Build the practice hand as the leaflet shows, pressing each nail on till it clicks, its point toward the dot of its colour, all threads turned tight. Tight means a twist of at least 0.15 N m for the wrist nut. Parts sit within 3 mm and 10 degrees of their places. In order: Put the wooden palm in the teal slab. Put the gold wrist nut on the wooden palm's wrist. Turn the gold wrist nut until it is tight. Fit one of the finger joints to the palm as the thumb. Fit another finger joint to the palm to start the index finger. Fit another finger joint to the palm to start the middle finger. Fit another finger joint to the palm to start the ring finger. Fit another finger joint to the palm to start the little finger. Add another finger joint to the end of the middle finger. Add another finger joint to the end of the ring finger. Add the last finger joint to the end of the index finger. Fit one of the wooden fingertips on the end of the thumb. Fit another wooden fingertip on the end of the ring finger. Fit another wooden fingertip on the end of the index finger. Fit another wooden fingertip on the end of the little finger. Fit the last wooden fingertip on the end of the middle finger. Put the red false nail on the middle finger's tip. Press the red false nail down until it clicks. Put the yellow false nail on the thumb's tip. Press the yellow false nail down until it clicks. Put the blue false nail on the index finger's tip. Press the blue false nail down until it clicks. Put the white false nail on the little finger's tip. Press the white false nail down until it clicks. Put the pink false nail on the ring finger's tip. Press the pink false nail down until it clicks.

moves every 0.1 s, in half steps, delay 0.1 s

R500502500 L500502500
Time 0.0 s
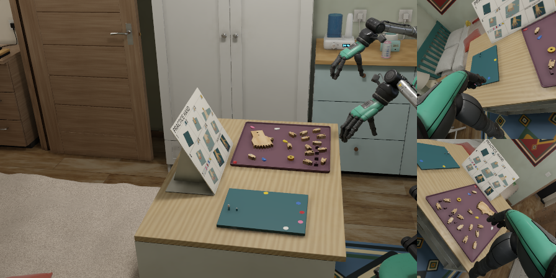C526 R638672734500600499401500483096t515488623i521606624m504606625r487607622l472604602e738649767 L622690632501600501599499516096t515512623i521394624m504394625r487393622l472396602e673662556

L501502496
L502502491500502500500
L506502478500504500500
L511500463500508500500
L520498439500514500500
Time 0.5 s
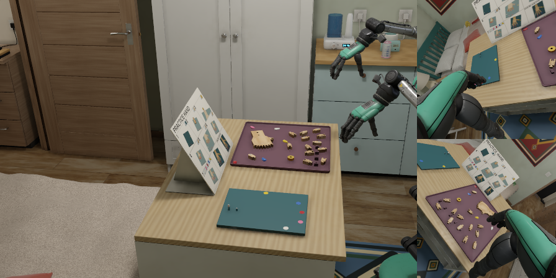C526 R638672734500600499401500483096t515488623i521606624m504606625r487607622l472604602e738649767 L623690629501600501599499514096t515512623i521394624m504394625r487393622l472396602e675663552

L530498418500520500500
L545498399500524500500
L556498386500528500500e617520403
L568496382500530500500e637524409
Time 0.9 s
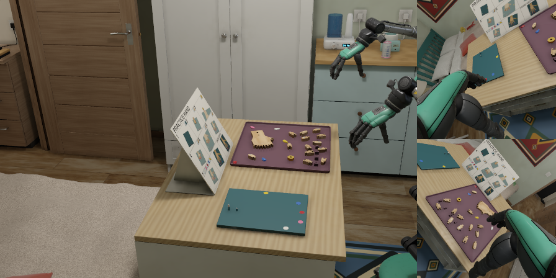C526 R638672734500600499401500483096t515488623i521606624m504606625r487607622l472604602e738649767 L630689612500600501600500500096t515512623i521394624m504394625r487393622l472396602e693668534

L576494382500532498500e650524424
L581496387498532498500
L584496391498532498500
L589496396500532498500
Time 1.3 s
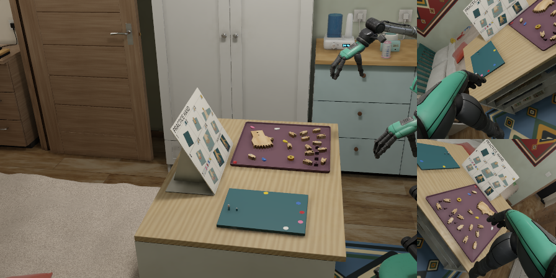C526 R638672734500600499401500483096t515488623i521606624m504606625r487607622l472604602e738649767 L645688588500600500597500477096t515512623i521394624m504394625r487393622l472396602e725673521

L590496402500532498500
L586496413500528498500
L579498429500524498500
L567498448502518498500e582516524
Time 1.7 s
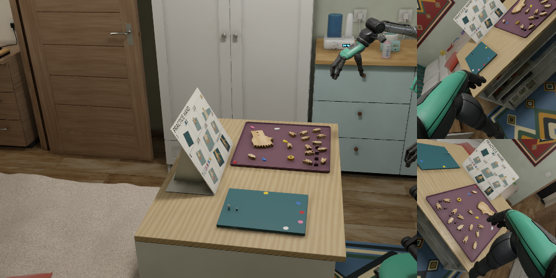C526 R638672734500600499401500483096t515488623i521606624m504606625r487607622l472604602e738649767 L663687569499600500591500458096t515512623i521394624m504394625r487393622l472396602e755675524

L552498463502514498500e553520518
L534500477502510498500e531512512
L520502486500506498500
L509502492
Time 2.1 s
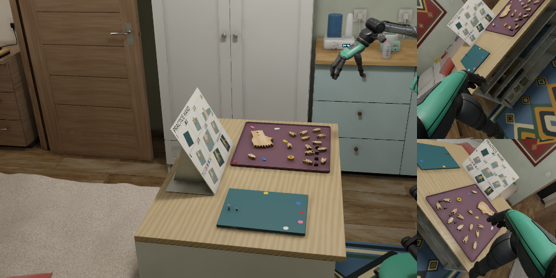C526 R638672734500600499401500483096t515488623i521606624m504606625r487607622l472604602e738649767 L673686562500600500586501450096t515512623i521394624m504394625r487393622l472396602e764678528

L504500497
hold
hold
hold
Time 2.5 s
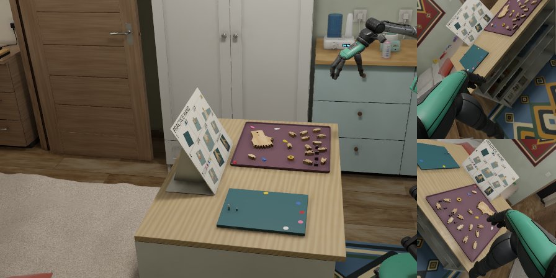C526 R638672734500600499401500483096t515488623i521606624m504606625r487607622l472604602e738649767 L673686561500600500586500449096t515512623i521394624m504394625r487393622l472396602e764678528

hold
L500504500
hold
L500504500
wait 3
B503503499
B508507496
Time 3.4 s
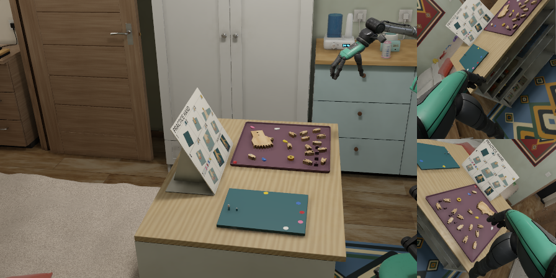C526 R638672734500600499401500483096t515488623i521606624m504606625r487607622l472604602e738649766 L673686561500600500586500449096t515512623i521394624m504394625r487393622l472396602e764678527

B515511493
B520515491
B526520489
B531524487
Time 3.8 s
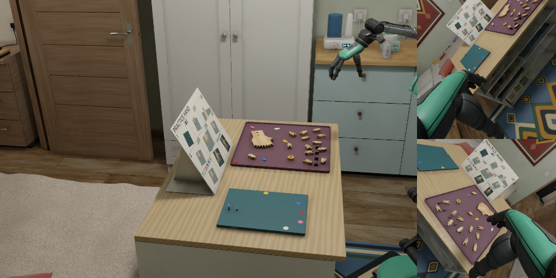C526 R634672730500600499401500485096t515488623i521606624m504606625r487607622l472604602e734649759 L666686557500600500585500448096t515512623i521394624m504394625r487393622l472396602e755678520

B536527485
B539530483
L498504499 B543533481
B546535480
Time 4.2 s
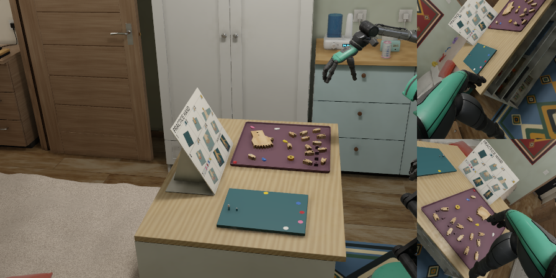C526 R625672721500600499401500490096t515488623i521606624m504606625r487607622l472604602e725649745 L649686547500600500583500444096t515512623i521394624m504394625r487393622l472396602e735678505

B549537479
B550538478
B551538478
B550538478
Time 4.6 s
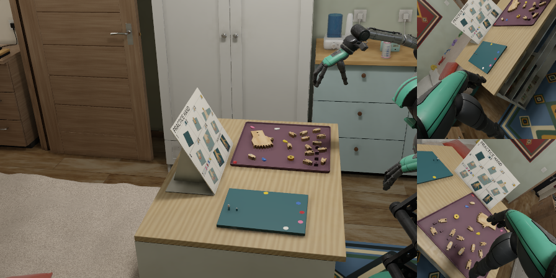C526 R612672710500600499400500496096t515488623i521606624m504606625r487607622l472604602e713649727 L625686534500600500579500439096t515512623i521394624m504394625r487393622l472396602e708678487

B550538478
B548537479
B546535480
B543532481
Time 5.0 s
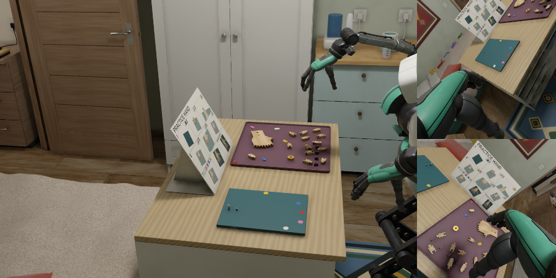C526 R598672699500600499400500502096t515488623i521606624m504606625r487607622l472604602e701649711 L600687523500600500575500434096t515512623i521394624m504394625r487393622l472396602e681678471

B539530483
B535527485
B530524487
B525519489
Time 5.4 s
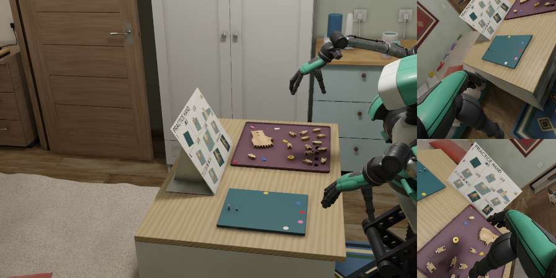C526 R587672692500600499400500507096t515488623i521606624m504606625r487607622l472604602e691649699 L581687515500600500572500431096t515512623i521394624m504394625r487393622l472396602e660678461

B519515491
B514511494
B508506497
hold
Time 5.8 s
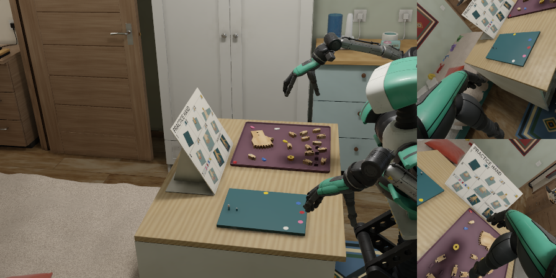C526 R581672688500600499400500509096t515488623i521606624m504606625r487607622l472604602e686649694 L571687512500600500570500429096t515512623i521394624m504394625r487393622l472396602e651678457

hold
hold
hold
hold
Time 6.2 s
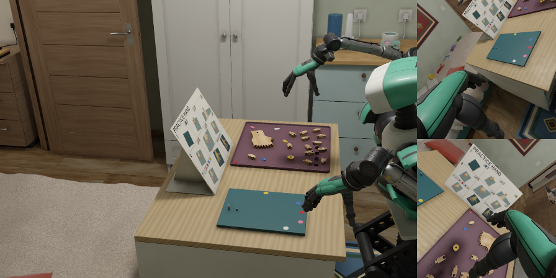C526 R582672688500600499400500509096t515488623i521606624m504606625r487607622l472604602e686649694 L572686513500600500570500429096t515512623i521394624m504394625r487393622l472396602e651678457

E499501
E494516
E484544
E473573
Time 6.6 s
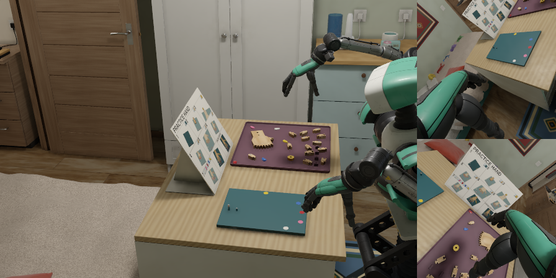C526 R581672688500600499400500509096t515488623i521606624m504606625r487607622l472604602e686649694 L571686512500600500570500429096t515512623i521394624m504394625r487393622l472396602e651678457

E467587
E470578
hold
hold
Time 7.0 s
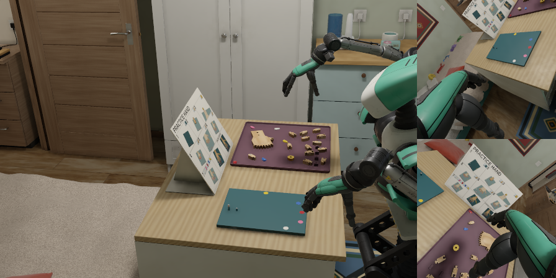C526 R581672688500600499400500509096t515488623i521606624m504606625r487607622l472604602e686649694 L571686512500600500570500429096t515512623i521394624m504394625r487393622l472396602e651678457

hold
hold
hold
hold
hold
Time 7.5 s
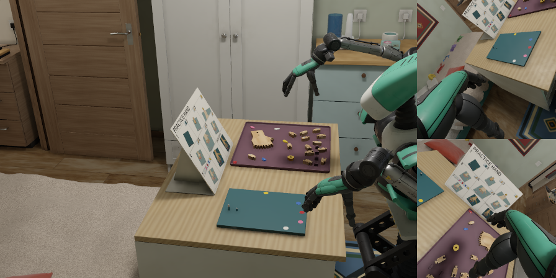C526 R581672688500600499400500509096t515488623i521606624m504606625r487607622l472604602e686649694 L571686512500600500570500429096t515512623i521394624m504394625r487393622l472396602e651678457

hold
Rr500497501
Ri501500500m501500500r500476499l501488505
Ri502500500m502500500r501442481l505457504
Rr502440455l507437481
Ri502500500r502461450l505449456
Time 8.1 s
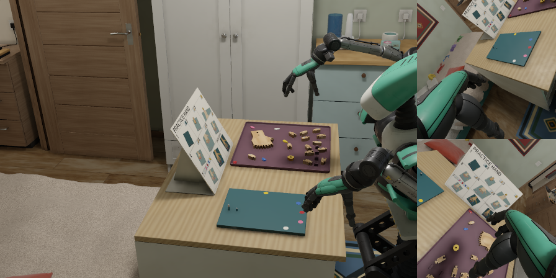C526 R581672688500600499400500509096t515488623i523605624m506606625r488551603l476561605e686649694 L571686512500600500570500429096t515512623i521394624m504394625r487393622l472396602e651678457

Rl503477458
Rr501499488
Rl500502493
Rt500503501i500493501m500496500r501501496l500501495
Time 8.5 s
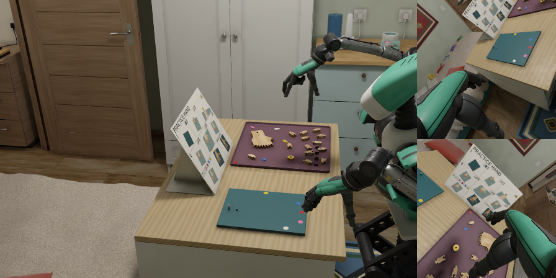C526 R581672688500600499400500509096t515488623i524605624m506606625r490540570l479538563e686649694 L571686512500600500570500429096t515512623i521394624m504394625r487393622l472396602e651678457

R498506504t500509501i500488501m500491500
R494512509t500511501i500486500m500488500r500500497
R489520520500498500500t500512500i500490500m500488500
R485530530500496500500t500509500i500495500m500495500
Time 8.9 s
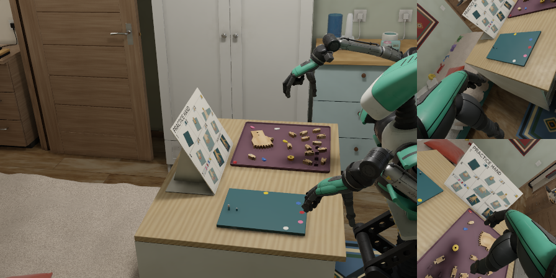C526 R580674690500600499400500509078t515499624i524590625m506594625r490540566l478539560e685649695 L571686512500600500570500429096t515512623i521394624m504394625r487393622l472396602e651678457

R475544544500496500500m500495500
R465558559500494500500t500505500i500498500m500498500
R456572573500492500500t500501500i500499500m501499500
R453580582503492500500i500501500m501498500
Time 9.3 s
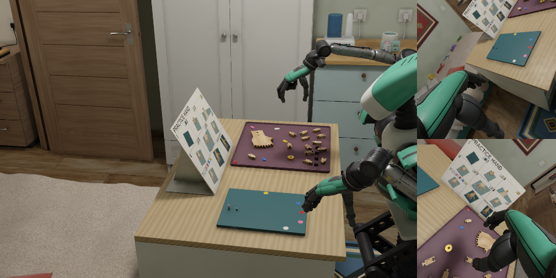C526 R574684701500600499400500504068t515506624i524588625m506590625r490540566l478539560e680652700 L571686512500600500570500429096t515512623i521394624m504394625r487393622l472396602e651678457

R450584586503492500500i500501500
R449584587501492502500m500498500
R449584587501492502500
R449584587503492500500
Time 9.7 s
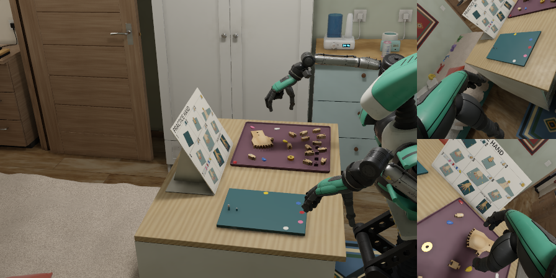C526 R563701719500600499400500498068t515505624i524589625m507588625r490540566l478539560e669660707 L571686512500600500570500429096t515512623i521394624m504394625r487393622l472396602e651678457

R450586586503492500500
R449588584503492500500
R451586580501494502500
R456582573501494502500
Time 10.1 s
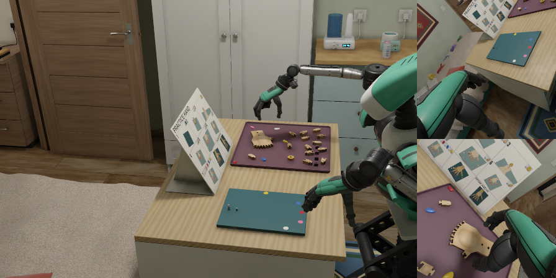C526 R553718736500600499400500493068t515505624i524589625m507588625r490540566l478539560e655672712 L571686512500600500570500429096t515512623i521394624m504394625r487393622l472396602e651678457

R465576559
R477566543503496500500
R487552526
R492540513
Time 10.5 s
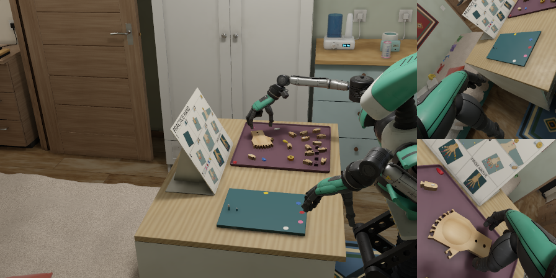C526 R547732746500600500401500490068t515505624i524589625m507588625r490540566l478539560e645681712 L571686512500600500570500429096t515512623i521394624m504394625r487393622l472396602e651678457

R496526505
R498516501
hold
hold
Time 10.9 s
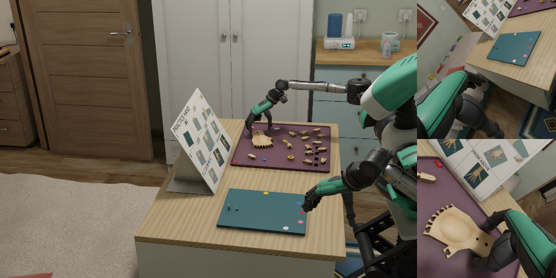C526 R547735746500600500401500490068t515505624i524589625m507588625r490540566l478539560e644682712 L571686512500600500570500429096t515512623i521394624m504394625r487393622l472396602e651678457

hold
R498502497500498500500
R495502496
R494502495
R495502496
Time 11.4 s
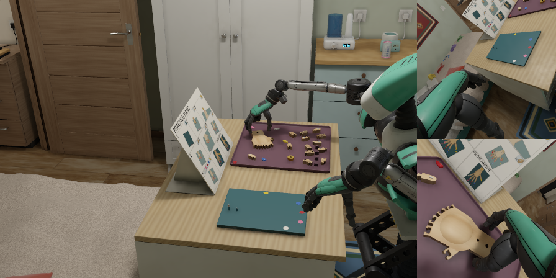C526 R546735746500600500401500489068t515505624i524589625m507588625r490540566l478539560e643683712 L571686512500600500570500429096t515512623i521394624m504394625r487393622l472396602e651678457

hold
R499502498
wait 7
R500510500
R500516500
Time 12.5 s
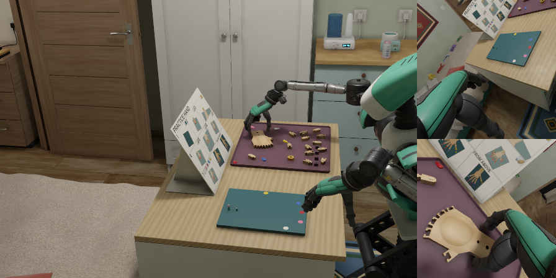C526 R545735745500600500401500489068t515505624i524589625m507588625r490540566l478539560e643683712 L571686512500600500570500429096t515512623i521394624m504394625r487393622l472396602e651678457

R500520500
R500522500
R500522500
R502520499
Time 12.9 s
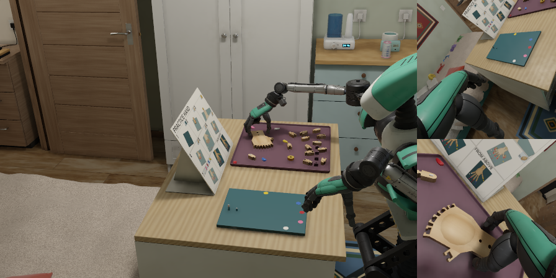C526 R545739745500600500401500489068t515505624i524589625m507588625r490540566l478539560e642684712 L571686512500600500570500429096t515512623i521394624m504394625r487393622l472396602e651678457

R502514499
R500510500
hold
hold
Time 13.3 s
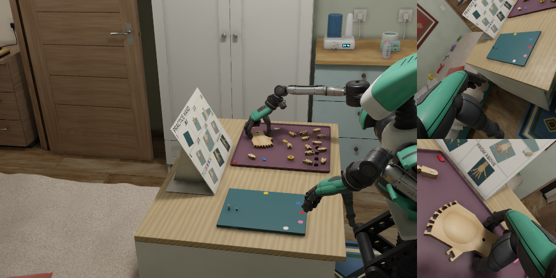C526 R545742745500600500401500489068t515505624i524589625m507588625r490540566l478539560e642684712 L571686512500600500570500429096t515512623i521394624m504394625r487393622l472396602e651678457

hold
Rt500506500i500494500m500494500
Rt500511500i500489500m500489500
Rt500512500i500488500m500488500
Rt500511500i500489500m500489500
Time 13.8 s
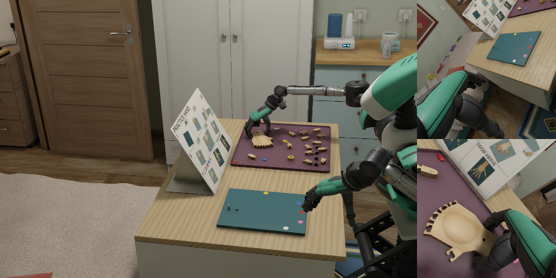C526 R545742745500600500401500489054t515512624i524581625m507581625r490540566l478539560e642684712 L571686512500600500570500429096t515512623i521394624m504394625r487393622l472396602e651678457

Rt500505500i500499500m500498499r500500499
Rt501518497i499494499m499494498r500500497l501500498
Rt502530493i498489498m499489496
Rt502530493i499487498m499487496r500500497l501501497
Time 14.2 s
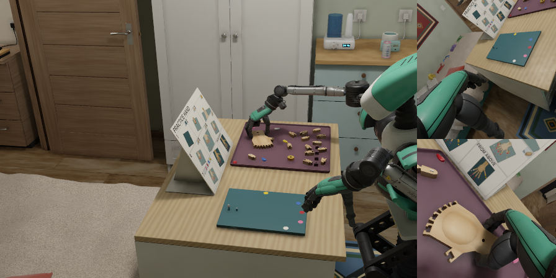C526 R545742745500600500401500489049t515515624i524579625m506579625r490540564l479539558e642684712 L571686512500600500570500429096t515512623i521394624m504394625r487393622l472396602e651678457

Rt502532492i499482497m500482495r500500497
Rr500500497l501500498
Rr500500497l500500498
Rr500500497l500500498
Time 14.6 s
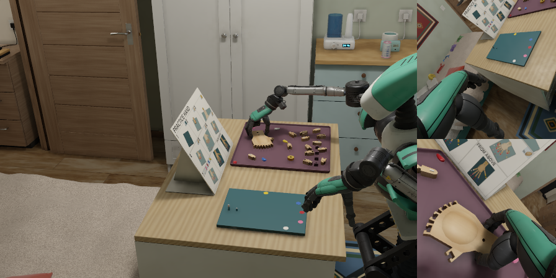C526 R545742745500600500401500489048t515515624i524578625m507578625r490540561l479540555e642684712 L571686512500600500570500429096t515512623i521394624m504394625r487393622l472396602e651678457

hold
R502498499r500501497l500501498
R502494499
R502480499
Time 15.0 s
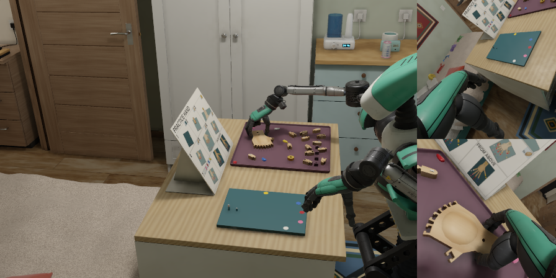C526 R545741745500600500401500489048t515515625i524578626m507578625r491541558l479541553e643684712 L571686512500600500570500429096t515512623i521394624m504394625r487393622l472396602e651678457

R500462500r499501499l500501498
R498448487500496500500
R491442462497490500500
R483452427497482500500t503532492r500501499
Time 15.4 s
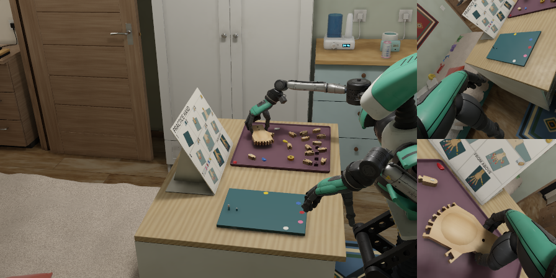C526 R545732742500600500401500486048t515515625i524578626m507578625r490541557l478542551e644682712 L571686512500600500570500429096t515512623i521394624m504394625r487393622l472396602e651678457

R474472394497474500500
R470488374500468500500
R467496366499468498500
R467498366497468500500
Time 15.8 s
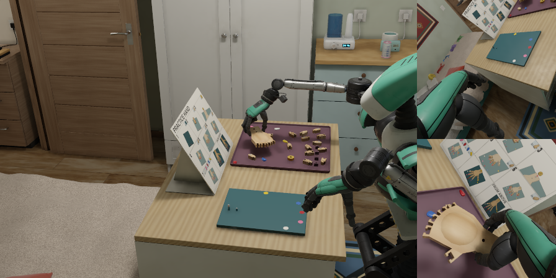C526 R539727718501600500406501466048t515515625i524578626m507578625r490542556l478542551e643682712 L571686512500600500570500429096t515512623i521394624m504394625r487393622l472396602e651678457

R468500364497466500500
R469502365497466500500
R469502365497468500500e448528488
R467500366497468500500e440526484
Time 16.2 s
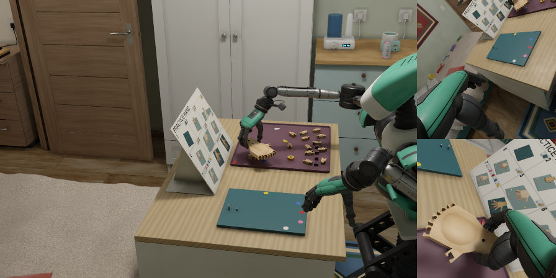C526 R533727691501600499416500445048t515515625i524578626m507578625r490542556l478542551e634688710 L571686512500600500570500429096t515512623i521394624m504394625r487393622l472396602e651678457

R467500366497468500500t504533492m499484496r500501500
R469502365497468500500
R469502365497468500500
R469502365497466500500
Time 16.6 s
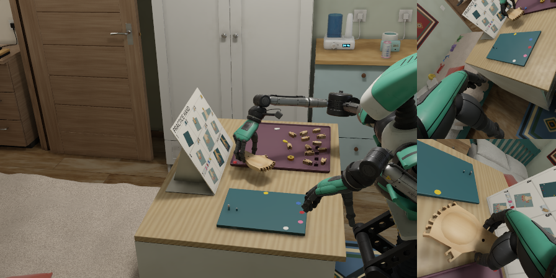C526 R526727663502600498431500427048t516515625i524578626m506578625r490543556l478542551e620695704 L571686512500600500570500429096t515512623i521394624m504394625r487393622l472396602e651678457

R467502366499466498500
R467502366499468498500e414514440
R469502365498468501500
R470502367498468501500
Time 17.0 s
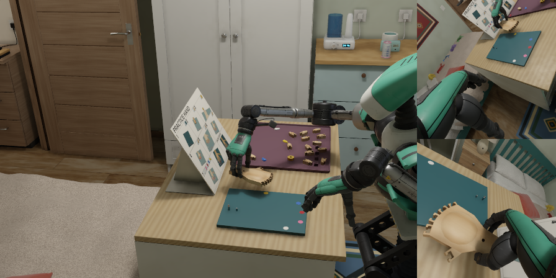C526 R520727636503600498450500413048t516515625i524578626m506578625r490543556l478542551e602699692 L571686512500600500570500429096t515512623i521394624m504394625r487393622l472396602e651678457

R471502369499468498500
R472504380499470498500
R475504395498474501500
R481504418498480501500
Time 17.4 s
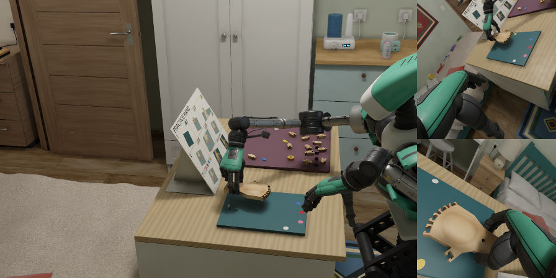C526 R514728611504600499470500405048t516515625i524578626m506578625r490543556l478542551e588699675 L571687512500600500570500429096t515512623i521394624m504394625r487393622l472396602e651678457

R488506438500486500500
R491508460500492500500
R496512481e492494486
R499510496498498501500
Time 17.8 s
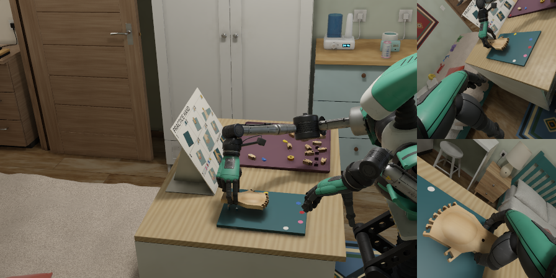C526 R512729601505600499477500403048t516515625i524578626m506578625r490543556l478542551e583699667 L571686512500600500570500429096t515512623i521394624m504394625r487393622l472396602e651678457

hold
hold
hold
R500508497502500499500
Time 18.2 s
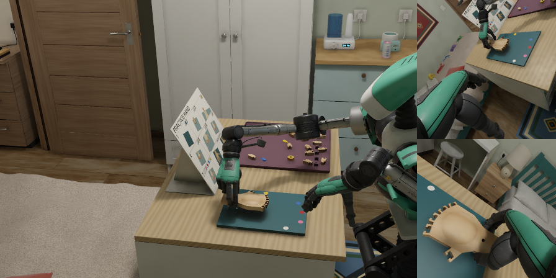C526 R512730601504600499477500403048t516515625i524578626m506578625r490543556l478542551e584699667 L571686512500600500570500429096t515512623i521394624m504394625r487393622l472396602e651677457

R502514496502498496500
R504516495
R502512496t502533491
R500510497
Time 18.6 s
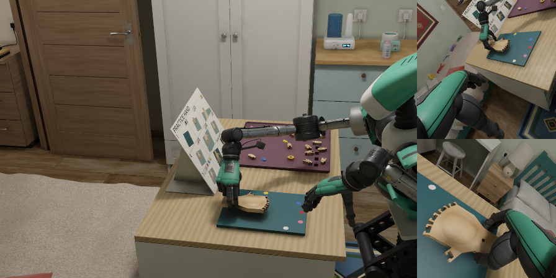C526 R513732601506600500478501402048t516515625i524578626m506578625r490543556l478542551e583699666 L571686512500600500570500429096t515512623i521394624m504394625r487393622l472396602e651677457

R500508500
R500508500502498499500
R500508500
R502508499500500500500
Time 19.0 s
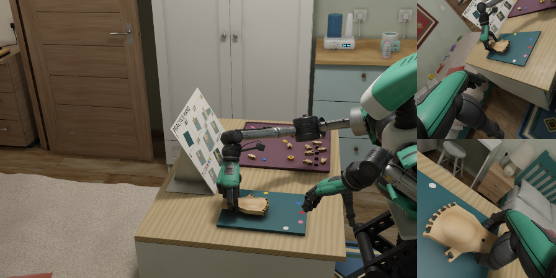C526 R513734600506600500479502402048t516515625i524578626m506578625r490543556l478542551e583699665 L571686512500600500570500429096t515512623i521394624m504394625r487393622l472396602e651677457

R503510500
R501508502
hold
hold
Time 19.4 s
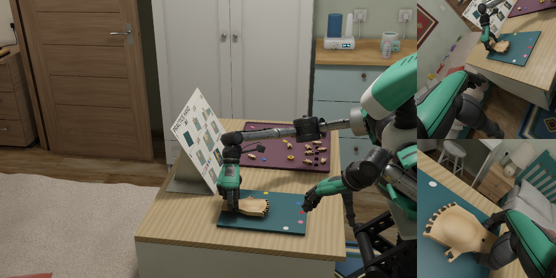C526 R513735601506600500479501402048t516515625i524578626m506578625r490543556l478542551e584700665 L571686512500600500570500429096t515512623i521394624m504394625r487393622l472396602e651677457

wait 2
R502504499
R502506499
R502510499
R500512500
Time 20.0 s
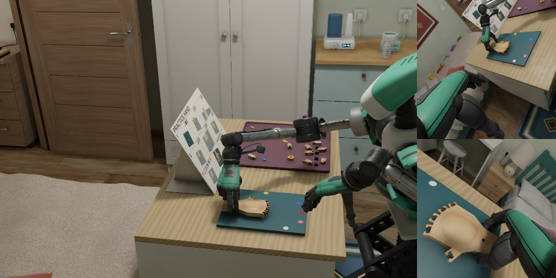C526 R513736600506600500479501402048t516515625i524578626m506578625r490543556l478542551e584701665 L571686512500600500570500429096t515512623i521394624m504394625r487393622l472396602e651677457

R500514500
R500512500
R500510500
R500508500
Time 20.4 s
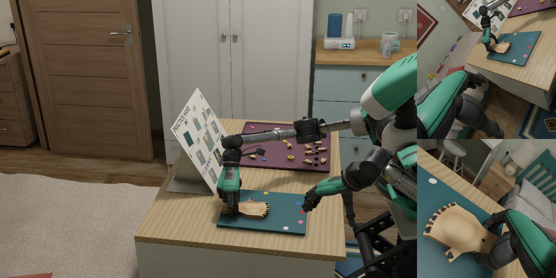C526 R513738600506600500479501402048t516515625i524578626m506578625r490543556l478542551e584702665 L571686512500600500570500429096t515512623i521394624m504394625r487393622l472396602e651677457

R500506500
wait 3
Rt501525495i498487498m500488498
Rt500509499i499496499m500496499
R501500502t500499500i500501500m500501500
Rt500499500m500501500
R500500500t500499500i500502500m500502500
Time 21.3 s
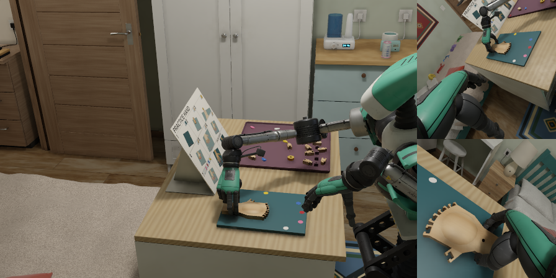C526 R513739600506600500479501402051t515513625i524580625m506579625r490543556l478542551e584702665 L571686512500600500570500429096t515512623i521394624m504394625r487393622l472396602e651677457

R500498500t500498500i500502500m500502500
R500494500t500494500i500505500m500505500r500499501l500499501
R500490500i500505500m500506500r500498504
R502490499t500497500i500503500m500503500l500498505
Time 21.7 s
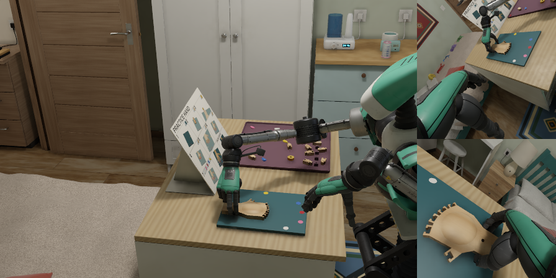C526 R513738600506600500479501402059t515509625i524583626m507583625r490542557l478541551e584701665 L571686512500600500570500429096t515512623i521394624m504394625r487393622l472396602e651677457

R502494499r500499507l500499504
Rt500501500l501498504
Rr500500504l501499504
Rr500500502l501500504
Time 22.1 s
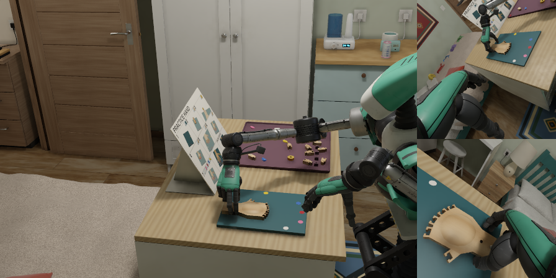C526 R513736600506600500479501402062t515508625i524585625m507585625r490541564l478539556e584701665 L571686512500600500570500429096t515512623i521394624m504394625r487393622l472396602e651677457

R500500500r500500502
Re497500507 L500508500e506494501
R500498500e494508509 L500518500e513490505
Re491518511 L498530501e516494509
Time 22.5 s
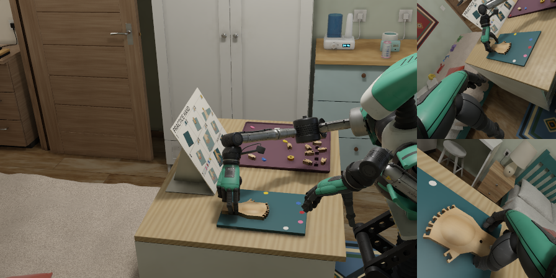C526 R513736600506600500479501402062t515508625i524585625m507585625r490541566l479539560e583702666 L571687512500600500570500429096t515512623i521394624m504394625r487393622l472396602e653676457

Re489524512 L498534501500500500500e514504510
Re486528512 L498538501e512512511
Re486530512 L500538500e511518512
R500500500e487528509 L502534499e510520510
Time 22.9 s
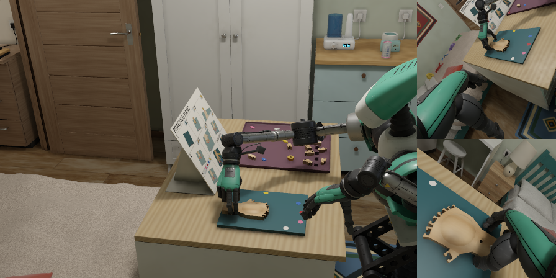C526 R513736600506600500479501402062t515508625i524585625m507585625r490541566l479539560e581707668 L571695512500600500570500429096t515512623i521394624m504394625r487393622l472396602e656678459

R500502500e489524508 L503526501e508518509
Re492516506 L503518501e507510507
L504508499e506502505
hold
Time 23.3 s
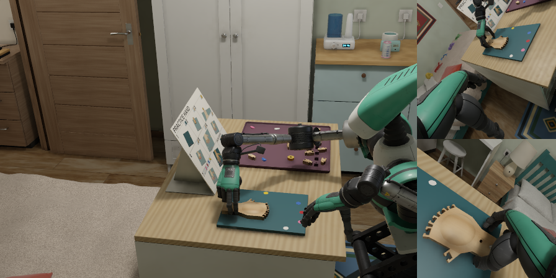C526 R513736600506600500479501402062t515508625i524585625m507585625r490541566l479539560e579711669 L571699512500600500571500429096t515512623i521394624m504394625r487393622l472396602e658681461

hold
hold
hold
R499498498
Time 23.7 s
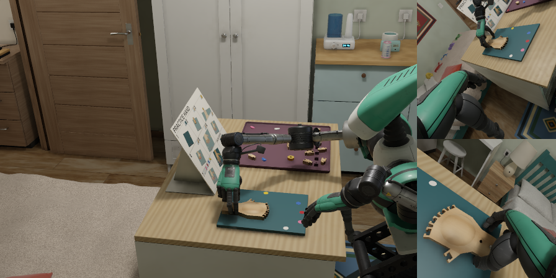C526 R513736600506600500479501402062t515508625i524585625m507585625r490541566l479539560e579711669 L572699512500600500571500429096t515512623i521394624m504394625r487393622l472396602e658681461

R500490500
R502474503500502500500
R509462513500504500500
R528464541498510501500
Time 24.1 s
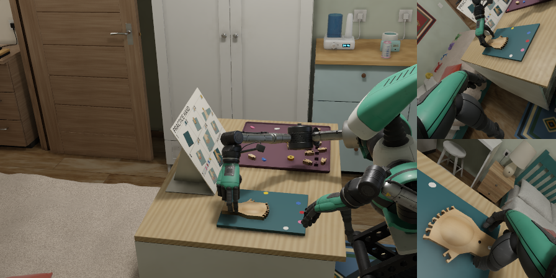C526 R513732601506600500478501402062t515508625i524585625m507585625r490541566l479539560e579709670 L571699512500600500571500429096t515512623i521394624m504394625r487393622l472396602e658681461

R550478572498516501500
R565490598500522500500
R575494611500524500500e589502608
R580498615501524502500
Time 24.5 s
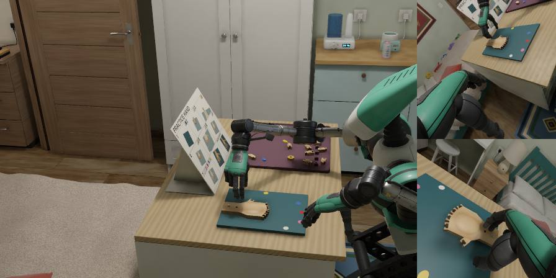C526 R523727616504600499466501406062t515508625i524585625m507585625r490541566l479539560e592711689 L571699512500600500570500429096t515512623i521394624m504394625r487393622l472396602e658681461

R582500616501526502500t500502500i500497500m500497500
R582502616500526500500t500508500i500492500m500492500 L500502500
R582502618500526500500t500511500i500488500m500488500
R582502618500524500500t500511500i500494500m500493500
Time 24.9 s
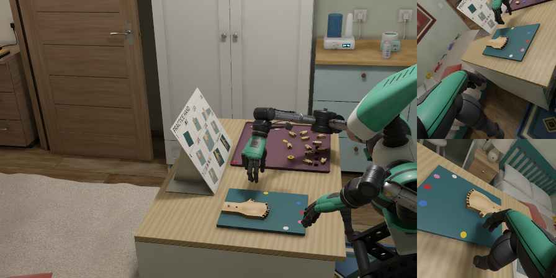C526 R539727640502600498450500414052t515512625i524580626m507580625r490541566l479539560e618706707 L571699512500600500571500429096t515512623i521394624m504394625r487393622l472396602e658681461

R581504617502524499500t500503500i500495500m500495500
R581504617502526499500t500503500i500497500m500498500
R581504617502526499500t500504499i500495499m500496499r500500499l500500499e654372494
R580506615501526502500t499501500i500499500m500499500r500499500l500499500e639386469
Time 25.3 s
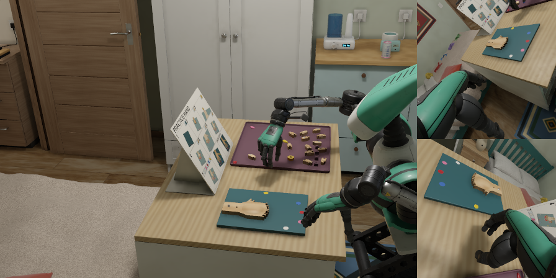C526 R556728664501600499435500424038t515520625i524573626m507573625r490541566l479539560e651684712 L571699513500600500571500429096t515512623i521394624m504394625r487393622l472396602e658681461

R577510612501524502500t500501500e620418459
R568518599502522499500
R557522582502518499500
R539530556502512499500r500501500l500501500
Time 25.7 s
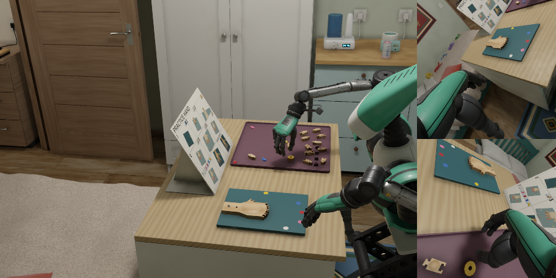C526 R570730685500600499423499436036t515521625i524572626m507572625r490540566l479538560e671672704 L571699512500600500571500429096t515512623i521394624m504394625r487393622l472396602e658681461

R523536533500508500500
R510532515
R503520505
R500510500
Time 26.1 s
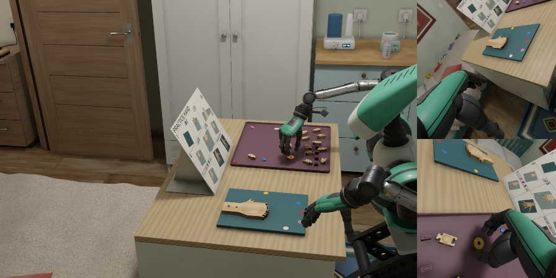C526 R575736691500600499420499440036t515521625i524572626m507572625r490541566l478539560e674671703 L571699512500600500571500429096t515512623i521394624m504394625r487393622l472396602e658681461

hold
hold
hold
R500508500502500499500
R497514499
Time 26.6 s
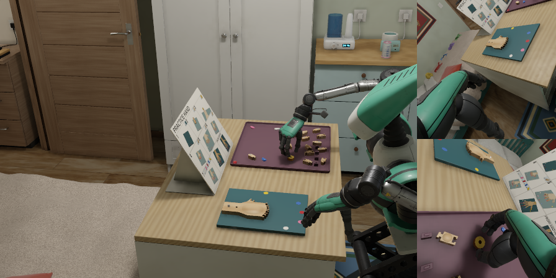C526 R574736691500600499420500440036t515521625i524572626m507572625r490541566l478539560e673671703 L571699512500600500571500429096t515512623i521394624m504394625r487393622l472396602e658681461

R497518499
R499520498
R500520500
R500518500503500501500
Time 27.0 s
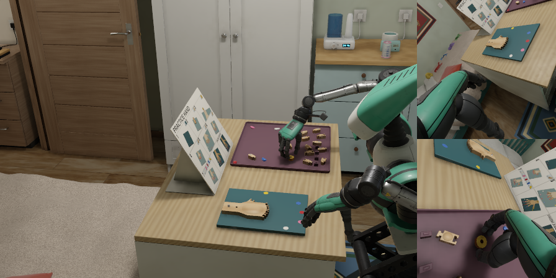C526 R574740691501600500420500440036t515521625i524572626m507572625r490541566l478539560e672672703 L571699512500600500571500429096t515512623i521394624m504394625r487393622l472396602e658681461

R500514500
hold
R500504500
hold
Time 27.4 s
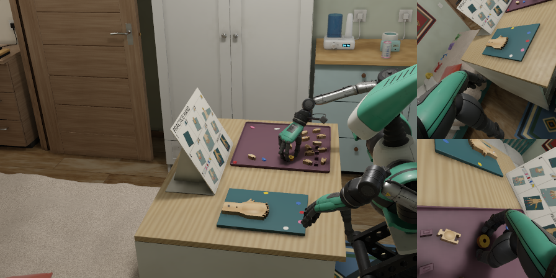C526 R574742691500600501420501440036t515521625i524572626m507572625r490541566l478539560e672671704 L571699512500600500571500429096t515512623i521394624m504394625r487393622l472396602e658681461

Rt500506500i500494500m500494500
Rt500511500i500489500m500490500
Rt500509498i499495499m500496499r500500499l500500499
Rt500501500i500498500m500499500r500499500l501500500
Rt500506498i499496499m500496499
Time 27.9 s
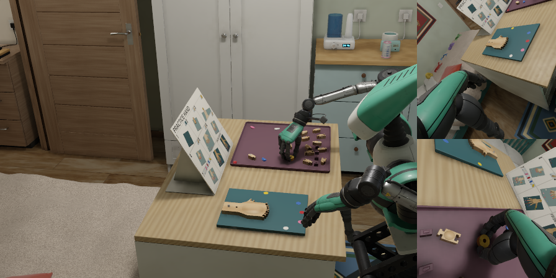C526 R574742691500600501420501440022t515529624i524566625m507567625r490541566l478539559e672672704 L571699512500600500571500429096t515512623i521394624m504394625r487393622l472396602e658681461

Rt501518494i499488497m499488496r500500498l500500498
Rt503531487i498483494m499483493r500500497l500500497
Rt504533486i498483494m499483492
Rt503530488i497485495m499484493r500500497l501501497
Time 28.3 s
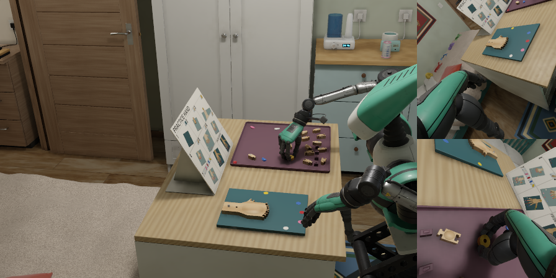C526 R574742691500600501420501440018t516531623i524562625m506565625r490540564l479539557e672672704 L571699512500600500571500429096t515512623i521394624m504394625r487393622l472396602e658681461

Rt503529489r500500497
Rt502526490i497487496m500486494l501501498
Rt502524491i499488496m500487495r500500497l500500498
Rt501520493i499490497m500489496l500500498
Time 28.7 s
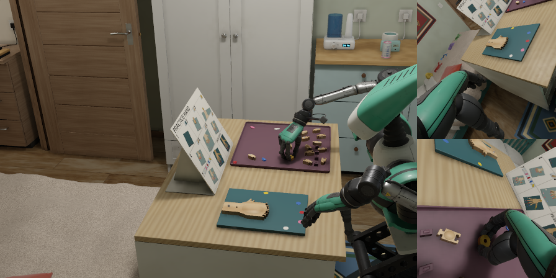C526 R574742691500600501420501440018t516531624i523563625m506564625r491540561l479540555e672672704 L571699512500600500571500429096t515512623i521394624m504394625r487393622l472396602e658681461

R500500500t501517494i499491497m500491496r500501497l500500498
R500496500t501515496i498492498m500492497l500501498
R500484500t500514496i499493498r499501498
R503468501r499501499
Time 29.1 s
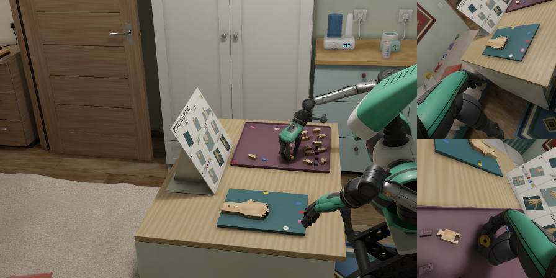C526 R574741691500600501420501440018t515530624i524563625m506565625r491541557l479541552e672671703 L571699512500600500571500429096t515512623i521394624m504394625r487393622l472396602e658681461

R493454490498496501500l500501499
R479444473498490501500t501514496r500502499
R458452446499478498500
R438470421499468498500
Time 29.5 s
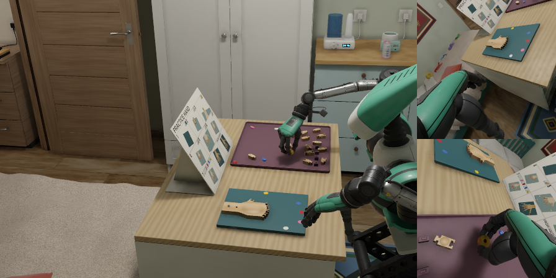C526 R572731688500600501423500436018t515530624i524562625m506565625r490542556l478542551e669673705 L572699512500600500571500429096t515512623i521394624m504394625r487393622l472396602e658681461

R425486401499460498500t501515496
R418494396498458501500
R420498395498458501500
R420500395498460501500
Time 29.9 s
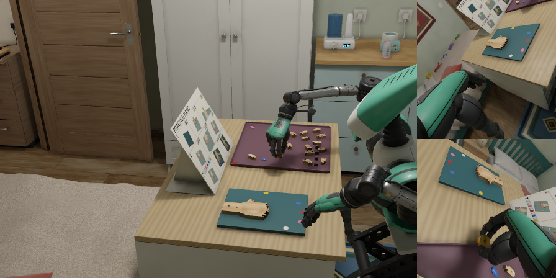C526 R556727668500600500444500417018t515530624i524562625m506565625r490543556l478542551e643691713 L571699512500600500571500429096t515512623i521394624m504394625r487393622l472396602e658681461

R419500393498460501500
R418500392498458501500e340578448
R421502392498458501500
R421502392501458502500
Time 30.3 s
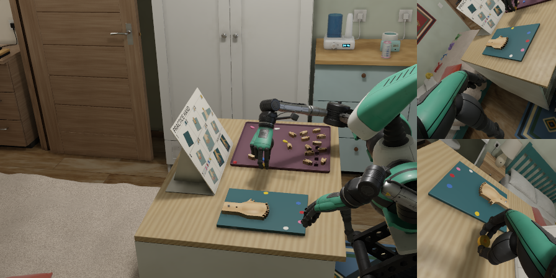C526 R540727647501600499470500405018t515530624i524562625m506565625r490543556l478542551e611709703 L571699513500600500571500429096t515512623i521394624m504394625r487393622l472396602e658681461

R421502392501458502500
R421504392498458501500
R423504395498458501500
R425506399498458501500t501514496
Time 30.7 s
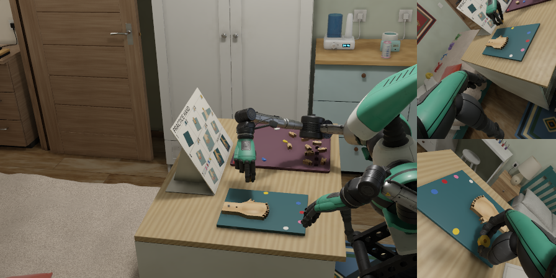C526 R524727625501600499499499400018t515530624i524562625m506565625r490543556l478542551e586710682 L571699512500600500571500429096t515512623i521394624m504394625r487393622l472396602e658681461

R431506407499462503500i498493498
R440510420499468503500m501492497
R454514440499476503500
R469518458499484503500
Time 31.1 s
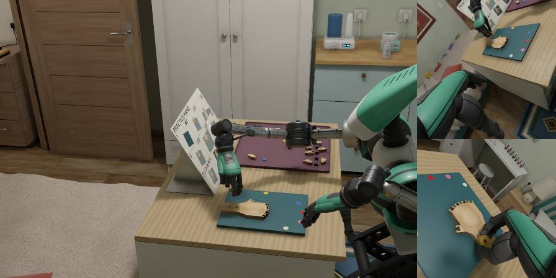C526 R510728607502600499525499403019t515530624i523562625m506565625r490543556l478542551e573703658 L571699512500600500571500429096t515512623i521394624m504394625r487393622l472396602e658681461

R481520476499492503500
R492518491
R497512499
R499506503500500500500
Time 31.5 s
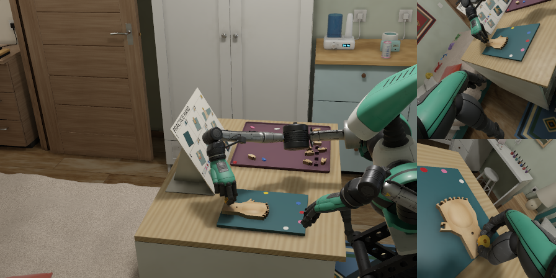C526 R507732602501600499530499405019t515530624i523562625m507565625r490543556l478542551e571702652 L571699512500600500570500429096t515512623i521394624m504394625r487393622l472396602e658681461

hold
hold
R502504499
R503506498501500502500
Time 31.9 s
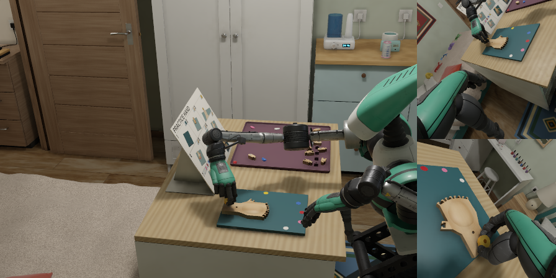C526 R507732602501600499530499405019t515530624i523562625m507565625r490543556l478542551e571701652 L571699512500600500571500429096t515512623i521394624m504394625r487393622l472396602e658681461

R502508499
R502506499
R502506499
R500506500
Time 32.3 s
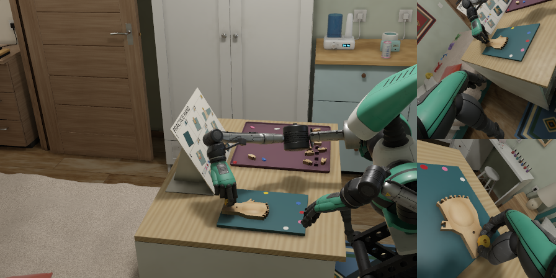C526 R507733602500600500531500405019t515530624i523562625m507565625r490543556l478542551e572702653 L571699512500600500571500429096t515512623i521394624m504394625r487393622l472396602e658681461

R500508500
R500508500
hold
hold
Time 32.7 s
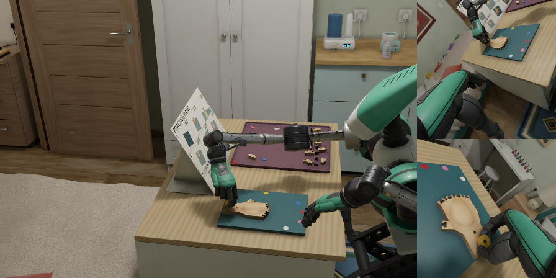C526 R507734602500600500530500405019t515530624i523562625m507565625r490543556l478542551e572703653 L571699512500600500571500429096t515512623i521394624m504394625r487393622l472396602e658681461

R497506499500540500500e514518549
R497506499500580500500
R498506501500602500500
R498506501500606500500
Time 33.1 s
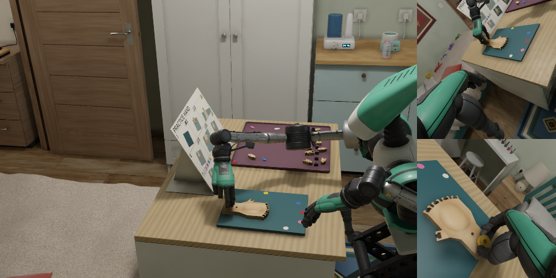C526 R507734602501600500487500401019t516529624i523562625m507564625r490543556l478542551e576708666 L572699512500600500571500429096t515512623i521394624m504394625r487393622l472396602e658681461

R498506501498610501500
R498504501498610501500
R497504502498608501500e515492529
R497504502500608500500
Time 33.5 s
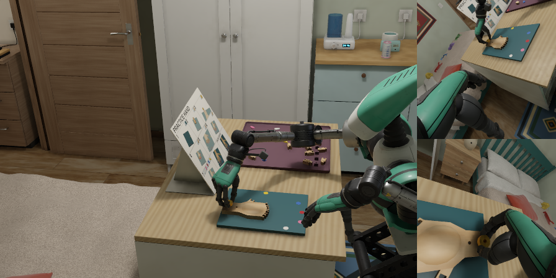C526 R507734602501600499422500437019t516529624i523562625m507564625r490543556l478542551e582710676 L571699512500600500571500429096t515512623i521394624m504394625r487393622l472396602e658681461

R497504502500608500500
R497504502500608500500
R497504502501608502500
R498504504503608501500e466486429
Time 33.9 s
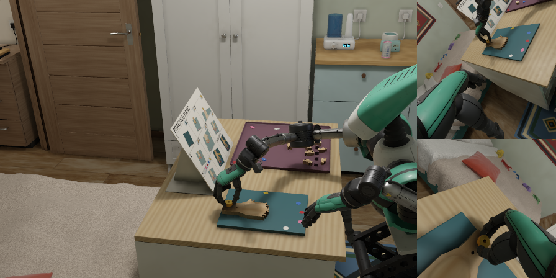C526 R507734602500600498400500508019t516529624i523562625m507564625r490543556l478542551e578709669 L571699512500600500571500429096t515512623i521394624m504394625r487393622l472396602e658681461

R498504504502608499500t501515496m499494498
R499504503502608499500e467476411
R501504502502608499500e470452411
R501506502502606499500e474414416
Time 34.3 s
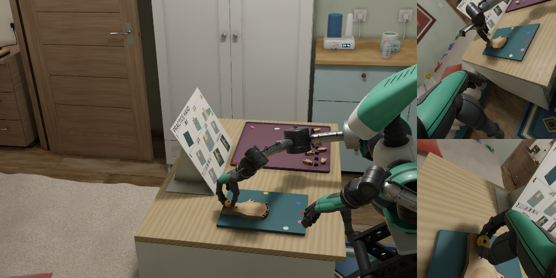C526 R506734602499600499433501575019t516529624i523562625m506564625r490543556l478542551e572704653 L571699512500600500571500429096t515512623i521394624m504394625r487393622l472396602e658681461

R501506502501606497500e483392412
R502504503502604499500e495402401
R502500503500570500500
R501500502500530500500t500514496i499494498m500495498e504478468
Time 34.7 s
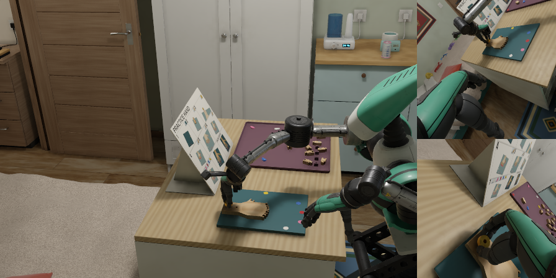C526 R506734602499600500494500600019t516529625i523562625m506564625r490543556l478542551e570687635 L571699512500600500571500429096t515512623i521394624m504394625r487393622l472396602e658681461

hold
hold
Rt500512497i499496499m500496499
Rt500505499i500499500m500499500
Rt500499500i500501500m500501500
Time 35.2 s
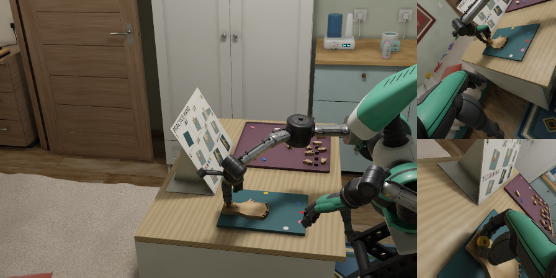C526 R506734602499600500497500600020t516528625i523562625m507564625r490543556l478542551e570686634 L571699512500600500571500429096t515512623i521394624m504394625r487393622l472396602e658681461

Ri500501500m500501500
Rt500499500i500502500m500502500
Rt500499500i500503500m500503500
Rt500496500i500507500m500506500r500500501l500500501
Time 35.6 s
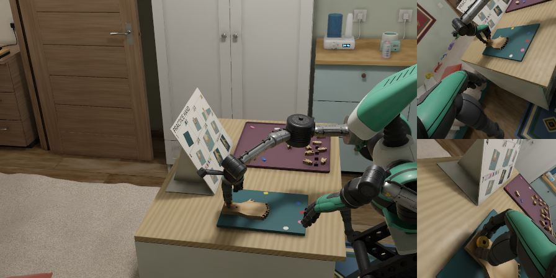C526 R507734603500600500497500600025t516525625i523564625m507566625r490543556l478542551e570686634 L571699512500600500570500429096t515512623i521394624m504394625r487393622l472396602e658681461

Rt499496499m500504500r500500503l500498504
Rt499498499r500499503l500499503
Rt499500500r500498506l501498505
Rt499501500r500499504l500500503
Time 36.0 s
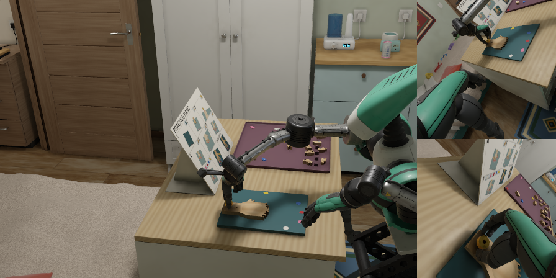C526 R507734602500600500496500600032t515522624i523570625m507570625r490542560l478541555e570686634 L571699512500600500571500429096t515512623i521394624m504394625r487393622l472396602e658681461

Rm499501500r500500504l500500503
R500502500500496500500t500501500r500500502l500500502
R500498500500462500500r500500502e502474538
R498492501500424500500r500500502
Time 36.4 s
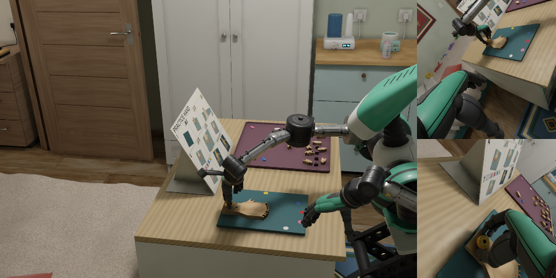C526 R506734602500600500487500599032t515523624i523570625m506570625r490541564l478540558e570684637 L571699512500600500571500429096t515512623i521394624m504394625r487393622l472396602e658681461

R499492503500400500500r500500502l500500501e511462600
R500498500499394498500r500499501e517472602
R502502499499394498500r500499501l500499501
R502500499498394501500
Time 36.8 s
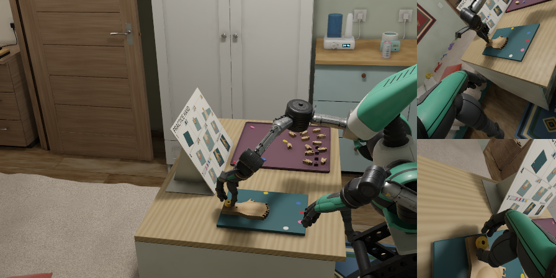C526 R506733602501600500424500565032t515523624i523570625m506571625r490540566l478540559e573679657 L571699512500600500571500429096t515512623i521394624m504394625r487393622l472396602e658681461

R502500499498394501500
R501500502498394501500l501500500
R501500502498394501500
R500502500497394499500e529524560
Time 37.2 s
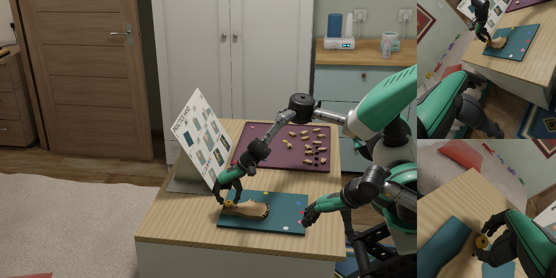C526 R507733602500600500400500495032t515523624i523570625m506571625r490540566l479539559e580682675 L571699512500600500571500429096t515512623i521394624m504394625r487393622l472396602e658681461

R498502501497396499500
R498500501498400501500
R498500504498404501500
R498502501497404499500
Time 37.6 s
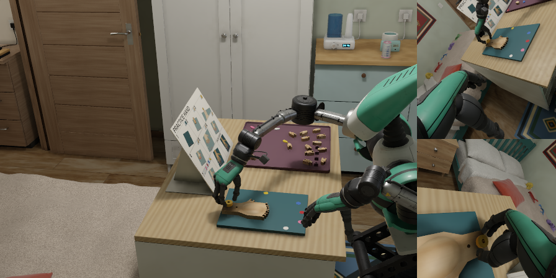C526 R507733602500600501428500431032t515523624i523570625m506571625r490540566l479539559e582688680 L571699512500600500571500429096t515512623i521394624m504394625r487393622l472396602e658681461

R498504501499402498500
R500504500499396498500e467526442
R500504500499392498500
R500508500499392498500
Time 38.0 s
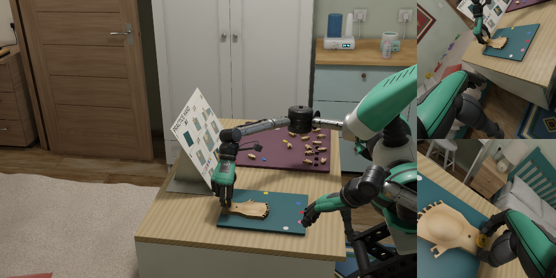C526 R507733603500600500491500400032t515523624i523570625m506571625r490540566l479539559e576694670 L571699512500600500571500429096t515512623i521394624m504394625r487393622l472396602e658681461

R502510499499416498500t500505500i500495500m500495500
R503506498500456500500
Rt500505500i500495500
R502502503500498500500t499500500i500495500m500495500
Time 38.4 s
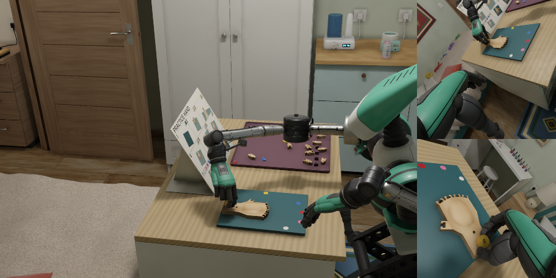C526 R507734602500600499529499404024t515527625i523565625m506566625r490540566l479539559e572694657 L571699512500600500570500429096t515512623i521394624m504394625r487393622l472396602e658681461

R501502502t501507498i500497499m500497499
Rt502520494i499491497m500491496r500500497l500500498
Rt504531487i498485494m500486493
Rt503530488r500500497l501500497
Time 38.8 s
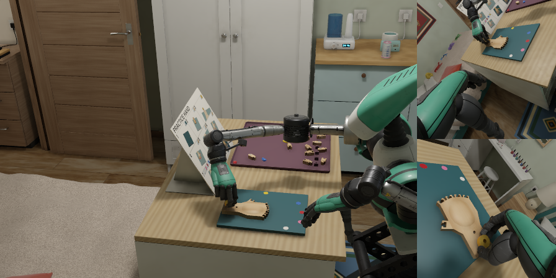C526 R507734602500600499530499405019t515530624i524564625m506564625r490540564l479539558e572695657 L571699512500600500571500429096t515512623i521394624m504394625r487393622l472396602e658681461

Rt503530488i498485495m500486494r500500497
Rt503529489r500500497l501501498
R500502500503522501500t502527489r500500497l500500498
R500502500503564501500t502526491i497487496m499487495r500500497l500500498e525498578
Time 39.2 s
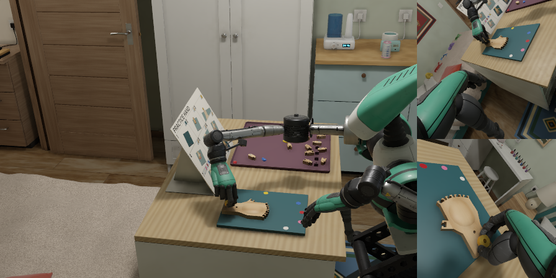C526 R507734602500600500525500403018t515530624i524563625m507564625r490540561l479540555e572695659 L571699512500600500571500429096t515512623i521394624m504394625r487393622l472396602e658681461

R498502501500596500500t502524492i497489497m499489496l500500498
R497502502498606501500t502521493i498491497r500501497l500501498
R496502501498606501500t501519494m499490496l500501498e538470573
R496502501498602501500t500517494i499492497m499491496
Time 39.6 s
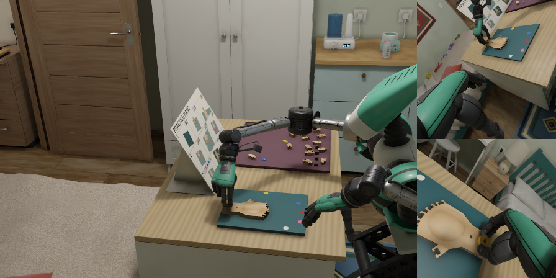C526 R507734602501600501457501410018t516530624i524563625m507565625r491541558l479540552e580692677 L572699512500600500571500429096t515512623i521394624m504394625r487393622l472396602e658681461

R496502501498600501500t500515495i498493498m499491497r499501499l500501499
R497500502499598503500l500501499
R497500502501600502500t500518494i498492498m500491497r499501499
R496502501500602500500t500519493i499491497m500490496r500501499e486460469
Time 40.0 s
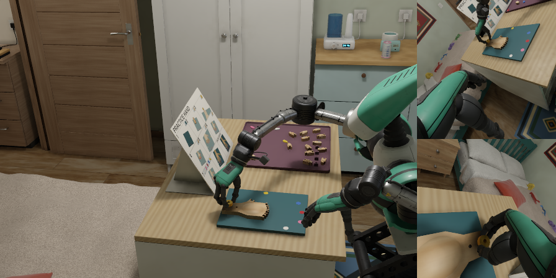C526 R507734602501600500409500458019t516530624i524563625m506565625r490542557l478542551e582684679 L571699512500600500571500429096t515512623i521394624m504394625r487393622l472396602e658681461

R494502502500606500500t500519494r500502499
R497500502500608500500
R497500502500610500500i498493498e467482421
R498502504502608499500
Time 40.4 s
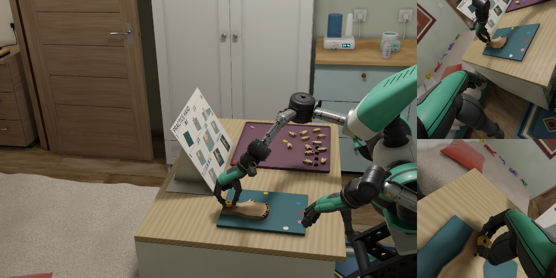C526 R507734602500600498405501531018t516529624i524562625m507564625r490543556l478542551e577680667 L571699512500600500571500429096t515512623i521394624m504394625r487393622l472396602e658681461

R498500504502608499500
R499502503502608499500i499494498m499492497e473508397
R499502503502608499500
R501502504502608499500
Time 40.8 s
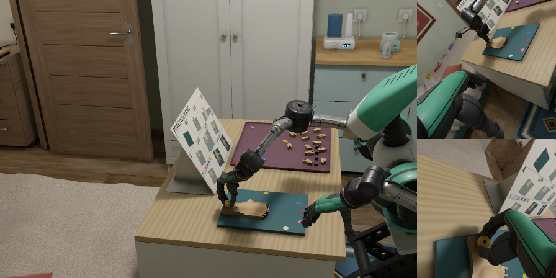C526 R506734602500600499453501588018t515529624i524561625m506564625r490543556l478542551e571681647 L571699512500600500571500429096t515512623i521394624m504394625r487393622l472396602e658681461

R502502503502598499500e496520399
R504502502502562499500
hold
hold
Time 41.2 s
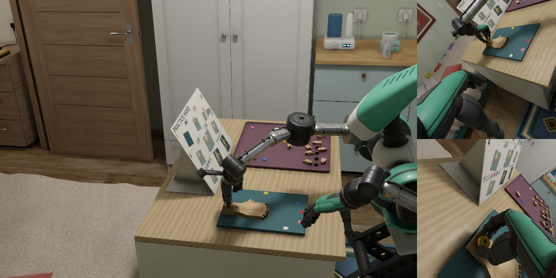C526 R506734602500600500498500600018t515529624i524562625m506564625r490543556l478542551e570684633 L571699512500600500571500429096t515512623i521394624m504394625r487393622l472396602e658681461

Rt501518494m500492497
Rt500509498i500497499m500496499
Rt499500500i500501500m500501500
Rt500499500
Rt500499500i500502500m500502500
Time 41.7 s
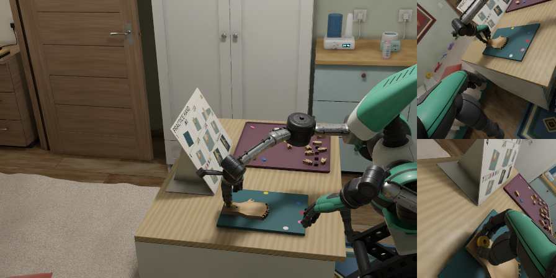C526 R506734602500600501498499600022t515527625i524563625m506565625r490543556l478542551e570684633 L571699512500600500571500429096t515512623i521394624m504394625r487393622l472396602e658681461

Rt500499500i500502500m500503500
Rt499498499i500504500m500504500
Rt499497499i500505500m500504500r500500503l500499501
Rt499497499i500505500r500497506l500498505
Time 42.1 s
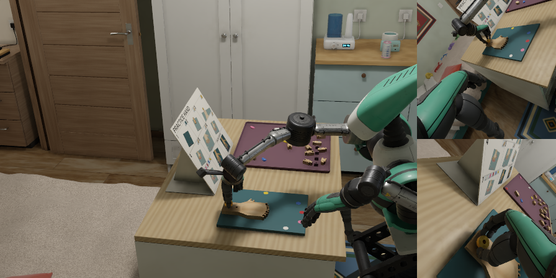C526 R507734602500600500497500600028t515525624i524567625m506569625r490543556l478541551e570684633 L571699512500600500571500429096t515512623i521394624m504394625r487393622l472396602e658681461

Rt500498500r500498504l500499504
Rr500498506l500499503
Rt500500501r500499505l501498503
Rl501499503
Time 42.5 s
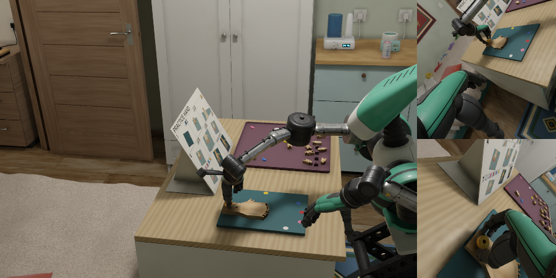C526 R507734602500600500497500600032t515522624i524570625m506570625r490540564l478539556e570684633 L571699512500600500571500429096t515512623i521394624m504394625r487393622l472396602e658681461

R500500500498474501500
R498496501498434501500l500500502
R499494503500404500500
R501496502500394500500l500500501e516472603
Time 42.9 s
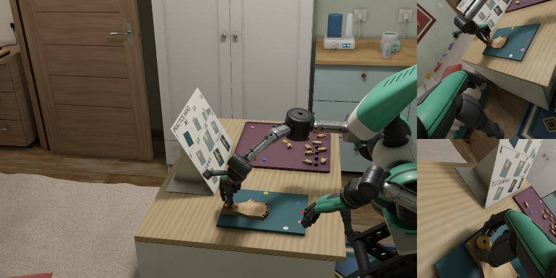C526 R506733602500600500459500591032t515523625i524570625m506570625r490540566l478538559e571681645 L571699512500600500571500429096t515512623i521394624m504394625r487393622l472396602e658681461

R502500499500392500500
R502500499500394500500e528488600
R502502499500394500500
R500502500498394501500e535504590
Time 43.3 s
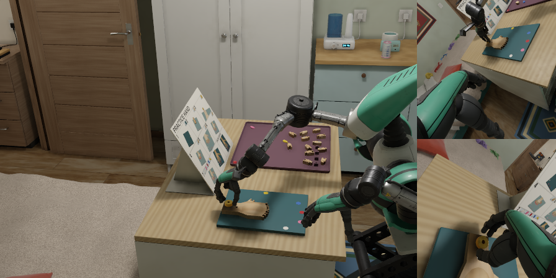C526 R507733602500600501408500538032t515523625i524570625m506570625r490540566l478539559e576679665 L571699512500600500571500429096t515512623i521394624m504394625r487393622l472396602e658681461

R501500502497392499500
R501500502497394499500
R499502503498396501500e524526549
R498502501498400501500
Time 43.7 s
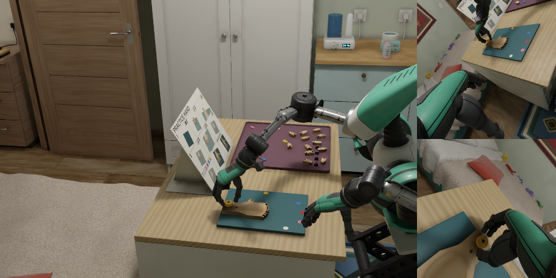C526 R507733602500600501407501464032t515523625i524570625m506570625r490540566l478539559e582683679 L571699512500600500571500429096t515512623i521394624m504394625r487393622l472396602e658681461

R497502502497402499500
R498502501497404499500
R498502501497402499500
R500502500499398498500
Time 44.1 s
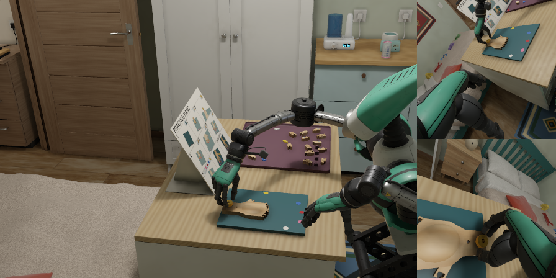C526 R507733602500600500451500413032t515523625i524570625m506570625r490540566l478539559e581691678 L571699512500600500571500429096t515512623i521394624m504394625r487393622l472396602e658681461

R500504500499394498500e460522425
R500508500499392498500
R502508499499404498500t500505500i500498501m500496500
R503508498499442498500t500506500i500497501m500495500
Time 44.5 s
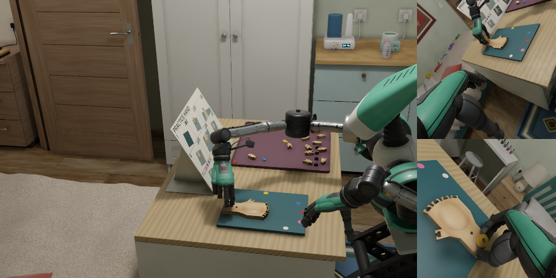C526 R507734602500600499521499402031t515524625i524570625m506569625r490540566l478539559e573694661 L571699512500600500571500429096t515512623i521394624m504394625r487393622l472396602e658681461

Rt500506500i500496500
Rt500501500i500494500m500495500
Rt501506498i499496499m500498499
Rt502515495i499494498m500494497r500501498l501501498
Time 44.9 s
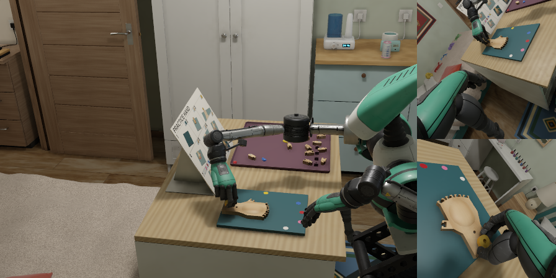C526 R507734602500600499530499405022t515527625i524565626m506565626r490540566l478539559e572694657 L571699512500600500571500429096t515512623i521394624m504394625r487393622l472396602e658681461

Rt502520493i499492497m500492496r500500497
Rt502521493i499491497m500491496l501501497
R500500500500512500500t502521493i498490497r500500497
R500500500501550502500i498490497m500491496r500500497l500500498e518498565
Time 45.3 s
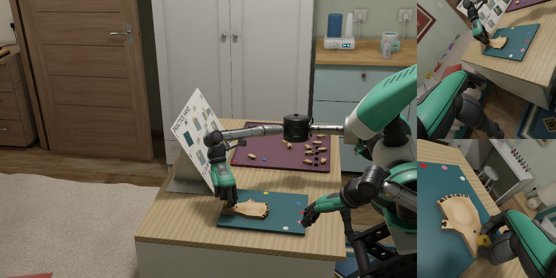C526 R507734602500600499527499404019t514530624i524564625m506565625r490540563l479540556e572694658 L571699512500600500571500429096t515512623i521394624m504394625r487393622l472396602e658681461

R500500500501588502500l500500498
R501500502500604500500r500500497l500500498
R498500501498606501500t503523492i498489496m499490496l500501498e540472579
R500500500498604501500t504525491i498487496m499488496r500501497l500501498
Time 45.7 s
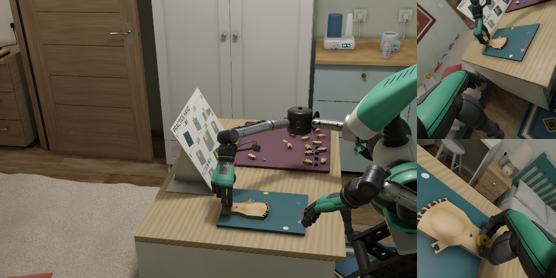C526 R507734602501600501462501407019t515530624i524564625m506564624r490540559l479540554e580692676 L571699512500600500571500429096t515512623i521394624m504394625r487393622l472396602e658681461

R500500500498600501500t504527490l500501498
R499500498498598501500t503526490r500501498l500501498
R499500498500598500500t502524491m500490496e501470494
R497500499500602500500t502523491i498488496m500491496r500501499
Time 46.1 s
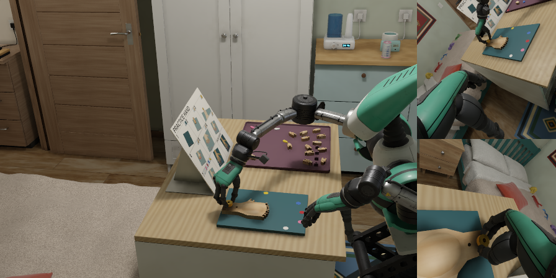C526 R507734602501600500412500453018t515531624i524565625m505563625r490541557l478542551e583684680 L571699512500600500571500429096t515512623i521394624m504394625r487393622l472396602e658681461

R497500499500606500500t502522492m501492496
R497500499500608500500t502521493i498489497m501493497r499501499
R497500499500608500500i498490497r499501499
R496500501502608499500t502520493e464488413
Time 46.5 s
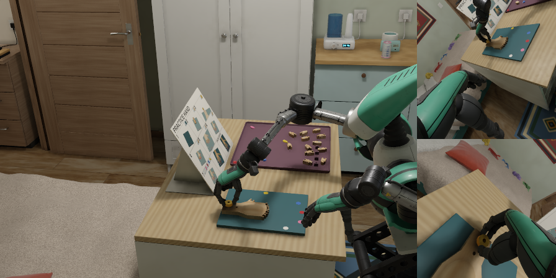C526 R507734602500600499403501526019t515530624i524564625m506563624r490542556l478542551e577682669 L571699512500600500570500429096t515512623i521394624m504394625r487393622l472396602e658681461

R496502501502608499500i499491497e468482401
R497500502502610499500t502520493i499492497m499494497r500501500
R497500502502610499500t503521493e478502391
R499502503502610499500t504522493
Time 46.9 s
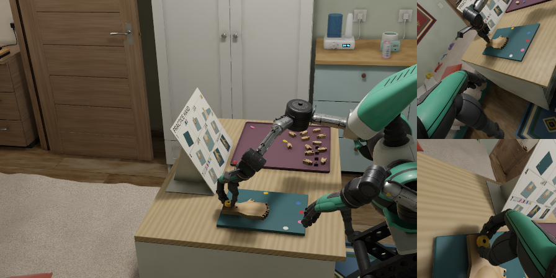C526 R507734602500600499448501585019t513529624i524563624m506563624r490543556l478542551e571681650 L571699512500600500571500429096t515512623i521394624m504394625r487393622l472396602e658681461

R499500503502606499500t505523492i498492498m500493497
R499502503501574497500t506524491i498491497m500492497
R502502503501534497500t506525491
hold
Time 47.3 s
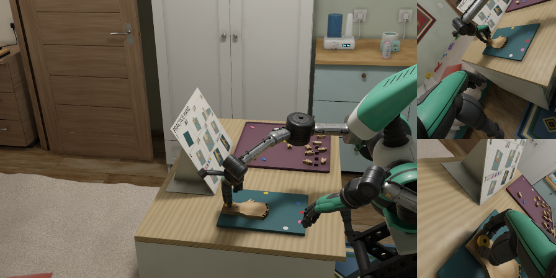C526 R507734602500600499497501600019t513530624i523564625m505563624r490543556l478542551e570685634 L571699512500600500571500429096t515512623i521394624m504394625r487393622l472396602e658681461

hold
Rt504521493i499491497m500493497
Rt502509498i500496499m500497499
Rt500499500i500501500m500501500
Rt500499500
Rt500499500i500502500m500502500
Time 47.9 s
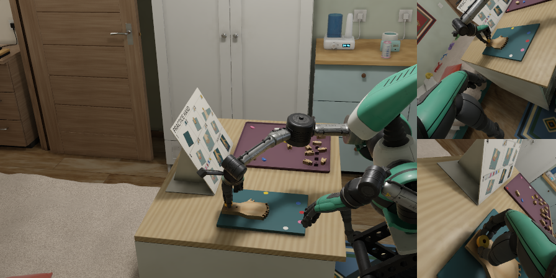C526 R507734602500600500497500600023t514526624i523564625m505564624r490543556l478542551e570685634 L571699512500600500571500429096t515512623i521394624m504394625r487393622l472396602e658681461

Rt500499499i500503500m500503500
Rt500498499i500504500m500504500
Ri500502500
R500502500
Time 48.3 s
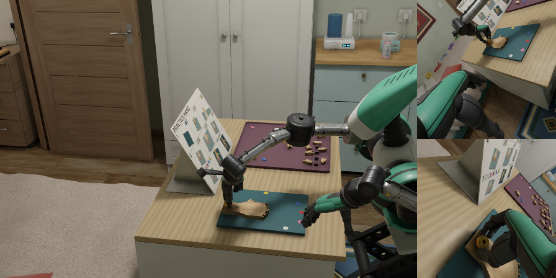C526 R507734603500600500497500600028t513524624i524568625m505568624r490543556l478542551e570685634 L571699512500600500571500429096t515512623i521394624m504394625r487393622l472396602e658681461

Rt501499500r500499501l500500501
R502502499500498500500i500501500m500501500r500498503l501498502
R499498498500466500500t501499501r500498504l500498504e502480535
R497494499500426500500i500502501m501501501r500499504l500500503
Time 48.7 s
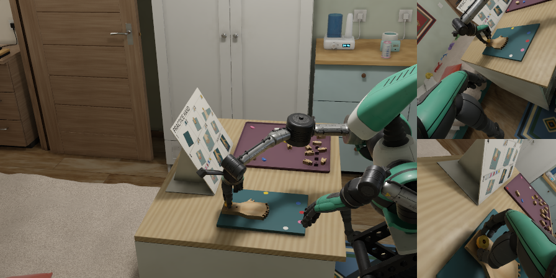C526 R506734602500600500489500599030t514523624i524568625m505569624r490541559l478540553e570684636 L571699512500600500571500429096t515512623i521394624m504394625r487393622l472396602e658681461

R501494502500400500500m501501501l500500503e511460600
R503498501498394501500r500500502
R503500501498392501500m500501500r500500502l500500502
R502502499500394500500r500500502l500500502
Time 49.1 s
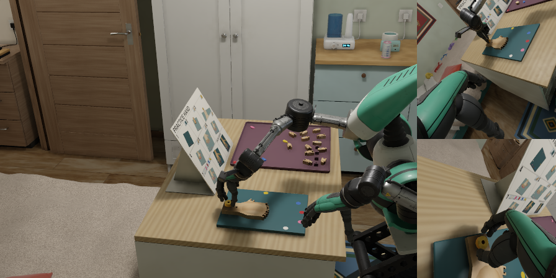C526 R507733602500600500425500567032t514523624i524570626m506570625r490541562l478540556e573678657 L571699512500600500571500429096t515512623i521394624m504394625r487393622l472396602e658681461

R500500500500394500500r500500502
R500500500498394501500r500500502
R501500502498392501500r500500502l501500501e536516580
R501502502497394499500
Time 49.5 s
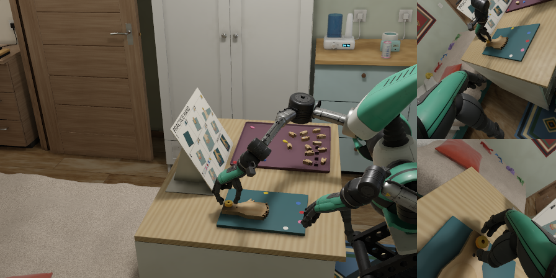C526 R507733602500600501400500497032t514523624i524570626m506570625r490541564l478540558e580681674 L571699512500600500571500429096t515512623i521394624m504394625r487393622l472396602e658681461

R499502503497396499500
R497502502497400499500r500499501l500499501
R497502502498402501500
R498502501497404499500
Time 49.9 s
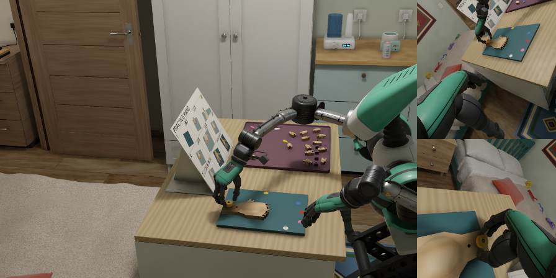C526 R507733602500600501427500432032t514523624i524570626m506570625r490540566l478539559e582687680 L571699512500600500571500429096t515512623i521394624m504394625r487393622l472396602e658681461

R499502503499402498500e478532469
R500502500499398498500
R500504500497394499500
R500510500499392498500
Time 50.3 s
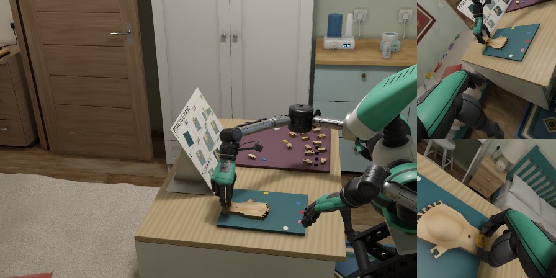C526 R507733603500600500489500401032t514523624i524570626m506570625r490540566l478539559e577694671 L571699512500600500571500429096t515512623i521394624m504394625r487393622l472396602e658681461

R502510499500410500500t501506500i500494500m500495500
R503506498500450500500
Ri500494500
Rt500505500i500496500m500495500
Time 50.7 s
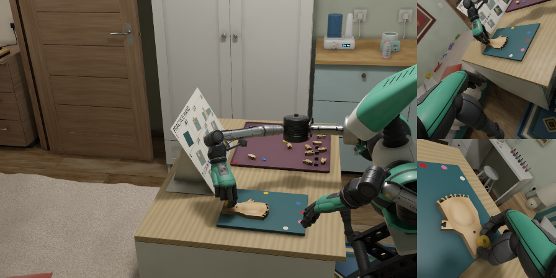C526 R507734602500600499530499405023t515528625i524565626m506567625r490540566l478539559e572695657 L571699512500600500571500429096t515512623i521394624m504394625r487393622l472396602e658681461

Rt500505499i500496499m500497499
Rt501517494i499490496m500491496r500501498l501500498
Rt503527489i498486494m499486493r500500497
Rt503524491i498488496m499487495l501501497
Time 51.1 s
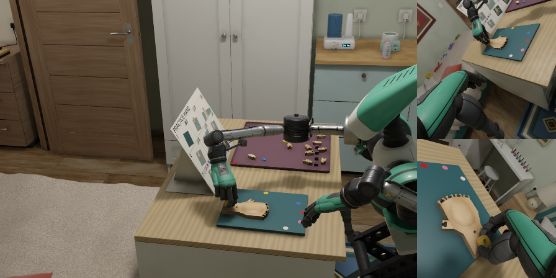C526 R507734603500600500530500405018t515530624i524562625m506566625r490540564l479539558e572695657 L571699512500600500571500429096t515512623i521394624m504394625r487393622l472396602e658681461

R500502500500520500500t503524491i497488496r500500497e507494524
R498502501500558500500m500487495r500500497l501500498
R498500501500592500500l500500498
R498502501500606500500t501522492r500500497l500500498e544486599
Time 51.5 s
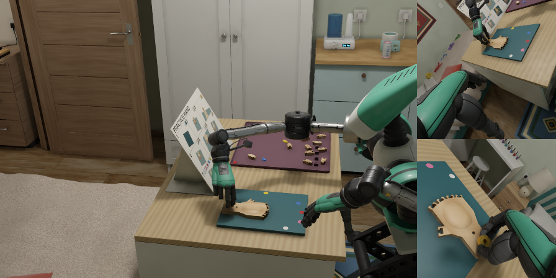C526 R507734602500600500495500400018t516531624i524563625m505565625r490540561l479540555e576695669 L571699512500600500571500429096t515512623i521394624m504394625r487393622l472396602e658681461

R498502501498608501500
R498500501498604501500t500520493i498488497m500489496r500501497l500501498
R498500501498600501500t500519494i498489497l500501498
R498502501500598500500r500501498l500501498
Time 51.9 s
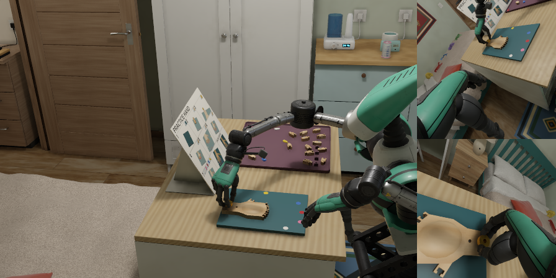C526 R507734602501600500430500429018t516531624i524563626m505565625r490541558l478541553e582688680 L571699512500600500571500429096t515512623i521394624m504394625r487393622l472396602e658681461

R498502501501598502500t499518494i498490496m501490496r500501498l500501498e498470489
R497502502500602500500t499517495i499490497
R497502502500606500500t499516495i499491497m500491497r499501499
R497502502500608500500r499502499
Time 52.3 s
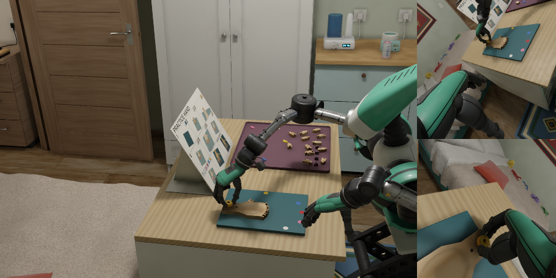C526 R507734602501600499400501492018t516530624i525562625m507565625r490542556l478542551e580683676 L571699512500600500571500429096t515512623i521394624m504394625r487393622l472396602e658680461

R498502501501608502500t499516495i498492498m499492497e465484425
R498502501500608500500i498493498e466482412
R499502503502608499500e469486402
R499500503502608499500t500515495
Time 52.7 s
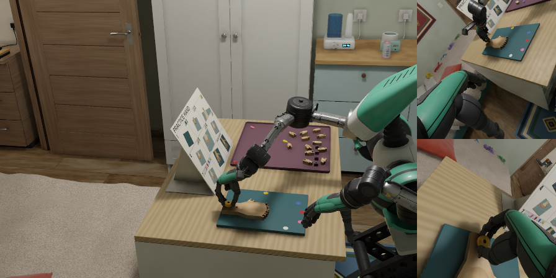C526 R507734602500600499422501563019t515529624i524562625m506565625r490543556l478542551e573681659 L571699512500600500571500429096t515512623i521394624m504394625r487393622l472396602e658681461

R499502503502608499500m500493497e481508394
R501502504502606499500
R502502503502600499500t500517495
R504502502502564499500t501519494m500493497
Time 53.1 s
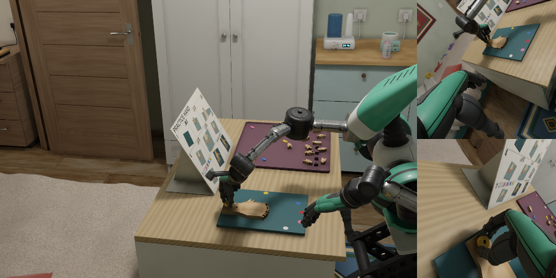C526 R506734602500600499486501599019t515529624i524561625m506564625r490543556l478542551e570684637 L571699512500600500571500429096t515512623i521394624m504394625r487393622l472396602e658681461

R504502502500526500500m500492497
Ri498493497
hold
Rt500514496i499494498m500494498
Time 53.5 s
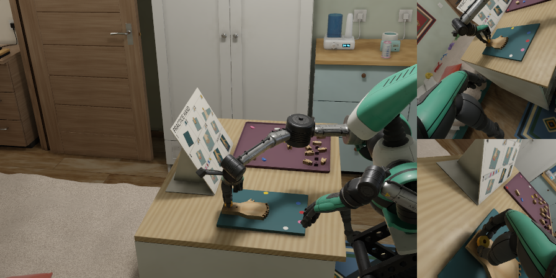C526 R506734602500600499498501600019t516529624i524561625m506564625r490543556l478542551e570685634 L571699512500600500571500429096t515512623i521394624m504394625r487393622l472396602e658681461

Rt500505499i500498500m500498500
Rt500499500i500500501m500501500
Rt499499500i500501500m500501500
Rt499499500i500502500m500502500
Rt499499500i500502500m500503500
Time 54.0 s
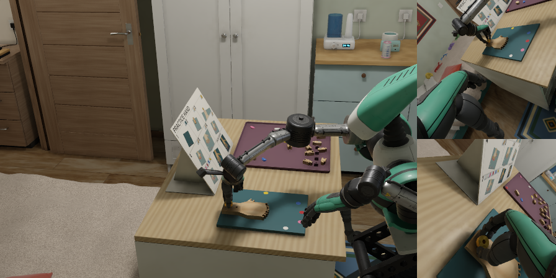C526 R507734603500600500498500600023t516526625i524563626m506566625r490543556l478542551e570685634 L571699512500600500571500429096t515512623i521394624m504394625r487393622l472396602e658681461

Rt499496500i500506500m500505500r500499501l500499501
Ri500506500m500503500r500499502
Rm500502500r500498506l501498505
Rt500499500r500499504l501499504
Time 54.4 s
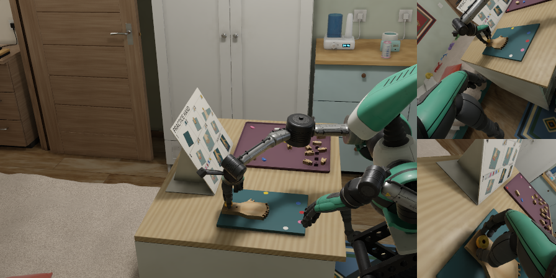C526 R507734603500600499497501600032t515523625i524570626m506570625r490542558l478540552e570685634 L571699512500600500571500429096t515512623i521394624m504394625r487393622l472396602e658681461

Rr500498507l501498504
Rt500501500r500499505l501498503
R500500500500494500500l501499503
R498498501500458500500r500500502
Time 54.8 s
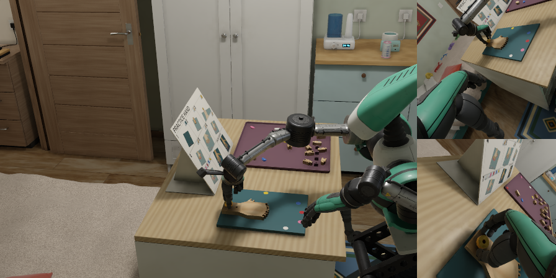C526 R507734602500600499496501600032t515523625i524570626m506570625r490540565l479538558e570685635 L571699512500600500571500429096t515512623i521394624m504394625r487393622l472396602e658681461

R498496501500418500500e504470583
R501496502500398500500l500501501
R503498501500394500500
R502500499498394501500e523484601
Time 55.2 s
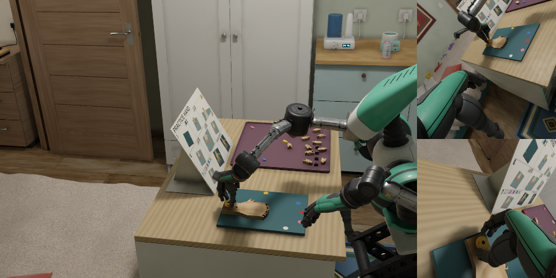C526 R507734603500600500437500577031t515523625i524570626m506570625r490540566l479539559e572681653 L571699512500600500571500429096t515512623i521394624m504394625r487393622l472396602e658681461

R502500499498394501500
R502502499500392500500
R501502502500392500500e535512585
R501502502497394499500
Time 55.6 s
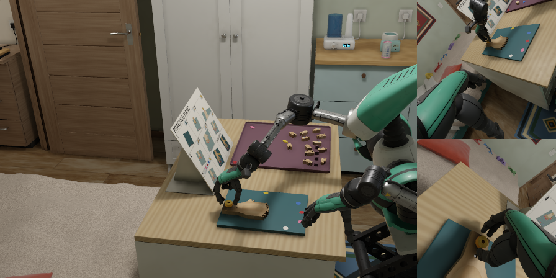C526 R507734602500600501401500512031t515523625i524570626m506570625r490540566l479539559e578681671 L571699512500600500571500429096t515512623i521394624m504394625r487393622l472396602e658681461

R501502502497394499500e531518559
R498502501497398499500
R498500501498402501500
R499504503497404499500
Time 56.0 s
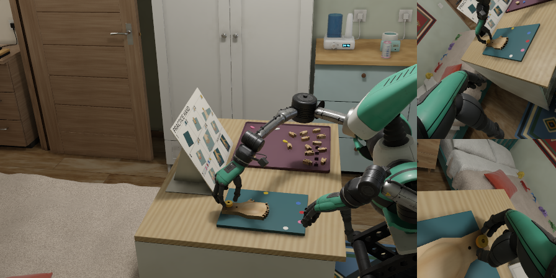C526 R507733602500600501418501443031t515523625i524570626m506570625r490540566l479539559e583686680 L571699512500600500571500429096t515512623i521394624m504394625r487393622l472396602e658681461

R498504501497402499500
R497504502499400498500
R498502501499396498500
R500504500499394498500
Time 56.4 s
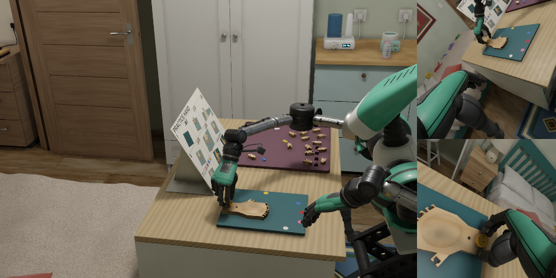C526 R507733603500600501475501403031t515523625i524570626m506570625r490540566l479539559e578694674 L571699512500600500571500429096t515512623i521394624m504394625r487393622l472396602e658681461

R502508499499394498500t500501500i499498500e456502394
R503508498499418498500t500506500i499494500m500496500e467492406
R503504498499458498500
Rt500505500i500494500m500496500
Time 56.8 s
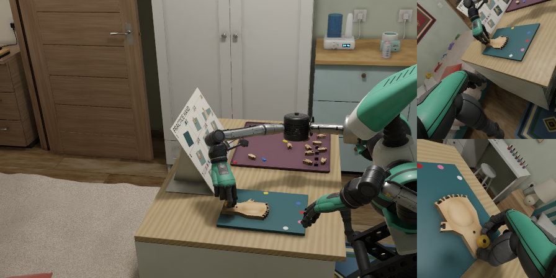C526 R507734602500600499530499405024t515527625i523565626m506567625r490540566l479539559e572694658 L571699512500600500571500429096t515512623i521394624m504394625r487393622l472396602e658681461

Rt500500499m500495500
Rt500501500i500499500m500498500
Rt501512497i499494498m500495498r500500499l500500499
Rt502523493i498489496m500491496r500500497l500500497
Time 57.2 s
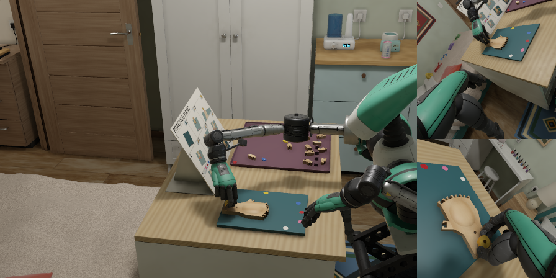C526 R507734602501600499530499405021t515529624i524563626m506565625r490540566l479539559e572694657 L571699512500600500571500429096t515512623i521394624m504394625r487393622l472396602e658681461

Rt501520494i499490497m500492497l501500497
Rm500492497r500500497
R500502500t501517495r500500497l501501498
R498502501501526502500t501516495l501501498
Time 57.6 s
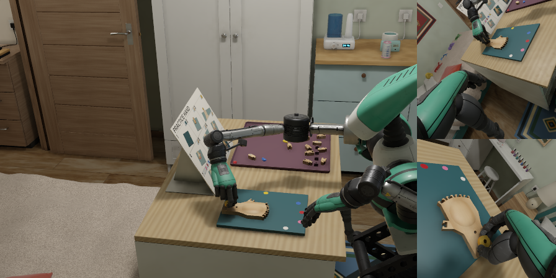C526 R507734603501600499530499405018t516530624i524562625m506565625r490540562l479539556e572694657 L571699512500600500571500429096t515512623i521394624m504394625r487393622l472396602e658681461

R498504501501568502500i498492497r500500497l500500498
R498504501500598500500t501515495m500493497r500501497l500500498e540496604
R498502501498606501500t501516495l500500498
R497502502498606501500t501517495i499491498m499491497r500501497l500501498
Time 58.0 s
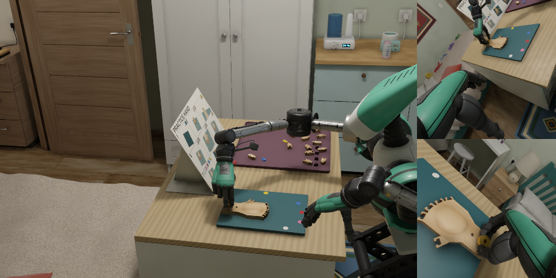C526 R507734602501600501473501404018t516531624i524563625m507565625r490540559l479540553e578693674 L572699512500600500571500429096t515512623i521394624m504394625r487393622l472396602e658681461

R496502501498602501500t501518494i498490497m499490496r500501498
R496502501498600501500t501519494i498489497l500501499e520452525
R497502502498598501500t500518494i498490497r500501499l500501499e506462505
R497502502500600500500t500517495m500492497r500501499
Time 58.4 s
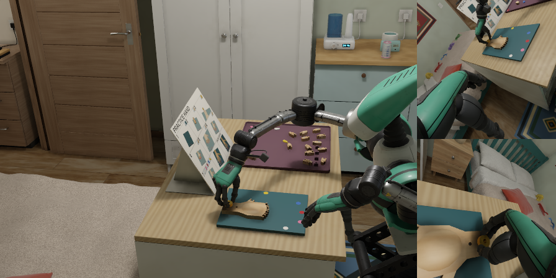C526 R507734602501600499417500444018t516531624i524563626m506565625r490541557l478541551e583686680 L572699512500600500571500429096t515512623i521394624m504394625r487393622l472396602e658681461

R497504502500604500500i498491497
R497502502501606502500t500516495r499501499
R497502502501608502500m500493497
R497504502502608499500t500516495
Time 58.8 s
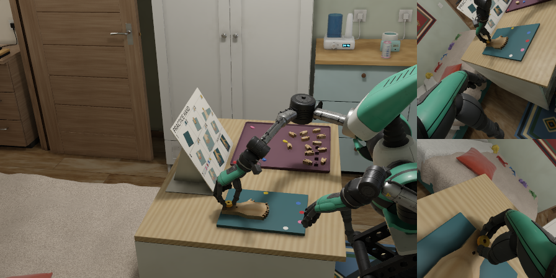C526 R507734602500600499401500514018t516530624i524562625m506565625r490542556l478542551e578682672 L571699512500600500571500429096t515512623i521394624m504394625r487393622l472396602e658681461

R498504504502608499500e466488409
R498504504502608499500e471488401
R499502506502608499500t500518495
R501504504502608499500
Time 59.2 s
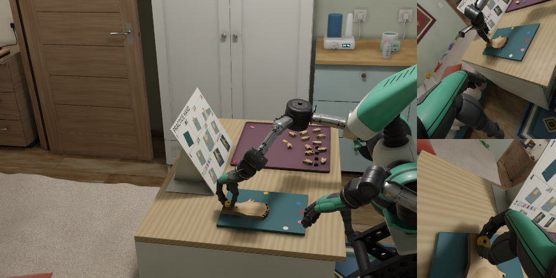C526 R506735602500600499438500579018t516529624i523562625m506564624r489543556l478542551e572682653 L571699512500600500571500429096t515512623i521394624m504394625r487393622l472396602e658681461

R501504504500608500500
R502504503499596498500
R504504502501558497500t501518494i499494498m500494498r500501500
R504504502
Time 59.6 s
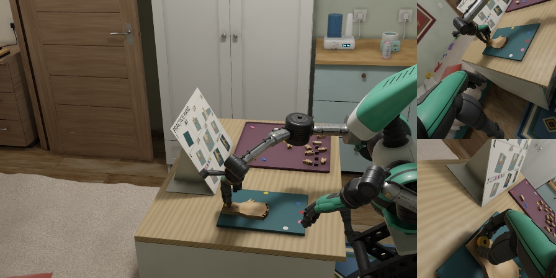C526 R506734602500600500496500600018t515529625i523561625m506564624r489543556l478542551e570686635 L571699512500600500571500429096t515512623i521394624m504394625r487393622l472396602e658681461

Rt501517495
hold
Rt501511497i499496499m500496499
Rt500503500i500499500m500499500
Rt500499500i500501500m500501500
Rt500499500i500502500m500502500
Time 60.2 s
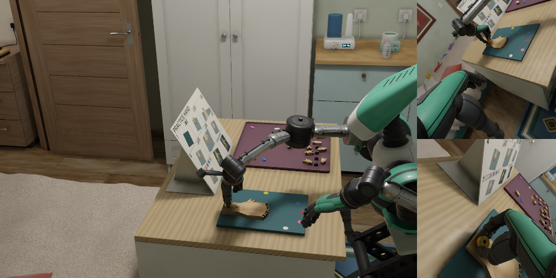C526 R506734603500600500497500600020t515527625i524562625m507564625r490543556l478542551e570686634 L571699512500600500571500429096t515512623i521394624m504394625r487393622l472396602e658681461

Rt499499500i500502500m500503500
Rt499499499i500503500m500503500
Rt499497499i500506500m500504500r500499502l500499501
Ri500506500r500498505l501497503
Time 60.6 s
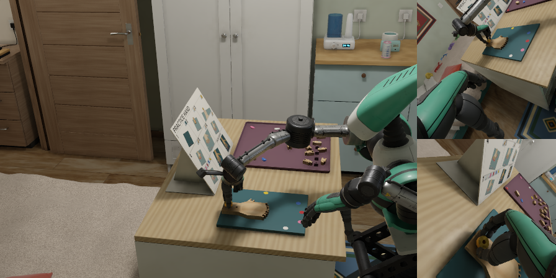C526 R507735603500600500497500600026t515525625i524565625m507567625r490543556l478542551e570687634 L571699512500600500570500429096t515512623i521394624m504394625r487393622l472396602e658681461

Rr500499504l501498505
Rr500497504l501499503
Rr500498504l500500502
Rt500501500l500500502
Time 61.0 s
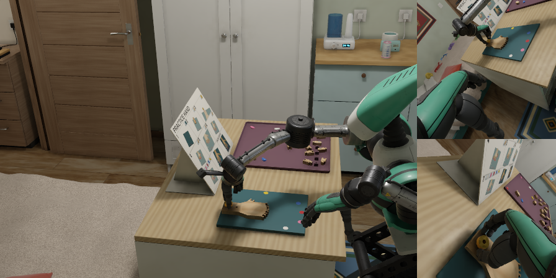C526 R507735603500600500497500600032t515523624i524570625m507570625r490540561l479539555e570687634 L571699512500600500571500429096t515512623i521394624m504394625r487393622l472396602e658681461

R500500500498488501500
R500498500498450501500r500500502e502466552
R498496501500414500500l501500502
R501496502500396500500e514456597
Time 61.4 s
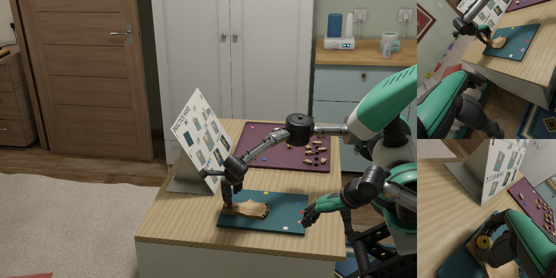C526 R506734602500600500475500597031t515523624i524570625m507570625r490539565l478539557e571682643 L571699512500600500571500429096t515512623i521394624m504394625r487393622l472396602e658681461

R503500501500394500500r500501501
R503500501500394500500l500500501
R502502499500394500500l500500501
R500500500498392501500
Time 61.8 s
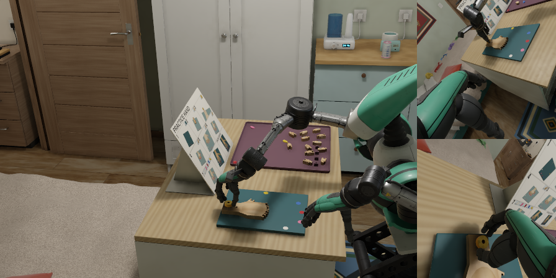C526 R507734602501600500415500553031t515524624i524570625m507570625r490540566l479539559e575679663 L571699512500600500571500429096t515512623i521394624m504394625r487393622l472396602e658681461

R501500502497392499500
R501500502497394499500
R499502503498396501500
R498502501498398501500e523524540
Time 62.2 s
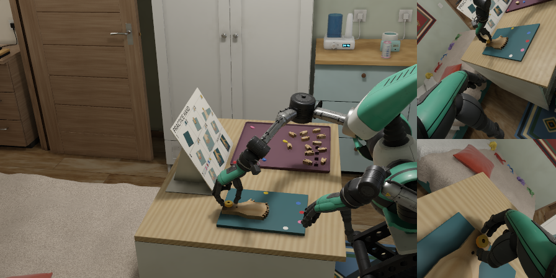C526 R507734602501600500402501480031t515524624i524570625m507570625r490540566l479539559e581684678 L571699512500600500571500429096t515512623i521394624m504394625r487393622l472396602e658681461

R497502502498400501500
R497500502497402499500
R499502503497404499500
R498502501499400498500
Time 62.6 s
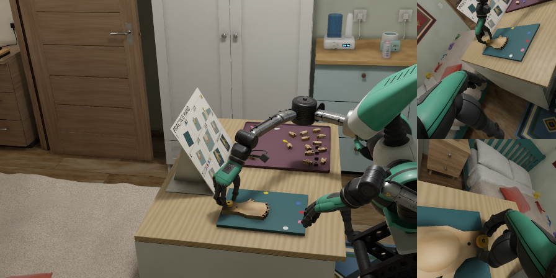C526 R507734603500600501438500421031t515524624i524570625m507570625r490540566l479539559e582690679 L571699512500600500571500429096t515512623i521394624m504394625r487393622l472396602e658681461

R498504501499396498500
R500506500499394498500
R502508499499396498500t500501500i500499500m500499500
R503508498499426498500t500504500i500495500m500496500
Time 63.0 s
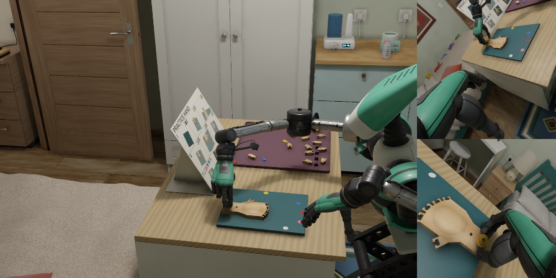C526 R507734603500600500506500400031t515524624i524570625m507570625r490540566l479539559e574695663 L571699512500600500571500429096t515512623i521394624m504394625r487393622l472396602e658681461

R503504498500466500500
Rt500504500i500495500m500496500
Rt500503500i500496500m500496500
Rt500503500i500499500m499500500
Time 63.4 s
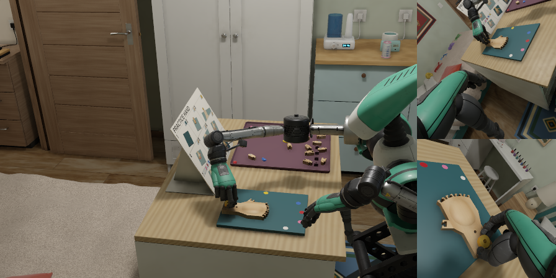C526 R507734603500600499530499405023t515527624i524565626m507566625r490540566l479539559e572695657 L571699512500600500571500429096t515512623i521394624m504394625r487393622l472396602e658681461

Rt501509498i499495498m499496498r500500499
Rt502522492i498489496m499490495r500500497l500500498
Rt503526490i498486495m500487495l501500497
Rt502522492i499488496m500490496r500500497
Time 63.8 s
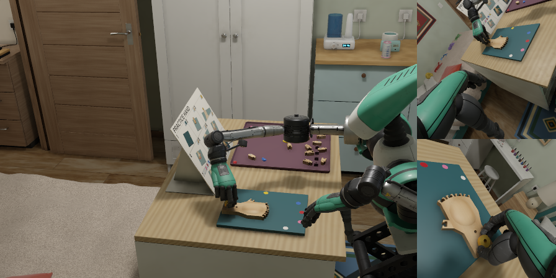C526 R507735603500600500529500404019t515530624i523564625m506565624r490540564l479539558e572695657 L571699512500600500571500429096t515512623i521394624m504394625r487393622l472396602e658681461

R500502500500502500500i498487496m500489496r500500497l501501497
R500502500500534500500e512496545
R498502501500574500500t501520493i498488496r500500497l500500498
R498502501500600500500t501521493r500501497l500500498
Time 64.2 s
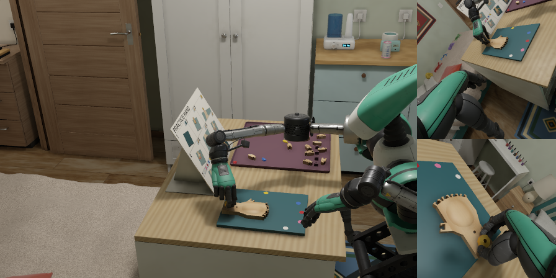C526 R507735603500600500506500400019t515530624i524563625m506565624r490540561l479540555e575695666 L571699512500600500570500429096t515512623i521394624m504394625r487393622l472396602e658681461

R498502501498608501500t502523492i498487496m499489496l500500498e543480590
R498502501498606501500t502525491m499488496r500501497l500501498
R498500501498602501500t503526490m500488495l500501498
R497500499498598501500t502524491r500501498
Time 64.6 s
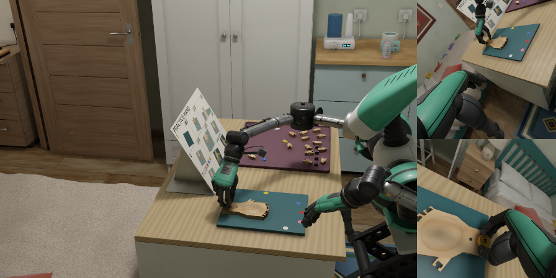C526 R507735602501600500437501422018t515530624i524563625m506565625r490541557l478541552e582690680 L572699512500600500571500429096t515512623i521394624m504394625r487393622l472396602e658681461

R498502501500598500500l500501499
R497502502500600500500t501521492i498489496m499489495r500501499e491478484
R497502502500604500500t501520493m499489496r499501499
R497502502501606502500i498490496
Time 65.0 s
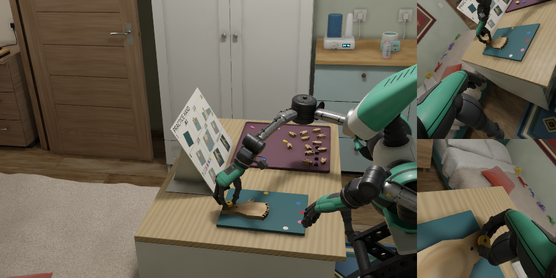C526 R507735602501600499402501481018t516531623i524562625m506565625r490542556l478541551e581685677 L571699512500600500571500429096t515512623i521394624m504394625r487393622l472396602e658681461

R497502502501608502500i498490497e466478429
R498502504500608500500t501520493r500501500
R498502504502608499500e467484406
R498502504501608497500
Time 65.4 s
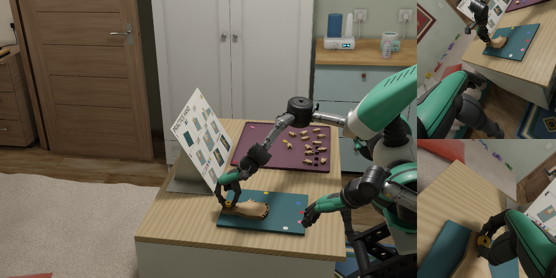C526 R507735602500600499415501553018t516530624i524562625m506564625r490543556l478542551e574682662 L571699512500600500571500429096t515512623i521394624m504394625r487393622l472396602e658681461

R499502503502608499500t500519494i498491497m499491497e476500395
R501502504502608499500i498492497
R502502503502608499500t500518494i498493497m500492497
R504502502500588500500i498493498
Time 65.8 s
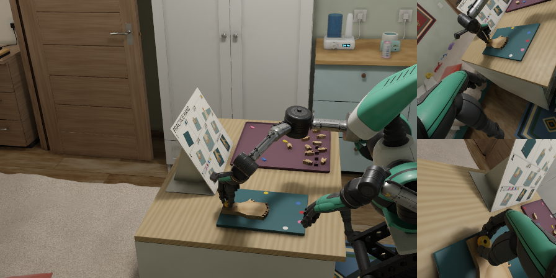C526 R506735602500600500476500597018t515529624i524561625m506564625r490543556l478542551e570684641 L571699512500600500571500429096t515512623i521394624m504394625r487393622l472396602e658681461

R506502501500548500500i498494498
hold
hold
Rt501515495i499494498m499493497
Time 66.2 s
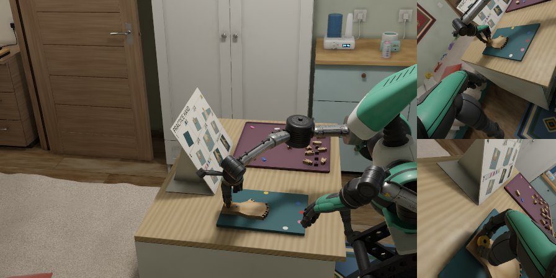C526 R506735603499600500498500600018t515529624i523562625m507564625r490543556l478542551e570686634 L571699512500600500571500429096t515512623i521394624m504394625r487393622l472396602e658681461

Rt500506498i500498499m500497499
Rt500499500i500501500m500501500
hold
Rt499499500i500502500m500502500
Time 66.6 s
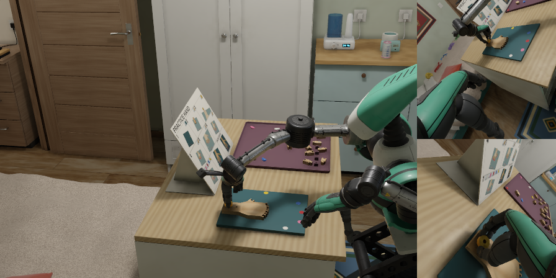C526 R507735603499600500498500600022t516527624i524563625m507565625r490543556l478542551e570686634 L571699512500600500571500429096t515512623i521394624m504394625r487393622l472396602e658681461

Rt499499500i500502500m500503500
Rt499497500i500505500m500505500r500499501l500500501
Rt499496500i500505500r500498503
Rt499497500l501498505
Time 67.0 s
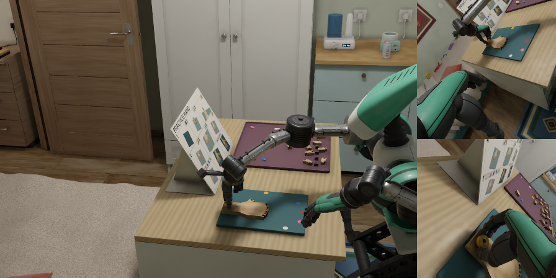C526 R507735603500600500497500600029t515524624i524568625m507569625r490542557l478542552e570686634 L571699512500600500571500429096t515512623i521394624m504394625r487393622l472396602e658681461

Rt500499500i500502500r500499506l501499503
Rr500499505l501497504
Rr500500504l501498503
R500502500500496500500r500500502
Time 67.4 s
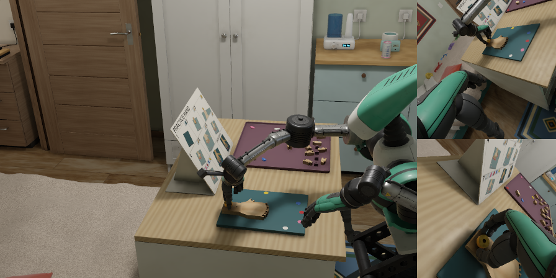C526 R507735603500600500497500600032t515523624i524570625m507570625r490540563l479538557e570686635 L571699512500600500571500429096t515512623i521394624m504394625r487393622l472396602e658681461

R498498501500462500500r500500502l500500502e500478539
R498494501500422500500r500500502e505458577
R501496502500400500500
R503498501500394500500r500500501l500501501
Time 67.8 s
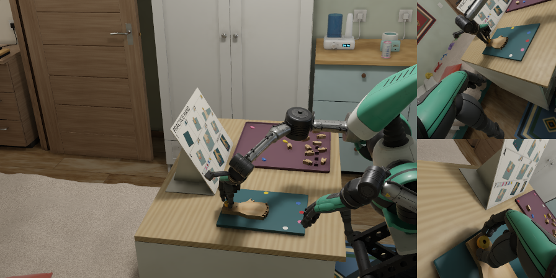C526 R506734603500600500454500589032t515523624i524570625m507570625r490541565l478538559e571681647 L571699512500600500571500429096t515512623i521394624m504394625r487393622l472396602e658681461

R503502501499394498500
R500500500497394499500
R500500500498392501500
R501502502498392501500e536508587
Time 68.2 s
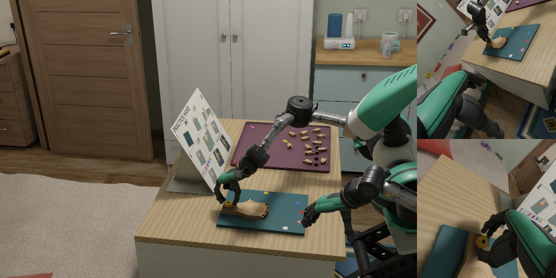C526 R507734602501600500405500533032t515523624i524570625m507570625r490540566l478539559e576681667 L571699512500600500571500429096t515512623i521394624m504394625r487393622l472396602e658681461

R501502502498394501500
R500500500498394501500
R500502500498396501500
R499502503497400499500
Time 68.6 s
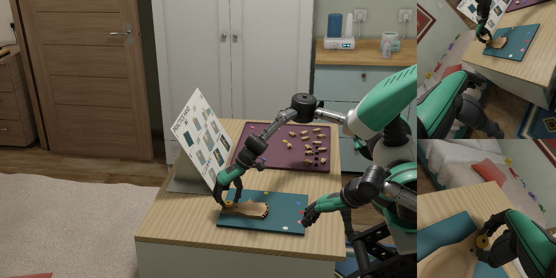C526 R507734602500600501409500459032t515523624i524570625m507570625r490540566l478539559e582685680 L571699512500600500571500429096t515512623i521394624m504394625r487393622l472396602e658681461

R498502504497404499500
R497502502497404499500
R498504501499402498500e476532465
R500504500499398498500
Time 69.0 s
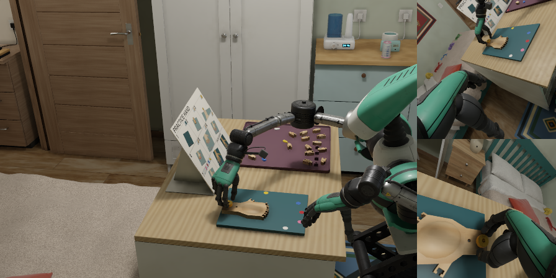C526 R507734603500600500455500410032t515523624i524570625m507570625r490540566l478539559e581692678 L571699512500600500571500429096t515512623i521394624m504394625r487393622l472396602e658681461

R500504500500394500500
R500508500499392498500
R502508499499414498500t500504500i500496500m500496500
R503506498499454498500
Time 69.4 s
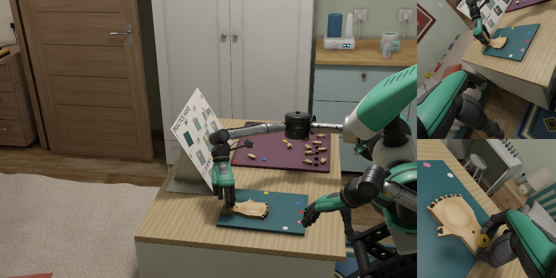C526 R507735603500600499524499403030t515524624i524569625m507570625r490540566l478539559e573695660 L571699512500600500571500429096t515512623i521394624m504394625r487393622l472396602e658681461

Rt500504500m500496500
Rt500503500i500496500m500496500
Rt500503500m500498500
Rt500501500i500496500m499500500
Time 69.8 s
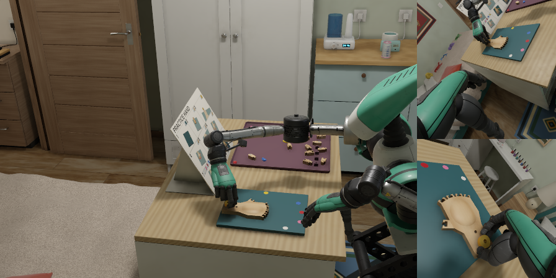C526 R507735603500600499530499405023t515527624i524565625m507566625r490540566l478539559e572695657 L571699512500600500571500429096t515512623i521394624m504394625r487393622l472396602e658681461

Rt501512497i499496499m499494498r500500499l501500499
Rt502523493i498491497m499489496r500500497l501500497
Rt502524491i498491496m500488495
Rt502523492i498489496m500488495r500500497
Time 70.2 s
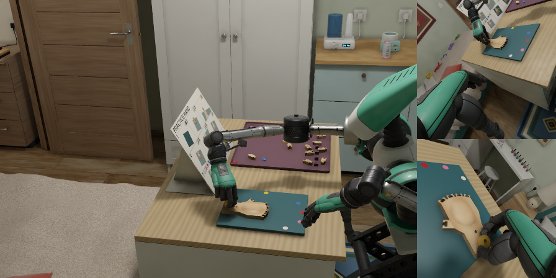C526 R507735603500600499530499404019t515530624i523564625m506565625r490540563l479539557e572695657 L571699512500600500571500429096t515512623i521394624m504394625r487393622l472396602e658681461

R500502500500522500500t502521493r500500497l501500498e510496532
R499502498501562502500l501501498
R498502501501594502500i499490497m500489496r500500497l500501498
R498502501498608501500t501523492i498488497m500489496r500500497l500500498e544484596
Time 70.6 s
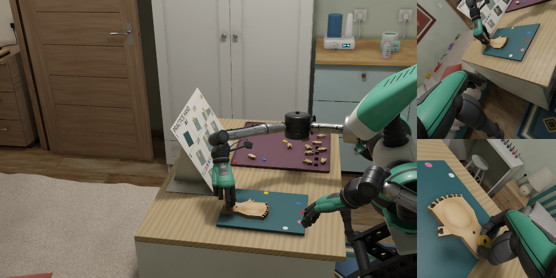C526 R507735603500600501493501400019t516530624i524564625m506564625r490540561l479540555e576695669 L571699512500600500571500429096t515512623i521394624m504394625r487393622l472396602e658681461

R498502501498606501500t501525491i498487496m500487495l500500498
R498502501498602501500t501527490i498486496r500501497l500501498
R498502501498600501500t501524491i498487496l500501498
R498502501498598501500i498488496m499488495
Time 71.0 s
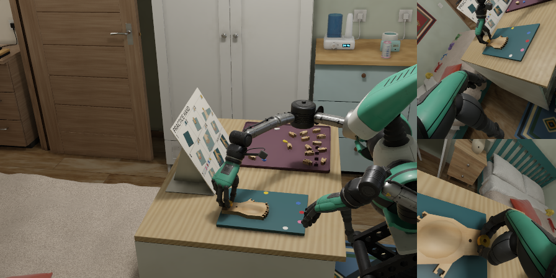C526 R507735602500600500429500430018t516530624i525563625m506564625r490541557l479541552e583688681 L571699512500600500571500429096t515512623i521394624m504394625r487393622l472396602e658681461

R497502499500598500500t501522492i497489496r500501499l500501499e495478489
R497502499500602500500t501521493i497490497m500489496
R496502501500606500500t500520493r499501499
R497502502500608500500i498490497r499501499e467478435
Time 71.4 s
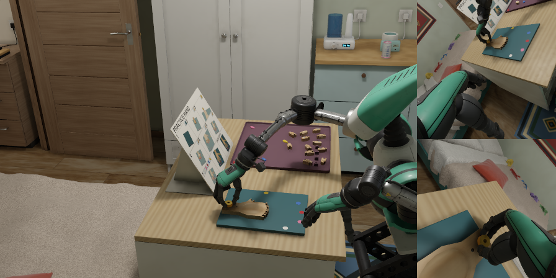C526 R507735602500600499400500493019t516530624i524563625m506564625r490542556l478542551e580685676 L571699512500600500571500429096t515512623i521394624m504394625r487393622l472396602e658681461

R497502502500608500500t500520493m500490496
R498502501502608499500t500520494e466486412
R498502501502608499500e469484400
R499502503502608499500t500519494i498491497m499491497r500501500
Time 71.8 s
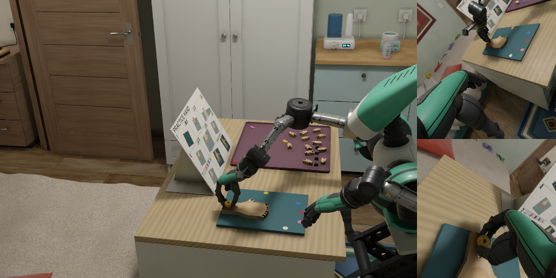C526 R507735602500600499423501564019t515529624i524563625m506564625r490542556l478542551e573682658 L571699512500600500571500429096t515512623i521394624m504394625r487393622l472396602e658681461

R499502503500608500500i498492497m499492497
R499504503500608500500
R502504503502598499500t501519494i499493498
R504502502502560499500
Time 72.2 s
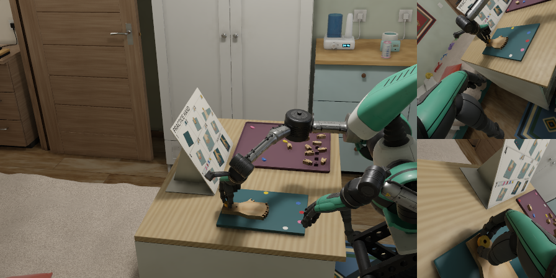C526 R506735603500600499487501599019t515529624i524563625m505563625r490543556l478542551e570686638 L571699512500600500570500429096t515512623i521394624m504394625r487393622l472396602e658681461

Rt501521493i499492498
R502502503500502500500
hold
Rt500519494i498492497
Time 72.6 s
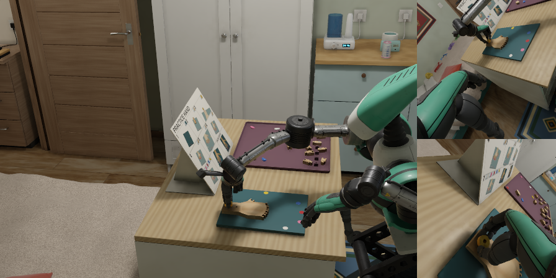C526 R506735603500600500498500600019t516529624i524563625m505563625r490543556l478542551e570687634 L571699512500600500571500429096t515512623i521394624m504394625r487393622l472396602e658681461

Rt500514496i499494498m500495498
Rt500504499i500498499m500498499
Rt500499500i500501500m500501500
Rt500499500i500502500
Rt500499500i500502500m500502500
Rt500499500i500502500m500503500
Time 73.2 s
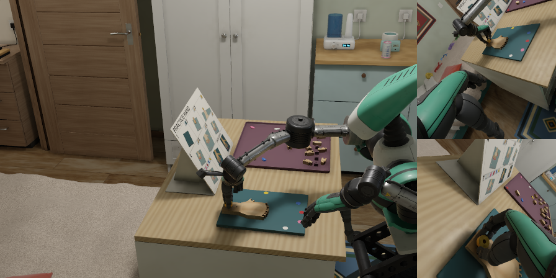C526 R507735603500600500497500600023t516526625i524564625m505564625r490543556l478542551e570687635 L571699512500600500571500429096t515512623i521394624m504394625r487393622l472396602e658681461

Rt500496499i500505500m500505500r500499502l500499501
Rr500497503l501498503
R500502500t499498500i499504500m501503500r500497505l501498506
Rr500499506l500499503
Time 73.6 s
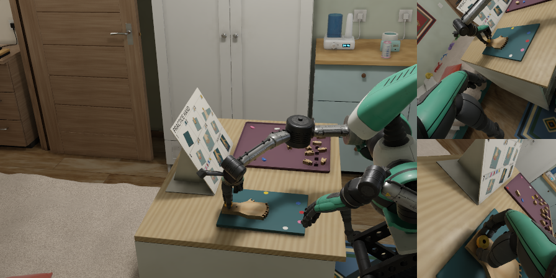C526 R507735603500600500497500600031t516523624i524569625m506569625r490541558l478540553e570687635 L571699512500600500571500429096t515512623i521394624m504394625r487393622l472396602e658681461

Rl500500502
Rt500501500r500500502l500500502
R500500500500492500500r500500502
R499496498500454500500r500500502e502470545
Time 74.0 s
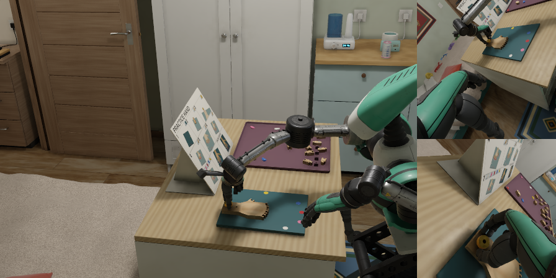C526 R507735603500600500496500600032t515523624i524570625m506570625r490540563l478540557e570687635 L571699512500600500571500429096t515512623i521394624m504394625r487393622l472396602e658681461

R499494498500416500500r500500502l500500502
R501496502500398500500e513462603
R503500501498394501500r500500501l501500501
R503502501498394501500l501500501
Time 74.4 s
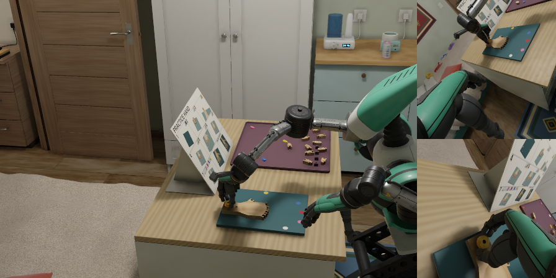C526 R506734603500600500443500582032t515523624i524570625m506570625r490540566l478539559e572680653 L571699512500600500571500429096t515512623i521394624m504394625r487393622l472396602e658681461

R502500499500392500500
R500500500500392500500
R501502502498394501500e536510584
R501502502497394499500
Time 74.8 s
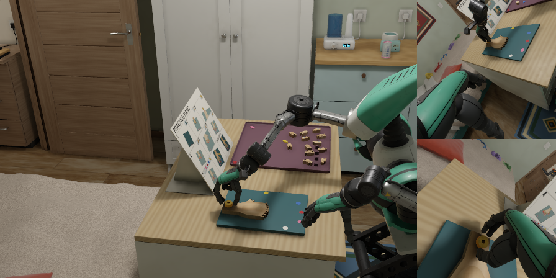C526 R507734602500600501402500519032t515523624i524570625m506570625r490540566l479539560e578681672 L571699512500600500571500429096t515512623i521394624m504394625r487393622l472396602e658681461

R501500502497394499500
R499502503498398501500
R498502504498402501500
R498504504497404499500
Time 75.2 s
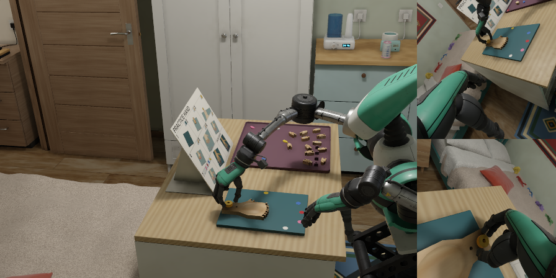C526 R507734603500600501414500449032t515523624i524570625m506570625r490540566l479539560e583687681 L571699512500600500571500429096t515512623i521394624m504394625r487393622l472396602e658681461

R498504501499404498500
R498504501499400498500
R500502500499396498500e466524441
R500506500497392499500
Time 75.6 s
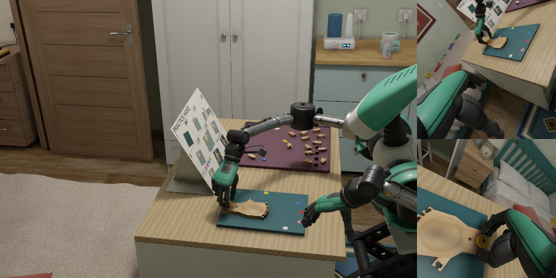C526 R507734603500600501467501406032t515523624i524570625m506570625r490540566l479539560e579694674 L571699512500600500571500429096t515512623i521394624m504394625r487393622l472396602e658681461

R500508500497392499500
R502510499499422498500t500504500i500496500m500496500
R502506499502464499500
R501502502t500504500i500496500m500496500
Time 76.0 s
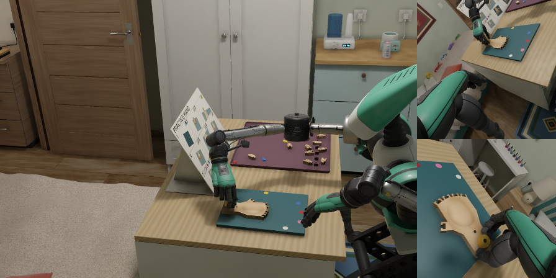C526 R507735603500600499529499404028t515525624i524568625m506568625r490540566l479539560e572695658 L571699512500600500571500429096t515512623i521394624m504394625r487393622l472396602e658681461

Rt500504500i500496500m500496500
R501502502500500500500t500504500i500496500m499500500
Ri500496500m500500499
Rt500507498m500495498l500500499
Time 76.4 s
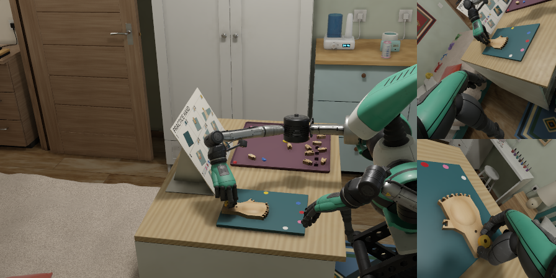C526 R507735603500600499530499405021t515529624i524564625m506567626r490540566l479539560e572695658 L571699512500600500571500429096t515512623i521394624m504394625r487393622l472396602e658681461

Rt501518494i499492497m500489496r500500497l500500497
Rt502521493i498491497m499488496
Ri498491497m499488496r500500497
Rt502519494r500500497l501501498
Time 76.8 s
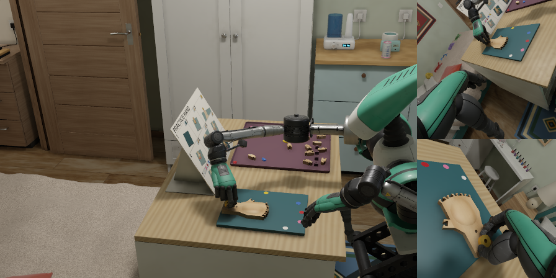C526 R507735603500600499530499405018t515531624i523563625m506566625r490540563l479539557e572695658 L571699512500600500571500429096t515512623i521394624m504394625r487393622l472396602e658681461

R500502500500502500500t501518494l501501498
R500502500500530500500t501517494r500500497l501501498
R498502501500570500500i499492498m500490497r500500497l500500498e526498584
R498502501500596500500l500500498
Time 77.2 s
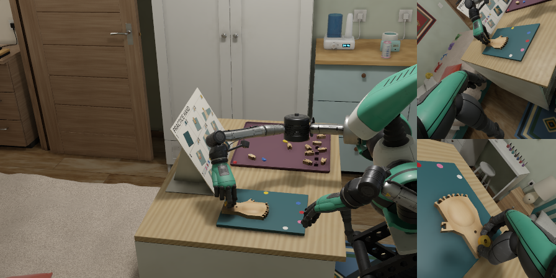C526 R507735603500600500508500400018t516531624i523563625m506565625r490540560l479541554e575695666 L571699512500600500570500429096t515512623i521394624m504394625r487393622l472396602e658681461

R498502501500606500500t500519493i499491497m500489496r500501497l500500498
R497502499498604501500t500520493i499489496m500488495l500501498e538470569
R497502499498600501500m500487495
R498502501498596501500i498491497m500488496r500501499l500501499
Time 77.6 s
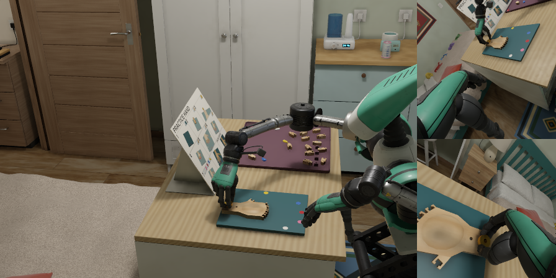C526 R507735602501600500441500420017t516531624i524562625m506565625r490541557l478541552e582690680 L571699512500600500571500429096t515512623i521394624m504394625r487393622l472396602e658681461

R498502501500596500500
R498502501500598500500m499489496e494480487
R498502501500602500500r499501499l500500499
R497502502500604500500t499519493
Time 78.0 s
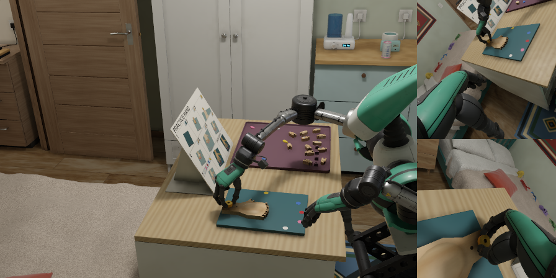C526 R507735602501600499403500476018t516531624i523563625m506565625r490542557l478542551e581685678 L571699512500600500571500429096t515512623i521394624m504394625r487393622l472396602e658681461

R497502502500606500500i499491497
R497502502502606499500e464480420
R498502504502606499500t499520493r500501500
R498502504502606499500t499518494i499493498m500490497e470484404
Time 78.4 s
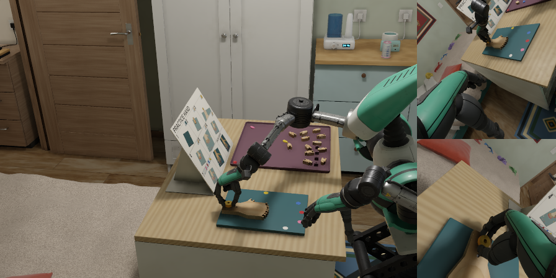C526 R507735602500600499412501548018t515530624i524562625m506565625r490543556l478542551e575683664 L571699512500600500571500429096t515512623i521394624m504394625r487393622l472396602e658681461

R499502503500606500500i499494498
R502502503502590499500t502516496i499496499m500492497
R504502502502552499500t505517495m500490496
R504502502502518499500t508517495
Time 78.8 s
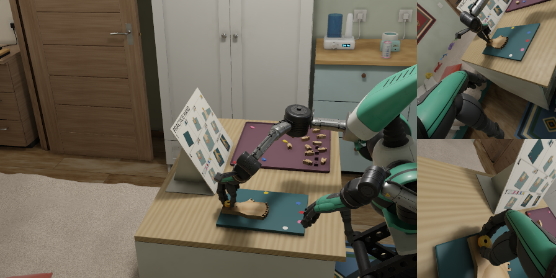C526 R506735602500600499454500589018t510530624i525561625m506565626r490543556l478542551e571684648 L571699512500600500571500429096t515512623i521394624m504394625r487393622l472396602e658681461

Rt508518495i498494498
Rt509517495
hold
Rm499494497
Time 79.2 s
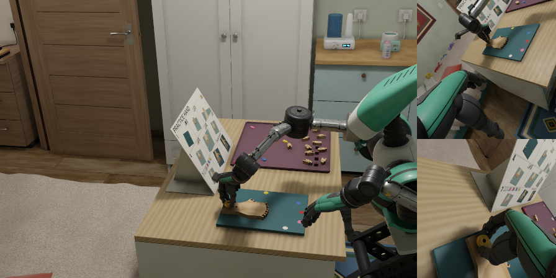C526 R507735603500600500455500589019t513530624i524564625m506564625r490543556l478542551e571684648 L571699512500600500570500429096t515512623i521394624m504394625r487393622l472396602e658681461

R497502499
hold
Rt507518494i498491497m500493498
Rt508519494
R496502498i498490497
R496502498500504500500
R497504499500530500500
R497504499500560500500e498500438
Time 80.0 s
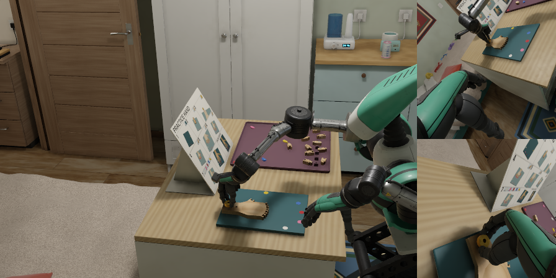C526 R507735603500600500457500590019t512530624i524563625m507564625r490543556l478542551e570684645 L572699512500600500571500429096t515512623i521394624m504394625r487393622l472396602e658681461

R497504499500554500500
Rt512518494i498491497m499493497
R498504501498508501500
Rt514517495i498492497
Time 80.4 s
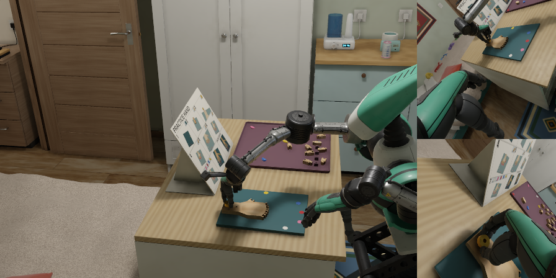C526 R507735603500600500484500599018t510530624i524563625m507564625r490543556l478542551e570684638 L571699512500600500571500429096t515512623i521394624m504394625r487393622l472396602e658681461

R497502499t514518494
Rt515520494i498491497m499492497
R497502499500500500500t512517495i498492498m500493498
Rt505507499i499496499m500497499
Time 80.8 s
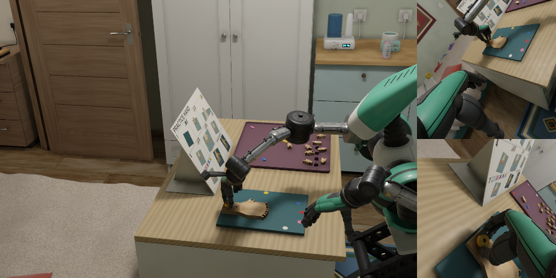C526 R507736603500600500485500599018t511530624i524563625m506564625r490543556l478542551e570684638 L571699512500600500571500429096t515512623i521394624m504394625r487393622l472396602e658681461

Rt499500500i500499500m501500500
Rt499499500i500501500m500501500
Rt500498500i500502500m500502500
Rt501498500i500503500m500503500
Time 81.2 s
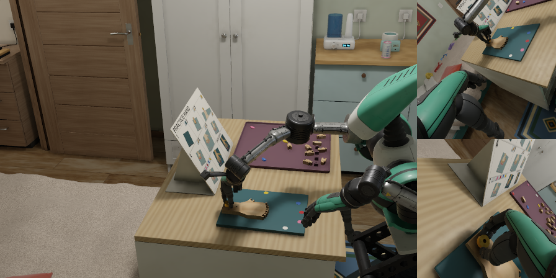C526 R506735603500600500485500599022t509528624i524564625m506565626r490543556l478542551e570684638 L571699512500600500571500429096t515512623i521394624m504394625r487393622l472396602e658681461

Rt502496500i500504500m500505500
Rt503496500i500504500r500500503l500499501
Rt504497500r500498506l501498505
Ri500502500r500499504l501499504
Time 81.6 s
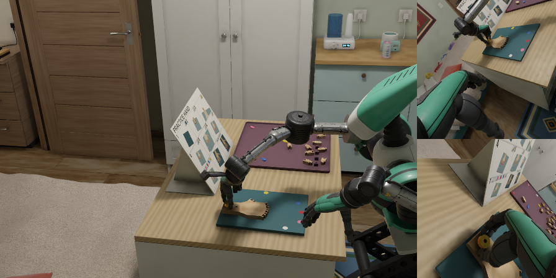C526 R506736603500600499485501599031t512524624i524569625m506570626r490543558l478541551e570684638 L571699512500600500571500429096t515512623i521394624m504394625r487393622l472396602e658681461

Rt502500500r500498506l501499506
hold
R500502500500498500500r500498503l500499504
R500498500500464500500t501500500r500500502l500500502
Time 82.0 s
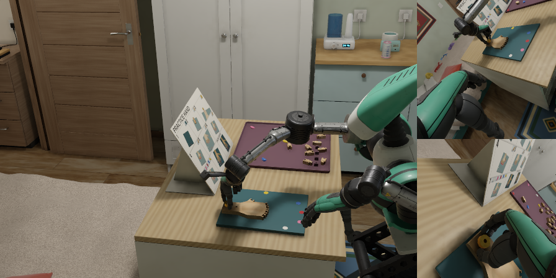C526 R506736603500600499485501599032t514523624i524570625m506571626r490541564l479539558e570684638 L571699512500600500571500429096t515512623i521394624m504394625r487393622l472396602e658681461

R498494501500420500500
R501494502500392500500r500500501e517470610
R503498501498384501500
R503502501498382501500e531484608
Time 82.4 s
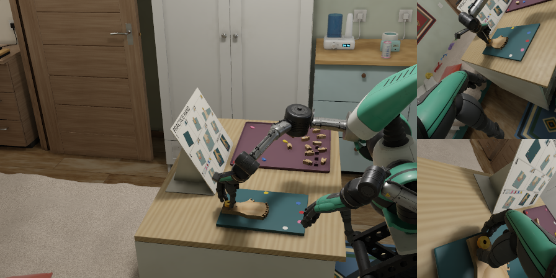C526 R506735603500600500434500575032t515523624i524570625m506571626r490540566l478539559e573680657 L571699512500600500571500429096t515512623i521394624m504394625r487393622l472396602e658681461

R502502499500384500500
R502502499500384500500
R503502501498384501500e537520581
R501502502497390499500
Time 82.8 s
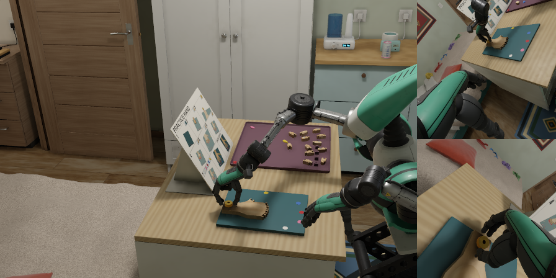C526 R507735602501600501400501503032t515523624i524570625m506571626r490540566l478539559e580682675 L571699512500600500571500429096t515512623i521394624m504394625r487393622l472396602e658681461

R499500503497398499500
R498500501497402499500
R499502503498402501500
R499504503497402499500e487534485
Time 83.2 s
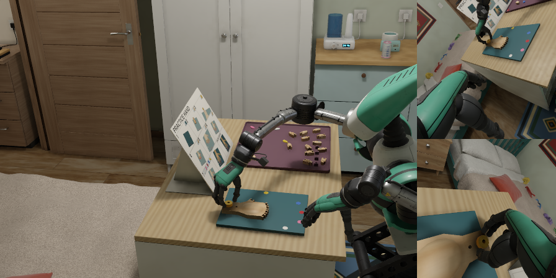C526 R507734603500600501424501436032t515523624i524570625m506571626r490540566l478539559e582688680 L571699512500600500571500429096t515512623i521394624m504394625r487393622l472396602e658681461

R498504501497400499500
R499502498497398499500
R500506500499394498500
R500508500499394498500m500499499
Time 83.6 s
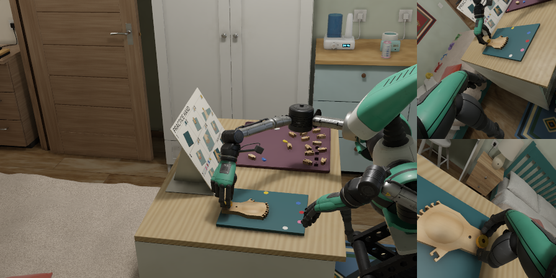C526 R507734603500600500484500401032t515523624i524570625m506571626r490540566l478539559e576695670 L571699512500600500571500429096t515512623i521394624m504394625r487393622l472396602e658681461

R502508499499420498500t500504500i500496500m500494499
R503506498500460500500m500495500
Ri500496500
Rt500499500i500495500m500496500
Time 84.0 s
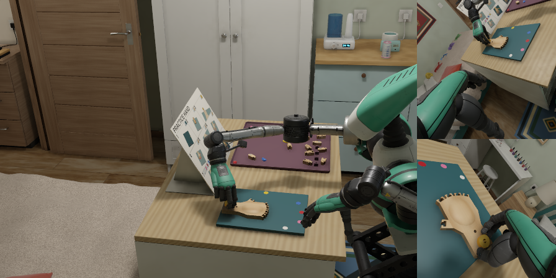C526 R507735603500600499530499404025t515526624i524567625m506566625r490540566l478539559e572695658 L571699512500600500571500429096t515512623i521394624m504394625r487393622l472396602e658681461

Rm500496500
Rt501507498i500497499m500496498
Rt502519495i499494497m499492496r500500497l501500498
Rt502520494i499493497m499492496
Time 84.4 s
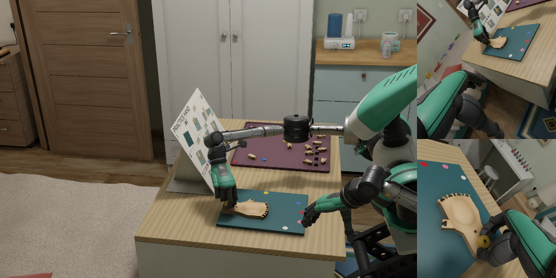C526 R507735603500600500530500404022t515527624i524563625m506564625r490540566l478539559e572695657 L571699512500600500571500429096t515512623i521394624m504394625r487393622l472396602e658681461

Rt502522493i498491497m499490496r500500497l501500497
Rt502522493i498490497m500489496r500500497
R500500500500522500500i498489497l501500498e508494529
R500502500500554500500t501522493m500488496r500500497l500500498
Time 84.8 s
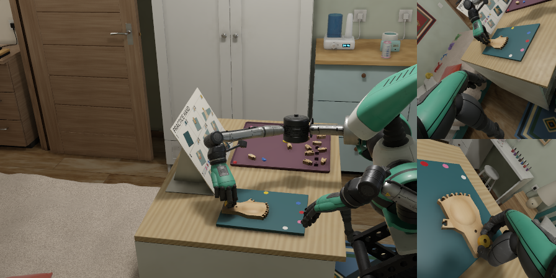C526 R507735603500600500529500404019t516529624i523563624m506563625r490540562l479539556e573695659 L571699512500600500571500429096t515512623i521394624m504394625r487393622l472396602e658681461

R500502500500558500500l500500498
R498502501498534501500t501523492m499487495r500501497l500500498
Rt503524491m499485493r500501497l500501498
Rt505524491l500501498
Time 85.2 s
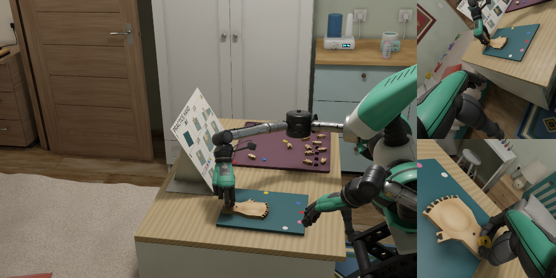C526 R508735603500600500499500400018t513530623i523561624m506564625r490540559l479540554e576695669 L572699513500600500571500429096t515512623i521394624m504394625r487393622l472396602e658681461

Rt504522493i499493498m500486494r500501498
R496502501500522500500t504521493m500487494l500501499
R494502502500556500500t504520494m500488495r500501499l500501499e522484546
R496502501500560500500t504519494i499495498r500501499
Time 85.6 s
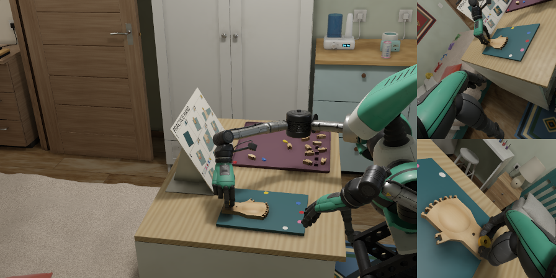C526 R507735603500600500490500401018t513529624i524561624m507564625r490541557l478541552e578694673 L571699512500600500571500429096t515512623i521394624m504394625r487393622l472396602e658681461

R497502502498534501500t506518494
Rt507517495m499488495r499501499
Rt508517495
R498502501500502500500t508516495m499489495
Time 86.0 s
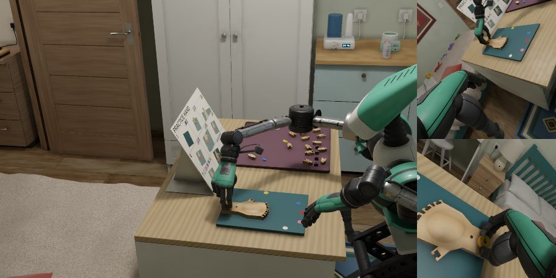C526 R507735603500600499469499405018t511530623i525562624m506564625r490542556l478542551e580693676 L571699512500600500571500429096t515512623i521394624m504394625r487393622l472396602e658681461

Rt504508498i499497499m500495498
Rt499500500i499500500m501500500r501500500
Rt500499500i500501500m501501500
Rt500498500i500501500m500502500
Rt500498500i500501500m500502500
Rt500497500i500503500m500504500
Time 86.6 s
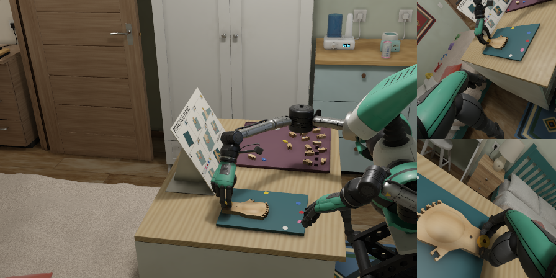C526 R507735603500600499468499405023t511527624i525565625m506566625r491542556l478542551e580693676 L571699512500600500571500429096t515512623i521394624m504394625r487393622l472396602e658681461

R500502500t502495500i499507500m500506500r499499502l500499501
Ri499507500r500498506l501498505
Rt503497500i499504500r500499505l500499504
Rt502499501r500499503l500499503
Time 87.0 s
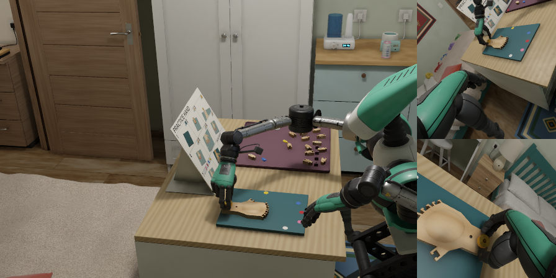C526 R507735603500600499468499405034t513522624i524572625m506572625r490541561l478540555e580693676 L571699512500600500571500429096t515512623i521394624m504394625r487393622l472396602e658681461

Rr499501504l500500502
hold
R500500500t501500500l501500502
R500498500r500500502
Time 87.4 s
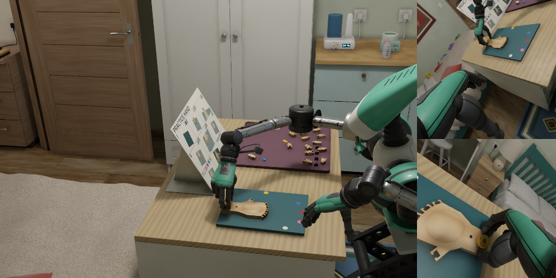C526 R507735603500600499468499405035t514522625i524572625m506572625r490541564l478540557e580693676 L571699512500600500571500429096t515512623i521394624m504394625r487393622l472396602e658681461

R500492500l500500502
R500490500
R500490500r500499501
hold
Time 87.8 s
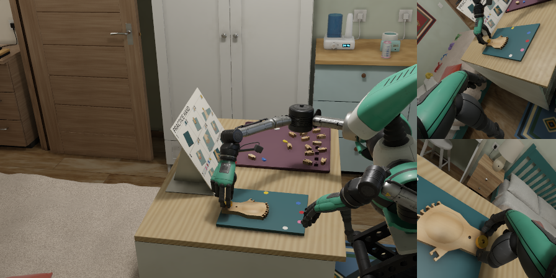C526 R507733603500600499468499405035t515522624i524572625m506572625r490541566l478540559e579692676 L571699512500600500571500429096t515512623i521394624m504394625r487393622l472396602e658681461

hold
Rl501499501
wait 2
R501502502
R502502503
hold
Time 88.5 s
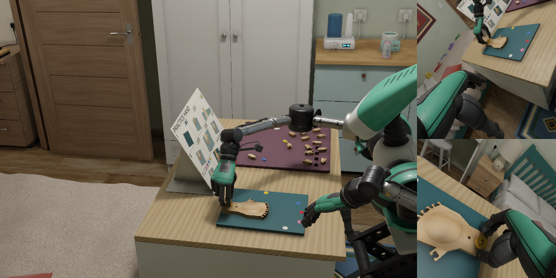C526 R507733603500600499468499405035t515522624i524572625m506572625r490540566l479539560e580692676 L571699512500600500571500429096t515512623i521394624m504394625r487393622l472396602e658681461

hold
hold
R500496500
R500488500
R506478505500496500500
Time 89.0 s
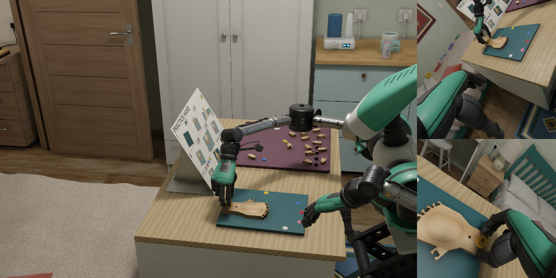C526 R507732603500600499468499405035t515522624i524572625m506572625r490540566l479539560e580692676 L571699512500600500571500429096t515512623i521394624m504394625r487393622l472396602e658681461

R515472514500492500500
R534480542500482500500
R558492569500476500500
R575502594500478500500e560504580
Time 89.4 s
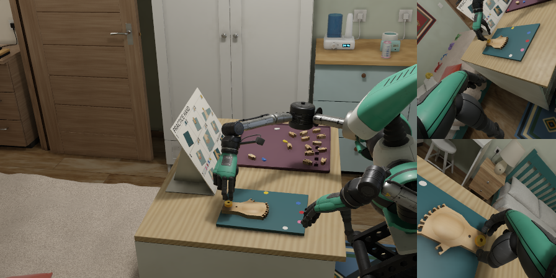C526 R512728609500600499476499403035t515522624i524572625m506572625r490540566l479539560e584692683 L571699512500600500571500429096t515512623i521394624m504394625r487393622l472396602e658681461

R586502603500486500500e579500589
R589502608499498498500e596502589
R591500607501508497500e608502583
R591502607501516497500e619500573
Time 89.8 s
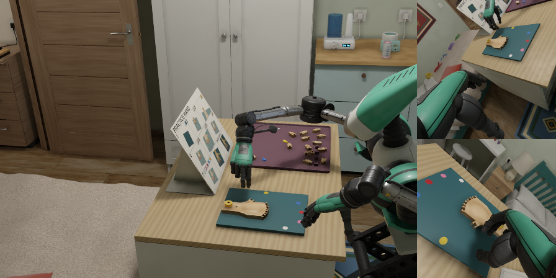C526 R529728630499600499483498402035t515522624i524572625m506572625r490540566l479539560e603692701 L571699512500600500571500429096t515512623i521394624m504394625r487393622l472396602e658681461

R591504607501524497500e629498564
R591502610501532497500
R591502610501538497500t500503500i500498500m500497500
R592502609499544498500i500499500m500498499
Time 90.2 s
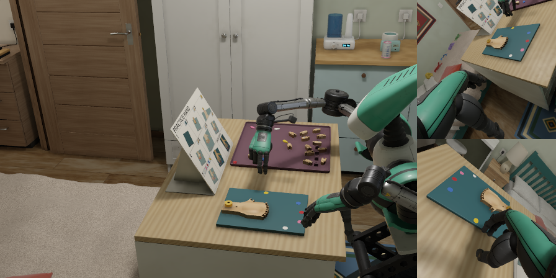C526 R547728652499600499465499406035t515522624i524572625m506572625r490540566l479539560e631692712 L571699512500600500571500429096t515512623i521394624m504394625r487393622l472396602e658681461

R591502607499550498500t501515497i499494499m500493498r500500498l500501498
R591502607501558497500t500502500i500497500m500498500r501500500l500501500
R589502608501562497500t501509498i500496500m500496500r500500499l500500499
R591502607501568497500t499494501i501501501m500501501r500500501l500500501e648498451
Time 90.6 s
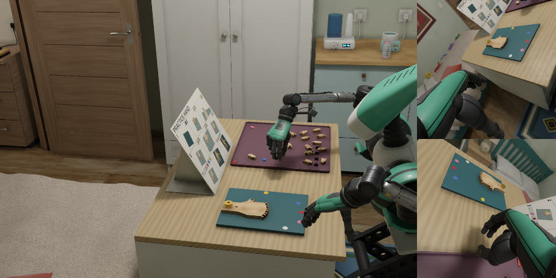C526 R565728674499600499433499426022t516530623i523567625m506567624r490540565l479540559e665690709 L571699512500600500571500429096t515512623i521394624m504394625r487393622l472396602e658681461

R590502606502572499500
R586502603502576499500
R583502598501578497500
R576502593501580497500
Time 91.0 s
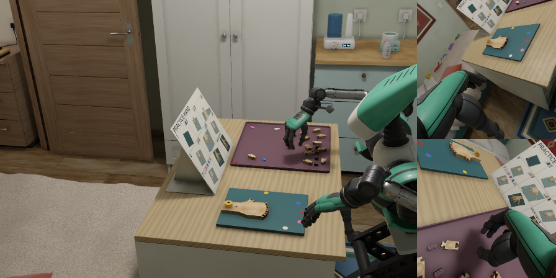C526 R583728695499600499405499469027t515526624i524568625m506568625r490540566l478539560e691688695 L571699512500600500571500429096t515512623i521394624m504394625r487393622l472396602e658681461

R573504588502580499500e568482429
R568504582502580499500e553480436
R565504577502578499500e540476446
R560504573502578499500e528516463
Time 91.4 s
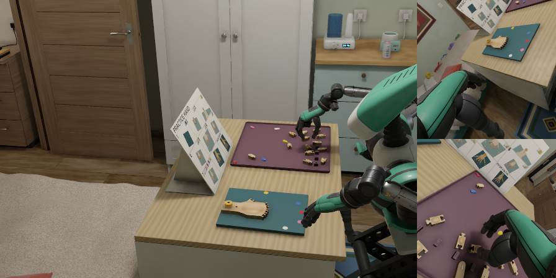C526 R597728713500600499403500525027t515526624i524568625m506568625r490540566l478539560e702684682 L571699512500600500571500429096t515512623i521394624m504394625r487393622l472396602e658681461

R558508570502580499500e514580485
R553510566500580500500e502598499
R549510561500580500500e495558503
R546514556501580497500e492510510
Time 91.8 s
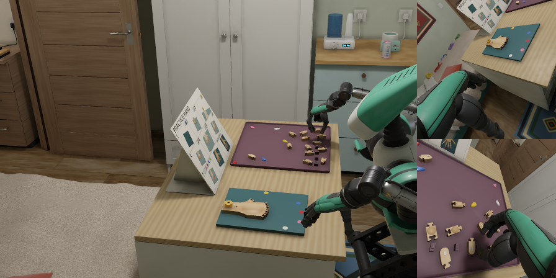C526 R609729727499600499432500573027t515526624i524568625m506568625r490540566l478539560e704698679 L571699512500600500571500429096t515512623i521394624m504394625r487393622l472396602e658681461

R542518551501578497500e491488516
R531524542501566497500e488484521
R523528530501550497500e485488520
R511526516501528497500
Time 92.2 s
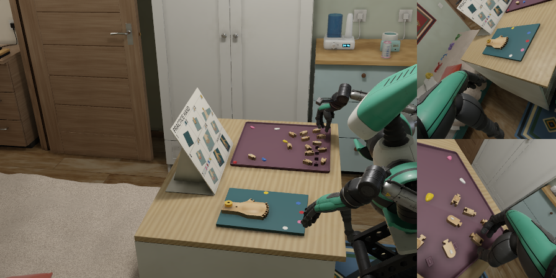C526 R617733736499600499476501597027t515526624i524568625m506568625r490540566l478539560e703696682 L571699512500600500571500429096t515512623i521394624m504394625r487393622l472396602e658681461

R505518507
R500510500
R499506498
hold
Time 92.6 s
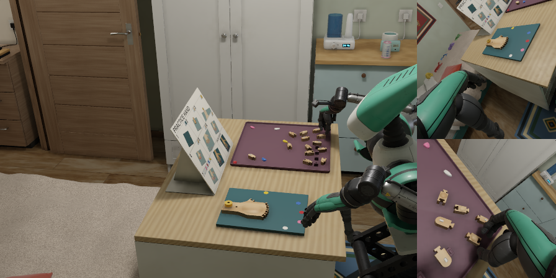C526 R618736738500600499484501599027t515526624i524568625m506568625r490540566l478539560e702696683 L571699512500600500571500429096t515512623i521394624m504394625r487393622l472396602e658681461

hold
R494502502
R489502505502498499500
R487502506
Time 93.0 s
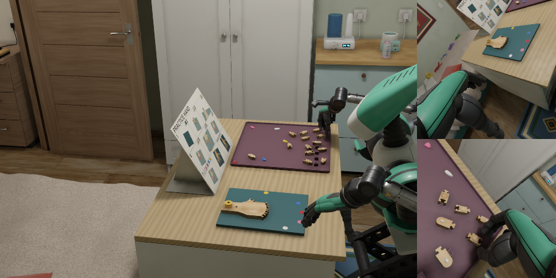C526 R617736738500600500483500599027t515526624i524568625m506568625r490540566l478539560e701696684 L571699512500600500571500429096t515512623i521394624m504394625r487393622l472396602e658681461

R489502505
hold
hold
R500502500
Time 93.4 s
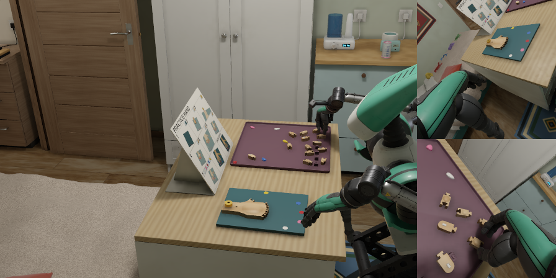C526 R616736739501600500483500599027t515526624i524568625m506568625r490540566l478539560e700696685 L571699512500600500571500429096t515512623i521394624m504394625r487393622l472396602e658681461

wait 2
R500508500
R500514500
R500520500
R500522500
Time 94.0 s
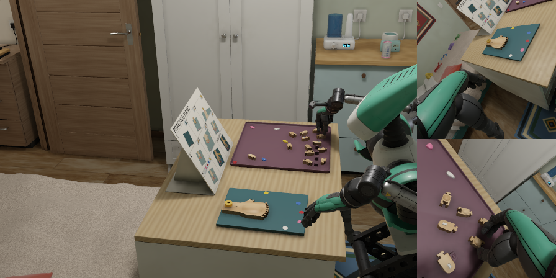C526 R616738739501600500483500599027t515526624i524568625m506568625r490540566l478539560e700696685 L571699512500600500571500429096t515512623i521394624m504394625r487393622l472396602e658681461

R500522500
R500518500
R500514500
R500510500
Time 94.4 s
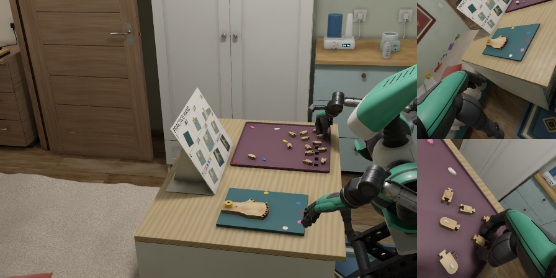C526 R615741739501600500483500599027t515526624i524568625m506568625r490540566l478539560e700696685 L571699512500600500571500429096t515512623i521394624m504394625r487393622l472396602e658681461

hold
hold
Rt500502500i500497500m500498500
Rt500504500i500495500m500496500
Rt500504500i500495500
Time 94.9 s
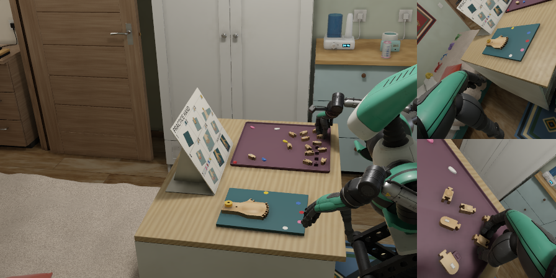C526 R615742739501600500483500599023t515527624i524566625m506566625r490540566l478539560e700696685 L571699512500600500571500429096t515512623i521394624m504394625r487393622l472396602e658681461

Rt500504500i500494500m500496500
Rt500503500i500495500m500496500
Rt500503500m500496500
Rt501504499i499497499m500498499
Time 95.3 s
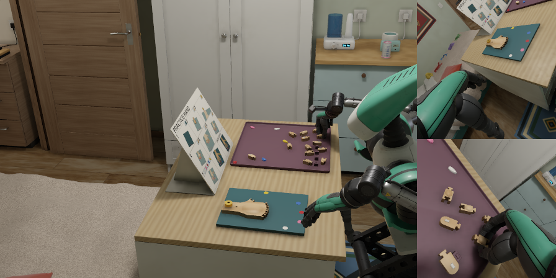C526 R615742739501600500483500599016t515530624i524560626m506562625r490540566l478539560e700696685 L571699512500600500571500429096t515512623i521394624m504394625r487393622l472396602e658681461

Rt502518494i498491497m500493497r500500498l501500498
Rt503529488i497486494m499488494r500500497
Rt503529488i497485494m499488494l501500497
Ri497484494m499487494r500500497
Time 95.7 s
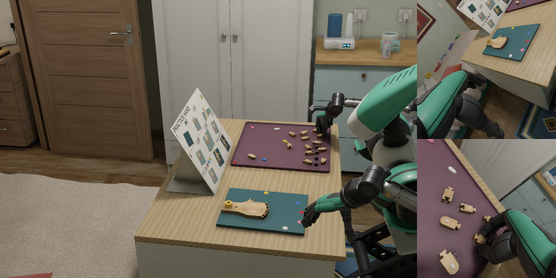C526 R615742739501600500483500599012t515533623i524560625m506561624r490540564l479539557e700696685 L571699512500600500571500429096t515512623i521394624m504394625r487393622l472396602e658681461

Rt504527489r500500497l501500498
Rt504526490m500488495l500500498
Rt503524491i498486495m500489496r500500497l500500498
R502498499t503522492i498487495m500490496l500500498
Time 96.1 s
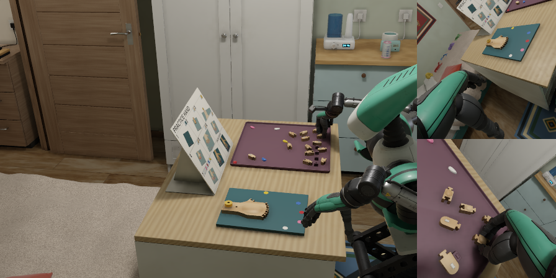C526 R615742739501600500483500599012t515533624i524559625m506561625r490540561l479540555e700696685 L571699512500600500571500429096t515512623i521394624m504394625r487393622l472396602e658681461

R502490499t503520493i498488496m500491496r500501497l500501498
R500476500t502518494i498489496r500501497l500501498e503504501
R493464497501498502500t502517494i498490496m499492496l500501498e496504505
R470456489500496500500t502517495m499493497r500501498e480498524
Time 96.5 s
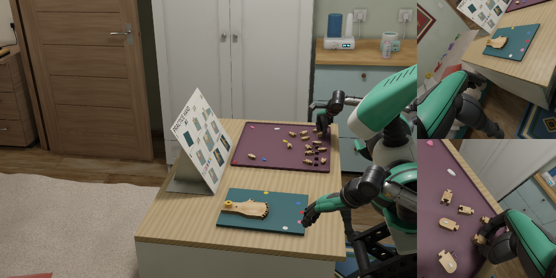C526 R615737739500600500483500598013t515532624i524559625m506561625r490541557l478541552e700696685 L571699512500600500571500429096t515512623i521394624m504394625r487393622l472396602e658681461

R442456477500492500500t502516495i498491497l500501499e461492542
R414464457500490500500t502518494i498490497m500492497r499501499l500501499e447490556
R399476438500486500500t502519494r499502499e434490563
R398486422500484500500i499489496e424490562
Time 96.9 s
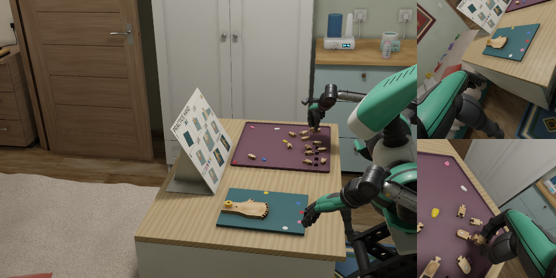C526 R600729731500600501476500597013t515532624i523560626m506561625r490542556l478542551e691694695 L571699512500600500571500429096t515512623i521394624m504394625r487393622l472396602e658681461

R402492415500484500500e419492558
R406496407498484501500t502518494i498490496e413492553
R411498403498484501500e409492548
R418500399498484501500t502517494i498491497m499493497e398496542
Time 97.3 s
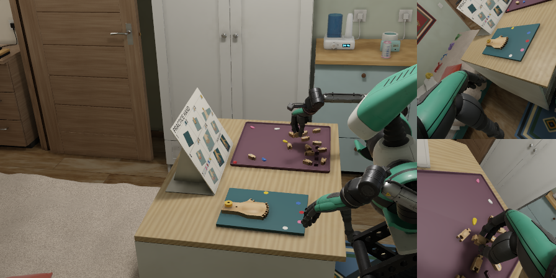C526 R581727712500600500465500594013t515532624i523559625m506561625r490543556l478542551e673692706 L571699512500600500571500429096t515512623i521394624m504394625r487393622l472396602e658681461

R420500395500482500500
R425500391500482500500
R428502389497484499500
R430502388498484501500
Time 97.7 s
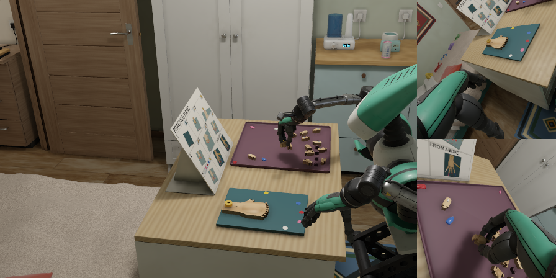C526 R565727690500600500454500589013t515532624i524560626m506561625r490543556l478542551e649691712 L571699512500600500571500429096t515512623i521394624m504394625r487393622l472396602e658681461

R433504386500482500500
R438502385500482500500
R439502384498484501500
R441502383498484501500e375492460
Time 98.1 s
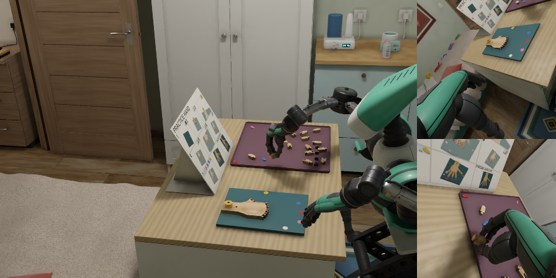C526 R552727666500600500444500583013t515532624i524560626m506561625r490543556l478542551e622691710 L571699512500600500571500429096t515512623i521394624m504394625r487393622l472396602e658681461

R443504382498484501500e379492448
R444502381498484501500e389476438
R448504378497482499500e401456430
R451504383498482501500e416442427
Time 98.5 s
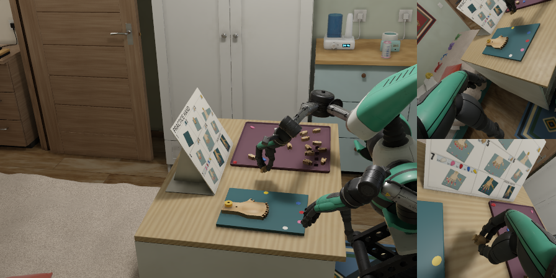C526 R541727642500600500435501576013t515532624i524560626m506561625r490543556l478542551e599686697 L571699512500600500571500429096t515512623i521394624m504394625r487393622l472396602e658681461

R455508390500484500500e424456421
R460508404498488501500e437476427
R468512418498490501500
R477520443498492501500
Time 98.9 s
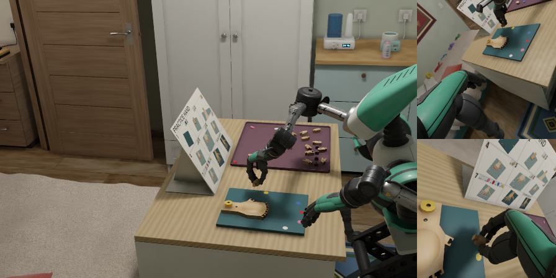C526 R533729621501600500428501569013t515532624i524560626m506561625r490543556l478542551e585680682 L571699512500600500571500429096t515512623i521394624m504394625r487393622l472396602e658681461

R484520463498494501500
R493520483
R498516494
hold
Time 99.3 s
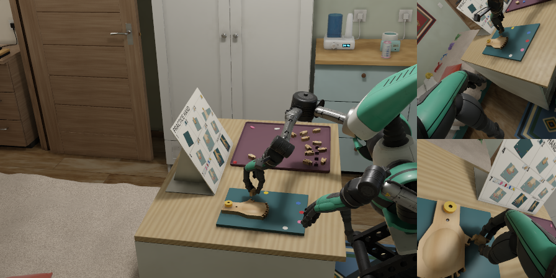C526 R530732616501600500426501568013t515532624i524560626m506561625r490543556l478542551e582682678 L571699512500600500571500429096t515512623i521394624m504394625r487393622l472396602e658681461

hold
hold
R503508498501502502500
R507514495502504503500
R507516495502504503500
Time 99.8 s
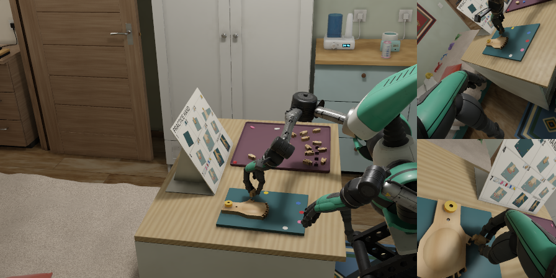C526 R531733616500600500427500568013t515532624i524560626m506561625r490543556l478542551e581683678 L571699512500600500571500429096t515512623i521394624m504394625r487393622l472396602e658681461

R503512498501504502500
R502508499
R500506500
R500506500
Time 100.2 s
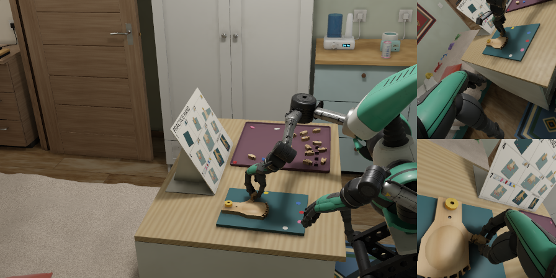C526 R531735615499600501428499570013t515532624i524560626m506561625r490543556l478542551e581683677 L571699512500600500571500429096t515512623i521394624m504394625r487393622l472396602e658681461

R501508502
R501508502
hold
R500504500
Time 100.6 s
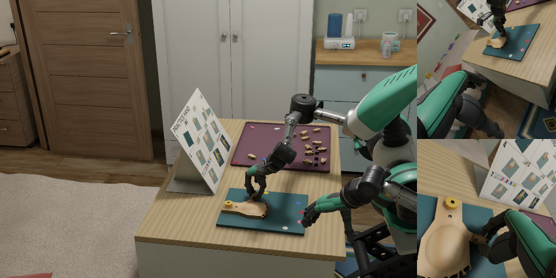C526 R531736615499600501428499570013t515532624i524560626m506561625r490543556l478542551e581684677 L571699512500600500571500429096t515512623i521394624m504394625r487393622l472396602e658681461

hold
hold
hold
R500506500
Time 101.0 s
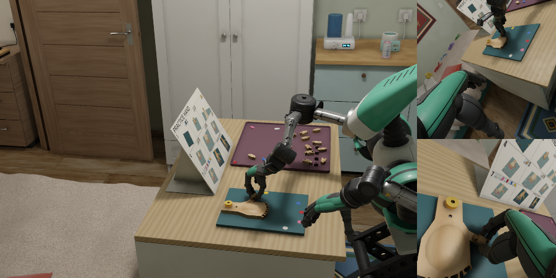C526 R531736615499600501428499570013t515532624i524560626m506561625r490543556l478542551e581684677 L571699512500600500571500429096t515512623i521394624m504394625r487393622l472396602e658681461

R500510500503500501500
R500514500
R500514500503500498500
R500512500
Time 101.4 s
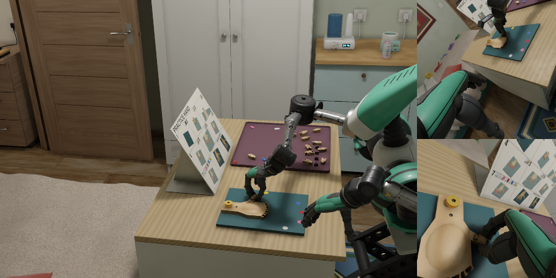C526 R531739615499600502428498570013t515532624i524560626m506561625r490543556l478542551e580685676 L571699512500600500571500429096t515512623i521394624m504394625r487393622l472396602e658681461

Rt501513496i499492497m500494497
R502504499t500504499i500497499m500498499
Rt500499500i500501500m500501500
Rt500499500i500502500m500501500
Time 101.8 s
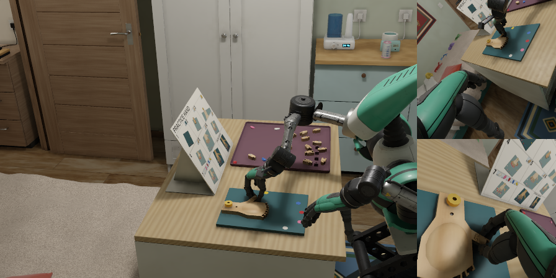C526 R531739615499600503428498570015t515531624i524560626m506562625r490543556l478542551e580685676 L571699512500600500571500429096t515512623i521394624m504394625r487393622l472396602e658681461

Rt500498500i499502500m500502500
R500502500t500498500i500502500m500502500
Rt500496500i500506500m500505500r500499501l500499501
Rm500504500r500499502
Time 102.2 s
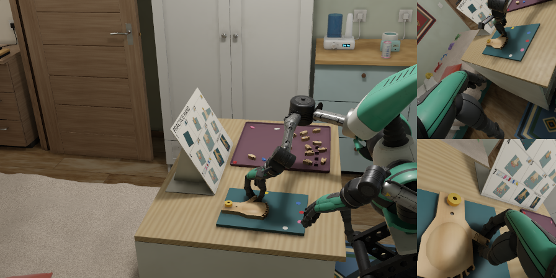C526 R531739615500600503428498570020t514528624i524563626m506565625r490543556l478542551e580685676 L571699512500600500571500429096t515512623i521394624m504394625r487393622l472396602e658681461

Rr500498506l501498505
Rr500499504l501499503
Rt501500500r500499507l501499506
hold
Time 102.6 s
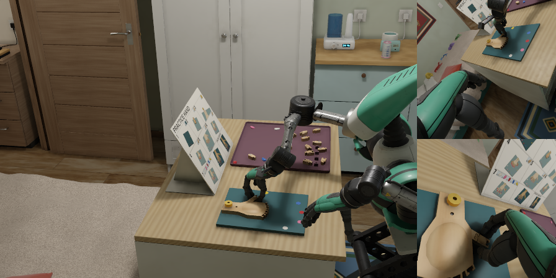C526 R531739615500600503428498570026t514526624i524568626m506567625r490541562l478540555e580685676 L571699512500600500571500429096t515512623i521394624m504394625r487393622l472396602e658681461

Rr500499504l500499504
R500498500r500500502l500500502
R500496500
R500492500
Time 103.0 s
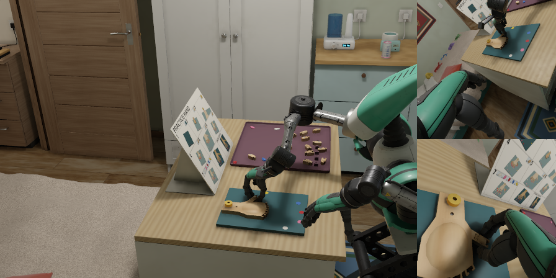C526 R531739615500600503428498570026t515526624i524568626m506567625r490540566l478539559e580685676 L571699512500600500571500429096t515512623i521394624m504394625r487393622l472396602e658681461

R500490500
R500492500
hold
hold
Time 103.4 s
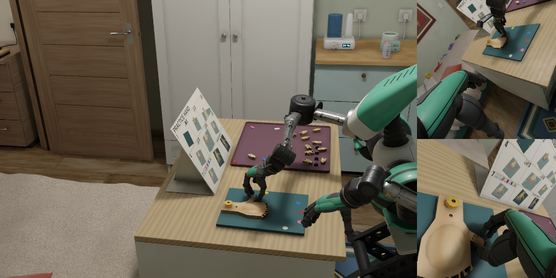C526 R531737615500600503428498570026t515526624i524568626m506567625r490541566l478539560e580684676 L571699512500600500571500429096t515512623i521394624m504394625r487393622l472396602e658681461

hold
R501498502e502484499
R501490502e504472499
R500474507500498500500e509462503
R501464519500492500500e519466516
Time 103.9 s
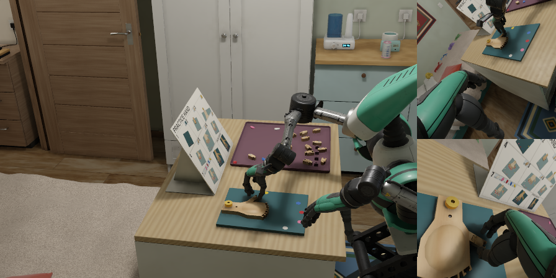C526 R531735616500600503428498570026t515526624i524568626m506567625r490541566l478539560e581679676 L571699512500600500571500429096t515512623i521394624m504394625r487393622l472396602e658681461

R508466550500478500500
R515472585498464501500
R530484610497450499500
R546492623499438498500t500499500m500501500
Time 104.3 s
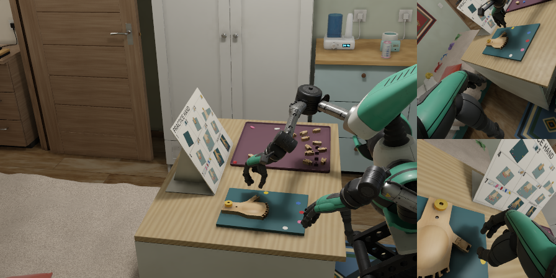C526 R533729628499600502417498555026t515526624i524568626m506567625r490541566l478539560e596679694 L571699512500600500570500429096t515512623i521394624m504394625r487393622l472396602e658681461

R562496625500432500500
R571498621500430500500
R581502614499430498500
R589504608499430498500
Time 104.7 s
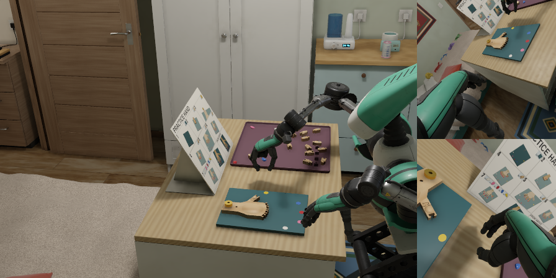C526 R546727652498600501401498510027t515525624i524568626m506568625r490541566l478539560e636689712 L571699512500600500571500429096t515512623i521394624m504394625r487393622l472396602e658681461

R597504601499430498500e682554493
R604504594499430498500e655554471
R610508582499432496500e626552461
R613510568499434496500e598542459
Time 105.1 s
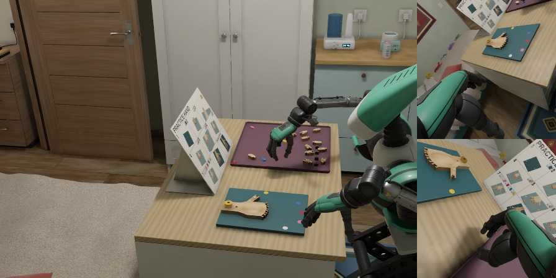C526 R566728672498600500408498462027t515525624i524568626m506568625r490541566l478539560e669700708 L571699512500600500571500429096t515512623i521394624m504394625r487393622l472396602e658681461

R606518551499444496500e576534459
R590524535498454497500e558526465
R565530521499470496500e539516473
R541534510499482496500e524512481
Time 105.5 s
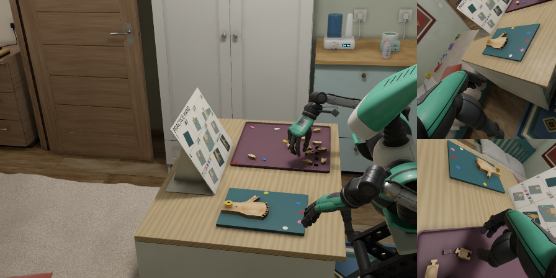C526 R585731681498600499427498431027t515525624i524568626m506568625r490541566l478539560e683706699 L571699512500600500571500429096t515512623i521394624m504394625r487393622l472396602e658681461

R519530504
R507520503501496497500
R503512501
hold
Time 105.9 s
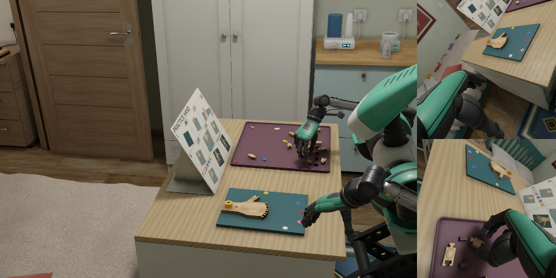C526 R589736682499600500431499427027t515525624i524568626m506568625r490541566l478539560e685707698 L571699512500600500571500429096t515512623i521394624m504394625r487393622l472396602e658681461

hold
hold
R498506501
R497514502500498500500
R497518502
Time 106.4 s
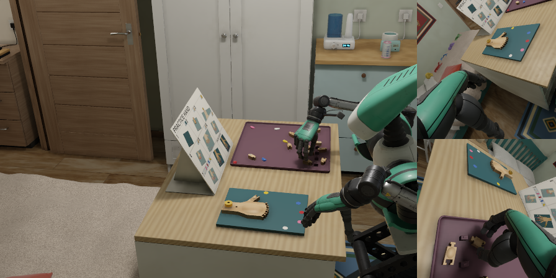C526 R589736682500600500431500427027t515525624i524568626m506568625r490541566l478539560e684706698 L571699512500600500571500429096t515512623i521394624m504394625r487393622l472396602e658681461

R498520504
R499520503500500500500
R500518500
R500514500
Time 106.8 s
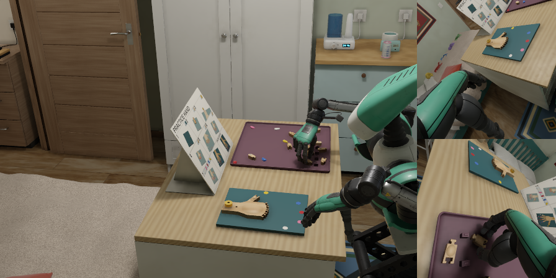C526 R589740683500600500432500427027t515525624i524568626m506568625r490541566l478539560e685706698 L571699512500600500571500429096t515512623i521394624m504394625r487393622l472396602e658681461

R500508500
hold
R500504500
Rt500502500i500496500m500498500
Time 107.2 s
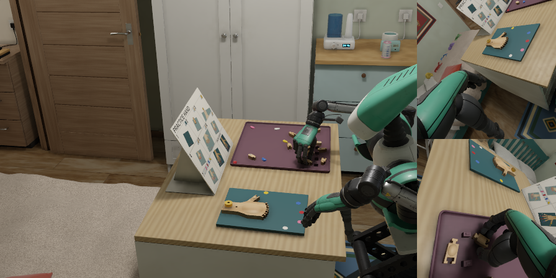C526 R589741683500600500432500427027t515525624i524568626m506568625r490541566l478539560e685706698 L571699512500600500571500429096t515512623i521394624m504394625r487393622l472396602e658681461

Rt500508500i500494500m500495500
Rt500504500i499494499
Rt500504500i499494499m500495500
Rt500503500i500496500m500495500
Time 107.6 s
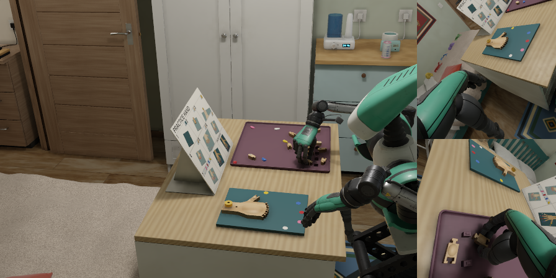C526 R589742683500600500432500427017t515530624i524562625m506564625r490541566l478539560e685706698 L571699512500600500571500429096t515512623i521394624m504394625r487393622l472396602e658681461

Rt500499500i500499500m500498500
Rt501512496i499496498m500496497r500500499l501500499
Rt503525491i498490496m500490495r500500497l501500497
Rt503530487i498487495m499488494
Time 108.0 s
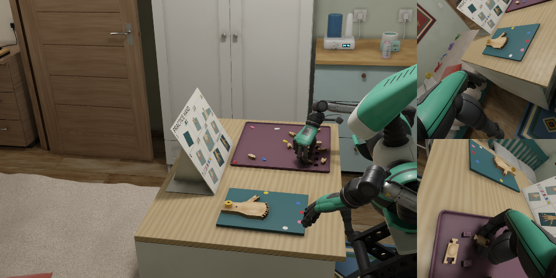C526 R589741683500600500432500427014t515532624i523560625m506561624r490541565l479539559e685706698 L571699512500600500571500429096t515512623i521394624m504394625r487393622l472396602e658681461

Rt503530487i498485494m499486494r500500497
Ri497484494r500500497l501500498
Rt503528488l501501498
Rt503526488i497485494m500487494r500500497l500500498
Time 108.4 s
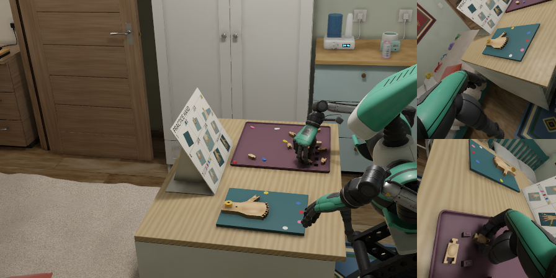C526 R589742683500600500432500427012t515534623i523561625m506561625r490540562l479539556e685706698 L571699512500600500571500429096t515512623i521394624m504394625r487393622l472396602e658681461

R500500500t502524490i498486495m500489495l500500498
R500496500t502522491i499487495m500490495r500501497l500500498
R500488500t502521492l500501498
R500472500i499488496m499491496r500501498l500501498
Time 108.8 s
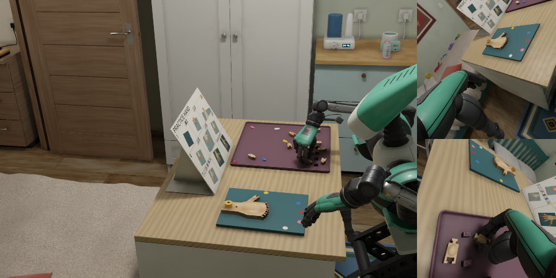C526 R589741683500600500432500427012t515533623i523560625m506561624r490541559l479540553e685706698 L571699512500600500571500429096t515512623i521394624m504394625r487393622l472396602e658681461

R492458498t502520492r500501498
R463452492500502500500i498489496l500501499e457488530
R430452480500506500500m500491496r500501499l500501499e427478546
R402464461499518498500r500501499e410468550
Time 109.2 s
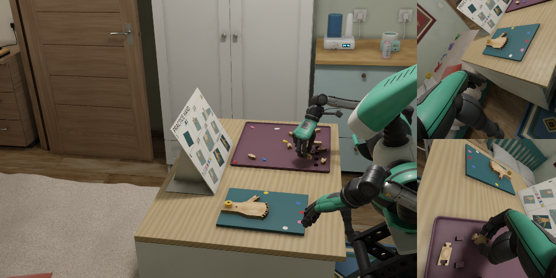C526 R584732682500600500431500427012t515533623i524560625m506561624r490542557l478541552e677703704 L572699512500600500571500429096t515512623i521394624m504394625r487393622l472396602e658681461

R386478445500534500500t502522492i498488495m500490496e399464543
R386490426500550500500
R395494412501562502500
R412498405501572502500
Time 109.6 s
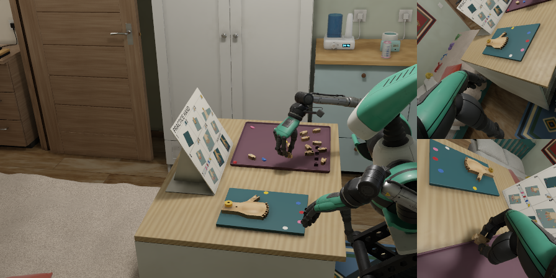C526 R562727669502600500415502448012t515533623i523560625m506561625r490543556l478542551e655695712 L571699512500600500571500429096t515512623i521394624m504394625r487393622l472396602e658681461

R426500403501576504500
R440502403499578503500
R450502403499580503500
R460502404501582502500e334450454
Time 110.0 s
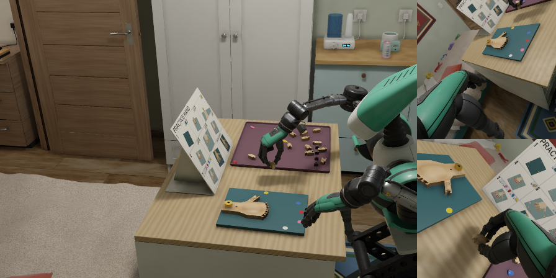C526 R548727650502600499400502498012t515533624i523560625m506561625r490543556l478542551e627687711 L571699512500600500571500429096t515512623i521394624m504394625r487393622l472396602e658681461

R468502405501582502500e336442428
R478502408501580502500
R486502410501580502500
R495508411502580499500e378460376
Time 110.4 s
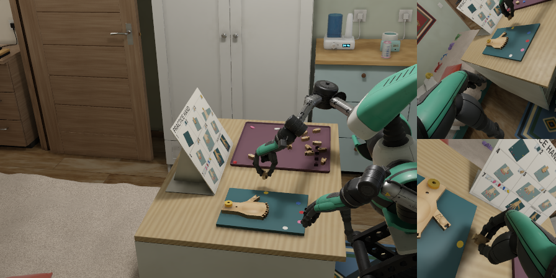C526 R542727631501600498415502552012t515533624i523560625m506561625r490543556l478542551e596678694 L571699512500600500571500429096t515512623i521394624m504394625r487393622l472396602e658681461

R500508412502580499500e405436366
R507508415502580499500e433428364 Le501496502
R514508418500576500500e454436367
R518518434500564500500e471458391
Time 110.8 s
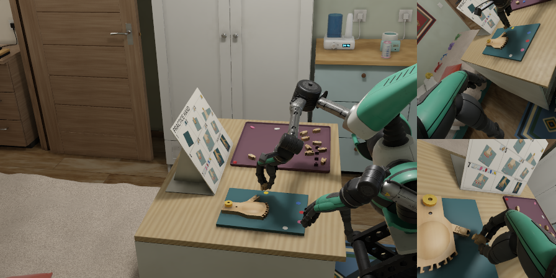C526 R542728614501600499457501590012t515533624i523560625m506561625r490543556l478542551e580665666 L571699512500600500571500429096t515512623i521394624m504394625r487393622l472396602e658680461

R514518454500546500500e485472423
R508520477500526500500e497480456
R503518491e502486482
Re502494496
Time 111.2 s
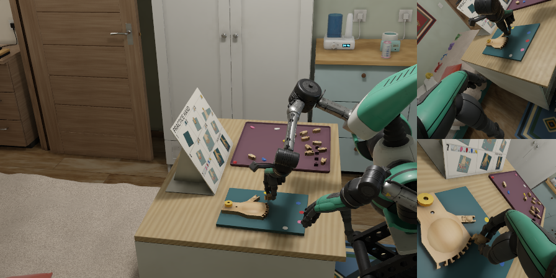C526 R545732605500600499484501599012t515533624i523560625m506561625r490543556l478542551e579661655 L571699512500600500570500429096t515512623i521394624m504394625r487393622l472396602e658680461

R500504500
hold
hold
R504510499501502502500
R506516498501506502500
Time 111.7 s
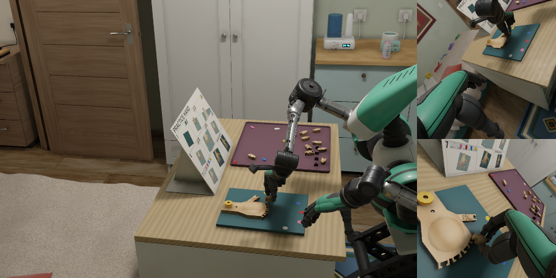C526 R545733605500600499484501599012t515533624i523560625m506561625r490543556l478542551e579661655 L571699512500600500571500429096t515512623i521394624m504394625r487393622l472396602e658681461

R504518499503506501500
R503512501
R503508501
R503506501
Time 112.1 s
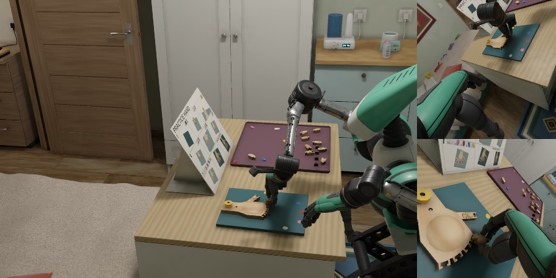C526 R545735605500600501487499599012t515533624i523560625m506561625r490543556l478542551e578662654 L571699512500600500571500429096t515512623i521394624m504394625r487393622l472396602e658681461

R500508500
R500508500
R500508500
hold
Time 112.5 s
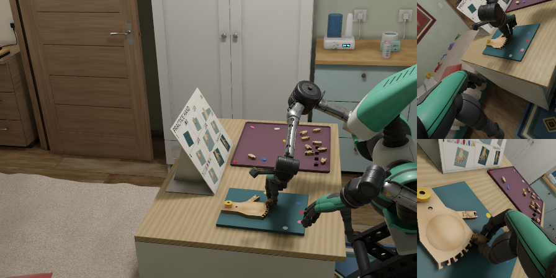C526 R545736605500600501487499599012t515533624i523560625m506561625r490543556l478542551e577663653 L571699512500600500571500429096t515512623i521394624m504394625r487393622l472396602e658681461

hold
hold
R500508500
R500512500502500499500
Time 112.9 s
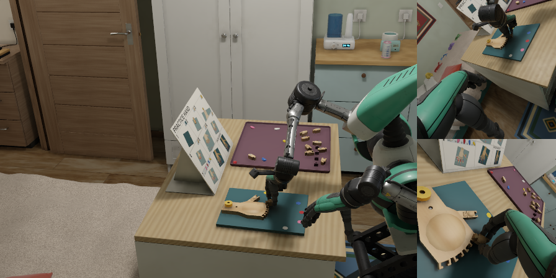C526 R545737605500600501487499599012t515533624i523560625m506561625r490543556l478542551e577663653 L571699512500600500571500429096t515512623i521394624m504394625r487393622l472396602e658681461

R500514500
R500512500502500496500
R500510500t501522492
R500508500t500517494i499491497m500492497
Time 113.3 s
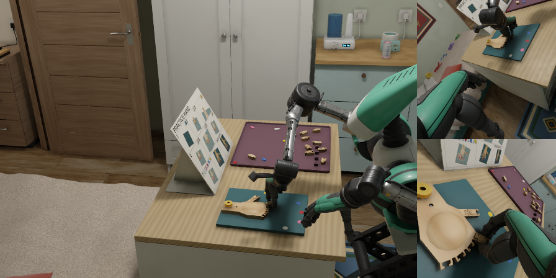C526 R545739605502600502487498599012t515533624i523560625m506561625r490543556l478542551e577665652 L571699512500600500571500429096t515512623i521394624m504394625r487393622l472396602e658681461

Rt500506498i500497499m500497499
Rt500499500i500501500m500501500
Rt500499500i500501500
Rt500498500i500502500m500502500
Rt500498500i500502500m500502500
Rt500497500i500504500m500504500
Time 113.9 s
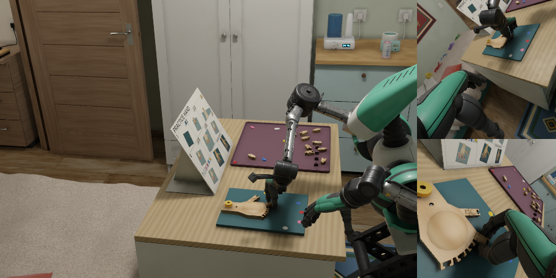C526 R545740605502600502487498599018t515530624i524563625m506564625r490543556l478542551e576665652 L571699512500600500571500429096t515512623i521394624m504394625r487393622l472396602e658681462

Ri500503500m500503500r500500501l500500501
Rt500497500r500500503l500499504
Ri500501500m500501500r500499503l500499503
Ri500501500r500498507l501498505
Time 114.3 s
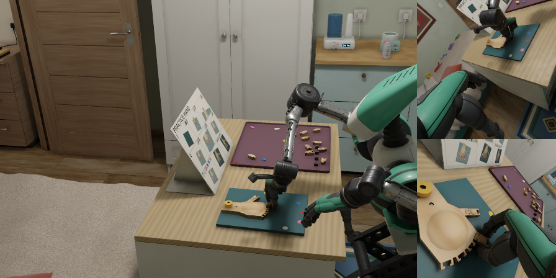C526 R545740605502600502487498599024t515527624i524566625m506567625r490542559l478541554e576665652 L571699512500600500571500429096t515512623i521394624m504394625r487393622l472396602e658681461

Rl500500503
Rr500500504l500500503
R500498500r500500502l500500502
R500494500t500500501r500500502
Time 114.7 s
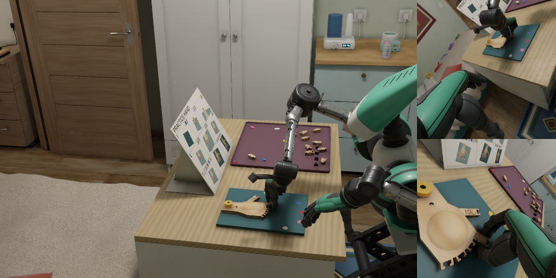C526 R545739605502600502487498599025t515527624i524567625m506567625r490541564l478540558e576665652 L571699512500600500571500429096t515512623i521394624m504394625r487393622l472396602e658681461

R500490500
R501490502l501500501
hold
Ri500501501
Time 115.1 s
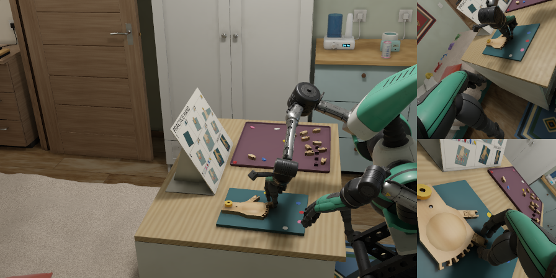C526 R545737605502600502487498599025t515527625i524567625m506567625r490541566l479540559e577664653 L571699512500600500571500429096t515512623i521394624m504394625r487393622l472396602e658681461

Rl500499501
hold
R500500500
R500494500
R500488500
R500480500e509480499
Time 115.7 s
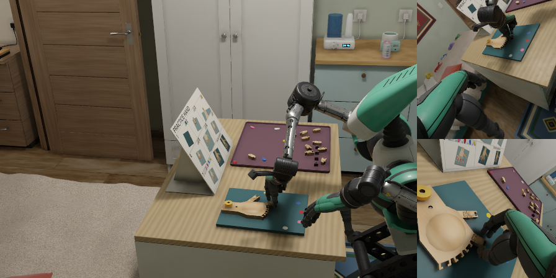C526 R545736605502600502487498599025t515527625i524568626m506567625r490541566l479539560e577663653 L571699512500600500571500429096t515512623i521394624m504394625r487393622l472396602e658681461

R500474500e513470494
R502474499e515466490
R502480499e513472491
R500490500
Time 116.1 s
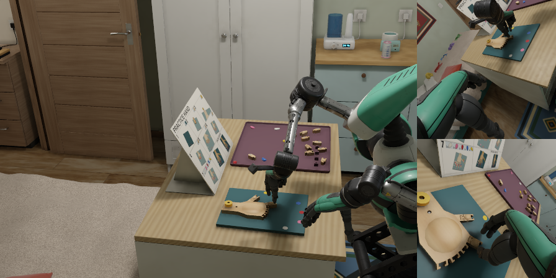C526 R546731605501600502487498599025t515527625i524568626m506567625r490541566l479539560e580657652 L571699512500600500570500429096t515512623i521394624m504394625r487393622l472396602e658680461

hold
hold
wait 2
Rt500496501i499505501m500497498
Rt500484502i497518502m499484486
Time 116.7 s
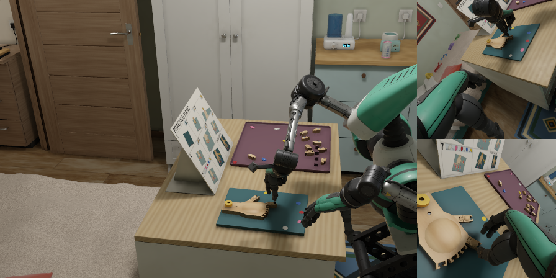C526 R545730605502600502487498599026t515527625i524568626m506567625r490541566l479539560e580657652 L571699512500600500571500429096t515512623i521394624m504394625r487393622l472396602e658680461

Rt500471500i495529500m499479470
Rt501468498i493531497m500481459
Rt501475497i494521496m501492465
Rm501497483
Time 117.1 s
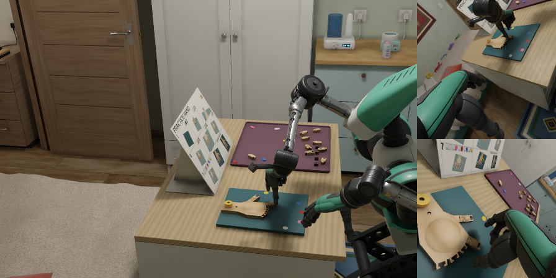C526 R545730605502600502487498599061t515496625i518600626m506544588r490541566l479539560e580657652 L571699512500600500571500429096t515512623i521394624m504394625r487393622l472396602e658680461

Rm500499494
Rm500500497
Rt500502501i500497501
R499500503500496500500t500508502i500492502
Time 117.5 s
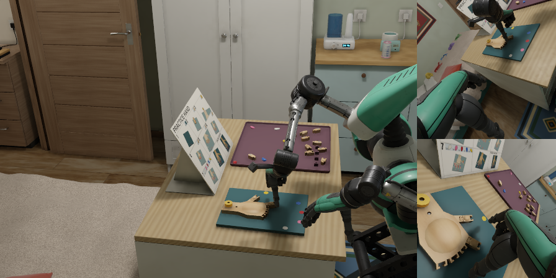C526 R545730605502600502487498599071t515488623i515605624m506543576r490541566l479539560e580657652 L571699512500600500571500429096t515512623i521394624m504394625r487393622l472396602e658680461

R497496509500490500500t500513501i500489501
R493494522500474500500t500513501i500488501e515484526
R489494534501456502500i500489500e527474542
R489496547499440503500i500488500e537476567
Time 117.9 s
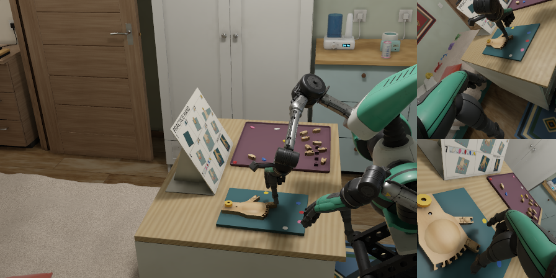C526 R544729608501600502475498597051t515501627i515592626m506543575r490541566l479539560e583654657 L571699512500600500571500429096t515512623i521394624m504394625r487393622l472396602e658680461

R491496555498430501500t500503498i500489500e544488589
R495498557500426500500t500507499i500491500e553496602
R498500557500426500500t500510500i500496500e563504605
R503498557498426501500t500501500
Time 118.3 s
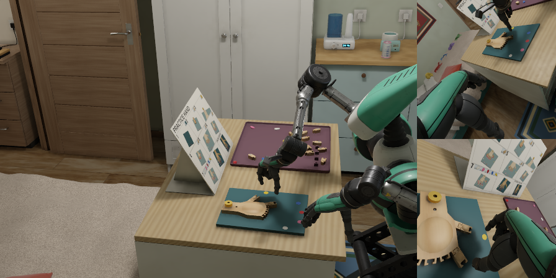C526 R542728619500600502432498573038t515508624i516579626m506543575r490541566l479539560e593653676 L571699512500600500570500429096t515512623i521394624m504394625r487393622l472396602e658680462

R509500555498426501500t500509500i500489499m500500498r500500499l500500499
R514500556500426500500t499500500i500499500m500500499r500499500l501500500e591562617
R517502556500424500500t500504500e599590612
R519502560500424500500t500502500m500500501r500500501
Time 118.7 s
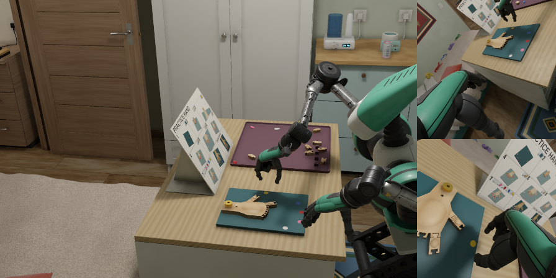C526 R544728630499600501404499529030t515513625i516574625m506543573r490540566l479539559e611665699 L571699512500600500571500429096t515512623i521394624m504394625r487393622l472396602e658680461

R525502561500426500500
R531502559500426500500
R535502558500426500500
R542502561500424500500
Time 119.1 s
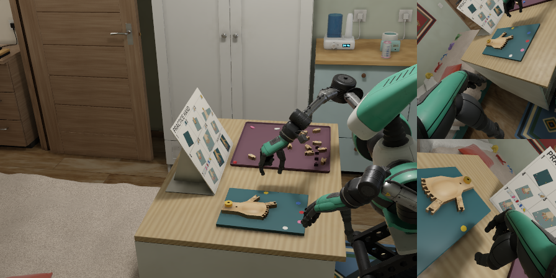C526 R550728641499600500403499476029t515516625i516577626m506543574r490540566l479539560e634684712 L571699512500600500571500429096t515512623i521394624m504394625r487393622l472396602e658680461

R549502564499424498500
R557504565499424498500
R567504565501424497500
R584502569501426497500
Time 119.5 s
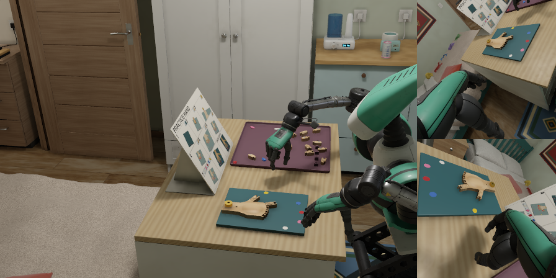C526 R560728654499600499428498430029t515516625i516577626m506543574r490540566l479539560e650697712 L571699512500600500571500429096t515512623i521394624m504394625r487393622l472396602e658680461

R598502571501428497500
R607504570501440497500
R612504566502454496500e564554473
R613506561502472496500e572558463
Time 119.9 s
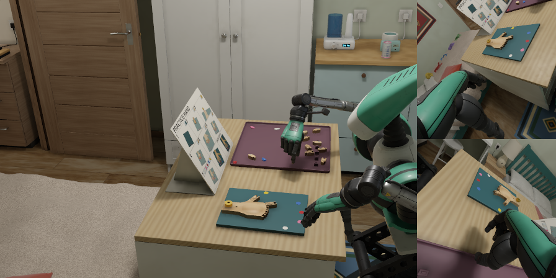C526 R579728668498600498466498406029t515516625i516577626m506543574r490540566l479539560e664708708 L571699512500600500571500429096t515512623i521394624m504394625r487393622l472396602e658680461

R611510555502490496500e574558452
R598518547501508494500e585538446
R581522536501520494500e586512445
R556528525502522496500e575488453
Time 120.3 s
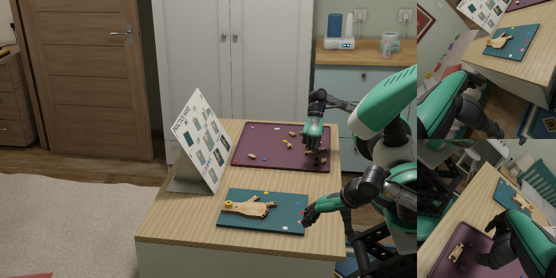C526 R600730679498600498469498405029t515516625i516577626m506543574r490540566l479539560e682717696 L571699512500600500571500429096t515512623i521394624m504394625r487393622l472396602e658680461

R533532516502518496500e557480466
R515526507502510496500e530478484
R505518504e514484495
Re506488501
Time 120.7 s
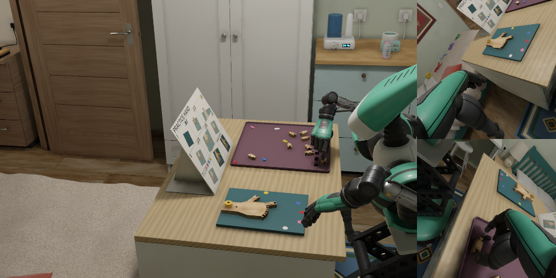C526 R606735681500600499459499409029t515516625i516577626m506543574r490540566l479539560e690714691 L571699512500600500571500429096t515512623i521394624m504394625r487393622l472396602e658680461

hold
R500502500
hold
R500504500
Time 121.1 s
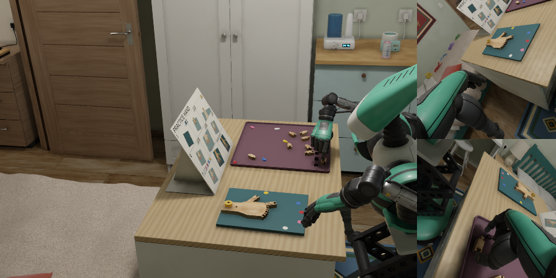C526 R606736682500600499459500409029t515516625i516577626m506543574r490540566l479539560e690713691 L571699512500600500571500429096t515512623i521394624m504394625r487393622l472396602e658681461

R498508501
R497512502500498500500
R497518502
R498522501503498501500
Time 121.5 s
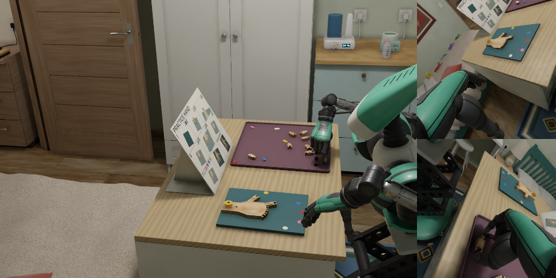C526 R606738682500600499460499408029t515516625i516577626m506543574r490540566l479539560e690713692 L571699512500600500571500429096t515512623i521394624m504394625r487393622l472396602e658681461

R500520500
R500516500
R500514500
R501510502
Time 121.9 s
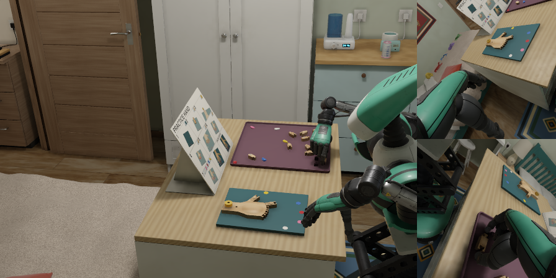C526 R606741682500600500460500408029t515516625i516577626m506543574r490540566l479539560e691713691 L571699512500600500571500429096t515512623i521394624m504394625r487393622l472396602e658681461

hold
R500502500
Rt500503500i500497500
Rt500506500i500495500
Ri500495500
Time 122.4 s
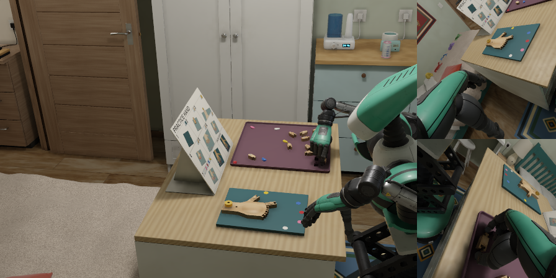C526 R606741682500600501460501408026t515518625i516575626m506543574r490540566l479539560e691713691 L571699512500600500571500429096t515512623i521394624m504394625r487393622l472396602e658681461

Rt500505500i500494500
Rt500501500i500498500
Rt500509498i500490498m500500499r500500499l500500499
Rt501519495i502482495m500500497r500500497l500500497
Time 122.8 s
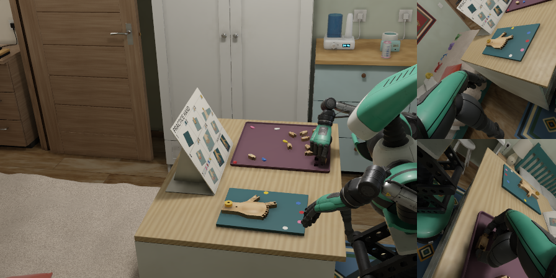C526 R606741682500600501460501408020t515522625i515571626m506543574r490540566l479539560e691713691 L571699512500600500571500429096t515512623i521394624m504394625r487393622l472396602e658681461

Rt501522494i502478494
Rt501519495i502481495m500500497r500500497l501500497
Rt501518496m500500497r500500497l501500497
Rt501516496i502483496m500500497
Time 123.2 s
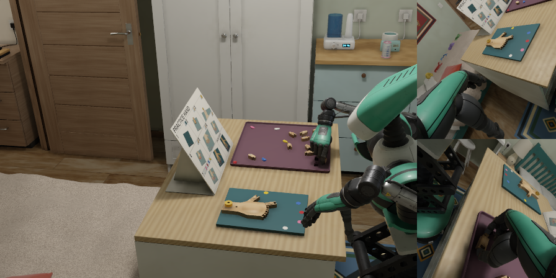C526 R606741682500600501460500408018t515524624i515570625m506543570r491540562l480539556e691713691 L571699512500600500571500429096t515512623i521394624m504394625r487393622l472396602e658681461

Rt501514497i502485497m500500497r499500497l500500498
Rt501512497i502487497m500500497r499500497l500500498
Rt501510498i502490498m500500497l500500498
R500498500t501508498i502491498m500500497r500501497l500501498
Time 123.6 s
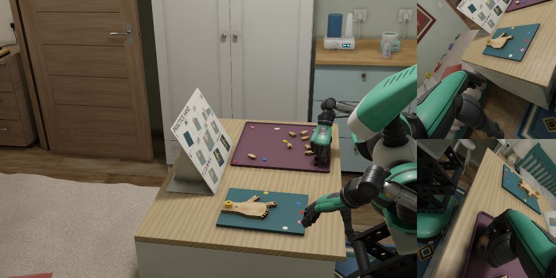C526 R606741682500600501460500408019t515523624i515570625m506543566r490540559l479539553e691713691 L571699512500600500571500429096t515512623i521394624m504394625r487393622l472396602e658681461

R500492500t500507499i501492499r500501498
R500478500m500501498l500501499
R497466499500502500500t500509498i501491498r500502499l500501499e491502508
R483452500497512499500m500501499e483500517
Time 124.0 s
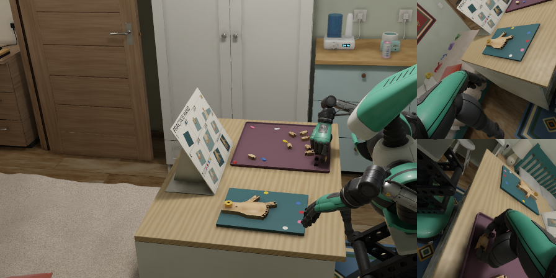C526 R605737682500600501460501408020t515522624i515570626m506544564r490541557l479540552e690713692 L571699512500600500571500429096t515512623i521394624m504394625r487393622l472396602e658680461

R461448500499526498500t500507499i501493498l500501500e470492528
R432462501500546500500t501508499e466486531
R409482502500562500500t501511498i502490498
R397500503500570500500t501514497i502488497
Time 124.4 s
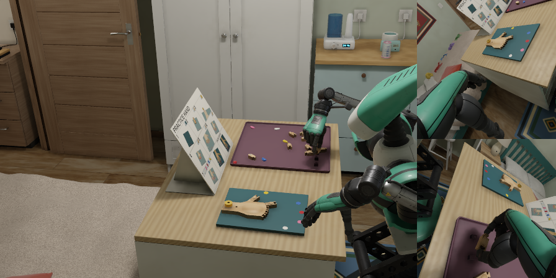C526 R593729682501600500435500424020t515522624i515570625m506545563r490542557l478541552e684710698 L571699512500600500570500429096t515512623i521394624m504394625r487393622l472396602e658680461

R399512502501570502500t501514497i502487497
R420532500499556503500r499501499l500500499e472482519
R446548499499540503500t501514497
R470550499501522502500
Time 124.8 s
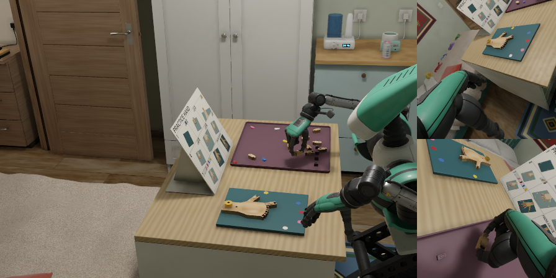C526 R576734682501600499411500455019t515523624i516570625m506545563r490543556l478541551e678705703 L571699512500600500571500429096t515512623i521394624m504394625r487393622l472396602e658680461

R490544500501510502500
R498532501
R500520500
R500510500
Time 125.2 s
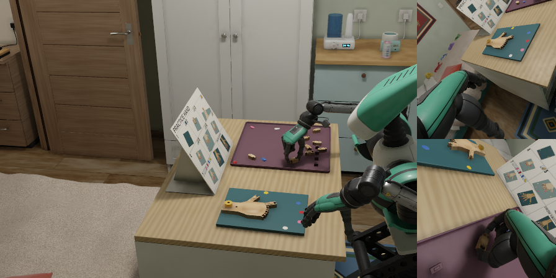C526 R575740682501600499409500459019t515523624i516570625m506545563r489543556l478541551e678704703 L571699512500600500571500429096t515512623i521394624m504394625r487393622l472396602e658680461

R500506500
hold
hold
R502504499501500502500
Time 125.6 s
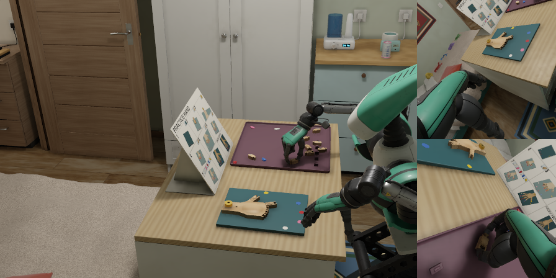C526 R575740682500600499409500459019t515523624i516570625m506545563r489543556l478541551e678704703 L571699512500600500571500429096t515512623i521394624m504394625r487393622l472396602e658680461

R502508499
R502510499
R502508499502500499500t502510498i501490498
Rt500504499i500497499
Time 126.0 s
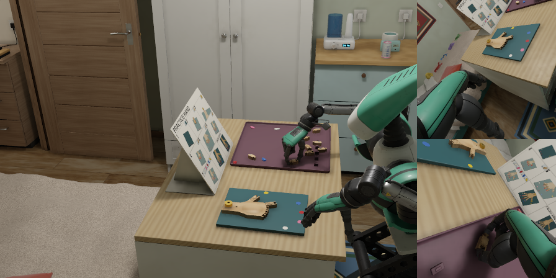C526 R575742682500600500409500459019t515523624i516570625m506545563r489543556l478541551e679704702 L571699512500600500571500429096t515512623i521394624m504394625r487393622l472396602e658680461

R500502500t500499500i500501500
Rt500499500i500501500
Rt500498500i500502500
Rt500498500i500502500
Rt500496500i500503500
Rt500497500m500499502r500499502l500499501
Ri500502500m500499506r500498504l501499503
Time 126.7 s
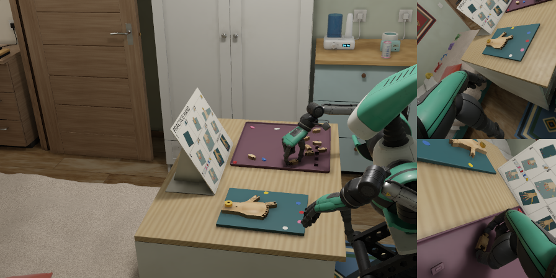C526 R575742682500600500409500459026t515518624i516575625m506544564r489543556l478541551e679704702 L571699512500600500571500429096t515512623i521394624m504394625r487393622l472396602e658680461

Rr501497505l501498506
Rm500500506r500499506
Rm500500505r500500504
R500500500m500500504r500500504l500500502
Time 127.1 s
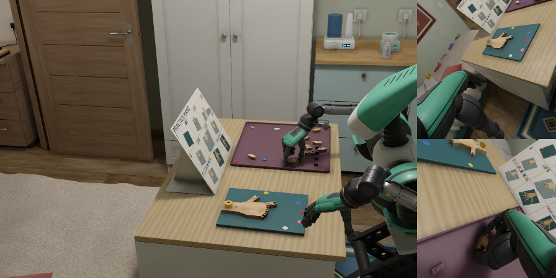C526 R575742682500600500409500459027t515518624i516576625m506543571r490541563l478539557e679704702 L571699512500600500571500429096t515512623i521394624m504394625r487393622l472396602e658680461

R500498500m500500503r500500502
R500496500r500500502l500500502
R500492500
R500490500r500500501
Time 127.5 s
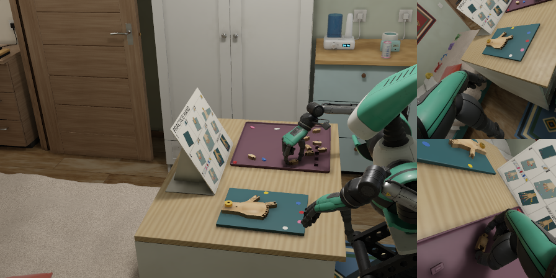C526 R575740682500600500409500459027t515518624i516576625m506543574r490541565l478539559e679704702 L571699512500600500571500429096t515512623i521394624m504394625r487393622l472396602e658680461

Rl501500501
hold
hold
R500492500
R500482500
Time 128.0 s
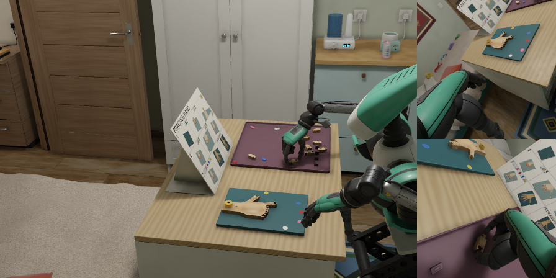C526 R575739682500600500409500459027t515518624i516576625m506543574r490541566l479539559e678704703 L571699512500600500571500429096t515512623i521394624m504394625r487393622l472396602e658680461

R500472500
R500468500e491506504
R500468500
R500474500
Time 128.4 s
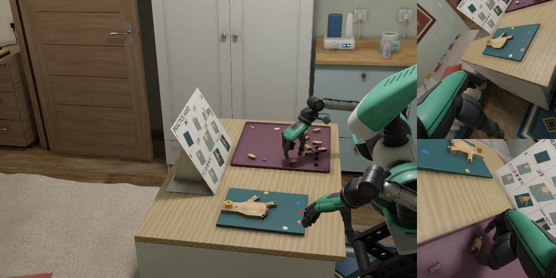C526 R575733682500600501409500459027t515518624i516576625m506543574r490541566l479539559e677704703 L571699512500600500571500429096t515512623i521394624m504394625r487393622l472396602e658680461

R500486500
R500496500
hold
hold
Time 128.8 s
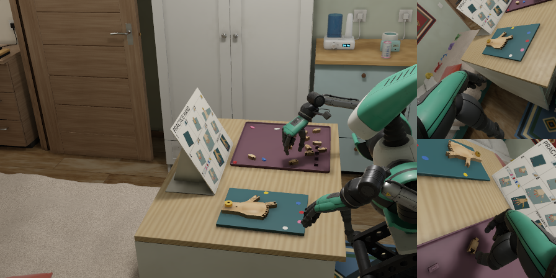C526 R575730682500600500409500459027t515518624i516576625m506543574r490541566l479539559e676704704 L571699512500600500571500429096t515512623i521394624m504394625r487393622l472396602e658680461

Rt500499501i500502501m500500501
Rt500493502i501509502m499501512
Rt500483501i504520501m498511532
Rt501475499i506522499m499540547
Rt501477497i506520497m501559537
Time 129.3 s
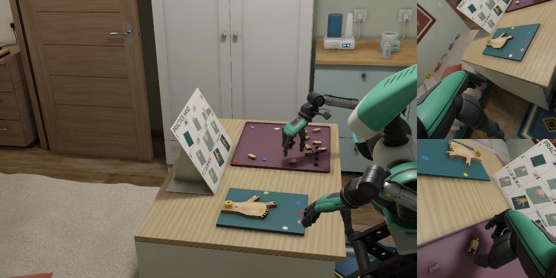C526 R575730682500600500409500459057t515502626i519594627m505554607r490541566l479539559e676704704 L571699512500600500571500429096t515512623i521394624m504394625r487393622l472396602e658680461

Ri505512497m502545518
Rm502526502
Rm500511500
Rm500507500
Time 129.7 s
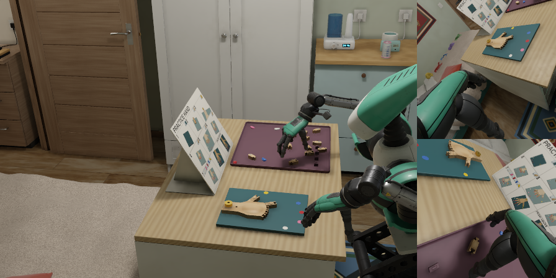C526 R575730682500600500409500459096t515488623i524606624m506603625r490541566l479539559e676704704 L571699512500600500571500429096t515512623i521394624m504394625r487393622l472396602e658680461

hold
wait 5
R499498503t500509502i500491502m500496500
R500496507500502500500t500515502i500485502m500490500
R501494519500506500500t500515501i500484501m500488500
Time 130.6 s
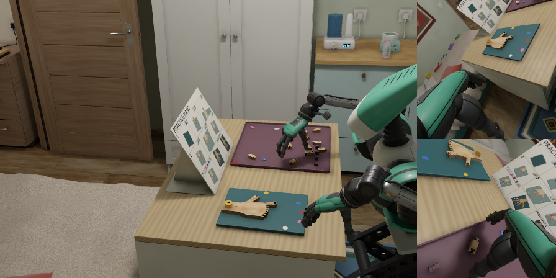C526 R575730682500600500409500459096t515492624i524601625m506604625r490541566l479539559e676704704 L571699512500600500571500429096t515512623i521394624m504394625r487393622l472396602e658680461

R502494535500512500500t499511500i500489500m500488500
R504496558500522500500t499509500i500490500m500488500
R506498579500530500500t500511500i500488500m500488500e512504492
R505500596500536500500t500512500i500489500m500488500e512510492
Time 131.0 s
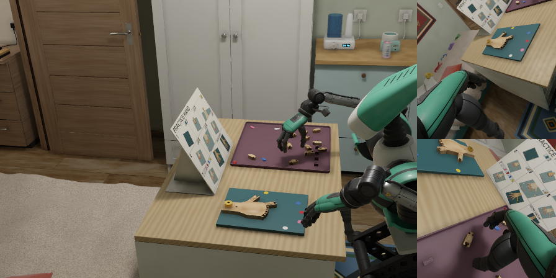C526 R575728691500600500405500470064t515507625i524585626m506588625r490541566l479539559e678704703 L571699512500600500571500429096t515512623i521394624m504394625r487393622l472396602e658680461

R505502606500538500500t500509500i500489500m500488500
R505512599500534500500t500509500i500489500m500488500
R505522581500528500500t500509500i500494500m500489500
R504530551500520500500t500503500i500496500m500495500
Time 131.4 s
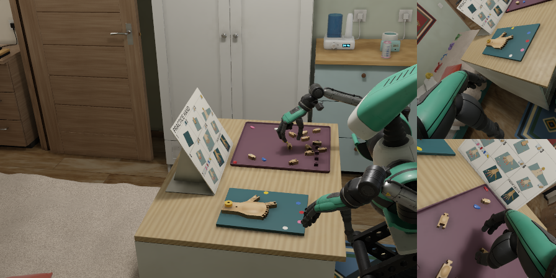C526 R576729711500600499400500494037t515520625i524570626m506573625r490541566l479539559e680704702 L571699512500600500571500429096t515512623i521394624m504394625r487393622l472396602e658680461

R501534523t500504500m500496500e508504494
R500530507t500503499i500497499m500498499e507506495
R501520502t501509498i499495499m500496499r500500498l500500498e505504497
Rt500502500i500499500m500499500r500499500l500500501e502502499
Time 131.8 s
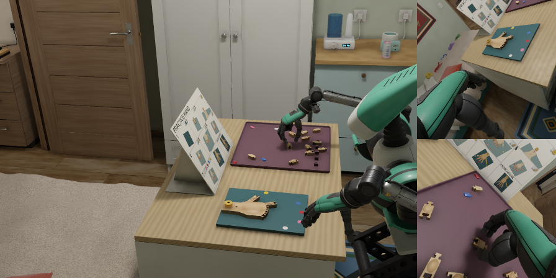C526 R577735716500600499400500500027t515525624i524567625m506568625r490541566l479539559e681705701 L571699512500600500571500429096t515512623i521394624m504394625r487393622l472396602e658680461

Ri500501500m500501500r500500501l500500501
Rl500500501
Rm500501500
hold
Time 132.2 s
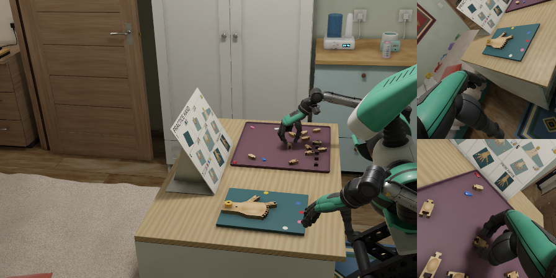C526 R577736716500600499400500500026t515526625i524567625m506568625r490540566l479539560e681705701 L571699512500600500571500429096t515512623i521394624m504394625r487393622l472396602e658681461

R497508499
R496514501503500501500
R496518501
R497520499
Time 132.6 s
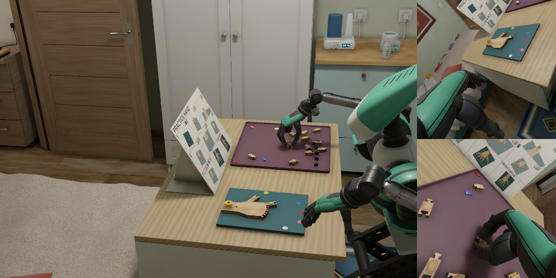C526 R576738716500600500400500500026t515526625i524567625m506568625r490540566l478539560e681705701 L571699512500600500571500429096t515512623i521394624m504394625r487393622l472396602e658681461

R499520498
R500518500
R500514500
R500510500
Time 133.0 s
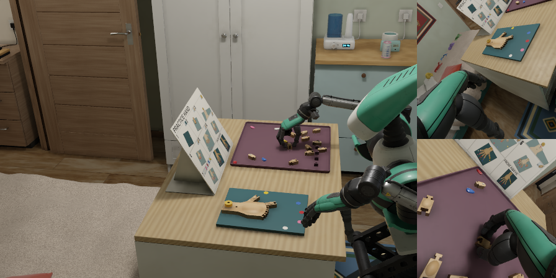C526 R576741716500600500400500500026t515526625i524567625m506568625r490540566l478539560e681705701 L571699512500600500571500429096t515512623i521394624m504394625r487393622l472396602e658681461

hold
hold
Rt500504499i500499500m500498500
Rt500507499i500496500m500496500
Rt500506500
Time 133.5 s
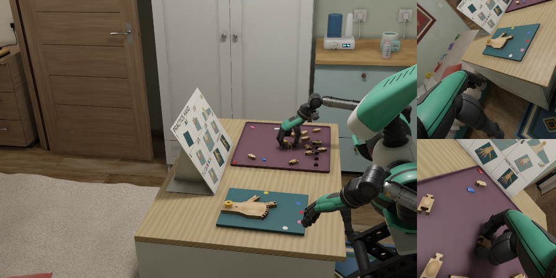C526 R576741716500600500400500500022t515529624i524566625m506566625r490540566l478539560e681705701 L571699512500600500571500429096t515512623i521394624m504394625r487393622l472396602e658681461

Ri500496500m500496500
Rt500503500i500496500m500496500
Ri500496500m500496500
Rt500506498i500498499m500498499
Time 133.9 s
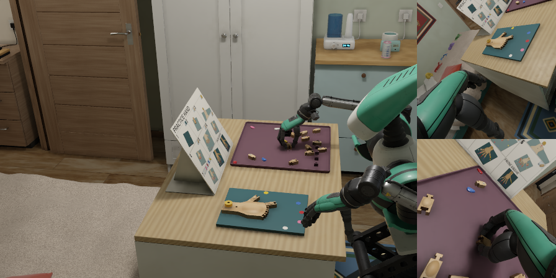C526 R576741716500600500400500500015t515532625i524562625m506563625r490540566l478539560e681705701 L571699512500600500571500429096t515512623i521394624m504394625r487393622l472396602e658681461

Rt502519493i499493497m500493496r500500497l500500498
Rt503529487i498488495m499488494l501500497
Rt503528488i498487495m499487494r500500497
Rt503528488i497486495m499486494r500500497l501501497
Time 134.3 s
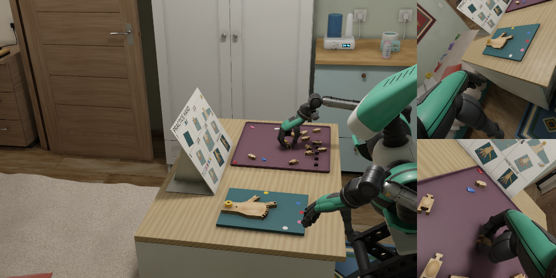C526 R576741716500600500400500500012t515535623i524562625m506562625r490540564l479539557e681705701 L571699512500600500571500429096t515512623i521394624m504394625r487393622l472396602e658681461

Rt504529487i497485494r500500497
Rt504528488i498485495r500500497l501500498
Rt503527488i498486495r500500497l500500498
R500496500t503526489m500487494l500500498
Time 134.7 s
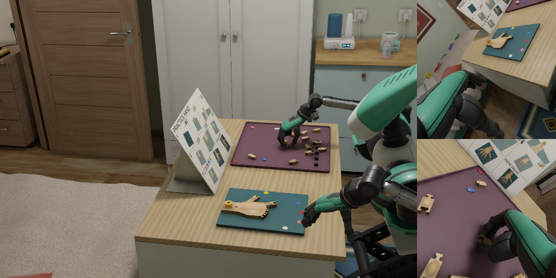C526 R576741716500600500400500500012t515535624i524562625m506562625r490540560l479540554e681705701 L571699512500600500571500429096t515512623i521394624m504394625r487393622l472396602e658681461

R500488500t503525489i498487495r500501497l500500498
R502472499t503524490i499487496m499488495l500501498
R500458493500496500500i499488496e489502505
R489450464500486500500r500501499e481502511
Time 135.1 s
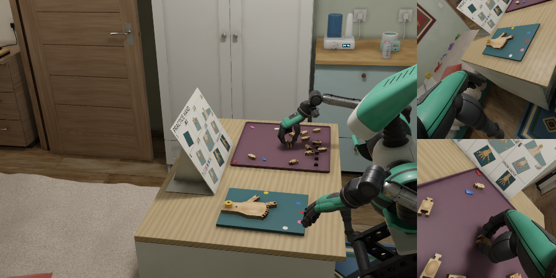C526 R576736716500600500400500499012t515535624i524562625m506562625r490541557l479541552e681705701 L571699512500600500571500429096t515512623i521394624m504394625r487393622l472396602e658681461

R481452430500476500500t503523491l500501499
R473466397500464500500m500489495r499501499
R466480377498456501500
R464490367497452499500t502522491r499501499e445486526
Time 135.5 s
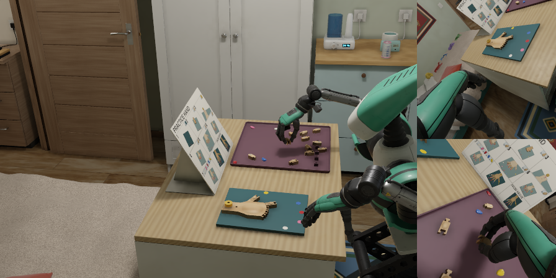C526 R571728697500600501403500476012t515535624i524562625m506562625r490542556l478542551e675702705 L571699512500600500571500429096t515512623i521394624m504394625r487393622l472396602e658680461

R464496364497452499500e437482529
R464498364498452501500e429476527
R463500365498454501500e416470526
R462500364498454501500
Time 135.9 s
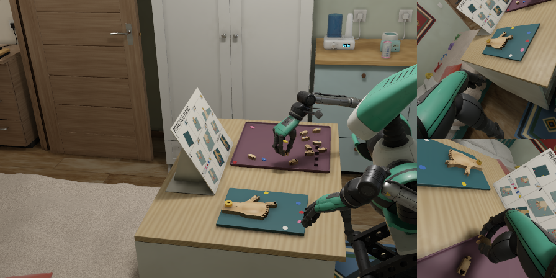C526 R564727669500600500416500446012t515535624i524562625m506562625r489543556l478542551e660698710 L571699512500600500571500429096t515512623i521394624m504394625r487393622l472396602e658680461

R463504362497452499500
R463504362497452499500
R464502364498452501500
R464504364498452501500e367452483
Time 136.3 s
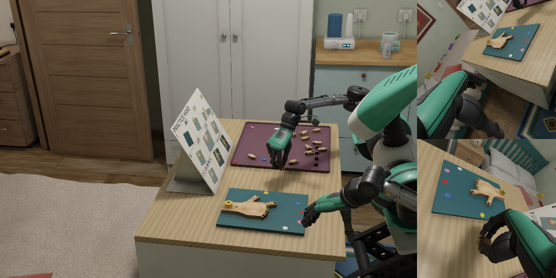C526 R557727642501600500439500421012t515535624i524562625m506562625r489543556l478542551e636689712 L571699512500600500571500429096t515512623i521394624m504394625r487393622l472396602e658680461

R464504364498454501500t502521492i498489496
R463504365498454501500
R463508370498456501500
R468510383497460502500e388484434
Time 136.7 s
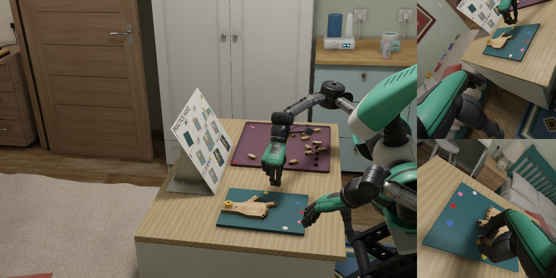C526 R550727615501600501468501405012t515535624i524562625m506562625r489543556l478542551e608681703 L571699512500600500571500429096t515512623i521394624m504394625r487393622l472396602e658680461

R473512402497466502500e412486437
R480518429498476501500 Le497502499
R486522451498484501500
R493524476498492501500
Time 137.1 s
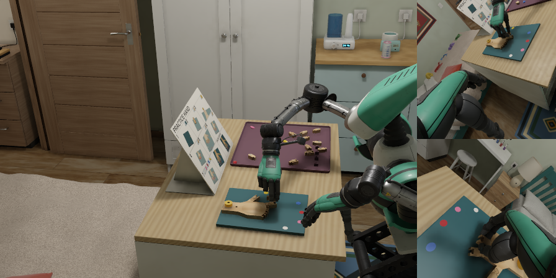C526 R546731599501600500487500401012t515535624i524562625m506562625r489543556l478542551e593681692 L571699512500600500570500429096t515512623i521394624m504394625r487393622l472396602e658681461

R496514491
hold
R500506500
hold
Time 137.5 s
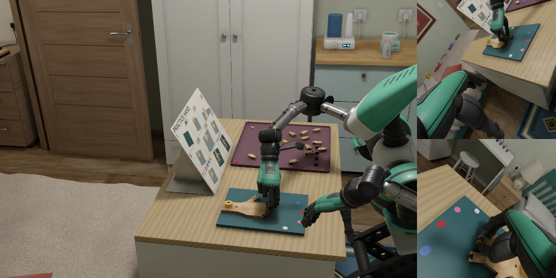C526 R545733597500600499488499401012t515535624i524562625m506562625r489543556l478542551e592682691 L571699512500600500571500429096t515512623i521394624m504394625r487393622l472396602e658681461

hold
R502506503497500499500
R506512505494500499500
R505512504
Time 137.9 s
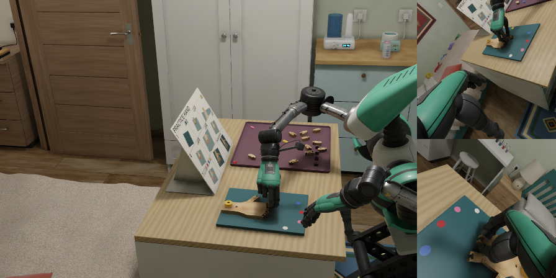C526 R546734598501600498488498401012t515535624i524562625m506562625r489543556l478542551e593683692 L571699512500600500571500429096t515512623i521394624m504394625r487393622l472396602e658681461

R504510502497500499500
R502508499
R502508499
R502508499
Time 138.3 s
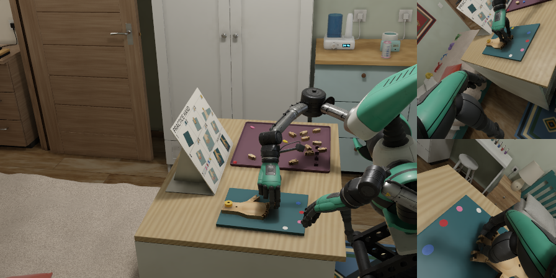C526 R546735598501600496488497401012t515535624i524562625m506562625r489543556l478542551e593684693 L571699512500600500571500429096t515512623i521394624m504394625r487393622l472396602e658681461

hold
R501506502
R501506502
R500506500
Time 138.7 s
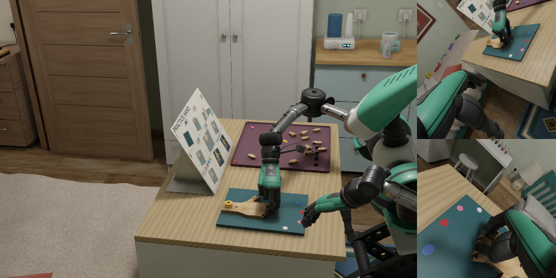C526 R546736598501600496488497401012t515535624i524562625m506562625r489543556l478542551e593684693 L571699512500600500571500429096t515512623i521394624m504394625r487393622l472396602e658681461

hold
hold
hold
R500506500
R500512500
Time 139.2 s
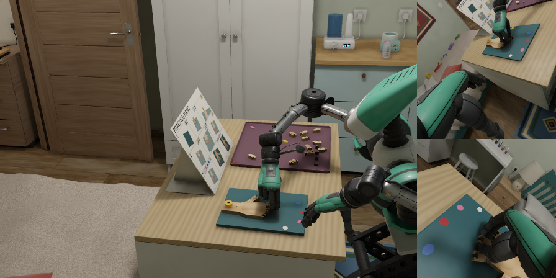C526 R546736598501600496488497401012t515535624i524562625m506562625r489543556l478542551e593685693 L571699512500600500571500429096t515512623i521394624m504394625r487393622l472396602e658681461

R500514500e499498498
R502514499500502500500e500496500
R502510499e499498498
R500508500t502517494i499491497m499491496e499500498
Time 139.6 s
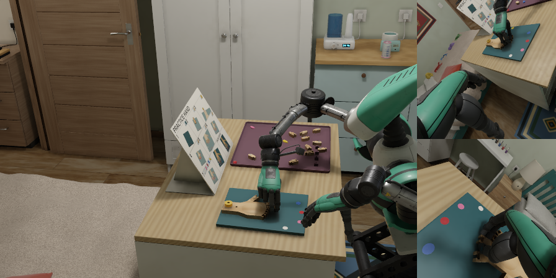C526 R546739598501600496487497401012t515535624i524562625m506562625r489543556l478542551e593685693 L571699512500600500571500429096t515512623i521394624m504394625r487393622l472396602e658681461

Rt501506498i500497499m500497499
Rt500499500i500501500m500501500
Rt500498500i500501500m500501500
Rt500498500i500501500m500502500
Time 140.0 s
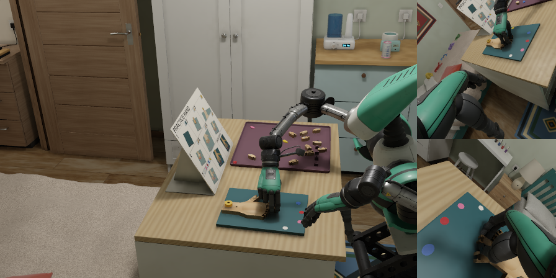C526 R546739597501600497487497401014t515534624i524564625m506564625r489543556l478542551e593684692 L571699512500600500571500429096t515512623i521394624m504394625r487393622l472396602e658680461

Rt500498500
hold
Rt499497501
Rt499496501i499500500m500499500
R501500502
R501498502t499496501
R501492502t500495501
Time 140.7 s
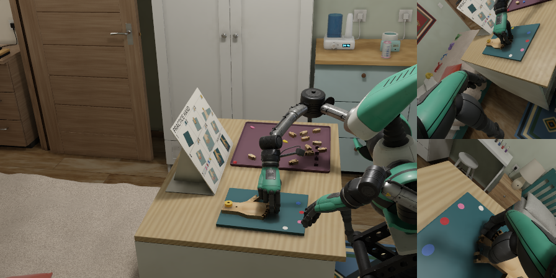C526 R546739597501600497487497401016t515534624i523565625m506564625r489543556l478542551e593684692 L571699512500600500571500429096t515512623i521394624m504394625r487393622l472396602e658681461

R498488501
hold
R500498500i500499500
Ri500498500
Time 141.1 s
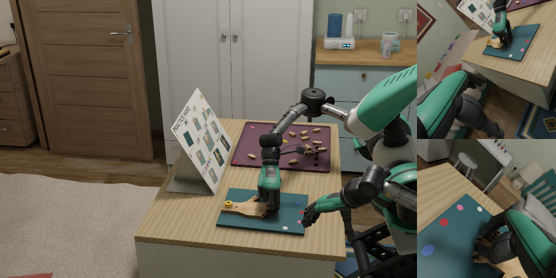C526 R546737598501600497487497401019t515530624i523565625m506564625r489543556l478542551e593684692 L571699512500600500571500429096t515512623i521394624m504394625r487393622l472396602e658681461

Rt499498500
hold
R500496500t499499500
R501490502
R503476508r500500501l500500501
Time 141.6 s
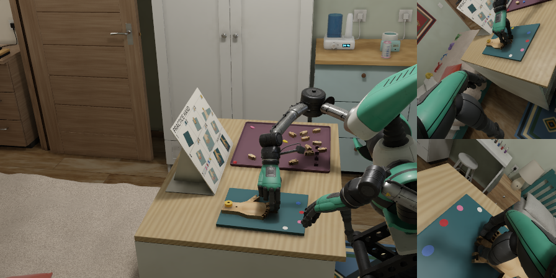C526 R546735598501600496487497401019t514529624i523563625m506564625r489543556l478542551e593684693 L571699512500600500571500429096t515512623i521394624m504394625r487393622l472396602e658681461

R508466519t501500500i500501500r500500503l501498503
R521466548500502500500r500499503l501498505
R536476580500506500500m500501500r500498507l500499503e575494555
R549486607500512500500l500500502
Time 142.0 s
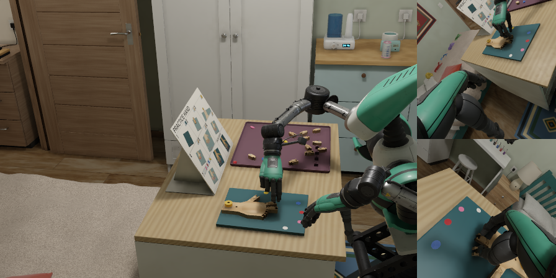C526 R550729607501600496485496401019t515529624i523564625m506564625r490541560l478540555e602683699 L571699512500600500570500429096t515512623i521394624m504394625r487393622l472396602e658680461

R554492621500518500500t500499500r500500504l500500502
R559496627502524499500i500501500r500500502
R557500628503528498500t500497500i500504500m500503500r500500502
R557502628503530498500t500497500l501500502
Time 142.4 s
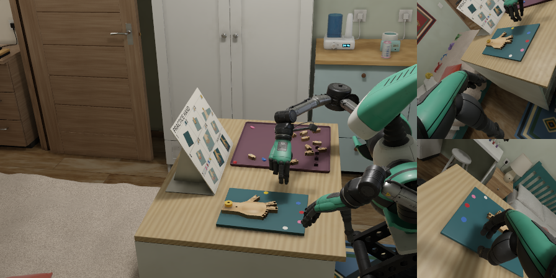C526 R561727632499600496470496405022t515528624i523565625m506566625r490540565l478540557e630688711 L571699512500600500571500429096t515512623i521394624m504394625r487393622l472396602e658680461

R559502627502532499500
R559502627501536497500e646542494
R559502627502538496500l500500501e637544481
R559504627502542496500l500499501e625544467
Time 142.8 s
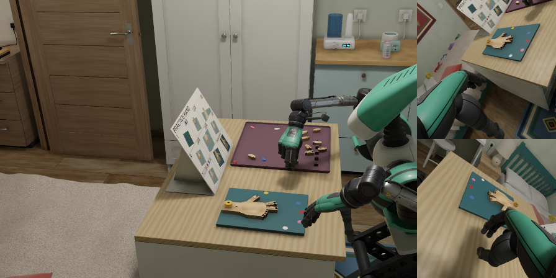C526 R573727658499600497447497415027t515526624i523568625m506568625r490540566l479540559e660696711 L571699512500600500571500429096t515512623i521394624m504394625r487393622l472396602e658681461

R559504627503544498500e616538457
R560506629503546498500e600534451
R560506629503550498500e586528448
R556510627502554496500e572518450
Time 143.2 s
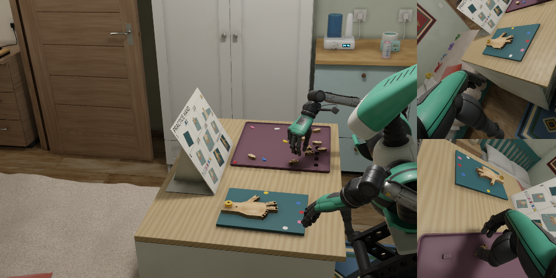C526 R584728683499600498423498437027t515526624i523568625m506568625r490540566l478539559e682704701 L571699512500600500571500429096t515512623i521394624m504394625r487393622l472396602e658680461

R555512622502554496500e560510454
R549516610502552496500e546506461
R541520591503546498500e539504466
R529528563502534499500e526504475
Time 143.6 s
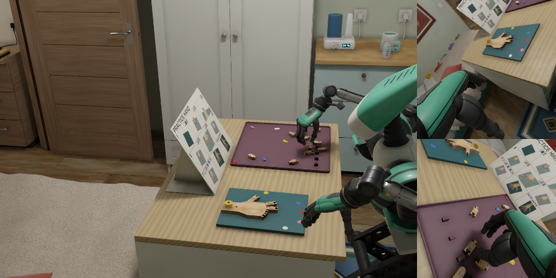C526 R594730705500600499405499468027t515526624i523568625m506568625r490540566l478539559e692706692 L571699512500600500571500429096t515512623i521394624m504394625r487393622l472396602e658680461

R517534539502522499500
R508530519502512499500
R503520508
hold
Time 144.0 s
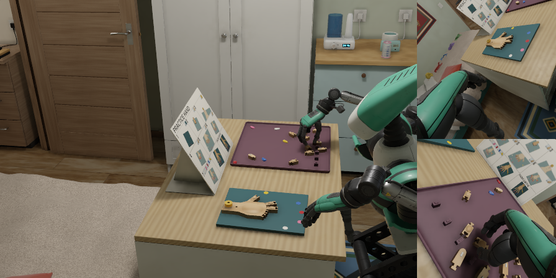C526 R596736711500600499402500478027t515526624i523568625m506568625r490540566l478539559e695706689 L571699512500600500571500429096t515512623i521394624m504394625r487393622l472396602e658680461

R500504500
hold
hold
R498508501
R496514501
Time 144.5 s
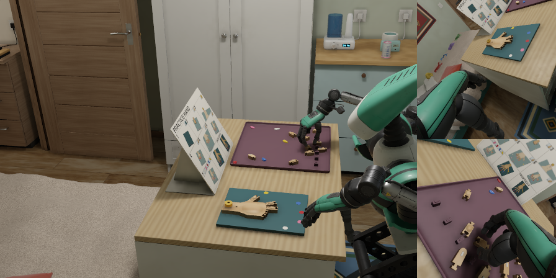C526 R596736711500600499402500478027t515526624i523568625m506568625r490540566l478539559e695706689 L571699512500600500571500429096t515512623i521394624m504394625r487393622l472396602e658680461

R496518501
R496520501501498502500
R498520501
R500518500
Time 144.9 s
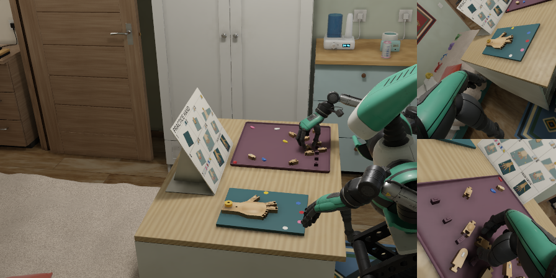C526 R596740711500600500403500477027t515526624i523568625m506568625r490540566l478539559e695706689 L571699512500600500571500429096t515512623i521394624m504394625r487393622l472396602e658680461

R500514500
R500508500
R500504500
hold
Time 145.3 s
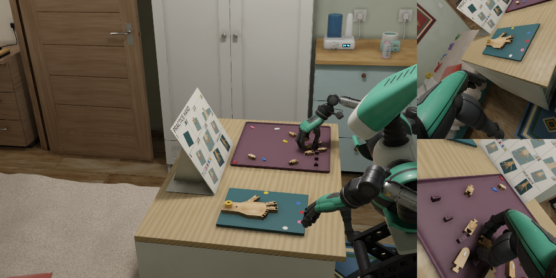C526 R595741711500600500403500477027t515526624i523568625m506568625r490540566l478539559e695706689 L571699512500600500571500429096t515512623i521394624m504394625r487393622l472396602e658680461

Rt500504500i500496500m500496500
hold
Rt500504500i500496500m500496500
Rt500504500i500495500m500495500
hold
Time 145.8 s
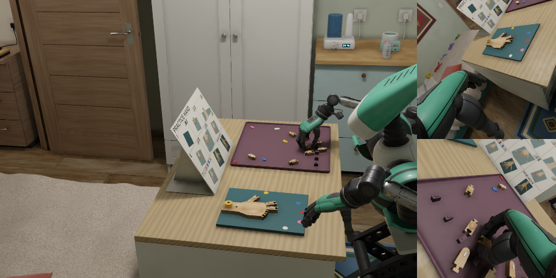C526 R596741711500600500403500477018t515530624i523563625m506563625r490540566l478539559e695706689 L571699512500600500571500429096t515512623i521394624m504394625r487393622l472396602e658680461

Rt500503500i500496500m500496500
Rt501506498i500498499m500498499
Rt502519493i499492497m499492496r500500498l501501498
Rt503530487i498487494m499487493r500500497
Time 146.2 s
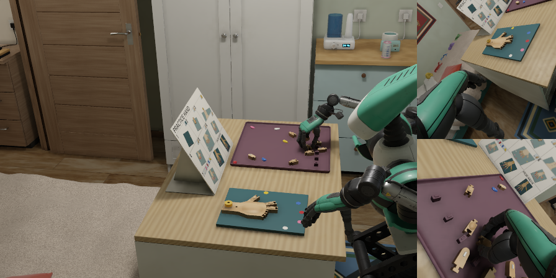C526 R595741711500600500403500477014t515532624i524561625m506561625r490540566l478539559e695706689 L571699512500600500571500429096t515512623i521394624m504394625r487393622l472396602e658680461

Rt503527489l501501497
Rt503527489i498485495m500486494r500500497
Ri498485495r500500497l501500498
Rl500500498
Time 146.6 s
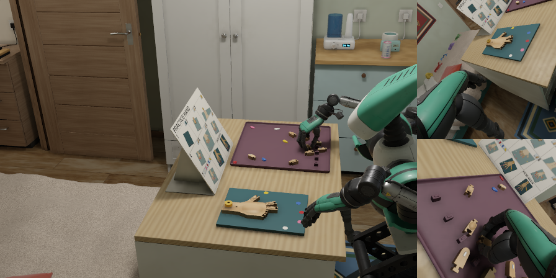C526 R595741711500600500403500477012t515533624i524560625m507561625r490540562l479540556e695706689 L571699512500600500571500429096t515512623i521394624m504394625r487393622l472396602e658680461

Rt503525490i497487495m498487494r500500497l500500498
Rt502523491i498489496m498489495l500500498
R500500500t502520492i498490496m499490495r500501497l500501498
R500494500t502519493i499490497m500491496r500501497l500501498
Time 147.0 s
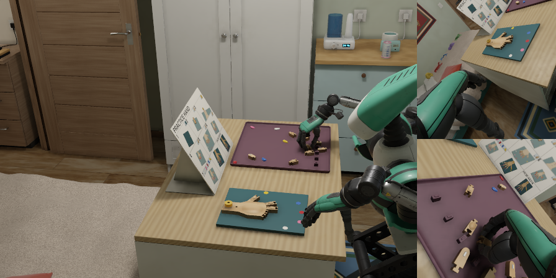C526 R596741711500600500403500477012t515533624i524561625m506560625r490540559l478540553e695706689 L571699512500600500571500429096t515512623i521394624m504394625r487393622l472396602e658680461

R500482500l500501498
R499466498r500501498e495498506
R487456485500496500500l500501499e484498516
R468450461500490500500t502518494i498491497r500502499e475492527
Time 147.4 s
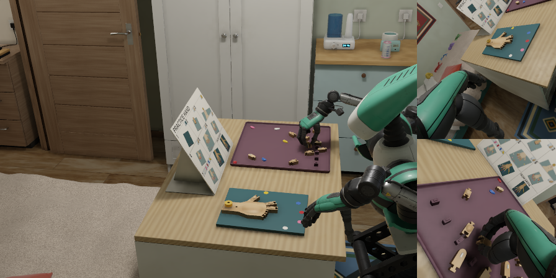C526 R595735710500600500403500476012t515533624i524561625m506561625r490542556l478541551e694706690 L571699512500600500571500429096t515512623i521394624m504394625r487393622l472396602e658680461

R448456432500484500500e460486540 Le497502499
R434472407499478498500e450484547
R427488390499474498500e436482552
R428490385498472501500e428476550
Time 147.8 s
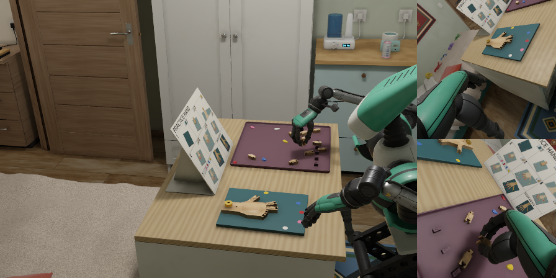C526 R582728693500600500407500463013t515533624i523561625m506560625r490543556l478542551e684703699 L571699512500600500571500429096t515512623i521394624m504394625r487393622l472396602e658680461

R433496381498472501500e422474549
R436500379498472501500e408474546
R438500378498470501500e396472543
R439502377498472501500
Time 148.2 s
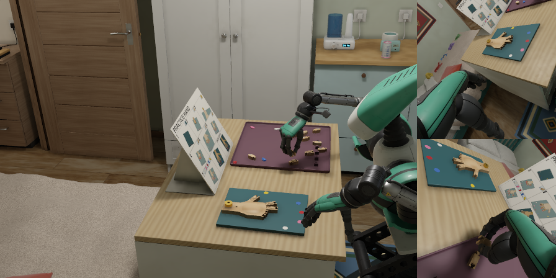C526 R569727668501600500417501444013t515533624i523561625m506560625r490543556l478542551e666697709 L571699512500600500571500429096t515512623i521394624m504394625r487393622l472396602e658681461

R441502376498472501500
R444502373498472501500
R447502374498472501500
R449504373499472503500
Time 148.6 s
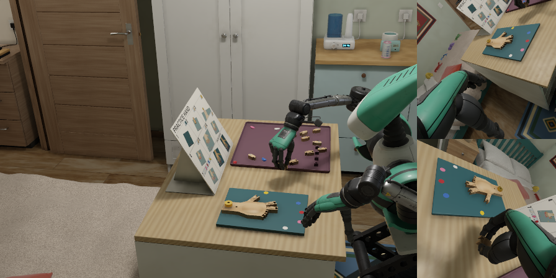C526 R558727643501600500430501429013t515533624i523561625m506560625r490543556l478542551e639690713 L571699512500600500571500429096t515512623i521394624m504394625r487393622l472396602e658681461

R450504372499472503500e363466473
R452504370498472501500e365468460
R457504371498472501500e373468447
R463508372498474501500
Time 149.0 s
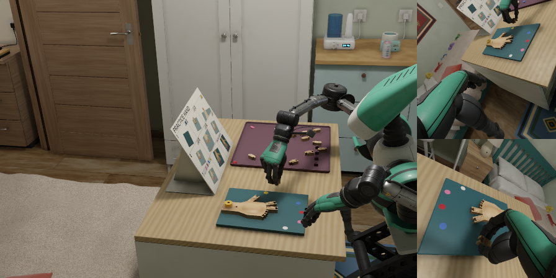C526 R549728616502600500445501416013t515533624i523561625m506560625r490543556l478542551e610684704 L571699512500600500571500429096t515512623i521394624m504394625r487393622l472396602e658680461

R467508382497476502500
R476514398498480501500
R484518421498484501500
R489524445499488503500
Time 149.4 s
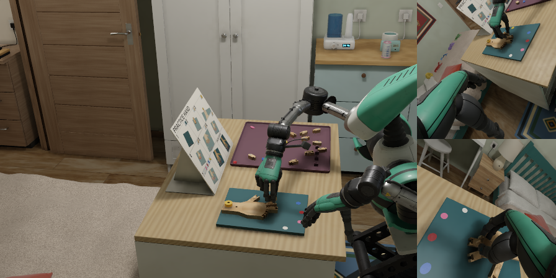C526 R544730595502600500459501409013t515533624i523561625m506560625r490543556l478542551e592683691 L571699512500600500571500429096t515512623i521394624m504394625r487393622l472396602e658680461

R493524468
R496522488498498501500e493500493
R499514498
hold
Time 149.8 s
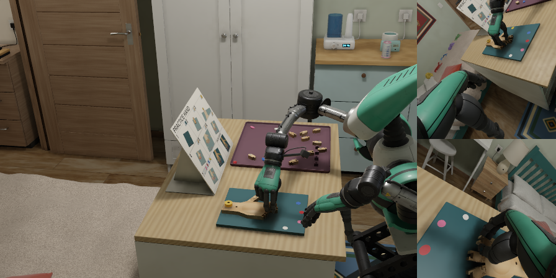C526 R543733591501600499461500408013t515533624i523561625m506560625r490543556l478542551e589684688 L571699512500600500571500429096t515512623i521394624m504394625r487393622l472396602e658681461

hold
hold
R504504499497498502500
R508508497496496505500
R506508498
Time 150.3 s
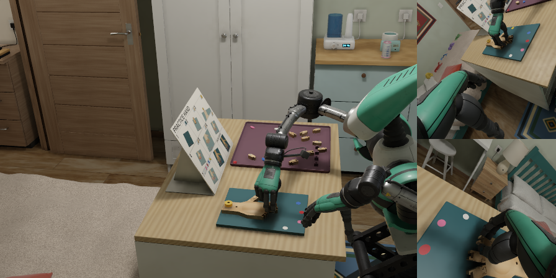C526 R544734590500600498462498407013t515533624i523561625m506560625r490543556l478542551e590685689 L571699512500600500571500429096t515512623i521394624m504394625r487393622l472396602e658681461

R504508499498498501500
R502508499
R502508499
R500506500
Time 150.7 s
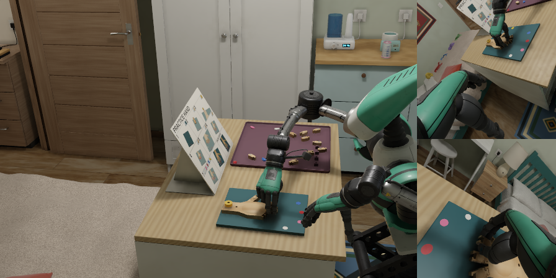C526 R544735590499600497463497407013t515533624i523561625m506560625r490543556l478542551e590685690 L571699512500600500571500429096t515512623i521394624m504394625r487393622l472396602e658681461

R501506502
R501506502t501519494i499490496
R502508499
hold
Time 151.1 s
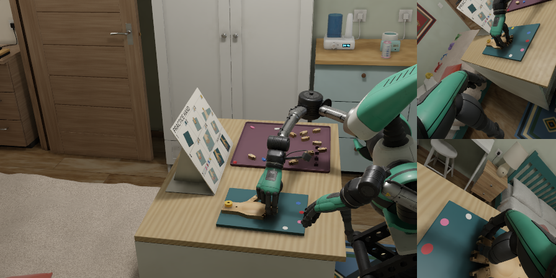C526 R544736590499600497463497407013t515533624i524560625m506560625r490543556l478542551e590686690 L571699512500600500571500429096t515512623i521394624m504394625r487393622l472396602e658681461

hold
hold
R500506500
R500510500501502497500
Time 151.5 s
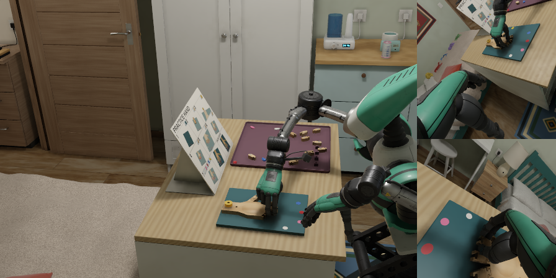C526 R544736590499600497463497407013t515532624i524560625m506560625r490543556l478542551e590686690 L571699512500600500571500429096t515512623i521394624m504394625r487393622l472396602e658681461

R500514500502504496500
R499514498502504496500
R499510498
R499506498502502499500t501514495i499493498m500493497
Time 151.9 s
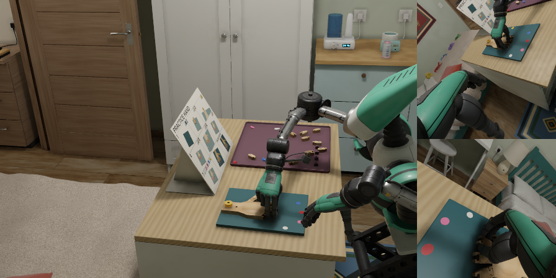C526 R544739590501600498461499408012t515533624i524560625m506560625r490543556l478542551e589686689 L571699512500600500571500429096t515512623i521394624m504394625r487393622l472396602e658681461

R500504500t500505499i500498499m500498499
Rt500499500i500501500m500501500
Rt500499500i500501500m500501500
Rt500498500i500501500m500502500
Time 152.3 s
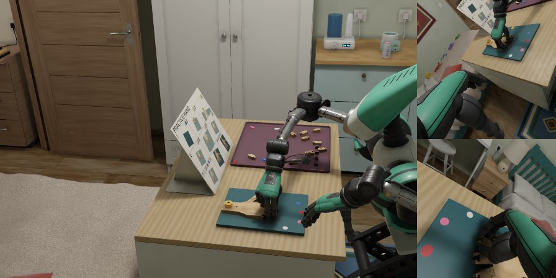C526 R544739590502600499461500408015t515532624i524562625m507562625r490543556l478542551e589686688 L571699512500600500571500429096t515512623i521394624m504394625r487393622l472396602e658681461

Rt500497500i500501500m500502500
hold
Ri500501500
Rt500496501
Rt500495501
Ri500499500
R501500502t500494501
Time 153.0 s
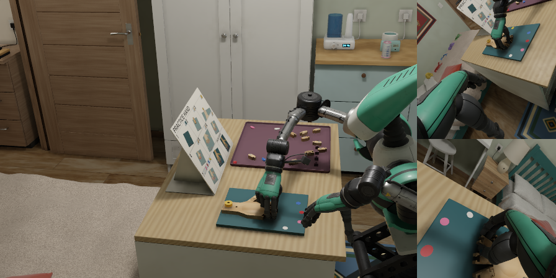C526 R544739590502600499461500408017t515531624i524564625m507564625r490543556l478542551e589686688 L571699512500600500571500429096t515512623i521394624m504394625r487393622l472396602e658681461

R501496502
R501492502t499494501
R501488502t499494501
hold
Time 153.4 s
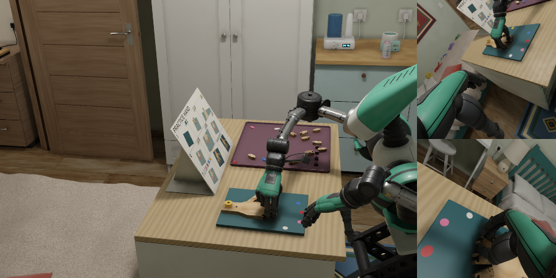C526 R544737590502600499461500408019t515529624i524563625m507564625r490543556l478542551e589686689 L571699512500600500571500429096t515512623i521394624m504394625r487393622l472396602e658681461

hold
Rt499497500
hold
R500502500
R500496500t499498500
R499490503
R501476509t499500500
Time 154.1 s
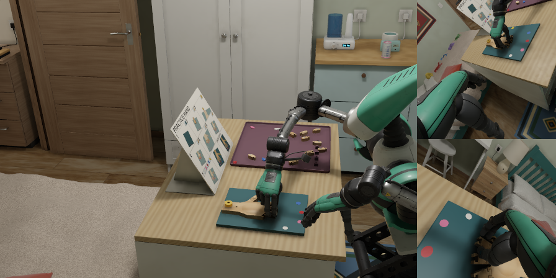C526 R544736590502600499461500408022t514526624i524563625m507564625r490543556l478542551e589685689 L571699512500600500571500429096t515512623i521394624m504394625r487393622l472396602e658681461

R508466522t500502500i500501500r500498504l501498502
R518468551500502500500t501503500m500501500r500499503l500499503e541488538
R528476583500506500500r500498507l500499504e567496558
R536486609499512498500i499501500r500500504l500499503e594506573
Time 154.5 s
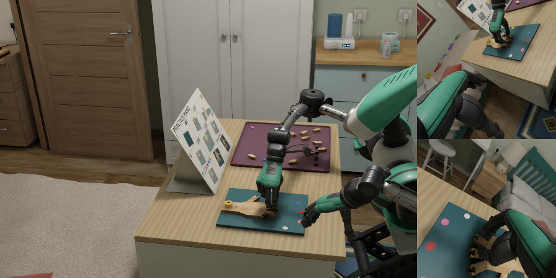C526 R546730597501600499460500409021t514528624i524564625m507564625r490542559l478541553e597684696 L571699512500600500571500429096t515512623i521394624m504394625r487393622l472396602e658681461

R542492624500518500500r500499503l501498504e618510576
R545496632500524500500r500500502
R545498632502530499500r500500502l501499503
R547502631501534497500r500500502
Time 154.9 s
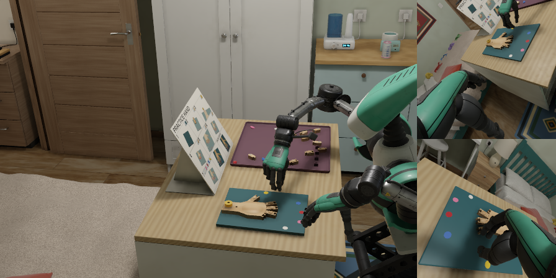C526 R555728622500600498447498415021t515529624i523564625m507565625r490541563l479539558e624687710 L571699512500600500571500429096t515512623i521394624m504394625r487393622l472396602e658680461

R545502632501536497500t500497500i500503500m500503500r500500502
R545502632502540499500
R545502632503542498500e639530494
R545502632503544498500e628534482
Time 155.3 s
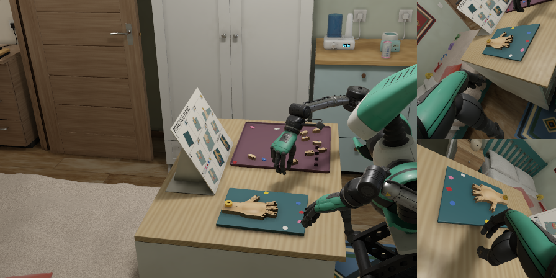C526 R564727649500600498427498432026t515526624i523567625m507567625r490541566l479539559e654693712 L571699512500600500571500429096t515512623i521394624m504394625r487393622l472396602e658680461

R545504632501546497500e618536470
R545502632502550499500
R546504633503554498500
R546504633503556498500
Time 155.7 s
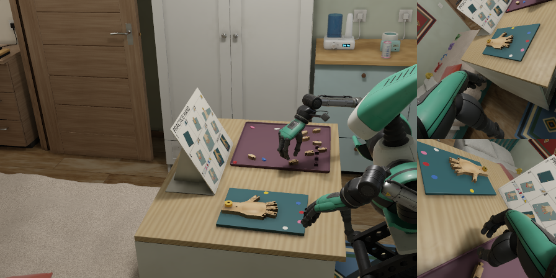C526 R573727675500600498408499460027t515526624i523567625m507568625r490541566l479539559e676699704 L571699512500600500571500429096t515512623i521394624m504394625r487393622l472396602e658680461

R544504635502558499500e566514459
R544504635502562499500e553512464
R546504633502564499500e537506469
R546506633502568499500e533496474
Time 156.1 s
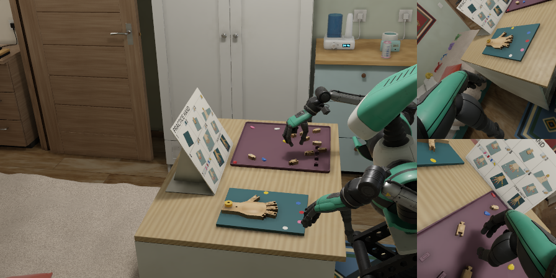C526 R582728702499600498400499501027t515526624i523567625m507568625r490541566l479539559e688701697 L571699512500600500571500429096t515512623i521394624m504394625r487393622l472396602e658680461

R545508632503570498500e520492484
R544508630503574498500e512486492
R542512624502574499500e500486500
R537516610502570499500e498486504
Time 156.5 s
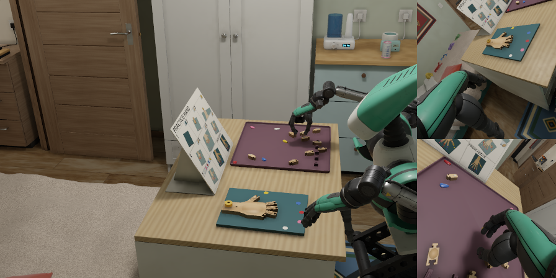C526 R590729728500600499412501548027t515526624i523567625m507568625r490541566l479539559e691699694 L571699512500600500571500429096t515512623i521394624m504394625r487393622l472396602e658680461

R530520593503562498500e490488510
R521526566503546498500
R512530543502532499500
R506526523503518501500
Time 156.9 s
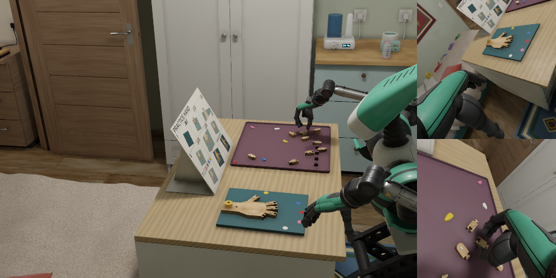C526 R596733745500600499437501578027t515526624i523567625m507568625r490541566l479539559e690698695 L571699512500600500571500429096t515512623i521394624m504394625r487393622l472396602e658681461

R501518509
R501510502
hold
hold
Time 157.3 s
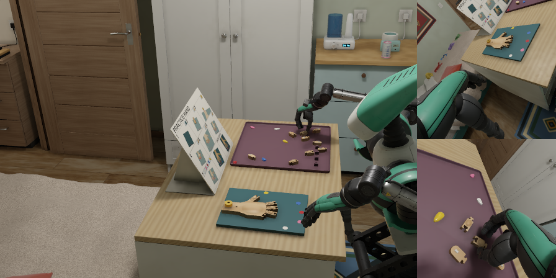C526 R597736747500600500441500581027t515526624i523567625m507568625r490541566l479539559e690697695 L571699512500600500571500429096t515512623i521394624m504394625r487393622l472396602e658681461

hold
R496508501500498500500
R493512500
R492518498500496500500
R494520499
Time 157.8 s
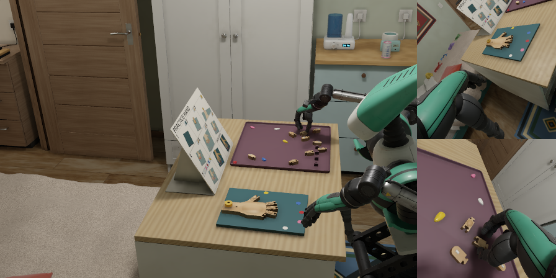C526 R596737747500600500440500580027t515526624i523567625m507568625r490541566l479539559e690697696 L571699512500600500571500429096t515512623i521394624m504394625r487393622l472396602e658681461

R497518499
R500516500
R502514499
hold
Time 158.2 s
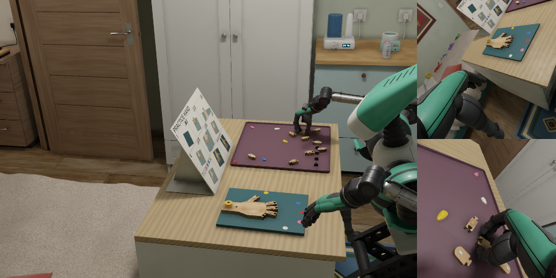C526 R595741747500600500439500580027t515526624i523567625m507568625r490541566l479539559e690697696 L571699512500600500571500429096t515512623i521394624m504394625r487393622l472396602e658681461

R500504500
hold
Rt500505500i500495500m500495500
hold
Rt500505500m500495500
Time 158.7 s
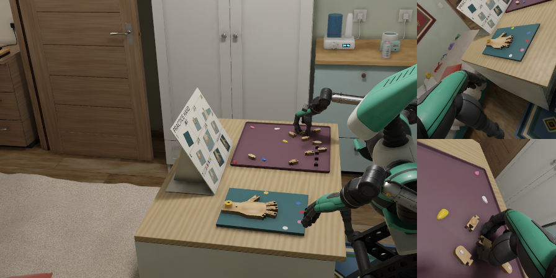C526 R595741747500600500439500580022t515528624i523565625m507566625r490541566l479539559e690697696 L571699512500600500571500429096t515512623i521394624m504394625r487393622l472396602e658681461

Rt500504500i500495500m500495500
Rt500504500
Rt501505499i500498499m500497499
Rt502518494i499493497m499492496r500500498l500501499
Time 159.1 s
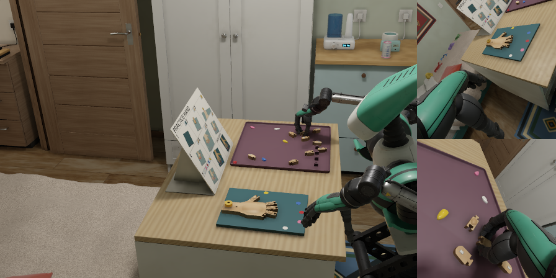C526 R595741747500600500439500580015t515531625i524561626m507561626r490541566l479539559e690697696 L571699512500600500571500429096t515512623i521394624m504394625r487393622l472396602e658681461

Rt503528488i498488495m499487493r500500497l501500497
Rt503525490m499489495
Ri498487496m499488495r500500497l501500497
Rt502523491r500500497
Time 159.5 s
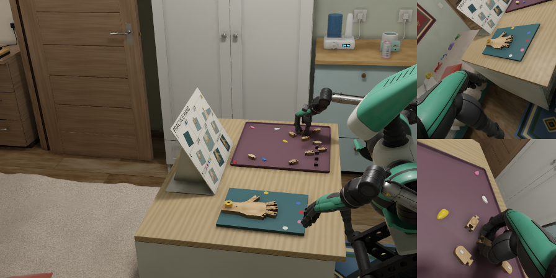C526 R595741747500600500439500580012t516534624i523561625m506561625r490541562l480539556e690697696 L571699512500600500571500429096t515512623i521394624m504394625r487393622l472396602e658681461

Rl500500498
Rt502521492i498488496m500489495r500500497l500500498
R500500500t501519493i499489496m500490495l500500498
R500494500t501517494i499490497m499491496r500501497l500501498
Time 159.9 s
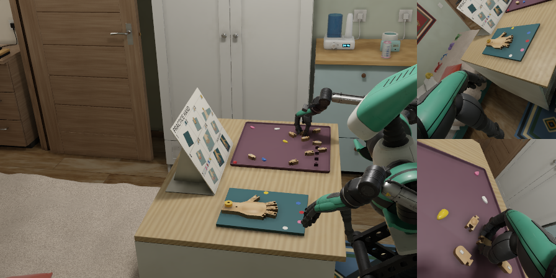C526 R595741747500600500439500580012t515533624i523561625m507561625r491541559l479539553e690697696 L571699512500600500571500429096t515512623i521394624m504394625r487393622l472396602e658681461

R500482500i499491497m499491496
R499466498500498500500t501516494r499501498l500501499e495504503
R495456482500482500500t501516495l500501499
R484452455500458500500m499492497r499501499
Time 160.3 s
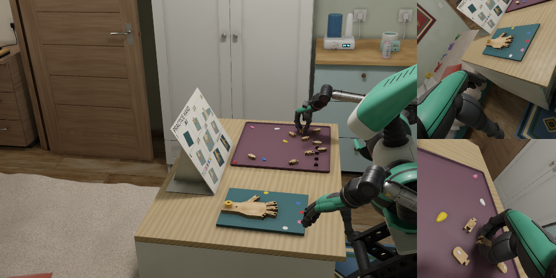C526 R595735746500600500436500577013t515533624i524561625m507561625r490542557l479540552e690698696 L571699512500600500571500429096t515512623i521394624m504394625r487393622l472396602e658680461

R476462427499438498500t501518494i498491497m499491496l500501499
R467474406500426500500e499512498
R462486392498422501500e492518503
R458492383498420501500e487514509
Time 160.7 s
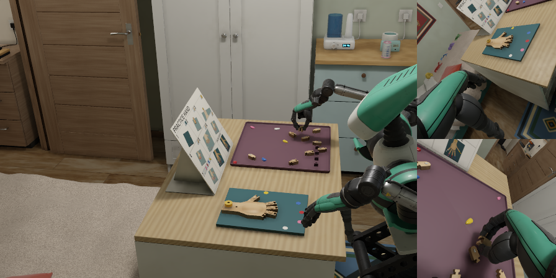C526 R589728728500600500408500538013t515533624i523561625m506561625r490542556l478541551e690700695 L571699512500600500571500429096t515512623i521394624m504394625r487393622l472396602e658680461

R456496377497422499500e480510516
R453498372497426499500e467502526
R453500369497432499500e456502531
R452498368498436501500e448496534
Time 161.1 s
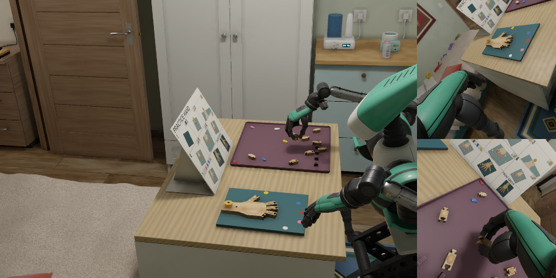C526 R580727702501600500401501487013t515533624i523561625m506561625r490542556l478541551e684700700 L571699512500600500571500429096t515512623i521394624m504394625r487393622l472396602e658680461

R453502369498440501500e436490537
R453502369497444499500e428486540
R453500369497450499500e415480539
R454504367498454501500
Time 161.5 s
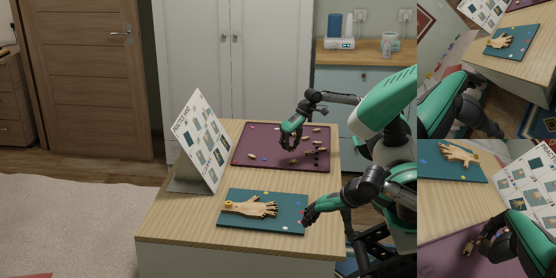C526 R571727676501600500414501450013t515533624i523561625m506561625r490542556l478541551e670698707 L571699512500600500571500429096t515512623i521394624m504394625r487393622l472396602e658680461

R452504368498458501500
R452502368498460501500
R453502369497466499500
R455502368497470499500
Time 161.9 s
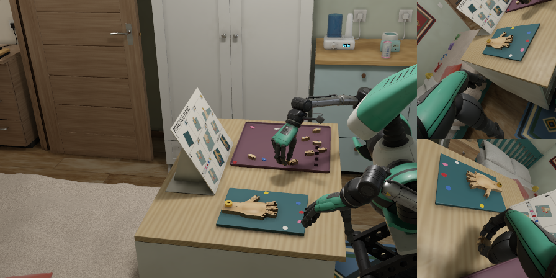C526 R561727649501600500431501428013t515533624i523561625m506561625r490542556l478541551e646692713 L571699512500600500571500429096t515512623i521394624m504394625r487393622l472396602e658681461

R455504368498474501500e364472489
R452504368498478501500e360468473
R452504368498484501500e366466461
R453504369498490501500
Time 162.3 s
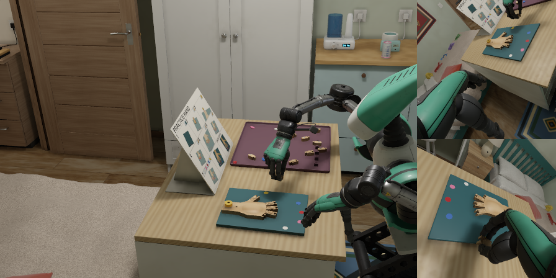C526 R552727623502600500444501417013t515533624i523561625m506561625r490542556l478541551e618686708 L571699512500600500571500429096t515512623i521394624m504394625r487393622l472396602e658681461

R455506371
R456510373498502501500
R460510382498508501500e403476419
R466512397498512501500e423474424
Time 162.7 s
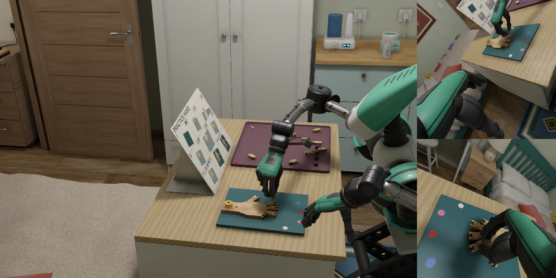C526 R544728598502600500444501417013t515533624i523561625m506561625r490542556l478541551e595681693 L571699512500600500571500429096t515512623i521394624m504394625r487393622l472396602e658680461

R471516420499514503500e444486439
R481524445499514503500e461496454
R487524467498512501500
R495520486
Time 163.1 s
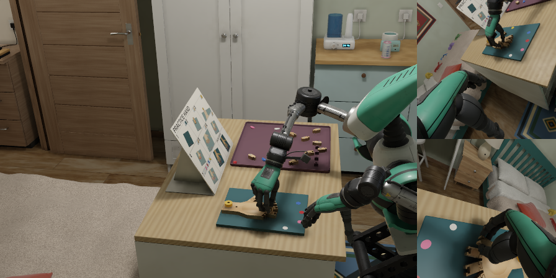C526 R539732585502600500437501422013t515533624i523561625m506561625r490542556l478541551e586679683 L571699512500600500571500429096t515512623i521394624m504394625r487393622l472396602e658680461

R499516496
hold
hold
hold
R503504501499500503500
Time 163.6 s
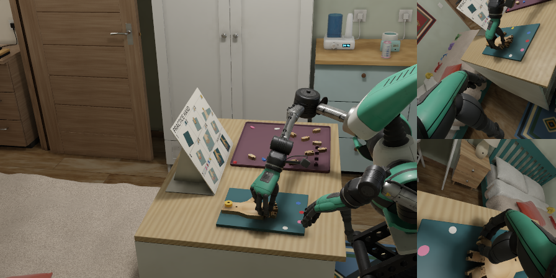C526 R539733584501600499436501423013t515533624i523561625m506561625r490542556l478541551e585680683 L571699512500600500571500429096t515512623i521394624m504394625r487393622l472396602e658680461

R506506498
R507506495497500502500
R507506495
R505504497
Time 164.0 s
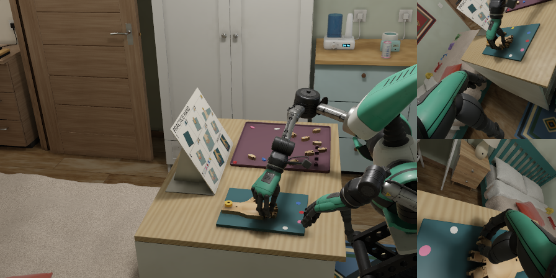C526 R540734584500600498436498423013t515533624i523561625m506561625r490542556l478541551e586681683 L571699512500600500571500429096t515512623i521394624m504394625r487393622l472396602e658680461

hold
hold
hold
R500502500501498502500
R500504500
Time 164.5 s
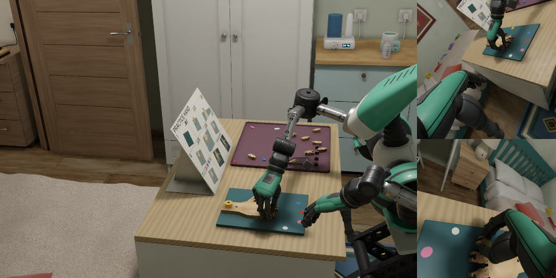C526 R540734584500600498436498423013t515533624i523561625m506561625r490542556l478541551e585681683 L571699512500600500571500429096t515512623i521394624m504394625r487393622l472396602e658680461

R500506500500498500500
hold
R500506500
R502506499
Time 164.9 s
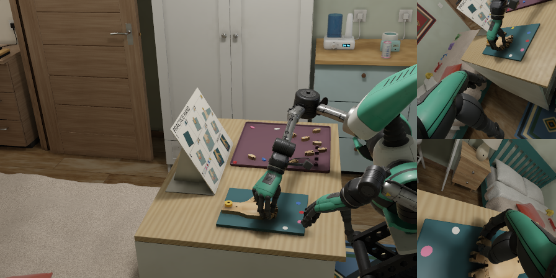C526 R540735584499600498437498422013t515533624i523561625m506561625r490542556l478541551e585681683 L571699512500600500571500429096t515512623i521394624m504394625r487393622l472396602e658680461

R502508499
hold
R500506500
R500506500
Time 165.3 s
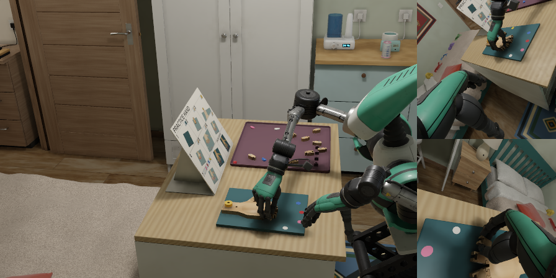C526 R540736583500600498437498422013t514533624i523561625m506561625r490542556l478541551e585682683 L571699512500600500571500429096t515512623i521394624m504394625r487393622l472396602e658680461

R500506500
hold
hold
hold
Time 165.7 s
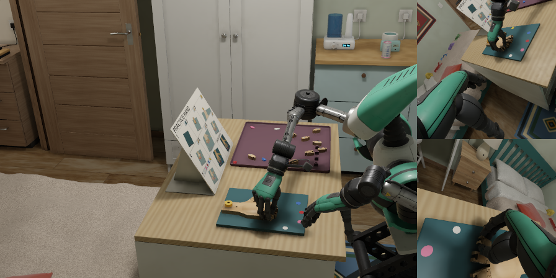C526 R540736583500600498437498422013t514533624i523561625m506560625r490542556l478541551e585682683 L571699512500600500571500429096t515512623i521394624m504394625r487393622l472396602e658680461

R500506500
R500510500t502519493i499490496r500501499l500501500
R501514502
R500514500501500497500
R500510500t502520493
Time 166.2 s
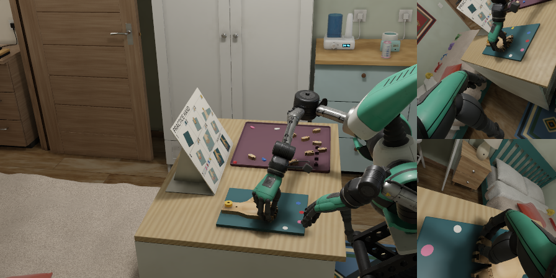C526 R540738584500600498437499422012t514533624i524560625m506561625r490543556l478542551e585683683 L571699512500600500571500429096t515512623i521394624m504394625r487393622l472396602e658680461

R500508500t502515495i499492498m500493497
R500504500t500505499i499497499m500498499
Rt500499500i500501500m500501500
Rt500498500m500501500
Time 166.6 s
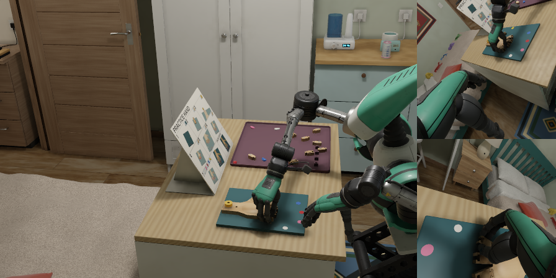C526 R540739583501600498437499422014t515532624i524562625m506561625r490543556l478542551e585683683 L571699512500600500571500429096t515512623i521394624m504394625r487393622l472396602e658680461

Rt500498500i500502500m500502500
Rt500498500m500502500
Rt499497500
hold
hold
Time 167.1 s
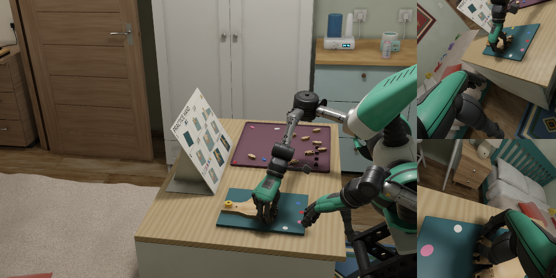C526 R540739583501600498437499422017t515531624i524564625m506564625r490543556l478542551e585683683 L571699512500600500571500429096t515512623i521394624m504394625r487393622l472396602e658680461

Rt499496501
hold
R501500502t499495501
R501496502
R501490502
R501488502t499495501
hold
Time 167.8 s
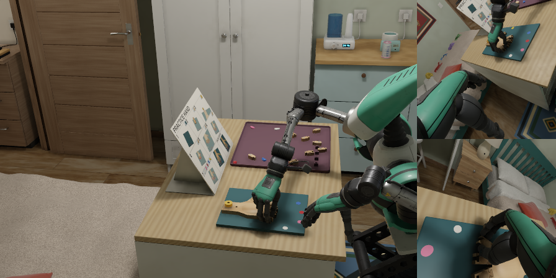C526 R540737583501600498437499422019t515530624i524564625m506564625r490543556l478542551e585682683 L571699512500600500571500429096t515512623i521394624m504394625r487393622l472396602e658680461

hold
Rt499497500
Rt499498500
R500500500
R500496500
R501488502
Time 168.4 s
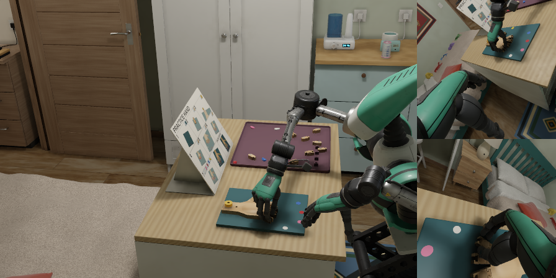C526 R540737583501600498437499422021t514528624i524564625m506564625r490543556l478542551e585682683 L571699512500600500571500429096t515512623i521394624m504394625r487393622l472396602e658680461

R504476509t500501500r500499501l500499501
R506468523t501502500m500501500r500498504l501498503e519482521
R515470553500504500500i500501500r500499503l501498506e538486542
R524476583500506500500r500499506l501499503e563494566
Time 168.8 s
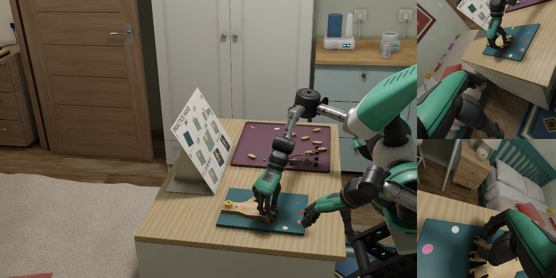C526 R541731587501600498437499422021t514528624i524564625m506564625r490542558l478541553e589680687 L571699512500600500571500429096t515512623i521394624m504394625r487393622l472396602e658680461

R533484611500508500500l500500502e587504581
R537492628500508500500r500500504l500500502
R539496634502508499500r500500502
R540500635502508499500r500500502
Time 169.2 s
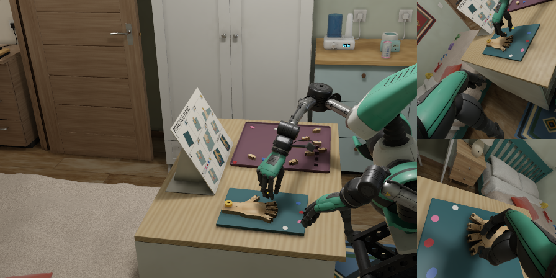C526 R547728610500600498433498426021t514529624i524565625m506565625r490541563l478540557e610683704 L571699512500600500571500429096t515512623i521394624m504394625r487393622l472396602e658680461

R539500634502508499500l500500502
R540502635502508499500t500497500i500503500m500503500r500500502
R540504635501508497500r500499501
R538504636501508497500r500499501
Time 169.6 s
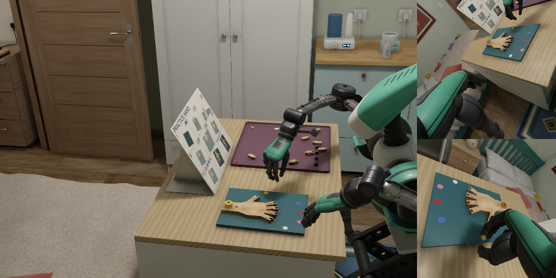C526 R555727637499600498428498430023t514527624i524566625m506566625r490541565l478540559e637689712 L571699512500600500571500429096t515512623i521394624m504394625r487393622l472396602e658680461

R537502635503508498500l501499501e611530499
R538504636503508498500e601532491
R538504636501508497500e587532486
R538502636502508499500e576524484
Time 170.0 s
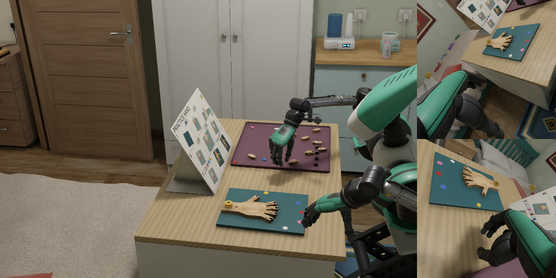C526 R563728664500600499424499435027t514526624i524567625m506568625r490540566l479539560e659696711 L571699512500600500571500429096t515512623i521394624m504394625r487393622l472396602e658681461

R540502635502508499500e561522482
R540504635502510499500e546518483
R540506635501510497500e534514486
R537506635502508499500e522508490
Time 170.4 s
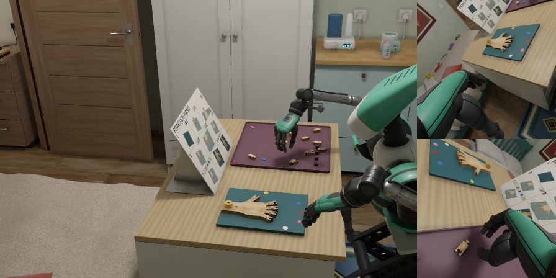C526 R571728691500600499420499440027t514526624i524567625m506568625r490540566l479539560e670700707 L572699512500600500571500429096t515512623i521394624m504394625r487393622l472396602e658680461

R537506635502508499500e513504494
R540508635502508499500e503502498
R539508634502508499500e492500503
R535512629502508499500
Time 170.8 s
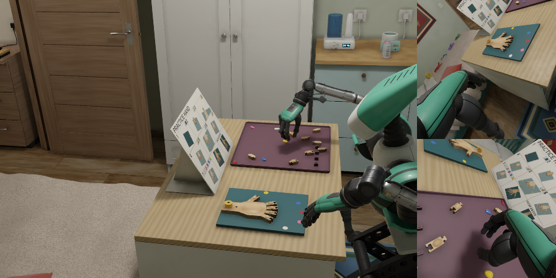C526 R579728719499600498417499444027t514526624i524567625m506568625r490540566l479539560e672701706 L571699512500600500571500429096t515512623i521394624m504394625r487393622l472396602e658680461

R531516612503508498500
R526520594503506498500
R518526565502504499500
R512530543502504499500
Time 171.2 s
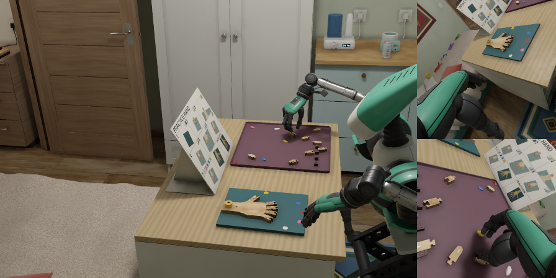C526 R585731740500600499414499448027t514526624i524567625m506568625r490540566l479539560e669699708 L571699512500600500571500429096t515512623i521394624m504394625r487393622l472396602e658680461

R505526521
R501518509
R498510501
hold
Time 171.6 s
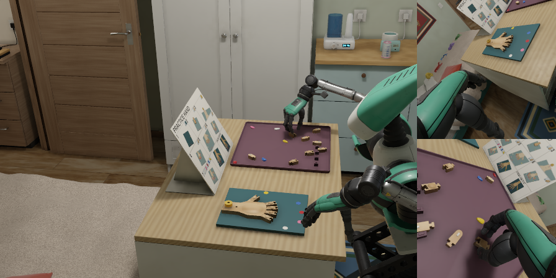C526 R586736744500600499414500449027t514526624i524567625m506568625r490540566l479539560e668699708 L571699512500600500571500429096t515512623i521394624m504394625r487393622l472396602e658680461

hold
hold
R498508501500498500500
R497512502501498502500
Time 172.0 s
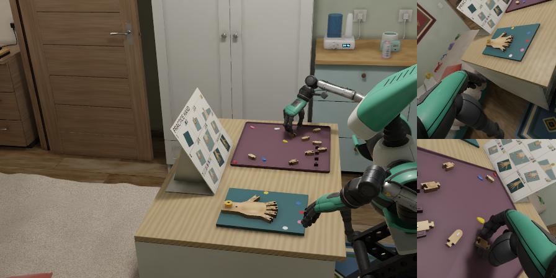C526 R585736744500600500414500449027t514526624i524567625m506568625r490540566l479539560e668699708 L571699512500600500571500429096t515512623i521394624m504394625r487393622l472396602e658680461

R497518502501498502500
R498520501
R498520501
R498516501
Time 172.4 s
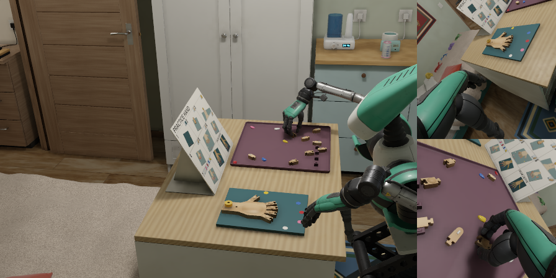C526 R585740745500600500414500448027t514526624i524567625m506568625r490540566l479539560e668699708 L571699512500600500571500429096t515512623i521394624m504394625r487393622l472396602e658680461

R500512500
R502508499
R502506499
hold
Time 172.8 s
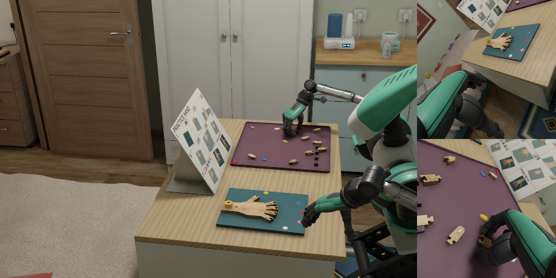C526 R585741745500600500414500448027t514526624i524567625m506568625r490540566l479539560e668699708 L571699512500600500571500429096t515512623i521394624m504394625r487393622l472396602e658680461

hold
Rt501503500i500498500m500497500
Rt501505500i500495500m500495500
Rm500495500
Rt500504500i500495500m500495500
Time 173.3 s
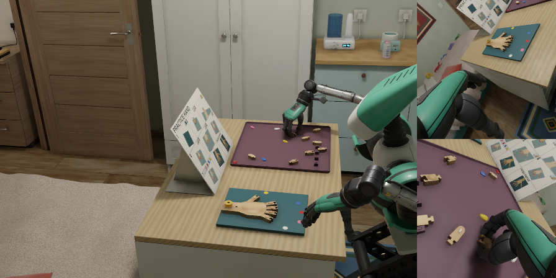C526 R585741745500600500414500448019t515530624i524564625m506564625r490540566l479539560e668699708 L571699512500600500571500429096t515512623i521394624m504394625r487393622l472396602e658680461

Rt500504500i500495500m500495500
hold
Rt501512496i499495498m500495497r500500499l500500499
Rt502524491i498490496m499490495r500500497l501500497
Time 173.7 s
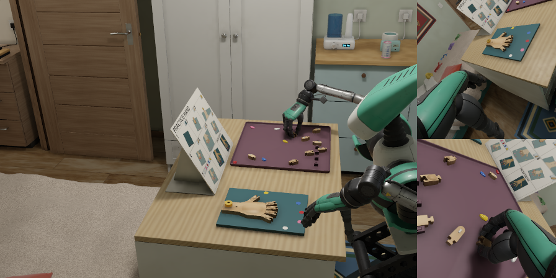C526 R585741745500600500414500448014t515531625i524560626m506561626r490540566l479539560e668699708 L571699512500600500571500429096t515512623i521394624m504394625r487393622l472396602e658680461

Rt503526489i498489495m499489494
Rt502522491i498489496r500500497l501501497
Rt502522492i498488496m500488495r500500497l501500497
Ri498487496
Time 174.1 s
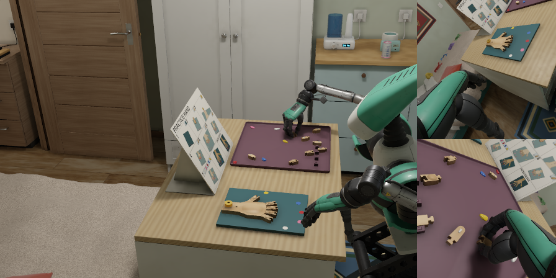C526 R585741745500600500414500448012t515533624i523561625m506561625r490540562l479540556e668699708 L571699512500600500571500429096t515512623i521394624m504394625r487393622l472396602e658680461

Rt502523492r500500497l500500498
R500500500t502521492i499488496r500500497l500500498
R500496500t502520492i499490496m499490495l500500498
R500488500t502519494i499491497m499490496r500501498l500501498
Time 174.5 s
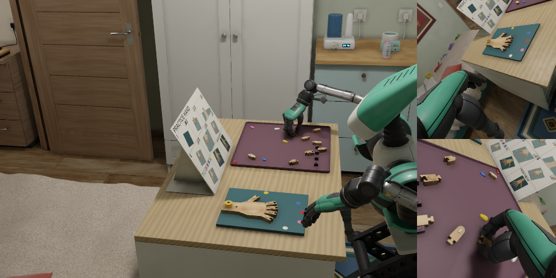C526 R585741745499600500414500448012t515533624i524560625m507560625r490539559l479539553e668699708 L571699512500600500571500429096t515512623i521394624m504394625r487393622l472396602e658680461

R499474498t502517494m499491496r500501498
R499458491500498500500e495500503
R492450464500492500500i498492497r500501499l500501499e500504500
R486454430500486500500e506506498
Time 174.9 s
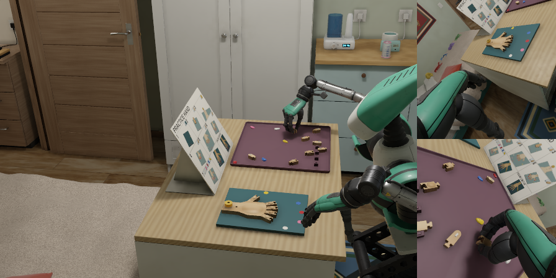C526 R584733742499600500416499446013t515533624i524560625m507561625r490540557l479541552e668699708 L571699512500600500571500429096t515512623i521394624m504394625r487393622l472396602e658681461

R476466395499480498500e511504495
R471478377499478498500t502518494i499491497r499501499e509502496
R468488366499476498500e506502498
R469494363498476501500t502519494i498490497m499490496r500501499l500501500e498500501
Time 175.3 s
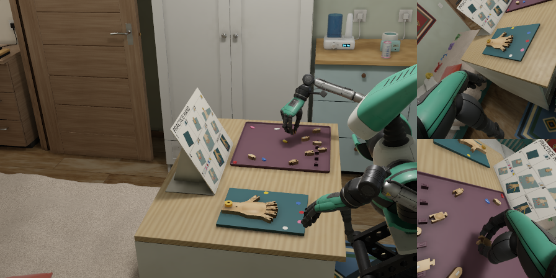C526 R579727718500600501424501435013t516533624i524561625m507561625r490542556l478541551e670700707 L571699512500600500571500429096t515512623i521394624m504394625r487393622l472396602e658680461

R469498363498474501500e491498504
R469500363497474499500e480494509
R469502363497474499500
R469500363497476499500t501518494i499491497m500491496r499501500
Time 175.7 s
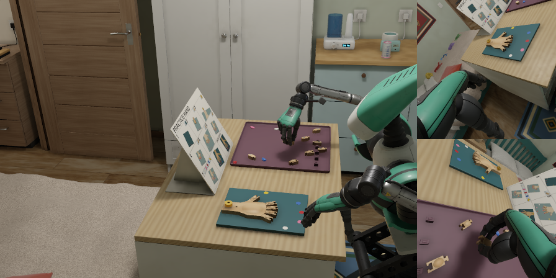C526 R573727690501600501437501422013t516533624i523561625m506560625r490542556l478542551e666699709 L571699512500600500571500429096t515512623i521394624m504394625r487393622l472396602e658681461

R469500363498476501500t501517494
R468502362497474502500t501516494m500492496
R468504362497474502500t501516495i499492497
R468504362497474499500
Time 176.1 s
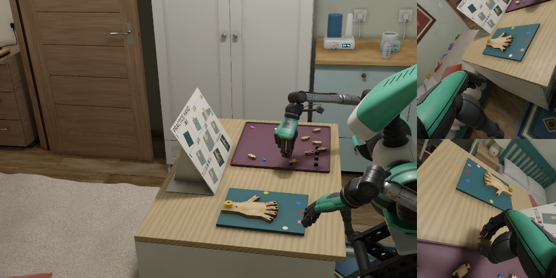C526 R567727663500600500452500412013t515533624i523560625m507560625r490543556l478542551e653694712 L571699512500600500571500429096t515512623i521394624m504394625r487393622l472396602e658681461

R468502362497476499500
R468504362498476501500t501518494i499491497m499491496e383468496
R468504362498476501500e378460485
R469504363498474501500e372460469
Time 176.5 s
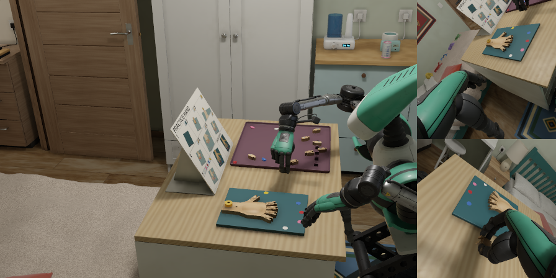C526 R561727635501600500468500405013t515532624i524560625m507560625r490543556l478542551e629687711 L571699512500600500571500429096t515512623i521394624m504394625r487393622l472396602e658680461

R470506365498476501500e373466457
R470508368498476501500e376472444
R473512383497480502500e393480440
R478516401497482502500e415486444
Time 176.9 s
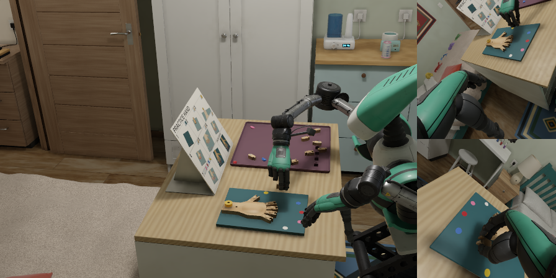C526 R555728609501600500485501401013t515532624i524560625m507560625r490543556l478542551e605681701 L571699512500600500571500429096t515512623i521394624m504394625r487393622l472396602e658681461

R483522429498488501500
R487522453498492501500
R494526477
R497518492
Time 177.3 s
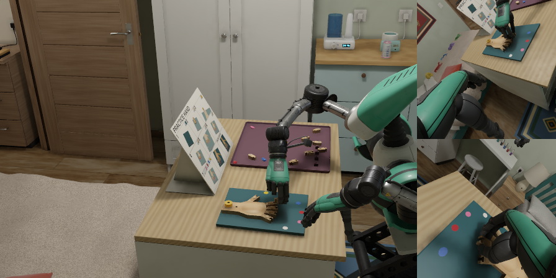C526 R553732598501600500491500400013t515532624i524560625m507560625r490543556l478542551e595681694 L571699512500600500571500429096t515512623i521394624m504394625r487393622l472396602e658680461

R499510498
hold
hold
hold
R502506499
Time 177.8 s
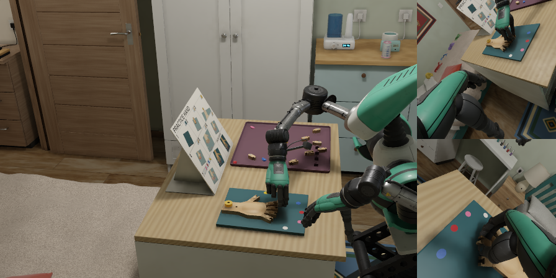C526 R553733598501600500491500400013t515532624i524560625m507560625r490543556l478542551e595682694 L571699512500600500571500429096t515512623i521394624m504394625r487393622l472396602e658680461

R506508498
R508508497t502518493
R507508495
R503506498
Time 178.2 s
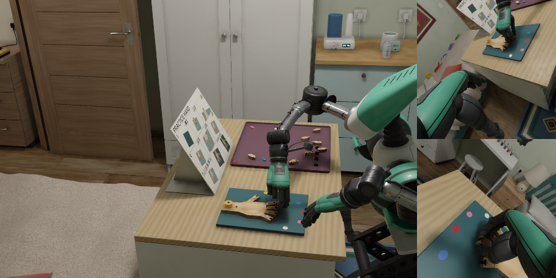C526 R554734597501600499491500400013t515532624i524560625m507560625r490543556l478542551e595682694 L571699512500600500571500429096t515512623i521394624m504394625r487393622l472396602e658680461

Rt503520493
Rt503521493i498490497m499490496
Rt503522492
R500502500499498498500i498489496
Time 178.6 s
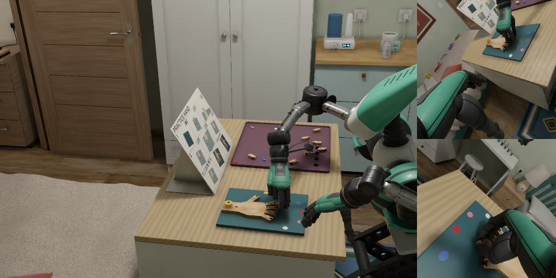C526 R554735597501600499491500400012t516533624i524561625m506560625r490543556l478542551e595682694 L571699512500600500571500429096t515512623i521394624m504394625r487393622l472396602e658680461

Rt502520493
R500502500498498501500
R501504502498498501500t502519494i498490497
hold
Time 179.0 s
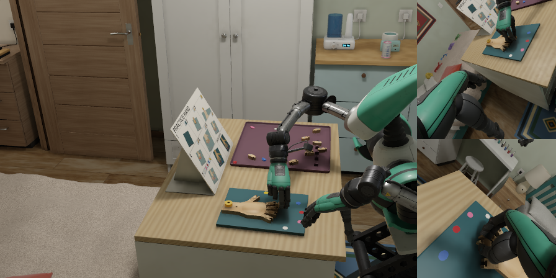C526 R554735597501600498493498400012t516533624i524560625m506560625r490543556l478542551e595683694 L571699512500600500571500429096t515512623i521394624m504394625r487393622l472396602e658680461

R500506500
R502506499t502518494i499491497m500492497
R502508499t501517495
Rt501516495i499492497m500493497
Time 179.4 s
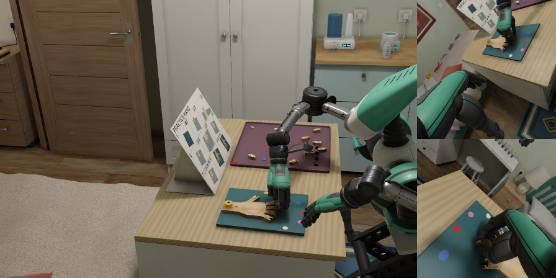C526 R554736597501600498493498400013t516533624i524561626m507560626r490543556l478542551e595683694 L571699512500600500571500429096t515512623i521394624m504394625r487393622l472396602e658680461

R500508500t501515495
Rt501514496i499493498
hold
hold
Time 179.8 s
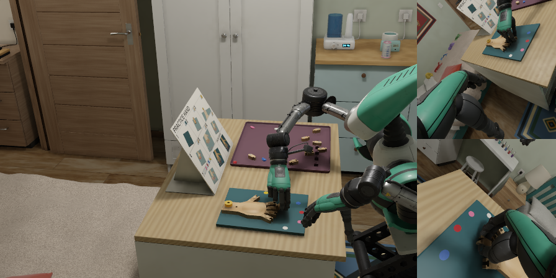C526 R554736597501600498493498400013t515532624i524560626m507560625r490543556l478542551e595684694 L571699512500600500571500429096t515512623i521394624m504394625r487393622l472396602e658680461

R502508499499500498500t501513496
R502512499499502496500i499494498m499494498
R499514498501504494500
R499514498501504494500t502512496m499495498
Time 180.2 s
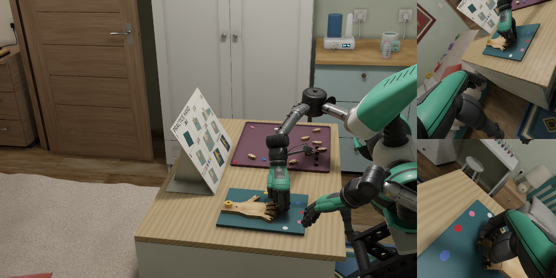C526 R554738597504600498491498400013t515532624i524560626m506561626r490543556l478542551e594684694 L571699512500600500571500429096t515512623i521394624m504394625r487393622l472396602e658680461

R499512498
R499508498499502498500t501509497i499496498m500496498
R500504500t500503499i500498499m500499499
R500502500t499500500i500501500m500501500
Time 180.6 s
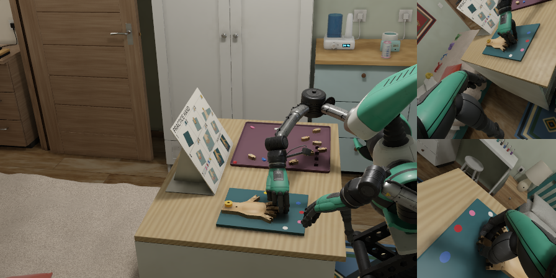C526 R554739596505600498490498401014t515532624i524561625m506561625r490543556l478542551e594685693 L571699512500600500571500429096t515512623i521394624m504394625r487393622l472396602e658680461

Rt500499500i500501500m500502500
Rt500498500i500502500m500502500
Rt500498500i500503500m500503500
Rt500495500i500506500m500506500r500499501l500499501
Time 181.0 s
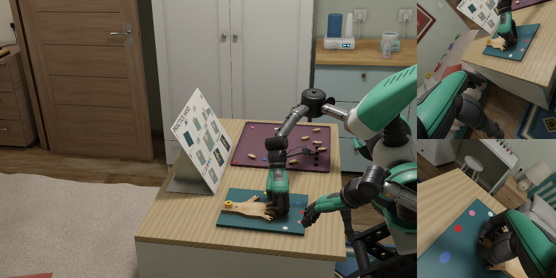C526 R554739596505600498490498401019t515529624i524563625m506563625r490543556l478542551e594685693 L571699512500600500571500429096t515512623i521394624m504394625r487393622l472396602e658680461

Rt500497500i500505500m500505500r500498504l500500503
Ri500503500m500503500r500499503l500499504
Rr500499507l501498506
Rl501497504
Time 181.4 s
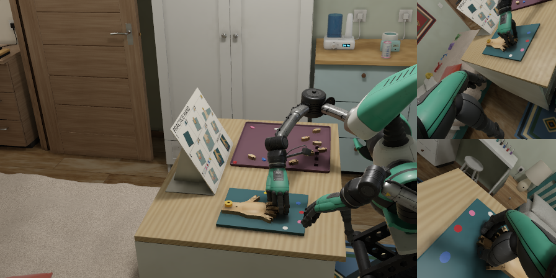C526 R554739596505600498490498401026t515526624i524568625m506568625r490541560l478541555e594685693 L571699512500600500571500429096t515512623i521394624m504394625r487393622l472396602e658680461

Rl501499502
Rr500500502l500500502
R500498500r500500502
R500496500
R500492500
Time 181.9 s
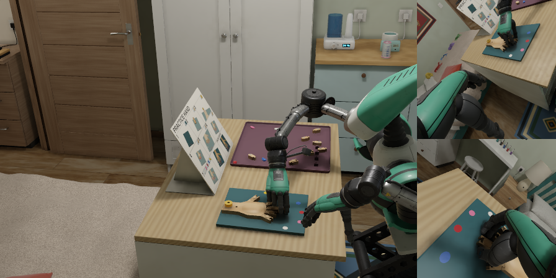C526 R554739596505600498490498401026t515526624i524568625m506568625r490540566l478540559e594685693 L571699512500600500571500429096t515512623i521394624m504394625r487393622l472396602e658680461

R501490502l501499500
hold
hold
hold
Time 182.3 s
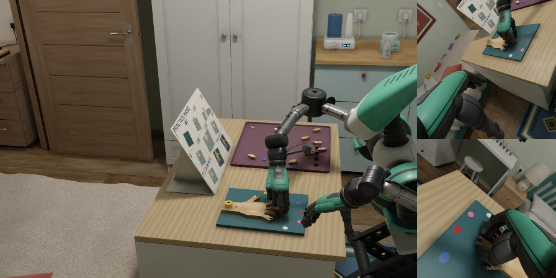C526 R554737597505600498490498401026t515526624i524568625m506568625r490540566l479539559e594684693 L571699512500600500571500429096t515512623i521394624m504394625r487393622l472396602e658680461

R500496500
R500488500e503486501
R501476504
R504466512500498500500
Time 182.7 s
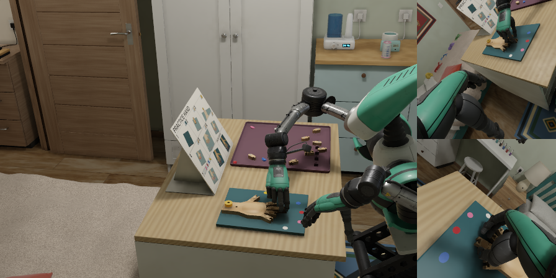C526 R554734597505600498490498401026t515526624i524568625m506568625r490540566l479539559e595682693 L571699512500600500571500429096t515512623i521394624m504394625r487393622l472396602e658680461

R511466541500492500500
R521470573500486500500
R528482604501482502500e574510554
R534490620501480502500t500499500e586512555
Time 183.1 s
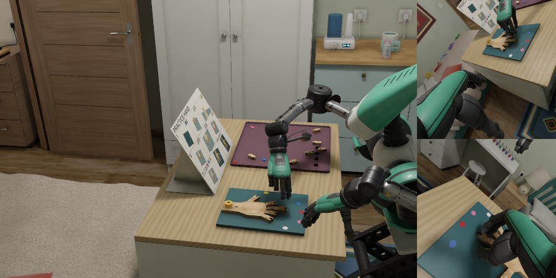C526 R557728610504600498498498400026t515526624i524568625m506568625r490540566l479539559e604683701 L571699512500600500571500429096t515512623i521394624m504394625r487393622l472396602e658680461

R537498628501478502500e589518548
R538500629501476502500e588518539
R537502630503476501500
R535502631503476501500
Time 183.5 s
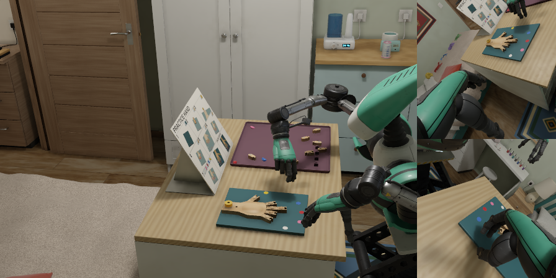C526 R564727636502600499514499401027t515525624i524568625m506568625r490540566l479539559e623687710 L571699512500600500571500429096t515512623i521394624m504394625r487393622l472396602e658680461

R538506632502476499500
R538506632500476500500
R535508629501478502500
R534510623503478501500
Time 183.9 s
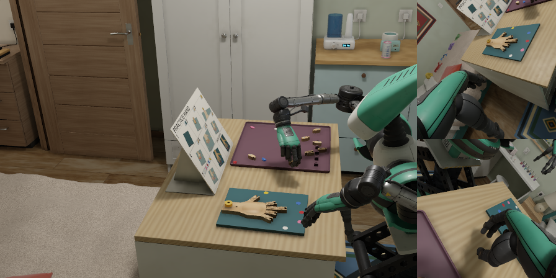C526 R571728662500600499529498404027t515525624i524568625m506568625r490540566l479539559e638691712 L571699512500600500571500429096t515512623i521394624m504394625r487393622l472396602e658680461

R531516608502480499500
R525522589502484499500
R518532561503490501500
R509536535503494501500
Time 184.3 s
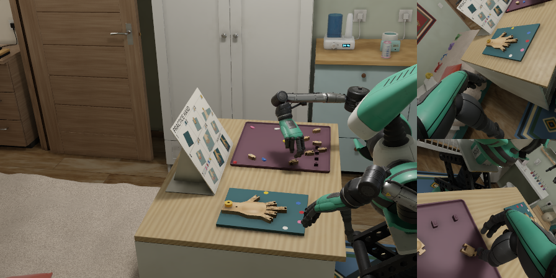C526 R576732681500600499540499408027t515525624i524568625m506568625r490540566l479539559e644692713 L571699512500600500571500429096t515512623i521394624m504394625r487393622l472396602e658680461

R505530514
R501520504
R500510500
hold
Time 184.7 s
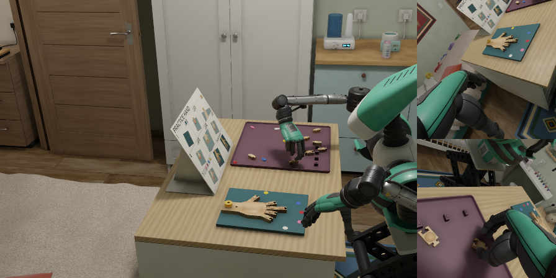C526 R577736683500600499541500409027t515525624i524568625m506568625r490540566l479539559e645692713 L571699512500600500571500429096t515512623i521394624m504394625r487393622l472396602e658680461

hold
R499508503
R501514504
R502520506502500499500
R501522504
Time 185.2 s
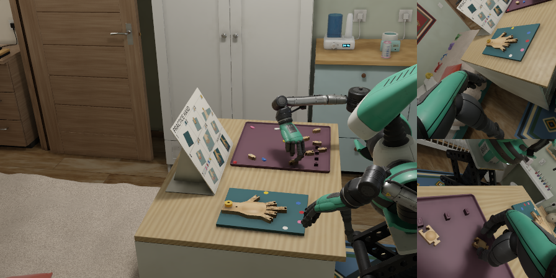C526 R577737683500600500541500409027t515525624i524568625m506568625r490540566l479539559e645692713 L571699512500600500571500429096t515512623i521394624m504394625r487393622l472396602e658680461

R501520502
R500518500
R500512500
R500508500
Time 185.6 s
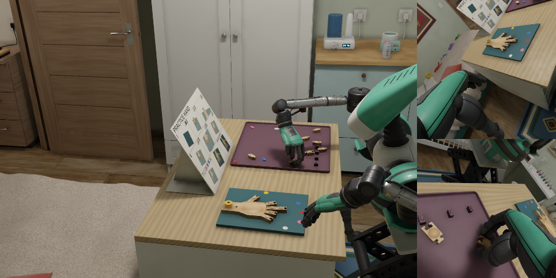C526 R577741684500600500541500409027t515525624i524568625m506568625r490540566l479539559e645692713 L571699512500600500571500429096t515512623i521394624m504394625r487393622l472396602e658680461

R500506500
Rt500505500i499495500m500495500
hold
Ri500495500m500495500
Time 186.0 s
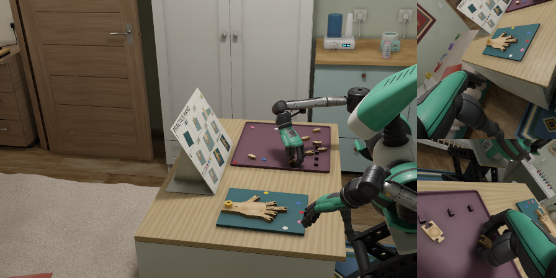C526 R577742684500600500541500409023t515527624i524565625m506566625r490540566l479539559e645693713 L571699512500600500571500429096t515512623i521394624m504394625r487393622l472396602e658680461

Rt500504500i500495500m500495500
Rt500504500i500496500m500496500
Rt500499500i500499500m500499500
Rt501512496i499494498m500495497r500500499l500501499
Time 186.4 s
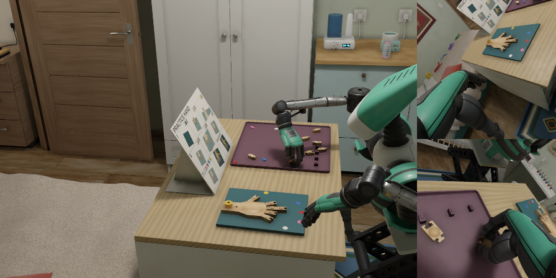C526 R577742684500600500541500409015t515531625i524561626m506561626r490540566l479539559e645692713 L571699512500600500571500429096t515512623i521394624m504394625r487393622l472396602e658680461

Rt503524491i498489496m500489495r500500497l501500498
Rt503527489i498488495m499488494l501500497
Rt503525490i498487495m499488494r500500497l501500497
Rt502524491r500500497
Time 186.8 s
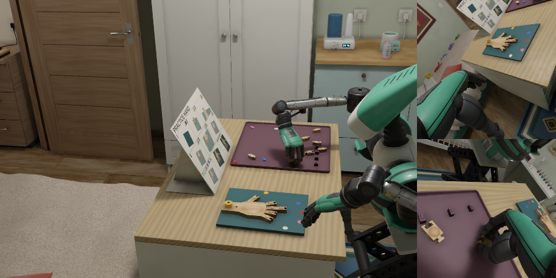C526 R577742684500600500541500409012t515533624i524560625m506560625r490540563l479539557e645693713 L571699512500600500571500429096t515512623i521394624m504394625r487393622l472396602e658680461

Rl500500498
Rt502523491m500488495r500500497l500500498
R500498500t502522492i498488496m500489496l500501498
R502494499t502521492i498489496r500501497l500501498
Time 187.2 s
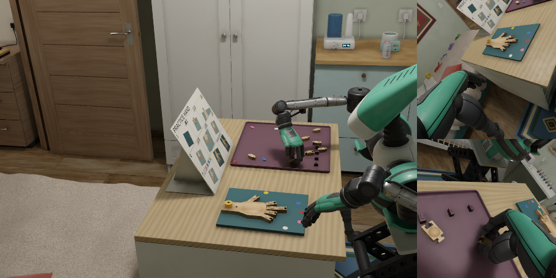C526 R577742684500600500541500409012t515533624i524560625m506560625r490540560l479539554e645692713 L571699512500600500571500429096t515512623i521394624m504394625r487393622l472396602e658680461

R502482499t502520493m499490495r500501497l500501498
R500468500t502519493i498490496m499490495l500501498
R495456486499504498500t502518494i498490497r500501498
R488448462499510498500i499491497m499491496l500501499
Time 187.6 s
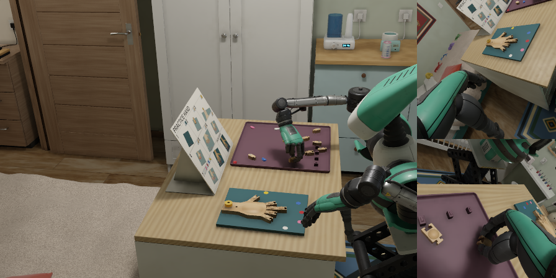C526 R577736683500600500540500409012t515533624i523560625m507560625r490541557l478541552e645692713 L571699512500600500571500429096t515512623i521394624m504394625r487393622l472396602e658680461

R480454429500516500500r500501499
R471468398500524500500r500502499
R466482380500528500500
R464492374500530500500e453490499
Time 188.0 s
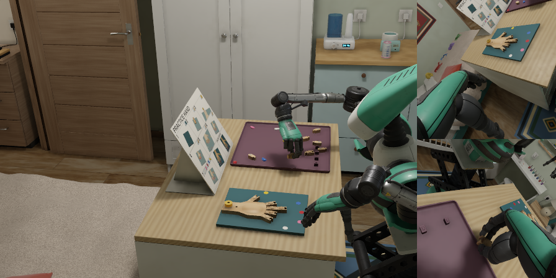C526 R572728667501600500528500404013t515532624i524560625m506560625r490543556l478542551e639691713 L571699512500600500571500429096t515512623i521394624m504394625r487393622l472396602e658680461

R465498371498530501500e449484496
R465500371498530501500e444482493
R465502371498532501500e431482485
R463502370498532501500e426482481
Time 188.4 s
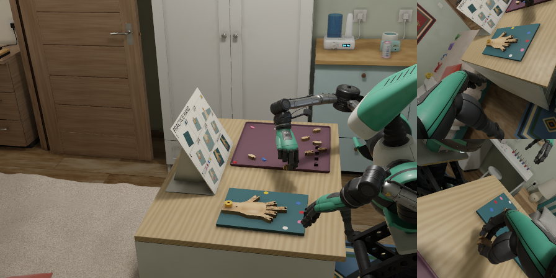C526 R565727642502600501508501400013t515532624i524560625m506560625r490543556l478542551e626688710 L571699512500600500571500429096t515512623i521394624m504394625r487393622l472396602e658680461

R463502370497530502500e421478474
R465504371497530502500
R466504373498530504500
R465506376499530503500
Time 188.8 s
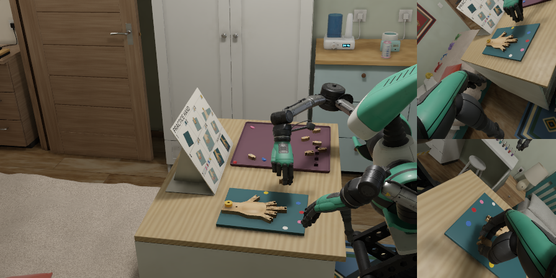C526 R558727615502600500486501401013t515532624i524560625m506560625r490543556l478542551e608683703 L571699512500600500571500429096t515512623i521394624m504394625r487393622l472396602e658680461

R468510386498528501500e420466441
R473514402497524502500
R478518425497518502500
R485526450499512503500
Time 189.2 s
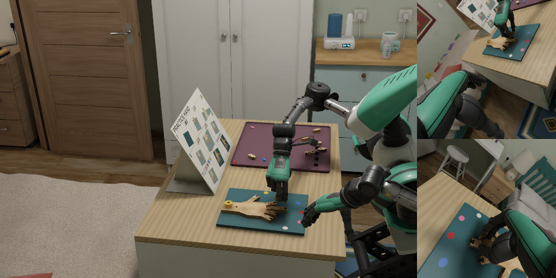C526 R552729593502600500469500405013t515532624i524560625m506560625r490543556l478542551e594678691 L571699512500600500571500429096t515512623i521394624m504394625r487393622l472396602e658680461

R492528474499508503500
R498522489
R501514497
hold
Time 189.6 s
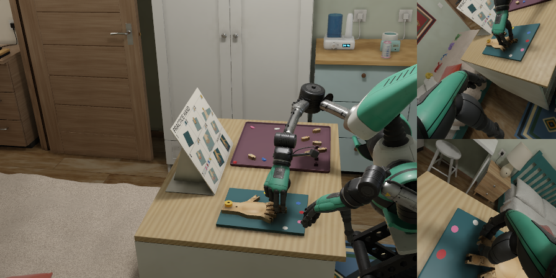C526 R551733588501600499464500407013t515532624i524560625m506560625r490543556l478542551e591678689 L571699512500600500570500429096t515512623i521394624m504394625r487393622l472396602e658680461

hold
hold
R502508499499500498500
R503512498498498497500
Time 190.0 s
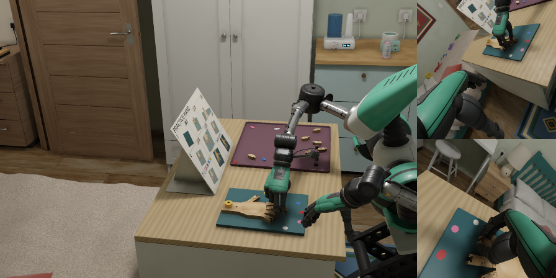C526 R551734588501600499464499407013t515532624i524560625m506560625r490543556l478542551e591679689 L571699512500600500571500429096t515512623i521394624m504394625r487393622l472396602e658680461

R503512498
R502508499499500498500
R502508499
R500508500
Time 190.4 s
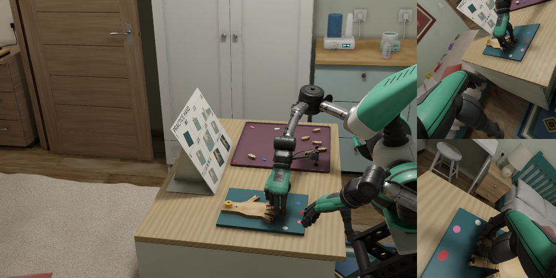C526 R551735588503600498465499406013t515532624i524560625m506560625r490543556l478542551e590680689 L571699512500600500571500429096t515512623i521394624m504394625r487393622l472396602e658680461

R500508500
R500506500
R503506501
R503506501
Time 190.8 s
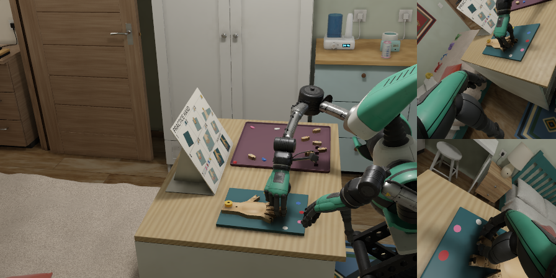C526 R552736588503600498465499406013t515532624i524560625m506560625r490543556l478542551e590680689 L571699512500600500571500429096t515512623i521394624m504394625r487393622l472396602e658680461

hold
hold
hold
R499506498499502498500
R499510498499504498500
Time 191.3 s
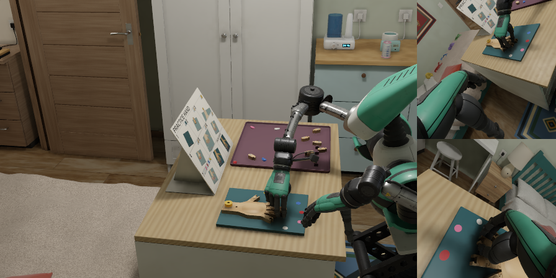C526 R552737588503600498465499406013t515532624i524560625m506560625r490543556l478542551e590680689 L571699512500600500571500429096t515512623i521394624m504394625r487393622l472396602e658680461

R498514497498504497500
R498514497498504497500e499496498
R499512498499504498500
Rt501514496i498492498m500494498
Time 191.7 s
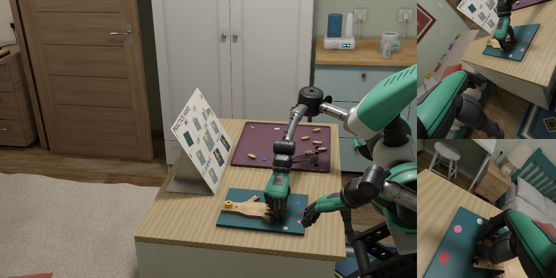C526 R551739587505600497462499408013t515532624i524560625m506560625r490543556l478542551e590680688 L571699512500600500571500429096t515512623i521394624m504394625r487393622l472396602e658680461

R500504500500502500500t500505499i499497499m500498499
R500502500t500499500i500501500m500501500
Rt500499500i501502500m500501500
Rt500499500i500502500m500502500
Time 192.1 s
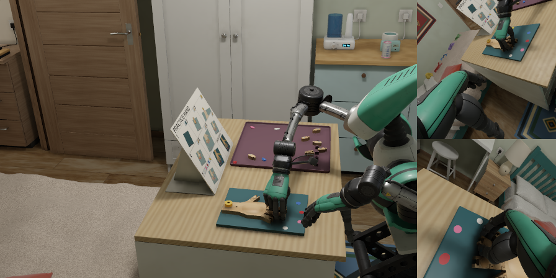C526 R551739587505600497461499408015t515531624i524561626m506561625r490543556l478542551e590680688 L571699512500600500571500429096t515512623i521394624m504394625r487393622l472396602e658680461

Rt500498500i500502500m500502500
Rt500497500i500503500m500503500
Rt500498500
Ri500502500m500502500r500499502l500499501
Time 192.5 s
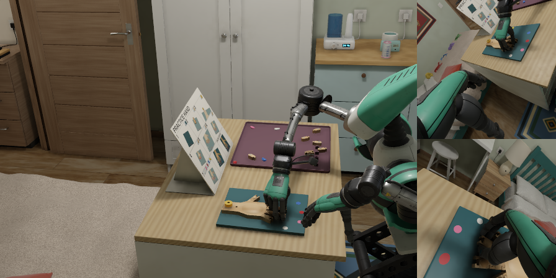C526 R551739587505600497461499408021t515528624i524564626m506564625r490543556l478542551e590680688 L571699512500600500571500429096t515512623i521394624m504394625r487393622l472396602e658680461

Rr500498506l501498505
Rr500498504l500499504
Rr500498506l500499503
Rr500499505l501498503
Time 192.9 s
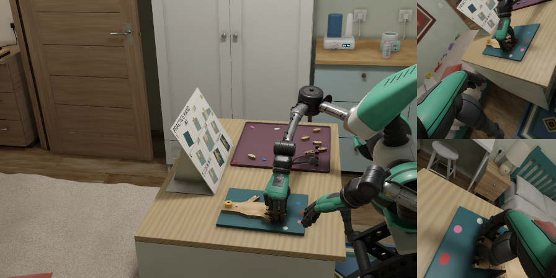C526 R551739587505600497461499408022t515528624i524565626m506565625r490541560l478540555e590680688 L571699512500600500571500429096t515512623i521394624m504394625r487393622l472396602e658680461

R500500500l501499503
R500496500
R500490500r500500501l500500501
R500488500l500500501
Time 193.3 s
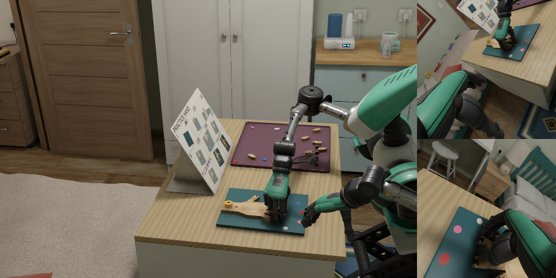C526 R551739587505600497461499408022t515528624i524565626m506565625r490540565l479539558e590680688 L571699512500600500571500429096t515512623i521394624m504394625r487393622l472396602e658680461

Rl500500501
hold
hold
R500496500
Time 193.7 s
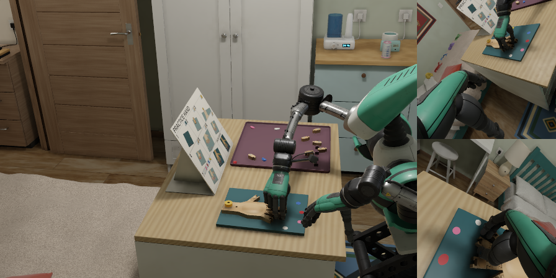C526 R551737587505600497461499408022t515528624i524565626m506565625r490540566l479539559e590680688 L571699512500600500571500429096t515512623i521394624m504394625r487393622l472396602e658680461

R501488502l500500501
R503474508
R508466519500498500500
R519466545498494501500
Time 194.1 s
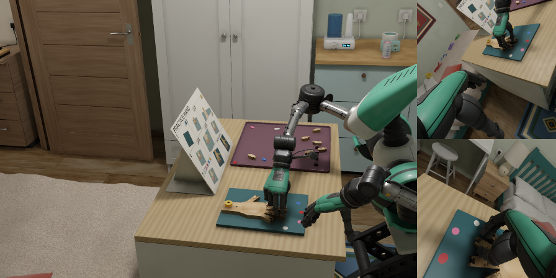C526 R552732589504600497461498408023t515528624i524565626m506565625r490540566l478539560e592678690 L571699512500600500571500429096t515512623i521394624m504394625r487393622l472396602e658680461

R532474578500490500500
R544482606500486500500e592516573
R551490620502484499500
R554496628503482501500
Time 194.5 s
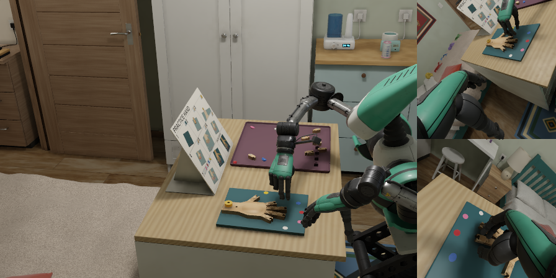C526 R559728608504600497469498405023t515528624i524565626m506565625r490540566l478539560e609682703 L571699512500600500571500429096t515512623i521394624m504394625r487393622l472396602e658680461

R554500628503482501500t500498500i500502500m500502500
R553502629503482501500
R553504629502482499500m500502500
R554504631502482499500
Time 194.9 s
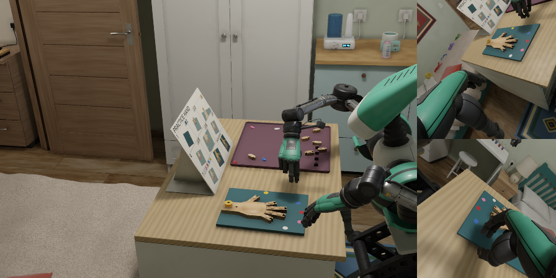C526 R570727634502600498481498402026t514526624i524567626m506567625r490540566l478539560e635689712 L571699512500600500571500429096t515512623i521394624m504394625r487393622l472396602e658680461

R555504629502482499500
R555502629503482501500e597526496
R554504628502482499500e584526491
R553506629502484499500e570524488
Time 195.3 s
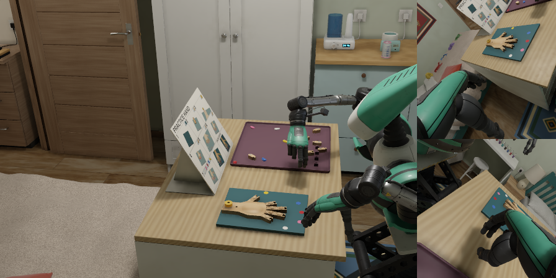C526 R581728660501600498493498400027t514526624i524567626m506568625r490540566l478539560e656695711 L571699512500600500571500429096t515512623i521394624m504394625r487393622l472396602e658681461

R553506629502484499500e557518487
R554508628503482501500e546516485
R552512622503482501500e534512489
R545518610503486498500e522508492
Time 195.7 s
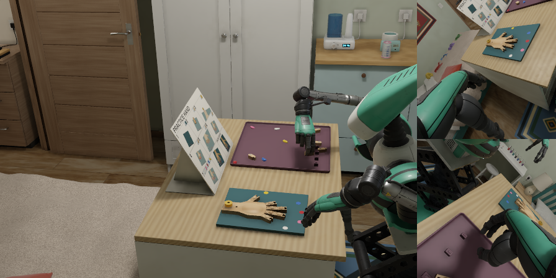C526 R592729686499600498505498400027t514526624i524567626m506568625r490540566l478539560e667698708 L572699512500600500571500429096t515512623i521394624m504394625r487393622l472396602e658681461

R536522591503488498500
R527530564502492499500
R517534539502494499500
R508528519
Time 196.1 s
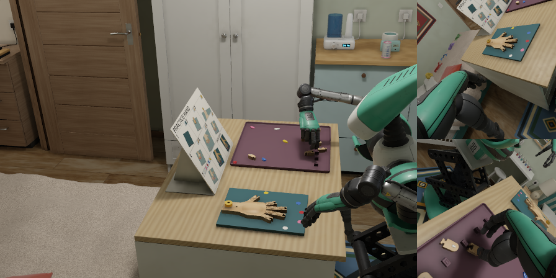C526 R597734700500600498511498401027t514526624i524567626m506568625r490540566l478539560e670699707 L571699512500600500571500429096t515512623i521394624m504394625r487393622l472396602e658681461

R502520506
hold
hold
hold
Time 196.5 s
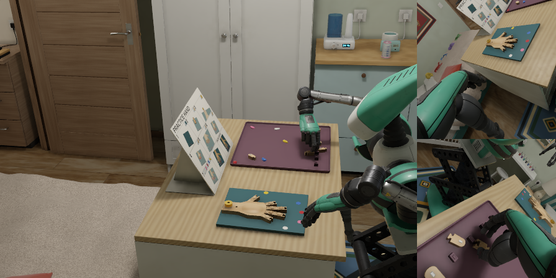C526 R597736701500600499511499401027t514526624i524567626m506568625r490540566l478539560e670699707 L571699512500600500571500429096t515512623i521394624m504394625r487393622l472396602e658681461

R497508502501498502500
R495514503
R496520505502498499500
R498522504
R498520501
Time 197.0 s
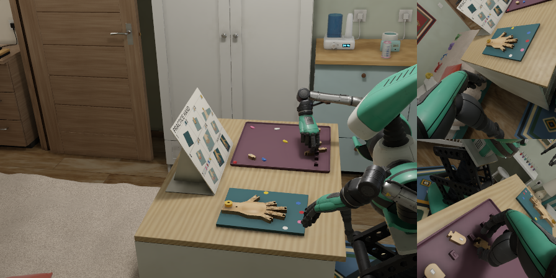C526 R597739701500600500513500401027t514526624i524567626m506568625r490540566l478539560e669698708 L571699512500600500571500429096t515512623i521394624m504394625r487393622l472396602e658681461

R500518500
R500514500
R500510500
hold
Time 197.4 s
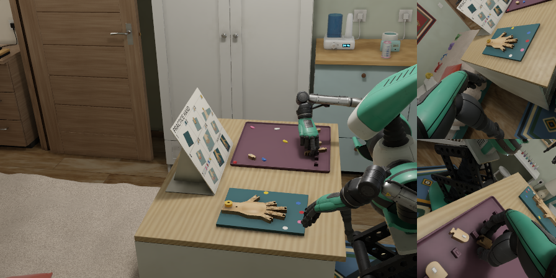C526 R597742701500600500513500401027t514526624i524567626m506568625r490540566l478539560e669698708 L571699512500600500571500429096t515512623i521394624m504394625r487393622l472396602e658681461

hold
Rt501503500i500497500m500497500
Rt501505500i500494500m500495500
Rm500495500
Rt500504500i500494500m500495500
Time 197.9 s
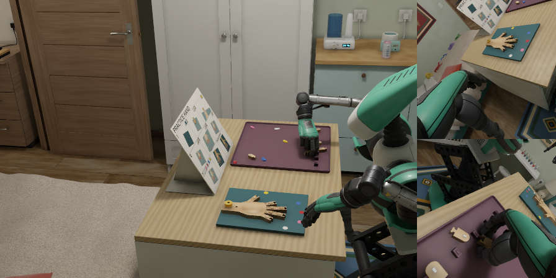C526 R596742701500600500513500401020t515529624i524563626m506564625r490540566l478539560e669698708 L571699512500600500571500429096t515512623i521394624m504394625r487393622l472396602e658681461

Rt500504500m500495500
Rt499500500i499499500m500499500
Rt501513496i498494497m500495497r500500499l501501499
Rt502524491i498488495m499490494r500500497l501500497
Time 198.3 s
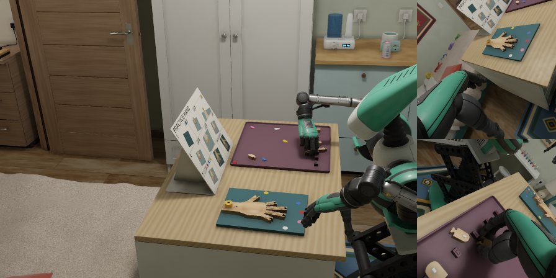C526 R597742701500600500513500401015t515531624i523560626m506561625r490540566l479539560e669698708 L571699512500600500571500429096t515512623i521394624m504394625r487393622l472396602e658681461

Rt503526490i498488495m499489494
Ri498487495m499488495r500500497l501500497
Rt503525490r500500497l501500497
hold
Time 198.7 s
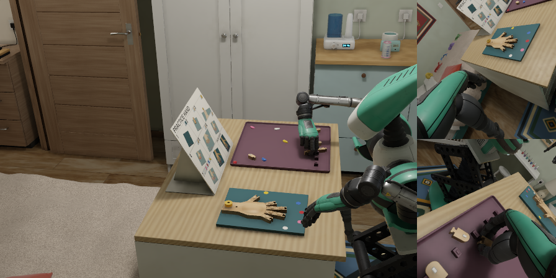C526 R597742701500600500513500401012t515533624i523560625m506560625r491540562l480539556e669698708 L571699512500600500571500429096t515512623i521394624m504394625r487393622l472396602e658681461

Rt503524491i498487496r500500497l500500498
Rt502522492i498488496m500490496r500500497l500500498
R500496500t502521492l500500498
R500488500t502520493i498489496m500491496r499501498l500501498
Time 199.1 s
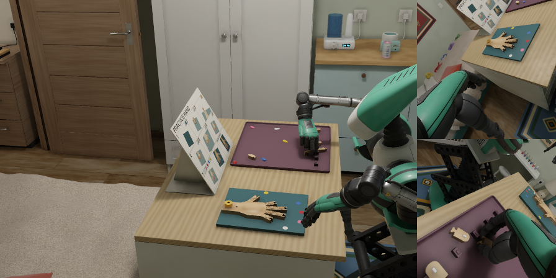C526 R597741701500600500513500401012t515533624i523560625m506561625r491540558l479539553e669698708 L571699512500600500571500429096t515512623i521394624m504394625r487393622l472396602e658681461

R499474498t502518493i499490496
R497460492t502517494m500492496
R485450471i499491497r500501499l500501499
R473450443500498500500t502518494e475498510
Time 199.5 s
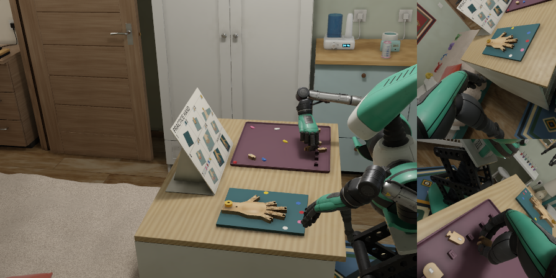C526 R595734699500600500513500401013t515532624i524559625m507560625r490541557l479540552e668698708 L571699512500600500571500429096t515512623i521394624m504394625r487393622l472396602e658681461

R457462413t502519493i498491497m499491496r500501499l500501499e463496513
R447476391500498500500e450490515
R441490380e438484516
R441496376498498501500t502520493i498489496r500502499l500501500
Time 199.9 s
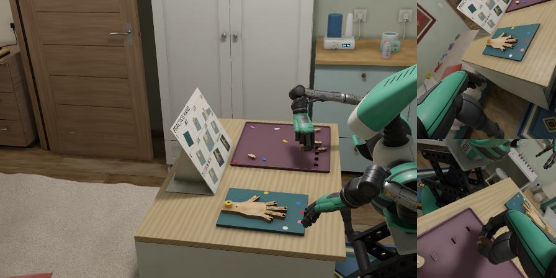C526 R586727679501600501514501401013t515532624i524560625m506561625r490542556l478541551e658696711 L571699512500600500571500429096t515512623i521394624m504394625r487393622l472396602e658680461

R441500376
R442500374497498499500
R442502374
R441502376497498502500
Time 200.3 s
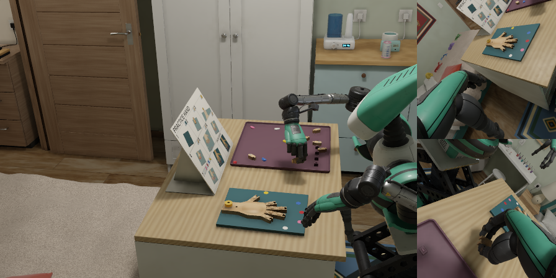C526 R574727653502600501516500401012t515532624i524559625m506561625r490543556l478542551e639690713 L571699512500600500571500429096t515512623i521394624m504394625r487393622l472396602e658681461

R439504377497498502500e384468480
R441504376497498502500e385468470
R440506378498498501500e384470459
R443510382e391476451
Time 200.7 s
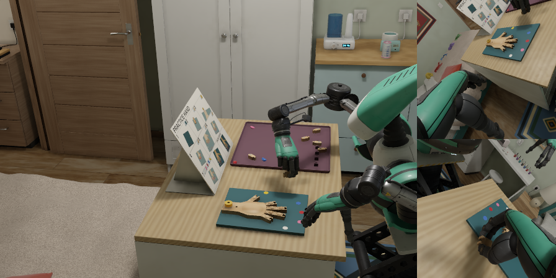C526 R562727628502600500518500402012t515532624i524559625m506561625r490543556l478542551e615684707 L571699512500600500571500429096t515512623i521394624m504394625r487393622l472396602e658681461

R449512394
R459516412
R470522438498498504500
R481528462
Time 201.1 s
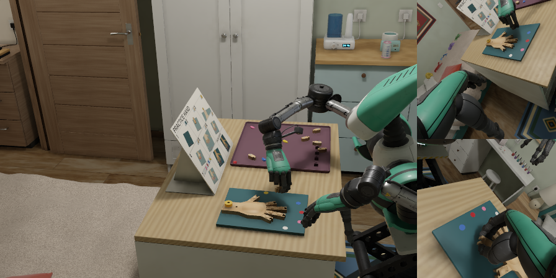C526 R554730610502600500519500402012t515532624i524560625m506561625r490543556l478542551e599682697 L571699512500600500571500429096t515512623i521394624m504394625r487393622l472396602e658680461

R490526482498500501500
R494518495
hold
R500506500
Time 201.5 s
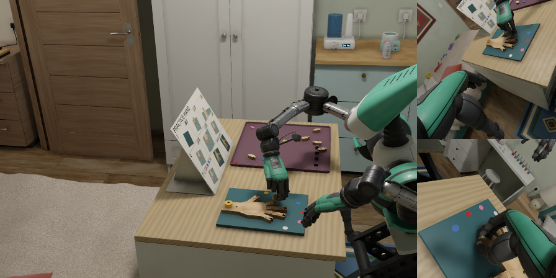C526 R552733607501600500519499402012t515532624i524559625m506561625r490543556l478542551e596684695 L571699512500600500571500429096t515512623i521394624m504394625r487393622l472396602e658681461

hold
hold
R503504501499502498500
R505506497498504497500
R505508497498506497500
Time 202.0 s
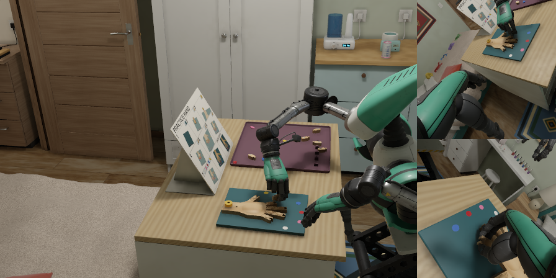C526 R553734607502600499518499402012t515532624i524559625m506561625r490543556l478542551e597684696 L571699512500600500571500429096t515512623i521394624m504394625r487393622l472396602e658680461

R505508497499506496500
R503506498501504497500
R502504499
hold
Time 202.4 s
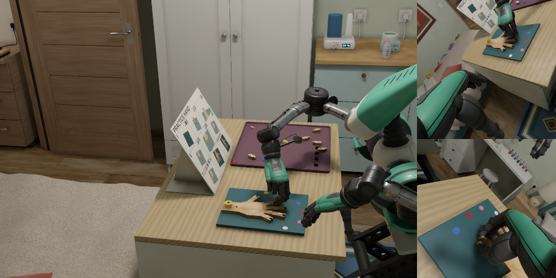C526 R553735607504600498515498401012t515532624i524560625m506561625r490543556l478542551e597684696 L571699512500600500571500429096t515512623i521394624m504394625r487393622l472396602e658680461

hold
Rt503520493
hold
R500504500
R500506500
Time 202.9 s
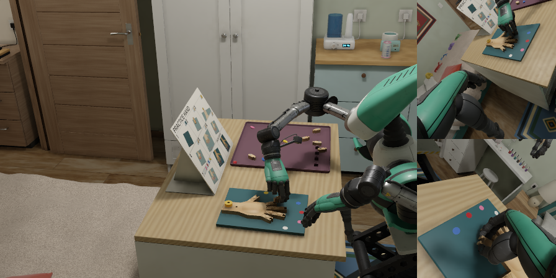C526 R553735607504600498515498401012t515532624i524560625m506561625r490543556l478542551e597684696 L571699512500600500571500429096t515512623i521394624m504394625r487393622l472396602e658680461

R500506500
R502506499
R502506499
R502508499
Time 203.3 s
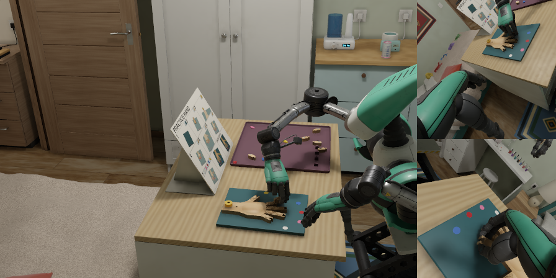C526 R554736606504600498515498401012t515532624i524560625m506561625r490543556l478542551e597685696 L571699512500600500571500429096t515512623i521394624m504394625r487393622l472396602e658680461

R500508500
R501508502e499494498
hold
hold
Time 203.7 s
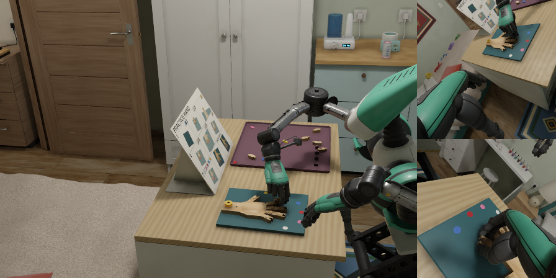C526 R553737607504600499515498401012t515532624i524560625m506561625r490543556l478542551e597684696 L571699512500600500571500429096t515512623i521394624m504394625r487393622l472396602e658681461

hold
hold
R502506499502502499500
R501510497501504497500
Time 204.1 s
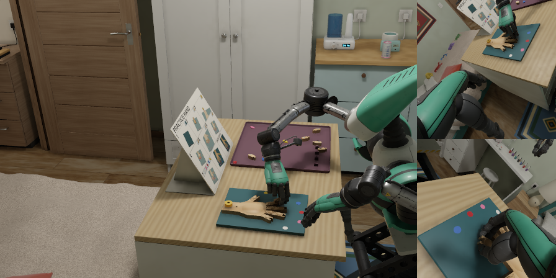C526 R553737607504600499514498401012t515532624i524559625m506561625r490543556l478542551e597684696 L571699512500600500571500429096t515512623i521394624m504394625r487393622l472396602e658681461

R501514497501504497500
R501514497501504497500
R499512498
R499508498502502499500t503516495i498492497m499493497
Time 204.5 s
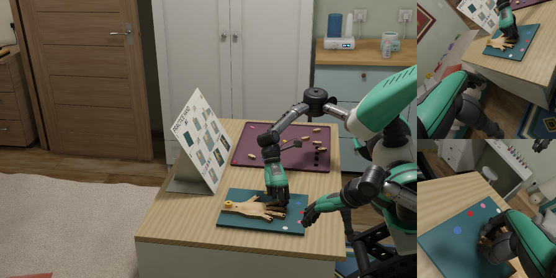C526 R553739606506600499512498401012t515532624i524559625m507560625r490543556l478542551e596685695 L571699512500600500571500429096t515512623i521394624m504394625r487393622l472396602e658681461

Rt501505498i499497499m500498499
Rt500499500i500501500m500501500
Rt500499500i501502500m500502500
Rt500499500i501503500m500503500
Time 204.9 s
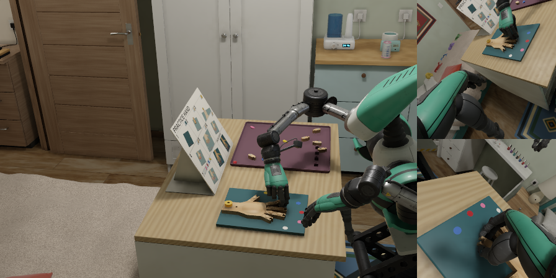C526 R553739606506600499511498401016t515529624i524560625m507560624r490543556l478542551e596685695 L571699512500600500570500429096t515512623i521394624m504394625r487393622l472396602e658681461

Rm500504501
hold
Rm500505501
hold
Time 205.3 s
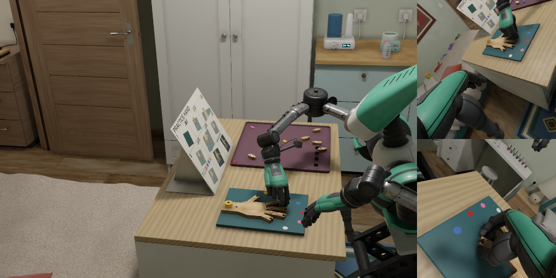C526 R553739606506600499511498401018t515528624i525562625m507560624r490543556l478542551e596685695 L571699512500600500571500429096t515512623i521394624m504394625r487393622l472396602e658681461

R500504500t501501499m500506501
R499500498m500506502
R499494498m500506502
R501490497m500506503
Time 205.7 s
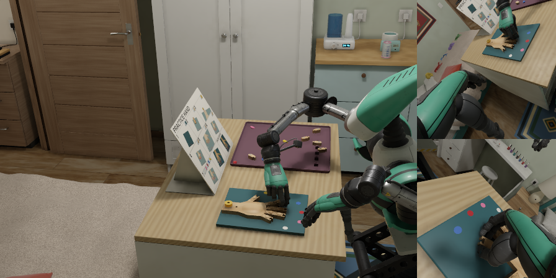C526 R553738606506600499511499401018t515529623i525563625m507563624r490543556l478542551e596685695 L571699513500600500571500429096t515512623i521394624m504394625r487393622l472396602e658681461

R501492497
Ri500501500m499500500
Rt500500501i499502500m500498499r500499502l500500503
Rr500498506l501498505
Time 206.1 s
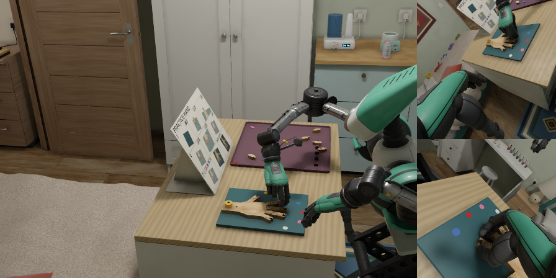C526 R553737606506600500511499401020t515529623i524563625m506566626r490543556l478542552e596684695 L571699512500600500571500429096t515512623i521394624m504394625r487393622l472396602e658681461

Rr500498504l501497506
R500498500m500499500r500498506l500499503
R501490502r500499505l500500502
R502476506t500499500l500500502
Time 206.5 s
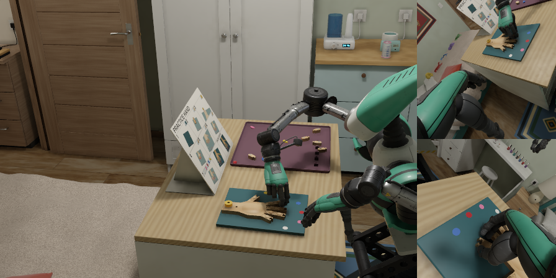C526 R553736606506600500511499401020t515529624i524564625m506565625r490540563l478540557e596684695 L571699512500600500571500429096t515512623i521394624m504394625r487393622l472396602e658681461

R506466515
R518468544500502500500r500500501e537490525
R530474574500506500500r500500501l501500501e569496547
R542482603500516500500e600506560
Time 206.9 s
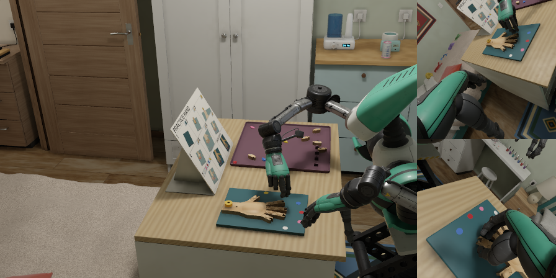C526 R557730614506600500509499400021t515528624i524564625m506565625r490540565l478540559e604683701 L571699512500600500570500429096t515512623i521394624m504394625r487393622l472396602e658680461

R549490617500526500500l500499501e626518563
R551496623500534500500
R552498625500540500500
R552500625502546499500
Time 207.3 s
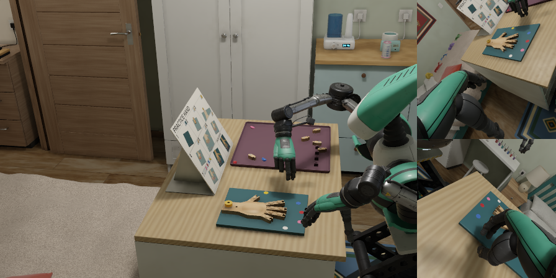C526 R566728639505600497487498401021t515528624i524564625m506565625r490540566l478539560e632688712 L571699512500600500571500429096t515512623i521394624m504394625r487393622l472396602e658680461

R552500625502550499500t500497500i500503500m500503500
R552502625502554499500l501500500e648546485
R553502626502558499500e639546472
R553502626502562499500e626544461
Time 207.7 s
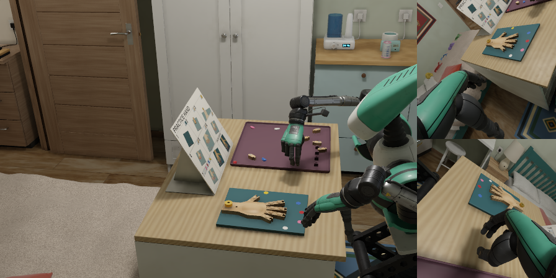C526 R577728664503600496451498413026t515526624i524567625m506567625r490540566l479539560e663698710 L571699512500600500571500429096t515512623i521394624m504394625r487393622l472396602e658681461

R553502626502566499500e612538452
R553504626503570498500e598532445
R552504625503574498500e585524444
R551504623503576498500e572516446
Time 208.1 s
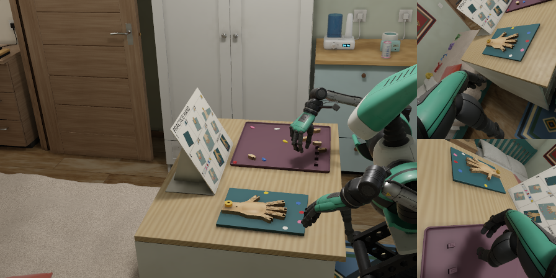C526 R587728689501600495416499446027t515526624i524567625m506568625r490540566l479539560e685705699 L571699512500600500571500429096t515512623i521394624m504394625r487393622l472396602e658681461

R550504621503576498500e562508450
R549504617504576499500e547500455
R546502612504578499500e543494460
R544506606503578498500e530494470
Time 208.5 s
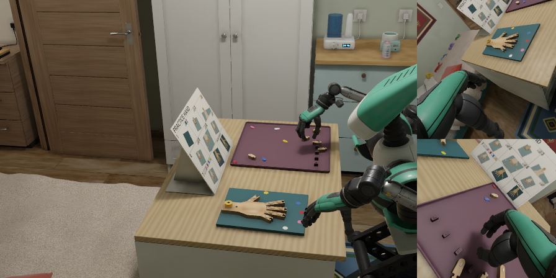C526 R597728712500600496400500496027t515526624i524567625m506568625r490540566l479539560e695706689 L572699512501600500570500429096t515512623i521394624m504394625r487393622l472396602e658681461

R540502604503578501500
R541508598503578498500
R539504595503578498500e512478492
R536508591503578498500e504480499
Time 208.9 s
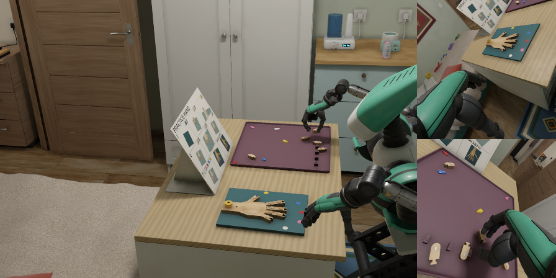C526 R605729732499600497413501549027t515526624i524567625m506568625r490540566l479539560e699702685 L571699512500600500571500429096t515512623i521394624m504394625r487393622l472396602e658681461

R534510588504578499500e497476507
R531516580503578498500e491474516
R528520573503574498500e485478520
R520526554503558498500e485486520
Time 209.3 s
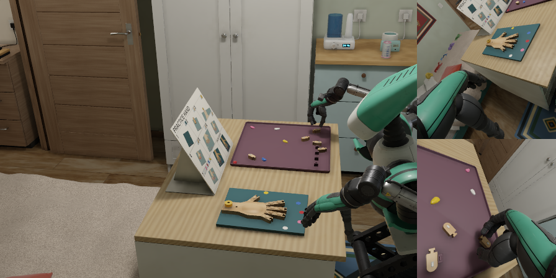C526 R612731749499600498450501587027t515526624i524567625m506568625r490540566l479539560e698698687 L571699512500600500571500429096t515512623i521394624m504394625r487393622l472396602e658680461

R512530535503540498500
R504522519502520499500
R503520508502508499500
hold
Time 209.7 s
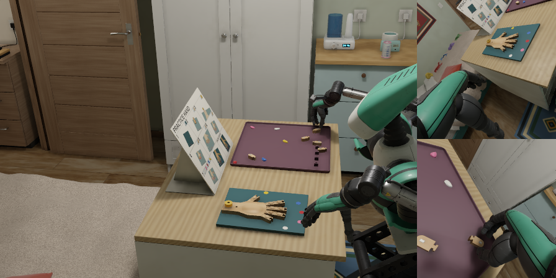C526 R614736754500600499467501594027t515526624i524567625m506568625r490540566l479539560e697697689 L571699512500600500571500429096t515512623i521394624m504394625r487393622l472396602e658680461

R499506498
hold
hold
R498506501500498500500
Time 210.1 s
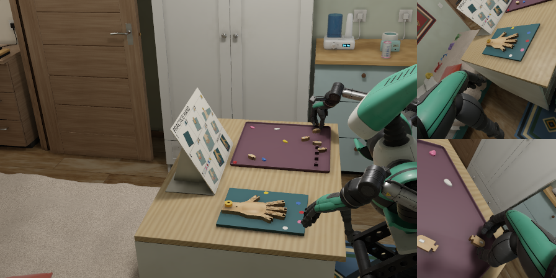C526 R614736754500600500467500594027t515526624i524567625m506568625r490540566l479539560e697697689 L571699512500600500571500429096t515512623i521394624m504394625r487393622l472396602e658680461

R494512502500496500500
R493518500500496500500
R496520501
R497520499
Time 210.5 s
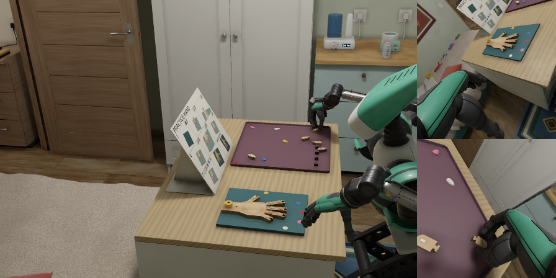C526 R613739754500600499465501594027t515526624i524567625m506568625r490540566l479539560e696697690 L571699512500600500571500429096t515512623i521394624m504394625r487393622l472396602e658680461

R500516500
R500512500
R500508500
R500506500
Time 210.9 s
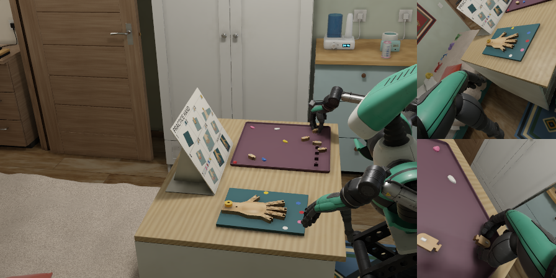C526 R612741754500600500465500594027t515526624i524567625m506568625r490540566l479539560e696697690 L571699512500600500571500429096t515512623i521394624m504394625r487393622l472396602e658680461

hold
hold
Rt500502500i500498500m500497500
Rt500504500i500496500m500495500
Ri500496500m500495500
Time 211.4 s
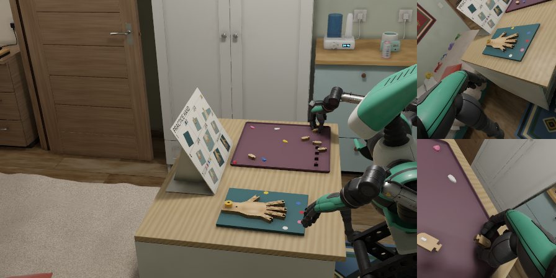C526 R612742754500600500465500594023t515527624i524566625m506565625r490540566l479539560e696697690 L571699512500600500571500429096t515512623i521394624m504394625r487393622l472396602e658680461

Rt500504500i500496500m500495500
Rt500503500i500495500m500495500
Rt500503500
Rt500499500i499500500m500499500
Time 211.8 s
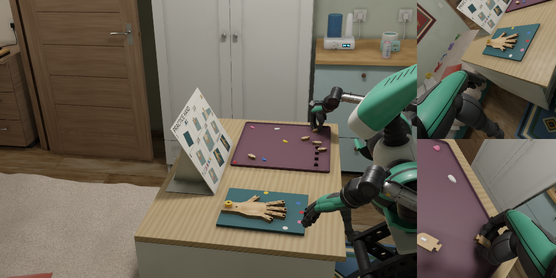C526 R612742754500600500465500594015t515530624i524561626m506560626r490540566l479539560e696697690 L571699512500600500571500429096t515512623i521394624m504394625r487393622l472396602e658680461

Rt501512496i499495498m499494497r500500499l500500499
Rt502524491i498490496m499489494r500500497l500500497
Rt503529488i498486495m499487493l501500497
Rr500500497
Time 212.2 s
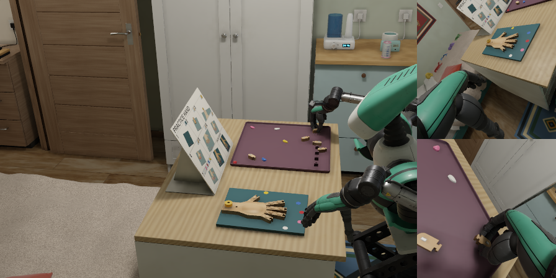C526 R612742754500600500465500594012t516533623i523560625m506559625r490540564l479539557e696697690 L571699512500600500571500429096t515512623i521394624m504394625r487393622l472396602e658680461

Ri498485495m499486494r500500497l501501497
hold
Rt502525490i498486495m500487494r500500497
Rt502523491i498488495m501489494r500500497l500500498
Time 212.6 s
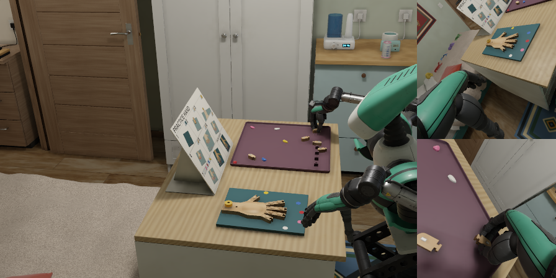C526 R612742754500600500465500594011t516533623i523560625m505559625r491540561l479540555e696697690 L571699512500600500571500429096t515512623i521394624m504394625r487393622l472396602e658680461

Rt501520493i499490496m501491495l500500498
R500496500t501518494m499492496r499501497l500500498
R500488500t501517494i499491497l500501498
R500474500500498500500
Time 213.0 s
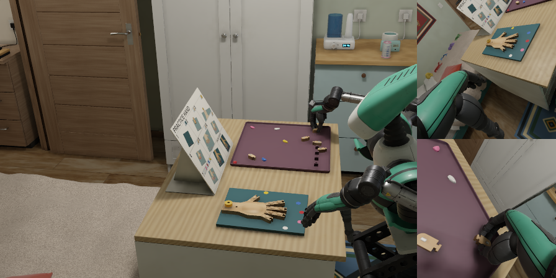C526 R612740754500600500465500594012t515532624i524560625m506559625r490541557l479540552e696697690 L571699512500600500571500429096t515512623i521394624m504394625r487393622l472396602e658680461

R495462496i498492497r500501499l500501499
R472454480500498500500e487498514
R446454460500494500500t501519494i499490497m500490496r500502499l500501499e475498524
R421464438500492500500e467494533
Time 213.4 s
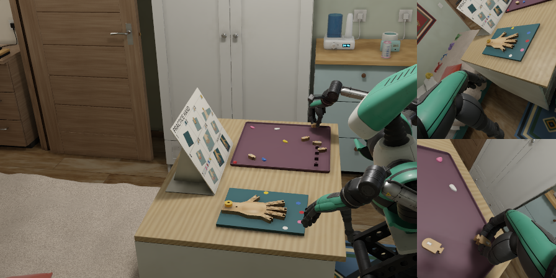C526 R607731750500600500463500593012t515533623i523560625m506559625r490542556l478541551e694696692 L571699512500600500571500429096t515512623i521394624m504394625r487393622l472396602e658680461

R408478420500490500500t502520493i499489496m500490495e454490539
R405488408500488500500i498490496e448490541
R409494403500488500500t502518494i498491497m500491496e444492541
R411496399498488501500i498492497e436490542
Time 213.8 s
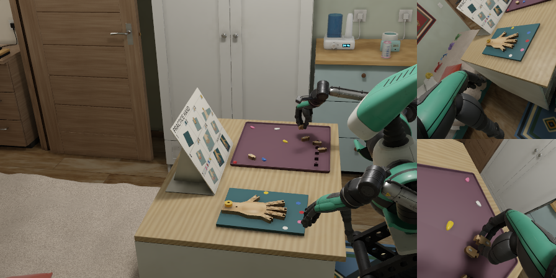C526 R589728732500600500456500590012t515532624i523560625m506559625r490543556l478542550e684694700 L571699512500600500571500429096t515512623i521394624m504394625r487393622l472396602e658681461

R416498395498488501500e429492542
R419500393497488499500t501517494e416492541
R421500392500488500500m499492496e410490538
R423502388500488500500e397492534
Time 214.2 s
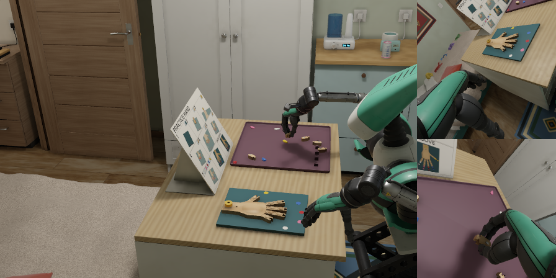C526 R572727710500600500448500586012t515532624i523560625m507559625r490543556l478542550e668692708 L571699512500600500571500429096t515512623i521394624m504394625r487393622l472396602e658681461

R426500386498488501500
R430500385498488501500
R434504383500488500500t502518494i499491497m499491496
R435504382500488500500
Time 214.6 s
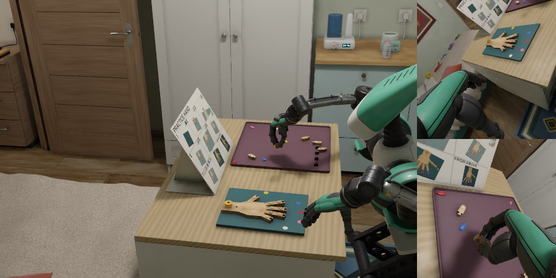C526 R558727687500600500441500581012t515532624i523560625m507559625r490543556l478542550e644691713 L571699512500600500571500429096t515512623i521394624m504394625r487393622l472396602e658681461

R439502380497488499500
R443502379497488499500e374490475
R446504377498486501500
R450504374501486502500
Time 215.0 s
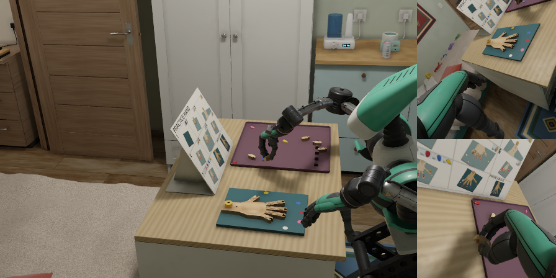C526 R546727662500600499435501576012t515532624i524560625m506559625r490543556l478542550e617690708 L571699512500600500571500429096t515512623i521394624m504394625r487393622l472396602e658681461

R454506374500488500500
R460506375498490501500e393492433
R466508380498490501500e408472427
R476512395498490501500e429466432
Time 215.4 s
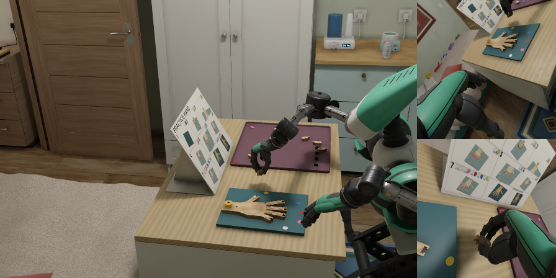C526 R537728636500600500429501570012t515532624i524560625m506559625r490543556l478542550e595688694 L571699512500600500571500429096t515512623i521394624m504394625r487393622l472396602e658681461

R485514411498492501500e446464440
R492520435498494501500e463482457
R495522457e475496471
R498522480
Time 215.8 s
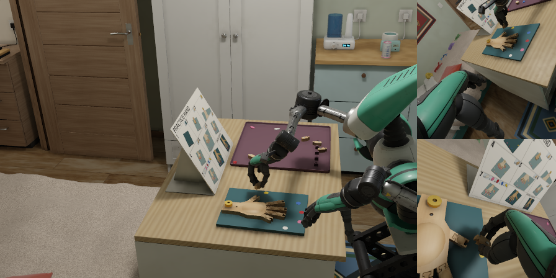C526 R535731622500600499426500567012t515532624i524560625m506559625r490543556l478542550e586684684 L571699512500600500570500429096t515512623i521394624m504394625r487393622l472396602e658681461

R501518494500498500500
hold
hold
hold
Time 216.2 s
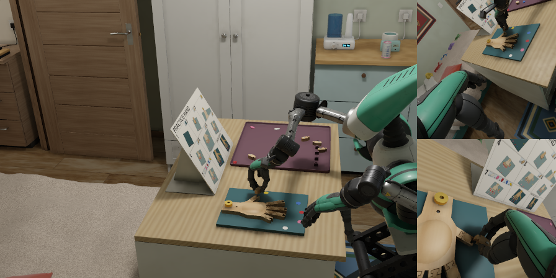C526 R535733621500600499425500567012t515532624i524560625m506559625r490543556l478542550e585684684 L571699512500600500571500429096t515512623i521394624m504394625r487393622l472396602e658681461

hold
R502506496499496503500
R505510494501494504500
R505510497501496504500
R503508498499498503500
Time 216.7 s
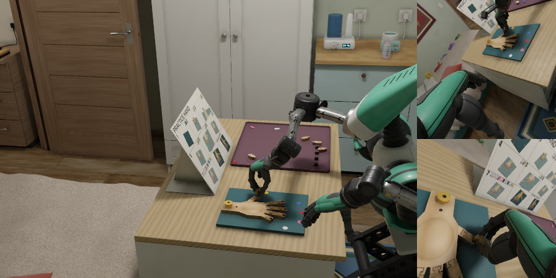C526 R535735620498600500424499565012t515532624i524560625m506559625r490543556l478542550e586685684 L571699512500600500571500429096t515512623i521394624m504394625r487393622l472396602e658681461

R500508500
R500508500
R501508502
hold
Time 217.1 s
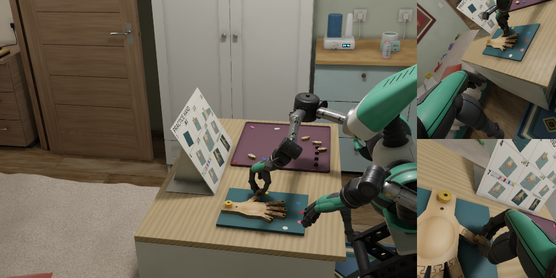C526 R535736620497600499423498564012t515532624i524560625m506559625r490543556l478542550e586686685 L571699512500600500571500429096t515512623i521394624m504394625r487393622l472396602e658681461

R501508502
R500508500
hold
hold
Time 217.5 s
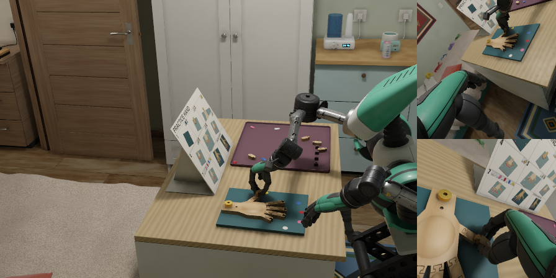C526 R536736620497600499424498564012t515532624i524560625m506559625r490543556l478542550e586686685 L571699512500600500571500429096t515512623i521394624m504394625r487393622l472396602e658681461

R500500500
R500498500
R501496502
R501496502
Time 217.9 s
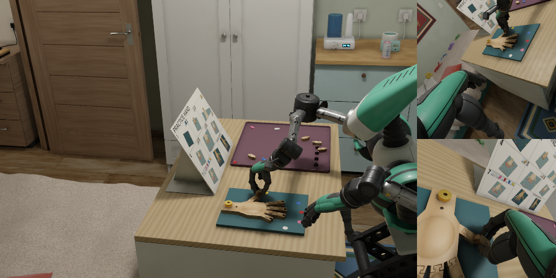C526 R536736620497600499423498564012t515532624i524560625m506559625r490543556l478542550e586686685 L571699512500600500571500429096t515512623i521394624m504394625r487393622l472396602e658681461

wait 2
R500500500
hold
R500500500502500499500
R500502500505500497500
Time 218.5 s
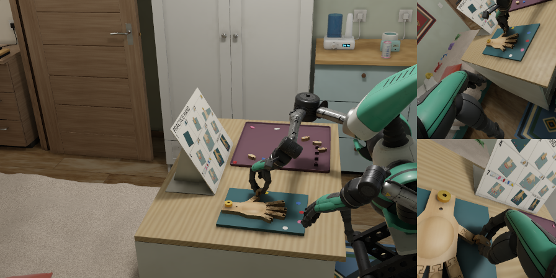C526 R536735620497600499423498564012t515532624i524560625m506559625r490543556l478542550e586685685 L571699512500600500571500429096t515512623i521394624m504394625r487393622l472396602e658681461

R501500497507500493500
R498500497509500492500e489482481
R498500497509500492500
R499500498
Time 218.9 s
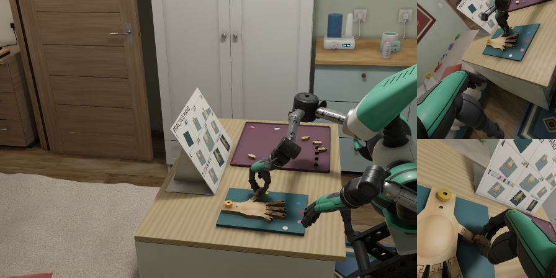C526 R536735620502600504423499564012t515532624i524560625m506559625r490543556l478542550e584683682 L571699512500600500571500429096t515512623i521394624m504394625r487393622l472396602e658680461

hold
hold
Re501488497
R498504501499500503500
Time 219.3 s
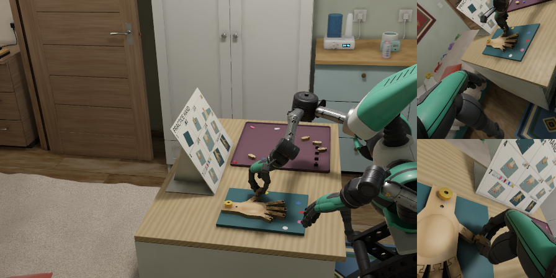C526 R536735620504600506423499564012t515532624i524560625m506559625r490543556l478542550e584682681 L571699512500600500570500429096t515512623i521394624m504394625r487393622l472396602e658680461

R500506500e504482502
R500506500e502478496
R501506502e503486501
R501506502
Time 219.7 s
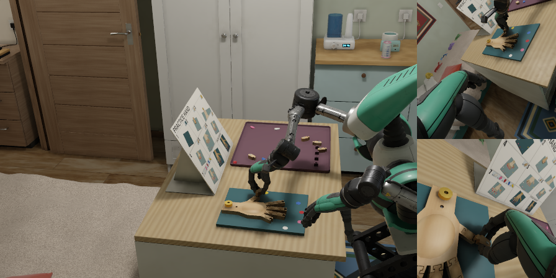C526 R535735620502600506423498564012t515532624i524560625m506559625r490543556l478542550e584679681 L571699512500600500571500429096t515512623i521394624m504394625r487393622l472396602e658681461

R501508502
R500506500
R500506500
R500506500
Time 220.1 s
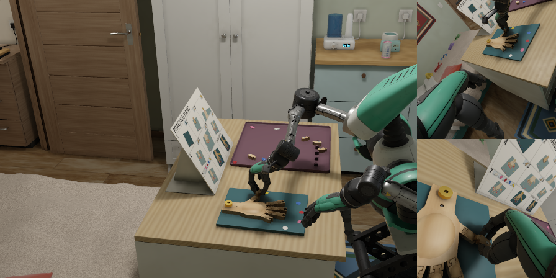C526 R535736620502600506423498564012t515532624i524560625m506559625r490543556l478542550e584680681 L571699512500600500571500429096t515512623i521394624m504394625r487393622l472396602e658681461

hold
hold
hold
R502506499
R502510499
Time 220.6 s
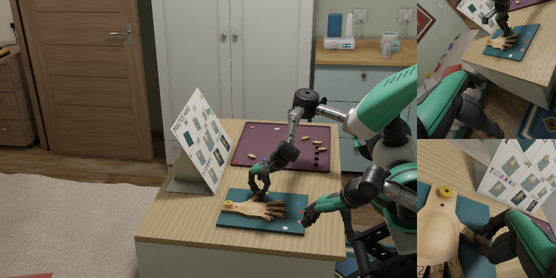C526 R535737620502600506424498564012t515532624i524560625m506559625r490543556l478542550e584680681 L571699512500600500571500429096t515512623i521394624m504394625r487393622l472396602e658681461

R502514499502500499500
R500514500
R499510498
R499508498t502514495i499493497m500494497
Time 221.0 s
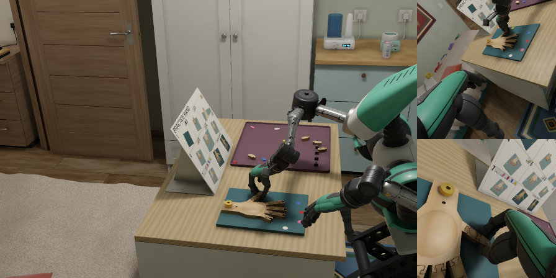C526 R536739620503600506424498564012t515532624i524560625m506559625r490543556l478542550e583681680 L571699512500600500571500429096t515512623i521394624m504394625r487393622l472396602e658681461

R500504500t501505499i500498499m500498499
Rt500499500i500501500m500501500
Rt500499500i500501500m500501500
Rt500498500i500502500m500502500
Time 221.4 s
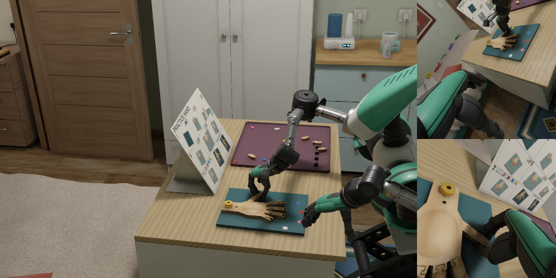C526 R535739620503600506423498564015t515531624i524562625m507561625r490543556l478542550e583681680 L571699512500600500571500429096t515512623i521394624m504394625r487393622l472396602e658681461

Rt500498500i500502500m500502500
Rt500496500i500505500m500506500r500499501l500499501
Rr500497503l501497503
Rr500498506l500499504
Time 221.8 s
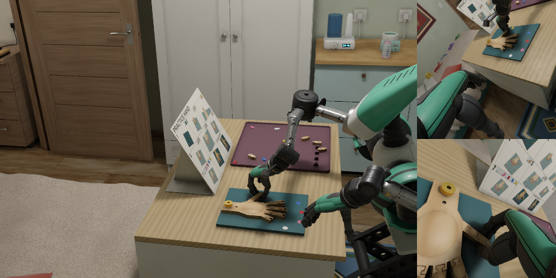C526 R535739620503600506423498564024t515527624i524566625m507566625r490541557l478540552e583681680 L571699512500600500571500429096t515512623i521394624m504394625r487393622l472396602e658681461

Rl500499503
Rr500500503l500500506
Rr500500502l501499504
Rr500500502l501500504
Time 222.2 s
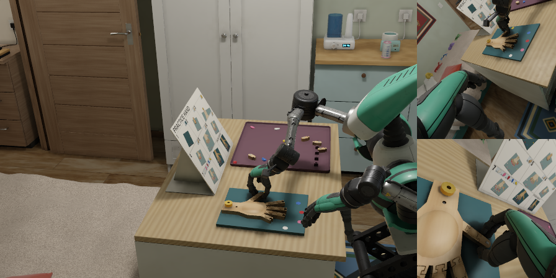C526 R535739620503600506424498564026t515526624i524567625m507567625r490540562l478539558e583681680 L571699512500600500571500429096t515512623i521394624m504394625r487393622l472396602e658681461

R500498500r500500502
R500496500r500500502l500500501
R500492500r500500502
R500490500r500500502
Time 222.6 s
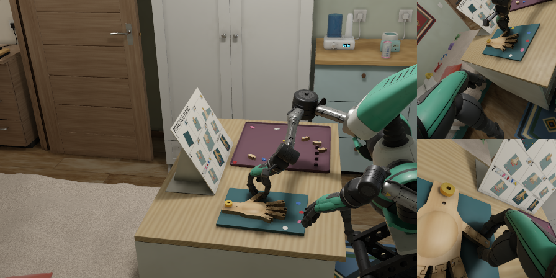C526 R535738620503600506423498564026t515526624i524567625m507567625r490540565l479539559e583681680 L571699512500600500571500429096t515512623i521394624m504394625r487393622l472396602e658681461

R500492500
hold
hold
hold
R500496500
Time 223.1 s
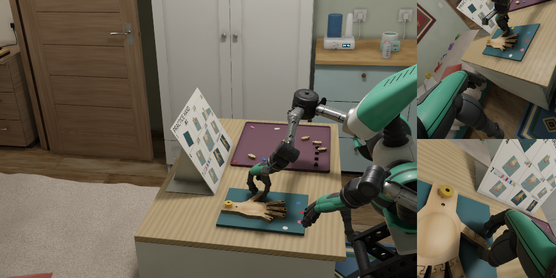C526 R535737620503600506423498564026t515526624i524567625m507567625r490540566l479539559e584680680 L571699512500600500571500429096t515512623i521394624m504394625r487393622l472396602e658681461

R501490502
R503476505
R506468515
R515466543500504500500
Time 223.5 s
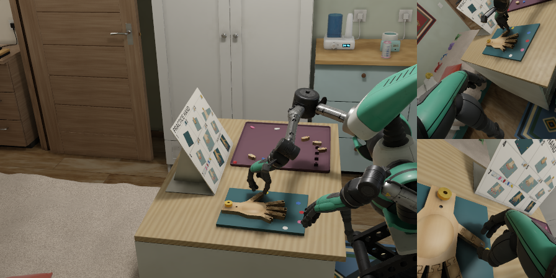C526 R536733621503600506423498564026t515526624i524567625m507567625r490540566l479539559e585679682 L571699512500600500571500429096t515512623i521394624m504394625r487393622l472396602e658681461

R526472572500510500500e549490556
R536482601497514499500e573492574
R545490617497514499500
R548494625498514501500
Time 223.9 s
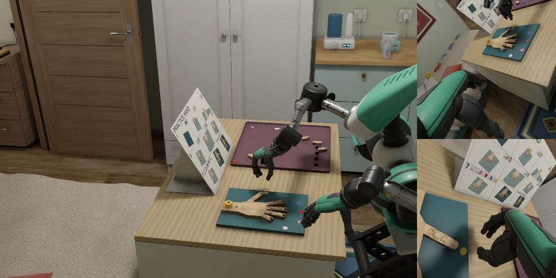C526 R542728640503600505429499570026t515526624i524567625m507567625r490540566l479539559e599678696 L571699512500600500571500429096t515512623i521394624m504394625r487393622l472396602e658680461

R549498624500516500500i500501500m500501500
R551500623500516500500
R551502623500516500500
R554502623498516501500
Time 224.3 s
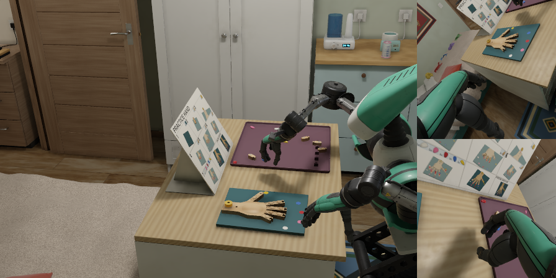C526 R553727665502600503437499578026t515526624i524568625m507568625r490540566l479539559e623685709 L571699512500600500571500429096t515512623i521394624m504394625r487393622l472396602e658680461

R555502622498516501500
R560502622500516500500
R560504619500516500500
R563504617500516500500e613544488 Le497500499
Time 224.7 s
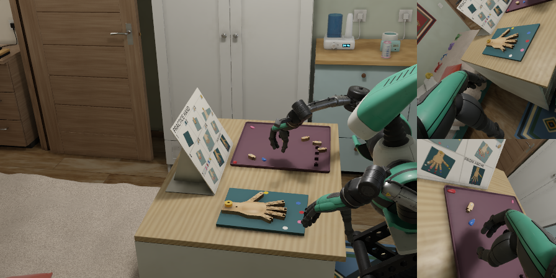C526 R564727690502600501446500584027t515526624i524568625m507568625r490540566l479539559e650693712 L571699512500600500571500429096t515512623i521394624m504394625r487393622l472396602e658680461

R565504615500516500500
R570506615498516501500
R573508613498516501500
R576508606501516502500e580532462
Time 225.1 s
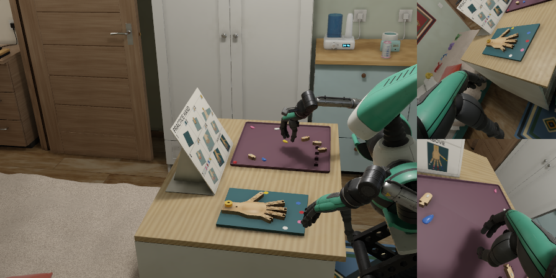C526 R578728714501600500456501590027t515526624i524568625m507568625r490540566l479539559e671701707 L571699512500600500571500429096t515512623i521394624m504394625r487393622l472396602e658681461

R575510599501516502500e568534461
R571518582500514500500
R562522564500510500500
R546530541500508500500
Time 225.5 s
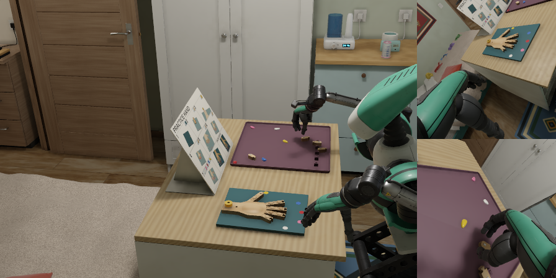C526 R592731731500600499464501593027t515526624i524568625m507568625r490540566l479539559e683706699 L571699512500600500571500429096t515512623i521394624m504394625r487393622l472396602e658680461

R528530522
R513526508
R504518502
R500510500
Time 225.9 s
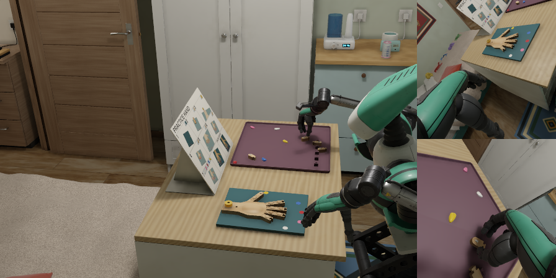C526 R596736734500600499466501594027t515526624i524568625m507568625r490540566l479539559e687707696 L571699512500600500571500429096t515512623i521394624m504394625r487393622l472396602e658680461

hold
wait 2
R499508498
R497514499502498499500
R497518499
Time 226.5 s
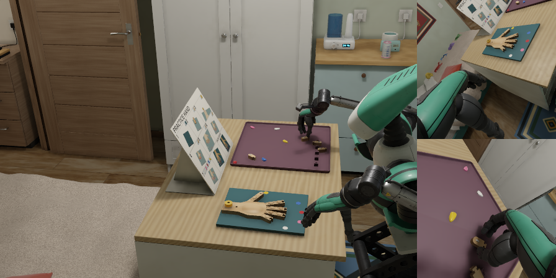C526 R596737734500600499466501594027t515526624i524568625m507568625r490540566l479539559e687707696 L571699512500600500571500429096t515512623i521394624m504394625r487393622l472396602e658680461

R497518499
R500518500501500502500e504508495
R500518500
R500514500
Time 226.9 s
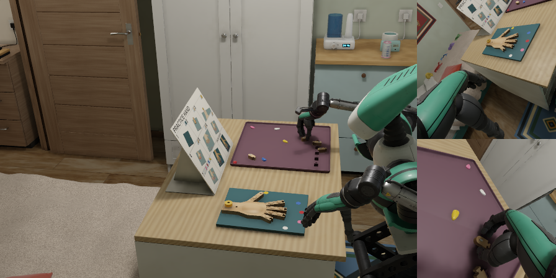C526 R596740734500600500465500594027t515526624i524568625m507568625r490540566l479539559e688708695 L571699512500600500571500429096t515512623i521394624m504394625r487393622l472396602e658680461

hold
R500504500
hold
Rt500504500i500495500m500495500
Ri500491500
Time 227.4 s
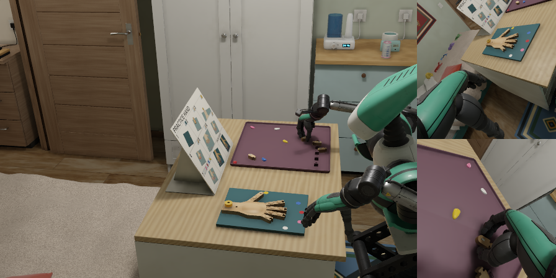C526 R595741734500600500465500594026t515526624i524568625m507568625r490540566l479539559e688708695 L571699512500600500571500429096t515512623i521394624m504394625r487393622l472396602e658680461

Ri500496500m500495500
Rt500503500i500495500m500495500
Rm500496500
Rt500503500
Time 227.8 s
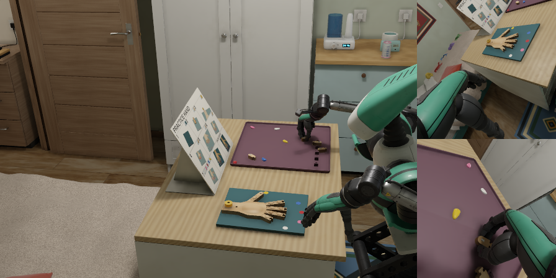C526 R595741734500600500465500594016t515530624i524561625m507562626r490540566l479539559e688708695 L571699512500600500571500429096t515512623i521394624m504394625r487393622l472396602e658680461

Rt500506498i499498499m499497498
Rt501519494i498492497m499492496r500500497l500500498
Rt503529488i497487494m499487493l501500497
Rt503526489i498487495r500500497
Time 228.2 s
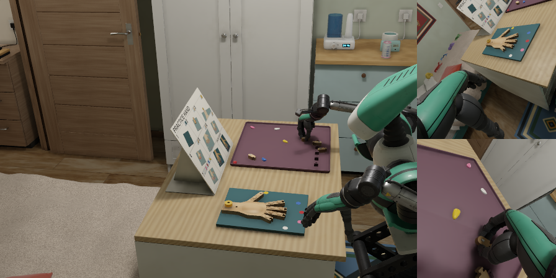C526 R595741734500600500465500594012t515532624i523560625m506560625r490540565l478539558e688708695 L571699512500600500571500429096t515512623i521394624m504394625r487393622l472396602e658680461

Rt503526490i498486495m499486494r500500497l501501497
Rt502525490m499487494r500500497
Rt502524490r500500497l500500498
Rt502522491i498488495m500489495r500500497l500500498
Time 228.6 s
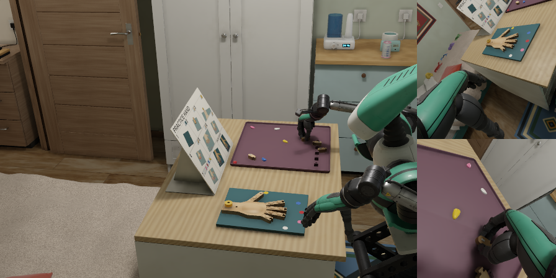C526 R595741734500600500465500594011t515533624i523559625m506560625r490540561l479540555e688708695 L571699512500600500571500429096t515512623i521394624m504394625r487393622l472396602e658680461

Rt502520493i498489496m500490496l500500498
R500500500t501518494i498490497m500491497r500501497l500501498
R500496500t501517494i499491497l500501498
R500484500m499491496
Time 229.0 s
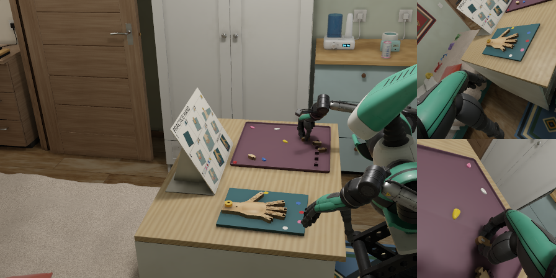C526 R595741734500600500465500594012t515533624i523559625m507560625r490541558l479540552e688708695 L571699512500600500571500429096t515512623i521394624m504394625r487393622l472396602e658680461

R500470500500498500500t501515495i499492497m499492496r499501499l500501499
R495458489500484500500
R485456471500458500500r499502499e502508496
R477462455498438501500e504514492
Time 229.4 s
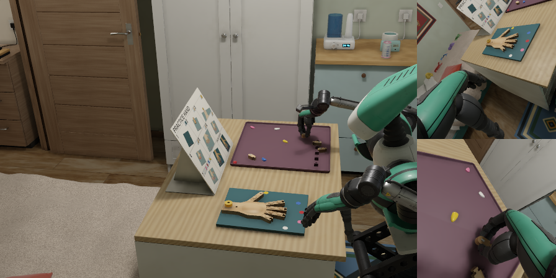C526 R595734732500600500458500591012t515532624i524559625m506560625r490542556l478542551e688708696 L571699512500600500571500429096t515512623i521394624m504394625r487393622l472396602e658680461

R472474446498428501500t501517495e504512492
R469484441498426501500e502508496
R469492434500424500500e497510499
R467494428498424501500e489510505
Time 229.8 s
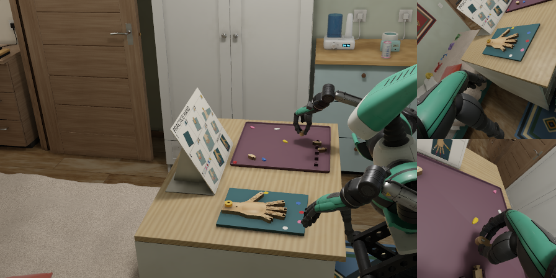C526 R589729721500600500420500559012t515532624i524559625m506560625r490543556l478542551e688710695 L571699512500600500571500429096t515512623i521394624m504394625r487393622l472396602e658680461

R467496423498424501500e485508510
R466498419497424499500e476500519
R466500412497424499500e470498523
R464500406498424501500e463490528
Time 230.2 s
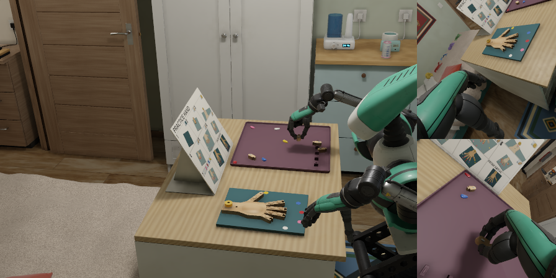C526 R582727705500600500400500510012t515532624i524559625m506560625r490543556l478542551e684710698 L571699512500600500571500429096t515512623i521394624m504394625r487393622l472396602e658680461

R464500399498424501500t500516495e452486533
R461502391497424499500e440482539
R461502384497424499500e429472542
R462502378497426499500e419466541
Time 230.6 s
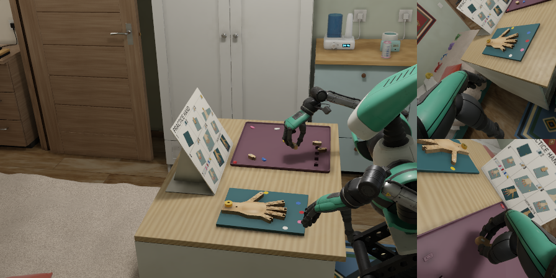C526 R575727684500600500409500457012t515532624i524559625m506560625r490543556l478542551e672706705 L571699512500600500571500429096t515512623i521394624m504394625r487393622l472396602e658681461

R461502374498430501500e408456539
R463502372498436501500
R466504370499442498500
R466502370499450498500
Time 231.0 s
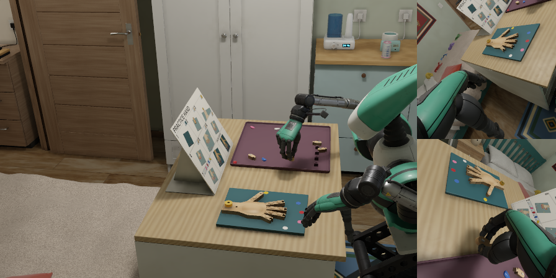C526 R568727659500600500439500420012t515532624i524559625m506560625r490543556l478542551e652696712 L571699512500600500570500429096t515512623i521394624m504394625r487393622l472396602e658681461

R468504369497456499500
R471506370498462501500
R474504367498468501500e375442474
R477504368498476501500e379442459
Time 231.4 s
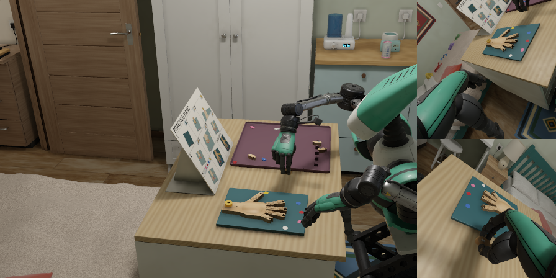C526 R562727633501600500466501406012t515532624i524559625m506560625r490543556l478542551e626684710 L571699512500600500571500429096t515512623i521394624m504394625r487393622l472396602e658680461

R477506368498484501500e384446449
R481510370497492499500e393452440
R483510373497502499500
R486510385498510501500
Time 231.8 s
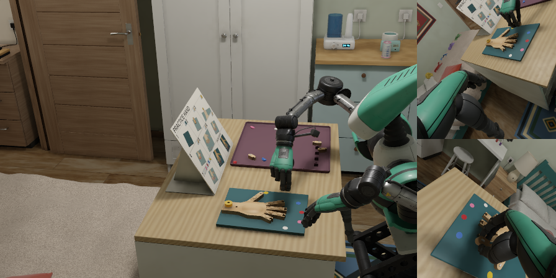C526 R557727606502600500476500403012t515532624i524559625m506560625r490543556l478542551e604673698 L571699512500600500571500429096t515512623i521394624m504394625r487393622l472396602e658680461

R495514401498516501500
R497518425498520501500e457462445
R498524448498520501500
R500524471498514501500
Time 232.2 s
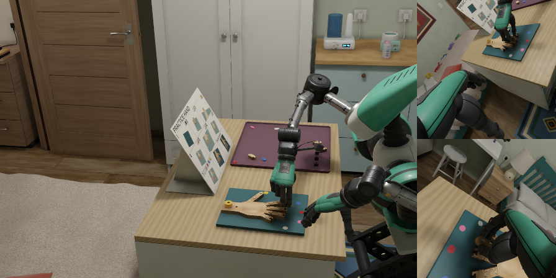C526 R556730588501600500466500406012t515532624i524559625m506560625r490543556l478542551e594666687 L571699512500600500571500429096t515512623i521394624m504394625r487393622l472396602e658680461

R501520487
R501514497
hold
Rm500493497
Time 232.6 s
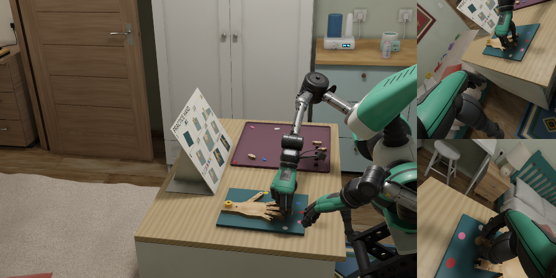C526 R556733585501600499462500408012t515532624i524559625m506560625r490543556l478542551e592666685 L571699512500600500571500429096t515512623i521394624m504394625r487393622l472396602e658680461

hold
R500502500500502500500
hold
hold
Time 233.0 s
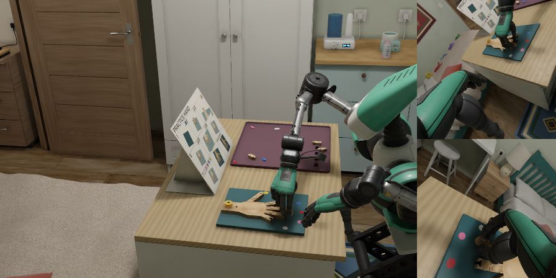C526 R556733585501600499461500408012t515532624i524559625m507560625r490543556l478542551e592666685 L571699512500600500571500429096t515512623i521394624m504394625r487393622l472396602e658680461

hold
R503504498
R505506497502500499500
R508508497501502497500
R506508498501502497500
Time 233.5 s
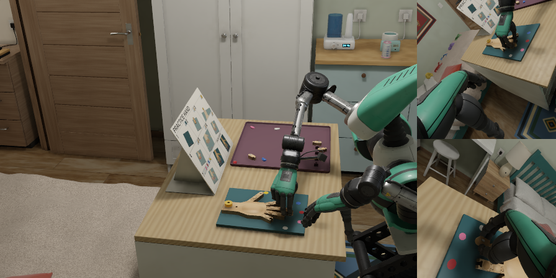C526 R556734585502600500461500408012t515532624i524559625m507560625r490543556l478542551e592666685 L571699512500600500571500429096t515512623i521394624m504394625r487393622l472396602e658680461

R504506499t502516494
hold
R502502499
hold
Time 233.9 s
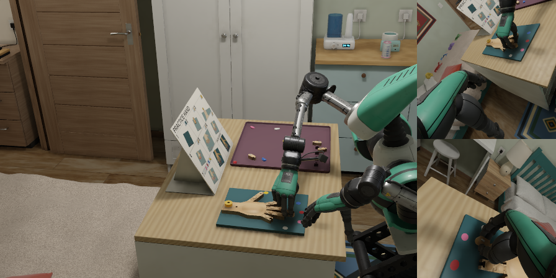C526 R557735585503600500460501408012t515532624i524559625m507560625r490543556l478542551e592666685 L571699512500600500571500429096t515512623i521394624m504394625r487393622l472396602e658680461

Rt502519494i498491497m499491497
Rm499491496
R500502500498500501500t502519493
R500504500t502518494
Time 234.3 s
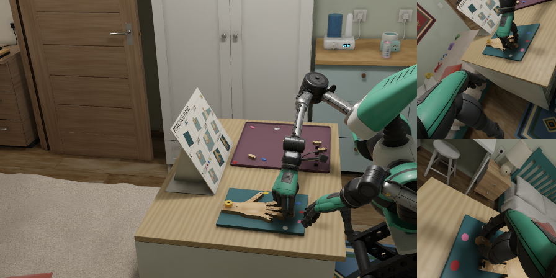C526 R557734585503600500460501408012t515533624i523560625m506560625r490543556l478542551e592666685 L571699512500600500571500429096t515512623i521394624m504394625r487393622l472396602e658680461

R500506500
R500506500
R500506500t501517494i499491497m500492497
R502506499
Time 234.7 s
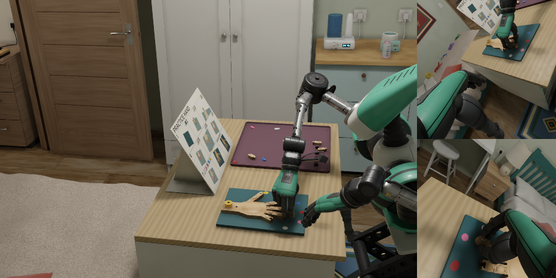C526 R557735584502600499460500408012t516533624i523560625m506560625r490543556l478542551e592666685 L571699512500600500571500429096t515512623i521394624m504394625r487393622l472396602e658680461

R502508499
Rt501516495
R500506500i499492497
Rt501515495m499492497
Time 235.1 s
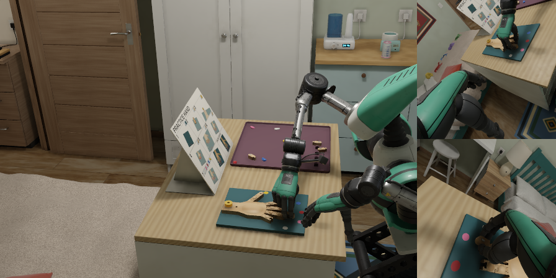C526 R557736584502600499460500408012t515532624i523559625m507560625r490543556l478542551e592666685 L571699512500600500571500429096t515512623i521394624m504394625r487393622l472396602e658680461

hold
hold
R502508499
R501512502499498503500
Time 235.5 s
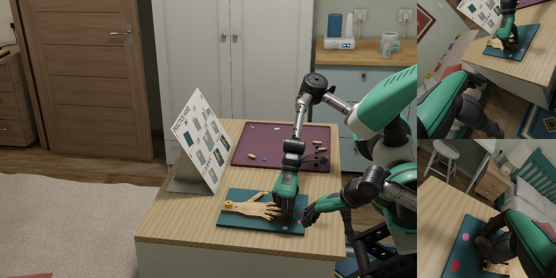C526 R557736584502600499460500408012t515532624i524559625m506560626r490543556l478542551e591667684 L571699512500600500571500429096t515512623i521394624m504394625r487393622l472396602e658680461

R501514502
R501514502
R500512500
Rt501512496i499494498m500494497
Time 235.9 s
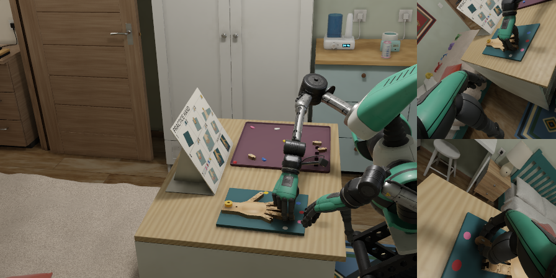C526 R557739585501600499461499408012t515532624i524559625m506560626r490543556l478542551e591668685 L571699512500600500571500429096t515512623i521394624m504394625r487393622l472396602e658680461

Rt500504499i500498499m500498499
Rt500499500i500501500m500501500
Rt500499500i500502500m500502500
Rt500499500i500502500m500502500
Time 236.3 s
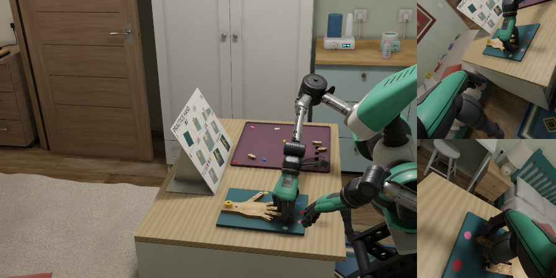C526 R557739585501600499461499408016t515530624i524561625m507562626r490543556l478542551e591668685 L571699512500600500571500429096t515512623i521394624m504394625r487393622l472396602e658680461

Rt500498500i500502500m500502500
Rt500495500i500505500m500506500r500499501l500499501
Ri500505500r501497503l500500503
Rt500498500r500498506l500499503
Rm500501500r500499504l501498506
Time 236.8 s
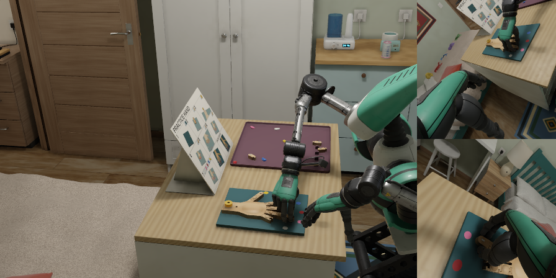C526 R557739585501600499461499408025t515526624i524566625m507567626r490541558l478541553e591668685 L571699512500600500571500429096t515512623i521394624m504394625r487393622l472396602e658680461

Rr500500503
Rr500500502l500500503
Rr500500502l500500502
R501500502r500500502
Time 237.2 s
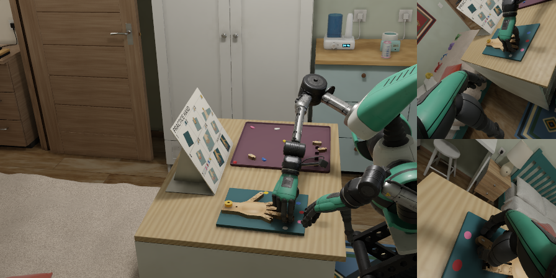C526 R557739585501600499461499408026t515526624i524567625m507568626r490540563l478540558e591668685 L571699512500600500571500429096t515512623i521394624m504394625r487393622l472396602e658680461

R501496502r500500502
R500490500r500500502l501500501
R500490500r500500502
R500494500
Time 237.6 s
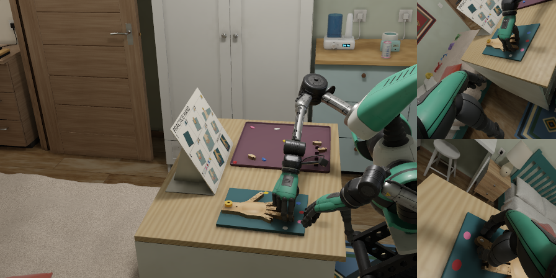C526 R557737585501600499461499408026t515526624i524567625m507568626r490540565l479539559e592667685 L571699512500600500571500429096t515512623i521394624m504394625r487393622l472396602e658680461

hold
hold
hold
R500496500
R500490500
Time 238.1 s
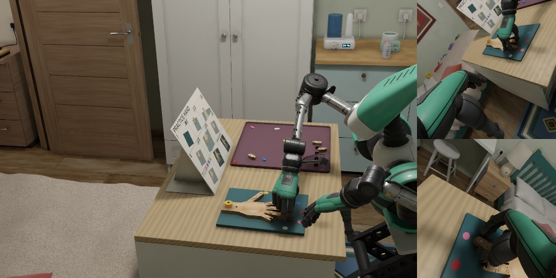C526 R557737585501600499461499408026t515526624i524567625m507568626r490540566l479539560e592667685 L571699512500600500571500429096t515512623i521394624m504394625r487393622l472396602e658680461

R499478506e511488505
R496468515500502500500e519486514
R492466545500506500500e536498534
R486474575500510500500e552514554
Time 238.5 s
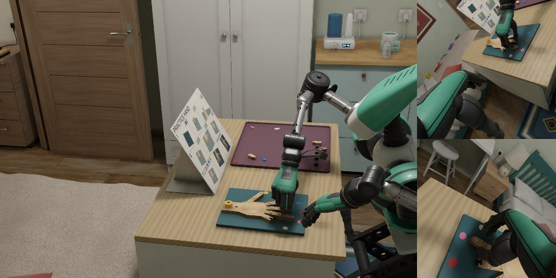C526 R556731588501600499459499409026t515526624i524567625m507568626r490540566l479539560e596666688 L571699512500600500571500429096t515512623i521394624m504394625r487393622l472396602e658680461

R481484603500512500500e568526567
R478492620500514500500e581534571
R477496628502516499500e583538564
R476498631502516499500t500499500i500501500
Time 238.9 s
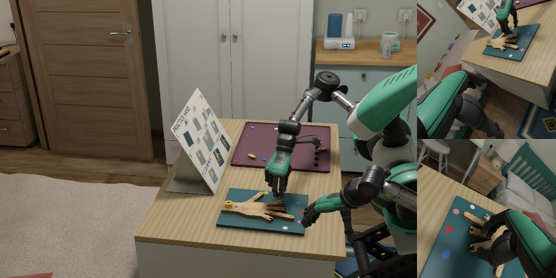C526 R552728611500600498450498413026t515526624i524567625m507568626r490540566l479539560e611673702 L571699512500600500571500429096t515512623i521394624m504394625r487393622l472396602e658681461

R474502632502516499500
R476504631502516499500
R474504632503516501500
R474504632503516501500
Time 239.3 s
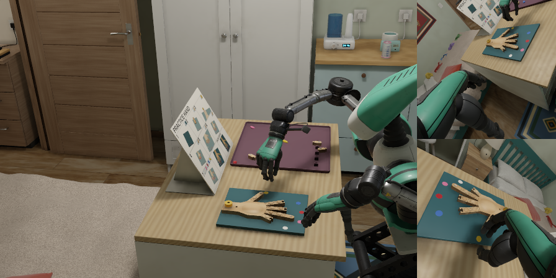C526 R547727638500600498441498419027t515526624i524568625m507568626r490540566l479539560e626682710 L571699512500600500571500429096t515512623i521394624m504394625r487393622l472396602e658681461

R476504631503516498500
R476504631503516498500
R474506632502516499500
R476506631502516499500
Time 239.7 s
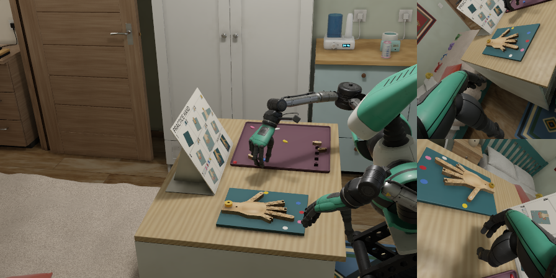C526 R541728665500600498432499426027t515525624i524568625m507568626r490540566l479539560e635687712 L571699512500600500571500429096t515512623i521394624m504394625r487393622l472396602e658681461

R477508628503516501500
R476512621503514501500e503500501
R480518604503512501500e496496501
R483522585502510499500e493496500
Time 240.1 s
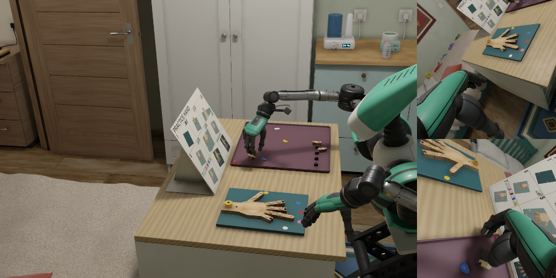C526 R537730689500600499425499434027t515525624i524568625m507568626r490540566l479539560e636688712 L571699512500600500571500429096t515512623i521394624m504394625r487393622l472396602e658680461

R489530558502508499500e496500501
R494532533e498502501
R497526514501502502500
R501518504
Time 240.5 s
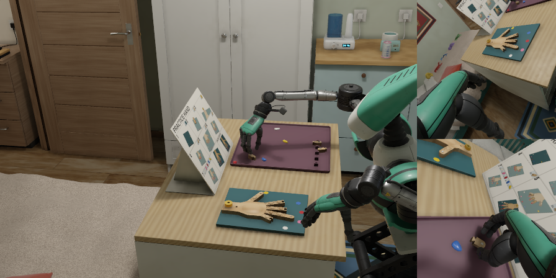C526 R535735698500600499423500436027t515525624i524568625m507568626r490540566l479539560e635688712 L571699512500600500571500429096t515512623i521394624m504394625r487393622l472396602e658680461

R500510500
hold
hold
hold
R499506498
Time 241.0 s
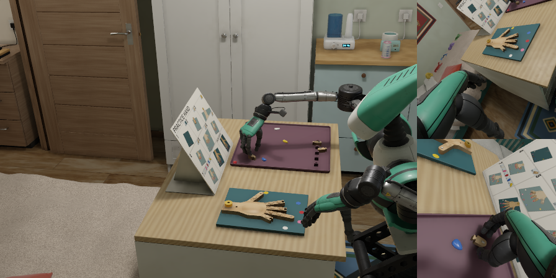C526 R535736698500600499423500437027t515525624i524568625m507568626r490540566l479539560e635689712 L571699512500600500571500429096t515512623i521394624m504394625r487393622l472396602e658680461

R498512497502498499500
R498518497
R499518498503498501500
R500518500
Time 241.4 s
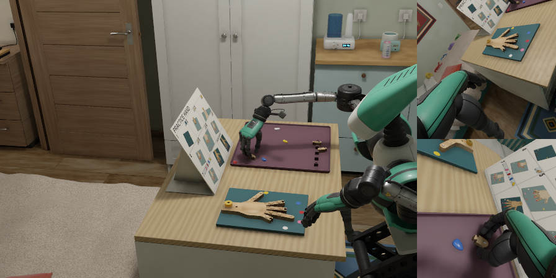C526 R535739697500600500423501436027t515525624i524568625m507568626r490540566l479539560e634689712 L571699512500600500571500429096t515512623i521394624m504394625r487393622l472396602e658680461

R500516500
R500512500
R500508500
hold
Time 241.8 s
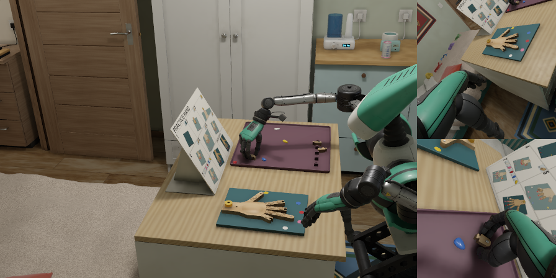C526 R535741697500600501423501436027t515525624i524568625m507568626r490540566l479539560e634689712 L571699512500600500571500429096t515512623i521394624m504394625r487393622l472396602e658680461

hold
Rt500502500i500498500m500497500
Rt500504500i500496500m500494500
Rt500504500
Rt500504500i500496500m500494499
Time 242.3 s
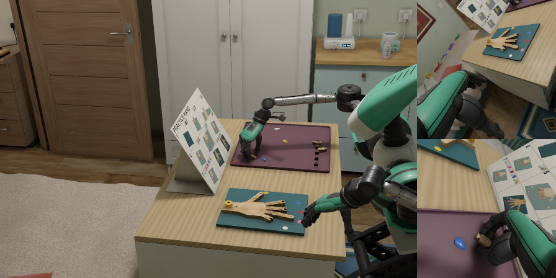C526 R535741697500600501423501436020t515529624i524565625m507563626r490540566l479539560e634689712 L571699512500600500571500429096t515512623i521394624m504394625r487393622l472396602e658680461

Rt500503500i500496500
Rt500503500i500496500m500497500
Rt499500500i499500500m499500500
Rt501513496i499495498m499494497r500500499l500500499
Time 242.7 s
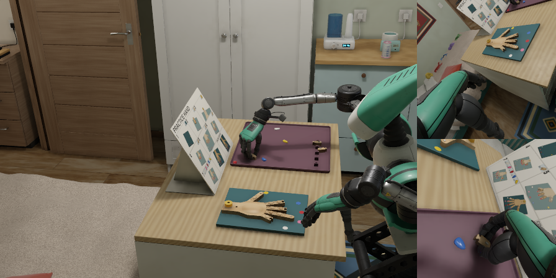C526 R535741697500600501423501436016t515530624i524562625m506560625r490540566l479539560e634689712 L571699512500600500571500429096t515512623i521394624m504394625r487393622l472396602e658680461

Rt503525490i498489496m499488494r500500497l500500497
Rt504530487i498486494m499486493
Rt503527489i498486495r500500497
Rt503527489i497485495m499485493r500500497l501501498
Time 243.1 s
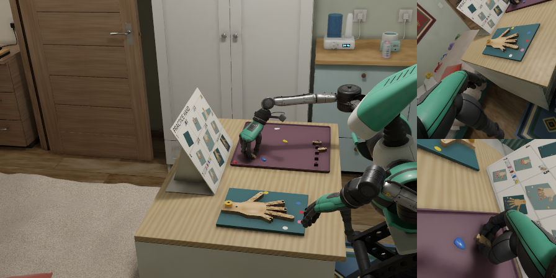C526 R535741697500600501423501436011t515533623i524561625m505559625r490540563l479539557e634689712 L571699512500600500571500429096t515512623i521394624m504394625r487393622l472396602e658680461

Rl501501498
Rt503526489i498487495m501487494r500500497l501501498
Rt503524491m501489495r500500497l500500498
Rt502521492i499489496m501490495l500500498
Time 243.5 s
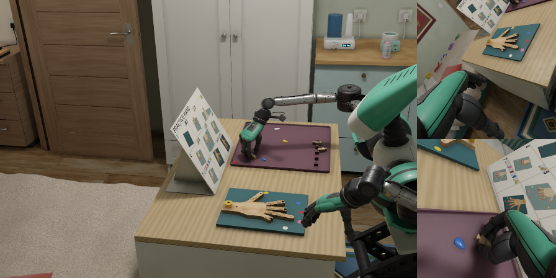C526 R535741697500600501423501436012t515533624i524560625m507559625r490540560l479540554e634689712 L571699512500600500571500429096t515512623i521394624m504394625r487393622l472396602e658680461

R500496500t502520493i498491497m499490496r500501497l500500498
R500488500t502519493i498492497m499491496l500501498
R500474500t502518494
R501460494498504501500t502517494i499492497r500501499l500501499
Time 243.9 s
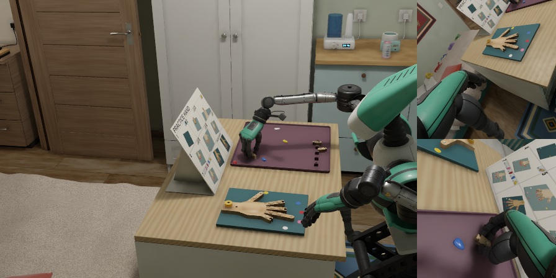C526 R534738697500600501424501436012t515533624i523561625m506559625r490541557l478541552e634689712 L571699512500600500571500429096t515512623i521394624m504394625r487393622l472396602e658680461

R507450471498520501500r499502499l500501499
R513448442499538498500t502518494
R523460414501556497500t502519493i499491497
R526476397502568499500t502520493i499490497m500490495
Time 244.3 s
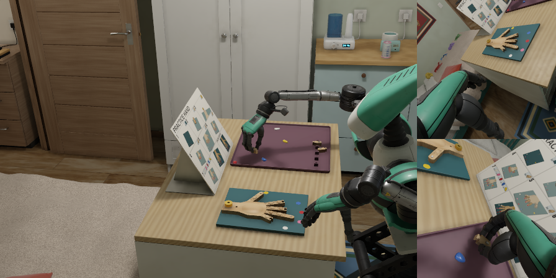C526 R537729687501600501410501455012t515533624i523561625m506559625r490543556l478542551e640690713 L571699512500600500571500429096t515512623i521394624m504394625r487393622l472396602e658680461

R529490387500576500500
R527494384498578501500
R529498383498578501500i498491497e447460493 Le500500500
R529500383498578501500
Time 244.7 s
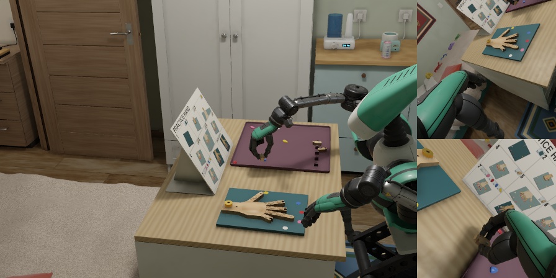C526 R543727664501600500400501507012t515533624i524560625m507559625r490543556l478542551e636687712 L571699512500600500571500429096t515512623i521394624m504394625r487393622l472396602e658680461

R527498384500580500500t502518494
R527502381499580498500
R527504381499580498500e348408410
R529504383499578498500e354418384
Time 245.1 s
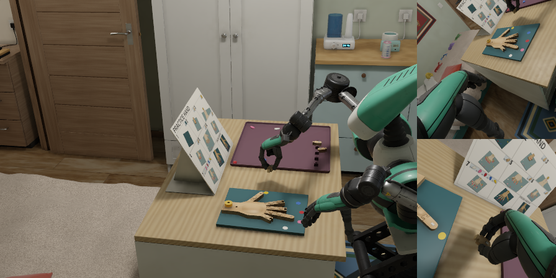C526 R549727640500600500419500559012t515532624i524560625m507559625r490543556l478542551e610670701 L571699512500600500571500429096t515512623i521394624m504394625r487393622l472396602e658680461

R530504382499578498500e370426361
R530508382499578498500e396426346
R527512391499572498500e428434346
R524514405498562497500e458444361
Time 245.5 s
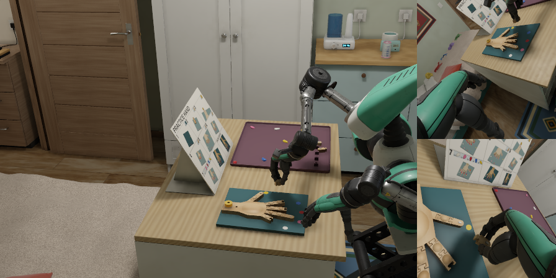C526 R555728618499600500461499592012t515532624i524560625m507559625r490543556l478542551e589655672 L571699512500600500571500429096t515512623i521394624m504394625r487393622l472396602e658680461

R520524430498546497500e478464394
R511528453496530498500e489478425
R506526477496516498500e494492460
R503518491
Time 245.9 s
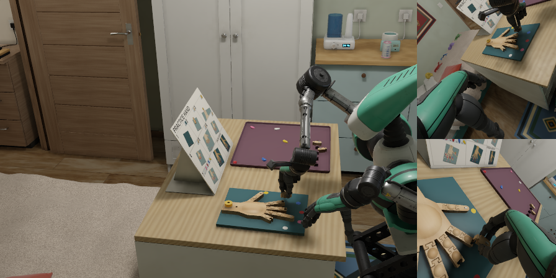C526 R558732608500600500484500599012t515532624i524560625m507559625r490543556l478542551e585650655 L571699512500600500571500429096t515512623i521394624m504394625r487393622l472396602e658680461

hold
R500506500
hold
hold
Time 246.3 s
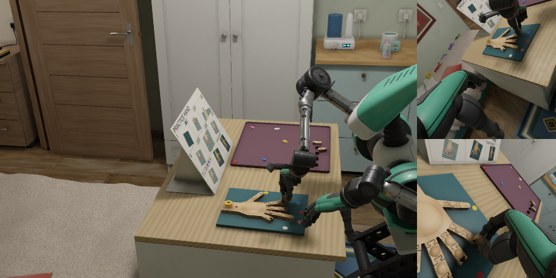C526 R558734607500600499484501599012t515532624i524560625m507559625r490543556l478542551e585650655 L571699512500600500571500429096t515512623i521394624m504394625r487393622l472396602e658680461

R502506503502494499500
R506510505503490498500
R506512505503490498500
R504510502
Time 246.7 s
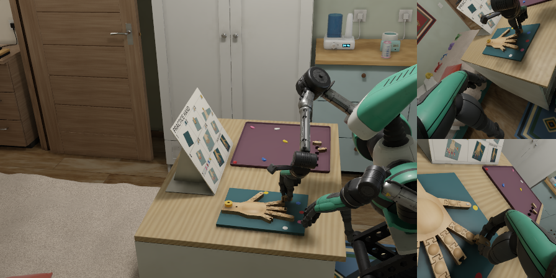C526 R559735608501600501479499598012t515532624i524560625m507559625r490543556l478542551e585651655 L571699512500600500571500429096t515512623i521394624m504394625r487393622l472396602e658680461

R500508500
R500506500
R500506500
R501508502
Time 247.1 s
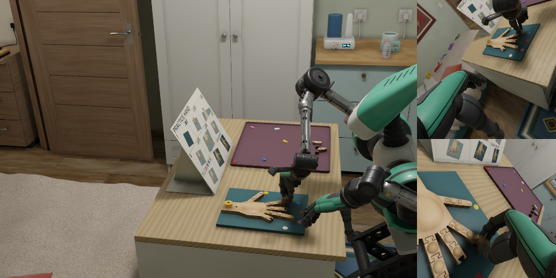C526 R559736608501600501479499598012t515532624i524560625m507559625r490543556l478542551e584651655 L571699512500600500571500429096t515512623i521394624m504394625r487393622l472396602e658680461

hold
R500506500
hold
R502504499
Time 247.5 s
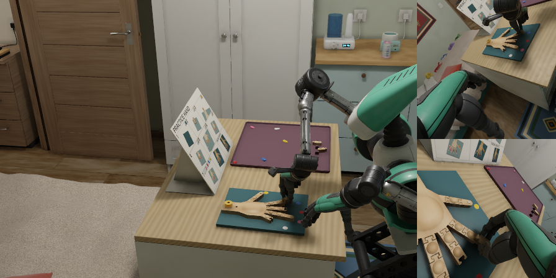C526 R559737608501600501479499598012t515532624i524560625m507559625r490543556l478542551e584651655 L571699512500600500571500429096t515512623i521394624m504394625r487393622l472396602e658680461

hold
hold
hold
R500506500
R499510498500498500500
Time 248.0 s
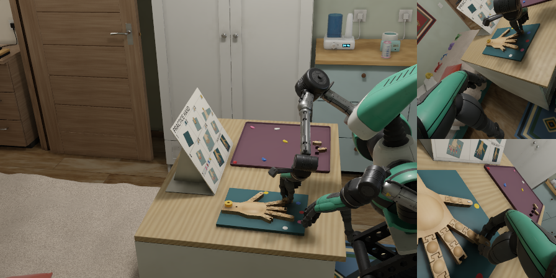C526 R559737608501600501479499598012t515532624i524560625m507559625r490543556l478542551e584652654 L571699512500600500571500429096t515512623i521394624m504394625r487393622l472396602e658680461

R501512497i499492497
R501512497
R502510499
R500506500t501514496i499494498m499493497
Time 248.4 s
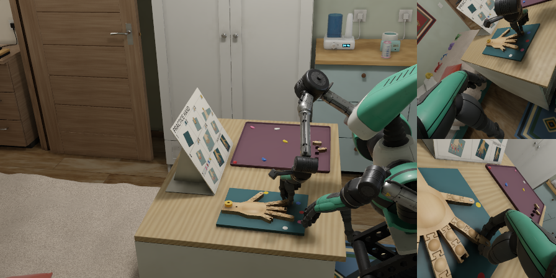C526 R559739608501600501478499597012t515532624i524560625m507559625r490543556l478542551e583652654 L571699512500600500571500429096t515512623i521394624m504394625r487393622l472396602e658680461

Rt500505499i500498500m499497499
Rt500499500i500501500m500501500
Rt500499500i500501500
Rt500499500i500502500m501502500
Rt500498500i500503500m500502500
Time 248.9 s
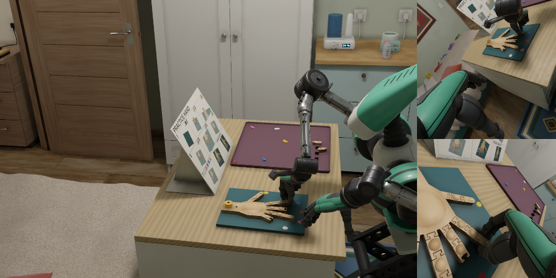C526 R559739608501600501478499597016t515530624i524562625m507560625r490543556l478542551e583653654 L571699512500600500571500429096t515512623i521394624m504394625r487393622l472396602e658680461

Rt500496500i500504500m500504500
hold
Rt500498500i500502500m500505500r500500503l501498502
Ri500502500r500499504l500499503
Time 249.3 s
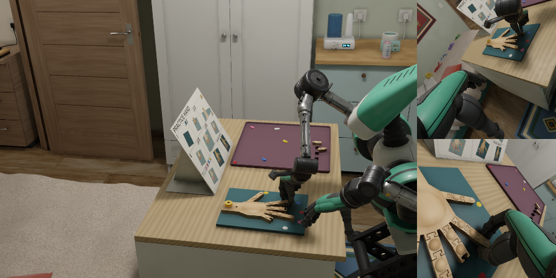C526 R559739608501600501478499597023t515526624i524566625m507564625r490543556l478542551e583653654 L571699512500600500571500429096t515512623i521394624m504394625r487393622l472396602e658680461

Rm499502500r500498507l501498506
Rm499501500r500499504l500499503
Rr500501504
R500498500r500500502l500500502
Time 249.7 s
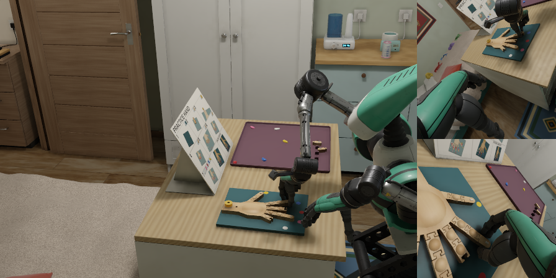C526 R559739608501600501478499597026t515526624i524567625m506567625r490541562l478540556e583653654 L571699512500600500571500429096t515512623i521394624m504394625r487393622l472396602e658680461

R500496500r500500502
R500492500
R500490500r500500501l501500502
Rr500499501
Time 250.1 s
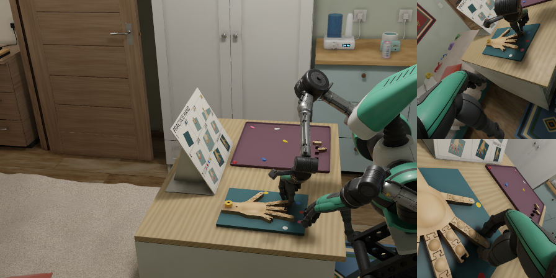C526 R559738608501600501478499597026t515526624i524567625m506567625r490541565l478540558e584652654 L571699512500600500571500429096t515512623i521394624m504394625r487393622l472396602e658680461

hold
Rr500499501
hold
R502500499
R502494499 L502496499
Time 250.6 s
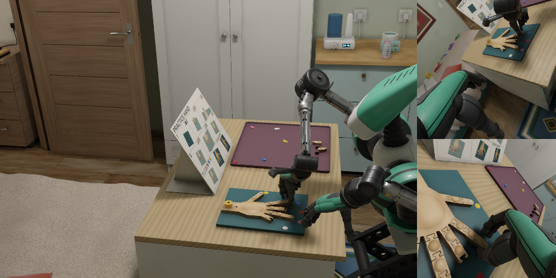C526 R559737608501600501478499597026t515526624i524567625m506567625r490540566l479540559e584652654 L571699512500600500571500429096t515512623i521394624m504394625r487393622l472396602e658680461

R503482501e501494509 L503484501e501482497
R501470502501500502500e501488512 L503470501499500503500e504466495
R501458502e502478511 L503458501e504450492
R503454501e507472510 L504454499e502446492
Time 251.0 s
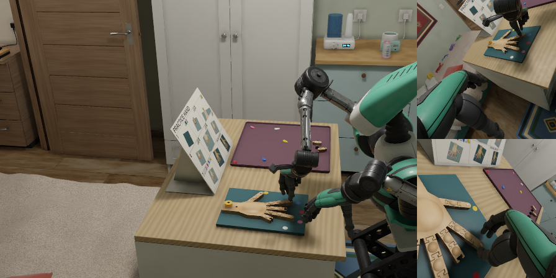C526 R559731608501600502478499597026t515526624i524567625m506567625r490540566l479540559e584649656 L572693512499600500570501429096t515512623i521394624m504394625r487393622l472396602e659675461

R502446499e510468510 L503446501e496446491
R500450500e510468510 L500448500e494450492
R498456501e510468508 L498454501e495452493
R501466502e508470504 L500466500e498458494
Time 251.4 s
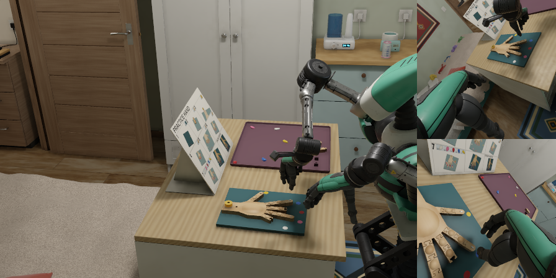C526 R559720608501600502478499597026t515526624i524567625m506567625r490540566l479540559e586643657 L572682512499600500571500429096t515512623i521394624m504394625r487393622l472396602e658664459

R500464500e508470504 L500464500e498458494
R500464500e508470504 L500462500e501456494
R500464500e508470504 L500464500e499456496
R500466500e507470503 L500466500e499460496
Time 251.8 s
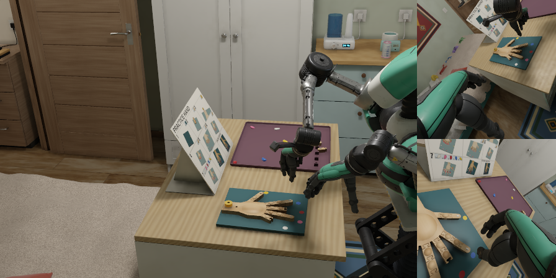C526 R559712608501600501478499597026t515526624i524567625m506567625r490540566l479540559e588637658 L572674512499600500571500429096t515512623i521394624m504394625r487393622l472396602e658655458

R500466500e507470503 L500466500e499460496
R500464500e508470504 L500462500e497458495
R500460500e508470504 L500460500e497456495
R500460500e508470504 L500460500e497454495
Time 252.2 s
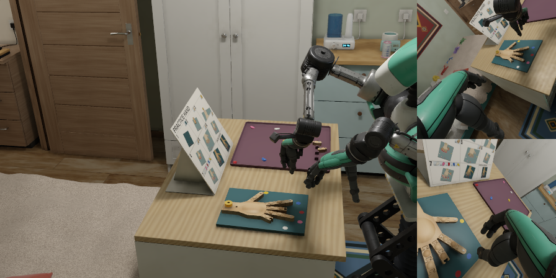C526 R559704608501600501478499597026t515526624i524567625m506567625r490540566l479540559e589631658 L572666512499600500570500429096t515512623i521394624m504394625r487393622l472396602e657647457

R500460500e506470505 L500458500e497452495
R501460502e506470505 L498458501e498450497
R500458500e506472505 L498458501e496452498
R498462501e503478505 L498462501e496456498
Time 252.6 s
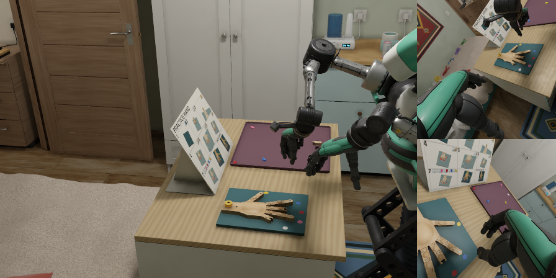C526 R559695608501600501477499597026t515526624i524567625m506567625r490540566l479540559e590626659 L572657512499600500571500429096t515512623i521394624m504394625r487393622l472396602e657637456

R498464501e502482506 L500462500e498456497
R500468500e502482506 L500468500e502450499
R500476500e501490504 L500476500e504452499
R500488500499500498500e499506506 L500488500499500498500e500468500
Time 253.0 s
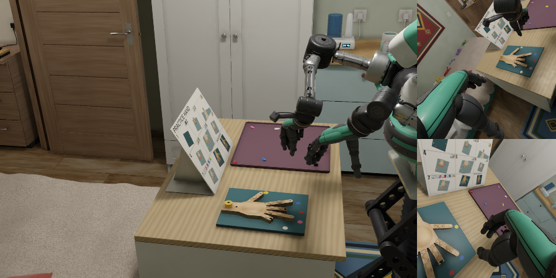C526 R559687608501600501477499597026t515526624i524567625m506567625r490540566l479540559e590623660 L572650512499600500571500429096t515512623i521394624m504394625r487393622l472396602e658627456

Re497516507 Le498486501
hold
L497498500
hold
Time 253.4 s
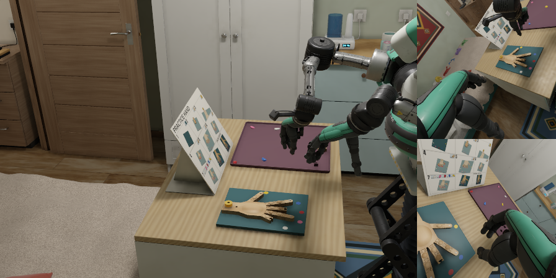C526 R559687608502600501477500597026t515526624i524567625m506567625r490540566l479540559e590625661 L571649512500600499571499429096t515512623i521394624m504394625r487393622l472396602e658626456

R503500500
Rt500499500i499501500
Rt500493501i499509502m499494496
Rt500480502i497522502m499482481
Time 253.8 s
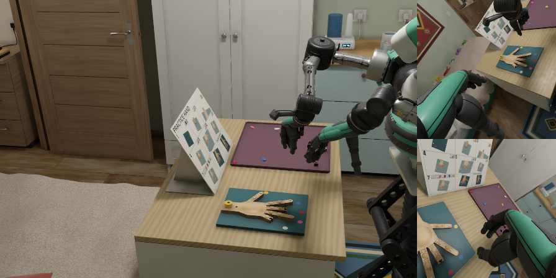C526 R559687608501600501477500597028t515525624i523570626m506566624r490540566l479540559e590625661 L571649512500600499571500429096t515512623i521394624m504394625r487393622l472396602e657626456

Rt500471501i496532500m499479466
Rt501470498i494527497m500484458
Rt501479497i494517496m501494470
Rt500489497m501498487
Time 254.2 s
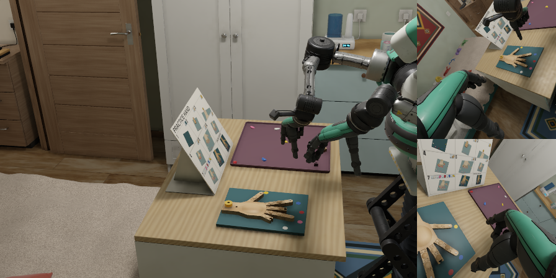C526 R559687608501600501478500597065t515492624i517601625m505544580r490540566l479540559e590625661 L571649512500600499571500429096t515512623i521394624m504394625r487393622l472396602e657626456

Rm501500494
hold
R498502501t500504501i499495501
R499502506500498500500t500510502i499489501
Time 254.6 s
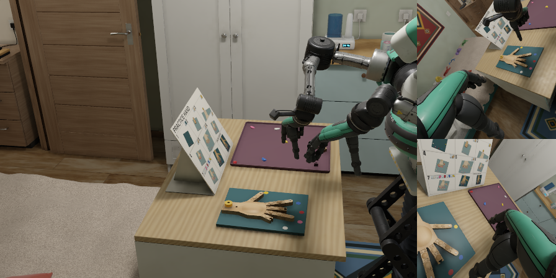C526 R559687608501600501477500597069t515488623i515602625m506544574r490540566l479540559e590625661 L571649512500600499571500429096t515512623i521394624m504394625r487393622l472396602e657626456

R499506516500496500500t500515501i499488500e507484510
R498510531500492500500t500514500i500493499e515468521
R496514550500488500500t500511500i500493499e524458534
R498522573500484500500t500511500i500489500e536450548
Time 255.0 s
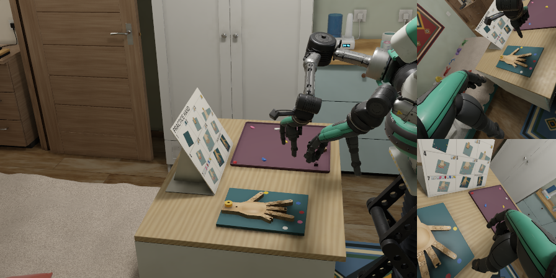C526 R558689614501600501472499596046t515505624i515589625m506544574r490540566l479540559e593620665 L571649512500600500571500429096t515512623i521394624m504394625r487393622l472396602e658625456

R503528594500478500500t500504500i500497500e548464571
R509534613500474500500t501515499i501488500m500500498r500500498l500500499e563484595
R516538623500470500500t500502500i500497500m500499500r500501500l500499500e577518615
R524540627501468502500t500503500i500495500m500500501r500500501e593532618
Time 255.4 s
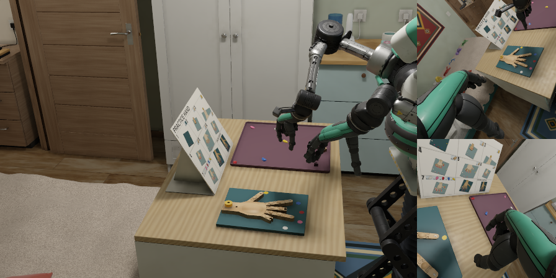C526 R560695635501600501456500590029t515517624i515578625m506544573r490540565l479539559e605617683 L571649512500600500571500429096t515512623i521394624m504394625r487393622l472396602e658626456

R530542626501468502500t500506499i501492499m500500501r500500501e613542614
R536542619500468500500t500499500i500499500e636570612
R539544617500468500500t500499500i500502500e658596599 Le497502500
R544540621501468502500e681588572
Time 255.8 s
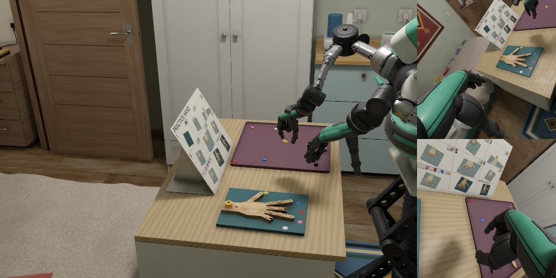C526 R566703660501600500436500577028t515516624i515576625m506544574r490540566l479539559e631631706 L571649512500600500571500429096t515512623i521394624m504394625r487393622l472396602e657626456

R550544622501468502500t500499500i500502500e688574543
R554542621501468502500e688558516
R559542618500468500500
R563544617502468499500
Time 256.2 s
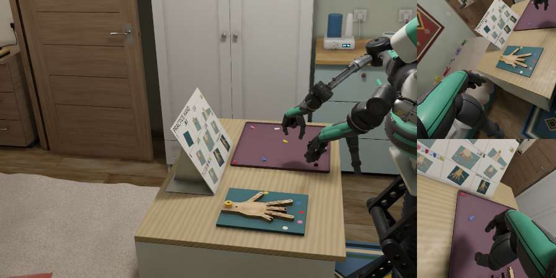C526 R576712684500600500420500560030t515516624i515578625m506544574r490540566l479539559e669643710 L571649512500600500571500429096t515512623i521394624m504394625r487393622l472396602e657626456

R564546611500468500500
R569546608500468500500
R573544603500470500500
R576546596500470500500e561476469
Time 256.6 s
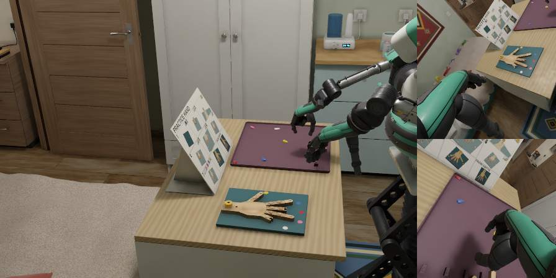C526 R590721706501600500409501541030t515516624i515578625m506544574r490540566l479539559e692643703 L571649512500600500571500429096t515512623i521394624m504394625r487393622l472396602e657626456

R573546583498472501500
R566546569500478503500
R553544551501484502500
R535540532503490500500
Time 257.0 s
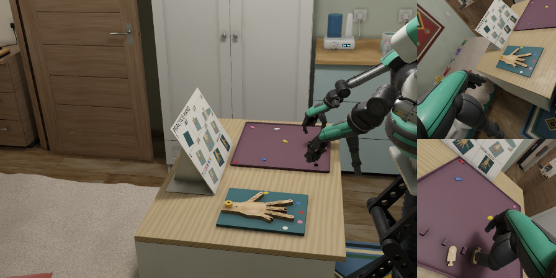C526 R604730720500600500403500526030t515516624i515578625m506544574r490540566l479539559e696636700 L571649512500600500571500429096t515512623i521394624m504394625r487393622l472396602e657626456

R519534516502494499500
R506526505
R503518500500498500500
hold
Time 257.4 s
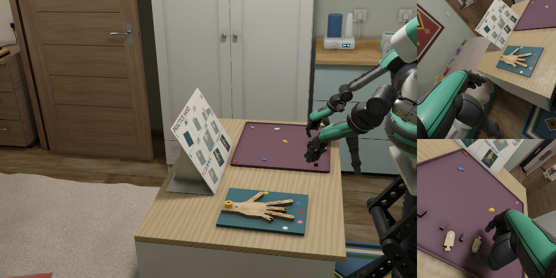C526 R606735723500600500403500523030t515516624i515578625m506544574r490540566l479539559e694635702 L571649512500600499571500429096t515512623i521394624m504394625r487393622l472396602e657626456

hold
hold
hold
R500508497
R500514497499500498500
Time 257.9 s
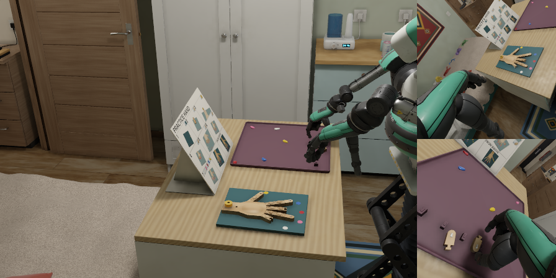C526 R606735722500600501403500522030t515516624i515578625m506544574r490540566l479539559e694635702 L571649512500600499571500429096t515512623i521394624m504394625r487393622l472396602e657626456

R500520497
R500524497
R502524499
R502520499
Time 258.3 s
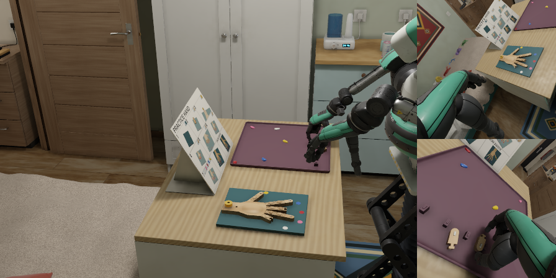C526 R607740722501600500403501523030t515516624i515578625m506544574r490540566l479539559e692637703 L571649512500600499571500429096t515512623i521394624m504394625r487393622l472396602e657626456

R500514500
R500512500
hold
hold
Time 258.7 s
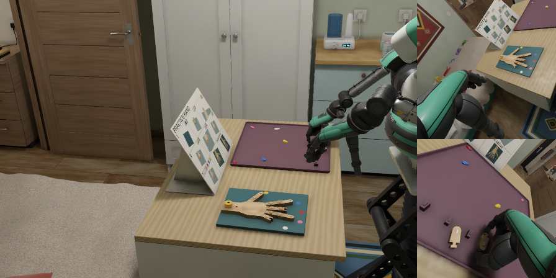C526 R607742722500600500403500522030t515516624i515578625m506544574r490540566l479539559e691638703 L571649512500600499571500429096t515512623i521394624m504394625r487393622l472396602e657626456

hold
Rt500505500i500495500
hold
Rt500505500i500495500
Rt500504500i500495500
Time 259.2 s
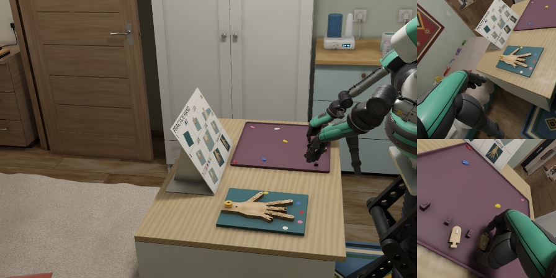C526 R607742722500600500403500522023t515520624i515573625m506544574r490540566l479539559e691638703 L571649512500600499571500429096t515512623i521394624m504394625r487393622l472396602e657626456

Rt500504500
Rt500499500i500499500
Rt501512497i502488497m500500499r500500499l500501499
Rt502524493i503476492m500500497r500500497l501500497
Rt503530491i504471490l501501497
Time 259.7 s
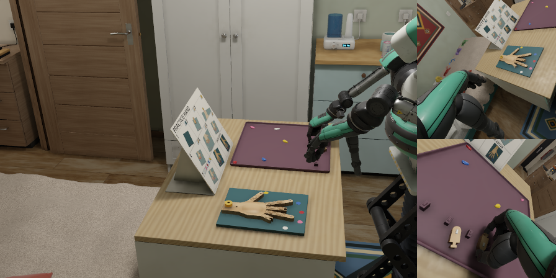C526 R607741722500600500403500522020t515522624i516570625m506544573r490540565l478539558e691638703 L571649512500600499571500429096t515512623i521394624m504394625r487393622l472396602e657626456

Ri503473491m500500497r500500497
Rt502528492m500500497r500500497l501501497
Rt502527492i503474492m500500497
Rt502524493i504477493m500500497r500500497l500500498
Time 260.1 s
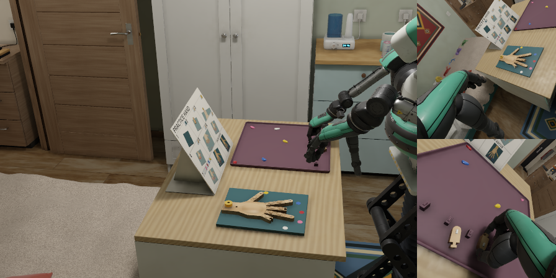C526 R607741722500600500403500522019t516523624i514570625m507544569r490540561l479540555e691638703 L571649512500600499571500429096t515512623i521394624m504394625r487393622l472396602e657626456

R500500500t501519495i503481495m500500497r500501497l500500498e509500496
R500496500t501517496i502483496m500500497l500500498e511500495
R500486500t501515496i502485496m500500497r500501497l500501498
R500474500t501514497i502486497m500500497
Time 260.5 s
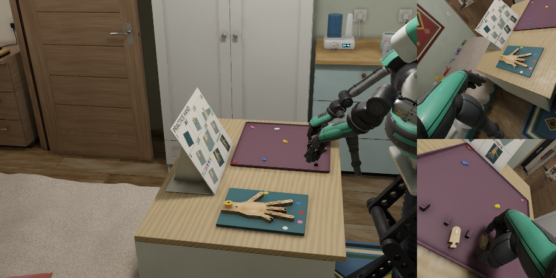C526 R607740722500600500403500523019t515523624i515571625m507544565r490541558l479540552e693638703 L571649512500600499571500429096t515512623i521394624m504394625r487393622l472396602e657626456

R493462493500502500500t500512498m500501498r500501498l500501499
R480454482500506500500t500513497m500501498l500501499
R459462463500508500500t501515497r499501499
R437482446500514500500r499502499
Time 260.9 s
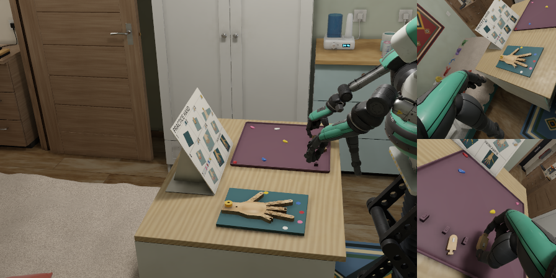C526 R603731719500600500403500526020t515522624i515570625m507545563r490542556l478542551e696638701 L571649512500600499571500429096t515512623i521394624m504394625r487393622l472396602e657626456

R431506444500516500500
R442528456501514502500
R465542471
R485542486e464504515
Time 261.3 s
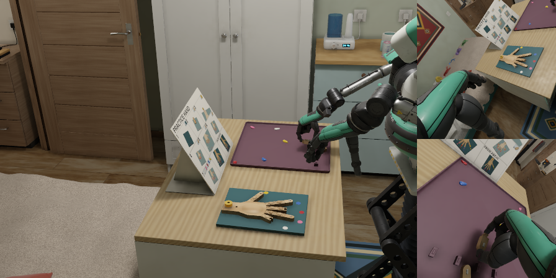C526 R591735709500600501406500534020t515522624i515570625m507545562r490543556l478542551e688646704 L571649512500600499571500429096t515512623i521394624m504394625r487393622l472396602e657626456

R497534495e472492512
R502522499e481490508
R499512498e491494504
R500506500500502500500
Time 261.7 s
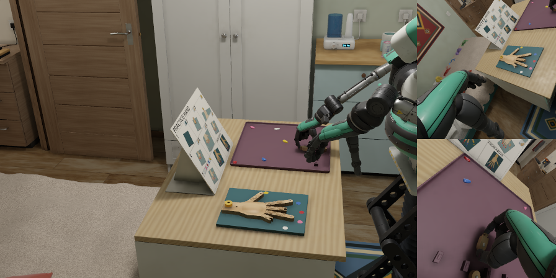C526 R591740709500600500406500534020t515522624i515570625m507545562r490543556l478542551e684644706 L571649512500600499571500429096t515512623i521394624m504394625r487393622l472396602e657626456

hold
hold
hold
R500506500
R500510500e492496503
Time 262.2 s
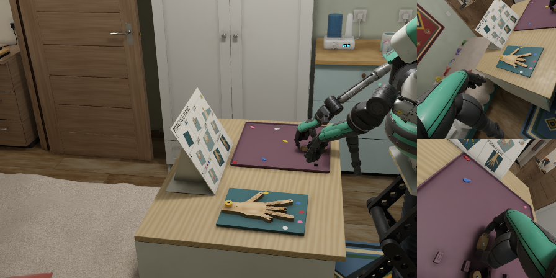C526 R591740709500600500406500535020t515522624i515570625m507545562r490543556l478542551e684644706 L571649512500600499571500429096t515512623i521394624m504394625r487393622l472396602e657626456

R498510501e489490505
R498510501t501510498i501490498e491492504
R500506500t500503499i500497499e497494502
Rt500499500i500501500e497492502
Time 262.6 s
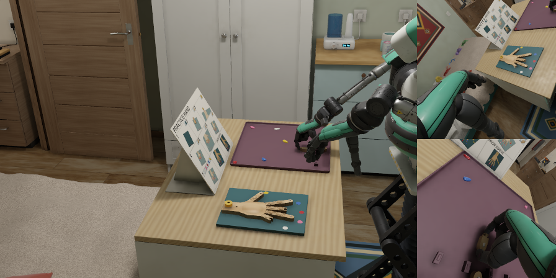C526 R591741709500600500406500535021t515521624i515571625m507545562r490543556l478542551e682643707 L571649512500600499571500429096t515512623i521394624m504394625r487393622l472396602e657626456

Rt500499500i500501500
R499502498t500498500i500501500
R500500500t500498500i500502500
R500496500t500496500i500505500m500500502r500499501l500499501
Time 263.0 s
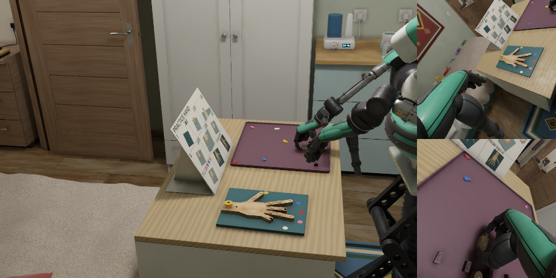C526 R591741709500600500406500535024t515519624i515573625m507545562r490543556l478542551e681642707 L571649512500600499571500429096t515512623i521394624m504394625r487393622l472396602e657626456

R500492500t500497500m500499506r500499502l500500503
R500490500m500498507r500498506l500499503
R500494500m500499507r500499504l501498506
Rm500500506r500499507
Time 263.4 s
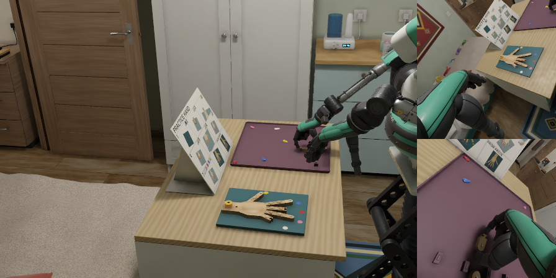C526 R591739709500600500406500535028t515517624i515577625m507543570r490541561l478540555e682642707 L571649512500600499571500429096t515512623i521394624m504394625r487393622l472396602e657626456

Rr500499505l500500503
Rl500500502
R500500500m500500501
R500494500r500500501
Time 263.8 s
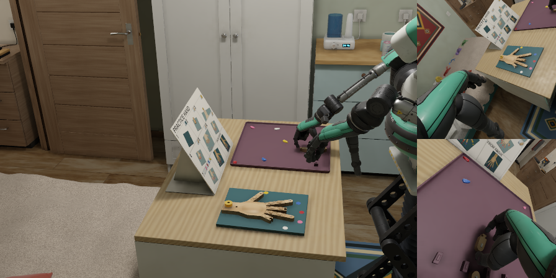C526 R591739709500600500406500535029t515516624i515577625m507543574r490540565l478539559e682642707 L571649512500600499571500429096t515512623i521394624m504394625r487393622l472396602e657626456

R500484500l501500501
R500474500
R500466500
R500468500
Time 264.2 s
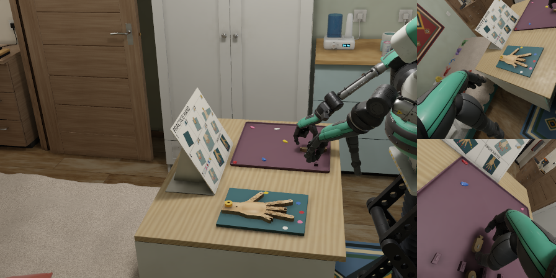C526 R591734709500600500406500535029t515516624i515577625m507543574r490540566l479539559e685640706 L571649512500600499571500429096t515512623i521394624m504394625r487393622l472396602e657626456

R499474498
R500488500
R500498500
R500502500
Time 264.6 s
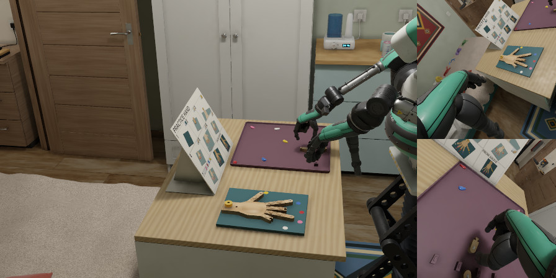C526 R591730709500600500406500535029t515516624i515577625m507543574r490540566l479539559e687639705 L571649512500600499571500429096t515512623i521394624m504394625r487393622l472396602e657626456

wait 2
Rt500497501i501504501m499500505
Rt500489502i503513502m499502521
Rt500479500i505523500m498523542
Rt500476498i507522498m500555544
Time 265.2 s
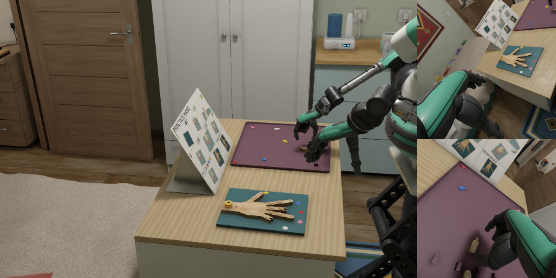C526 R591730709500600500406500535040t515509626i517586627m506543588r490540566l479539559e687639705 L571649512500600499571500429096t515512623i521394624m504394625r487393622l472396602e657626456

Rt500482497i506515497m501554529
Rm502538510
Rm501518500
hold
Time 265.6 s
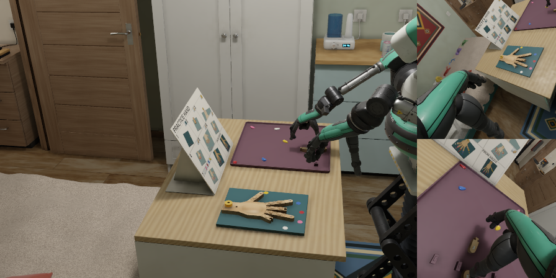C526 R591730709500600500406500535096t515489623i523605624m506600626r490540566l479539559e687639705 L571649512500600499571500429096t515512623i521394624m504394625r487393622l472396602e657626456

hold
hold
hold
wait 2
R500504500500492500500t500508501i500495501m500497500
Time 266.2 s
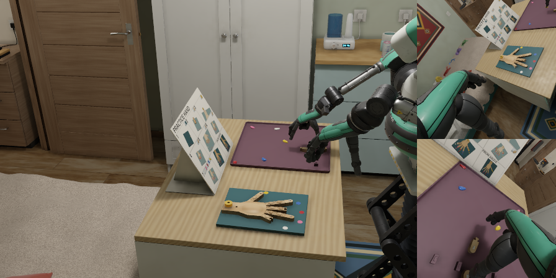C526 R591730709500600500406500535096t515488623i524605624m506606625r490540566l479539559e687639705 L571649512500600499571500429096t515512623i521394624m504394625r487393622l472396602e657626456

R500504500500482500500t500513501i500489501m500492500
R502506499500466500500t500516501i500485501m500487500
R502508499499454498500t500514500i500488500m500487500
R501508502499452498500t500514500i500489500m500488500
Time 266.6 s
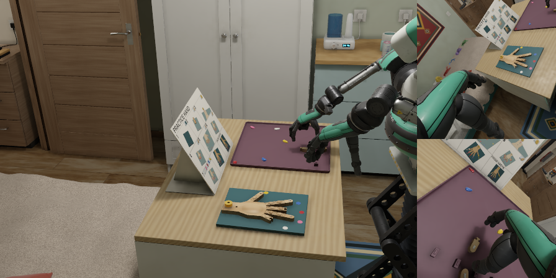C526 R591731709501600500401501514073t515504624i524590626m506594625r490540566l479539559e684634706 L571649512500600499571500429096t515512623i521394624m504394625r487393622l472396602e657626456

R500506503500458500500t500513500i500489500m500488500
R500506503501462502500t500513500i500488500m500488500
R500506500500460500500t500511500i500489500m500488500
R502506499500450500500t500509500i500488500m500488500
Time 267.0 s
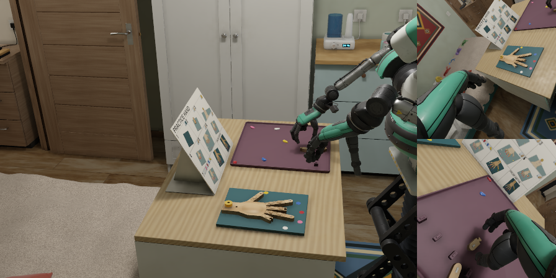C526 R591732709501600501401501485043t515520624i524576626m506579625r490540566l479539559e680632708 L571649512500600499571500429096t515512623i521394624m504394625r487393622l472396602e657626456

R500506497498442501500t500506500i500495500m500489500
R500510497497434500500t500501500i500495500m500495500
R499510498499426498500t500502500m500496500
R500510500500422500500t501505499i500494499m500498499r500500499l500500499
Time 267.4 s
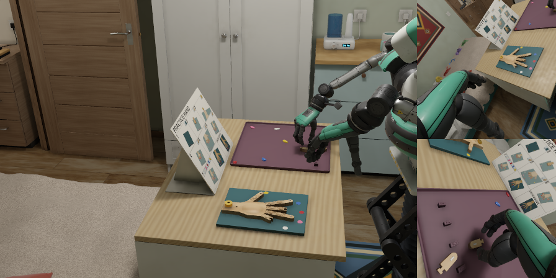C526 R591733709500600500418500443030t515524624i524569626m506570625r490540566l479539559e676638709 L571649512500600500571500429096t515512623i521394624m504394625r487393622l472396602e657626456

R500510500500422500500t500501500i500499500m500498500r501500500l500499500
R502508499500428500500t501504499i500497499m500498499r500500499
R502508499500436500500t501509498i499496499m500495499r500500497l500500498
R501510502500456500500t500499500i500501500m500500501r499500500l501500500
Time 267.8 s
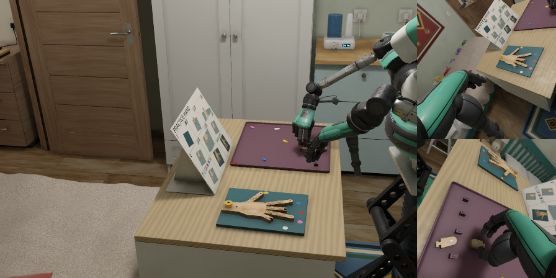C526 R592734709499600500456500410021t515530623i523565625m506566624r490540565l478539559e665641711 L571649512500600499571500429096t515512623i521394624m504394625r487393622l472396602e657626456

R501512502500478497500t500496501m500502501r500500501
R503510500500492497500l500500502
Rt500497501
hold
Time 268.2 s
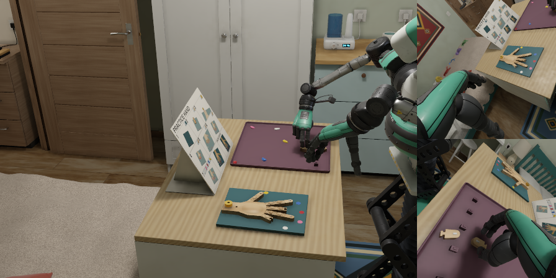C526 R592736709500600500466500406027t515526624i524567625m506568625r490540566l478539560e662642711 L571649512500600499571500429096t515512623i521394624m504394625r487393622l472396602e657626456

hold
R498508501
R500514503501500502500
R501520502
R501520502
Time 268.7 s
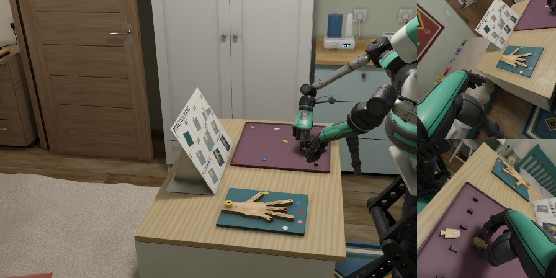C526 R592737709500600501466500406027t515526624i524567625m506568625r490540566l478539560e661642711 L571649512500600499571500429096t515512623i521394624m504394625r487393622l472396602e657626456

R500520500
R500518500
R500514500
R500510500
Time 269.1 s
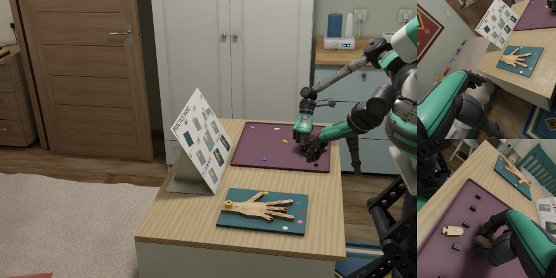C526 R592741709500600501466500406027t515526624i524567625m506568625r490540566l478539560e659643711 L571649512500600499571500429096t515512623i521394624m504394625r487393622l472396602e657626456

hold
hold
hold
Rt500505500i500496500m500495500
hold
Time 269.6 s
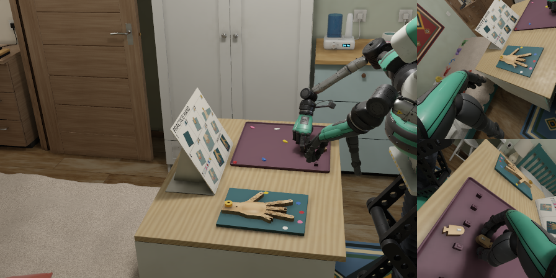C526 R592741709500600501466500406025t515526624i524567625m506567625r490540566l478539560e659643711 L571649512500600499571500429096t515512623i521394624m504394625r487393622l472396602e657626456

Rt500505500i500496500m500495500
Rt500504500i500496500m500495500
Rt500504500i500496500m500495500
Rt500505499i500498500m500497499
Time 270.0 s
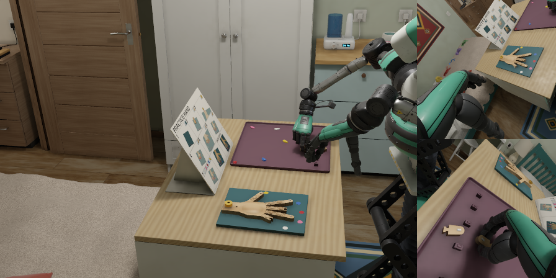C526 R592741709500600501466500406015t515531625i524562625m506561626r490540566l478539560e659643711 L571649512500600499571500429096t515512623i521394624m504394625r487393622l472396602e657626456

Rt501518493i499492497m500493496r500500498l501501498
Rt503529487i498487495m499488493r500500497
Rt502524490i498489496m499489495l501501497
Ri498488496m499487495r500500497
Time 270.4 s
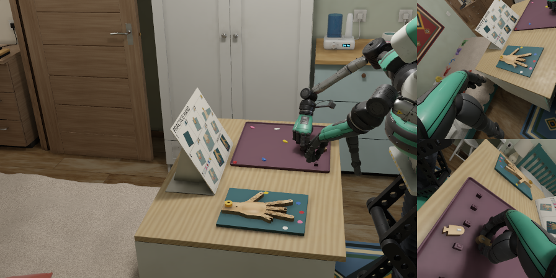C526 R592741709500600501466500406011t515535623i524561625m506561625r490540564l479540558e659643711 L571649512500600499571500429096t515512623i521394624m504394625r487393622l472396602e657626456

Rt502523491i498487496r500500497l500500498
Rl500500498
Rt502521492i498488496m500488495r500500497l500500498
R498500501t502519493i498490496m500490495l500501498
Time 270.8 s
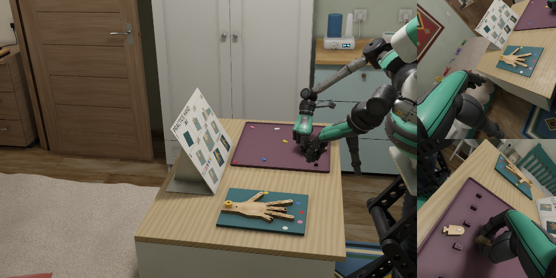C526 R592741709500600501466500406011t515534624i524561625m506561625r490540561l479540555e659643711 L571649512500600499571500429096t515512623i521394624m504394625r487393622l472396602e657626456

R498494501t502517494i498491496r500501497l500501498
R500484500t502516495i499492497m499491496l500501498
R502470499t501516495m499492497r500501498l500501498
R494458485t501517494i499491497m499492496r500501498l500501498
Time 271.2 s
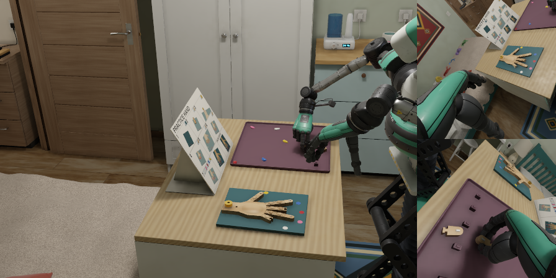C526 R592738709499600501466500406012t516533624i524561625m506560625r490541558l478541552e661642711 L571649512500600499571500429096t515512623i521394624m504394625r487393622l472396602e657626456

R485452462500502500500t501518494
R473458428499506498500
R464470401499508498500m500491496r499501499
R457484384500510500500t502519493i498490497
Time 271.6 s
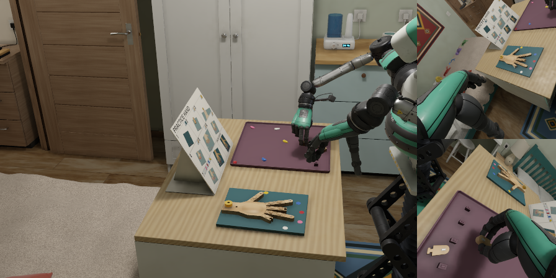C526 R587729696500600501463501407012t515533624i524561625m506560625r490542556l478542551e665641711 L571649512500600499571500429096t515512623i521394624m504394625r487393622l472396602e657626456

R453492379498510501500
R455496378498510501500r500501500
R455498378498510501500
R455500378498510501500
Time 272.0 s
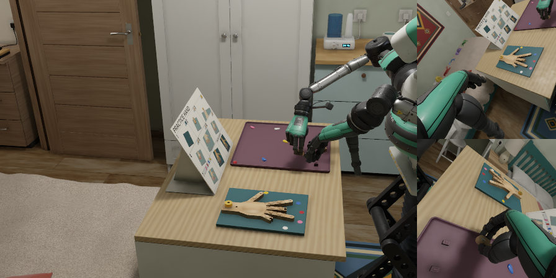C526 R578728671500600501456501410012t515534624i523561625m506560625r490543556l478542551e658642711 L571649512500600499571500429096t515512623i521394624m504394625r487393622l472396602e657626456

R454500376498510501500e429506497
R454502376500510500500
R453500379501510502500
R456504376500510500500
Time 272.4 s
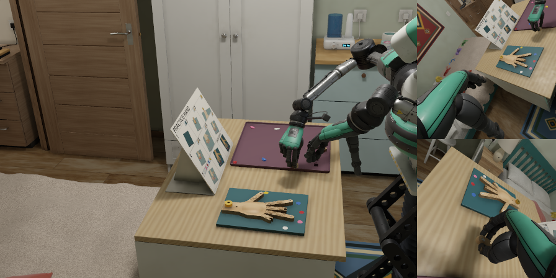C526 R569727646501600501450501413012t515534624i523561625m506560625r490543556l478542551e641643709 L571649512500600499571500429096t515512623i521394624m504394625r487393622l472396602e657626456

R456502376498512501500
R456502376498512501500
R455504378498510501500e399506447
R455506378500510500500
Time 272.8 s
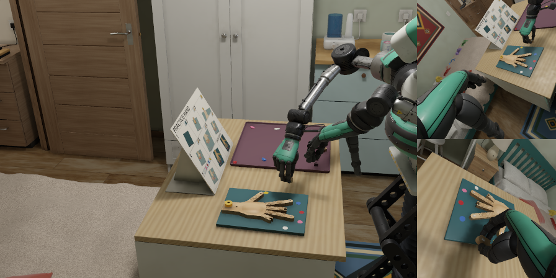C526 R560728621501600500444501417012t515534624i523561625m506560625r490543556l478542551e621645700 L571649512500600499571500429096t515512623i521394624m504394625r487393622l472396602e657626456

R453506379500512500500
R454506380501512502500
R455508385500510503500t501518494
R460512396498510501500e438524419
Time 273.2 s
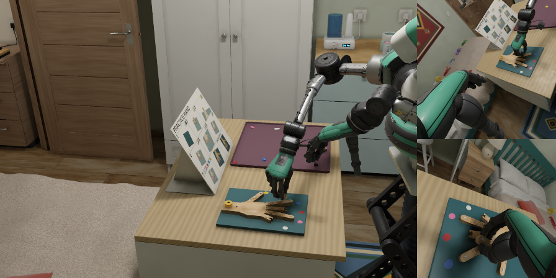C526 R551728596501600500438501421012t515534624i523561625m506560625r490543556l478542551e603650685 L571649512500600499571500429096t515512623i521394624m504394625r487393622l472396602e657626456

R466516411500508500500e451522424
R472520434501506502500e466518438
R482524457501506502500
R489526478
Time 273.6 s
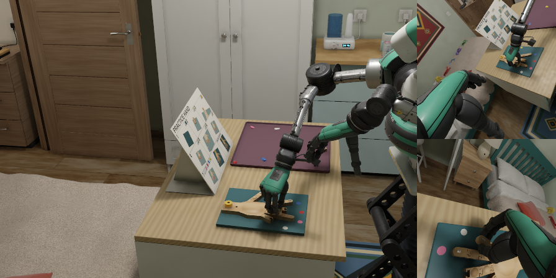C526 R546732581501600500435501424012t515533624i523561625m506560625r490543556l478542551e595654671 L571649512500600499571500429096t515512623i521394624m504394625r487393622l472396602e657625456

R494522492
R499514498
R500508503
hold
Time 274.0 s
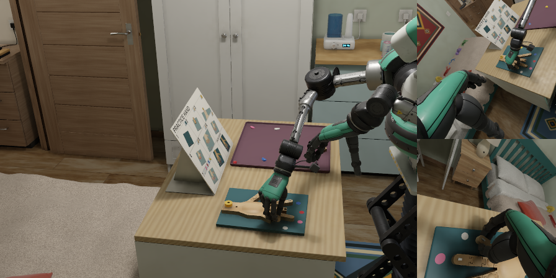C526 R545735579501600500434501425012t515533624i523561625m506560625r490543556l478542551e595656669 L571649512500600499571500429096t515512623i521394624m504394625r487393622l472396602e658625456

hold
Rt501518494i499491497m500492497
R500502500497496500500
R499502498496492498500
R498502497496490498500
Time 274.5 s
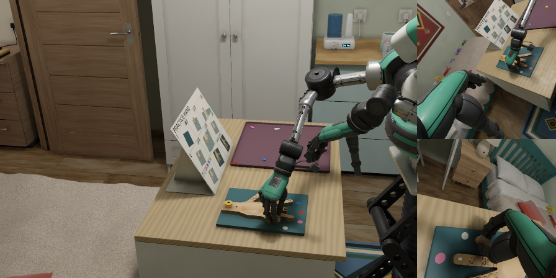C526 R545735579501600499436500423012t515534624i523561625m506561625r490543556l478542551e595656670 L571649512500600499571500429096t515512623i521394624m504394625r487393622l472396602e658625456

R498502497497492500500
R499504498
R500506500499498498500t501516494i499492497
R502508499
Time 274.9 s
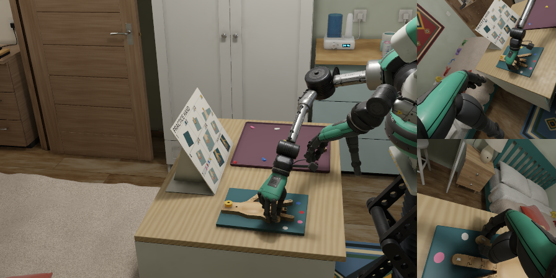C526 R545735579502600498439499421012t515534624i523561625m506561625r490543556l478542551e594656669 L571649512500600499571500429096t515512623i521394624m504394625r487393622l472396602e658625456

R502506499500500500500
R502506499t502517494i499491497
R500508500t502519493m499491496
Rt502520493i498490497
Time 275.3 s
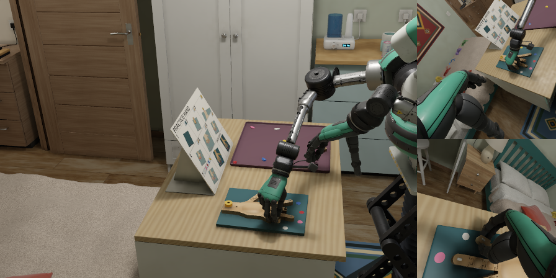C526 R545736579502600498439499421012t515533624i524560625m506560625r490543556l478542551e594656669 L571649512500600499571500429096t515512623i521394624m504394625r487393622l472396602e657625456

hold
hold
R501506502499498498500
R501512502i499490496
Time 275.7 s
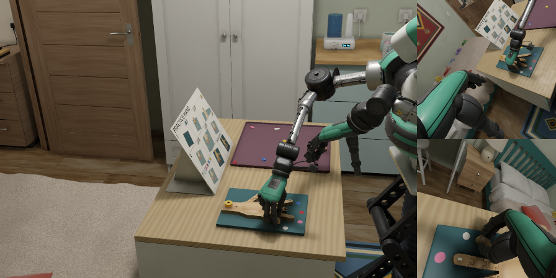C526 R545736579502600498439499420012t515533624i523561625m506560625r490543556l478542551e594657669 L571649512500600499571500429096t515512623i521394624m504394625r487393622l472396602e658625456

R501514502498498497500t502519493
R501514502
R501512502499498498500
R501508502499498498500t501515495i499493497m500493497
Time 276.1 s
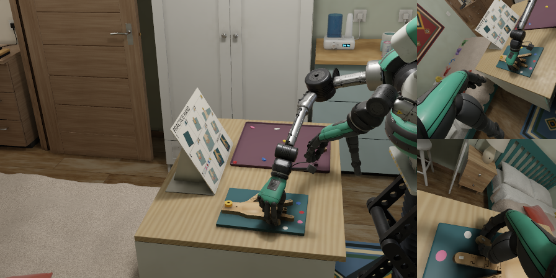C526 R545739579504600496441500420012t515533624i524560625m506560625r490543556l478542551e595658668 L571649512500600499571500429096t515512623i521394624m504394625r487393622l472396602e658625456

R500504500t500505498i499498499m500498499
Rt500499500i500501500m500501500
Rt500499500i500501500m500501500
Rt500498500i500502500m500502500
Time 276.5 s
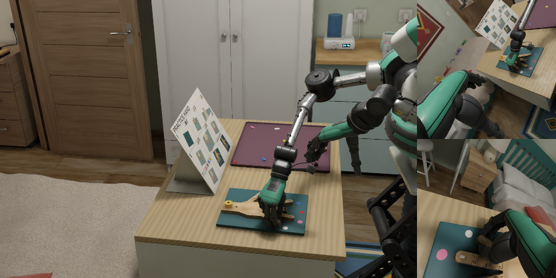C526 R545739579505600496441500419016t515531624i524562625m506562625r490543556l478542551e595658668 L571649512500600499571500429096t515512623i521394624m504394625r487393622l472396602e658625456

Rt500498500i500502500m500502500
Rt500498500i500502500m500502500
Rm500502500r500499501l500499501
Rt500498500i500501500m500502500r500500503l500500503
Ri500501500r500499504l500499504
R500500500r500497504l501498506
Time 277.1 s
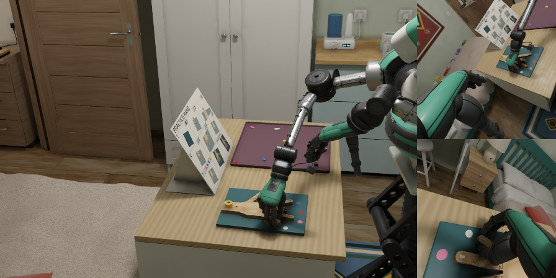C526 R545739579505600496441500419021t515528624i524565625m506565625r490542559l478542554e595658668 L571649512500600499571500429096t515512623i521394624m504394625r487393622l472396602e658625456

R500498500r500498506l501497504
R498496501l500499502
R498492501l500500502
R500490500r500500502
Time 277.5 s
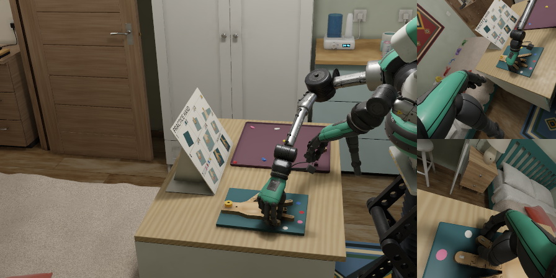C526 R545738579505600496441500419022t515528624i524565625m506565625r490540564l478539558e595657669 L571649512500600499571500429096t515512623i521394624m504394625r487393622l472396602e658625456

hold
R500498500l501500501
Rr500500501
hold
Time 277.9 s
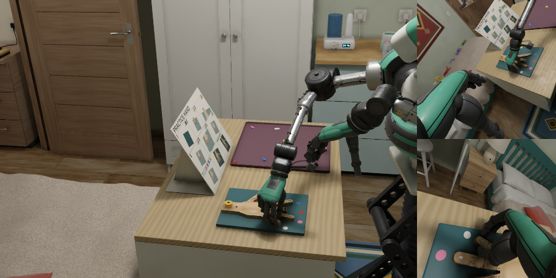C526 R545737579505600496441500419022t515528624i524565625m506565625r490540566l479539560e595657669 L571649512500600499571500429096t515512623i521394624m504394625r487393622l472396602e658625456

hold
R500496500
R500490500
R500480500
R503476500e497480507
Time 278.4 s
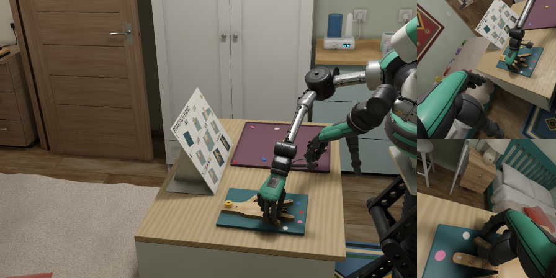C526 R545734579505600496441500419022t515528624i524565625m506565625r490540566l479539560e595656670 L571649512500600499571500429096t515512623i521394624m504394625r487393622l472396602e658625456

R500476500e497478507
R500484500
R500490500
hold
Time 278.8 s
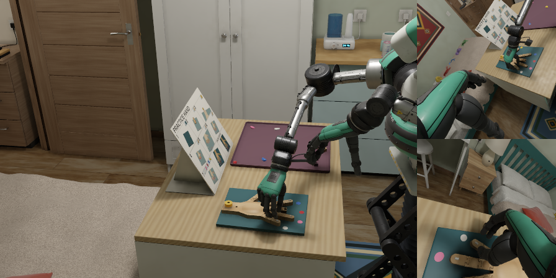C526 R545730579505600496441500419022t515528624i524565625m506565625r490540566l479539560e594653671 L571649512500600499571500429096t515512623i521394624m504394625r487393622l472396602e657626456

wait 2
Rt500499501i500503501
Rt500490502i499513503m500494496
Rt500476502i496526502m499479476
Rt501468500i493533499m500478459
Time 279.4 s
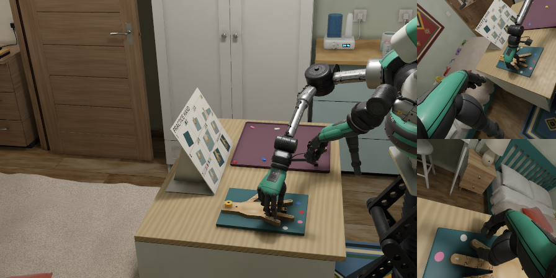C526 R545730579505600496441500419034t515518626i523578628m506556618r490540566l479539560e594653671 L571649512500600499571500429096t515512623i521394624m504394625r487393622l472396602e657626456

Rt501470497i494527496m500487462
Ri495515496m501499475
Rt500491498m501500489
Rm501500494
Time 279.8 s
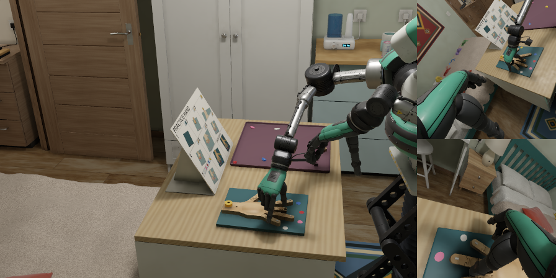C526 R545730579505600496441500419069t515489623i516602625m506544577r490540566l479539560e594653671 L571649512500600499571500429096t515512623i521394624m504394625r487393622l472396602e657626456

hold
hold
R501498504500506500500t500505501i500495500
R504496509500514500500t500510501i500489500
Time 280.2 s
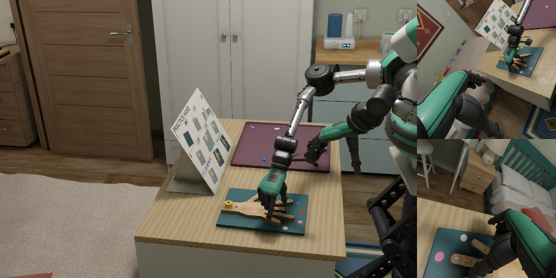C526 R545730579505600496440500420067t515489623i515600625m507543575r490540566l479539560e594653671 L571649512500600499571500429096t515512623i521394624m504394625r487393622l472396602e657626456

R511494519501530502500t500515501
R518494532501548502500t500513500i500494498
R524494544501564502500t500512500i500494499
R528496554501574502500t499513500i499489500
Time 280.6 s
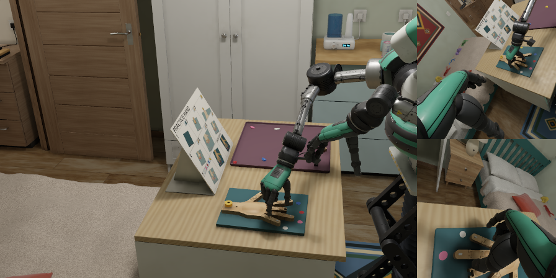C526 R548728585503600496419500442045t515506624i515589625m507543575r490540566l479539560e599655677 L571649512500600500571500429096t515512623i521394624m504394625r487393622l472396602e657626456

R531498561501578502500t500513500i500486500e529524531
R532498566501578502500t500511500i500487500e525518524
R535500571503578500500t500509500i500488500e521516519
R540502574504580499500t500508500i500490500e520518515
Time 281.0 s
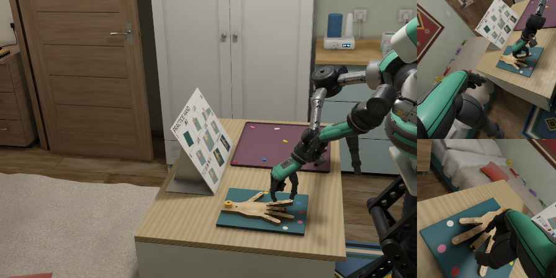C526 R555727599499600495400499493023t515519624i515573625m507543575r490540566l479539560e605660683 L571649512500600500571500429096t515512623i521394624m504394625r487393622l472396602e657626456

R542502580503580498500t500508500i500496500e519518513
R545502584503578498500t500503500i500496500e520516515
R548504591503578498500t500504500i500498500e526514519
R551502596503578498500t500505499i500493499m500500499r500500499l500500499e531510522
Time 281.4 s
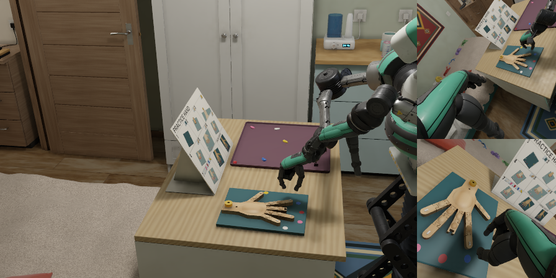C526 R563727616497600497412499547014t515526625i515566625m507543574r490540566l479539560e610664687 L571649512500600500571500429096t515512623i521394624m504394625r487393622l472396602e657626456

R555504605505578497500t500502500i500499500m499500500r500500499l500499500e538506532
R558504613504578495500t500505499i500495499m500500499e547504538
R562504618502574496500t500499500i500502500m500500501r500500501e558494547
R564502621502568496500e566482551
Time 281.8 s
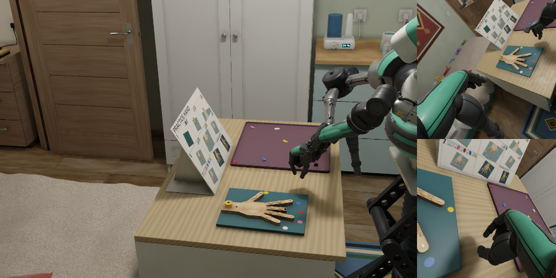C526 R574727638497600499448499586007t515530624i515562625m507543574r490540566l478539560e620664695 L571649512500600500571500429096t515512623i521394624m504394625r487393622l472396602e657626456

R562504622502562496500i500503501
R562504622501554494500
R562504622501546494500
R562502622500538497500m500500499
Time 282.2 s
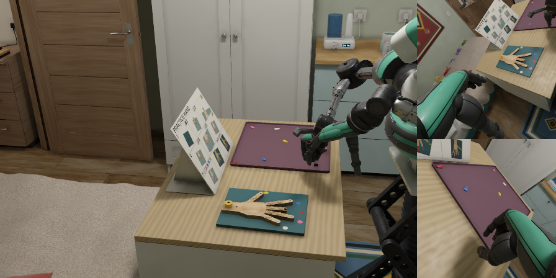C526 R587727663499600500485500599011t515528624i515566626m507543575r490540566l479538560e637657706 L571649512500600500571500429096t515512623i521394624m504394625r487393622l472396602e657626456

R564504621502530499500
R564504621502522499500
R562508618500510497500
R558510613499498498500
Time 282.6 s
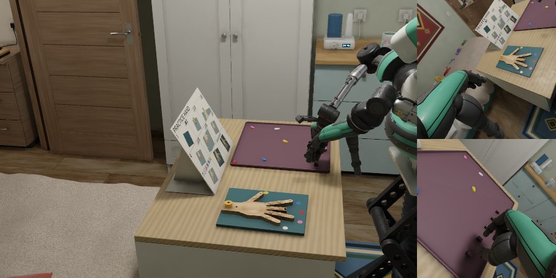C526 R600728688500600500501500600011t515528624i515565626m507543574r490540566l479538560e658643711 L571649512500600500571500429096t515512623i521394624m504394625r487393622l472396602e657626456

R551514599500486500500
R541518581502480499500
R531526557502480499500
R518530536500484500500e525490494
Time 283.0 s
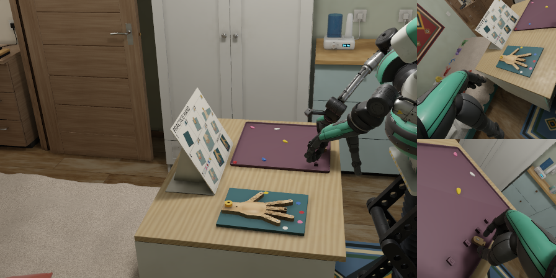C526 R608732705500600500490500599011t515528624i515565626m507543574r490540566l479538560e671632710 L571649512500600500571500429096t515512623i521394624m504394625r487393622l472396602e657626456

R507526517e510504497
R501518504e501502502
hold
R499504498
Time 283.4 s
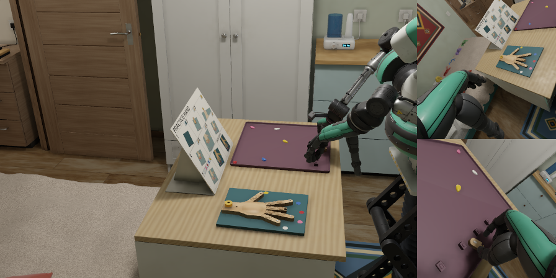C526 R609735707500600500486500599011t515528624i515565626m507543574r490540566l479538560e672633710 L571649512500600499571500429096t515512623i521394624m504394625r487393622l472396602e657626456

hold
hold
R503508500
R504516499501498502500
R503522498
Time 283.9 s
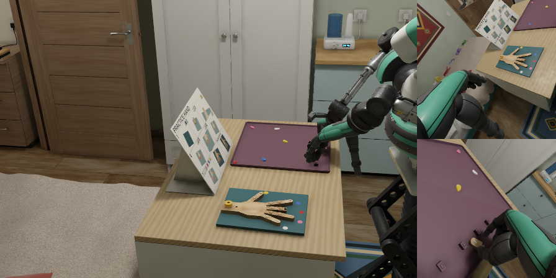C526 R610736707500600500486500599011t515528624i515565626m507543574r490540566l479538560e672633710 L571649512500600499571500429096t515512623i521394624m504394625r487393622l472396602e657626456

R503524498
R502522499
R500520500
R500516500
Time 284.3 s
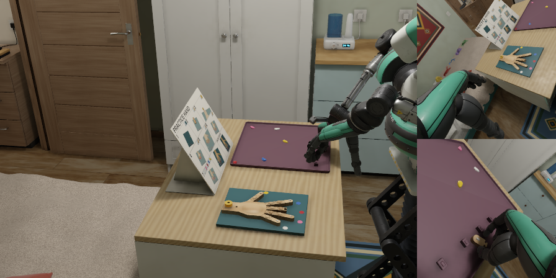C526 R610740707499600501485499599011t515528624i515565626m507543574r490540566l479538560e669635710 L571649512500600499571500429096t515512623i521394624m504394625r487393622l472396602e657626456

R501512502
hold
hold
Rt500502500i500497500
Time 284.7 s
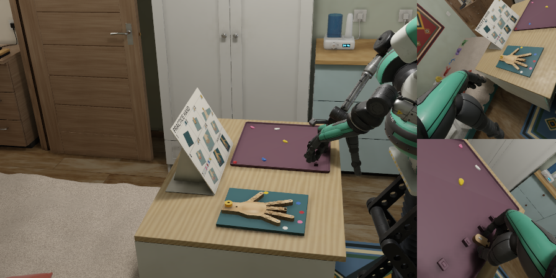C526 R610742707499600501485499599011t515528624i515565626m507543574r490540566l479538560e669636710 L571649512500600499571500429096t515512623i521394624m504394625r487393622l472396602e657626456

Rt500504500i500495500
Ri500494500
Rt500504501
Rt500499500
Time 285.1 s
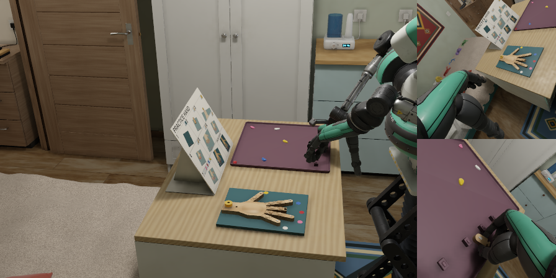C526 R610742707499600501485499599006t515531624i515561626m507543574r490540566l479538560e669636710 L571649512500600499571500429096t515512623i521394624m504394625r487393622l472396602e657626456

Rt501511497i502488496m500500499r500500498l500501499
Rt502521492i504478491m500500497r500500497l501500497
Ri504480491l501501497
Ri504481493m500500497r500500497
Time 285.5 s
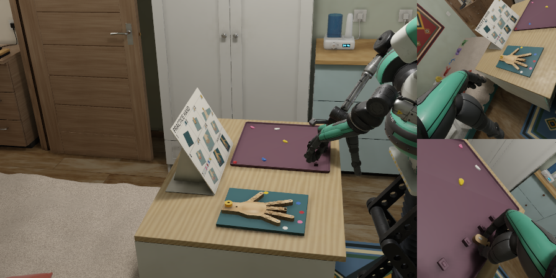C526 R610742707499600501485499599004t515532624i516559625m507544572r490540564l479539557e669636710 L571649512500600499571500429096t515512623i521394624m504394625r487393622l472396602e657626456

Ri503481493m500500497r500500497l501501497
Rm500500497
Rt503518494m500500497r500500497l500500498
R500496500t504516495i502482493m500500497r500500497l500500498
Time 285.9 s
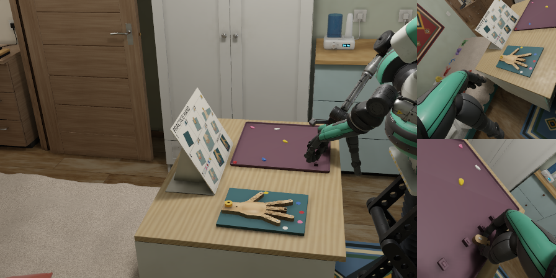C526 R610742707499600501485499599004t514533624i517559626m507544568r490540561l479540555e669636710 L571649512500600499571500429096t515512623i521394624m504394625r487393622l472396602e657626456

R500488500t504515496i502484494m500500497l500500498
R499470498t503513496i501485495m500500497r500501497l500501498
R493456500500494500500t503513496i501486495m500500497l500501498
R466456504500472500500t503512497i501488496m500501498
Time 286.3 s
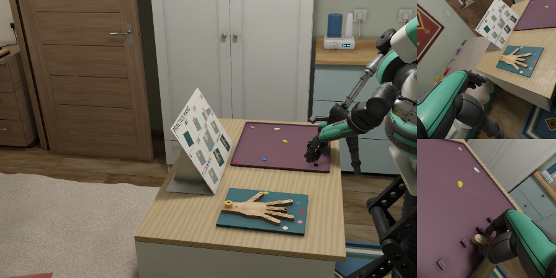C526 R609736707499600501484499599004t515532624i516559626m507544564r490541557l479541552e672633710 L571649512500600499571500429096t515512623i521394624m504394625r487393622l472396602e657626456

R437468511499446498500t502511497r500501499l500501499
R419492514499432498500i501489496m500501499
R419514514500432500500t501510497i501490497r499502499
R444536508500452500500
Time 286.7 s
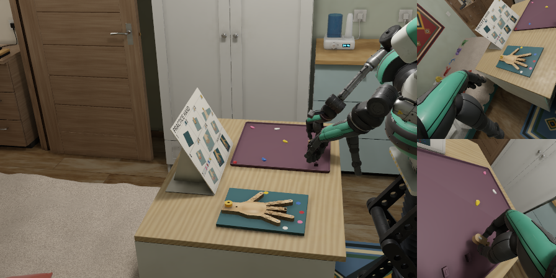C526 R595733709500600500445500584005t516532624i516559626m507545563r490542556l478542551e672632710 L571649512500600500571500429096t515512623i521394624m504394625r487393622l472396602e657626456

R473546504500476500500
R493538500501492502500
R500524500
R501512502
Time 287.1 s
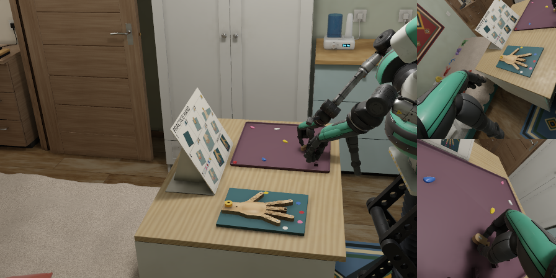C526 R592740710500600501436500577005t516532624i516560626m507545563r490543556l478542551e668635710 L571649512500600499571500429096t515512623i521394624m504394625r487393622l472396602e657626456

R500506500
hold
hold
R500506500
R500510500499498498500t500509498
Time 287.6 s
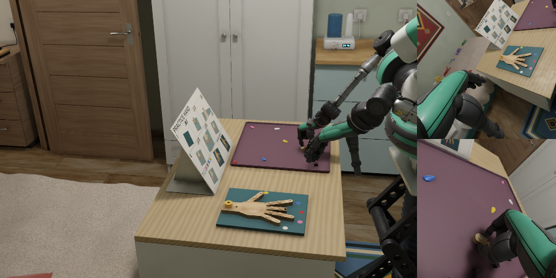C526 R592740710500600501436499577005t516532624i516560626m507545563r490543556l478542551e668636711 L571649512500600499571500429096t515512623i521394624m504394625r487393622l472396602e657626456

R500510500
R500508500t500507498i501493498
Rt500503499i500498499
Rt501500500i500501500
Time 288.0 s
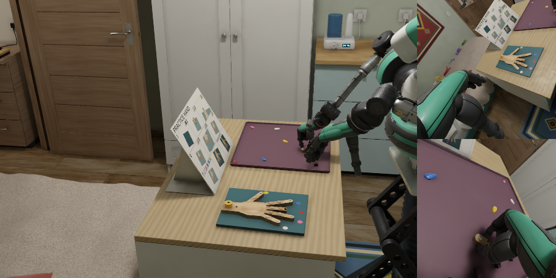C526 R592742709500600500436500577006t516531625i516560626m507545563r490543556l478542551e667636711 L571649512500600499571500429096t515512623i521394624m504394625r487393622l472396602e657626456

Rt501499500i500502500
Rt501498500i500502500
Rt500498500i500502500
Rt499495500i499507500m500500502r500499501l500499501
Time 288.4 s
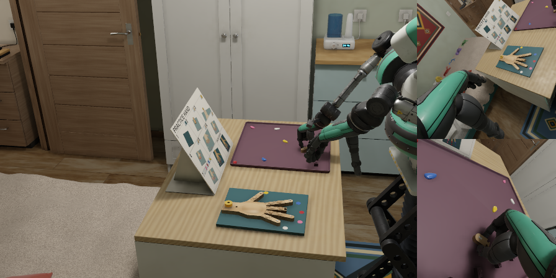C526 R592742709500600500436500577009t516529625i516562626m507545563r490543556l478542551e667636711 L571649512500600499571500429096t515512623i521394624m504394625r487393622l472396602e657626456

Rr500497503
Rt499498500i500504500m500499507r500498506l501498505
Rm500499504r500499504l501499504
Rm499499507r500500503l501498504
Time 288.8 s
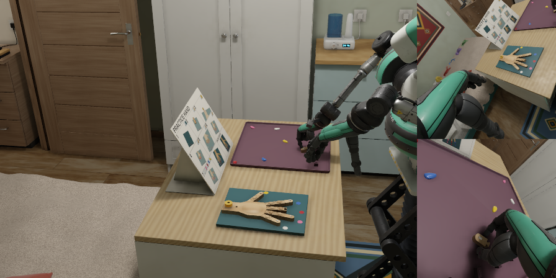C526 R592742709500600500436500577015t515526625i515568626m507544567r490540560l478540554e667636711 L571649512500600499571500429096t515512623i521394624m504394625r487393622l472396602e657626456

Rm499500505r500500502l500499504
Rm500500505r500500502
Rm500500502r500500502
R500500500m500500502r500500502
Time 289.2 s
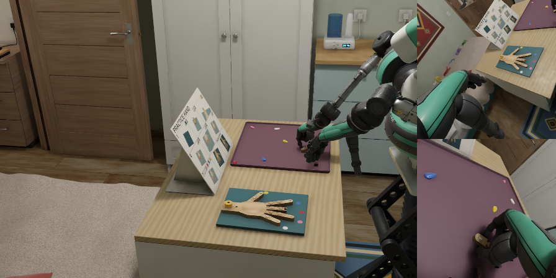C526 R592742709500600500436500577015t515526625i515568626m506543573r490540563l478539559e667636711 L571649512500600499571500429096t515512623i521394624m504394625r487393622l472396602e657626456

R500498500m500500501r500500502l501501501
R500496500r500500502
R500492500
R500490500
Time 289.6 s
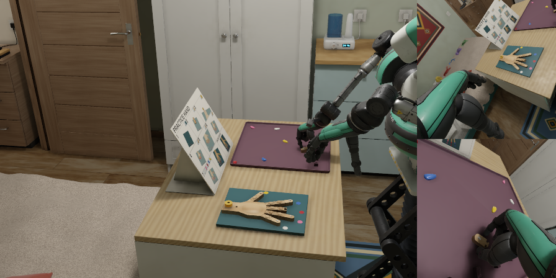C526 R592741709500600500436500577015t515526625i515568626m506543574r490540566l479539560e668636711 L571649512500600499571500429096t515512623i521394624m504394625r487393622l472396602e657626456

R500494500
hold
R500502500
hold
Rt500498500i500501500
Rt500497500i500502500
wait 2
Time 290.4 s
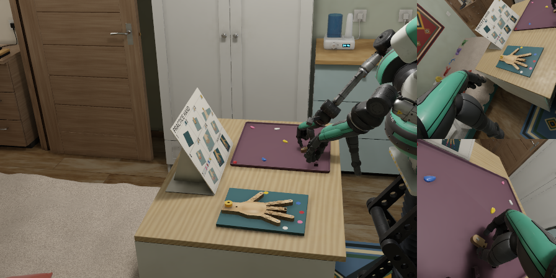C526 R592739710500600500436500577018t515524625i516570626m506543574r490540566l479539560e668635710 L571649512500600499571500429096t515512623i521394624m504394625r487393622l472396602e657626456

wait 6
R500492500
R500482500
R500472500
R500468500
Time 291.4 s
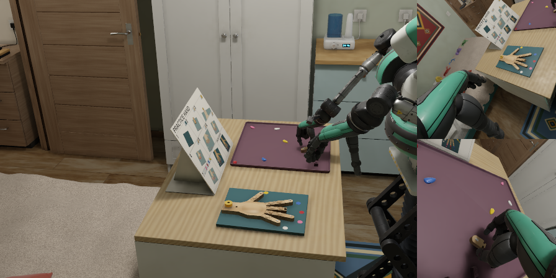C526 R592737710500600500436500577019t515523625i515570626m506543574r490540566l479539560e670633710 L571649512500600499571500429096t515512623i521394624m504394625r487393622l472396602e657626456

R500468500
R500474500
R500486500
hold
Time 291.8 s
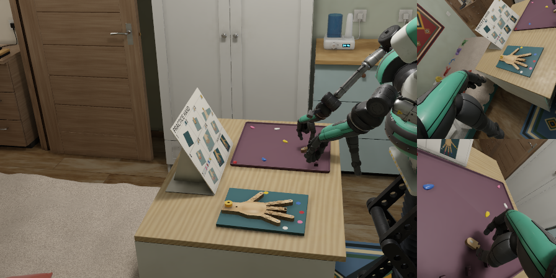C526 R592731709500600500436500577019t515523625i515570626m506543574r490540566l479539560e673630709 L571649512500600499571500429096t515512623i521394624m504394625r487393622l472396602e657626456

hold
hold
Rt500499500i500502500m500500501
Rt500492501i501511501m499501509
Rt500479501i503522501m498514534
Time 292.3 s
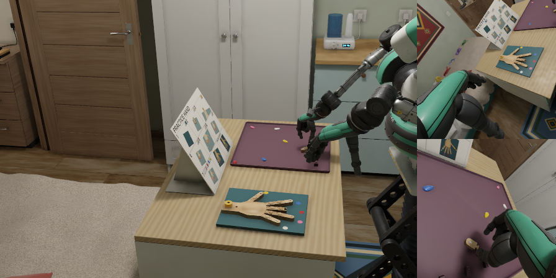C526 R592730710500600500436500577022t515521625i516573626m506543577r490540566l479539560e673630709 L571649512500600499571500429096t515512623i521394624m504394625r487393622l472396602e657626456

Rt500470499i503529499m497543547
Rt500473498i505521498m499557539
Rt500483497i506514497m502544517
Rm503524501
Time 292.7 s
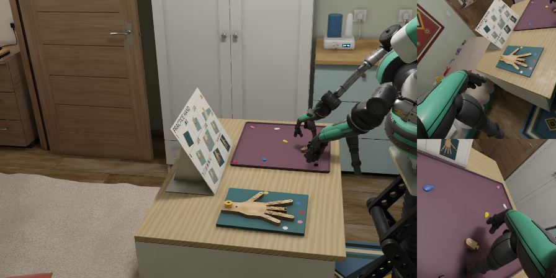C526 R592730710500600500436500577093t515490624i521601626m505595626r490540566l479539560e673630709 L571649512500600499571500429096t515512623i521394624m504394625r487393622l472396602e657626456

Rm502511499
hold
hold
hold
hold
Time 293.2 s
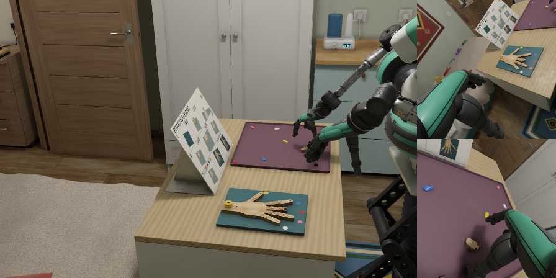C526 R592730710500600500436500577096t515488623i524604625m506606625r490540566l479539560e673630709 L571649512500600499571500429096t515512623i521394624m504394625r487393622l472396602e657626456

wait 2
R499506498t500508501i500497500m500496500
R496512498t500514501i500492500m500490500
R492520496t500516501i500490500m500487500
R490526497501502502500t500514500m500487500
R493524497t500514500i500492499m500487500
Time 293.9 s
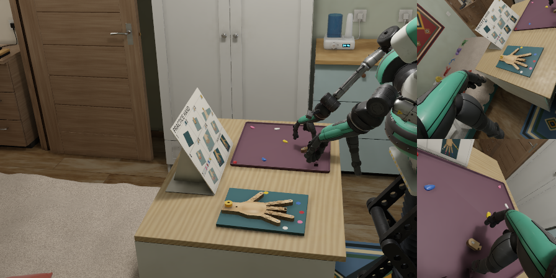C526 R590734709500600500436500577074t515504624i523593626m506593625r490540566l479539560e670633710 L571649512500600499571500429096t515512623i521394624m504394625r487393622l472396602e657626456

R499516498t500514500i500489500m500488500
R500508500t500514500i500488500m500488500
Rt500511500i500488500m500488500
Rt500509500i500488500m500488500
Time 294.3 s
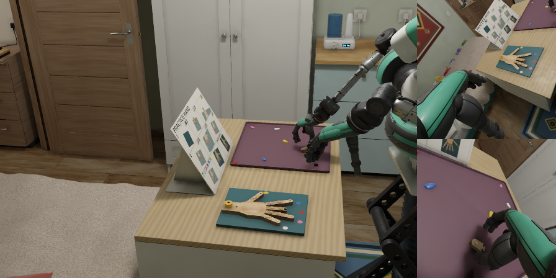C526 R590735709500600501436499577043t515520624i523580625m506578625r490540566l479539560e669634710 L571649512500600499571500429096t515512623i521394624m504394625r487393622l472396602e657626456

Rt500501500i500488500m500490500
Rt500501500i500495500m500495500
Rt500498500m500501500
Rt500508498i500497499m500497499r500500499l500500499
Rt500503500i500498500m500498500r500500501l500499500
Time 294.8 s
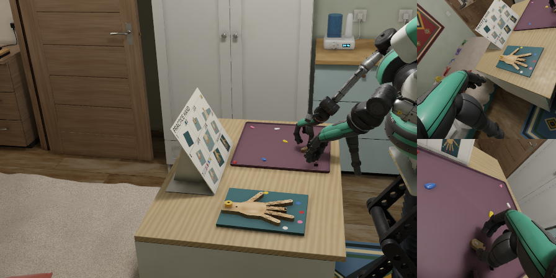C526 R590735709500600501436499577032t515523624i523570625m506570625r490540566l479539560e669634710 L571649512500600499571500429096t515512623i521394624m504394625r487393622l472396602e657626456

Rt500507499i500496499m500496499r500500499l500500499
Rt500498501i500500501m500500501r500500501l500500501
Rt500503500i500498500m500498500r500500499l501500500
Rt500497501i500501501m500501501r500500501
hold
Ri500501500
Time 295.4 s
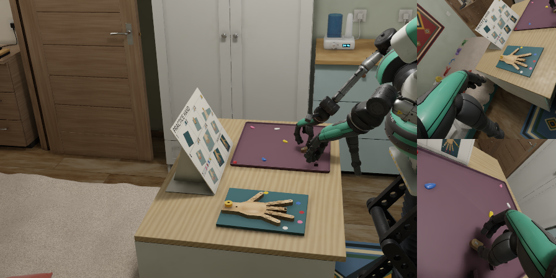C526 R590735709500600501436499577026t515526624i523568626m506567625r490540566l479539560e669634710 L571649512500600499571500429096t515512623i521394624m504394625r487393622l472396602e657626456

R502506499
R502512496499504498500
R502518496499506498500
R500522497
R500524497498502501500
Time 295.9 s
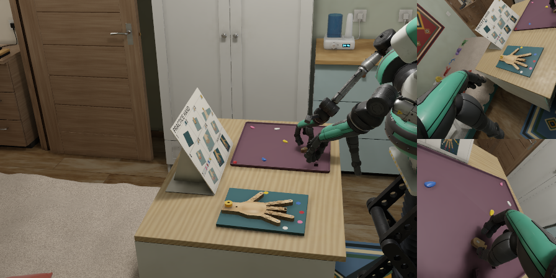C526 R590738708500600500438500579027t515526624i523568625m506568625r490540566l479539560e668636711 L571649512500600499571500429096t515512623i521394624m504394625r487393622l472396602e657626456

R502522499
R500518500
R500514500
hold
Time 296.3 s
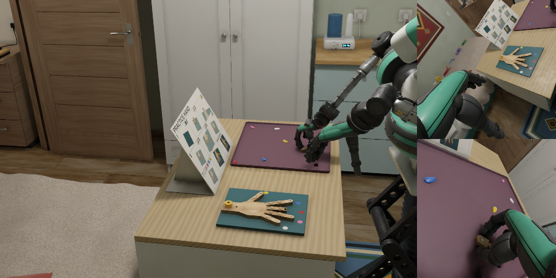C526 R590741708500600499439501579027t515526624i523568625m506568625r490540566l479539560e666637711 L571649512500600499571500429096t515512623i521394624m504394625r487393622l472396602e657626456

hold
hold
Rt500506500i500495500m500495500
hold
Rt500506500i500495500m500494500
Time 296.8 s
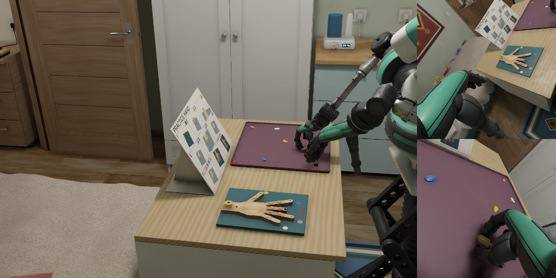C526 R591742708500600499439500579022t515528625i523565626m506565626r490540566l479539560e666637711 L571649512500600499571500429096t515512623i521394624m504394625r487393622l472396602e657626456

Rt500505500i500495500m500495500
Rt500508498i500496499m500496498r500500499l500500499
R500504500t502520493i499491497m499491496r500500497l500500498
Rt503526489i498488495m499488494l500500497
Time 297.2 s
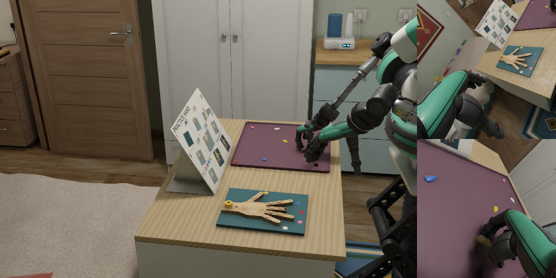C526 R590742708500600499439500579014t515533625i524561626m506561625r490540566l479539559e666637711 L571649512500600499571500429096t515512623i521394624m504394625r487393622l472396602e657626456

Rt502522491i498489496m499490495r500500497
R500502500t502521492i498488496m500489495r500500497l501500497
Rt502520492r500500497
Rt502520493r500500497l501501498
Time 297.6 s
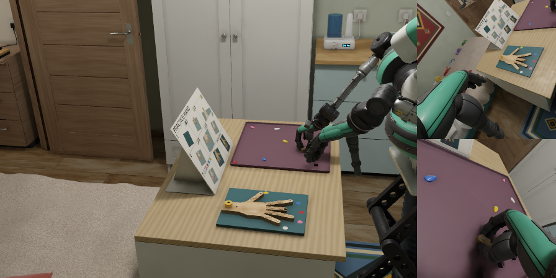C526 R590742708500600499439500579012t515534624i524561625m506561625r490540562l479539556e666638711 L571649512500600499571500429096t515512623i521394624m504394625r487393622l472396602e657626456

R500500500t502519493i498489496m499490496r500500497l500500498
R500494500t501518494i498490497l500500498
R500484500r500501497l500500498
R502468499t501517494m499491496l500501498
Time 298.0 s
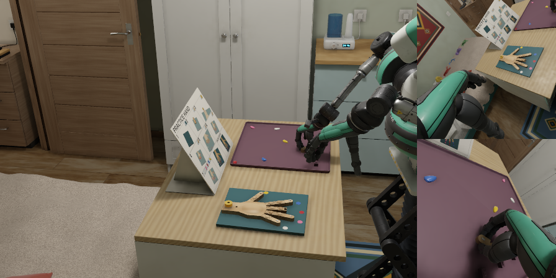C526 R591741708500600499439500579012t515534624i523561625m506561625r490540559l479539553e667637711 L571649512500600499571500429096t515512623i521394624m504394625r487393622l472396602e657626456

R497454485500492500500i499491497
R487446458500476500500t502517494m500492497r500501499l500501499
R478454425500456500500r500502499l500501499e519484496
R472468395500440500500t502516495i499492497e506500498
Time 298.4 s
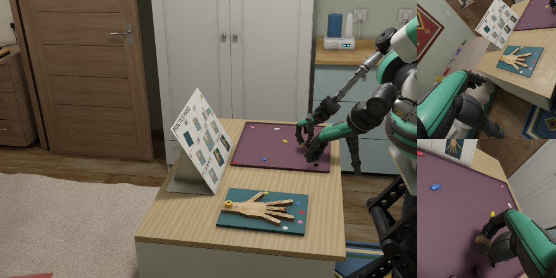C526 R589731702500600500431500572012t515534624i523561625m506561625r490541557l479541551e671632710 L571649512500600499571500429096t515512623i521394624m504394625r487393622l472396602e657626456

R466484377500430500500l500501500
R463494369499424498500
R463498369499422498500t501515495r499501500
R463500369498422501500
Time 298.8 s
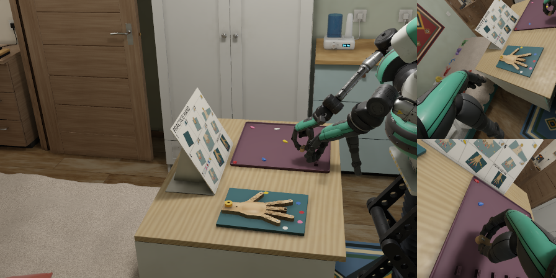C526 R582727678501600500404501530012t515533624i523561625m507561625r490542556l478542551e666636711 L571649512500600499571500429096t515512623i521394624m504394625r487393622l472396602e657626456

R465502368498424501500
R464504366498424501500t501516495
R462504367499424498500
R462504370499424498500
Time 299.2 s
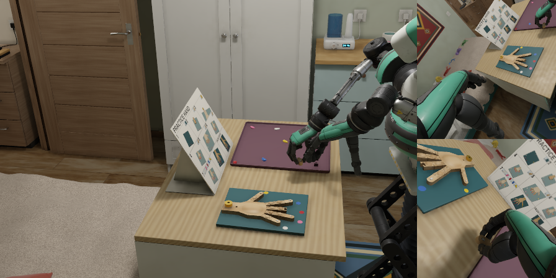C526 R575727650500600500403500476012t515533624i523561625m507561625r490543556l478542551e653648710 L571649512500600499571500429096t515512623i521394624m504394625r487393622l472396602e657626456

R463504369498424501500e404554475
R463504369498424501500
R463506369498424501500
R465508371499424498500
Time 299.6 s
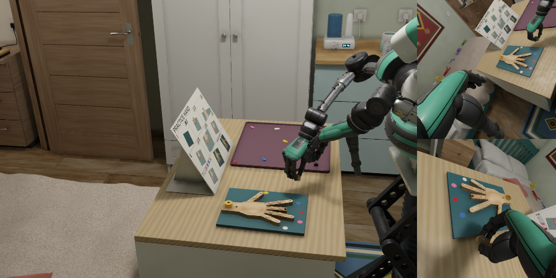C526 R568728624500600500429501429012t515533624i523561625m507561625r490543556l478542551e632658703 L571649512500600499571500429096t515512623i521394624m504394625r487393622l472396602e657626456

R467510381500430500500
R470512396498440501500
R478518420498452501500
R486526446500468500500
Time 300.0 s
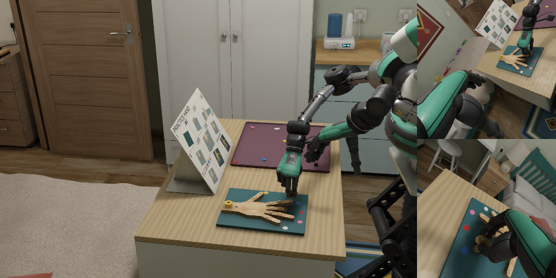C526 R561730600501600500469500405012t515533624i523561625m507561625r490543556l478542551e613665689 L571649512500600499571500429096t515512623i521394624m504394625r487393622l472396602e657626456

R492526469500482500500
R498522487500492500500
R500514497
R501508502498500501500
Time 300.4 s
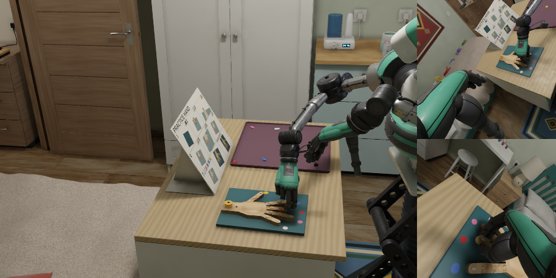C526 R560734594501600501481501402012t515533624i523561625m507561625r490543556l478542551e610667684 L571649512500600499571500429096t515512623i521394624m504394625r487393622l472396602e657626456

hold
hold
hold
R497504500500498500500
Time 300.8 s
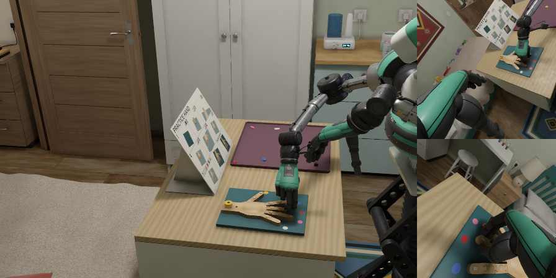C526 R560734594501600500481500402012t515533624i523561625m507561625r490543556l478542551e610668685 L571649512500600499571500429096t515512623i521394624m504394625r487393622l472396602e657626456

R495506496
R495506496500498500500
R498506497500498500500
R500506500
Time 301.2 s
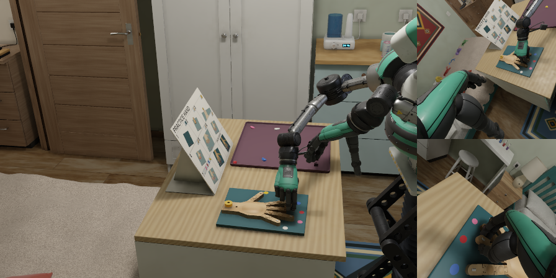C526 R559735594501600500483500402012t515533624i523561625m507561625r490543556l478542551e609668684 L571649512500600499571500429096t515512623i521394624m504394625r487393622l472396602e657626456

R500506500
R500506500
R500508500
hold
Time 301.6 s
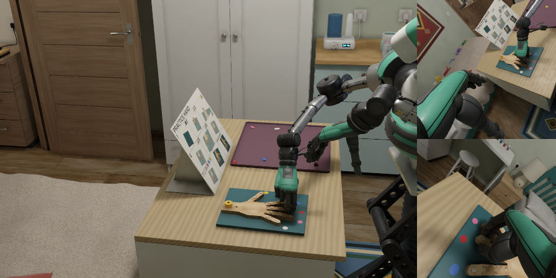C526 R559736594501600500483500402012t515533624i523561625m507561625r490543556l478542551e609668683 L571649512500600499571500429096t515512623i521394624m504394625r487393622l472396602e657626456

R500508500
R500508500t502516495
hold
hold
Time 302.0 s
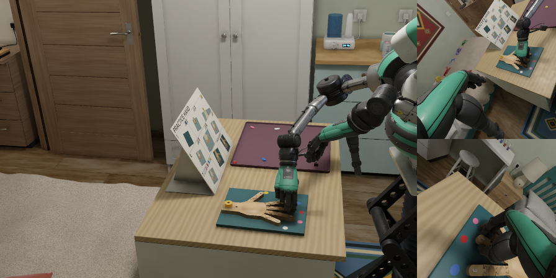C526 R559736594501600500483500402012t515533624i523561625m507561625r490543556l478542551e609669683 L571649512500600499571500429096t515512623i521394624m504394625r487393622l472396602e657626456

hold
R500502500
R501498502
R501496502
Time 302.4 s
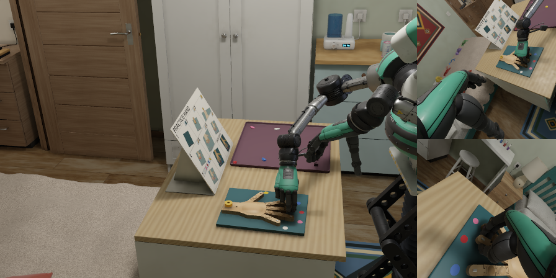C526 R559736594501600500483500402012t515533624i523561625m507561625r490543556l478542551e609669684 L571649512500600499571500429096t515512623i521394624m504394625r487393622l472396602e657626456

R500496500
R500498500
hold
hold
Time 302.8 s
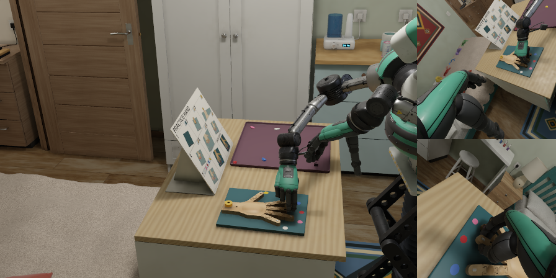C526 R560735594501600500483500402012t515533624i523561625m507561625r490543556l478542551e609668684 L571649512500600499571500429096t515512623i521394624m504394625r487393622l472396602e657626456

R498502501501498494500
R497500502499498488500
R497498500498498487500
R497500500497498490500e493494493
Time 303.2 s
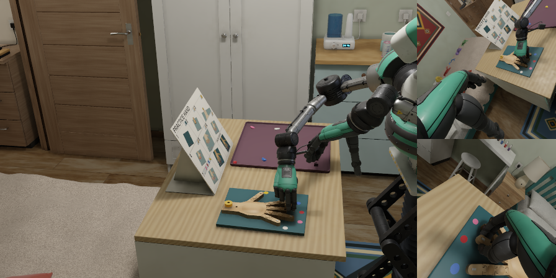C526 R559735594507600499484501401012t515533624i523561625m507561625r490543556l478542551e608668682 L571649512500600499571500429096t515512623i521394624m504394625r487393622l472396602e657626456

R498500501498498494500
hold
hold
hold
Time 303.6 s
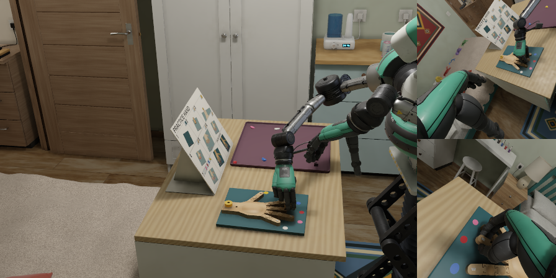C526 R559734594510600499485500401012t515533624i523561625m507561625r490543556l478542551e608668682 L571649512500600499571500429096t515512623i521394624m504394625r487393622l472396602e657626456

R500504497500502500500
hold
R500506497501502502500
R500506500
R500506500
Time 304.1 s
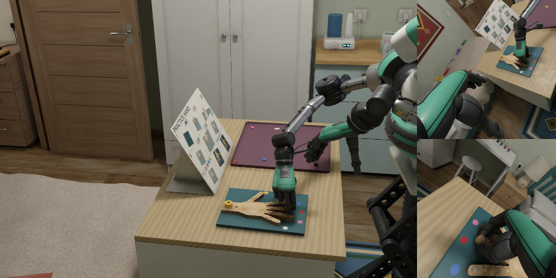C526 R559735594509600499483501401012t515533624i523561625m507561625r490543556l478542551e608668682 L571649512500600499571500429096t515512623i521394624m504394625r487393622l472396602e657626456

R500506500
R502508499
hold
R501508502
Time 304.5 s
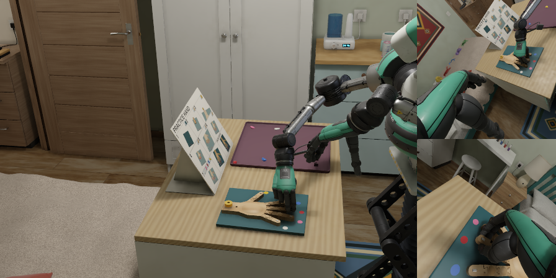C526 R559736594509600499483500401012t515533624i523561625m507560625r490543556l478542551e608668682 L571649512500600499571500429096t515512623i521394624m504394625r487393622l472396602e657626456

hold
hold
R502504499
hold
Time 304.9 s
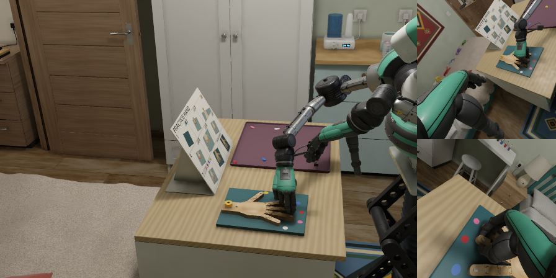C526 R559736594509600499483500401012t515533624i523561625m507561625r490543556l478542551e608669682 L571649512500600499571500429096t515512623i521394624m504394625r487393622l472396602e657626456

hold
R501506502499496498500
R501510504498490497500
R499514506498486497500
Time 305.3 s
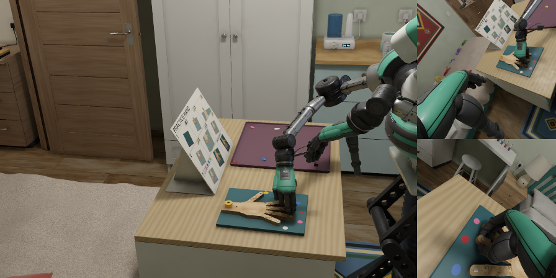C526 R559737594509600499485500401012t515533624i523561625m507560625r490543556l478542551e608669681 L571649512500600499571500429096t515512623i521394624m504394625r487393622l472396602e657626456

R499514506500486497500
R499510506500490497500
R501506504t501512496i499495498m499495498
R500504503500498500500t500504499i500498500m500498500
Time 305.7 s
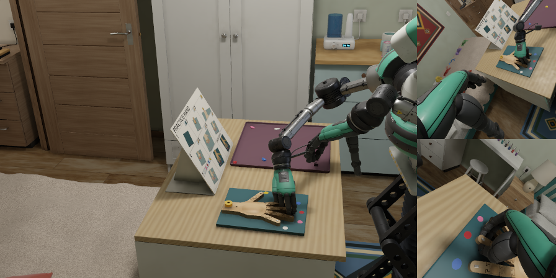C526 R559739595512599499493500400012t515533624i523561625m507561625r490543556l478542551e607670679 L571649512500600499571500429096t515512623i521394624m504394625r487393622l472396602e657626456

Rt500499500i500501500m500501500
Rt500499500i500501500
Rt500498500i500502500m500502500
Rt500498500i500503500m500503500
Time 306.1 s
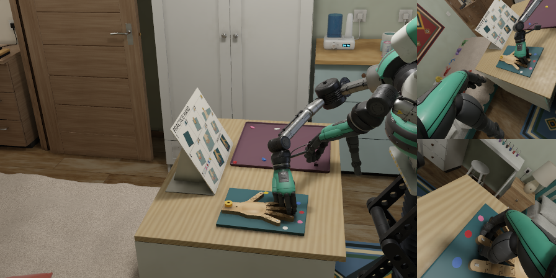C526 R559739595511599499494500400016t515531625i524562625m507562625r490543556l478542551e607670679 L571649512500600499571500429096t515512623i521394624m504394625r487393622l472396602e657626456

R500502500i500502500
Rm500503500
Ri500499500
Rm500502500
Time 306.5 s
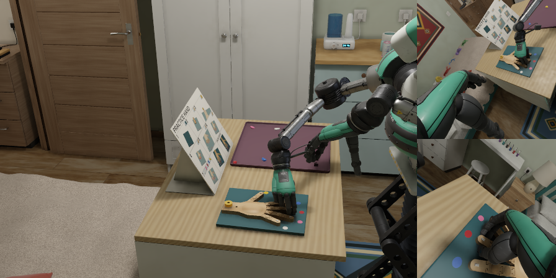C526 R559739595511599499494500400020t515529625i524564625m507564625r490543556l478542551e607670679 L571649512500600499571500429096t515512623i521394624m504394625r487393622l472396602e657626456

Rm500500501
R500500500m500499500
R500496500m500499500
R500492500t500499500i500501500r500499501l500499501
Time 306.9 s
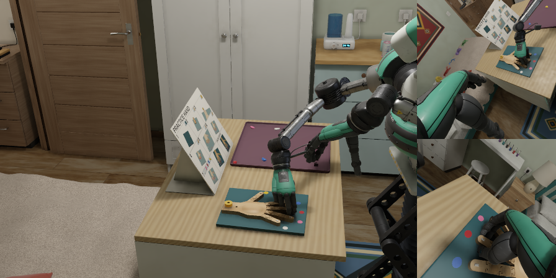C526 R559739595511599499494500400019t515529625i524563625m507565625r490543556l478542551e607670679 L571649512500600499571500429096t515512623i521394624m504394625r487393622l472396602e657626456

R500490500r500500503l500500503
R500492500r500498506l501498505
Rm500501500r500499504l500499503
Rl501498504
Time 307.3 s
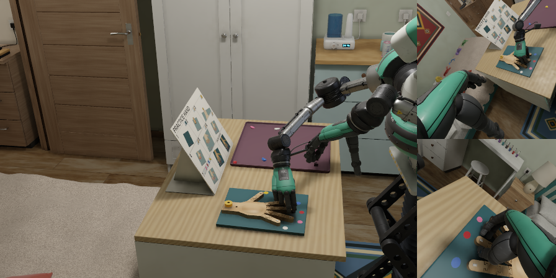C526 R559737595511599499494500400021t515528625i524564625m507564625r490541561l478540555e607669680 L571649512500600499571500429096t515512623i521394624m504394625r487393622l472396602e657626456

Rr500500502
Rl501499503
R502496499r500500502
R502490499r500500502l500500502
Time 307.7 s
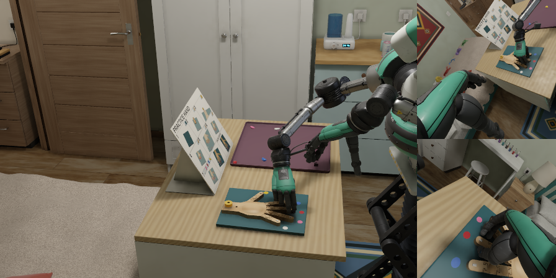C526 R559736595512599499494500400021t515529625i524564625m507565625r490541563l479539559e607669680 L571649512500600499571500429096t515512623i521394624m504394625r487393622l472396602e657626456

R500480500r500500502
R498476501
R500476500r500499501
R500482500
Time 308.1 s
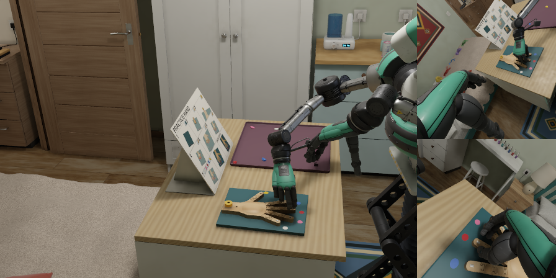C526 R559732595511599499494500400021t515529625i524564625m507565625r490541565l478539560e607668681 L571649512500600499571500429096t515512623i521394624m504394625r487393622l472396602e657626456

R500490500
hold
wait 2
Rt504502500i501505501
Rt528514497i502526501m500513504r500499505l501500501
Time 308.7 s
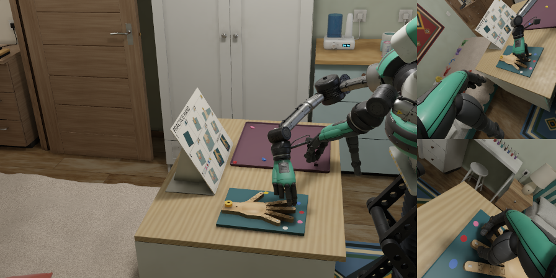C526 R559730595511599499494500400021t515529625i524564625m507565625r490540566l478539560e607667681 L571649512500600499571500429096t515512623i521394624m504394625r487393622l472396602e657626456

Rt546533485i503555491m500538504r499509535l500500514
Rt546549469i502561480m499568491r494551554l492523540
Rt521557457i500546477m498568478r493595532l481563537
Rt497547462i500524483r494595497l480580511
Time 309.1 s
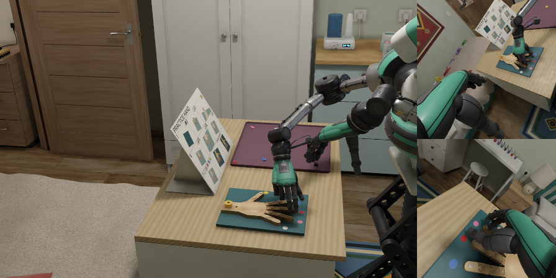C526 R559730595511599499494500400039t567566605i527623614m506618626r488565615l477547590e607667681 L571649512500600499571500429096t515512623i521394624m504394625r487393622l472396602e657626456

Rt487528477r497558477l488558490
Rt491509494i499500501m499503498l497522488
Rt497494505i493478517m499482511r500496503l501503497
Rt495479512i490445526m499429514r502451521l502484509
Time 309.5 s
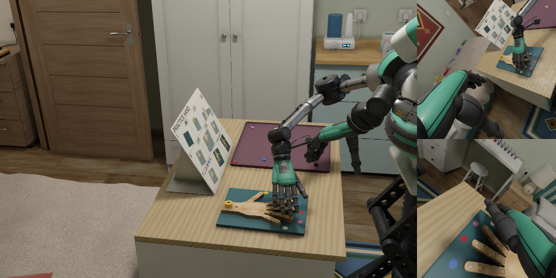C526 R559730595511599499494500400025t558602575i526637604m504647609r483643599l460617591e607667681 L571649512500600499571500429096t515512623i521394624m504394625r487393622l472396602e657626456

Rt485465512i493423519m501402481r506408502l511442508
Rt472456503i498432505m502423458r507410463l516425480
Rt471462495i500461497m502465453r505447451l514442461
Rt480477495l509478462
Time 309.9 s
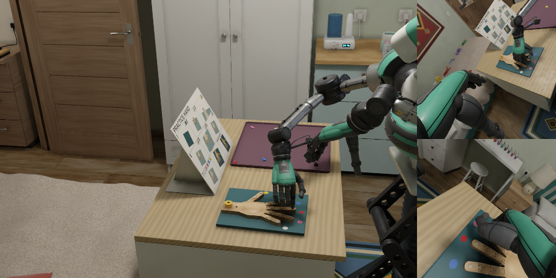C526 R559730595511599499494500400000t538563587i517556627m505547589r489544590l471547589e607667681 L571649512500600499571500429096t515512623i521394624m504394625r487393622l472396602e657626456

Rt491489496i500496499m501499492
Rt497497498i501496499m500500498r500500494l501501494
Rt498498498i500498499r500500495 L500504500
R500500500t498498499i500498499 L500508500
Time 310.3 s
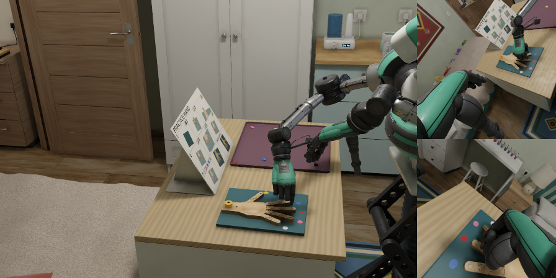C526 R559730595511599499494500400000t524545582i517550625m506544575r490540569l478539560e607667681 L571649512500600499571500429096t515512623i521394624m504394625r487393622l472396602e657626456

Rt499499499e496500505 L500514500e501508502
Rt499500499i500501501e496506508 L500518500e501516502
Ri500502501e494514509 L500524500e500524503
Rt499501499e494516509 L500528500e501526502
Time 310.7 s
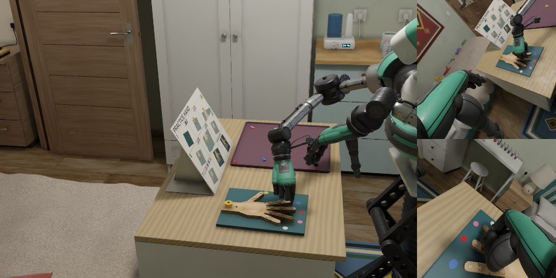C526 R560730595511599499494500400000t522544581i517547624m506544574r490540566l478539560e606668682 L571652512500600499571500429096t515512623i521394624m504394625r487393622l472396602e658628456

Re494518509 L500534500502500499500e501530502
R498498501e494522512 L500536500e500532503
Re493524510 L500540500e500536503
R500500500e493526510 L501544502e501538504
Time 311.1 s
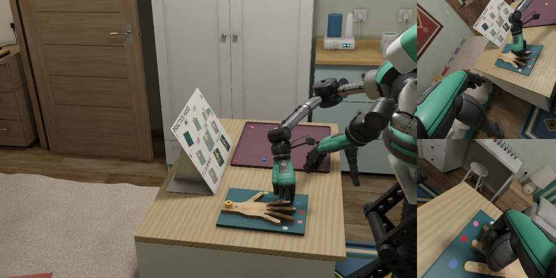C526 R559730595511599499494500400000t521544580i517548625m506544574r490540566l478539560e605673684 L571659512501600500571500429096t515512623i521394624m504394625r487393622l472396602e658634457

Re493526510 L500544500e502538503
Re490526510 L500548500e503538505
Re490528510 L500548500e502540506
Re490530510 L500548500e502542506
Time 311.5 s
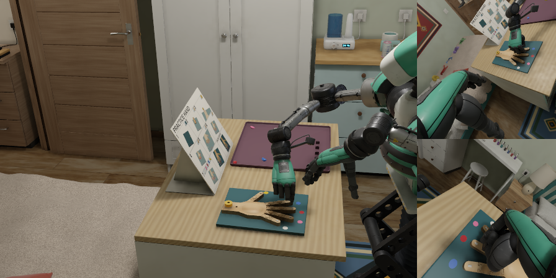C526 R559730595511599499494500400000t521544580i517548625m506544574r490540566l478539560e603679687 L571668512500600500571500429096t515512623i521394624m504394625r487393622l472396602e659642458

Re489530508 L500548500e501542504
Re489528508 L501546502e501542504
Re487528506 L500542500e501540504
R499502498e487528506 L502540499e499540506
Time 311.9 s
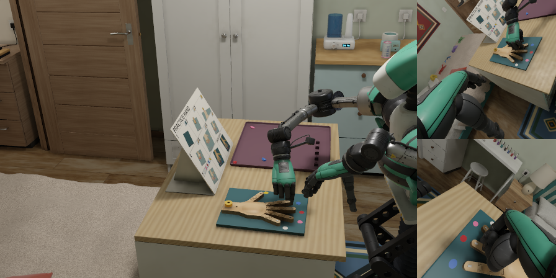C526 R559730596511599500494500400000t521544580i517548625m506544574r490540566l478539560e601685688 L571677512500600500571500429096t515512623i521394624m504394625r487393622l472396602e660651459

R499502498e487526506 L502536499e499540506
Re487526506 L503532500e499540506
R500502500e487526506 L501528502e496538505
R500504500499500498500e489520505 L500522500e497532502
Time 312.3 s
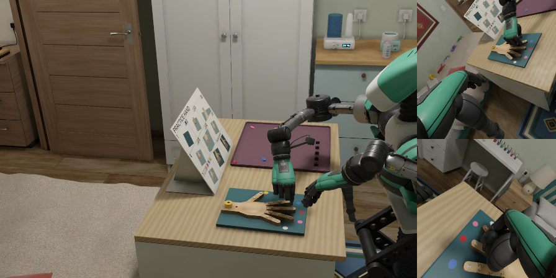C526 R559730595511599500494500400000t521544580i517548625m506544574r490540566l478539560e598691689 L571684512500600500571500429096t515512623i521394624m504394625r487393622l472396602e660659460

Re492512503 L500516500e498522501
L502510499e500512500
hold
hold
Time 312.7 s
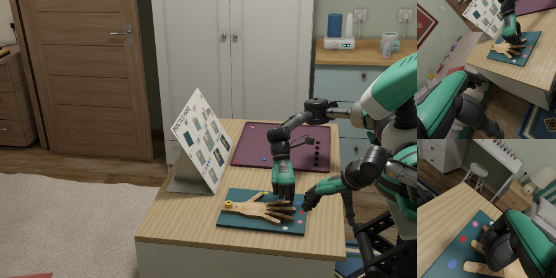C526 R559730595512599499494500400000t521544580i517548625m506544574r490540566l478539560e597693690 L571686512500600500571500429096t515512623i521394624m504394625r487393622l472396602e660662461

hold
hold
hold
R500500503
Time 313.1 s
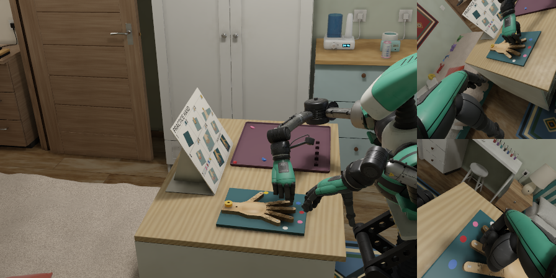C526 R559730595512599499494500400000t521544580i517548625m506544574r490540566l478539560e598693690 L571686512500600500571500429096t515512623i521394624m504394625r487393622l472396602e660662461

R497496507500502500500
R491494521501508502500
R484494536501514502500
R475494559500520503500 L501502502
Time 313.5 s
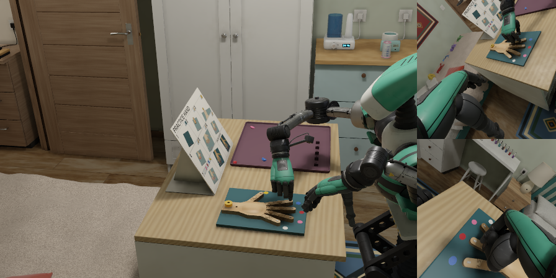C526 R558729599511599499489500401000t521544580i517548625m506544574r490540566l478539560e600692692 L571686512500600500571500429096t515512623i521394624m504394625r487393622l472396602e660662461

R467496579500526503500
R457500599500534503500
R452502612502540503500
R446500618502542503500
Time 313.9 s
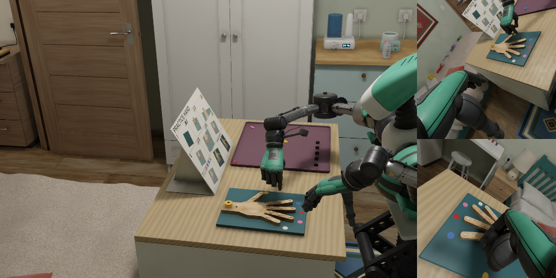C526 R549728618508600496467499406000t521544580i517548625m506544574r490540566l478539560e611690701 L571686512500600500571500429096t515512623i521394624m504394625r487393622l472396602e660662461

R447500620502542503500e551478530
R447502620502542503500
R446502618503542505500
R448502617505542504500
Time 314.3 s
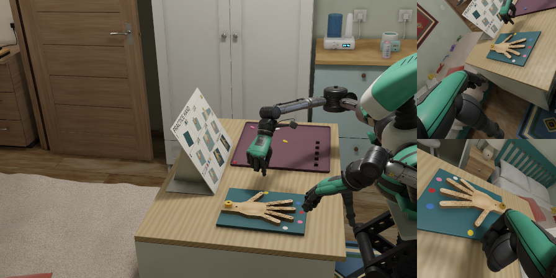C526 R538727642505600496440499420000t521544580i517548625m506544574r490540566l478539560e621687706 L571686512500600500571500429096t515512623i521394624m504394625r487393622l472396602e660662461

R448502617505542504500
R447504620505542504500
R449506619504542502500
R448508614504540502500
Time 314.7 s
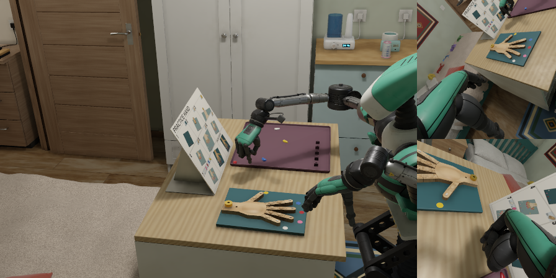C526 R527727667502600497419500441000t521544580i517548625m506544574r490540566l478539560e624686708 L571686512500600500571500429096t515512623i521394624m504394625r487393622l472396602e660662461

R451510608505538504500e494494499
R457516591505532504500e490494497
R465522576504528502500
R477532548503518500500
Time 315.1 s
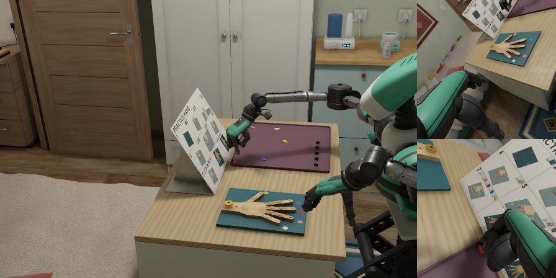C526 R518730686500600499408500462000t521544580i517548625m506544574r490540566l478539560e622685707 L571686512500600500571500429096t515512623i521394624m504394625r487393622l472396602e660662461

R488536528503510500500
R494528509
R497518502501502502500
hold
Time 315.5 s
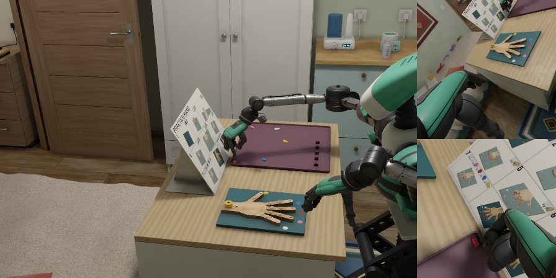C526 R516735690500600500406500466000t521544580i517548625m506544574r490540566l478539560e622687707 L571686512500600500571500429096t515512623i521394624m504394625r487393622l472396602e660662461

hold
hold
hold
R499510498
R498516497
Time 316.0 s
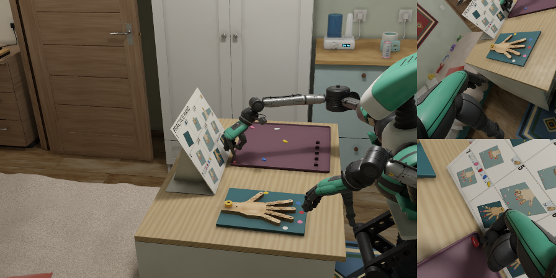C526 R516736690500600500406500467000t521544580i517548625m506544574r490540566l478539560e622687707 L571686512500600500571500429096t515512623i521394624m504394625r487393622l472396602e660662461

R498522497
R497524500
R497522500
R500516500
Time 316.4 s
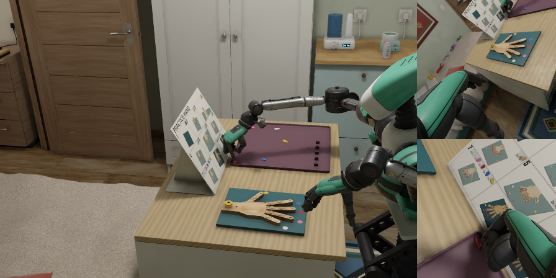C526 R515740690500600500406500467000t521544580i517548625m506544574r490540566l478539560e621688706 L571686512500600500571500429096t515512623i521394624m504394625r487393622l472396602e660662461

R502512499
R502510499
R502508499
R503508500
R507508500
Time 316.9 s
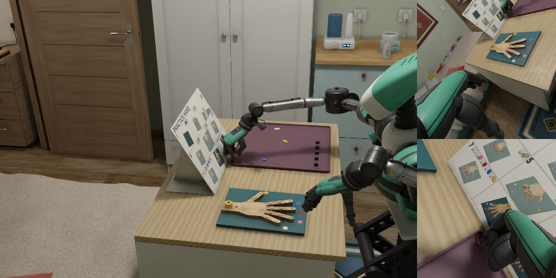C526 R515741690499600500406499467000t521544580i517548625m506544574r490540566l478539560e621689706 L571686512500600500571500429096t515512623i521394624m504394625r487393622l472396602e660662461

R511510502
R516510501
R521510502i500498499
R524510503i500497499
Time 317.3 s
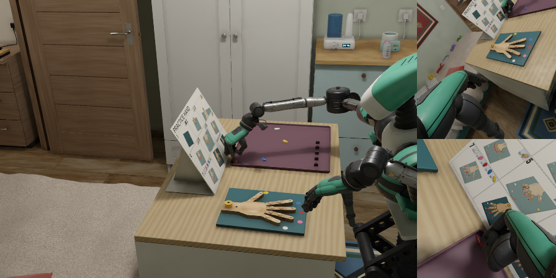C526 R517741690499600500406499467000t521544580i517550625m506544574r490540566l478539560e623688707 L571686512500600500571500429096t515512623i521394624m504394625r487393622l472396602e660662461

R525508504i500497499
R527508503i500499500
R527508503i500496499
R527508503
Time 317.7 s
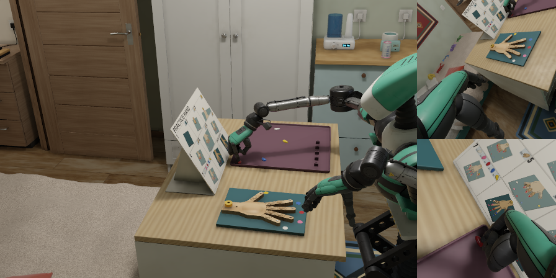C526 R522741690499600500406499467000t521544580i517550625m506544574r490540566l478539560e628687709 L571686512500600500571500429096t515512623i521394624m504394625r487393622l472396602e660662461

R525508504i500496499
R522508504i500496499
R519508503
R511502502
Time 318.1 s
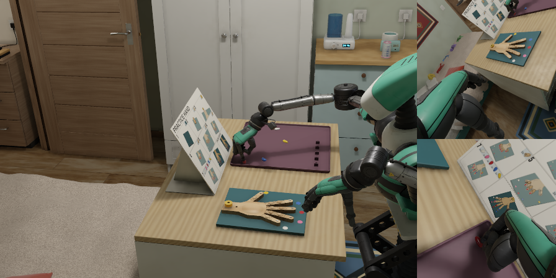C526 R526741691499600500406499467000t521544580i517548624m506544574r490540566l478539560e632686710 L571686512500600500571500429096t515512623i521394624m504394625r487393622l472396602e660662461

R506496501
R503482500
R500468500i500501500
R500458500i500502501
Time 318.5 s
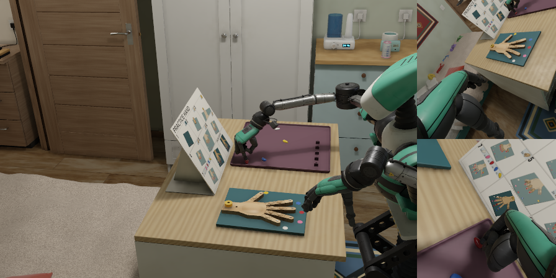C526 R527739691500600500406500467000t521544580i518545624m506544574r490540566l478539560e633685710 L571686513500600500571500429096t515512623i521394624m504394625r487393622l472396602e660662461

R500454500
R500462500
R500476500
R500490500
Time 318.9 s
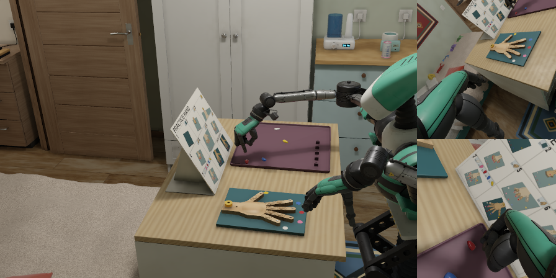C526 R527731691500600500406500467000t521544580i518548625m506544574r490540566l478539560e633684710 L571686512500600500571500429096t515512623i521394624m504394625r487393622l472396602e660662461

hold
hold
Ri500501500
Rt499500508i498509502
Rt498491529i497528504
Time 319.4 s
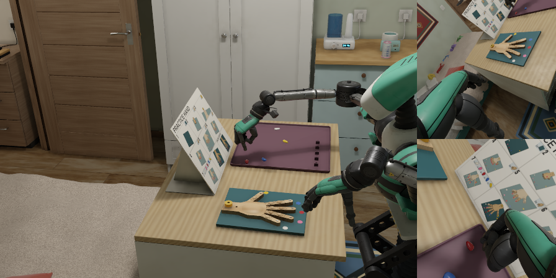C526 R527729691500600500406500467000t521544580i518548624m506544574r490540566l478539560e633684710 L571686512500600500571500429096t515512623i521394624m504394625r487393622l472396602e660662461

Rt495467543i497544502
Rt495449534i498542499l501500500
Rt496454516i500533495
Rt499471501i501517496
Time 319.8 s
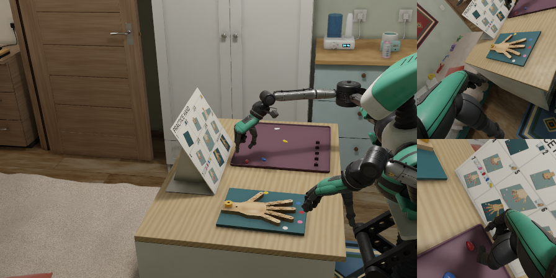C526 R527729691500600500406500466047t516507625i514594627m506544574r490540566l478539560e633684710 L571686512500600500571500429096t515512623i521394624m504394625r487393622l472396602e660662461

Rt499488498
hold
Rt500503501i500497501
R502504499500508500500t500510501i500491501
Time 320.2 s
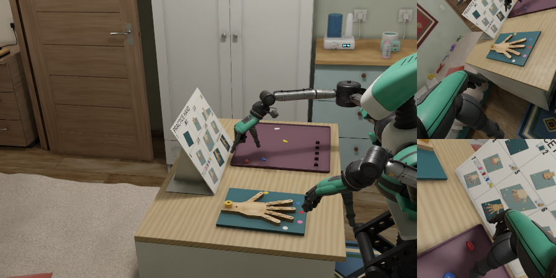C526 R527729691500600500406500466070t515489623i515604624m506544574r490540566l479539560e633684710 L571686512500600500571500429096t515512623i521394624m504394625r487393622l472396602e660662461

R503510500500520500500t500511501i500488501
R507520500500540500500t500511500i500488498
R508530501500554500500t500509496i500489490
R510542500500546500500t500510490i500487483
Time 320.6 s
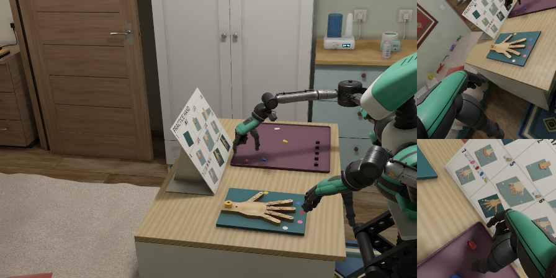C526 R528733691500600500400500491047t515503624i515587623m506544574r490540566l479539560e635683711 L571686512500600500571500429096t515512623i521394624m504394625r487393622l472396602e660662461

R506548498500530500500t501512483i501489485
R502540499501514502500t500509486i501490492
R500526500t501511491i502490498
R500512500t501511497i501494500
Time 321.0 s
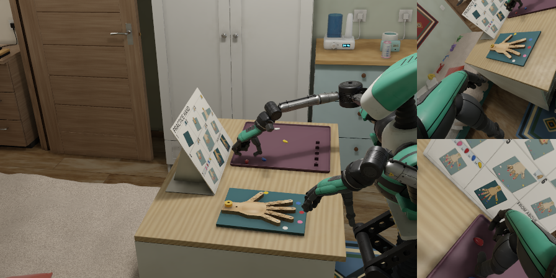C526 R529740691500600500400500505027t516516608i517573608m506544574r490540566l479539560e635685711 L571686512500600500571500429096t515512623i521394624m504394625r487393622l472396602e660662461

R500506500500500500500t501510499i500494500
Rt500501499i500497499
Rt500504498i501491496m500500497r500500497l500500498
Rt500498500i500499500m501500500r500500499l501500500
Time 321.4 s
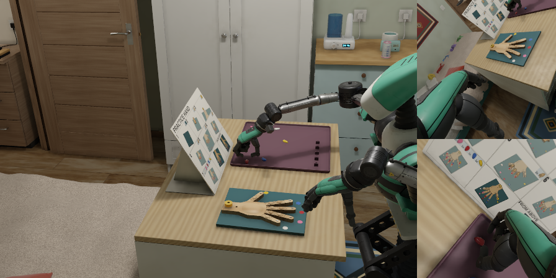C526 R529741691500600500400500505016t517524606i517566607m506544574r490540566l479539559e635685711 L571686512500600500571500429096t515512623i521394624m504394625r487393622l472396602e660662461

Rt501502501m500500501r500500501
Rt500501500i500499501m500500501r500500501
R500508500t500501500i500501500m500500501r500500501
R500514500499498498500t500501500
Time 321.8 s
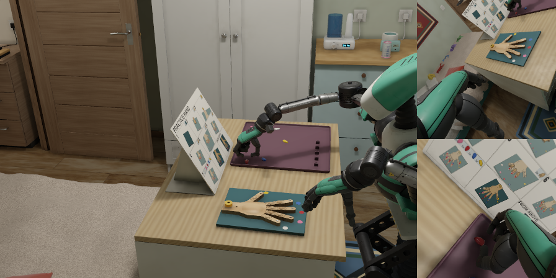C526 R529741691500600500400500505013t517526606i518565607m506544574r490540566l479539560e635685711 L571686512500600500571500429096t515512623i521394624m504394625r487393622l472396602e660662461

R502522499
R502524499t500501500
R499524498
R499520498
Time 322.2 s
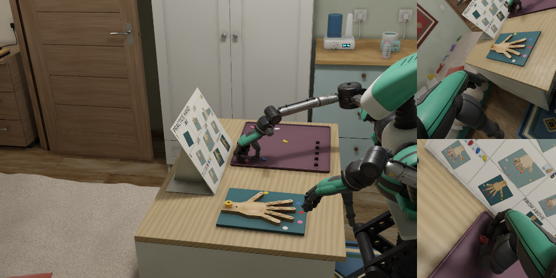C526 R529745691500600500400500504013t517527606i517567607m506544575r490540566l479539560e635686710 L571686512500600500571500429096t515512623i521394624m504394625r487393622l472396602e660662461

R500516500
R501510502
R501506502
Rt500503500i500498501
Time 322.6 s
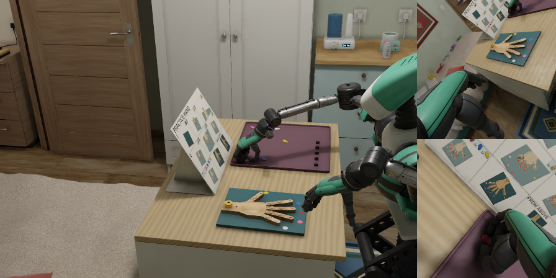C526 R529747691500600500400500504013t517527606i517567607m506544575r490540566l479539560e634686710 L571686512500600500571500429096t515512623i521394624m504394625r487393622l472396602e660662461

Rt500505500i500496501
hold
Ri500495500
Ri500495500
Rt500501500i500495500
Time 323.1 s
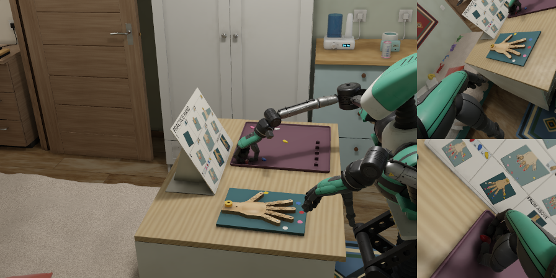C526 R528747691500600500400500504006t517532606i518563608m506544575r490540566l479539560e634686710 L571686512500600500571500429096t515512623i521394624m504394625r487393622l472396602e660662461

Rt500502500i500495500
Rt500503500i500495500
Rt500503500
Rt500499499i500499499
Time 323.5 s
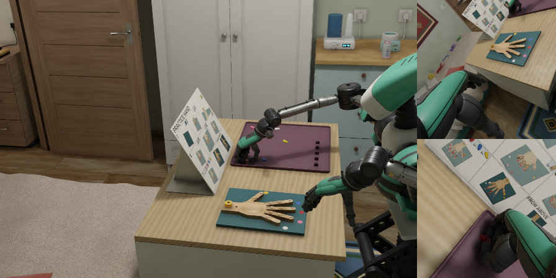C526 R528747691500600500400500504003t517534607i518559608m506544575r490540566l479539560e634686710 L571686512500600500571500429096t515512623i521394624m504394625r487393622l472396602e660662461

Rt501502498i501497498m500500498r500500498l500500498
Rm500500497r500500497l500500497 L500502500
Ri501496499m500500497
Rt500503499m500500497r500500497l500500497
Rm500500497r500500497
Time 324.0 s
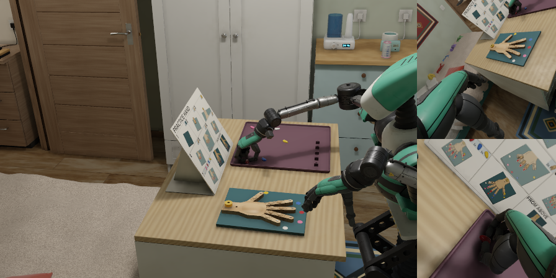C526 R528747691500600500400500504003t518533606i519559607m507544572r490540563l479539557e635686710 L571686512500600500571500429096t515512623i521394624m504394625r487393622l472396602e660662461

Rm500500497l501500498
Rm500500497r500500497l501501498
R502504499
R502500499m500500497r500501498l500501498
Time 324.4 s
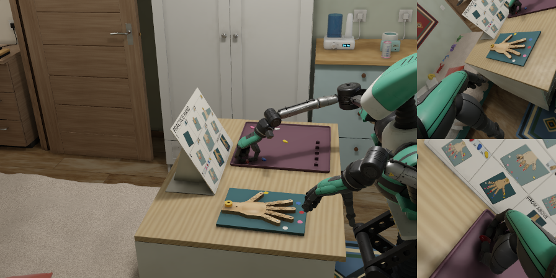C526 R528747691500600500400500504003t518533606i519559608m507544568r491540560l479540554e635686710 L571686512500600500571500429096t515512623i521394624m504394625r487393622l472396602e660662461

R502492499
R500474500
R502454496500498500500m500501499r499501499l500501499
R507434478500490500500
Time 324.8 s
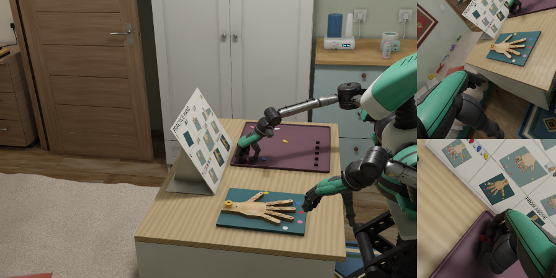C526 R529743691500600500400500504003t518533606i519559608m507544565r491541559l479540553e635685711 L571686512500600500571500429096t515512623i521394624m504394625r487393622l472396602e660662461

R515424455500480500500
R525434421500464500500
R536456392500450500500e504484502
R543478373499442498500
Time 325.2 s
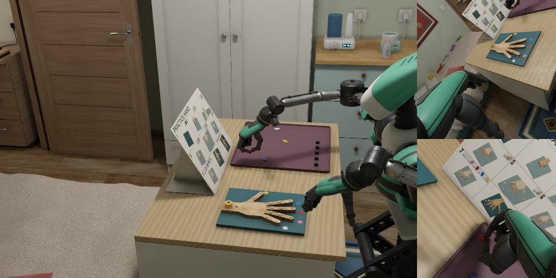C526 R533729679500600500401500485003t518533606i519559608m507545565r490541558l479541552e637682711 L571686512500600500571500429096t515512623i521394624m504394625r487393622l472396602e660662461

R545490369499440498500
R545498366499440498500
R544500367497440500500
R545504366497438500500
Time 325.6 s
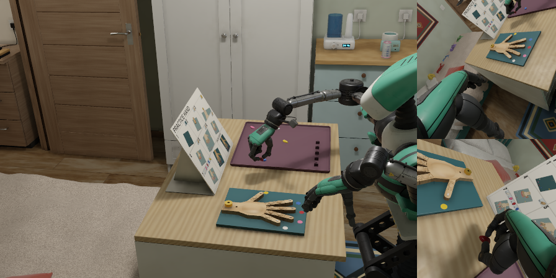C526 R542727653500600501416500446003t518533606i519559608m507545565r490541558l479541552e633683710 L571686512500600500571500429096t515512623i521394624m504394625r487393622l472396602e660662461

R545506366499438498500
R545506366499440498500e432516477
R543506367499440498500e426518471
R543510370499442498500e419520461
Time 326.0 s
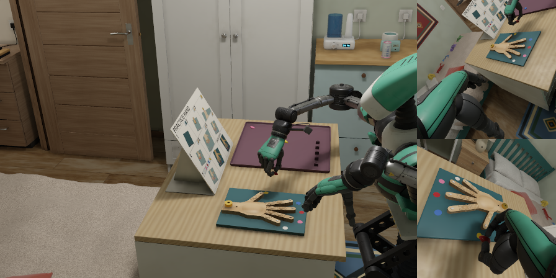C526 R551727626500600500446500416003t518533606i519559608m507545565r490541558l479541552e619687706 L571686512500600500571500429096t515512623i521394624m504394625r487393622l472396602e660662461

R542516375497444500500e418524453
R536524392497450500500
R530532413500460500500
R521538443500474500500
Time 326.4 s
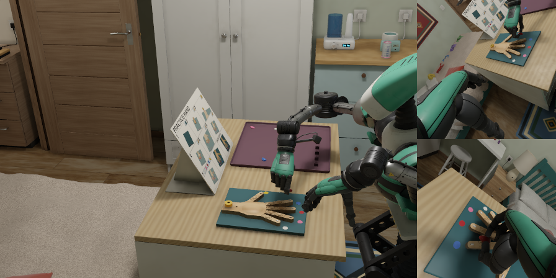C526 R559731602501600500481500402003t518533606i519559608m507545565r490541558l479541552e604692696 L571686512500600500571500429096t515512623i521394624m504394625r487393622l472396602e660662461

R511540470498486501500
R505534489
R502522496
R500510500
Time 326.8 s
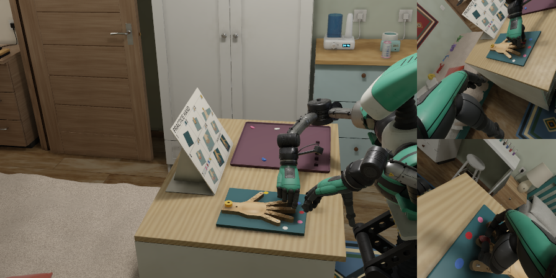C526 R562738596500600500490500400003t518533606i519559608m507545565r490541558l479541552e602695693 L571686512500600500571500429096t515512623i521394624m504394625r487393622l472396602e660662461

hold
hold
hold
R497506500499504491500
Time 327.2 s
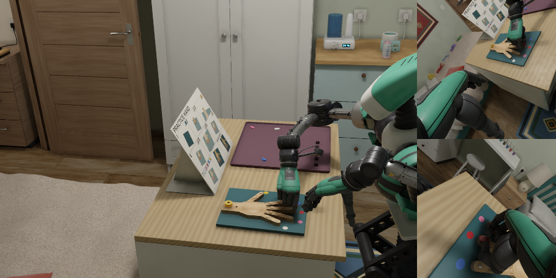C526 R561738596500600500490500400003t518533606i519559608m507545565r490541558l479541552e602696693 L571686512500600500571500429096t515512623i521394624m504394625r487393622l472396602e660662461

R496510498496508483500
R496510498495508486500
R497506500497504492500
R500504500
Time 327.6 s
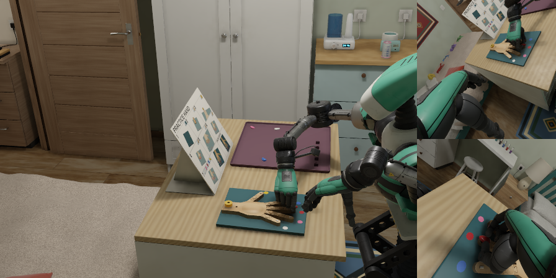C526 R561739595509600497486498401003t518533606i519559608m507545565r490541558l479541552e602697692 L571686512500600500571500429096t515512623i521394624m504394625r487393622l472396602e660662461

R500506500
R500508500
R500508500
hold
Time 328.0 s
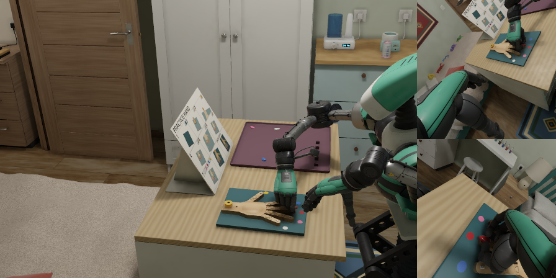C526 R561740595509600497486498401003t518533606i519559608m507545565r490541558l479541552e602697692 L571686512500600500571500429096t515512623i521394624m504394625r487393622l472396602e660662461

R500506500
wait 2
Rt501505498i501494497r500501499
R501504502m500500499
Rt500502499i500498499m500500499r500501500
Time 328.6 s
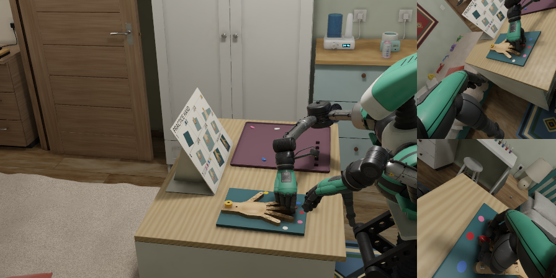C526 R561740595509600497486498401003t518533606i519559608m507545565r490542557l479541552e602697692 L571686512500600500571500429096t515512623i521394624m504394625r487393622l472396602e660662461

Rt500499500i500501500m500500501r500499501
Rt500498500i500502500m500500501
R500504500t500497501i500503500
Rt500497500i500503500
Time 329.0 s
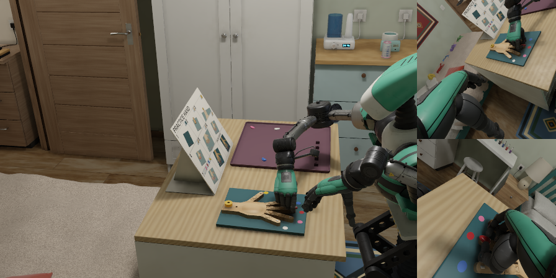C526 R561740595509600497486498401005t518532606i519560608m507545565r490541558l479541552e602697692 L571686512500600500571500429096t515512623i521394624m504394625r487393622l472396602e660662461

Rt500499500i500503500m500499502r500500502l500499502
Ri499502500m500499505l500499504
R500500500500502500500m500499507r500501504l500499503
R500498500501504502500m500500506r500500504
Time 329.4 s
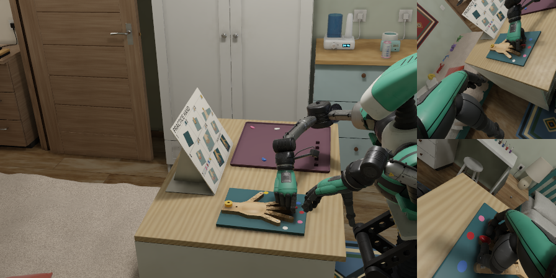C526 R561740595509600497486498401008t518530606i518563608m507544568r490541560l478540555e602697692 L571686512500600500571500429096t515512623i521394624m504394625r487393622l472396602e660662461

R500494500502506506500m500500504r500500503l500500502
R502494499504510512500r500500502
R502496499505512514500r500500502
R502498499504508509500l500500502
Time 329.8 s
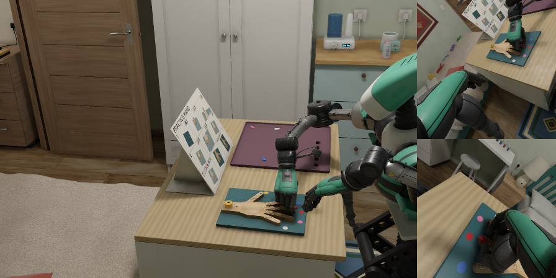C526 R561739595504600499480499402008t518530606i518564608m507543573r490541564l478540557e603696694 L571686512500600500571500429096t515512623i521394624m504394625r487393622l472396602e660662461

Rm500500501
R500502500r500499501
Rt500503500i500497500r500499501l501499501
Rt500505500i501495500
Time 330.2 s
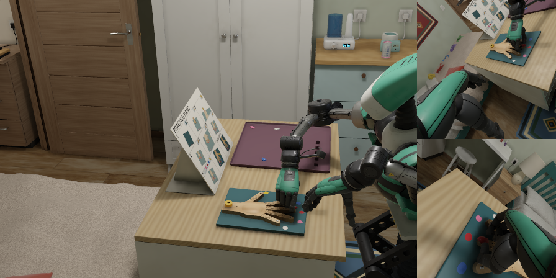C526 R561739595501600500478500402007t518531606i518563608m507543574r490540566l478540559e603696694 L571686512500600500571500429096t515512623i521394624m504394625r487393622l472396602e660662461

hold
Ri501495500
Ri500495500
Rt500501500i500495500
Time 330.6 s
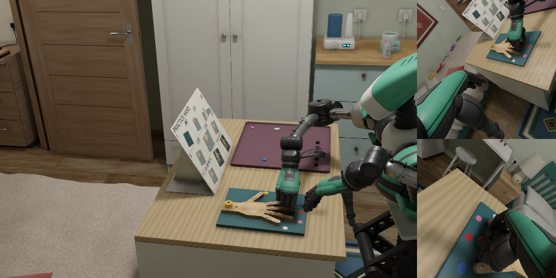C526 R561739595501600500478500402000t518536606i519557608m507543574r490540566l479539559e603696694 L571686512500600500571500429096t515512623i521394624m504394625r487393622l472396602e660662461

Rt499502500i500495500
Rt500503500i501496500
Rt500499499i500499499
Rt501503498i501496498m500500498r500500499l500500499
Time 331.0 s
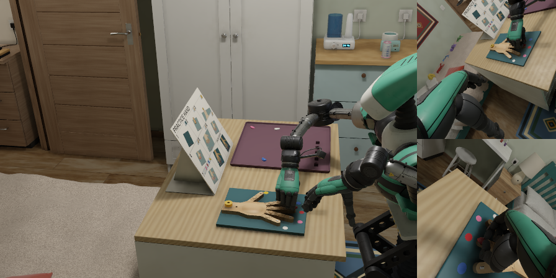C526 R561739595501600500478500402000t518537606i519552608m507543574r490540566l479539559e603696694 L571686512500600500571500429096t515512623i521394624m504394625r487393622l472396602e660662461

Rt501504498i501496498m500500497r500500497l500500498
R500508500i501495498m500500497l501500497
R500512500500502500500t500504498m500500497r500500497
R501514502500512500500t500505498i500495498m500500497r500500497l501501498
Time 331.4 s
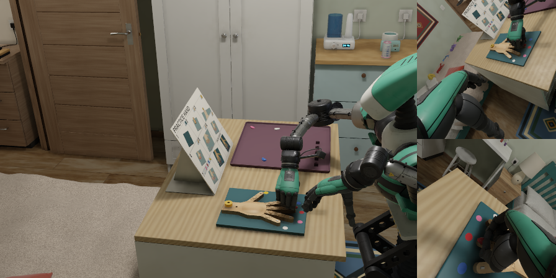C526 R561739595501600500478500403000t518539605i520550606m507543571r490540563l479539557e603696694 L571686512500600500571500429096t515512623i521394624m504394625r487393622l472396602e660662461

R501518502500520500500m500500497r500500497l500500498e507496507
R501522502500518500500t501506498i501495498m500500497r500500497l500500498
R501526502t501507498m500500497r500500497l500500498
R501528502m500500497l500501498
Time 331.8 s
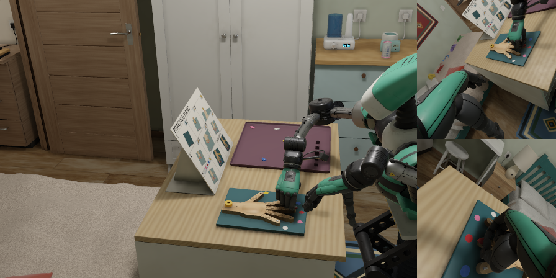C526 R561740595500600499467499405000t518539604i520550606m507544567r490540560l479540554e604695695 L572686512500600500571500429096t515512623i521394624m504394625r487393622l472396602e660662461

R501530502m500500497r500501498l500501498
Rl500501498
Rm500501498r500501498
R501524502r499501499l500501499
R501516502l500501499
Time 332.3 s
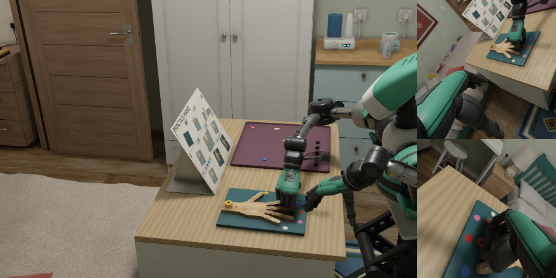C526 R561740595500600499467499405000t518539604i520550605m507544564r490541557l478541552e604695695 L572686512500600500571500429096t515512623i521394624m504394625r487393622l472396602e660662461

R501506502m500501499r500501499
R501498502i500494498r500502499
R501492502
R500486500
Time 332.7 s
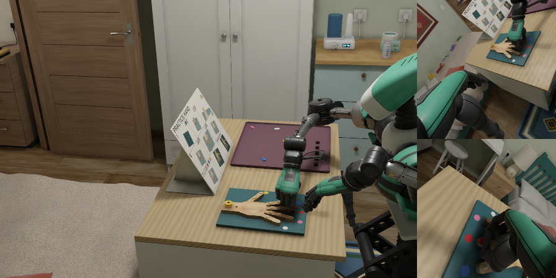C526 R561739596501600500467500405000t518540605i520550607m507545563r490542556l478542551e604695695 L571686512500600500571500429096t515512623i521394624m504394625r487393622l472396602e660662461

R502488499t501507497
hold
Rt501507496
Rt501507496
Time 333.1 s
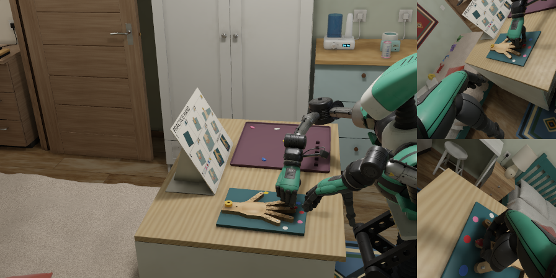C526 R561737595501600500467500405000t517540606i519550607m507545563r490543556l478542551e604694695 L571686512500600500571500429096t515512623i521394624m504394625r487393622l472396602e660662461

R500500500 L500502500
R500496500t501504498i501496498m500500498r500501498l500501499
R501488502t500501499i500499499m499500500r499500500l501500500
R502476506m500499503r500499502l501499502
R501468519500502500500t500501499i500500499m500499505r500499504l501498503
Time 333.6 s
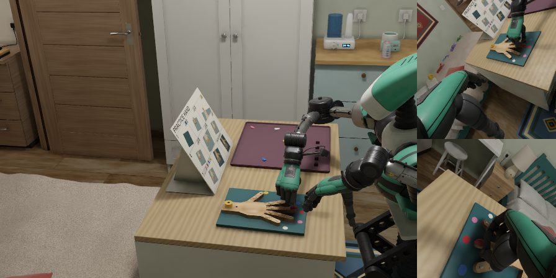C526 R561734596501600499467500405000t517539606i519551607m506545563r490543556l478542551e604693695 L571686512500600500571500429096t515512623i521394624m504394625r487393622l472396602e660662461

R503468549500508500500r500499503l500499503
R509474582500512500500m500500503r500499502l500499502
R511482610500514500500
R512490626500516500500i500498500r500500501l501500501
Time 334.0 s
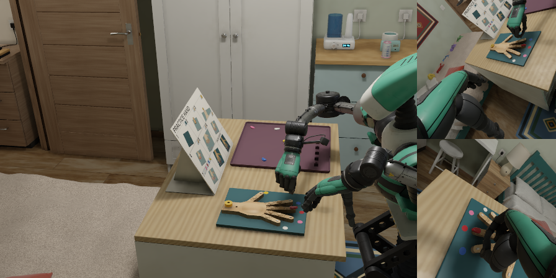C526 R562728611500600499461499408000t517539605i520551607m507544567r490541559l478540554e616689704 L571686512500600500571500429096t515512623i521394624m504394625r487393622l472396602e660662461

R514496632502518499500r500500501
R513498633502518499500
R511500631502516499500
R513502633502516499500t500501500i500499499m500500501
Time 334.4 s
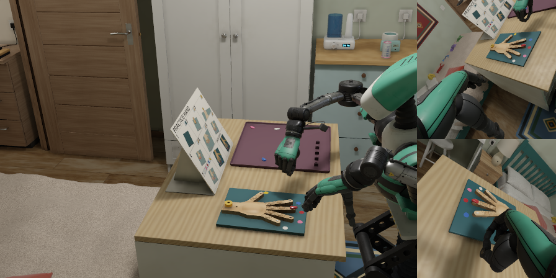C526 R565727637500600499450499414000t517539605i519551608m507544567r490541560l479540555e641681712 L571686512500600500571500429096t515512623i521394624m504394625r487393622l472396602e660662461

R513502633502518499500t500497501i499504500m500500502r500500502l500500502
R513502633500518497500t500491501i499512501m500499505l500499504
R513500633500518500500t500490499i498516500m500499505e575476492
R514502632500518500500t500490500r500500502l500499503
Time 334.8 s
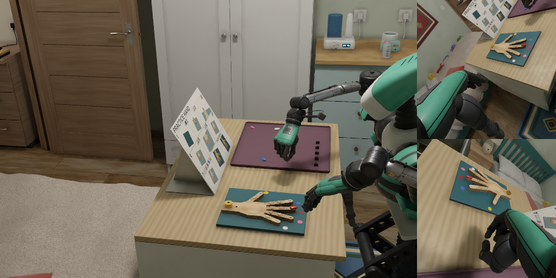C526 R567727664500600499439499421005t517532606i518561608m507543572r490541562l478540558e659673711 L571686512500600500571500429096t515512623i521394624m504394625r487393622l472396602e660662461

R513502630500518500500m500500502r500500502
R514506632500516497500i500501500r500500502
R511504631502518499500r500500502
R513506630502518499500
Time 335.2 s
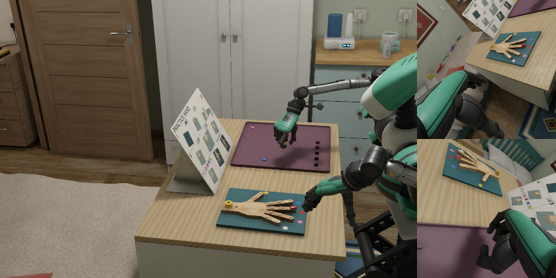C526 R570727691500600499430499429013t517527606i517567608m507543574r490541565l478539559e667671709 L571686512500600500571500429096t515512623i521394624m504394625r487393622l472396602e660662461

R513508630502518499500r500499501
R513512630502518499500r500499501
R512518626502516499500
R512526614503514500500
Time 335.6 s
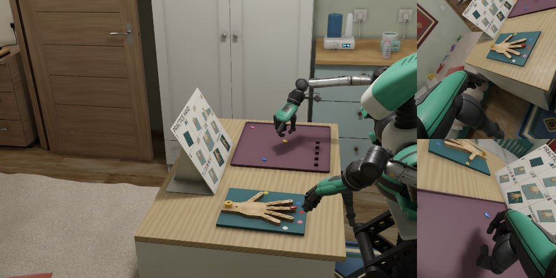C526 R572729718500600499421499438013t517526606i517567608m507543574r490540566l478539559e667671709 L571686512500600500571500429096t515512623i521394624m504394625r487393622l472396602e660662461

R510538591503512500500
R507546566502510499500
R502546538
R500542517
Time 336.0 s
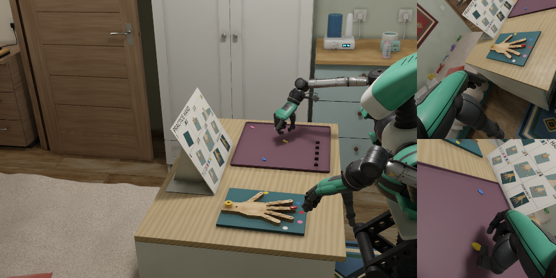C526 R573737733500600499417500444013t517526606i517567608m507543574r490540566l478539559e663673711 L571686512500600500571500429096t515512623i521394624m504394625r487393622l472396602e660662461

R501530504
R500518500
R500506500501502502500
hold
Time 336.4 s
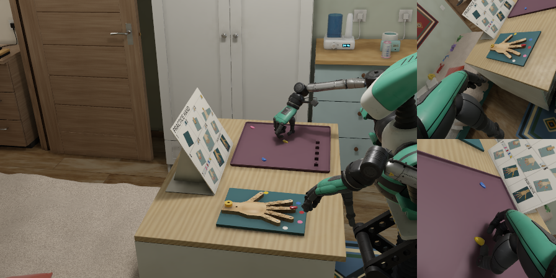C526 R573741733500600500417500444013t517526606i517567608m507543574r490540566l478539559e662674711 L571686512500600500571500429096t515512623i521394624m504394625r487393622l472396602e660662461

hold
hold
R500510497500498500500
R500516497500496500500
R500522497502496499500
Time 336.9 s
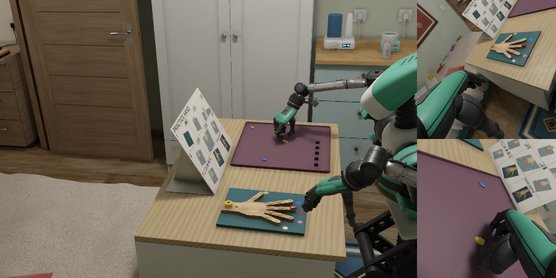C526 R574742733500600500417500444013t517526606i517567608m507543574r490540566l478539559e662674711 L571686512500600500571500429096t515512623i521394624m504394625r487393622l472396602e660662461

R500524500
R500524500500498500500
R500520500
R500516500
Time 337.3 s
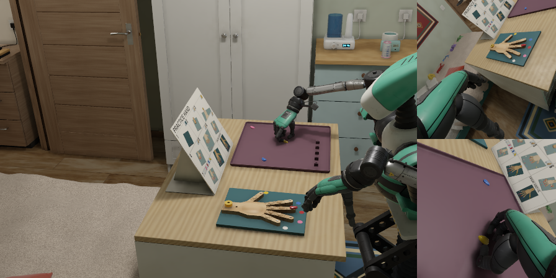C526 R573746733500600500418500442013t517526606i517567608m507543574r490540566l478539559e661675711 L571686512500600500571500429096t515512623i521394624m504394625r487393622l472396602e660662461

R500512500
hold
hold
Rt500503500i500498501
Rt500505500i500496501
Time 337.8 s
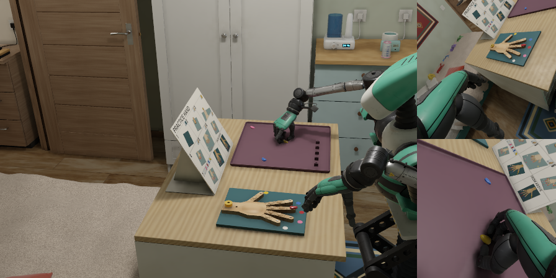C526 R573747733500600500418500442013t517527606i518566607m507543574r490540566l478539559e660675711 L571686512500600500571500429096t515512623i521394624m504394625r487393622l472396602e660662461

hold
Ri500496501
Rt500502500i500495500
hold
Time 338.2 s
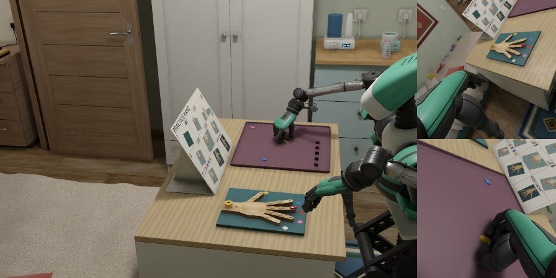C526 R573747733500600500419500442006t517532606i518563608m507543574r490540566l478539559e660675711 L571686512500600500571500429096t515512623i521394624m504394625r487393622l472396602e660662461

Rt500502500i500495500
Rt500502500i500496500
Rt500503500i500495500
Rt500503500
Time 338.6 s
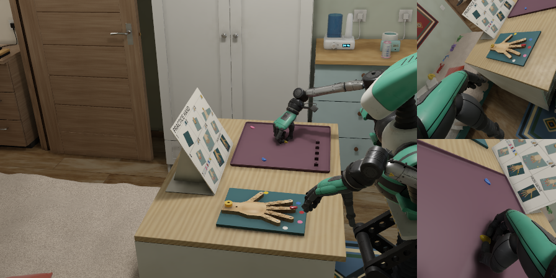C526 R573747733500600500418500442002t517534607i518560608m507543574r490540566l478539559e660675711 L571686512500600500571500429096t515512623i521394624m504394625r487393622l472396602e660662461

Rt500499500i500499500
R504508502t501501498i501497498m500500499r500500498l501500499
Rt501502498i501496498m500500497r500500497l501500497
Rt501503498
Rt500503499m500500497r500500497
Rm500500497r500500497l501500498
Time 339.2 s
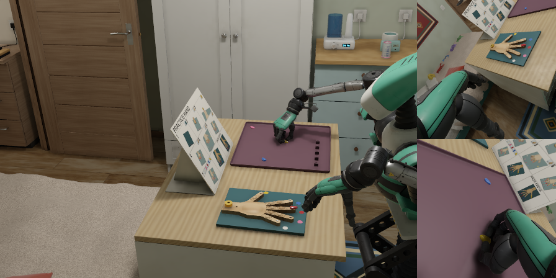C526 R573747733500600500418500442003t518534606i518560607m507543571r490540563l479539557e660675711 L571686512500600500571500429096t515512623i521394624m504394625r487393622l472396602e660662461

Rm500500497l501501498
Rm500500497r500500497l500501498
R503502500
R503494500m500500497r500501498l500501498
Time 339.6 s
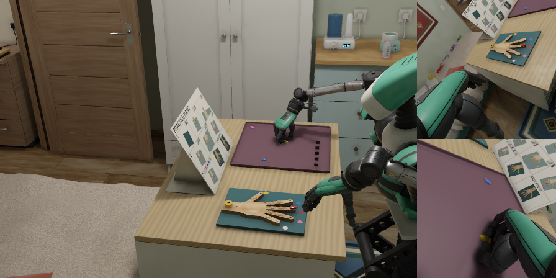C526 R573747733500600500418500442003t518534606i518560607m507543567r490540560l479540554e660675711 L571686512500600500571500429096t515512623i521394624m504394625r487393622l472396602e660662461

R503480500
R500462497500498500500
R495442486500494500500t500504499m500501499r499501499
R490430468500486500500
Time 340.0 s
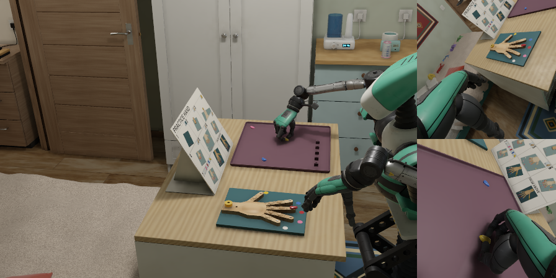C526 R574741733500600500419500441003t518534606i518559608m507543565r490541559l479541553e662673711 L571686512500600500571500429096t515512623i521394624m504394625r487393622l472396602e660662461

R478436434500470500500
R468452405499456498500
R460470387499446498500
R458484381499444498500
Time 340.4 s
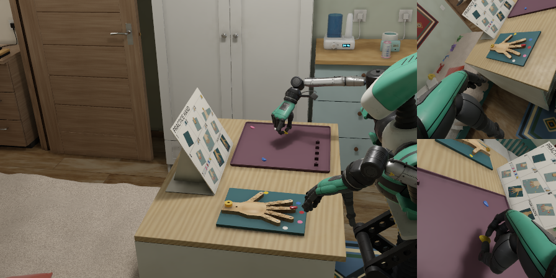C526 R569729718500600500435500424003t517534607i518559608m507544564r490541558l479541553e659674711 L571686512500600500571500429096t515512623i521394624m504394625r487393622l472396602e660662461

R457494376497442500500
R459498375497442500500
R460500377498444501500
R460500377500444500500
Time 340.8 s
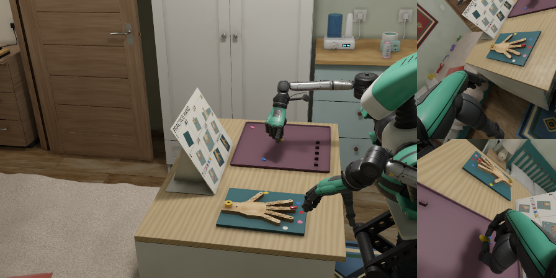C526 R560727693500600500471500404003t517534607i518559608m507544564r490541558l479541553e645679712 L571686512500600500571500429096t515512623i521394624m504394625r487393622l472396602e660662461

R457502376500444500500e402526486
R457504376497442500500e393520477
R458504378497442500500
R460504377500444500500
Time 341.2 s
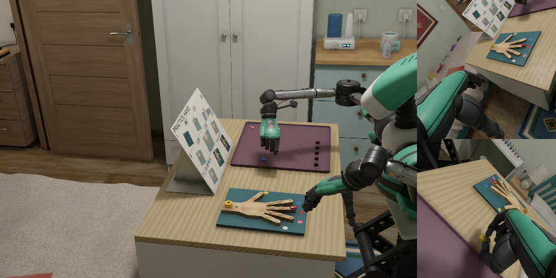C526 R552727667500600500511500401003t517534607i518559608m507544564r490541558l479541553e623684708 L571686512500600500571500429096t515512623i521394624m504394625r487393622l472396602e660662461

R459506375500444500500
R460508377500444500500
R461510381500446500500e392506419
R462514387498448501500e405502413
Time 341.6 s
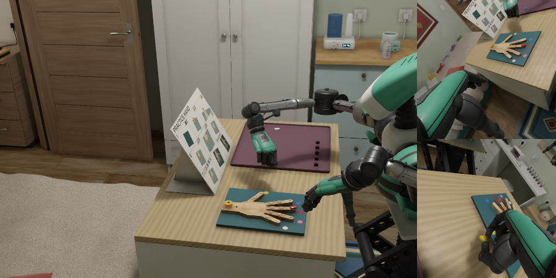C526 R544728642501600500550500413003t517534607i518559608m507544564r490541558l479541553e600688693 L571686512500600500571500429096t515512623i521394624m504394625r487393622l472396602e660662461

R469522404498456501500e421504416
R478530423500464500500e443508425
R486536452501478502500
R492536474500488500500
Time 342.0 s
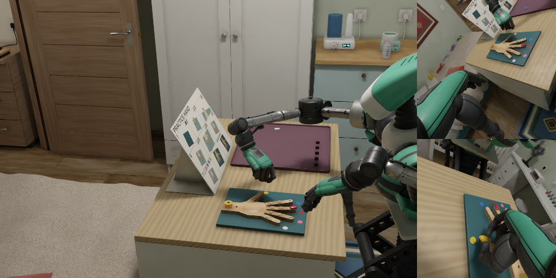C526 R538733624501600500573499432003t517534607i518559608m507544564r490541558l479541553e587689678 L571686512500600500571500429096t515512623i521394624m504394625r487393622l472396602e660662461

R497528492
R500518497498498501500
R500508500500500503500
hold
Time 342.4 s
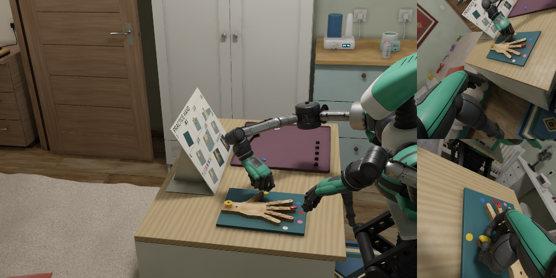C526 R537738622501600499575499434003t517534607i518559608m507544564r490541558l479541553e587691677 L571686512500600500571500429096t515512623i521394624m504394625r487393622l472396602e660662461

hold
R499508498507502495500
R497514495514504492500
R497512495514504492500
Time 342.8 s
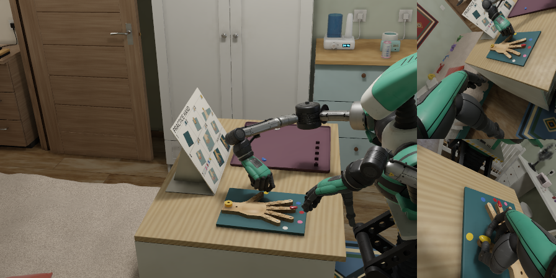C526 R537738622502600503574500433003t517534607i518559608m507544564r490541558l479541553e585691675 L571686512500600500571500429096t515512623i521394624m504394625r487393622l472396602e660662461

R498508497
R499506498
R502508499502500499500
R500508500
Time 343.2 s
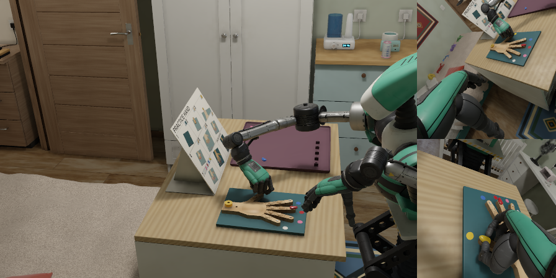C526 R537740621505600507574501432003t517534607i518559608m507544564r490541558l479541553e584691673 L571686512500600500571500429096t515512623i521394624m504394625r487393622l472396602e660662461

R500508500
hold
hold
hold
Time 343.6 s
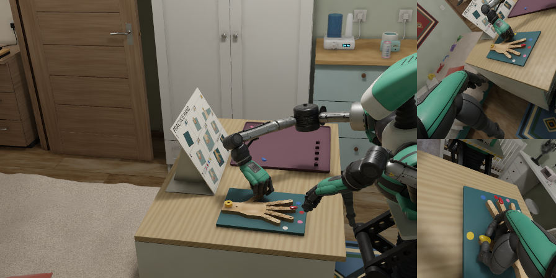C526 R537740621505600508574502432003t517534606i519559608m507544564r490541558l479541553e584691672 L571686512500600500571500429096t515512623i521394624m504394625r487393622l472396602e660662461

Rt501506497i501494498r500501499l500500499
hold
Rt500502499i500498499l501500500
Rt500499500i500501500r500499501l500500501
Rt500498500i500502500
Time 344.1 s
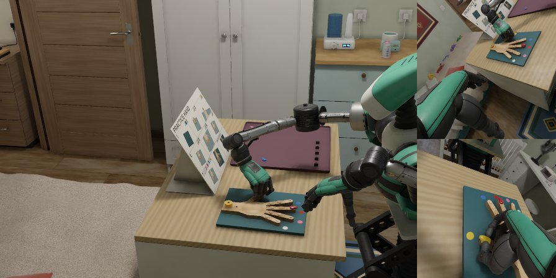C526 R537740621505600508574502432003t518533606i519559608m507544564r490542557l479541552e584691672 L571686512500600500571500429096t515512623i521394624m504394625r487393622l472396602e660662461

Rt500497501i500503500
Rt500497501
Rt500499500i500502500m500500502r500500501l501500501
Ri499502500m500499505r500500502l500500502
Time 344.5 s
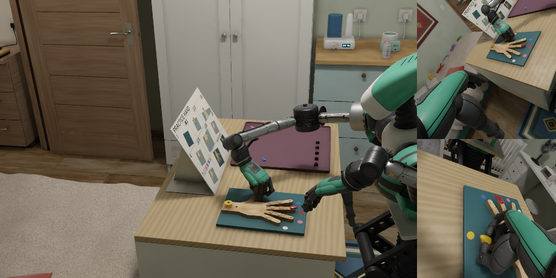C526 R537741621505600508574502432007t518531607i519562607m507544564r490541558l478541553e584691672 L571686512500600500571500429096t515512623i521394624m504394625r487393622l472396602e660662461

R500500500m500499507l500500503
R501496502497504502500t500499500m500500506r500500502l501498504
R501492502493508505500m499500505r500500502l501498503
R503492500490512507500r500500502l501499503
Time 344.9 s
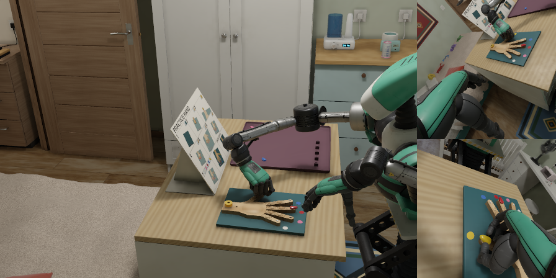C526 R537740621505600507572501431008t518531606i518564608m507544572r490541561l478540557e585691674 L571686512500600500571500429096t515512623i521394624m504394625r487393622l472396602e660662461

R503496500489514508500r500500502
R501500502492512506500m500500501r500500502l500500502
R501502502r500500502
Rr500500502
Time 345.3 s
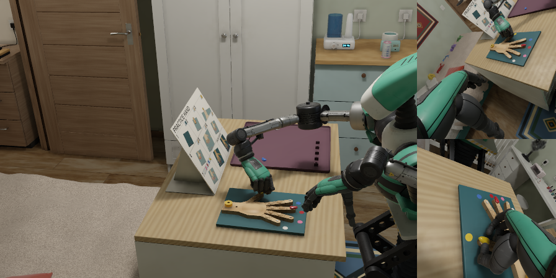C526 R537739621500600501566500425008t518530607i518564608m506543574r490541564l479539559e588692679 L571686512500600500571500429096t515512623i521394624m504394625r487393622l472396602e660662461

Rt500503500i500497500r500499502
Rt500505500i501495500
hold
Ri501495500
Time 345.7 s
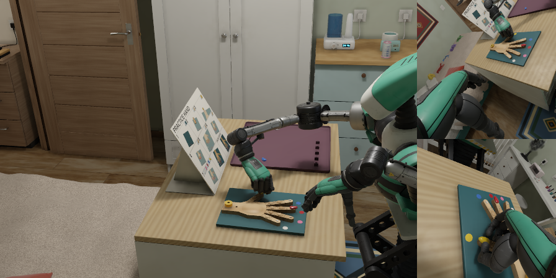C526 R537739621501600500566500425002t518534607i518560608m506543574r490540566l478539560e588692679 L571686512500600500571500429096t515512623i521394624m504394625r487393622l472396602e660662461

Ri500495500
Rt500501500i500495500
Rt500502500i500495500
Rt500503500i501495500
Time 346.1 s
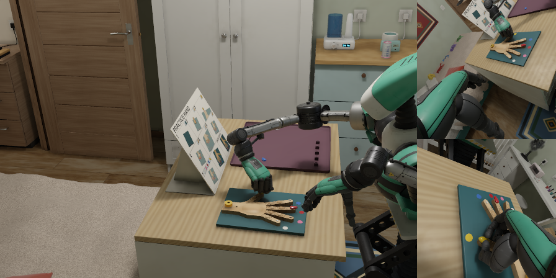C526 R537739621501600500566500425000t518536607i519555608m506543574r490540566l478539560e588692679 L571686512500600500571500429096t515512623i521394624m504394625r487393622l472396602e660662461

Rt500503500
Rt500500499i500498499
Rt501504497i501495497m500500498r500500498l501500498
Rt501505497i501495497m500500497r500500497l501500497
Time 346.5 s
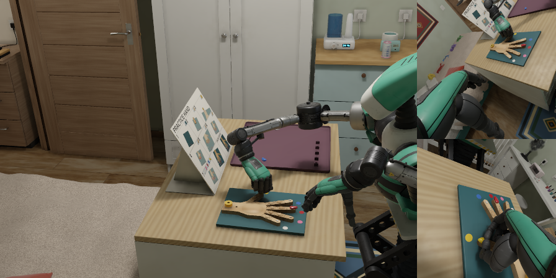C526 R537739621501600500566500425000t518538606i519551607m506543574r490540566l479539559e588692679 L571686512500600500571500429096t515512623i521394624m504394625r487393622l472396602e660662461

Rm500500497r500500497
R500508500t500505498i500495498m500500497r500500497l501500497
R500512500t501506497i501495497m500500497r500500497
R500514500500510500500t500507497i501494497m500500497r500500497l500500498
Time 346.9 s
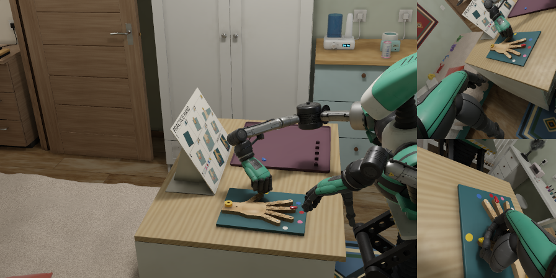C526 R537739621500600500566500425000t518539605i520550606m506543570r490540562l479539556e588692679 L571686512500600500571500429096t515512623i521394624m504394625r487393622l472396602e660662461

R500520500500520500500t501507497m500500497r500500497l500500498e513502518
R501524502500518500500m500500497l500500498
R501526502m500500497r500501497l500501498
R501528502m500500497l500501498
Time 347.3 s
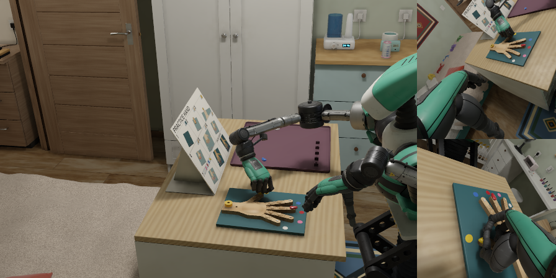C526 R537740621500600500558500419000t518539604i522549605m506543566r490540559l479539553e590692681 L572686512500600500571500429096t515512623i521394624m504394625r487393622l472396602e660662461

R501530502m500501498
Rm500501498r500501499l500501499
R500528503l500501499
R500522503m500501499r499501499
R500516503r499501499l500501499
R500506503
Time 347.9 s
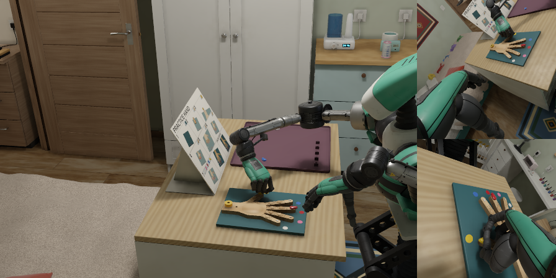C526 R537740621500600500558500419000t518539604i522549605m506545563r490542556l478541551e590692681 L572686512500600500571500429096t515512623i521394624m504394625r487393622l472396602e660662461

R501498502r500502499
R500490500
R500486500t501507497
R500488500
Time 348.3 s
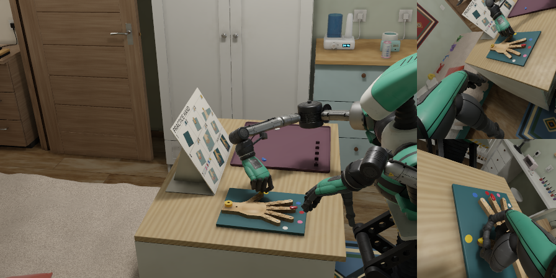C526 R537738621500600500558500419000t518540605i522549607m506545563r490543555l478542551e590692681 L571686512500600500571500429096t515512623i521394624m504394625r487393622l472396602e660662461

hold
Rt501507497
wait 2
R502498499t501508496
R502490499t501503499i498499499m500501498r500501499l500501499
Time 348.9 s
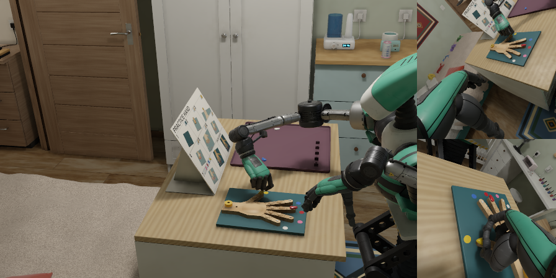C526 R537737621500600500558500419000t517540606i522549607m506545563r490543555l478542551e590691681 L571686512500600500571500429096t515512623i521394624m504394625r487393622l472396602e660662461

R501474504500502500500t500501499i497500500m500500501r500500501l501500501
R502464513500510500500i498500499m500499503r500499503l501499502
R505462543500530500500t500501499i500499499m500499505r500498504l501498503e534480545
R508470575500552500500m500499504l501499503e560480572
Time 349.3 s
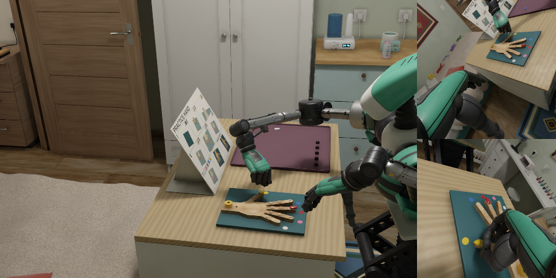C526 R537730624500600501551500414000t517539606i520551607m506544565r490542558l478541552e592689685 L571686512500600500571500429096t515512623i521394624m504394625r487393622l472396602e660662461

R513480598498566501500r500499502e585484587
R516492606498574501500i500499499e600488584
R515496609500578500500t500498500i499503500m500500502r500500502l500500502
R514498610500578500500t500491502i499511501m500500505r500500503l500500503
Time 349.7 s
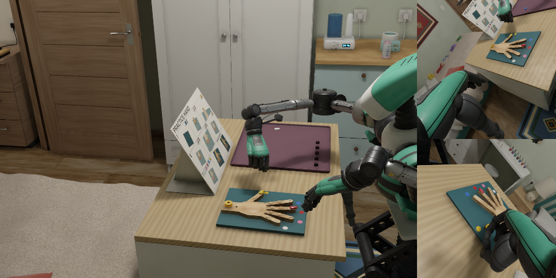C526 R540727645500600500502500400000t517539606i520552607m506544568r490542560l479541554e612686702 L571686512500600500571500429096t515512623i521394624m504394625r487393622l472396602e660662461

R515500609500576500500t500487501i498516501m500500506r500500504
R515500612500576500500m500500505r500500502
R516504611500576500500r500500502l500500502
R515506609500576500500r500500502
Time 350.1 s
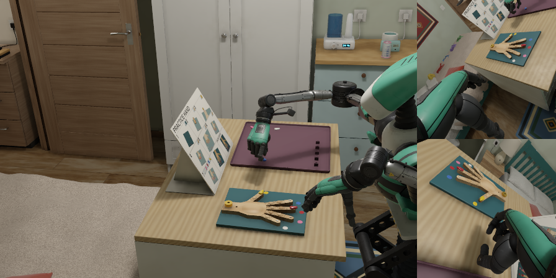C526 R543727668500600500450500414013t517527607i518567608m506544574r490542564l479541557e633682710 L571686512500600500571500429096t515512623i521394624m504394625r487393622l472396602e660662461

R515512609500576500500i499500500l500499501
R515520605501574502500r500499501l500499501
R513536588501564502500r500499501
R511550568501548502500t500501500
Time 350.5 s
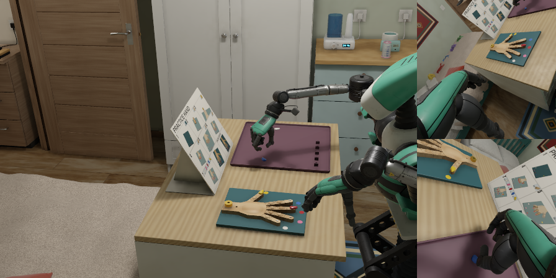C526 R546731689500600500414499449014t517526607i517567608m506544574r490541566l478540559e648678712 L571686512500600500571500429096t515512623i521394624m504394625r487393622l472396602e660662461

R506556540502528499500
R501548519502512499500
R498534504500504500500
R500522500
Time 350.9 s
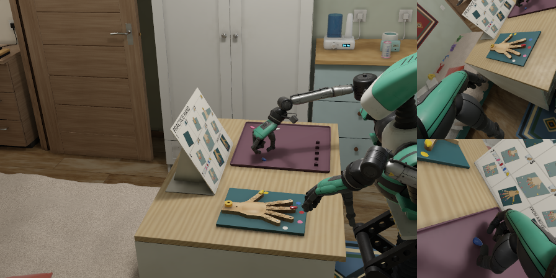C526 R546740694500600500408500462013t517527607i517567608m506544574r490540566l478540559e650678712 L571686512500600500571500429096t515512623i521394624m504394625r487393622l472396602e660662461

hold
hold
hold
R502508499
R502516499503500500500
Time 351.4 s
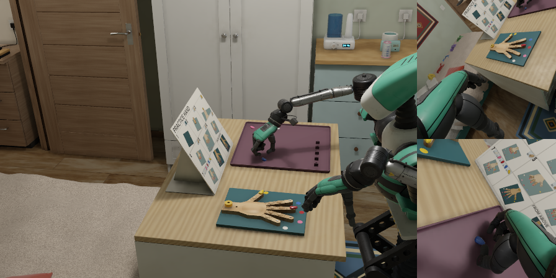C526 R546741694500600499408500462013t517527607i517567608m506544574r490540566l478540559e650678712 L571686512500600500571500429096t515512623i521394624m504394625r487393622l472396602e660662461

R502524499
R499524498
R500524500
R500522500
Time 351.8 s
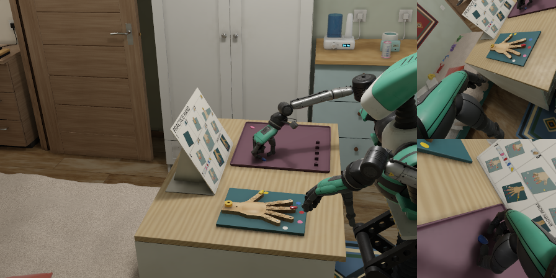C526 R546745694500600501408500462013t517527607i517567608m506544574r490540566l478540559e649679712 L571686512500600500571500429096t515512623i521394624m504394625r487393622l472396602e660662461

R500516500
R500510500
hold
hold
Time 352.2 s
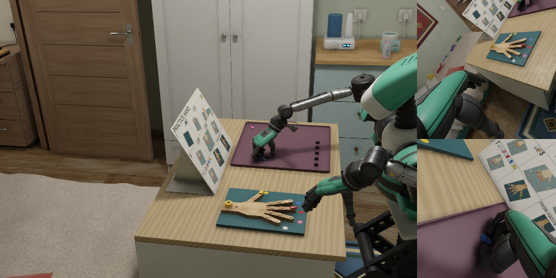C526 R546747694499600501408500462013t517527607i517567607m506544574r490540566l478540559e649679712 L571686512500600500571500429096t515512623i521394624m504394625r487393622l472396602e660662461

Rt500502500i500498501
R503508500t500504500i500495501
hold
Rt500504500i500495500
Ri501495500
Ri500495500
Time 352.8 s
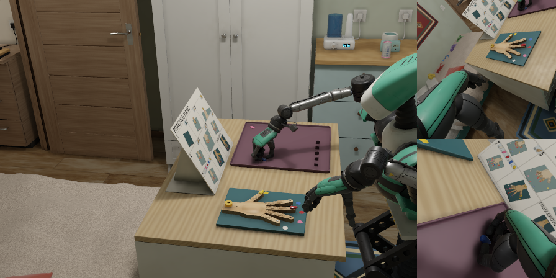C526 R546747694499600500408499462007t517531607i518563608m506544574r490540566l478540559e649679712 L571686512500600500571500429096t515512623i521394624m504394625r487393622l472396602e660662461

Rt500502499i500495500
Rt500502500i500495501
Rt500503500
Rt500499500i500499500
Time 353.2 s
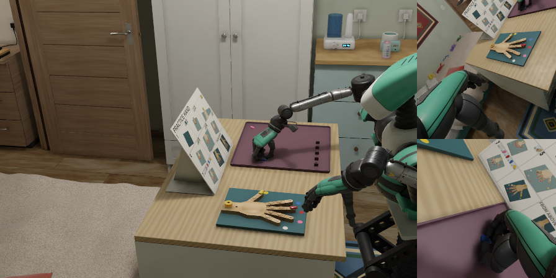C526 R546747694499600500408499462003t517533607i518559608m506544574r490540566l478540559e649679712 L571686512500600500571500429096t515512623i521394624m504394625r487393622l472396602e660662461

Rt501502498i501498498m500500498r500500498l501500499
Ri501497498m500500497r500500497l501500497
Rt501503498i501496498m500500497
Ri500496499m500500497r500500497
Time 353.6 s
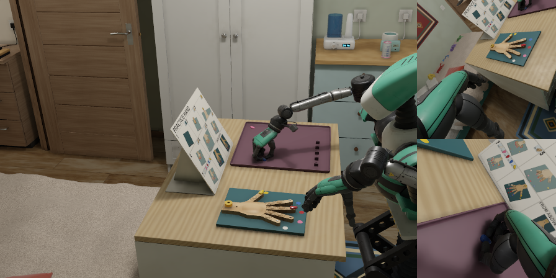C526 R546747694499600500408500462003t518534606i519559607m506544572r490540564l479540557e649679712 L571686512500600500571500429096t515512623i521394624m504394625r487393622l472396602e660662461

Rm500500497r500500497l500500498
Rm500500497l500500498
Rm500500497r500500497l500500498
Rm500500497l500501498
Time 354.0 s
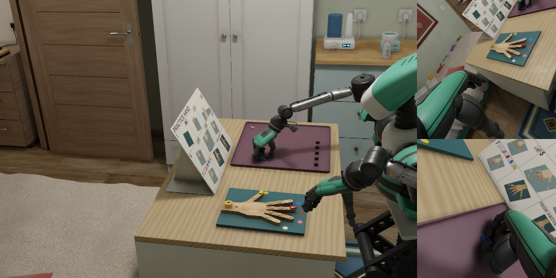C526 R546747694499600500408499462003t518534606i518559607m506544568r490540561l479540555e649679712 L571686512500600500571500429096t515512623i521394624m504394625r487393622l472396602e660662461

R502502503
R502494503m500501498r500501498l500501498
R501474502
R502454496500504500500
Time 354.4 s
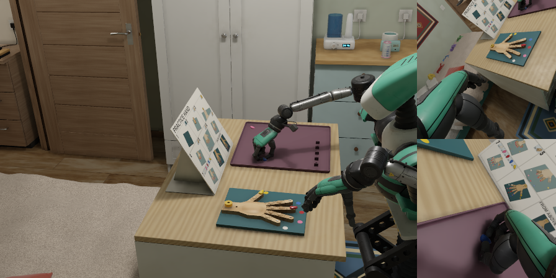C526 R546746694500600501408500462003t518534606i518559608m506544565r490541558l478541553e649679712 L571686512500600500571500429096t515512623i521394624m504394625r487393622l472396602e660662461

R503434480500520500500t500503499i501496498r499502499
R506426464500540500500
R510440444500558500500
R512462430499568498500
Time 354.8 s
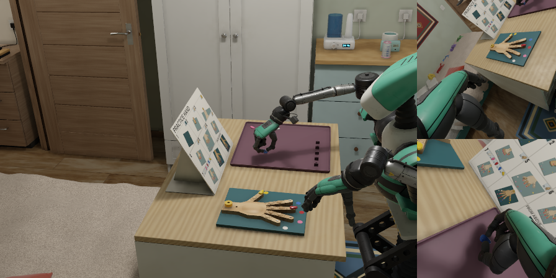C526 R547733689500600501402500480003t518534606i519559608m506545565r490543557l478541552e653676712 L571686512500600500571500429096t515512623i521394624m504394625r487393622l472396602e660662461

R515480416499574498500
R513488408500580500500
R515494396500582500500e403532497
R518496390498582501500
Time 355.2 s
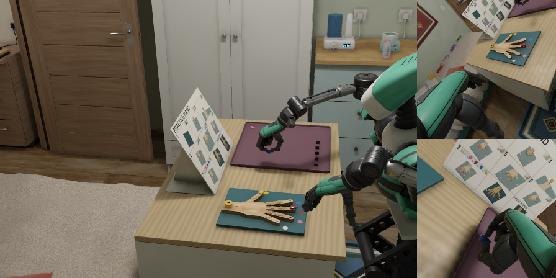C526 R551728672500600500405500532003t518534606i519558607m506545565r490543557l478541552e643680712 L571686512500600500571500429096t515512623i521394624m504394625r487393622l472396602e660662461

R518498380500580500500
R521504373500580500500e318540432
R520506379500568497500e332496420
R519506394500554497500e362438418
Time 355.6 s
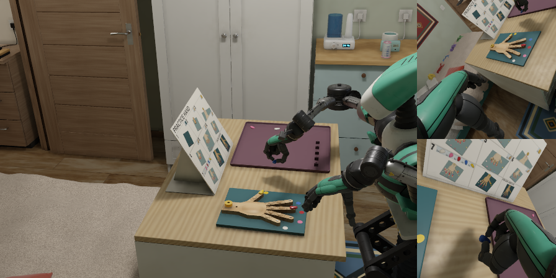C526 R555727648498600499437500578003t518534606i519558607m506545565r490543557l478541552e610685701 L571686512500600500571500429096t515512623i521394624m504394625r487393622l472396602e660662461

R517504410502546496500e389410414
R520506403502544496500e399412398
R522510385500546497500e404430377
R522520382500540497500e419446371
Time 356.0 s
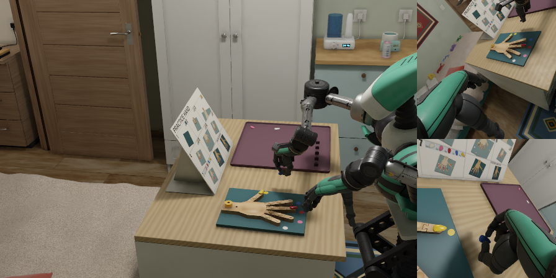C526 R558728628499600500466499594003t518533606i519558607m506545565r490543557l478541552e589669681 L571686512500600500571500429096t515512623i521394624m504394625r487393622l472396602e660662461

R520530396498528497500e445448380
R516538425498514497500e468456410
R510542459e484472443
R506540484e493484466
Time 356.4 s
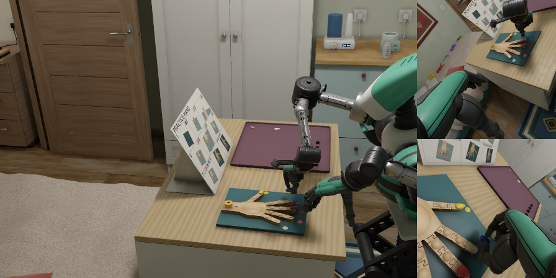C526 R562734609499600501482499598003t518533606i519558607m506545565r490543557l478541552e580661661 L571686512500600500571500429096t515512623i521394624m504394625r487393622l472396602e660662461

R501528494e498486480
Re500490490
R500506500500500500500
hold
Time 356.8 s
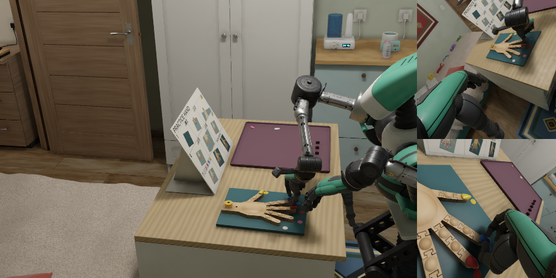C526 R562738608500600500482500598003t518533606i519558607m506545565r490543557l478541552e580659659 L571686512500600500571500429096t515512623i521394624m504394625r487393622l472396602e660662461

hold
hold
R500504500498502501500
R500504500498506504500e502488496
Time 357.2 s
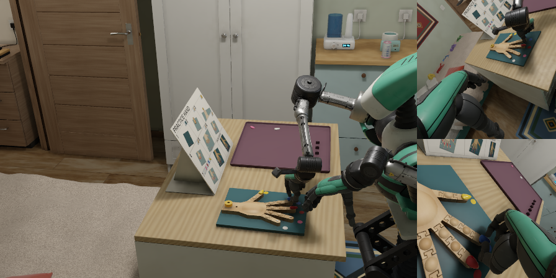C526 R562739608499600500483500599003t518533606i519558607m506545565r490543557l478541552e580660659 L571686512500600500571500429096t515512623i521394624m504394625r487393622l472396602e660662461

R503506498498506504500e503478490
R521510478498498497500e514420436
R526514474500496493500e545352373
R503504500501510504500e592320331
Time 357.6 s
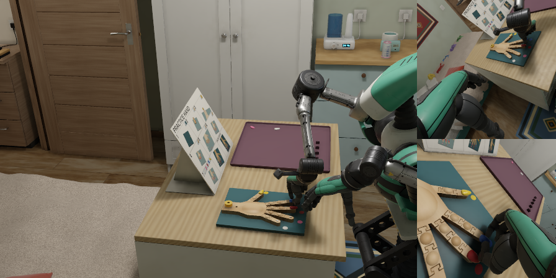C526 R565741605500600499483501599003t518533606i519558607m506545565r490543557l478541552e583644646 L571686513500600500571500429096t515512623i521394624m504394625r487393622l472396602e660662461

R479494522499520513500e589376376
R478492520496516512500e546450451
R492502510e504496502
R499508506498502501500e491506516
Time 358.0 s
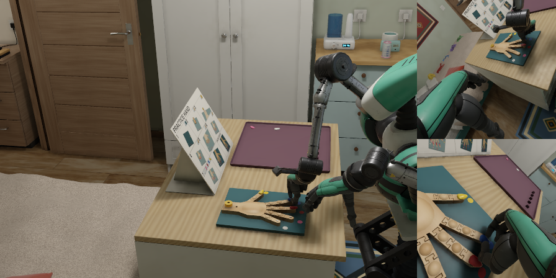C526 R562740608493600498493501600003t518533607i519558607m506545565r490543557l478541552e594629631 L571686512500600500571500429096t515512623i521394624m504394625r487393622l472396602e660662460

R500508500e489512515
R500506497e489512515
Re489512515
R500506500
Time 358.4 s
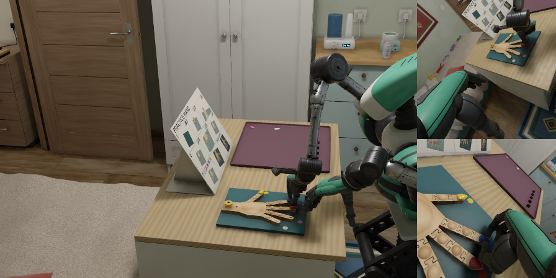C526 R562741608493600498494501600003t518533606i519558607m506545565r490543557l478541552e592631634 L571686512500600500571500429096t515512623i521394624m504394625r487393622l472396602e660662461

Re492508510
hold
hold
R500502500e497504507
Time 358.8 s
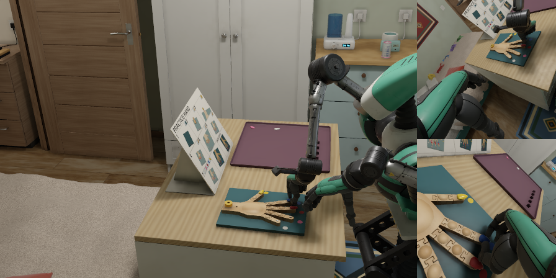C526 R562741608493600498494502600003t518533606i519558607m506545565r490543557l478541552e591632635 L571686512500600500571500429096t515512623i521394624m504394625r487393622l472396602e660662461

R501498502e496506515
R501498502e494506519
R502498503501498502500e495504518
hold
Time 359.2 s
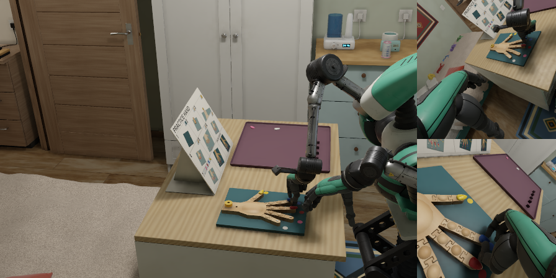C526 R562740609493600498493501600003t518533606i519558607m506545565r490543557l478541552e590633638 L571686512500600500571500429096t515512623i521394624m504394625r487393622l472396602e660662461

R503502500500498500500
hold
hold
R499502498498502497500
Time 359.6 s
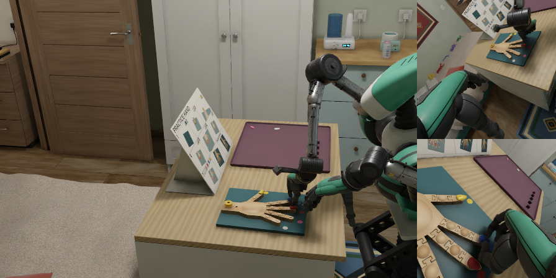C526 R563740609493600498492501600003t518533606i519558607m506545565r490543557l478541552e590633639 L571686512500600500571500429096t515512623i521394624m504394625r487393622l472396602e660662461

R497502500497504492500e491514521
R497502500497502492500e487520526
R498504501498502494500
R498504501e491514516
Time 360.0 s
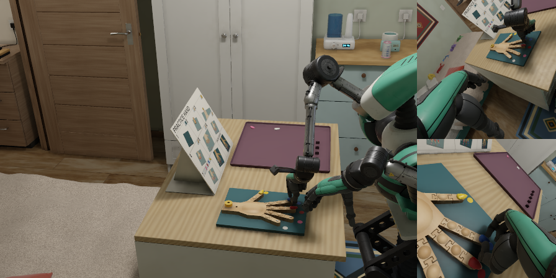C526 R562740608497600496494503600003t518533606i519558607m506545565r490543557l478541552e588636643 L571686512500600500571500429096t515512623i521394624m504394625r487393622l472396602e660662461

R500506500e490518517
R502508499e491516516
R501508502e492516513
R501506502e494514512
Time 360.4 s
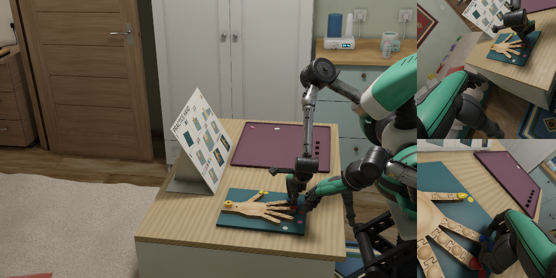C526 R562740608497600496494503600003t518533606i519558607m506545565r490543557l478541552e586640646 L571686512500600500571500429096t515512623i521394624m504394625r487393622l472396602e660662461

Re494514512
R500506500
hold
hold
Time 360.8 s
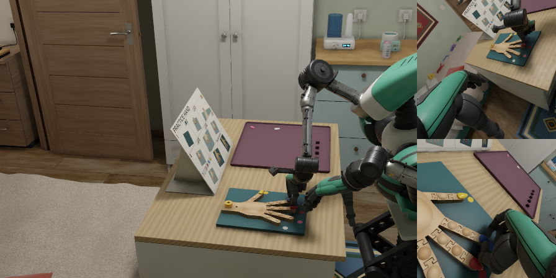C526 R562741608497600496494504600003t518533606i519558607m506545565r490543557l478541552e585641647 L571686512500600500571500429096t515512623i521394624m504394625r487393622l472396602e660662461

Rt500507497i501494498e498504504
Rt500506497i500495498e496510508
Rt500502499i500498499
Rt500499500i500501500
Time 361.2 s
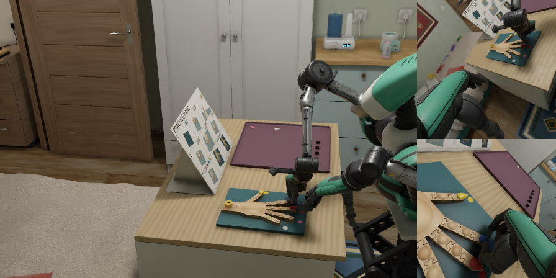C526 R562741608497600496494503600003t517534606i518558607m506545565r490543557l478541552e585643648 L571686512500600500571500429096t515512623i521394624m504394625r487393622l472396602e660663461

Rt500498500
Rt500497501i500502500
R500502500t500497501i500503500
Rt500498500
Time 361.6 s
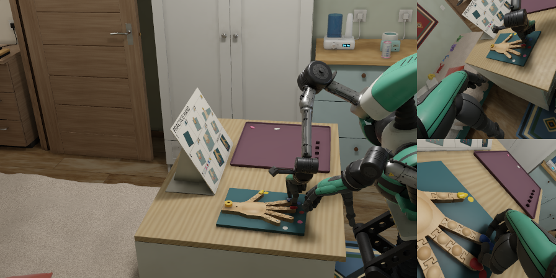C526 R562741608498600496494503600007t517531607i518560607m506545565r490543557l478541552e584643648 L571686512500600500571500429096t515512623i521394624m504394625r487393622l472396602e660663461

Ri499503500m500499504r500498503l500500502
Rm500500506r500498504l501497503
R501498502502500499500i499502501m500500506r500499503l501498505e499502506
R501494502504500499500m500499505r501498504l500500503e496508512
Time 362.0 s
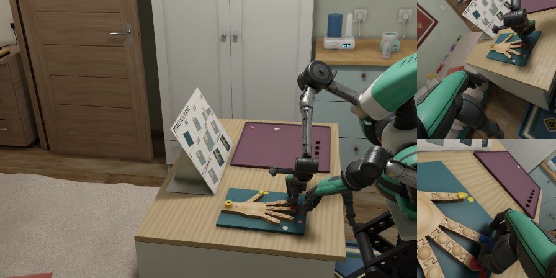C526 R562740608498600497494503600009t517530606i518563607m506544570r490541561l479539555e584643649 L571686512500600500571500429096t515512623i521394624m504394625r487393622l472396602e660662461

R500494503506500498500m500499504l500500503e495512506
R500498503508500497500m500500502r500499503l500500503e494512502
R498498501505498497500m500500501l500500502e496508498
Rr500500502l500500502e498504501
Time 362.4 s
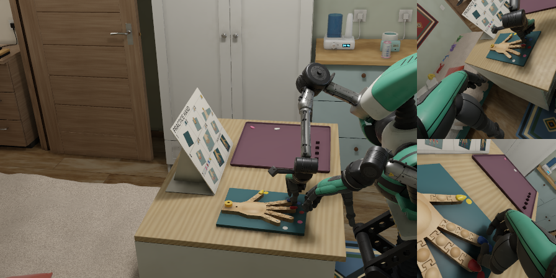C526 R562739609500600501494499600009t517530606i518564608m506544573r490539564l478539559e583645649 L571686512500600500571500429096t515512623i521394624m504394625r487393622l472396602e660662461

R501504502502500499500r500501502
Rt500503500i500497500
Rt500505500i501495500
Ri501495500
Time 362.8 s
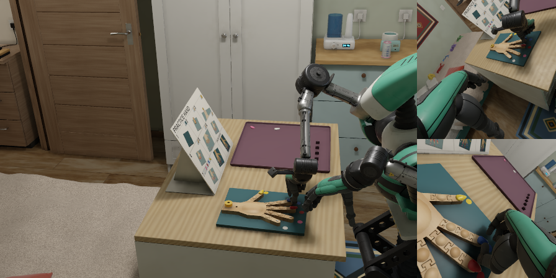C526 R562739609500600502494498600005t517532606i518562608m506543574r490540566l478539560e583646649 L571686512500600500571500429096t515512623i521394624m504394625r487393622l472396602e660662461

Ri501495500
Ri500495500
Rt500501500i500495500
Rt500502500i500495499
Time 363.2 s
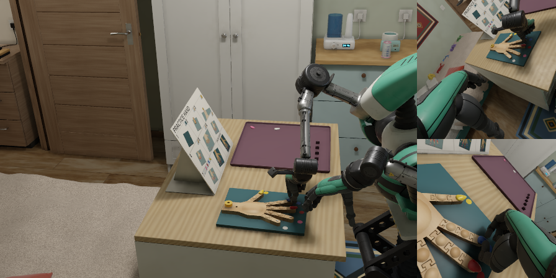C526 R562739609500600502494498600000t517535606i519556608m506543574r490540566l478539560e583646649 L571686512500600500571500429096t515512623i521394624m504394625r487393622l472396602e660662461

Rt500503500i501495499
Rt500503500i500499500
R500502500t500503500
Rt500504500
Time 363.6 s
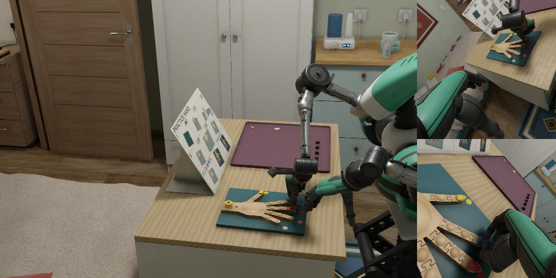C526 R562739609500600502494498600000t517538606i519553608m507543574r490540566l478539560e583646649 L571686512500600500571500429096t515512623i521394624m504394625r487393622l472396602e660662461

Rt500504500
Rt500504500
Rt501501498i501497498r500500499l501500499
Rt501502498i501495498m500500498r500500497l501501498
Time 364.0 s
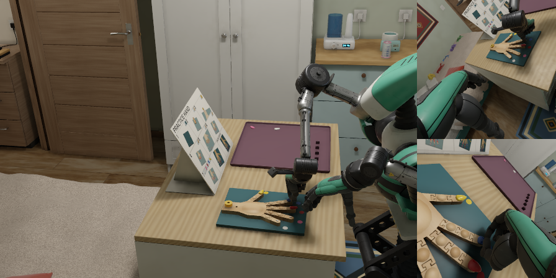C526 R562739609500600502494498600000t517541606i519554608m507543574r490540566l478539560e583646649 L571686512500600500571500429096t515512623i521394624m504394625r487393622l472396602e660662461

R500508500t501503498i501494497m500500497l501500497
R500512500500502500500t500504498m500500497r500500497
R502516499500512500500t500503499m500500497r500500497l500500498e506480474
R502520499500520500500m500500497l500501498e517456444
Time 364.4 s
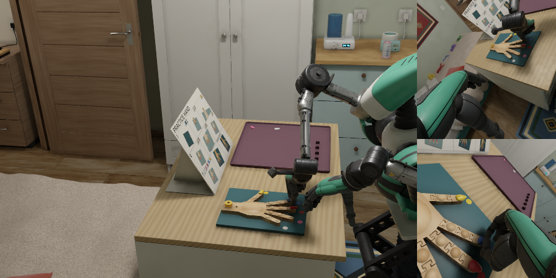C526 R562740609500600502497498600000t518541605i519552607m507543570r490540562l479539557e583645648 L571686512500600500571500429096t515512623i521394624m504394625r487393622l472396602e660662461

R499522498500516500500r500501498e515464448
R499524498i500497500e505490472
R500528500e496506488
R500530500e494510492
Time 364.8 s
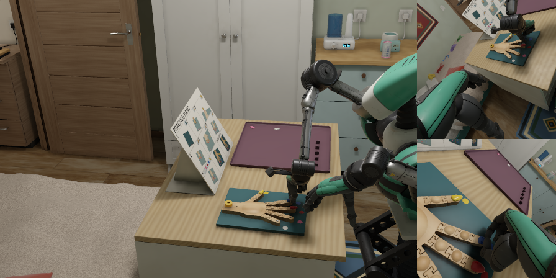C526 R562740609499600502504498600000t517541604i519552605m507543568r490541561l479540555e586639641 L572686512500600500570500429096t515512623i521394624m504394625r487393622l472396602e660662461

Re493512493
hold
R500522500
R500514500
R500506500
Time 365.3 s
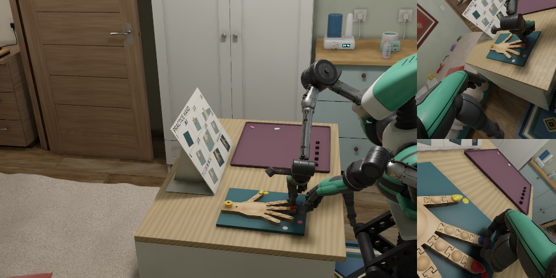C526 R562740609499600501504499600000t517541604i519552606m507543568r490541561l479540555e586639641 L572686512500600500571500429096t515512623i521394624m504394625r487393622l472396602e660662461

R499496498e500500510
R499490498e497506517
R500486500i501496499e498504518
Rt501504498i501495498m500501499l500500499
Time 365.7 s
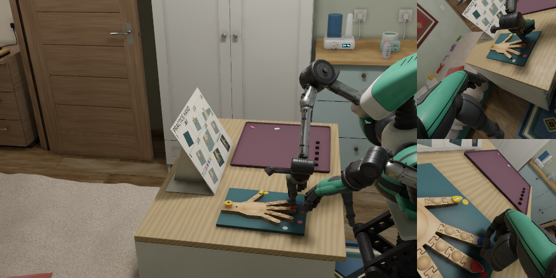C526 R562738609500600502504498600000t517541606i519552608m507543568r490541560l479540555e585640644 L571686512500600500571500429096t515512623i521394624m504394625r487393622l472396602e660662461

Rt501505497i501495497m500501498r499501499
R500502500t501506497i501494497r499501498l500501498
Rt501507496i501494496m500500498
Ri501493496m500500498r500501498l500501498 L500502500
R500498500t501505498i501496498m500500497r500501497l500501498e499504508
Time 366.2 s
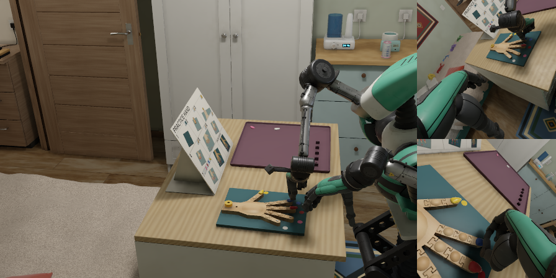C526 R562737609500600502504498600000t517540606i519551607m507544565r490542558l478541553e586640644 L571686512500600500571500429096t515512623i521394624m504394625r487393622l472396602e660662461

R501488502t500502499i500499499m500501498r500501498e499504520
R499476506500496500500t500501499i500499499m500500501r500500501l501499500e502502528
R491468516500486500500i500499499m500500503r500499502l501499502
R481468543500466500500m500499503r500499503e519492565
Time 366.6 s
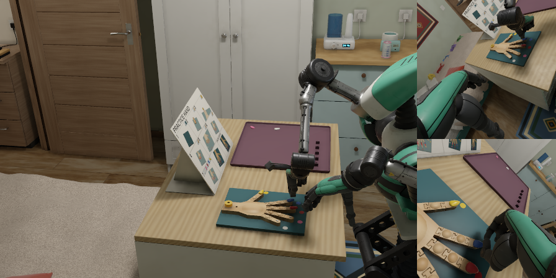C526 R562733610500600502500498600000t517540606i519552608m507544565r490542558l479541552e586640649 L571686512500600500571500429096t515512623i521394624m504394625r487393622l472396602e660662461

R472472568500446500500m500500502l500499502e532492597
R473484587500432500500m500500502e548490613
R476492595500426500500e564494619
R482494593500424500500e576522640
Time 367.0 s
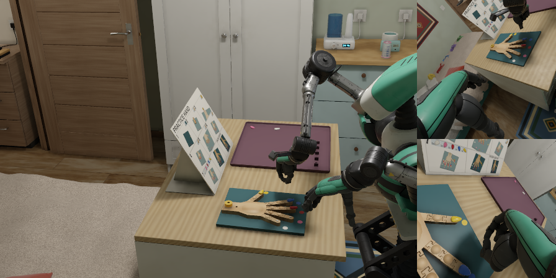C526 R556728626500600501457499590000t517540606i520552608m507544568r490542560l478540554e595639671 L571686512500600500571500429096t515512623i521394624m504394625r487393622l472396602e660662461

R487498592500424500500e591562658
R489500593500424500500e614596659
R493504595501424502500i500499499r500500501l501500501e643616644
R496504596501424502500t500496500i499504500m500499502r500500502l501500502e661630614
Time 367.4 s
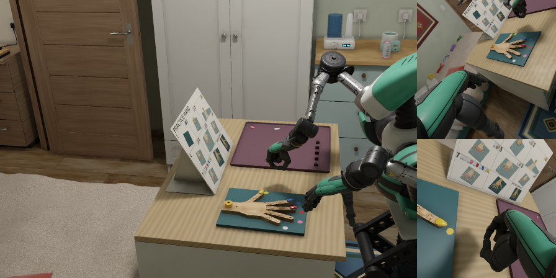C526 R553727645500600500417500555000t517540606i520552608m507544568r490542560l478540555e617656702 L571686512500600500571500429096t515512623i521394624m504394625r487393622l472396602e660662461

R496504596500424500500t500490500i498512500m499499505r500498503e664628578
R497504597500424500500t500489499i498515500m500500502r500498504l500500502e655608540
R502506597501426502500t500489501m500500502e629586517
R502502594501426502500t500494501m500500502r500500502l500500502e597558503
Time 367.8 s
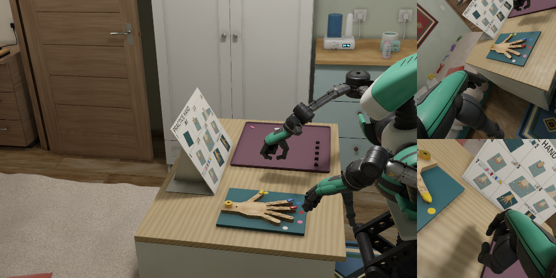C526 R553727664500600500400500505010t517529605i518566607m507544571r490539564l478540557e648678712 L571686512500600500571500429096t515512623i521394624m504394625r487393622l472396602e660662461

R502504594500426500500m500500503r500501502
R501504592500428500500
R503504591500428500500l500500501
R505504591500426500500t500501500
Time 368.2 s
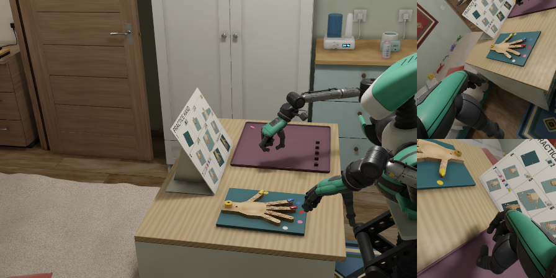C526 R553728683501600500410501456014t517526607i517567607m507544574r490540566l478540559e656683712 L571686512500600500571500429096t515512623i521394624m504394625r487393622l472396602e660662460

R505502591500422500500l500499501
R507502590500422500500
R508502592500422500500
R509502594500424500500l501500500
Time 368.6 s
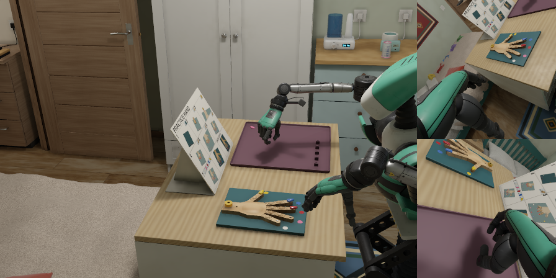C526 R555728702500600500446500416013t517527607i517567607m507544574r490540566l478539560e647678712 L571686512500600500571500429096t515512623i521394624m504394625r487393622l472396602e660662461

R508502592500424500500
R510502588502426499500
R510502581503432498500
R508502563503446498500
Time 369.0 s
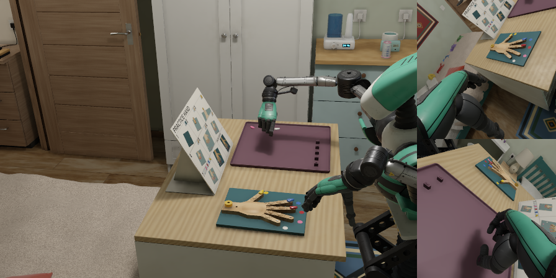C526 R557728720499600499493499400013t517527607i517567607m507544574r490540566l479539559e628672709 L571686512500600500571500429096t515512623i521394624m504394625r487393622l472396602e660662461

R506502547500458497500
R503502529502472499500
R503504515503484498500
R502504506
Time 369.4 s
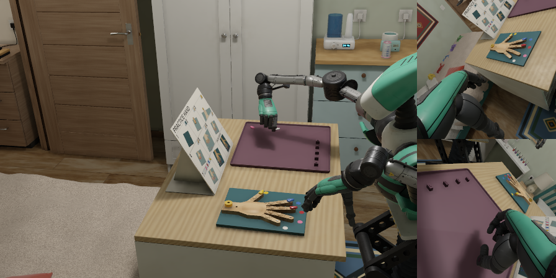C526 R557727727499600499515499401013t517527607i517567607m507544574r490540566l479539559e617673705 L571686512500600500571500429096t515512623i521394624m504394625r487393622l472396602e660662461

hold
hold
hold
B500497500
B498490500
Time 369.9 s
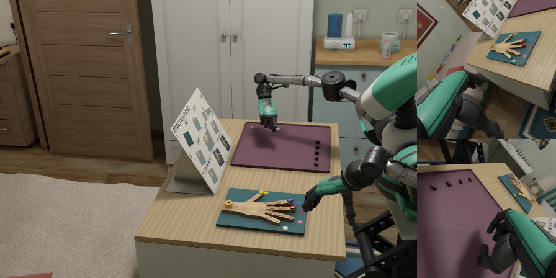C526 R557728728500600500516500401013t517527607i517567607m507544574r490540566l479539559e616673705 L571686512500600500571500429096t515512623i521394624m504394625r487393622l472396602e660662461

B496478500
B494467499
B493459499
B492454499
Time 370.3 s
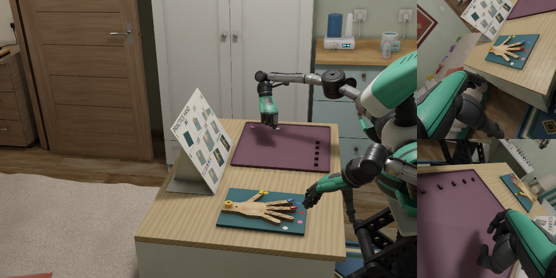C526 R560727737500600501515501401013t517527607i517567607m507544574r490540566l479539559e620673717 L574686522500600501570500429096t515512623i521394624m504394625r487393622l472396602e663662473

B491452500
B491453500
B492458499
B494465499
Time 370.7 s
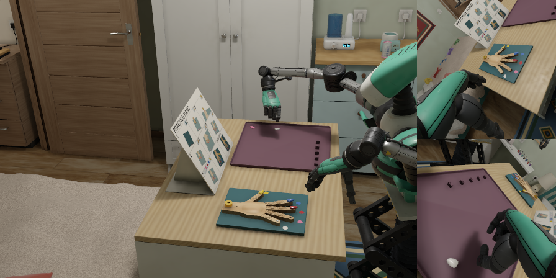C526 R566728756500600500515500401013t517527607i517567607m507544574r490540566l479539559e625673735 L579686541500600500570500429096t515512623i521394624m504394625r487393622l472396602e668662491

B496475499
B498487500
hold
hold
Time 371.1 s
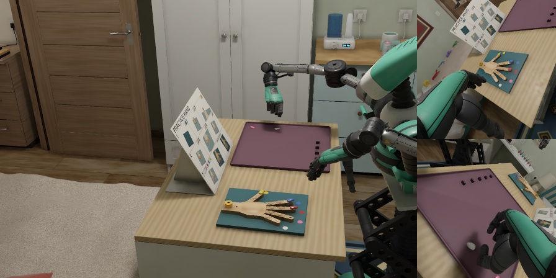C526 R568728766500600500515500401013t517527607i517567607m507544574r490540566l479539559e627673742 L581686551500600500570500429096t515512623i521394624m504394625r487393622l472396602e670662497

hold
hold
hold
hold
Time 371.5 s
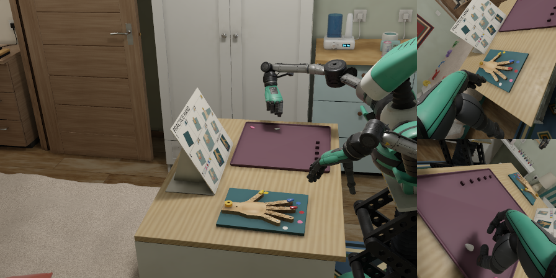C526 R568728765500600500515500401013t517527607i517567607m507544574r490540566l479539559e627673742 L581686550500600500570500429096t515512623i521394624m504394625r487393622l472396602e670662497

hold
R502506499
R501514502
R503532505
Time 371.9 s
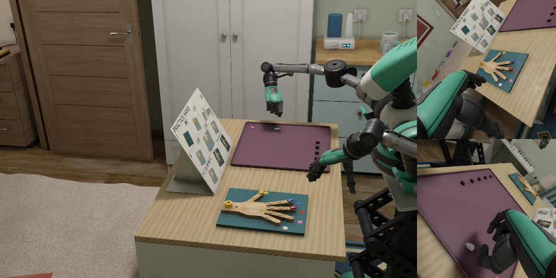C526 R568728765500600500515500401013t517527607i517567607m507544574r490540566l479539559e627673742 L581686549500600500570500429096t515512623i521394624m504394625r487393622l472396602e670662497

R502544506
R502552503
R501548502
R500536500
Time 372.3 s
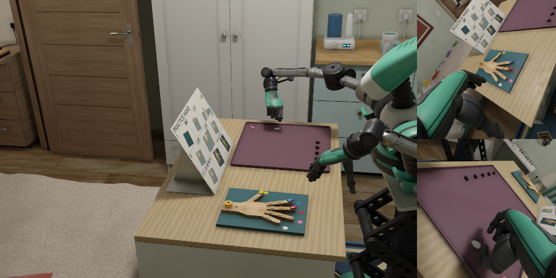C526 R569737766500600500515500401013t517527607i517567607m507544574r490540566l479539559e626677741 L581686550500600500570500429096t515512623i521394624m504394625r487393622l472396602e670662497

R500522500
R500510500
hold
hold
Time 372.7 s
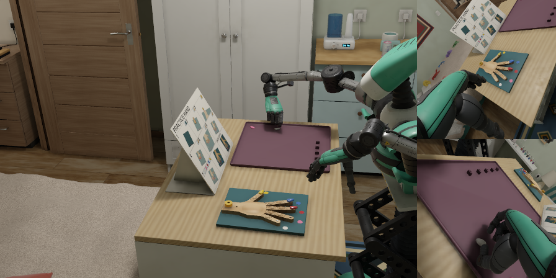C526 R569741766500600500515500401013t517527607i517567607m507544574r490540566l479539559e625678741 L581686550500600500570500429096t515512623i521394624m504394625r487393622l472396602e670662497

R498508501
R497516502500502500500
R497522502
R497524502500502500500
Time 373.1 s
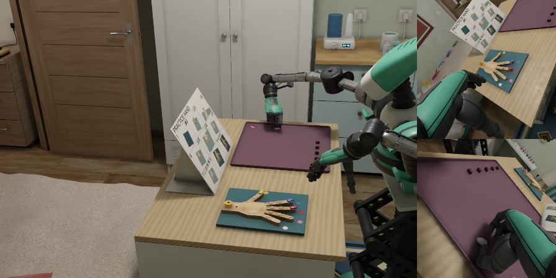C526 R568743766500600500514500401013t517527607i517567607m507544574r490540566l479539559e624680740 L581686550500600500570500429096t515512623i521394624m504394625r487393622l472396602e670662497

R498522501
R498520501
R500516500
Rt500499500
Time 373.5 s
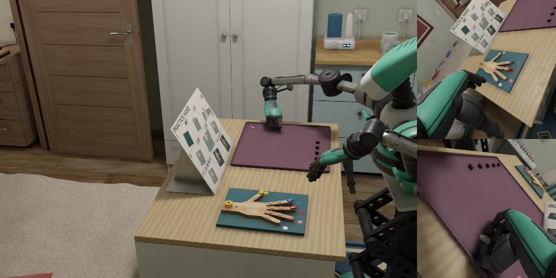C526 R568746766500600500514500401012t517528606i517567607m507544574r490540566l479539559e622682739 L581686549500600500570500429096t515512623i521394624m504394625r487393622l472396602e670662497

R502510503
hold
Rt501503500i501495500
Rt501503501
hold
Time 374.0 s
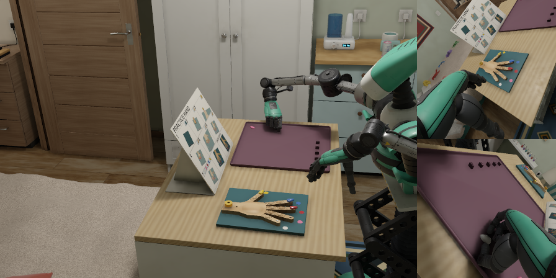C526 R568747766500600501514501401009t517530606i518565607m507544574r490540566l479539559e622682739 L581686549500600500570500429096t515512623i521394624m504394625r487393622l472396602e670662497

Ri500496501
Rt500501500i500496501
Rt500502500i500495501
Rt500503500i500495500
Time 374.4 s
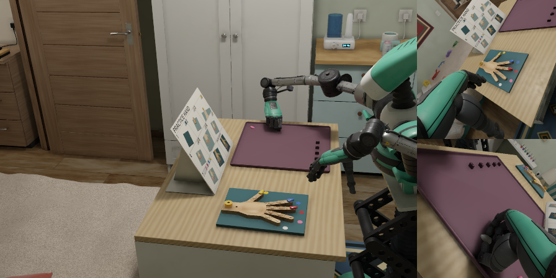C526 R568747766500600500514500401005t517533607i518561608m507544574r490540566l479539559e622682739 L581686549500600500570500429096t515512623i521394624m504394625r487393622l472396602e670662497

Rt500503500i501495500
Rt500499500i500499500
Rt500501498i500497498m500500499r500500499l500500499
Rt500502498i500496498m500500497r500500497l500500497
Ri501496498
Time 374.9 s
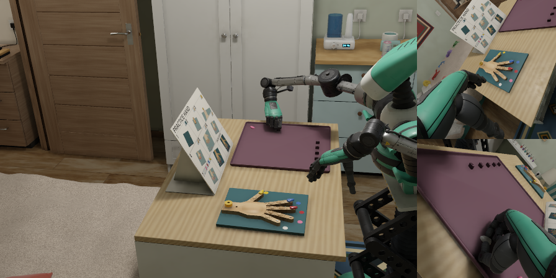C526 R568747766500600500514500401003t517533606i518559608m507544573r490540565l479539558e622682739 L581686549500600500570500429096t515512623i521394624m504394625r487393622l472396602e670662497

Rt501503499m500500497r500500497
Rm500500497r500500497l501501498
Rm500500497l501501498
Rm500500497r500500497l501501498
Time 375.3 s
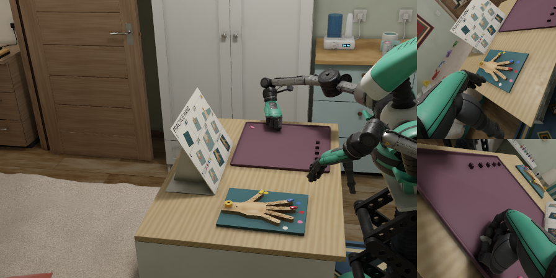C526 R568747766500600500514500401003t518533606i519559607m507544569r490540561l479540555e622682739 L581686549500600500570500429096t515512623i521394624m504394625r487393622l472396602e670662497

Rm500500497r500500497l500500498
R501500502
R501492502m500500497r500501498l500501498
R500476500
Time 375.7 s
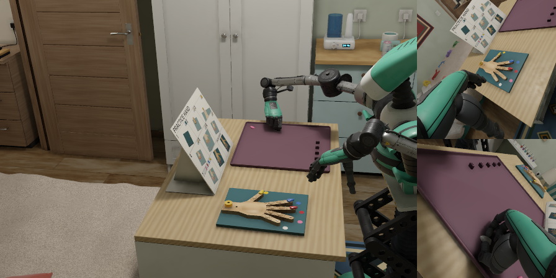C526 R568746766500600500514500401003t518533606i519559608m507544566r490540559l479540553e622681739 L581686550500600500570500429096t515512623i521394624m504394625r487393622l472396602e670662497

R499458498
R500442500t500504498m500501500r499501499
R500434500
R500438500
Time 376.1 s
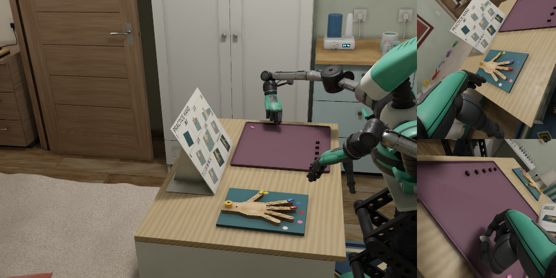C526 R568735766500600500514500401003t518533606i519559608m507545565r490542558l479541552e625677741 L581686549500600500570500429096t515512623i521394624m504394625r487393622l472396602e670662497

R500452500
R500472500
R499488498
hold
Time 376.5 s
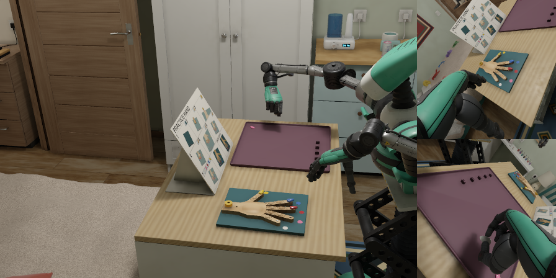C526 R568728766500600500514500401003t518533606i519559608m507545565r490542558l479541552e626674741 L581686550500600500570500429096t515512623i521394624m504394625r487393622l472396602e670662497

R500502500
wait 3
B501508500
B504522499
B507537499
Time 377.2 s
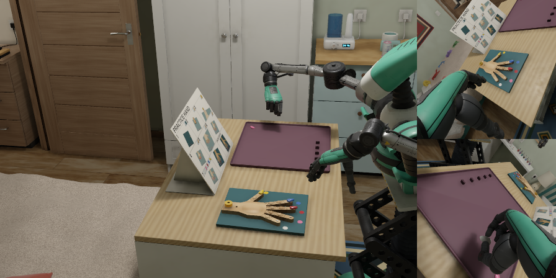C526 R568729765500600499514500401003t518533606i519559608m507545565r490542558l479541552e625674738 L581686549500600500570499429096t515512623i521394624m504394625r487393622l472396602e668662494

B509549499
B510557499
B511559498
B510554499
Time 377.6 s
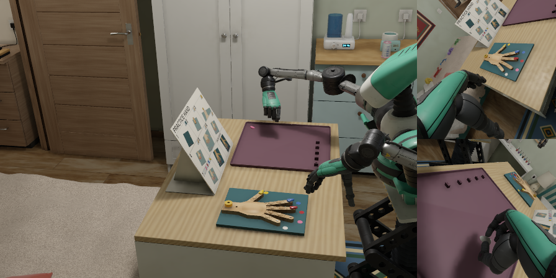C526 R562728744500600500513500401003t518533606i519559608m507545565r490542558l479541552e619674716 L575686527500600500570500429096t515512623i521394624m504394625r487393622l472396602e662662472

B509546499
B506533499
B503518499
hold
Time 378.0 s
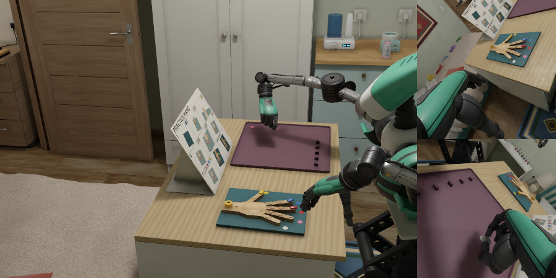C526 R558727728500600501513501401003t518533606i519559608m507545565r490542558l479541552e615674703 L569687511501600501570500428096t515512623i521394624m504394625r487393622l472396602e658662459

hold
hold
hold
hold
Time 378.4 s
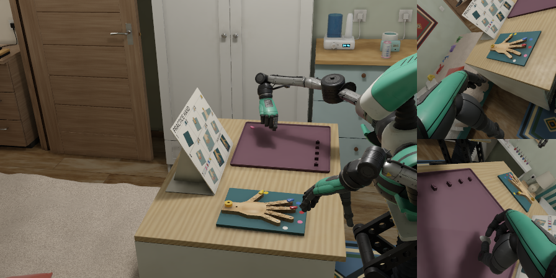C526 R558728729500600500513500401003t518533606i519559608m507545565r490542558l479541552e616674703 L570686512500600500570500428096t515512623i521394624m504394625r487393622l472396602e657662458

hold
hold
hold
hold
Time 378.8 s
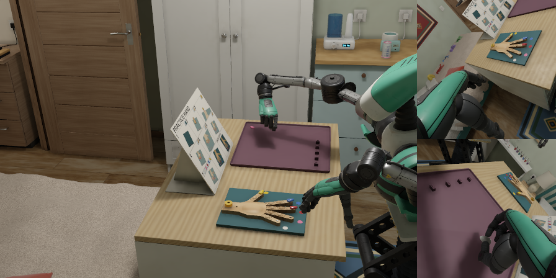C526 R558728728500600500513500401003t518533606i519559608m507545565r490542558l479541552e615674703 L570686511500600500570500428096t515512623i521394624m504394625r487393622l472396602e658662458

hold
R500496500
R502490499
R500480493
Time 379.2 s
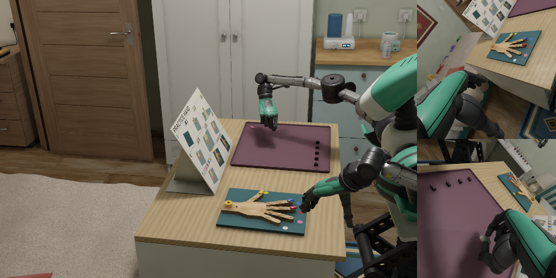C526 R558727728500600500513500401003t518533606i519559608m507545565r490542558l479541552e616674703 L570686511500600500570500428096t515512623i521394624m504394625r487393622l472396602e658662458

R499474481500502500500
R495482449500508500500
R493496414500514500500
R492504385500518500500
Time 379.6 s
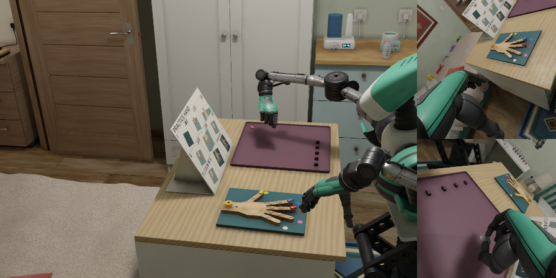C526 R557723721500600501510501400003t518533606i519559608m507545565r490542558l479541552e624673706 L570686511500600500570500428096t515512623i521394624m504394625r487393622l472396602e657662458

R490506369498522501500
R488506363498522501500
R489506361497522500500e536502509
R489506361497522500500e522496504
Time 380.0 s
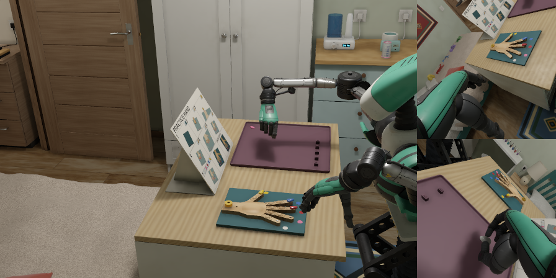C526 R555724695500600501496501400003t518533606i519559608m507545565r490542558l479541552e635674709 L570686511500600500570500428096t515512623i521394624m504394625r487393622l472396602e657662458

R489506361497524502500
R487506362497522502500
R487506362498522501500
R487506362498522501500
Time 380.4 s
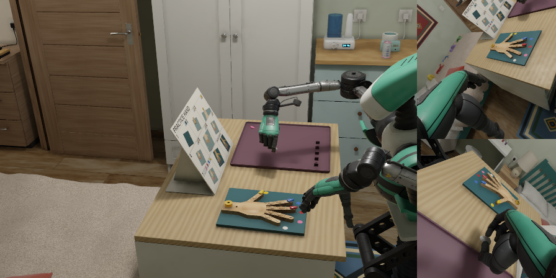C526 R553725667501600501480501402003t518533606i519559608m507545565r490542558l479541552e634673709 L570686511500600500570500428096t515512623i521394624m504394625r487393622l472396602e658662458

R487506359498522501500e463482492
R488506361498522501500e450474485
R488506361498522501500e440472479
R489506361497522502500e430470471
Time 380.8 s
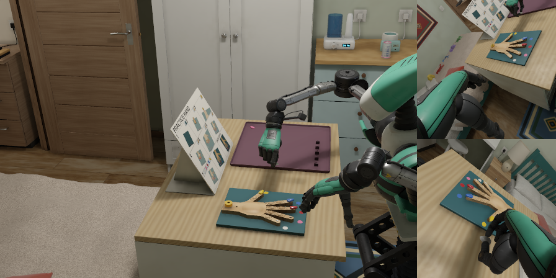C526 R551725639501600501465501406003t518533606i519559608m507545565r490542558l479541552e624669706 L570686511500600500570500428096t515512623i521394624m504394625r487393622l472396602e658662458

R487508359497522502500e419464460
R488510361498522501500e414458449
R489512361498522501500e407458432
R488516363498522501500e408458420
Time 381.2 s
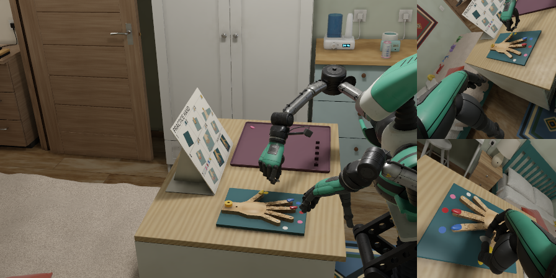C526 R548726611501600501451501413003t518533606i519559608m507545565r490542558l479541552e607661695 L570686511500600500570500428096t515512623i521394624m504394625r487393622l472396602e657662458

R489520368498522501500e413460410
R490526387498518501500e427470412
R492532407498514501500
R493538439498510501500
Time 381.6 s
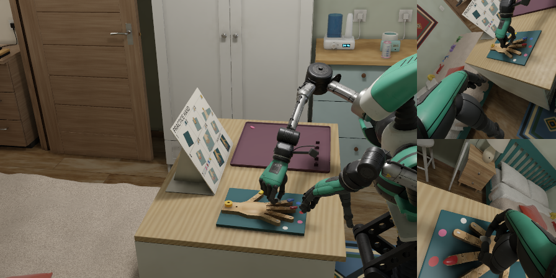C526 R547731586501600500440501420003t518533606i519559608m507545565r490542558l479541552e591656678 L570686511500600500570500428096t515512623i521394624m504394625r487393622l472396602e657662458

R497538465500506503500
R498534487
R499522496498502501500
hold
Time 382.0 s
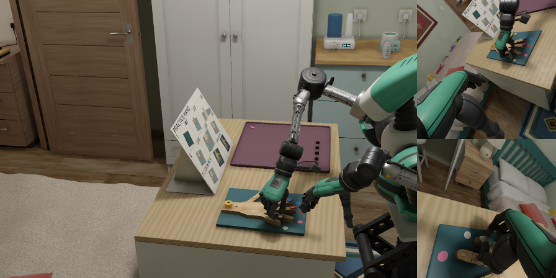C526 R546737579501600500437501422003t518533606i519559608m507545565r490542558l479541552e587658673 L570686511500600500570500428096t515512623i521394624m504394625r487393622l472396602e657662459

hold
R500502500
hold
R500504500
R500508497495506494500
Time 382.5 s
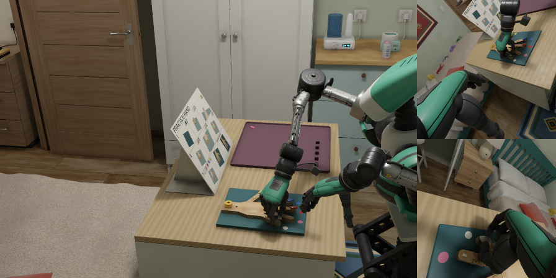C526 R546738579501600499437500423003t518533606i519559608m507545565r490542558l479541552e587658673 L570686511500600500570500428096t515512623i521394624m504394625r487393622l472396602e657662459

R499514496492510489500
R500512497492510489500
R502510499495506494500
R502506499
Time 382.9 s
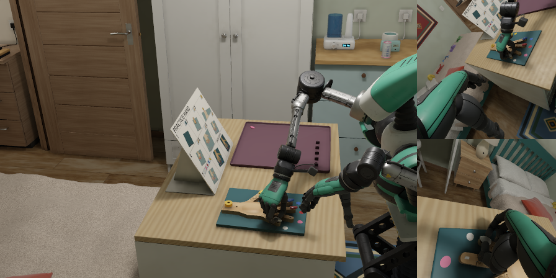C526 R546740579507600495432501427003t518533606i519559608m507545565r490542558l479541552e587661674 L570686511500600500570500428096t515512623i521394624m504394625r487393622l472396602e657662459

R500508500
R500508500
hold
R500506500
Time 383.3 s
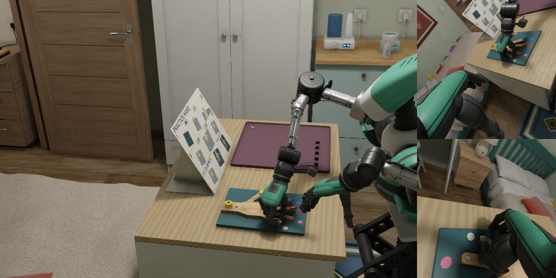C526 R546740578507600494432501427003t518533606i519559608m507545565r490542558l479541552e586661673 L570686511500600500570500428096t515512623i521394624m504394625r487393622l472396602e657662459

hold
hold
R500504500499500498500t500505498i501495499
hold
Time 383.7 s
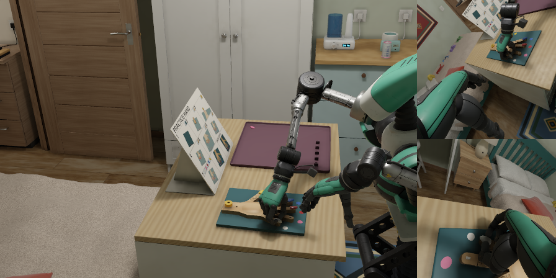C526 R546740578508600494432501427003t518533606i519559608m507545565r490542558l479541552e586662673 L570686511500600500570500428096t515512623i521394624m504394625r487393622l472396602e657662459

Rt500502499i500498499
Rt500499500i499501499
Rt500498500i499502499
Rt500497500i500503500
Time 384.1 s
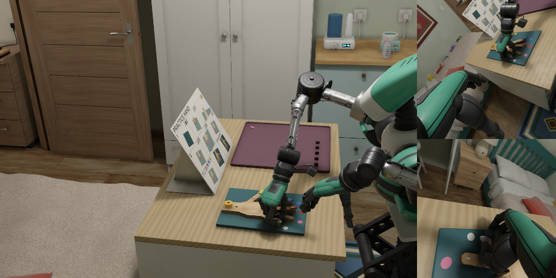C526 R546741578508599494432501427004t518533606i518560607m507545565r490542558l479541552e586662674 L570686511500600500570500428096t515512623i521394624m504394625r487393622l472396602e657663459

Rt500497500i500503500
Rt500499500i500503500m500499503r500500502l500499502
Rm500499505r501498503l500500503
Rm500500506r500499506l500499503
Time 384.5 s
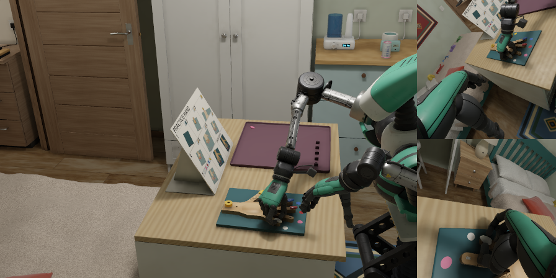C526 R546741578508599494432501427008t518530606i518563607m507544567r490541559l478541554e586662673 L570686511500600500570500428096t515512623i521394624m504394625r487393622l472396602e657663459

R500496500502502503500m500500506l500500503
R500492500503506505500r500500504
R500492500506508508500l500500502e501478492
R500496500510510510500m500500501r500500502e498482487
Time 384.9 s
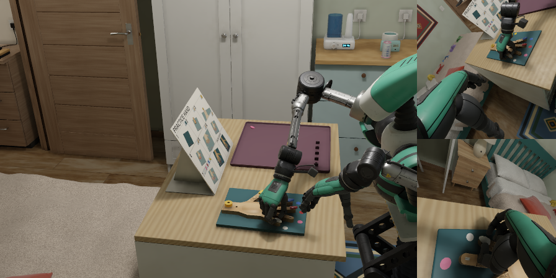C526 R546739579505600496430500429008t518530606i518564607m507544573r490540564l478541557e586660673 L570686511500600500570500428096t515512623i521394624m504394625r487393622l472396602e657662459

R499498498l500500501
Rr500500501l500500501
R498502501
Rt500503500i500498500l501499502
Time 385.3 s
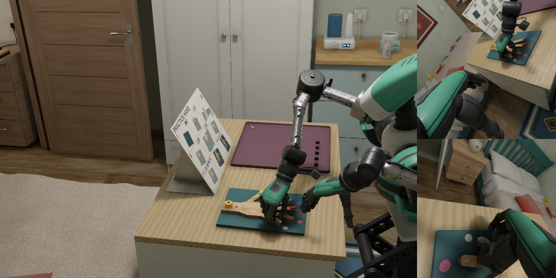C526 R546739579502600499428501431008t518530606i518564607m507544574r490540566l478540558e586659671 L570686511500600500570500428096t515512623i521394624m504394625r487393622l472396602e657662458

Rt500505500i500496500
Ri500496500l501499501
Ri500495500
Ri501495500
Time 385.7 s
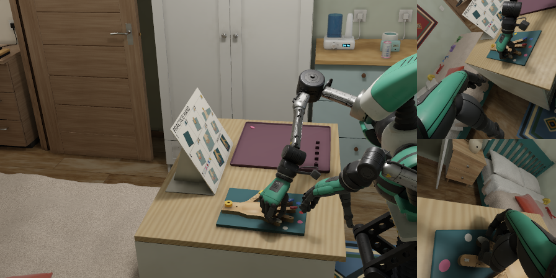C526 R545739579501600499428500431001t518535606i518559608m507544574r490540566l479539560e586659671 L570686511500600500570500428096t515512623i521394624m504394625r487393622l472396602e657662458

Rt500501500
Rt500502500i501495500
Rt500502500i500496500
Rt500503500i500496500
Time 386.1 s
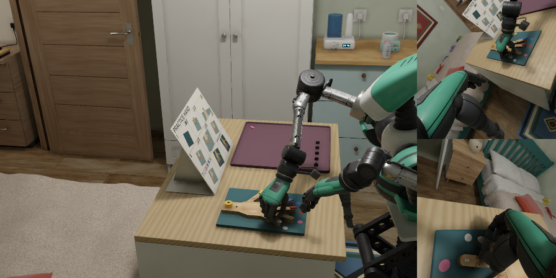C526 R545739579501600499428500431000t518537606i519554608m507544574r490540566l479539560e586659671 L570686511500600500570500428096t515512623i521394624m504394625r487393622l472396602e657662458

Rt500503500
Rt500504500
R500506500t500504500
R502512499500502500500t500500499
R503516500500512500500t500502498i501496498r500500499l500500499
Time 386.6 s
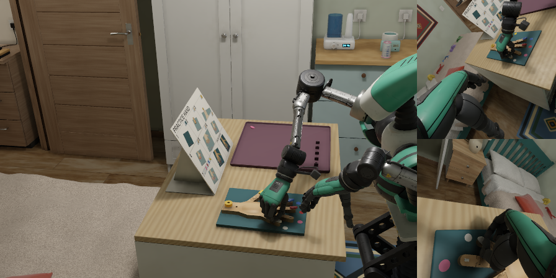C526 R545739579501600499428500431000t518540607i519552608m507544574r490540566l479539560e586659671 L570686511500600500570500428096t515512623i521394624m504394625r487393622l472396602e658662458

R501520502500522500500t500505497i501494497m500500497r500500497l500500497
R501522502t501507497i501492496
R501524502502508499500m500500497r500500497
R501526502m500500497r500500497l501501498
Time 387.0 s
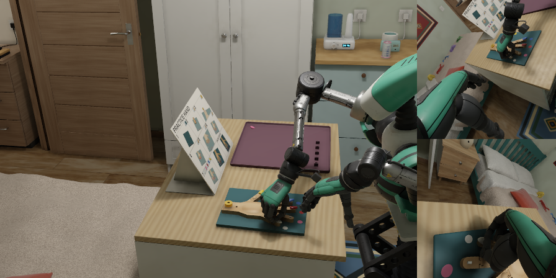C526 R545740579500600498421499439000t518540604i522550606m507544571r490540563l479539557e585661671 L570686511500600500570500428096t515512623i521394624m504394625r487393622l472396602e657662458

R503528500i498495498m500500497l501501498
Ri497496499m500500497r500500497l501501498
Rm500500497r500500497l500500498
R501522502m500500497l500500498
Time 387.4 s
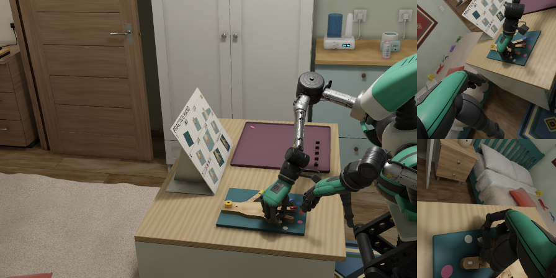C526 R545740578500600498421499439000t517540603i522550605m507544567r490540560l479540554e585661671 L570686511500600500570500428096t515512623i521394624m504394625r487393622l472396602e658662458

R501514504i499494499m500500497r500501497l500500498e499496496
R501504504i500494498m500500497l500501498e503488500
R501496504m500501498
R500490503r499501499l500501499
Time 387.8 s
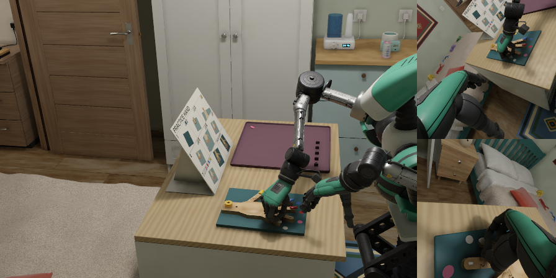C526 R546740578501600499421500439000t516541605i519550607m507544564r490541557l479541552e585659671 L570686511500600500570500428096t515512623i521394624m504394625r487393622l472396602e657662458

R498484501r499501499
Rr499502499
R502496499t502507497
hold
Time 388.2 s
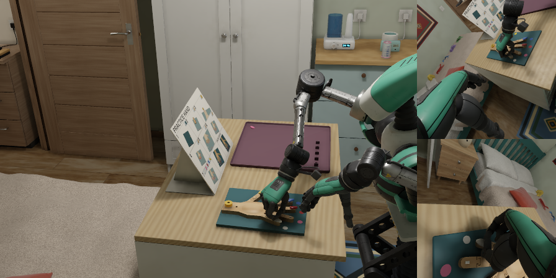C526 R546737579501600499421501439000t516541605i519550607m507545563r490542556l478542551e586658671 L570686511500600500570500428096t515512623i521394624m504394625r487393622l472396602e657662458

R500502500
Rt502505498i501495497m500501498r500501499l500501499
R501498502t502500500i501499499m500500499l500500499
R501490502m500499502r500500501l501499501
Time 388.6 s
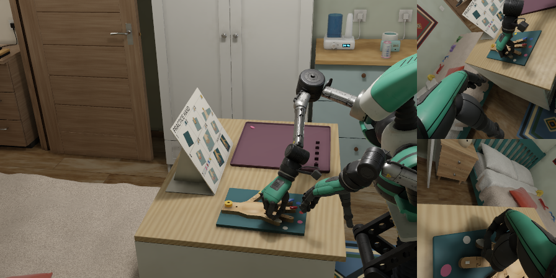C526 R546737579501600499421501439000t516541605i520551608m507545562r490543555l478542551e586658671 L570686511500600500570500428096t515512623i521394624m504394625r487393622l472396602e657662458

R501476509500504500500i500499499m500499504r500499503l501498503
R504466522500512500500i500499499m500499504r500498504
R508466553500530500500m500500503r500499503l500499502e532476538
R515474586500548500500l500500501e545480552
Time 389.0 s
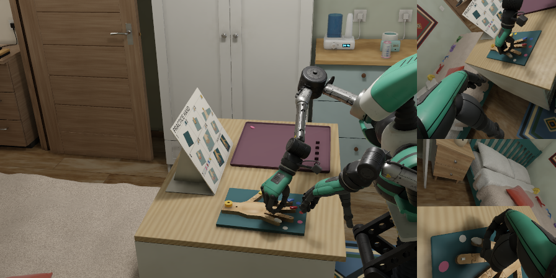C526 R546731584501600499415500447000t517540606i520551607m507544566r490541559l478540554e590655675 L570686511500600500570500428096t515512623i521394624m504394625r487393622l472396602e658662458

R520484614500562500500r500500501e557486565
R522494630500570500500m500500501l501500501e562496566
R522494637502576499500e567498565
R523498639502578499500e566510561
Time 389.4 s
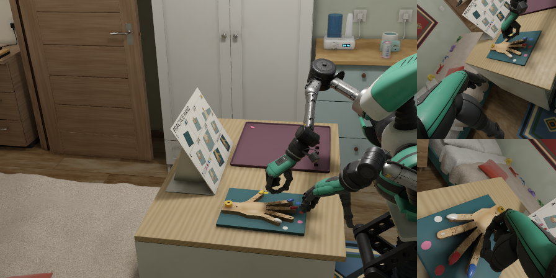C526 R550728609500600498400500492000t517540606i520551607m507544568r490542560l479540555e602654689 L570686511500600500570500428096t515512623i521394624m504394625r487393622l472396602e657662458

R523500639502576499500e568516557
R523502639502576499500e568518550
R523502639503576498500t500498500i499503500m500500502r500499502l500500501
R523504639503578498500t500492501i499510501m499499504r500498503l500500502e563544543
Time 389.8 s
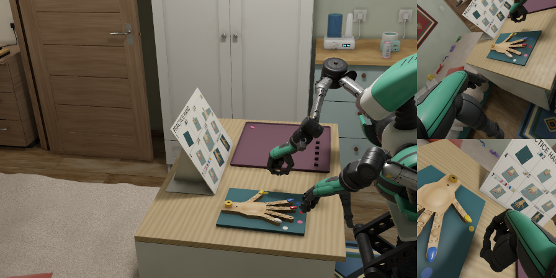C526 R555727637499600498410500544000t517539606i520552607m507544568r490541561l479540555e617658700 L570686511500600500570500428096t515512623i521394624m504394625r487393622l472396602e658662458

R523504639503578498500t500488502i498514501m499500506r500499505e565544539
R524506640503578498500i498512500m500499504r500500504l500500502e561540530
R523506639503576498500t500495500i499506500m500500502r500500502l500500502e559532524
R521502640502578499500m500500501r500500501
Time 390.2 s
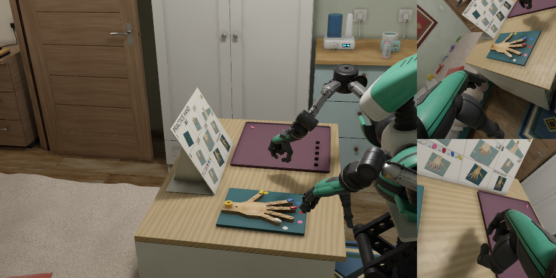C526 R559727665499600499446500584011t517528607i518566608m506543574r490540565l478540558e630667707 L570686511500600500570500428096t515512623i521394624m504394625r487393622l472396602e658662458

R524504640502578499500
R524504640503578498500l500500501
R523504639503576498500i500499500
R523504639502576499500
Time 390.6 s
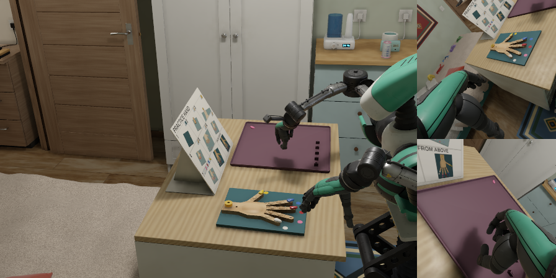C526 R564727693499600499497501600011t517528607i518566608m506543574r490540566l478540559e639673710 L570686511500600500570500428096t515512623i521394624m504394625r487393622l472396602e658662458

R523504639502578499500t500501500l501499501
R524504640502578499500
R522504640502578499500e490492500
R523504639502576499500e477486499
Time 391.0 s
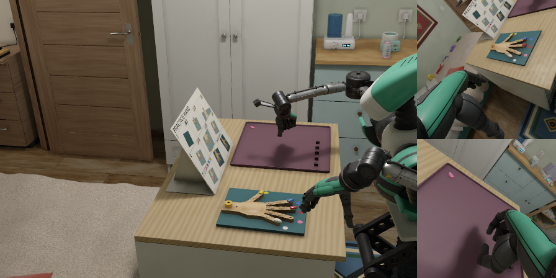C526 R568728721499600499549501587010t517529607i518565608m506543574r490540566l479539560e641674710 L570686511500600500570500428096t515512623i521394624m504394625r487393622l472396602e658662458

R522502637502576499500e465482496
R523502631502572499500e453482492
R518500615502564499500e443482486
R516500597502554499500e437486481
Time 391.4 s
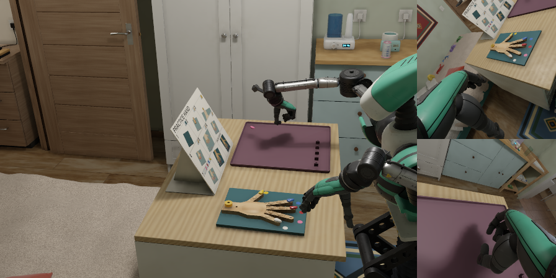C526 R573728747500600499585501553010t517529607i518565608m506543574r490540566l479539560e632670708 L570686511500600500570500428096t515512623i521394624m504394625r487393622l472396602e658662459

R512502575503542500500e443492482
R508500556503530500500
R506502535503518500500
R502502520503510500500
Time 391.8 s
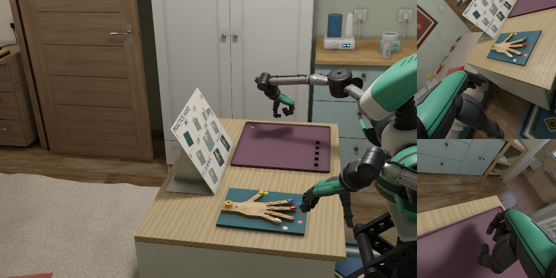C526 R575728759500600499595500532010t517529607i518565608m506543574r490540566l479539560e621670705 L570686511500600500570500428096t515512623i521394624m504394625r487393622l472396602e658662458

R501502509
hold
hold
B499498502
B497491508
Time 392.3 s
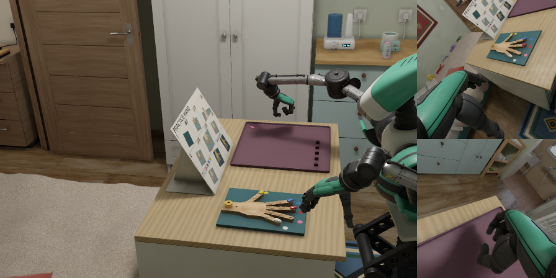C526 R575728760500600500595500531010t517529607i518565608m506543574r490540566l479539560e620670705 L570686511500600500570500428096t515512623i521394624m504394625r487393622l472396602e658662459

B494481518
B491471527
B489464534
B487458539
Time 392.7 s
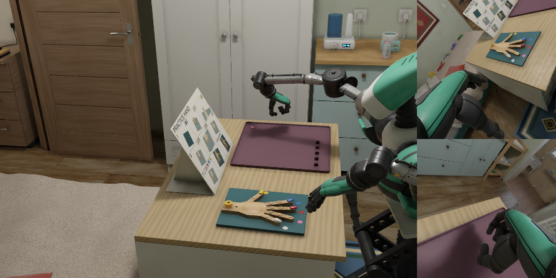C526 R568727763500600501593500536010t517529607i518565608m506543574r490540566l479539560e616670712 L577686514501600500574500432096t515512623i521394624m504394625r487393622l472396602e670662469

B487454543
B486453544
B487456543
B488460538
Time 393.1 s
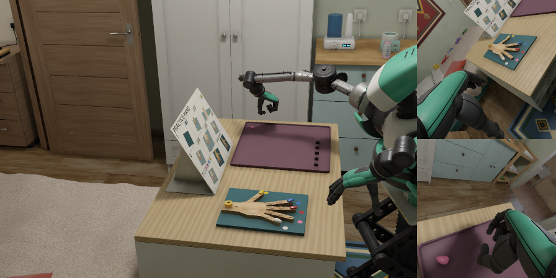C526 R554728769500600500588500547010t517529607i518565608m506543574r490540566l479539560e607670724 L593686524500600500581500442096t515512623i521394624m504394625r487393622l472396602e691662490

B490466532
B492474524
B495485515
hold
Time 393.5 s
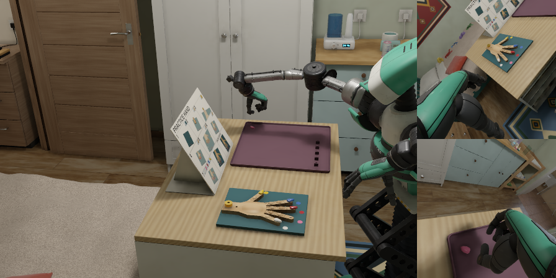C526 R543728773500600500584500554010t517529607i518565608m506543574r490540566l479539560e601670731 L603686531500600500586500449096t515512623i521394624m504394625r487393622l472396602e702662503

hold
hold
hold
hold
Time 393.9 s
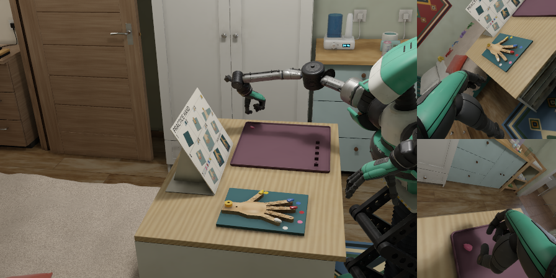C526 R543727772500600500584500555010t517529607i518565608m506543574r490540566l479539560e601670731 L603686530500600500586500449096t515512623i521394624m504394625r487393622l472396602e702662503

hold
hold
hold
R500506500
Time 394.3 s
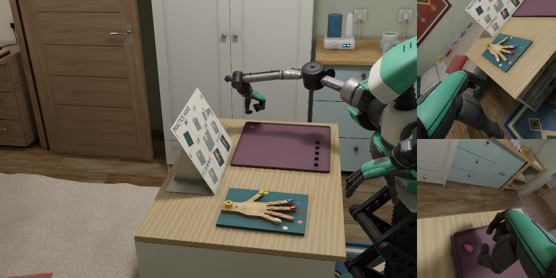C526 R543728772500600500584500555010t517529607i518565608m506543574r490540566l479539560e601670731 L603686531500600500586500449096t515512623i521394624m504394625r487393622l472396602e702662503

R501516502
R502532506
R500544506500502500500
R500550504
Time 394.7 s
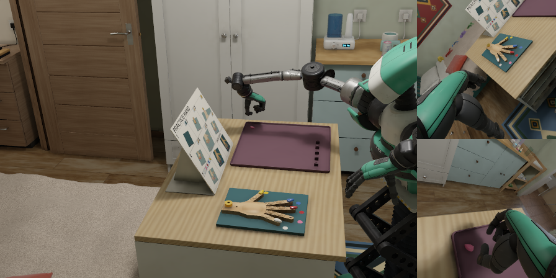C526 R543732773500600500584500554010t517529607i518565608m506543574r490540566l479539560e601672730 L603686531500600500586500449096t515512623i521394624m504394625r487393622l472396602e702662503

R501550502
R501536502
R500522500
hold
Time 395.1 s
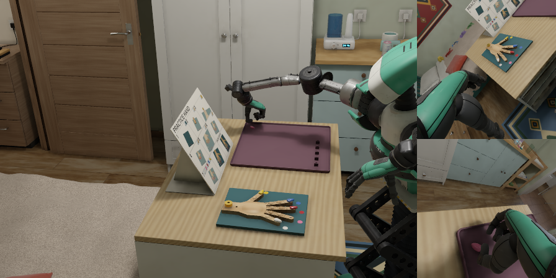C526 R543740773500600500584500554010t517529607i518565608m506543574r490540566l479539560e599675729 L603686531500600500586500449096t515512623i521394624m504394625r487393622l472396602e702662503

R500504500
hold
hold
R494502496499494498500
R489502493499490498500
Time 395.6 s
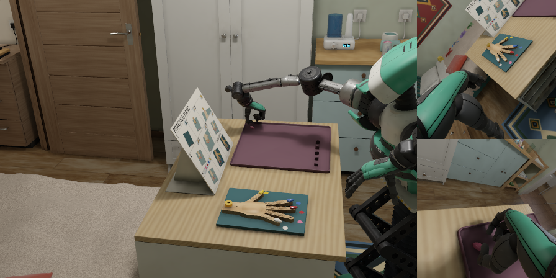C526 R543741773500600500584500554010t517529607i518565608m506543574r490540566l479539560e599675729 L603686531500600500586500449096t515512623i521394624m504394625r487393622l472396602e702662503

R487502494500490500500
R490502495500492500500
R493502498500494500500
hold
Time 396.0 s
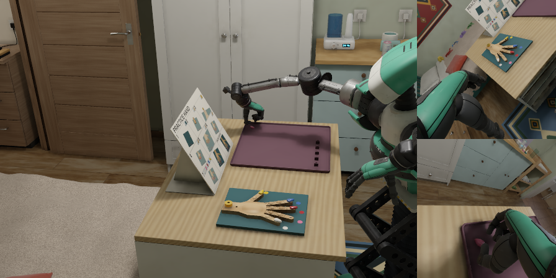C526 R540741772500600500580500560010t517529607i518565608m506543574r490540566l479539560e598675728 L603686531500600500586500449096t515512623i521394624m504394625r487393622l472396602e702662503

R500502500
hold
hold
R500508500
R500516500
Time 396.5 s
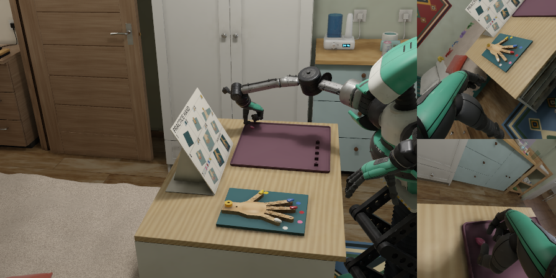C526 R540741772500600500580500560010t517529607i518565608m506543574r490540566l479539560e598675728 L603686531500600500586500449096t515512623i521394624m504394625r487393622l472396602e702662503

R500522500
R500524500
R500524500
R500522500
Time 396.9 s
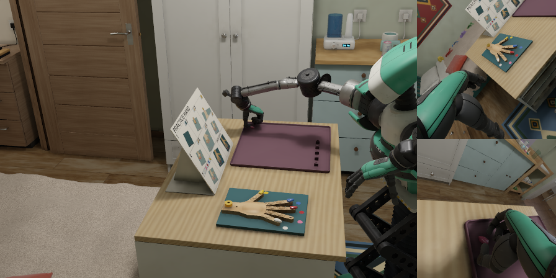C526 R540745772500600500580500560010t517529607i518565608m506543574r490540566l479539560e597677728 L603686531500600500586500449096t515512623i521394624m504394625r487393622l472396602e702662503

R500516500
R500510500
hold
Rt500502500i500497500
Rt500504500i500495500
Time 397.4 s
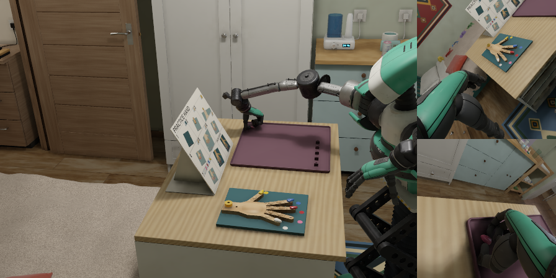C526 R540747772500600500580500560010t517529607i518565608m506543574r490540566l479539560e597678727 L603686531500600500586500449096t515512623i521394624m504394625r487393622l472396602e702662503

R500504500
Rt500503500i500495500
Rt500502500i500495500
Rt500502500
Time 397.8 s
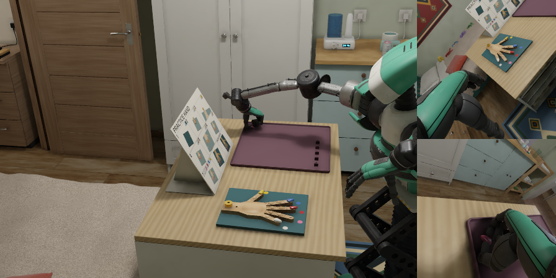C526 R541747772500600500580500560003t517533607i518560608m506543574r490540566l479539560e597678728 L603686531500600500586500449096t515512623i521394624m504394625r487393622l472396602e702662503

Ri500499500
Rt500500499i500498499m500500499l500500499
Rt501502498i501496498m500500497r500500497l500500497
hold
Rt501503498i501495498m500500497r500500497
Rm500500497r500500497l501501498
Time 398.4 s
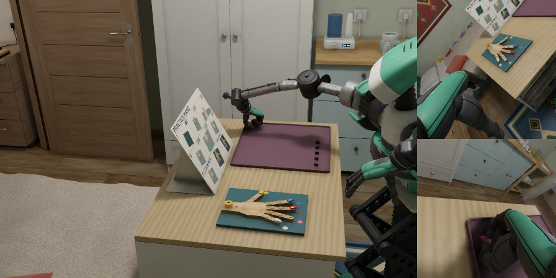C526 R541747772500600500580500560003t518533606i518559608m506543571r490540563l479539557e597678728 L603686531500600500586500449096t515512623i521394624m504394625r487393622l472396602e702662503

Rm500500497l501501498
Rt500503499m500500497r500500497l501501498
R500496500m500500497r500501497l500500498
R500484500
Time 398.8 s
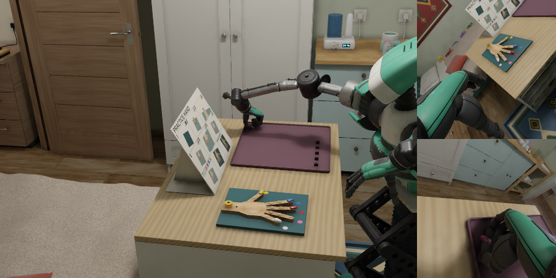C526 R540747772500600500580500560003t518533606i518559608m506544568r490540560l479540555e597678728 L603686531500600500586500449096t515512623i521394624m504394625r487393622l472396602e702662503

R501466502m500501498l500501498
R500452500
R500438500m500501498r500501499
R500434500
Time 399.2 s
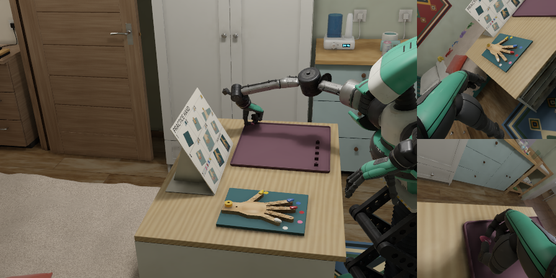C526 R540739772500600500580500560003t518533607i518558608m506544565r490541558l479541553e599674729 L603686531500600500586500449096t515512623i521394624m504394625r487393622l472396602e702662503

R500444500
R500460500
R500480500
hold
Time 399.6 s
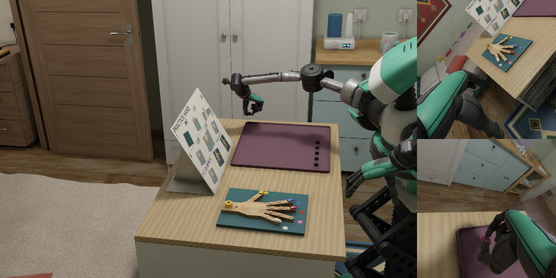C526 R540728772500600500580500560003t518533607i518558608m506545564r490541558l479541552e600671730 L603686531500600500586500449096t515512623i521394624m504394625r487393622l472396602e702662503

hold
hold
B501503497
B505513487
B512528473
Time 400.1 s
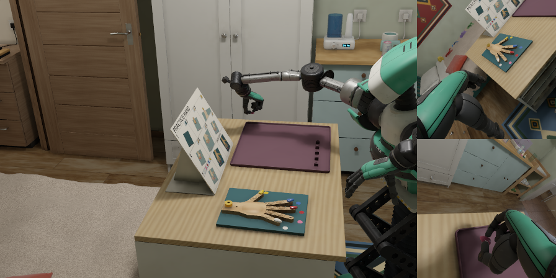C526 R541728772500600500580500560003t518533607i518558608m506545564r490541558l479541552e601671729 L603686531500600500586500449096t515512623i521394624m504394625r487393622l472396602e700662501

B518541460
B522550451
B524555446
R500502500 B524554445
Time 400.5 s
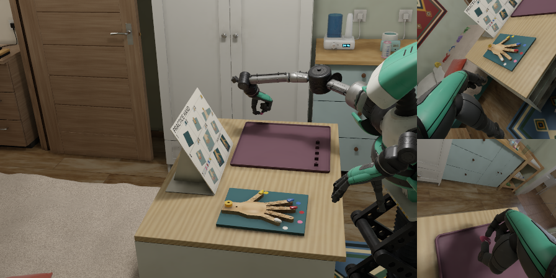C526 R555728768500600500587500550003t518533607i518558608m506545564r490541558l479541552e610671717 L588686520500600500579500439096t515512623i521394624m504394625r487393622l472396602e679662478

B522549450
B517540460
B512528473
B505513487
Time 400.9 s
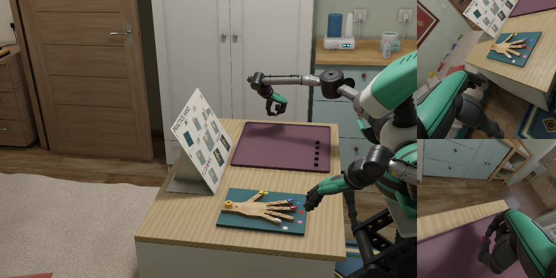C526 R569728761500600500592500538003t518533607i518558608m506545564r490541558l479541552e617671705 L569687512501600500571500429096t515512623i521394624m504394625r487393622l472396602e657662460

hold
hold
hold
hold
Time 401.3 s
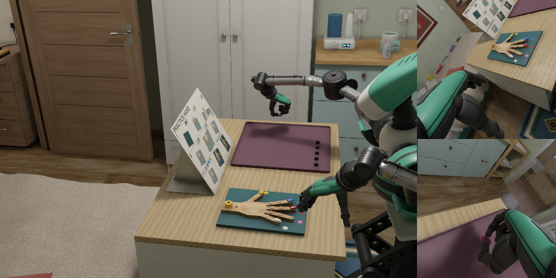C526 R572728762500600500593500537003t518533607i518558608m506545564r490541558l479541552e618671705 L568686513500600500570500428096t515512623i521394624m504394625r487393622l472396602e656662459

hold
hold
Rt499504498r499501499
hold
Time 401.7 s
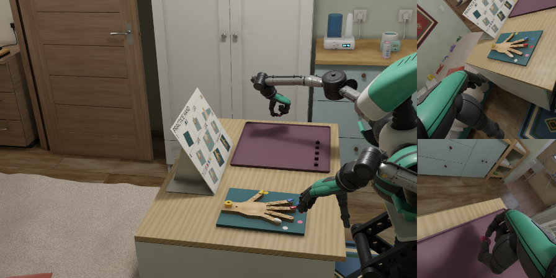C526 R571728761500600500593500537003t518533607i518558608m506545564r490542558l479541552e617671705 L568686512500600500570500428096t515512623i521394624m504394625r487393622l472396602e656662459

hold
hold
R500496500
R500490500
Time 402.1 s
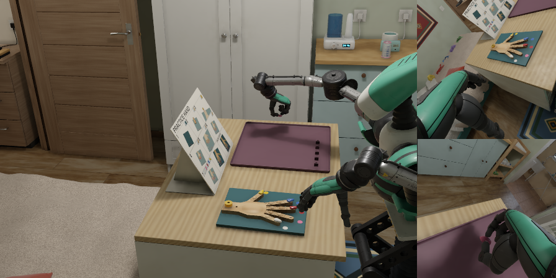C526 R571728761500600500593500537003t517533607i518559608m506545564r490542557l479541552e618671705 L568686512500600500570500428096t515512623i521394624m504394625r487393622l472396602e656662459

R500480497500494500500
R500474493500486500500
R499482481500462500500
R498496467500440500500
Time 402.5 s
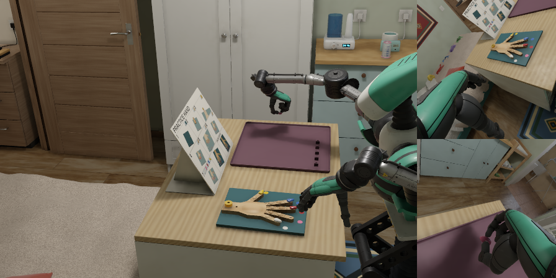C526 R571723760500600500590500544003t517533607i518559608m506545564r490542557l479541552e623670707 L568686512500600500570500428096t515512623i521394624m504394625r487393622l472396602e656662459

R498504457500426500500
R496504454500424500500
R495504452499424498500
R495504449499424498500
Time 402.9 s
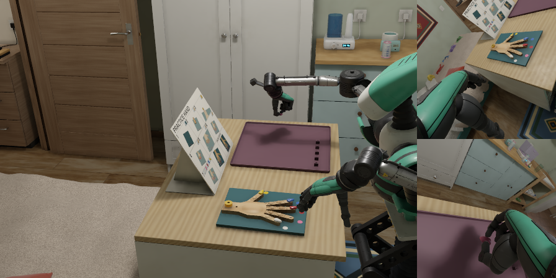C526 R570723752500600501557499582003t517533607i518559608m506545564r490542557l479541552e641675711 L568686512500600500570500428096t515512623i521394624m504394625r487393622l472396602e656662459

R496504446498424501500
R495504445498424501500
R496504444498424501500e567544491
R495504442500422500500e561546488
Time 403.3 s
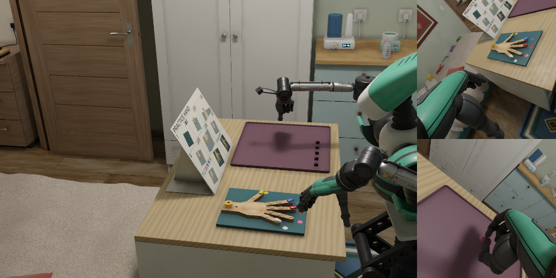C526 R569723741500600501506499600003t517533607i518559608m506545564r490542557l479541552e655682710 L568686512500600500570500428096t515512623i521394624m504394625r487393622l472396602e656662459

R494504437498422501500
R494504437497424500500
R495504435497424500500
R495504432499424498500e544530483
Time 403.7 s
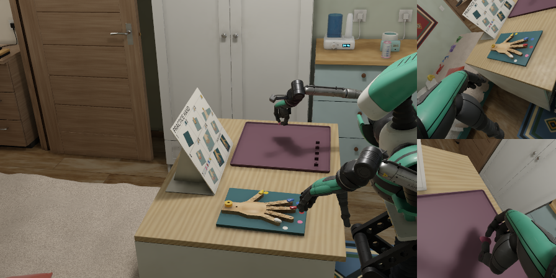C526 R568724728500600500453500588003t517533607i518559608m506545564r490542557l479541552e666690707 L568686512500600500570500428096t515512623i521394624m504394625r487393622l472396602e656662459

R496506429500424500500e539530482
R494504426498424501500e528524485
R494506423497424500500e522514489
R494504420497422500500e510508493
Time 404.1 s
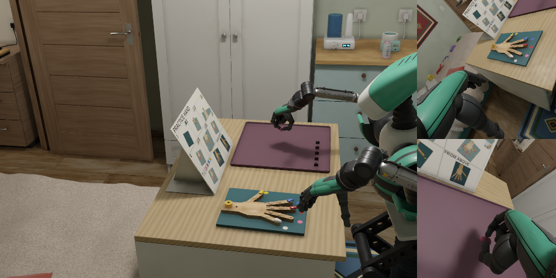C526 R567724713500600501414499551003t517533607i518559608m506545564r490542557l479541552e672694704 L568686512500600500570500428096t515512623i521394624m504394625r487393622l472396602e656662459

R494506416497422500500e500504497
R491504413497424500500e492498503
R492506407497424500500e486492508
R492506403496424498500e472488513
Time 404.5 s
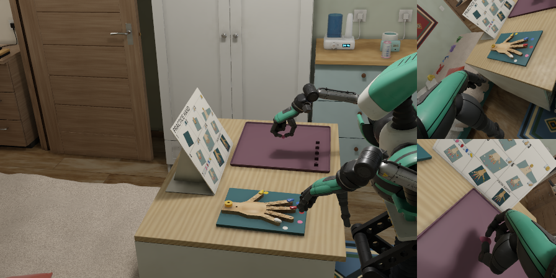C526 R566724696500600501400500499003t517533607i518559608m506545564r490542557l479541552e672694704 L568686512500600500570500428096t515512623i521394624m504394625r487393622l472396602e656662459

R491506395496422498500e461480518
R489504389497422500500e449468522
R490506379497424500500e435460522
R488506373498426497500
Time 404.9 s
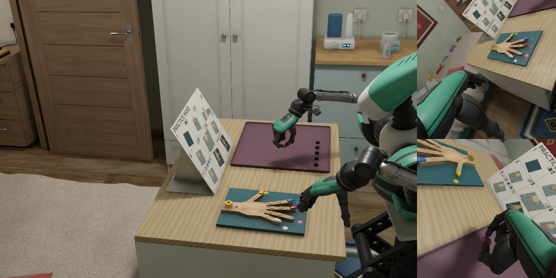C526 R564725674499600501415500447003t517533607i518559608m506545564r490542557l479541552e662689708 L568686512500600500570500428096t515512623i521394624m504394625r487393622l472396602e656662459

R488504371498430497500
R490508367498436497500
R489508365497444500500
R488508363497450500500
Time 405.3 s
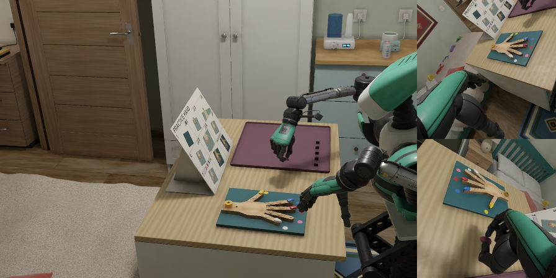C526 R562725647500600501449501414003t517533607i518559608m506545564r490542557l479541552e641674711 L568686512500600500570500428096t515512623i521394624m504394625r487393622l472396602e656662459

R489508365497460500500
R489510365499470498500
R489510365499480498500
R489512365e387460436
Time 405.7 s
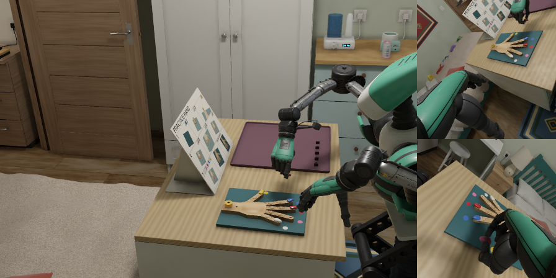C526 R560727620500600501474501403003t517533607i518559608m506545564r490542557l479541552e616663703 L568686512500600500570500428096t515512623i521394624m504394625r487393622l472396602e656662459

R489516368497506500500e398452423
R489520375497518500500e410450417
R491524391497528500500e427444412
R494530413497532500500e444442412
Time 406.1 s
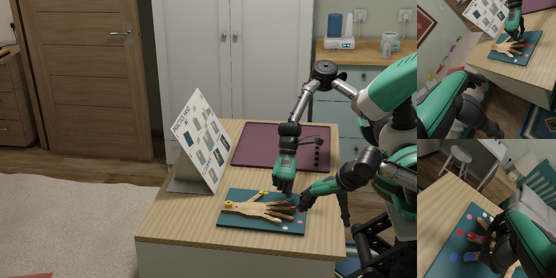C526 R558730594501600501470501405003t517533607i518559608m506545564r490542557l479541552e597653686 L568686512500600500570500428096t515512623i521394624m504394625r487393622l472396602e656662459

R497536441497528500500e461466435
R498538467498522501500e472496461
R498530487t501504498e484510484
R498520497
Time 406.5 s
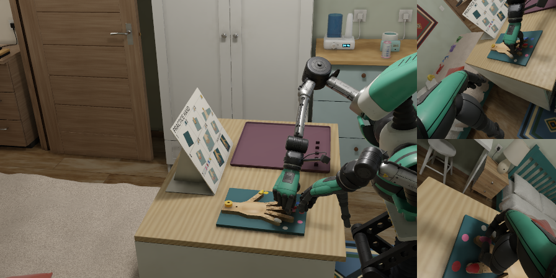C526 R557736584501600500454501411003t517533607i518559608m506545564r490542557l479541552e591650677 L568686512500600500570500428096t515512623i521394624m504394625r487393622l472396602e656662459

hold
hold
R500502500500502500500
hold
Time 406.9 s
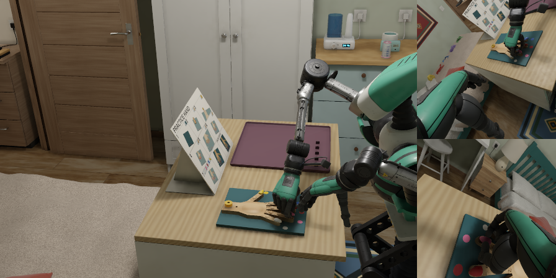C526 R557738584500600500453500412003t518533607i518558608m506545564r490542557l479541552e591651677 L568686512500600500570500428096t515512623i521394624m504394625r487393622l472396602e656662459

hold
R500508497492506486500
R501514494487510475500
R499516496488508477500
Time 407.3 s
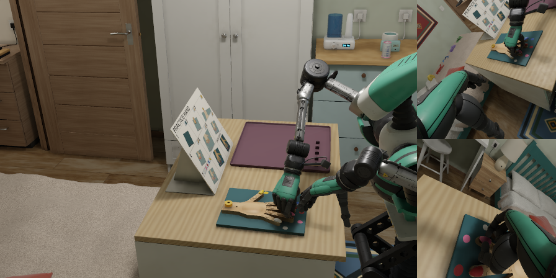C526 R557738583507600497450500413003t518533607i518558608m506545564r490542557l479541552e590653678 L568686512500600500570500428096t515512623i521394624m504394625r487393622l472396602e656662459

R499512498494506485500
R502508499497502492500
R502506499
R500506500
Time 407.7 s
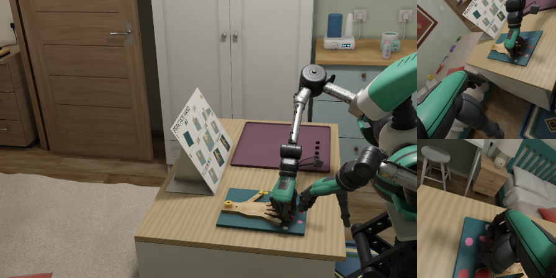C526 R558740582516598492448502415003t518533607i518558608m506545564r490542557l479541552e589657679 L568686512500600500570500428096t515512623i521394624m504394625r487393622l472396602e656662459

R500506500
R501506502
R501508502
hold
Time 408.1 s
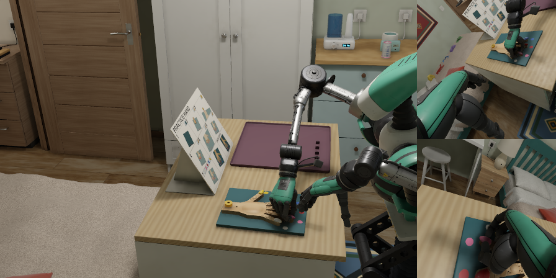C526 R558740582516598492448501415003t518533606i518559608m506545564r490542557l479541552e589657679 L568686512500600500570500428096t515512623i521394624m504394625r487393622l472396602e656662459

hold
R502506503t501505498
R504506505t501507497i501493497
R503506508t501508496l500500499
R504506509i501492496m500500499r500501499
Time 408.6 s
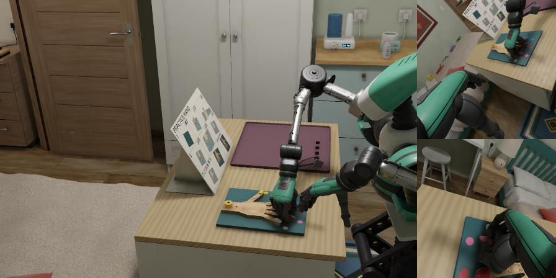C526 R558740583516598492448501415003t518533606i518559608m506545564r490542557l478541552e590657679 L568686512500600500570500428096t515512623i521394624m504394625r487393622l472396602e656662459

hold
Rt500506497i501494497
Rt500502499i500498499
Rt500499500i500501500m500500501r500499501
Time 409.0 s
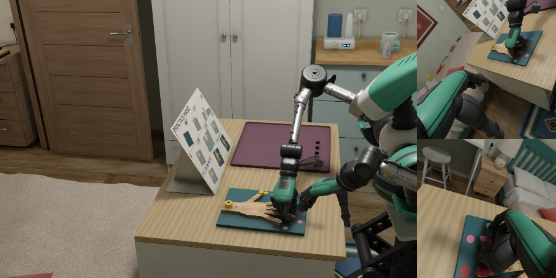C526 R558740584516598492448501415003t518533606i518559608m506545563r490543556l478541551e590657680 L568686512500600500570500428096t515512623i521394624m504394625r487393622l472396602e656662459

Rt500498500
Rt500497501i500502500
Rt500497501i499503500
Rt500498500
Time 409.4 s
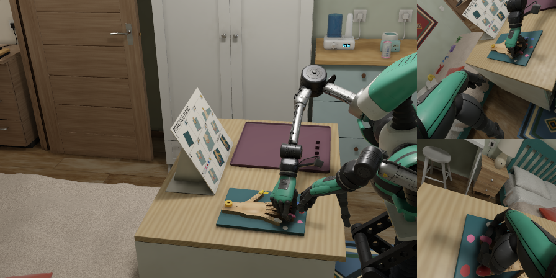C526 R558741584516598492448502415007t518530607i518561608m506545564r490542557l478541551e590657680 L568686512500600500570500428096t515512623i521394624m504394625r487393622l472396602e656662459

Rt500500499i500503500m500499504r500500503l500499504
R500500500m500499507r500499504l500499503
R500496500502500506500i500501500m500499507l501498504
R502492499505498511500m500500506l501499504
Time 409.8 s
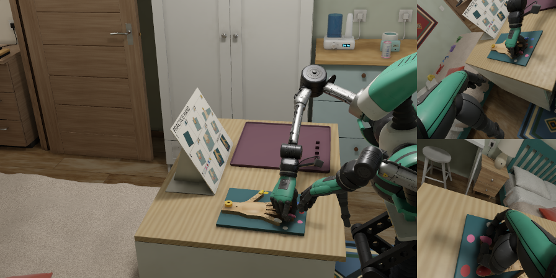C526 R558741584515599492448501415008t518530606i518564608m506543570r490541561l478540555e590656680 L568686512500600500570500428096t515512623i521394624m504394625r487393622l472396602e656662459

R503492498510496520500r500500502l501499504
R503496498512494523500r500500502l500500503e501482492
R502498499508496519500m500500501r500500502
Rr500500502l500500501
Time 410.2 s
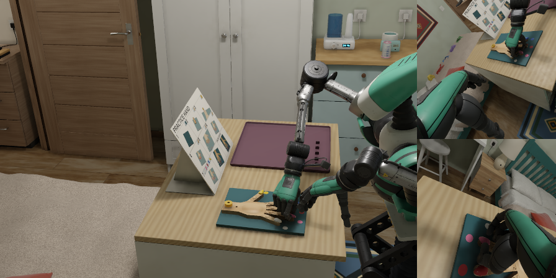C526 R558739584501600499450500413008t518530606i518564608m506544574r490541563l478539559e590653678 L568686512500600500570500428096t515512623i521394624m504394625r487393622l472396602e656662459

Rr500500502
Rt499502500i500497500r500499502
R500502500t499505500i500495500
hold
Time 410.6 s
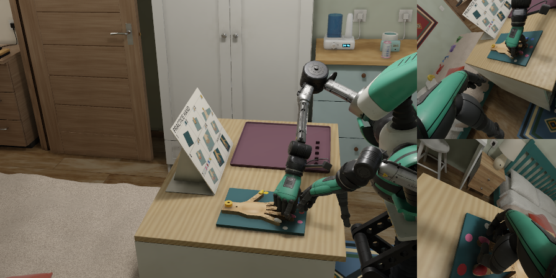C526 R558739584501600499450500413005t517532606i518561608m506543574r490540566l478539559e590653678 L568686512500600500570500428096t515512623i521394624m504394625r487393622l472396602e656662459

Ri500495500
Ri501495500
Ri501495500
Rt501502501i501495500
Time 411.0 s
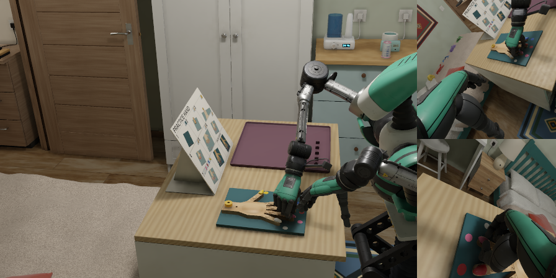C526 R558739584501600499450500413000t517536606i519556608m506543574r490540566l478539559e591653678 L568686512500600500570500428096t515512623i521394624m504394625r487393622l472396602e656662459

Ri500495500
Rt500503500
Rt500503500i500499500
Rt500504500i500501500
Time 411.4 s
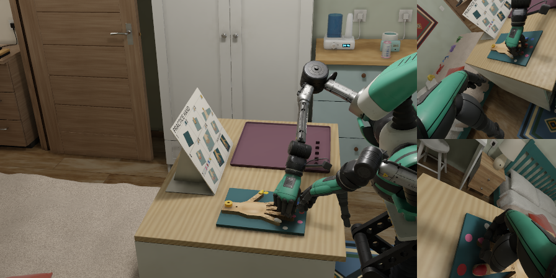C526 R558739584501600499450500413000t517538607i519552608m506543574r490540566l478539559e591653678 L568686512500600500570500428096t515512623i521394624m504394625r487393622l472396602e656662459

Rt500505500
Rt500501499i500498499
Rt500503497i501494497m500500499r500500499l501500499
Rt501505495i502491495m500500497r500500497l501500497
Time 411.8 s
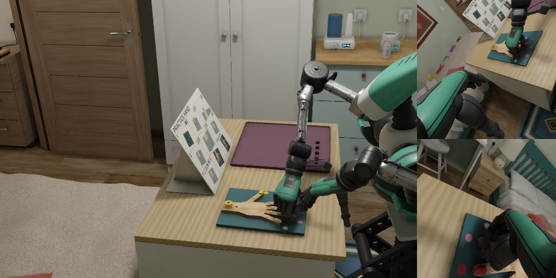C526 R558739584501600499450500413000t517540606i519552608m506543574r490540566l479539559e591653678 L568686512500600500570500428096t515512623i521394624m504394625r487393622l472396602e656662459

Rt501507496i502492495m500500497
R500504500m500500497r500500497l501500497
R500508500m500500497r500500497l501501497
R500512500500502500500m500500497
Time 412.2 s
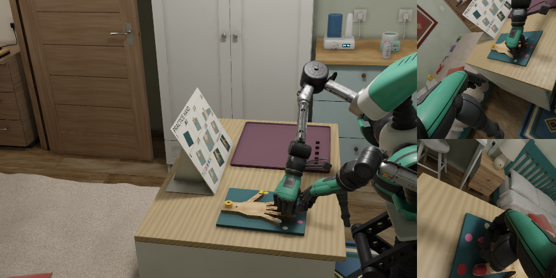C526 R558739584501600499450500413000t517540606i519550607m506544570r490540562l479539555e590653678 L568686512500600500570500428096t515512623i521394624m504394625r487393622l472396602e656662459

R501516502502512499500m500500497r500500497l500500498
R501520502502520499500m500500497r500501497l500500498
R501524502500518500500m500500497l500500498
R501526502500508500500m500500497r500501498l500501498
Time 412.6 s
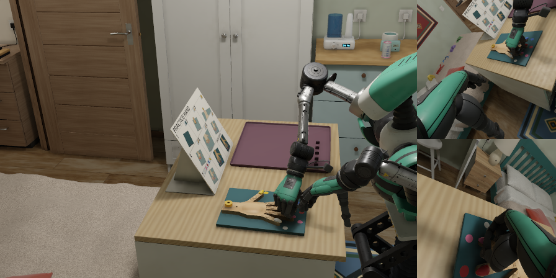C526 R558740584500600499442499418000t517540605i520550606m507544566r490541558l479540553e590655679 L568686512500600500570500428096t515512623i521394624m504394625r487393622l472396602e656662459

R501528502
R501530502m500501498r500501499l500501499
Rl500501499
R501528502r499501499
R501522502r499501499
R501514502i501494499
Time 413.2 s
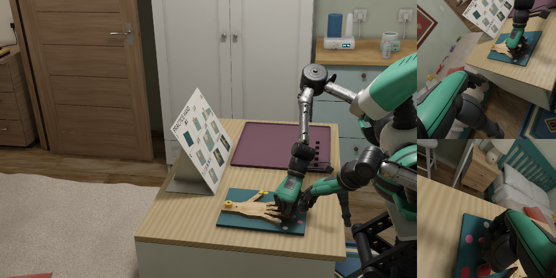C526 R558740584500600499442499419000t517539604i520550605m507545563r490542556l478541551e590656679 L569686512500600500570500428096t515512623i521394624m504394625r487393622l472396602e656662459

R501506502r500501499
R501496502
R501490502i500494497
R500486500
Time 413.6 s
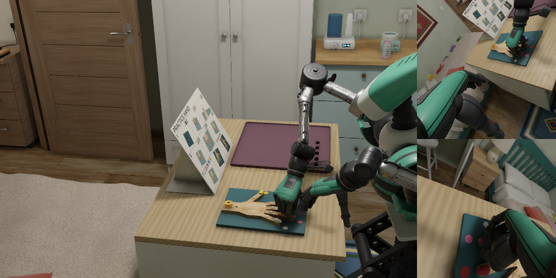C526 R558739584501600499442500419000t517540606i521550607m507545563r490543556l478541551e590655679 L568686512500600500570500428096t515512623i521394624m504394625r487393622l472396602e656662459

R500490500t501507496
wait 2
R500502500
hold
R500498500m500501499l500501500
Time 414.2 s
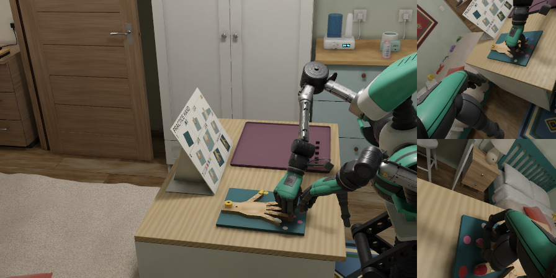C526 R558737584501600499442500419000t517541606i522550607m507545563r490543556l478541551e591654679 L568686512500600500570500428096t515512623i521394624m504394625r487393622l472396602e656662459

R500494500t501501500i498499500m500501498r500501499l500501499
R500482500i498500500m500500501r500500501l500500501
R500470500t500500499m500499503r500499503l501499502
R489460515500502500500m500499504l501498503
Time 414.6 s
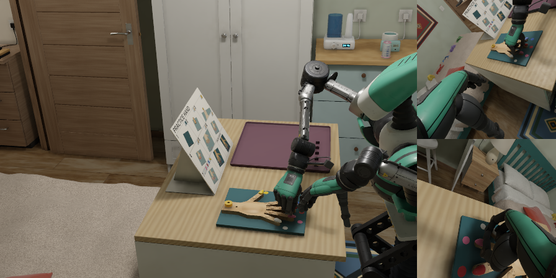C526 R558735584501600499442500419000t517540606i520551608m507545563r490543556l478542551e592652680 L568686512500600500570500428096t515512623i521394624m504394625r487393622l472396602e656662459

R473456534500506500500m500499503
R454460560500512500500t500498501i500503501m500499503r500500502
R440468580500518500500t499488503i499516502m500499505r500500503l500500503
R431474592502520499500t498478503i498523502m500500506r500500504l500499503e540506542
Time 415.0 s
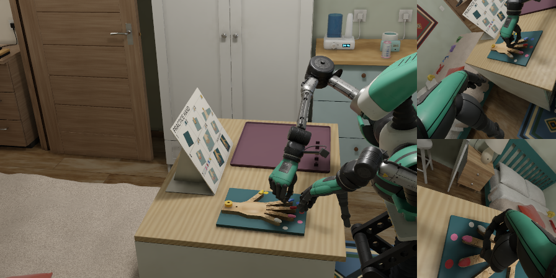C526 R551726593500600499437500422000t517538606i520553608m507544567r490542559l479540553e599651687 L568686512500600500570500428096t515512623i521394624m504394625r487393622l472396602e656662459

R429478593502520499500t498479502i496525500m500500506r500500504e535508534
R436482583502516499500r500500502l500500502e527510527
R445486571500514500500t500493499r500500502l500500502e518512519
R458488555500512500500t501498499i499501500e514506512
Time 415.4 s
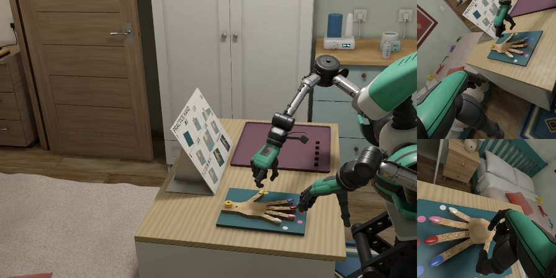C526 R538721610501600500428500431030t515516609i516579609m507543574r490542563l478540557e605653693 L568686512500600500570500428096t515512623i521394624m504394625r487393622l472396602e656662459

R469490539501510502500l500500502
R481496526r500499501
R489498515l501500501
R495500506502502499500r500499501
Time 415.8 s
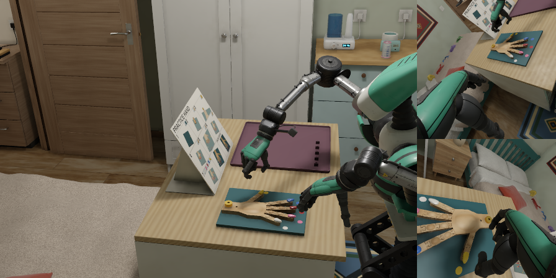C526 R532719618500600500424500435031t516515608i516579609m507543574r490541565l478540559e607654694 L568686512500600500570500428096t515512623i521394624m504394625r487393622l472396602e656662459

Rr500499501
R499502498500500500500
hold
hold
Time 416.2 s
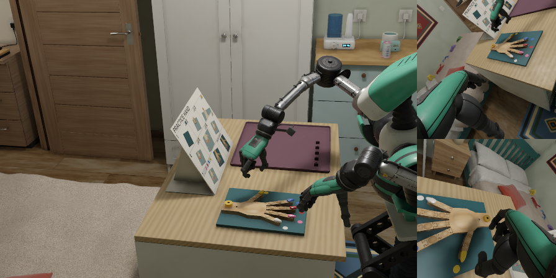C526 R531719618501600500424500436031t516515608i516579609m507543574r490540566l479539559e606654694 L568686512500600500570500428096t515512623i521394624m504394625r487393622l472396602e656662459

hold
Rt507503503i500505502m500500503
Rt532519504i501522506m499503521r500497508l500499503
Rt549540494i503542502m497538549r497515541l499501519
Rt546559478i509553489m497591538r493563553l491528543
Rt519565466m499600509r493597528l480571532
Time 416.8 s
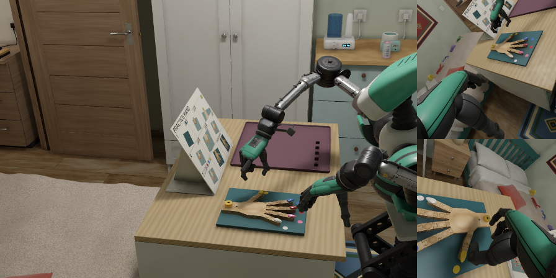C526 R531719618501600500424500436031t556540610i517611615m504559613r489542593l479538571e606654694 L568686512500600500570500428096t515512623i521394624m504394625r487393622l472396602e656662459

Rt491554469i508520488m501569483r495590491l481577508
Rt489530480i504507493l487552488
R501502502t492510494i500498502m500502498l499518489
Rt496492507i493472521m500475514r500490508l501501500
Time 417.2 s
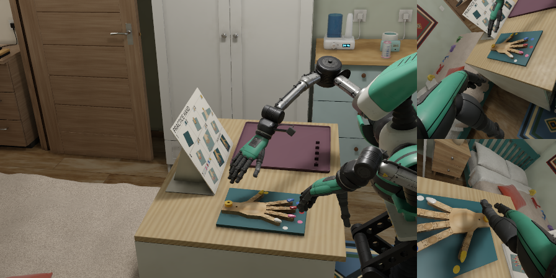C526 R531719618501600500424500436028t562601574i526641600m504647608r483642601l459616592e606654694 L568686512500600500570500428096t515512623i521394624m504394625r487393622l472396602e656662459

Rt490476514i491440529m500422510r503441520l505471513
Rt478462512i493418520m501406478r506405494l513433502
Rt467455499i498434505m502429452r507415460l516427473
Rt472465493m502471457r502456452l510453457
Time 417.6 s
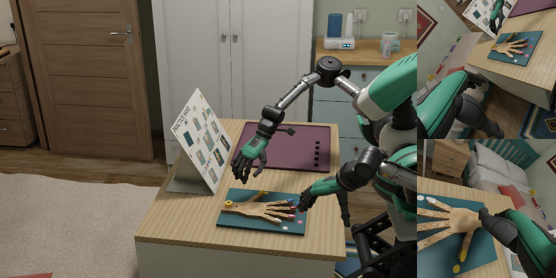C526 R531719619501600500424500436000t545573589i516572629m505558607r490564611l471568602e607654694 L568686512500600500570500428096t515512623i521394624m504394625r487393622l472396602e656662459

Rt484480494l506485469
Ri500496499m501498494r501499491l503499490
Rt497497498i500497499r501500494l501500495
R500504500m500500499r500500495
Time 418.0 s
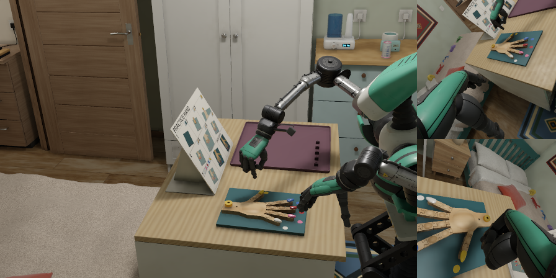C526 R531719619501600500424500436000t523546582i517549625m506544575r490540571l477538563e607654694 L568686512500600500570500428096t515512623i521394624m504394625r487393622l472396602e656662459

R500508503500498500500
R501518509500496500500
R503528515500492500500
R507540520500488500500
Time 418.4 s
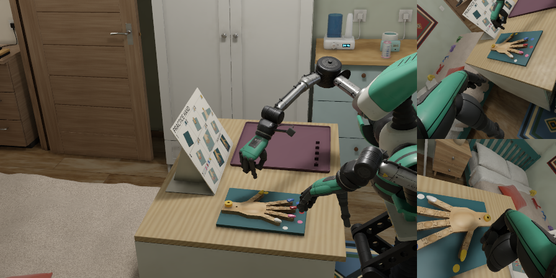C526 R531721620501600500425500434000t522544580i517547624m506544575r490540566l478538559e607656695 L568686512500600500570500428096t515512623i521394624m504394625r487393622l472396602e656662459

R507550527500484500500
R509552526500484500500
R505542521500488500500
R504528512500492500500e502508503
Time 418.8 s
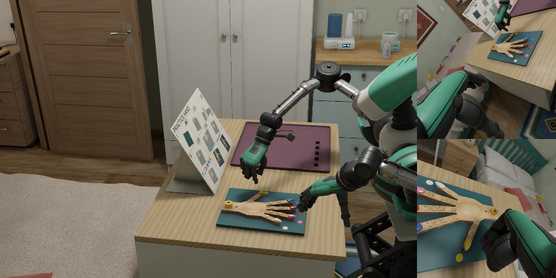C526 R533730624500600500432500427000t522544580i517547624m506544575r490540566l478538559e608662698 L568686512500600500570500428096t515512623i521394624m504394625r487393622l472396602e656662459

R502518506
R501510502
hold
hold
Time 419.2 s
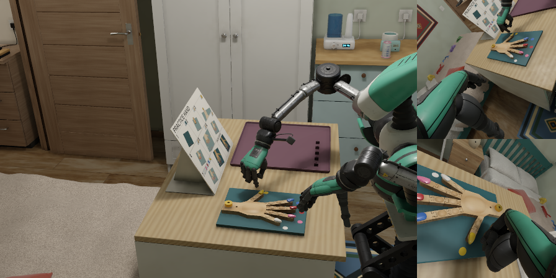C526 R533733626500600500434500425000t522544580i517547624m506544575r490540566l478538559e608662698 L568686512500600500570500428096t515512623i521394624m504394625r487393622l472396602e656662459

R500508497
R499516496
R499522496499502498500
R500524497
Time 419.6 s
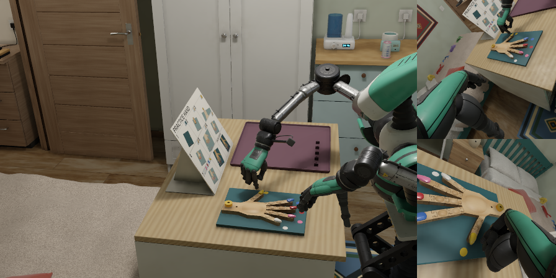C526 R533735625501600500434500425000t522544580i517547624m506544575r490540566l478538559e607663698 L568686512500600500570500428096t515512623i521394624m504394625r487393622l472396602e656662459

R500524497
R502522499
R500516500
R500510500
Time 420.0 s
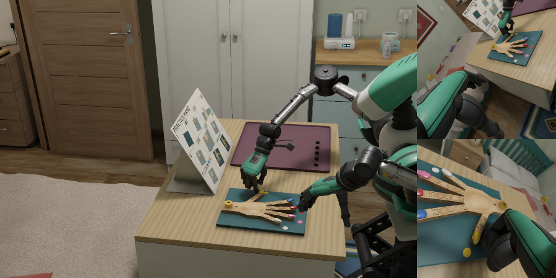C526 R533739625501600499433500426000t522544580i517547624m506544575r490540566l478538559e606664697 L568686512500600500570500428096t515512623i521394624m504394625r487393622l472396602e656662459

R502506499
R503504498
R503502498e502510503
R503502498e504512505
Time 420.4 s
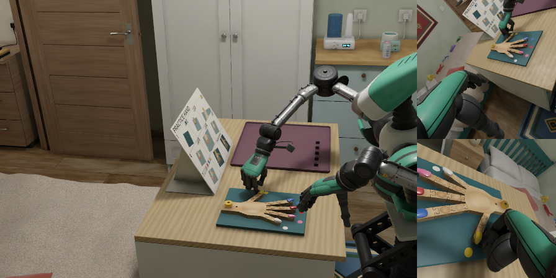C526 R533740624501600499433500425000t522544580i517547624m506544575r490540566l478538559e606665698 L568686512500600500570500428096t515512623i521394624m504394625r487393622l472396602e656662459

Re502510503
hold
hold
hold
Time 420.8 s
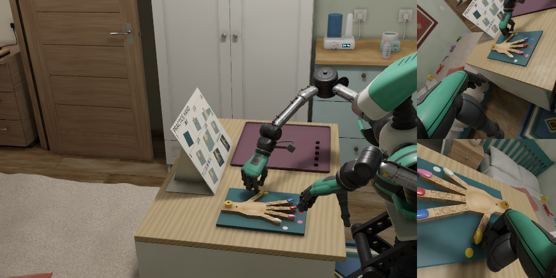C526 R533740624501600499433500425000t522544580i517547624m506544575r490540566l478538559e606666698 L568686512500600500570500428096t515512623i521394624m504394625r487393622l472396602e656662459

R500498500
R498494501
R498484501
R498478501
R500482500
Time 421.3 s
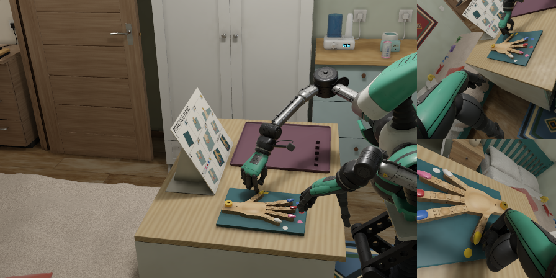C526 R533737624501600499433500425000t522544580i517547624m506544575r490540566l478538559e607665698 L568686512500600500570500428096t515512623i521394624m504394625r487393622l472396602e656662459

hold
hold
hold
R500498500
R502490499500498500500
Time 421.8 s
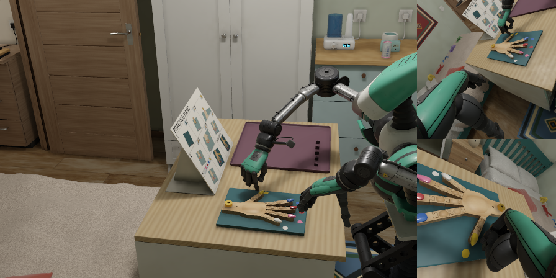C526 R533736624501600499433500425000t522544580i517547624m506544575r490540566l478538559e607665698 L568686512500600500570500428096t515512623i521394624m504394625r487393622l472396602e656662459

R505474496500492500500
R510464493500480500500
R519468486500456500500
R528480477500436500500e484510492
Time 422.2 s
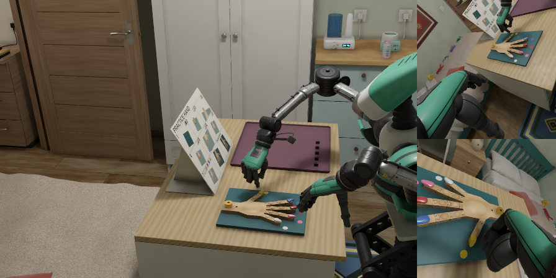C526 R534730623501600500441500419000t522544580i517547624m506544575r490540566l478538559e608665699 L568686512500600500570500428096t515512623i521394624m504394625r487393622l472396602e656662459

R533492471500424500500e475514486 L500502500
R534496468500420500500e465518478
R537498469499420498500e461514474
R537502469499420498500e458512469
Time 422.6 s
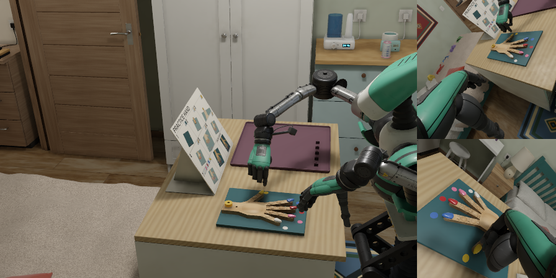C526 R541727618500600500490500400000t522544580i517547624m506544575r490540566l478538559e602668695 L568686512500600500570500428096t515512623i521394624m504394625r487393622l472396602e656662459

R535502470500422500500e457506464
R534504468500422500500
R534502468500422500500
R535504470499420498500e454504449
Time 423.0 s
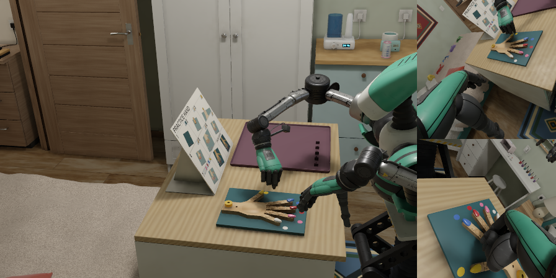C526 R548727611500600500545500410000t522544580i517547624m506544575r490540566l478538559e593671687 L568686512500600500570500428096t515512623i521394624m504394625r487393622l472396602e656662459

R535504470502420499500e456500445
R535504470502422499500e455502441
R535506470500422500500e461500442
R533510471500424500500e465498441
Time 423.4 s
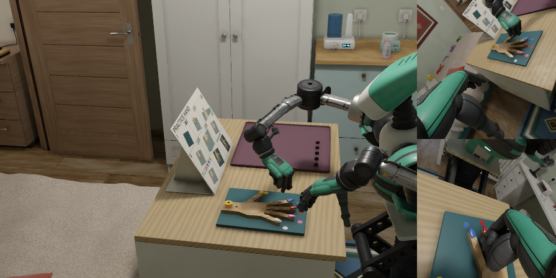C526 R556728605500600500586500448000t522544580i517547624m506544575r490540566l478538559e584671676 L568686512500600500570500428096t515512623i521394624m504394625r487393622l472396602e656662459

R529518475500436500500
R523528481502454499500
R513528491502474499500
R503518498
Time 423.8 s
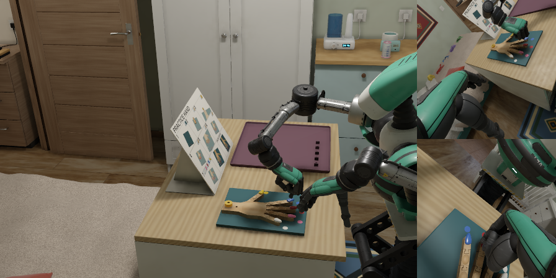C526 R561731601500600500599500487000t522544580i517547624m506544575r490540566l478538559e580673668 L568686512500600500570500428096t515512623i521394624m504394625r487393622l472396602e656662459

hold
hold
hold
R502510499
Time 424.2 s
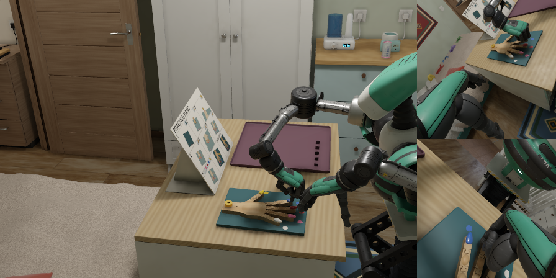C526 R561733601501600500599500489000t522544580i517547624m506544575r490540566l478538559e580673668 L568686512500600500570500428096t515512623i521394624m504394625r487393622l472396602e656662459

R503518500
R503524500
R503524500498500501500
R502524499
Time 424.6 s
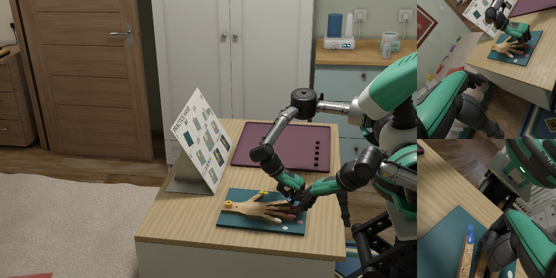C526 R562737601500600500599500489000t522544580i517547624m506544575r490540566l478538559e580675668 L568686512500600500570500428096t515512623i521394624m504394625r487393622l472396602e656662459

R501522502
R500516500e499498498
R500510500
R500504497
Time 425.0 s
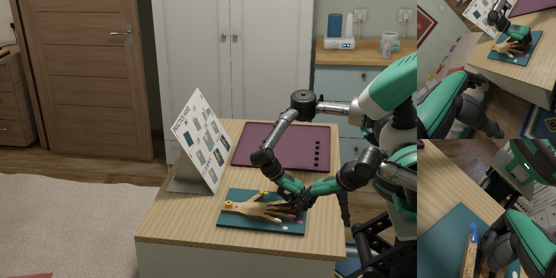C526 R562740601500600500599500489000t522544580i517547624m506544575r490540566l478538559e580676668 L568686512500600500570500428096t515512623i521394624m504394625r487393622l472396602e656662459

R501504494
R501502494
R499502496i500498500
Ri500500501
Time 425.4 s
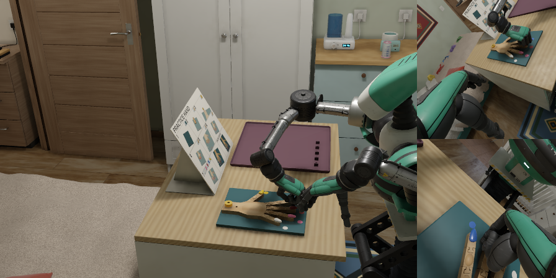C526 R562740600500600500599500489000t522544580i517547624m506544575r490540566l478538559e579676667 L568686512500600500570500428096t515512623i521394624m504394625r487393622l472396602e656662459

R499502498
hold
Ri500500501
R501498502i500498500
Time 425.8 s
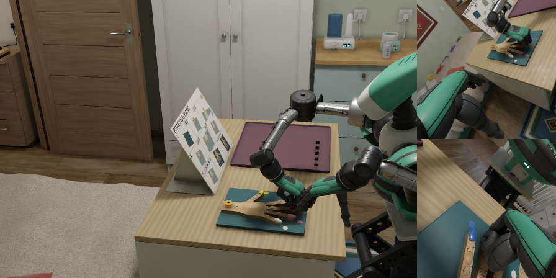C526 R561740599500600500599500489000t522544580i517548624m506544575r490540566l478538559e579676667 L568686512500600500570500428096t515512623i521394624m504394625r487393622l472396602e656662459

R502494503i500499500
R500484503i500501500
R501478502
R500484500
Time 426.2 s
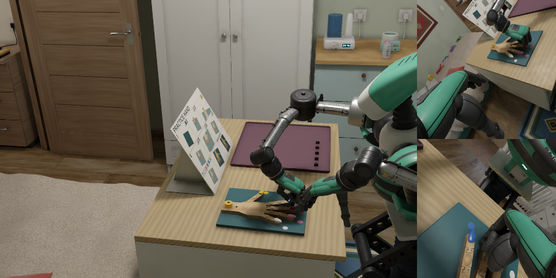C526 R562737600500600500599500489000t522544580i518546624m506544575r490540566l478538559e579675667 L568686512500600500570500428096t515512623i521394624m504394625r487393622l472396602e656662459

hold
Ri500502501
R500502500
hold
R500496500i499501500
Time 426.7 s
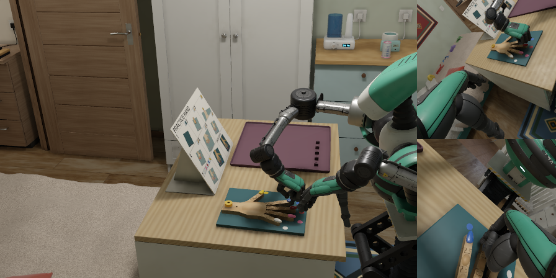C526 R562736600500600500599500489000t522544580i518547624m506544575r490540566l478538559e580675668 L568686512500600500570500428096t515512623i521394624m504394625r487393622l472396602e656662459

R500488500
R500474503500502500500
R501464512500504500500e508478514
R500460542500516500500e523474542
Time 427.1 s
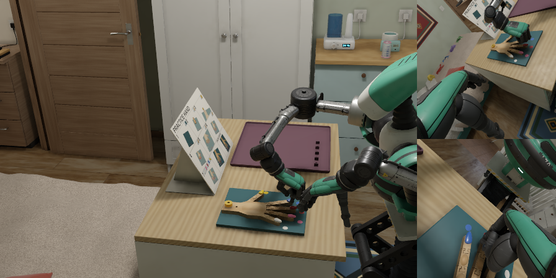C526 R561732600500600500599500488000t522544580i518546624m506544575r490540566l478538559e580672669 L568686512500600500570500428096t515512623i521394624m504394625r487393622l472396602e656662459

R500466576500530500500e543480573
R501470608500540500500e563490595
R501474625500546500500e580494600
R500476633500550500500e592496597
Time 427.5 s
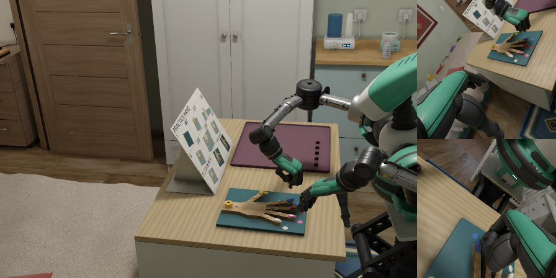C526 R561725617499600500594500467000t522544580i518546624m506544575r490540566l478538559e592670687 L568686512500600500570500428096t515512623i521394624m504394625r487393622l472396602e656662459

R501478635500552497500e595500584
R502480634500552497500e595502570
R501480632502550499500e594506558
R500480630503550500500e587508546
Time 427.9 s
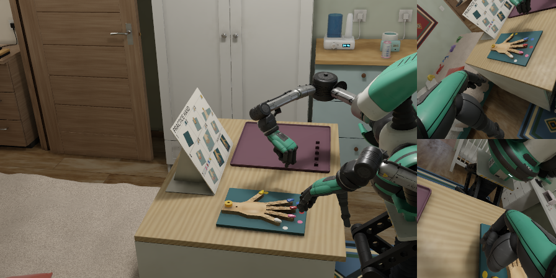C526 R561720644500600499576499435000t522544580i518546624m506544575r490540566l478538559e613670702 L568686512500600500570500428096t515512623i521394624m504394625r487393622l472396602e656662459

R501482628502548499500e576508534
R501482610502542499500
R500486593502536499500
R501490570502528499500
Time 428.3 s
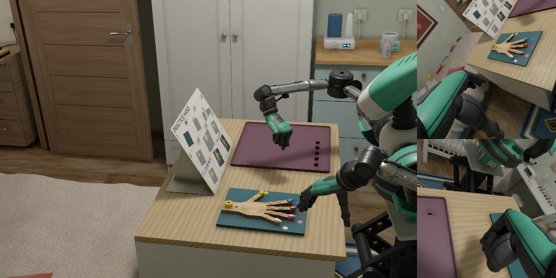C526 R562715669500600500551500414000t522544580i518546624m506544575r490540566l478538559e626672708 L568686512500600500570500428096t515512623i521394624m504394625r487393622l472396602e656662459

R500494552500520500500
R499496533501512502500
R498500518
R500500507502502499500
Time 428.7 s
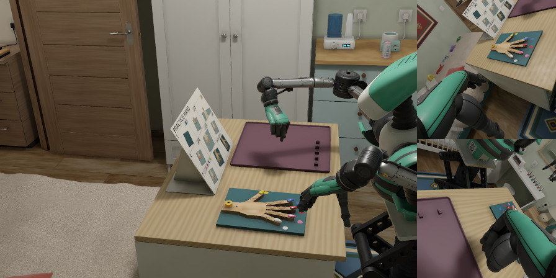C526 R561714679500600500539500408000t522544580i518546624m506544575r490540566l478538559e630673709 L568686512500600500570500428096t515512623i521394624m504394625r487393622l472396602e656662459

hold
hold
hold
Rt499500502i499505501
Rt499499516i498517504m499501511r500499505l500500501
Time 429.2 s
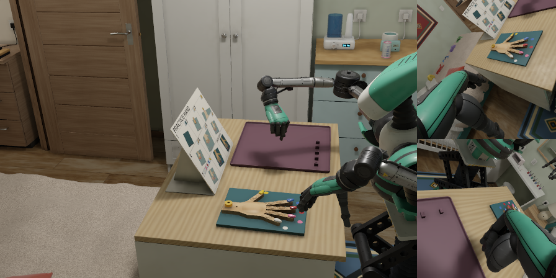C526 R561714679500600500539500408000t521544580i518546624m506544575r490540566l478538559e630673709 L568686512500600500570500428096t515512623i521394624m504394625r487393622l472396602e656662459

Rt496482538i499535505m498509531r500500523l501497514
Rt494454541i500548502m498537547r498525549l499510539
Rt495449527i502544498m498559538r497561549l494543547
Rt498461507i505526497m500553519r498560531l493566528
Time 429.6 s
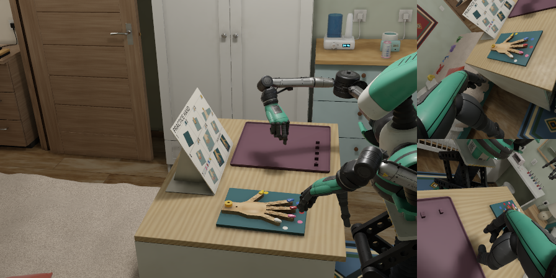C526 R561714679500600500539500408062t516506625i517591628m503576623r488562616l476548599e630673709 L568686512500600500570500428096t515512623i521394624m504394625r487393622l472396602e656662459

R500502500t500482498i504515496r500543507l496555505
Rt500493498m500510499r500517498l500523495
Rr500508498l500509495
hold
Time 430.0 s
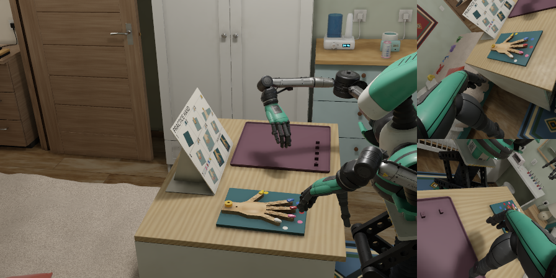C526 R561714679500600500539500408096t515488623i521602625m504606625r487605622l473598606e630673709 L568686512500600500570500428096t515512623i521394624m504394625r487393622l472396602e656662459

Rl499506497
Rl499505498
hold
Rl500502499
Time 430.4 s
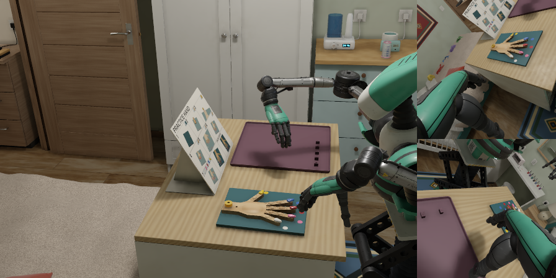C526 R561714679500600500539500408096t515488623i521603625m504606625r487607621l472603603e630673709 L568686512500600500570500428096t515512623i521394624m504394625r487393622l472396602e656662459

hold
hold
hold
hold
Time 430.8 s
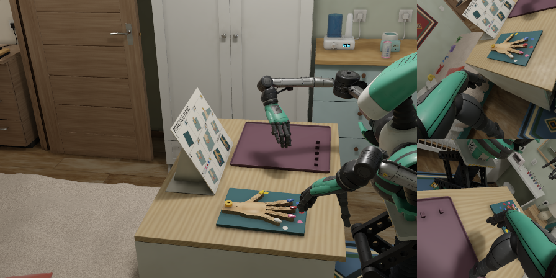C526 R561714679500600500539500408096t515488623i521603625m504606625r487607621l472604602e630673709 L568686512500600500570500428096t515512623i521394624m504394625r487393622l472396602e656662459

hold
hold
hold
hold
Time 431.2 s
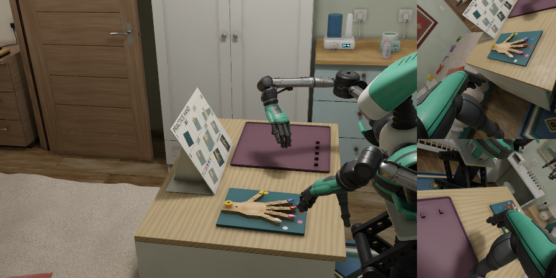C526 R561714679500600500539500408096t515488623i521603625m504606625r487607621l472604602e630673709 L568686512500600500570500428096t515512623i521394624m504394625r487393622l472396602e656662459

done
